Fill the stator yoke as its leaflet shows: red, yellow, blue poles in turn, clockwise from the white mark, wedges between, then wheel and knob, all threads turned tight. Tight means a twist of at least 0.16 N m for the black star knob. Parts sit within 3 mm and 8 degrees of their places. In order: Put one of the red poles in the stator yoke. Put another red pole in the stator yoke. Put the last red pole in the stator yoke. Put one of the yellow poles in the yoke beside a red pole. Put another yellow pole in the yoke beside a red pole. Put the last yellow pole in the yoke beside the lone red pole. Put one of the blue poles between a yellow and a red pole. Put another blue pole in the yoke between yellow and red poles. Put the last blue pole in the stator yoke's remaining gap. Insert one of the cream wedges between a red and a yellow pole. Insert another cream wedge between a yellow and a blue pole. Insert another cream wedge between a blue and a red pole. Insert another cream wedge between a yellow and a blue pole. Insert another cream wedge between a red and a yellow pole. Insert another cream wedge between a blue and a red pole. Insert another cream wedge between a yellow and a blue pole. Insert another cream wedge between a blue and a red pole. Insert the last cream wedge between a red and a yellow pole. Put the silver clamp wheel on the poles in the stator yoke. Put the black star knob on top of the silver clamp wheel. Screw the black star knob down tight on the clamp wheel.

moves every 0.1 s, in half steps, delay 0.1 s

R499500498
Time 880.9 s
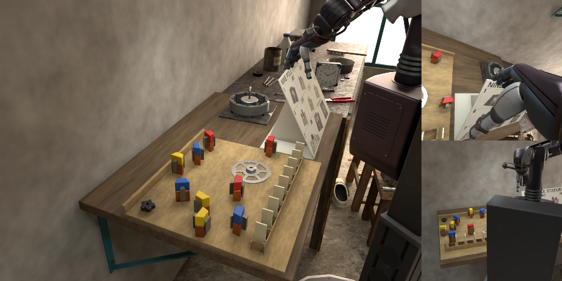C529 R562577489500600500453500588081t513490603i518589604m503590605r489590602l476588586e635516494

E490504
E466515
E432531
E398546
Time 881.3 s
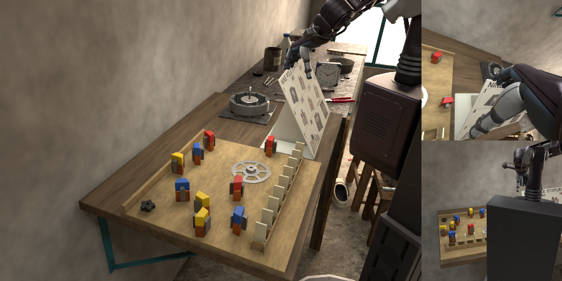C529 R562577489500600500453500588081t513490603i518589604m503590605r489590602l476588586e635516494

E374557
E366560
E376556
E401545
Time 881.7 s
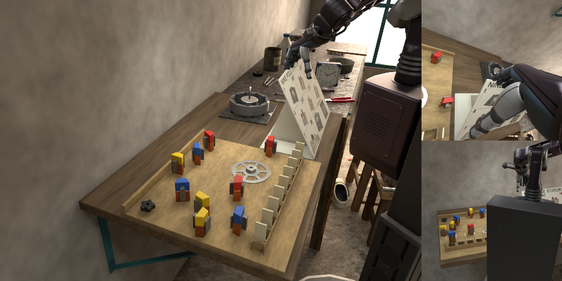C529 R562577489500600500453500588081t513490603i518589604m503590605r489590602l476588586e635516494

E438528
hold
hold
hold
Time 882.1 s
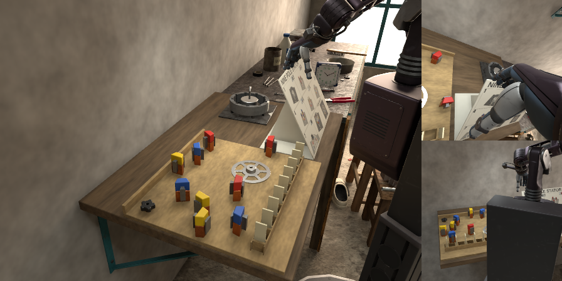C529 R562577489500600500453500588081t513490603i518589604m503590605r489590602l476588586e635516494

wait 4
Rr500499500
Ri501500500m501500500r500483501l501493503
Ri502500500r501456489l503469505
Rm502500500r502447464l506449488
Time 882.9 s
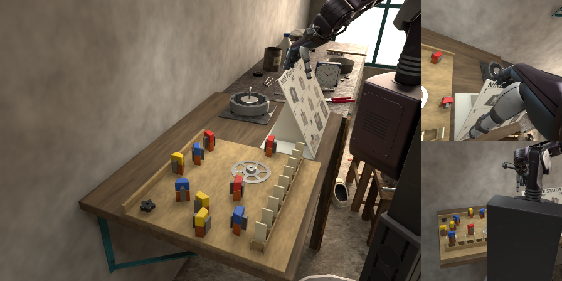C529 R562577489500600500453500588081t513490603i518589604m504590605r489585603l477586587e635516494

Rr502464455l505454464
Rr501488466l505478461
hold
Rr500500496l500500494
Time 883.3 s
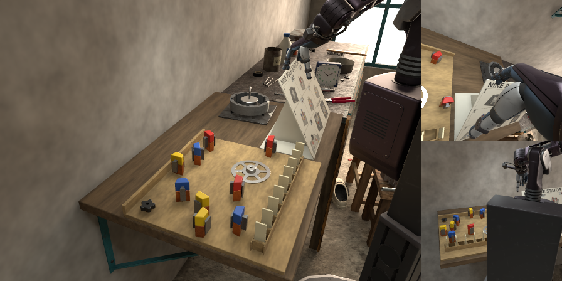C529 R562577489500600500453500588081t513490603i520589604m505590605r491533560l483532558e635516494

Rl500500498
Rr500500499 B501498505
B503495514
Rl500500499 B506490525
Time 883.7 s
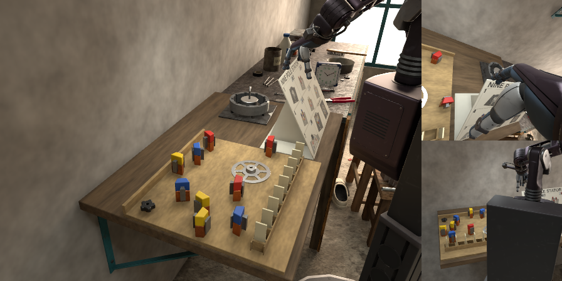C529 R562577489500600500452500588081t513489603i520589604m505590605r492533556l482533551e635516494

B509486534
B512482544
B514479553
B516476561
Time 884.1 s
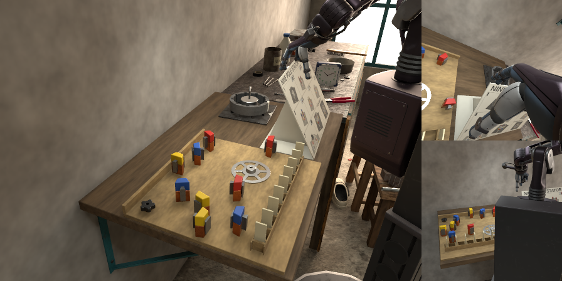C529 R560577488500600500445500583081t513489603i520589604m505590605r491534555l482533550e632516500

B518474568
B520471575
B521470579
B522469582
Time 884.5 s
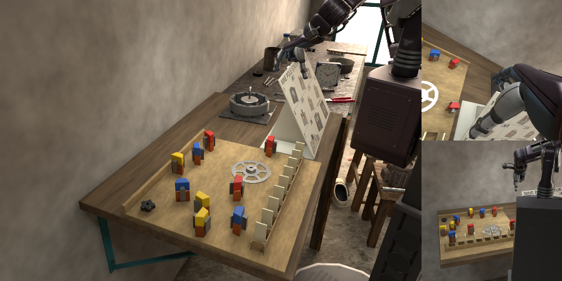C529 R556577487500600500430500571081t513489603i520589604m505590605r491534555l482533550e624516512

B523468585
B524467586
B524467586
B522468582
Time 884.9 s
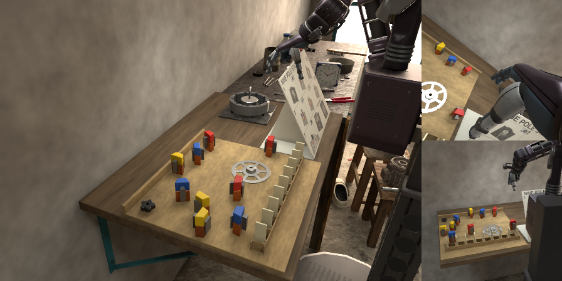C529 R552577484500600500415500552081t513489603i520589604m505590605r491534555l482533550e612516525

B521469580
B520471576
B519472572
B517475564
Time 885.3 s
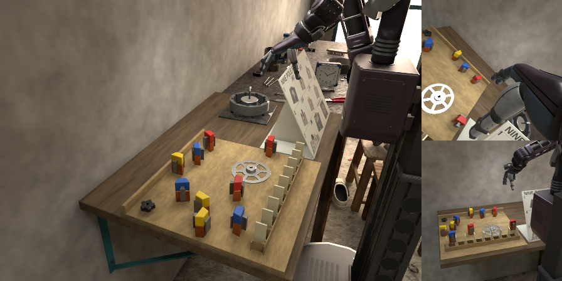C529 R548577481500600500405500532081t513489603i520589604m505590605r491534555l482533550e597516534

B515478555
B513482547
B510485538
B507489528
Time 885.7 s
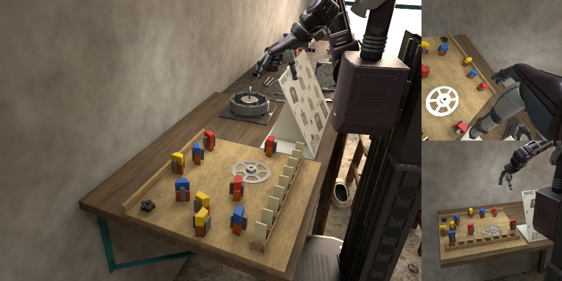C529 R546577478500600500401500516081t513489603i520589604m505590605r491534555l482533550e585516538

B504493517
B502497508
hold
hold
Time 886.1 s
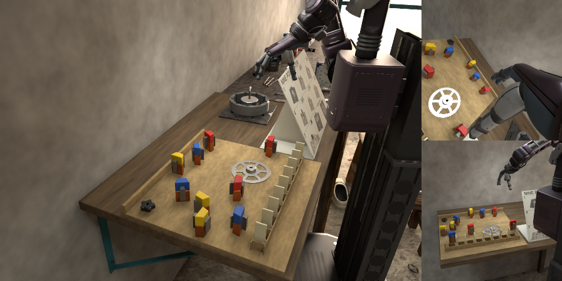C529 R545577476500600500400500510081t513489603i520589604m505590605r491534555l482533550e581516539

hold
hold
hold
R503502496499500498500
R507508492494500492500
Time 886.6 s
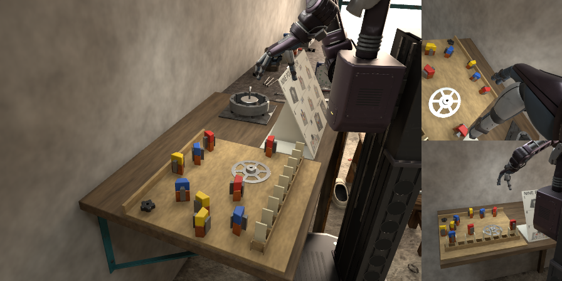C529 R545577476500600500400500510081t513489603i520589604m505590605r491534555l482533550e581516539

R515514484488500484500
R522520476482502476500e480510505
R533524467475504466500e478512504
R544524457468506456500e470516508
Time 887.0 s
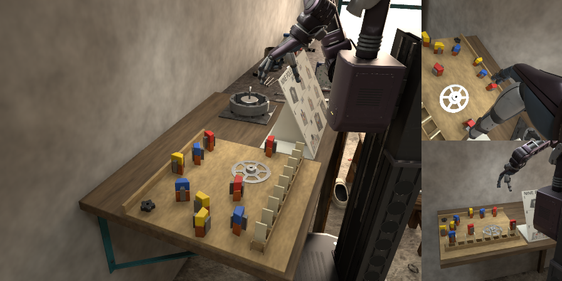C529 R548579474509599493401510510081t513489603i520589604m505590605r491534555l482533550e579517540

R553520448461508446500e460524513
R558510441456510437500e451530514
R561498433450516428500e446536517
R560478427444522420500e442542519
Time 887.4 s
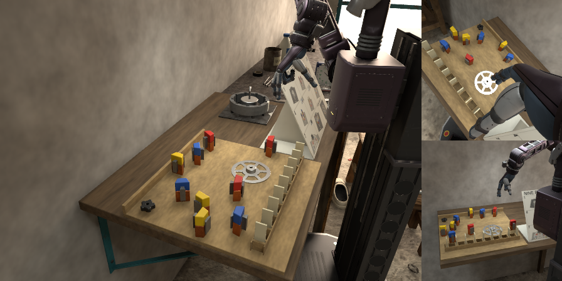C529 R558583464540586469411544508081t513489603i520589604m505590605r491534555l482533550e572521542

R552458424440530411500e440550522
R534434424439536405500e438556523
R508416429440542398500e436564524
R477404438443550390500e436572524
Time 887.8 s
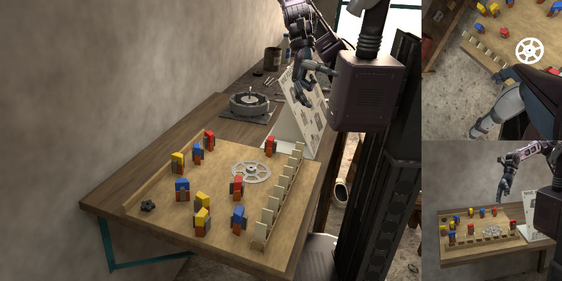C529 R569574448566536434449586496081t513489603i520589604m505590605r491534555l482533550e561530545

R440400449446558382500e437580526
R403412464455564378500e441586524
R379440474465566377500e449582518
R382490472485564385500e465560501
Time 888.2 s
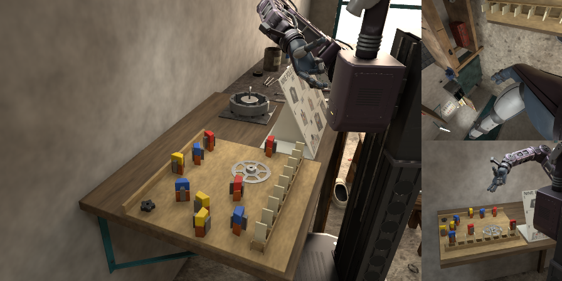C529 R559554437537466413514594469081t513489603i520589604m505590605r491534555l482533550e550543549

R409544464507558404500e483526479
R434590459527554416500e495500462
R447620468541556423500e502486457
R446628493547560431500e505482464
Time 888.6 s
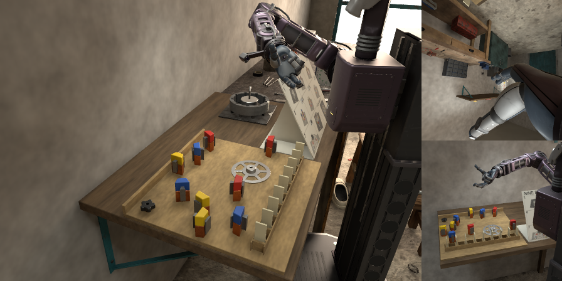C529 R538558431474462411555570454081t513489603i520589604m505590605r491534555l482533550e545550546

R436616528550566443500e507482483
R431596564551566453500e512482501
R439586591554564456500e513482514
R458586607556556455500e509488520
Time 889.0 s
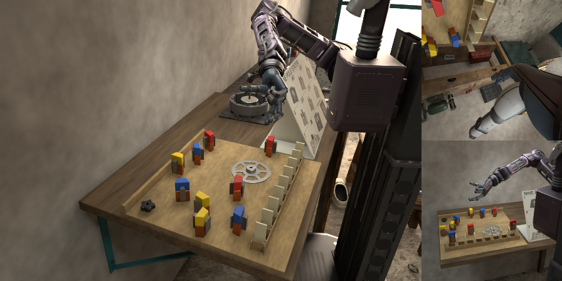C529 R524582436432508427561561449081t513489603i520589604m505590605r491534555l482533550e546548542

R480590616557546448500
R502592619556536442500
R526586619554528437500e493522532
R546570609549518435500e494520529
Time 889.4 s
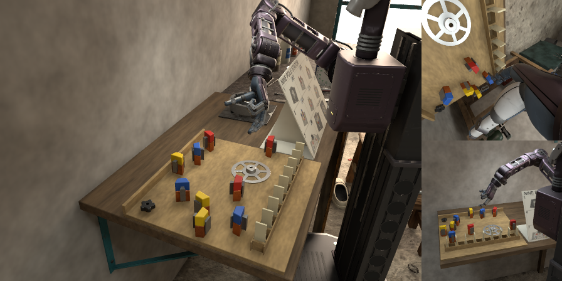C529 R519601459424553463565559451081t513489603i520589604m505590605r491534555l482533550e547548548

R561552595541510434500e495520527
R567534583534502437500e494520525
R569520571529498440500e495520522
R565506557522494445500e496518520
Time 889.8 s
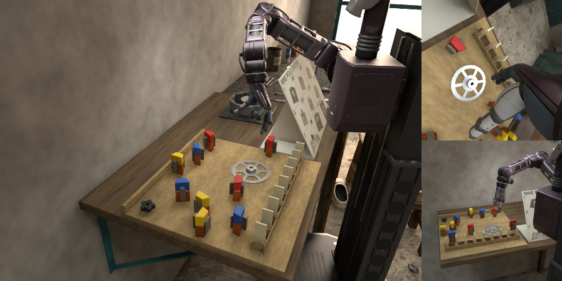C529 R530613479453587488583539460081t513489603i520589604m505590605r491534555l482533550e546552553

R558498548516494450500e496516515
R549492538510492455500e498514514
R541490529507494463500e499510512
R530490521504494471500e497512508
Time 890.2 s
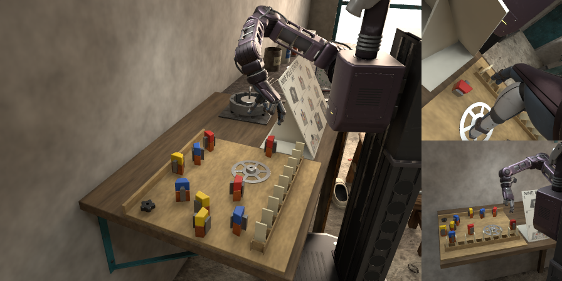C529 R543614490485599498594513467081t513489603i520589604m505590605r491534555l482533550e545555557

R521492512504496480500e498506505
R512494506
hold
hold
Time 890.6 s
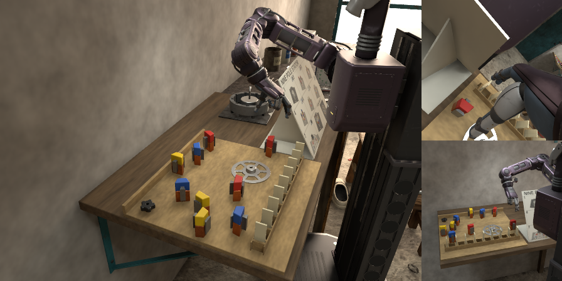C529 R548612493500600500595500470081t513489603i520589604m505590605r491534555l482533550e545556559

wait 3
R503500496
hold
R503500496
hold
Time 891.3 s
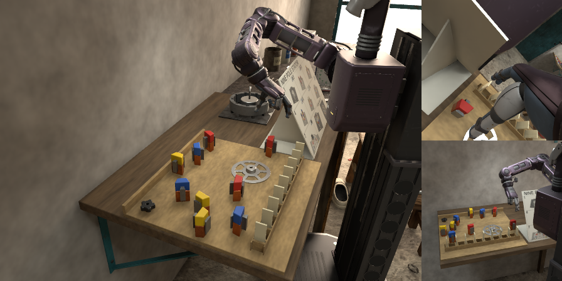C529 R548612493500600500595500470081t513489603i520589604m505590605r491534555l482533550e545556558

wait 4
Re496496497
Re495492498
R503502496
Re495490498
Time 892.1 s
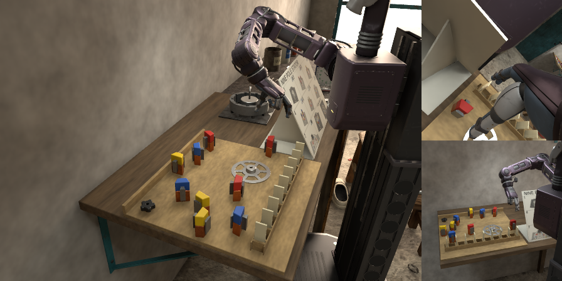C529 R548612493500600500595500470081t513489603i520589604m505590605r491534555l482533550e545555558

Re495488498
Re492482497
Re492486497
Re492482497
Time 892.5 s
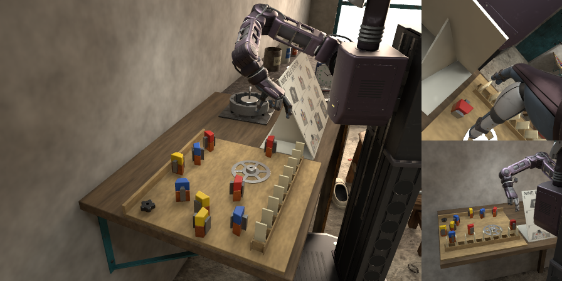C529 R548612493500600500595500470081t513489603i520589604m505590605r491534555l482533550e544553558

Re492482497
Re492480497
Re491480495
Re491480495
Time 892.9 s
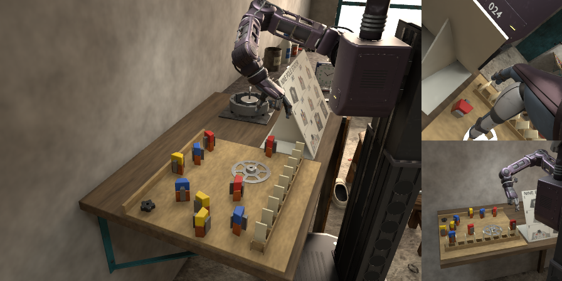C529 R548612493500600500595500470081t513489603i520589604m505590605r491534555l482533550e542549557

Re490480494
Re490480494
R499500498500500500500e492478493
Re492482493
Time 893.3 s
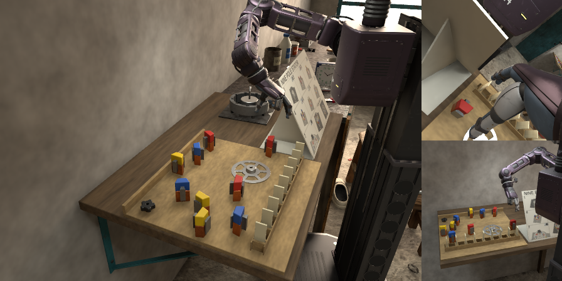C529 R548612493500600500595500470081t513489603i520589604m505590605r491534555l482533550e540546557

Re493482495
Re493482495
Re493480495
R504500498e494482492
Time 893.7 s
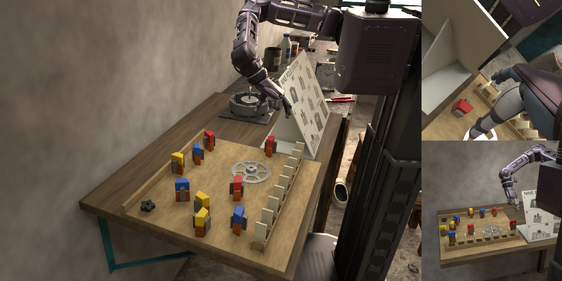C529 R548613493500600500595500470081t513489603i520589604m505590605r491534555l482533550e539542555

Re495484494
Re495484494
Re494482492
Re496482491
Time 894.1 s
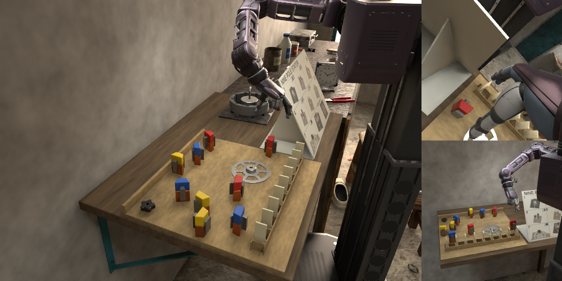C529 R548613493500600500596500470081t513489603i520589604m505590605r491534555l482533550e538539554

Re496484491
Re496482491
Re495482489
Re499484489
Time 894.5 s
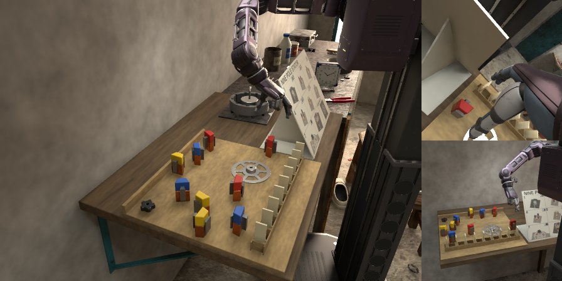C529 R548613493500600500596500470081t513489603i520589604m505590605r491534555l482533550e537535552

Re499484489
Re500486491
hold
R501498497e500492496
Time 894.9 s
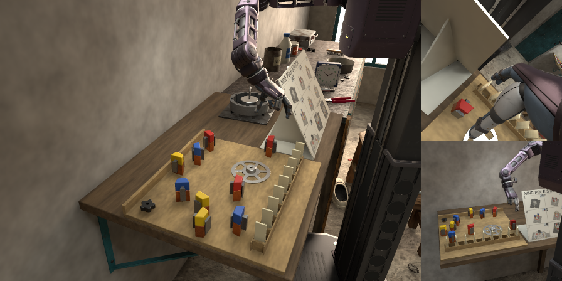C529 R548613493500600500595500470081t513489603i520589604m505590605r491534555l482533550e537532550

Re500492496
Re500488496
Re501494497
R502498499e501496497
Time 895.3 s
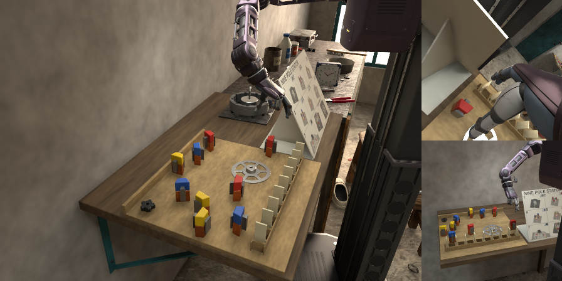C529 R548612493500600500596500470081t513489603i520589604m505590605r491534555l482533550e537531549

Re501498497
hold
hold
hold
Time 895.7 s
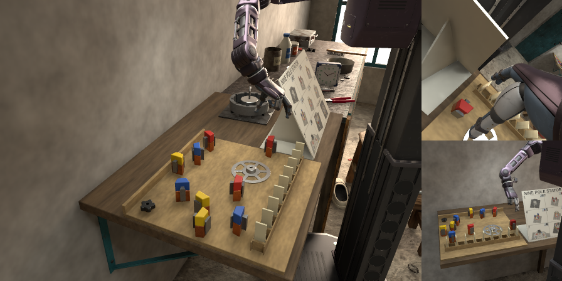C529 R548612493500600500596500470081t513489603i520589604m505590605r491534555l482533550e537530549

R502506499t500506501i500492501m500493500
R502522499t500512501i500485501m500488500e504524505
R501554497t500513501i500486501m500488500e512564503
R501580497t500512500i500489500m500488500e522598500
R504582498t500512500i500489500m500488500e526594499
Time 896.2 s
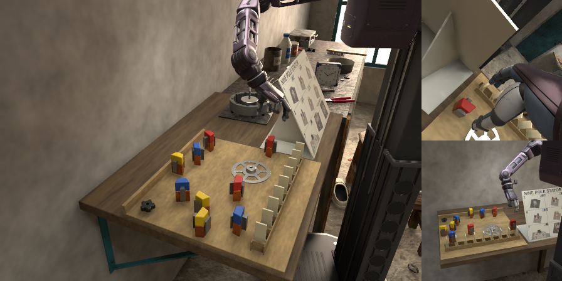C529 R548617493500600500596500470065t513500605i520576606m505579605r491534555l482533550e538535549

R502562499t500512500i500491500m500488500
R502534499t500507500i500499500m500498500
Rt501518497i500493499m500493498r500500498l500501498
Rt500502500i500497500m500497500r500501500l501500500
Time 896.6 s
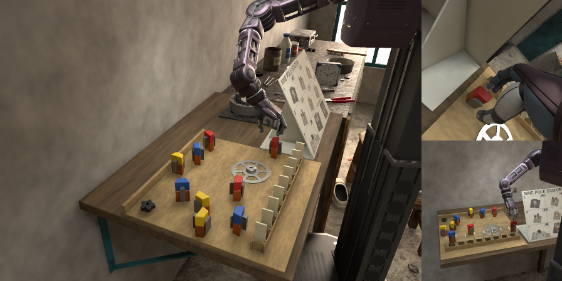C529 R548630493500600500596500470040t513513605i520565606m505566605r491534555l482533550e542549549

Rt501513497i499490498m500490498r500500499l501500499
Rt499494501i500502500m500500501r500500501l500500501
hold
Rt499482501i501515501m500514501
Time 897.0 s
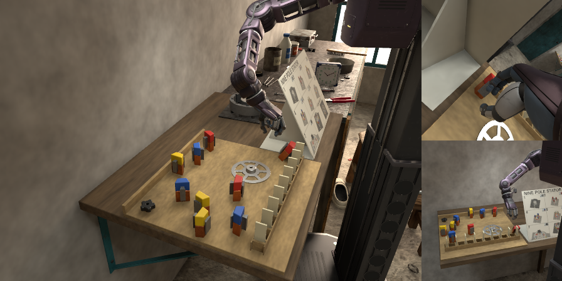C529 R548630493500600500596500470024t513523603i519559604m505560604r492534555l482533549e542549549

R503498496t500475500i500523500m500524500
R506498495t501476499i500522500m500524500
R513496494t500483498
R516496492500498500500i500506499
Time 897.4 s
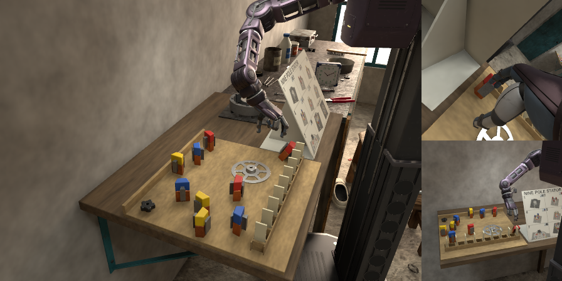C529 R548630493500600500595500470073t513498605i520583606m506583606r492534555l482533550e542549549

R519496493
R521496492m500501500
R523496491t500499500
R523498489500498500500e504512500
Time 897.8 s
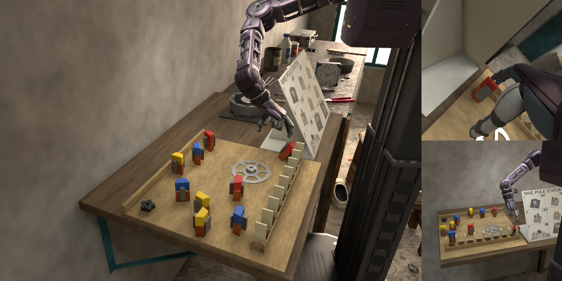C529 R552629492500600500596500471081t512490603i520589604m506589605r492534555l482533550e542549549

R525498488e505514502
R526500490e505514502
R522500490
R518502491
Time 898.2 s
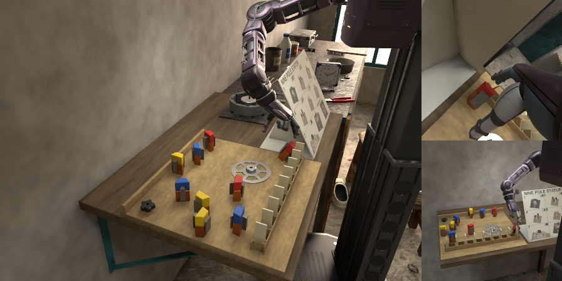C529 R556629490500600500596500472081t512489603i520589604m506590605r492534555l482533550e542551549

R514502493500498500500
R513502494
R509500496
hold
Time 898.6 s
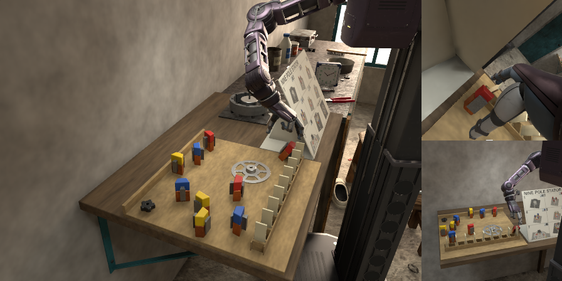C529 R559629489500600500596500473081t512489603i520589604m506590605r492534555l482533550e543552548

hold
hold
R501516497
R501532497
R504538498
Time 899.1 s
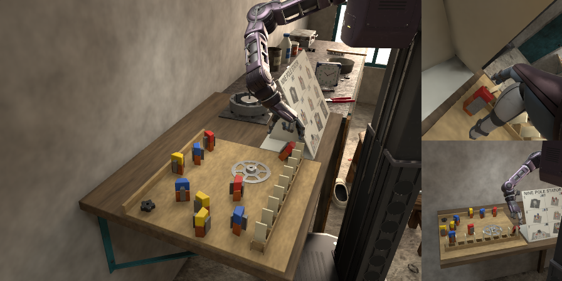C529 R559630489500600500596500473081t512489603i520589604m506590605r492534555l482533550e543552548

R502528499
R502516499
hold
hold
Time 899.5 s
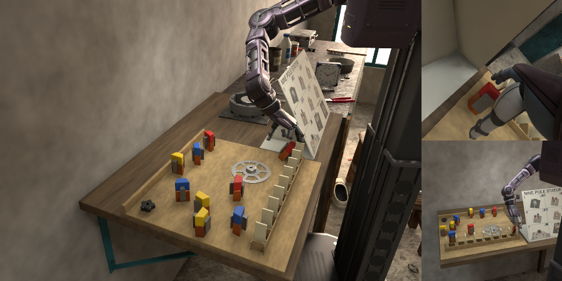C529 R560636489500600500596500473081t512489603i520589604m506590605r492534555l482533550e545556547

Rt500503501i500497501m500497500
hold
Rt500506502i500496501m500496500
Rm500501500
Rt500508501m500498500l501500499
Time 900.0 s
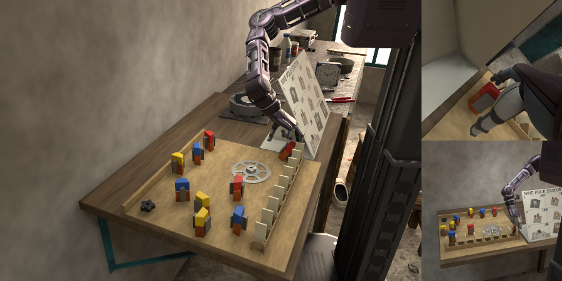C529 R559636489500600500596500473080t512493604i520585606m505586605r492534555l482533550e545556547

Rt500512502i500496501m500496500r500500498l501500498
Rt500516502i500494502m500492501
Rt500511500m500495500r500500497l501500498
Rt500500499i500498500m500499500l500500498
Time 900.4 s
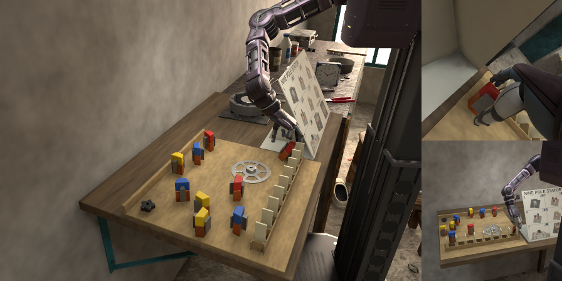C529 R560636489500600500596500473062t512507607i520583606m505582606r492534554l482533548e545556547

Rt500496499r500500498l500500498
Rt500497500i500498500m500499500r500501498
Ri500498500l500501499
Rt500501500i500498500
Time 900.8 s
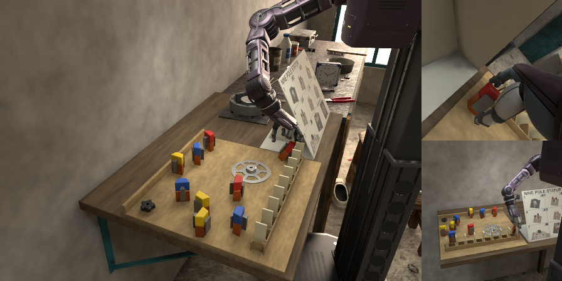C529 R560636489500600500596500473062t513506606i520580607m505581606r492534551l482533546e545556547

Ri500499499
Ri500500499
Ri499500499
Ri499500499
Ri499500499
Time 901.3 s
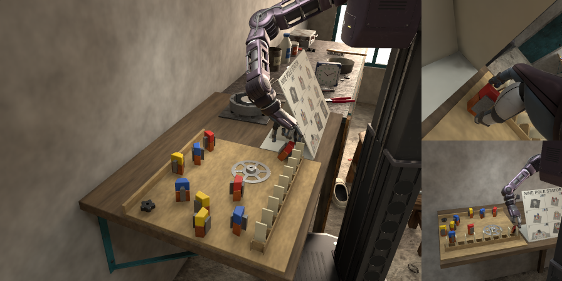C529 R560636489500600500596500473060t513507606i520579607m505580606r492535551l482534546e545556547

Ri500500499
Ri500501499
Ri500501499
Ri500501499
Ri500501499
Ri500501499
Ri500501499
Ri500501499
Ri500501499
Ri500501499
Ri500501499
Ri500501499
Ri500501499
Ri500501499
Ri500501499
Ri500501499
Ri500501499
Ri500501499
Ri500501499
Ri500501499
Ri500501499
Ri500501499
Ri499501499
Ri499501499
Ri500501499
Ri500501499
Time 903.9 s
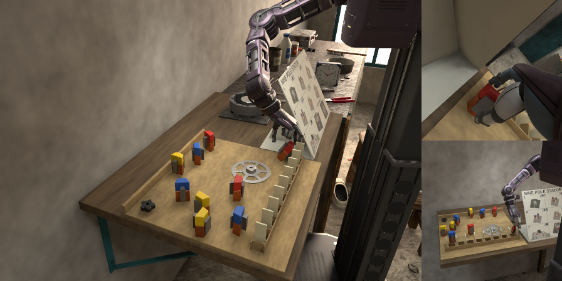C529 R560636489500600500596500473060t513507606i520578607m505580606r492535551l482534546e545556547

Ri500501499
Ri500501499
Ri500501499
Ri500501499
Ri500501499
Ri500501499
Ri500501499
Ri500501499
Ri500501499
Ri500501499
Ri500501499
Ri500501499
Ri500501499
Ri500501499
Ri500501499
Ri500501499
Ri500501499
Ri499501499
Ri499501499
Ri500501499
Ri500501499
Ri500501499
Ri500501499
Ri500501499
Ri500501499
Ri500501499
Ri500501499
Ri500501499
Ri500501499
Ri500501499
Ri500501499
Ri500501499
Ri500501499
Ri500501499
Ri500501499
Ri500501499
Ri500501499
Ri500501499
Ri500501499
Ri499501499
Ri499501499
Ri500501499
Ri500501499
Ri500501499
Ri500501499
Ri500501499
Ri500501499
Ri500501499
Ri500501499
Ri500501499
Ri500501499
Ri500501499
Ri500501499
Ri500501499
Ri500501499
Ri500501499
Ri500501499
Ri500501499
Ri500501499
Ri500501499
Ri500501499
Ri500501499
Ri499501499
Ri499501499
Ri500501499
Ri500501499
Ri500501499
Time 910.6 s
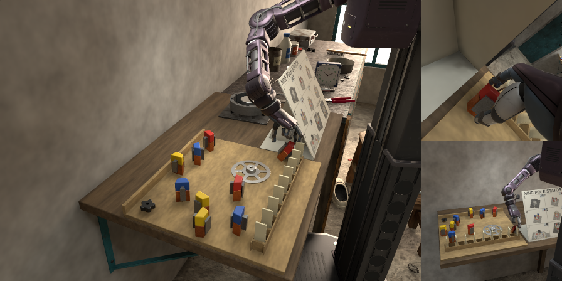C529 R560636489500600500596500473060t513507606i520578607m505580606r492535551l482534546e545556547

Ri500501499
Ri500501499
Ri500501499
Ri500501499
Ri500501499
Ri500501499
Ri500501499
Ri500501499
Ri500501499
Ri500501499
Ri500501499
Ri500501499
Ri500501499
Ri500501499
Ri500501499
Ri500501499
Ri500501499
Ri500501499
Ri499501499
Ri499501499
Ri500501499
Ri500501499
Ri500501499
Ri500501499
Ri500501499
Ri500501499
Ri500501499
Ri500501499
Ri500501499
Ri500501499
Ri500501499
Ri500501499
Ri500501499
Ri500501499
Ri500501499
Ri500501499
Ri500501499
Ri500501499
Ri500501499
Ri500501499
Ri500501499
Ri500501499
Ri499501499
Ri499501499
Ri500501499
Ri500501499
Ri500501499
Ri500501499
Ri500501499
Ri500501499
Ri500501499
Ri500501499
Ri500501499
Ri500501499
Ri500501499
Ri500501499
Ri500501499
Ri500501499
Ri500501499
Ri500501499
Ri500501499
Ri500501499
Ri500501499
Ri500501499
Ri500501499
Ri500501499
Ri500501499
Ri500501499
Ri499501499
Ri499501499
Ri500501499
Ri500501499
Ri500501499
Ri500501499
Ri500501499
Ri500501499
Ri500501499
Ri500501499
Ri500501499
Ri500501499
Ri500501499
Ri500501499
Ri500501499
Ri500501499
Ri500501499
Ri500501499
Ri500501499
Ri500501499
Ri500501499
Ri500501499
Ri500501499
Ri500501499
Ri500501499
Ri500501499
Ri500501499
Ri499501499
Ri499501499
Ri500501499
Ri500501499
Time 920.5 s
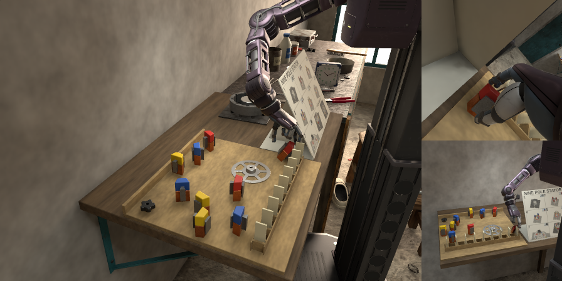C529 R560636489500600500596500473059t513507606i520578607m505580606r492535551l482534546e545556547

Ri500501499
Ri500501499
Ri500501499
Ri500501499
Ri500501499
Ri500501499
Ri500501499
Ri500501499
Ri500501499
Ri500501499
Ri500501499
Ri500501499
Ri500501499
Ri500501499
Ri500501499
Ri500501499
Ri500501499
Ri500501499
Ri500501499
Ri500501499
Ri500501499
Ri500501499
Ri500501499
Ri499501499
Ri499501499
Ri500501499
Ri500501499
Ri500501499
Ri500501499
Ri500501499
Ri500501499
Ri500501499
Ri500501499
Ri500501499
Ri500501499
Ri500501499
Ri500501499
Ri500501499
Ri500501499
Ri500501499
Ri500501499
Ri500501499
Ri500501499
Ri500501499
Ri500501499
Ri500501499
Ri500501499
Ri500501499
Ri500501499
Ri500501499
Ri500501499
Ri500501499
Ri499501499
Ri499501499
Ri500501499
Ri500501499
Ri500501499
Ri500501499
Ri500501499
Ri500501499
Ri500501499
Ri500501499
Ri500501499
Ri500501499
Ri500501499
Ri500501499
Ri500501499
Ri500501499
Ri500501499
Ri500501499
Ri500501499
Ri500501499
Ri500501499
Ri500501499
Ri500501499
Ri500501499
Ri500501499
Ri500501499
Ri500501499
Ri500501499
Ri500501499
Ri500501499
Ri499501499
Ri499501499
Ri500501499
Ri500501499
Ri500501499
Ri500501499
Ri500501499
Ri500501499
Ri500501499
Ri500501499
Ri500501499
Ri500501499
Ri500501499
Ri500501499
Ri500501499
Ri500501499
Ri500501499
Ri500501499
Ri500501499
Ri500501499
Ri500501499
Ri500501499
Ri500501499
Ri500501499
Ri500501499
Ri500501499
Ri500501499
Ri500501499
Ri500501499
Ri500501499
Ri500501499
Ri500501499
Ri500501499
Ri499501499
Ri499501499
Ri500501499
Ri500501499
Ri500501499
Ri500501499
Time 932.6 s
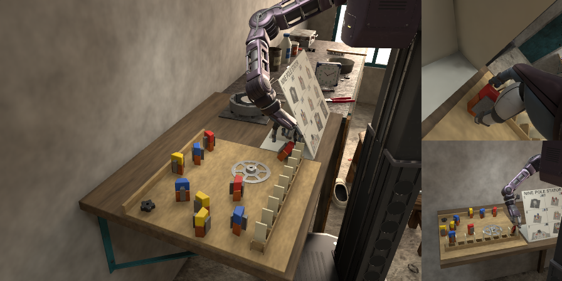C529 R560636489500600500596500473059t513507606i520578607m505580606r492535551l482534546e545556547

Ri500501499
Ri500501499
Ri500501499
Ri500501499
Ri500501499
R499502498500502500500t500495500i500504499m500503500r500500501l500500501
Rt500487499i500508498m500507500r500500503l501499502
R500500500500506500500t500484497i500510497m500509499l500499503
R503498501500508500500i500509497r500500503l500499503
R504498503500510500500i500506498
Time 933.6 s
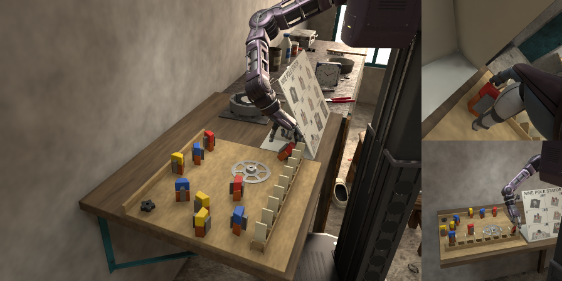C529 R559636489500600500596500471076t512496605i520583606m505586606r492534553l482533548e545556547

R504500503500508500500
Rr500499501
Rt500499500
hold
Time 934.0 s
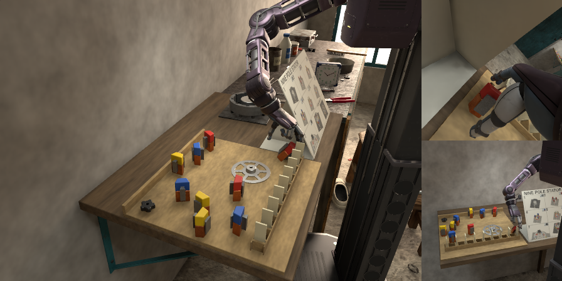C529 R560636490500600500594500466081t512490603i520588605m505589605r492534555l482533550e545556549

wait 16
R501504497
R501508497
R501512497
R502514499
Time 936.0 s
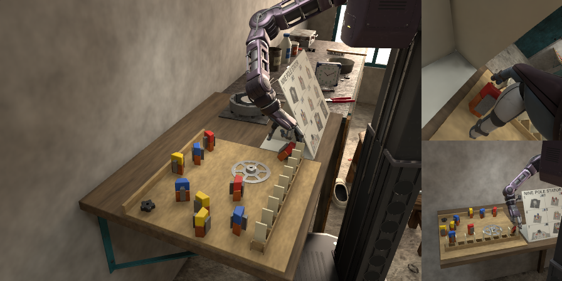C529 R560637490500600500594500466081t512489603i520588605m505589605r492534555l482533550e545557549

R502512499
R500510500
R497504499
R496500500
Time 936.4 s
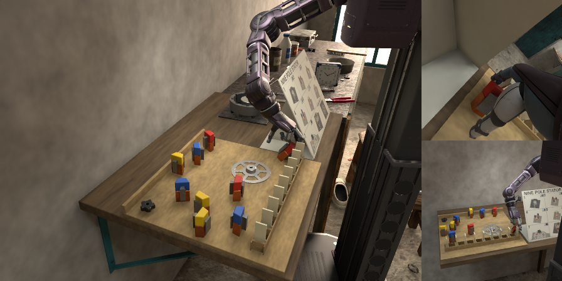C529 R560639490500600500594500466081t512489603i520588605m505589605r492534555l482533550e546558548

R494496501
R493496503
R491494504
R491494504
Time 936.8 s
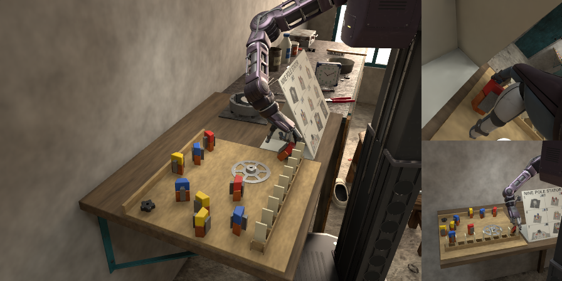C529 R559639490500600500594500466081t512489603i520589604m505589605r492534555l482533550e546558549

R490494503
R490494503e495490498
R488494503
R488496503
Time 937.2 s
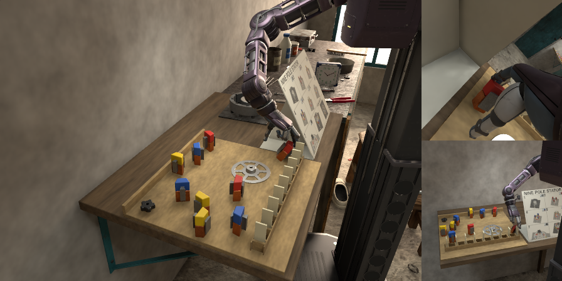C529 R557638491500600500594500466081t512489603i520589604m505590605r492534555l482533550e546557549

R490496503
R489496501i500501499
R489496501
R489498501
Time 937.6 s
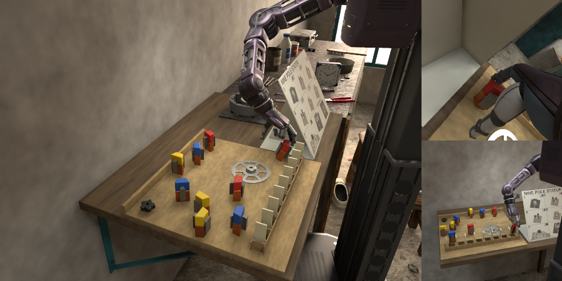C529 R554637492500600499594500466081t512489603i520588605m505590605r492534555l482533550e545556549

R492498502
R494498501i500503499
R494498501
R494498501
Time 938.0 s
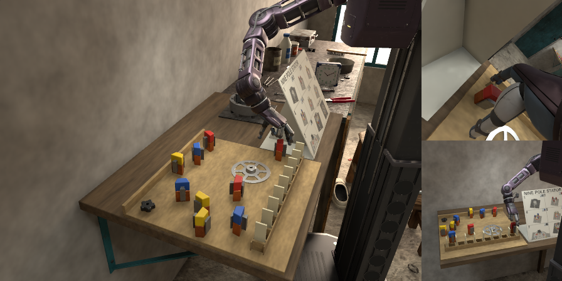C529 R552636492500600500594499466081t512489603i520587605m505590605r492534555l482533550e545556550

hold
hold
hold
hold
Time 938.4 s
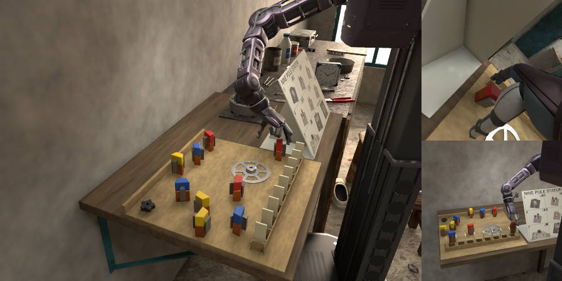C529 R551636493500600500594500466081t512489603i520589604m505590605r492534555l482533550e545556550

hold
hold
hold
hold
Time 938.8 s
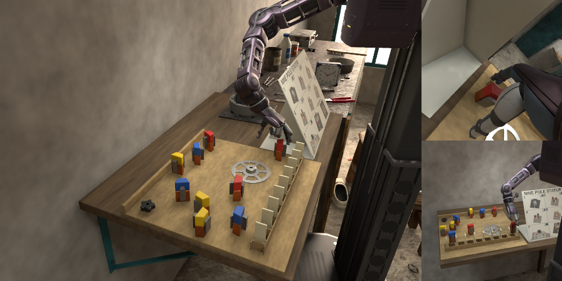C529 R551636493500600500594500466081t512489603i520589604m505590605r492534555l482533550e545556550

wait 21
R505498496t500504501i500498500m500496500
R505496493501496502500t500517502i500488501m500487501
R508494489501494502500i500488501m500487501
R510492489500492500500t500513500i500491499m500487500
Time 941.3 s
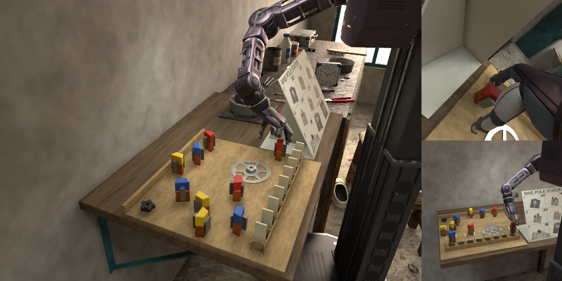C529 R552636492500600500595500468069t512499605i519580606m505581605r492534555l482533550e545556549

R512492488500492500500t500510500i500492499m500488500
R510492489500492500500t500505500i500490500m500488500
R510496489500492500500t500507500i500490500m500495500
R510498489500492500500i500495500m500499500
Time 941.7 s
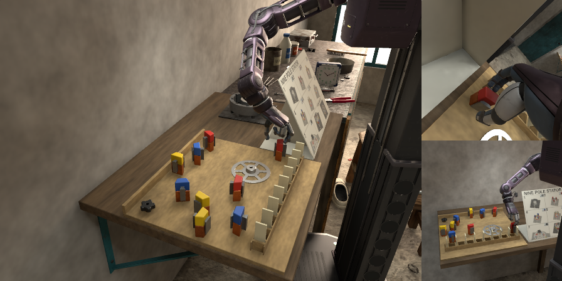C529 R554634490500600500596500472045t512510605i519569605m505567606r492534555l482533550e544555547

R508500489500492500500i500497500m500502500
R508500489502494499500m500496500
R507500492502496499500t501506499i500496500m500493499r500501498l501500499
R507500492500496500500t500502500i500499500m500498500r500501500l501500500
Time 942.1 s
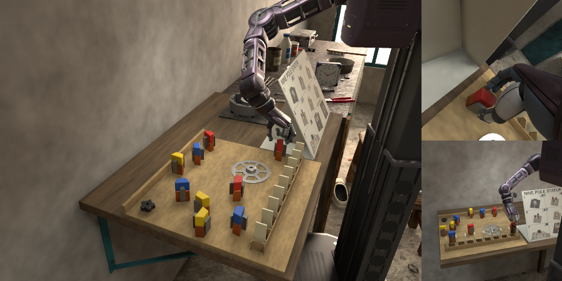C529 R555634488500600500597500477037t512515605i519564605m505565606r492534555l482533550e544555545

Rt500499500m499500500r500500501
R505500496500496500500m500501500l500500501
Rt500498500
hold
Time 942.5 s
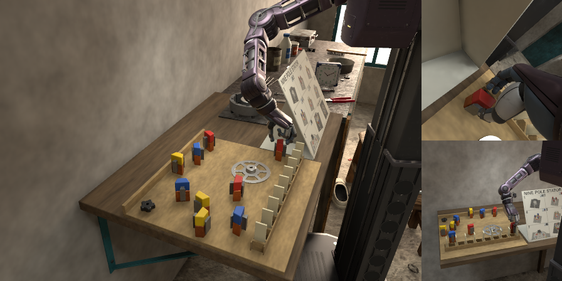C529 R556634488500600500598500480036t513515604i519563605m505563605r492534556l482533550e544555544

hold
R500506500t500503500i500499500m500499500
R500510500t500507499i500496499m500497499r500500498l500500499
R502510499t500505500i500495500m500495500r500500499l501500500
Rt500504500i500495500l500500501
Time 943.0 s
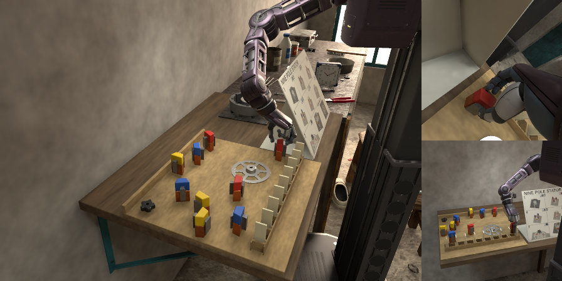C529 R556635488500600500598500480032t513517604i519562605m505562605r492534555l482533550e544556543

Rt500503501m500496501r500500501l500500501
Rt500503500i500495500m500496500
Rt500504500i500495500m500495500
Rt500505500i500495500m500495500
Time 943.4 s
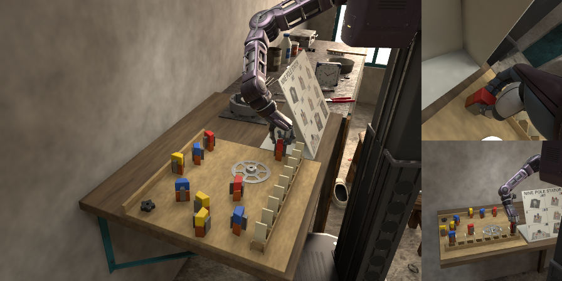C529 R556636488500600500598500480022t513522605i519557605m505557605r492534555l482533551e545557543

Ri500501500m500495500
Rt500503499i500498499m500499499l500500499
Rt501509497i500495498m500496498r500500498l500500498
Rt501514495i499491498m499493497
Ri499492498r500500497l501500498
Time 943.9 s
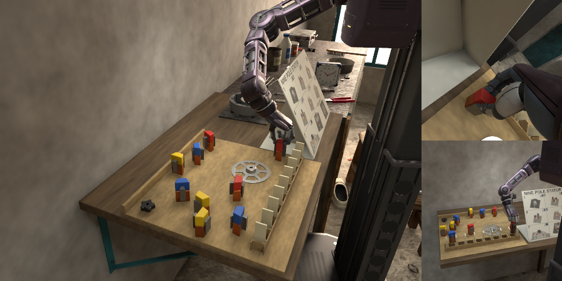C529 R556636488500600500598500480017t513524604i520554605m506554605r492534555l482533549e544557543

Rt501514496i499492498m499492497l501501498
Rr500500498
Rm500493497r500500498l500500498
Rr500500498l500500498
hold
Rr500500498l500500498
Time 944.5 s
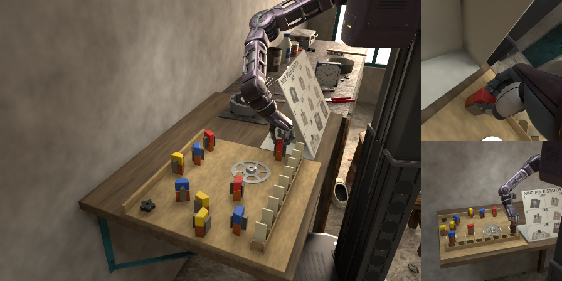C529 R556636488500600500598500480016t513525604i520554605m505554605r492534551l482533546e545557543

R493492503
R477478511
R451468528500502500500r500501498l500501499e488470521
R427468546e489468528
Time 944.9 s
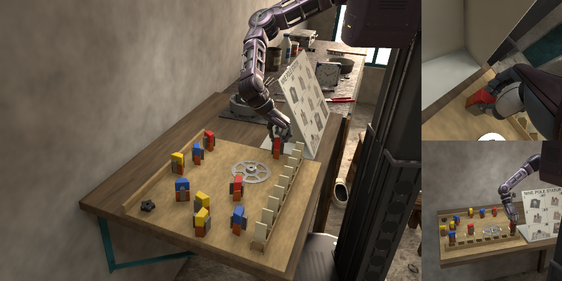C529 R553634489500600500598500480016t513525604i520554605m505554605r492534549l482533544e544556544

R409472561500504500500e491474528
R405476570500504500500e496482529
R411478574500504500500r499501499l500501499e495480522
R414478579501504502500e490472516
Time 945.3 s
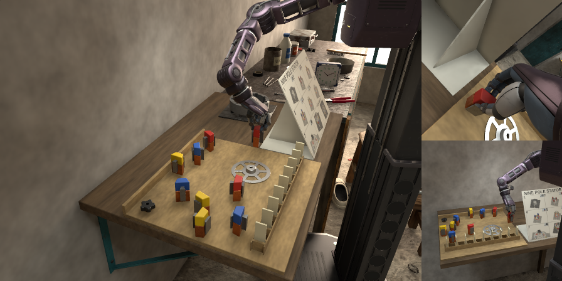C529 R536629501501600500597499477016t513525604i520554605m505554605r492535548l482534543e543551549

R422478586501504502500e491470518
R433478592501504502500e492470521
R446476601500504500500e495470527
R461476608501506502500e498468538
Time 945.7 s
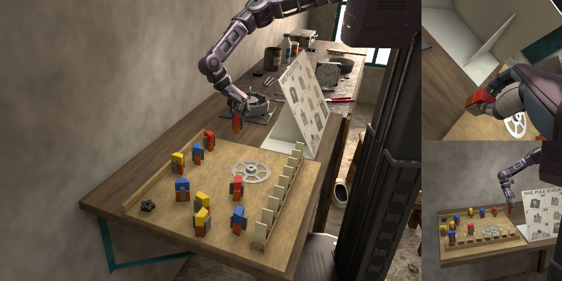C529 R521625518500600499597500475016t513525604i520554605m505554605r491535547l482535543e541546553

R478476612503506501500e504468551
R502476615503506501500e514468571
R523474613500504500500e526464587
R543476608500504500500e534468595
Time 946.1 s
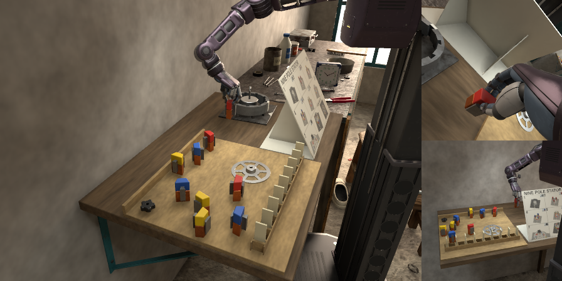C529 R518621541500600500596500471016t513525604i520554605m505554605r491535547l482535543e542539563

R560480602502504499500e546464596
R570484595502506499500e553466592
R578486589e560470589
R584488584500504500500e567472583
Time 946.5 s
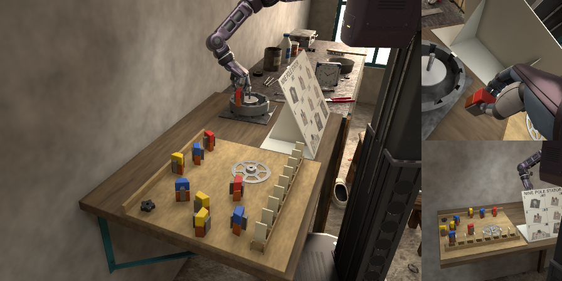C529 R529618561500600500595500468016t513525604i520554605m505554605r491535547l482535543e551532582

R590490577e573478578
R595494574500504500500e577480572
R585504561e566490555
R563512543
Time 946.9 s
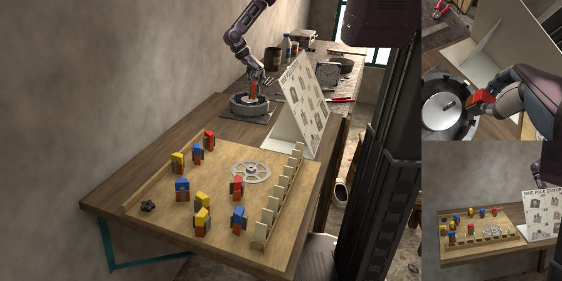C529 R546617576499600500594500466016t513525604i520554605m505554605r491535547l482535543e565528597

R537516522
R517512507
R504506500
R499500498502502499500
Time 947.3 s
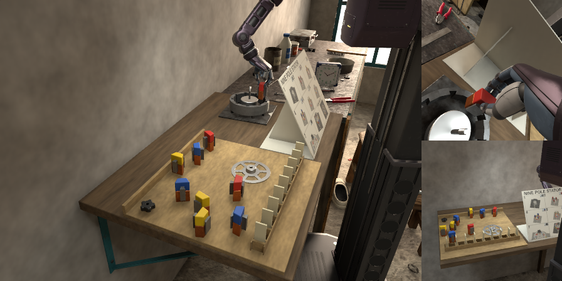C529 R552620581500600500594500466016t513525604i520554605m505554605r491535547l482535543e571528602

hold
hold
hold
R505512497499500498500
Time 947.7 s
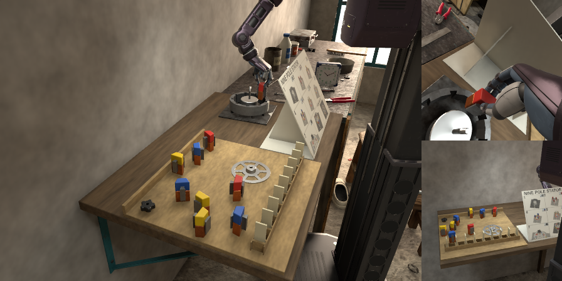C529 R552620581500600500594500465016t513525604i520554605m505554605r491535547l482535543e571528602

R508526498499502498500e501528497
R508532498e500532496
R506522499500502500500e498524496
R504514498e499514498
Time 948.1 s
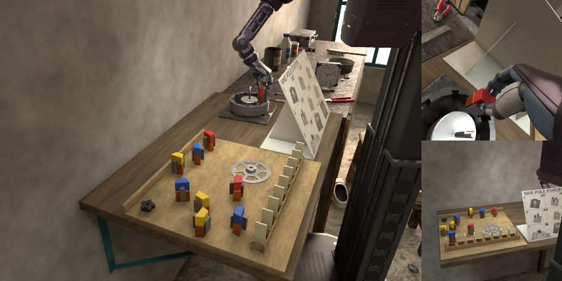C529 R553625581501600500593499464016t513525604i520554605m505554605r491535547l482535543e571532601

R503510496e496510497
Re499506498
R501500497
R501498497
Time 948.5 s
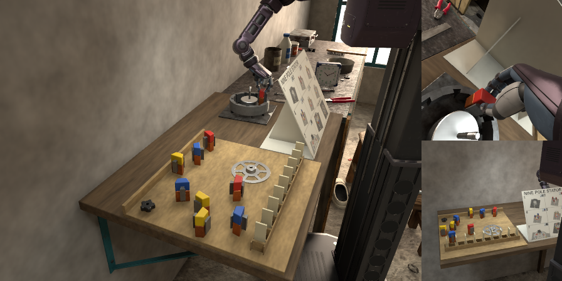C529 R553627581501600499593499464016t513525604i520554605m505554605r491535547l482535543e570534600

hold
hold
R501510497
R501526497
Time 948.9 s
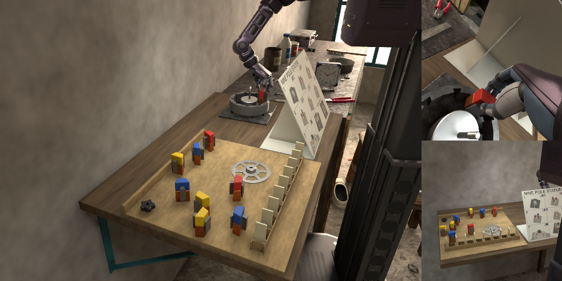C529 R553628581501600499593499464016t513525604i520554605m505554605r491535547l482535543e570534600

R501536497
R501534497
R501526497503502501500
R501520497t501511497i499494498m500495498r500501500e505522497
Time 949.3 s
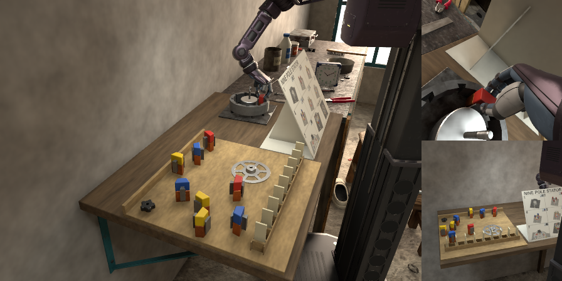C529 R553635581501600499593498463016t513525604i520554605m505554605r491535547l482535543e569539598

Rt500504499i500498499m500498499
Rt500499500i500501500m500501500r500499500
R502498499t500497500i500503500m500503500r500499500
Rt500495500i500505500m500505500
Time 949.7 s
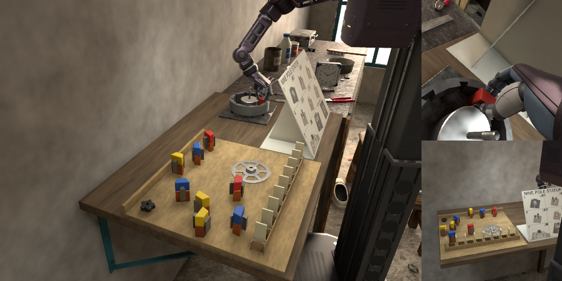C529 R553636581501600500593499463019t513523604i520555605m505555605r491535547l482535543e569542598

Rt500494500i500506500m500506500r500499503l500499503
Rt500496500
Rm500502500r500499506l501498505
Rl500500503
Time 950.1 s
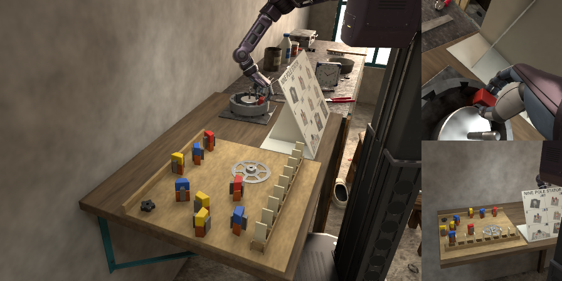C529 R553636581501600500593499463030t513518604i520561605m505561605r492534550l481534545e569542598

hold
Rr500500502l500500501
Rr500500502l500500501
hold
Rl500500501
Rl501499502
hold
R501488497t500497500i500502500m500503500l501499500
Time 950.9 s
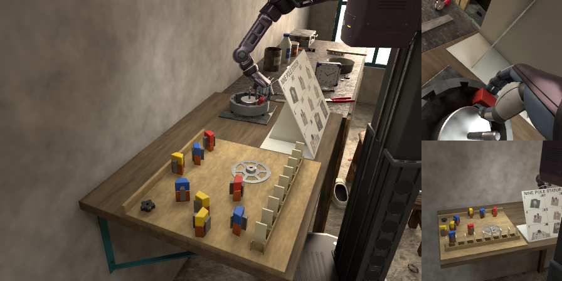C529 R553636581501600500593499463031t512518604i520561605m505561605r492534555l482533550e569542598

R501470497
R500448496t500498500i500502500m500502500
R497430488500502500500
R486436471500506500500l500500501
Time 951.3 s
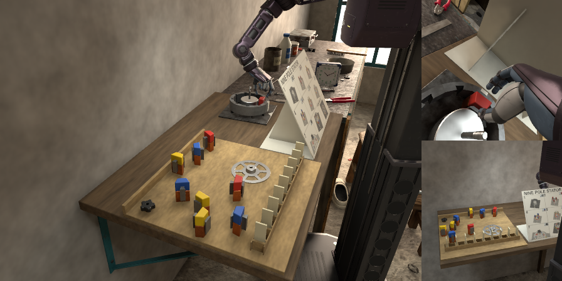C529 R553630581501600500593499463036t512515604i520563605m505564605r492533555l482533550e571538600

R472466447500514500500e483484493
R468498438499516498500e469504477
R473514449499514498500e474514477
R485516469e486514485
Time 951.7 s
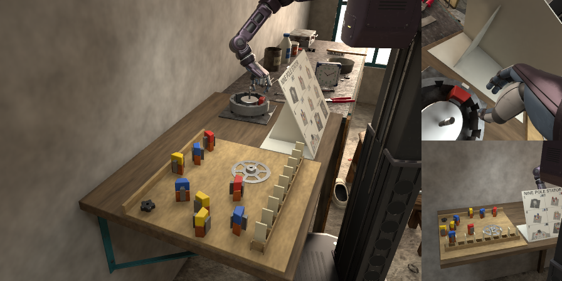C529 R548624572501600500589499455036t512515604i520564605m505564605r492533555l482533550e569535599

R497510488500504500500e495506494
hold
hold
R501498497
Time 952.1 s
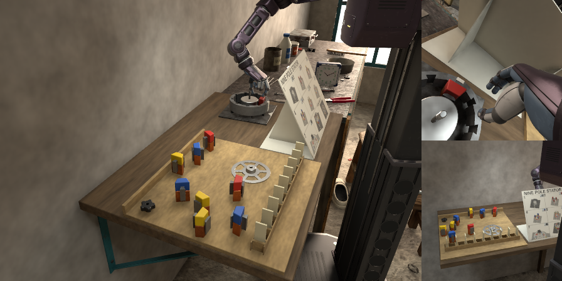C529 R547626569501600500588499453036t512515604i520564605m505564605r492533555l482533550e566536597

hold
hold
hold
R499498498
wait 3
B500501503
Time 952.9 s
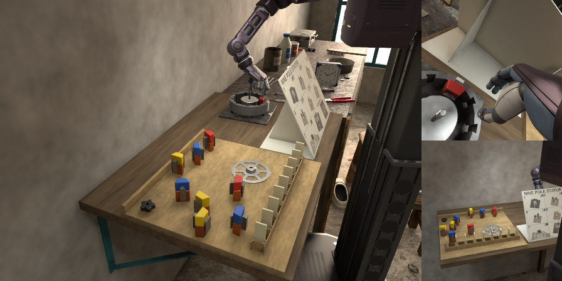C529 R547626569501600500588499453036t512515604i520564605m505564605r492533555l482533550e566536597

B502504512
B503509525
B505514538
B506518551
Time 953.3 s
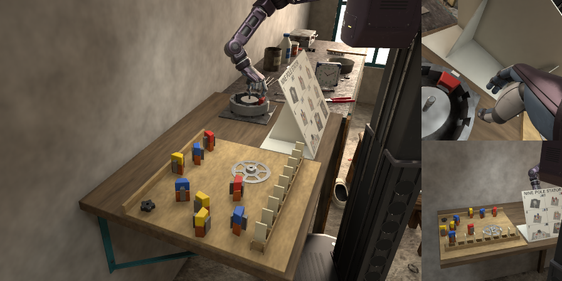C529 R543626564501600500590499457036t512515604i520564605m505564605r492533555l482533550e562536593

B508521561
B508524569
B509527575
B509529580
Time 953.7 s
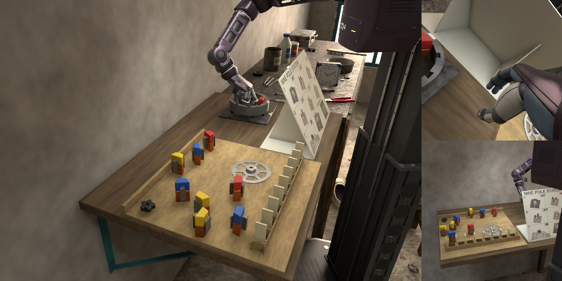C529 R528626539501600500596499474036t512515604i520564605m505564605r492533555l482533550e544536574

B509529580
B509528579
B508527575
B508525571
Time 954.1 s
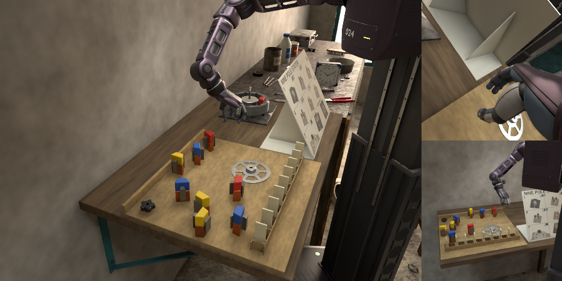C529 R516626503501600501600499496036t512515604i520564605m505564605r492533555l482533550e524536541

B507522562
B506518551
B505514539
B503509526
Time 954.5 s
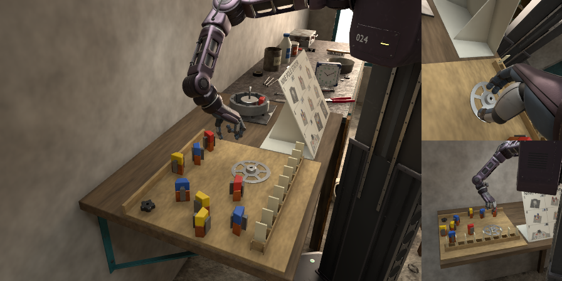C529 R513626477501600501599499513036t512515604i520564605m505564605r492533555l482533550e514536513

B502504513
hold
hold
hold
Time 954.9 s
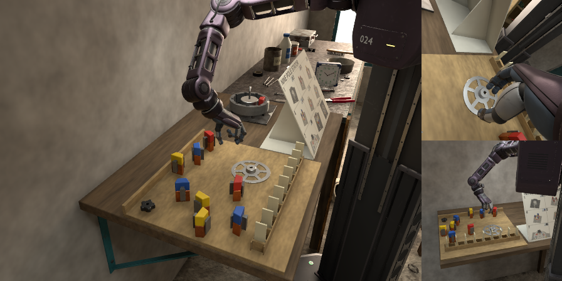C529 R513626472501600501599499516036t512515604i520564605m505564605r492533555l482533550e512536505

hold
hold
hold
hold
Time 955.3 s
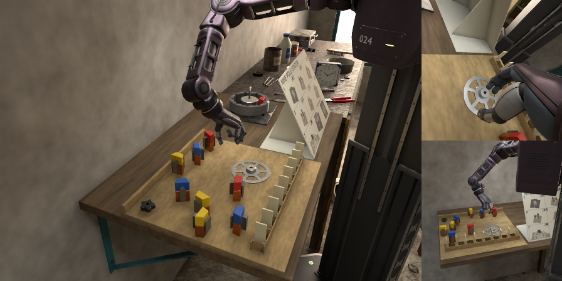C529 R513626471501600501599499516036t512515604i520564605m505564605r492533555l482533550e512536505

R506494481500506500500
R509490459500512500500
R512494431500520500500
R514500413500524502500
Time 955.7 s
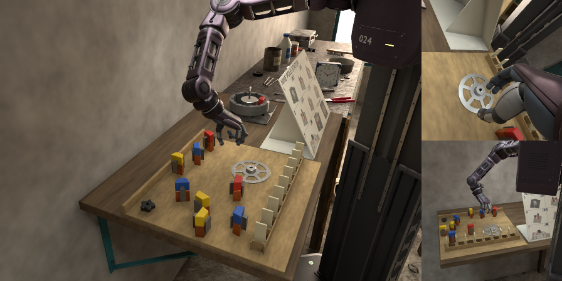C529 R514625467501600501599499511036t512515604i520564605m505564605r492533555l482533550e511536504

R517504401500528502500e493514445
R517506397500530502500e494514440
R517510401498530500500e499518445
R517514410498528500500e502522449
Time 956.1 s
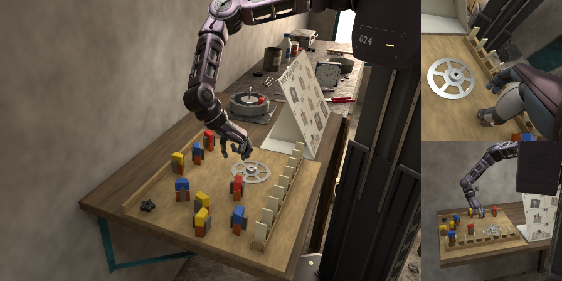C529 R516626448500600501600500492036t512515604i520564605m505564605r492533555l482533550e510539494

R514518433498520502500
R509520459500512502500
R506514481
R504506493
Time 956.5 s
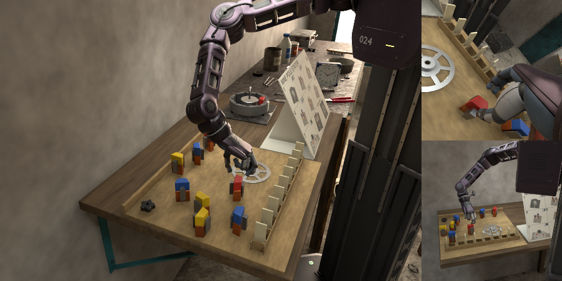C529 R518630436500600501598500480036t512515604i520564605m505564605r492533555l482533550e511543486

hold
hold
R502500500500502500500
hold
R500514500500502500500
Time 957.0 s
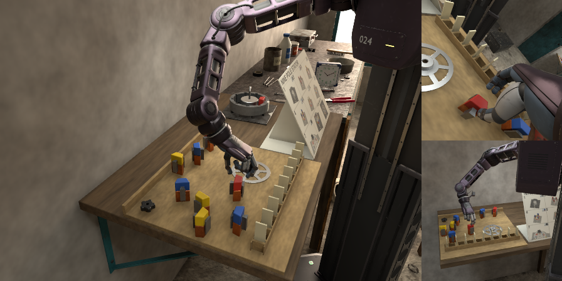C529 R518630436500600501598500479036t512515604i520564605m505564605r492533555l482533550e511544485

R500526500500502502500t500504500i500496500m500496500
R502532500t501505500i500498500m500497500l500500499
R502526500500502500500t500503500i500497500m500496500
R502516500t500505499i500497499m500497499
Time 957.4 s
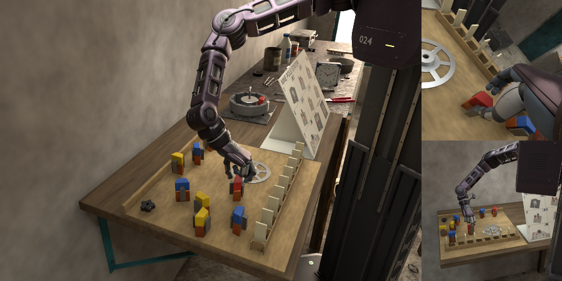C529 R518635436500600500598500478030t513519604i520561605m505561605r492533555l482533550e512547484

Rt500499500i500499500m500499500
R502500498t500499500i500499500
Rt500503500i500497500m500496500l500500501
Rt500504500i500496500m500495500
Rt500504500i500496500m500495500
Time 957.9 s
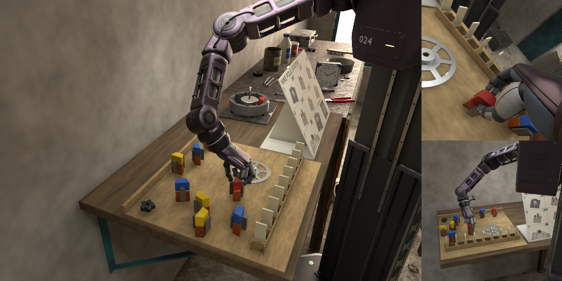C529 R518636436501600500597500478026t513520604i520559605m505559605r492533555l482533550e513549483

Rt500504500i500496500m500495500
Ri500496500m500501500
Rt500499500i500495500m500501500
Rt500503499i499499500m500497499l501500499
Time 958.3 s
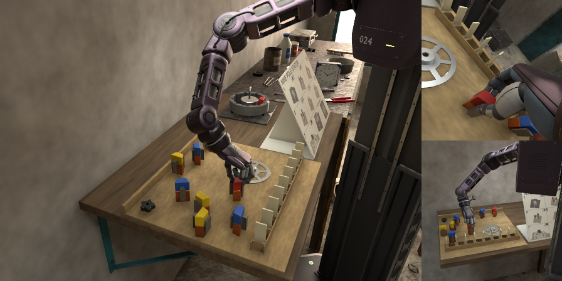C529 R518636436501600500598500478019t513523605i520554605m505555606r492533555l482533550e513549483

Rt501509498i499496499m500493498r500501498l501500498
Rt501516496i499495498m500491497r500500497
Ri499494498l501500498
Rt501515495i499493497m499492497r500500498l501500498
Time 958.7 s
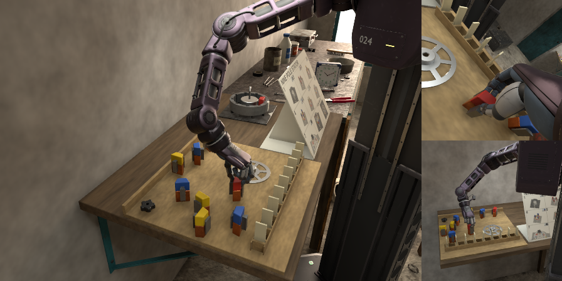C529 R518636436501600500597500478017t513524604i520554605m506553605r492534554l482533549e513549484

Rr500500498
Rr500500498l500500498
Rt501514496i499493498r500500498l500500498
hold
Rr500500498l500500498
R502484498
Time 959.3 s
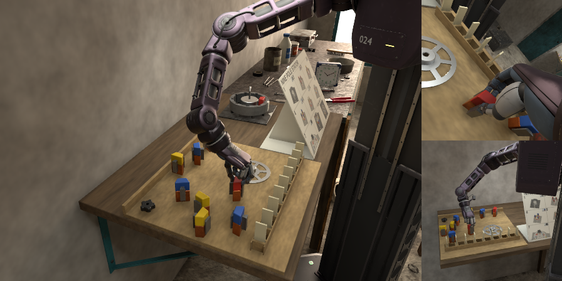C529 R518636436501600500598500478016t513525604i520554605m505553605r492533550l482533545e513549483

R502460498
R502428498e483444523
R502398498r500501499l500501499e479428530
R504402499e484434529
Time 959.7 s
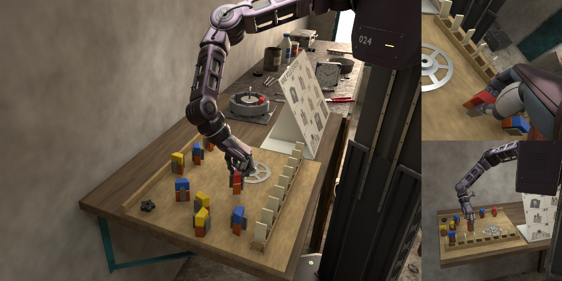C529 R518628436500600500598500478016t513524604i520554605m505553605r492533549l482533544e511544486

R504436501e492460521
R502474500
Rr499501499l500501500
hold
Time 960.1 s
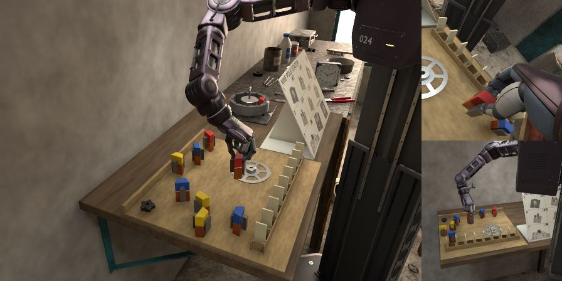C529 R518617436500600500597500478016t513524604i520554605m505553605r492534548l482534543e509535490

R504496499
R504496499
hold
B499497493
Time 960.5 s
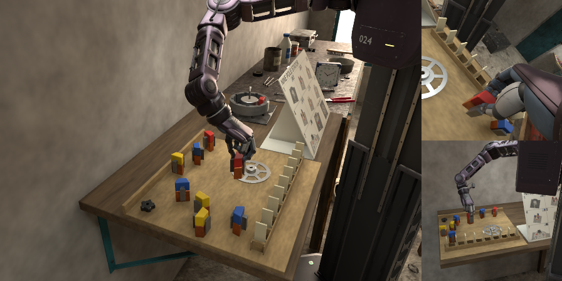C529 R518617436501600500597500478016t513524604i520554605m505553605r491535547l482535543e509535490

B496492481
B493486467
B489481455
B487477444
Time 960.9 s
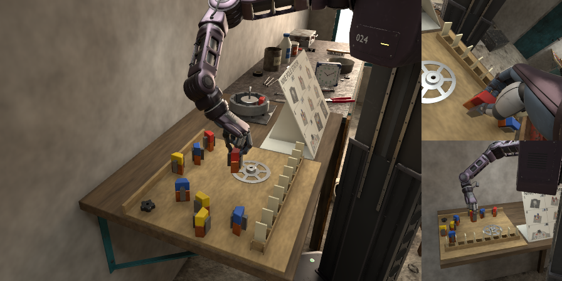C529 R516617446501600501596500472016t513524604i520554605m505553605r491535547l482535543e510535498

B484473434
B483470426
B481468421
B481468420
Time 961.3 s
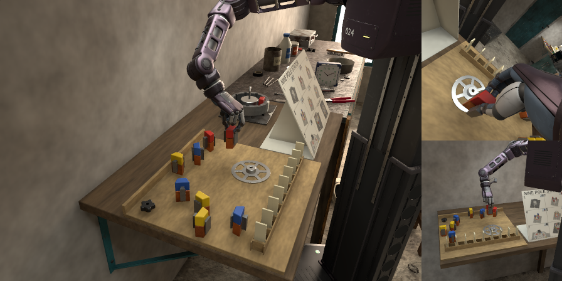C529 R515617480501600500589500454016t513524604i520554605m505553605r491535547l482535543e519535530

B481468421
B481469422
B483472429
B485475436
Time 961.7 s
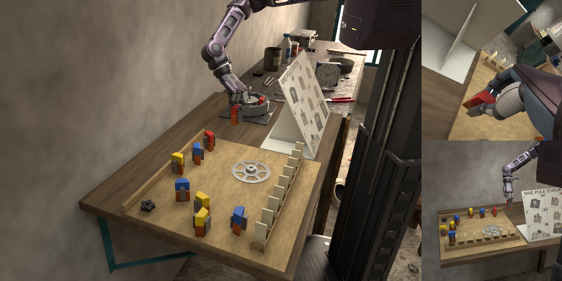C529 R523617519501600500576499435016t513524604i520554605m505553605r491535547l482535543e537535566

B488478447
B490482458
B494488472
B497494485
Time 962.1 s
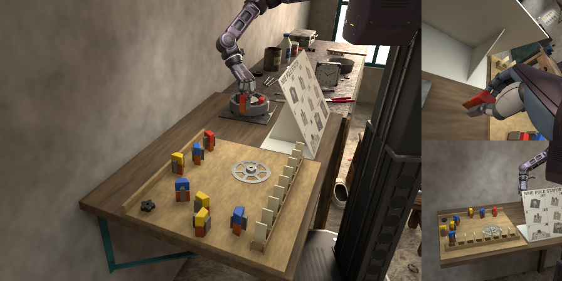C529 R532617542501600500566499425016t513524604i520554605m505553605r491535547l482535543e554535589

hold
hold
hold
hold
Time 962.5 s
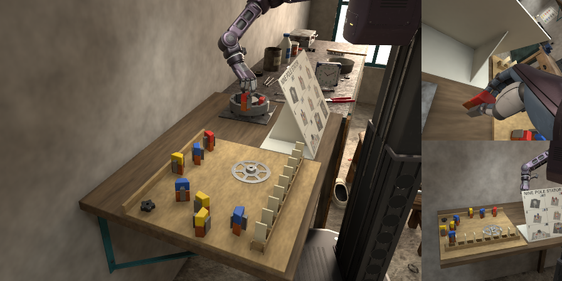C529 R533617543501600500565500424016t513524604i520554605m505553605r491535547l482535543e557535592

Rt500515496m500492497r500501499
hold
hold
hold
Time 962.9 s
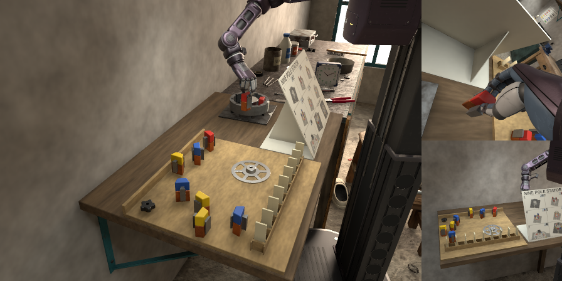C529 R533617544501600500565499424016t512525605i520554605m505553606r491536547l482535543e558535592

R503480516500506500500
R507462539500512500500
R509450573500522500500
R512454593500528500500e561466565
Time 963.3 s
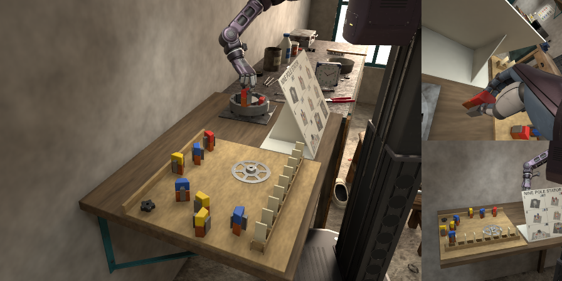C529 R533613549501600500561499421016t512525605i520553605m505553606r491536547l482535543e560533596

R515458608500532500500
R514462612500534500500
R514468612500534500500
R513474615503534501500e570486542
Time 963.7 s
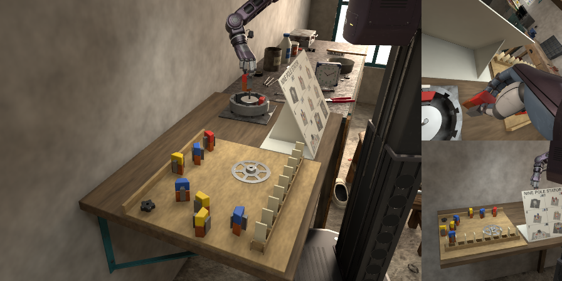C529 R535605570500600499542499409016t512525605i520553605m505553606r491536547l482535543e573528608

R513492613503534501500e554494530
R513512609502534499500e542504520
R511546592500528500500e521526508
R509570568500520500500e497536495
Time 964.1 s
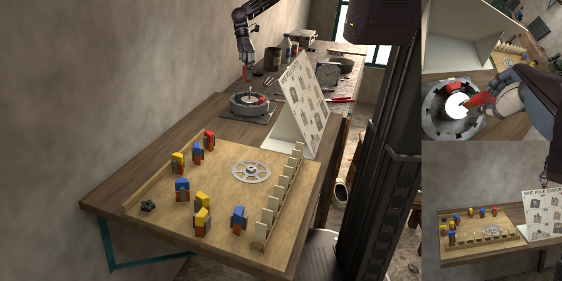C529 R538605592500600500521500402016t512525605i520553605m505553606r491536547l482535543e585527615

R506578537503512501500
R501564513
R501536497
R501516497
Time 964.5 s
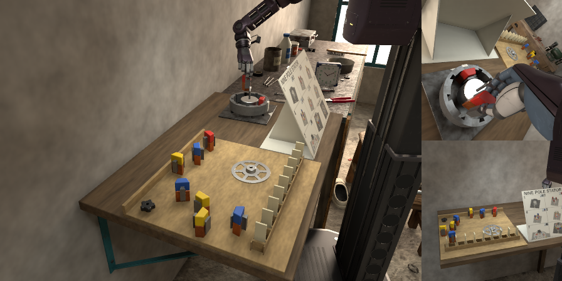C529 R538619599500600500514500401016t512524605i520553605m505553606r491536547l482535543e583534613

hold
hold
hold
hold
hold
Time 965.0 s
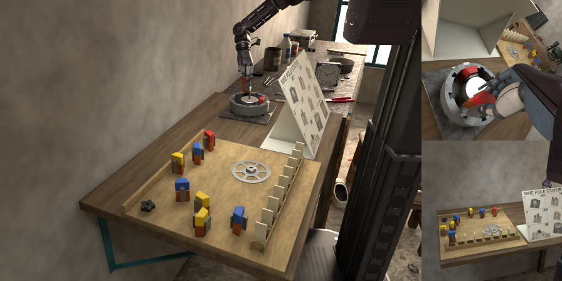C529 R538621599500600500514500401016t512524605i520553605m505553606r491536547l482535543e583535612

R503496497
hold
R503496497
hold
Rt502515495m500491496
hold
R503498497
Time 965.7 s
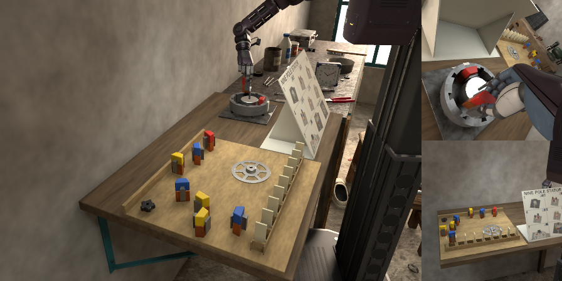C529 R539621599500600500514500401016t512524605i520553605m505553606r491536547l482535543e583535612

R503512497501498502500
R505526497502498504500
R504528498502498504500
R503520497
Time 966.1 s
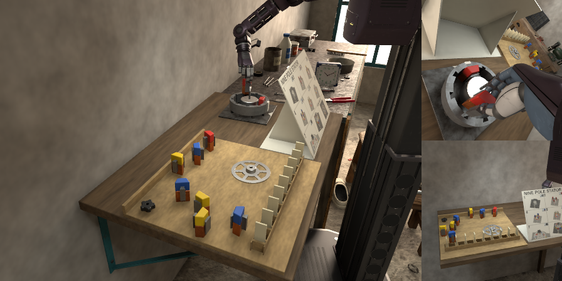C529 R539623599499600501515501401016t513524604i520553605m506553605r491536547l482535543e582537612

R501514497501500502500
R503510497
R503504497
hold
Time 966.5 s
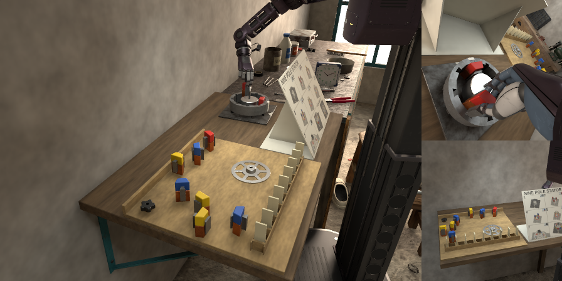C529 R539627599498600501515501401016t513525604i520554605m506553605r491536547l482535543e582539611

R502502499
hold
hold
R502494499
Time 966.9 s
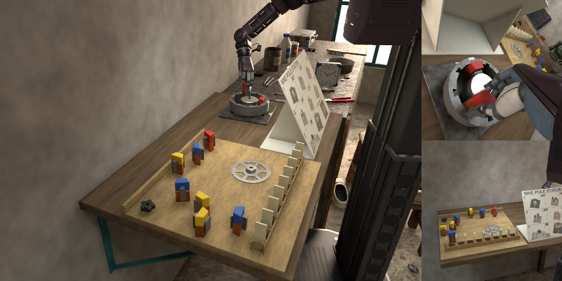C529 R539627599498600501515502401016t513525604i520554605m506553605r491536547l482535543e582539611

R502488499
R501488497
R500490496
hold
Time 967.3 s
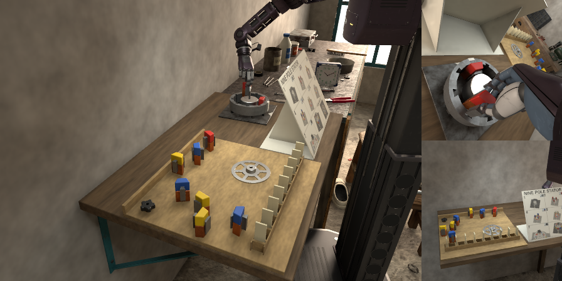C529 R539626599498600501515502401016t513525604i520554605m506553605r491536547l482535543e582538611

R501494497
hold
hold
hold
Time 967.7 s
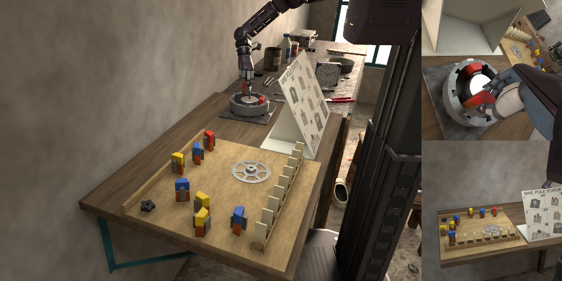C529 R539626599498600501515501401016t513525604i520554605m506553605r491536547l482535543e582538611

R502498499498498501500
R502502499
R499506498498498501500
R501510497i499494498
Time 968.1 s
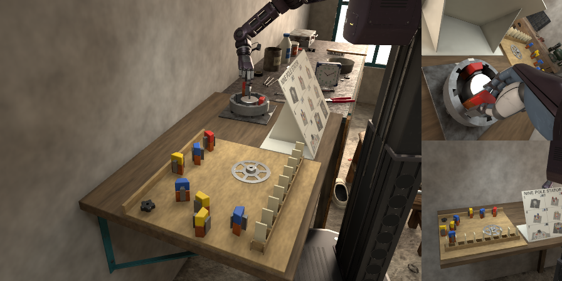C529 R539626599497600500516501401016t513525604i520554605m506553605r491536547l482535543e582539611

hold
R503502497
hold
hold
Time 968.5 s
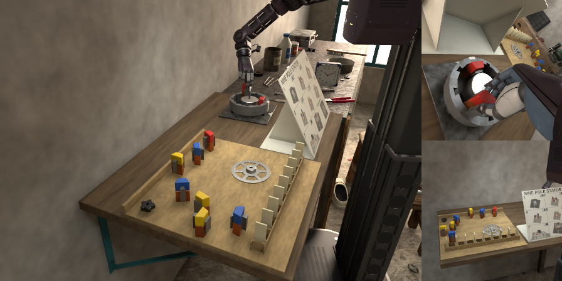C529 R539628599497600500516500401016t513525604i520554605m506553605r491536547l482535543e582540610

hold
R502510499
R502526499
R501536497500498500500
R501534497
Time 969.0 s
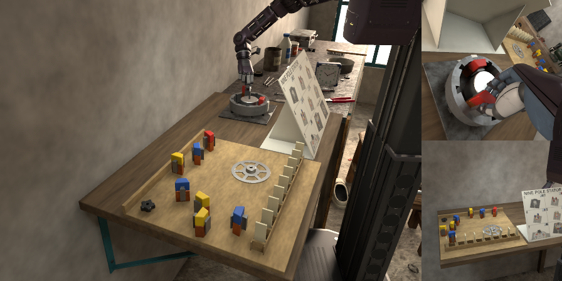C529 R539631599497600500516500401016t513525604i520554605m506553605r491536547l482535543e581542609

R503526497
R504518498t500511497i500495499m499493497e502526490
R501508497t500504499i500498500m500498499
R504502498t500499500i500501500m500501500
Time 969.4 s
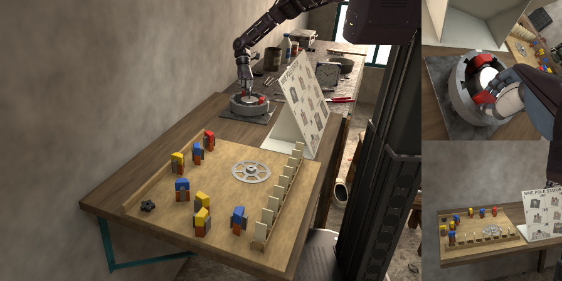C529 R539637599497600499517500401017t513525604i520554605m505553605r491536547l482535543e579548606

R503498497500500500500t500497500i500503500m500503500
Rt500495500i500505500m500505500
Rt500494500i500507500m500507500r500499503l500500501
Rt500496500i500504500m500505500l501498505
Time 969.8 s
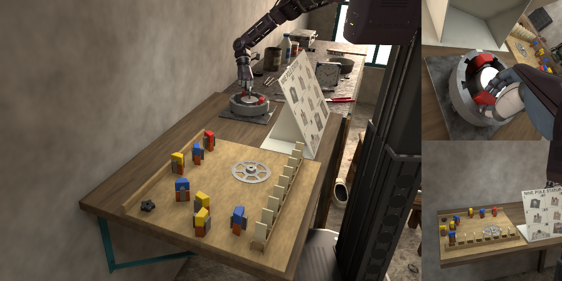C529 R539637599497600499517500401025t513520604i520558605m506558605r491536547l482535543e579549606

Rr500499506
Rr500499503l500499502
Rl500500501
Rr500500502l500500501
Rl501499502
Rl500500501
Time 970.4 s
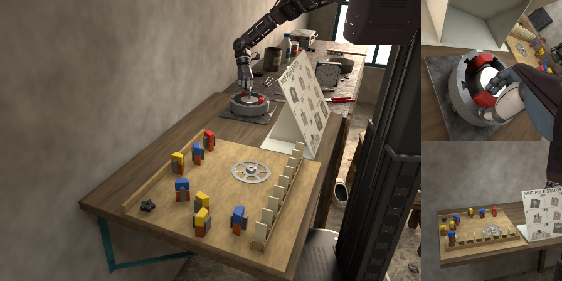C529 R539637599497600499517500401031t513517604i520561605m506562605r491534553l482533548e579549606

Rr500500502l500500501
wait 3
Re509512500
Re516518501
Re518522501
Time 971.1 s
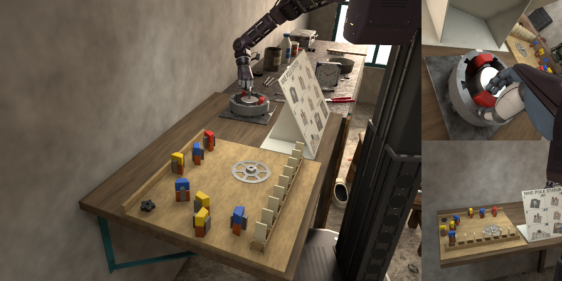C529 R539637599497600499517500401031t513517604i520561605m506562605r491534555l482533550e580549606

Re517522499
Re516522497
Re516522497
hold
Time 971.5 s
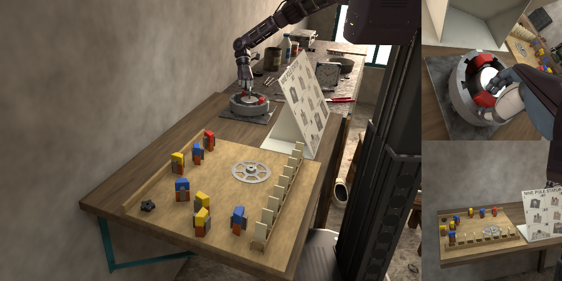C529 R539637599497600499517500401031t513517604i520561605m506562605r491534555l482533550e583553606

hold
hold
R499470498t500498500i500503500m500502500
R500438496
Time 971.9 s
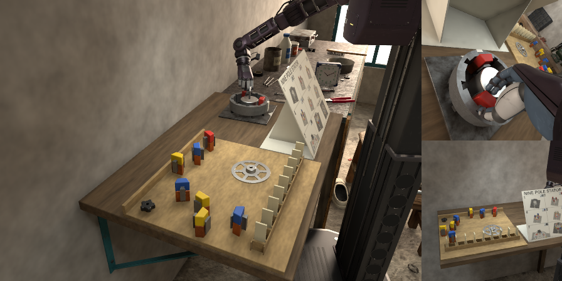C529 R539637599497600499517500401031t513517604i520561605m506562605r491534555l482533550e585555606

R495410485500506500500t500498500
R489404466500512500500
R473426433500522500500
R462460403499532498500
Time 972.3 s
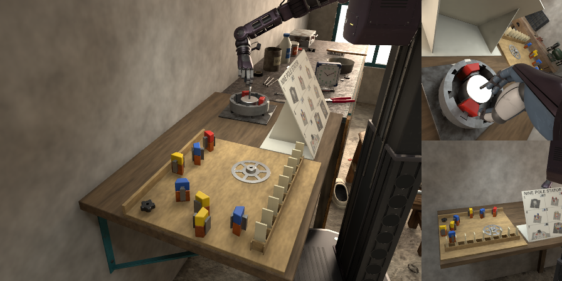C529 R538623596497600500513500401035t512516604i520564605m506563606r491534555l482533550e590547612

R454492385499538498500
R450504382497540499500
R450512382498540501500
R451512379498542501500
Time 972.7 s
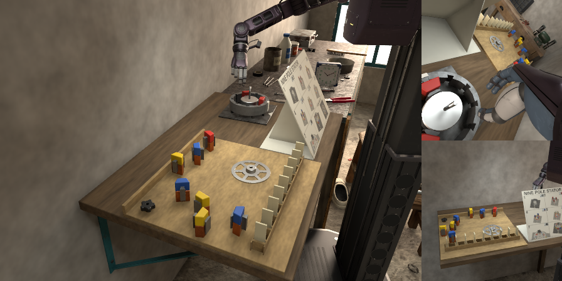C529 R530618577498600501490501400036t512515604i520564605m506563606r491534555l482533550e588546612

R451512379500540500500e454518468
R451512379499540498500e445514462
R451514379500540500500
R452514381498542501500
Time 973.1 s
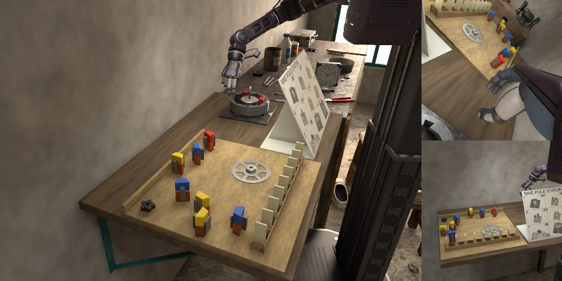C529 R520620554499600501464501407036t513515604i520564605m506563606r491534555l482533550e579550605

R452512381498540501500
R452512381500540500500
R451514379500542500500
R452516381500542500500
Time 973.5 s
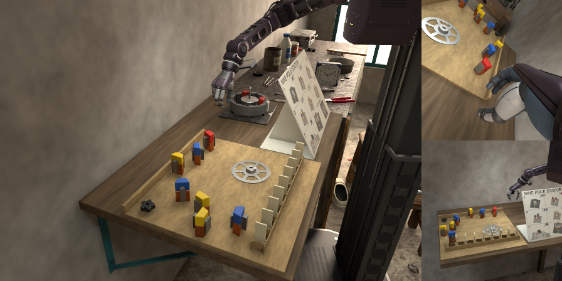C529 R510623532500600500441500419036t513515604i520564605m506563606r491534555l482533550e568555594

R452520381500542500500
R455522389500538500500
R464526413501530502500
R477530440501522502500
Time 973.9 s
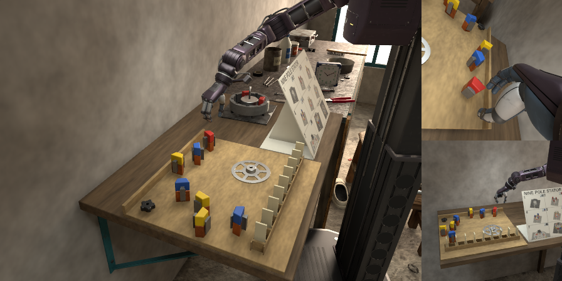C529 R501626510501600499422500438036t513515604i520564605m506563606r491534555l482533550e560565574

R488522470
hold
hold
hold
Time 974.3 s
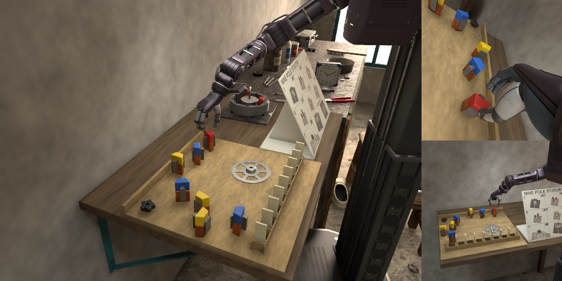C529 R498630502500600500416500445036t513515604i520564605m506563606r491534555l482533550e559569565

hold
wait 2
R502502499
hold
hold
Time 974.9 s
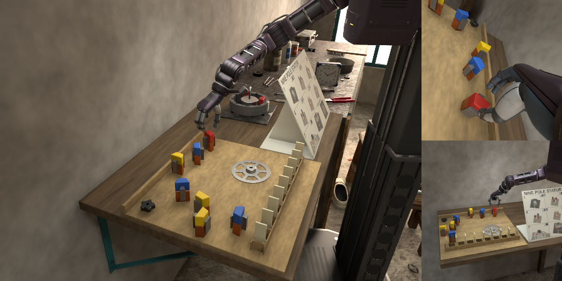C529 R498630502500600500416500445036t513515604i520564605m506563606r491534555l482533550e559569565

hold
R501512497502502499500
R501524497502504499500t500504500i500495500m500496500
R501532497t500505500i500498500m500497499
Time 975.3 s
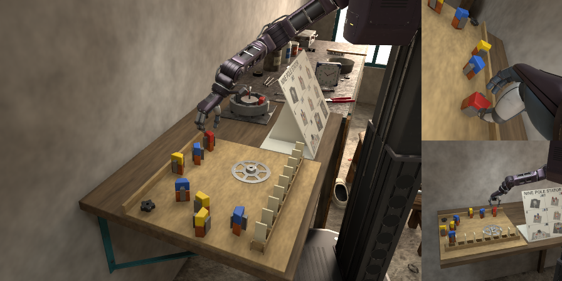C529 R498632502500600500416500446035t513515604i520564605m506563606r491534555l482533550e559569564

R503526497t500503500i500496500m500497500
R502516499t500505499m500497499
Rt500499500i499500500m499500500
Rt500499500i500499500m499500500
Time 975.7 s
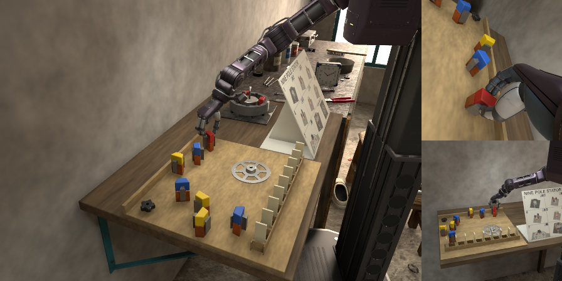C529 R498636502501600500415501447026t513521604i520559605m506559605r491534555l482533550e560571562

Rt500503500i500495500m500496500
Rt500504500i500495500
Ri500495500m500496500
Rt500503500i500495500m500496500
Rt500498500i500495500m500496500
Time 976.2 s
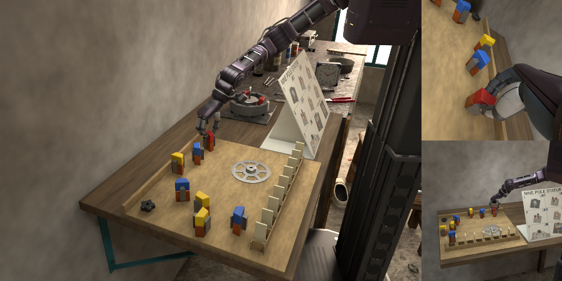C529 R498636502500600500415501447020t513523604i520555605m505555605r491534555l482533550e560571562

Ri500499500m500495500
Rt500505499i499497499m500499499
Rt501513497i499496499m500499499r500500498l501501498
Rt501518496i499493498m500497498
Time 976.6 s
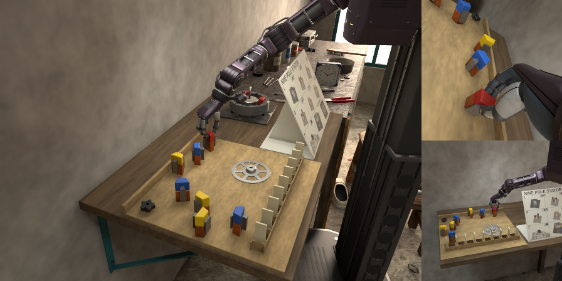C529 R498636502500600500415501447018t513522604i520553605m505553605r491534555l482533549e560571562

Rt501515496i499492497m500495498r500500498
Ri499490497m500493497r500500498l500500498
Rr500500498
Rr500500498l500500498
Rr500500498l500500498
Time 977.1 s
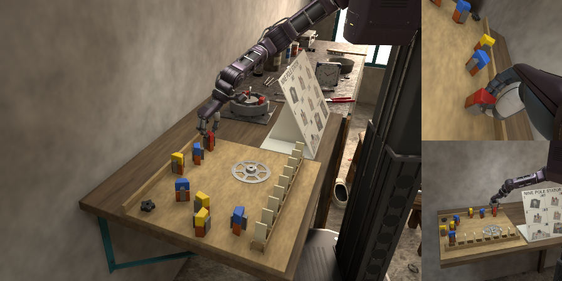C529 R498636502500600500415501447016t513524604i520553606m506553605r492534552l482533546e560571562

R507490506
R511476519t502514496i498491497r500500498l500501498
R520464544498498501500
R530458570t502515496r500501498e521476587
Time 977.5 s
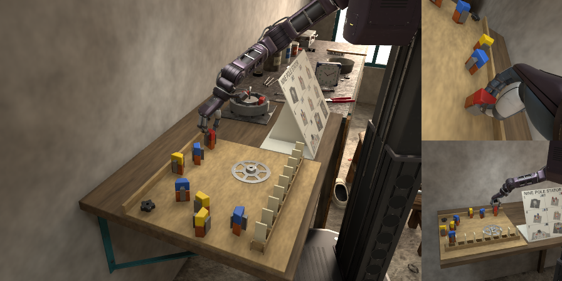C529 R499634505500600500415501447016t513524604i520553606m506553605r492534550l482534544e561571564

R542464591500496500500e531472600
R546466600e539468603
R546470600500496500500e545466598
R546470600500494500500r500501499l500501499
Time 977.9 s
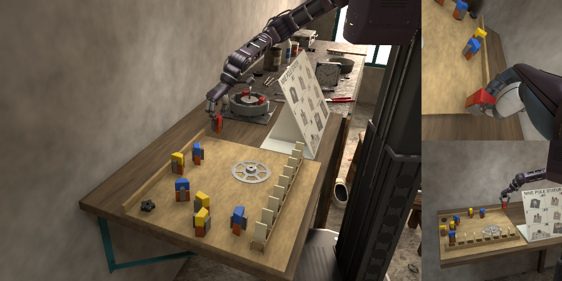C529 R506627522500600500416500445016t513524604i520553606m506553605r492535548l482534544e566566582

R546472600
R546474600502496499500
R547474602502496499500
R546474600500494500500
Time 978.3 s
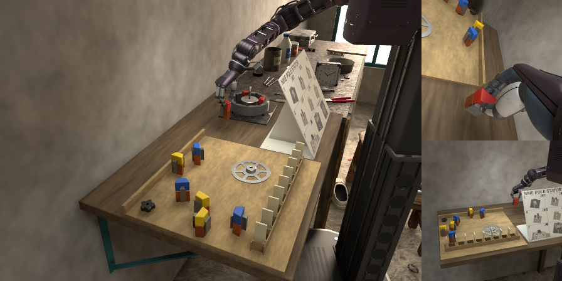C529 R515622542499600501418500443016t513524604i520553606m506553605r492536547l482535543e577558599

R546476600
R547478602499496498500
R545482603501496497500
R543488599502496499500
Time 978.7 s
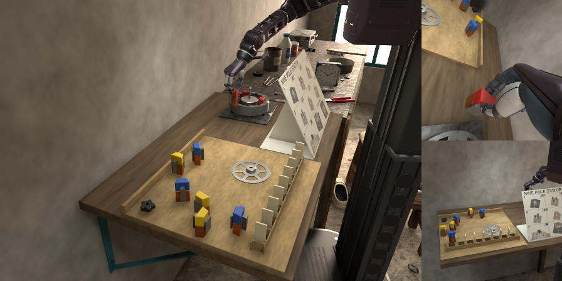C529 R523618562500600500420500440016t513524605i520553606m506553605r492536547l482535543e589548611

R536500583500496500500
R529516557
R515522528
R506518508
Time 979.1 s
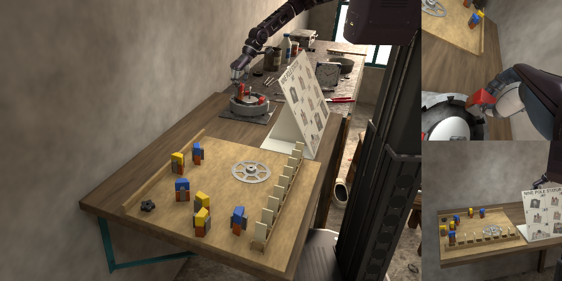C529 R530620577500600500421500438016t513524605i520553606m506553605r492536547l482535543e598541616

hold
hold
R501498497
hold
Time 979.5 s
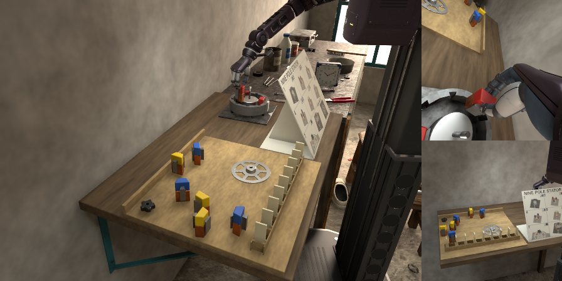C529 R530622577500600500421500438016t513524605i520553606m506553605r492536547l482535543e598542616

hold
R500510496502500499500
R499522494501502497500
R499526494
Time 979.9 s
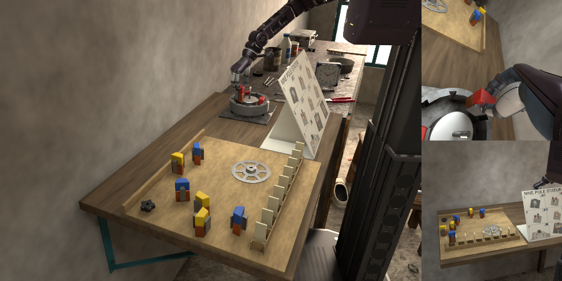C529 R530623578500600501421501439016t513524605i520553606m506553605r492536547l482535543e597542616

R501518497e487504495
R501512497e492502497
R501508497
R503504497502500499500
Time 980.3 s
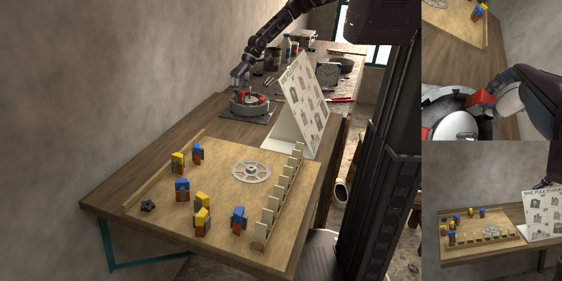C529 R530627577501600500421501439016t513524605i520553606m506553605r492536547l482535543e595544615

hold
hold
hold
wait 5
R501510497
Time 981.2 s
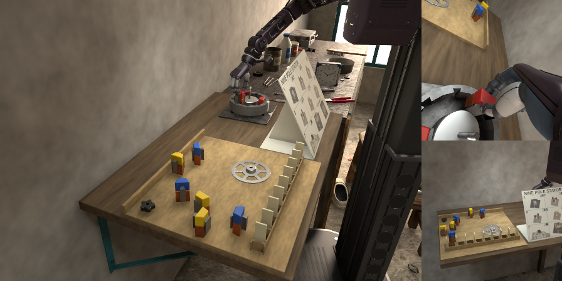C529 R530628577502600501421502439016t513524605i520553606m506553605r492536547l482535543e595544615

R501526497
R502536495
R500536496498500501500t503515495i499492497m499494498
R501526497
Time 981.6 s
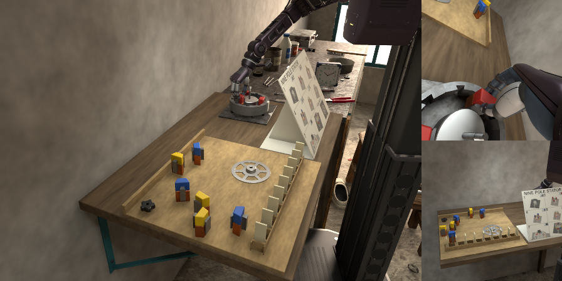C529 R530633577502600501421502439016t513524605i520553606m506553605r492536547l482535543e594547613

R501520497t502512497i499494498m499495499
R501508497t500504499i500497499m500498499
Rt499498500i500501500m501501500
Rt499497500i500503500m501504500
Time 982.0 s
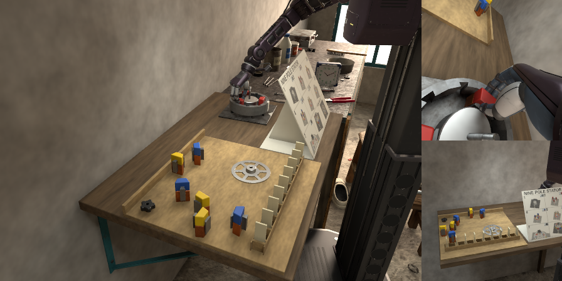C529 R530637577502600500421501439017t513523605i520553606m505553605r492536547l482535543e593549612

R501500497t499495500i499505500m500505500
Rt499494500i500507500m500507500r500500501l500499503
Rt500496500m500504500r500498505l500499502
Rt500499500i500503500m500502500r500499504l501498505
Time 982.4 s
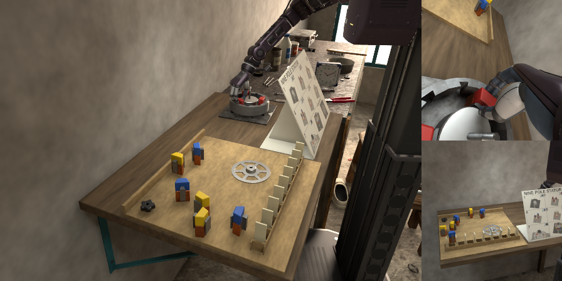C529 R530637577502600500421501439029t512518605i520560606m506560605r492536548l481535544e593550612

Rl500499502
Rr500500502l501498503
Rl501499502
Rr500500502l501499502
Rr500500502
Rl500500501
hold
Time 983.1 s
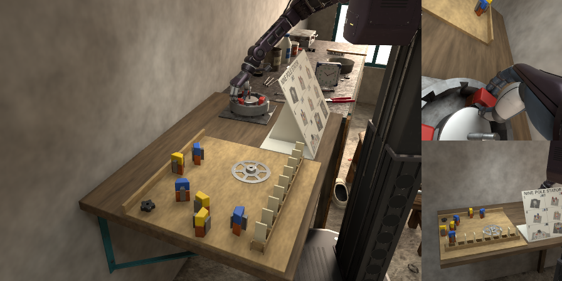C529 R530637577502600500421501439031t513518605i520561606m506561605r492534554l482532549e593550612

Rr500500501
R501486497t500497500i500502500m499503500l500501501
R501464497
R500440496500496500500
R499422494500490500500m500501500
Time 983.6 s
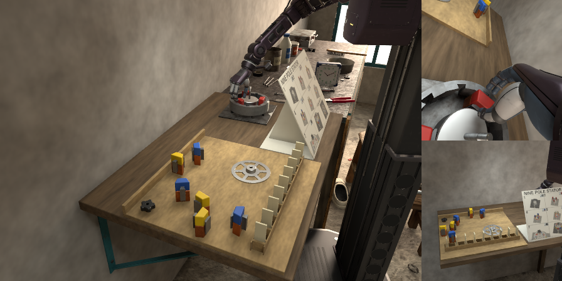C529 R530633577502600500421501439035t512516605i520563606m505563605r492534555l482533550e593548613

R499430489502480499500
R496460486502470499500
R495488485499464498500
R495500485497462499500
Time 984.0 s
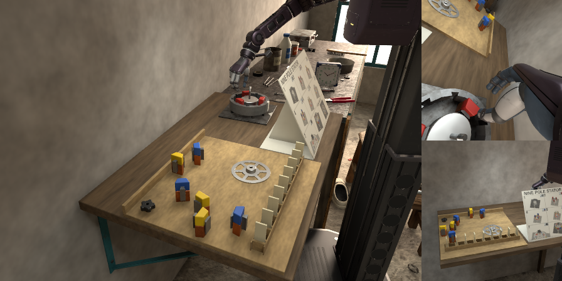C529 R529622576502600501431502428036t512515605i520563606m505564605r492534555l482533550e595542615

R495502485500462500500
R495502485500462500500
R495504485500464500500
R495506485498464501500e475514485
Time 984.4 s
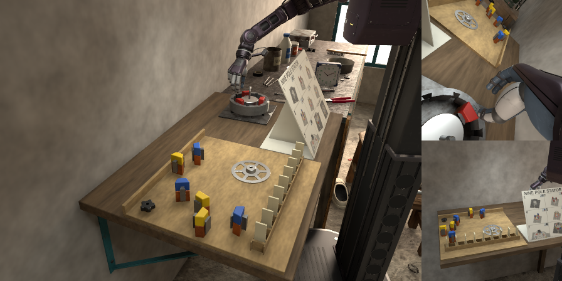C529 R528623573502600501451501413036t512515605i520563606m505564605r492534555l482533550e591545613

R496512486501468502500e475512485
R498516490501476502500
R499516494500486500500
R500508496500494500500
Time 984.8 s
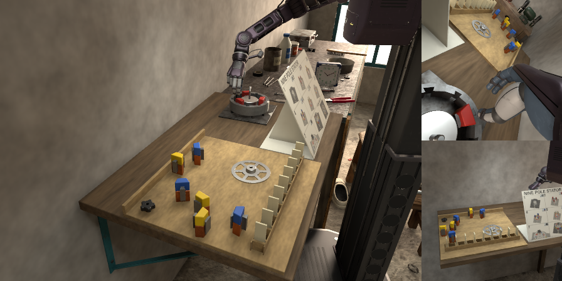C529 R527625571501600501469501405036t512515605i520563606m505564605r492534555l482533550e587548610

hold
hold
hold
B501502503
B504506511
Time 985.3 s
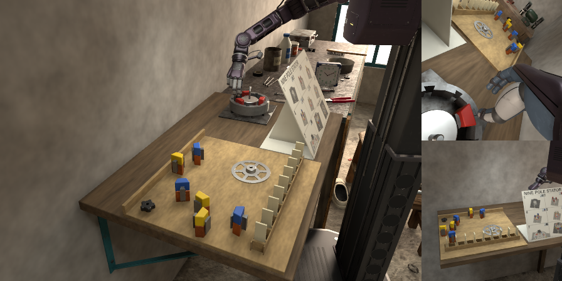C529 R527626571501600501470501405036t512515605i520563606m505564605r492534555l482533550e586549610

B508513522
B512521535
B516528547
B519534557
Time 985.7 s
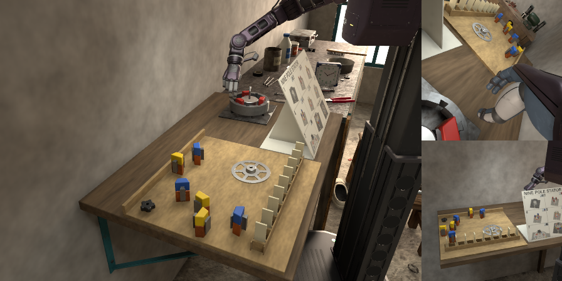C529 R521626561500600500475500403036t512515605i520563606m505564605r492534555l482533550e577549602

B521539565
B523543572
B524546578
B525549581
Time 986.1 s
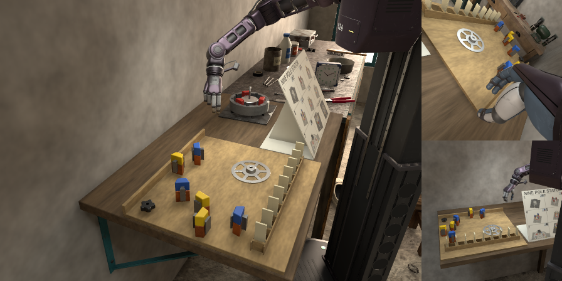C529 R502626525501600501493501400036t512515605i520563606m505564605r492534555l482533550e551549576

B526551583
B526550582
B525548581
B524545576
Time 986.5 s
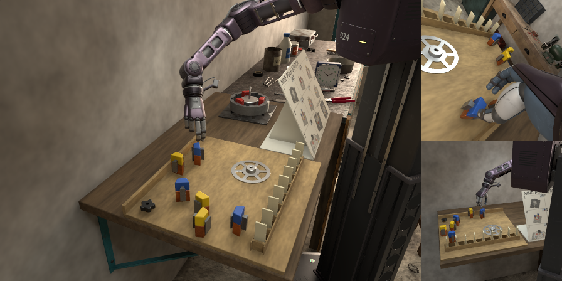C529 R489626475501600501516501401036t512515605i520563606m505564605r492534555l482533550e525549536

B522541568
B519536560
B516530551
B513524541
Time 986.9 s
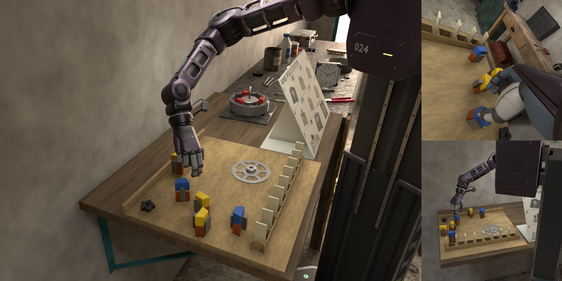C529 R488626430500600501536501407036t512515605i520563606m505564605r492534555l482533550e510549498

B510517529
B506510517
hold
hold
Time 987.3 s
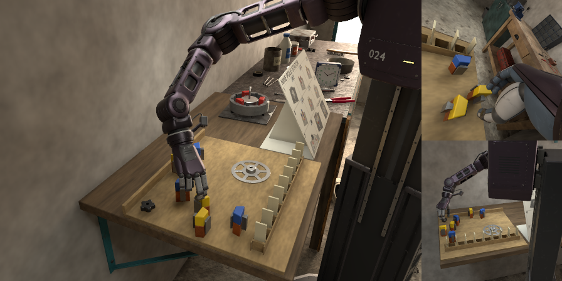C529 R490626410500600501544501410036t512515605i520563606m505564605r492534555l482533550e506549479

hold
hold
hold
R505494491500492500500
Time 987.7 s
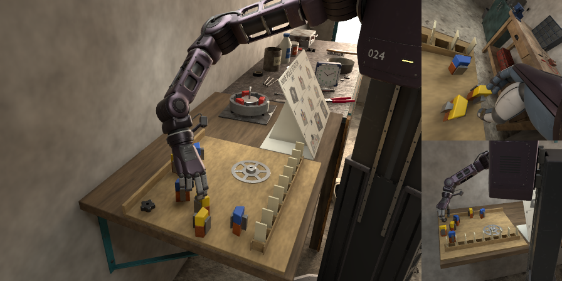C529 R490626411500600501544501410036t512515605i520563606m505564605r492534555l482533550e506549479

R506492489500484500500
R509492486500472500500
R510498484500466500500
R511502480500462500500
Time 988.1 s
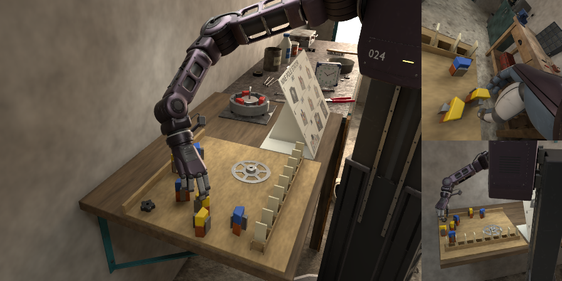C529 R491625409500600501553501415036t512515605i520563606m505564605r492534555l482533550e506549477

R512504479500462500500
R512506479500460500500
R512508479500460500500
R512508479500462500500
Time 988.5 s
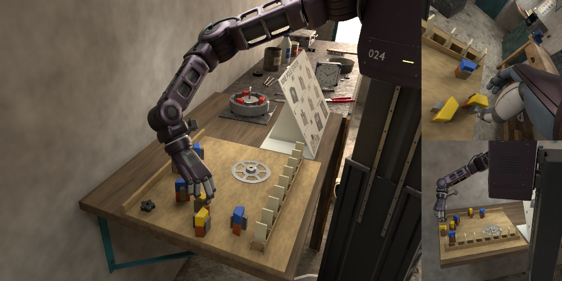C529 R493626405500600501573500431036t512515605i520563606m505564605r492534555l482533550e504552469

R511510480500464500500
R510516484500472500500
R508520490499480502500
R506516496
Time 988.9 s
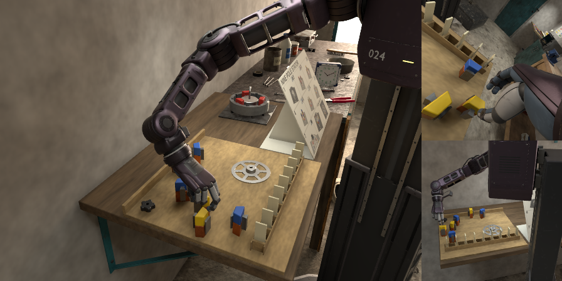C529 R494628402500600500587500450036t512515605i520563606m505564605r492534555l482533550e504555460

hold
R503500499500500500500
R503498499
hold
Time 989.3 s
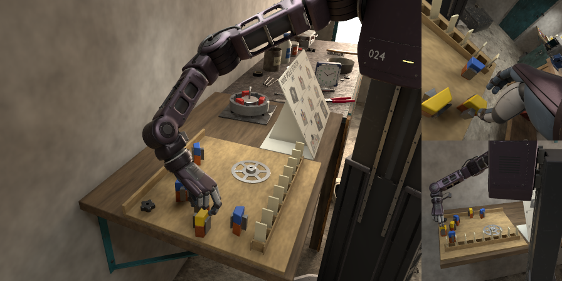C529 R495630401500600500589500454036t512515605i520563606m505564605r492534555l482533550e505556458

R502506501
R501520504
R501530504t500503500i500498500m500499500
R499530502t501508499i500495499m500497499r500500499l500500499
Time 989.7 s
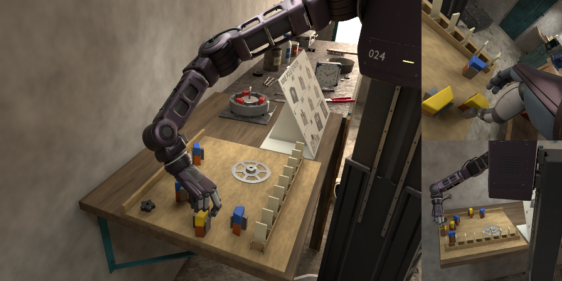C529 R494633402500600500589500454036t512515605i520563606m505564605r492534555l482533550e505557457

R502520501t500503500i500498500m500499500r500499500
R502510501t500507499i500496499m500496499r500500499
Rt500501500i500499500m500499500r500500501
Rt500507498i500496499m500497499r500500499
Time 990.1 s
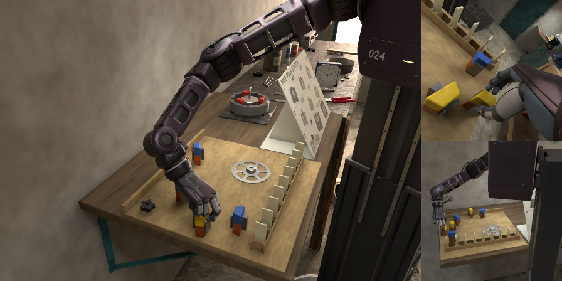C529 R494636402500600500589500454026t513521604i520559605m505561605r492534555l482533549e506559455

Rt500502501i500496501m500497501r500500501l500500501
hold
Rt500495501i500496500m500497501
Rt500496500i500494500m500495500
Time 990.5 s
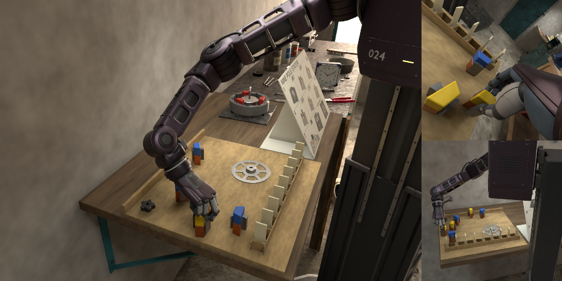C529 R494636402500600500589500454021t513523605i520556606m505558605r492534555l482533550e506559455

Ri500498500m500495500
Rm500495500
Rm500495500
Rt500501500i500498500m500499500
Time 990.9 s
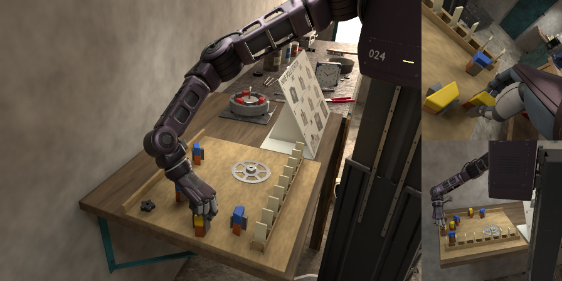C529 R494636402500600500589500454020t513520605i520553606m505552606r492534556l482533550e506559455

Rt500507499i500495499m500497499r500500499l500500499
Rt501513497i499493498m500496497r500500497l500500498
Rt501516496i499491497m500493497l501500498
Rl501500498
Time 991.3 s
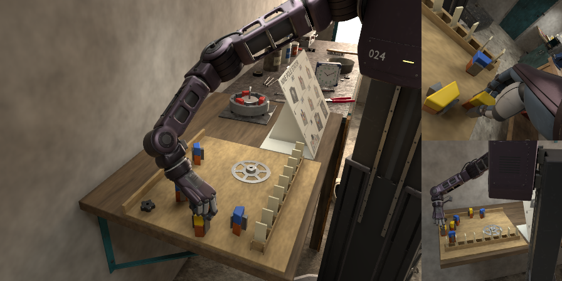C529 R494636402500600500589500454017t513522604i520551606m505551605r492534554l482533549e506559455

Rt501515496i499491497m500492497r500500498l501501498
Rr500500498
Rr500500498l500500498
hold
Rt502516496r500500498l500500498
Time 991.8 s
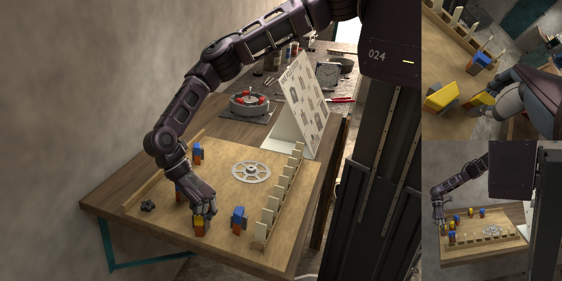C529 R494636402500600500589500454016t513522604i520550605m506551605r492534551l482534546e506559455

R503496499
R503478499e491482508
R503456499r500501498l500501498
R502428501
R504408499
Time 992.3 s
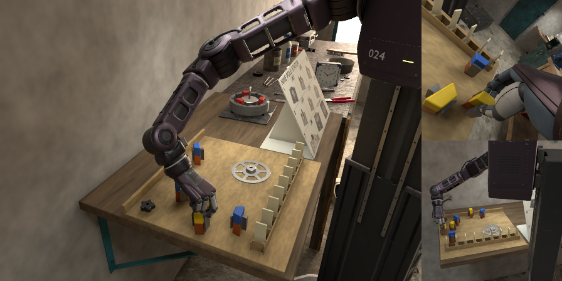C529 R494633402500600500589500454016t513522605i521550605m506551605r492534549l482534544e505557457

R503398499
R503406499r499501499
R503436499
hold
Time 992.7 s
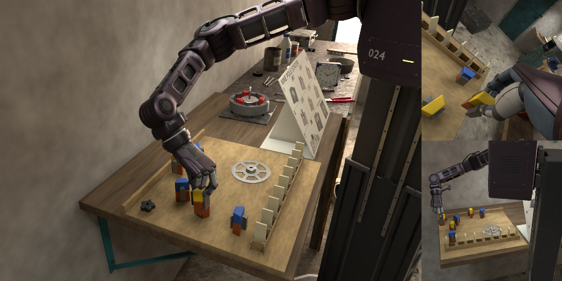C529 R494615402499600500589500454016t513522605i521550605m506551605r492535547l482535543e502548464

hold
hold
hold
hold
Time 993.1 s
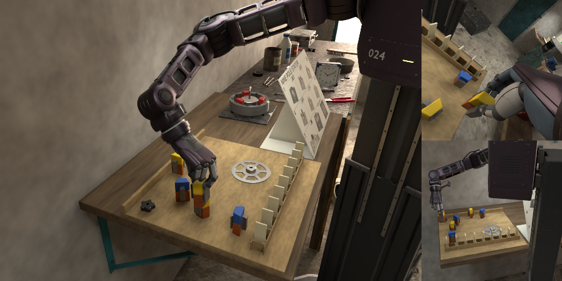C529 R494612402500600500589500454016t513522605i521550605m506551605r491536547l482535543e502547464

hold
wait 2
B499499497
B498496489
B495491477
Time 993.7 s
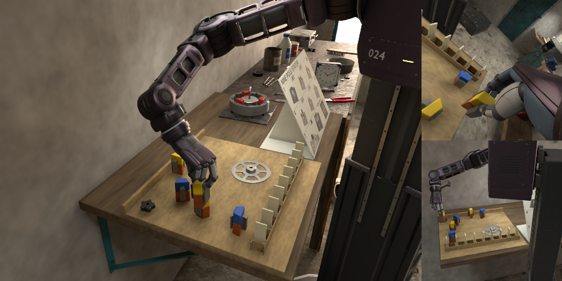C529 R494612402500600500589500454016t513522605i521550605m506551605r491536547l482535543e502547465

R503496505t503516495i498492497r500501500 B492485464
B489480453
B487476442
B485474434
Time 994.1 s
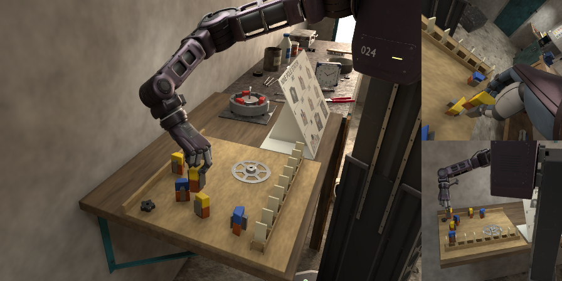C529 R491612419500600500584500446016t514522604i520551605m506551605r491536547l482535543e504547481

B482471426
B481469421
R506496499 B480467418
B480467417
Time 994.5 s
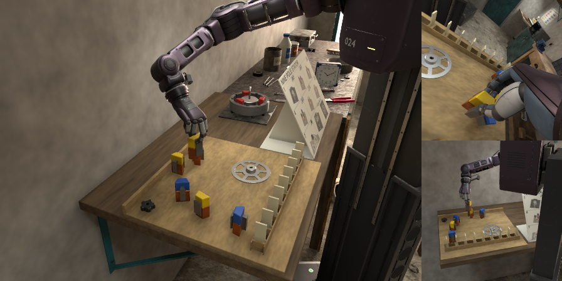C529 R489612457500600500571500430016t514522604i520551606m506551605r491536547l482535543e515547515

B480468418
B482470422
B483472428
B484474435
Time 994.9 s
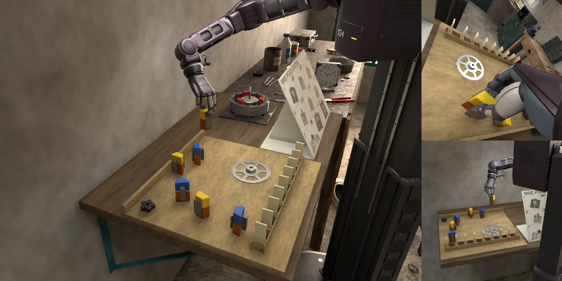C529 R497613501500600500553500415016t514522604i520551606m506551605r491536547l482535543e535547551

B486477443
Rt500515496 B490481454
B493486465
B495491477
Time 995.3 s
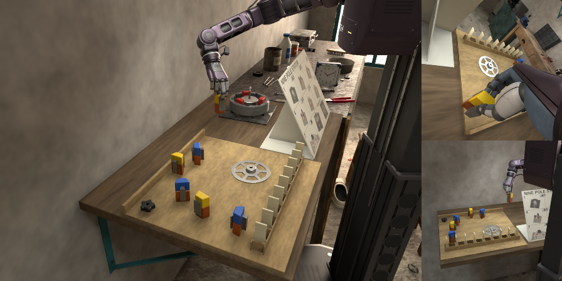C529 R509612530500600500539500408016t514522604i520551606m506551605r491536547l482535543e554547573

hold
hold
hold
hold
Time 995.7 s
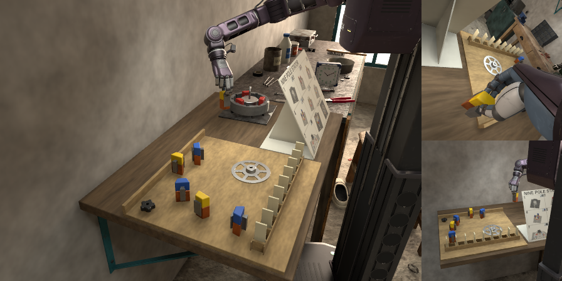C529 R512612536500600500535500406016t513522604i520551605m506551605r491536547l482535543e560547578

hold
hold
hold
hold
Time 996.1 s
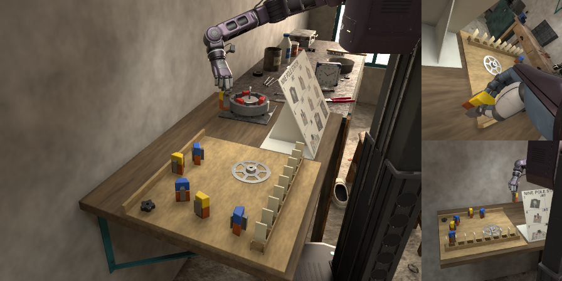C529 R512612536500600500535500406016t513522604i520551605m506551605r491536547l482535543e560547578

hold
R514486518500508500500
R527476543500518500500
R543472571500530500500
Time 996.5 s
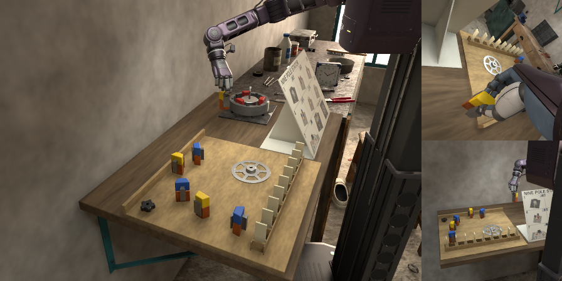C529 R512612537500600500534500406016t513522604i520551605m506551605r491536547l482535543e561547579

R552474585500538500500
R557476593500542500500
R558478595500542500500
R558480595500542500500
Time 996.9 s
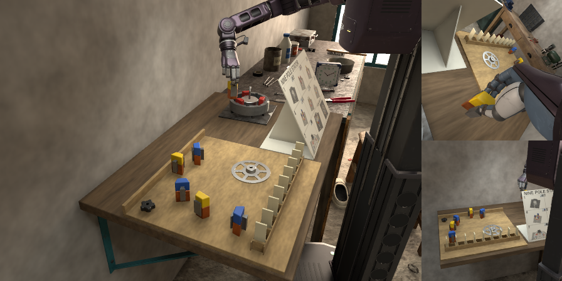C529 R521607553500600500511500401016t513522604i520551605m506551605r491536547l482535543e576541590

R557482593500542500500
R555482594500542500500
R556486596500542500500
R556492596502542499500
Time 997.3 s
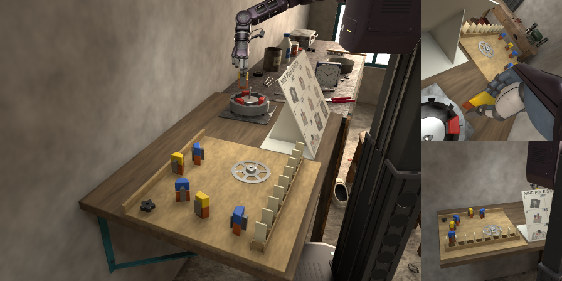C529 R532604571500600500483500401016t513522604i520551605m506551605r491536547l482535543e593532596

R555504594502542499500i499493498m499493497
R552530586500540500500
R546554576500534500500
R529564548502522499500
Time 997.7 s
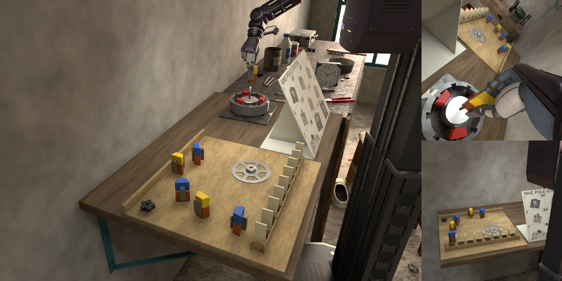C529 R543606590500600500456500410016t513522604i520551606m506551605r491536547l482535543e603525598

R512558523502510499500
R503538503
R498516496
R500502496
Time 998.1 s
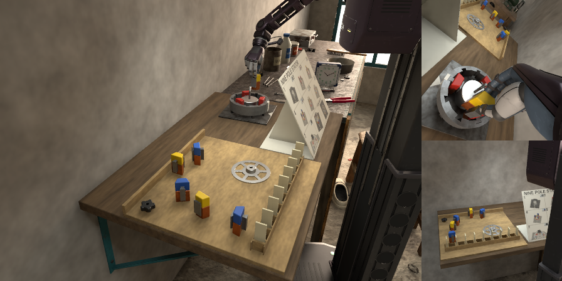C529 R546617597500600500447500415016t513522604i520551606m506551605r491536547l482535543e601529598

hold
hold
hold
hold
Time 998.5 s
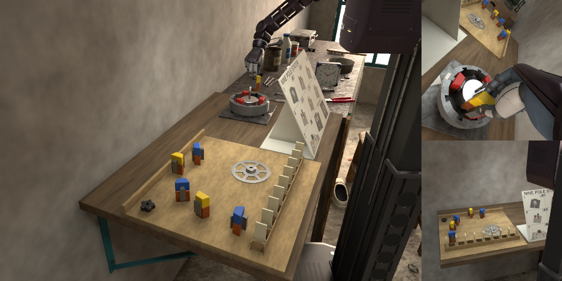C529 R547618597500600500448500415016t513522604i520551606m506551605r491536547l482535543e601530598

R497496497
hold
hold
hold
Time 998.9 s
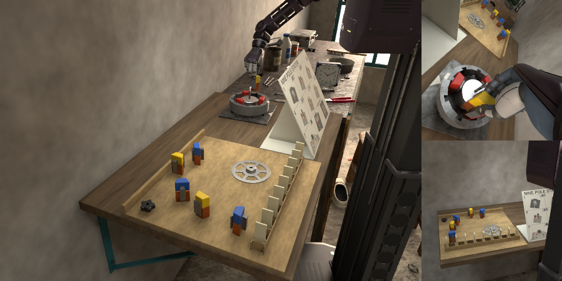C529 R546618597500600500448500415016t513522604i520551606m506551605r491536547l482535543e601530598

R506514498502500499500
R509532496504500498500
R509542496
R503536497
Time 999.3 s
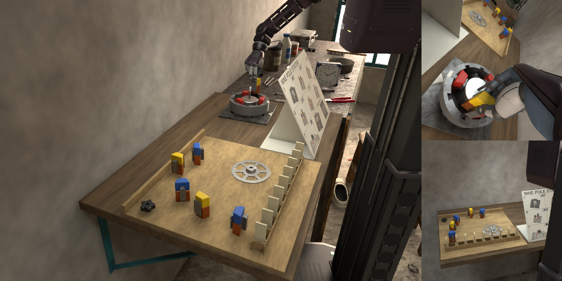C529 R547622597500600501448501415016t513522604i520551606m506551605r491536547l482535543e600531597

R501526497
R501518497
R501508497
hold
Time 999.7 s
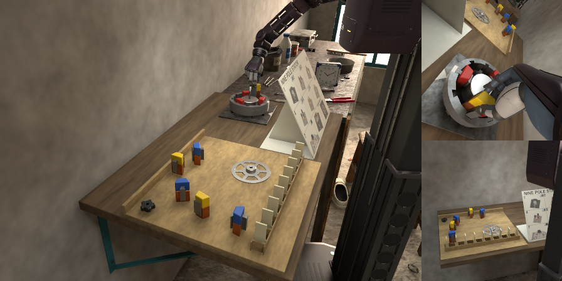C529 R547627597501600502448502415016t513522604i520551606m506551605r491536547l482535543e598535596

hold
R500510496e488508498
R501526497502498499500
R498536496
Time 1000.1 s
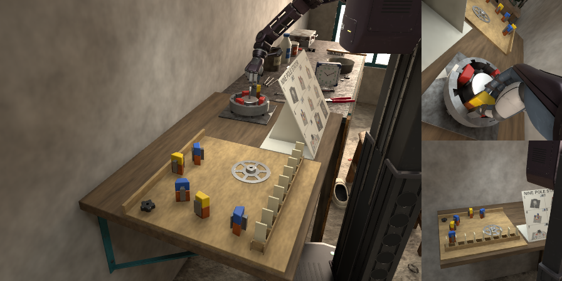C529 R547629596501600502448502415016t513522604i520551606m506551605r491536547l482535543e598536596

R499536498
R499526498
R501518497500500500500t501512497i499494498m499494498
R501508497t500504499i500498499m500498499
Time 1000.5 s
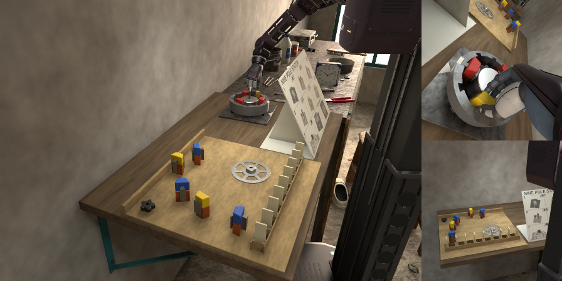C529 R547636597501600502448502414016t513522604i520551606m506551605r491536547l482535543e594542594

Rt500499500i500501500m500501500
Rt500497500i500503500m500503500
Rt500495500i500505500m500505500
Rt500493500i500510500m500509500r500498502l500500502
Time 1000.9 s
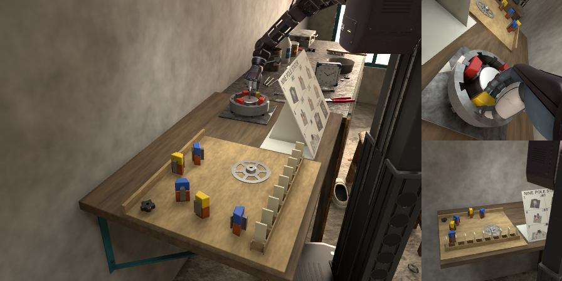C529 R547637596501600502448502414021t513519605i520553606m505553606r491536547l482535543e594543594

Rt500497500i500508500r500499502l500499503
Rt500501500i499504500r500498505l500498505
hold
Rl500500503
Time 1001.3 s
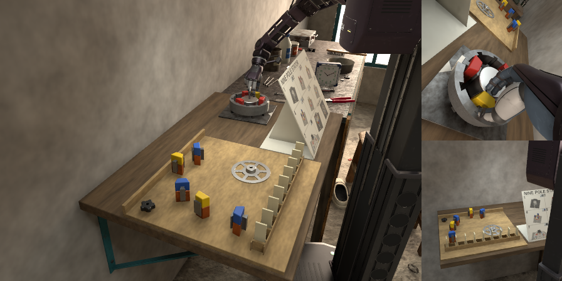C529 R547637597501600502448502414032t513516605i520561606m505561606r492534551l482533547e594543594

Rr500500502l501500501
Rm500500499l501500501
Rr500500502
Rl500500501
Rm500502500r500500502l500500501
hold
R500484496t500498500i500503500m500505501e514496503
R500456496m500506501e522474510
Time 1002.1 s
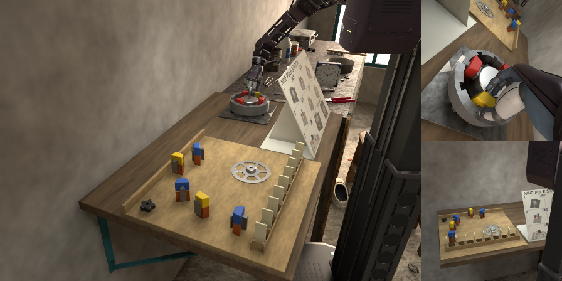C529 R547637597501600502448502414031t513517605i520561606m505560605r492534555l482533550e594543594

R498426490e533450516
R491404478m500504500e529432518
R476412454501498502500m500501500
R459438424502498504500m500498500
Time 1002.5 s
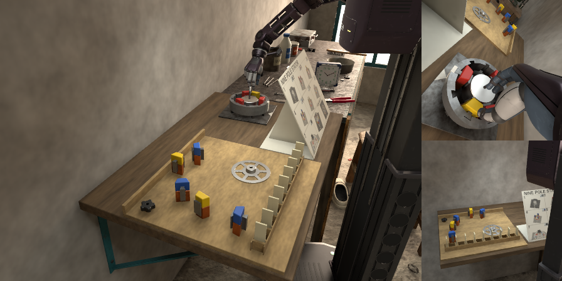C529 R547625595501600502448503414037t513516605i520564606m505566606r492534556l482533550e599534597

R445472402502498504500
R438488392502500506500
R437498390501498506500
R439502389501498506500
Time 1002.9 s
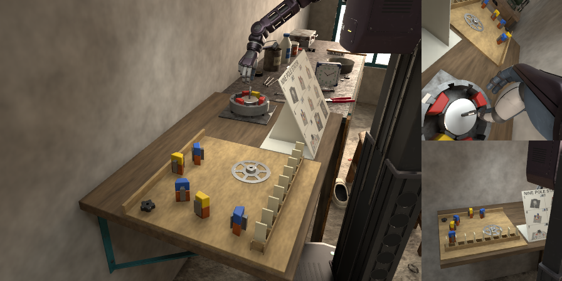C529 R537617579498600504449503414036t513515605i520564606m505564606r492534556l482533550e599531597

R439506389501498506500
R439508389502500506500
R440510391502500506500
R440510391502500506500
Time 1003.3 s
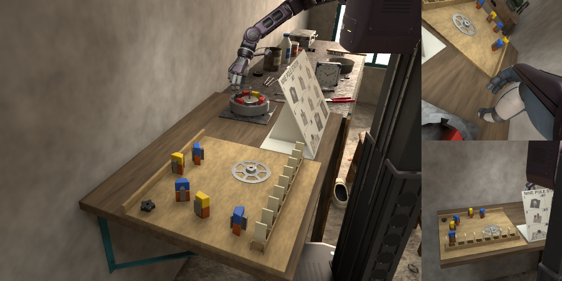C529 R525618558494600505450502413036t513515605i520564606m505564606r492534556l482533550e590539595

R440510391502498506500
R442508390502498506500e428538459
R442508390502500506500
R440508391502500506500
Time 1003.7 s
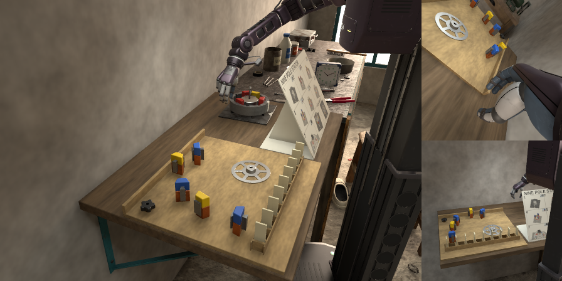C529 R514620538491599506451501413036t513515605i520564606m505564606r492534556l482533550e577547588

R441510393502500506500
R440510391503498507500
R443510392503498507500
R442510390503498507500
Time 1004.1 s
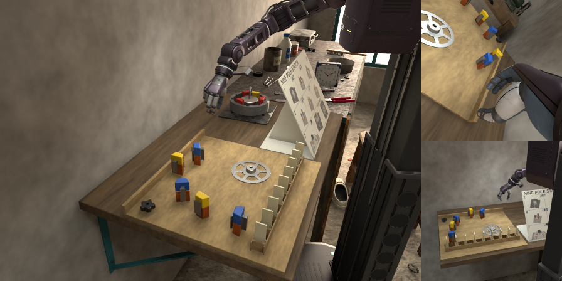C529 R502622517488599508451501413036t513515605i520564606m505564606r492534556l482533550e563555576

R442510390
R442508390502500506500
R443510392503500507500
R443510392503498507500
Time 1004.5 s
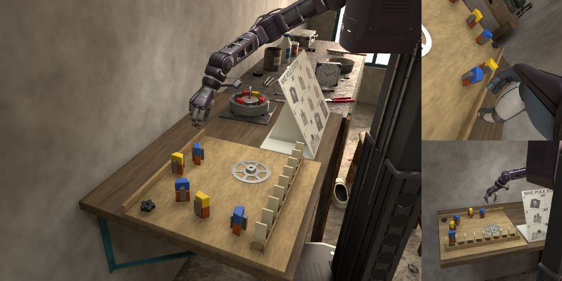C529 R490624496485598509452501412036t513515605i520564606m505564606r492534556l482533550e551562558

R441512393503498507500
R441514393
R452518408502500506500
R463522429501500506500
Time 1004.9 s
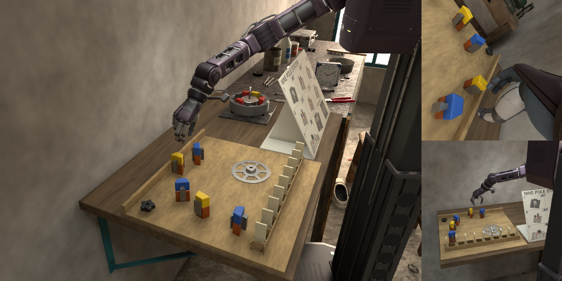C529 R478627476481598511453501412036t513515605i520564606m505564606r492534556l482533550e542564535

R478518459
R491510484
hold
hold
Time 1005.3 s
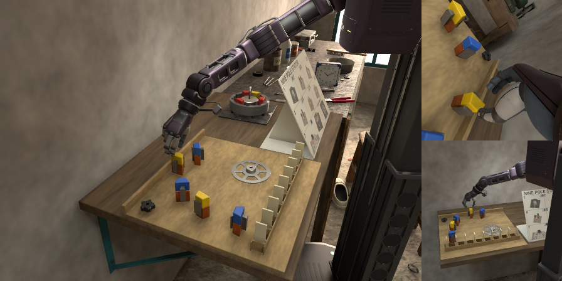C529 R473630465479597511453500412036t513515605i520564606m505564606r492534556l482533550e540563520

hold
hold
hold
R504500498
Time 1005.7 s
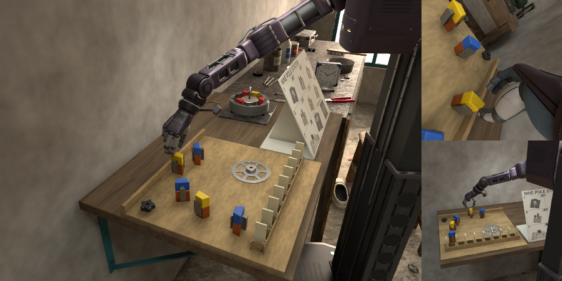C529 R473630466478597511453500412036t513515605i520564606m505564606r492534556l482533550e541563520

R504500500
hold
hold
hold
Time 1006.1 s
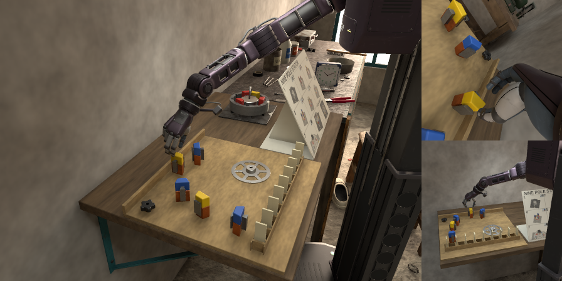C529 R473630466478597511453500412036t513515605i520564606m505564606r492534556l482533550e541564521

R506512499
R510526502t500504500i500496500m500495500
R510532502t500505499i500497499m500497499r500500499
R505526502t500503500i500496500m500496500r500499500
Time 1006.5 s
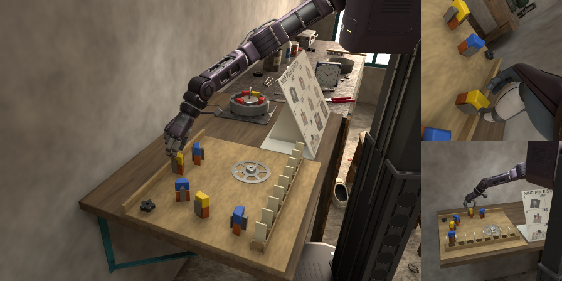C529 R474633467478597511453500412032t513517605i520562606m505562606r492534556l482533550e541565520

R502514499t500505499i500497499m500497499r500500499
Rt500498500i500501500m501500500r500500501
Rt500499500i501500500m501500500
R502500499t499503500i500497500m500496500
Rt500503500i500496500
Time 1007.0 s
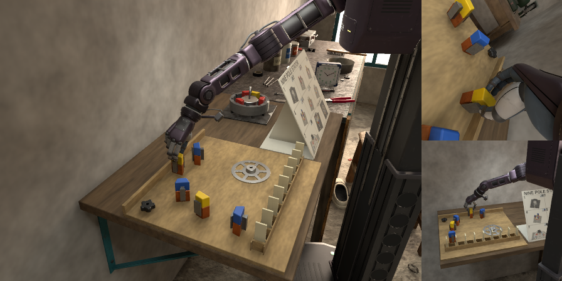C529 R474636467478597511453500412028t513519604i520560605m506559605r492534556l482533550e542566518

Rt500504500i500496500m499495500
Rt500503500i500496500m500496500
Ri500496500m500495500
Rt500498500i500496500m500501500
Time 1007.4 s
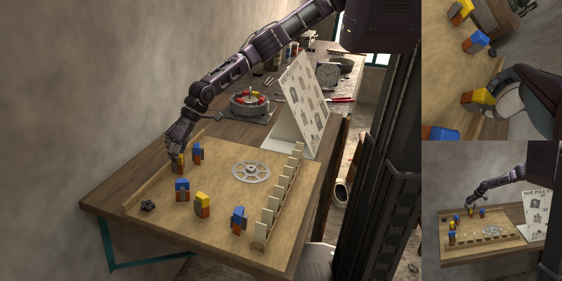C529 R474636467478597511453500412020t513523604i520555605m505555605r492534556l482533550e542566518

Rt500502500i500499500m500499500r500500499
Rt501509498i499498499m500496498r500500498l500500499
Rt501515496i499495498m500493497r500500497l500500498
Rt501514496i499494498l501500498
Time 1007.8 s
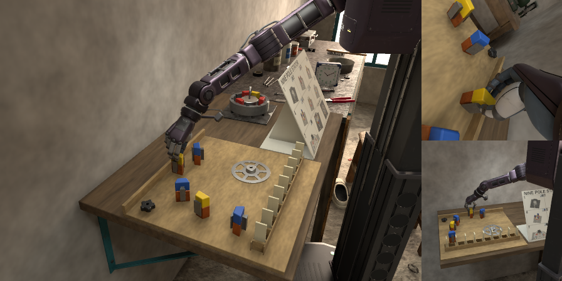C529 R474636467478597511453500412018t513523604i520554605m505554605r492534555l482533550e542566518

Rt501514496i499493498m499492497r500500498l501500498
Rr500500498l501501498
Rr500500498
Rr500500498l500500498
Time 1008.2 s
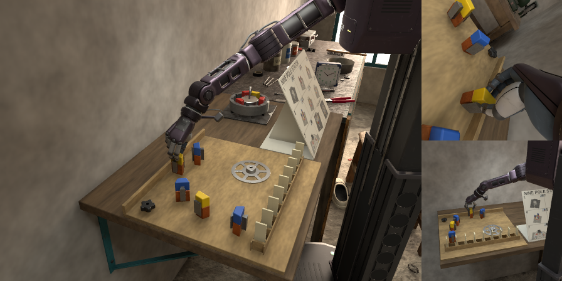C529 R474636467478597511453500412016t513524604i519553605m505553605r492534552l483533547e542566518

hold
Rr500500498l500500498
R502484499
R503458501e486482539
R506428508500502500500r500501498l500501499e482474564
R514402522500506500500
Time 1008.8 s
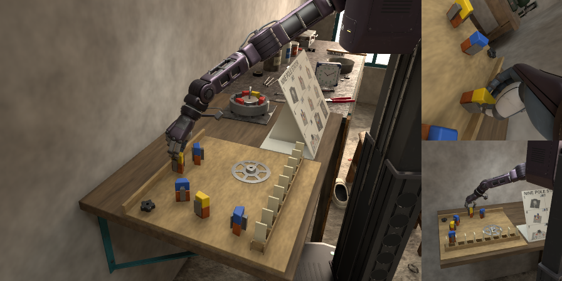C529 R474633467479597511453500412016t513524604i519554605m505553605r492534549l482534544e541565521

R523402544500512500500
R534414570500520500500
R543444590500524500500
R548468601500528500500
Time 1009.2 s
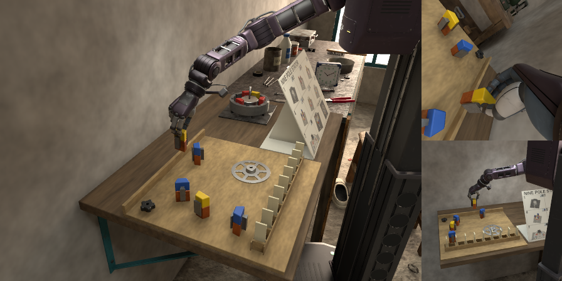C529 R478617475479597513446500416016t513524604i519554605m505553605r492534548l482535544e541560539

R550486607500530500500t500514496r500501499l500501499
R550494607500530500500
R550498607500530500500
R550500607501530497500
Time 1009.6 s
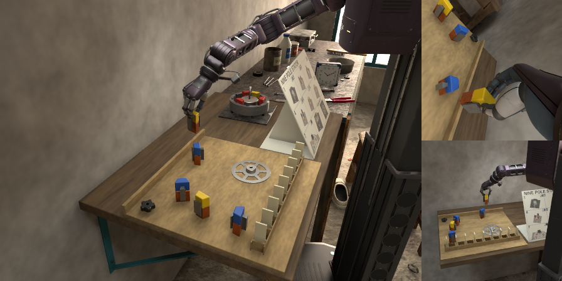C529 R487613495481597516431499427016t513524604i519554605m505553605r492535547l482535543e550561558

R550500607501530497500
R550500607502528499500e566482572
R550502607502528499500e569476568
R549500605500528500500e569472564
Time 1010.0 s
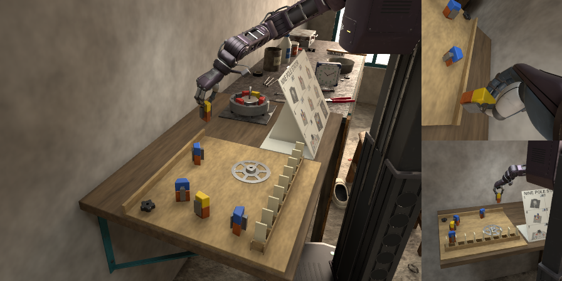C529 R496613517486597520418500442016t513524604i519554605m505553605r492535547l482536543e563560573

R549500605500530500500e571470559
R549500605500530500500e569466553
R549498605502530499500e569460549
R550500607502528499500e566456543
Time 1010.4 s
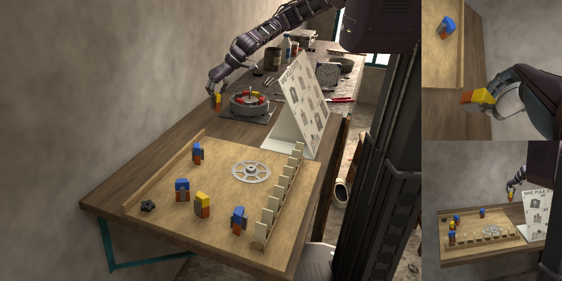C529 R506614538490597522409499459016t513524604i519554605m505553605r492535547l482536543e577554585

R550498607503528501500e565452540
R548500608500530500500e561450535
R548500606500530500500e554448529
R548502606500530500500
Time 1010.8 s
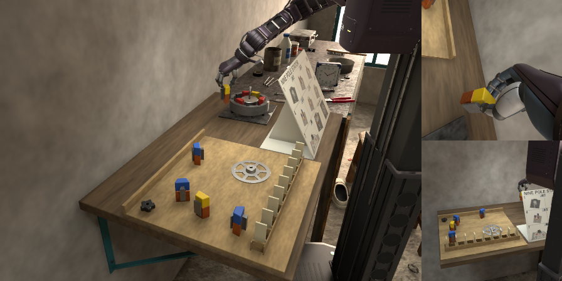C529 R515614559494597524403500478016t513524604i519554605m505553605r492535547l482536543e589545592

R549504605502530499500
R549506603502528499500
R538516584502522499500
R522532547502514499500
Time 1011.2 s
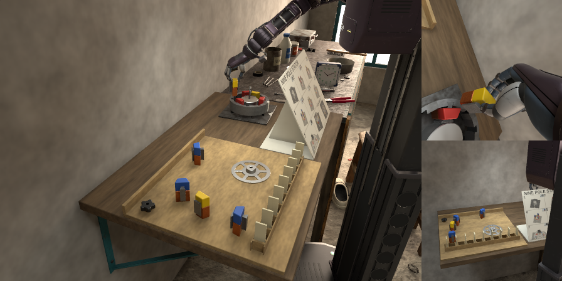C529 R525615580499597524400500497016t513524604i519554605m505553605r492535547l482536543e598536596

R509536516
R502526499
hold
hold
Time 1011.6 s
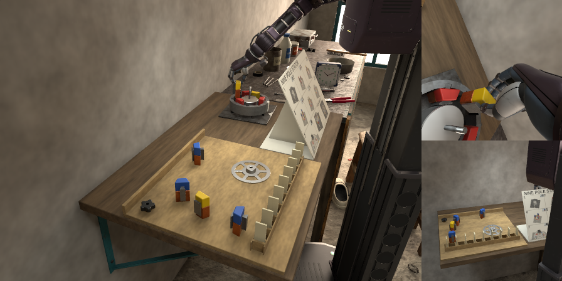C529 R528621586501597525400500504016t513524604i519554605m505553605r492535547l482536543e599537596

hold
Rt499514495r499501500
hold
R498498496
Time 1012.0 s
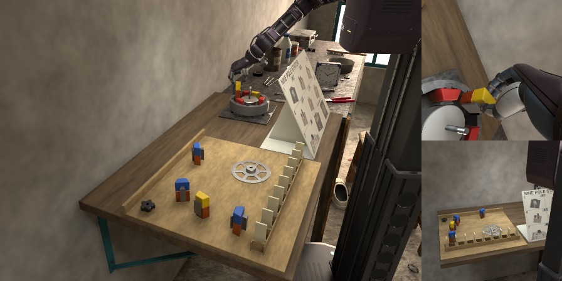C529 R528622586501597525400500503016t512524604i519554605m505553605r492535547l482536543e599537596

R498496496
R498496496
hold
hold
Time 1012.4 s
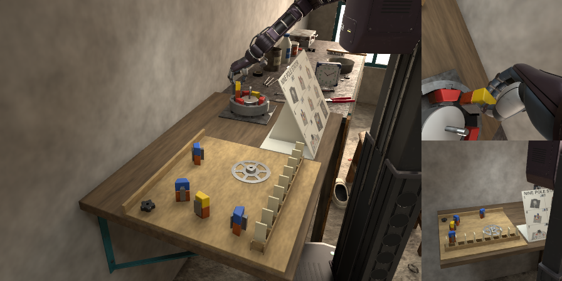C529 R527622586501597525400500503016t512524604i519553605m505553605r491536547l482536543e599537596

R499510494499498503500
R499524492500498504500
R499526494500498504500
R500518496
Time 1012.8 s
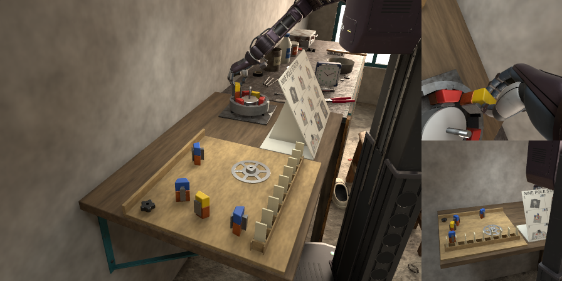C529 R527624586500597525400499503016t512524604i519553605m505553605r491536547l482536543e599539596

R501512497
R500510496
Rt501514496
hold
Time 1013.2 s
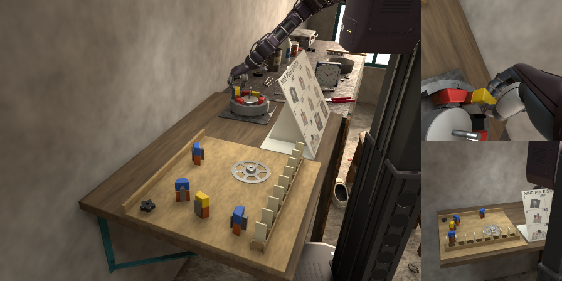C529 R527627585498597525400498502016t511524604i519553605m505553605r491536547l482536543e598542595

hold
R501512497
R501526497498502501500
R501538497
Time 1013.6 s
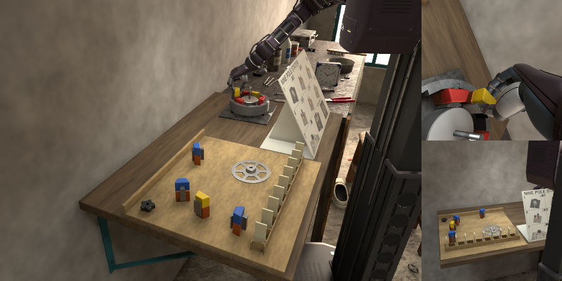C529 R527629585499597525400498502016t512524604i519553605m505553605r491536547l482536543e598542595

R501534497
R501528497
R501518497t501511497i500495499m500495498
R501508497500500500500t500504499i500498499m500498499
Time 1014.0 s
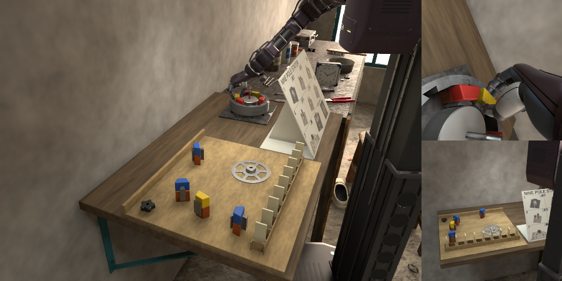C529 R527636585498597524400498503016t512524604i519553605m505553605r491536547l482536543e597548593

Rt500499500i500501500m500501500
R501500497t500497500i500503500m500503500
Rt500495500i500505500m500505500
Rt500494500i500507500m500507500r500499504l500498502
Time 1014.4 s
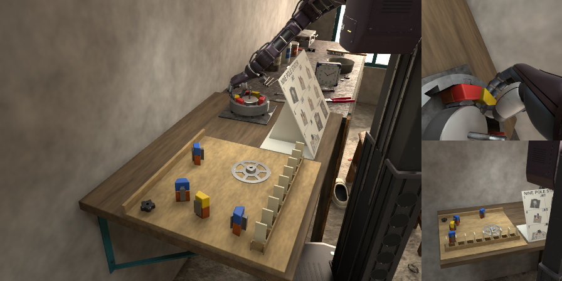C529 R527637585498597524400498503021t512522604i520555605m505556605r491536547l482536543e597549592

Rt501496500i500507500m500505500r500499503l501497503
Ri500506500m500502500r500498506l500499503
Rr500500503l500500502
Rr500500503l500500502
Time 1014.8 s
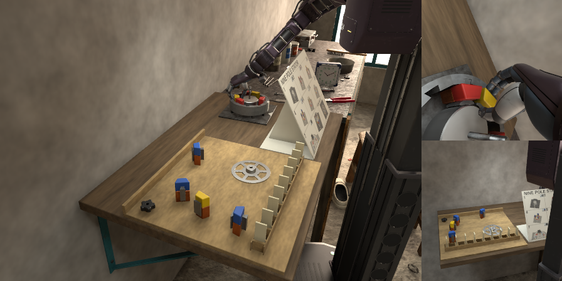C529 R527637585498597524400498503032t512518604i520563605m505561605r491534552l482533546e597549592

Rr500500502
Ri501499501
Rl500500501
Ri501498501r500500501l500500501
Rl501500501
Ri500498500l501500501
R501488497t500498501i500501500m500503500l501500501
R501466497i500502499l500500501
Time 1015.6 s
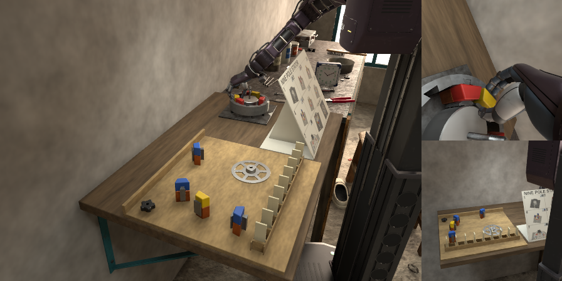C529 R527637585498597524400497503032t513517604i520562606m505561605r491534555l482533548e597548593

R493442490t500498500i500502499l500500501
R487430475500496500500
R474440450500492500500
R459464424499488498500
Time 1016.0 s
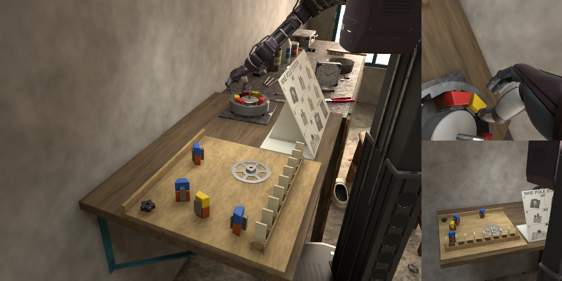C529 R526628584498597524400497503036t512515604i520564605m505564605r491534555l482533550e598543595

R449488407499486498500e457536481
R444500400500484500500e448546475
R444500400500484500500
R445502397502482499500
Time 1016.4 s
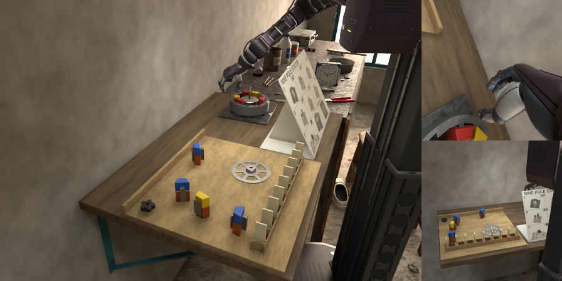C529 R517623568497597523400498494037t512515604i520564605m505564605r491534555l482533550e591547592

R446502399502484499500
R447504403500484500500
R452506414500486500500
R465510434500490500500
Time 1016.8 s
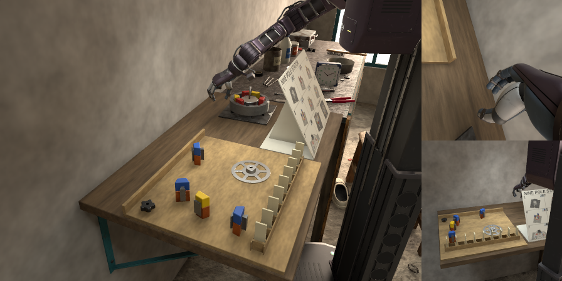C529 R506624549495597523401499483037t512515604i520564605m505564605r491534555l482533550e580557584

R480510459500494500500
hold
hold
hold
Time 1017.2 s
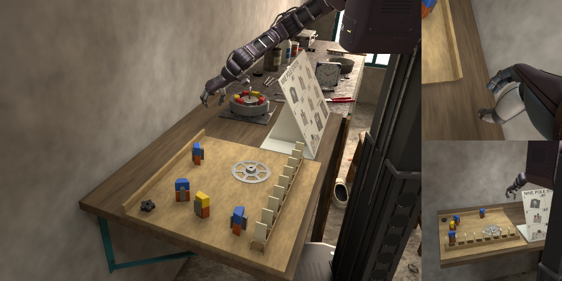C529 R501626540494597523403499478037t512515604i520564605m505564605r491534555l482533550e574562579

hold
R499500498
hold
B499503504
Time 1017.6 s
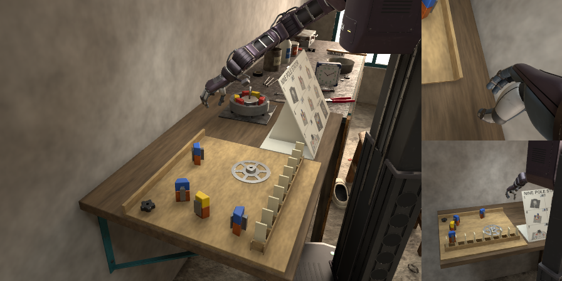C529 R501626540494597523403499478037t512515604i520564605m505564605r491534555l482533550e574562579

B496511517
B490522535
B485533552
B481541563
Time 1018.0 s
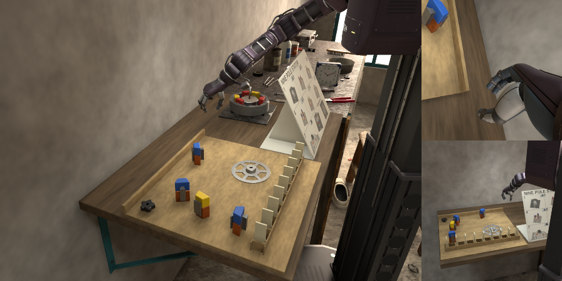C529 R499626527492597522404499472037t512515604i520564605m505564605r491534555l482533550e571562572

B480544569
B480543567
B483538560
B487530547
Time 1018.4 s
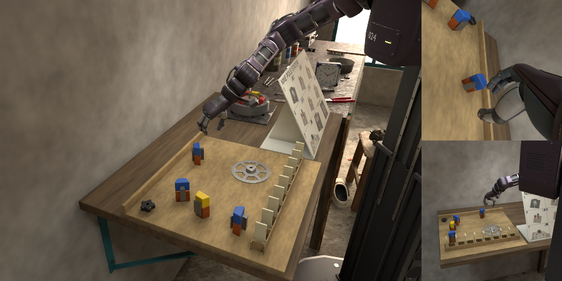C529 R501626484488597521411499454037t512515604i520564605m505564605r491534555l482533550e562562544

B492518530
hold
hold
hold
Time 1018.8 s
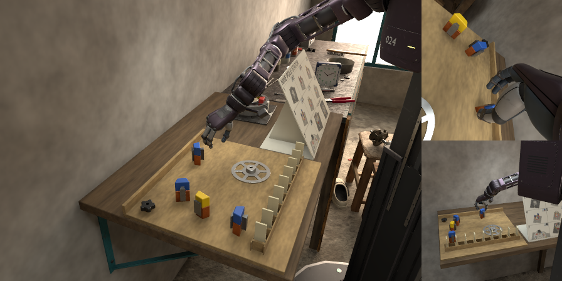C529 R504625469486597520415499448037t512515604i520564605m505564605r491534555l482533550e560562529

R500500500
hold
hold
hold
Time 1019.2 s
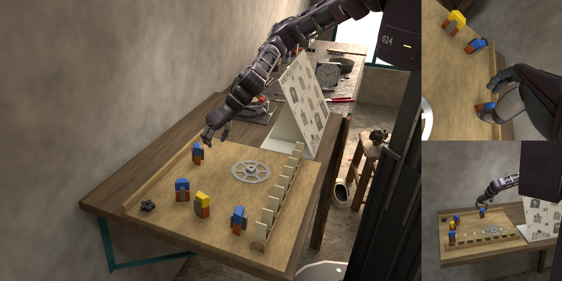C529 R503626470487597520415499448037t512515604i520564605m505564605r491534555l482533550e560562530

hold
R496496478500496500500
R492492450500492500500
R487492417500488500500
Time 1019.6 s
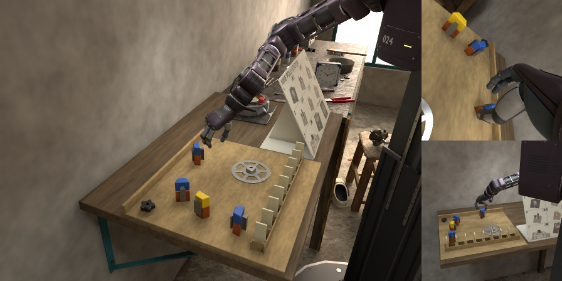C529 R503625468486597519416499446037t512515604i520564605m505564605r491534555l482533550e559562529

R484498399502486500500
R481502389502484500500
R481504389500484500500
R481506389500484500500
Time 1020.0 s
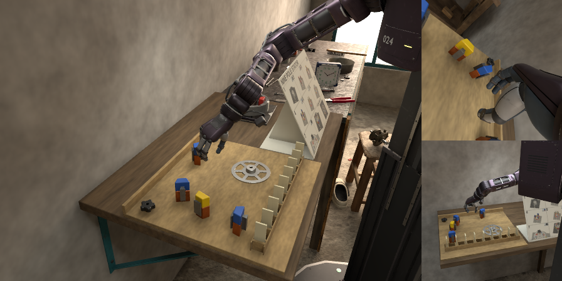C529 R499625448485597519421500439037t512515604i520564605m505564605r491534555l482533550e553566516

R481506389500484500500e470506406
R483508389500484500500e472500402
R484510397500486502500
R488516421500488502500
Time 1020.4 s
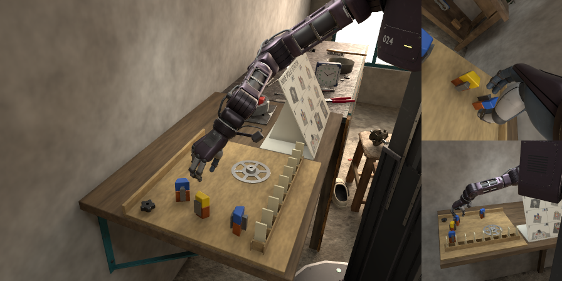C529 R495627427484597517428500431037t512515604i520564605m505564605r491534555l482533550e547568498

R492518446
R498514474500496500500
hold
hold
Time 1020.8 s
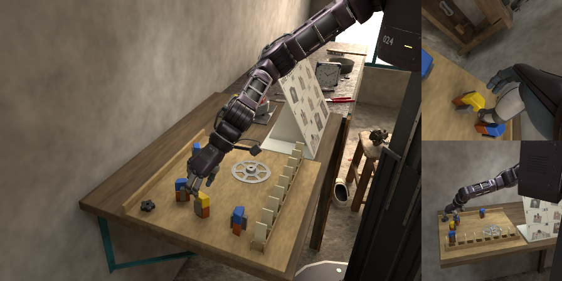C529 R493630418483597517431500427037t512515604i520564605m505564605r491534555l482533550e546568486

hold
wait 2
R504500500
hold
hold
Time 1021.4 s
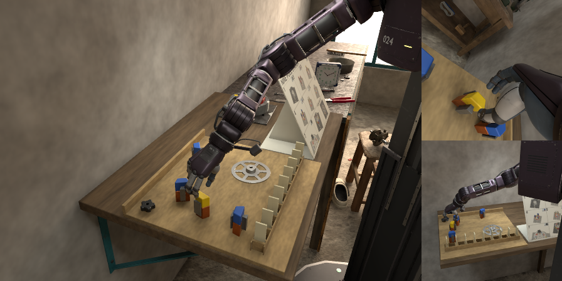C529 R494630418483597517431500427037t512515604i520564605m505564605r491534555l482533550e546568486

hold
R500512496
R500526496500498500500t500504500i500496500m500495500
R502530496
R502526498t500501500i499500500m500499499
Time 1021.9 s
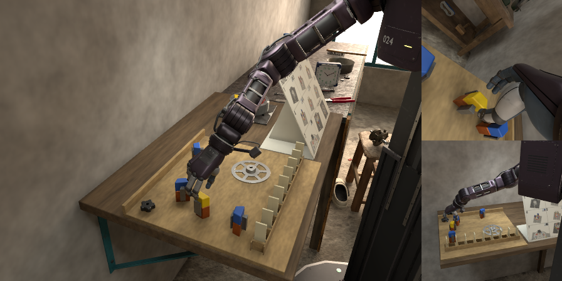C529 R493632418483597517432500427035t512515604i520563605m505563605r491534555l482533550e547569484

R502514498t501506499i499498500m500498499
R502506498t500499500i500501500m501500500
Rt500505500i500497500m500497500
Rt500502500i500496500m500497500
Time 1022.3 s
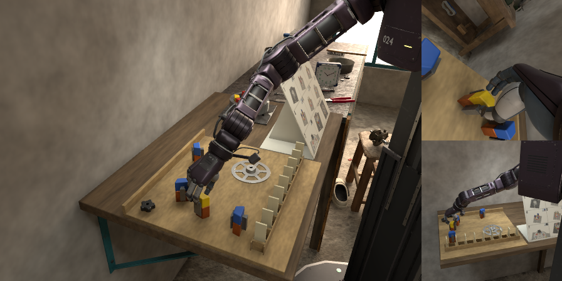C529 R493636418483597516432500427028t513520604i519561605m505560605r491534555l482533550e548570483

Rt500503500i500496500m500495500
Rt500503500i500496500
Ri500496500m500496500
Rt500501500i500496500m500495500
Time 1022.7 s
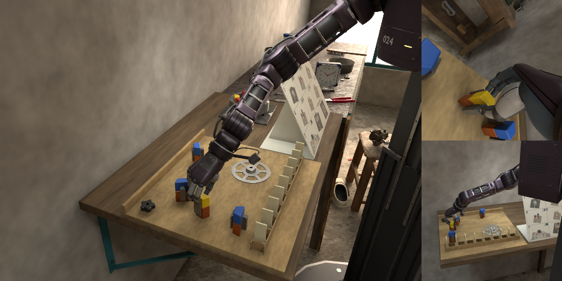C529 R493636418482597516432500427021t513522604i520557605m505555605r491534555l482533550e548570483

Rt500498500i500496500m500498500
Rt500503499i500499499
Rt501510498i500498499m500498499r500500499l500500499
Rt501516496i499495499m500495498r500500497l501500498
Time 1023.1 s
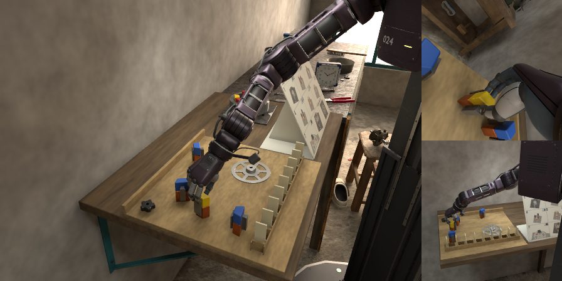C529 R493636418482597516432500427020t513521604i520554605m505553605r491534555l482533550e548570483

Rt501515496i499494498m500494497
Rt501514496i499492498m499493497l501500498
Rm499492497r500500498l500500498
Rt501514496r500500498
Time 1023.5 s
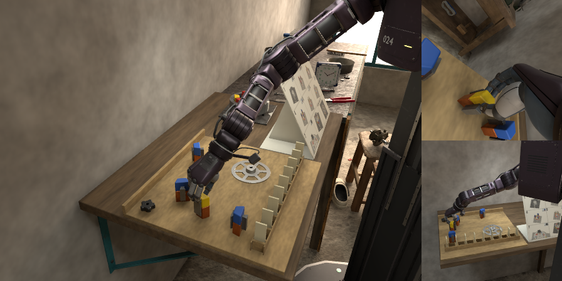C529 R493636418482597516432500427016t513525604i519554605m505554605r491534552l482533547e548570483

Rr500500498l500500498
hold
Rr500500498l500501498
R502484500
R502456504
R502428520500506502500r500501498l500501499
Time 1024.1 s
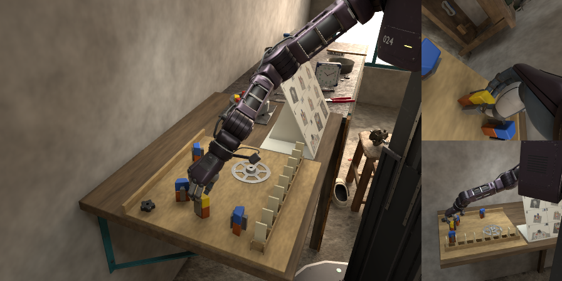C529 R493636418483597516432500427016t513524604i520554605m505553605r492534549l482534544e548570483

R504408548500516502500
R508414578500526500500e491474583
R510430602500534500500e499476590
R513454613500538498500e511482591
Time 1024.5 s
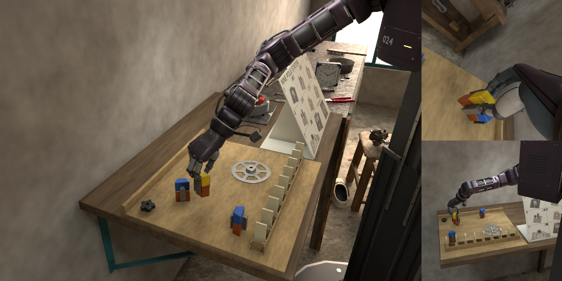C529 R493621426483597518426499433016t513525604i520554605m505553605r492535547l482535543e546566495

R514468621502540500500e521488589
R518480623502542500500e527490586
R520488623502544500500e533490584
R524494623500542498500e536488579
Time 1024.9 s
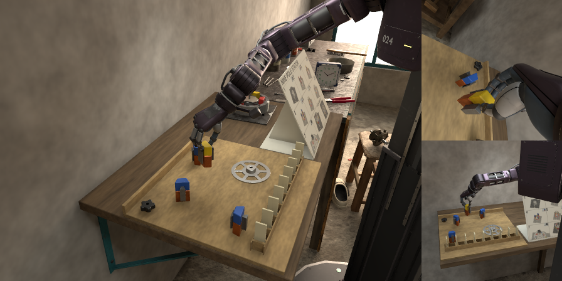C529 R496614449488597521411499454016t513525604i520554605m505553605r492535547l482535543e549564512

R524496625500542500500e538482577
R528496622502542500500
R532496620502542500500
R534496620502544500500
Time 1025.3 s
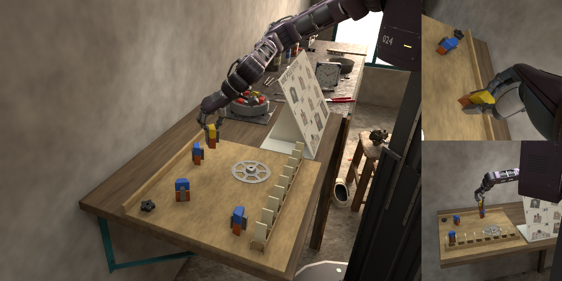C529 R500614473495597523402500481016t513524604i520554605m505553605r492535547l482535543e556561527

R536498620502542500500
R537496617502542500500t499514496r500501499
R539496617500542500500
R543496615500542500500
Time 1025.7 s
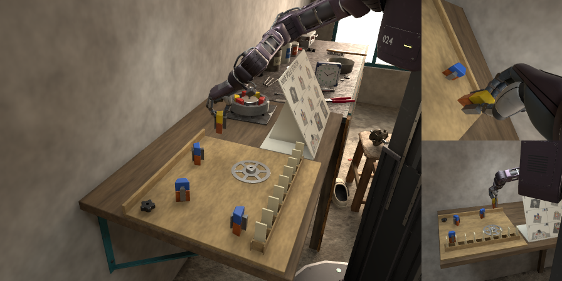C529 R507613497502597524400500509016t513524604i520554605m505553605r492535547l482535543e565555540

R547496617500542500500
R549496614502542500500
R551496612502542498500
R553496612502542498500
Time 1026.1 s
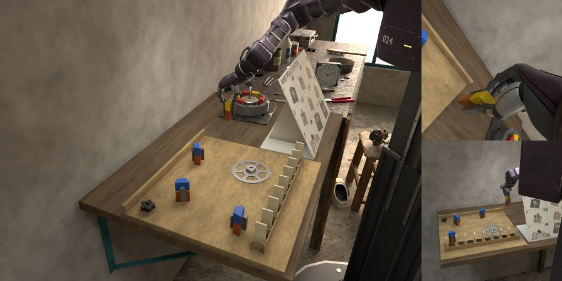C529 R516613519508597522407500536016t512524604i520553605m505553605r492536547l482535543e574545550

R555496612500542500500
R559496610500542500500
R561496610500542500500
R563498607502542498500
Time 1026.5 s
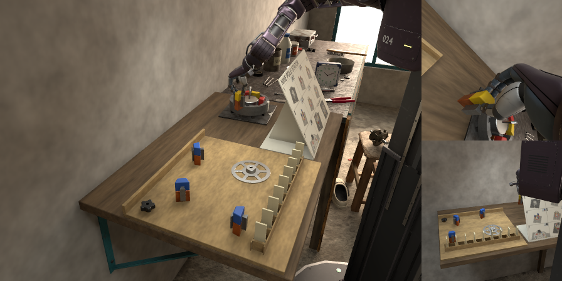C529 R526613541514597519421500561016t512524604i520553605m505553605r492536547l482535543e580531557

R563498605502540498500
R566502603502540500500
R568508603500540500500
R557520582500532500500
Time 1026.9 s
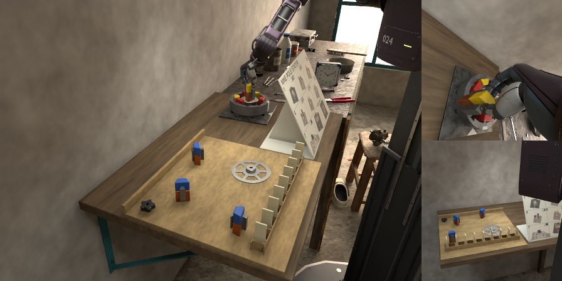C529 R539614562519597515440500580016t512524604i520553605m505553605r492536547l482535543e583519559

R534536545500518500500
R513540513
R502526500
hold
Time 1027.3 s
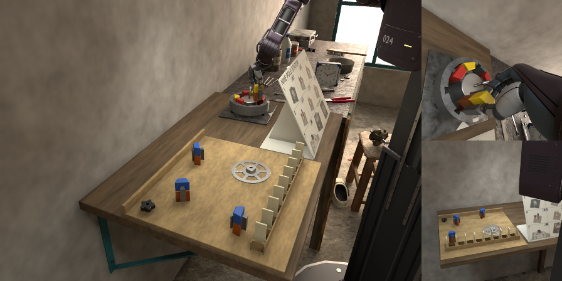C529 R547620574521597511453500588016t512524604i520553605m505553605r492536547l482535543e584520559

R500498496502500500500t501514496m500492496
hold
hold
R500498498
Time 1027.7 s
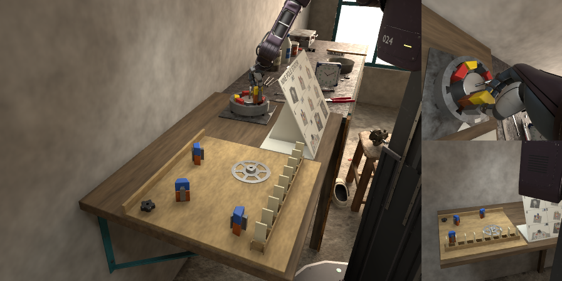C529 R546621574521597512453500588016t512524604i520553605m505553605r492536547l482535543e584522559

R500500498
R502510498
R504520498498500500500
R504522498
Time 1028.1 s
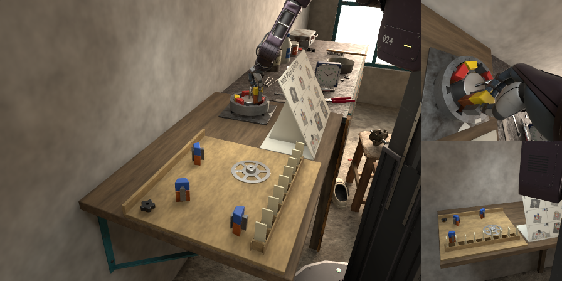C529 R546622574521597512453500588016t513524604i520553605m505553605r492536547l482535543e584522559

R502516498
R500512496
R500508498
R500504498
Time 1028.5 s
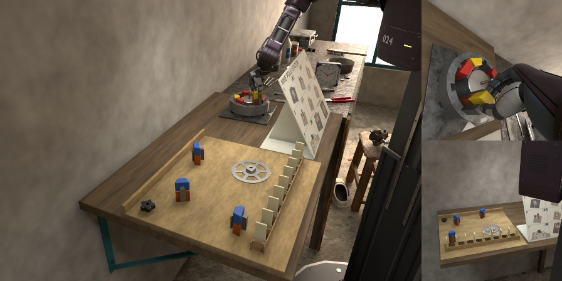C529 R547627574521597511453501588016t513524604i520553605m505553605r492536547l482535543e583526558

hold
hold
hold
hold
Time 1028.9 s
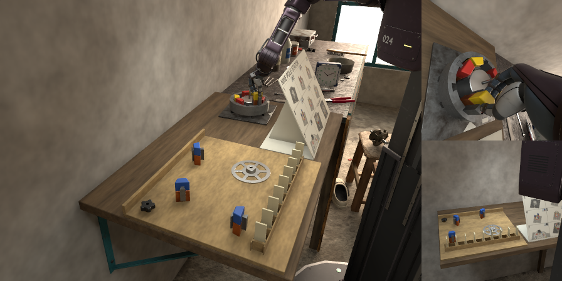C529 R547628574521597511453501588016t513524604i520553605m505553605r492536547l482535543e583527558

hold
hold
R500496496
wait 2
R500496498
hold
R500498498
R500512498
R500526496
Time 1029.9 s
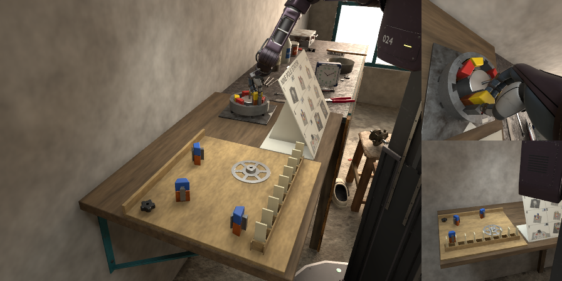C529 R547628574521597511453501588016t513524604i520553605m505553605r492536547l482535543e583527558

R502534498498502500500
R502534498
R500526498t502514496
R500518496t501511497i499495499m500494498
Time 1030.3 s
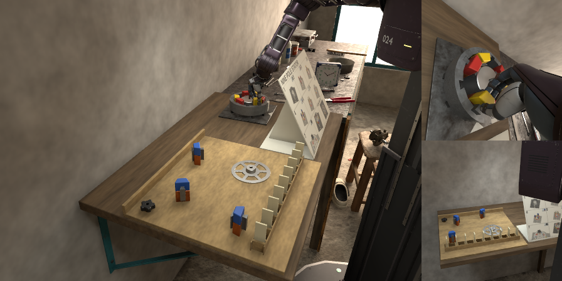C529 R547635574521597509454502589016t513524604i520553605m505553605r492536547l482535543e583533557

R500508496t500504499i500498499m500498499
Rt500499500i500501500m500501500
Rt500497500i500503500m500503500
Rt500495500i500505500m500505500
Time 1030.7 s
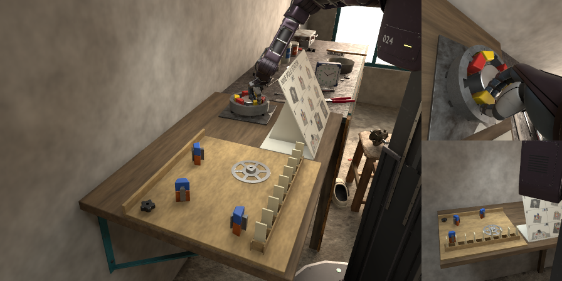C529 R547636574521597509454501589019t513523605i520555605m506555605r492536547l482535543e583535557

Rt500494500i500506500m500507500r500500503l500500501
Rt500496500m500505500r500499503l501498505
Rm500502500r500498506l500499504
Rr500499504l500499502
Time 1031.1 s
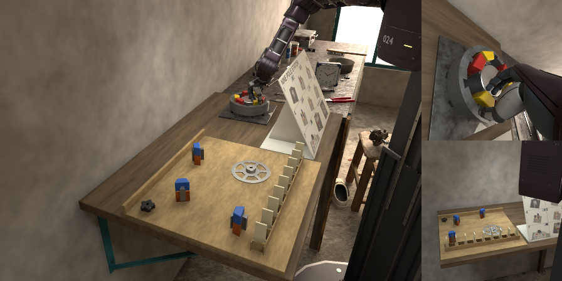C529 R547636573521597509454501589031t513518604i520561605m506561605r492535549l482534546e583535557

Rr500500503l500500501
Rr500500502l500500501
hold
Rr500500502l500500501
Rl501499502
Rr500500501
hold
R500486498t500498500i500503500m500503500
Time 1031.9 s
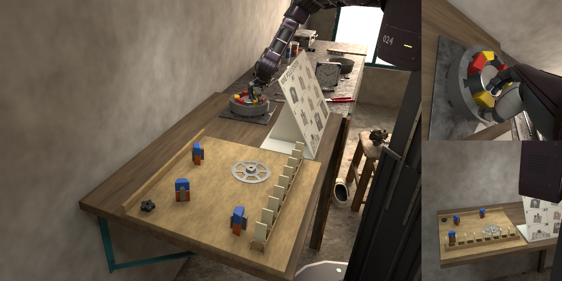C529 R547636573521597509454501589031t512517604i520561605m506561605r492534555l482533549e583535557

R500460498
R495438490500496502500i500502500
R486428475498490504500
R472442450496482506500
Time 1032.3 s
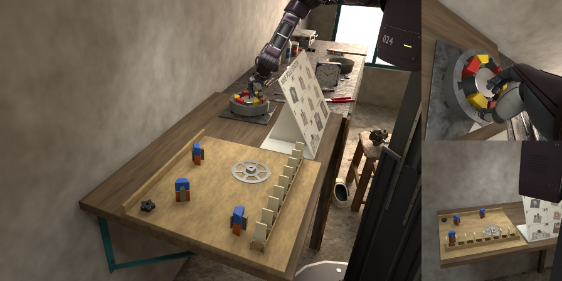C529 R546630573521597510453501588035t512516604i520564605m506564605r492534555l482532550e583529558

R454468423495474508500
R444490406493468511500
R438502401491464511500
R438502401491464511500
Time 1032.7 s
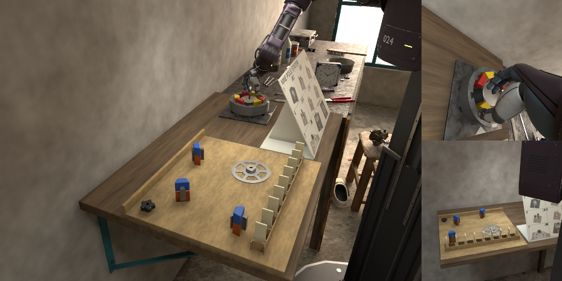C529 R538623561514599509440501580036t512515604i520564605m506564605r492534555l482532550e583525558

R440504400489464511500
R440504400489464511500
R440506398487462511500e481540485
R438506401487464509500
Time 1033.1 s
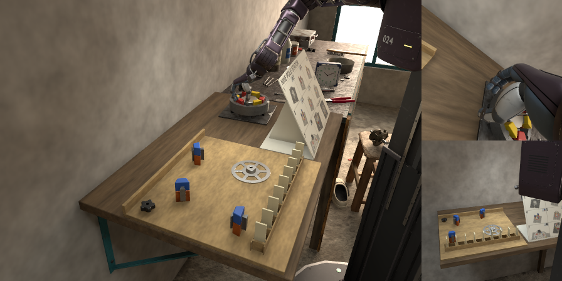C529 R526623542505600505422501563036t512515604i520564605m506564605r492534555l482532550e581533557

R438504401487464509500
R438506403487464507500
R438504403487464507500
R438504403486464505500
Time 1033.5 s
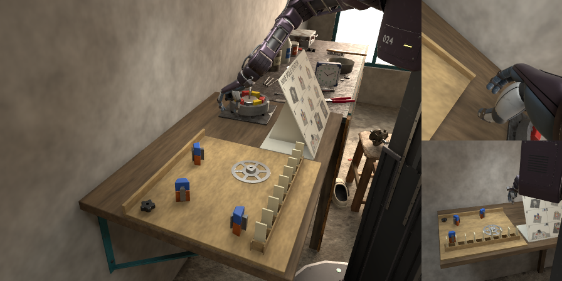C529 R514625523500600497409501542036t512515604i520564605m506564605r492534555l482532550e576542553

R438506401486464505500
R438506401486462505500
R438508403484464505500
R440508404484464503500
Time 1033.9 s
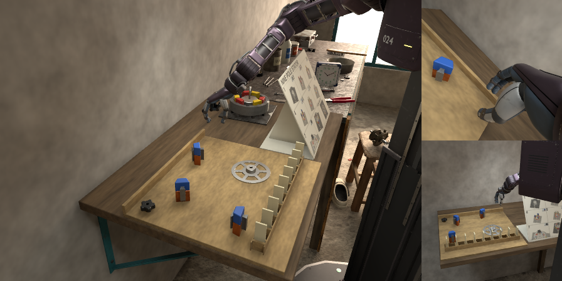C529 R502626504498599488402501518036t512515604i520564605m506564605r492534555l482532550e570551545

R438510405486464501500
R447512418488470501500
R461516439490478501500
R479514466494488500500
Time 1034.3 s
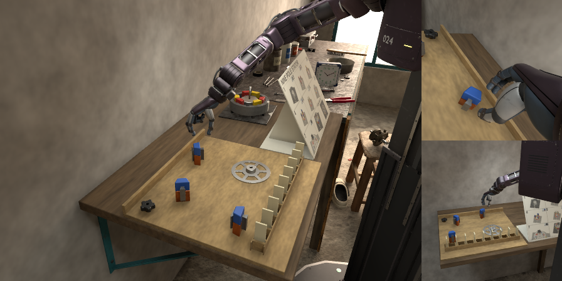C529 R490628486502598478400501495036t512515604i520564605m506564605r492534555l482532550e561557535

R493508487
hold
hold
hold
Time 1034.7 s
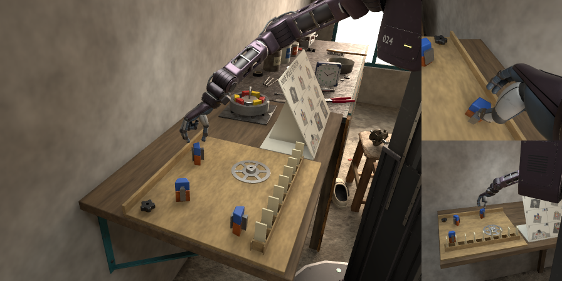C529 R487630481503597476401500490036t512515604i520564605m506564605r492534555l482532550e558558531

R502498498
hold
R502506498
R504520498500498500500
R504528498500496500500t500503500i500499500m500499500
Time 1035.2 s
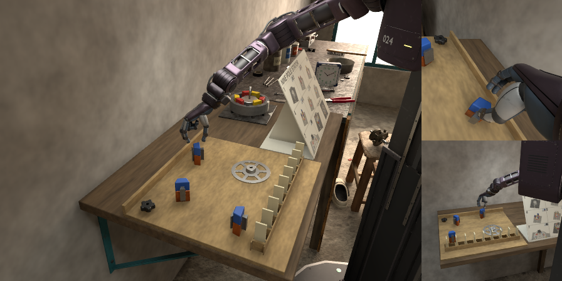C529 R487631481503597476401500490036t512515604i520564605m506564605r492534555l482532550e558558531

R504528498t501508499i500496500m500496499r500500499l500501499
R502520500t500503500i500499500m500499500r500499500l500501500
Rt500507499i500496499m500496499r500500499
Rt500501500i500499500m500499500r500500501l500500501
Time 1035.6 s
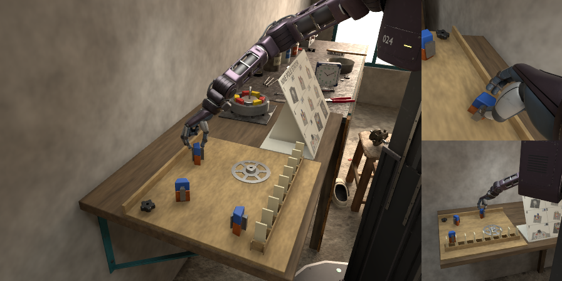C529 R488636481503597476401500488029t513520604i520561605m506562605r492534555l482533549e558561529

Rt500506499i500496500m500496500r500500499l500500499
Rt500502501m500496501r500500501l500499500
Ri500496500
Rt500496500i500496500m500495500l500500501
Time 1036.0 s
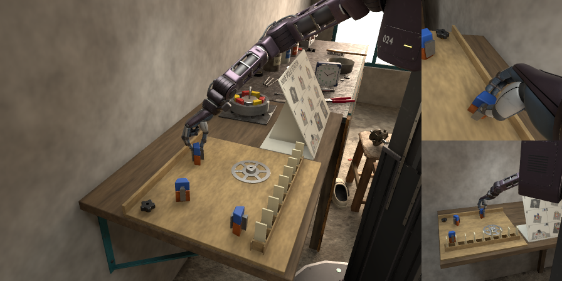C529 R488636481503597476401500488021t513524604i520557605m506557605r492534555l482533549e558561528

Ri500496500m500494500
Rt500497500i500496500m500494500
Ri500495500m500497500
Ri500495500m500501499
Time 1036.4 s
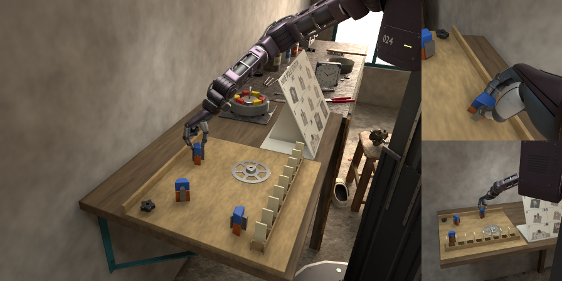C529 R487636481503597476401500488020t513520604i520553605m506552606r492534556l482533550e558561528

R504500498i500495500
Rt500506499i500499499m500497499
Rt501512498i499497499m499494499r500500498l500500498
Rt502517496i499495498m499491498l501500498
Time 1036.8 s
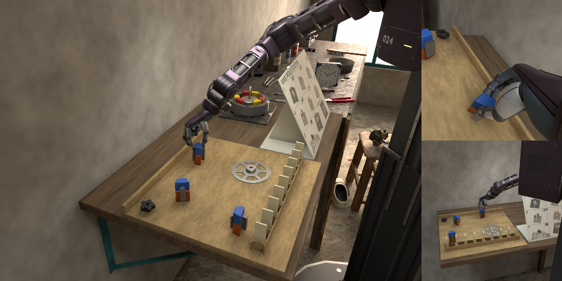C529 R488636481503597476401500488018t512520605i520551605m506551605r492534556l482533550e558561528

Ri499492497m499492497r500500497
Rt501516496i499491497m500491497l501500498
Rr500500498
Rr500500498l500500498
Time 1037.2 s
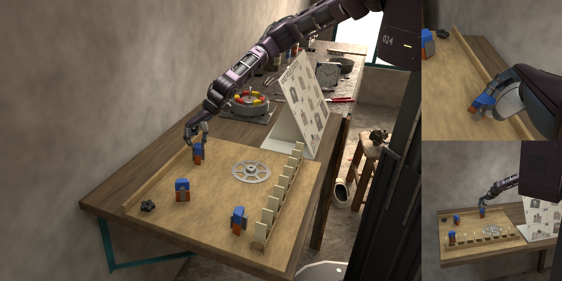C529 R488636481503597476401500488016t513522605i520550605m505550605r492534553l483533547e558561528

Rr500500498l500500498
hold
Rr500500498l500500498
hold
Rr500500498l500501498
R504500498
hold
Rm499491496r499501499l500501499
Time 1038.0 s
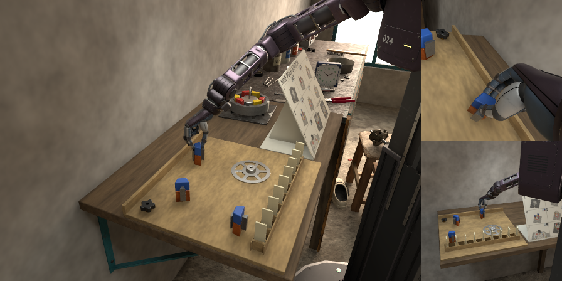C529 R488636481503597476401500488016t513521605i521550605m506550605r492533549l482534543e558561529

hold
hold
R502482498e497486510
R502460500t502516495r500501499e498474520
R500430500e498462530
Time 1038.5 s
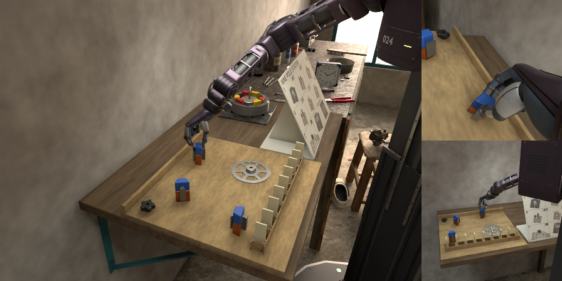C529 R488634481503597476401500488016t512521605i520550605m505550605r491534548l482535543e558560529

R502412498e503456534
R502402498e503454534
R504408498e500456528
R504440498
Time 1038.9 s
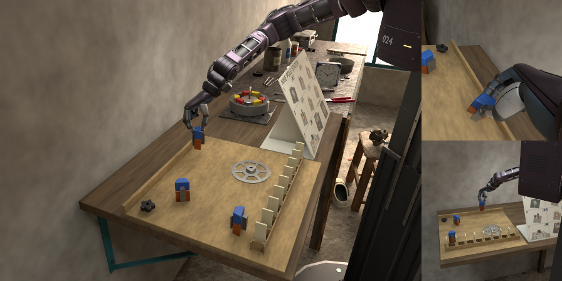C529 R488619481503597476401500488016t513521604i520550605m505550605r491535547l482535542e558553535

R502474498
hold
hold
hold
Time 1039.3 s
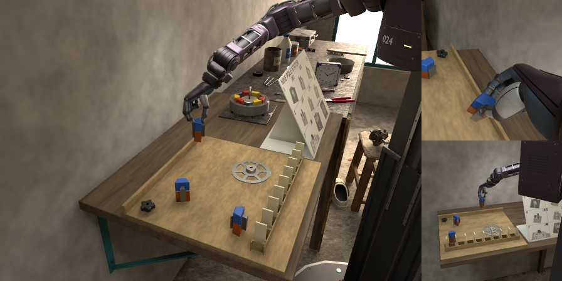C529 R488614481503597476401500488016t513521604i520550605m505550605r491535547l482535542e558549537

hold
B500497497
B501489487
B501478474
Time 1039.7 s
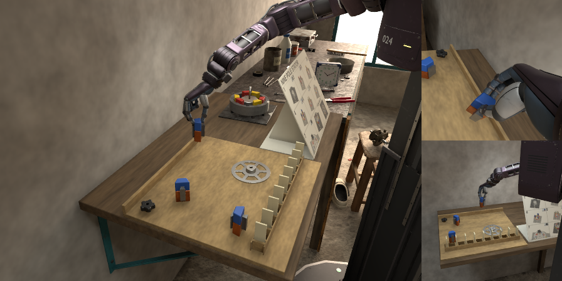C529 R488614482503597476401500489016t513521604i520550605m505550605r491535547l482535542e558549537

B501467460
B500457448
B500450440
B500446435
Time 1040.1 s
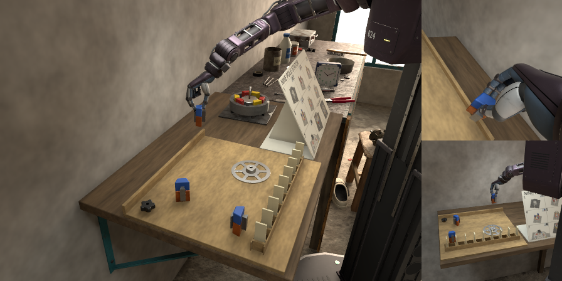C529 R489614514500597476400500501016t513521604i520550605m505550605r491535547l482535542e564549556

B500446435
B500447437
B500453444
B500460452
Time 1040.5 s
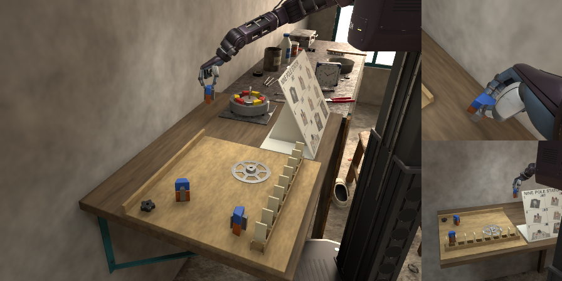C529 R498614561496597476402500519016t513521604i520550605m505550605r491535547l482535542e579549589

B501469463
B501481477
hold
hold
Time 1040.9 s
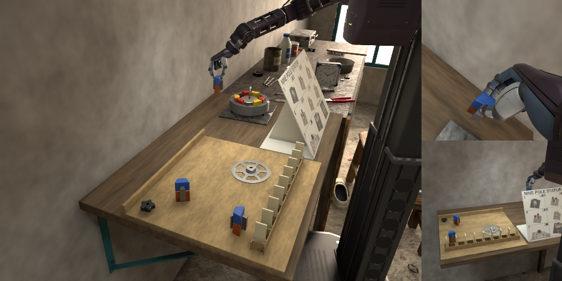C529 R506614585493597476404500528016t513521604i520550605m505550605r491535547l482535542e591549607

hold
hold
hold
hold
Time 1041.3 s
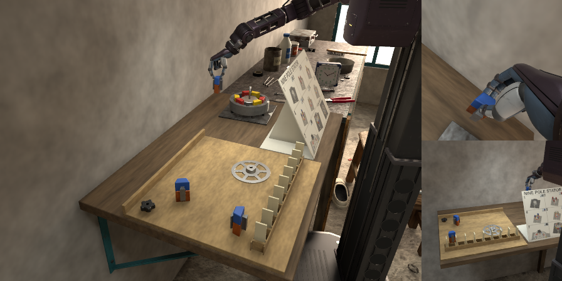C529 R505614583493597477404500528016t513521604i520550605m505550605r491535547l482535542e592549607

Rm499490495r500501500
hold
hold
hold
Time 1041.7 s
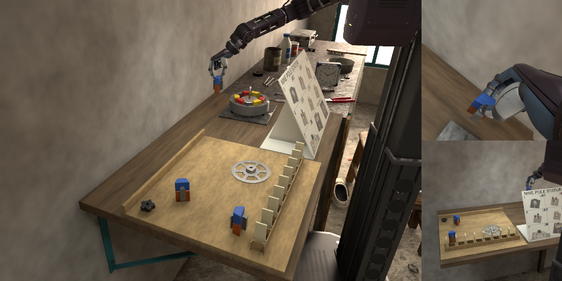C529 R505614584493597477404500528016t513521604i520550605m505550605r492536547l482535542e592549607

hold
R523480501500492500500
R547462505500484500500
R580450510500472500500
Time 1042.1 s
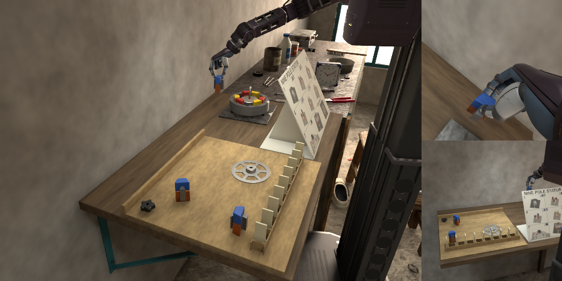C529 R507612584494597476403500525016t513521604i520550605m505550605r492536547l482535542e592549608

R603454512500464500500
R618458515500458500500
R622466513500456500500
R622476513500454500500
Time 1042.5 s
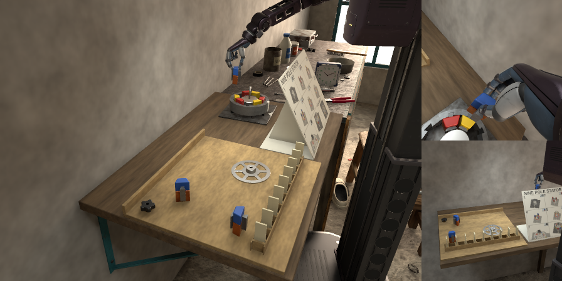C529 R527604587499597476400500502016t513521604i520550605m505550605r492536547l482535542e607537615

R616494511499456498500
R602528510499462498500
R582560507500470500500
R552574504500480500500
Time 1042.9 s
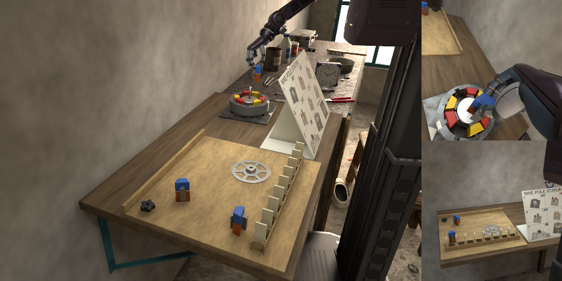C529 R548606590506597477403500475016t513521604i520550605m505550605r492536547l482535542e620526617

R523564501
R505540497t500516496
R500518496
hold
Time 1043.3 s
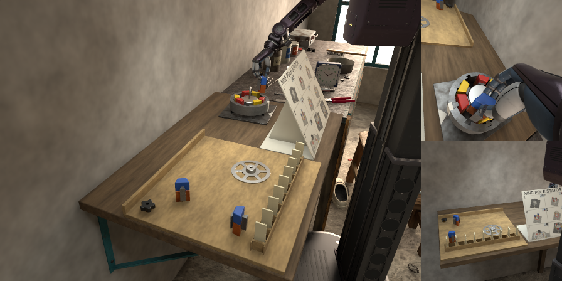C529 R553617590507597477405500469016t512521605i520550605m505549605r492536547l482535542e619529617

R501498497
hold
hold
hold
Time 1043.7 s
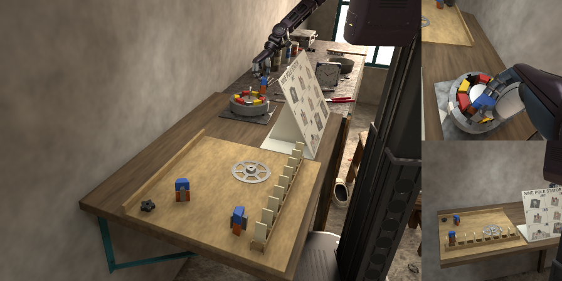C529 R553617590507597477405500469016t512521605i520549605m505549605r492536547l482535542e619530617

hold
hold
R498496496
hold
R498496496
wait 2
R499512494503502496500t502517496i498493498
R500530491504504495500
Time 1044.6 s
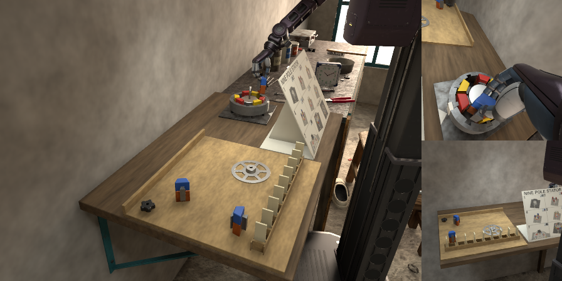C529 R553617590507597477405500469016t512521605i520549605m505549605r492536547l482535542e619530617

R500540491
R499538494
R501528497
R501518497
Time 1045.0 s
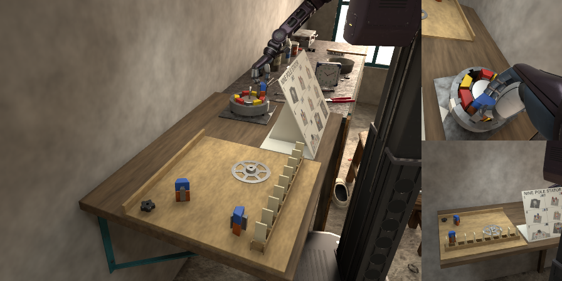C529 R553624590509597479404502471016t512521605i519550606m505549605r492536547l482535542e616534616

R501508497
hold
hold
hold
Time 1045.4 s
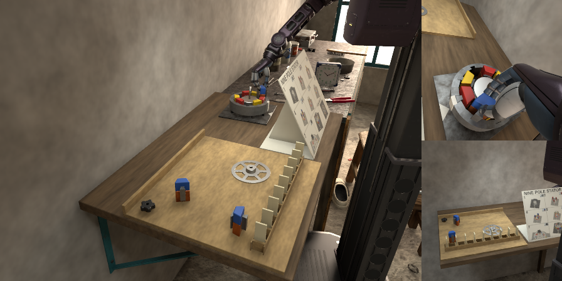C529 R553627590509597479404502471016t512521605i519550606m505549605r492536547l482535542e615536616

R499512498500498500500
R498526496499496498500
R498536496496494497500
R498534496496494497500
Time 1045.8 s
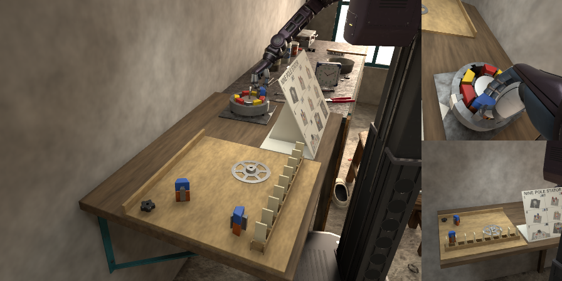C529 R553630590509597478405502470016t512521605i519550606m505549605r492536547l482535542e615539615

R499528498
R501520497t500512497i499494498m500493497
R501510497t500504499i500498499m500498499
Rt500499500i500501500m500501500
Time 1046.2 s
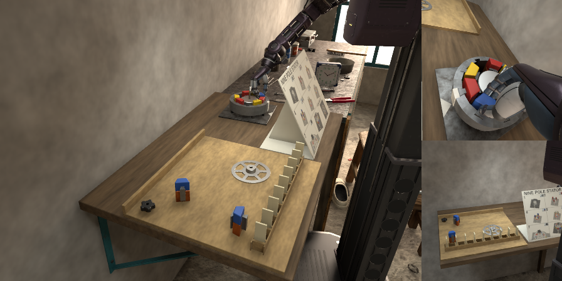C529 R552636590511597477406503467016t512521605i519550606m505550605r492536547l482535542e613544614

Rt500497500i500504500m500503500
Rt500495500i500505500m500505500
Rt500494500i500511500m500511500r500500503l500499503
Rt501499500i500508500m500509500r500499503
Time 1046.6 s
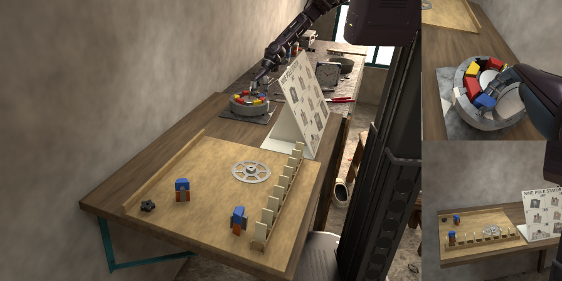C529 R553636590511597477406503467023t512518605i519553606m505553605r492536547l482535542e613545614

Rm500505500r500498506l500498505
Rt500503500l500499502
Rr500500503
Rr500500502l501500501
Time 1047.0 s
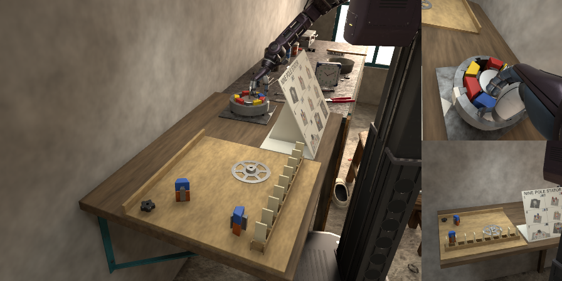C529 R553636590511597477406503467032t513516605i520561606m505561605r492534553l482533547e613545614

Rr500500502
hold
Rl500500501
Rl500500502
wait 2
R499474498t500497500i500502500m500503500
R498446496500498500500
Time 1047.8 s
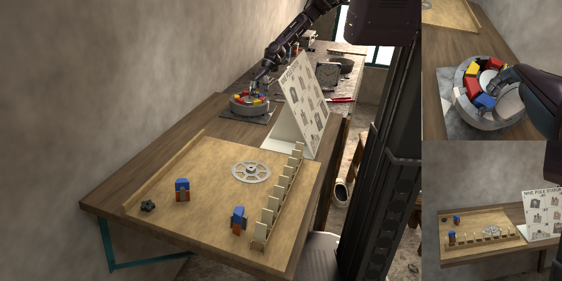C529 R553636590511597477406503467031t512518605i520561606m505561605r492534555l482533550e613545614

R496416493501496502500
R494406485501490502500
R488424472503480501500
R481456460503470501500
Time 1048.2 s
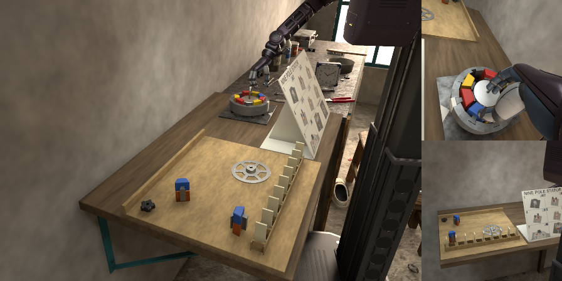C529 R552623589511597478407502464036t512515605i520563606m505564605r492534555l482533550e616535616

R475482452504462503500e471512497
R475498452504460503500e463520494
R474506450505460504500
R477510451504460503500
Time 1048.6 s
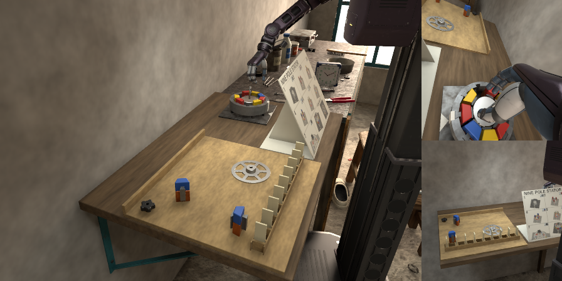C529 R548617581513598483417502444036t512515605i520563606m505564605r492534555l482533550e612535616

R475512452505460504500
R476514454505462504500
R477516451503462505500
R477516451503462505500
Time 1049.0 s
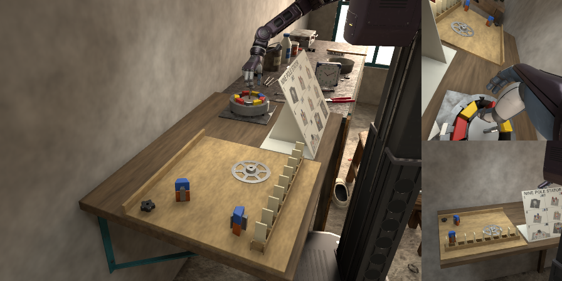C529 R544620573515598490434502425036t512515605i520563606m505564605r492534555l482533550e604542614

R478518453503462505500
R480520457503464505500
R483522464502470504500
R488520472502478504500
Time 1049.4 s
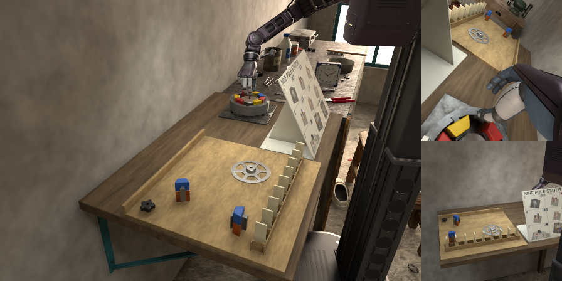C529 R539623564513599495455501410036t512515605i520563606m505564605r492534555l482533550e595548609

R494512485501488502500
hold
R501500497
hold
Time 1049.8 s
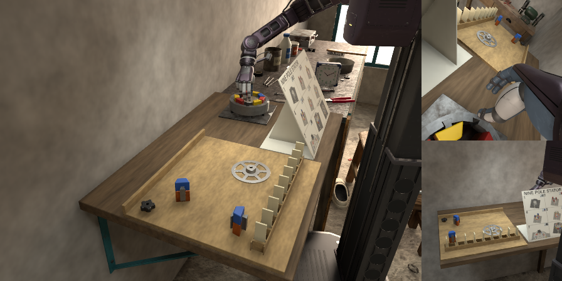C529 R538626561512599497465501406036t512515605i520563606m505564605r492534555l482533550e591551607

hold
hold
hold
R502500499
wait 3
B501501503
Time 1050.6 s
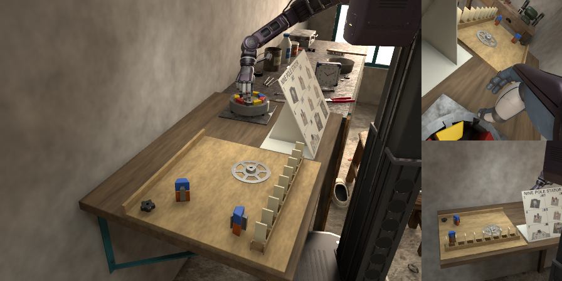C529 R538626561512599496465501406036t512515605i520563606m505564605r492534555l482533550e592551607

B502505511
R499500498 B504510523
B507515535
B509520547
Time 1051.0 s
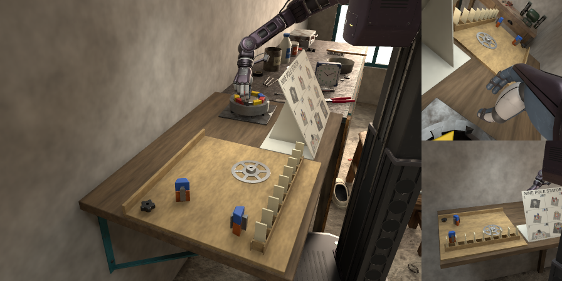C529 R534627556512599497469501405036t512515605i520563606m505564605r492534555l482533550e587551604

B511525558
B512528566
B514531573
R501498498 B514534578
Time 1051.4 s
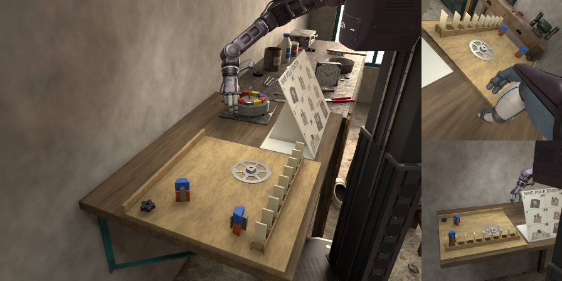C529 R519627528513599499485501401036t512515605i520563606m505564605r492534555l482533550e566551587

B515536583
B514535582
B514535582
B514534579
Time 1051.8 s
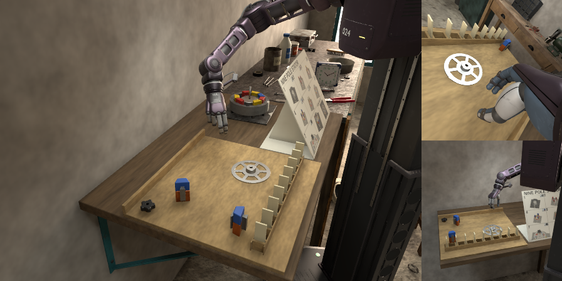C529 R508627488513599502509501400036t512515605i520563606m505564605r492534555l482533550e540551557

B514532574
B512529568
B510525558
B509520548
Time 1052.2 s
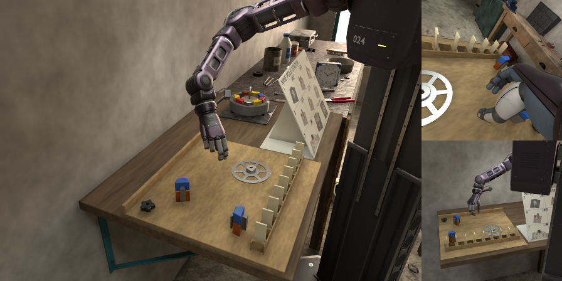C529 R506627452512599505529501404036t512515605i520563606m505564605r492534555l482533550e523551524

B508515537
B505510525
B502505512
hold
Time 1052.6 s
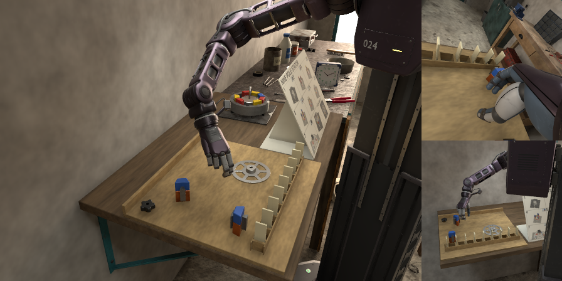C529 R508627435512599506538501407036t512515605i520563606m505564605r492534555l482533550e517551506

hold
hold
hold
hold
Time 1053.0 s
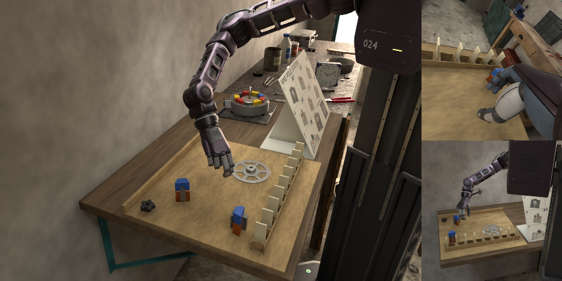C529 R508626435511599506538501407036t512515605i520563606m505564605r492534555l482533550e517551505

R505494489499492502500
R508490479499484502500
R511492466497474503500
R513496458497468503500
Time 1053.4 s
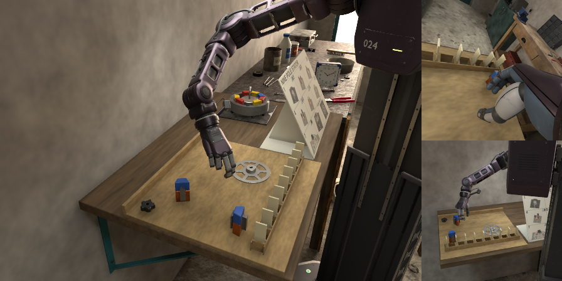C529 R508625433510599506544501410036t512515605i520563606m505564605r492534555l482533550e516551503

R515500452496464505500
R514500450496462505500
R515502452497462503500
R515502452497462503500
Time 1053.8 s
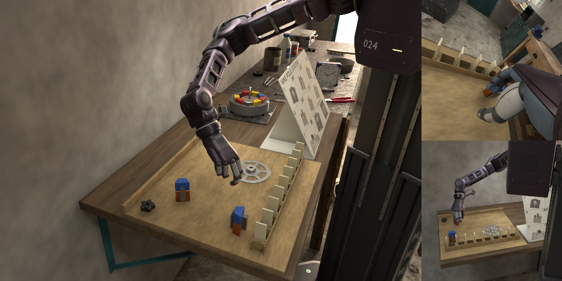C529 R511626424506600505564500423036t512515605i520563606m505564605r492534555l482533550e514555494

R517504453497462503500
R516504450495462505500
R516504450495462503500
R515506452495464503500
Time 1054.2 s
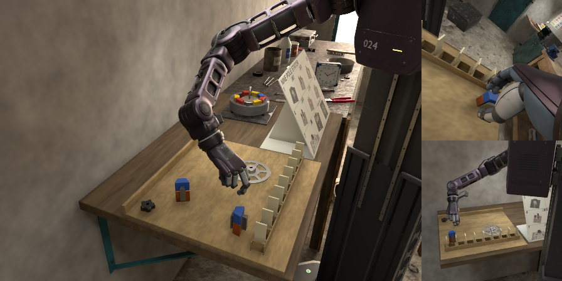C529 R513626415502600503582500442036t512515605i520563606m505564605r492534555l482533550e513557482

R516508455495464503500
R514508456495466503500
R511514466497472503500
R508518477498482501500
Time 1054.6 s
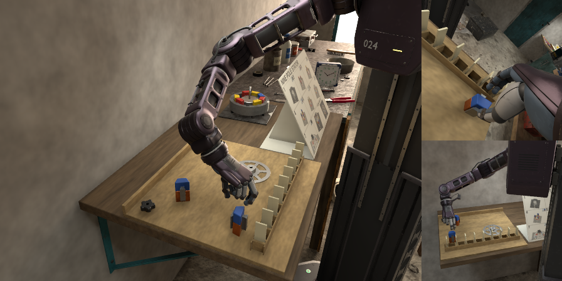C529 R515628406501600501593499463036t512515605i520563606m505564605r492534555l482533550e514560470

R505512489
hold
R504500499
hold
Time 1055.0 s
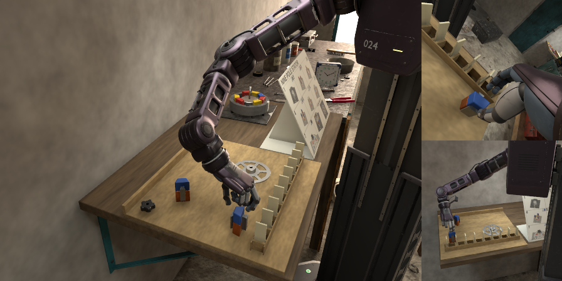C529 R516630404501600500595499468036t512515605i520563606m505564605r492534555l482533550e515561465

hold
hold
R500512500500498500500
R499524502t500504500i500496500m500496500e505504489
R501530502t501507499i500497499m500498499
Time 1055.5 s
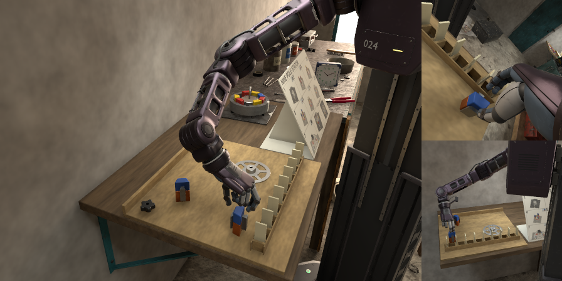C529 R516631404500600500595499468036t512515605i520563606m505564605r492534555l482533550e515561464

R502524501t500504500i500497500m500496500
R502516499499500502500t500506499i500497500m500498500
Rt500499500i500499500
Rt500499500
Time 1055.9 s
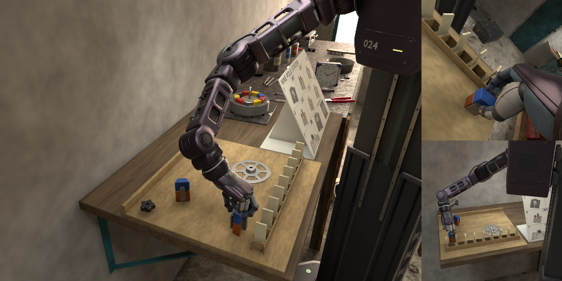C529 R516636404501600500595499469027t513520604i520559605m505560605r492534555l482533550e517563462

Rt500503500i500495500m500495500
Ri500496500
Ri500496500m500495500
Rt500504500i500501500m500495500
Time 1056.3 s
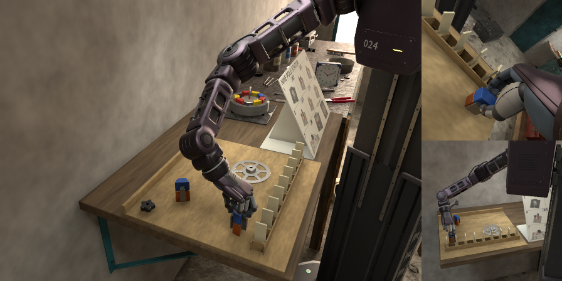C529 R516636404500600500595500469021t513523604i520556605m505556605r492534555l482533550e517563462

Rt500501500i500499500m500499500
Rt501507498i500496499m500497498r500500499l500500499
Rt501512496i499493498m500494497r500500497l500500498
Rt501514496i499493498m500493497l501500498
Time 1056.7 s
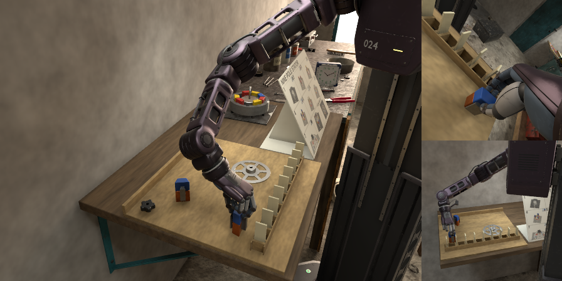C529 R516636404500600500595500469018t513524604i520555605m505555605r492534555l482533550e517563462

Ri499492498m500493497l501500498
Rr500500498l501501498
Rr500500498l500500498
Rt501513496r500500498l500500498
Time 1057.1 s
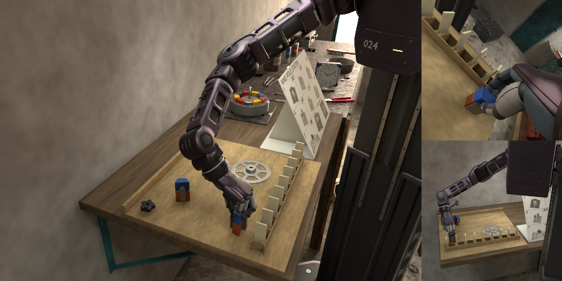C529 R516636404500600500595500469016t513525604i520554605m505554605r492534552l483533547e517563462

hold
Rr500500498l500500498
R502488501
R502470501
R502444499r500501498l500501499e478468521
R504422499e468450525
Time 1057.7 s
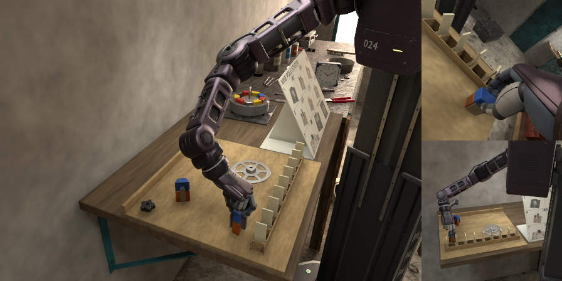C529 R515634404500600500595500469016t513525604i520554605m505554605r492534549l482533544e516562463

R504408499e465440524
R504406499e468438520
R502426499e477452515
R502458499e488474505
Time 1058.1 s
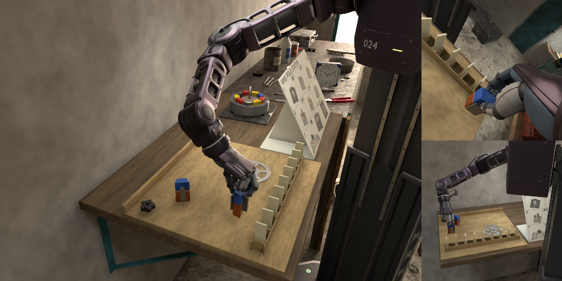C529 R516619404500600500595500469016t513525604i520554605m505554605r492535548l482534543e510552468

hold
R504498499
hold
hold
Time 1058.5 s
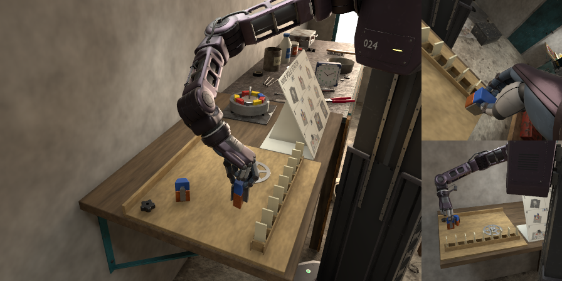C529 R516614404500600500595500469016t513525604i520554605m505554605r492535548l482534543e509549469

hold
hold
hold
hold
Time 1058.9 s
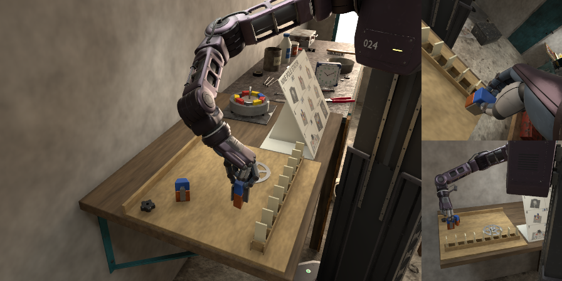C529 R516614404500600500595500469016t513525604i520554605m505554605r492535548l482534543e509549469

hold
B500499498
B499497490
R504498501 B498494478
B497491466
B496489455
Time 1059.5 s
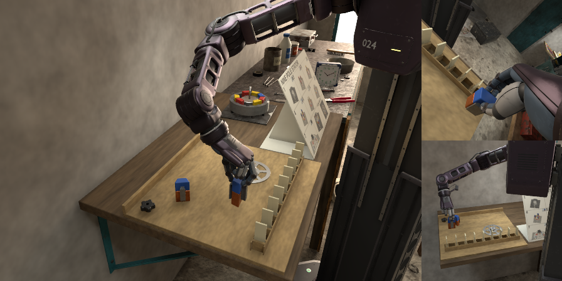C529 R514614408500600500594500466016t513525604i520554605m505554605r492535548l482534543e509549473

B495486445
B494483436
B494481429
B493480423
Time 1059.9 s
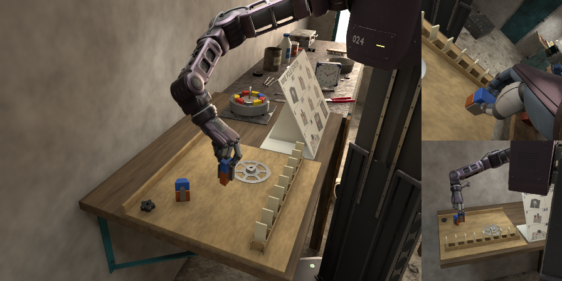C529 R508614430500600500588500453016t513525604i520554605m505554605r492535548l482534543e512549495

B492480418
B492479416
B492479417
B492478418
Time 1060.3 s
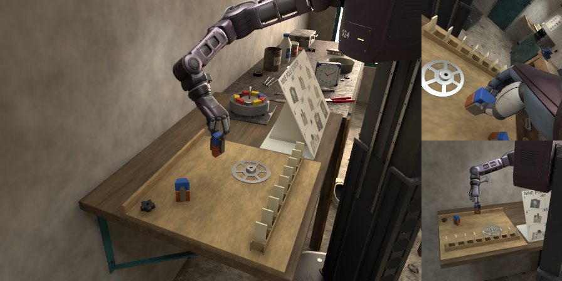C529 R504614464500600500575500434016t513525604i520554605m505554605r492535548l482534543e523549526

B492480422
B493481426
B494483432
B495485441
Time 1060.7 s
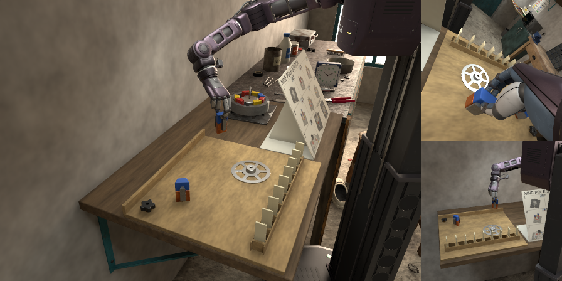C529 R508614498500600500558500419016t513525604i520554605m505554605r492535548l482534543e540549554

B496487450
B497489460
B498493472
B498496485
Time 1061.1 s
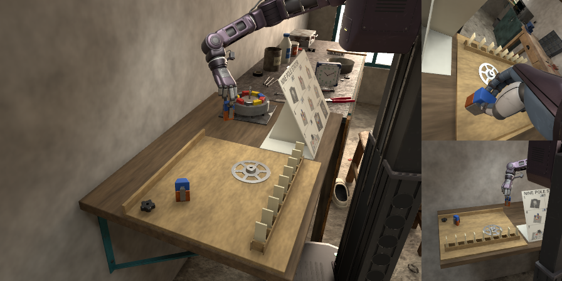C529 R515614520500600500545500411016t513525604i520554605m505554605r492535548l482534543e555549570

hold
hold
hold
hold
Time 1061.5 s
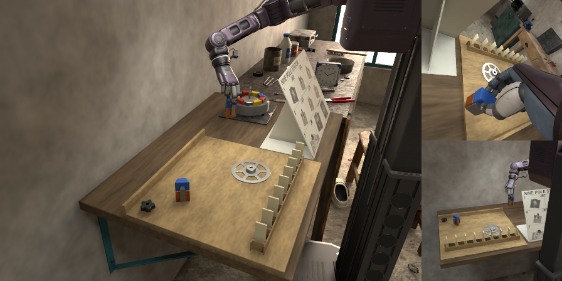C529 R516614523500600500543500410016t513525604i520554605m505554605r492535548l482534543e558549573

hold
hold
hold
hold
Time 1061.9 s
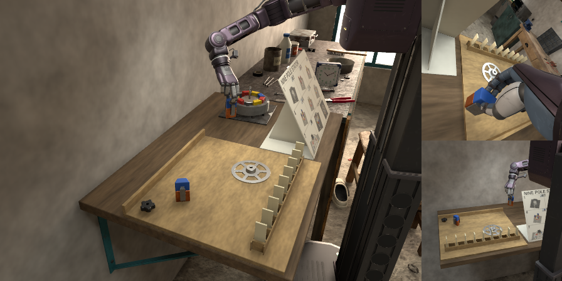C529 R516614523500600500543500410016t513525604i520554605m505554605r492535548l482534543e558549573

R511492519500508500500
R521488543500518500500
R534490573500528500500
R543494591500534500500
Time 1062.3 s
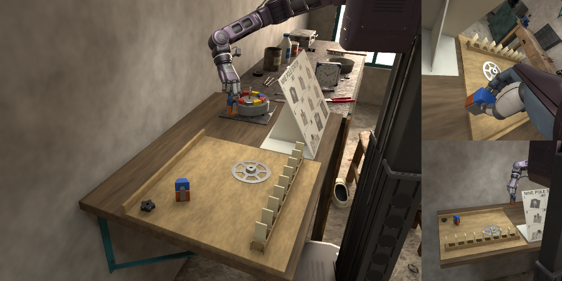C529 R518613528500600500536500407016t513525604i520554605m505554605r492535548l482534543e561548577

R546498600500540500500
R547500602500540500500e588478561
R545502599500540500500e585474552
R545504599500538500500e582474544
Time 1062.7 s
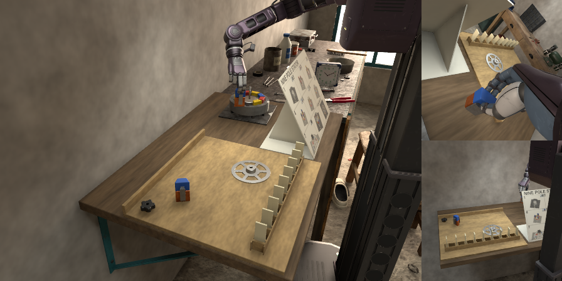C529 R527613548500600500511500401016t513525604i520554605m505554605r492535548l482534543e577545589

R547506598500538500500
R545508594500536500500
R535512577503530501500
R524516551502520499500
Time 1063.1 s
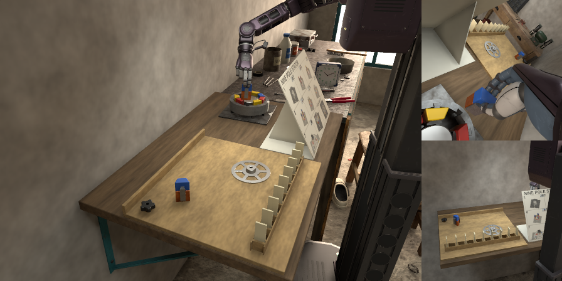C529 R536615567499600499486499401016t513525604i520554605m505554605r492535548l482534543e593541597

R512514523500510500500
R503508505500504500500
hold
R501498497
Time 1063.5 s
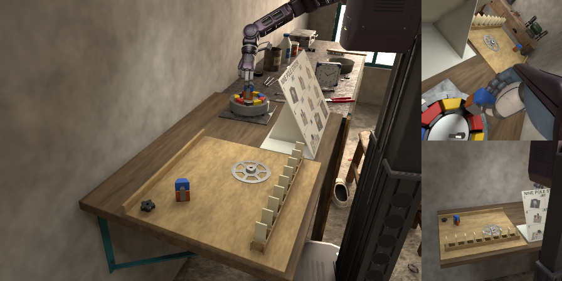C529 R538618572499600500479500402016t513525604i520554605m505554605r492535548l482534543e597541598

hold
hold
R501512497501498497500
R500528500500498496500
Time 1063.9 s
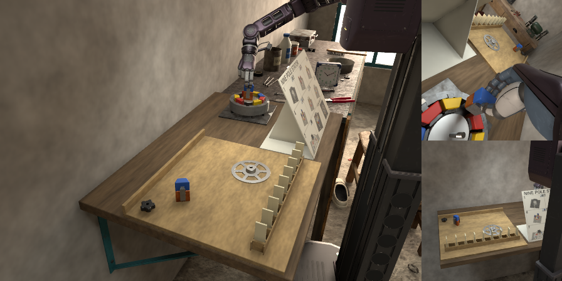C529 R538618572499600500480500402016t513525604i520554605m505554605r492535548l482534543e597541598

R499540498500498496500
R500538500m499494499r499501499l500501499
R501530497
R502520496
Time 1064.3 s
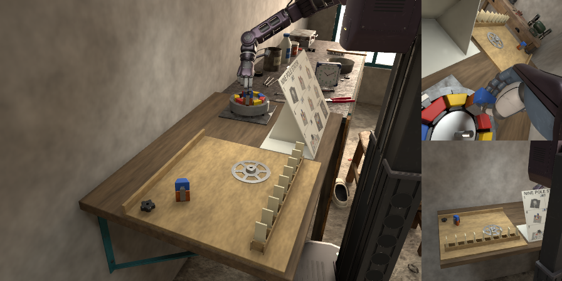C529 R537626573502600500481500402016t513525604i520554605m505554605r491535547l482535543e593545596

hold
hold
hold
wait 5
R499510498
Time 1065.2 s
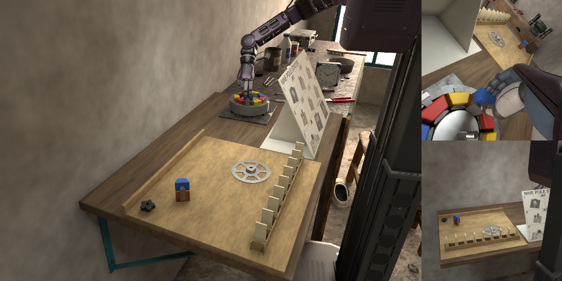C529 R538628572502600500481500402016t513525604i520554605m505554606r491536547l482535542e593547595

R502526499498498501500
R502536499
R502534499m500493497r500501500
R501526497
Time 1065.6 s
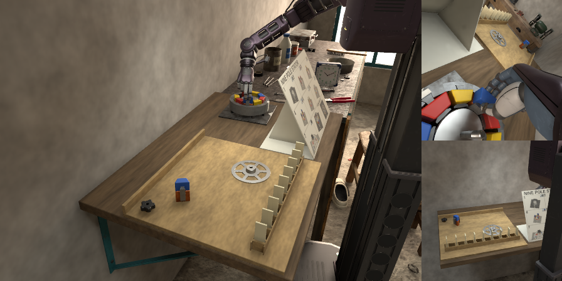C529 R538632573501600499481499402016t513525604i520554605m505554606r491536547l482535542e591550593

R501518497499500503500t501510497i499494499m500495498e491508493
R501508497t500503499i500498499m500498499r500499500
Rt500499500i500501500m500501500
Rt500497500i500503500m500504500
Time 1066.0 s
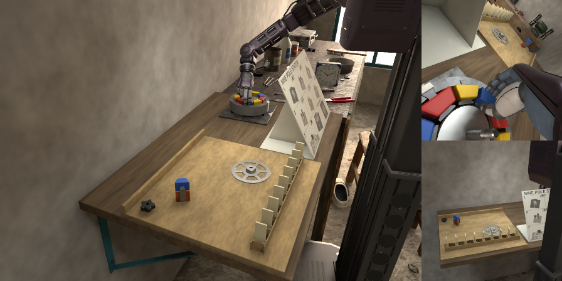C529 R538637572500600498482498402017t513525604i520555606m505554606r491536547l482535542e590552592

Rt500495500i500505500m500505500
R501500497t500494500i500506500m500506500r500499503l501498502
R501500497t500496500i500504500l500498504
Rm500502500r500499506l500499503
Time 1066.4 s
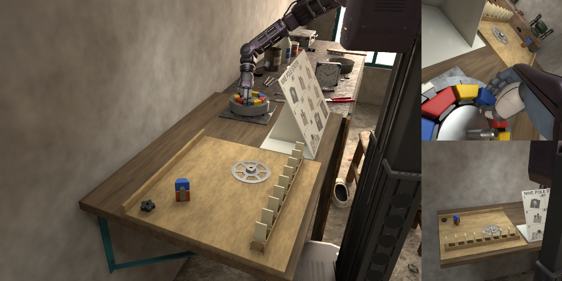C529 R538637573500600498482498402027t513520604i520560605m505559606r491535547l482535543e590552592

Rl500500505
Rr500499503
Rr500500502
Rr500500502
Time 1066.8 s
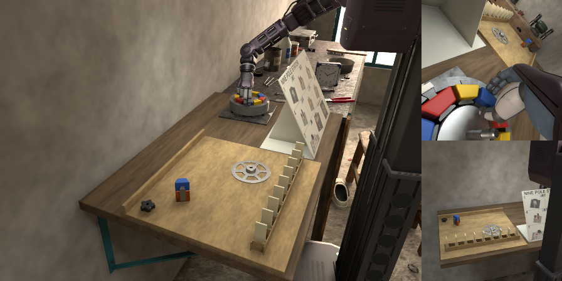C529 R538637572500600498482498402031t513518604i520561606m505562606r491534553l482533548e590552592

hold
Rl501500501
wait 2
R501476497t500497501i500502500m501502500
R500454496
R490434492t500498500
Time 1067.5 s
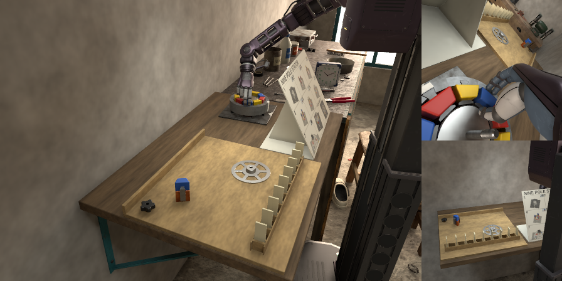C529 R538636572500600498482498402032t513517604i520562606m505562606r491534555l482533550e590551592

R479432480501500502500
R455452464501502506500
R440484450502502508500
R442508453502502508500
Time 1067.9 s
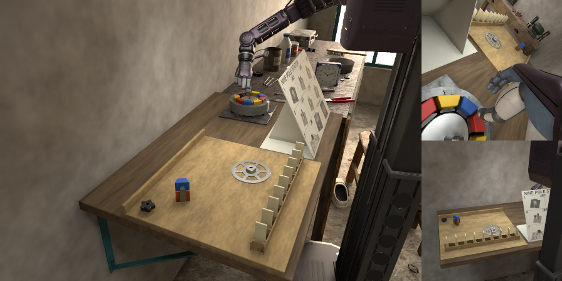C529 R534624570499600499481499402035t513515604i520563606m506563606r491534555l482533550e591545595

R459516466501502506500
R481512484
R496506493
hold
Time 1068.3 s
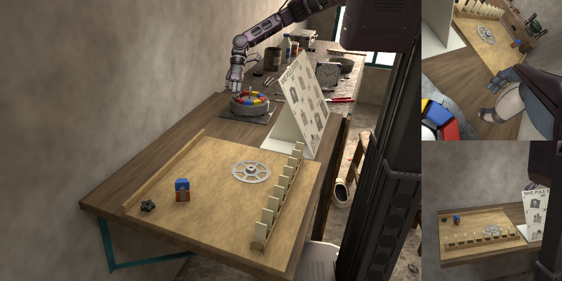C529 R524626563495600500480499402035t513515604i520563606m506563606r491534555l482533550e585549592

hold
hold
B500503504
B499513516
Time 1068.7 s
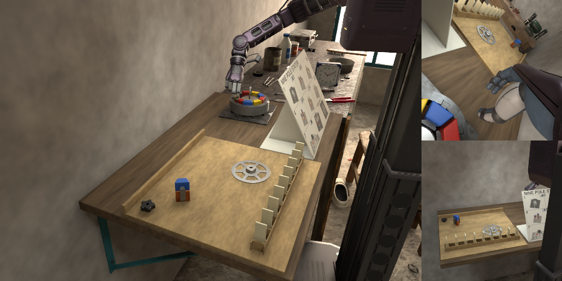C529 R524626563494600500480499402035t513515604i520563606m506563606r491534555l482533550e585549591

B497528533
B494542550
B493552562
R501496488 B492558569
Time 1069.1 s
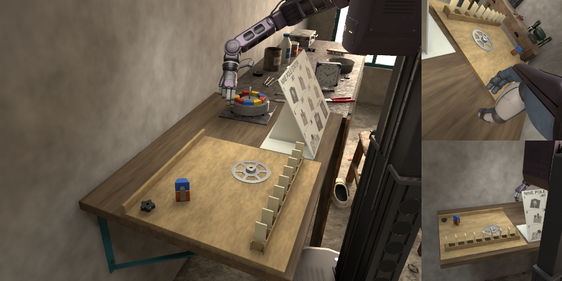C529 R516627540494600499490499400035t513515604i520563606m506563606r491534555l482533550e576549578

B492560571
B491558569
B493551561
B495540548
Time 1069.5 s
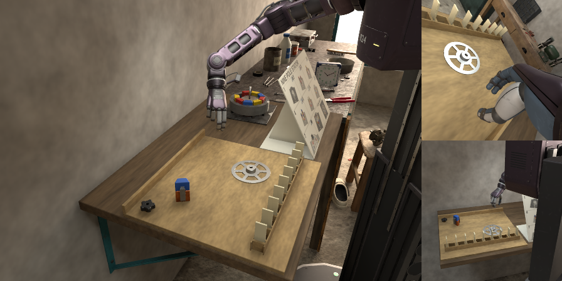C529 R506626493495600499510499401035t513515604i520563606m506563606r491534555l482533550e557549544

B497526532
B498512514
hold
hold
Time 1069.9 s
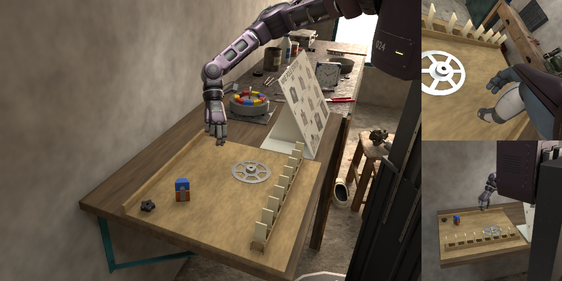C529 R505626474495600499518499402035t513515604i520563606m506563606r491534555l482533550e550549525

hold
hold
hold
hold
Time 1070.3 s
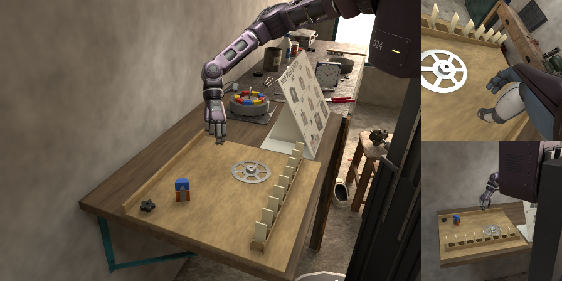C529 R505626476495600498518499402035t513515604i520563606m506563606r491534555l482533550e551549525

hold
hold
R491494481500500502500
R479490459499502506500
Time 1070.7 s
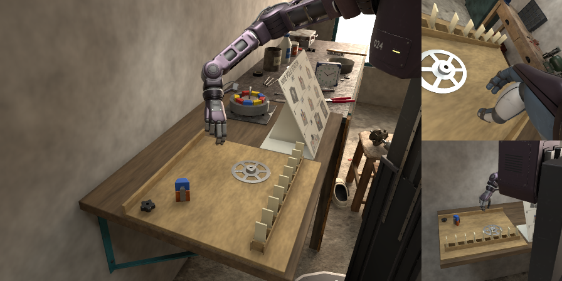C529 R505626476495600498518499402035t513515604i520563606m506563606r491534555l482533550e551549525

R465492433499502508500
R456498420500502510500
R449500411500504512500
R449502409498504512500
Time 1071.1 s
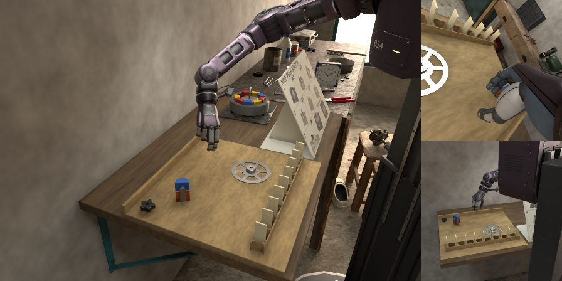C529 R497625463489599498516499401035t513515604i520563606m506563606r491534555l482533550e546551519

R448504407498504512500
R451506409498504512500e459512426
R451508409500504514500e465512421
R454510416500502512500e471514420
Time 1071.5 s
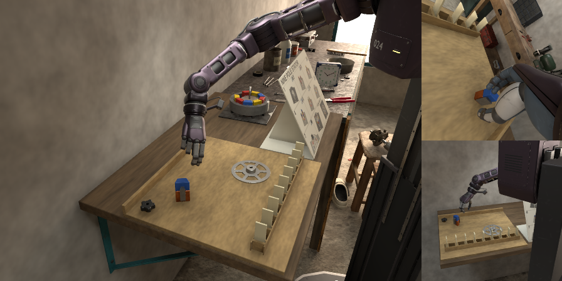C529 R487627446482598497514499401035t513515604i520563606m506563606r491534555l482533550e538554506

R465516435500502510500
R479518459
R491514481
hold
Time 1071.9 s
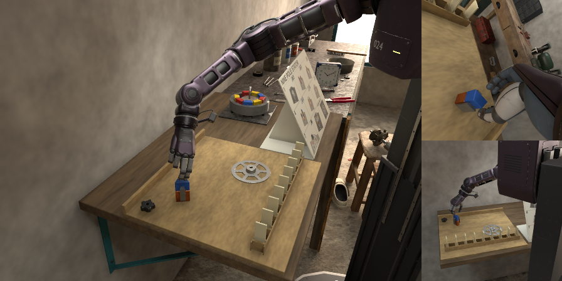C529 R480630435477597497513500401035t513515604i520563606m506563606r491534555l482533550e534557492

R502500498
R504498497500500502500
hold
hold
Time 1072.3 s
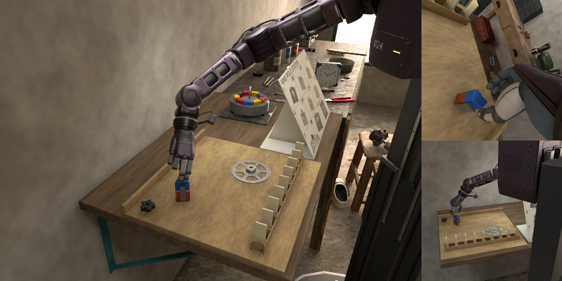C529 R480630434476597497513500401035t513515604i520563606m506563606r491534555l482533550e534558491

hold
R502512500
R502526500t500501500i500498500m500498500
R504532497t500506499i500497499m500496499
R502526498t500504500i500496500
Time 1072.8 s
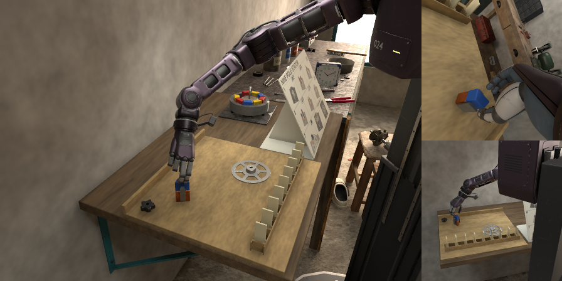C529 R480632434476597497513500401035t513515604i520563606m506563606r491534555l482533550e535559490

R502514498t500505499m500497499
Rt500499500i500501500m499500500
Rt500504499i500498499m500497499
Rt500502501i500495500m500496501
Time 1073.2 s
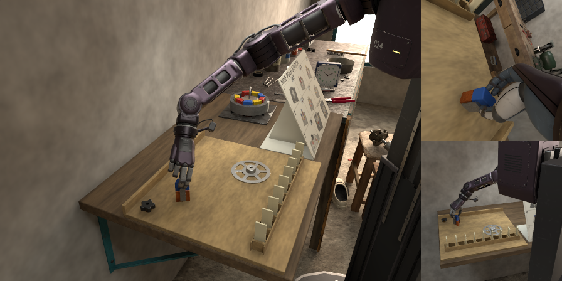C529 R480636434476597497513500401027t513520604i520560605m505559605r491534555l482533550e535561487

Ri500496501
Rt500502501i500496501m500496501
Rt500504500i500494500m500494500
Rt500505500i500493500m500499500
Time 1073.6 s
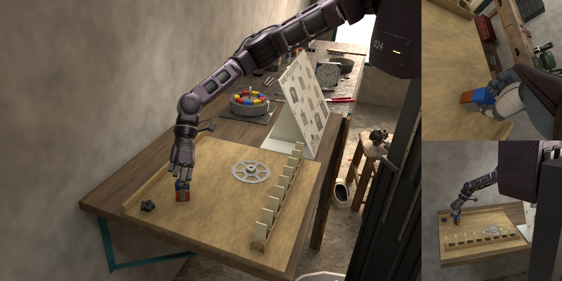C529 R480636434476597497513500401020t513523605i520555606m505555606r491534555l482533550e535561487

R502500500t500503499i500497499m500498499
Rt501509497i499496498m500496498r500500499l500500499
Rt501514496i499493497m499493497r500500497l500500498
Rt502516495i499492497m499492497
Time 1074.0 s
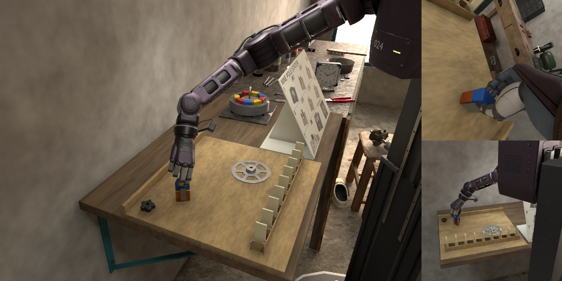C529 R480636434476597497513500401017t513524604i520554606m506554605r492534555l482533549e535562487

Rl501500498
Rr500500498l501500498
Rr500500498
Ri498492498r500500498l500500498
hold
R505490507500504500500r500500498l500500498
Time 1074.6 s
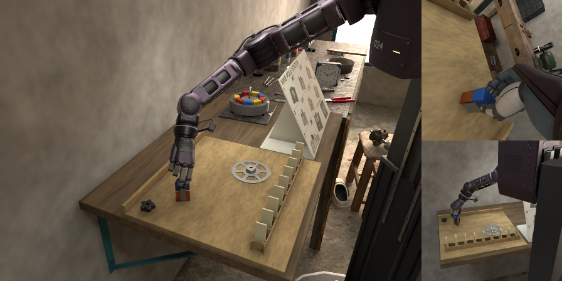C529 R480636434476597497513500401016t513525604i520553605m505553605r492533551l483533546e535562487

R508476521500510500500
R515468544500520500500
R523468569500532500500t501515496i499491497r500501499l500501499
R532472586500538500500e526456607
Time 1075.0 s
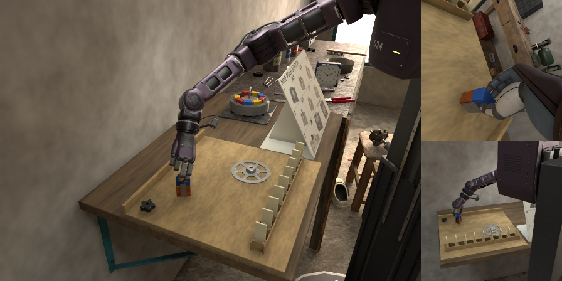C529 R481633438476597499506500400016t513525604i520554606m505553605r492533549l482533544e536559495

R535476592498540500500e529450601
R535480590498542500500
R533482590500542500500t500515495r500501499l500501499
R531482590500542500500
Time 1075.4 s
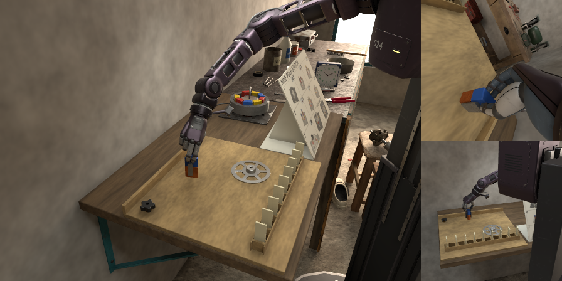C529 R486629456476597505480500402016t513524605i520553606m505553605r492534548l482534544e542550514

R533484592500542498500
R533484592500542498500
R533484592500542500500r499501499
R531484592500542500500
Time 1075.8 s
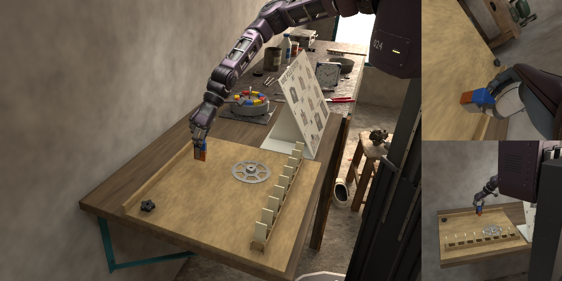C529 R492626474479597511454500411016t512524604i520553605m505553605r492535548l482535543e551546528

R531484592500542500500
R531484592500542500500
R531484592502542500500
R531484592500542500500
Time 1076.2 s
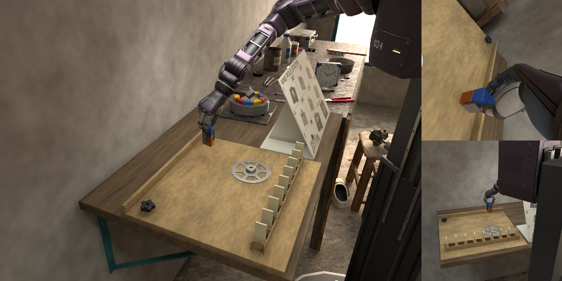C529 R498624493482597516431500428016t512524604i520553605m505553605r491536547l482535543e564543537

R531484590500542500500
R531484592500542500500
R529484592500540500500
R529484592502542500500
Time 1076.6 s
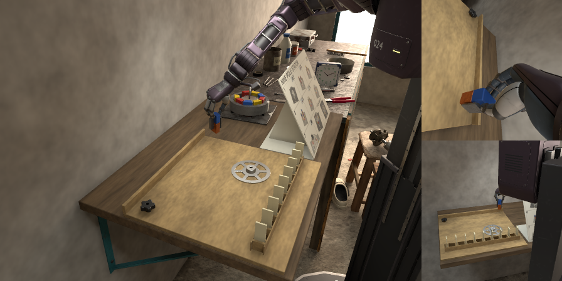C529 R504621511488597521414500449016t512524604i520553605m505553605r491536547l482535543e573537543

R529484592502542500500
R531484592500542500500
R531484592500542500500
R531484592500542500500
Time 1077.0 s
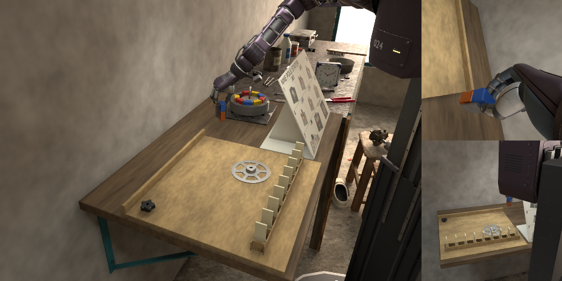C529 R510618530494597523403500475016t512524604i520553605m505553605r491536547l482535543e579529546

R529484592502542500500
R529484592502542500500
R529484592502542500500
R529484592500542500500
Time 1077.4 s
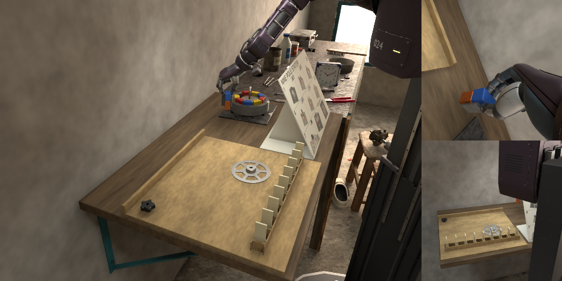C529 R516616548501597524400500503016t512524604i520553605m505553605r491536547l482535543e582522548

R530482594500542500500
R530484594500542500500
R531486592502540500500
R529488590502540500500
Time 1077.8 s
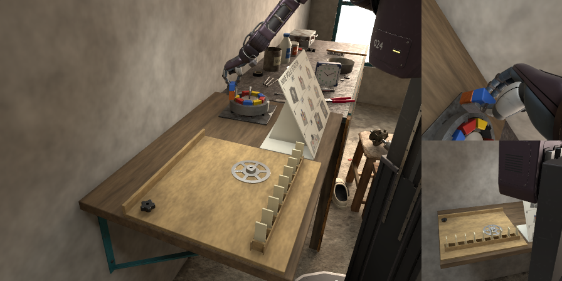C529 R521613567507597523405500530016t512524604i520553605m505553605r491536547l482535543e583518548

R529490592502542500500
R529500592500542500500
R529516589500540500500
R523532567502530500500
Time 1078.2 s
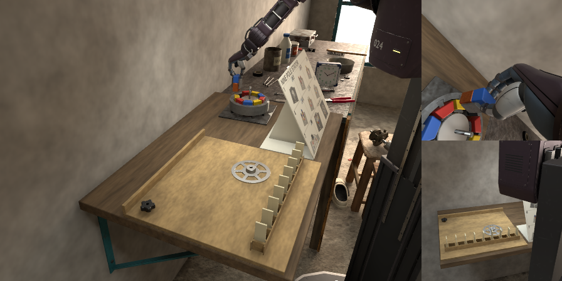C529 R527613585513597520417500556016t512524604i520553605m505553605r491536547l482535543e583519548

R512544537502518500500
R504542510
R499524496
R501508494
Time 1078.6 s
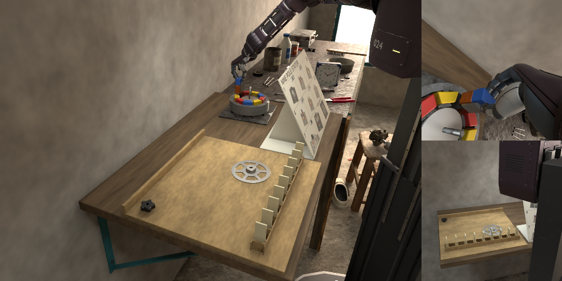C529 R530620595516597517426500567016t512524604i520553605m505553605r491536547l482535543e581529547

hold
R501498496
hold
hold
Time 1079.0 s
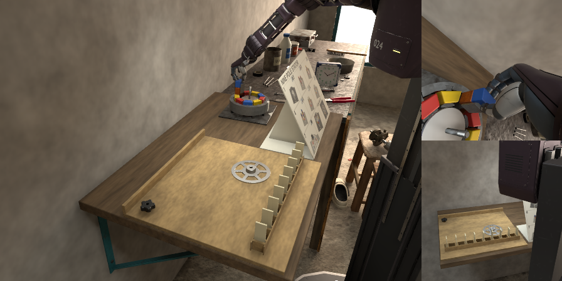C529 R530622595516597518426500567016t512524604i520553605m505553605r491536547l482535543e580530547

hold
hold
R501496494
hold
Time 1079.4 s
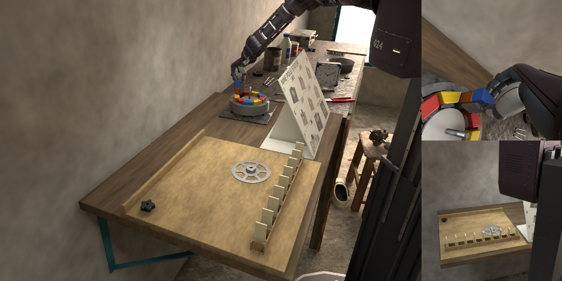C529 R530622595516597518426500567016t512524604i520553605m505553605r491536547l482535543e580530547

hold
hold
R501510496502500498500
R501524496504498497500
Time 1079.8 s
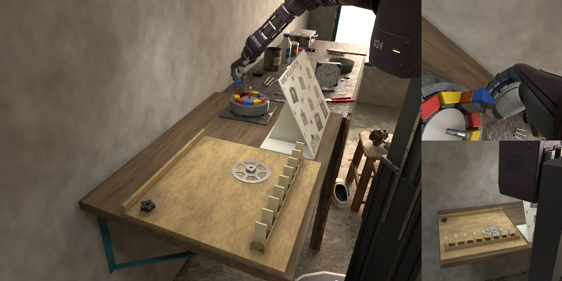C529 R530622594516597518426500567016t512524604i520553605m505553605r491536547l482535543e580530547

R501530496504498497500
R502520498
hold
R501500496
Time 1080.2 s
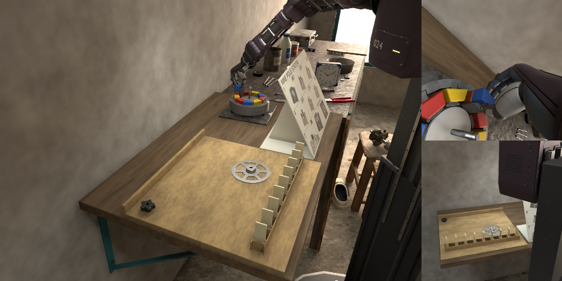C529 R530627595518596520425500566016t512524604i520553605m505553605r491536547l482535543e579535546

hold
hold
hold
R501510496
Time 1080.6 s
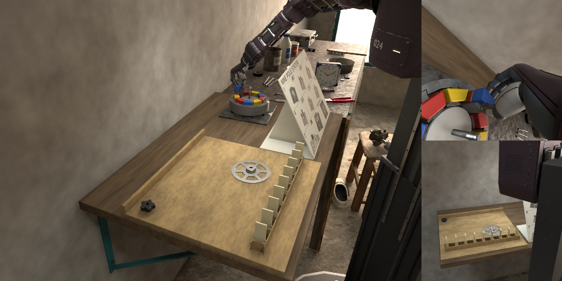C529 R530628595518596520425500566016t512524604i520553605m505553605r491536547l482535543e579536545

R501526496500502500500
R501536496
R501534496
R501526496
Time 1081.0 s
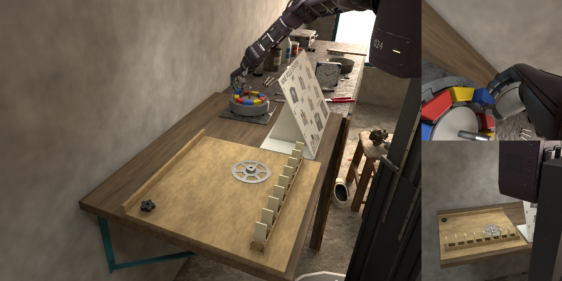C529 R530633595518596519426500567016t512524604i520553605m505553605r491536547l482535543e578541544

R501518496t501512497i499494499m500495498
R502508498t500504499i500498499m500498499
Rt500499500i500501500m500501500
Rt500497500i500503500m500503500
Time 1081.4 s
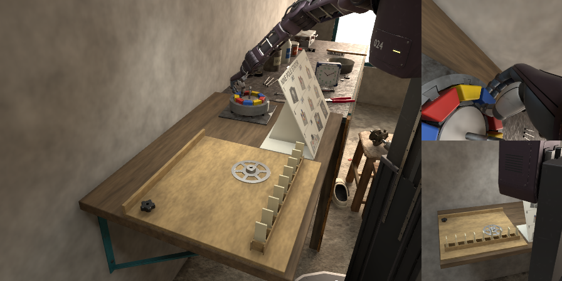C529 R530636595518596520426500567017t512524605i520554606m505554606r491536547l482535543e577545542

R501500496500500502500t500495500i500505500m500505500
Rt500493500i500508500m500507500r500500503l501498502
Rt500496500i500508500m500505500r500499503l500499502
Ri500507500r500498506l500498505
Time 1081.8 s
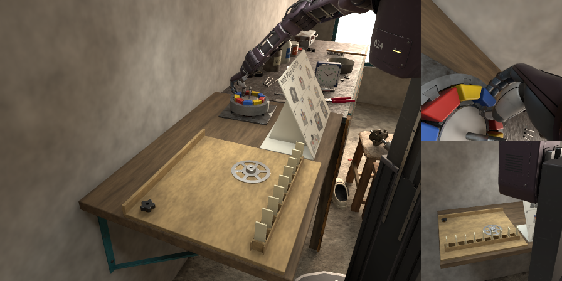C529 R530637595517597520426499567029t512518605i520559605m505560606r491536548l482534544e577546542

R501498496r500500503l500499503
Rr500500503l500500501
Rl501500501
Ri500498500r500500502
hold
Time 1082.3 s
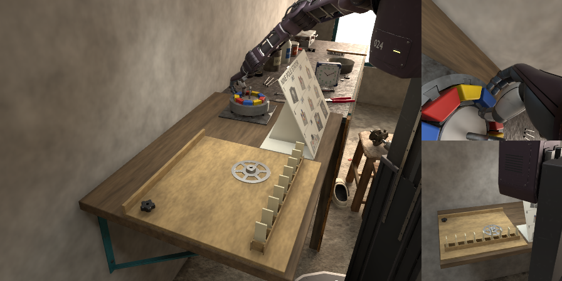C529 R530637595517597520426499567033t512517605i520564605m505561606r491535553l482533548e577546542

Ri500497500l500500501
Rr500500501l500500501
Rl500500501
R501484496t501505500i500495500m500494500r500499501l500500502
R501458496
R497432482500496500500t500503500i500498500m500498500
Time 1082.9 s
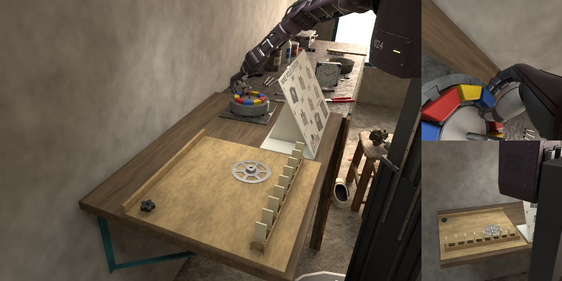C529 R530636594517597520426499567030t512518605i520560605m505560606r491534555l482533549e578545542

R485422458500490500500t500506499i500498500m500498499l501500500
R474436427498482500500t500500499i501500500
R463464401496476503500t500505499i500497500m500496499
R459488385496472503500t501509498i499495499m500495499r500500498l500500498
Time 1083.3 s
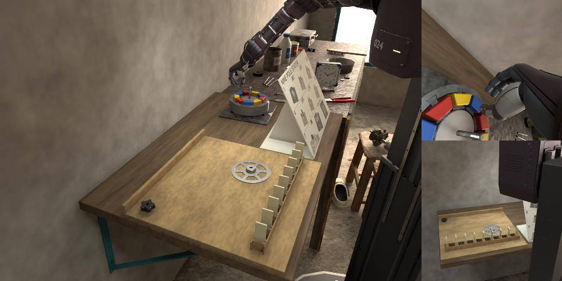C529 R527623588515597521422499562020t513524604i520556605m505556605r491534555l482533550e580530547

R460500381496470503500t501512497i499494498m500494498
R461500383494470503500t500497501i500501500m500503501r500500501l500500501
R464500380494468503500l500500501
R468500382494470503500
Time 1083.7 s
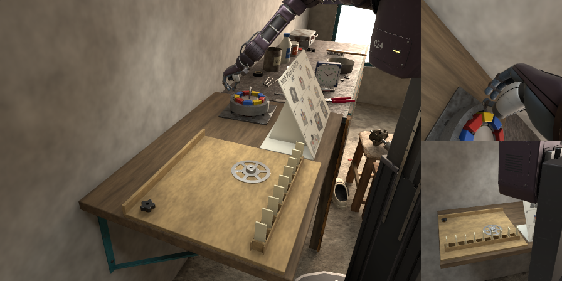C529 R519622566510597521411499546007t513532602i519552604m505551604r491534554l482533549e580528547

R470502379496470503500
R472502379496470501500
R474502381496468501500t500499500
R476500378494468501500e482524491
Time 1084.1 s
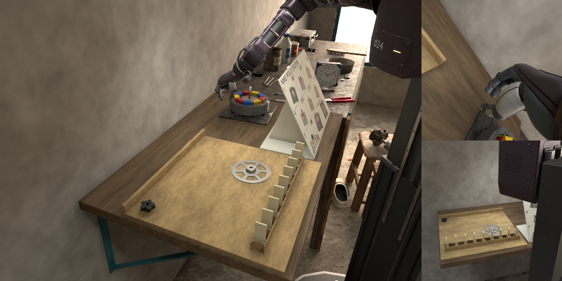C529 R513622544504598520404498528019t513524604i520555605m505556605r491534556l482533550e579532546

R480500380494468503500e482528489
R482500377494468501500
R488500378496468501500
R488500378496468501500
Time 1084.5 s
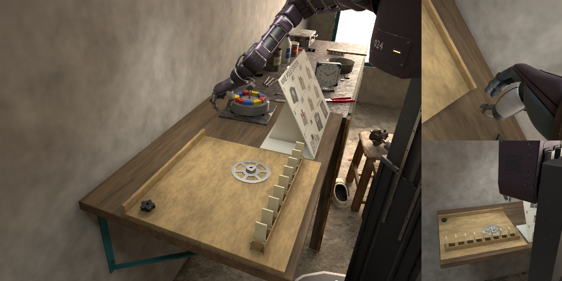C529 R509622520499598517400498506020t513523604i520555605m505556605r491534556l482533550e576538544

R492500378494468501500
R494500379494468499500
R498500377494468499500
R502502376496468501500e466542465
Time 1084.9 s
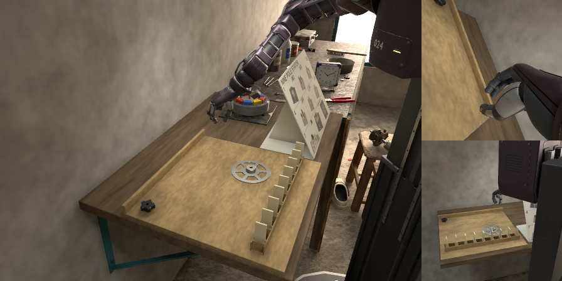C529 R507622497496599514401498485020t513523604i520555605m505556605r491534556l482533550e571546539

R504502376496468501500
R507500379496468499500
R511500379494468499500
R514500378494468499500
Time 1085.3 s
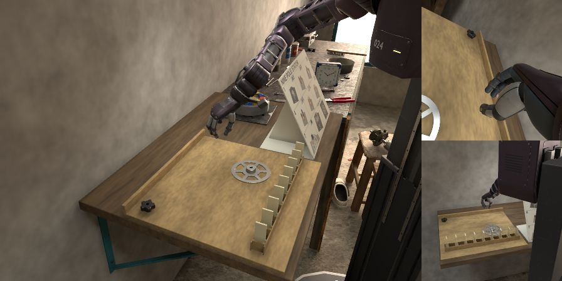C529 R507623474493599510407497464020t513523604i520555605m505556605r491534556l482533550e564555532

R516500378496468499500
R519500379496468499500
R521500379496468499500e460530440
R525500380495468497500
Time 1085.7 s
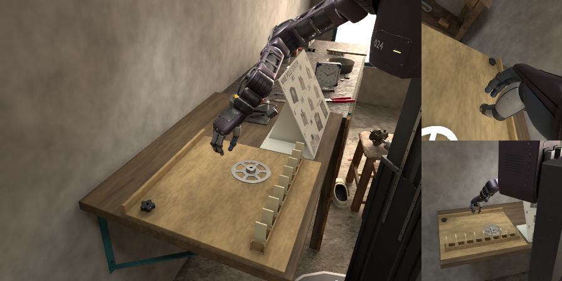C529 R510623450493600505416497445020t513523604i520555605m505556605r491534556l482533550e558563521

R527500382495470497500
R529500382495470497500
R533502381495470497500
R535502383497470496500
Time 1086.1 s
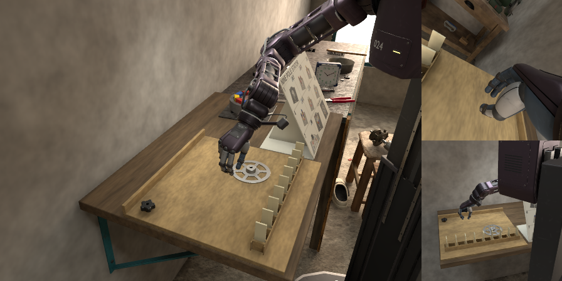C529 R515623427494600501430496429020t513523604i520555605m505556605r491534556l482533550e551569508

R540504384497468496500e472514417
R542504384496468499500e474510415
R542506388496470499500
R539512402497476496500
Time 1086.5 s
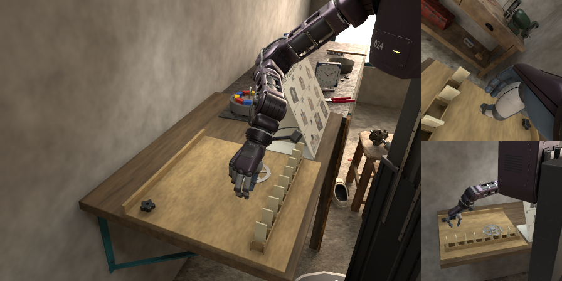C529 R522624405496600498446496416020t513523604i520555605m505556605r491534556l482533550e545572491

R529520432498482498500
R518520461498490498500
R510512484
R503504495
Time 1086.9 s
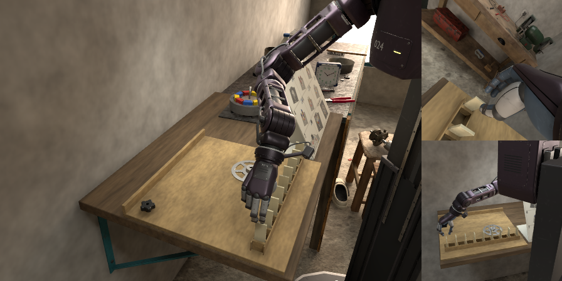C529 R528627390498600496457496410020t513523604i520555605m505556605r491534556l482533550e544574479

hold
hold
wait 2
R500500500
R500502502
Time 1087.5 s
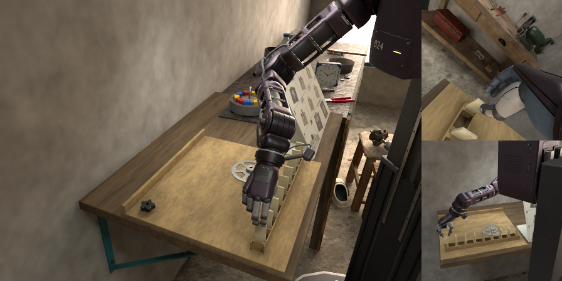C529 R528628390498600496457495410020t513523604i520555605m505556605r491534556l482533550e544575479

hold
hold
hold
R502512498
R499524496t500505500i500496500m500495500
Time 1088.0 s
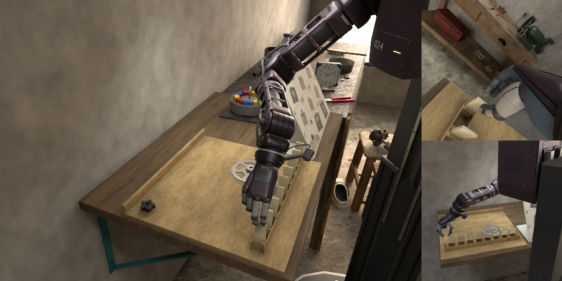C529 R528628390498600496457495410020t513523604i520555605m505556605r491534556l482533550e544575479

R499530496
R500524498i500496500m500495500
R502514500t500504500i500496500m500496500
Rt500503499i500499500m500498499r500500499
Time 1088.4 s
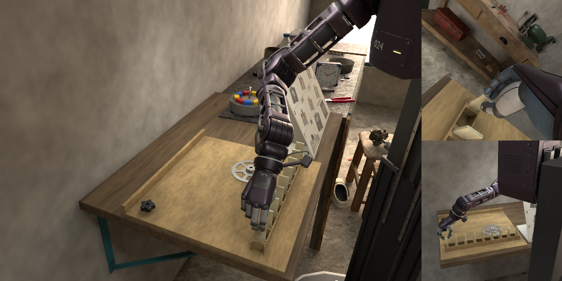C529 R528633390498600496457495410011t513527604i520551605m505551605r491534556l482533550e546576478

Rt500502500i500498500m500498500
Rt500504499i500498499m500497499
Rt500502500i500496500m500496500
Rt500503500i500496500m500495500
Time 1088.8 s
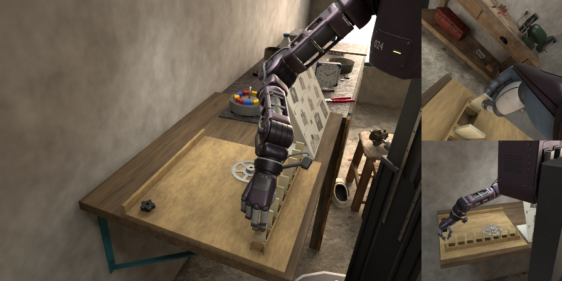C529 R528633390498600496457495410004t513531604i520548605m505548605r491534555l482533550e546576478

Rt500502501r500500501
Rt500498500i500495500m500501500
Rt500503499i500499500m500498499
Rt501510496i499497498m500495497r500500498l501500499
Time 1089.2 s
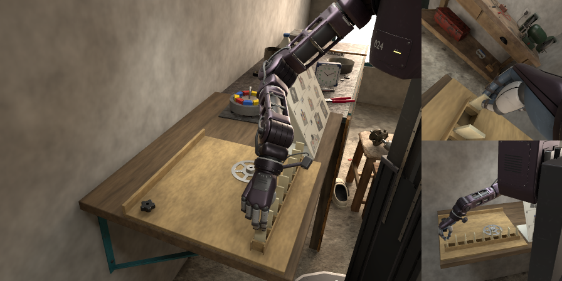C529 R528633390498600496457495410002t513530605i520545606m505546605r491534556l482533550e546576478

Rt502517494i498495497m499492496l501500498
R502500498t502516494i498494497r500500497
Ri499493497l501500498
Rm500492496r500500498l500500498
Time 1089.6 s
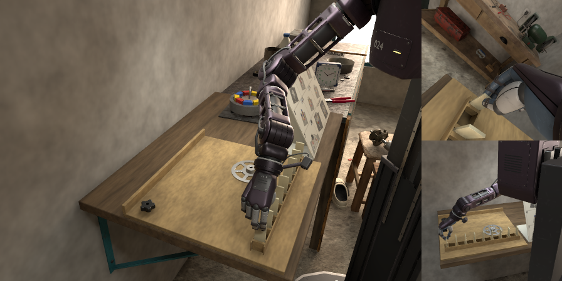C529 R528633390498600496457495410000t513533604i519545605m504545605r491534553l482533548e546576478

Rr500500498l500500498
Rt501514494r500500498l500500498
hold
R502496498r500500498l500501498
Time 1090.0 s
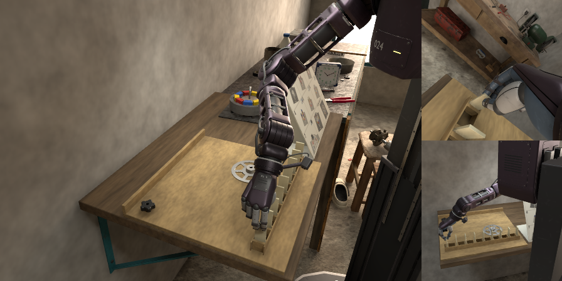C529 R528633390498600496457495410000t513533604i520545605m505545605r492533551l482533546e546576478

R502474498
R502448498
R500428500r500501498l500501499
R500420502e471466511
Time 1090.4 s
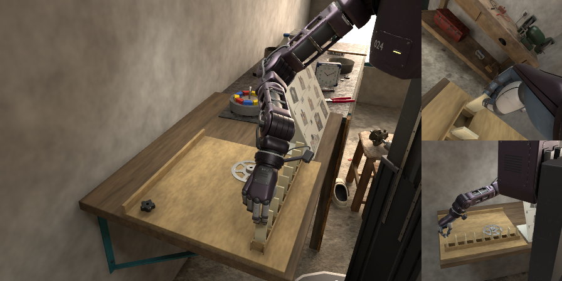C529 R528627390498600496457495410000t513533604i520545605m505545605r492533549l482534544e545575479

R498416514500504500500
R493418532500510500500
R486440563500522500500
R478462591500532500500
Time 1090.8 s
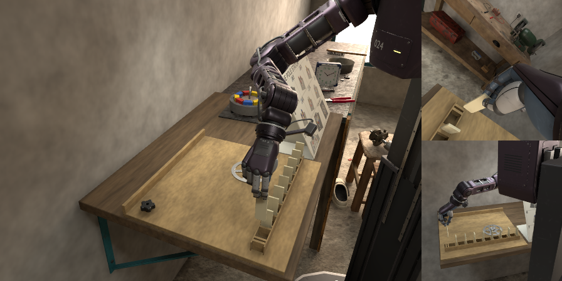C529 R527612394498600495454495412000t513533604i520545605m505545605r492534548l482535543e540569483

R475486609502540500500r500501499l500500499
R476496615500542500500
R479502617500542500500e538488593
R481502619500542500500e540482593
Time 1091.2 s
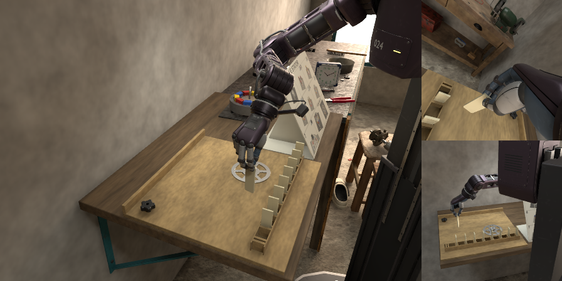C529 R522608415497600496432495426000t513533604i520545605m505545605r492535547l481535542e545568499

R483504616502542502500e543478586
R485504616502540502500
R487502616500540502500
R487502616500542500500
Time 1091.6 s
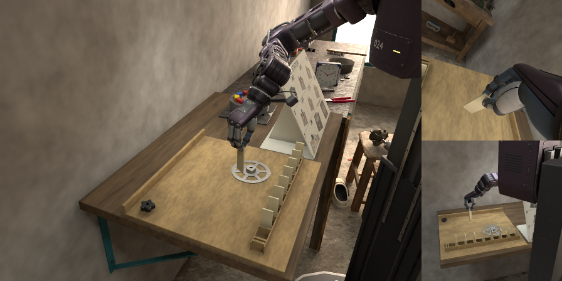C529 R518609438495600497415494448000t513533604i520545605m505545605r492535547l481535542e553564516

R489502617500542500500
R490502615500542500500
R493502617500542502500
R494502614502542502500e541446554
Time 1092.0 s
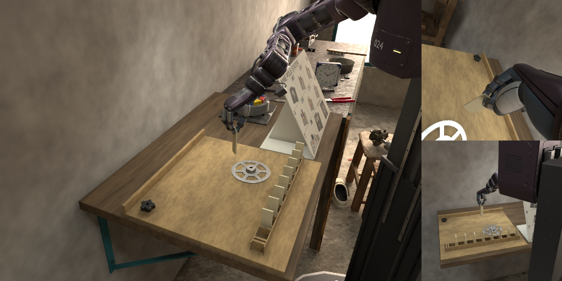C529 R516609461494600498404494473000t513533604i520545605m505545605r492535547l481535542e563557530

R495502618502542500500e538440548
R497500616500542500500e535436543
R499500618500542500500
R503502615502540502500
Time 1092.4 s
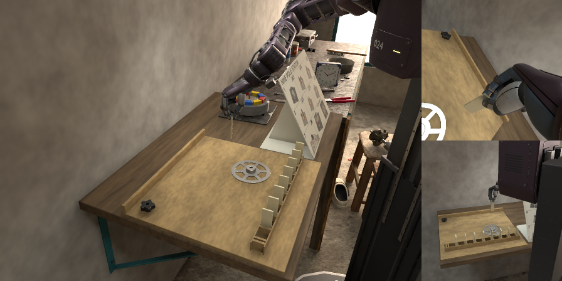C529 R515610484494600499400494501000t513533604i520545605m505545605r492535547l481535542e571546540

R505502617502542502500
R505502617502542502500
R505500617500542500500
R507500616500540500500
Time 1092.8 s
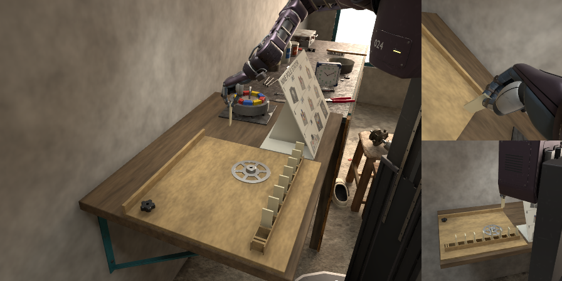C529 R516610507493600502405493529000t513533604i520545605m505545605r492535547l481535542e577534545

R511500616500542500500
R513502615502542500500
R515502615502542500500
R515502617502542500500
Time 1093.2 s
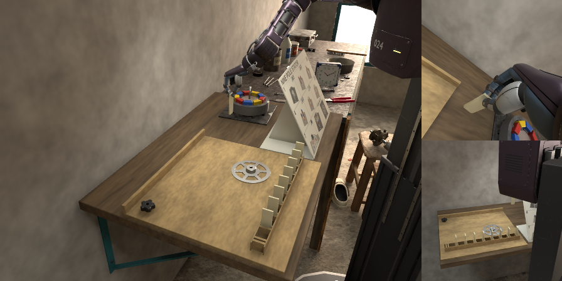C529 R518611530494600503416493554000t513533604i520545605m505545605r492535547l481535542e580525547

R517500619502542502500
R519500618502542502500
R521502618502542500500
R523502616502542500500
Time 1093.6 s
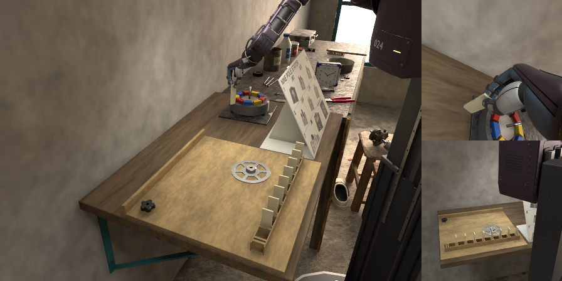C529 R521611554494600505434492575000t513533604i520545605m505545605r492535547l481535542e582519548

R525506614500540500500
R526508607502538500500
R520514586502532500500
R513518557502522500500
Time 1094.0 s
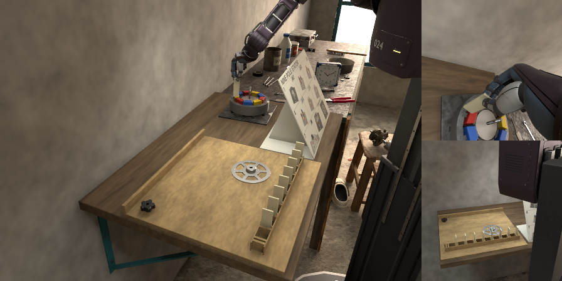C529 R526613576496600507456492590000t513533604i520545605m505545605r492535547l481535542e582519548

R507516527
R503510508
hold
hold
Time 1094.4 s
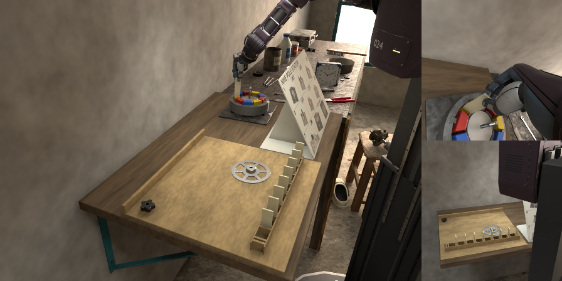C529 R527616581497600507462492592000t513533604i520545605m505545605r492535547l481535542e582522548

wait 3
R499498496
hold
hold
R499498496t502514494i498493497r500501500
hold
hold
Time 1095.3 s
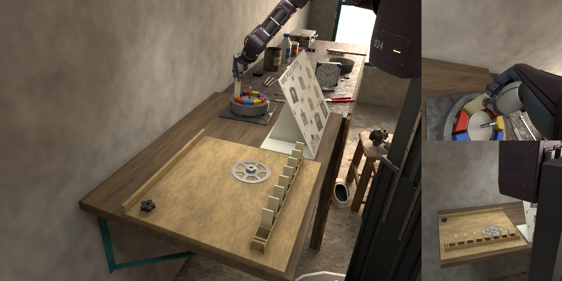C529 R527615581497600508462492592000t513533604i520545605m505545605r492535547l481535542e581523548

R500500498502506498500
R502504498502508498500
R502506498502508498500
R502508498
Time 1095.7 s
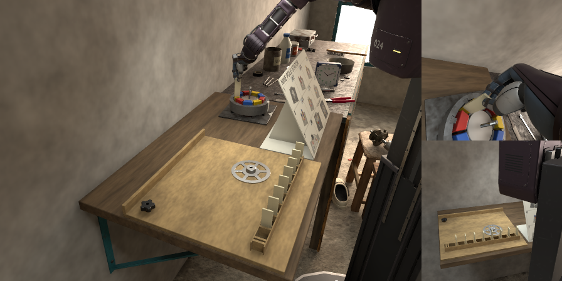C529 R527616581498600508465492593000t513533603i520545605m505544605r492536547l481535542e581523547

R500510498500502498500
R500510498
hold
hold
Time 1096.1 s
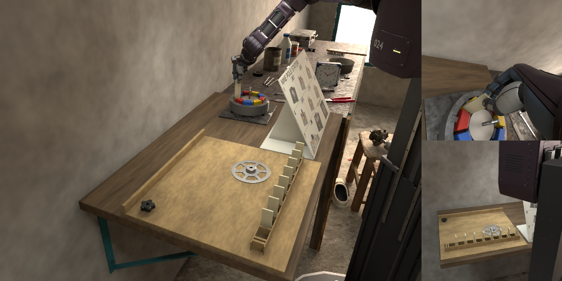C529 R527618581499600508467492594000t513533603i520545605m505544605r492536547l481535542e581526547

hold
R501516496
R500532498
R500546498
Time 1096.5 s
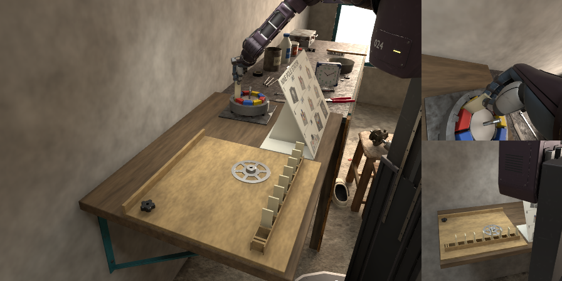C529 R527620581499600508466492594000t513533603i520545605m505544605r492536547l481535542e581527547

R500548498502498500500
R501548496
R502544498
R502534498
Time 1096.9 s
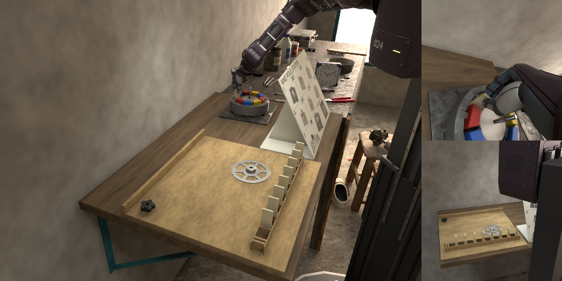C529 R527629581499600509466492594000t513533603i520545605m505544605r492536547l481535542e579535546

R500522498t501511496i498494498m500495497
Rt500504499i499498499m500498499
R500502498t500499500i500501500m500501500
Rt500497500i501503500m500503500
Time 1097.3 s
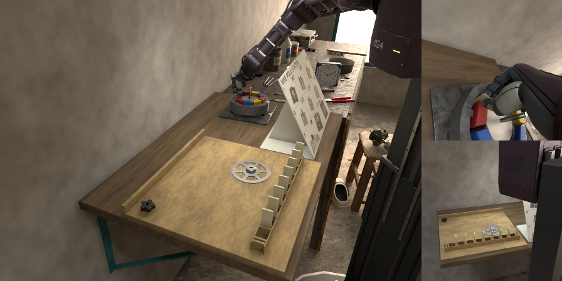C529 R527633581499600509466492594000t513532604i520545605m506545605r492536547l481535542e579540544

Rt500495500i501505500m500505500
Rt500494500i500506500m500507500r500500503l501498502
Rt500496500r500499503l501498504
Rr500498506l500499503
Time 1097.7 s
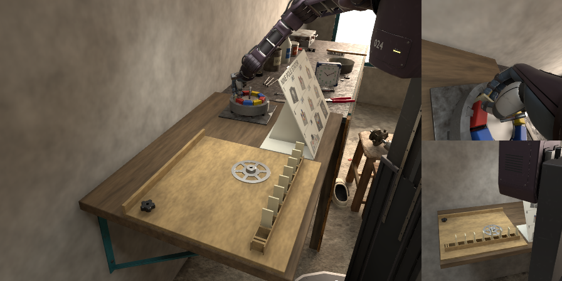C529 R527633581499600509466491594012t513527604i520551605m505551605r492536548l482534543e579540544

Rr500499503l500500505
Rr500500503
Rt500500501r500500502
hold
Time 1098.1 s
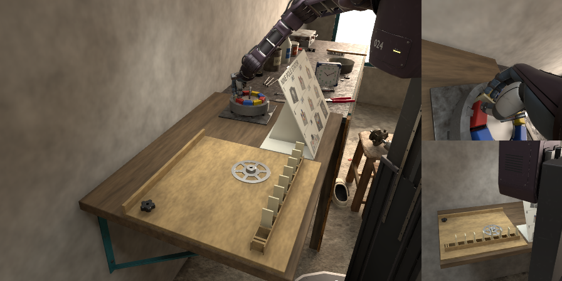C529 R527633581499600509466491594014t513526604i520553605m505553605r492534553l482533549e579540544

Rr500500502l500500501
hold
Rt499499500r500500501
hold
R499484496t499496500i500503500m500503500
R499458494t499496500
R487448472500490500500t500497500m500502500
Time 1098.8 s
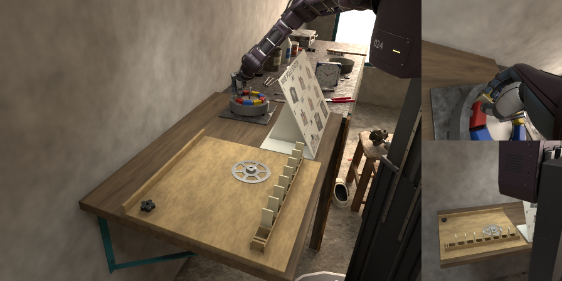C529 R527632581499600509466492594018t512524605i520554605m505555605r492534555l482533550e579539544

R471460432502476498500t500499500
R455480396501464496500t501500500
R450490382501458496500
R452496380501458496500
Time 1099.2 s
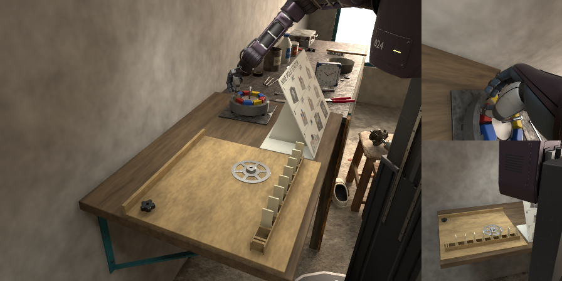C529 R521625568500600510450491586021t512522605i520555605m505556605r492534555l482533550e579533546

R456498382501458496500
R461498383502458498500
R464500382502456498500
R468500382502456498500e480526487
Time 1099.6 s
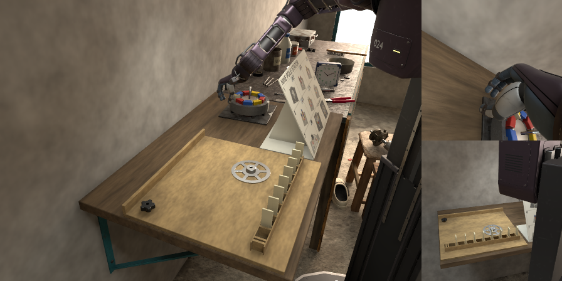C529 R513624545499599511428492569021t513522605i520556605m505556605r492534555l482533550e577537545

R472500381501458496500
R477498382502458498500
R481500382502458498500
R485500385504458497500
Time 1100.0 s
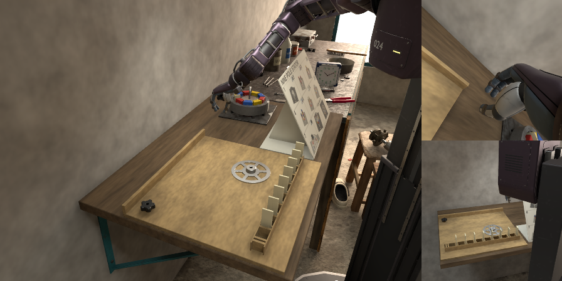C529 R507624523498599512411493545021t513522605i520556605m505556605r492534555l482533550e573543542

R489500384504458497500
R493500384504456497500
R495498385502458500500
R501500384502458500500e473530470
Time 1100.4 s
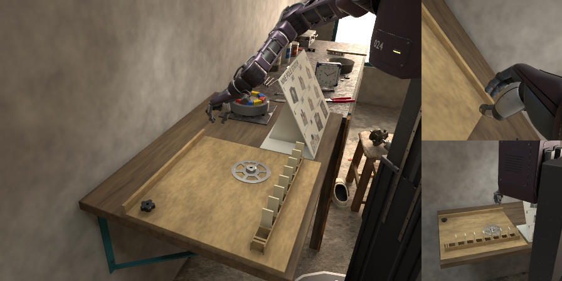C529 R505624501496599514402493518021t513522605i520556605m505556605r492534555l482533550e569550537

R505500384504458499500
R507500383504456499500
R511500385504456499500
R515498384504458499500
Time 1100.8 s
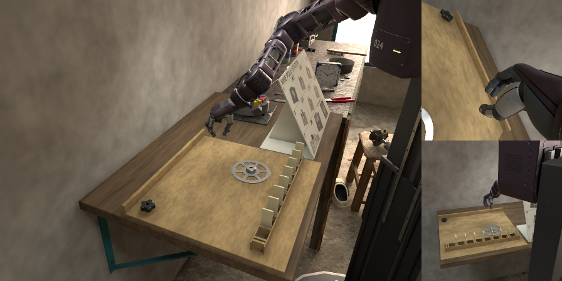C529 R506625478492599515401494490021t513522605i520556605m505556605r492534555l482533550e564556531

R520498385504458499500
R524500387502458500500e471528456
R528500386502458502500e468526453
R532500387504458501500
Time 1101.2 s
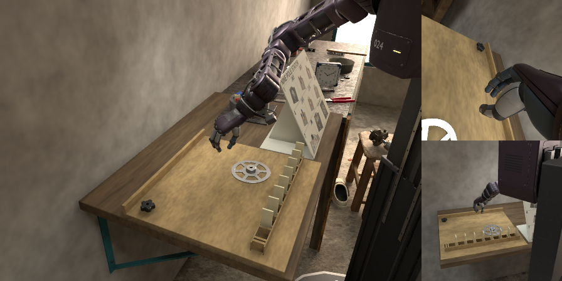C529 R509624457488598514408494462021t513522605i520556605m505556605r492534555l482533550e559563522

R536500387504458501500
R540500386502458502500
R544500385502456502500
R546500387502456502500e473518434
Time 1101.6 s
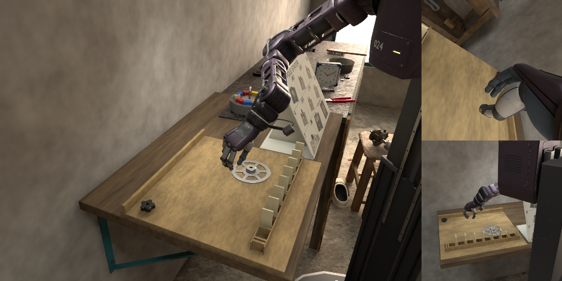C529 R516625435483598513422495438021t513522605i520556605m505556605r492534555l482533550e553569511

R551500388502458502500e472516430
R555502390502458502500e476516425
R559504389502458502500e481518422
R553508404502464502500
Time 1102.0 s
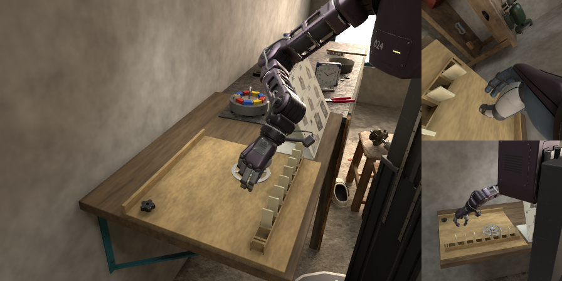C529 R526625413478597509443495418021t513522605i520556605m505556605r492534555l482533550e548573498

R541516430502474502500
R526516459500484502500
R513510482500492500500
hold
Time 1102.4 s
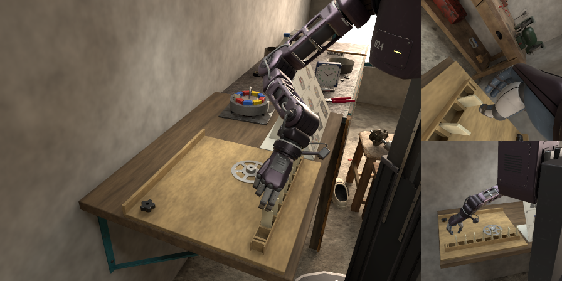C529 R533627401476597507457495410021t513522605i520556605m505556605r492534555l482533550e547576486

hold
hold
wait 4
R504514499
R504526499t500506500i500496500m500495500
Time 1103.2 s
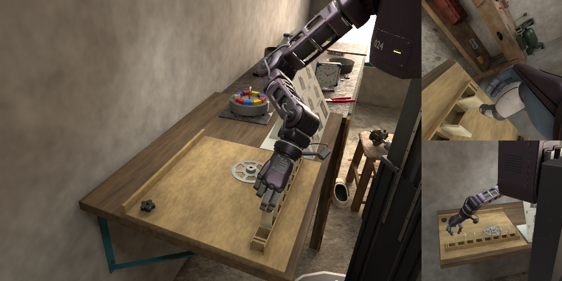C529 R533627401476597506458496409021t513522605i520556605m505556605r492534555l482533550e547576486

R504532499
R502524498i500496500m500495500
R502516498t500504500i500496500m500496500
Rt500504499i500499500m500498500
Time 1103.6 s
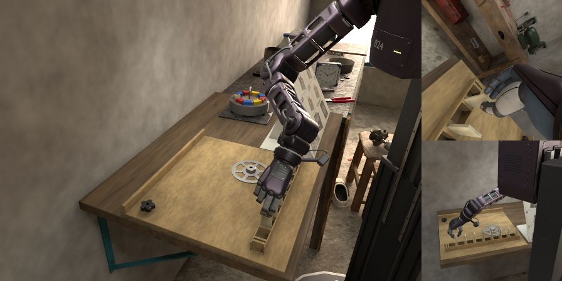C529 R533632401476597507458496409011t513528605i520552605m505551605r492534555l482533550e549578486

Rt500502500i500497500m500498500
Rt500506498i499498499m500497499
Rt500503500i500496500m500495500
Rt500503500i500496500
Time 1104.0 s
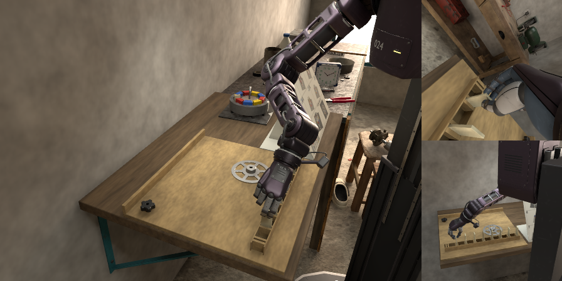C529 R533633401476597507458496409004t513531604i520549605m505548605r492534555l482533550e549578485

Rt500497501m500501500
Ri500495500
Rt500506498i499498499m499496498
Rt501513496i499496498m499492498r500500498l501500498
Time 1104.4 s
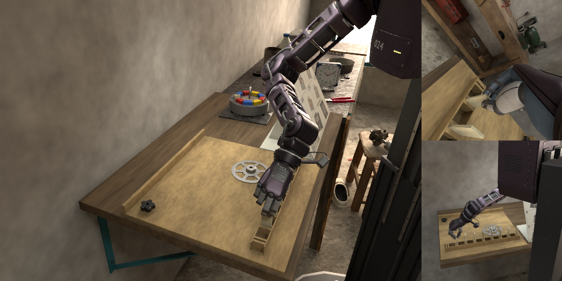C529 R533633401476597506458496409003t513530605i520545606m506547605r492534555l482533550e549578485

Rt502518493i498494496m499490496
Rr500500498
Rr500500498l500500498
Rt501515494r500500498
Rr500500498l500500498
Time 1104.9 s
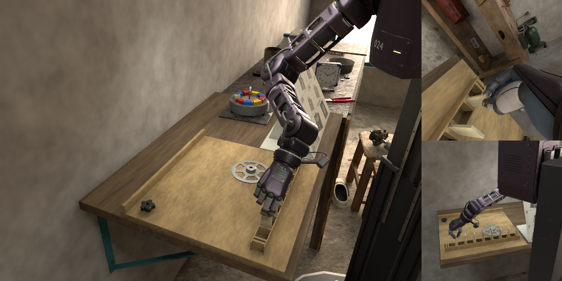C529 R533633401476597507458496409000t513533604i519545604m505545605r492534552l482533547e549578485

hold
Rr500500498l500501498
R502494498
R502474498
R502448498i499493498r499500498l500501498
R502426498e472474505
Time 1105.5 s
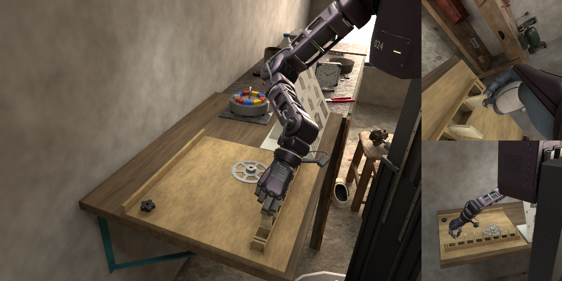C529 R533632401476597506458496409000t513533604i519545604m505544605r492534550l482534545e549577486

R502416500e468468503
R500410498i498493497r500501499e467466499
R502410498e471468497
R502432498
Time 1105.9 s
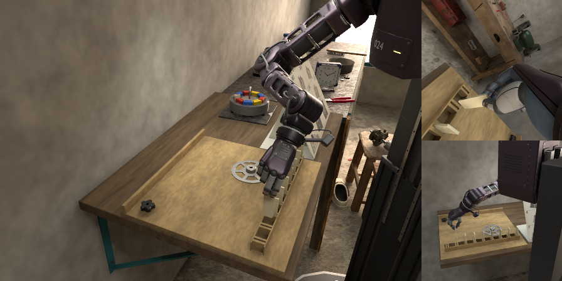C529 R533616401476597506458495410000t513533604i520545605m505544605r491534548l482535543e543572486

R502462498
R502486498
hold
R502498498
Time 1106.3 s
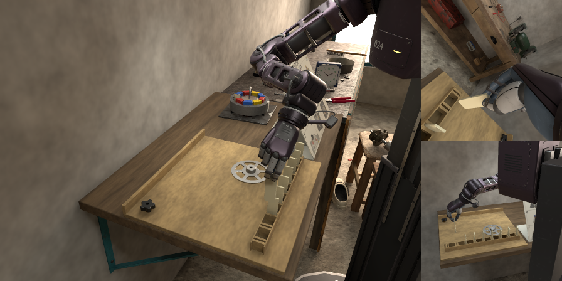C529 R533607401476597506458496409000t513533604i519545605m505544605r492535548l482535543e541569486

hold
hold
Rm500491495r500501499 B498497500
B493487498
B486472496
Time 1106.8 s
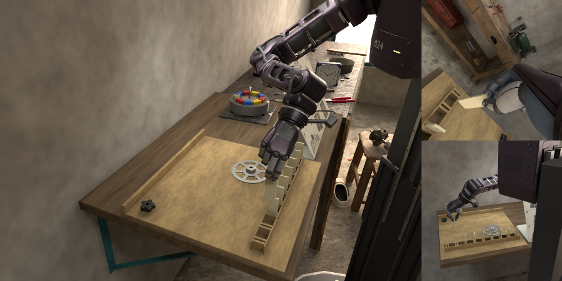C529 R534607401476597507458496409000t513533604i519545605m505544605r492535547l482535543e541569486

B479459494
B475450493
B473448492
B474450492
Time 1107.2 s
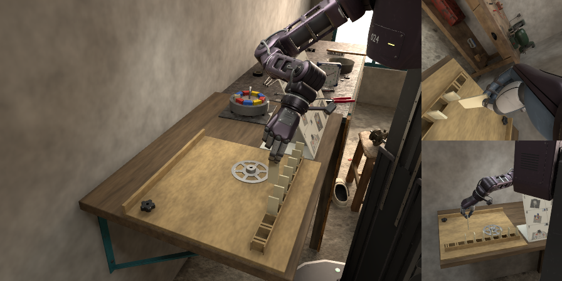C529 R539607422476597507456496410000t513533604i519545605m506544605r492536547l482535543e546569503

B477457494
B484468496
B492483497
hold
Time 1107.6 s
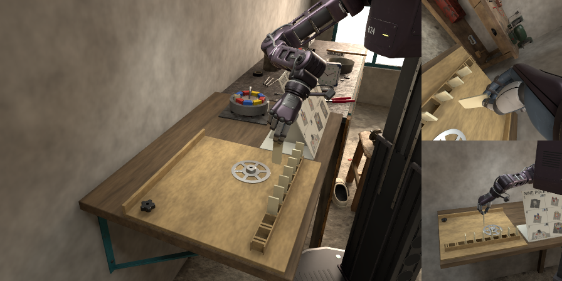C529 R544607441476597507455495411000t513533604i519545605m506544605r492536547l482535543e553569523

hold
hold
hold
hold
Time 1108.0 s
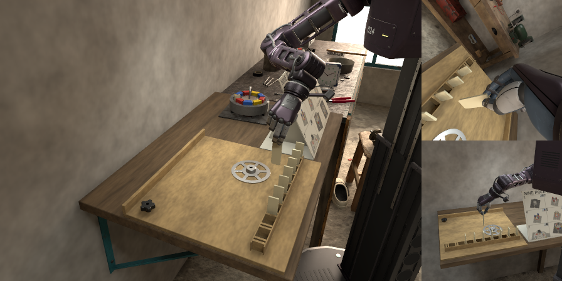C529 R543607440477597508454496411000t513533604i519545605m506544605r492536547l482535543e553569525

hold
hold
hold
R487494519500508500500
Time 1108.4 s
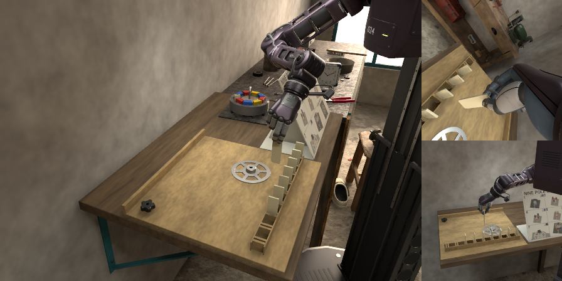C529 R544607441477597507454496411000t513533604i519545605m506544605r492536547l482535543e554569525

R475488546500518500500
R459486578500528500500t500514495i499494498m499490495
R452488595500536500500
R450492606500540502500
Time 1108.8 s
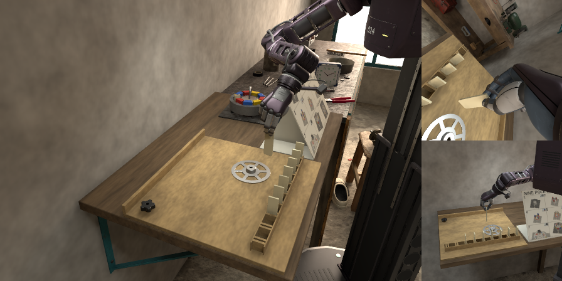C529 R538605451478597510443496418000t513532604i520545605m507544605r492536547l482535543e555567532

R452494608500542502500e524476581
R459494608500542502500e526472578
R461494610500542500500e529470574
R469496608500540500500e535472571
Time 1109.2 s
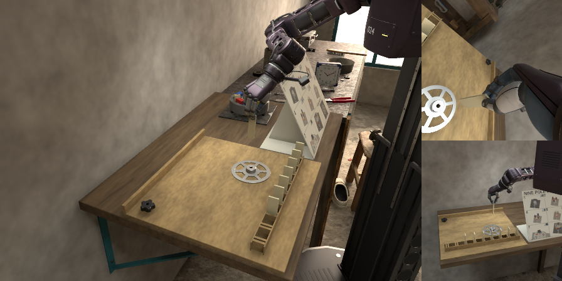C529 R529604473481597515423495436000t513532605i520545605m507543605r492536547l482535543e559563547

R471496612500542500500e538470568
R477496611500542502500t500516494i499496498m497491494e539468564
R481494610500542502500
R489494608500542502500
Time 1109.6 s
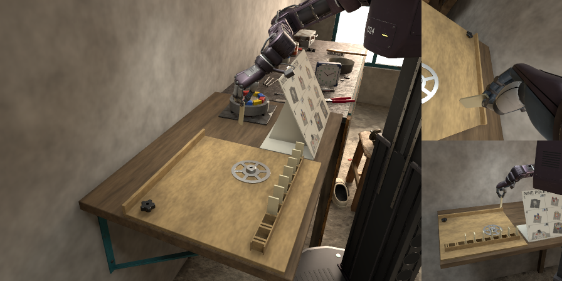C529 R523603495485597519409494460000t513532605i520545605m507543604r492536547l482535543e566557560

R491494608500542502500
R497496609502542500500
R501496608502542500500
R508496609500542500500
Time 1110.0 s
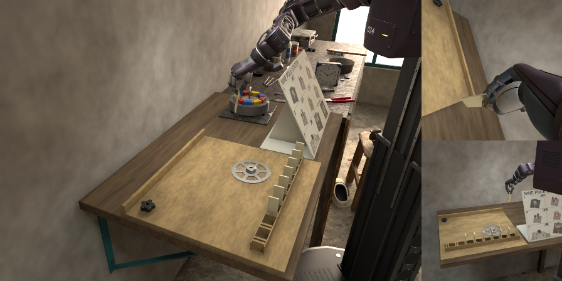C529 R522602516491597523401494487000t513532604i520546605m506543604r492536547l482535543e574551570

R511494608500542502500
R518494609500542502500
R524494609502542502500
R528496609502542500500
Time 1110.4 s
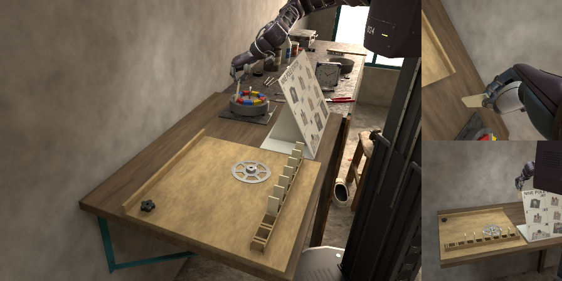C529 R525601538497597524401493515000t513532604i520546605m506543604r492536547l482535543e583542578

R532494608502542500500
R536494609500542500500
R542494606500540502500
R548496607502542502500
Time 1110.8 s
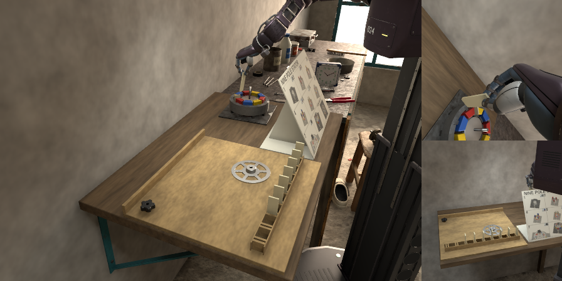C529 R531600559503597524409493542000t513532604i520546605m506543604r492536547l482535543e591530584

R552500608502542500500
R555506603502540500500
R557516603500540500500
R557536593500536500500
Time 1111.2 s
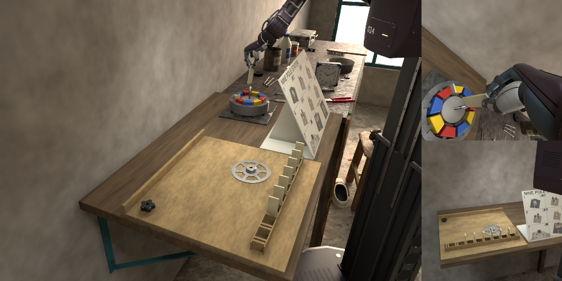C529 R542601580509597523424492565000t513532604i520546605m506543604r492536547l482535543e598519586

R553554579502530500500
R535562550502520500500
R516556521
R505538503
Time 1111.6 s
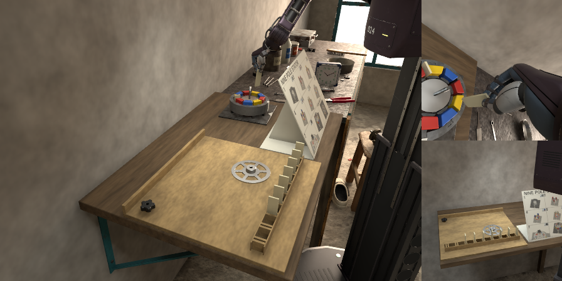C529 R550611594513597521437492577000t513532604i520546605m506543604r492536547l482535543e599517586

R502518498
hold
hold
Rm499492496
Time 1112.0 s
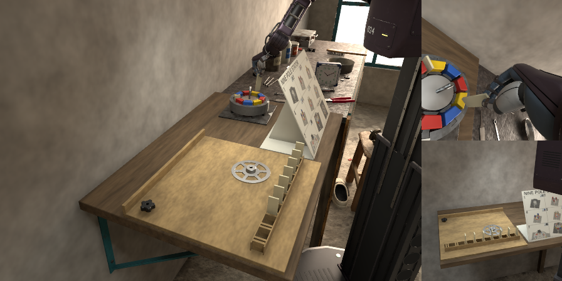C529 R551615594513597521437492577000t513532604i520546605m506543604r492536547l482535543e598521586

hold
hold
Rm497491495
hold
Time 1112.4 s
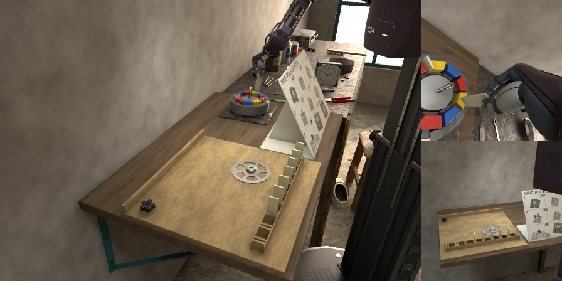C529 R551615594513597521437492577000t514532604i520546605m507543604r492536547l482535543e598521586

R499498496
Rm502494497
Rt500515494i499494498m503496498
hold
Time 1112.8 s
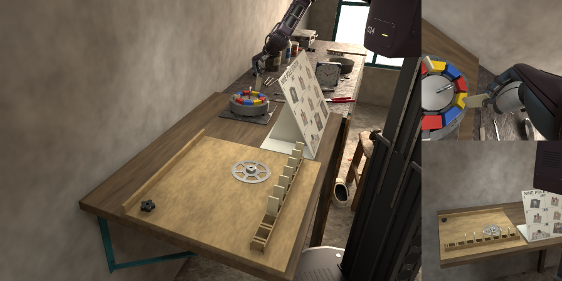C529 R551615594513597521437492577000t513533604i520546605m503543604r492536547l482535543e598521586

Rt499515494m501492495
hold
R500500498500498498500
R500502498497494496500i499495498m498490494
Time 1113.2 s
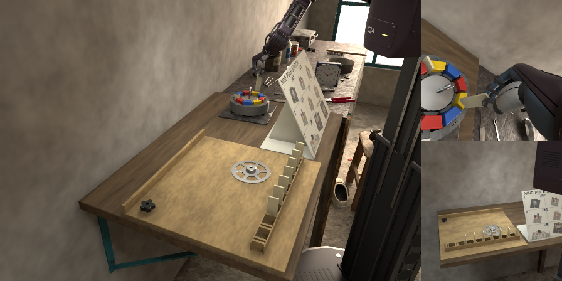C529 R551615594513597521437492577000t513533604i520546605m507544604r492536547l482535543e598521586

R500504498497490495500
R502504498496488493500
R502504498496488493500
R500506498499492494500
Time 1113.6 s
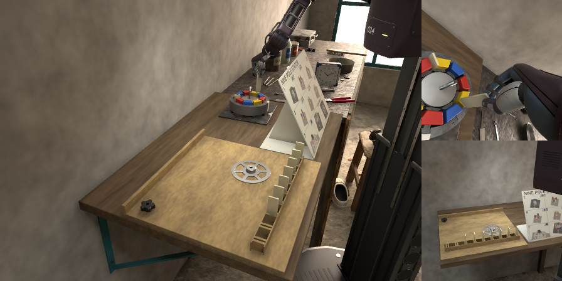C529 R551616594516597520432496573000t513533604i520545605m507543604r492536547l482535543e598521586

R500508498499494496500
R500512498
R500510498
hold
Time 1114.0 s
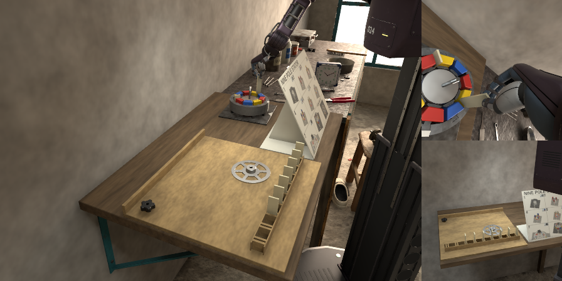C529 R551617594517596520429498571000t513533604i520545605m507543604r492536547l482535543e598521586

hold
hold
R500498498
R499492496
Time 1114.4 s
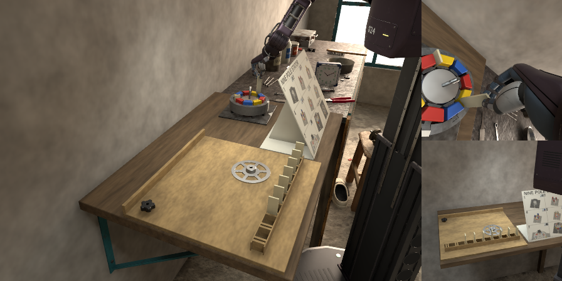C529 R551617594517596520429498571000t513532604i520545605m507543604r492536547l482535543e598521586

R499490496
hold
Rt500515494
hold
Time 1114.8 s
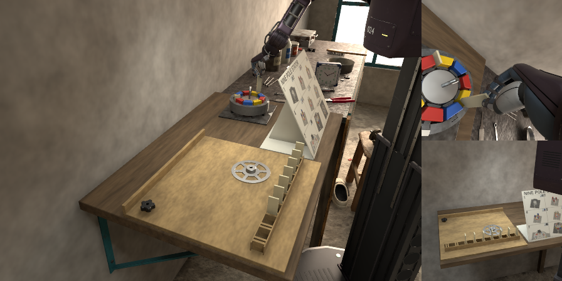C529 R551616594518596520429499571000t513532604i520545605m507543604r492536547l482535543e598520586

hold
R500498500496498499500
R500500502492496500500
R500502502
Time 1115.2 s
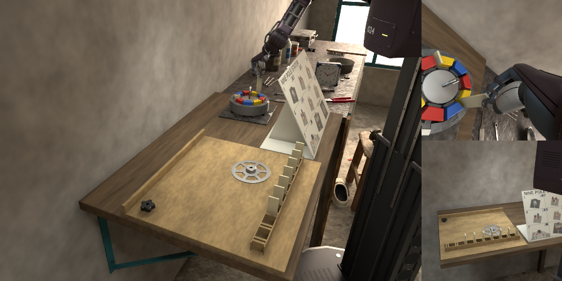C529 R551616594518597518429500570000t514532604i520545605m507543604r492536547l482535543e598520586

R500506498496498499500
R500510498
R500510498
hold
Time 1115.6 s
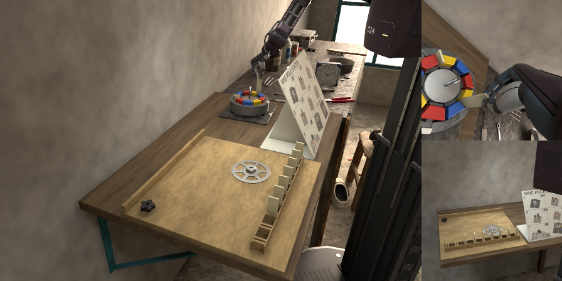C529 R551617594518597516428502569000t514532604i520545605m507543604r492536547l482535543e598520586

hold
hold
R502516498
R500532498
R500546498500500502500
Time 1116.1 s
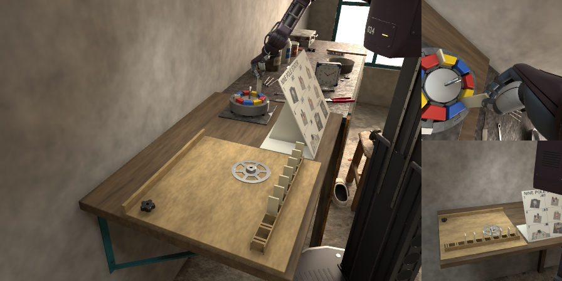C529 R551619594518597516428502569000t514532604i520545605m507543604r492536547l482535543e598521586

R500548498
R501550496
R499544496
R500532498
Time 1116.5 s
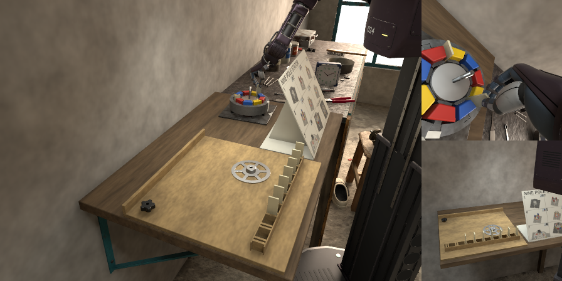C529 R551628594517597515428502569000t514532604i520545605m507543604r492536547l482535543e596529585

R500520498t500512496i499496499m498493497
R500508498t500504499i500499500m499498499
R500502498t500499500i500501500m500501500
Rt500497500i500503500m501503500
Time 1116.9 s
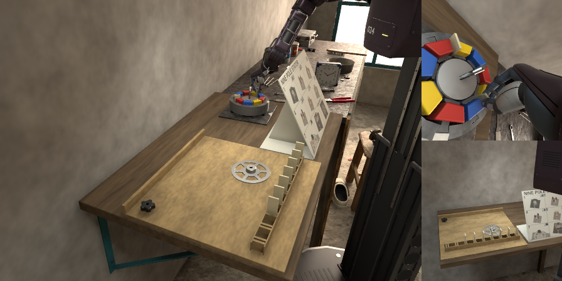C529 R551633594517597516428502569000t514532605i520546605m507543604r492536547l482535543e595533584

Rt500495500i500505500m501505500
Rt499494500i500506500m500509500r500500503l500500502
Rt499496500m499507501r500499503l500499503
Rr500498506l501498505
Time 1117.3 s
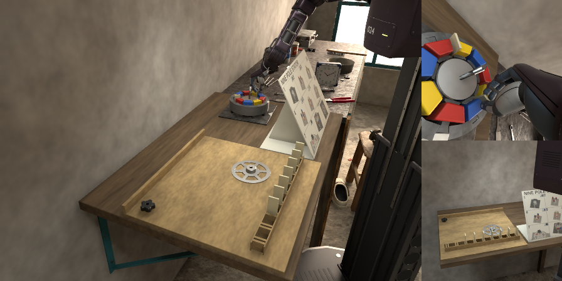C529 R551633594517597516428501569010t514527605i520550605m508549604r492536547l482535543e595533584

Rm498501501r500500503
Rr500500503l500500502
Rm499500500r500500502l500500501
Rl500500502
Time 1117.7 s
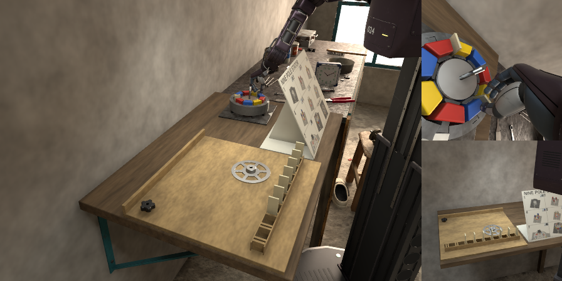C529 R551633594517597516428501569015t513525605i520553605m505553606r492535553l482533548e595533584

Rr500500502
hold
Rr500500501
Rr500499501
R500484498t500498500i500503500m500503500
R500456498
R489432484500496500500m500502500
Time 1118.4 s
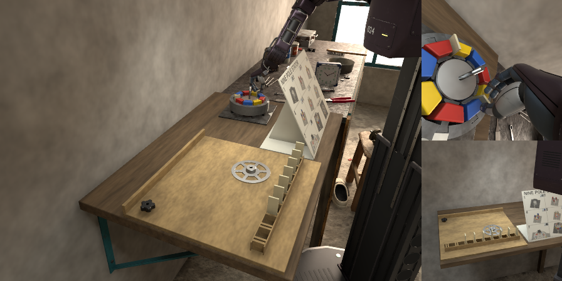C529 R551631594517597516428501569017t513524605i520554605m505555605r492534556l482533550e595532584

R471424455500488500500
R451436428498480502500
R439456408498472502500
R432480397496468503500
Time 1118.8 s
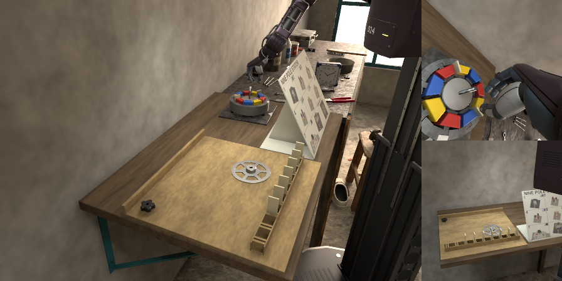C529 R544618585514598517422501562020t513523605i520556605m505556605r492534556l482533550e597524586

R434496393496468503500
R437502388496468503500e464550485
R440504386496466503500
R444504385496466503500
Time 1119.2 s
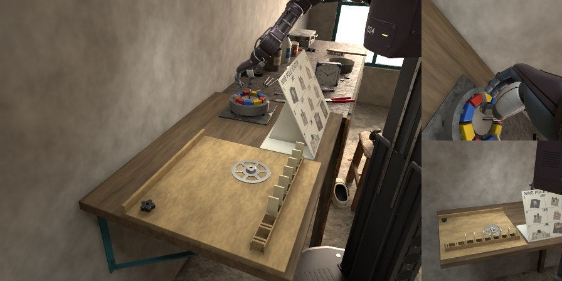C529 R532617565509598517410501544020t513523605i520556605m505556605r492534556l482533550e592533584

R448506386496464503500
R454506385496464503500
R458506382495464503500
R463506379495464503500
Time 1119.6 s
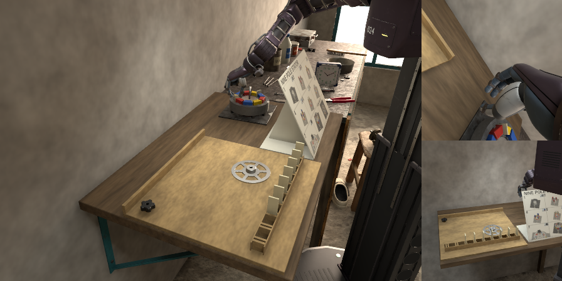C529 R522618543504599517402500521020t513523605i520556605m505556605r492534556l482533550e583543578

R467504378495464503500
R473504375496462501500
R479506376496462501500e453536450
R483506375494462501500
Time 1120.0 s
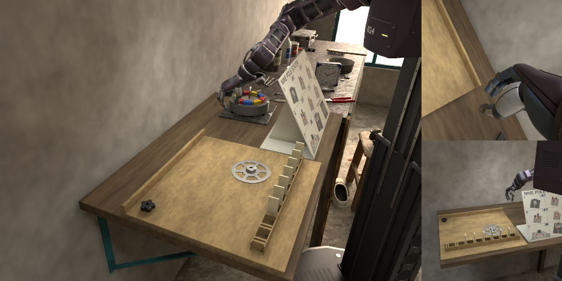C529 R515619519499599514400499497020t513523605i520556605m505556605r492534556l482533550e575553570

R489504376494464501500
R495504373494462501500
R501506373494462501500
R507506372494462499500e461524436
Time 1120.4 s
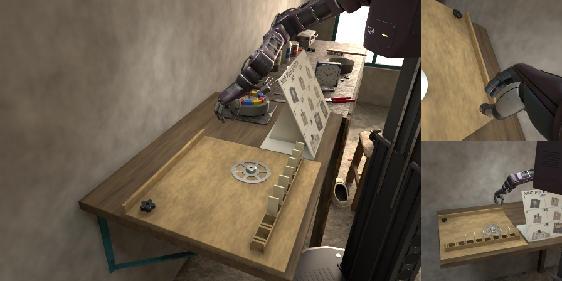C529 R513621495495599510404498472020t513523605i520556605m505556605r492534556l482533550e566559559

R513504373494462499500e462520432
R518504376496464499500e464518432
R524506375496464499500e469520429
R528506376496464499500e471518426
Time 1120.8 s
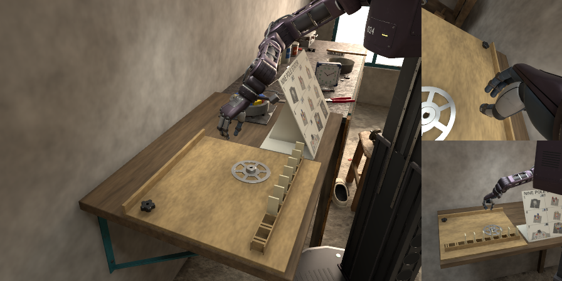C529 R515622471494600505414498449020t513523605i520556605m505556605r492534556l482533550e559564546

R532504377494462499500e475514425
R537504380496464499500e478512423
R541504382495464497500e482510420
R547506380495466497500e485508415
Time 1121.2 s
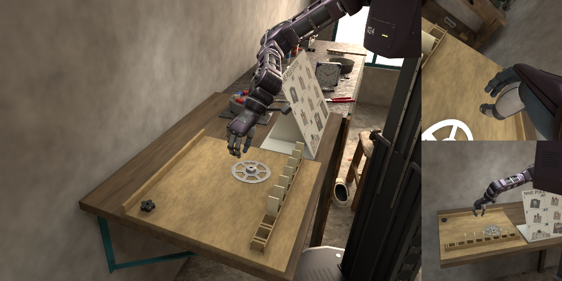C529 R521623447494600501429497430020t513523605i520556605m505556605r492534556l482533550e554567531

R550506384495466497500
R554506385496466499500
R557508389498468498500
R552514404498472498500
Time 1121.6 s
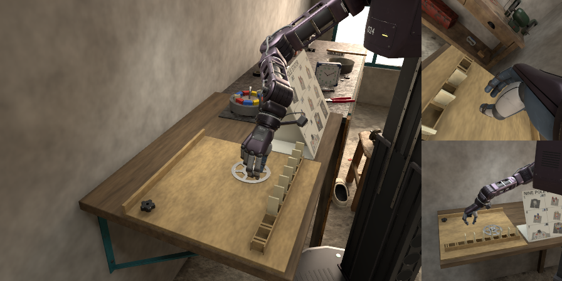C529 R531624425497600498447496416020t513523605i520556605m505556605r492534556l482533550e551568514

R541520429498480498500
R525518460498488498500
R513510483
R504502497
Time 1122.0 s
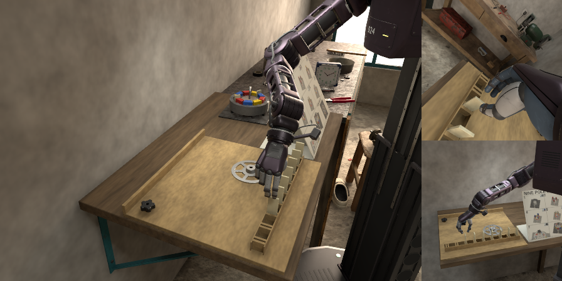C529 R538628412498600496458496410020t513523605i520556605m505556605r492533556l482533550e553570501

hold
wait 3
R502500500
R502500502
hold
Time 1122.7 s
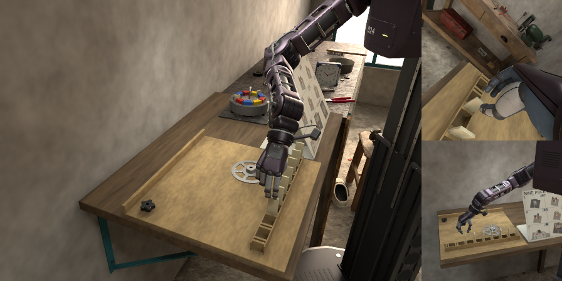C529 R538628412498600496458496410020t513523605i520556605m505556605r492533556l482533550e553570501

R502500500
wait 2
R502512498
R502524498t500506500i500495500m500495500
R504530497
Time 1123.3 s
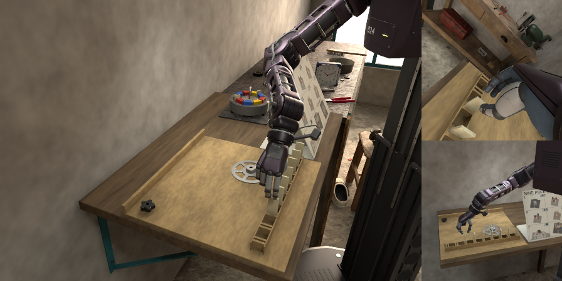C529 R538628413498600496458496410020t513523605i520556605m505556605r492533556l482533550e553570501

R502526498t500506500i500495500m500495500
Rt500503499i499498499m500498499
R502506500t500508498i499496499m500496499r500500498l500500499
Rt500503499i500498500m500498499r500500499l500499500
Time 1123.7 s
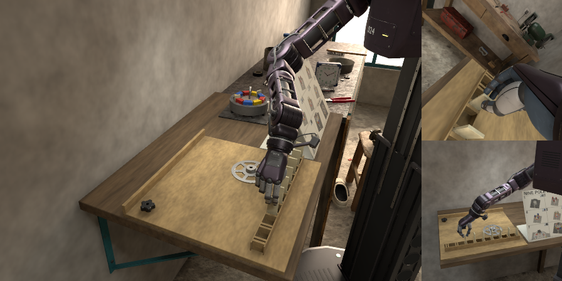C529 R538633412498600496458496410008t513530605i520550605m505550605r492534556l482533550e555572500

Rt501507498i500497499m500497499r500501498l500500499
Rt500497501i500497501m500496501r500500501l500500501
Rm500499501
Rt500503499i500499499m500499499r500500501
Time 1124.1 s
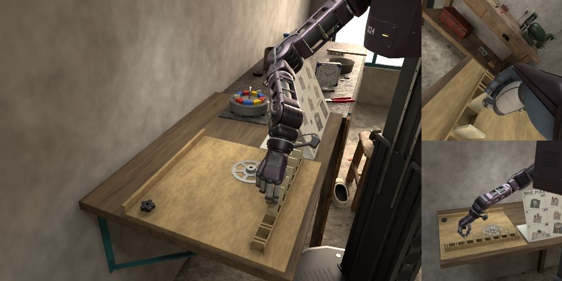C529 R538633412498600496458496410002t513533604i520548605m505548605r492534554l482533549e555572500

Rt501512495i499497497m500497497r500500498l501500498
Rt502515494i499495497m499495497
Rt501512495r500500497
Ri499493498m499494497l501500498
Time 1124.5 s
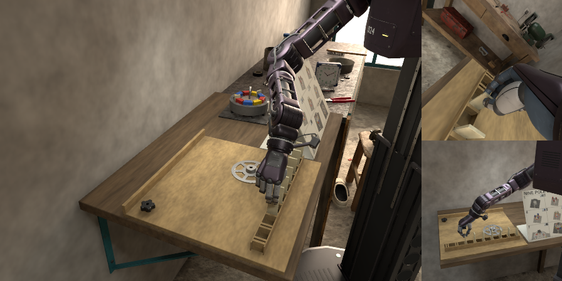C529 R538634412498600496458496410000t513535603i520547604m505547604r492534554l482533549e555572500

Rr500500498
Rt501511496r500500498l500500498
Rr500500498l500500498
R502496498
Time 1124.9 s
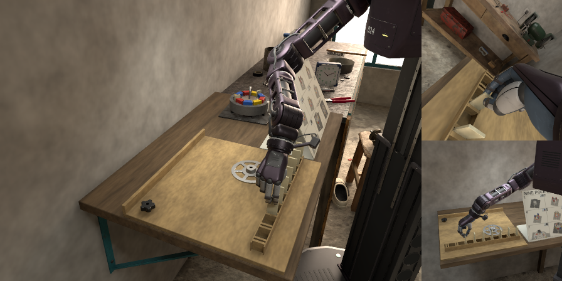C529 R538633412498600496458496410000t513534603i520546605m505547604r492534551l483533547e555572500

R502474498r500500498l500500498e487486505
R500448500e478476511
R497432507500502500500e473470518
R491430516500506500500r500501499l500501499
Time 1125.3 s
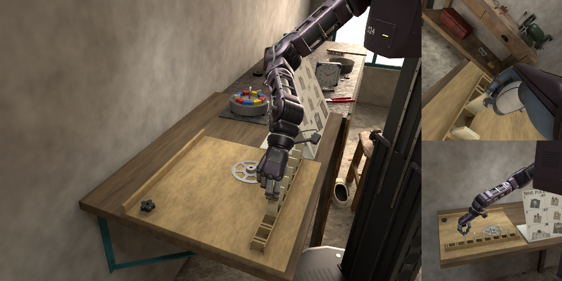C529 R538629412498600496458496410000t513534603i520546605m505547604r492533549l482533544e553570501

R475448540500514500500
R458470568500520500500
R450488588500526500500r499501499l500501499
R448492596500528500500
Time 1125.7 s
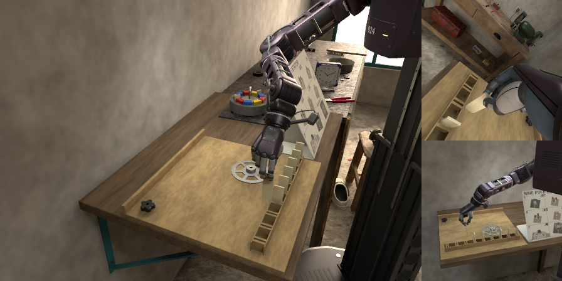C529 R534619419498600496450495413000t513534603i520546605m505547604r492534548l482534543e550566508

R451494600500530500500
R451494604500532500500e509490584
R454494607500534500500e513488583
R457494611500534502500i498493497r500501499e517488582
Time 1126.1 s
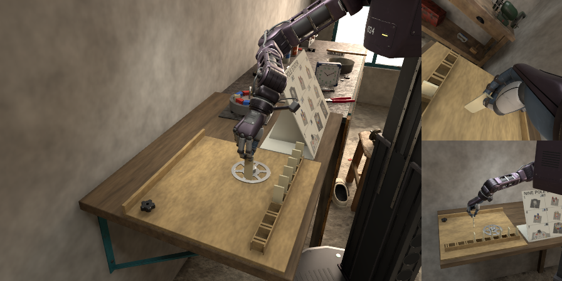C529 R524617439497600496434495425000t513534603i520546605m505547604r491535547l482535543e551566525

R462496614500534502500e525488583
R466496617500536500500
R471494620500536500500
R477494621500538500500
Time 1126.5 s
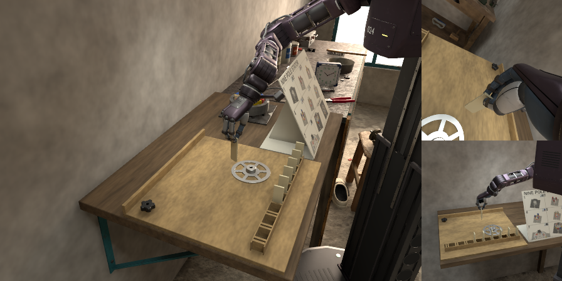C529 R515616461496600496419494442000t512534603i519546605m505546604r491536547l482535543e555563541

R484494622500538502500
R488496621500538502500e541474573
R494496622500536502500
R498494623500536500500
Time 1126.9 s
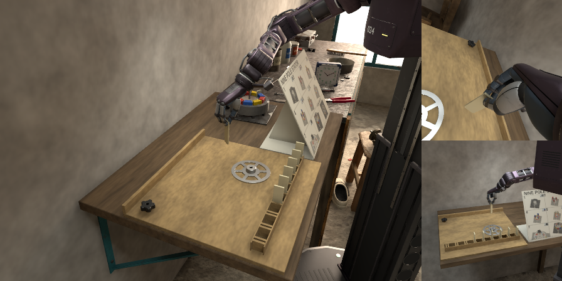C529 R512615485494600497407494464000t512534603i519546605m505546604r491536547l482535543e563560555

R504494622502536500500
R510494620502536500500
R516496621502536502500
R522494620500536502500
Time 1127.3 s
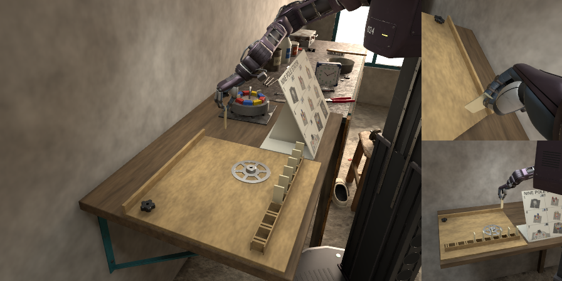C529 R512614509494600499401494488000t512534603i519546605m505546604r491536547l482535543e573553568

R526494619500536502500
R530496616500536500500
R535496615500536500500
R539496614500534500500
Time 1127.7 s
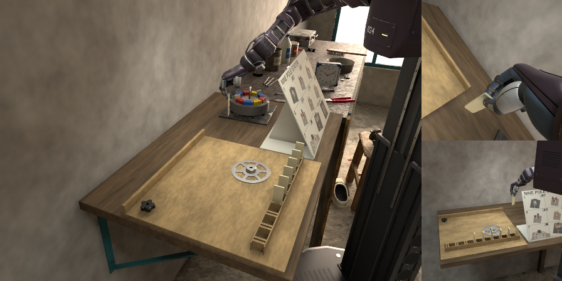C529 R516613533493600500401493512000t512534603i519546605m505546604r491536547l482535543e583544578

R545496613502534500500
R547498613502534500500
R551498612502534502500
R551502604500530502500
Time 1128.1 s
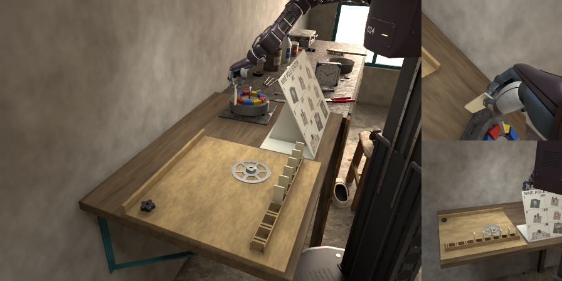C529 R525613555493600502406493534000t512534603i519546605m505546604r491536547l482535543e592533584

R545508583500524500500
R531514555500516500500
R516514527502510500500
R505510507
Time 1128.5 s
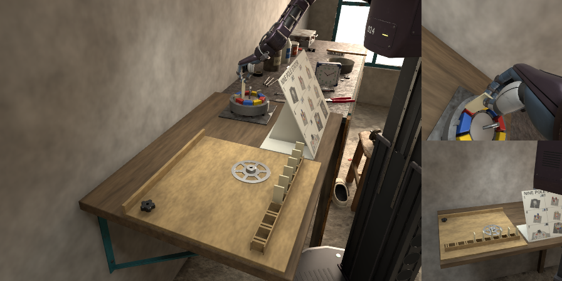C529 R533614572492600503413492549000t512534603i519546605m505546604r491536547l482535543e596524586

R500504498
hold
hold
hold
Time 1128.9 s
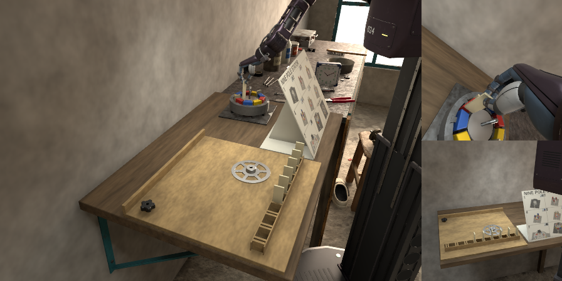C529 R534616574492600504414492551000t512534603i519546605m505546604r491536547l482535543e596525586

hold
hold
R499498496t500512496i499494498
hold
R499498496
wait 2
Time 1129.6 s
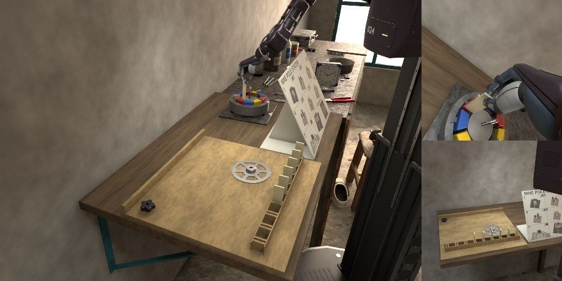C529 R534616574492600504414492551000t512535604i519546605m505547604r491536547l482535543e596525586

R500504498498498498500
R500510498495498497500
R500514498
R500512498
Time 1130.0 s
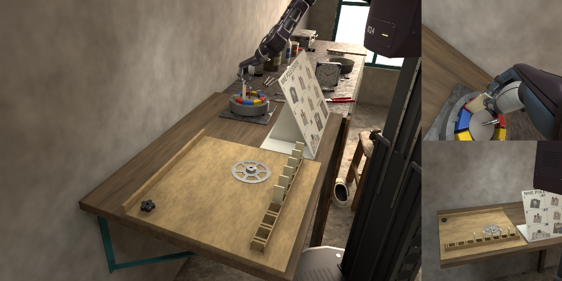C529 R534617574494600502414494551000t512535604i519547605m505547604r491536547l482535543e596525585

R500508498498500500500
hold
hold
hold
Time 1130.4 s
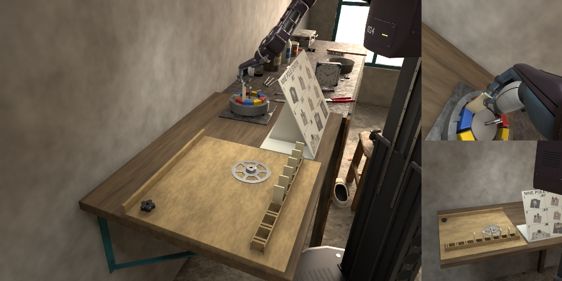C529 R533618574494600501414494551000t512535604i519547605m505547604r491536547l482535543e596526585

R502516498
R502532498
R501546496502500500500
R500550498
R500550498
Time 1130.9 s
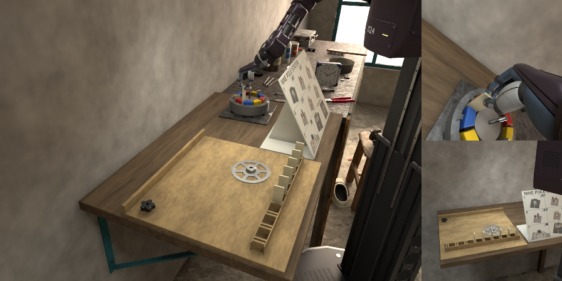C529 R534623573494600501414494550000t512535604i519547605m505547604r491536547l482535543e595530585

R500544498
R500532498e488524492
R502522498t501509496i499495498m500495498
Rt500503499i500498499m500498499
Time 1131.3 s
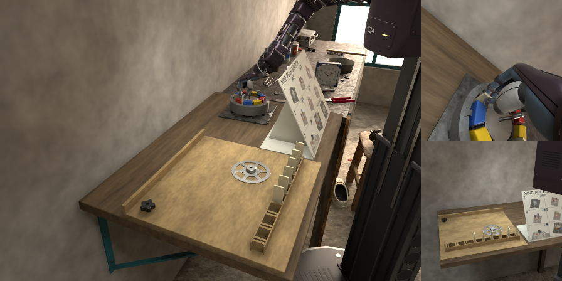C529 R534632573494600501414494551000t512535604i519547605m505547604r491536547l482535543e593537583

Rt500499500i500501500m500501500
Rt500497500i500503500m500503500
Rt500496500i500505500m500505500
hold
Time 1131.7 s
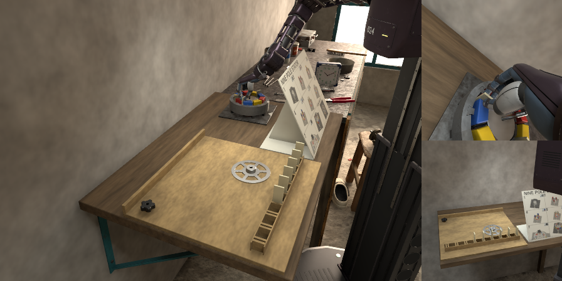C529 R534633573494600501414494550003t512533604i519548605m505548604r491536547l482535543e593538583

Rt500496500m500502500r500499502l500499502
Rt500496500r500498505l500499504
Rm500501501r500499504
Rt501498501r500498503
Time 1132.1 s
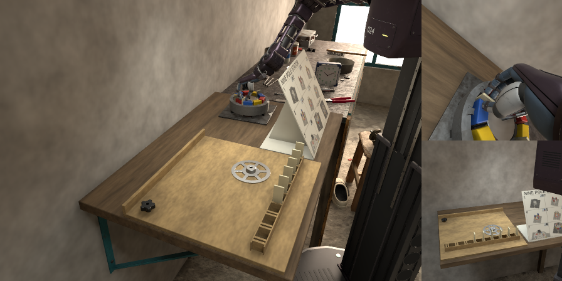C529 R534633573494600501414494550011t512528604i519552605m505552604r492535549l482534544e593538583

Rr500500504l501499503
Ri501501500
R500500498t500499500
Rl500500501
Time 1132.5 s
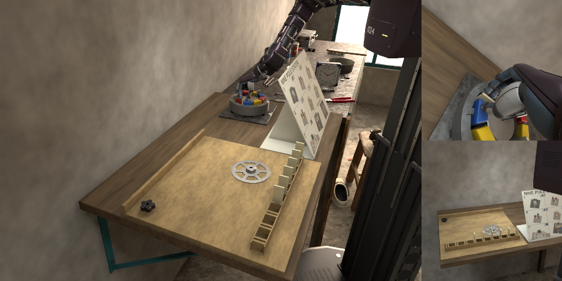C529 R534633573494600501414494550013t512527604i519553605m505553605r492534554l482533548e593538583

Rr500500501l500500501
Rt500499500
R499486496t500496500i500502500m501503500
R497460495t500495500
R486448472500492502500t500497500
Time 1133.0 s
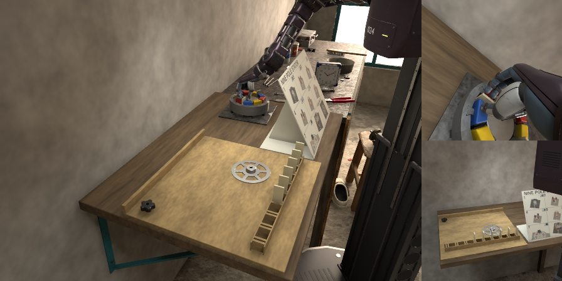C529 R534632573494600502414494551017t512524604i520554605m505554605r492534555l482533550e593538583

R467460435498480502500m500501500
R452480402496472501500t500501500
R447492388496466501500
R450496384496464501500
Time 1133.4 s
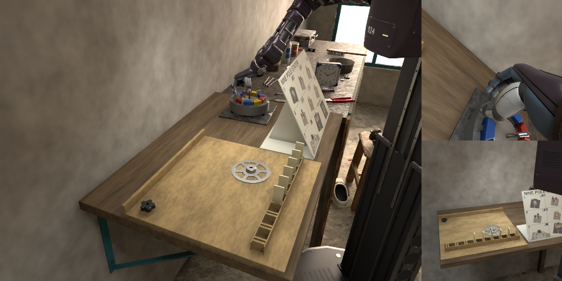C529 R527625560493600499408494539020t512522604i520555605m505556605r492534555l482533550e592536583

R454498385496464501500
R459498380494464501500
R466498380494464501500
R472498379494462501500e456534466
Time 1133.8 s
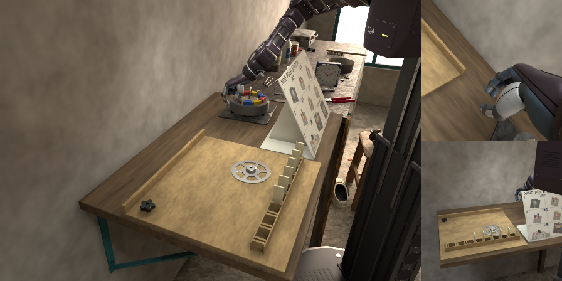C529 R518625538493600495401494516020t512523604i520555605m505556605r492534555l482533550e585545578

R476498378494462499500
R479498376496460499500
R487500376496462499500
R496500376496460499500
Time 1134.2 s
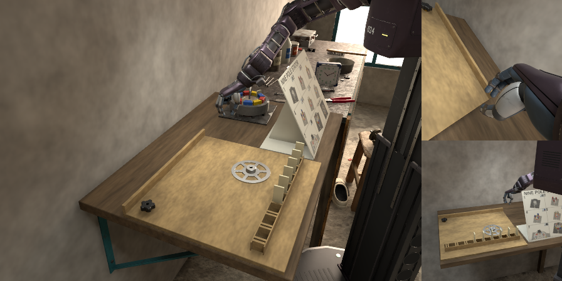C529 R514625515496599490401495490020t512523604i520555605m505556605r492534555l482533550e577552571

R501500375494460499500
R505498374494460499500e451518449
R512498375495460497500
R520498378495460497500
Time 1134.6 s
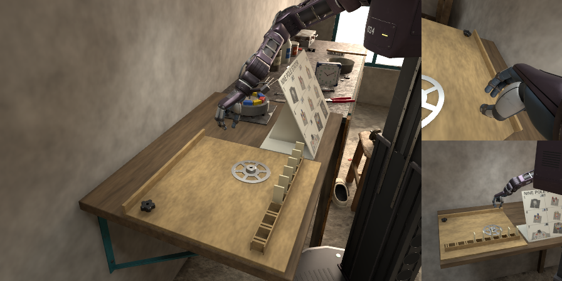C529 R514625491499599486407494465020t512523604i520555605m505556605r492534555l482533550e568557561

R527498378495460497500
R533498379495462497500
R537498380495462497500e456508431
R544498383497462496500e457504429
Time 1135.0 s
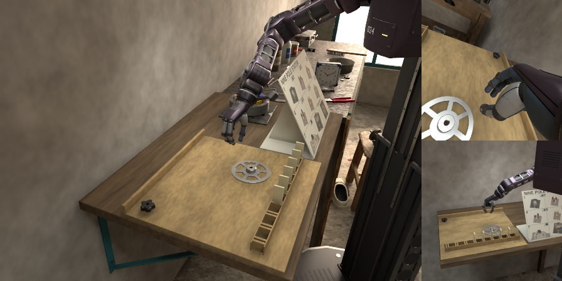C529 R519625467506599484419495442020t512523604i520555605m505556605r492534555l482533550e559560550

R549500386497462496500e461504426
R555500387497464496500e468506423
R559500388497464496500e472504420
R562500392497464496500e475502417
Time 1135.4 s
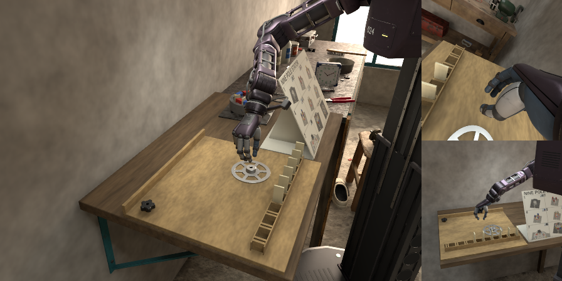C529 R529625445512598484436496423020t512523604i520555605m505556605r492534555l482533550e551561535

R567504395497464496500e480502412
R561508410497470496500e488504421
R546514436500478498500e496506440
R529514462500488498500e498506462
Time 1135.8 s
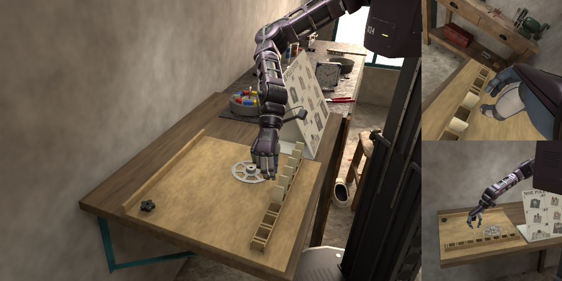C529 R541626427518597486454496411020t512523604i520555605m505556605r492534555l482533550e547562519

R515508483
hold
hold
R500500500
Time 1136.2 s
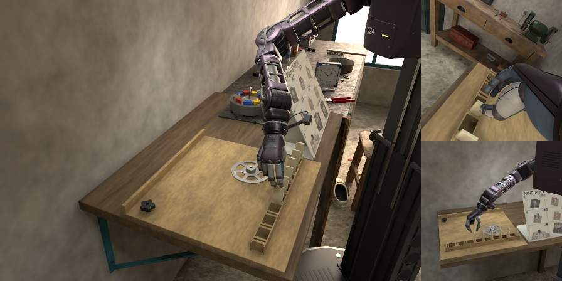C529 R543627423519597487457496410020t512523604i520555605m505556605r492534555l482533550e547563513

hold
R500508500
R502520500
R502528502t500505500i500496500m500495500
R502528500
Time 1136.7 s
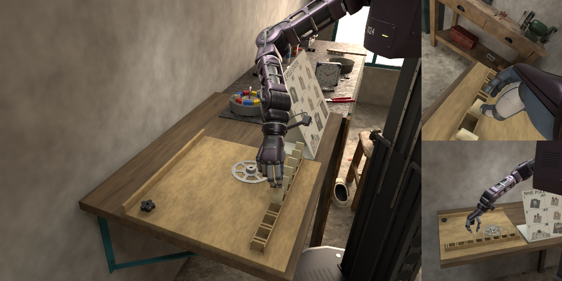C529 R543629424519597487457496410020t512523604i520555605m505556605r492534555l482533550e548564513

R502520500i500496500m500495500
Rt500504500i500496500m500496500
Rt501503499i499499500m500498499
R502500498t500502500i500498500m500498500
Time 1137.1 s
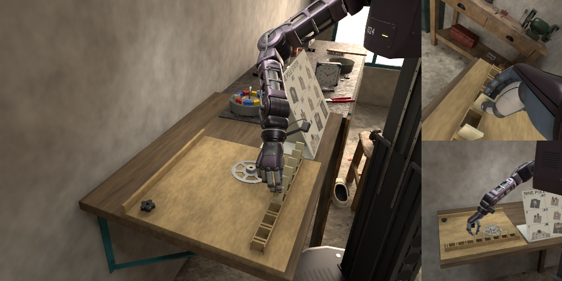C529 R543633424519597487457496410010t512528604i520551605m505550605r492534555l482533550e549565512

Rt500503500i500496500m500495500
hold
Rt500504500i500495500m500495500
Rt500499500i500495500m500499500
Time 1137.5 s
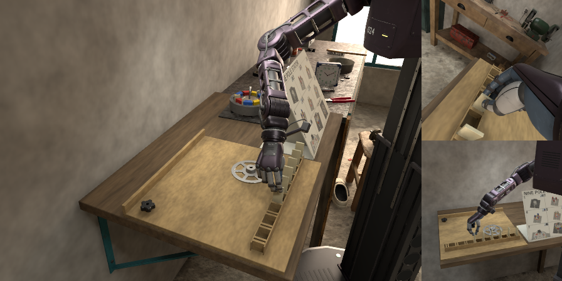C529 R543633424519597487457496410002t513531604i520547605m506546606r492534555l482533550e549565512

Rt500504499i499498500m500498499
Rt501511496i499497498m499495497r500500498l500500499
Rt502517493i498495497m499493496l501500498
Rm499492496r500500497
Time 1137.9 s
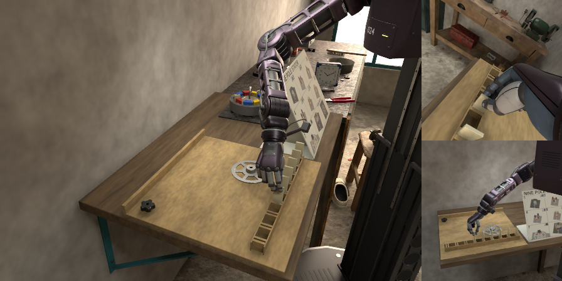C529 R543633424519597487457496410000t513532604i520545605m505544605r492534554l482533549e549565512

Rt502515494i498493497l501500498
Rr500500498l500500498
Rr500500498l500500498
Rr500500498l500500498
hold
Rt501515494r500500498l500501498
hold
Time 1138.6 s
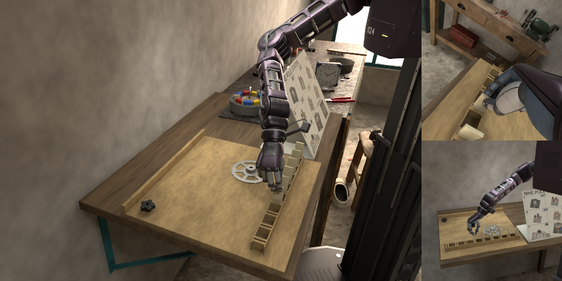C529 R543633424519597487457496410000t512533604i519545605m505544605r492534550l482533544e549565512

hold
R504500499r500501499l500501499
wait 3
R502474500r500501499l500501499
R502446500
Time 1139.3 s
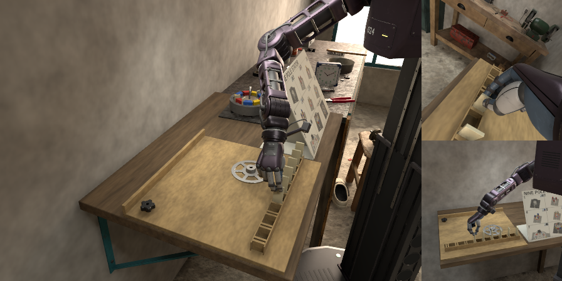C529 R543633424519597487457496410000t512533604i519545605m505544605r492535548l482535543e549566512

R500422500
R501416504
R495414517500504500500e478454531
R487420537500508500500
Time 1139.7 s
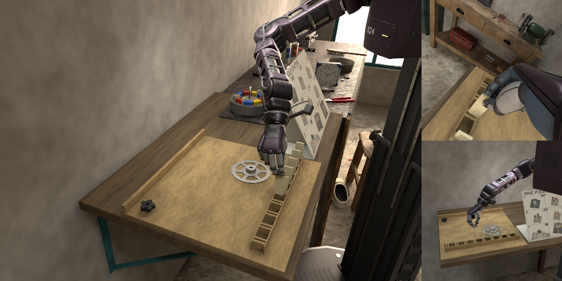C529 R543619425519597487457496410000t512533604i519545605m505544605r492535547l482535542e546561516

R477440568498516500500
R468464594498522500500
R464484613500526500500
R464494617500528500500
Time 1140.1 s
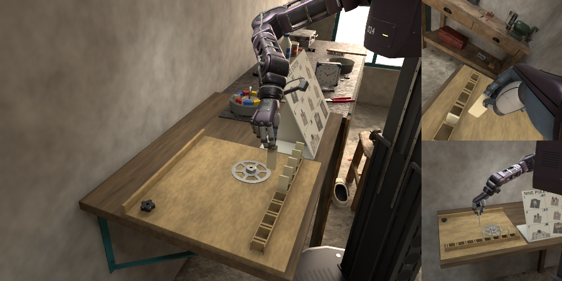C529 R538608439516597483447495416000t512533604i519545605m505544605r492535547l482535542e545554529

R466496617500528500500e541480602
R468498617500528500500e546476599
R471496618500528502500e551472594
R473498620500528502500e557472591
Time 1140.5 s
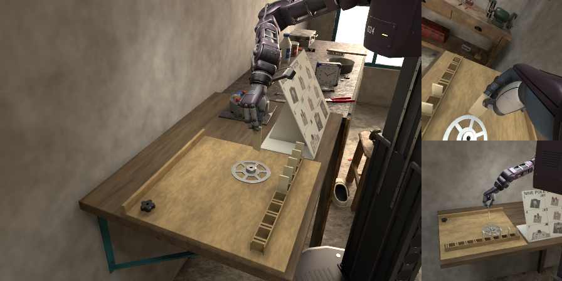C529 R531608462513597480432494427000t512533604i519545605m505544605r492535547l482535542e553551549

R475498621498528500500e562468583
R477498621498528500500e565464579
R479496620500528500500
R482496622500530502500
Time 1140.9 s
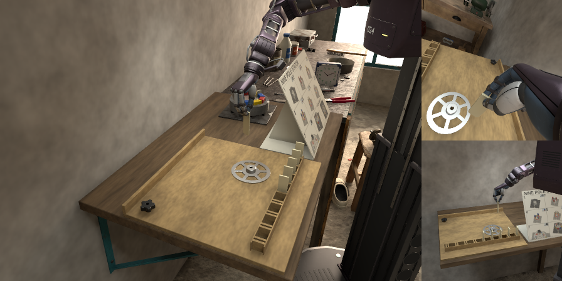C529 R526607485508597477419493441000t512533604i519545605m505544605r492535547l482535542e564545566

R482496622500530502500
R484498624500528502500
R486496623500528500500
R490498622500528500500t501514495m500491496r499501499
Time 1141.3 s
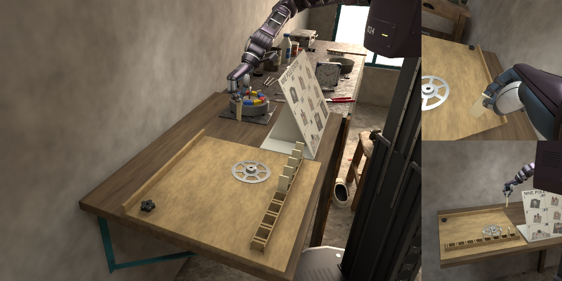C529 R522606510503597476410492458000t512533604i519545605m505544605r492535547l482535542e577538577

R492498622500528502500
R494498622500528502500
R496500621500528502500
R497502619500528502500
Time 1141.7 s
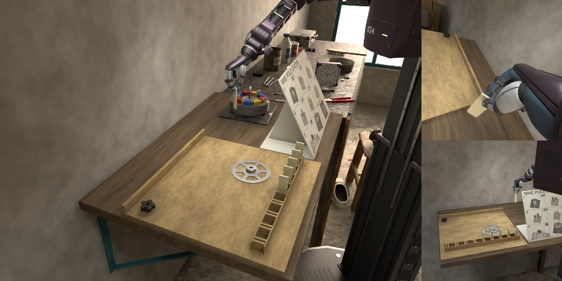C529 R520606534497597476403491476000t513533604i519545605m507544606r491536547l482536542e588530583

R501506596500522500500
R500508569500516500500
R501508535
R500504510502504500500
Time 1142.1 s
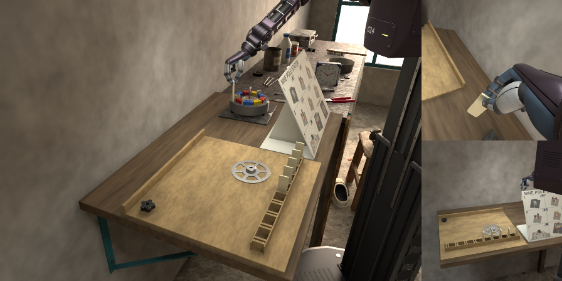C529 R520607551494597476401491489000t513533604i519545605m507544606r491536547l482536542e594526585

hold
hold
Rm497491494
R502500498
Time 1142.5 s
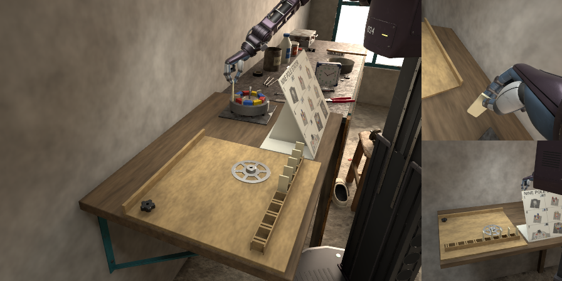C529 R520608552494597476401491490000t513533604i519545605m507544606r491536547l482536542e594526585

B499500500
Rt501515494m500493496 B493495503
B483487507
B470477512
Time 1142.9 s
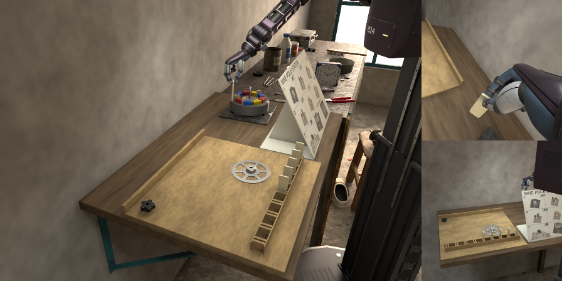C529 R520608552494597477401491489000t512532604i519545605m505543605r491536547l482536542e594526585

B460470515
B453465518
B451464519
B454466518
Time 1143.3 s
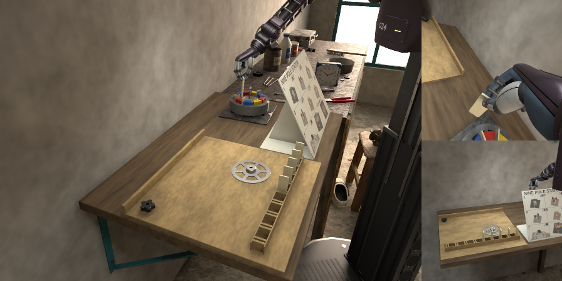C529 R532608563495597476402491485000t512533604i519545605m506544605r491536547l482536542e603526597

B460470516
B470477513
B482487508
hold
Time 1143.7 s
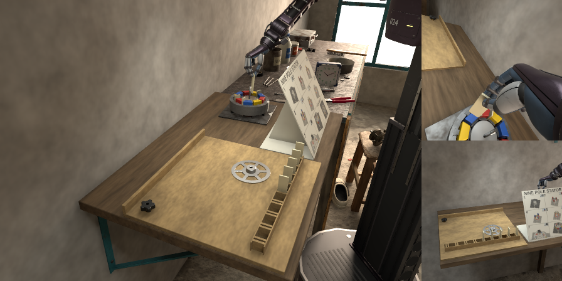C529 R542607572496597476402491481000t512533604i519545605m506544605r491536547l482536542e611526610

hold
hold
hold
hold
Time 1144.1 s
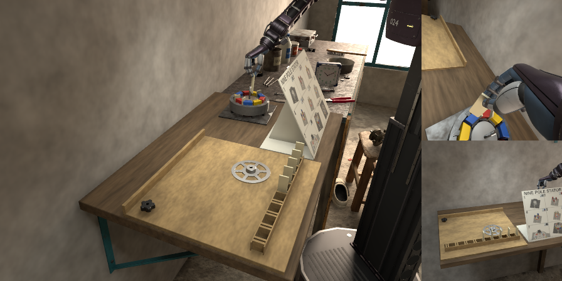C529 R541607571496597476402491480000t512533604i519545605m506544605r491536547l482536542e612526611

hold
hold
hold
Rt500515494i500494498
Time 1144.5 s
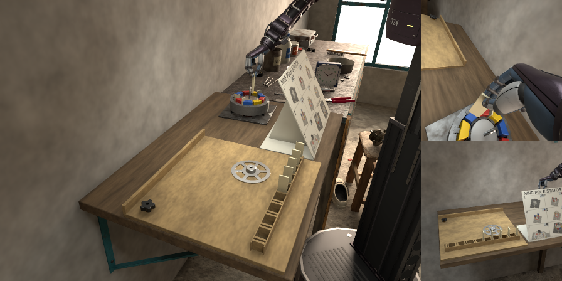C529 R542608572496597476402491481000t512533604i519545605m506544605r491536547l482536542e612526611

hold
hold
R504508502
R504518504
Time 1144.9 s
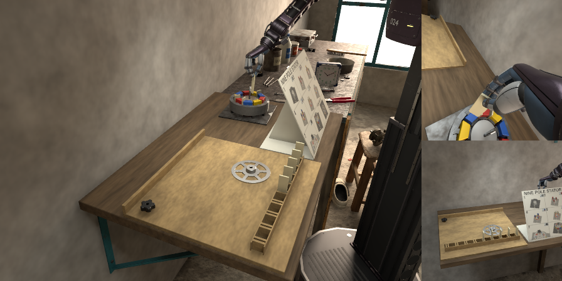C529 R542608572496597476402491481000t512533604i521545605m506544605r491536547l482536542e612526611

R504534502
R504540500
R504532498
R502516498
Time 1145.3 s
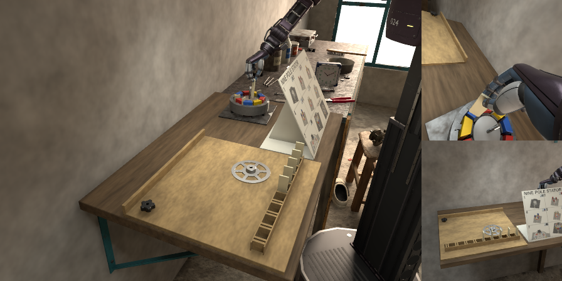C529 R542614573496597476402491480000t512533604i521545605m506544605r491536547l482536542e611529611

hold
hold
R502500498
hold
hold
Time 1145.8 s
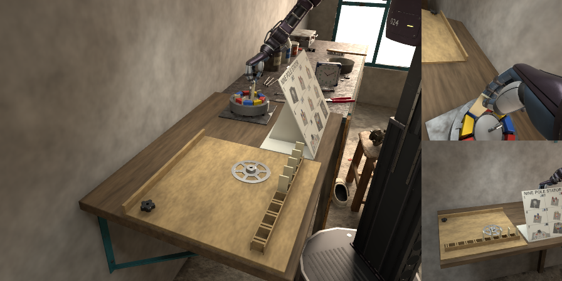C529 R542615573496597476402491481000t512533604i521545605m506544605r491536547l482536542e610530610

hold
R500502496502504498500
R502506496501506494500
R502508496501506494500
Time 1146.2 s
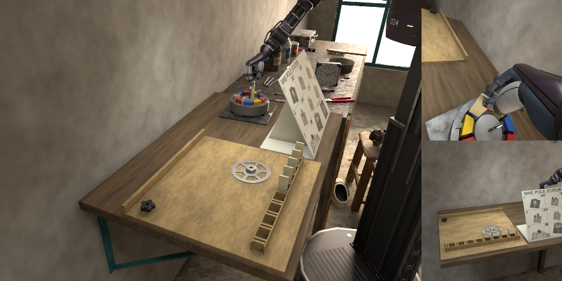C529 R542616573496597476402492482000t512533604i521545605m506544605r491536547l482536542e610530610

R502508498
R502510498t501515494
R502510498
hold
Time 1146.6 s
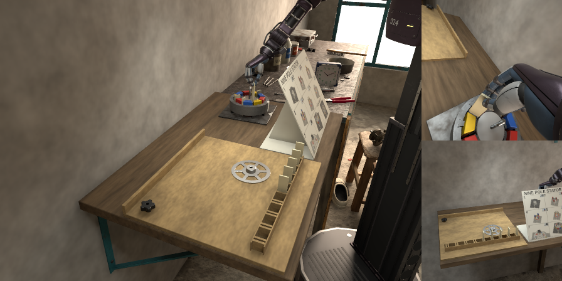C529 R542618573498597477401494484000t512533604i521545605m506544605r491536547l482536542e609531610

R500502498
R500500498
hold
R502500498
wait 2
R502516498
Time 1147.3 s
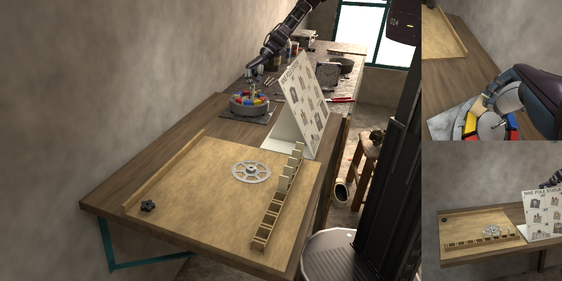C529 R542618572498597477401494484000t512533604i521545605m506544605r491536547l482536542e609532610

R502532498
R502546498
R500548498
R500548498502500498500t502515494i498494497
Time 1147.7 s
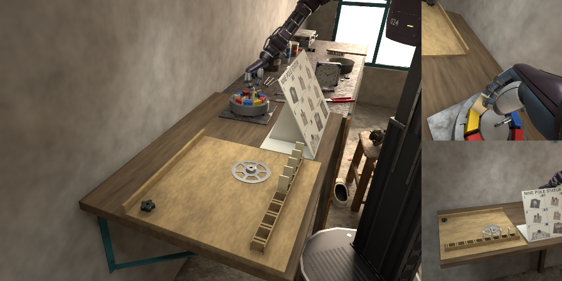C529 R542623573498597477401494484000t512533604i521545605m506544605r491536547l482536542e608536609

R502544498
R502534498
R502522498t501512496i498495499m499494498
R500508498t500504499i500498500m500498499
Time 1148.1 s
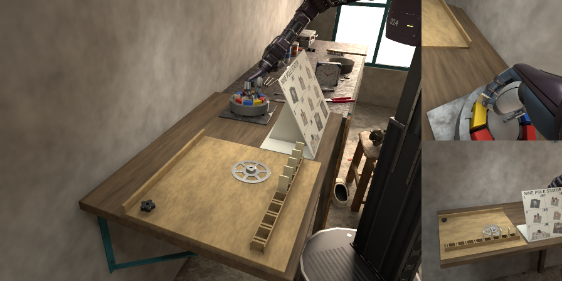C529 R542632572499597477401496484000t513533604i520545605m506544605r491536547l482536542e607542606

Rt500499500i500501500m500501500
Rt500497500i501503500m500503500
Rt500495500i500506500m500505500
Rt500493500i500507500m500509500r500499503l500499503
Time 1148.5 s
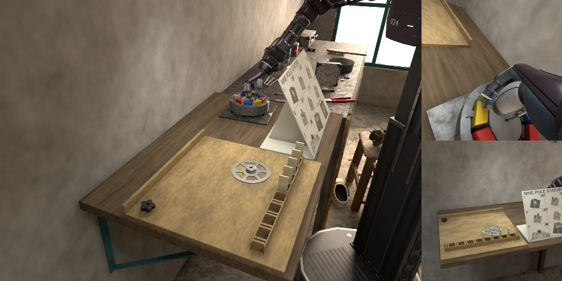C529 R542633572499597477401495484003t513531604i521546605m506546605r491536547l482536542e607543606

Rt500496500m500509500l501497503
Rm500505500r500498506l500499503
Ri499501500m500501500r500500504l501498503
Rm500499500r500500503l500500504
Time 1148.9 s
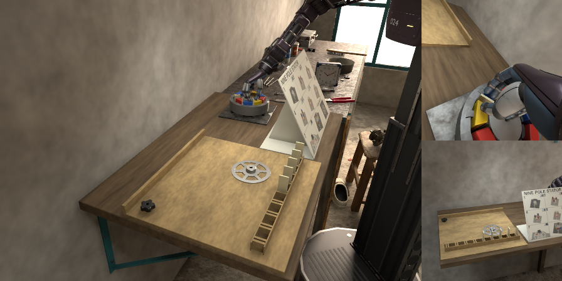C529 R542633572499597477401495484016t513525604i521553605m506555605r491535550l482533545e607544606

Rr500500502
Rm500499500
Rr500500502l501500501
hold
Rr500500501
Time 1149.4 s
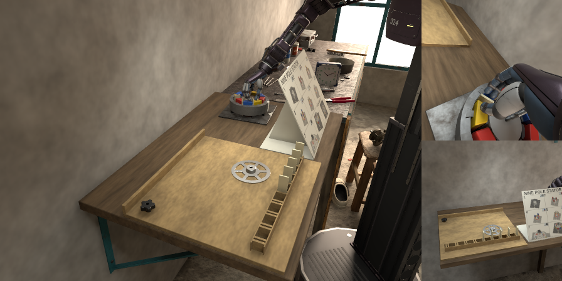C529 R542633572499597477401495484015t513525604i520553605m506553605r491534555l482533549e607544606

Rr500499501l500500501
R500486498t500498500i500502500m500502500
R500462498
R500434498t500498500
R502412498
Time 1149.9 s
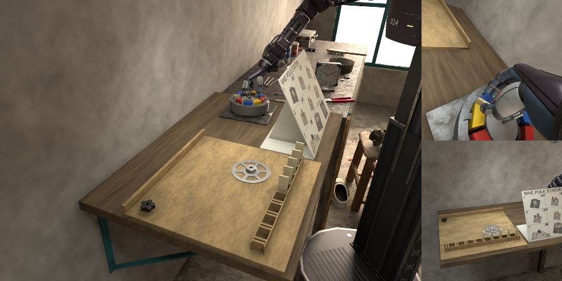C529 R542629573499597477401495484018t513524604i520555605m506555605r491534556l482533550e607541607

R504418498
R504448498
R504480496
hold
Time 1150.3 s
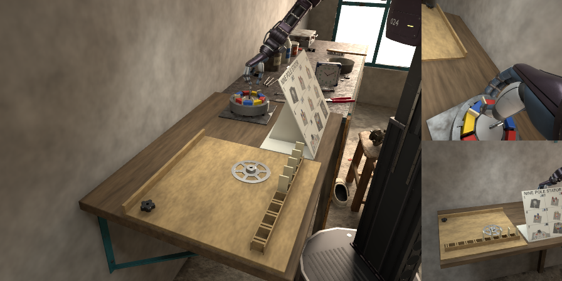C529 R542616573499597478401495484019t513523604i520555605m506555605r491534556l482533550e609530610

R502500498
hold
hold
B501500499
B509504489
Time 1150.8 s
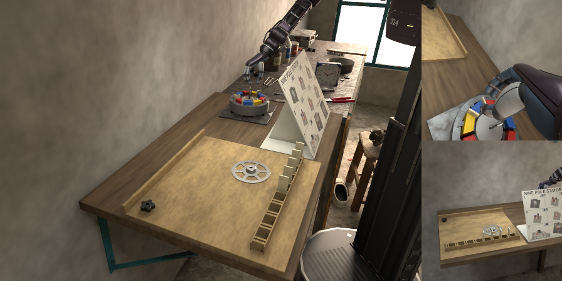C529 R542616573499597477401495484019t513523604i520555605m506555605r491534556l482533550e609530610

B522510472
R497502494500500500500 B534515456
B538517451
B532515458
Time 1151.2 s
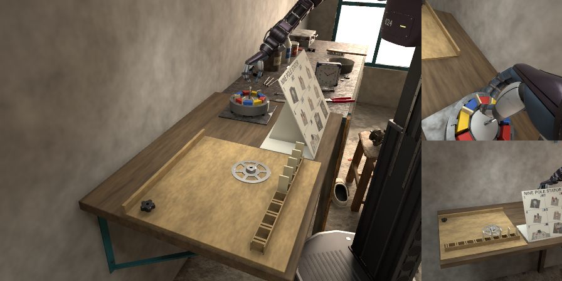C529 R541616577497597477400495492019t513523604i520555605m506555605r491534556l482533550e610530608

B519509476
hold
hold
hold
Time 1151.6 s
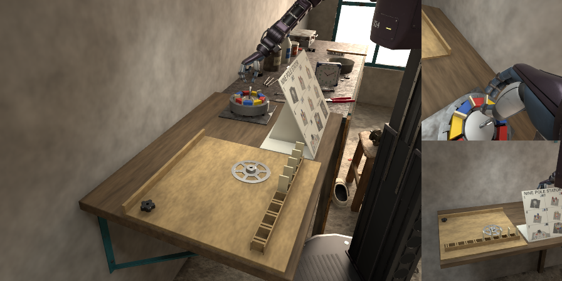C529 R538616579496597478400495498019t513523604i520555605m506555605r491534556l482533550e611530606

hold
hold
hold
hold
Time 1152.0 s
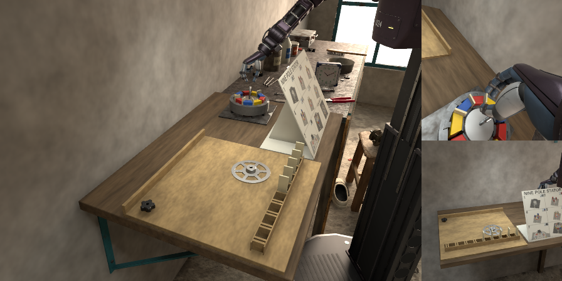C529 R539616579496597478400495498019t513523604i520555605m506555605r491534556l482533550e611530606

hold
hold
R501498498
R499500496
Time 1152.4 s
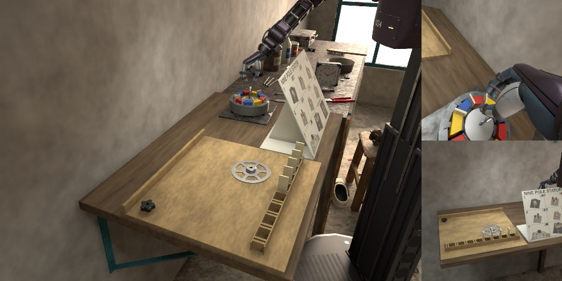C529 R539616579496597477400495498019t513523604i520555605m506555605r491534556l482533550e611530606

R489498482500496500500
R476496463500492500500
R456494435500488500500
R445498413500484500500
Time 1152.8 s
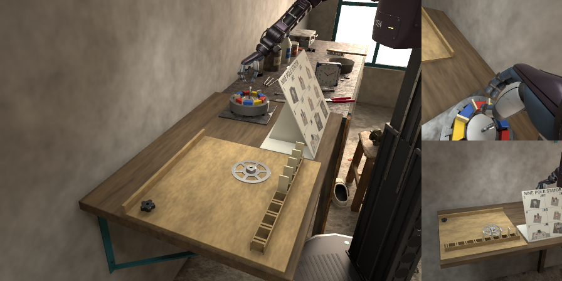C529 R536615575496597477400495495019t513523604i520555605m506555605r491534556l482533550e609531606

R439500398500480500500
R439502392500478500500
R443504391500478500500
R449506389500476500500
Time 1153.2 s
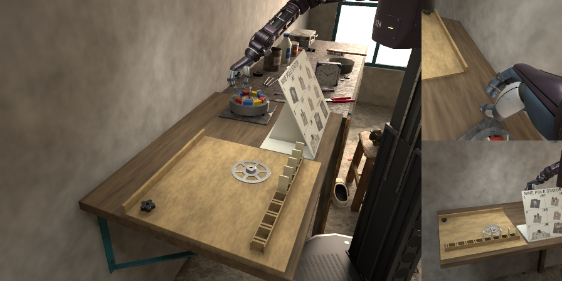C529 R525616556500597477402496482019t513523604i520555605m506555605r491534556l482533550e597537601

R455506388500476502500
R461506386500476502500e428516444
R468506382500476500500e428514438
R474506381500474500500
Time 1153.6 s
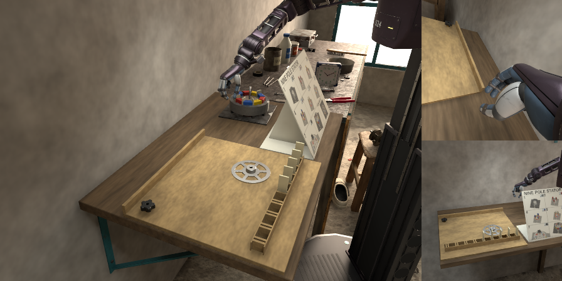C529 R516617535503597477406495466019t513523604i520555605m506555605r491534556l482533550e583542591

R481508379500474500500
R488508381500474502500
R498508379500474500500
R504508379500474500500
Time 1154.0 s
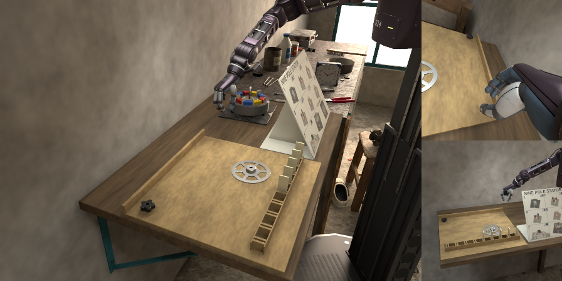C529 R512619512507597478413495450019t513523604i520555605m506555605r491534556l482533550e571545577

R513508381500474500500e458510424
R521508381500474502500e464508425
R529506381500474502500
R537506385500474500500
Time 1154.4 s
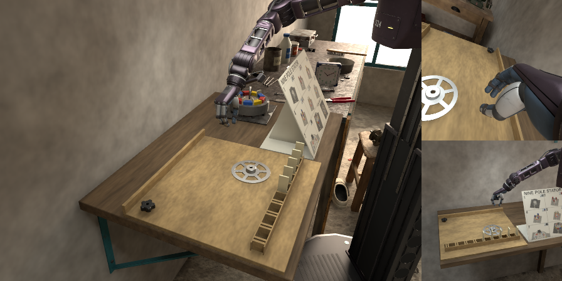C529 R515621489511597480423496436019t513523604i520555605m506555605r491534556l482533550e563547562

R545506387500474500500
R550508390500476500500
R557508392500476500500
R563508393500476500500e491512426
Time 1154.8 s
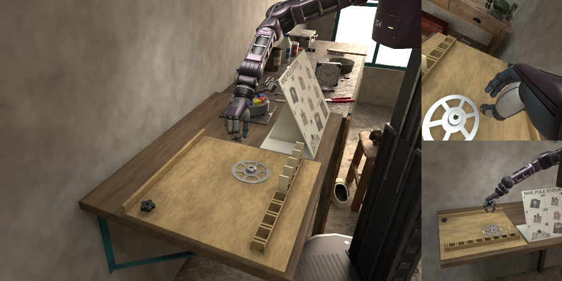C529 R523622468515597482435496424019t513523604i520555605m506555605r491534556l482533550e559550548

R567508398500478500500
R572508401500478500500
R575510406500478500500
R578510408500478500500
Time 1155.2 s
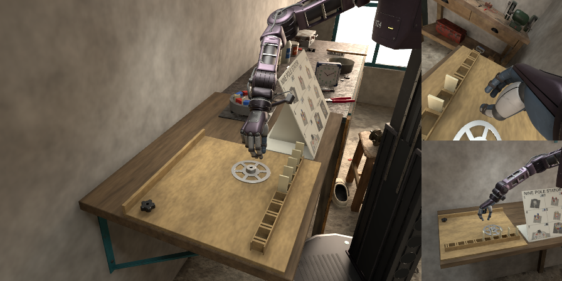C529 R536624448518597485448496415019t513523604i520555605m506555605r491534556l482533550e558553534

R566516425500482502500
R549520448500488500500
R528516472
R514506488498498500500
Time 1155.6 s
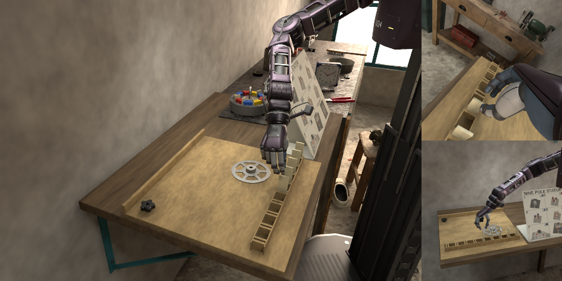C529 R548627435519597487457496410019t513523604i520555605m506555605r491534556l482533550e561557522

hold
hold
hold
R500514502
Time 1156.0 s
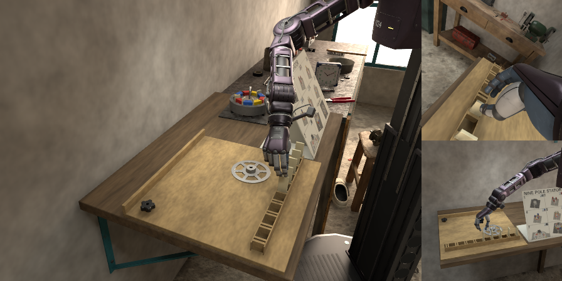C529 R548628435519597486458495409019t513523604i520555605m506555605r491534556l482533550e561558521

R503526503t500505500i500495500m500495500
R503530503
R502524501t500505500i500495500m500495500
R502514500i500498500m500499500
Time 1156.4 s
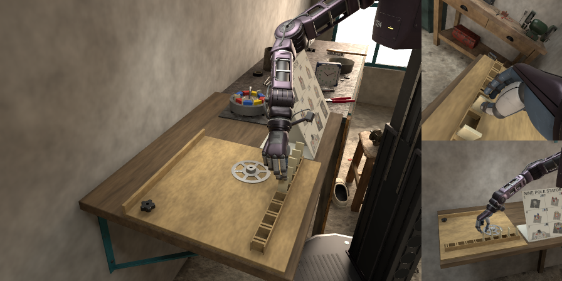C529 R548632435519597486458495409011t513527604i520551605m506551605r491534556l482533550e563560521

Rt500504499i500497499m499498499r500500499l500500499
Rt500502500i500498500m500498500
Rt500504499i500497499m500497499
Rt500502500i500497500m500497500l501500500
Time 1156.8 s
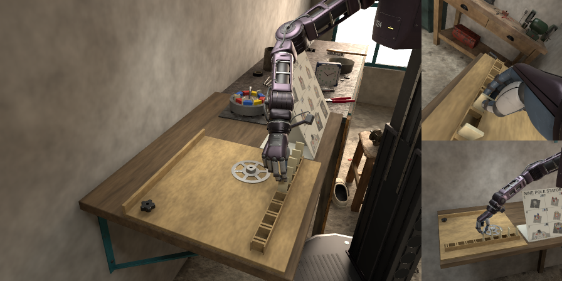C529 R548633435519597486458495409005t513530604i520548605m505549605r491534555l482533550e563561520

Rt500503500i500496500m500496500r500500501
Rt500499501
Rt500499500i500501500m500500501
Rt501506498i499498499m500499499r500500499
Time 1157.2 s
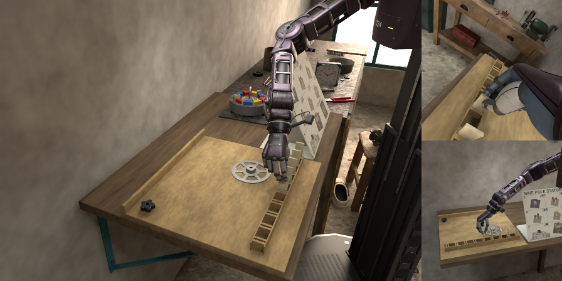C529 R549633435519597486458495409002t513531605i520545605m505545605r491534556l482533550e563561520

Rt501513495i499496498m499496497r500500497l500500498
Rt501516494i498492497m499493496
Rt501514495l500500498
Rr500500498l501500498
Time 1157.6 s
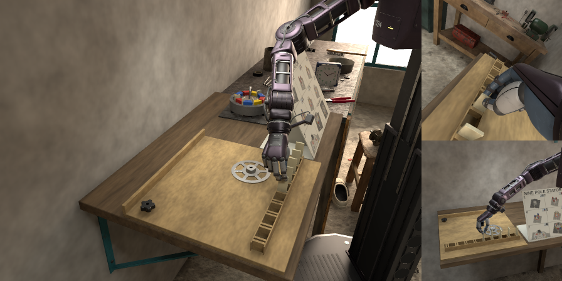C529 R548633435519597486458495409000t513533604i519545605m505545604r491533553l482533548e563561520

Rr500500498
Rr500500498l500500498
Rr500500498l500500498
hold
R501486498r500500498l500501498e492488502
R501462498e484476510
R500436500
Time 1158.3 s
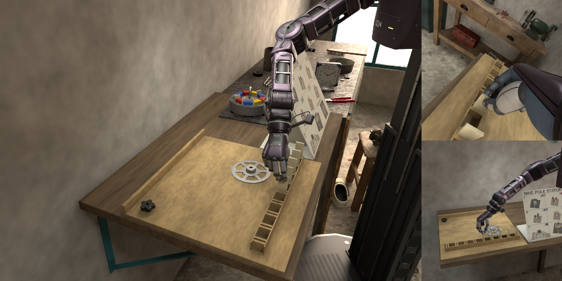C529 R549633435519597486458495409000t513533604i519545605m505545604r492533550l482533545e563560520

R500424502r500501499l500501499
R493422514502502500500
R484428535
R474442560500504500500
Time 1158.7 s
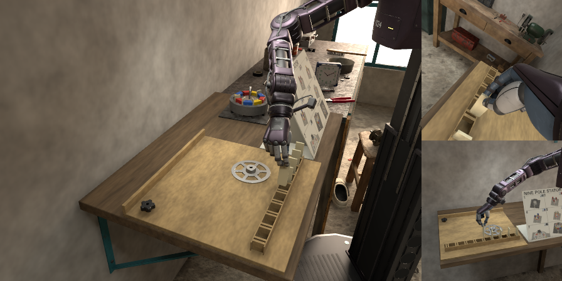C529 R548620436518597486457495410000t513533604i519545605m505545604r492534548l482535543e559554525

R466456579i499492497r500501499
R463472590500506500500e492464583
R463480598500506500500e497462583
R467488604500506498500
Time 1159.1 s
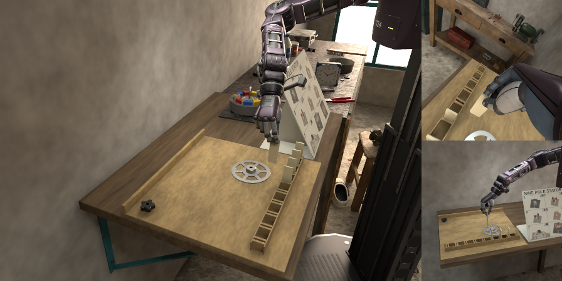C529 R542610450518597486455495411000t513533604i519545605m505545604r492535548l482535543e556547539

R468492607500506498500
R471496611500506500500
R475498614500506500500
R481498618500506500500
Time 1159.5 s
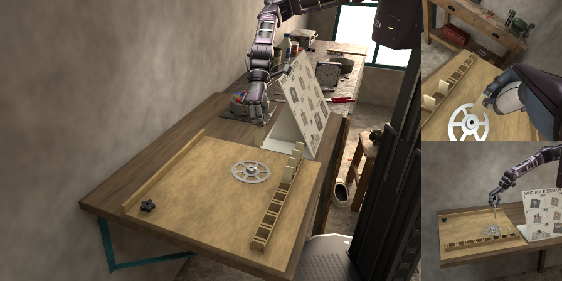C529 R535609471517597484451495413000t513533604i520545605m505545604r492535547l482535543e558541556

R485498617500508500500
R489500618500508500500t501513495m500495498r500501499e546486583
R495500619500508500500e551488580
R499500618500506500500e556492574
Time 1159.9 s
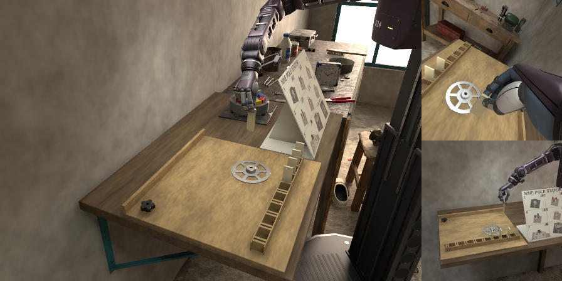C529 R531609494516597483447494416000t513533604i520545605m505545605r492535547l482535543e566539573

R505500618500506500500
R512500619500506500500
R516500620500508500500
R522500618500508500500
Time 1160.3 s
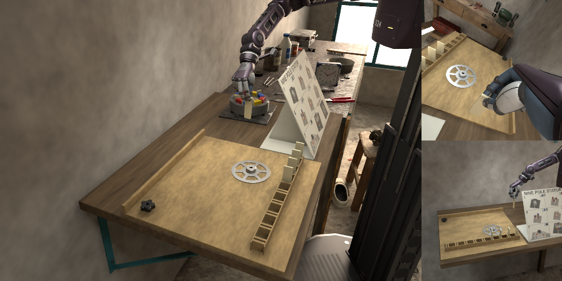C529 R531609517515597482443494418000t512533604i520545605m505546605r492536547l482535543e578538587

R524500618500506500500
R529500614500506500500
R534500615500506500500
R539500614500506500500
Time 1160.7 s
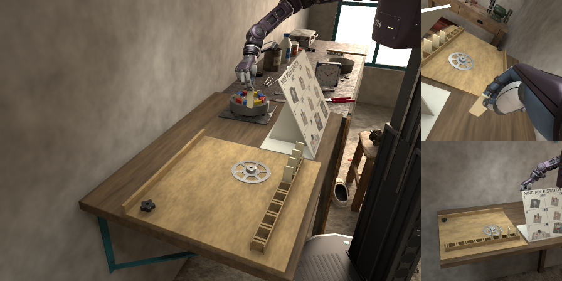C529 R536609541514597481439493421000t512533604i520545605m505546605r492536547l482535543e592536598

R543502613500506500500
R546506608500506500500
R550512605500506500500
R543520588500506500500
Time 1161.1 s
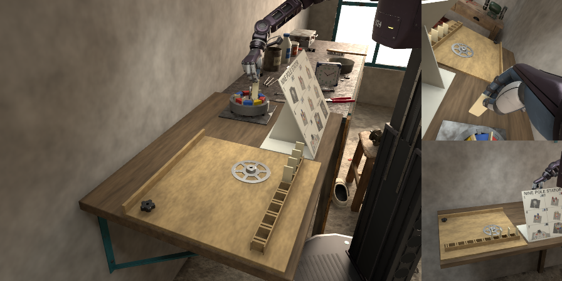C529 R544609563513597479436493424000t512533604i520545605m505546605r492536547l482535543e604532604

R532528562500504500500
R517528533
R507520513
R502510501
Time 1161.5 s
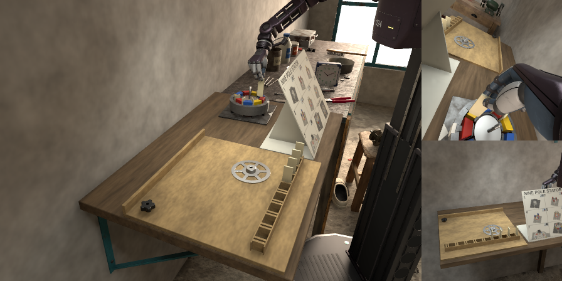C529 R550614577512597479433492426000t512533604i520545605m505546605r492536547l482535543e609531606

hold
hold
hold
R499500496502506501500
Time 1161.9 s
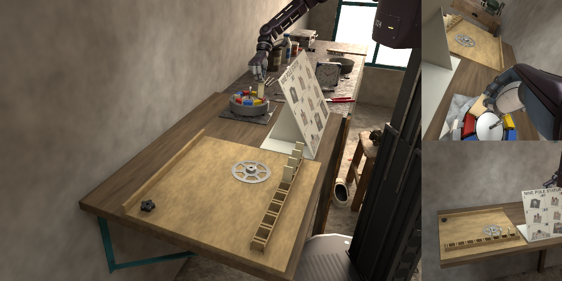C529 R551615577512597479433492426000t512533604i520545605m505546605r492536547l482535543e609532605

R501504496502510501500
R503506495502510501500
R503508495500506500500
R501510498500504500500
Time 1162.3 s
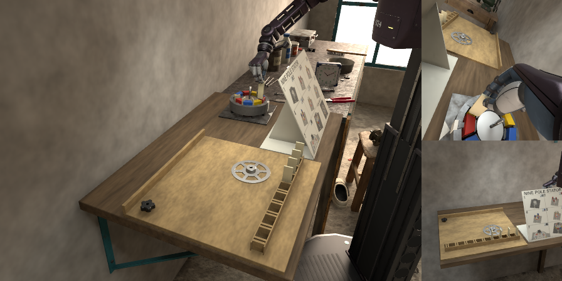C529 R551616577511597479430493429000t512533604i520545605m505546605r492536547l482535543e610532606

R500510498
R500506498
hold
hold
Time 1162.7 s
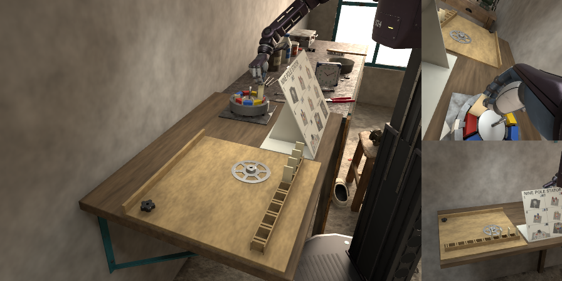C529 R551618577511597479429493430000t512533604i520545605m505546605r492536547l482535543e609532606

hold
R500516498
R500534498
R500546498
R500548498
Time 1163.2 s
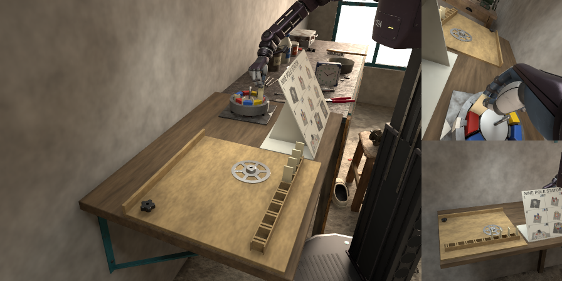C529 R551622577511597479429493430000t512533604i520545605m505546605r492536547l482535543e608535605

R501548498502498500500
R501544498
R501532498
R500520498t501510496i499494497m500496498
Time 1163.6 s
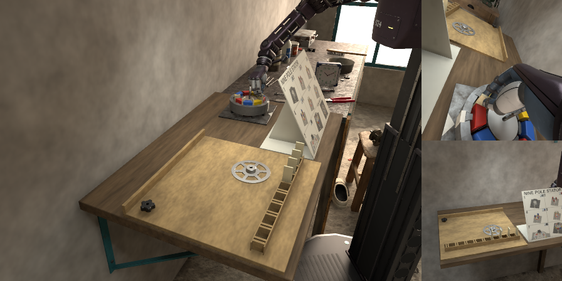C529 R551631577511597479429493429000t512533604i520545605m505546605r492536547l482535543e605541602

R501510498t500503499i500498499m500498499
Rt500499500i500501500m500501500
Rt500497500i500503500m500503500
Rt500495500i500505500m500505500
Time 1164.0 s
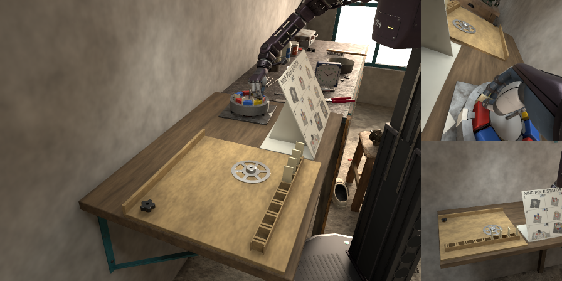C529 R551633577511597480429493429002t512532604i520546605m505547605r492536547l482535543e605543601

Rt500494500i500507500m500506500r500500503l500499501
Rt500496500r500499503l500498505
Rm500502500r500498506l500499503
Rr500499504
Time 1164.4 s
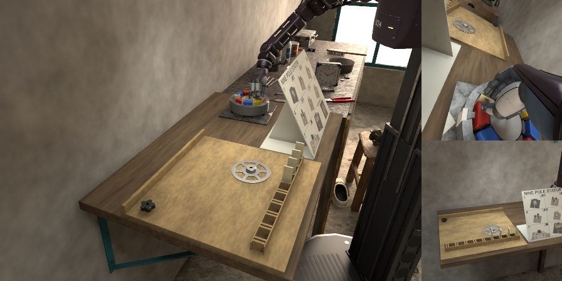C529 R551633577511597480429493429014t512526604i520553605m505553605r492535549l482533546e605543601

Rr500500503l500500501
Rr500500503
Rr500500502
Rl501500501
Rr500500501l501500503
Rl501499502
Rl500500502
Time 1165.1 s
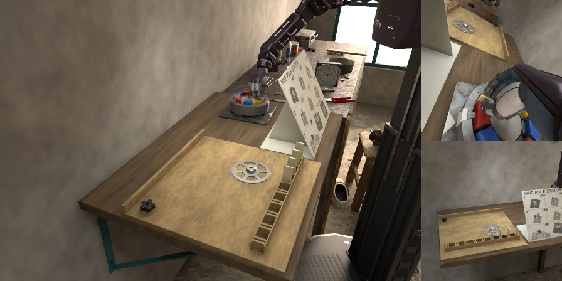C529 R551633577511597480429493429014t512526604i520553605m505553605r492534555l482533549e605543601

R500484498t500497500i500502500m500503500
R500458498e522478513
R493428489e523460519
R485406473500498500500
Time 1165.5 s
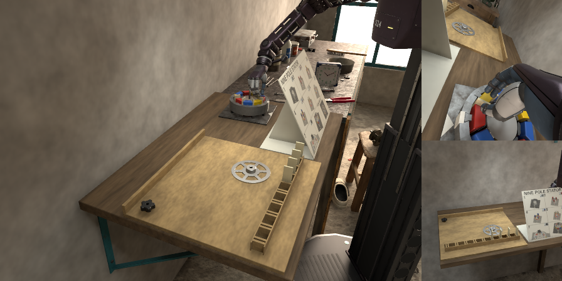C529 R550628577511597480429493429019t512524604i520555605m505556605r492534555l482533550e606541602

R468404446500496502500
R454420423502496501500
R445442407503494503500
R443458397503492503500
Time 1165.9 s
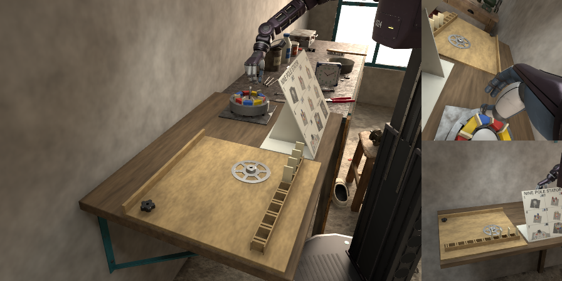C529 R544612566510598481431494428020t512523604i520555605m505556605r492534555l482533550e607534605

R447472390503492503500
R452480384503492503500
R457488381503492503500e433520463
R463492379505492505500
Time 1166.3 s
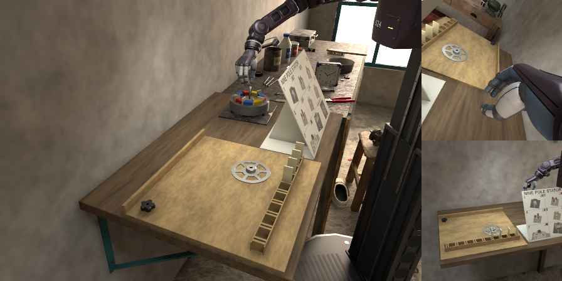C529 R534607545509598484436494424020t512523604i520555605m505556605r492534555l482533550e598537601

R471496377505492505500
R478498375503492505500
R486498373503492505500
R496498373503492505500
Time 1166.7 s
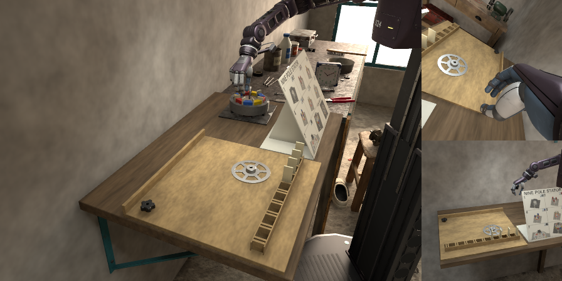C529 R528606522507599487440494420020t512523604i520555605m505556605r492534555l482533550e584541591

R505498373503492505500
R513498375503490505500e448520435
R522498377503490505500
R530498377503492505500
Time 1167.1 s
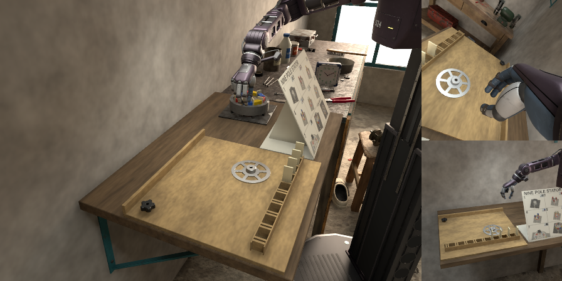C529 R529606498505599490446495416020t512523604i520555605m505556605r492534555l482533550e573546579

R537502379505492505500
R544502383503492505500
R553508383503492505500
R558514388503492505500
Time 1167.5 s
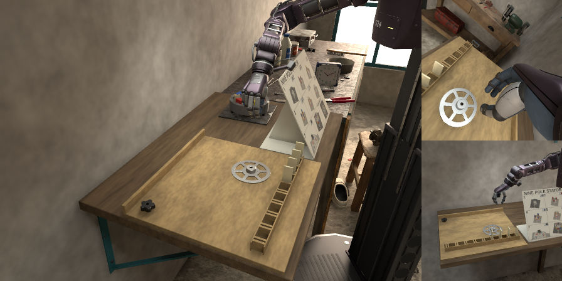C529 R535606475502600493450495413020t512523604i520555605m505556605r492534555l482533550e566552564

R562524393503492505500e490538412
R565536399503492503500
R564552409503492503500
R559572423501494504500
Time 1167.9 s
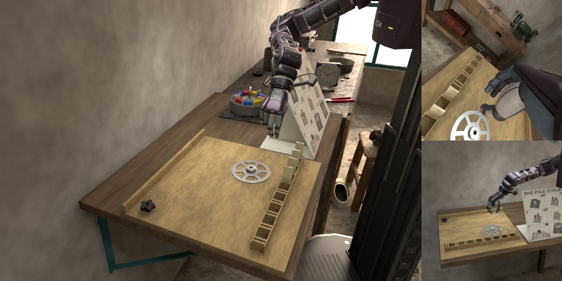C529 R547612455500600496455496411020t512523604i520555605m505556605r492534555l482533550e563560547

R542580448501496504500
R524574473
R510552491
R503526497
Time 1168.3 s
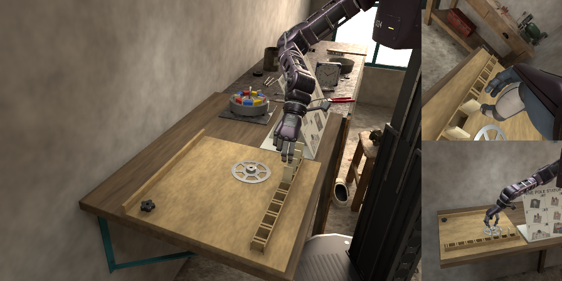C529 R554626446498600497457496410020t512523604i520555605m505556605r492534555l482533550e569569535

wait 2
R502500500
R502502500
R502512500
R504524499t500504500i500496500m500495500
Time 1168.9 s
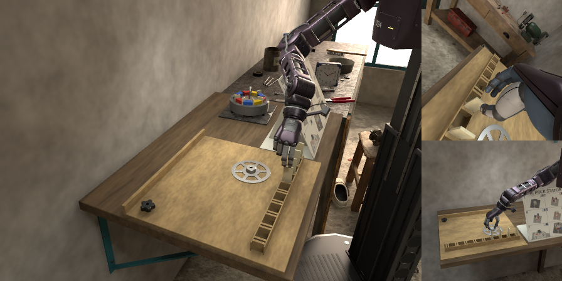C529 R554628446498600496457496410020t512523604i520555605m505556605r492534555l482533550e570571535

R504528499
R501524498i500496500m500495500
R501514498t500503501i500496500m500496500
hold
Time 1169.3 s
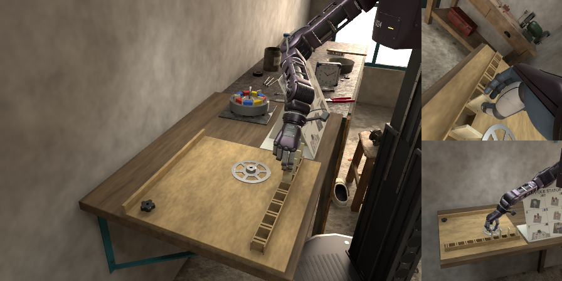C529 R554632446498600496457496410012t512527604i520551605m505551605r492534555l482533550e572573534

Ri500499500m500499500
Rt501505499i500497500m500497499l500500499
R502500500t500506500i500496500m500495500l500499500
Ri500495500
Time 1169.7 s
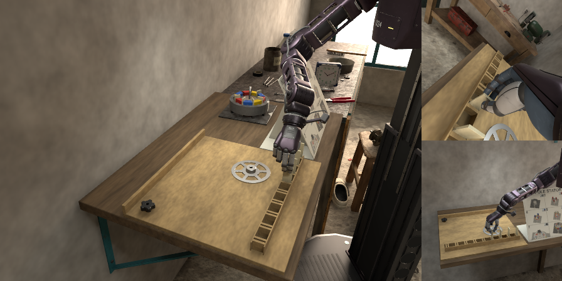C529 R554633446498600496457496410007t512529605i520549605m505549605r492534555l482533550e572573534

Rt500501500i500495500m500495500
Rt501505498i499498499m500498499
Rt501512495i499496498m499496497r500500498l501501498
Rt502519492i498495497m499494496
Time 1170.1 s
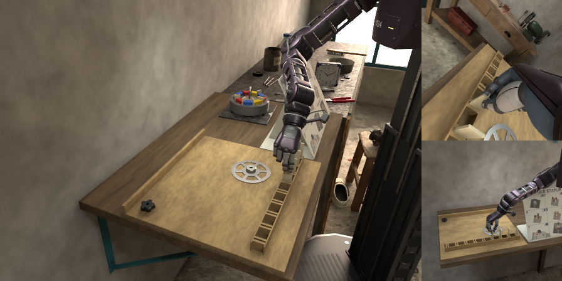C529 R554633446498600496457496410001t513531605i520545606m506545606r492534555l482532550e572573534

Ri498493497r500500497
Rt502516494i498492497m500492496l500500498
Rr500500498l500500498
Rr500500498l500500498
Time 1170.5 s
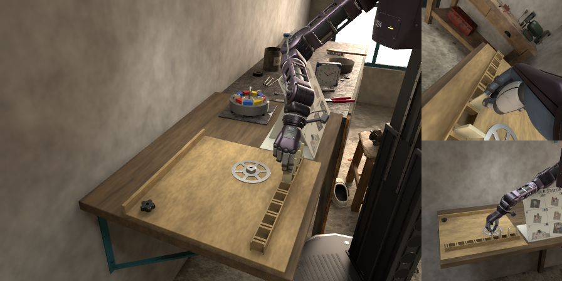C529 R554633446498600496457496410000t513534604i520546605m505545605r492534553l483533548e572573534

Rr500500498l500500498
R501496498
R501474498r499500498l500501498
R500450498e480476509
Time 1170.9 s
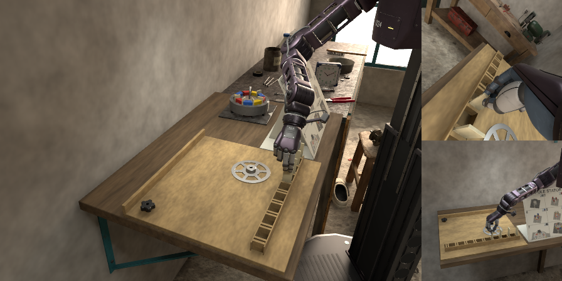C529 R554633446498600496457496410000t513534604i520545605m506545605r492534550l482533545e572573534

R494432501
R485432506500498500500r500501498l500501499
R460448514500494500500
R435470527500490500500
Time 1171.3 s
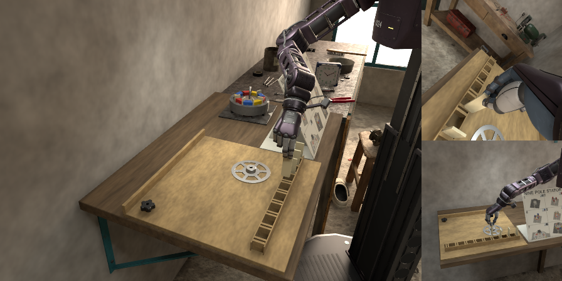C529 R553621447498600496458495409000t513534604i520545605m506545605r491534548l482535544e568568536

R415484538500488500500
R410486544500486500500
R410486552500486500500
R412486558498484500500
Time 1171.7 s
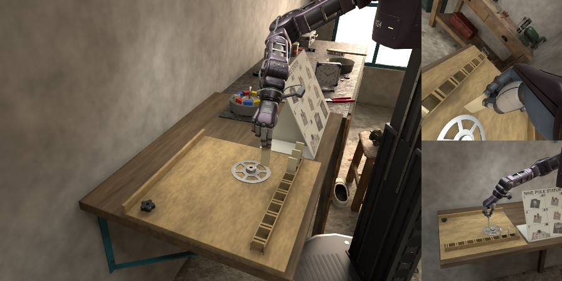C529 R536617454498600496466495406000t513534604i520545605m506545605r492535547l482535543e562559540

R416486569498482500500
R425486577498480500500
R439486592500480500500
R454484603500478500500
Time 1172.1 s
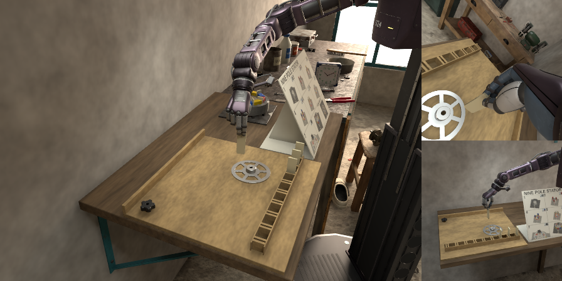C529 R520615468499600495477494403000t513534604i520545605m506545605r492535547l482535543e559551545

R477484611500476500500
R500486614498474500500
R523488614498476500500e530492583
R540488609500478500500e534486586
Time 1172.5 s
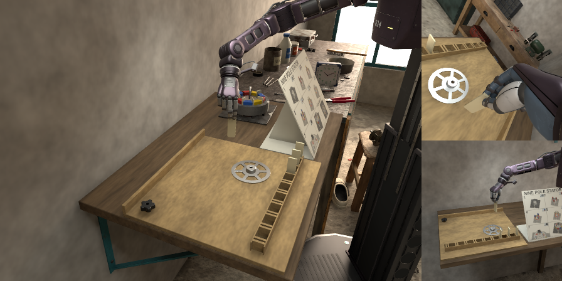C529 R516612490499600493493493400000t513534604i520545605m506545605r492535547l482535543e562551557

R554490606500480500500e544484590
R565492601500482500500
R574494597500482500500
R576496588500484498500
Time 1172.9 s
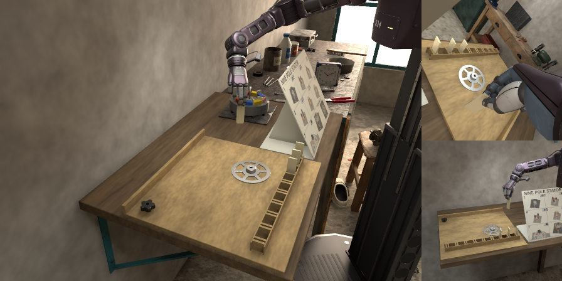C529 R526610511500600493505493400000t513534604i520545605m506545605r492535547l482535543e570548574

R567500569501488498500
R551504547501492498500
R528504522
hold
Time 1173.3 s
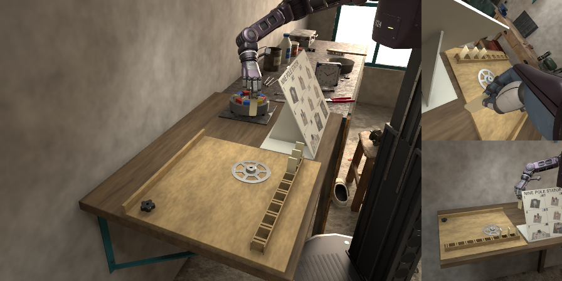C529 R538610524501600493512493401000t513534604i520545605m506545605r492535547l482535543e580546586

R501500498500498500500
R501500498
hold
hold
B500499495
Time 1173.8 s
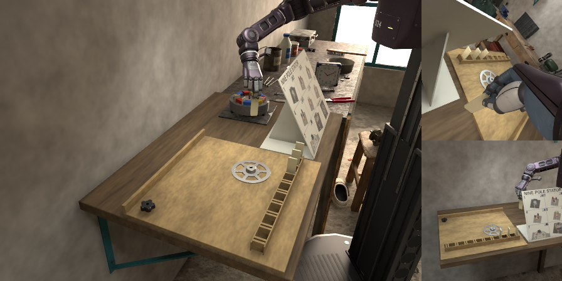C529 R538611524501600493513493401000t513534604i520545605m506545605r492535547l482535543e581546587

B498496482
B497493464
B495490448
B494488438
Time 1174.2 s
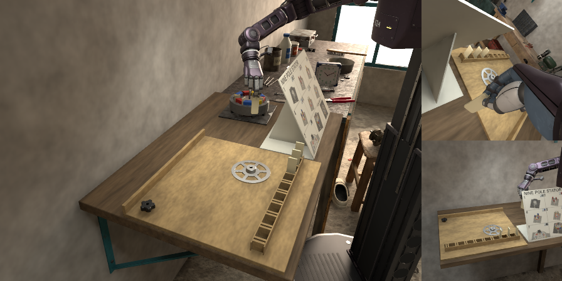C529 R540611530501600493509493401000t513534604i520545605m506545605r492535547l482535543e586546592

B494488437
B495489444
B496492459
B498496477
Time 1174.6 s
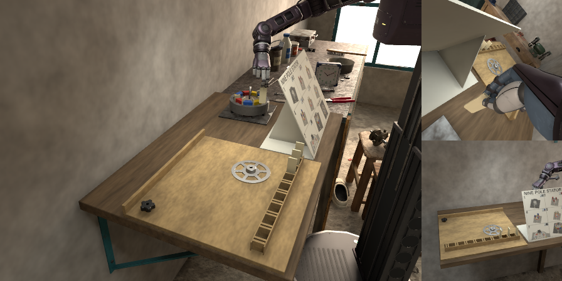C529 R551611554499600492491492401000t513534604i520545605m506545605r492535547l482535543e606546606

hold
hold
hold
hold
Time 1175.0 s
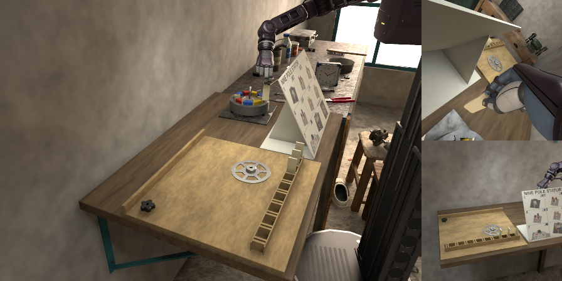C529 R553611559499600493487493401000t513534604i520545605m506545605r492535547l482535543e611546609

hold
hold
hold
hold
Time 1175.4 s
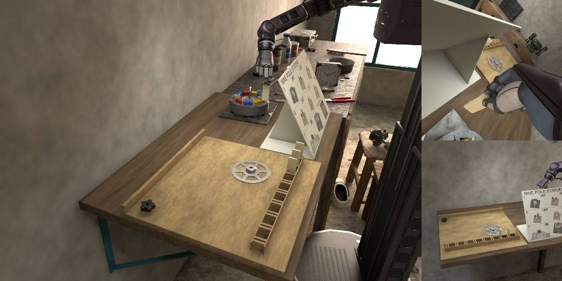C529 R553611559499600493487493401000t513534604i520545605m506545605r492535547l482535543e611546609

R502492515500496500500
R502486540500492500500
R503488571500486500500
R504496589500482500500t502515494i499493497m498491495r500501499l500500499
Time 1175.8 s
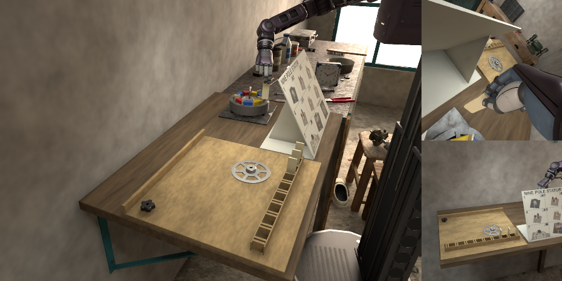C529 R553609562499600493490493401000t513534604i520545605m506545605r492535547l482535543e612546609

R505506598500478500500
R505516591500480500500
R504528564500484500500m500492496r500501500
R503532535
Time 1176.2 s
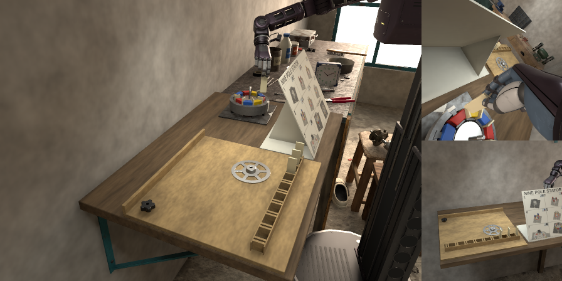C529 R554610580500600492503492400000t513534604i521545605m504545605r492536547l481535542e612546609

R501526511
R501514502
hold
hold
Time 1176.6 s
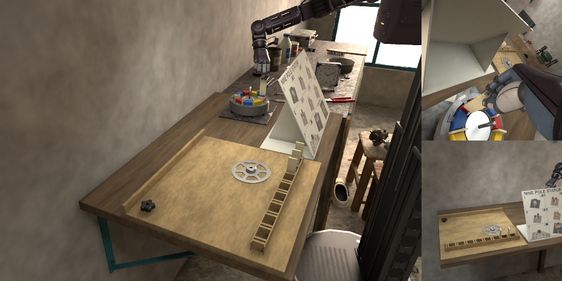C529 R554615585500600492506492401000t513534604i521545605m506545605r492536547l481535542e610548607

hold
R501500497502504499500
R503502496502510499500
R503506498503512501500
R503508498503508501500
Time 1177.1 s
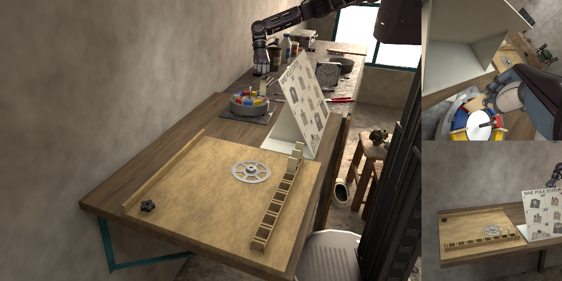C529 R554616585501600493503493400000t513534604i521545605m506545605r492536547l481535542e610548608

R502510499503504501500
R501510497
R501508497
hold
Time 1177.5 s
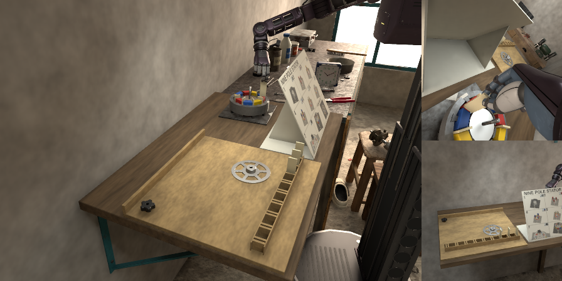C529 R554618585500600494500494400000t513534604i521545605m506545605r492536547l481535542e611549608

hold
hold
R501516497e493502495
R501532497500502500500
R501546497
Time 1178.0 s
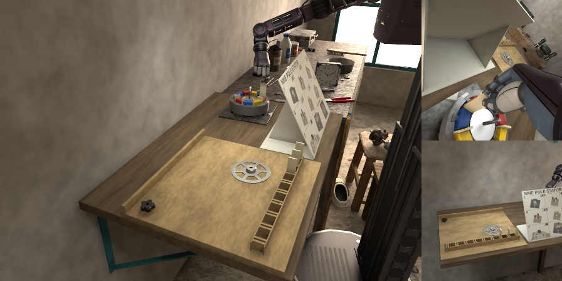C529 R554619585500600494500494400000t513534604i521545605m506545605r492536547l481535542e611549608

R501548497
R501548497
R501544497
R503534496
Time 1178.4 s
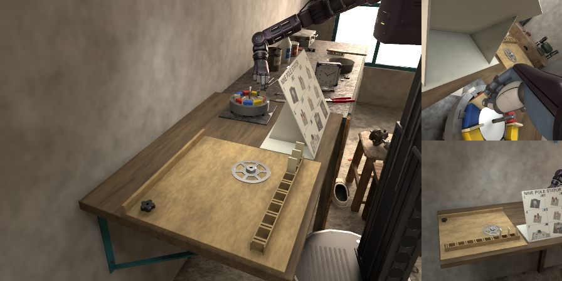C529 R554628585500600494499494400000t513534604i521545605m506545605r492536547l481535542e608554604

R501520497t501512496i498495498m499494497
R501508497t500504499i499498499m500498499
R502502499t500499500i500501500m500501500
Rt500497500i501503500m500503500
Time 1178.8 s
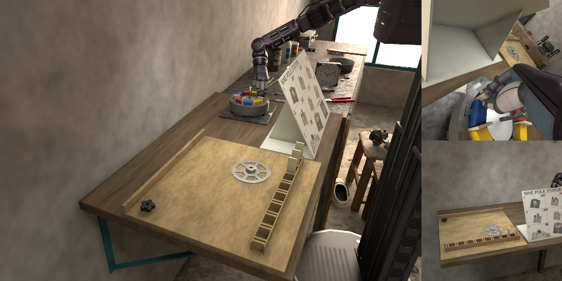C529 R554633585500600494499494400000t513533605i520546605m505545605r492536547l481535542e607557601

Rt500495500i501505500m500505500
Rt500492500i500507500m500507500r500499504l500499503
Rt500492500i499505500m500505500r500499503
Rt500493500r500498505l501499505
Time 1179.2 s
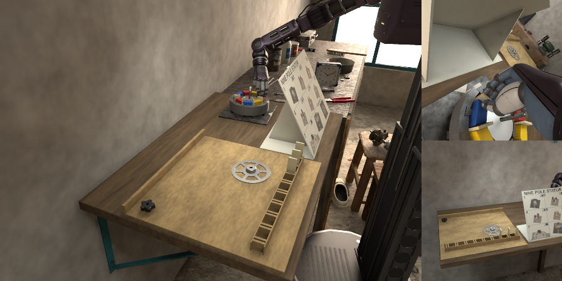C529 R554633585500600494499494400008t513530604i521551605m506551605r492536548l481535543e607557601

Rt500494500r500500503l501499502
Rr500501503l500500501
Rr500500502l500500501
Rl500500502
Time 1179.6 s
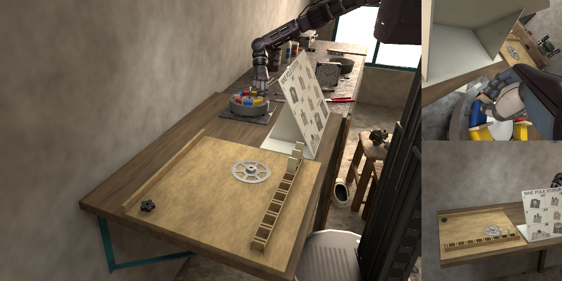C529 R554633585500600494499494400017t513523604i520553605m506553605r492535553l482533547e607557601

Rt499499501
Rt499500501r500500501
R501500497r500500501l500500501
Rt499501500
R501486497t500498500i500502500m500503500r500499501
R501458497
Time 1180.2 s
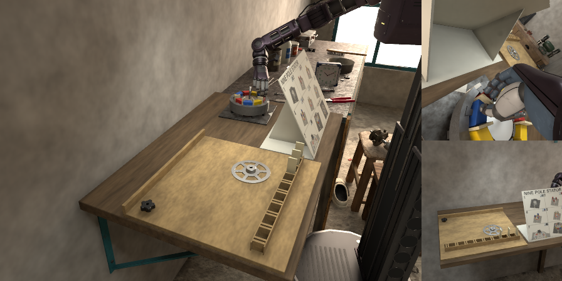C529 R554633585500600494499494400017t513523605i520553605m506553605r492535555l482533549e607557601

R496424493t500499500
R488398484500502500500e516444537
R477390467501504502500t500501500
R462396448499504503500
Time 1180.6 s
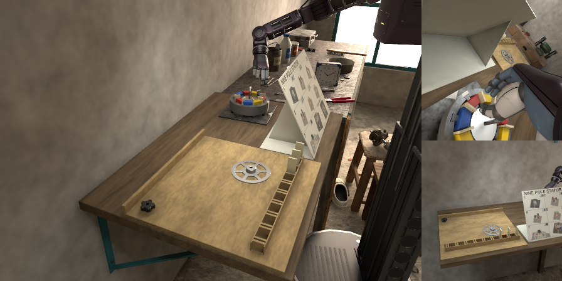C529 R553618584500600495498495400021t512522605i520555605m506556605r492534555l482533549e610550607

R449412430499506503500
R439430415499508503500
R437448404500508504500
R437460395498510505500e447492470
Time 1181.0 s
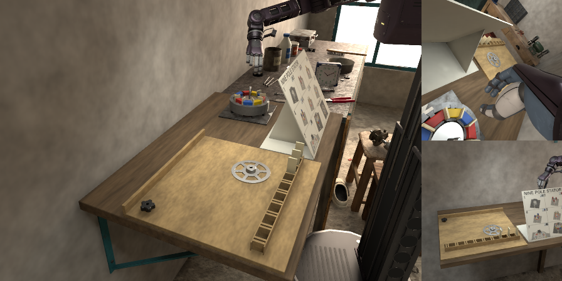C529 R543603570497600495494495400020t513523605i520555605m506556605r492534555l482533549e606544607

R444474392499510507500
R448484387501510506500
R455492383501510506500
R462496379501512506500
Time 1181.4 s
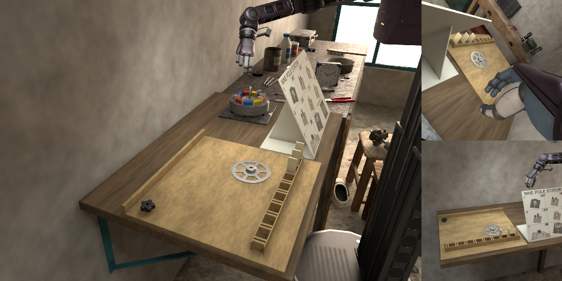C529 R532598550494600496488495401020t513523605i520555605m506556605r492534555l482533549e596543601

R474500375500512509500e453502453
R483500375500512509500
R495500372502512508500
R506502371502512508500
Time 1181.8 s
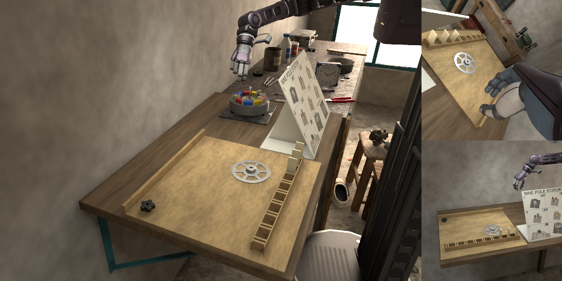C529 R526598526489599497480495402020t513523605i520555605m506556605r492534555l482533549e586544591

R517502374502512508500
R527502375501512506500
R537502378501512506500
R548504381501512506500
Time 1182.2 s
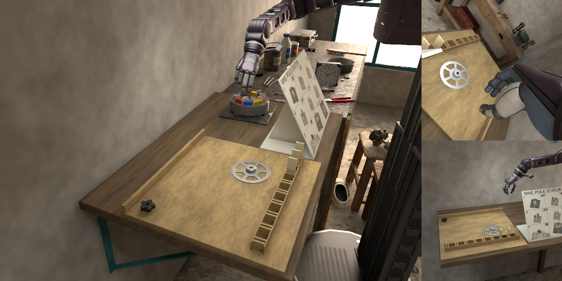C529 R529599502484599500473496404020t513523605i520555605m506556605r492534555l482533549e579544580

R557508385501512506500
R564512389501512506500
R569520393501512506500
R574528399503510505500
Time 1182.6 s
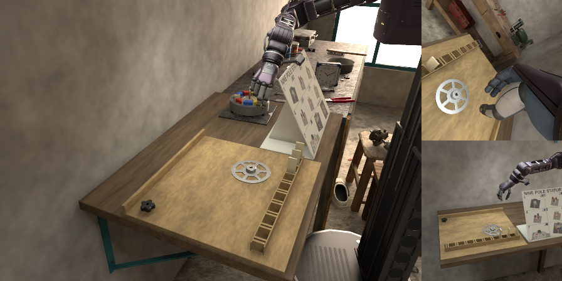C529 R540600481481598502465495406020t513523605i520555605m506556605r492534555l482533549e575550567

R576540407503510505500
R574554415503508505500e522558421
R567574428503508505500e531560428
R554590445502506503500e543564442
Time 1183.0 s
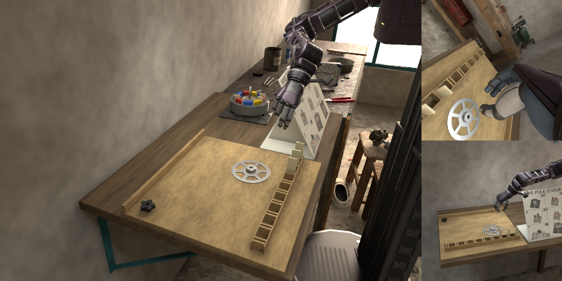C529 R554609463478597505460496409020t513523605i520555605m506556605r492534555l482533549e577562551

R540594464e554570458
R521580484e555562476
R507554496e541542491
R503528501
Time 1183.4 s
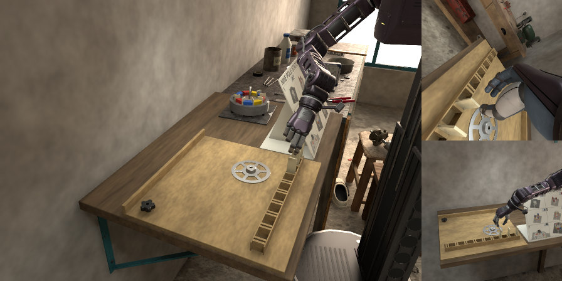C529 R560625457477597507458496409020t513523605i520555605m506556605r492534555l482533549e586574542

R500508500
hold
hold
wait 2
R500512500e514512497
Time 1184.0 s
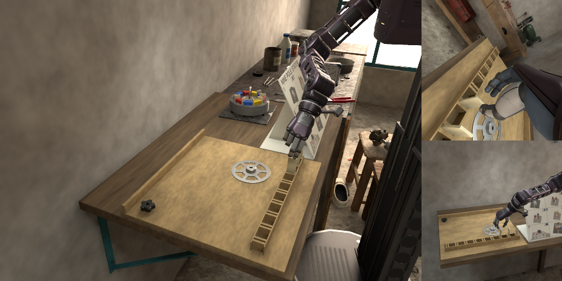C529 R560628457477597506458496409020t513523605i520555605m506556605r492534555l482533549e589577542

R499524498t500505500i500495500m500495500e527524494
R502532499501500502500e526522493
R502526499t500505500i500495500m500495500
Rt500502500i500499500m500499500
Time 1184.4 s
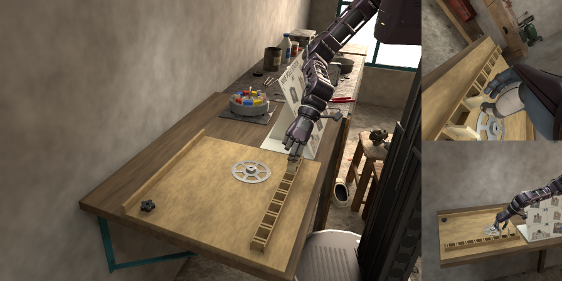C529 R560632457476597507458496409012t513527605i520551605m506552605r492534555l482533549e593580541

Rt501506498i499497499m500497499r500500499l501500500
Rt500503500i500498500m500497500r499500500l501500501
Rt500504499i500498500m500498500r500500499l501500500
Rt499501501i500497501m500496501r500500501
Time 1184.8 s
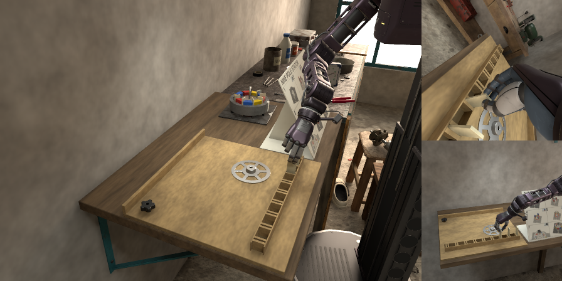C529 R560633457476597507458496409005t513531604i520549605m506549605r491534555l482533550e593580541

Rt500503500i500496500m500495500
Ri500495500m500495500
Rt500503499i500498499m500498499
Rt501509497i499496498m499497498r500500498l500500499
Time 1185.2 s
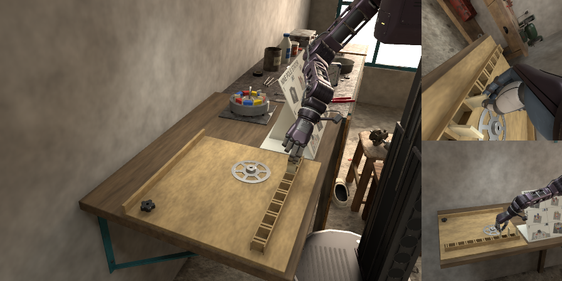C529 R560633457476597507458496409001t513531605i520545606m506545606r492534556l483533550e593580541

Rt502516494i498494497m499494496l500500498
Rt502516493i498493497m499493496r500500497
Rt502516493i498492497m499492496l500500498
Rt502515494r500500498l500500498
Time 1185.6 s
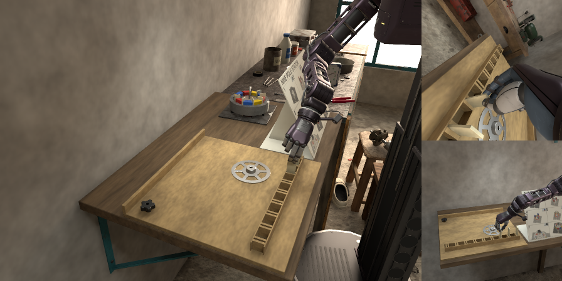C529 R560633457476597507458496409000t513534604i520545605m505545605r492534553l482533548e593580541

Rr500500498
Rr500500498l500500498
hold
R501498497t501515494r500500498l500501498
R501476497
R499450498r500500498l500501498
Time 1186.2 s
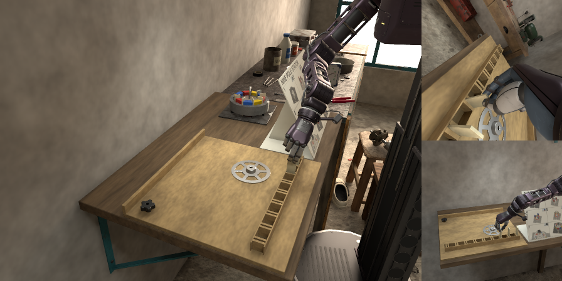C529 R560633457476597507458496409000t512533604i520545605m504545605r492533550l482534545e593580541

R500428500
R497422504
R484420513r500501499
R469428526
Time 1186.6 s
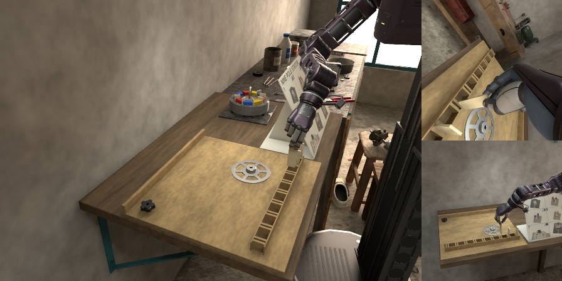C529 R560619458476597506458496409000t512533604i520545605m504545605r492533548l482535543e590577542

R451438543500500500500
R440450556
R432462568r499501499l500501500e471456562
R432468575
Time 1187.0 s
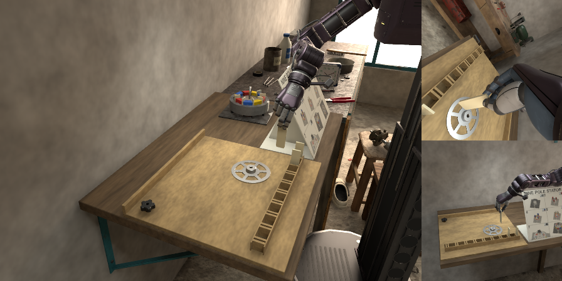C529 R550608466476597506458495409000t512533604i520545605m504545605r492534548l482535543e584571549

R429474581498498501500
R430480587
R433484593
R437486597
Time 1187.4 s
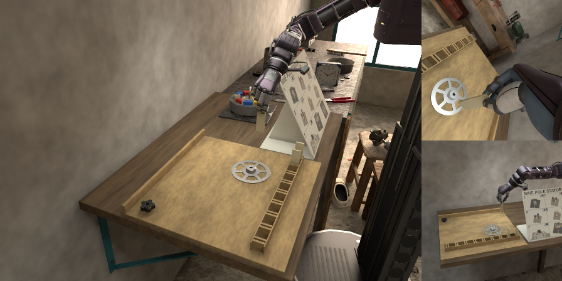C529 R536603482476597505459495409000t512533604i520545605m504545605r491535547l481536543e580563562

R442490601
R446490604500498500500
R452490607
R459490612
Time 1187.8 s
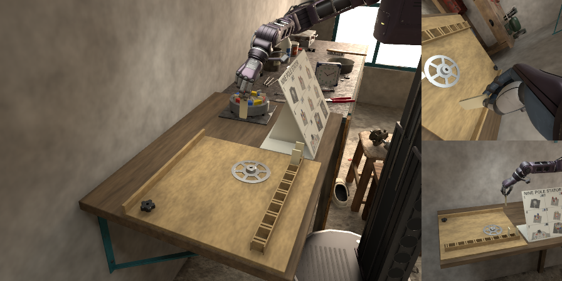C529 R525601502476597505460494409000t512533604i520545605m504545605r491535547l481536543e581556575

R467490613497500499500
R473490616
R480490616498498501500
R487490617
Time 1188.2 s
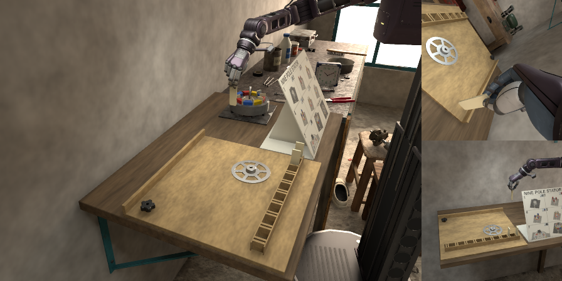C529 R518599525476597503460493409000t512533604i520545605m504545605r491535547l481536543e586551586

R496490617
R502490618
R508494617500498500500e541484544
R515496617
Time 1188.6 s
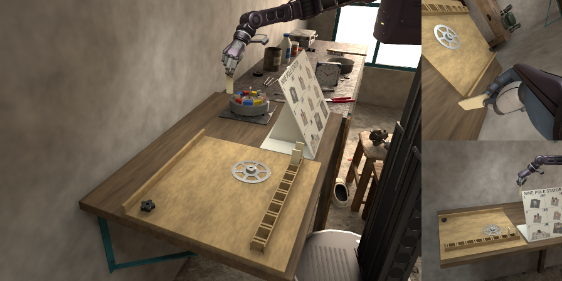C529 R517598548475597503461493408000t512533604i520545605m504545605r491535547l481536543e593548596

R521500616500498500500
R527506613
R530516611500498500500
R533528608
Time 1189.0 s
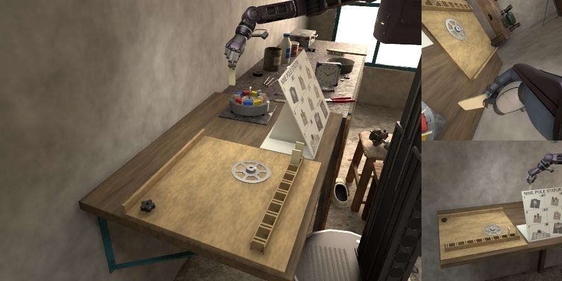C529 R521598571475597502462492408000t512533604i520545605m504545605r491535547l481536543e602546603

R534548598
R531564581
R523568549
R511558519e493522488
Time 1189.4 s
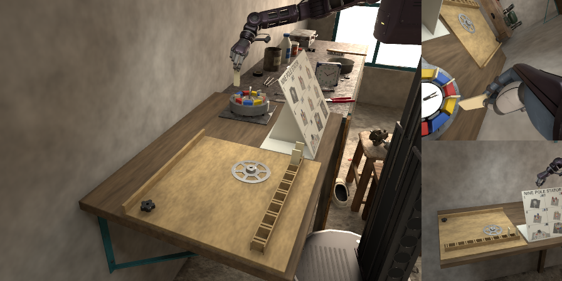C529 R527608589475597501463492408000t512533604i520545605m504545605r491535547l481536543e608549606

R504536503
R501518497
R502504499500500500500
hold
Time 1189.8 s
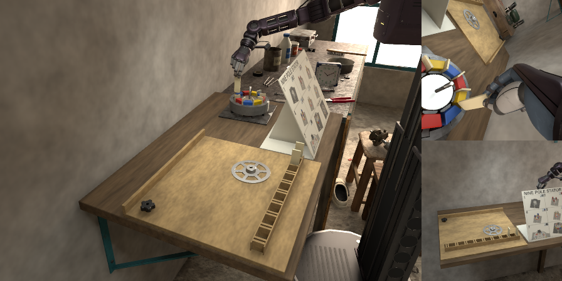C529 R528615591475597501463492408000t512533604i520545605m504545605r491535547l481536543e607553604

hold
hold
R503502496500496500500
R503504496500490500500
R503506496499490498500
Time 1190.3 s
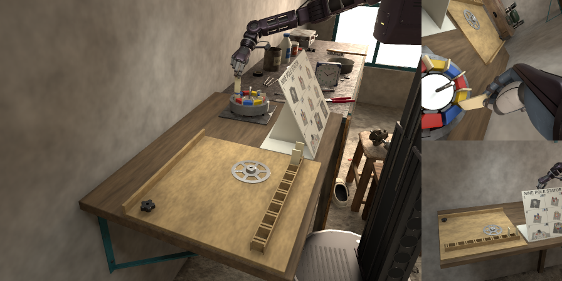C529 R528615591475597501463492407000t512533604i520545605m504545605r491535547l481536543e607553603

R500506496
R501508497500498500500
R501510497
Rt500515494i498492497m500493497r500501500
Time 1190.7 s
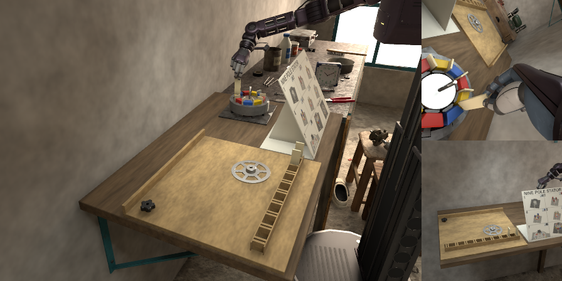C529 R528617591476597499468491406000t512533604i520545605m504545605r491535547l481536543e605554602

hold
hold
R502516499
R502532499
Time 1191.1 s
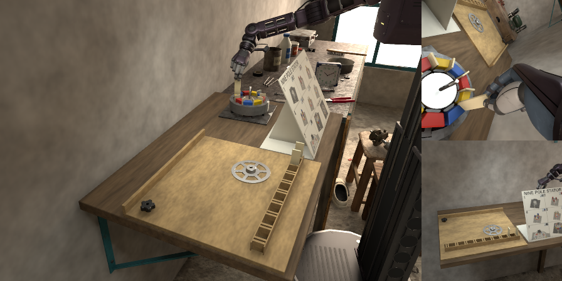C529 R528618590476597499468491406000t511533604i519545605m505545606r491536547l481536543e604554601

R503546496
R501548497500500500500
R502548499
R501544497
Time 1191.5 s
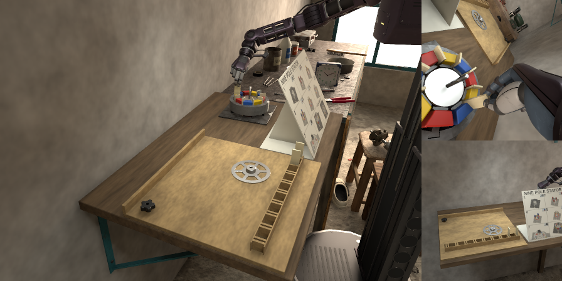C529 R528626591476597499468491406000t511533604i519545605m505545606r491536547l481536543e602558597

R503532496500500500500
R503522496t501512496i499494498m500494497
Rt500504499i500498499m500498499
Rt500499500i500501500m500501500
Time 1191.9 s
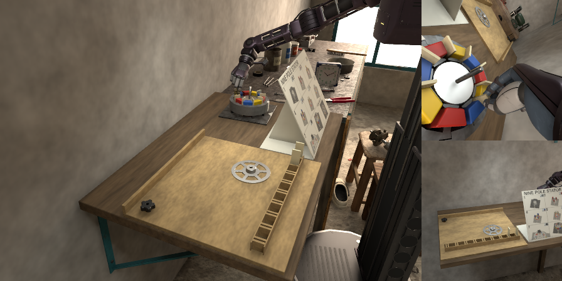C529 R528633591476597498468490406000t511533604i519545605m505545606r491536547l481536543e597561591

R502498499t500497500i500503500m500503500
Rt500495500i500505500m500505500
Rt500493500i500507500m500507500r500500501l501498502
Rt501496500m500505500r500498505l501497503
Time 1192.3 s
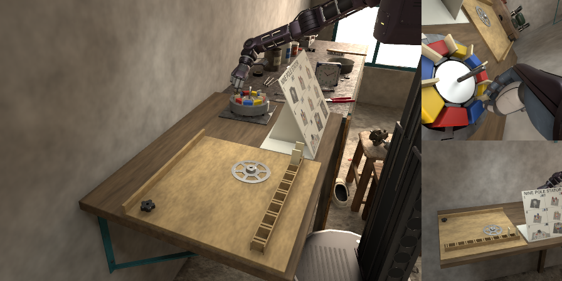C529 R528633591476597498468490406005t511530604i519548605m505548606r491536547l481536543e597561590

Ri501503500r500499504l500499503
Rl500499502
Rt501499501r500500502
Rl500500501
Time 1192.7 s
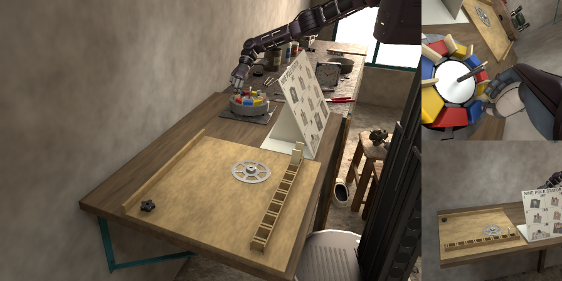C529 R528633591476597499468491406014t512526604i520553605m505553606r491534552l482533547e597561590

Rr500500502l501500501
Rr500500502l501500501
Rt501498500l500500501
Rr500500502l500500501
Rt502498500l500500501
R501484497t502495500i500503500m500503500l501500501
R501458497t501494500r500499501l500500501
R498428492t500497500i500502500l500500501
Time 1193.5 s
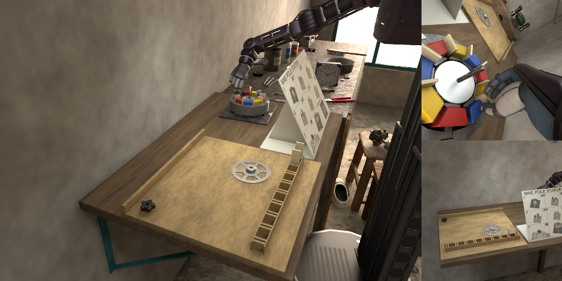C529 R528632591476597499468491406017t513525605i520554605m505554606r491534555l482533549e597561591

R491404480t499500500e530454554
R480396461499500498500t499502500
R468406438
R458424420498502497500
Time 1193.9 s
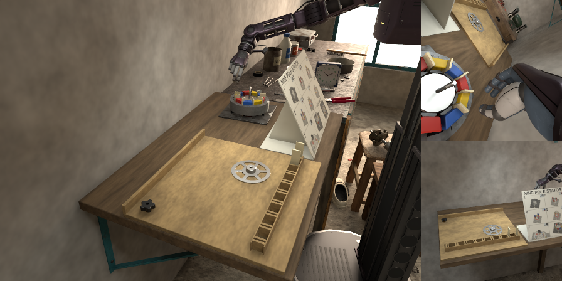C529 R526616588476597499468491406021t513522605i520556605m505556606r491533556l482533550e603554600

R451438408498502497500
R452452398500502496500
R456464392500502496500e446486466
R460474387500502496500e448488460
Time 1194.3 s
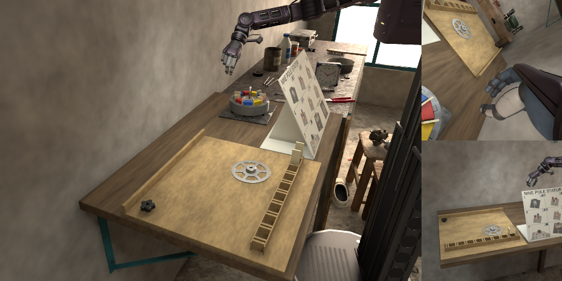C529 R517604571479598499466491406020t513523605i520556605m505556606r491533556l482533550e597549598

R463480385498502497500e450492455
R470486381498502497500e454498450
R478492379500502496500e457498448
R490496380500502496500e460498449
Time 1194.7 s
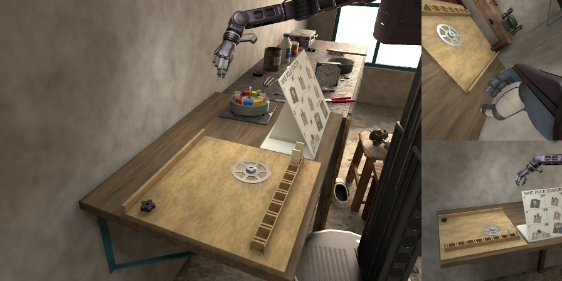C529 R510600550482598498465492407020t513523605i520556605m505556606r491533556l482533550e587548590

R500498376499502494500
R512498379499502494500
R523498382499502494500
R534498385500502496500
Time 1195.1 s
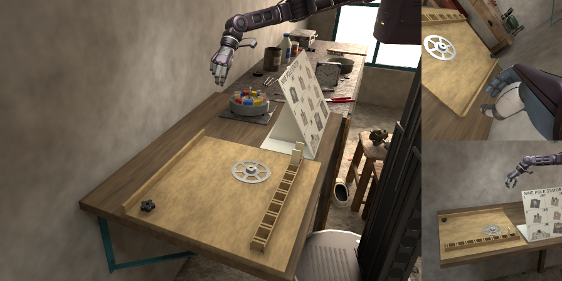C529 R509600526486599498463493407020t513523605i520556605m505556606r491533556l482533550e580547580

R545498388497502495500
R559498392497502495500e485498474
R567500398499502494500
R575500405499502494500
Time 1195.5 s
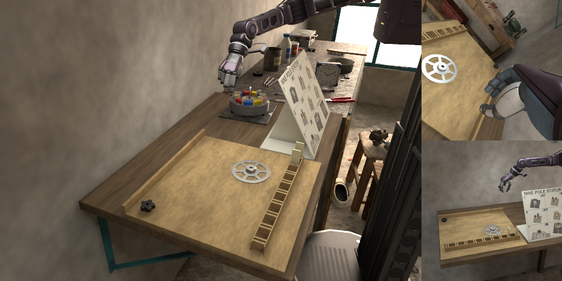C529 R517600505490599498462494408020t513523605i520556605m505556606r491533556l482533550e576548573

R583504410499504494500
R589508418
R595514424500502496500
R598522429499502494500
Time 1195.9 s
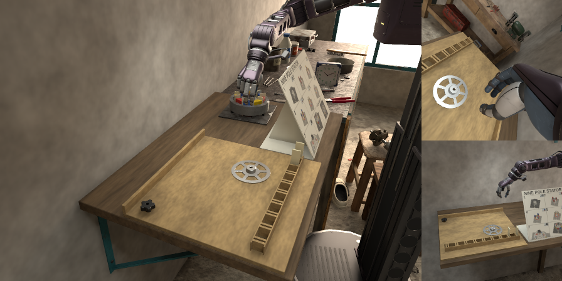C529 R532600488493600498460495409020t513523605i520556605m505556606r491533556l482533550e575550569

R599530435499502494500
R598540441497502495500
R594554447
R581570457500502496500
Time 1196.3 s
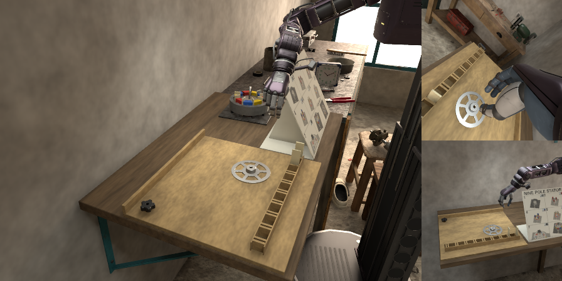C529 R551606475496600497458495409020t513523605i520556605m505556606r491533556l482533550e578559563

R565588468
R544590480
R524578489e526534485
R507550496
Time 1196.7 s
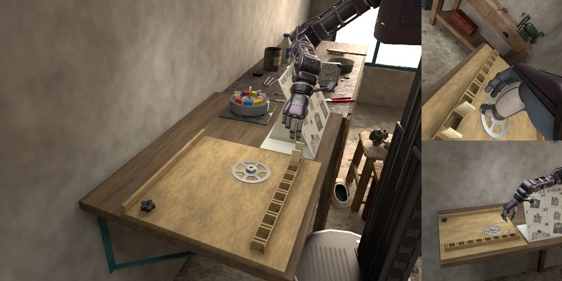C529 R564621469498600496457496410020t513523605i520556605m505556606r491533556l482533550e585571558

R502524499
hold
hold
hold
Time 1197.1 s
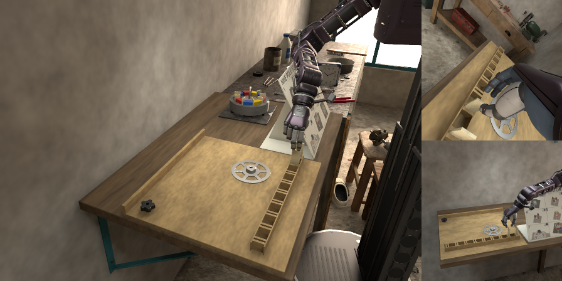C529 R565628469498600496457496410020t513523605i520556605m505556606r491533556l482533550e587573556

R500512500
R500524500t500505500i500495500m500494500
R500530500
R502526499t500505500i500494500m500494500
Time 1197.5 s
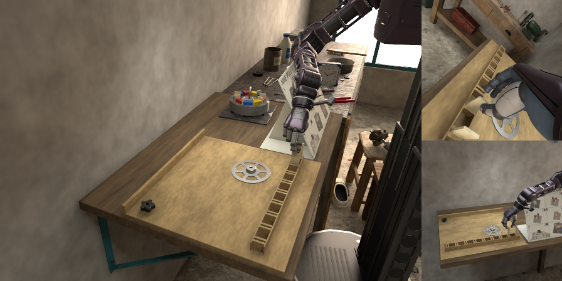C529 R565631469498600496457496410016t513525605i520553606m505553606r491533556l482533550e588574556

Rt500501499i500499499m500498499
R501506497t500506498i499496499m500496498r500500499
R499500498t500502500i500498500m500499500
Rt500503500i500498500m500498500
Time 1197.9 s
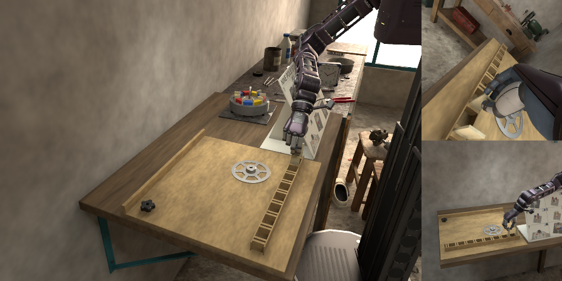C529 R565633469498600496457496410006t513530603i520549605m505548604r491533556l482533550e589575555

R500500500t500501501i500497501m500497501
Rt500503500i500496500m500495500
Rt500503500i500495500m500495500
Ri500498499m500499499
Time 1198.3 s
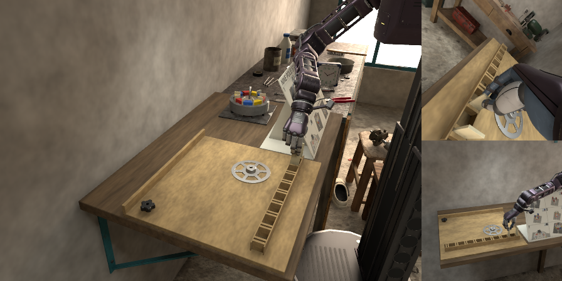C529 R565633469498600496457496410002t513531604i520546606m505545606r491533555l482533550e589575555

Rt501509497i499496498m500497498r500501499l501500499
Rt502515494i498494497m500495496r500500497l501500498
Rt502516493i498493497m500493496
Ri498492497m499492496r500500498l501500498
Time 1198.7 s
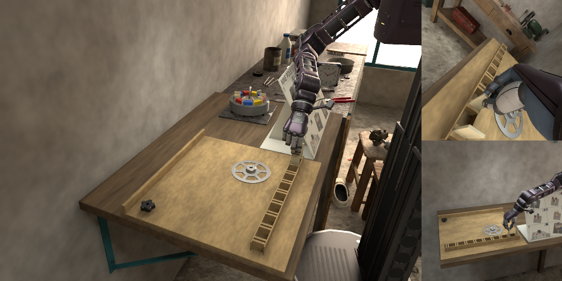C529 R565633469498600496457496410000t513533604i520545605m505545605r492534553l482533548e589575555

Rr500500498l501500498
Rr500500498
Rr500500498l500500498
hold
R502496499r500500498l500500498
R502474499
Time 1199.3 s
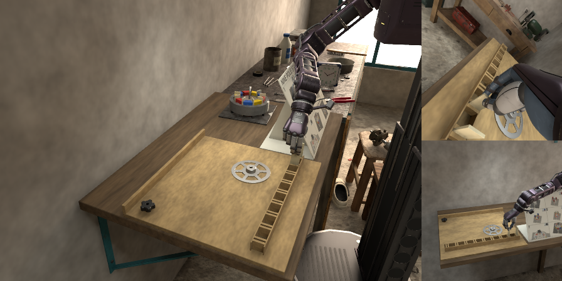C529 R565633469498600496457496410000t513533604i520545605m504545605r492533550l482533545e589575555

R499448498
R499426498
R497418499r500501499l500501499
R487416505
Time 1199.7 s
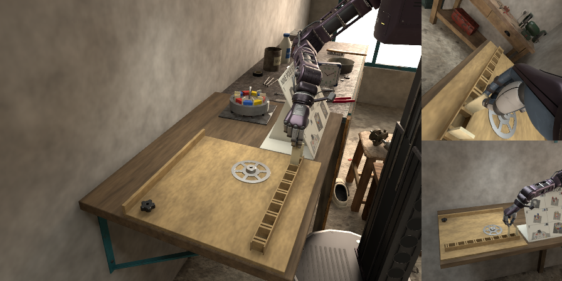C529 R565625469498600496457496410000t513533604i520545605m504545605r492533549l482533544e587572557

R474418515500502500500
R455426525500504500500e468448525
R439436534500506500500t501515494m500493497r500501499l500501500e471446530
R426446544500508500500e475446533
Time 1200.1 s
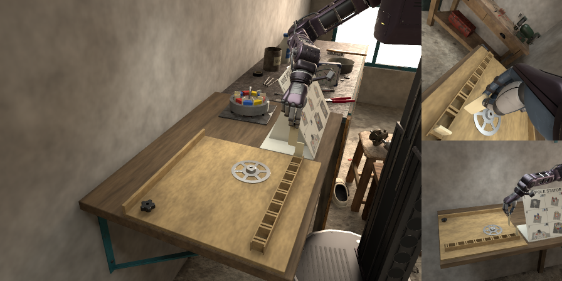C529 R560609471498600496456495410000t513533604i520545605m504545605r492534548l482534543e581564561

R421456551499510498500
R418462558498510501500
R414470564498510501500m500493496r499501499
R414476571500512500500
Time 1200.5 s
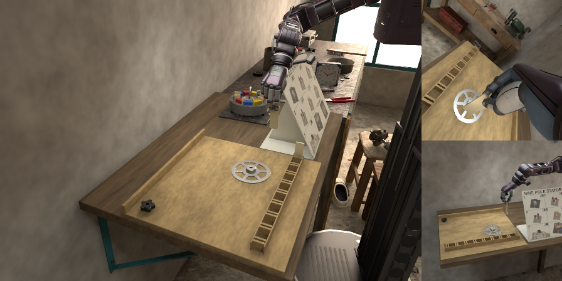C529 R545600481498600496451495413000t513533604i520545605m505545605r492535547l482535543e577555567

R417480576500512500500
R419482584501514502500
R423486591499514503500
R428490597499516503500
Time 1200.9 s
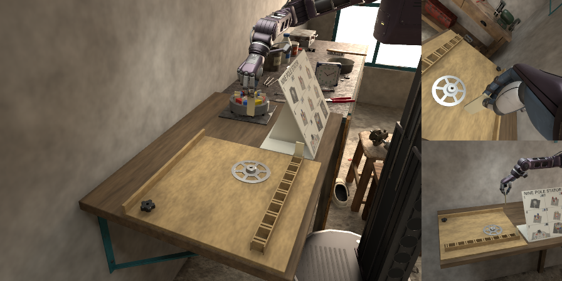C529 R529596496497600496444495417000t513533604i520545605m505545605r491536547l482535543e577549574

R437492604500516500500
R449490609500516500500e516480541
R458490613501516502500e521480546
R471490617499516503500
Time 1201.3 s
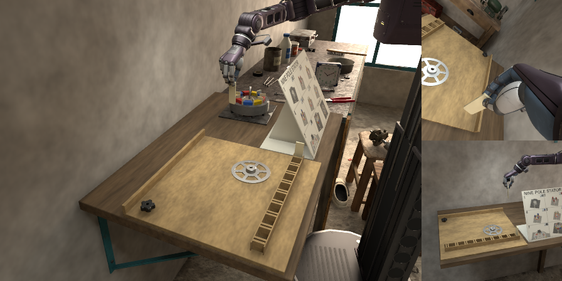C529 R516594516497600495436494423000t513533604i520545605m505545605r491536547l482535543e580546581

R484490619501516502500
R497490621500514500500
R507490620500514500500
R517492621500514500500
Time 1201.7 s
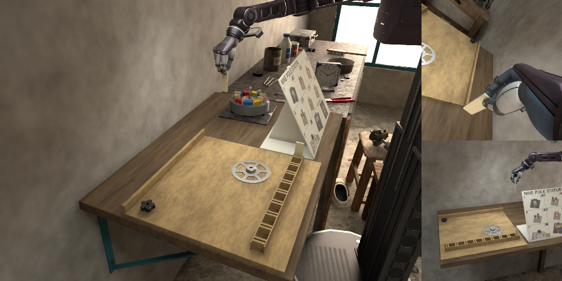C529 R511593539495600495429493430000t513533604i520545605m505545605r491536547l482535543e586543591

R527494618501514502500
R536498617500514500500e563486556
R543504614500514500500e566486552
R548510611500514500500e568490547
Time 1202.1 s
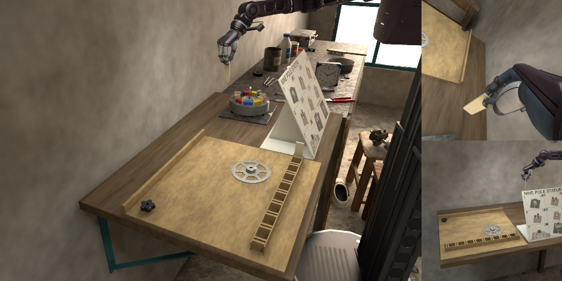C529 R516592563494600495422492437000t513533604i520545605m505545605r491536547l482535543e597542602

R555520607500512500500e571498541
R558534603500510500500e567502534
R558546596500510500500
R551568579500508500500
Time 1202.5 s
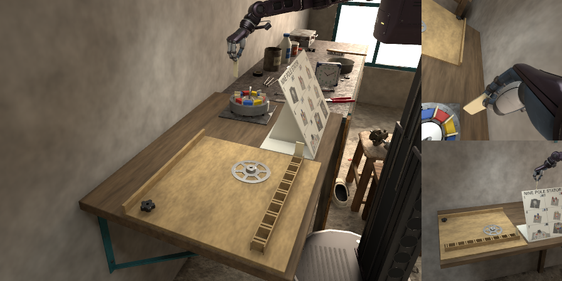C529 R525595584494600495417492444000t513533604i520545605m505545605r491536547l482535543e610541610

R540582560500506500500
R526584534500504500500
R511568512
R503540501
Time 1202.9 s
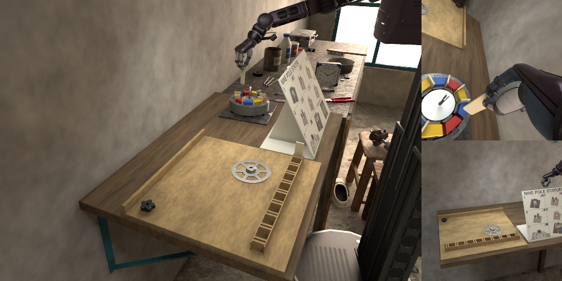C529 R533610597493600495415492448000t513533604i520545605m505545605r491536547l482535543e617546611

R501518497
R501504497
hold
hold
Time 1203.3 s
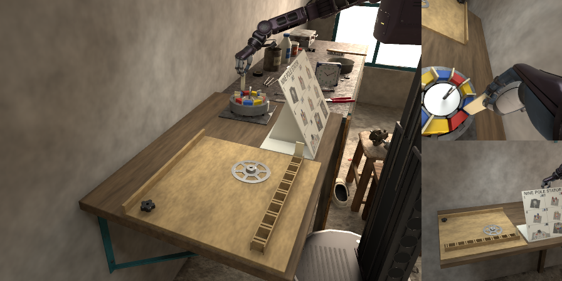C529 R534616598493600495415492448000t513533604i520545605m505545605r491536547l482535543e616549610

hold
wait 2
R501496497
hold
hold
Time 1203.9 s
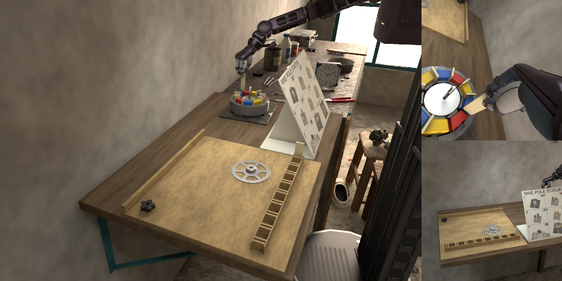C529 R534615598493600495415492448000t513533604i520545605m505545605r491536547l482535543e616549610

hold
R503504496499502503500
R503508496497504504500
R503512498
R502512499
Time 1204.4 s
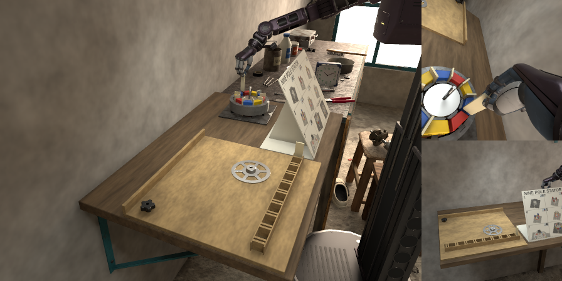C529 R534616598492599494414490450000t513533604i520545605m505545605r491536547l482535543e617549610

R501508497
hold
hold
hold
R501516497
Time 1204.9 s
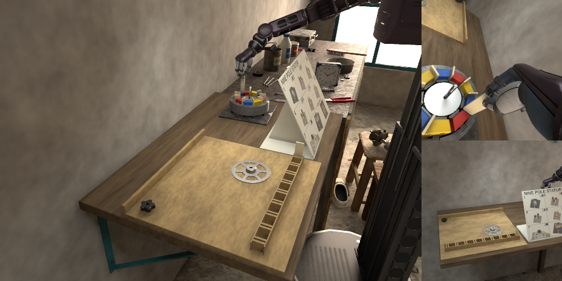C529 R534618598492599494414490450000t513533604i520545605m505545605r491536547l482535543e617551609

R501534497
R503548496
R501548497
R501548497
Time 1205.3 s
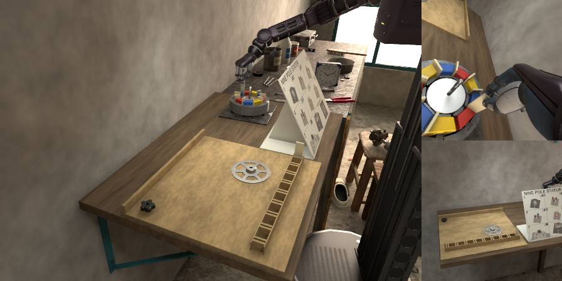C529 R534624598492599494414490450000t513533604i520545605m505545605r491536547l482535543e616554607

R501544497
R502534499
R502520499t501511496i499494498m500494497
R501508497t500504499i500498499m500498499
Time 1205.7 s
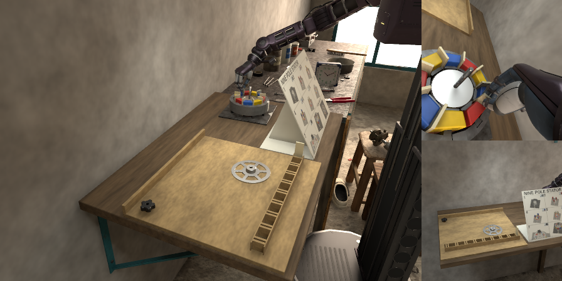C529 R534632598492599494414490450000t513533604i520545605m505545605r491536547l482535543e613560603

R503502496t500499500i500501500m500501500
Rt500497500i500503500m500503500
Rt500495500i500505500m500505500
Rt500493500i500507500m500507500r500500503l500500501
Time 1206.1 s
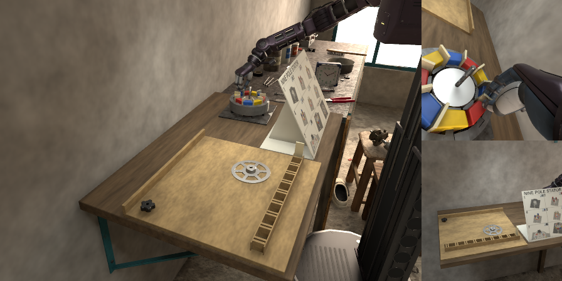C529 R534633598492599494414490450004t513530604i520547605m505547605r491536547l482535543e613560602

Rt500496500r500499503l500498504
Rt500497500m500503500r500498506l500499503
Rt500498501i500501500r500500503
Rr500500503l501499503
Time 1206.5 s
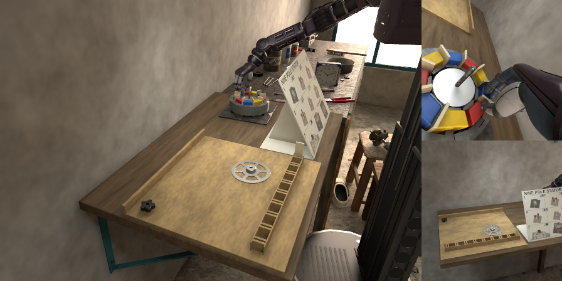C529 R534633598492599494414490450014t513526604i520553605m505553605r491534551l481534546e613560602

hold
Rr500500502
Rl500500502
Rr500500501
hold
Rt500498500r500499501
R501488497t500495500i500503500m500503500e500486509
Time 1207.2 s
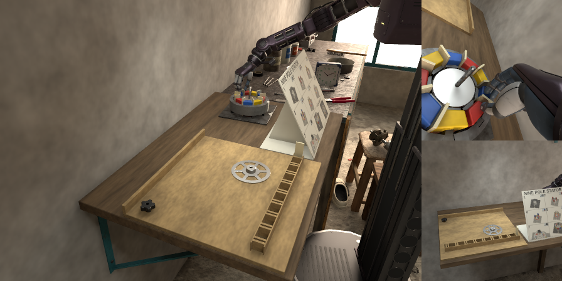C529 R534633598492599494414490450014t513526605i520553605m505553605r491534555l482533550e613560602

R499466498t500494500
R501436497t500497500i500502500
R504412491t500501500
R507400480
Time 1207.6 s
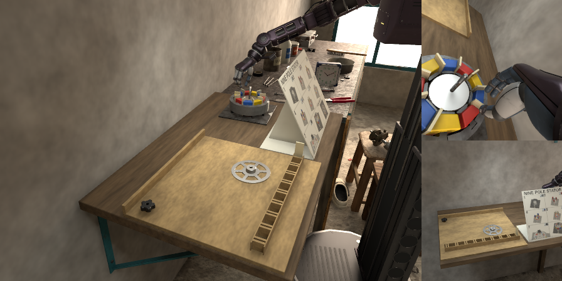C529 R534625598492599494414490450022t513521605i520556605m505556605r491534555l482533550e614556606

R514400463502498499500
R520412445504496500500
R526428428505496502500
R525450426
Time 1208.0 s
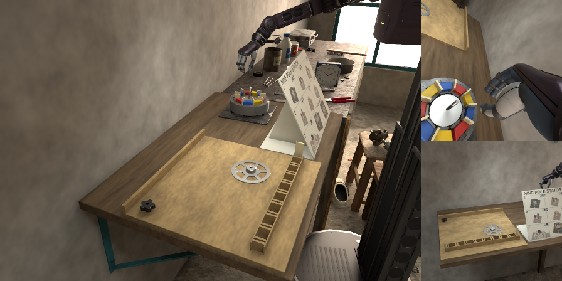C529 R537608590491600497415491448020t513523605i520556605m505556605r491534555l482533550e620544613

R522472437503498501500
R514490460
R507498480
hold
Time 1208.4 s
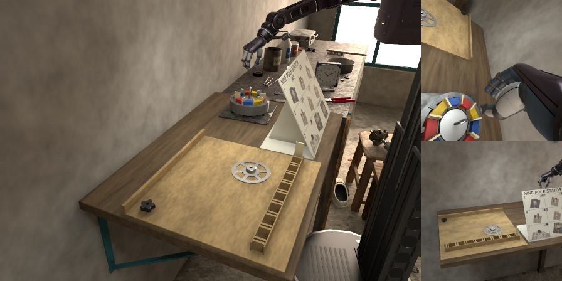C529 R540603580491600499415491447020t513523605i520556605m505556605r491534555l482533550e623540615

hold
hold
hold
B499500504
B497501514
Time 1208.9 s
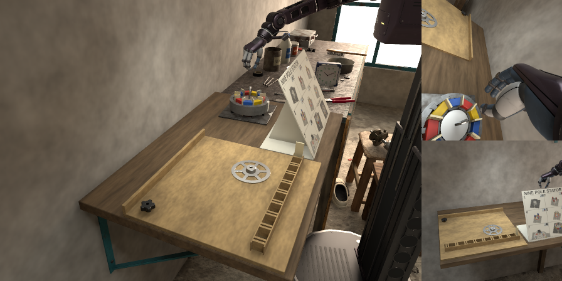C529 R540603580491600498416491447020t513523605i520556605m505556605r491534555l482533550e623540615

B494501530
B491502545
B489502558
B487503568
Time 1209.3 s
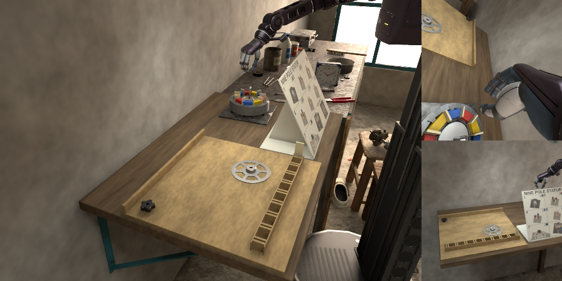C529 R537603571491600498420491441020t513523605i520556605m505556605r491534555l482533550e616540612

B486503574
B485503575
B486502573
B487502568
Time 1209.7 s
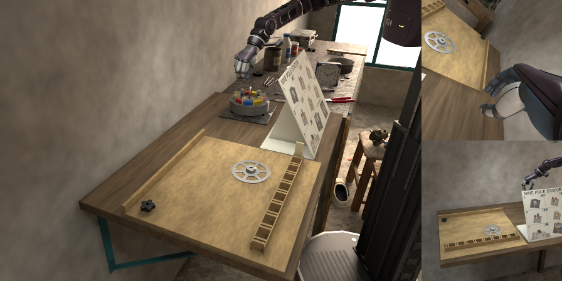C529 R530603544492600496433491426020t513523605i520556605m505556605r491534555l482533550e600540600

B489502558
B491502546
B494501530
B497501514
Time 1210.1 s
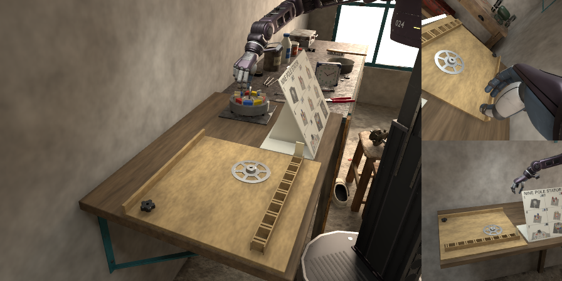C529 R529603521493600495447491416020t513523605i520556605m505556605r491534555l482533550e588540588

hold
hold
hold
hold
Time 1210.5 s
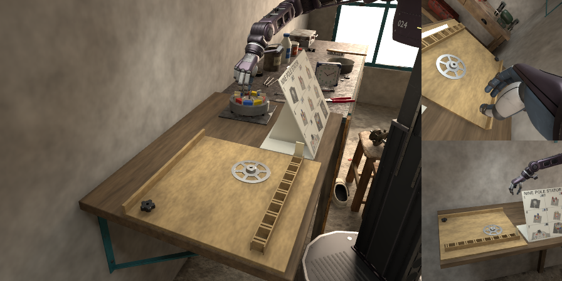C529 R529603518493600494449491415020t513523605i520556605m505556605r491534555l482533550e587540586

hold
R497484478
R488472454
R479476419502498502500
R476490395504498504500
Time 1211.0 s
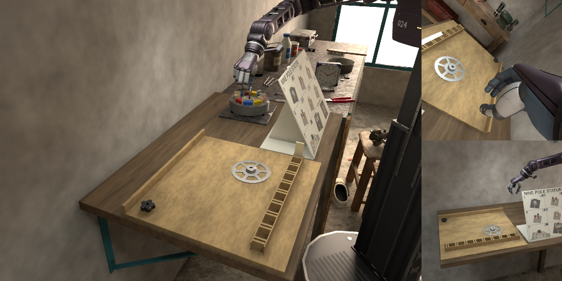C529 R528600515493600494449491415020t513523605i520556605m505556605r491534555l482533550e585541585

R479506379504496504500
R487516376504496504500
R505526380504496504500
R526532385504496506500
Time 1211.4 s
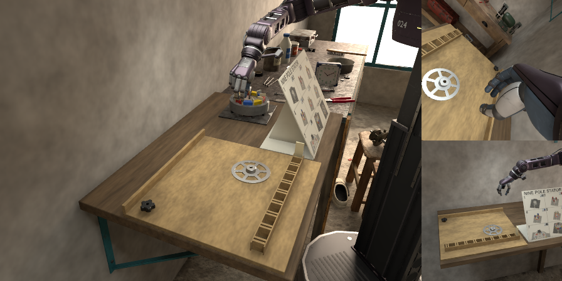C529 R524601493491600497451493413020t513523605i520556605m505556605r491534555l482533550e575547570

R556538404504496506500
R583544427504496506500
R604546456504496506500e520544489
R613544484504496506500
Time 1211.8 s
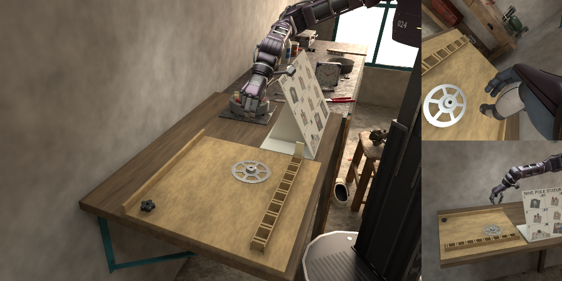C529 R532608474488599499454494412020t513523605i520556605m505556605r491534555l482533550e573555557

R616542508504496504500
R617544520504496504500
R613546530
R605550532502498502500
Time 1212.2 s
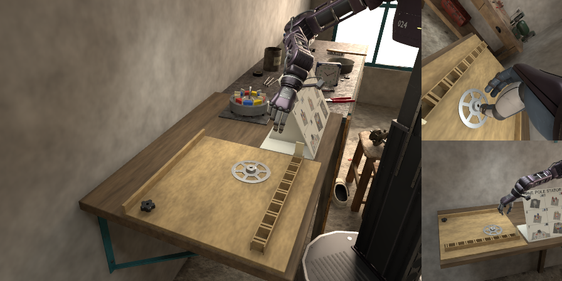C529 R554616474485599502456495410020t513523605i520556605m505556605r491534555l482533550e580564560

R579550525502498502500
R549548516
R522532505502498500500
hold
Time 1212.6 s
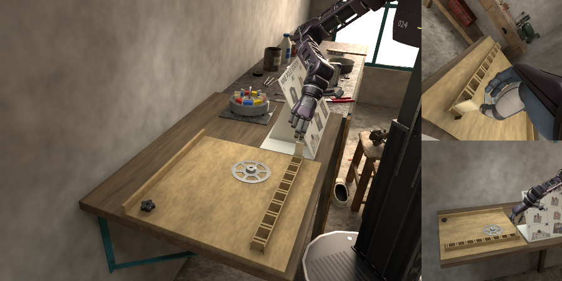C529 R570626479483599502457495410020t513523605i520556605m505556605r491534555l482533550e589570565

hold
R500500500
hold
R502508500
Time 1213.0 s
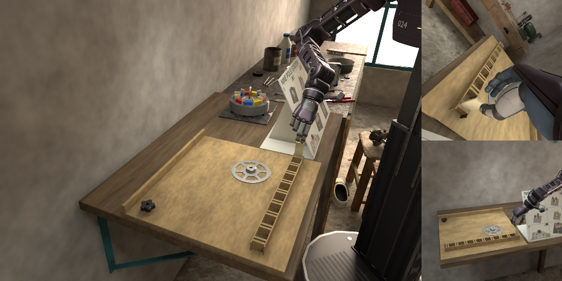C529 R571627480484599503457496410020t513523605i520556605m505556605r491534555l482533550e590571565

R502520500
R502528500t500505500i500495500m500495500
R500526500
R500520500t500505500i500494500m500495500
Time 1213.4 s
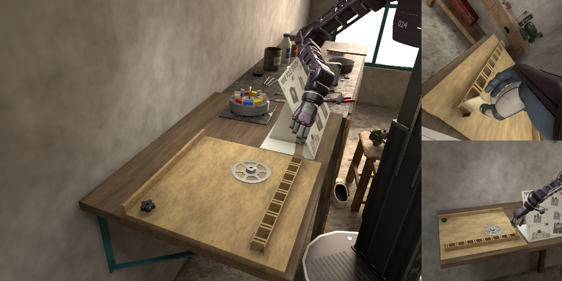C529 R571631480484599503457496410018t513524605i520555605m505555605r491534555l482533550e591572565

Rt500502500i500499500m500499500
Rt500507498i499496499m500497499r500500499l501500499
Rt500503499i499498499m500498499r501500500l501500500
Rt501507498i499496499m500496499r500500499l500500499
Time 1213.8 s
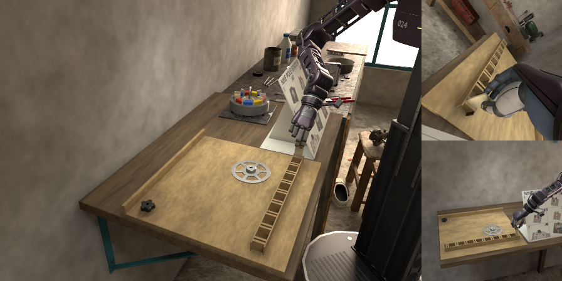C529 R571633480484599503457496410008t513529604i520550605m505551605r491534555l482533550e592573565

Rt500501501i500497501m500496501r500500501l500500501
hold
Rt500499500i500501500m500501500
Rt501507497i500498498m500499498r500500498l500501498
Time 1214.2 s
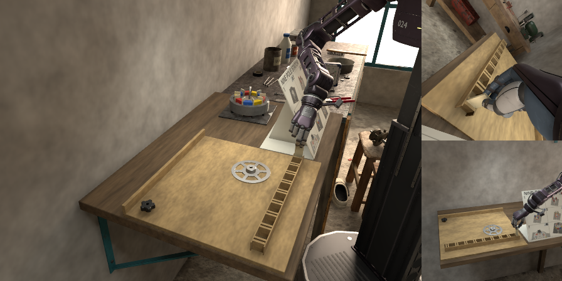C529 R571633480484599503457495410002t513532604i520547606m505547606r492534555l482533550e592573565

Rt502513494i499496497m499496497l501500498
Rt501513495i499494497m499494497r500500497l501500498
Ri499493498m499493497r500500498l501500498
Rr500500498
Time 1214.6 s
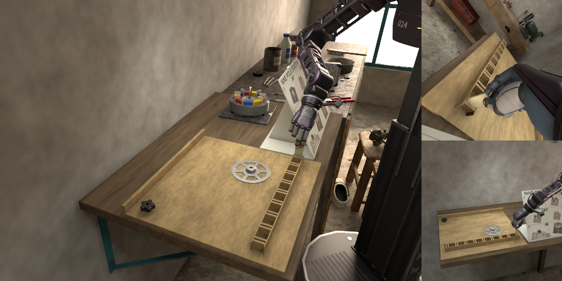C529 R571633480484599503457496410000t513535603i519547605m505547604r492534554l483533549e592573565

Rr500500498l500500498
Rt501512495i498493497r500500498l500500498
Rr500500498
hold
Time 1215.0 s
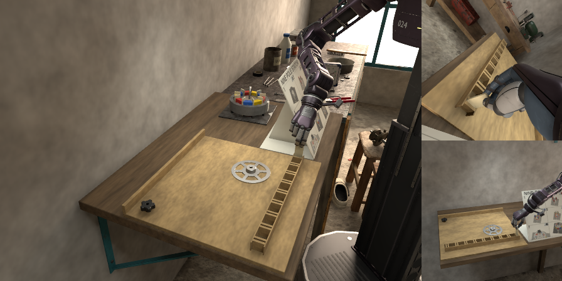C529 R571633480484599503457496410000t513534603i519546605m505546604r492534551l482533546e592573565

R500500498r500500498l500501498
R500502498
hold
hold
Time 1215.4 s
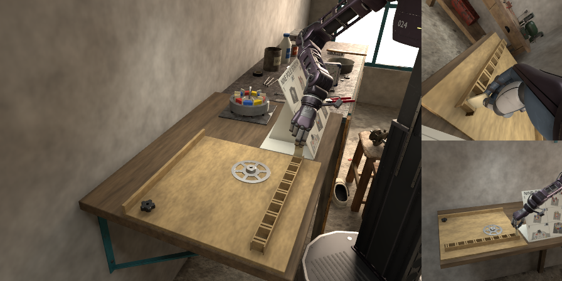C529 R570633480484599503457495410000t513534603i519546605m505546604r492533549l482534544e592573565

Rr500501499l500501499
hold
R502496498
R502474498e488486504
R500448498t501513495r500501499
R500428498
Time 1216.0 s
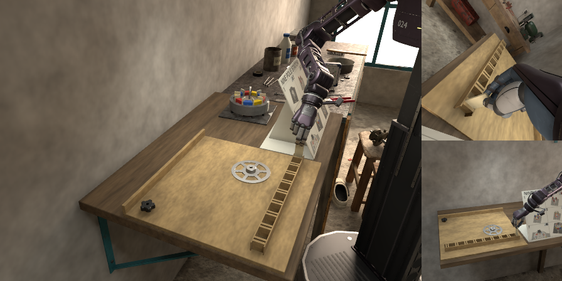C529 R571630480484599503458495410000t513534603i519546605m505546604r492534548l482535543e591572565

R500420498
R496412500500502500500
R488410504
R476412509500504500500
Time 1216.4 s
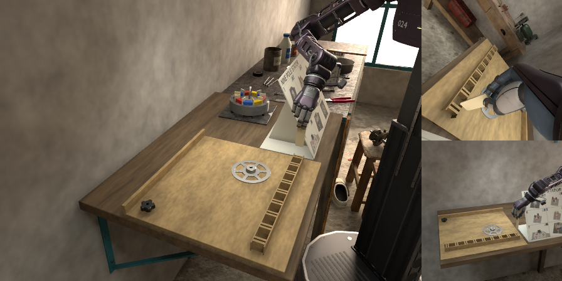C529 R570615480484599503457495410000t513534603i519546605m505546604r492535547l482535543e587567567

R462416513500506500500
R447422520500510500500e473444517
R433430529500514498500
R419442537500518500500
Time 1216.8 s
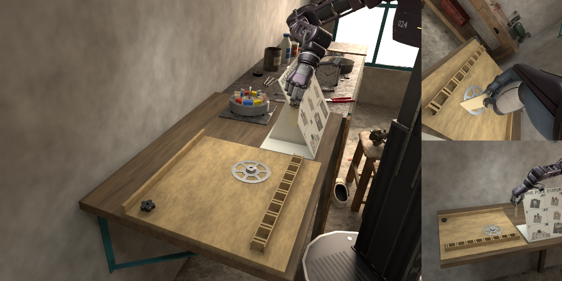C529 R562599484484599503453495412000t513534603i519546605m505546604r492535547l482535543e582558570

R410454544500520500500
R402468552500522500500
R400476560500524500500
R400482566500528502500
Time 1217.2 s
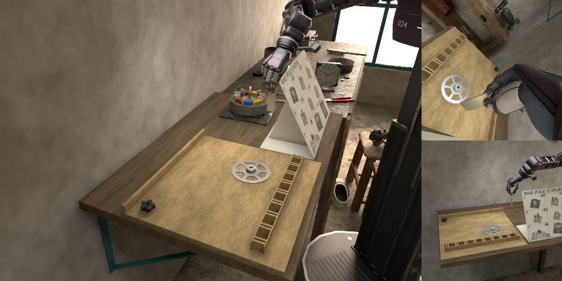C529 R544591493485599505441495419000t513534603i519546605m505546604r492535547l482535543e580549574

R405484572500530502500
R413484577500530502500
R419482585500530502500
R430482593500532502500
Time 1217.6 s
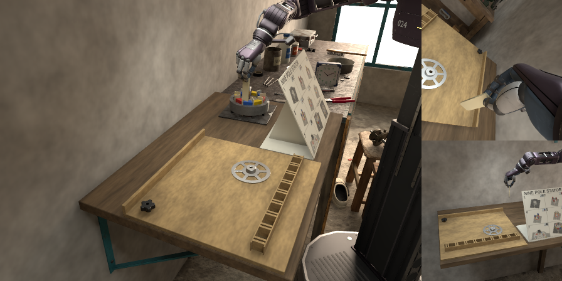C529 R526588508486599508426495432000t513534603i519546605m505546604r492535547l482535543e581544578

R438480600500534502500
R452480610500536502500
R466480613500536502500
R484482617500536502500e536464545
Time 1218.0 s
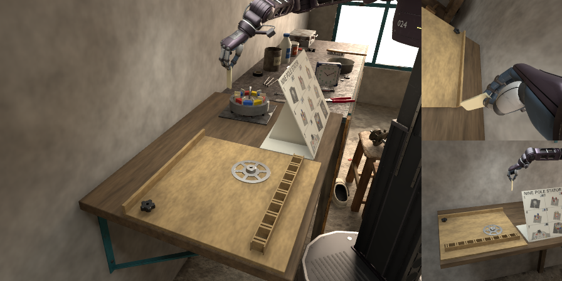C529 R514584528487599510413494451000t513534603i519546605m505546604r492535547l482535543e584540584

R498480616500536502500
R514480616500534502500
R526482615500534500500
R538484613500532500500
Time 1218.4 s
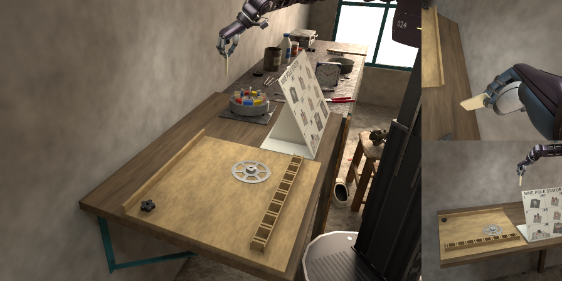C529 R514581551489599513404493472000t513534603i519546605m505546604r492535547l482535543e592533593

R548484610500530500500i499494498m500495498r499501500
R556484604502528500500
R562486602502526500500
R568498599500526500500
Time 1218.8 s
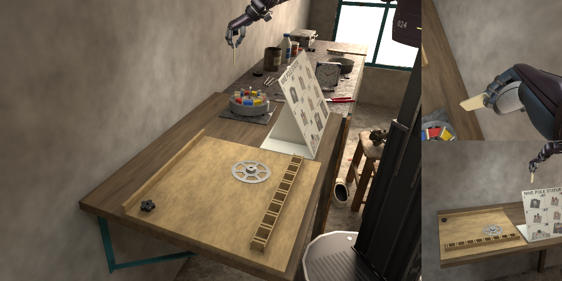C529 R523578572492599515401493492000t513535603i519547605m505547605r491536547l482535543e605523601

R570514595500524500500
R567540585500522500500
R563562574500518500500
R552588558500514498500
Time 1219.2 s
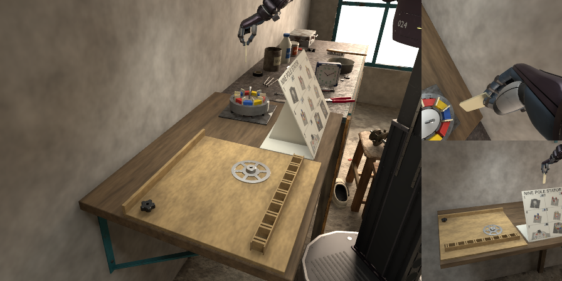C529 R536583590494599516401492507000t513535603i519547605m505547605r491536547l482535543e618512605

R540602543502510498500
R525614525502506500500
R515614513500504500500
R506596504500502500500
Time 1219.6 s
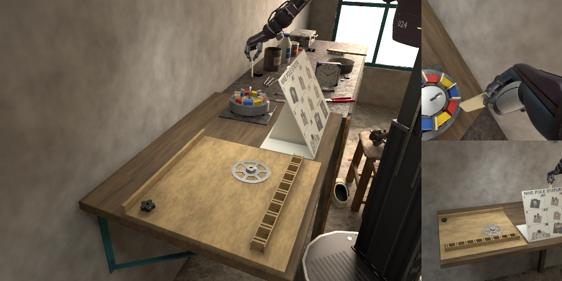C529 R543602599495599516401493513000t513535603i519547605m505547605r491536547l482535543e617515606

R502570498
R502542496
R502518498
hold
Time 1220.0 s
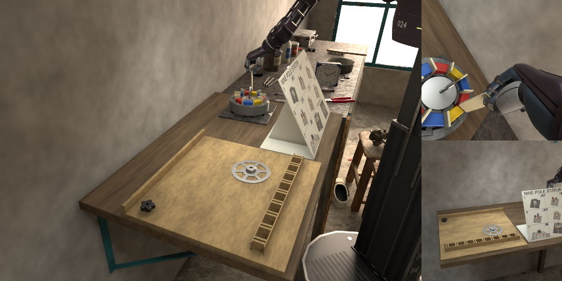C529 R544615599495599516401493514000t513535603i519547605m505547605r491536547l482535543e612523604

hold
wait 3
R498498498
hold
hold
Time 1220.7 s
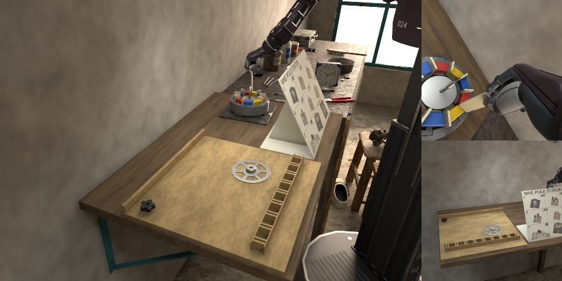C529 R544615599495599516401493514000t513535603i519547605m505547605r491536547l482535543e611523604

R500498496
hold
hold
R502502498502500506500
R504504498504500510500t500512495i499492497
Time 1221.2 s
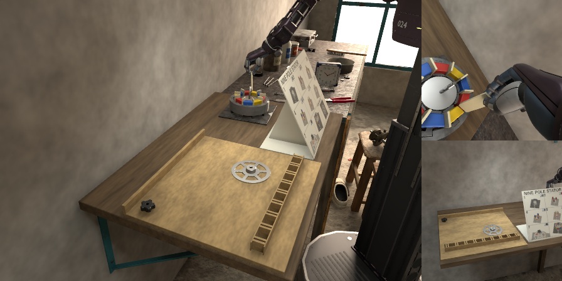C529 R543615599495599516401493514000t513535603i519547605m505547605r491536547l482535543e611523604

R504508496504500510500
R504508496502500508500
R502510496
R500512496
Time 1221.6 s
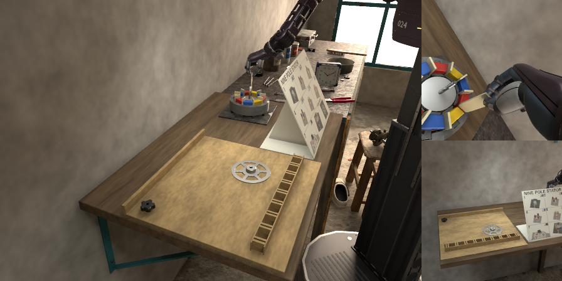C529 R544617599489598519402486514000t512535603i519547605m505547605r491536547l482535543e611524604

R500508498
hold
hold
hold
R500516498
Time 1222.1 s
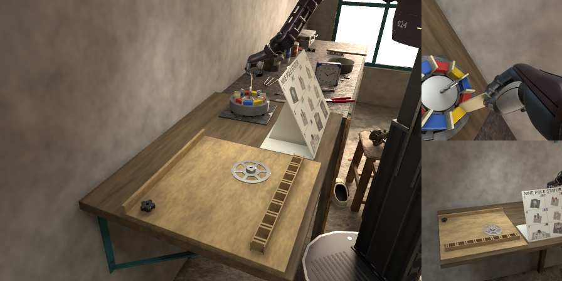C529 R544618599489598518402486514000t512535603i519547605m505547605r491536547l482535543e610525603

R500532498502502500500
R500546496
R500548496
R500548496
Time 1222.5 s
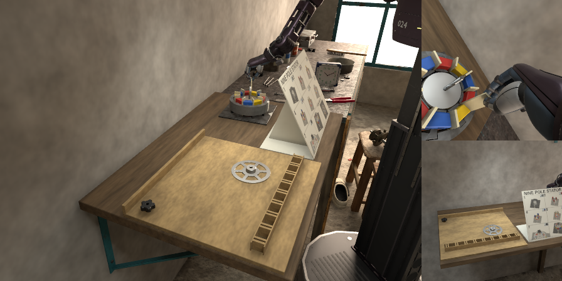C529 R544623599489598519402486515000t512535603i519547605m505547605r491536547l482535543e608529602

R502544498
R502532498
R500520498t500510496i499495498m500495498
R500508498t500503499i500498499m500498499
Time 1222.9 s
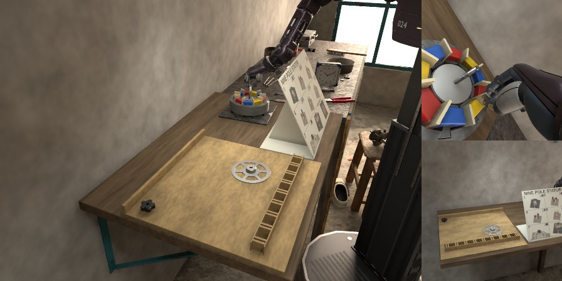C529 R544632599489598519402486515000t512535603i519547605m505547605r491536547l482535543e605535600

R500502498t500499500i500501500m500501500
Rt500497500i500503500m500503500
Rt500496500i500505500m500505500
hold
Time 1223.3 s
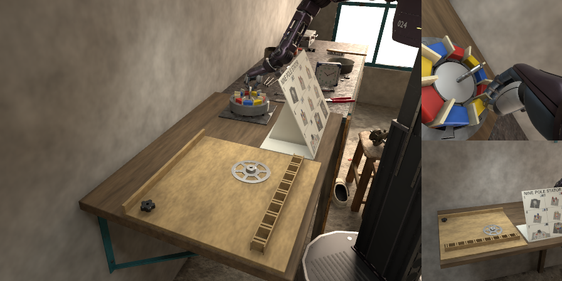C529 R544633599489597519402486515003t512533603i519548605m505548605r491536547l482535543e604536599

Rt500497500r500500501l500500501
Rt500497501r500498503
Rt500497501i500501500r500498505l500498504
Rt500497501r500499503l500499503
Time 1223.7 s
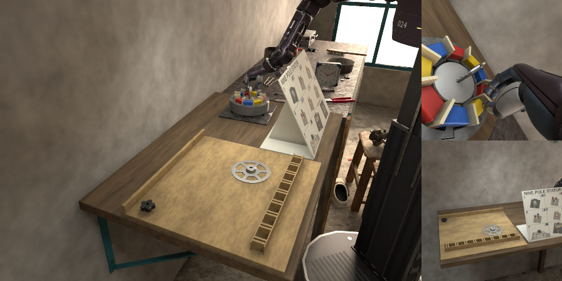C529 R544633599489597519402486515011t512529604i520552605m505552605r491535548l482535544e604536599

Rr500500502
Rt501497500r500500502l501500501
Rl501500501
Rr500500502l500500501
Rt501498501r500500502l500500501
Rt501498501l500500501
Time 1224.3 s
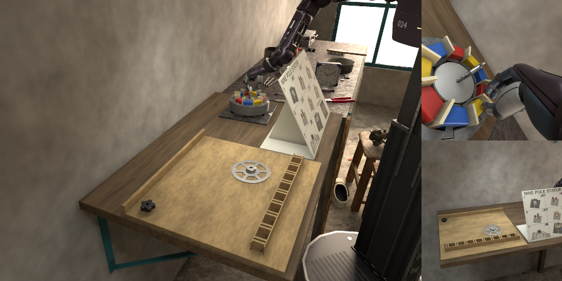C529 R544633599489597519402486515014t513526604i520553605m505552605r491534553l482534548e604536599

R502484498t501484500i500513500m500513500l501499502
R502458498t501476499i500517500m500518500r500500501
R494424492500500500500t500481499
R483400479t499493500
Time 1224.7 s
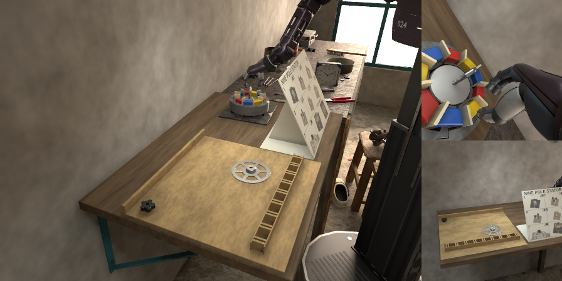C529 R544628599489597519402486515044t514510604i520566605m505566605r491534555l482533549e605533600

R466396459498498498500t499501501
R450414438
R437438418496496498500t500502500
R428462403496496498500
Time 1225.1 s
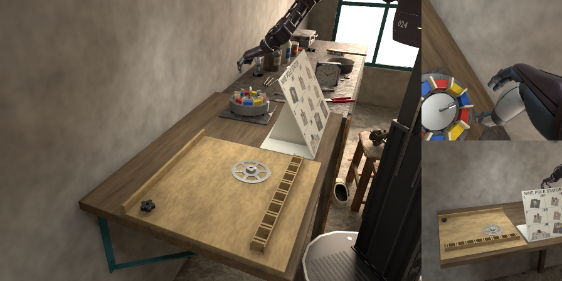C529 R537610591489598518402487514050t512508605i520570605m505570605r491534555l482533550e609525603

R430482397494496496500e443534470
R434496390494496496500
R438504388496496498500
R446514386496496498500
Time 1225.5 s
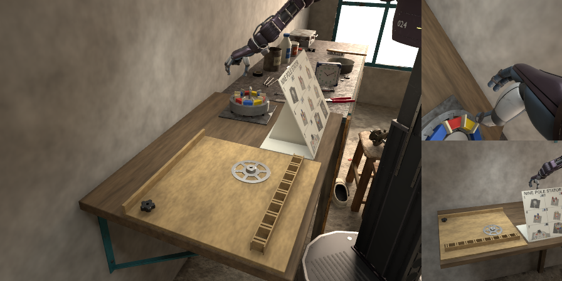C529 R523607571491599514401490512049t513508604i520570605m505570605r491534555l482533550e600531598

R453520384496496498500
R461522379496496496500
R469522379496496498500
R477520377494496498500e445534428
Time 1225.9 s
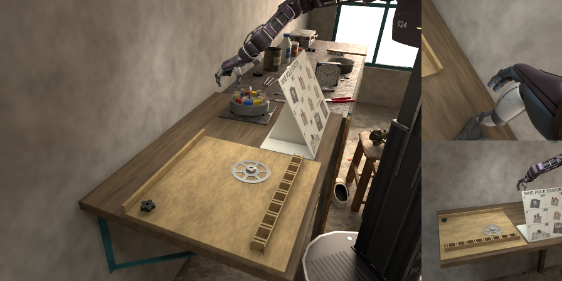C529 R515611548493599511401492510049t513508604i520570605m505570605r491534555l482533550e587540586

R487522378494498498500
R495522378496498496500
R503522378496496496500
R511522375496496498500
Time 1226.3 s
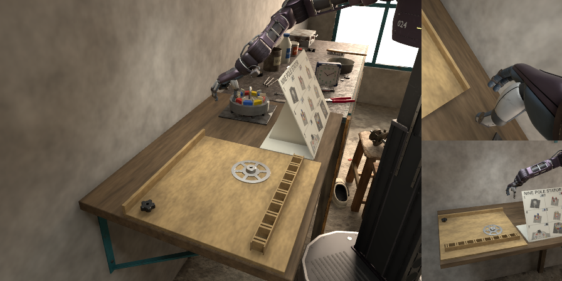C529 R512616525495600508400495508049t513508604i520570605m505570605r491534555l482533550e577546572

R519522375494496498500e475530421
R527522377494496498500e479528421
R533524381496496498500e485528421
R540530384496496496500e491534418
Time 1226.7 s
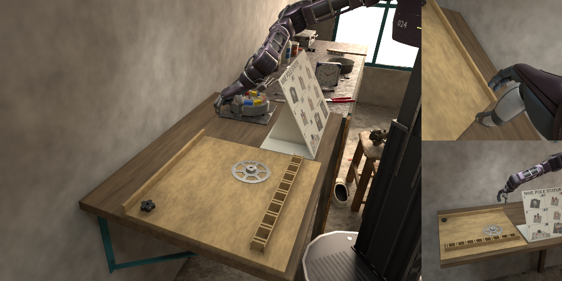C529 R515620501497600504400497506049t513508604i520570605m505570605r491534555l482533550e572553556

R544534388e499534418
R550542392496498498500e507536418
R552554398496498498500
R549566410496498498500
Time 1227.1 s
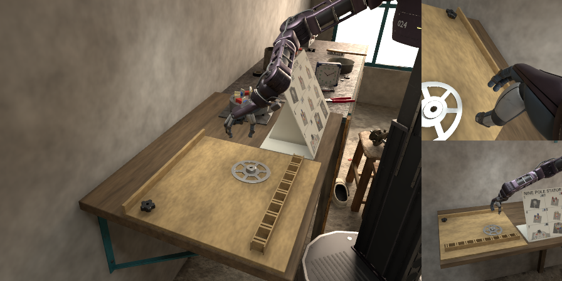C529 R524628480499600502400499504049t513508604i520570605m505570605r491534555l482533550e571559540

R541572430496498498500
R527568461498498500500
R511548486
R504524496
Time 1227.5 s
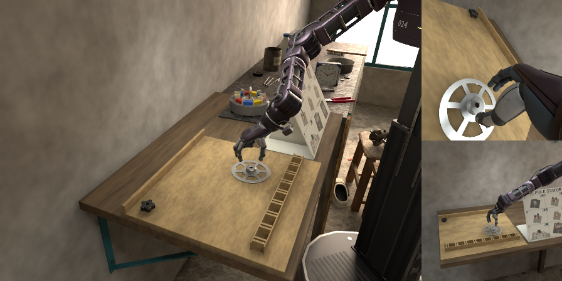C529 R530641468500600500400500503049t513508604i520570605m505570605r491534555l482533550e576567526

hold
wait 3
R504500500
hold
hold
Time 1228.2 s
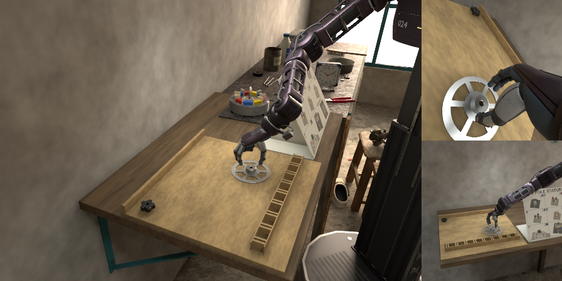C529 R530643468500600500400500502049t513508604i520570605m505570605r491534555l482533550e577569524

hold
R504512498
R504524498t500505500i500496500m500495500
R504530498i500497500m500498500
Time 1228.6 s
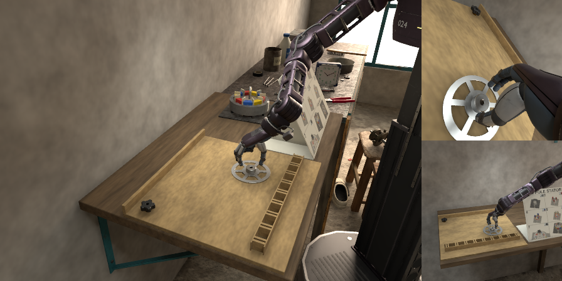C529 R531644468500600500400500503049t513508604i520570605m505570605r491534555l482533550e578569524

R502524500t500504500i500497500m500496500
R502514498t500505500i500498500
Rt500499500i501500500m501500500
Rt500499500i500499500m500499500
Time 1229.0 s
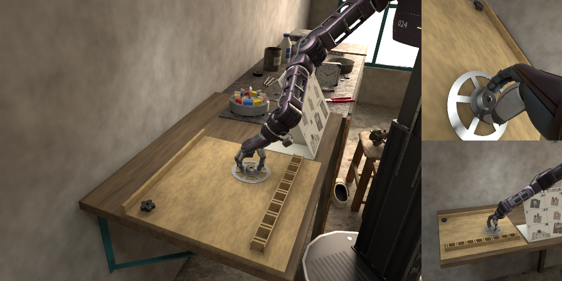C529 R531648468500600500400500502039t513514604i520566605m505566605r491534555l482533550e580571522

Rt500504500i500495500m500495500
Rt500505500
Ri500495500m500495500
Rt500504500i500495500m500495500
Rt500499500i500495500m500495500
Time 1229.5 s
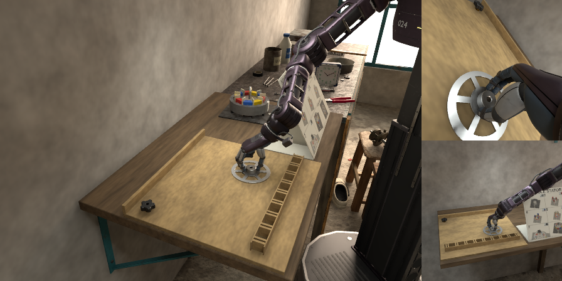C529 R531648468500600500400500502032t513517605i520561605m505561605r491534555l482533550e580571521

Ri500495500m500495500
Rt500503500i500499500m500499500
Rt501511498i500499499m500498498r500500499l500500499
Rt501517497i499497499m500496498r500500497l500500498
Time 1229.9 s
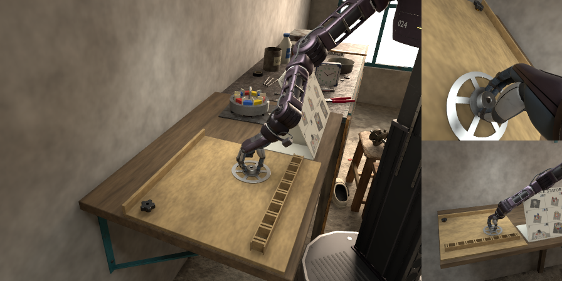C529 R530648468500600500400500502029t513516605i520557605m505557606r491534555l482533550e580571521

Rt501517496i499494499m500494498l501500498
Ri499492498m500492497l501500498
Rm500491497r500500498l501501498
Rr500500498l500500498
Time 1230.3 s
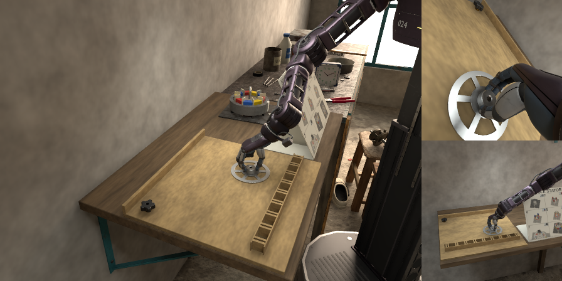C529 R531648468500600500400500502026t513520604i520558605m505559605r491534553l483533547e580571521

Rr500500498l500500498
hold
Rr500500498l500501498
R502484500
R500458502500502500500e479480525
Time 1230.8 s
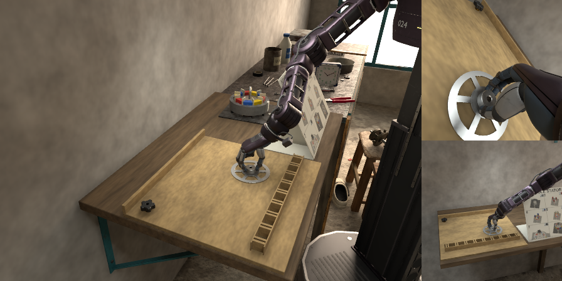C529 R531648468500600500400500502025t513520604i520557605m505558605r492534550l482534544e580571521

R495428514500504500500r500501498l500501499e468466543
R485408533500506500500e462458559
R476402555500512500500e467454573
R467408575500516500500
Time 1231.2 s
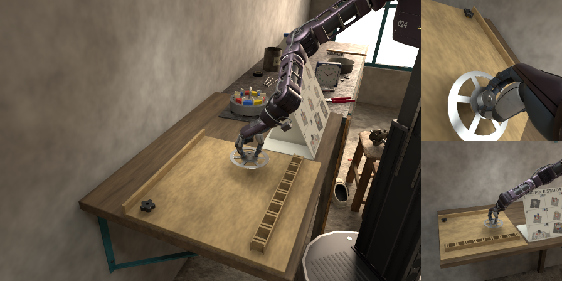C529 R528635472499600500400499505025t513520604i520557605m505558605r492535548l482535543e575566529

R465422589500518498500
R464434597500520498500
R468444605500522500500
R472452609502524500500e501464576
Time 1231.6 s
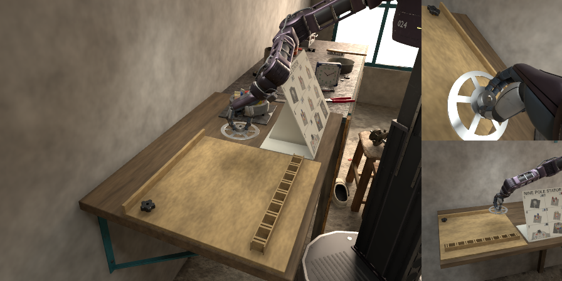C529 R522621489500600499402500518025t513520604i520557605m505558605r492535548l482535543e571558544

R478460613502524500500e507464578
R482464613500524500500e513466576
R490466616500524500500e521470577
R497466618500526500500e525468577
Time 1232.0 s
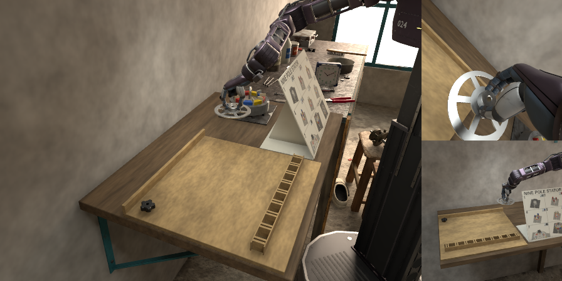C529 R517613511500600499406500533025t513520604i520557605m505558605r492535548l482535543e572552559

R507468620502526500500e531468577
R513466618502526500500e535466575
R520466615500526500500e541464574
R526466615500524500500
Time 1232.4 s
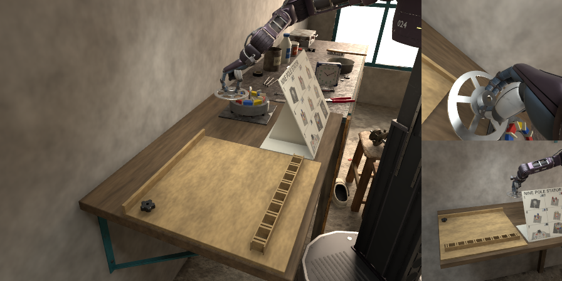C529 R518607535500600500413500549025t513520604i520557605m505558605r492535548l482535543e578546574

R532470613500524500500
R538472611502524500500
R546478608502524500500
R552484610502524500500
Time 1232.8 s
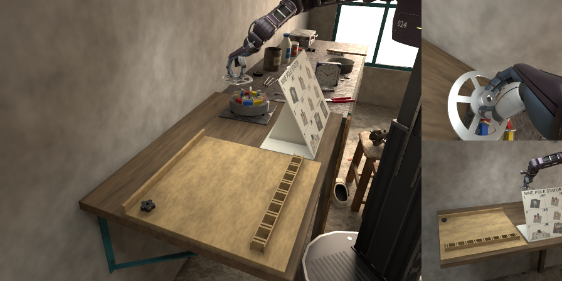C529 R524602557500600500422500563025t513520604i520557605m505558605r492535548l482535543e587539587

R558498606500524500500
R562516600500524500500
R557542588500520500500
R549568570502516498500
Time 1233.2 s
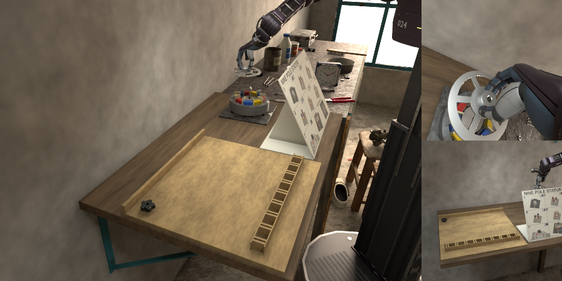C529 R535603577499600500433499574025t513520604i520557605m505558605r492535548l482535543e599531597

R534582547500510498500
R517574521
R506552504500502500500
R502526498
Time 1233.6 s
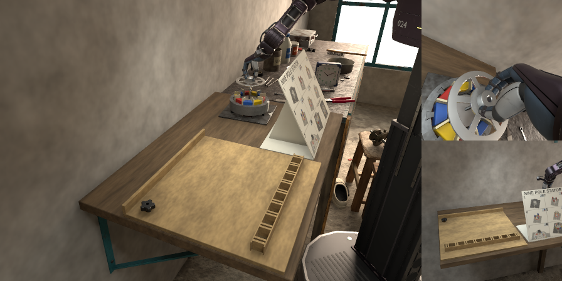C529 R540617586500600500437500578025t513520604i520557605m505558605r492535548l482535543e602533599

R502510496
hold
hold
hold
R500504498502502500500
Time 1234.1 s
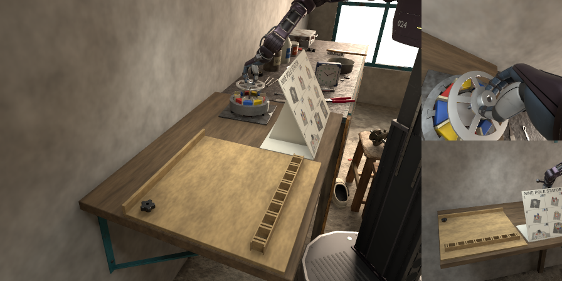C529 R541620586500600500438500578025t513520604i520557605m505558605r492535548l482535543e601535598

R500508498
R502512498502502502500
R502512498
hold
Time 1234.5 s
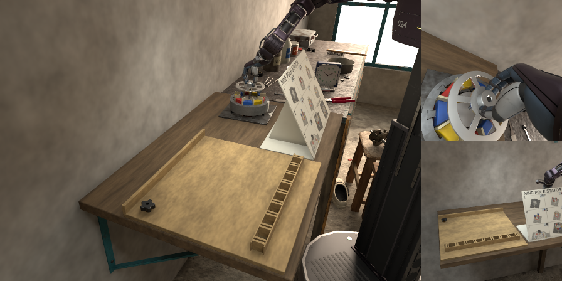C529 R541622586499600501439499579025t513520604i520557605m505558605r492535548l482535543e600536597

hold
hold
R502516498500500498500
R500532498
R500536496e485518487
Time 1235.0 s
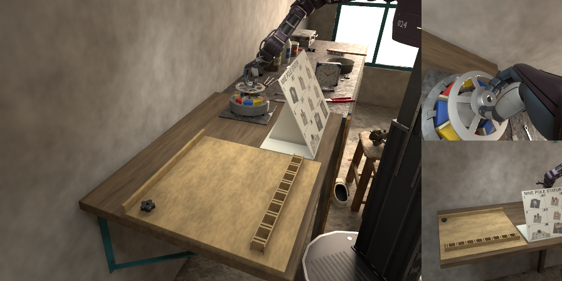C529 R541623586499600501439499579025t513520604i520557605m505558605r492535548l482535543e600537597

R500528498t501511498i499495499m500494499r500501500
R500514498t500504500i500498500m500498500
Rt500499500i500501500m500501500r500499500
Rt500497500i500503500m500503500r500499500
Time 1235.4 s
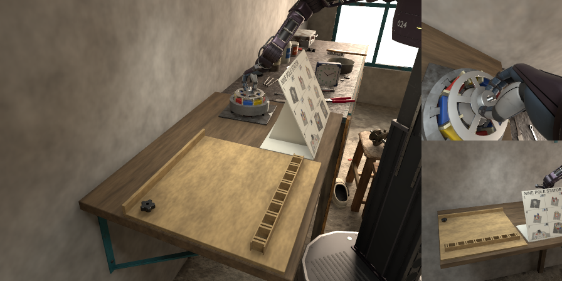C529 R540629586500600501439499579026t513519605i520558605m505558605r492535548l482535543e598540594

Rt500495500i500505500m500505500
Rt500492500i500509500m500509500r500500503l500499501
Rt500494500i500507500m500507500l500498505
R502498498t500497500m500504500r500501504l500499504
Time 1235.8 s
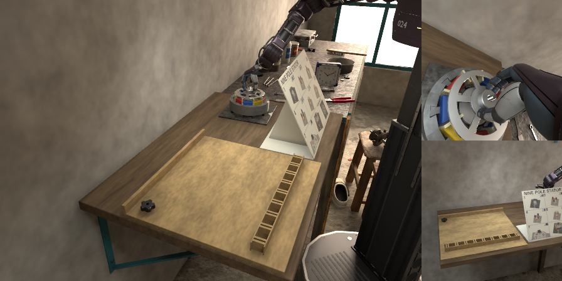C529 R540629586500600501439499579037t513514605i520563605m505564606r492534548l482534543e598540594

Rr500500504
Rr500499504l501500501
Rl500500501
Rr500500502l500500501
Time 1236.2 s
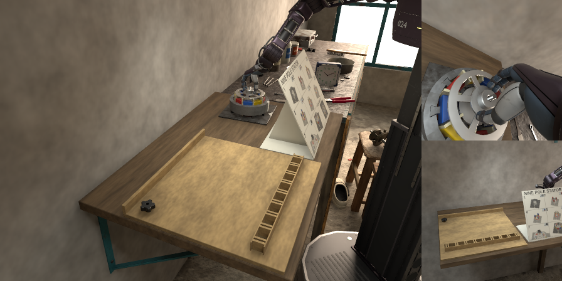C529 R541629586500600501439499579044t513511605i520567605m505568606r492534553l482533547e598540594

Rl500500501
Rl501500502
hold
Rl500500501
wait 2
R500472498t500494500i500507500m500507500
R500446496500498500500
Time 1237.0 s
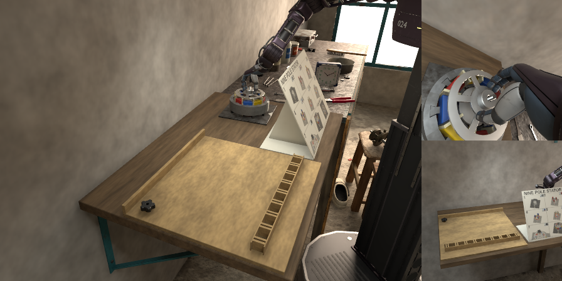C529 R541629586500600501439499579044t513511605i520567605m505568606r492534555l482533550e598540594

R491436482500486500500
R483450469500474500500
R474476459500464500500
R472498455500460500500
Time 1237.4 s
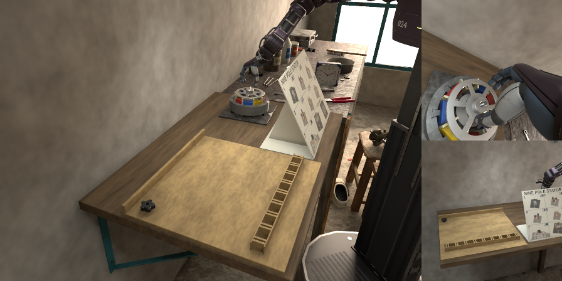C529 R539619583500600501433499574056t513505605i520574605m505574606r492534555l482533550e600535597

R470512453500458500500t500499500
R470518455500458500500
R472522455500458500500
R472524455498458500500
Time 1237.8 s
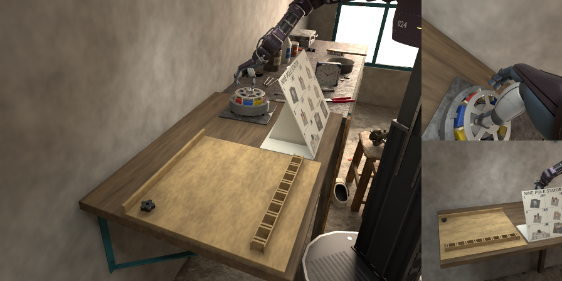C529 R533621575500600501415499553057t513504605i520574605m505575606r492534555l482533550e598537595

R472526455498458500500
R472528455500458500500
R472532455500458500500
R472536457500460502500
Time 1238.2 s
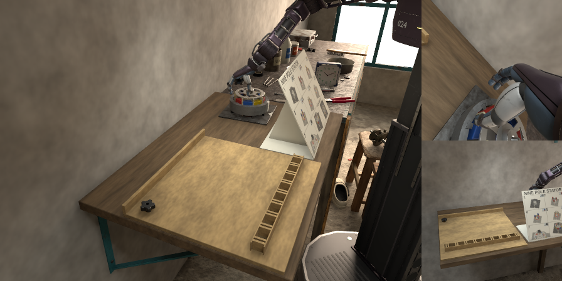C529 R528626566500600500404500527058t513504605i520574605m505575606r492534555l482533550e594541592

R479538467500470502500
R487538476500480500500e481520475
R495524486500490500500
hold
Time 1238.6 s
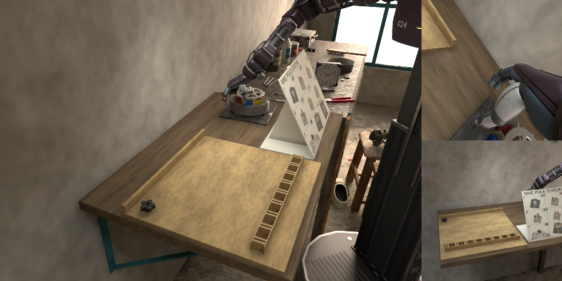C529 R523633560500600501400500506058t513504605i520574605m505575606r492534555l482533550e590546587

hold
hold
hold
B502501502
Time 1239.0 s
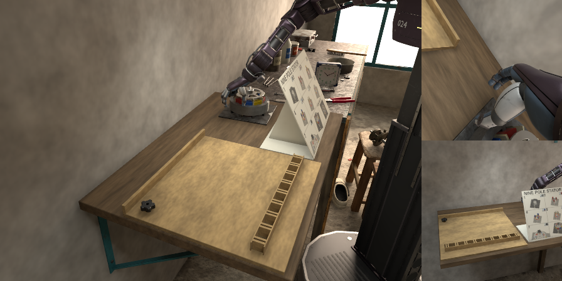C529 R523634559500600500400500504058t513504605i520574605m505575606r492534555l482533550e590547586

B509504507
B520508514
B531513522
B540517529
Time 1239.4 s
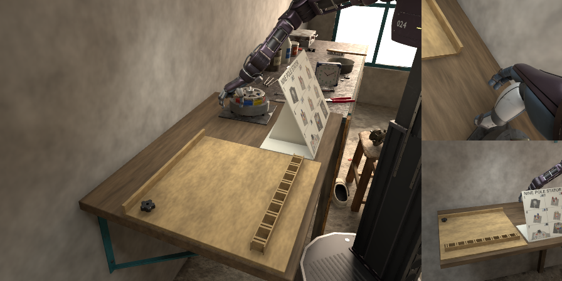C529 R518634553499600500400499501058t513504605i520574605m505575606r492534555l482533550e585547582

B547521535
B555525540
B560527544
B563529546
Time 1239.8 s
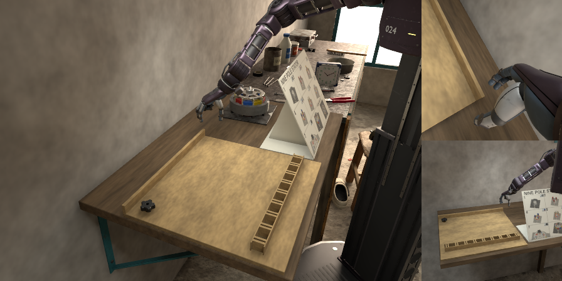C529 R496634521500600500400500491058t513504605i520574605m505575606r492534555l482533550e562547560

B564529548
B564530548
B561528545
B559526543
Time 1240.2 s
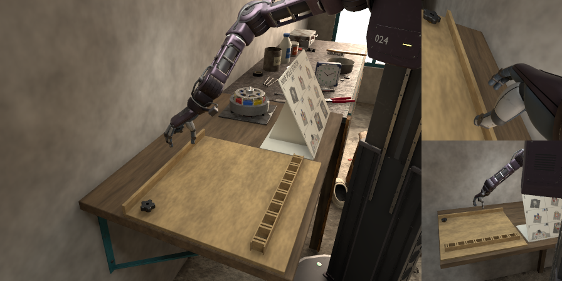C529 R473635478500600500403500478058t513504605i520574605m505575606r492534555l482533550e534547526

B552523538
R503498503 B545520533
B536516527
B527511520
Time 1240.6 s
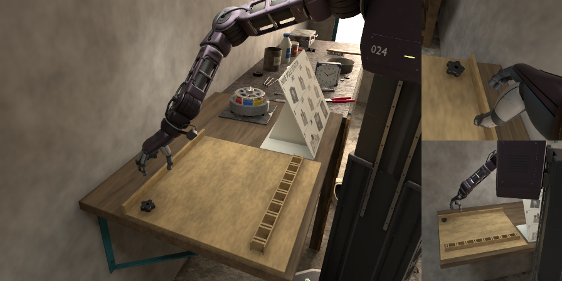C529 R460635443500600501405500468058t513504605i520574605m505575606r492534555l482533550e515547495

B516507512
hold
hold
hold
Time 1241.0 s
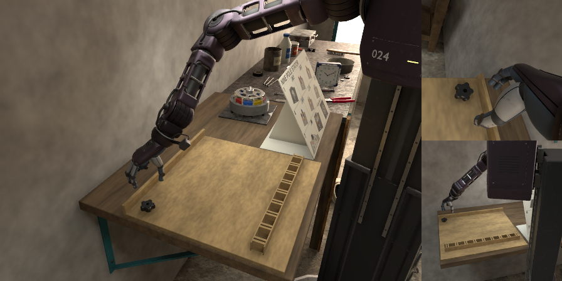C529 R457635432500600500406500465058t513504605i520574605m505575606r492534555l482533550e508547483

hold
hold
hold
hold
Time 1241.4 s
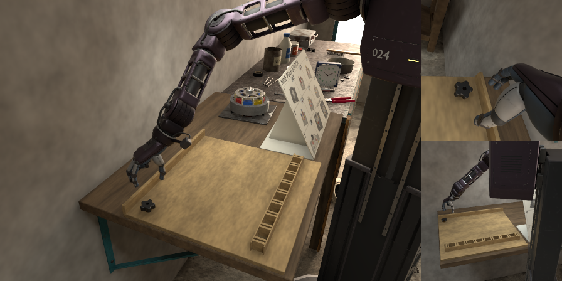C529 R457635433500600500406500465058t513504605i520574605m505575606r492534555l482533550e509547484

hold
R503496493500494500500
R500496483500486500500
R499504470500478500500
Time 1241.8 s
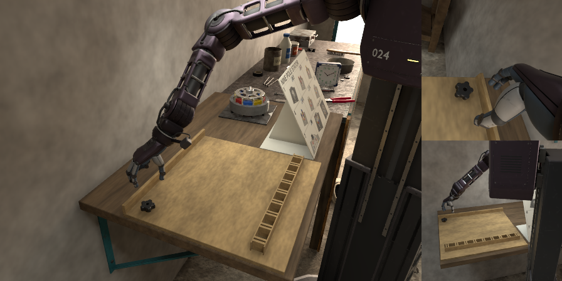C529 R457634432500600500407500463058t513504605i520574605m505575606r492534555l482533550e508547483

R497516463500472500500
R496524460500468500500
R497526463500470500500
R498528471500478500500
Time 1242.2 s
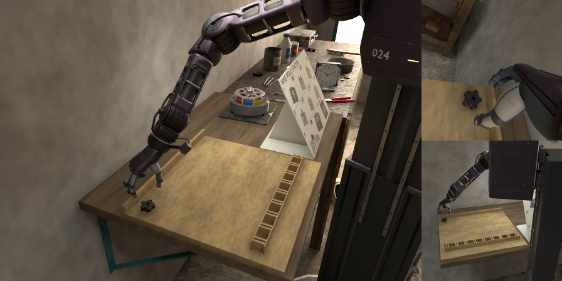C529 R456638425500600500416500446058t513504605i520574605m505575606r492534555l482533550e507548478

R501528481500486500500
R501518492
hold
hold
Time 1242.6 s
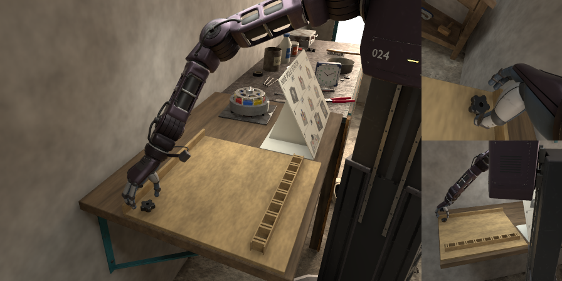C529 R456642422500600500421500439058t513504605i520574605m505575606r492534555l482533550e506551472

hold
R504512500
R506524502500498500500t500503500i500496500m500495500
R506530500
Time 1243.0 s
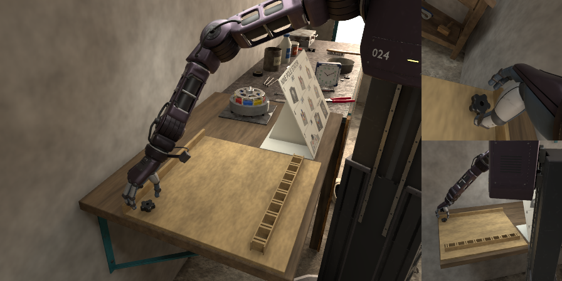C529 R456644422500600500421500439057t513504605i520574605m505575606r492534555l482533550e506551472

R504524501t500503500
R503514499
R502504501t500508500i499496500m500496499r500500499l500500499
Rt500502500i500498500m500499500r499500500l501500500
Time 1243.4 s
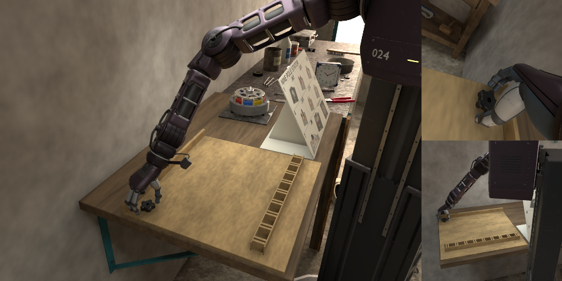C529 R456648423500600500421500438050t513507605i520570605m505570606r492534555l482533550e507555469

Rt500507499i500495500m500495499r500500498l500500499
Rt500504499i500495500m500495500r500500501l500500501
Rt500504500i500495500
Rt500504500i500495500m500496500r500500501
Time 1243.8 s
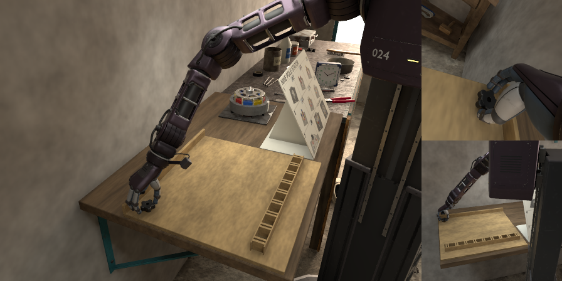C529 R456648423500600500421500438037t513514604i520565605m505564605r492534555l482533550e507555469

Ri500495500m500495500
Rt500504500i500495500
Rt500504500i500495500m500496500
Rt499500500i500499500m500500501
Rt500507499i500497499m500497499r500500499l500500499
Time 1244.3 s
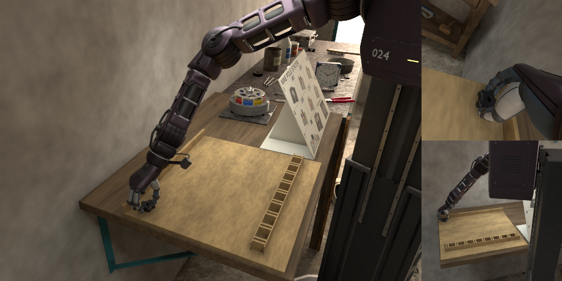C529 R456648423500600500421500438030t513517605i520559606m505560605r492534556l482533550e507555469

Rt501514497i499494499m500494498r500500497l501500498
Rt502519495i499492498m500491497
Rt502517496l501500498
Rt502518496i499490498m500490497r500500498l501500498
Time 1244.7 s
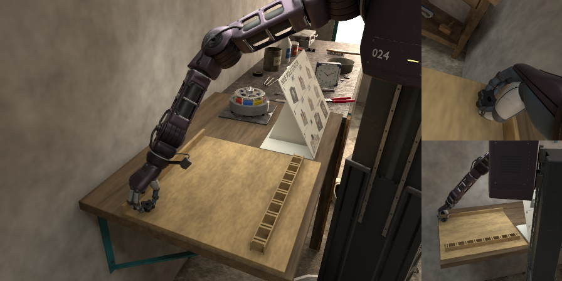C529 R456648423500600500421500438027t513519604i520558605m505559605r492534553l482533549e507555469

Rr500500498
Rr500500498l500500498
Rt501518495r500500498l500500498
R503484499
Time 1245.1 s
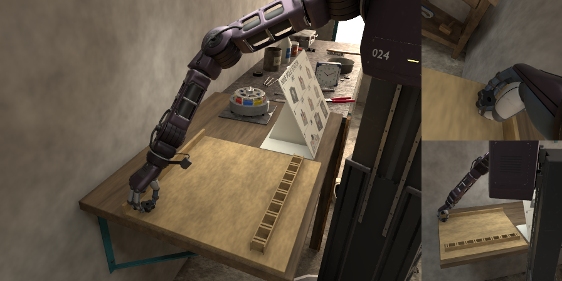C529 R456648423500600500421500438026t513519605i521557606m505558605r492534551l483533546e507555469

R503458499r500500498l500500498
R501424498
R503396499
R504380500t502518495i498491497r500501499l500501499
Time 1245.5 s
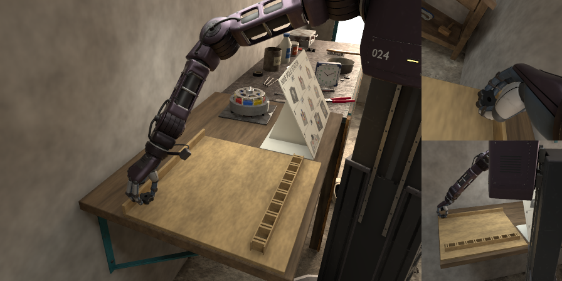C529 R456638422500600500421500438026t513519605i521557606m505559605r492534549l482533544e506550473

R506378500e494418549
R504398500
R504436500r499501499l500501499
R503472499
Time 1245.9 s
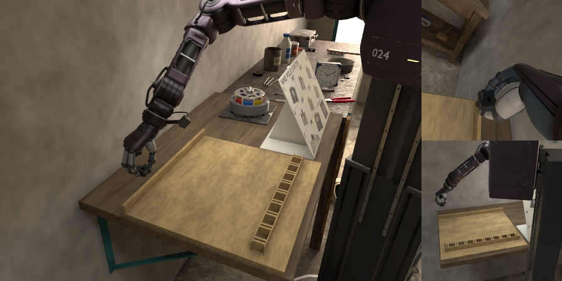C529 R456617423500600500421500438026t513519605i520557605m505558605r492535548l482534543e505535483

hold
hold
R503498499
hold
B499500499
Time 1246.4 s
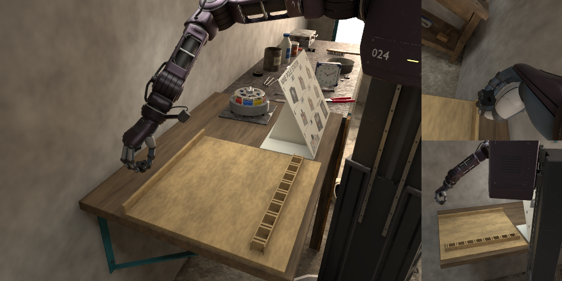C529 R456615423500600500421500438026t513519605i520557605m505558605r491535547l482535543e505534484

B494496493
B483489481
B470481467
B458475454
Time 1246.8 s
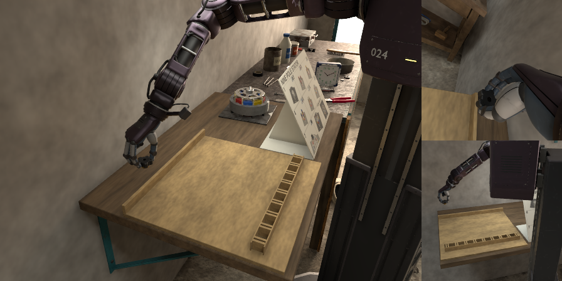C529 R457616431500600501419501441026t513519605i520557605m505558605r491535547l482535543e507534489

B450470445
B446468440
B445467439
B448469442
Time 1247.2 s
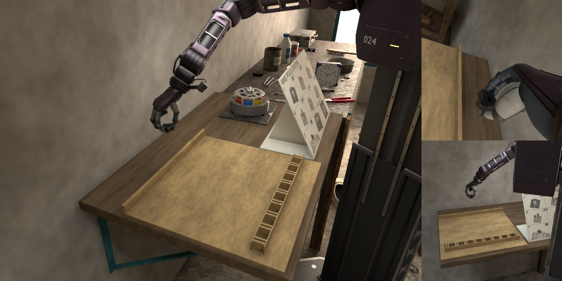C529 R468615481500600500411500455026t513519605i520557605m505558605r491535547l482535543e524533526

B454472449
B464478459
B475485472
R496502492502500500500 B487492486
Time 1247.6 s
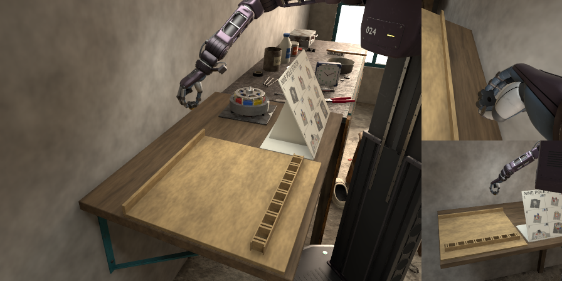C529 R483615519500600499406500467026t513519605i520557605m505558605r491535547l482535543e546534558

hold
hold
hold
hold
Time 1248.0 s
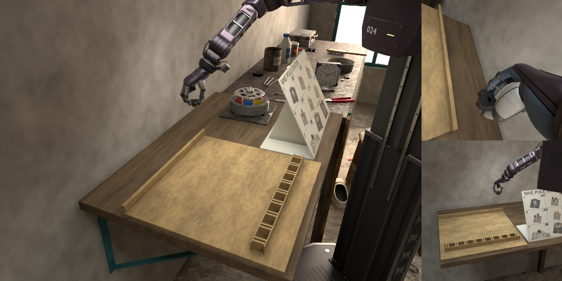C529 R484615521500600500405500468026t513519605i520557605m505558605r491535547l482535543e551534564

R506498504
hold
hold
hold
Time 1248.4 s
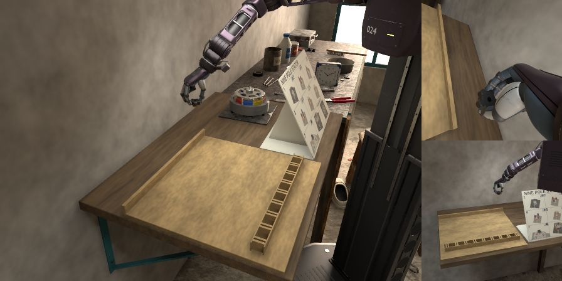C529 R485615522500600500405500468026t513519605i520557605m505558605r491535547l482535543e551534564

R516494514500508500500
R533490535500516500500
R555490559500528500500
R569494571500534500500
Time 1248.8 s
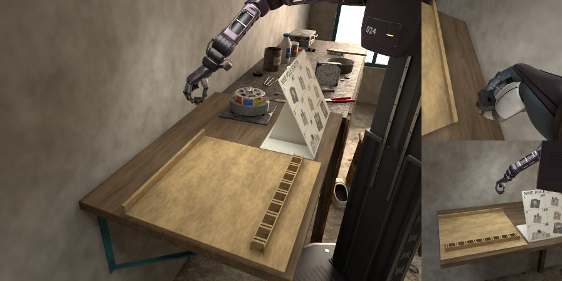C529 R488614526500600500403500475026t513519605i520557605m505558605r491535547l482535543e553533566

R575498579500538500500
R574500581500538500500
R573500579500538500500
R574500581500538500500
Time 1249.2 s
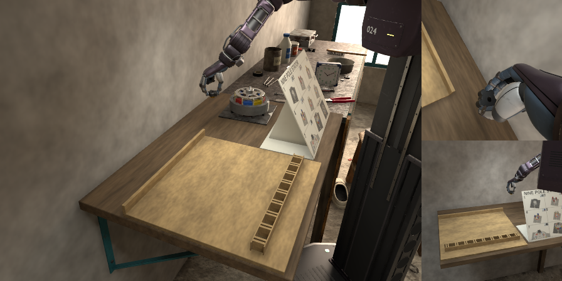C529 R502614542500600500400500500026t513519605i520557605m505558605r491535547l482535543e565529576

R574502581500538500500
R576504581500538500500
R576504581500540498500
R575502579500540498500
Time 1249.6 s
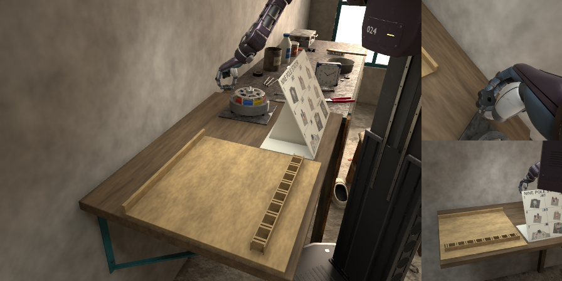C529 R516614558499600500403499525026t513519605i520557605m505558605r491535547l482535543e575523581

R572504581500540500500e544474517
R572504581500538500500e544478513
R573506579502538500500
R569508573502536498500
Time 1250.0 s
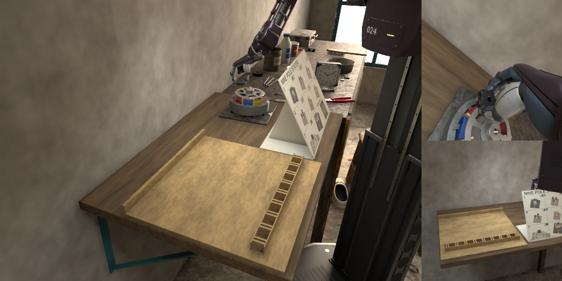C529 R530615574499600500413500550026t513519605i520557605m505558605r491535547l482535543e584518584

R555512557500528500500
R535516539500518500500
R518514518
R506510504500504498500
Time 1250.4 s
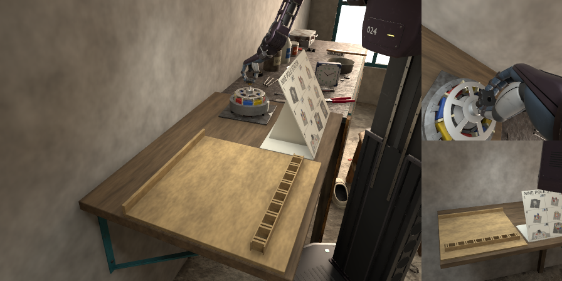C529 R540618585499600500423500564026t513519605i520557605m505558605r491535547l482535543e588515585

R500504498
hold
R500500498502500500500
hold
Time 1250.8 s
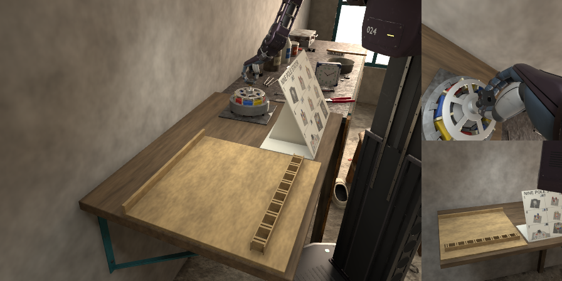C529 R540619585500600500423500564026t513519605i520557605m505558605r491535547l482535543e587516585

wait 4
R498498496
hold
hold
hold
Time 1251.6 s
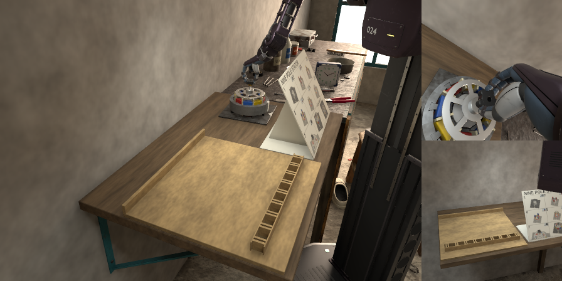C529 R540619585500600500423500564026t513519605i520557605m505558605r491535547l482535543e587516585

R500506502500498500500
R500512504498496500500
R500514504
R500512500
hold
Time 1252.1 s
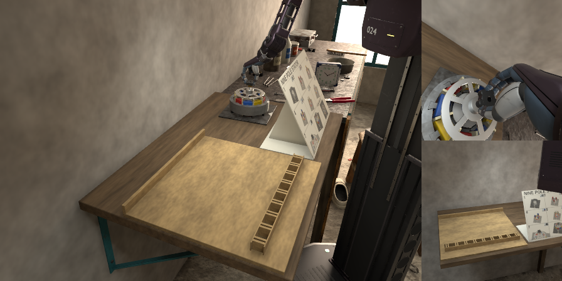C529 R540621586500600499422500563026t513519605i520557605m505558605r491535547l482535543e586517585

hold
hold
R500504498502502500500
R500510498
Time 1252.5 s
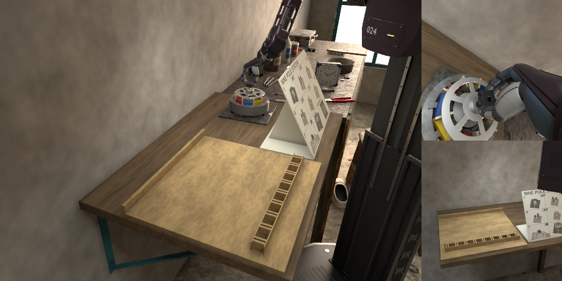C529 R540622586500600499422500563026t513519605i520557605m505558605r491535547l482535543e586518585

hold
R498502498502500500500
hold
hold
R500502498500512500500
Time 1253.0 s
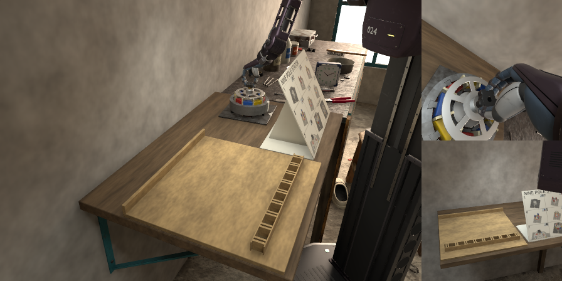C529 R540623586500600501423499564026t513519605i520557605m505558605r491535547l482535543e584519584

R500500496500524500500
R498500496500532500500
R498500496500540500500
R498500498500568500500
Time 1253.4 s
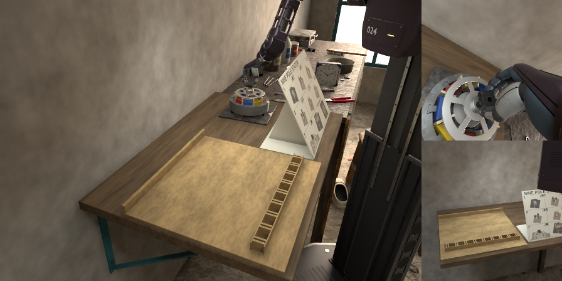C529 R540623586500600500431499573026t512519604i520557605m505558605r491535547l482535543e583519584

R498500498500598500500
R500500498500616500500
R500500496500618500500
R500500496500604500500
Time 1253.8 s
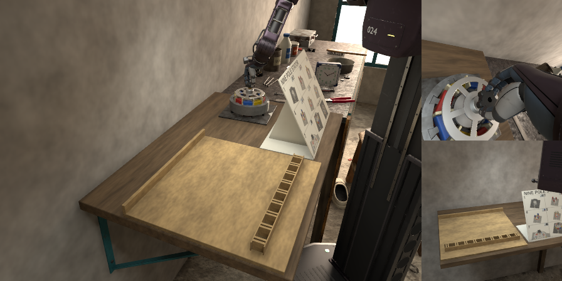C529 R540623586500600500480500598026t512519604i520557605m505558605r491535547l482535543e577523582

R500500494500580500500t503514497i499494499m500492498r500501499
R500500496500546500500t501505499i499498499m500497499r500501500
Rt500499500i500501500m500501500r500499500
Rt500496500i500503500m500503500r500499500
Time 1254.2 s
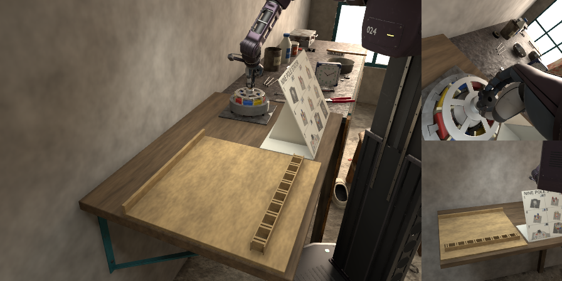C529 R541623586500600500535500594027t512519604i521558605m506559606r491536547l482535542e572527579

Rt500495500i500504500m500504500
Rt501489500i499511500m500510500r500499503l501498502
Rt501492500i499512500m500511499l500498504
Rt501496500i499507500m500506500r500499506l500499503
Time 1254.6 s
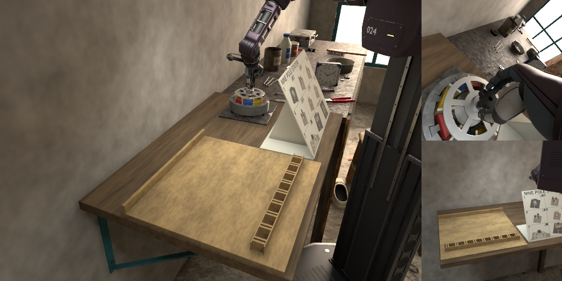C529 R540623586500600500536500593038t512513604i520564605m505565606r491535548l482534543e571527579

Ri500501500m500501500l500500505
Rm500498500
Rr500500502
R502498500
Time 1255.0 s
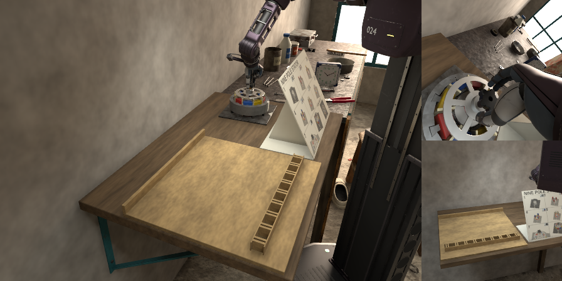C529 R540623586500600500536500593048t513509604i520570605m505570605r492534553l482533548e571527579

R502500502r500500502l500500501
R504500504
R504500506
R504498508
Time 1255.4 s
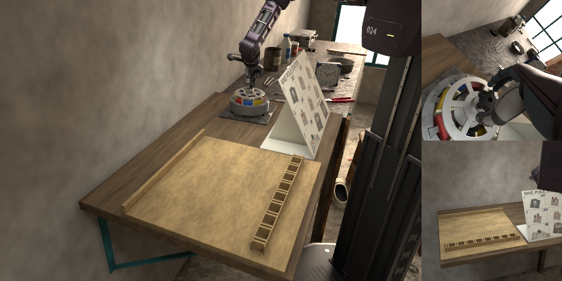C529 R541623587500600500536500593048t513509604i520570605m505569605r492533555l482533550e571527579

R504498506
hold
R502500500
hold
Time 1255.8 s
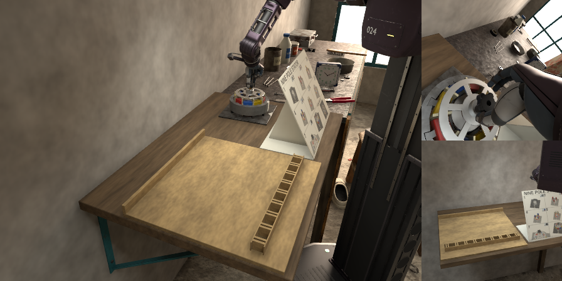C529 R541623588500600500536500593049t512508604i520570605m505569605r492533556l482533550e572526580

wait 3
R502498500
R500498502t500502500
R496500506500498500500
R490500508500494500500
R486500516500490500500t502503500
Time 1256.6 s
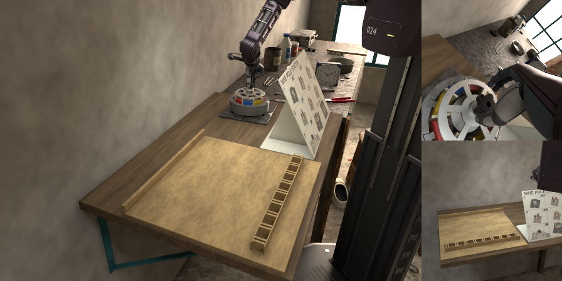C529 R541623589500600500536500593049t511508604i520570605m505569605r492533556l482533550e572526580

R484500524500486500500
R491500530500484500500t503504500
R503498530502484500500t503506500
R516498526502484500500t502507500
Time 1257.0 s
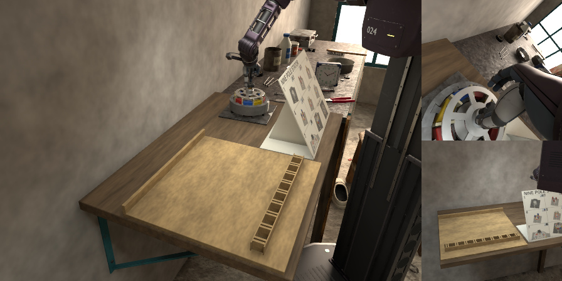C529 R538623593500600500528500596051t512506604i520570605m505569605r492533556l482533550e572526580

R524498518500484500500
R530500509500484500500t497508500
R532500497500484500500t493506500
R528500483500484500500
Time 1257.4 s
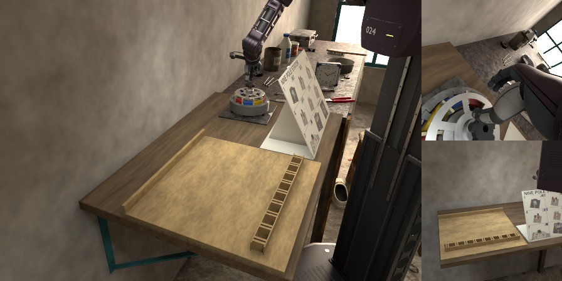C529 R541623597500600500518500598044t521513604i520570605m505569605r492533556l482533550e575524581

R521500470500482500500t489497500
R507500462500482500500t490492500
R495502462500482500500t493488501
R481502466500484500500t497486501
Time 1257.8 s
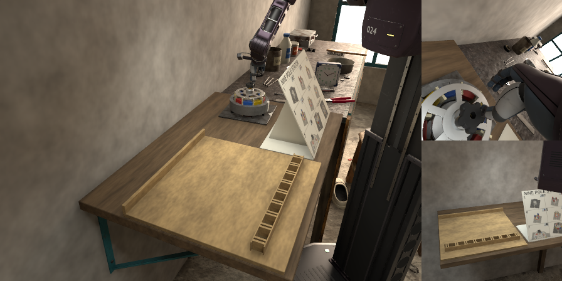C529 R545623594500600500507500600036t510521603i520570605m505569605r492533556l482533550e578523582

R473502471500484500500t501486500
R464502483500484500500t504489500
R464502495500482500500t507492500
R466500507500484500500t508496500
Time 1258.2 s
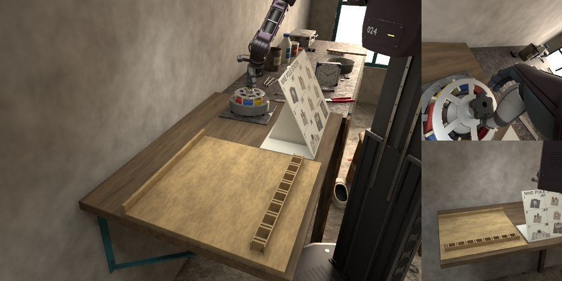C529 R541623589500600500496500600050t505507604i520570605m505569605r492533556l482533550e576524582

R474498516500484500500t508499501
R482498522500484500500t508502501
R493498528500484500500t506505501
R506500526500484500500t505508501
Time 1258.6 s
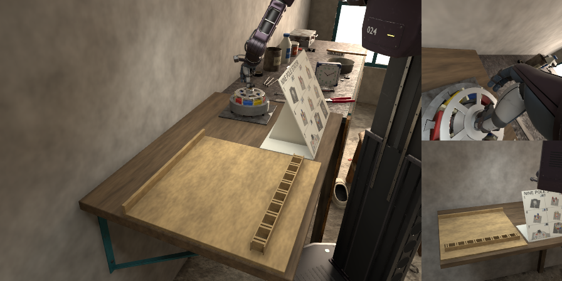C529 R535623592500600500485500599057t512500604i520570605m505569605r492533556l482533550e576524581

R516500522502486500500t502510500
R526500514502486500500t498511500
R532500505502484500500t495511500
R534500495500482500500
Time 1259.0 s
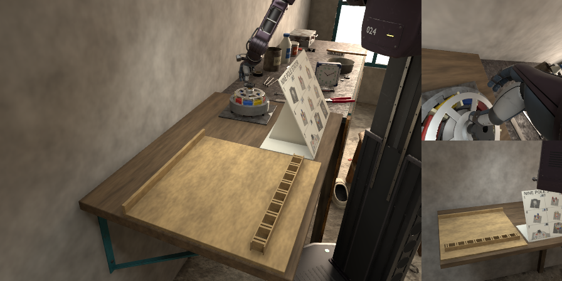C529 R536623596500600500475500597050t524507604i520570605m505569605r492533556l482533550e578522582

R532502481500482498500t490500501
R523502468500482498500t488493501
R511504458500482500500t487486501
R495504456500482500500t487480501
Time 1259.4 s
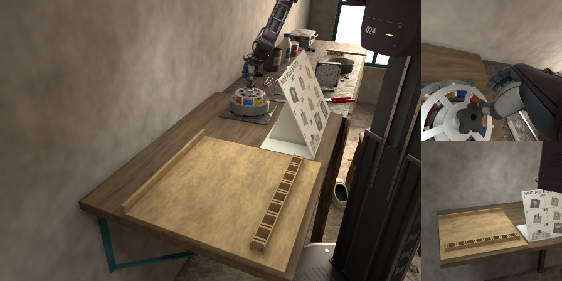C529 R541623595500600501465499594031t519526603i520570605m505569605r492533556l482533550e580520583

R483506458498482500500t492476501
R469504467498484500500t499477501
R464502481500484500500t504485500
R464500497502484500500t508492501
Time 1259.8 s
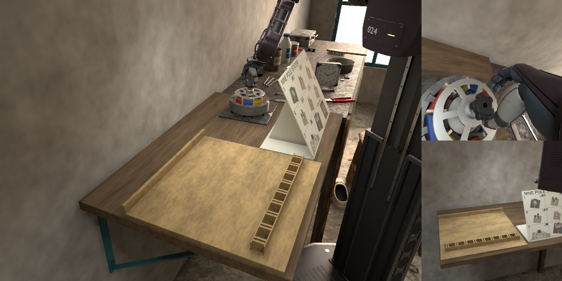C529 R539623589500600500454500589051t502506603i520570605m505569605r492533556l482533550e579521583

R470500509500484500500t509499501
R478500520500484500500t510504501
R488500526500484500500t507508501
R497500528502484500500t504510501
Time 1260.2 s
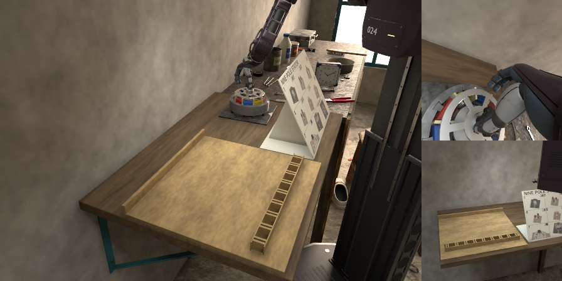C529 R533624590500600500445500584060t511497604i520570605m505569605r492533556l482533550e578522582

R510500526502486500500t500511500
R522500520502484500500t496512500
R532500513500484500500t494510500
R538500503500482500500t489505500
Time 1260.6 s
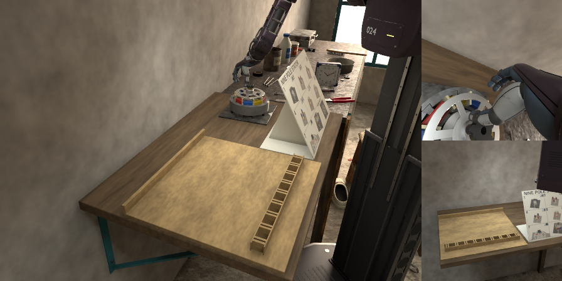C529 R532624594500600500437500577049t523508604i520570605m505569605r492533556l482533550e579521583

R538502489500482500500t487498501
R530502475500482498500t486491501
R521504462500484498500t489485501
R505502458500484500500t495481501
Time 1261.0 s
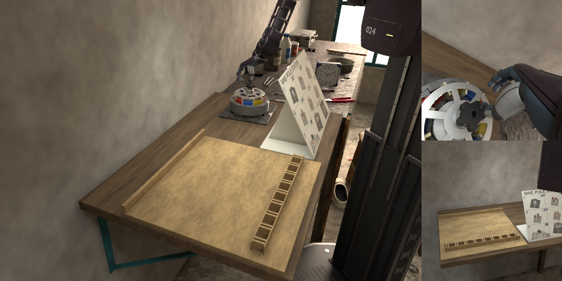C529 R538623594500600500429500570033t511524603i520570605m505569605r492533556l482533550e582519584

R491502458500484500500t500482501
R477502466500484500500t505487501
R470502475500484500500t508492501
R468500489500484500500t509497501
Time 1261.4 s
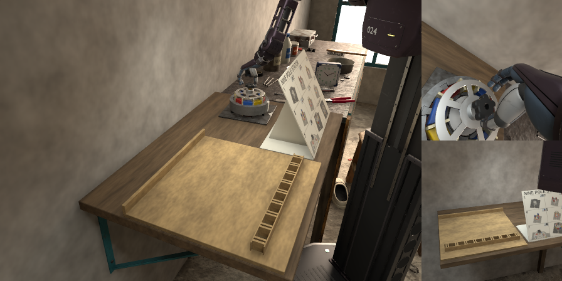C529 R537624587500600500422500562053t503504603i520570605m505569605r492533556l482533550e582519584

R468498499500484500500t509501501
R472500509500484500500t508506501
R480500518500484500500t506509501
R490500524500484500500t502512500
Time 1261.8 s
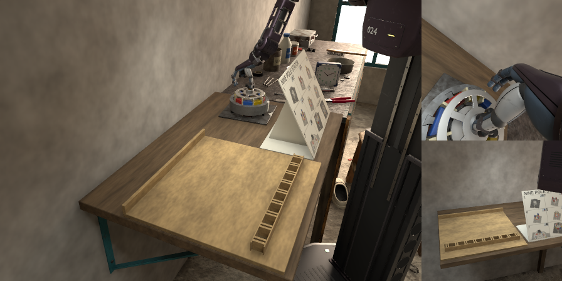C529 R531624587500600500415500553059t514498604i520570605m505569605r492533556l482533550e580520583

R501500528500484500500t498513500
R515498526502484500500t496512500
R528500521502484500500t494507500
R536500509502484500500t492501500
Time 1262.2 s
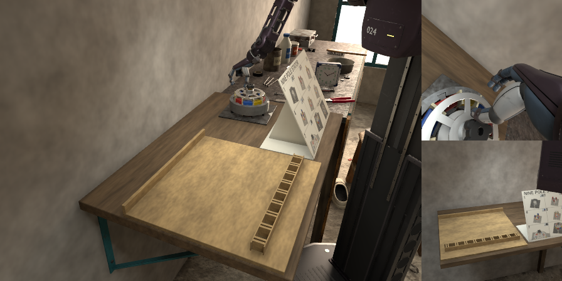C529 R530624591500600500410500544044t522513604i520570605m505569605r492533556l482533550e581520583

R538500497500484500500t490495501
R534502481500482500500t488489501
R529502469500482500500t491483501
R517502458500482500500t496481501
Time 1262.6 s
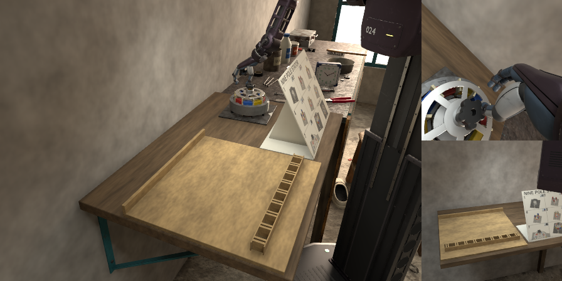C529 R535624592500600500406499534033t511524603i520570605m505569605r492533556l482533550e584518584

R505502456500484500500t502481501
R493500464500488500500t506487501
R490500476500490500500t509493501
R500498490t509498501
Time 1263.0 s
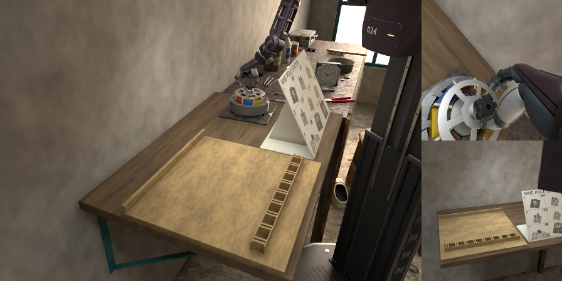C529 R537624585499600501403499524054t504503603i520570605m505569605r492533556l482533550e584519584

R514498500t508503501
R522498506t506506500
R522498506t501507500
R514498502t499507500
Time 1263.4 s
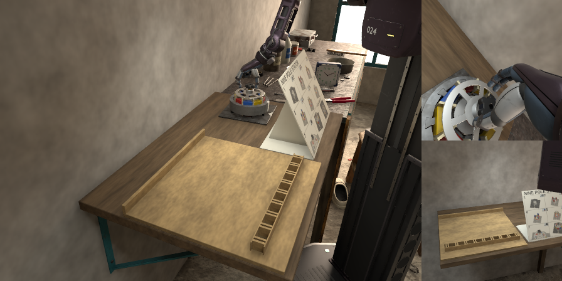C529 R538624585499600500402499521055t514502604i520570605m505569605r492533556l482533550e585518585

hold
Rt499503500
hold
hold
R500498498500490500500
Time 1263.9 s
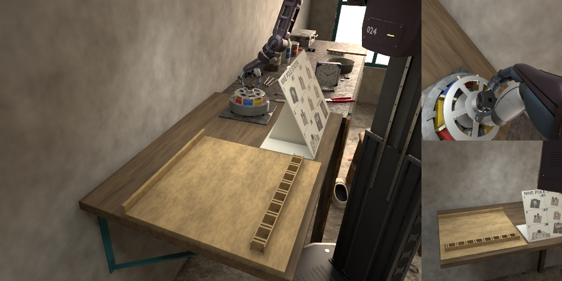C529 R540624586499600500402499521048t513509604i520570605m505569605r492533556l482533550e586518585

R500498498500480500500t500506500i500494500m500494500
R498498498500472500500t500512500i500488500m500488500
R500498498500474498500t500512500i500488500m500488500
R500498498500484498500t500502500i500498500m500498500
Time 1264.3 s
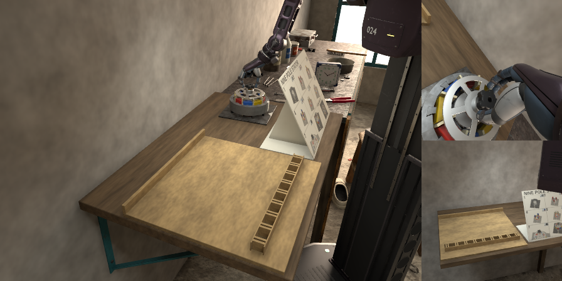C529 R540624586499600500401499511037t513514604i520564605m505564605r492533556l482533550e587518585

Rt500506499i499500499m500501499r500500499l501500499
Rt500514496i499496498m500496497r500500497l501500498
R498498496500504500500t501520494i499492498m499492497
R498498496500510502500t501521494i499491498l501500498
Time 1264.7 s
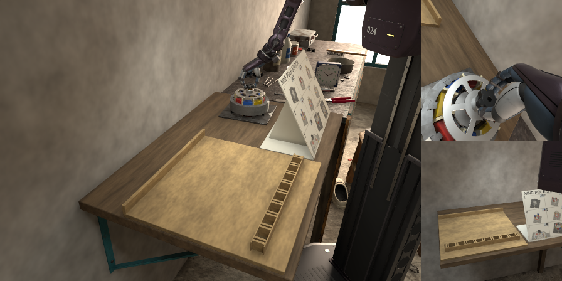C529 R540624586500600500400500504029t513518604i520560605m505560604r492533555l482533549e588518585

R496498496500518502500t502522492i499490497m500491497r500500498l500500498
R496498496500532500500t503525491i499488497m500490496r500500498
R496498498500542500500t503526491r500500498l500500498
R496496498500548500500t504530489i498484496m500486496r500500498
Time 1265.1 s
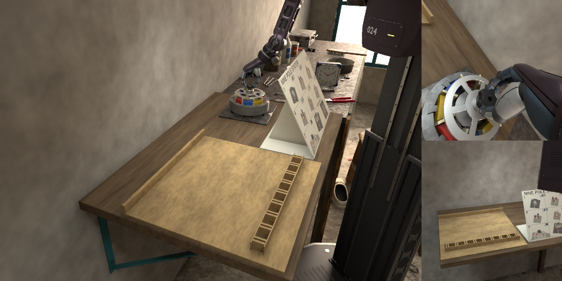C529 R540624586500600500401500515026t513520604i520559604m505559604r492533552l482533547e586518585

R496496498502550500500i497483495r500500498l500501498
R496498498502550500500t504530488r500500498
R496498498502550500500t505529489i497485496m500490497r500501498l500501498
R498498498500550500500t506527490i497486496m500492497
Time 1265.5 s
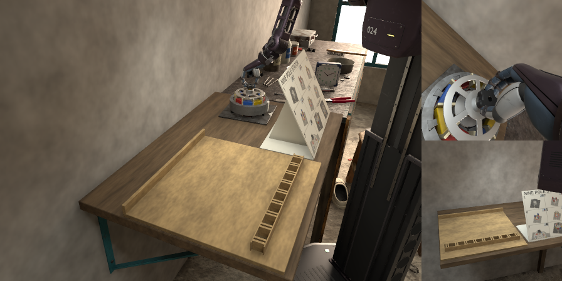C529 R540624586500600500411500545024t511520604i521558605m505555604r492533550l482534545e584518584

R498498498500550500500t507524492i497488497m500492498r500501499l500501499
R498498500500550500500t509522493i497489497m500493498r500501499l500501499
R500498500500550500500t510520494i497490497m500494498
R500498500500544500500t511519495r500501499
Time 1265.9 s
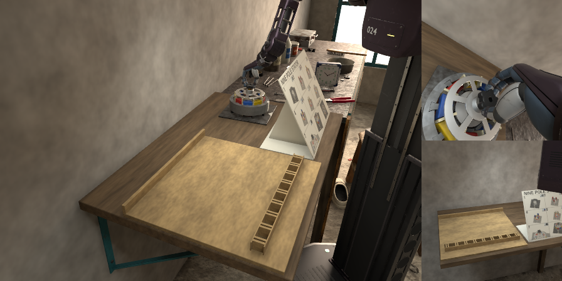C529 R540624586500600500429500571024t508520604i521558605m505556604r492534548l482535543e581519584

R500500498500534500500t512518495i497491497m500495498
R500500498500520498500i497491498r500501499
Rt514520495i497489498m500493499
Rt516522494i497487497m500491498
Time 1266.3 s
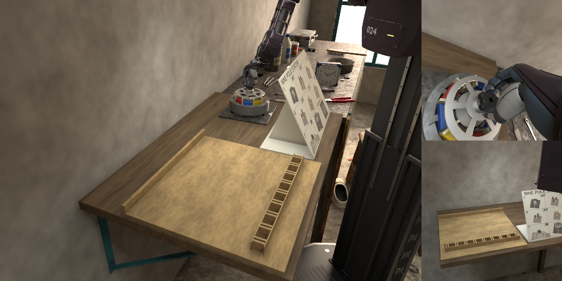C529 R540624586500600500446500584024t506520604i521558605m505557604r492535547l482535543e580521583

Rt516523493
R502500498500504500500t516522494i496487496
Rt514519495i496488497m499492498
Rt513517496i496489497m499493498
Rt513516497i496490498
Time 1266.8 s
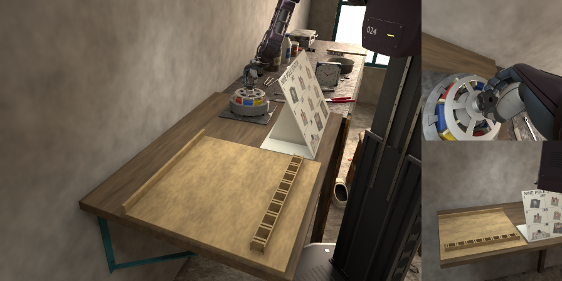C529 R540624586500600500447500585024t506520604i522557606m505556605r492536547l482535543e580521583

R502500500500500500500t507508499i498495499m500497499
R502500500500496500500t500501500i501500500m501500500
R502500498500494500500t500498500i500502500m501502500
R502498498500494498500t500496500i500504500m500504500
R500486498500494500500t502491499i499511499m500511500r500500501l500500501
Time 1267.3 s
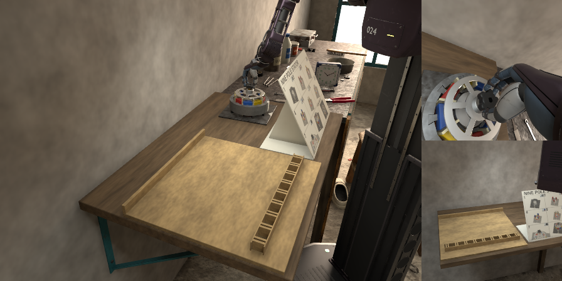C529 R540624586499600500445500583026t506519604i523558606m505557605r492536547l482535543e580521583

R500462498500496500500t505481500i500522499m500523500r500498505l501497503
R504442484500500500500t505485500i498519499m500517500r500499504l500499503
R515432460500504500500i498509500m500509500l500499505
R525444432500506500500t502498500i498500500r500500502l500500504
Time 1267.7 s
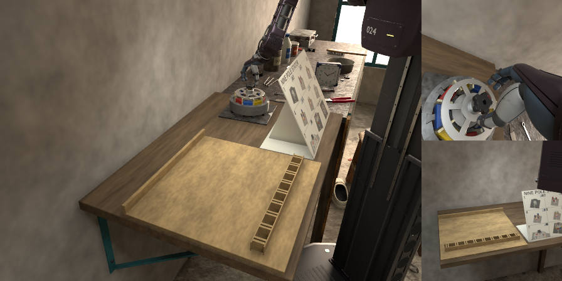C529 R540618585500600500443500582061t510503604i522578605m505577605r492534550l482533545e584516584

R532468411500508500500t502500500
R532488411500508500500r500500502l501499502
R525496422500506500500l500500501
R517498450500504500500r500500502l500500501
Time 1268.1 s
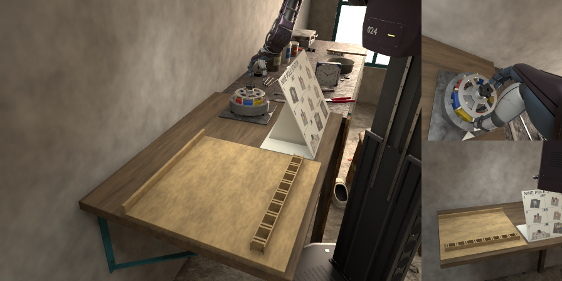C529 R546610571500600500446499584064t512501604i520578605m505578605r492534552l482533549e585515585

R508500476
Rr500500502
hold
hold
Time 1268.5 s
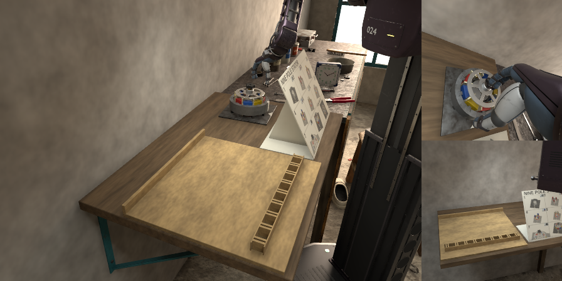C529 R548610565499600500448499585064t513501604i520578605m505578605r492534554l482533550e583517584

hold
Rr500499500
hold
hold
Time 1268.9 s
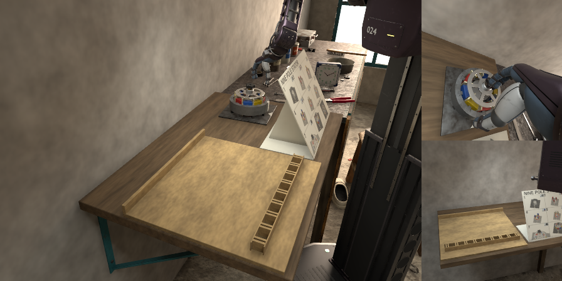C529 R548610565500600500448500585064t513501604i520578605m505578605r492534555l482533550e583517584

hold
hold
hold
hold
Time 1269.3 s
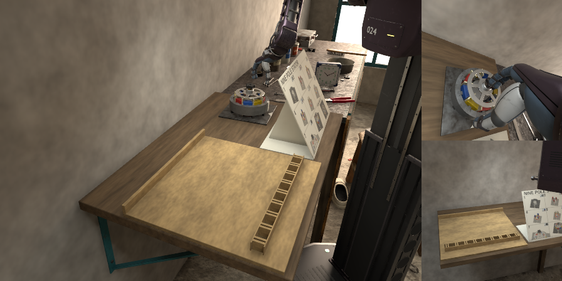C529 R548610565500600500448500585064t513501604i520578605m505578605r492533555l482533550e583517584

done
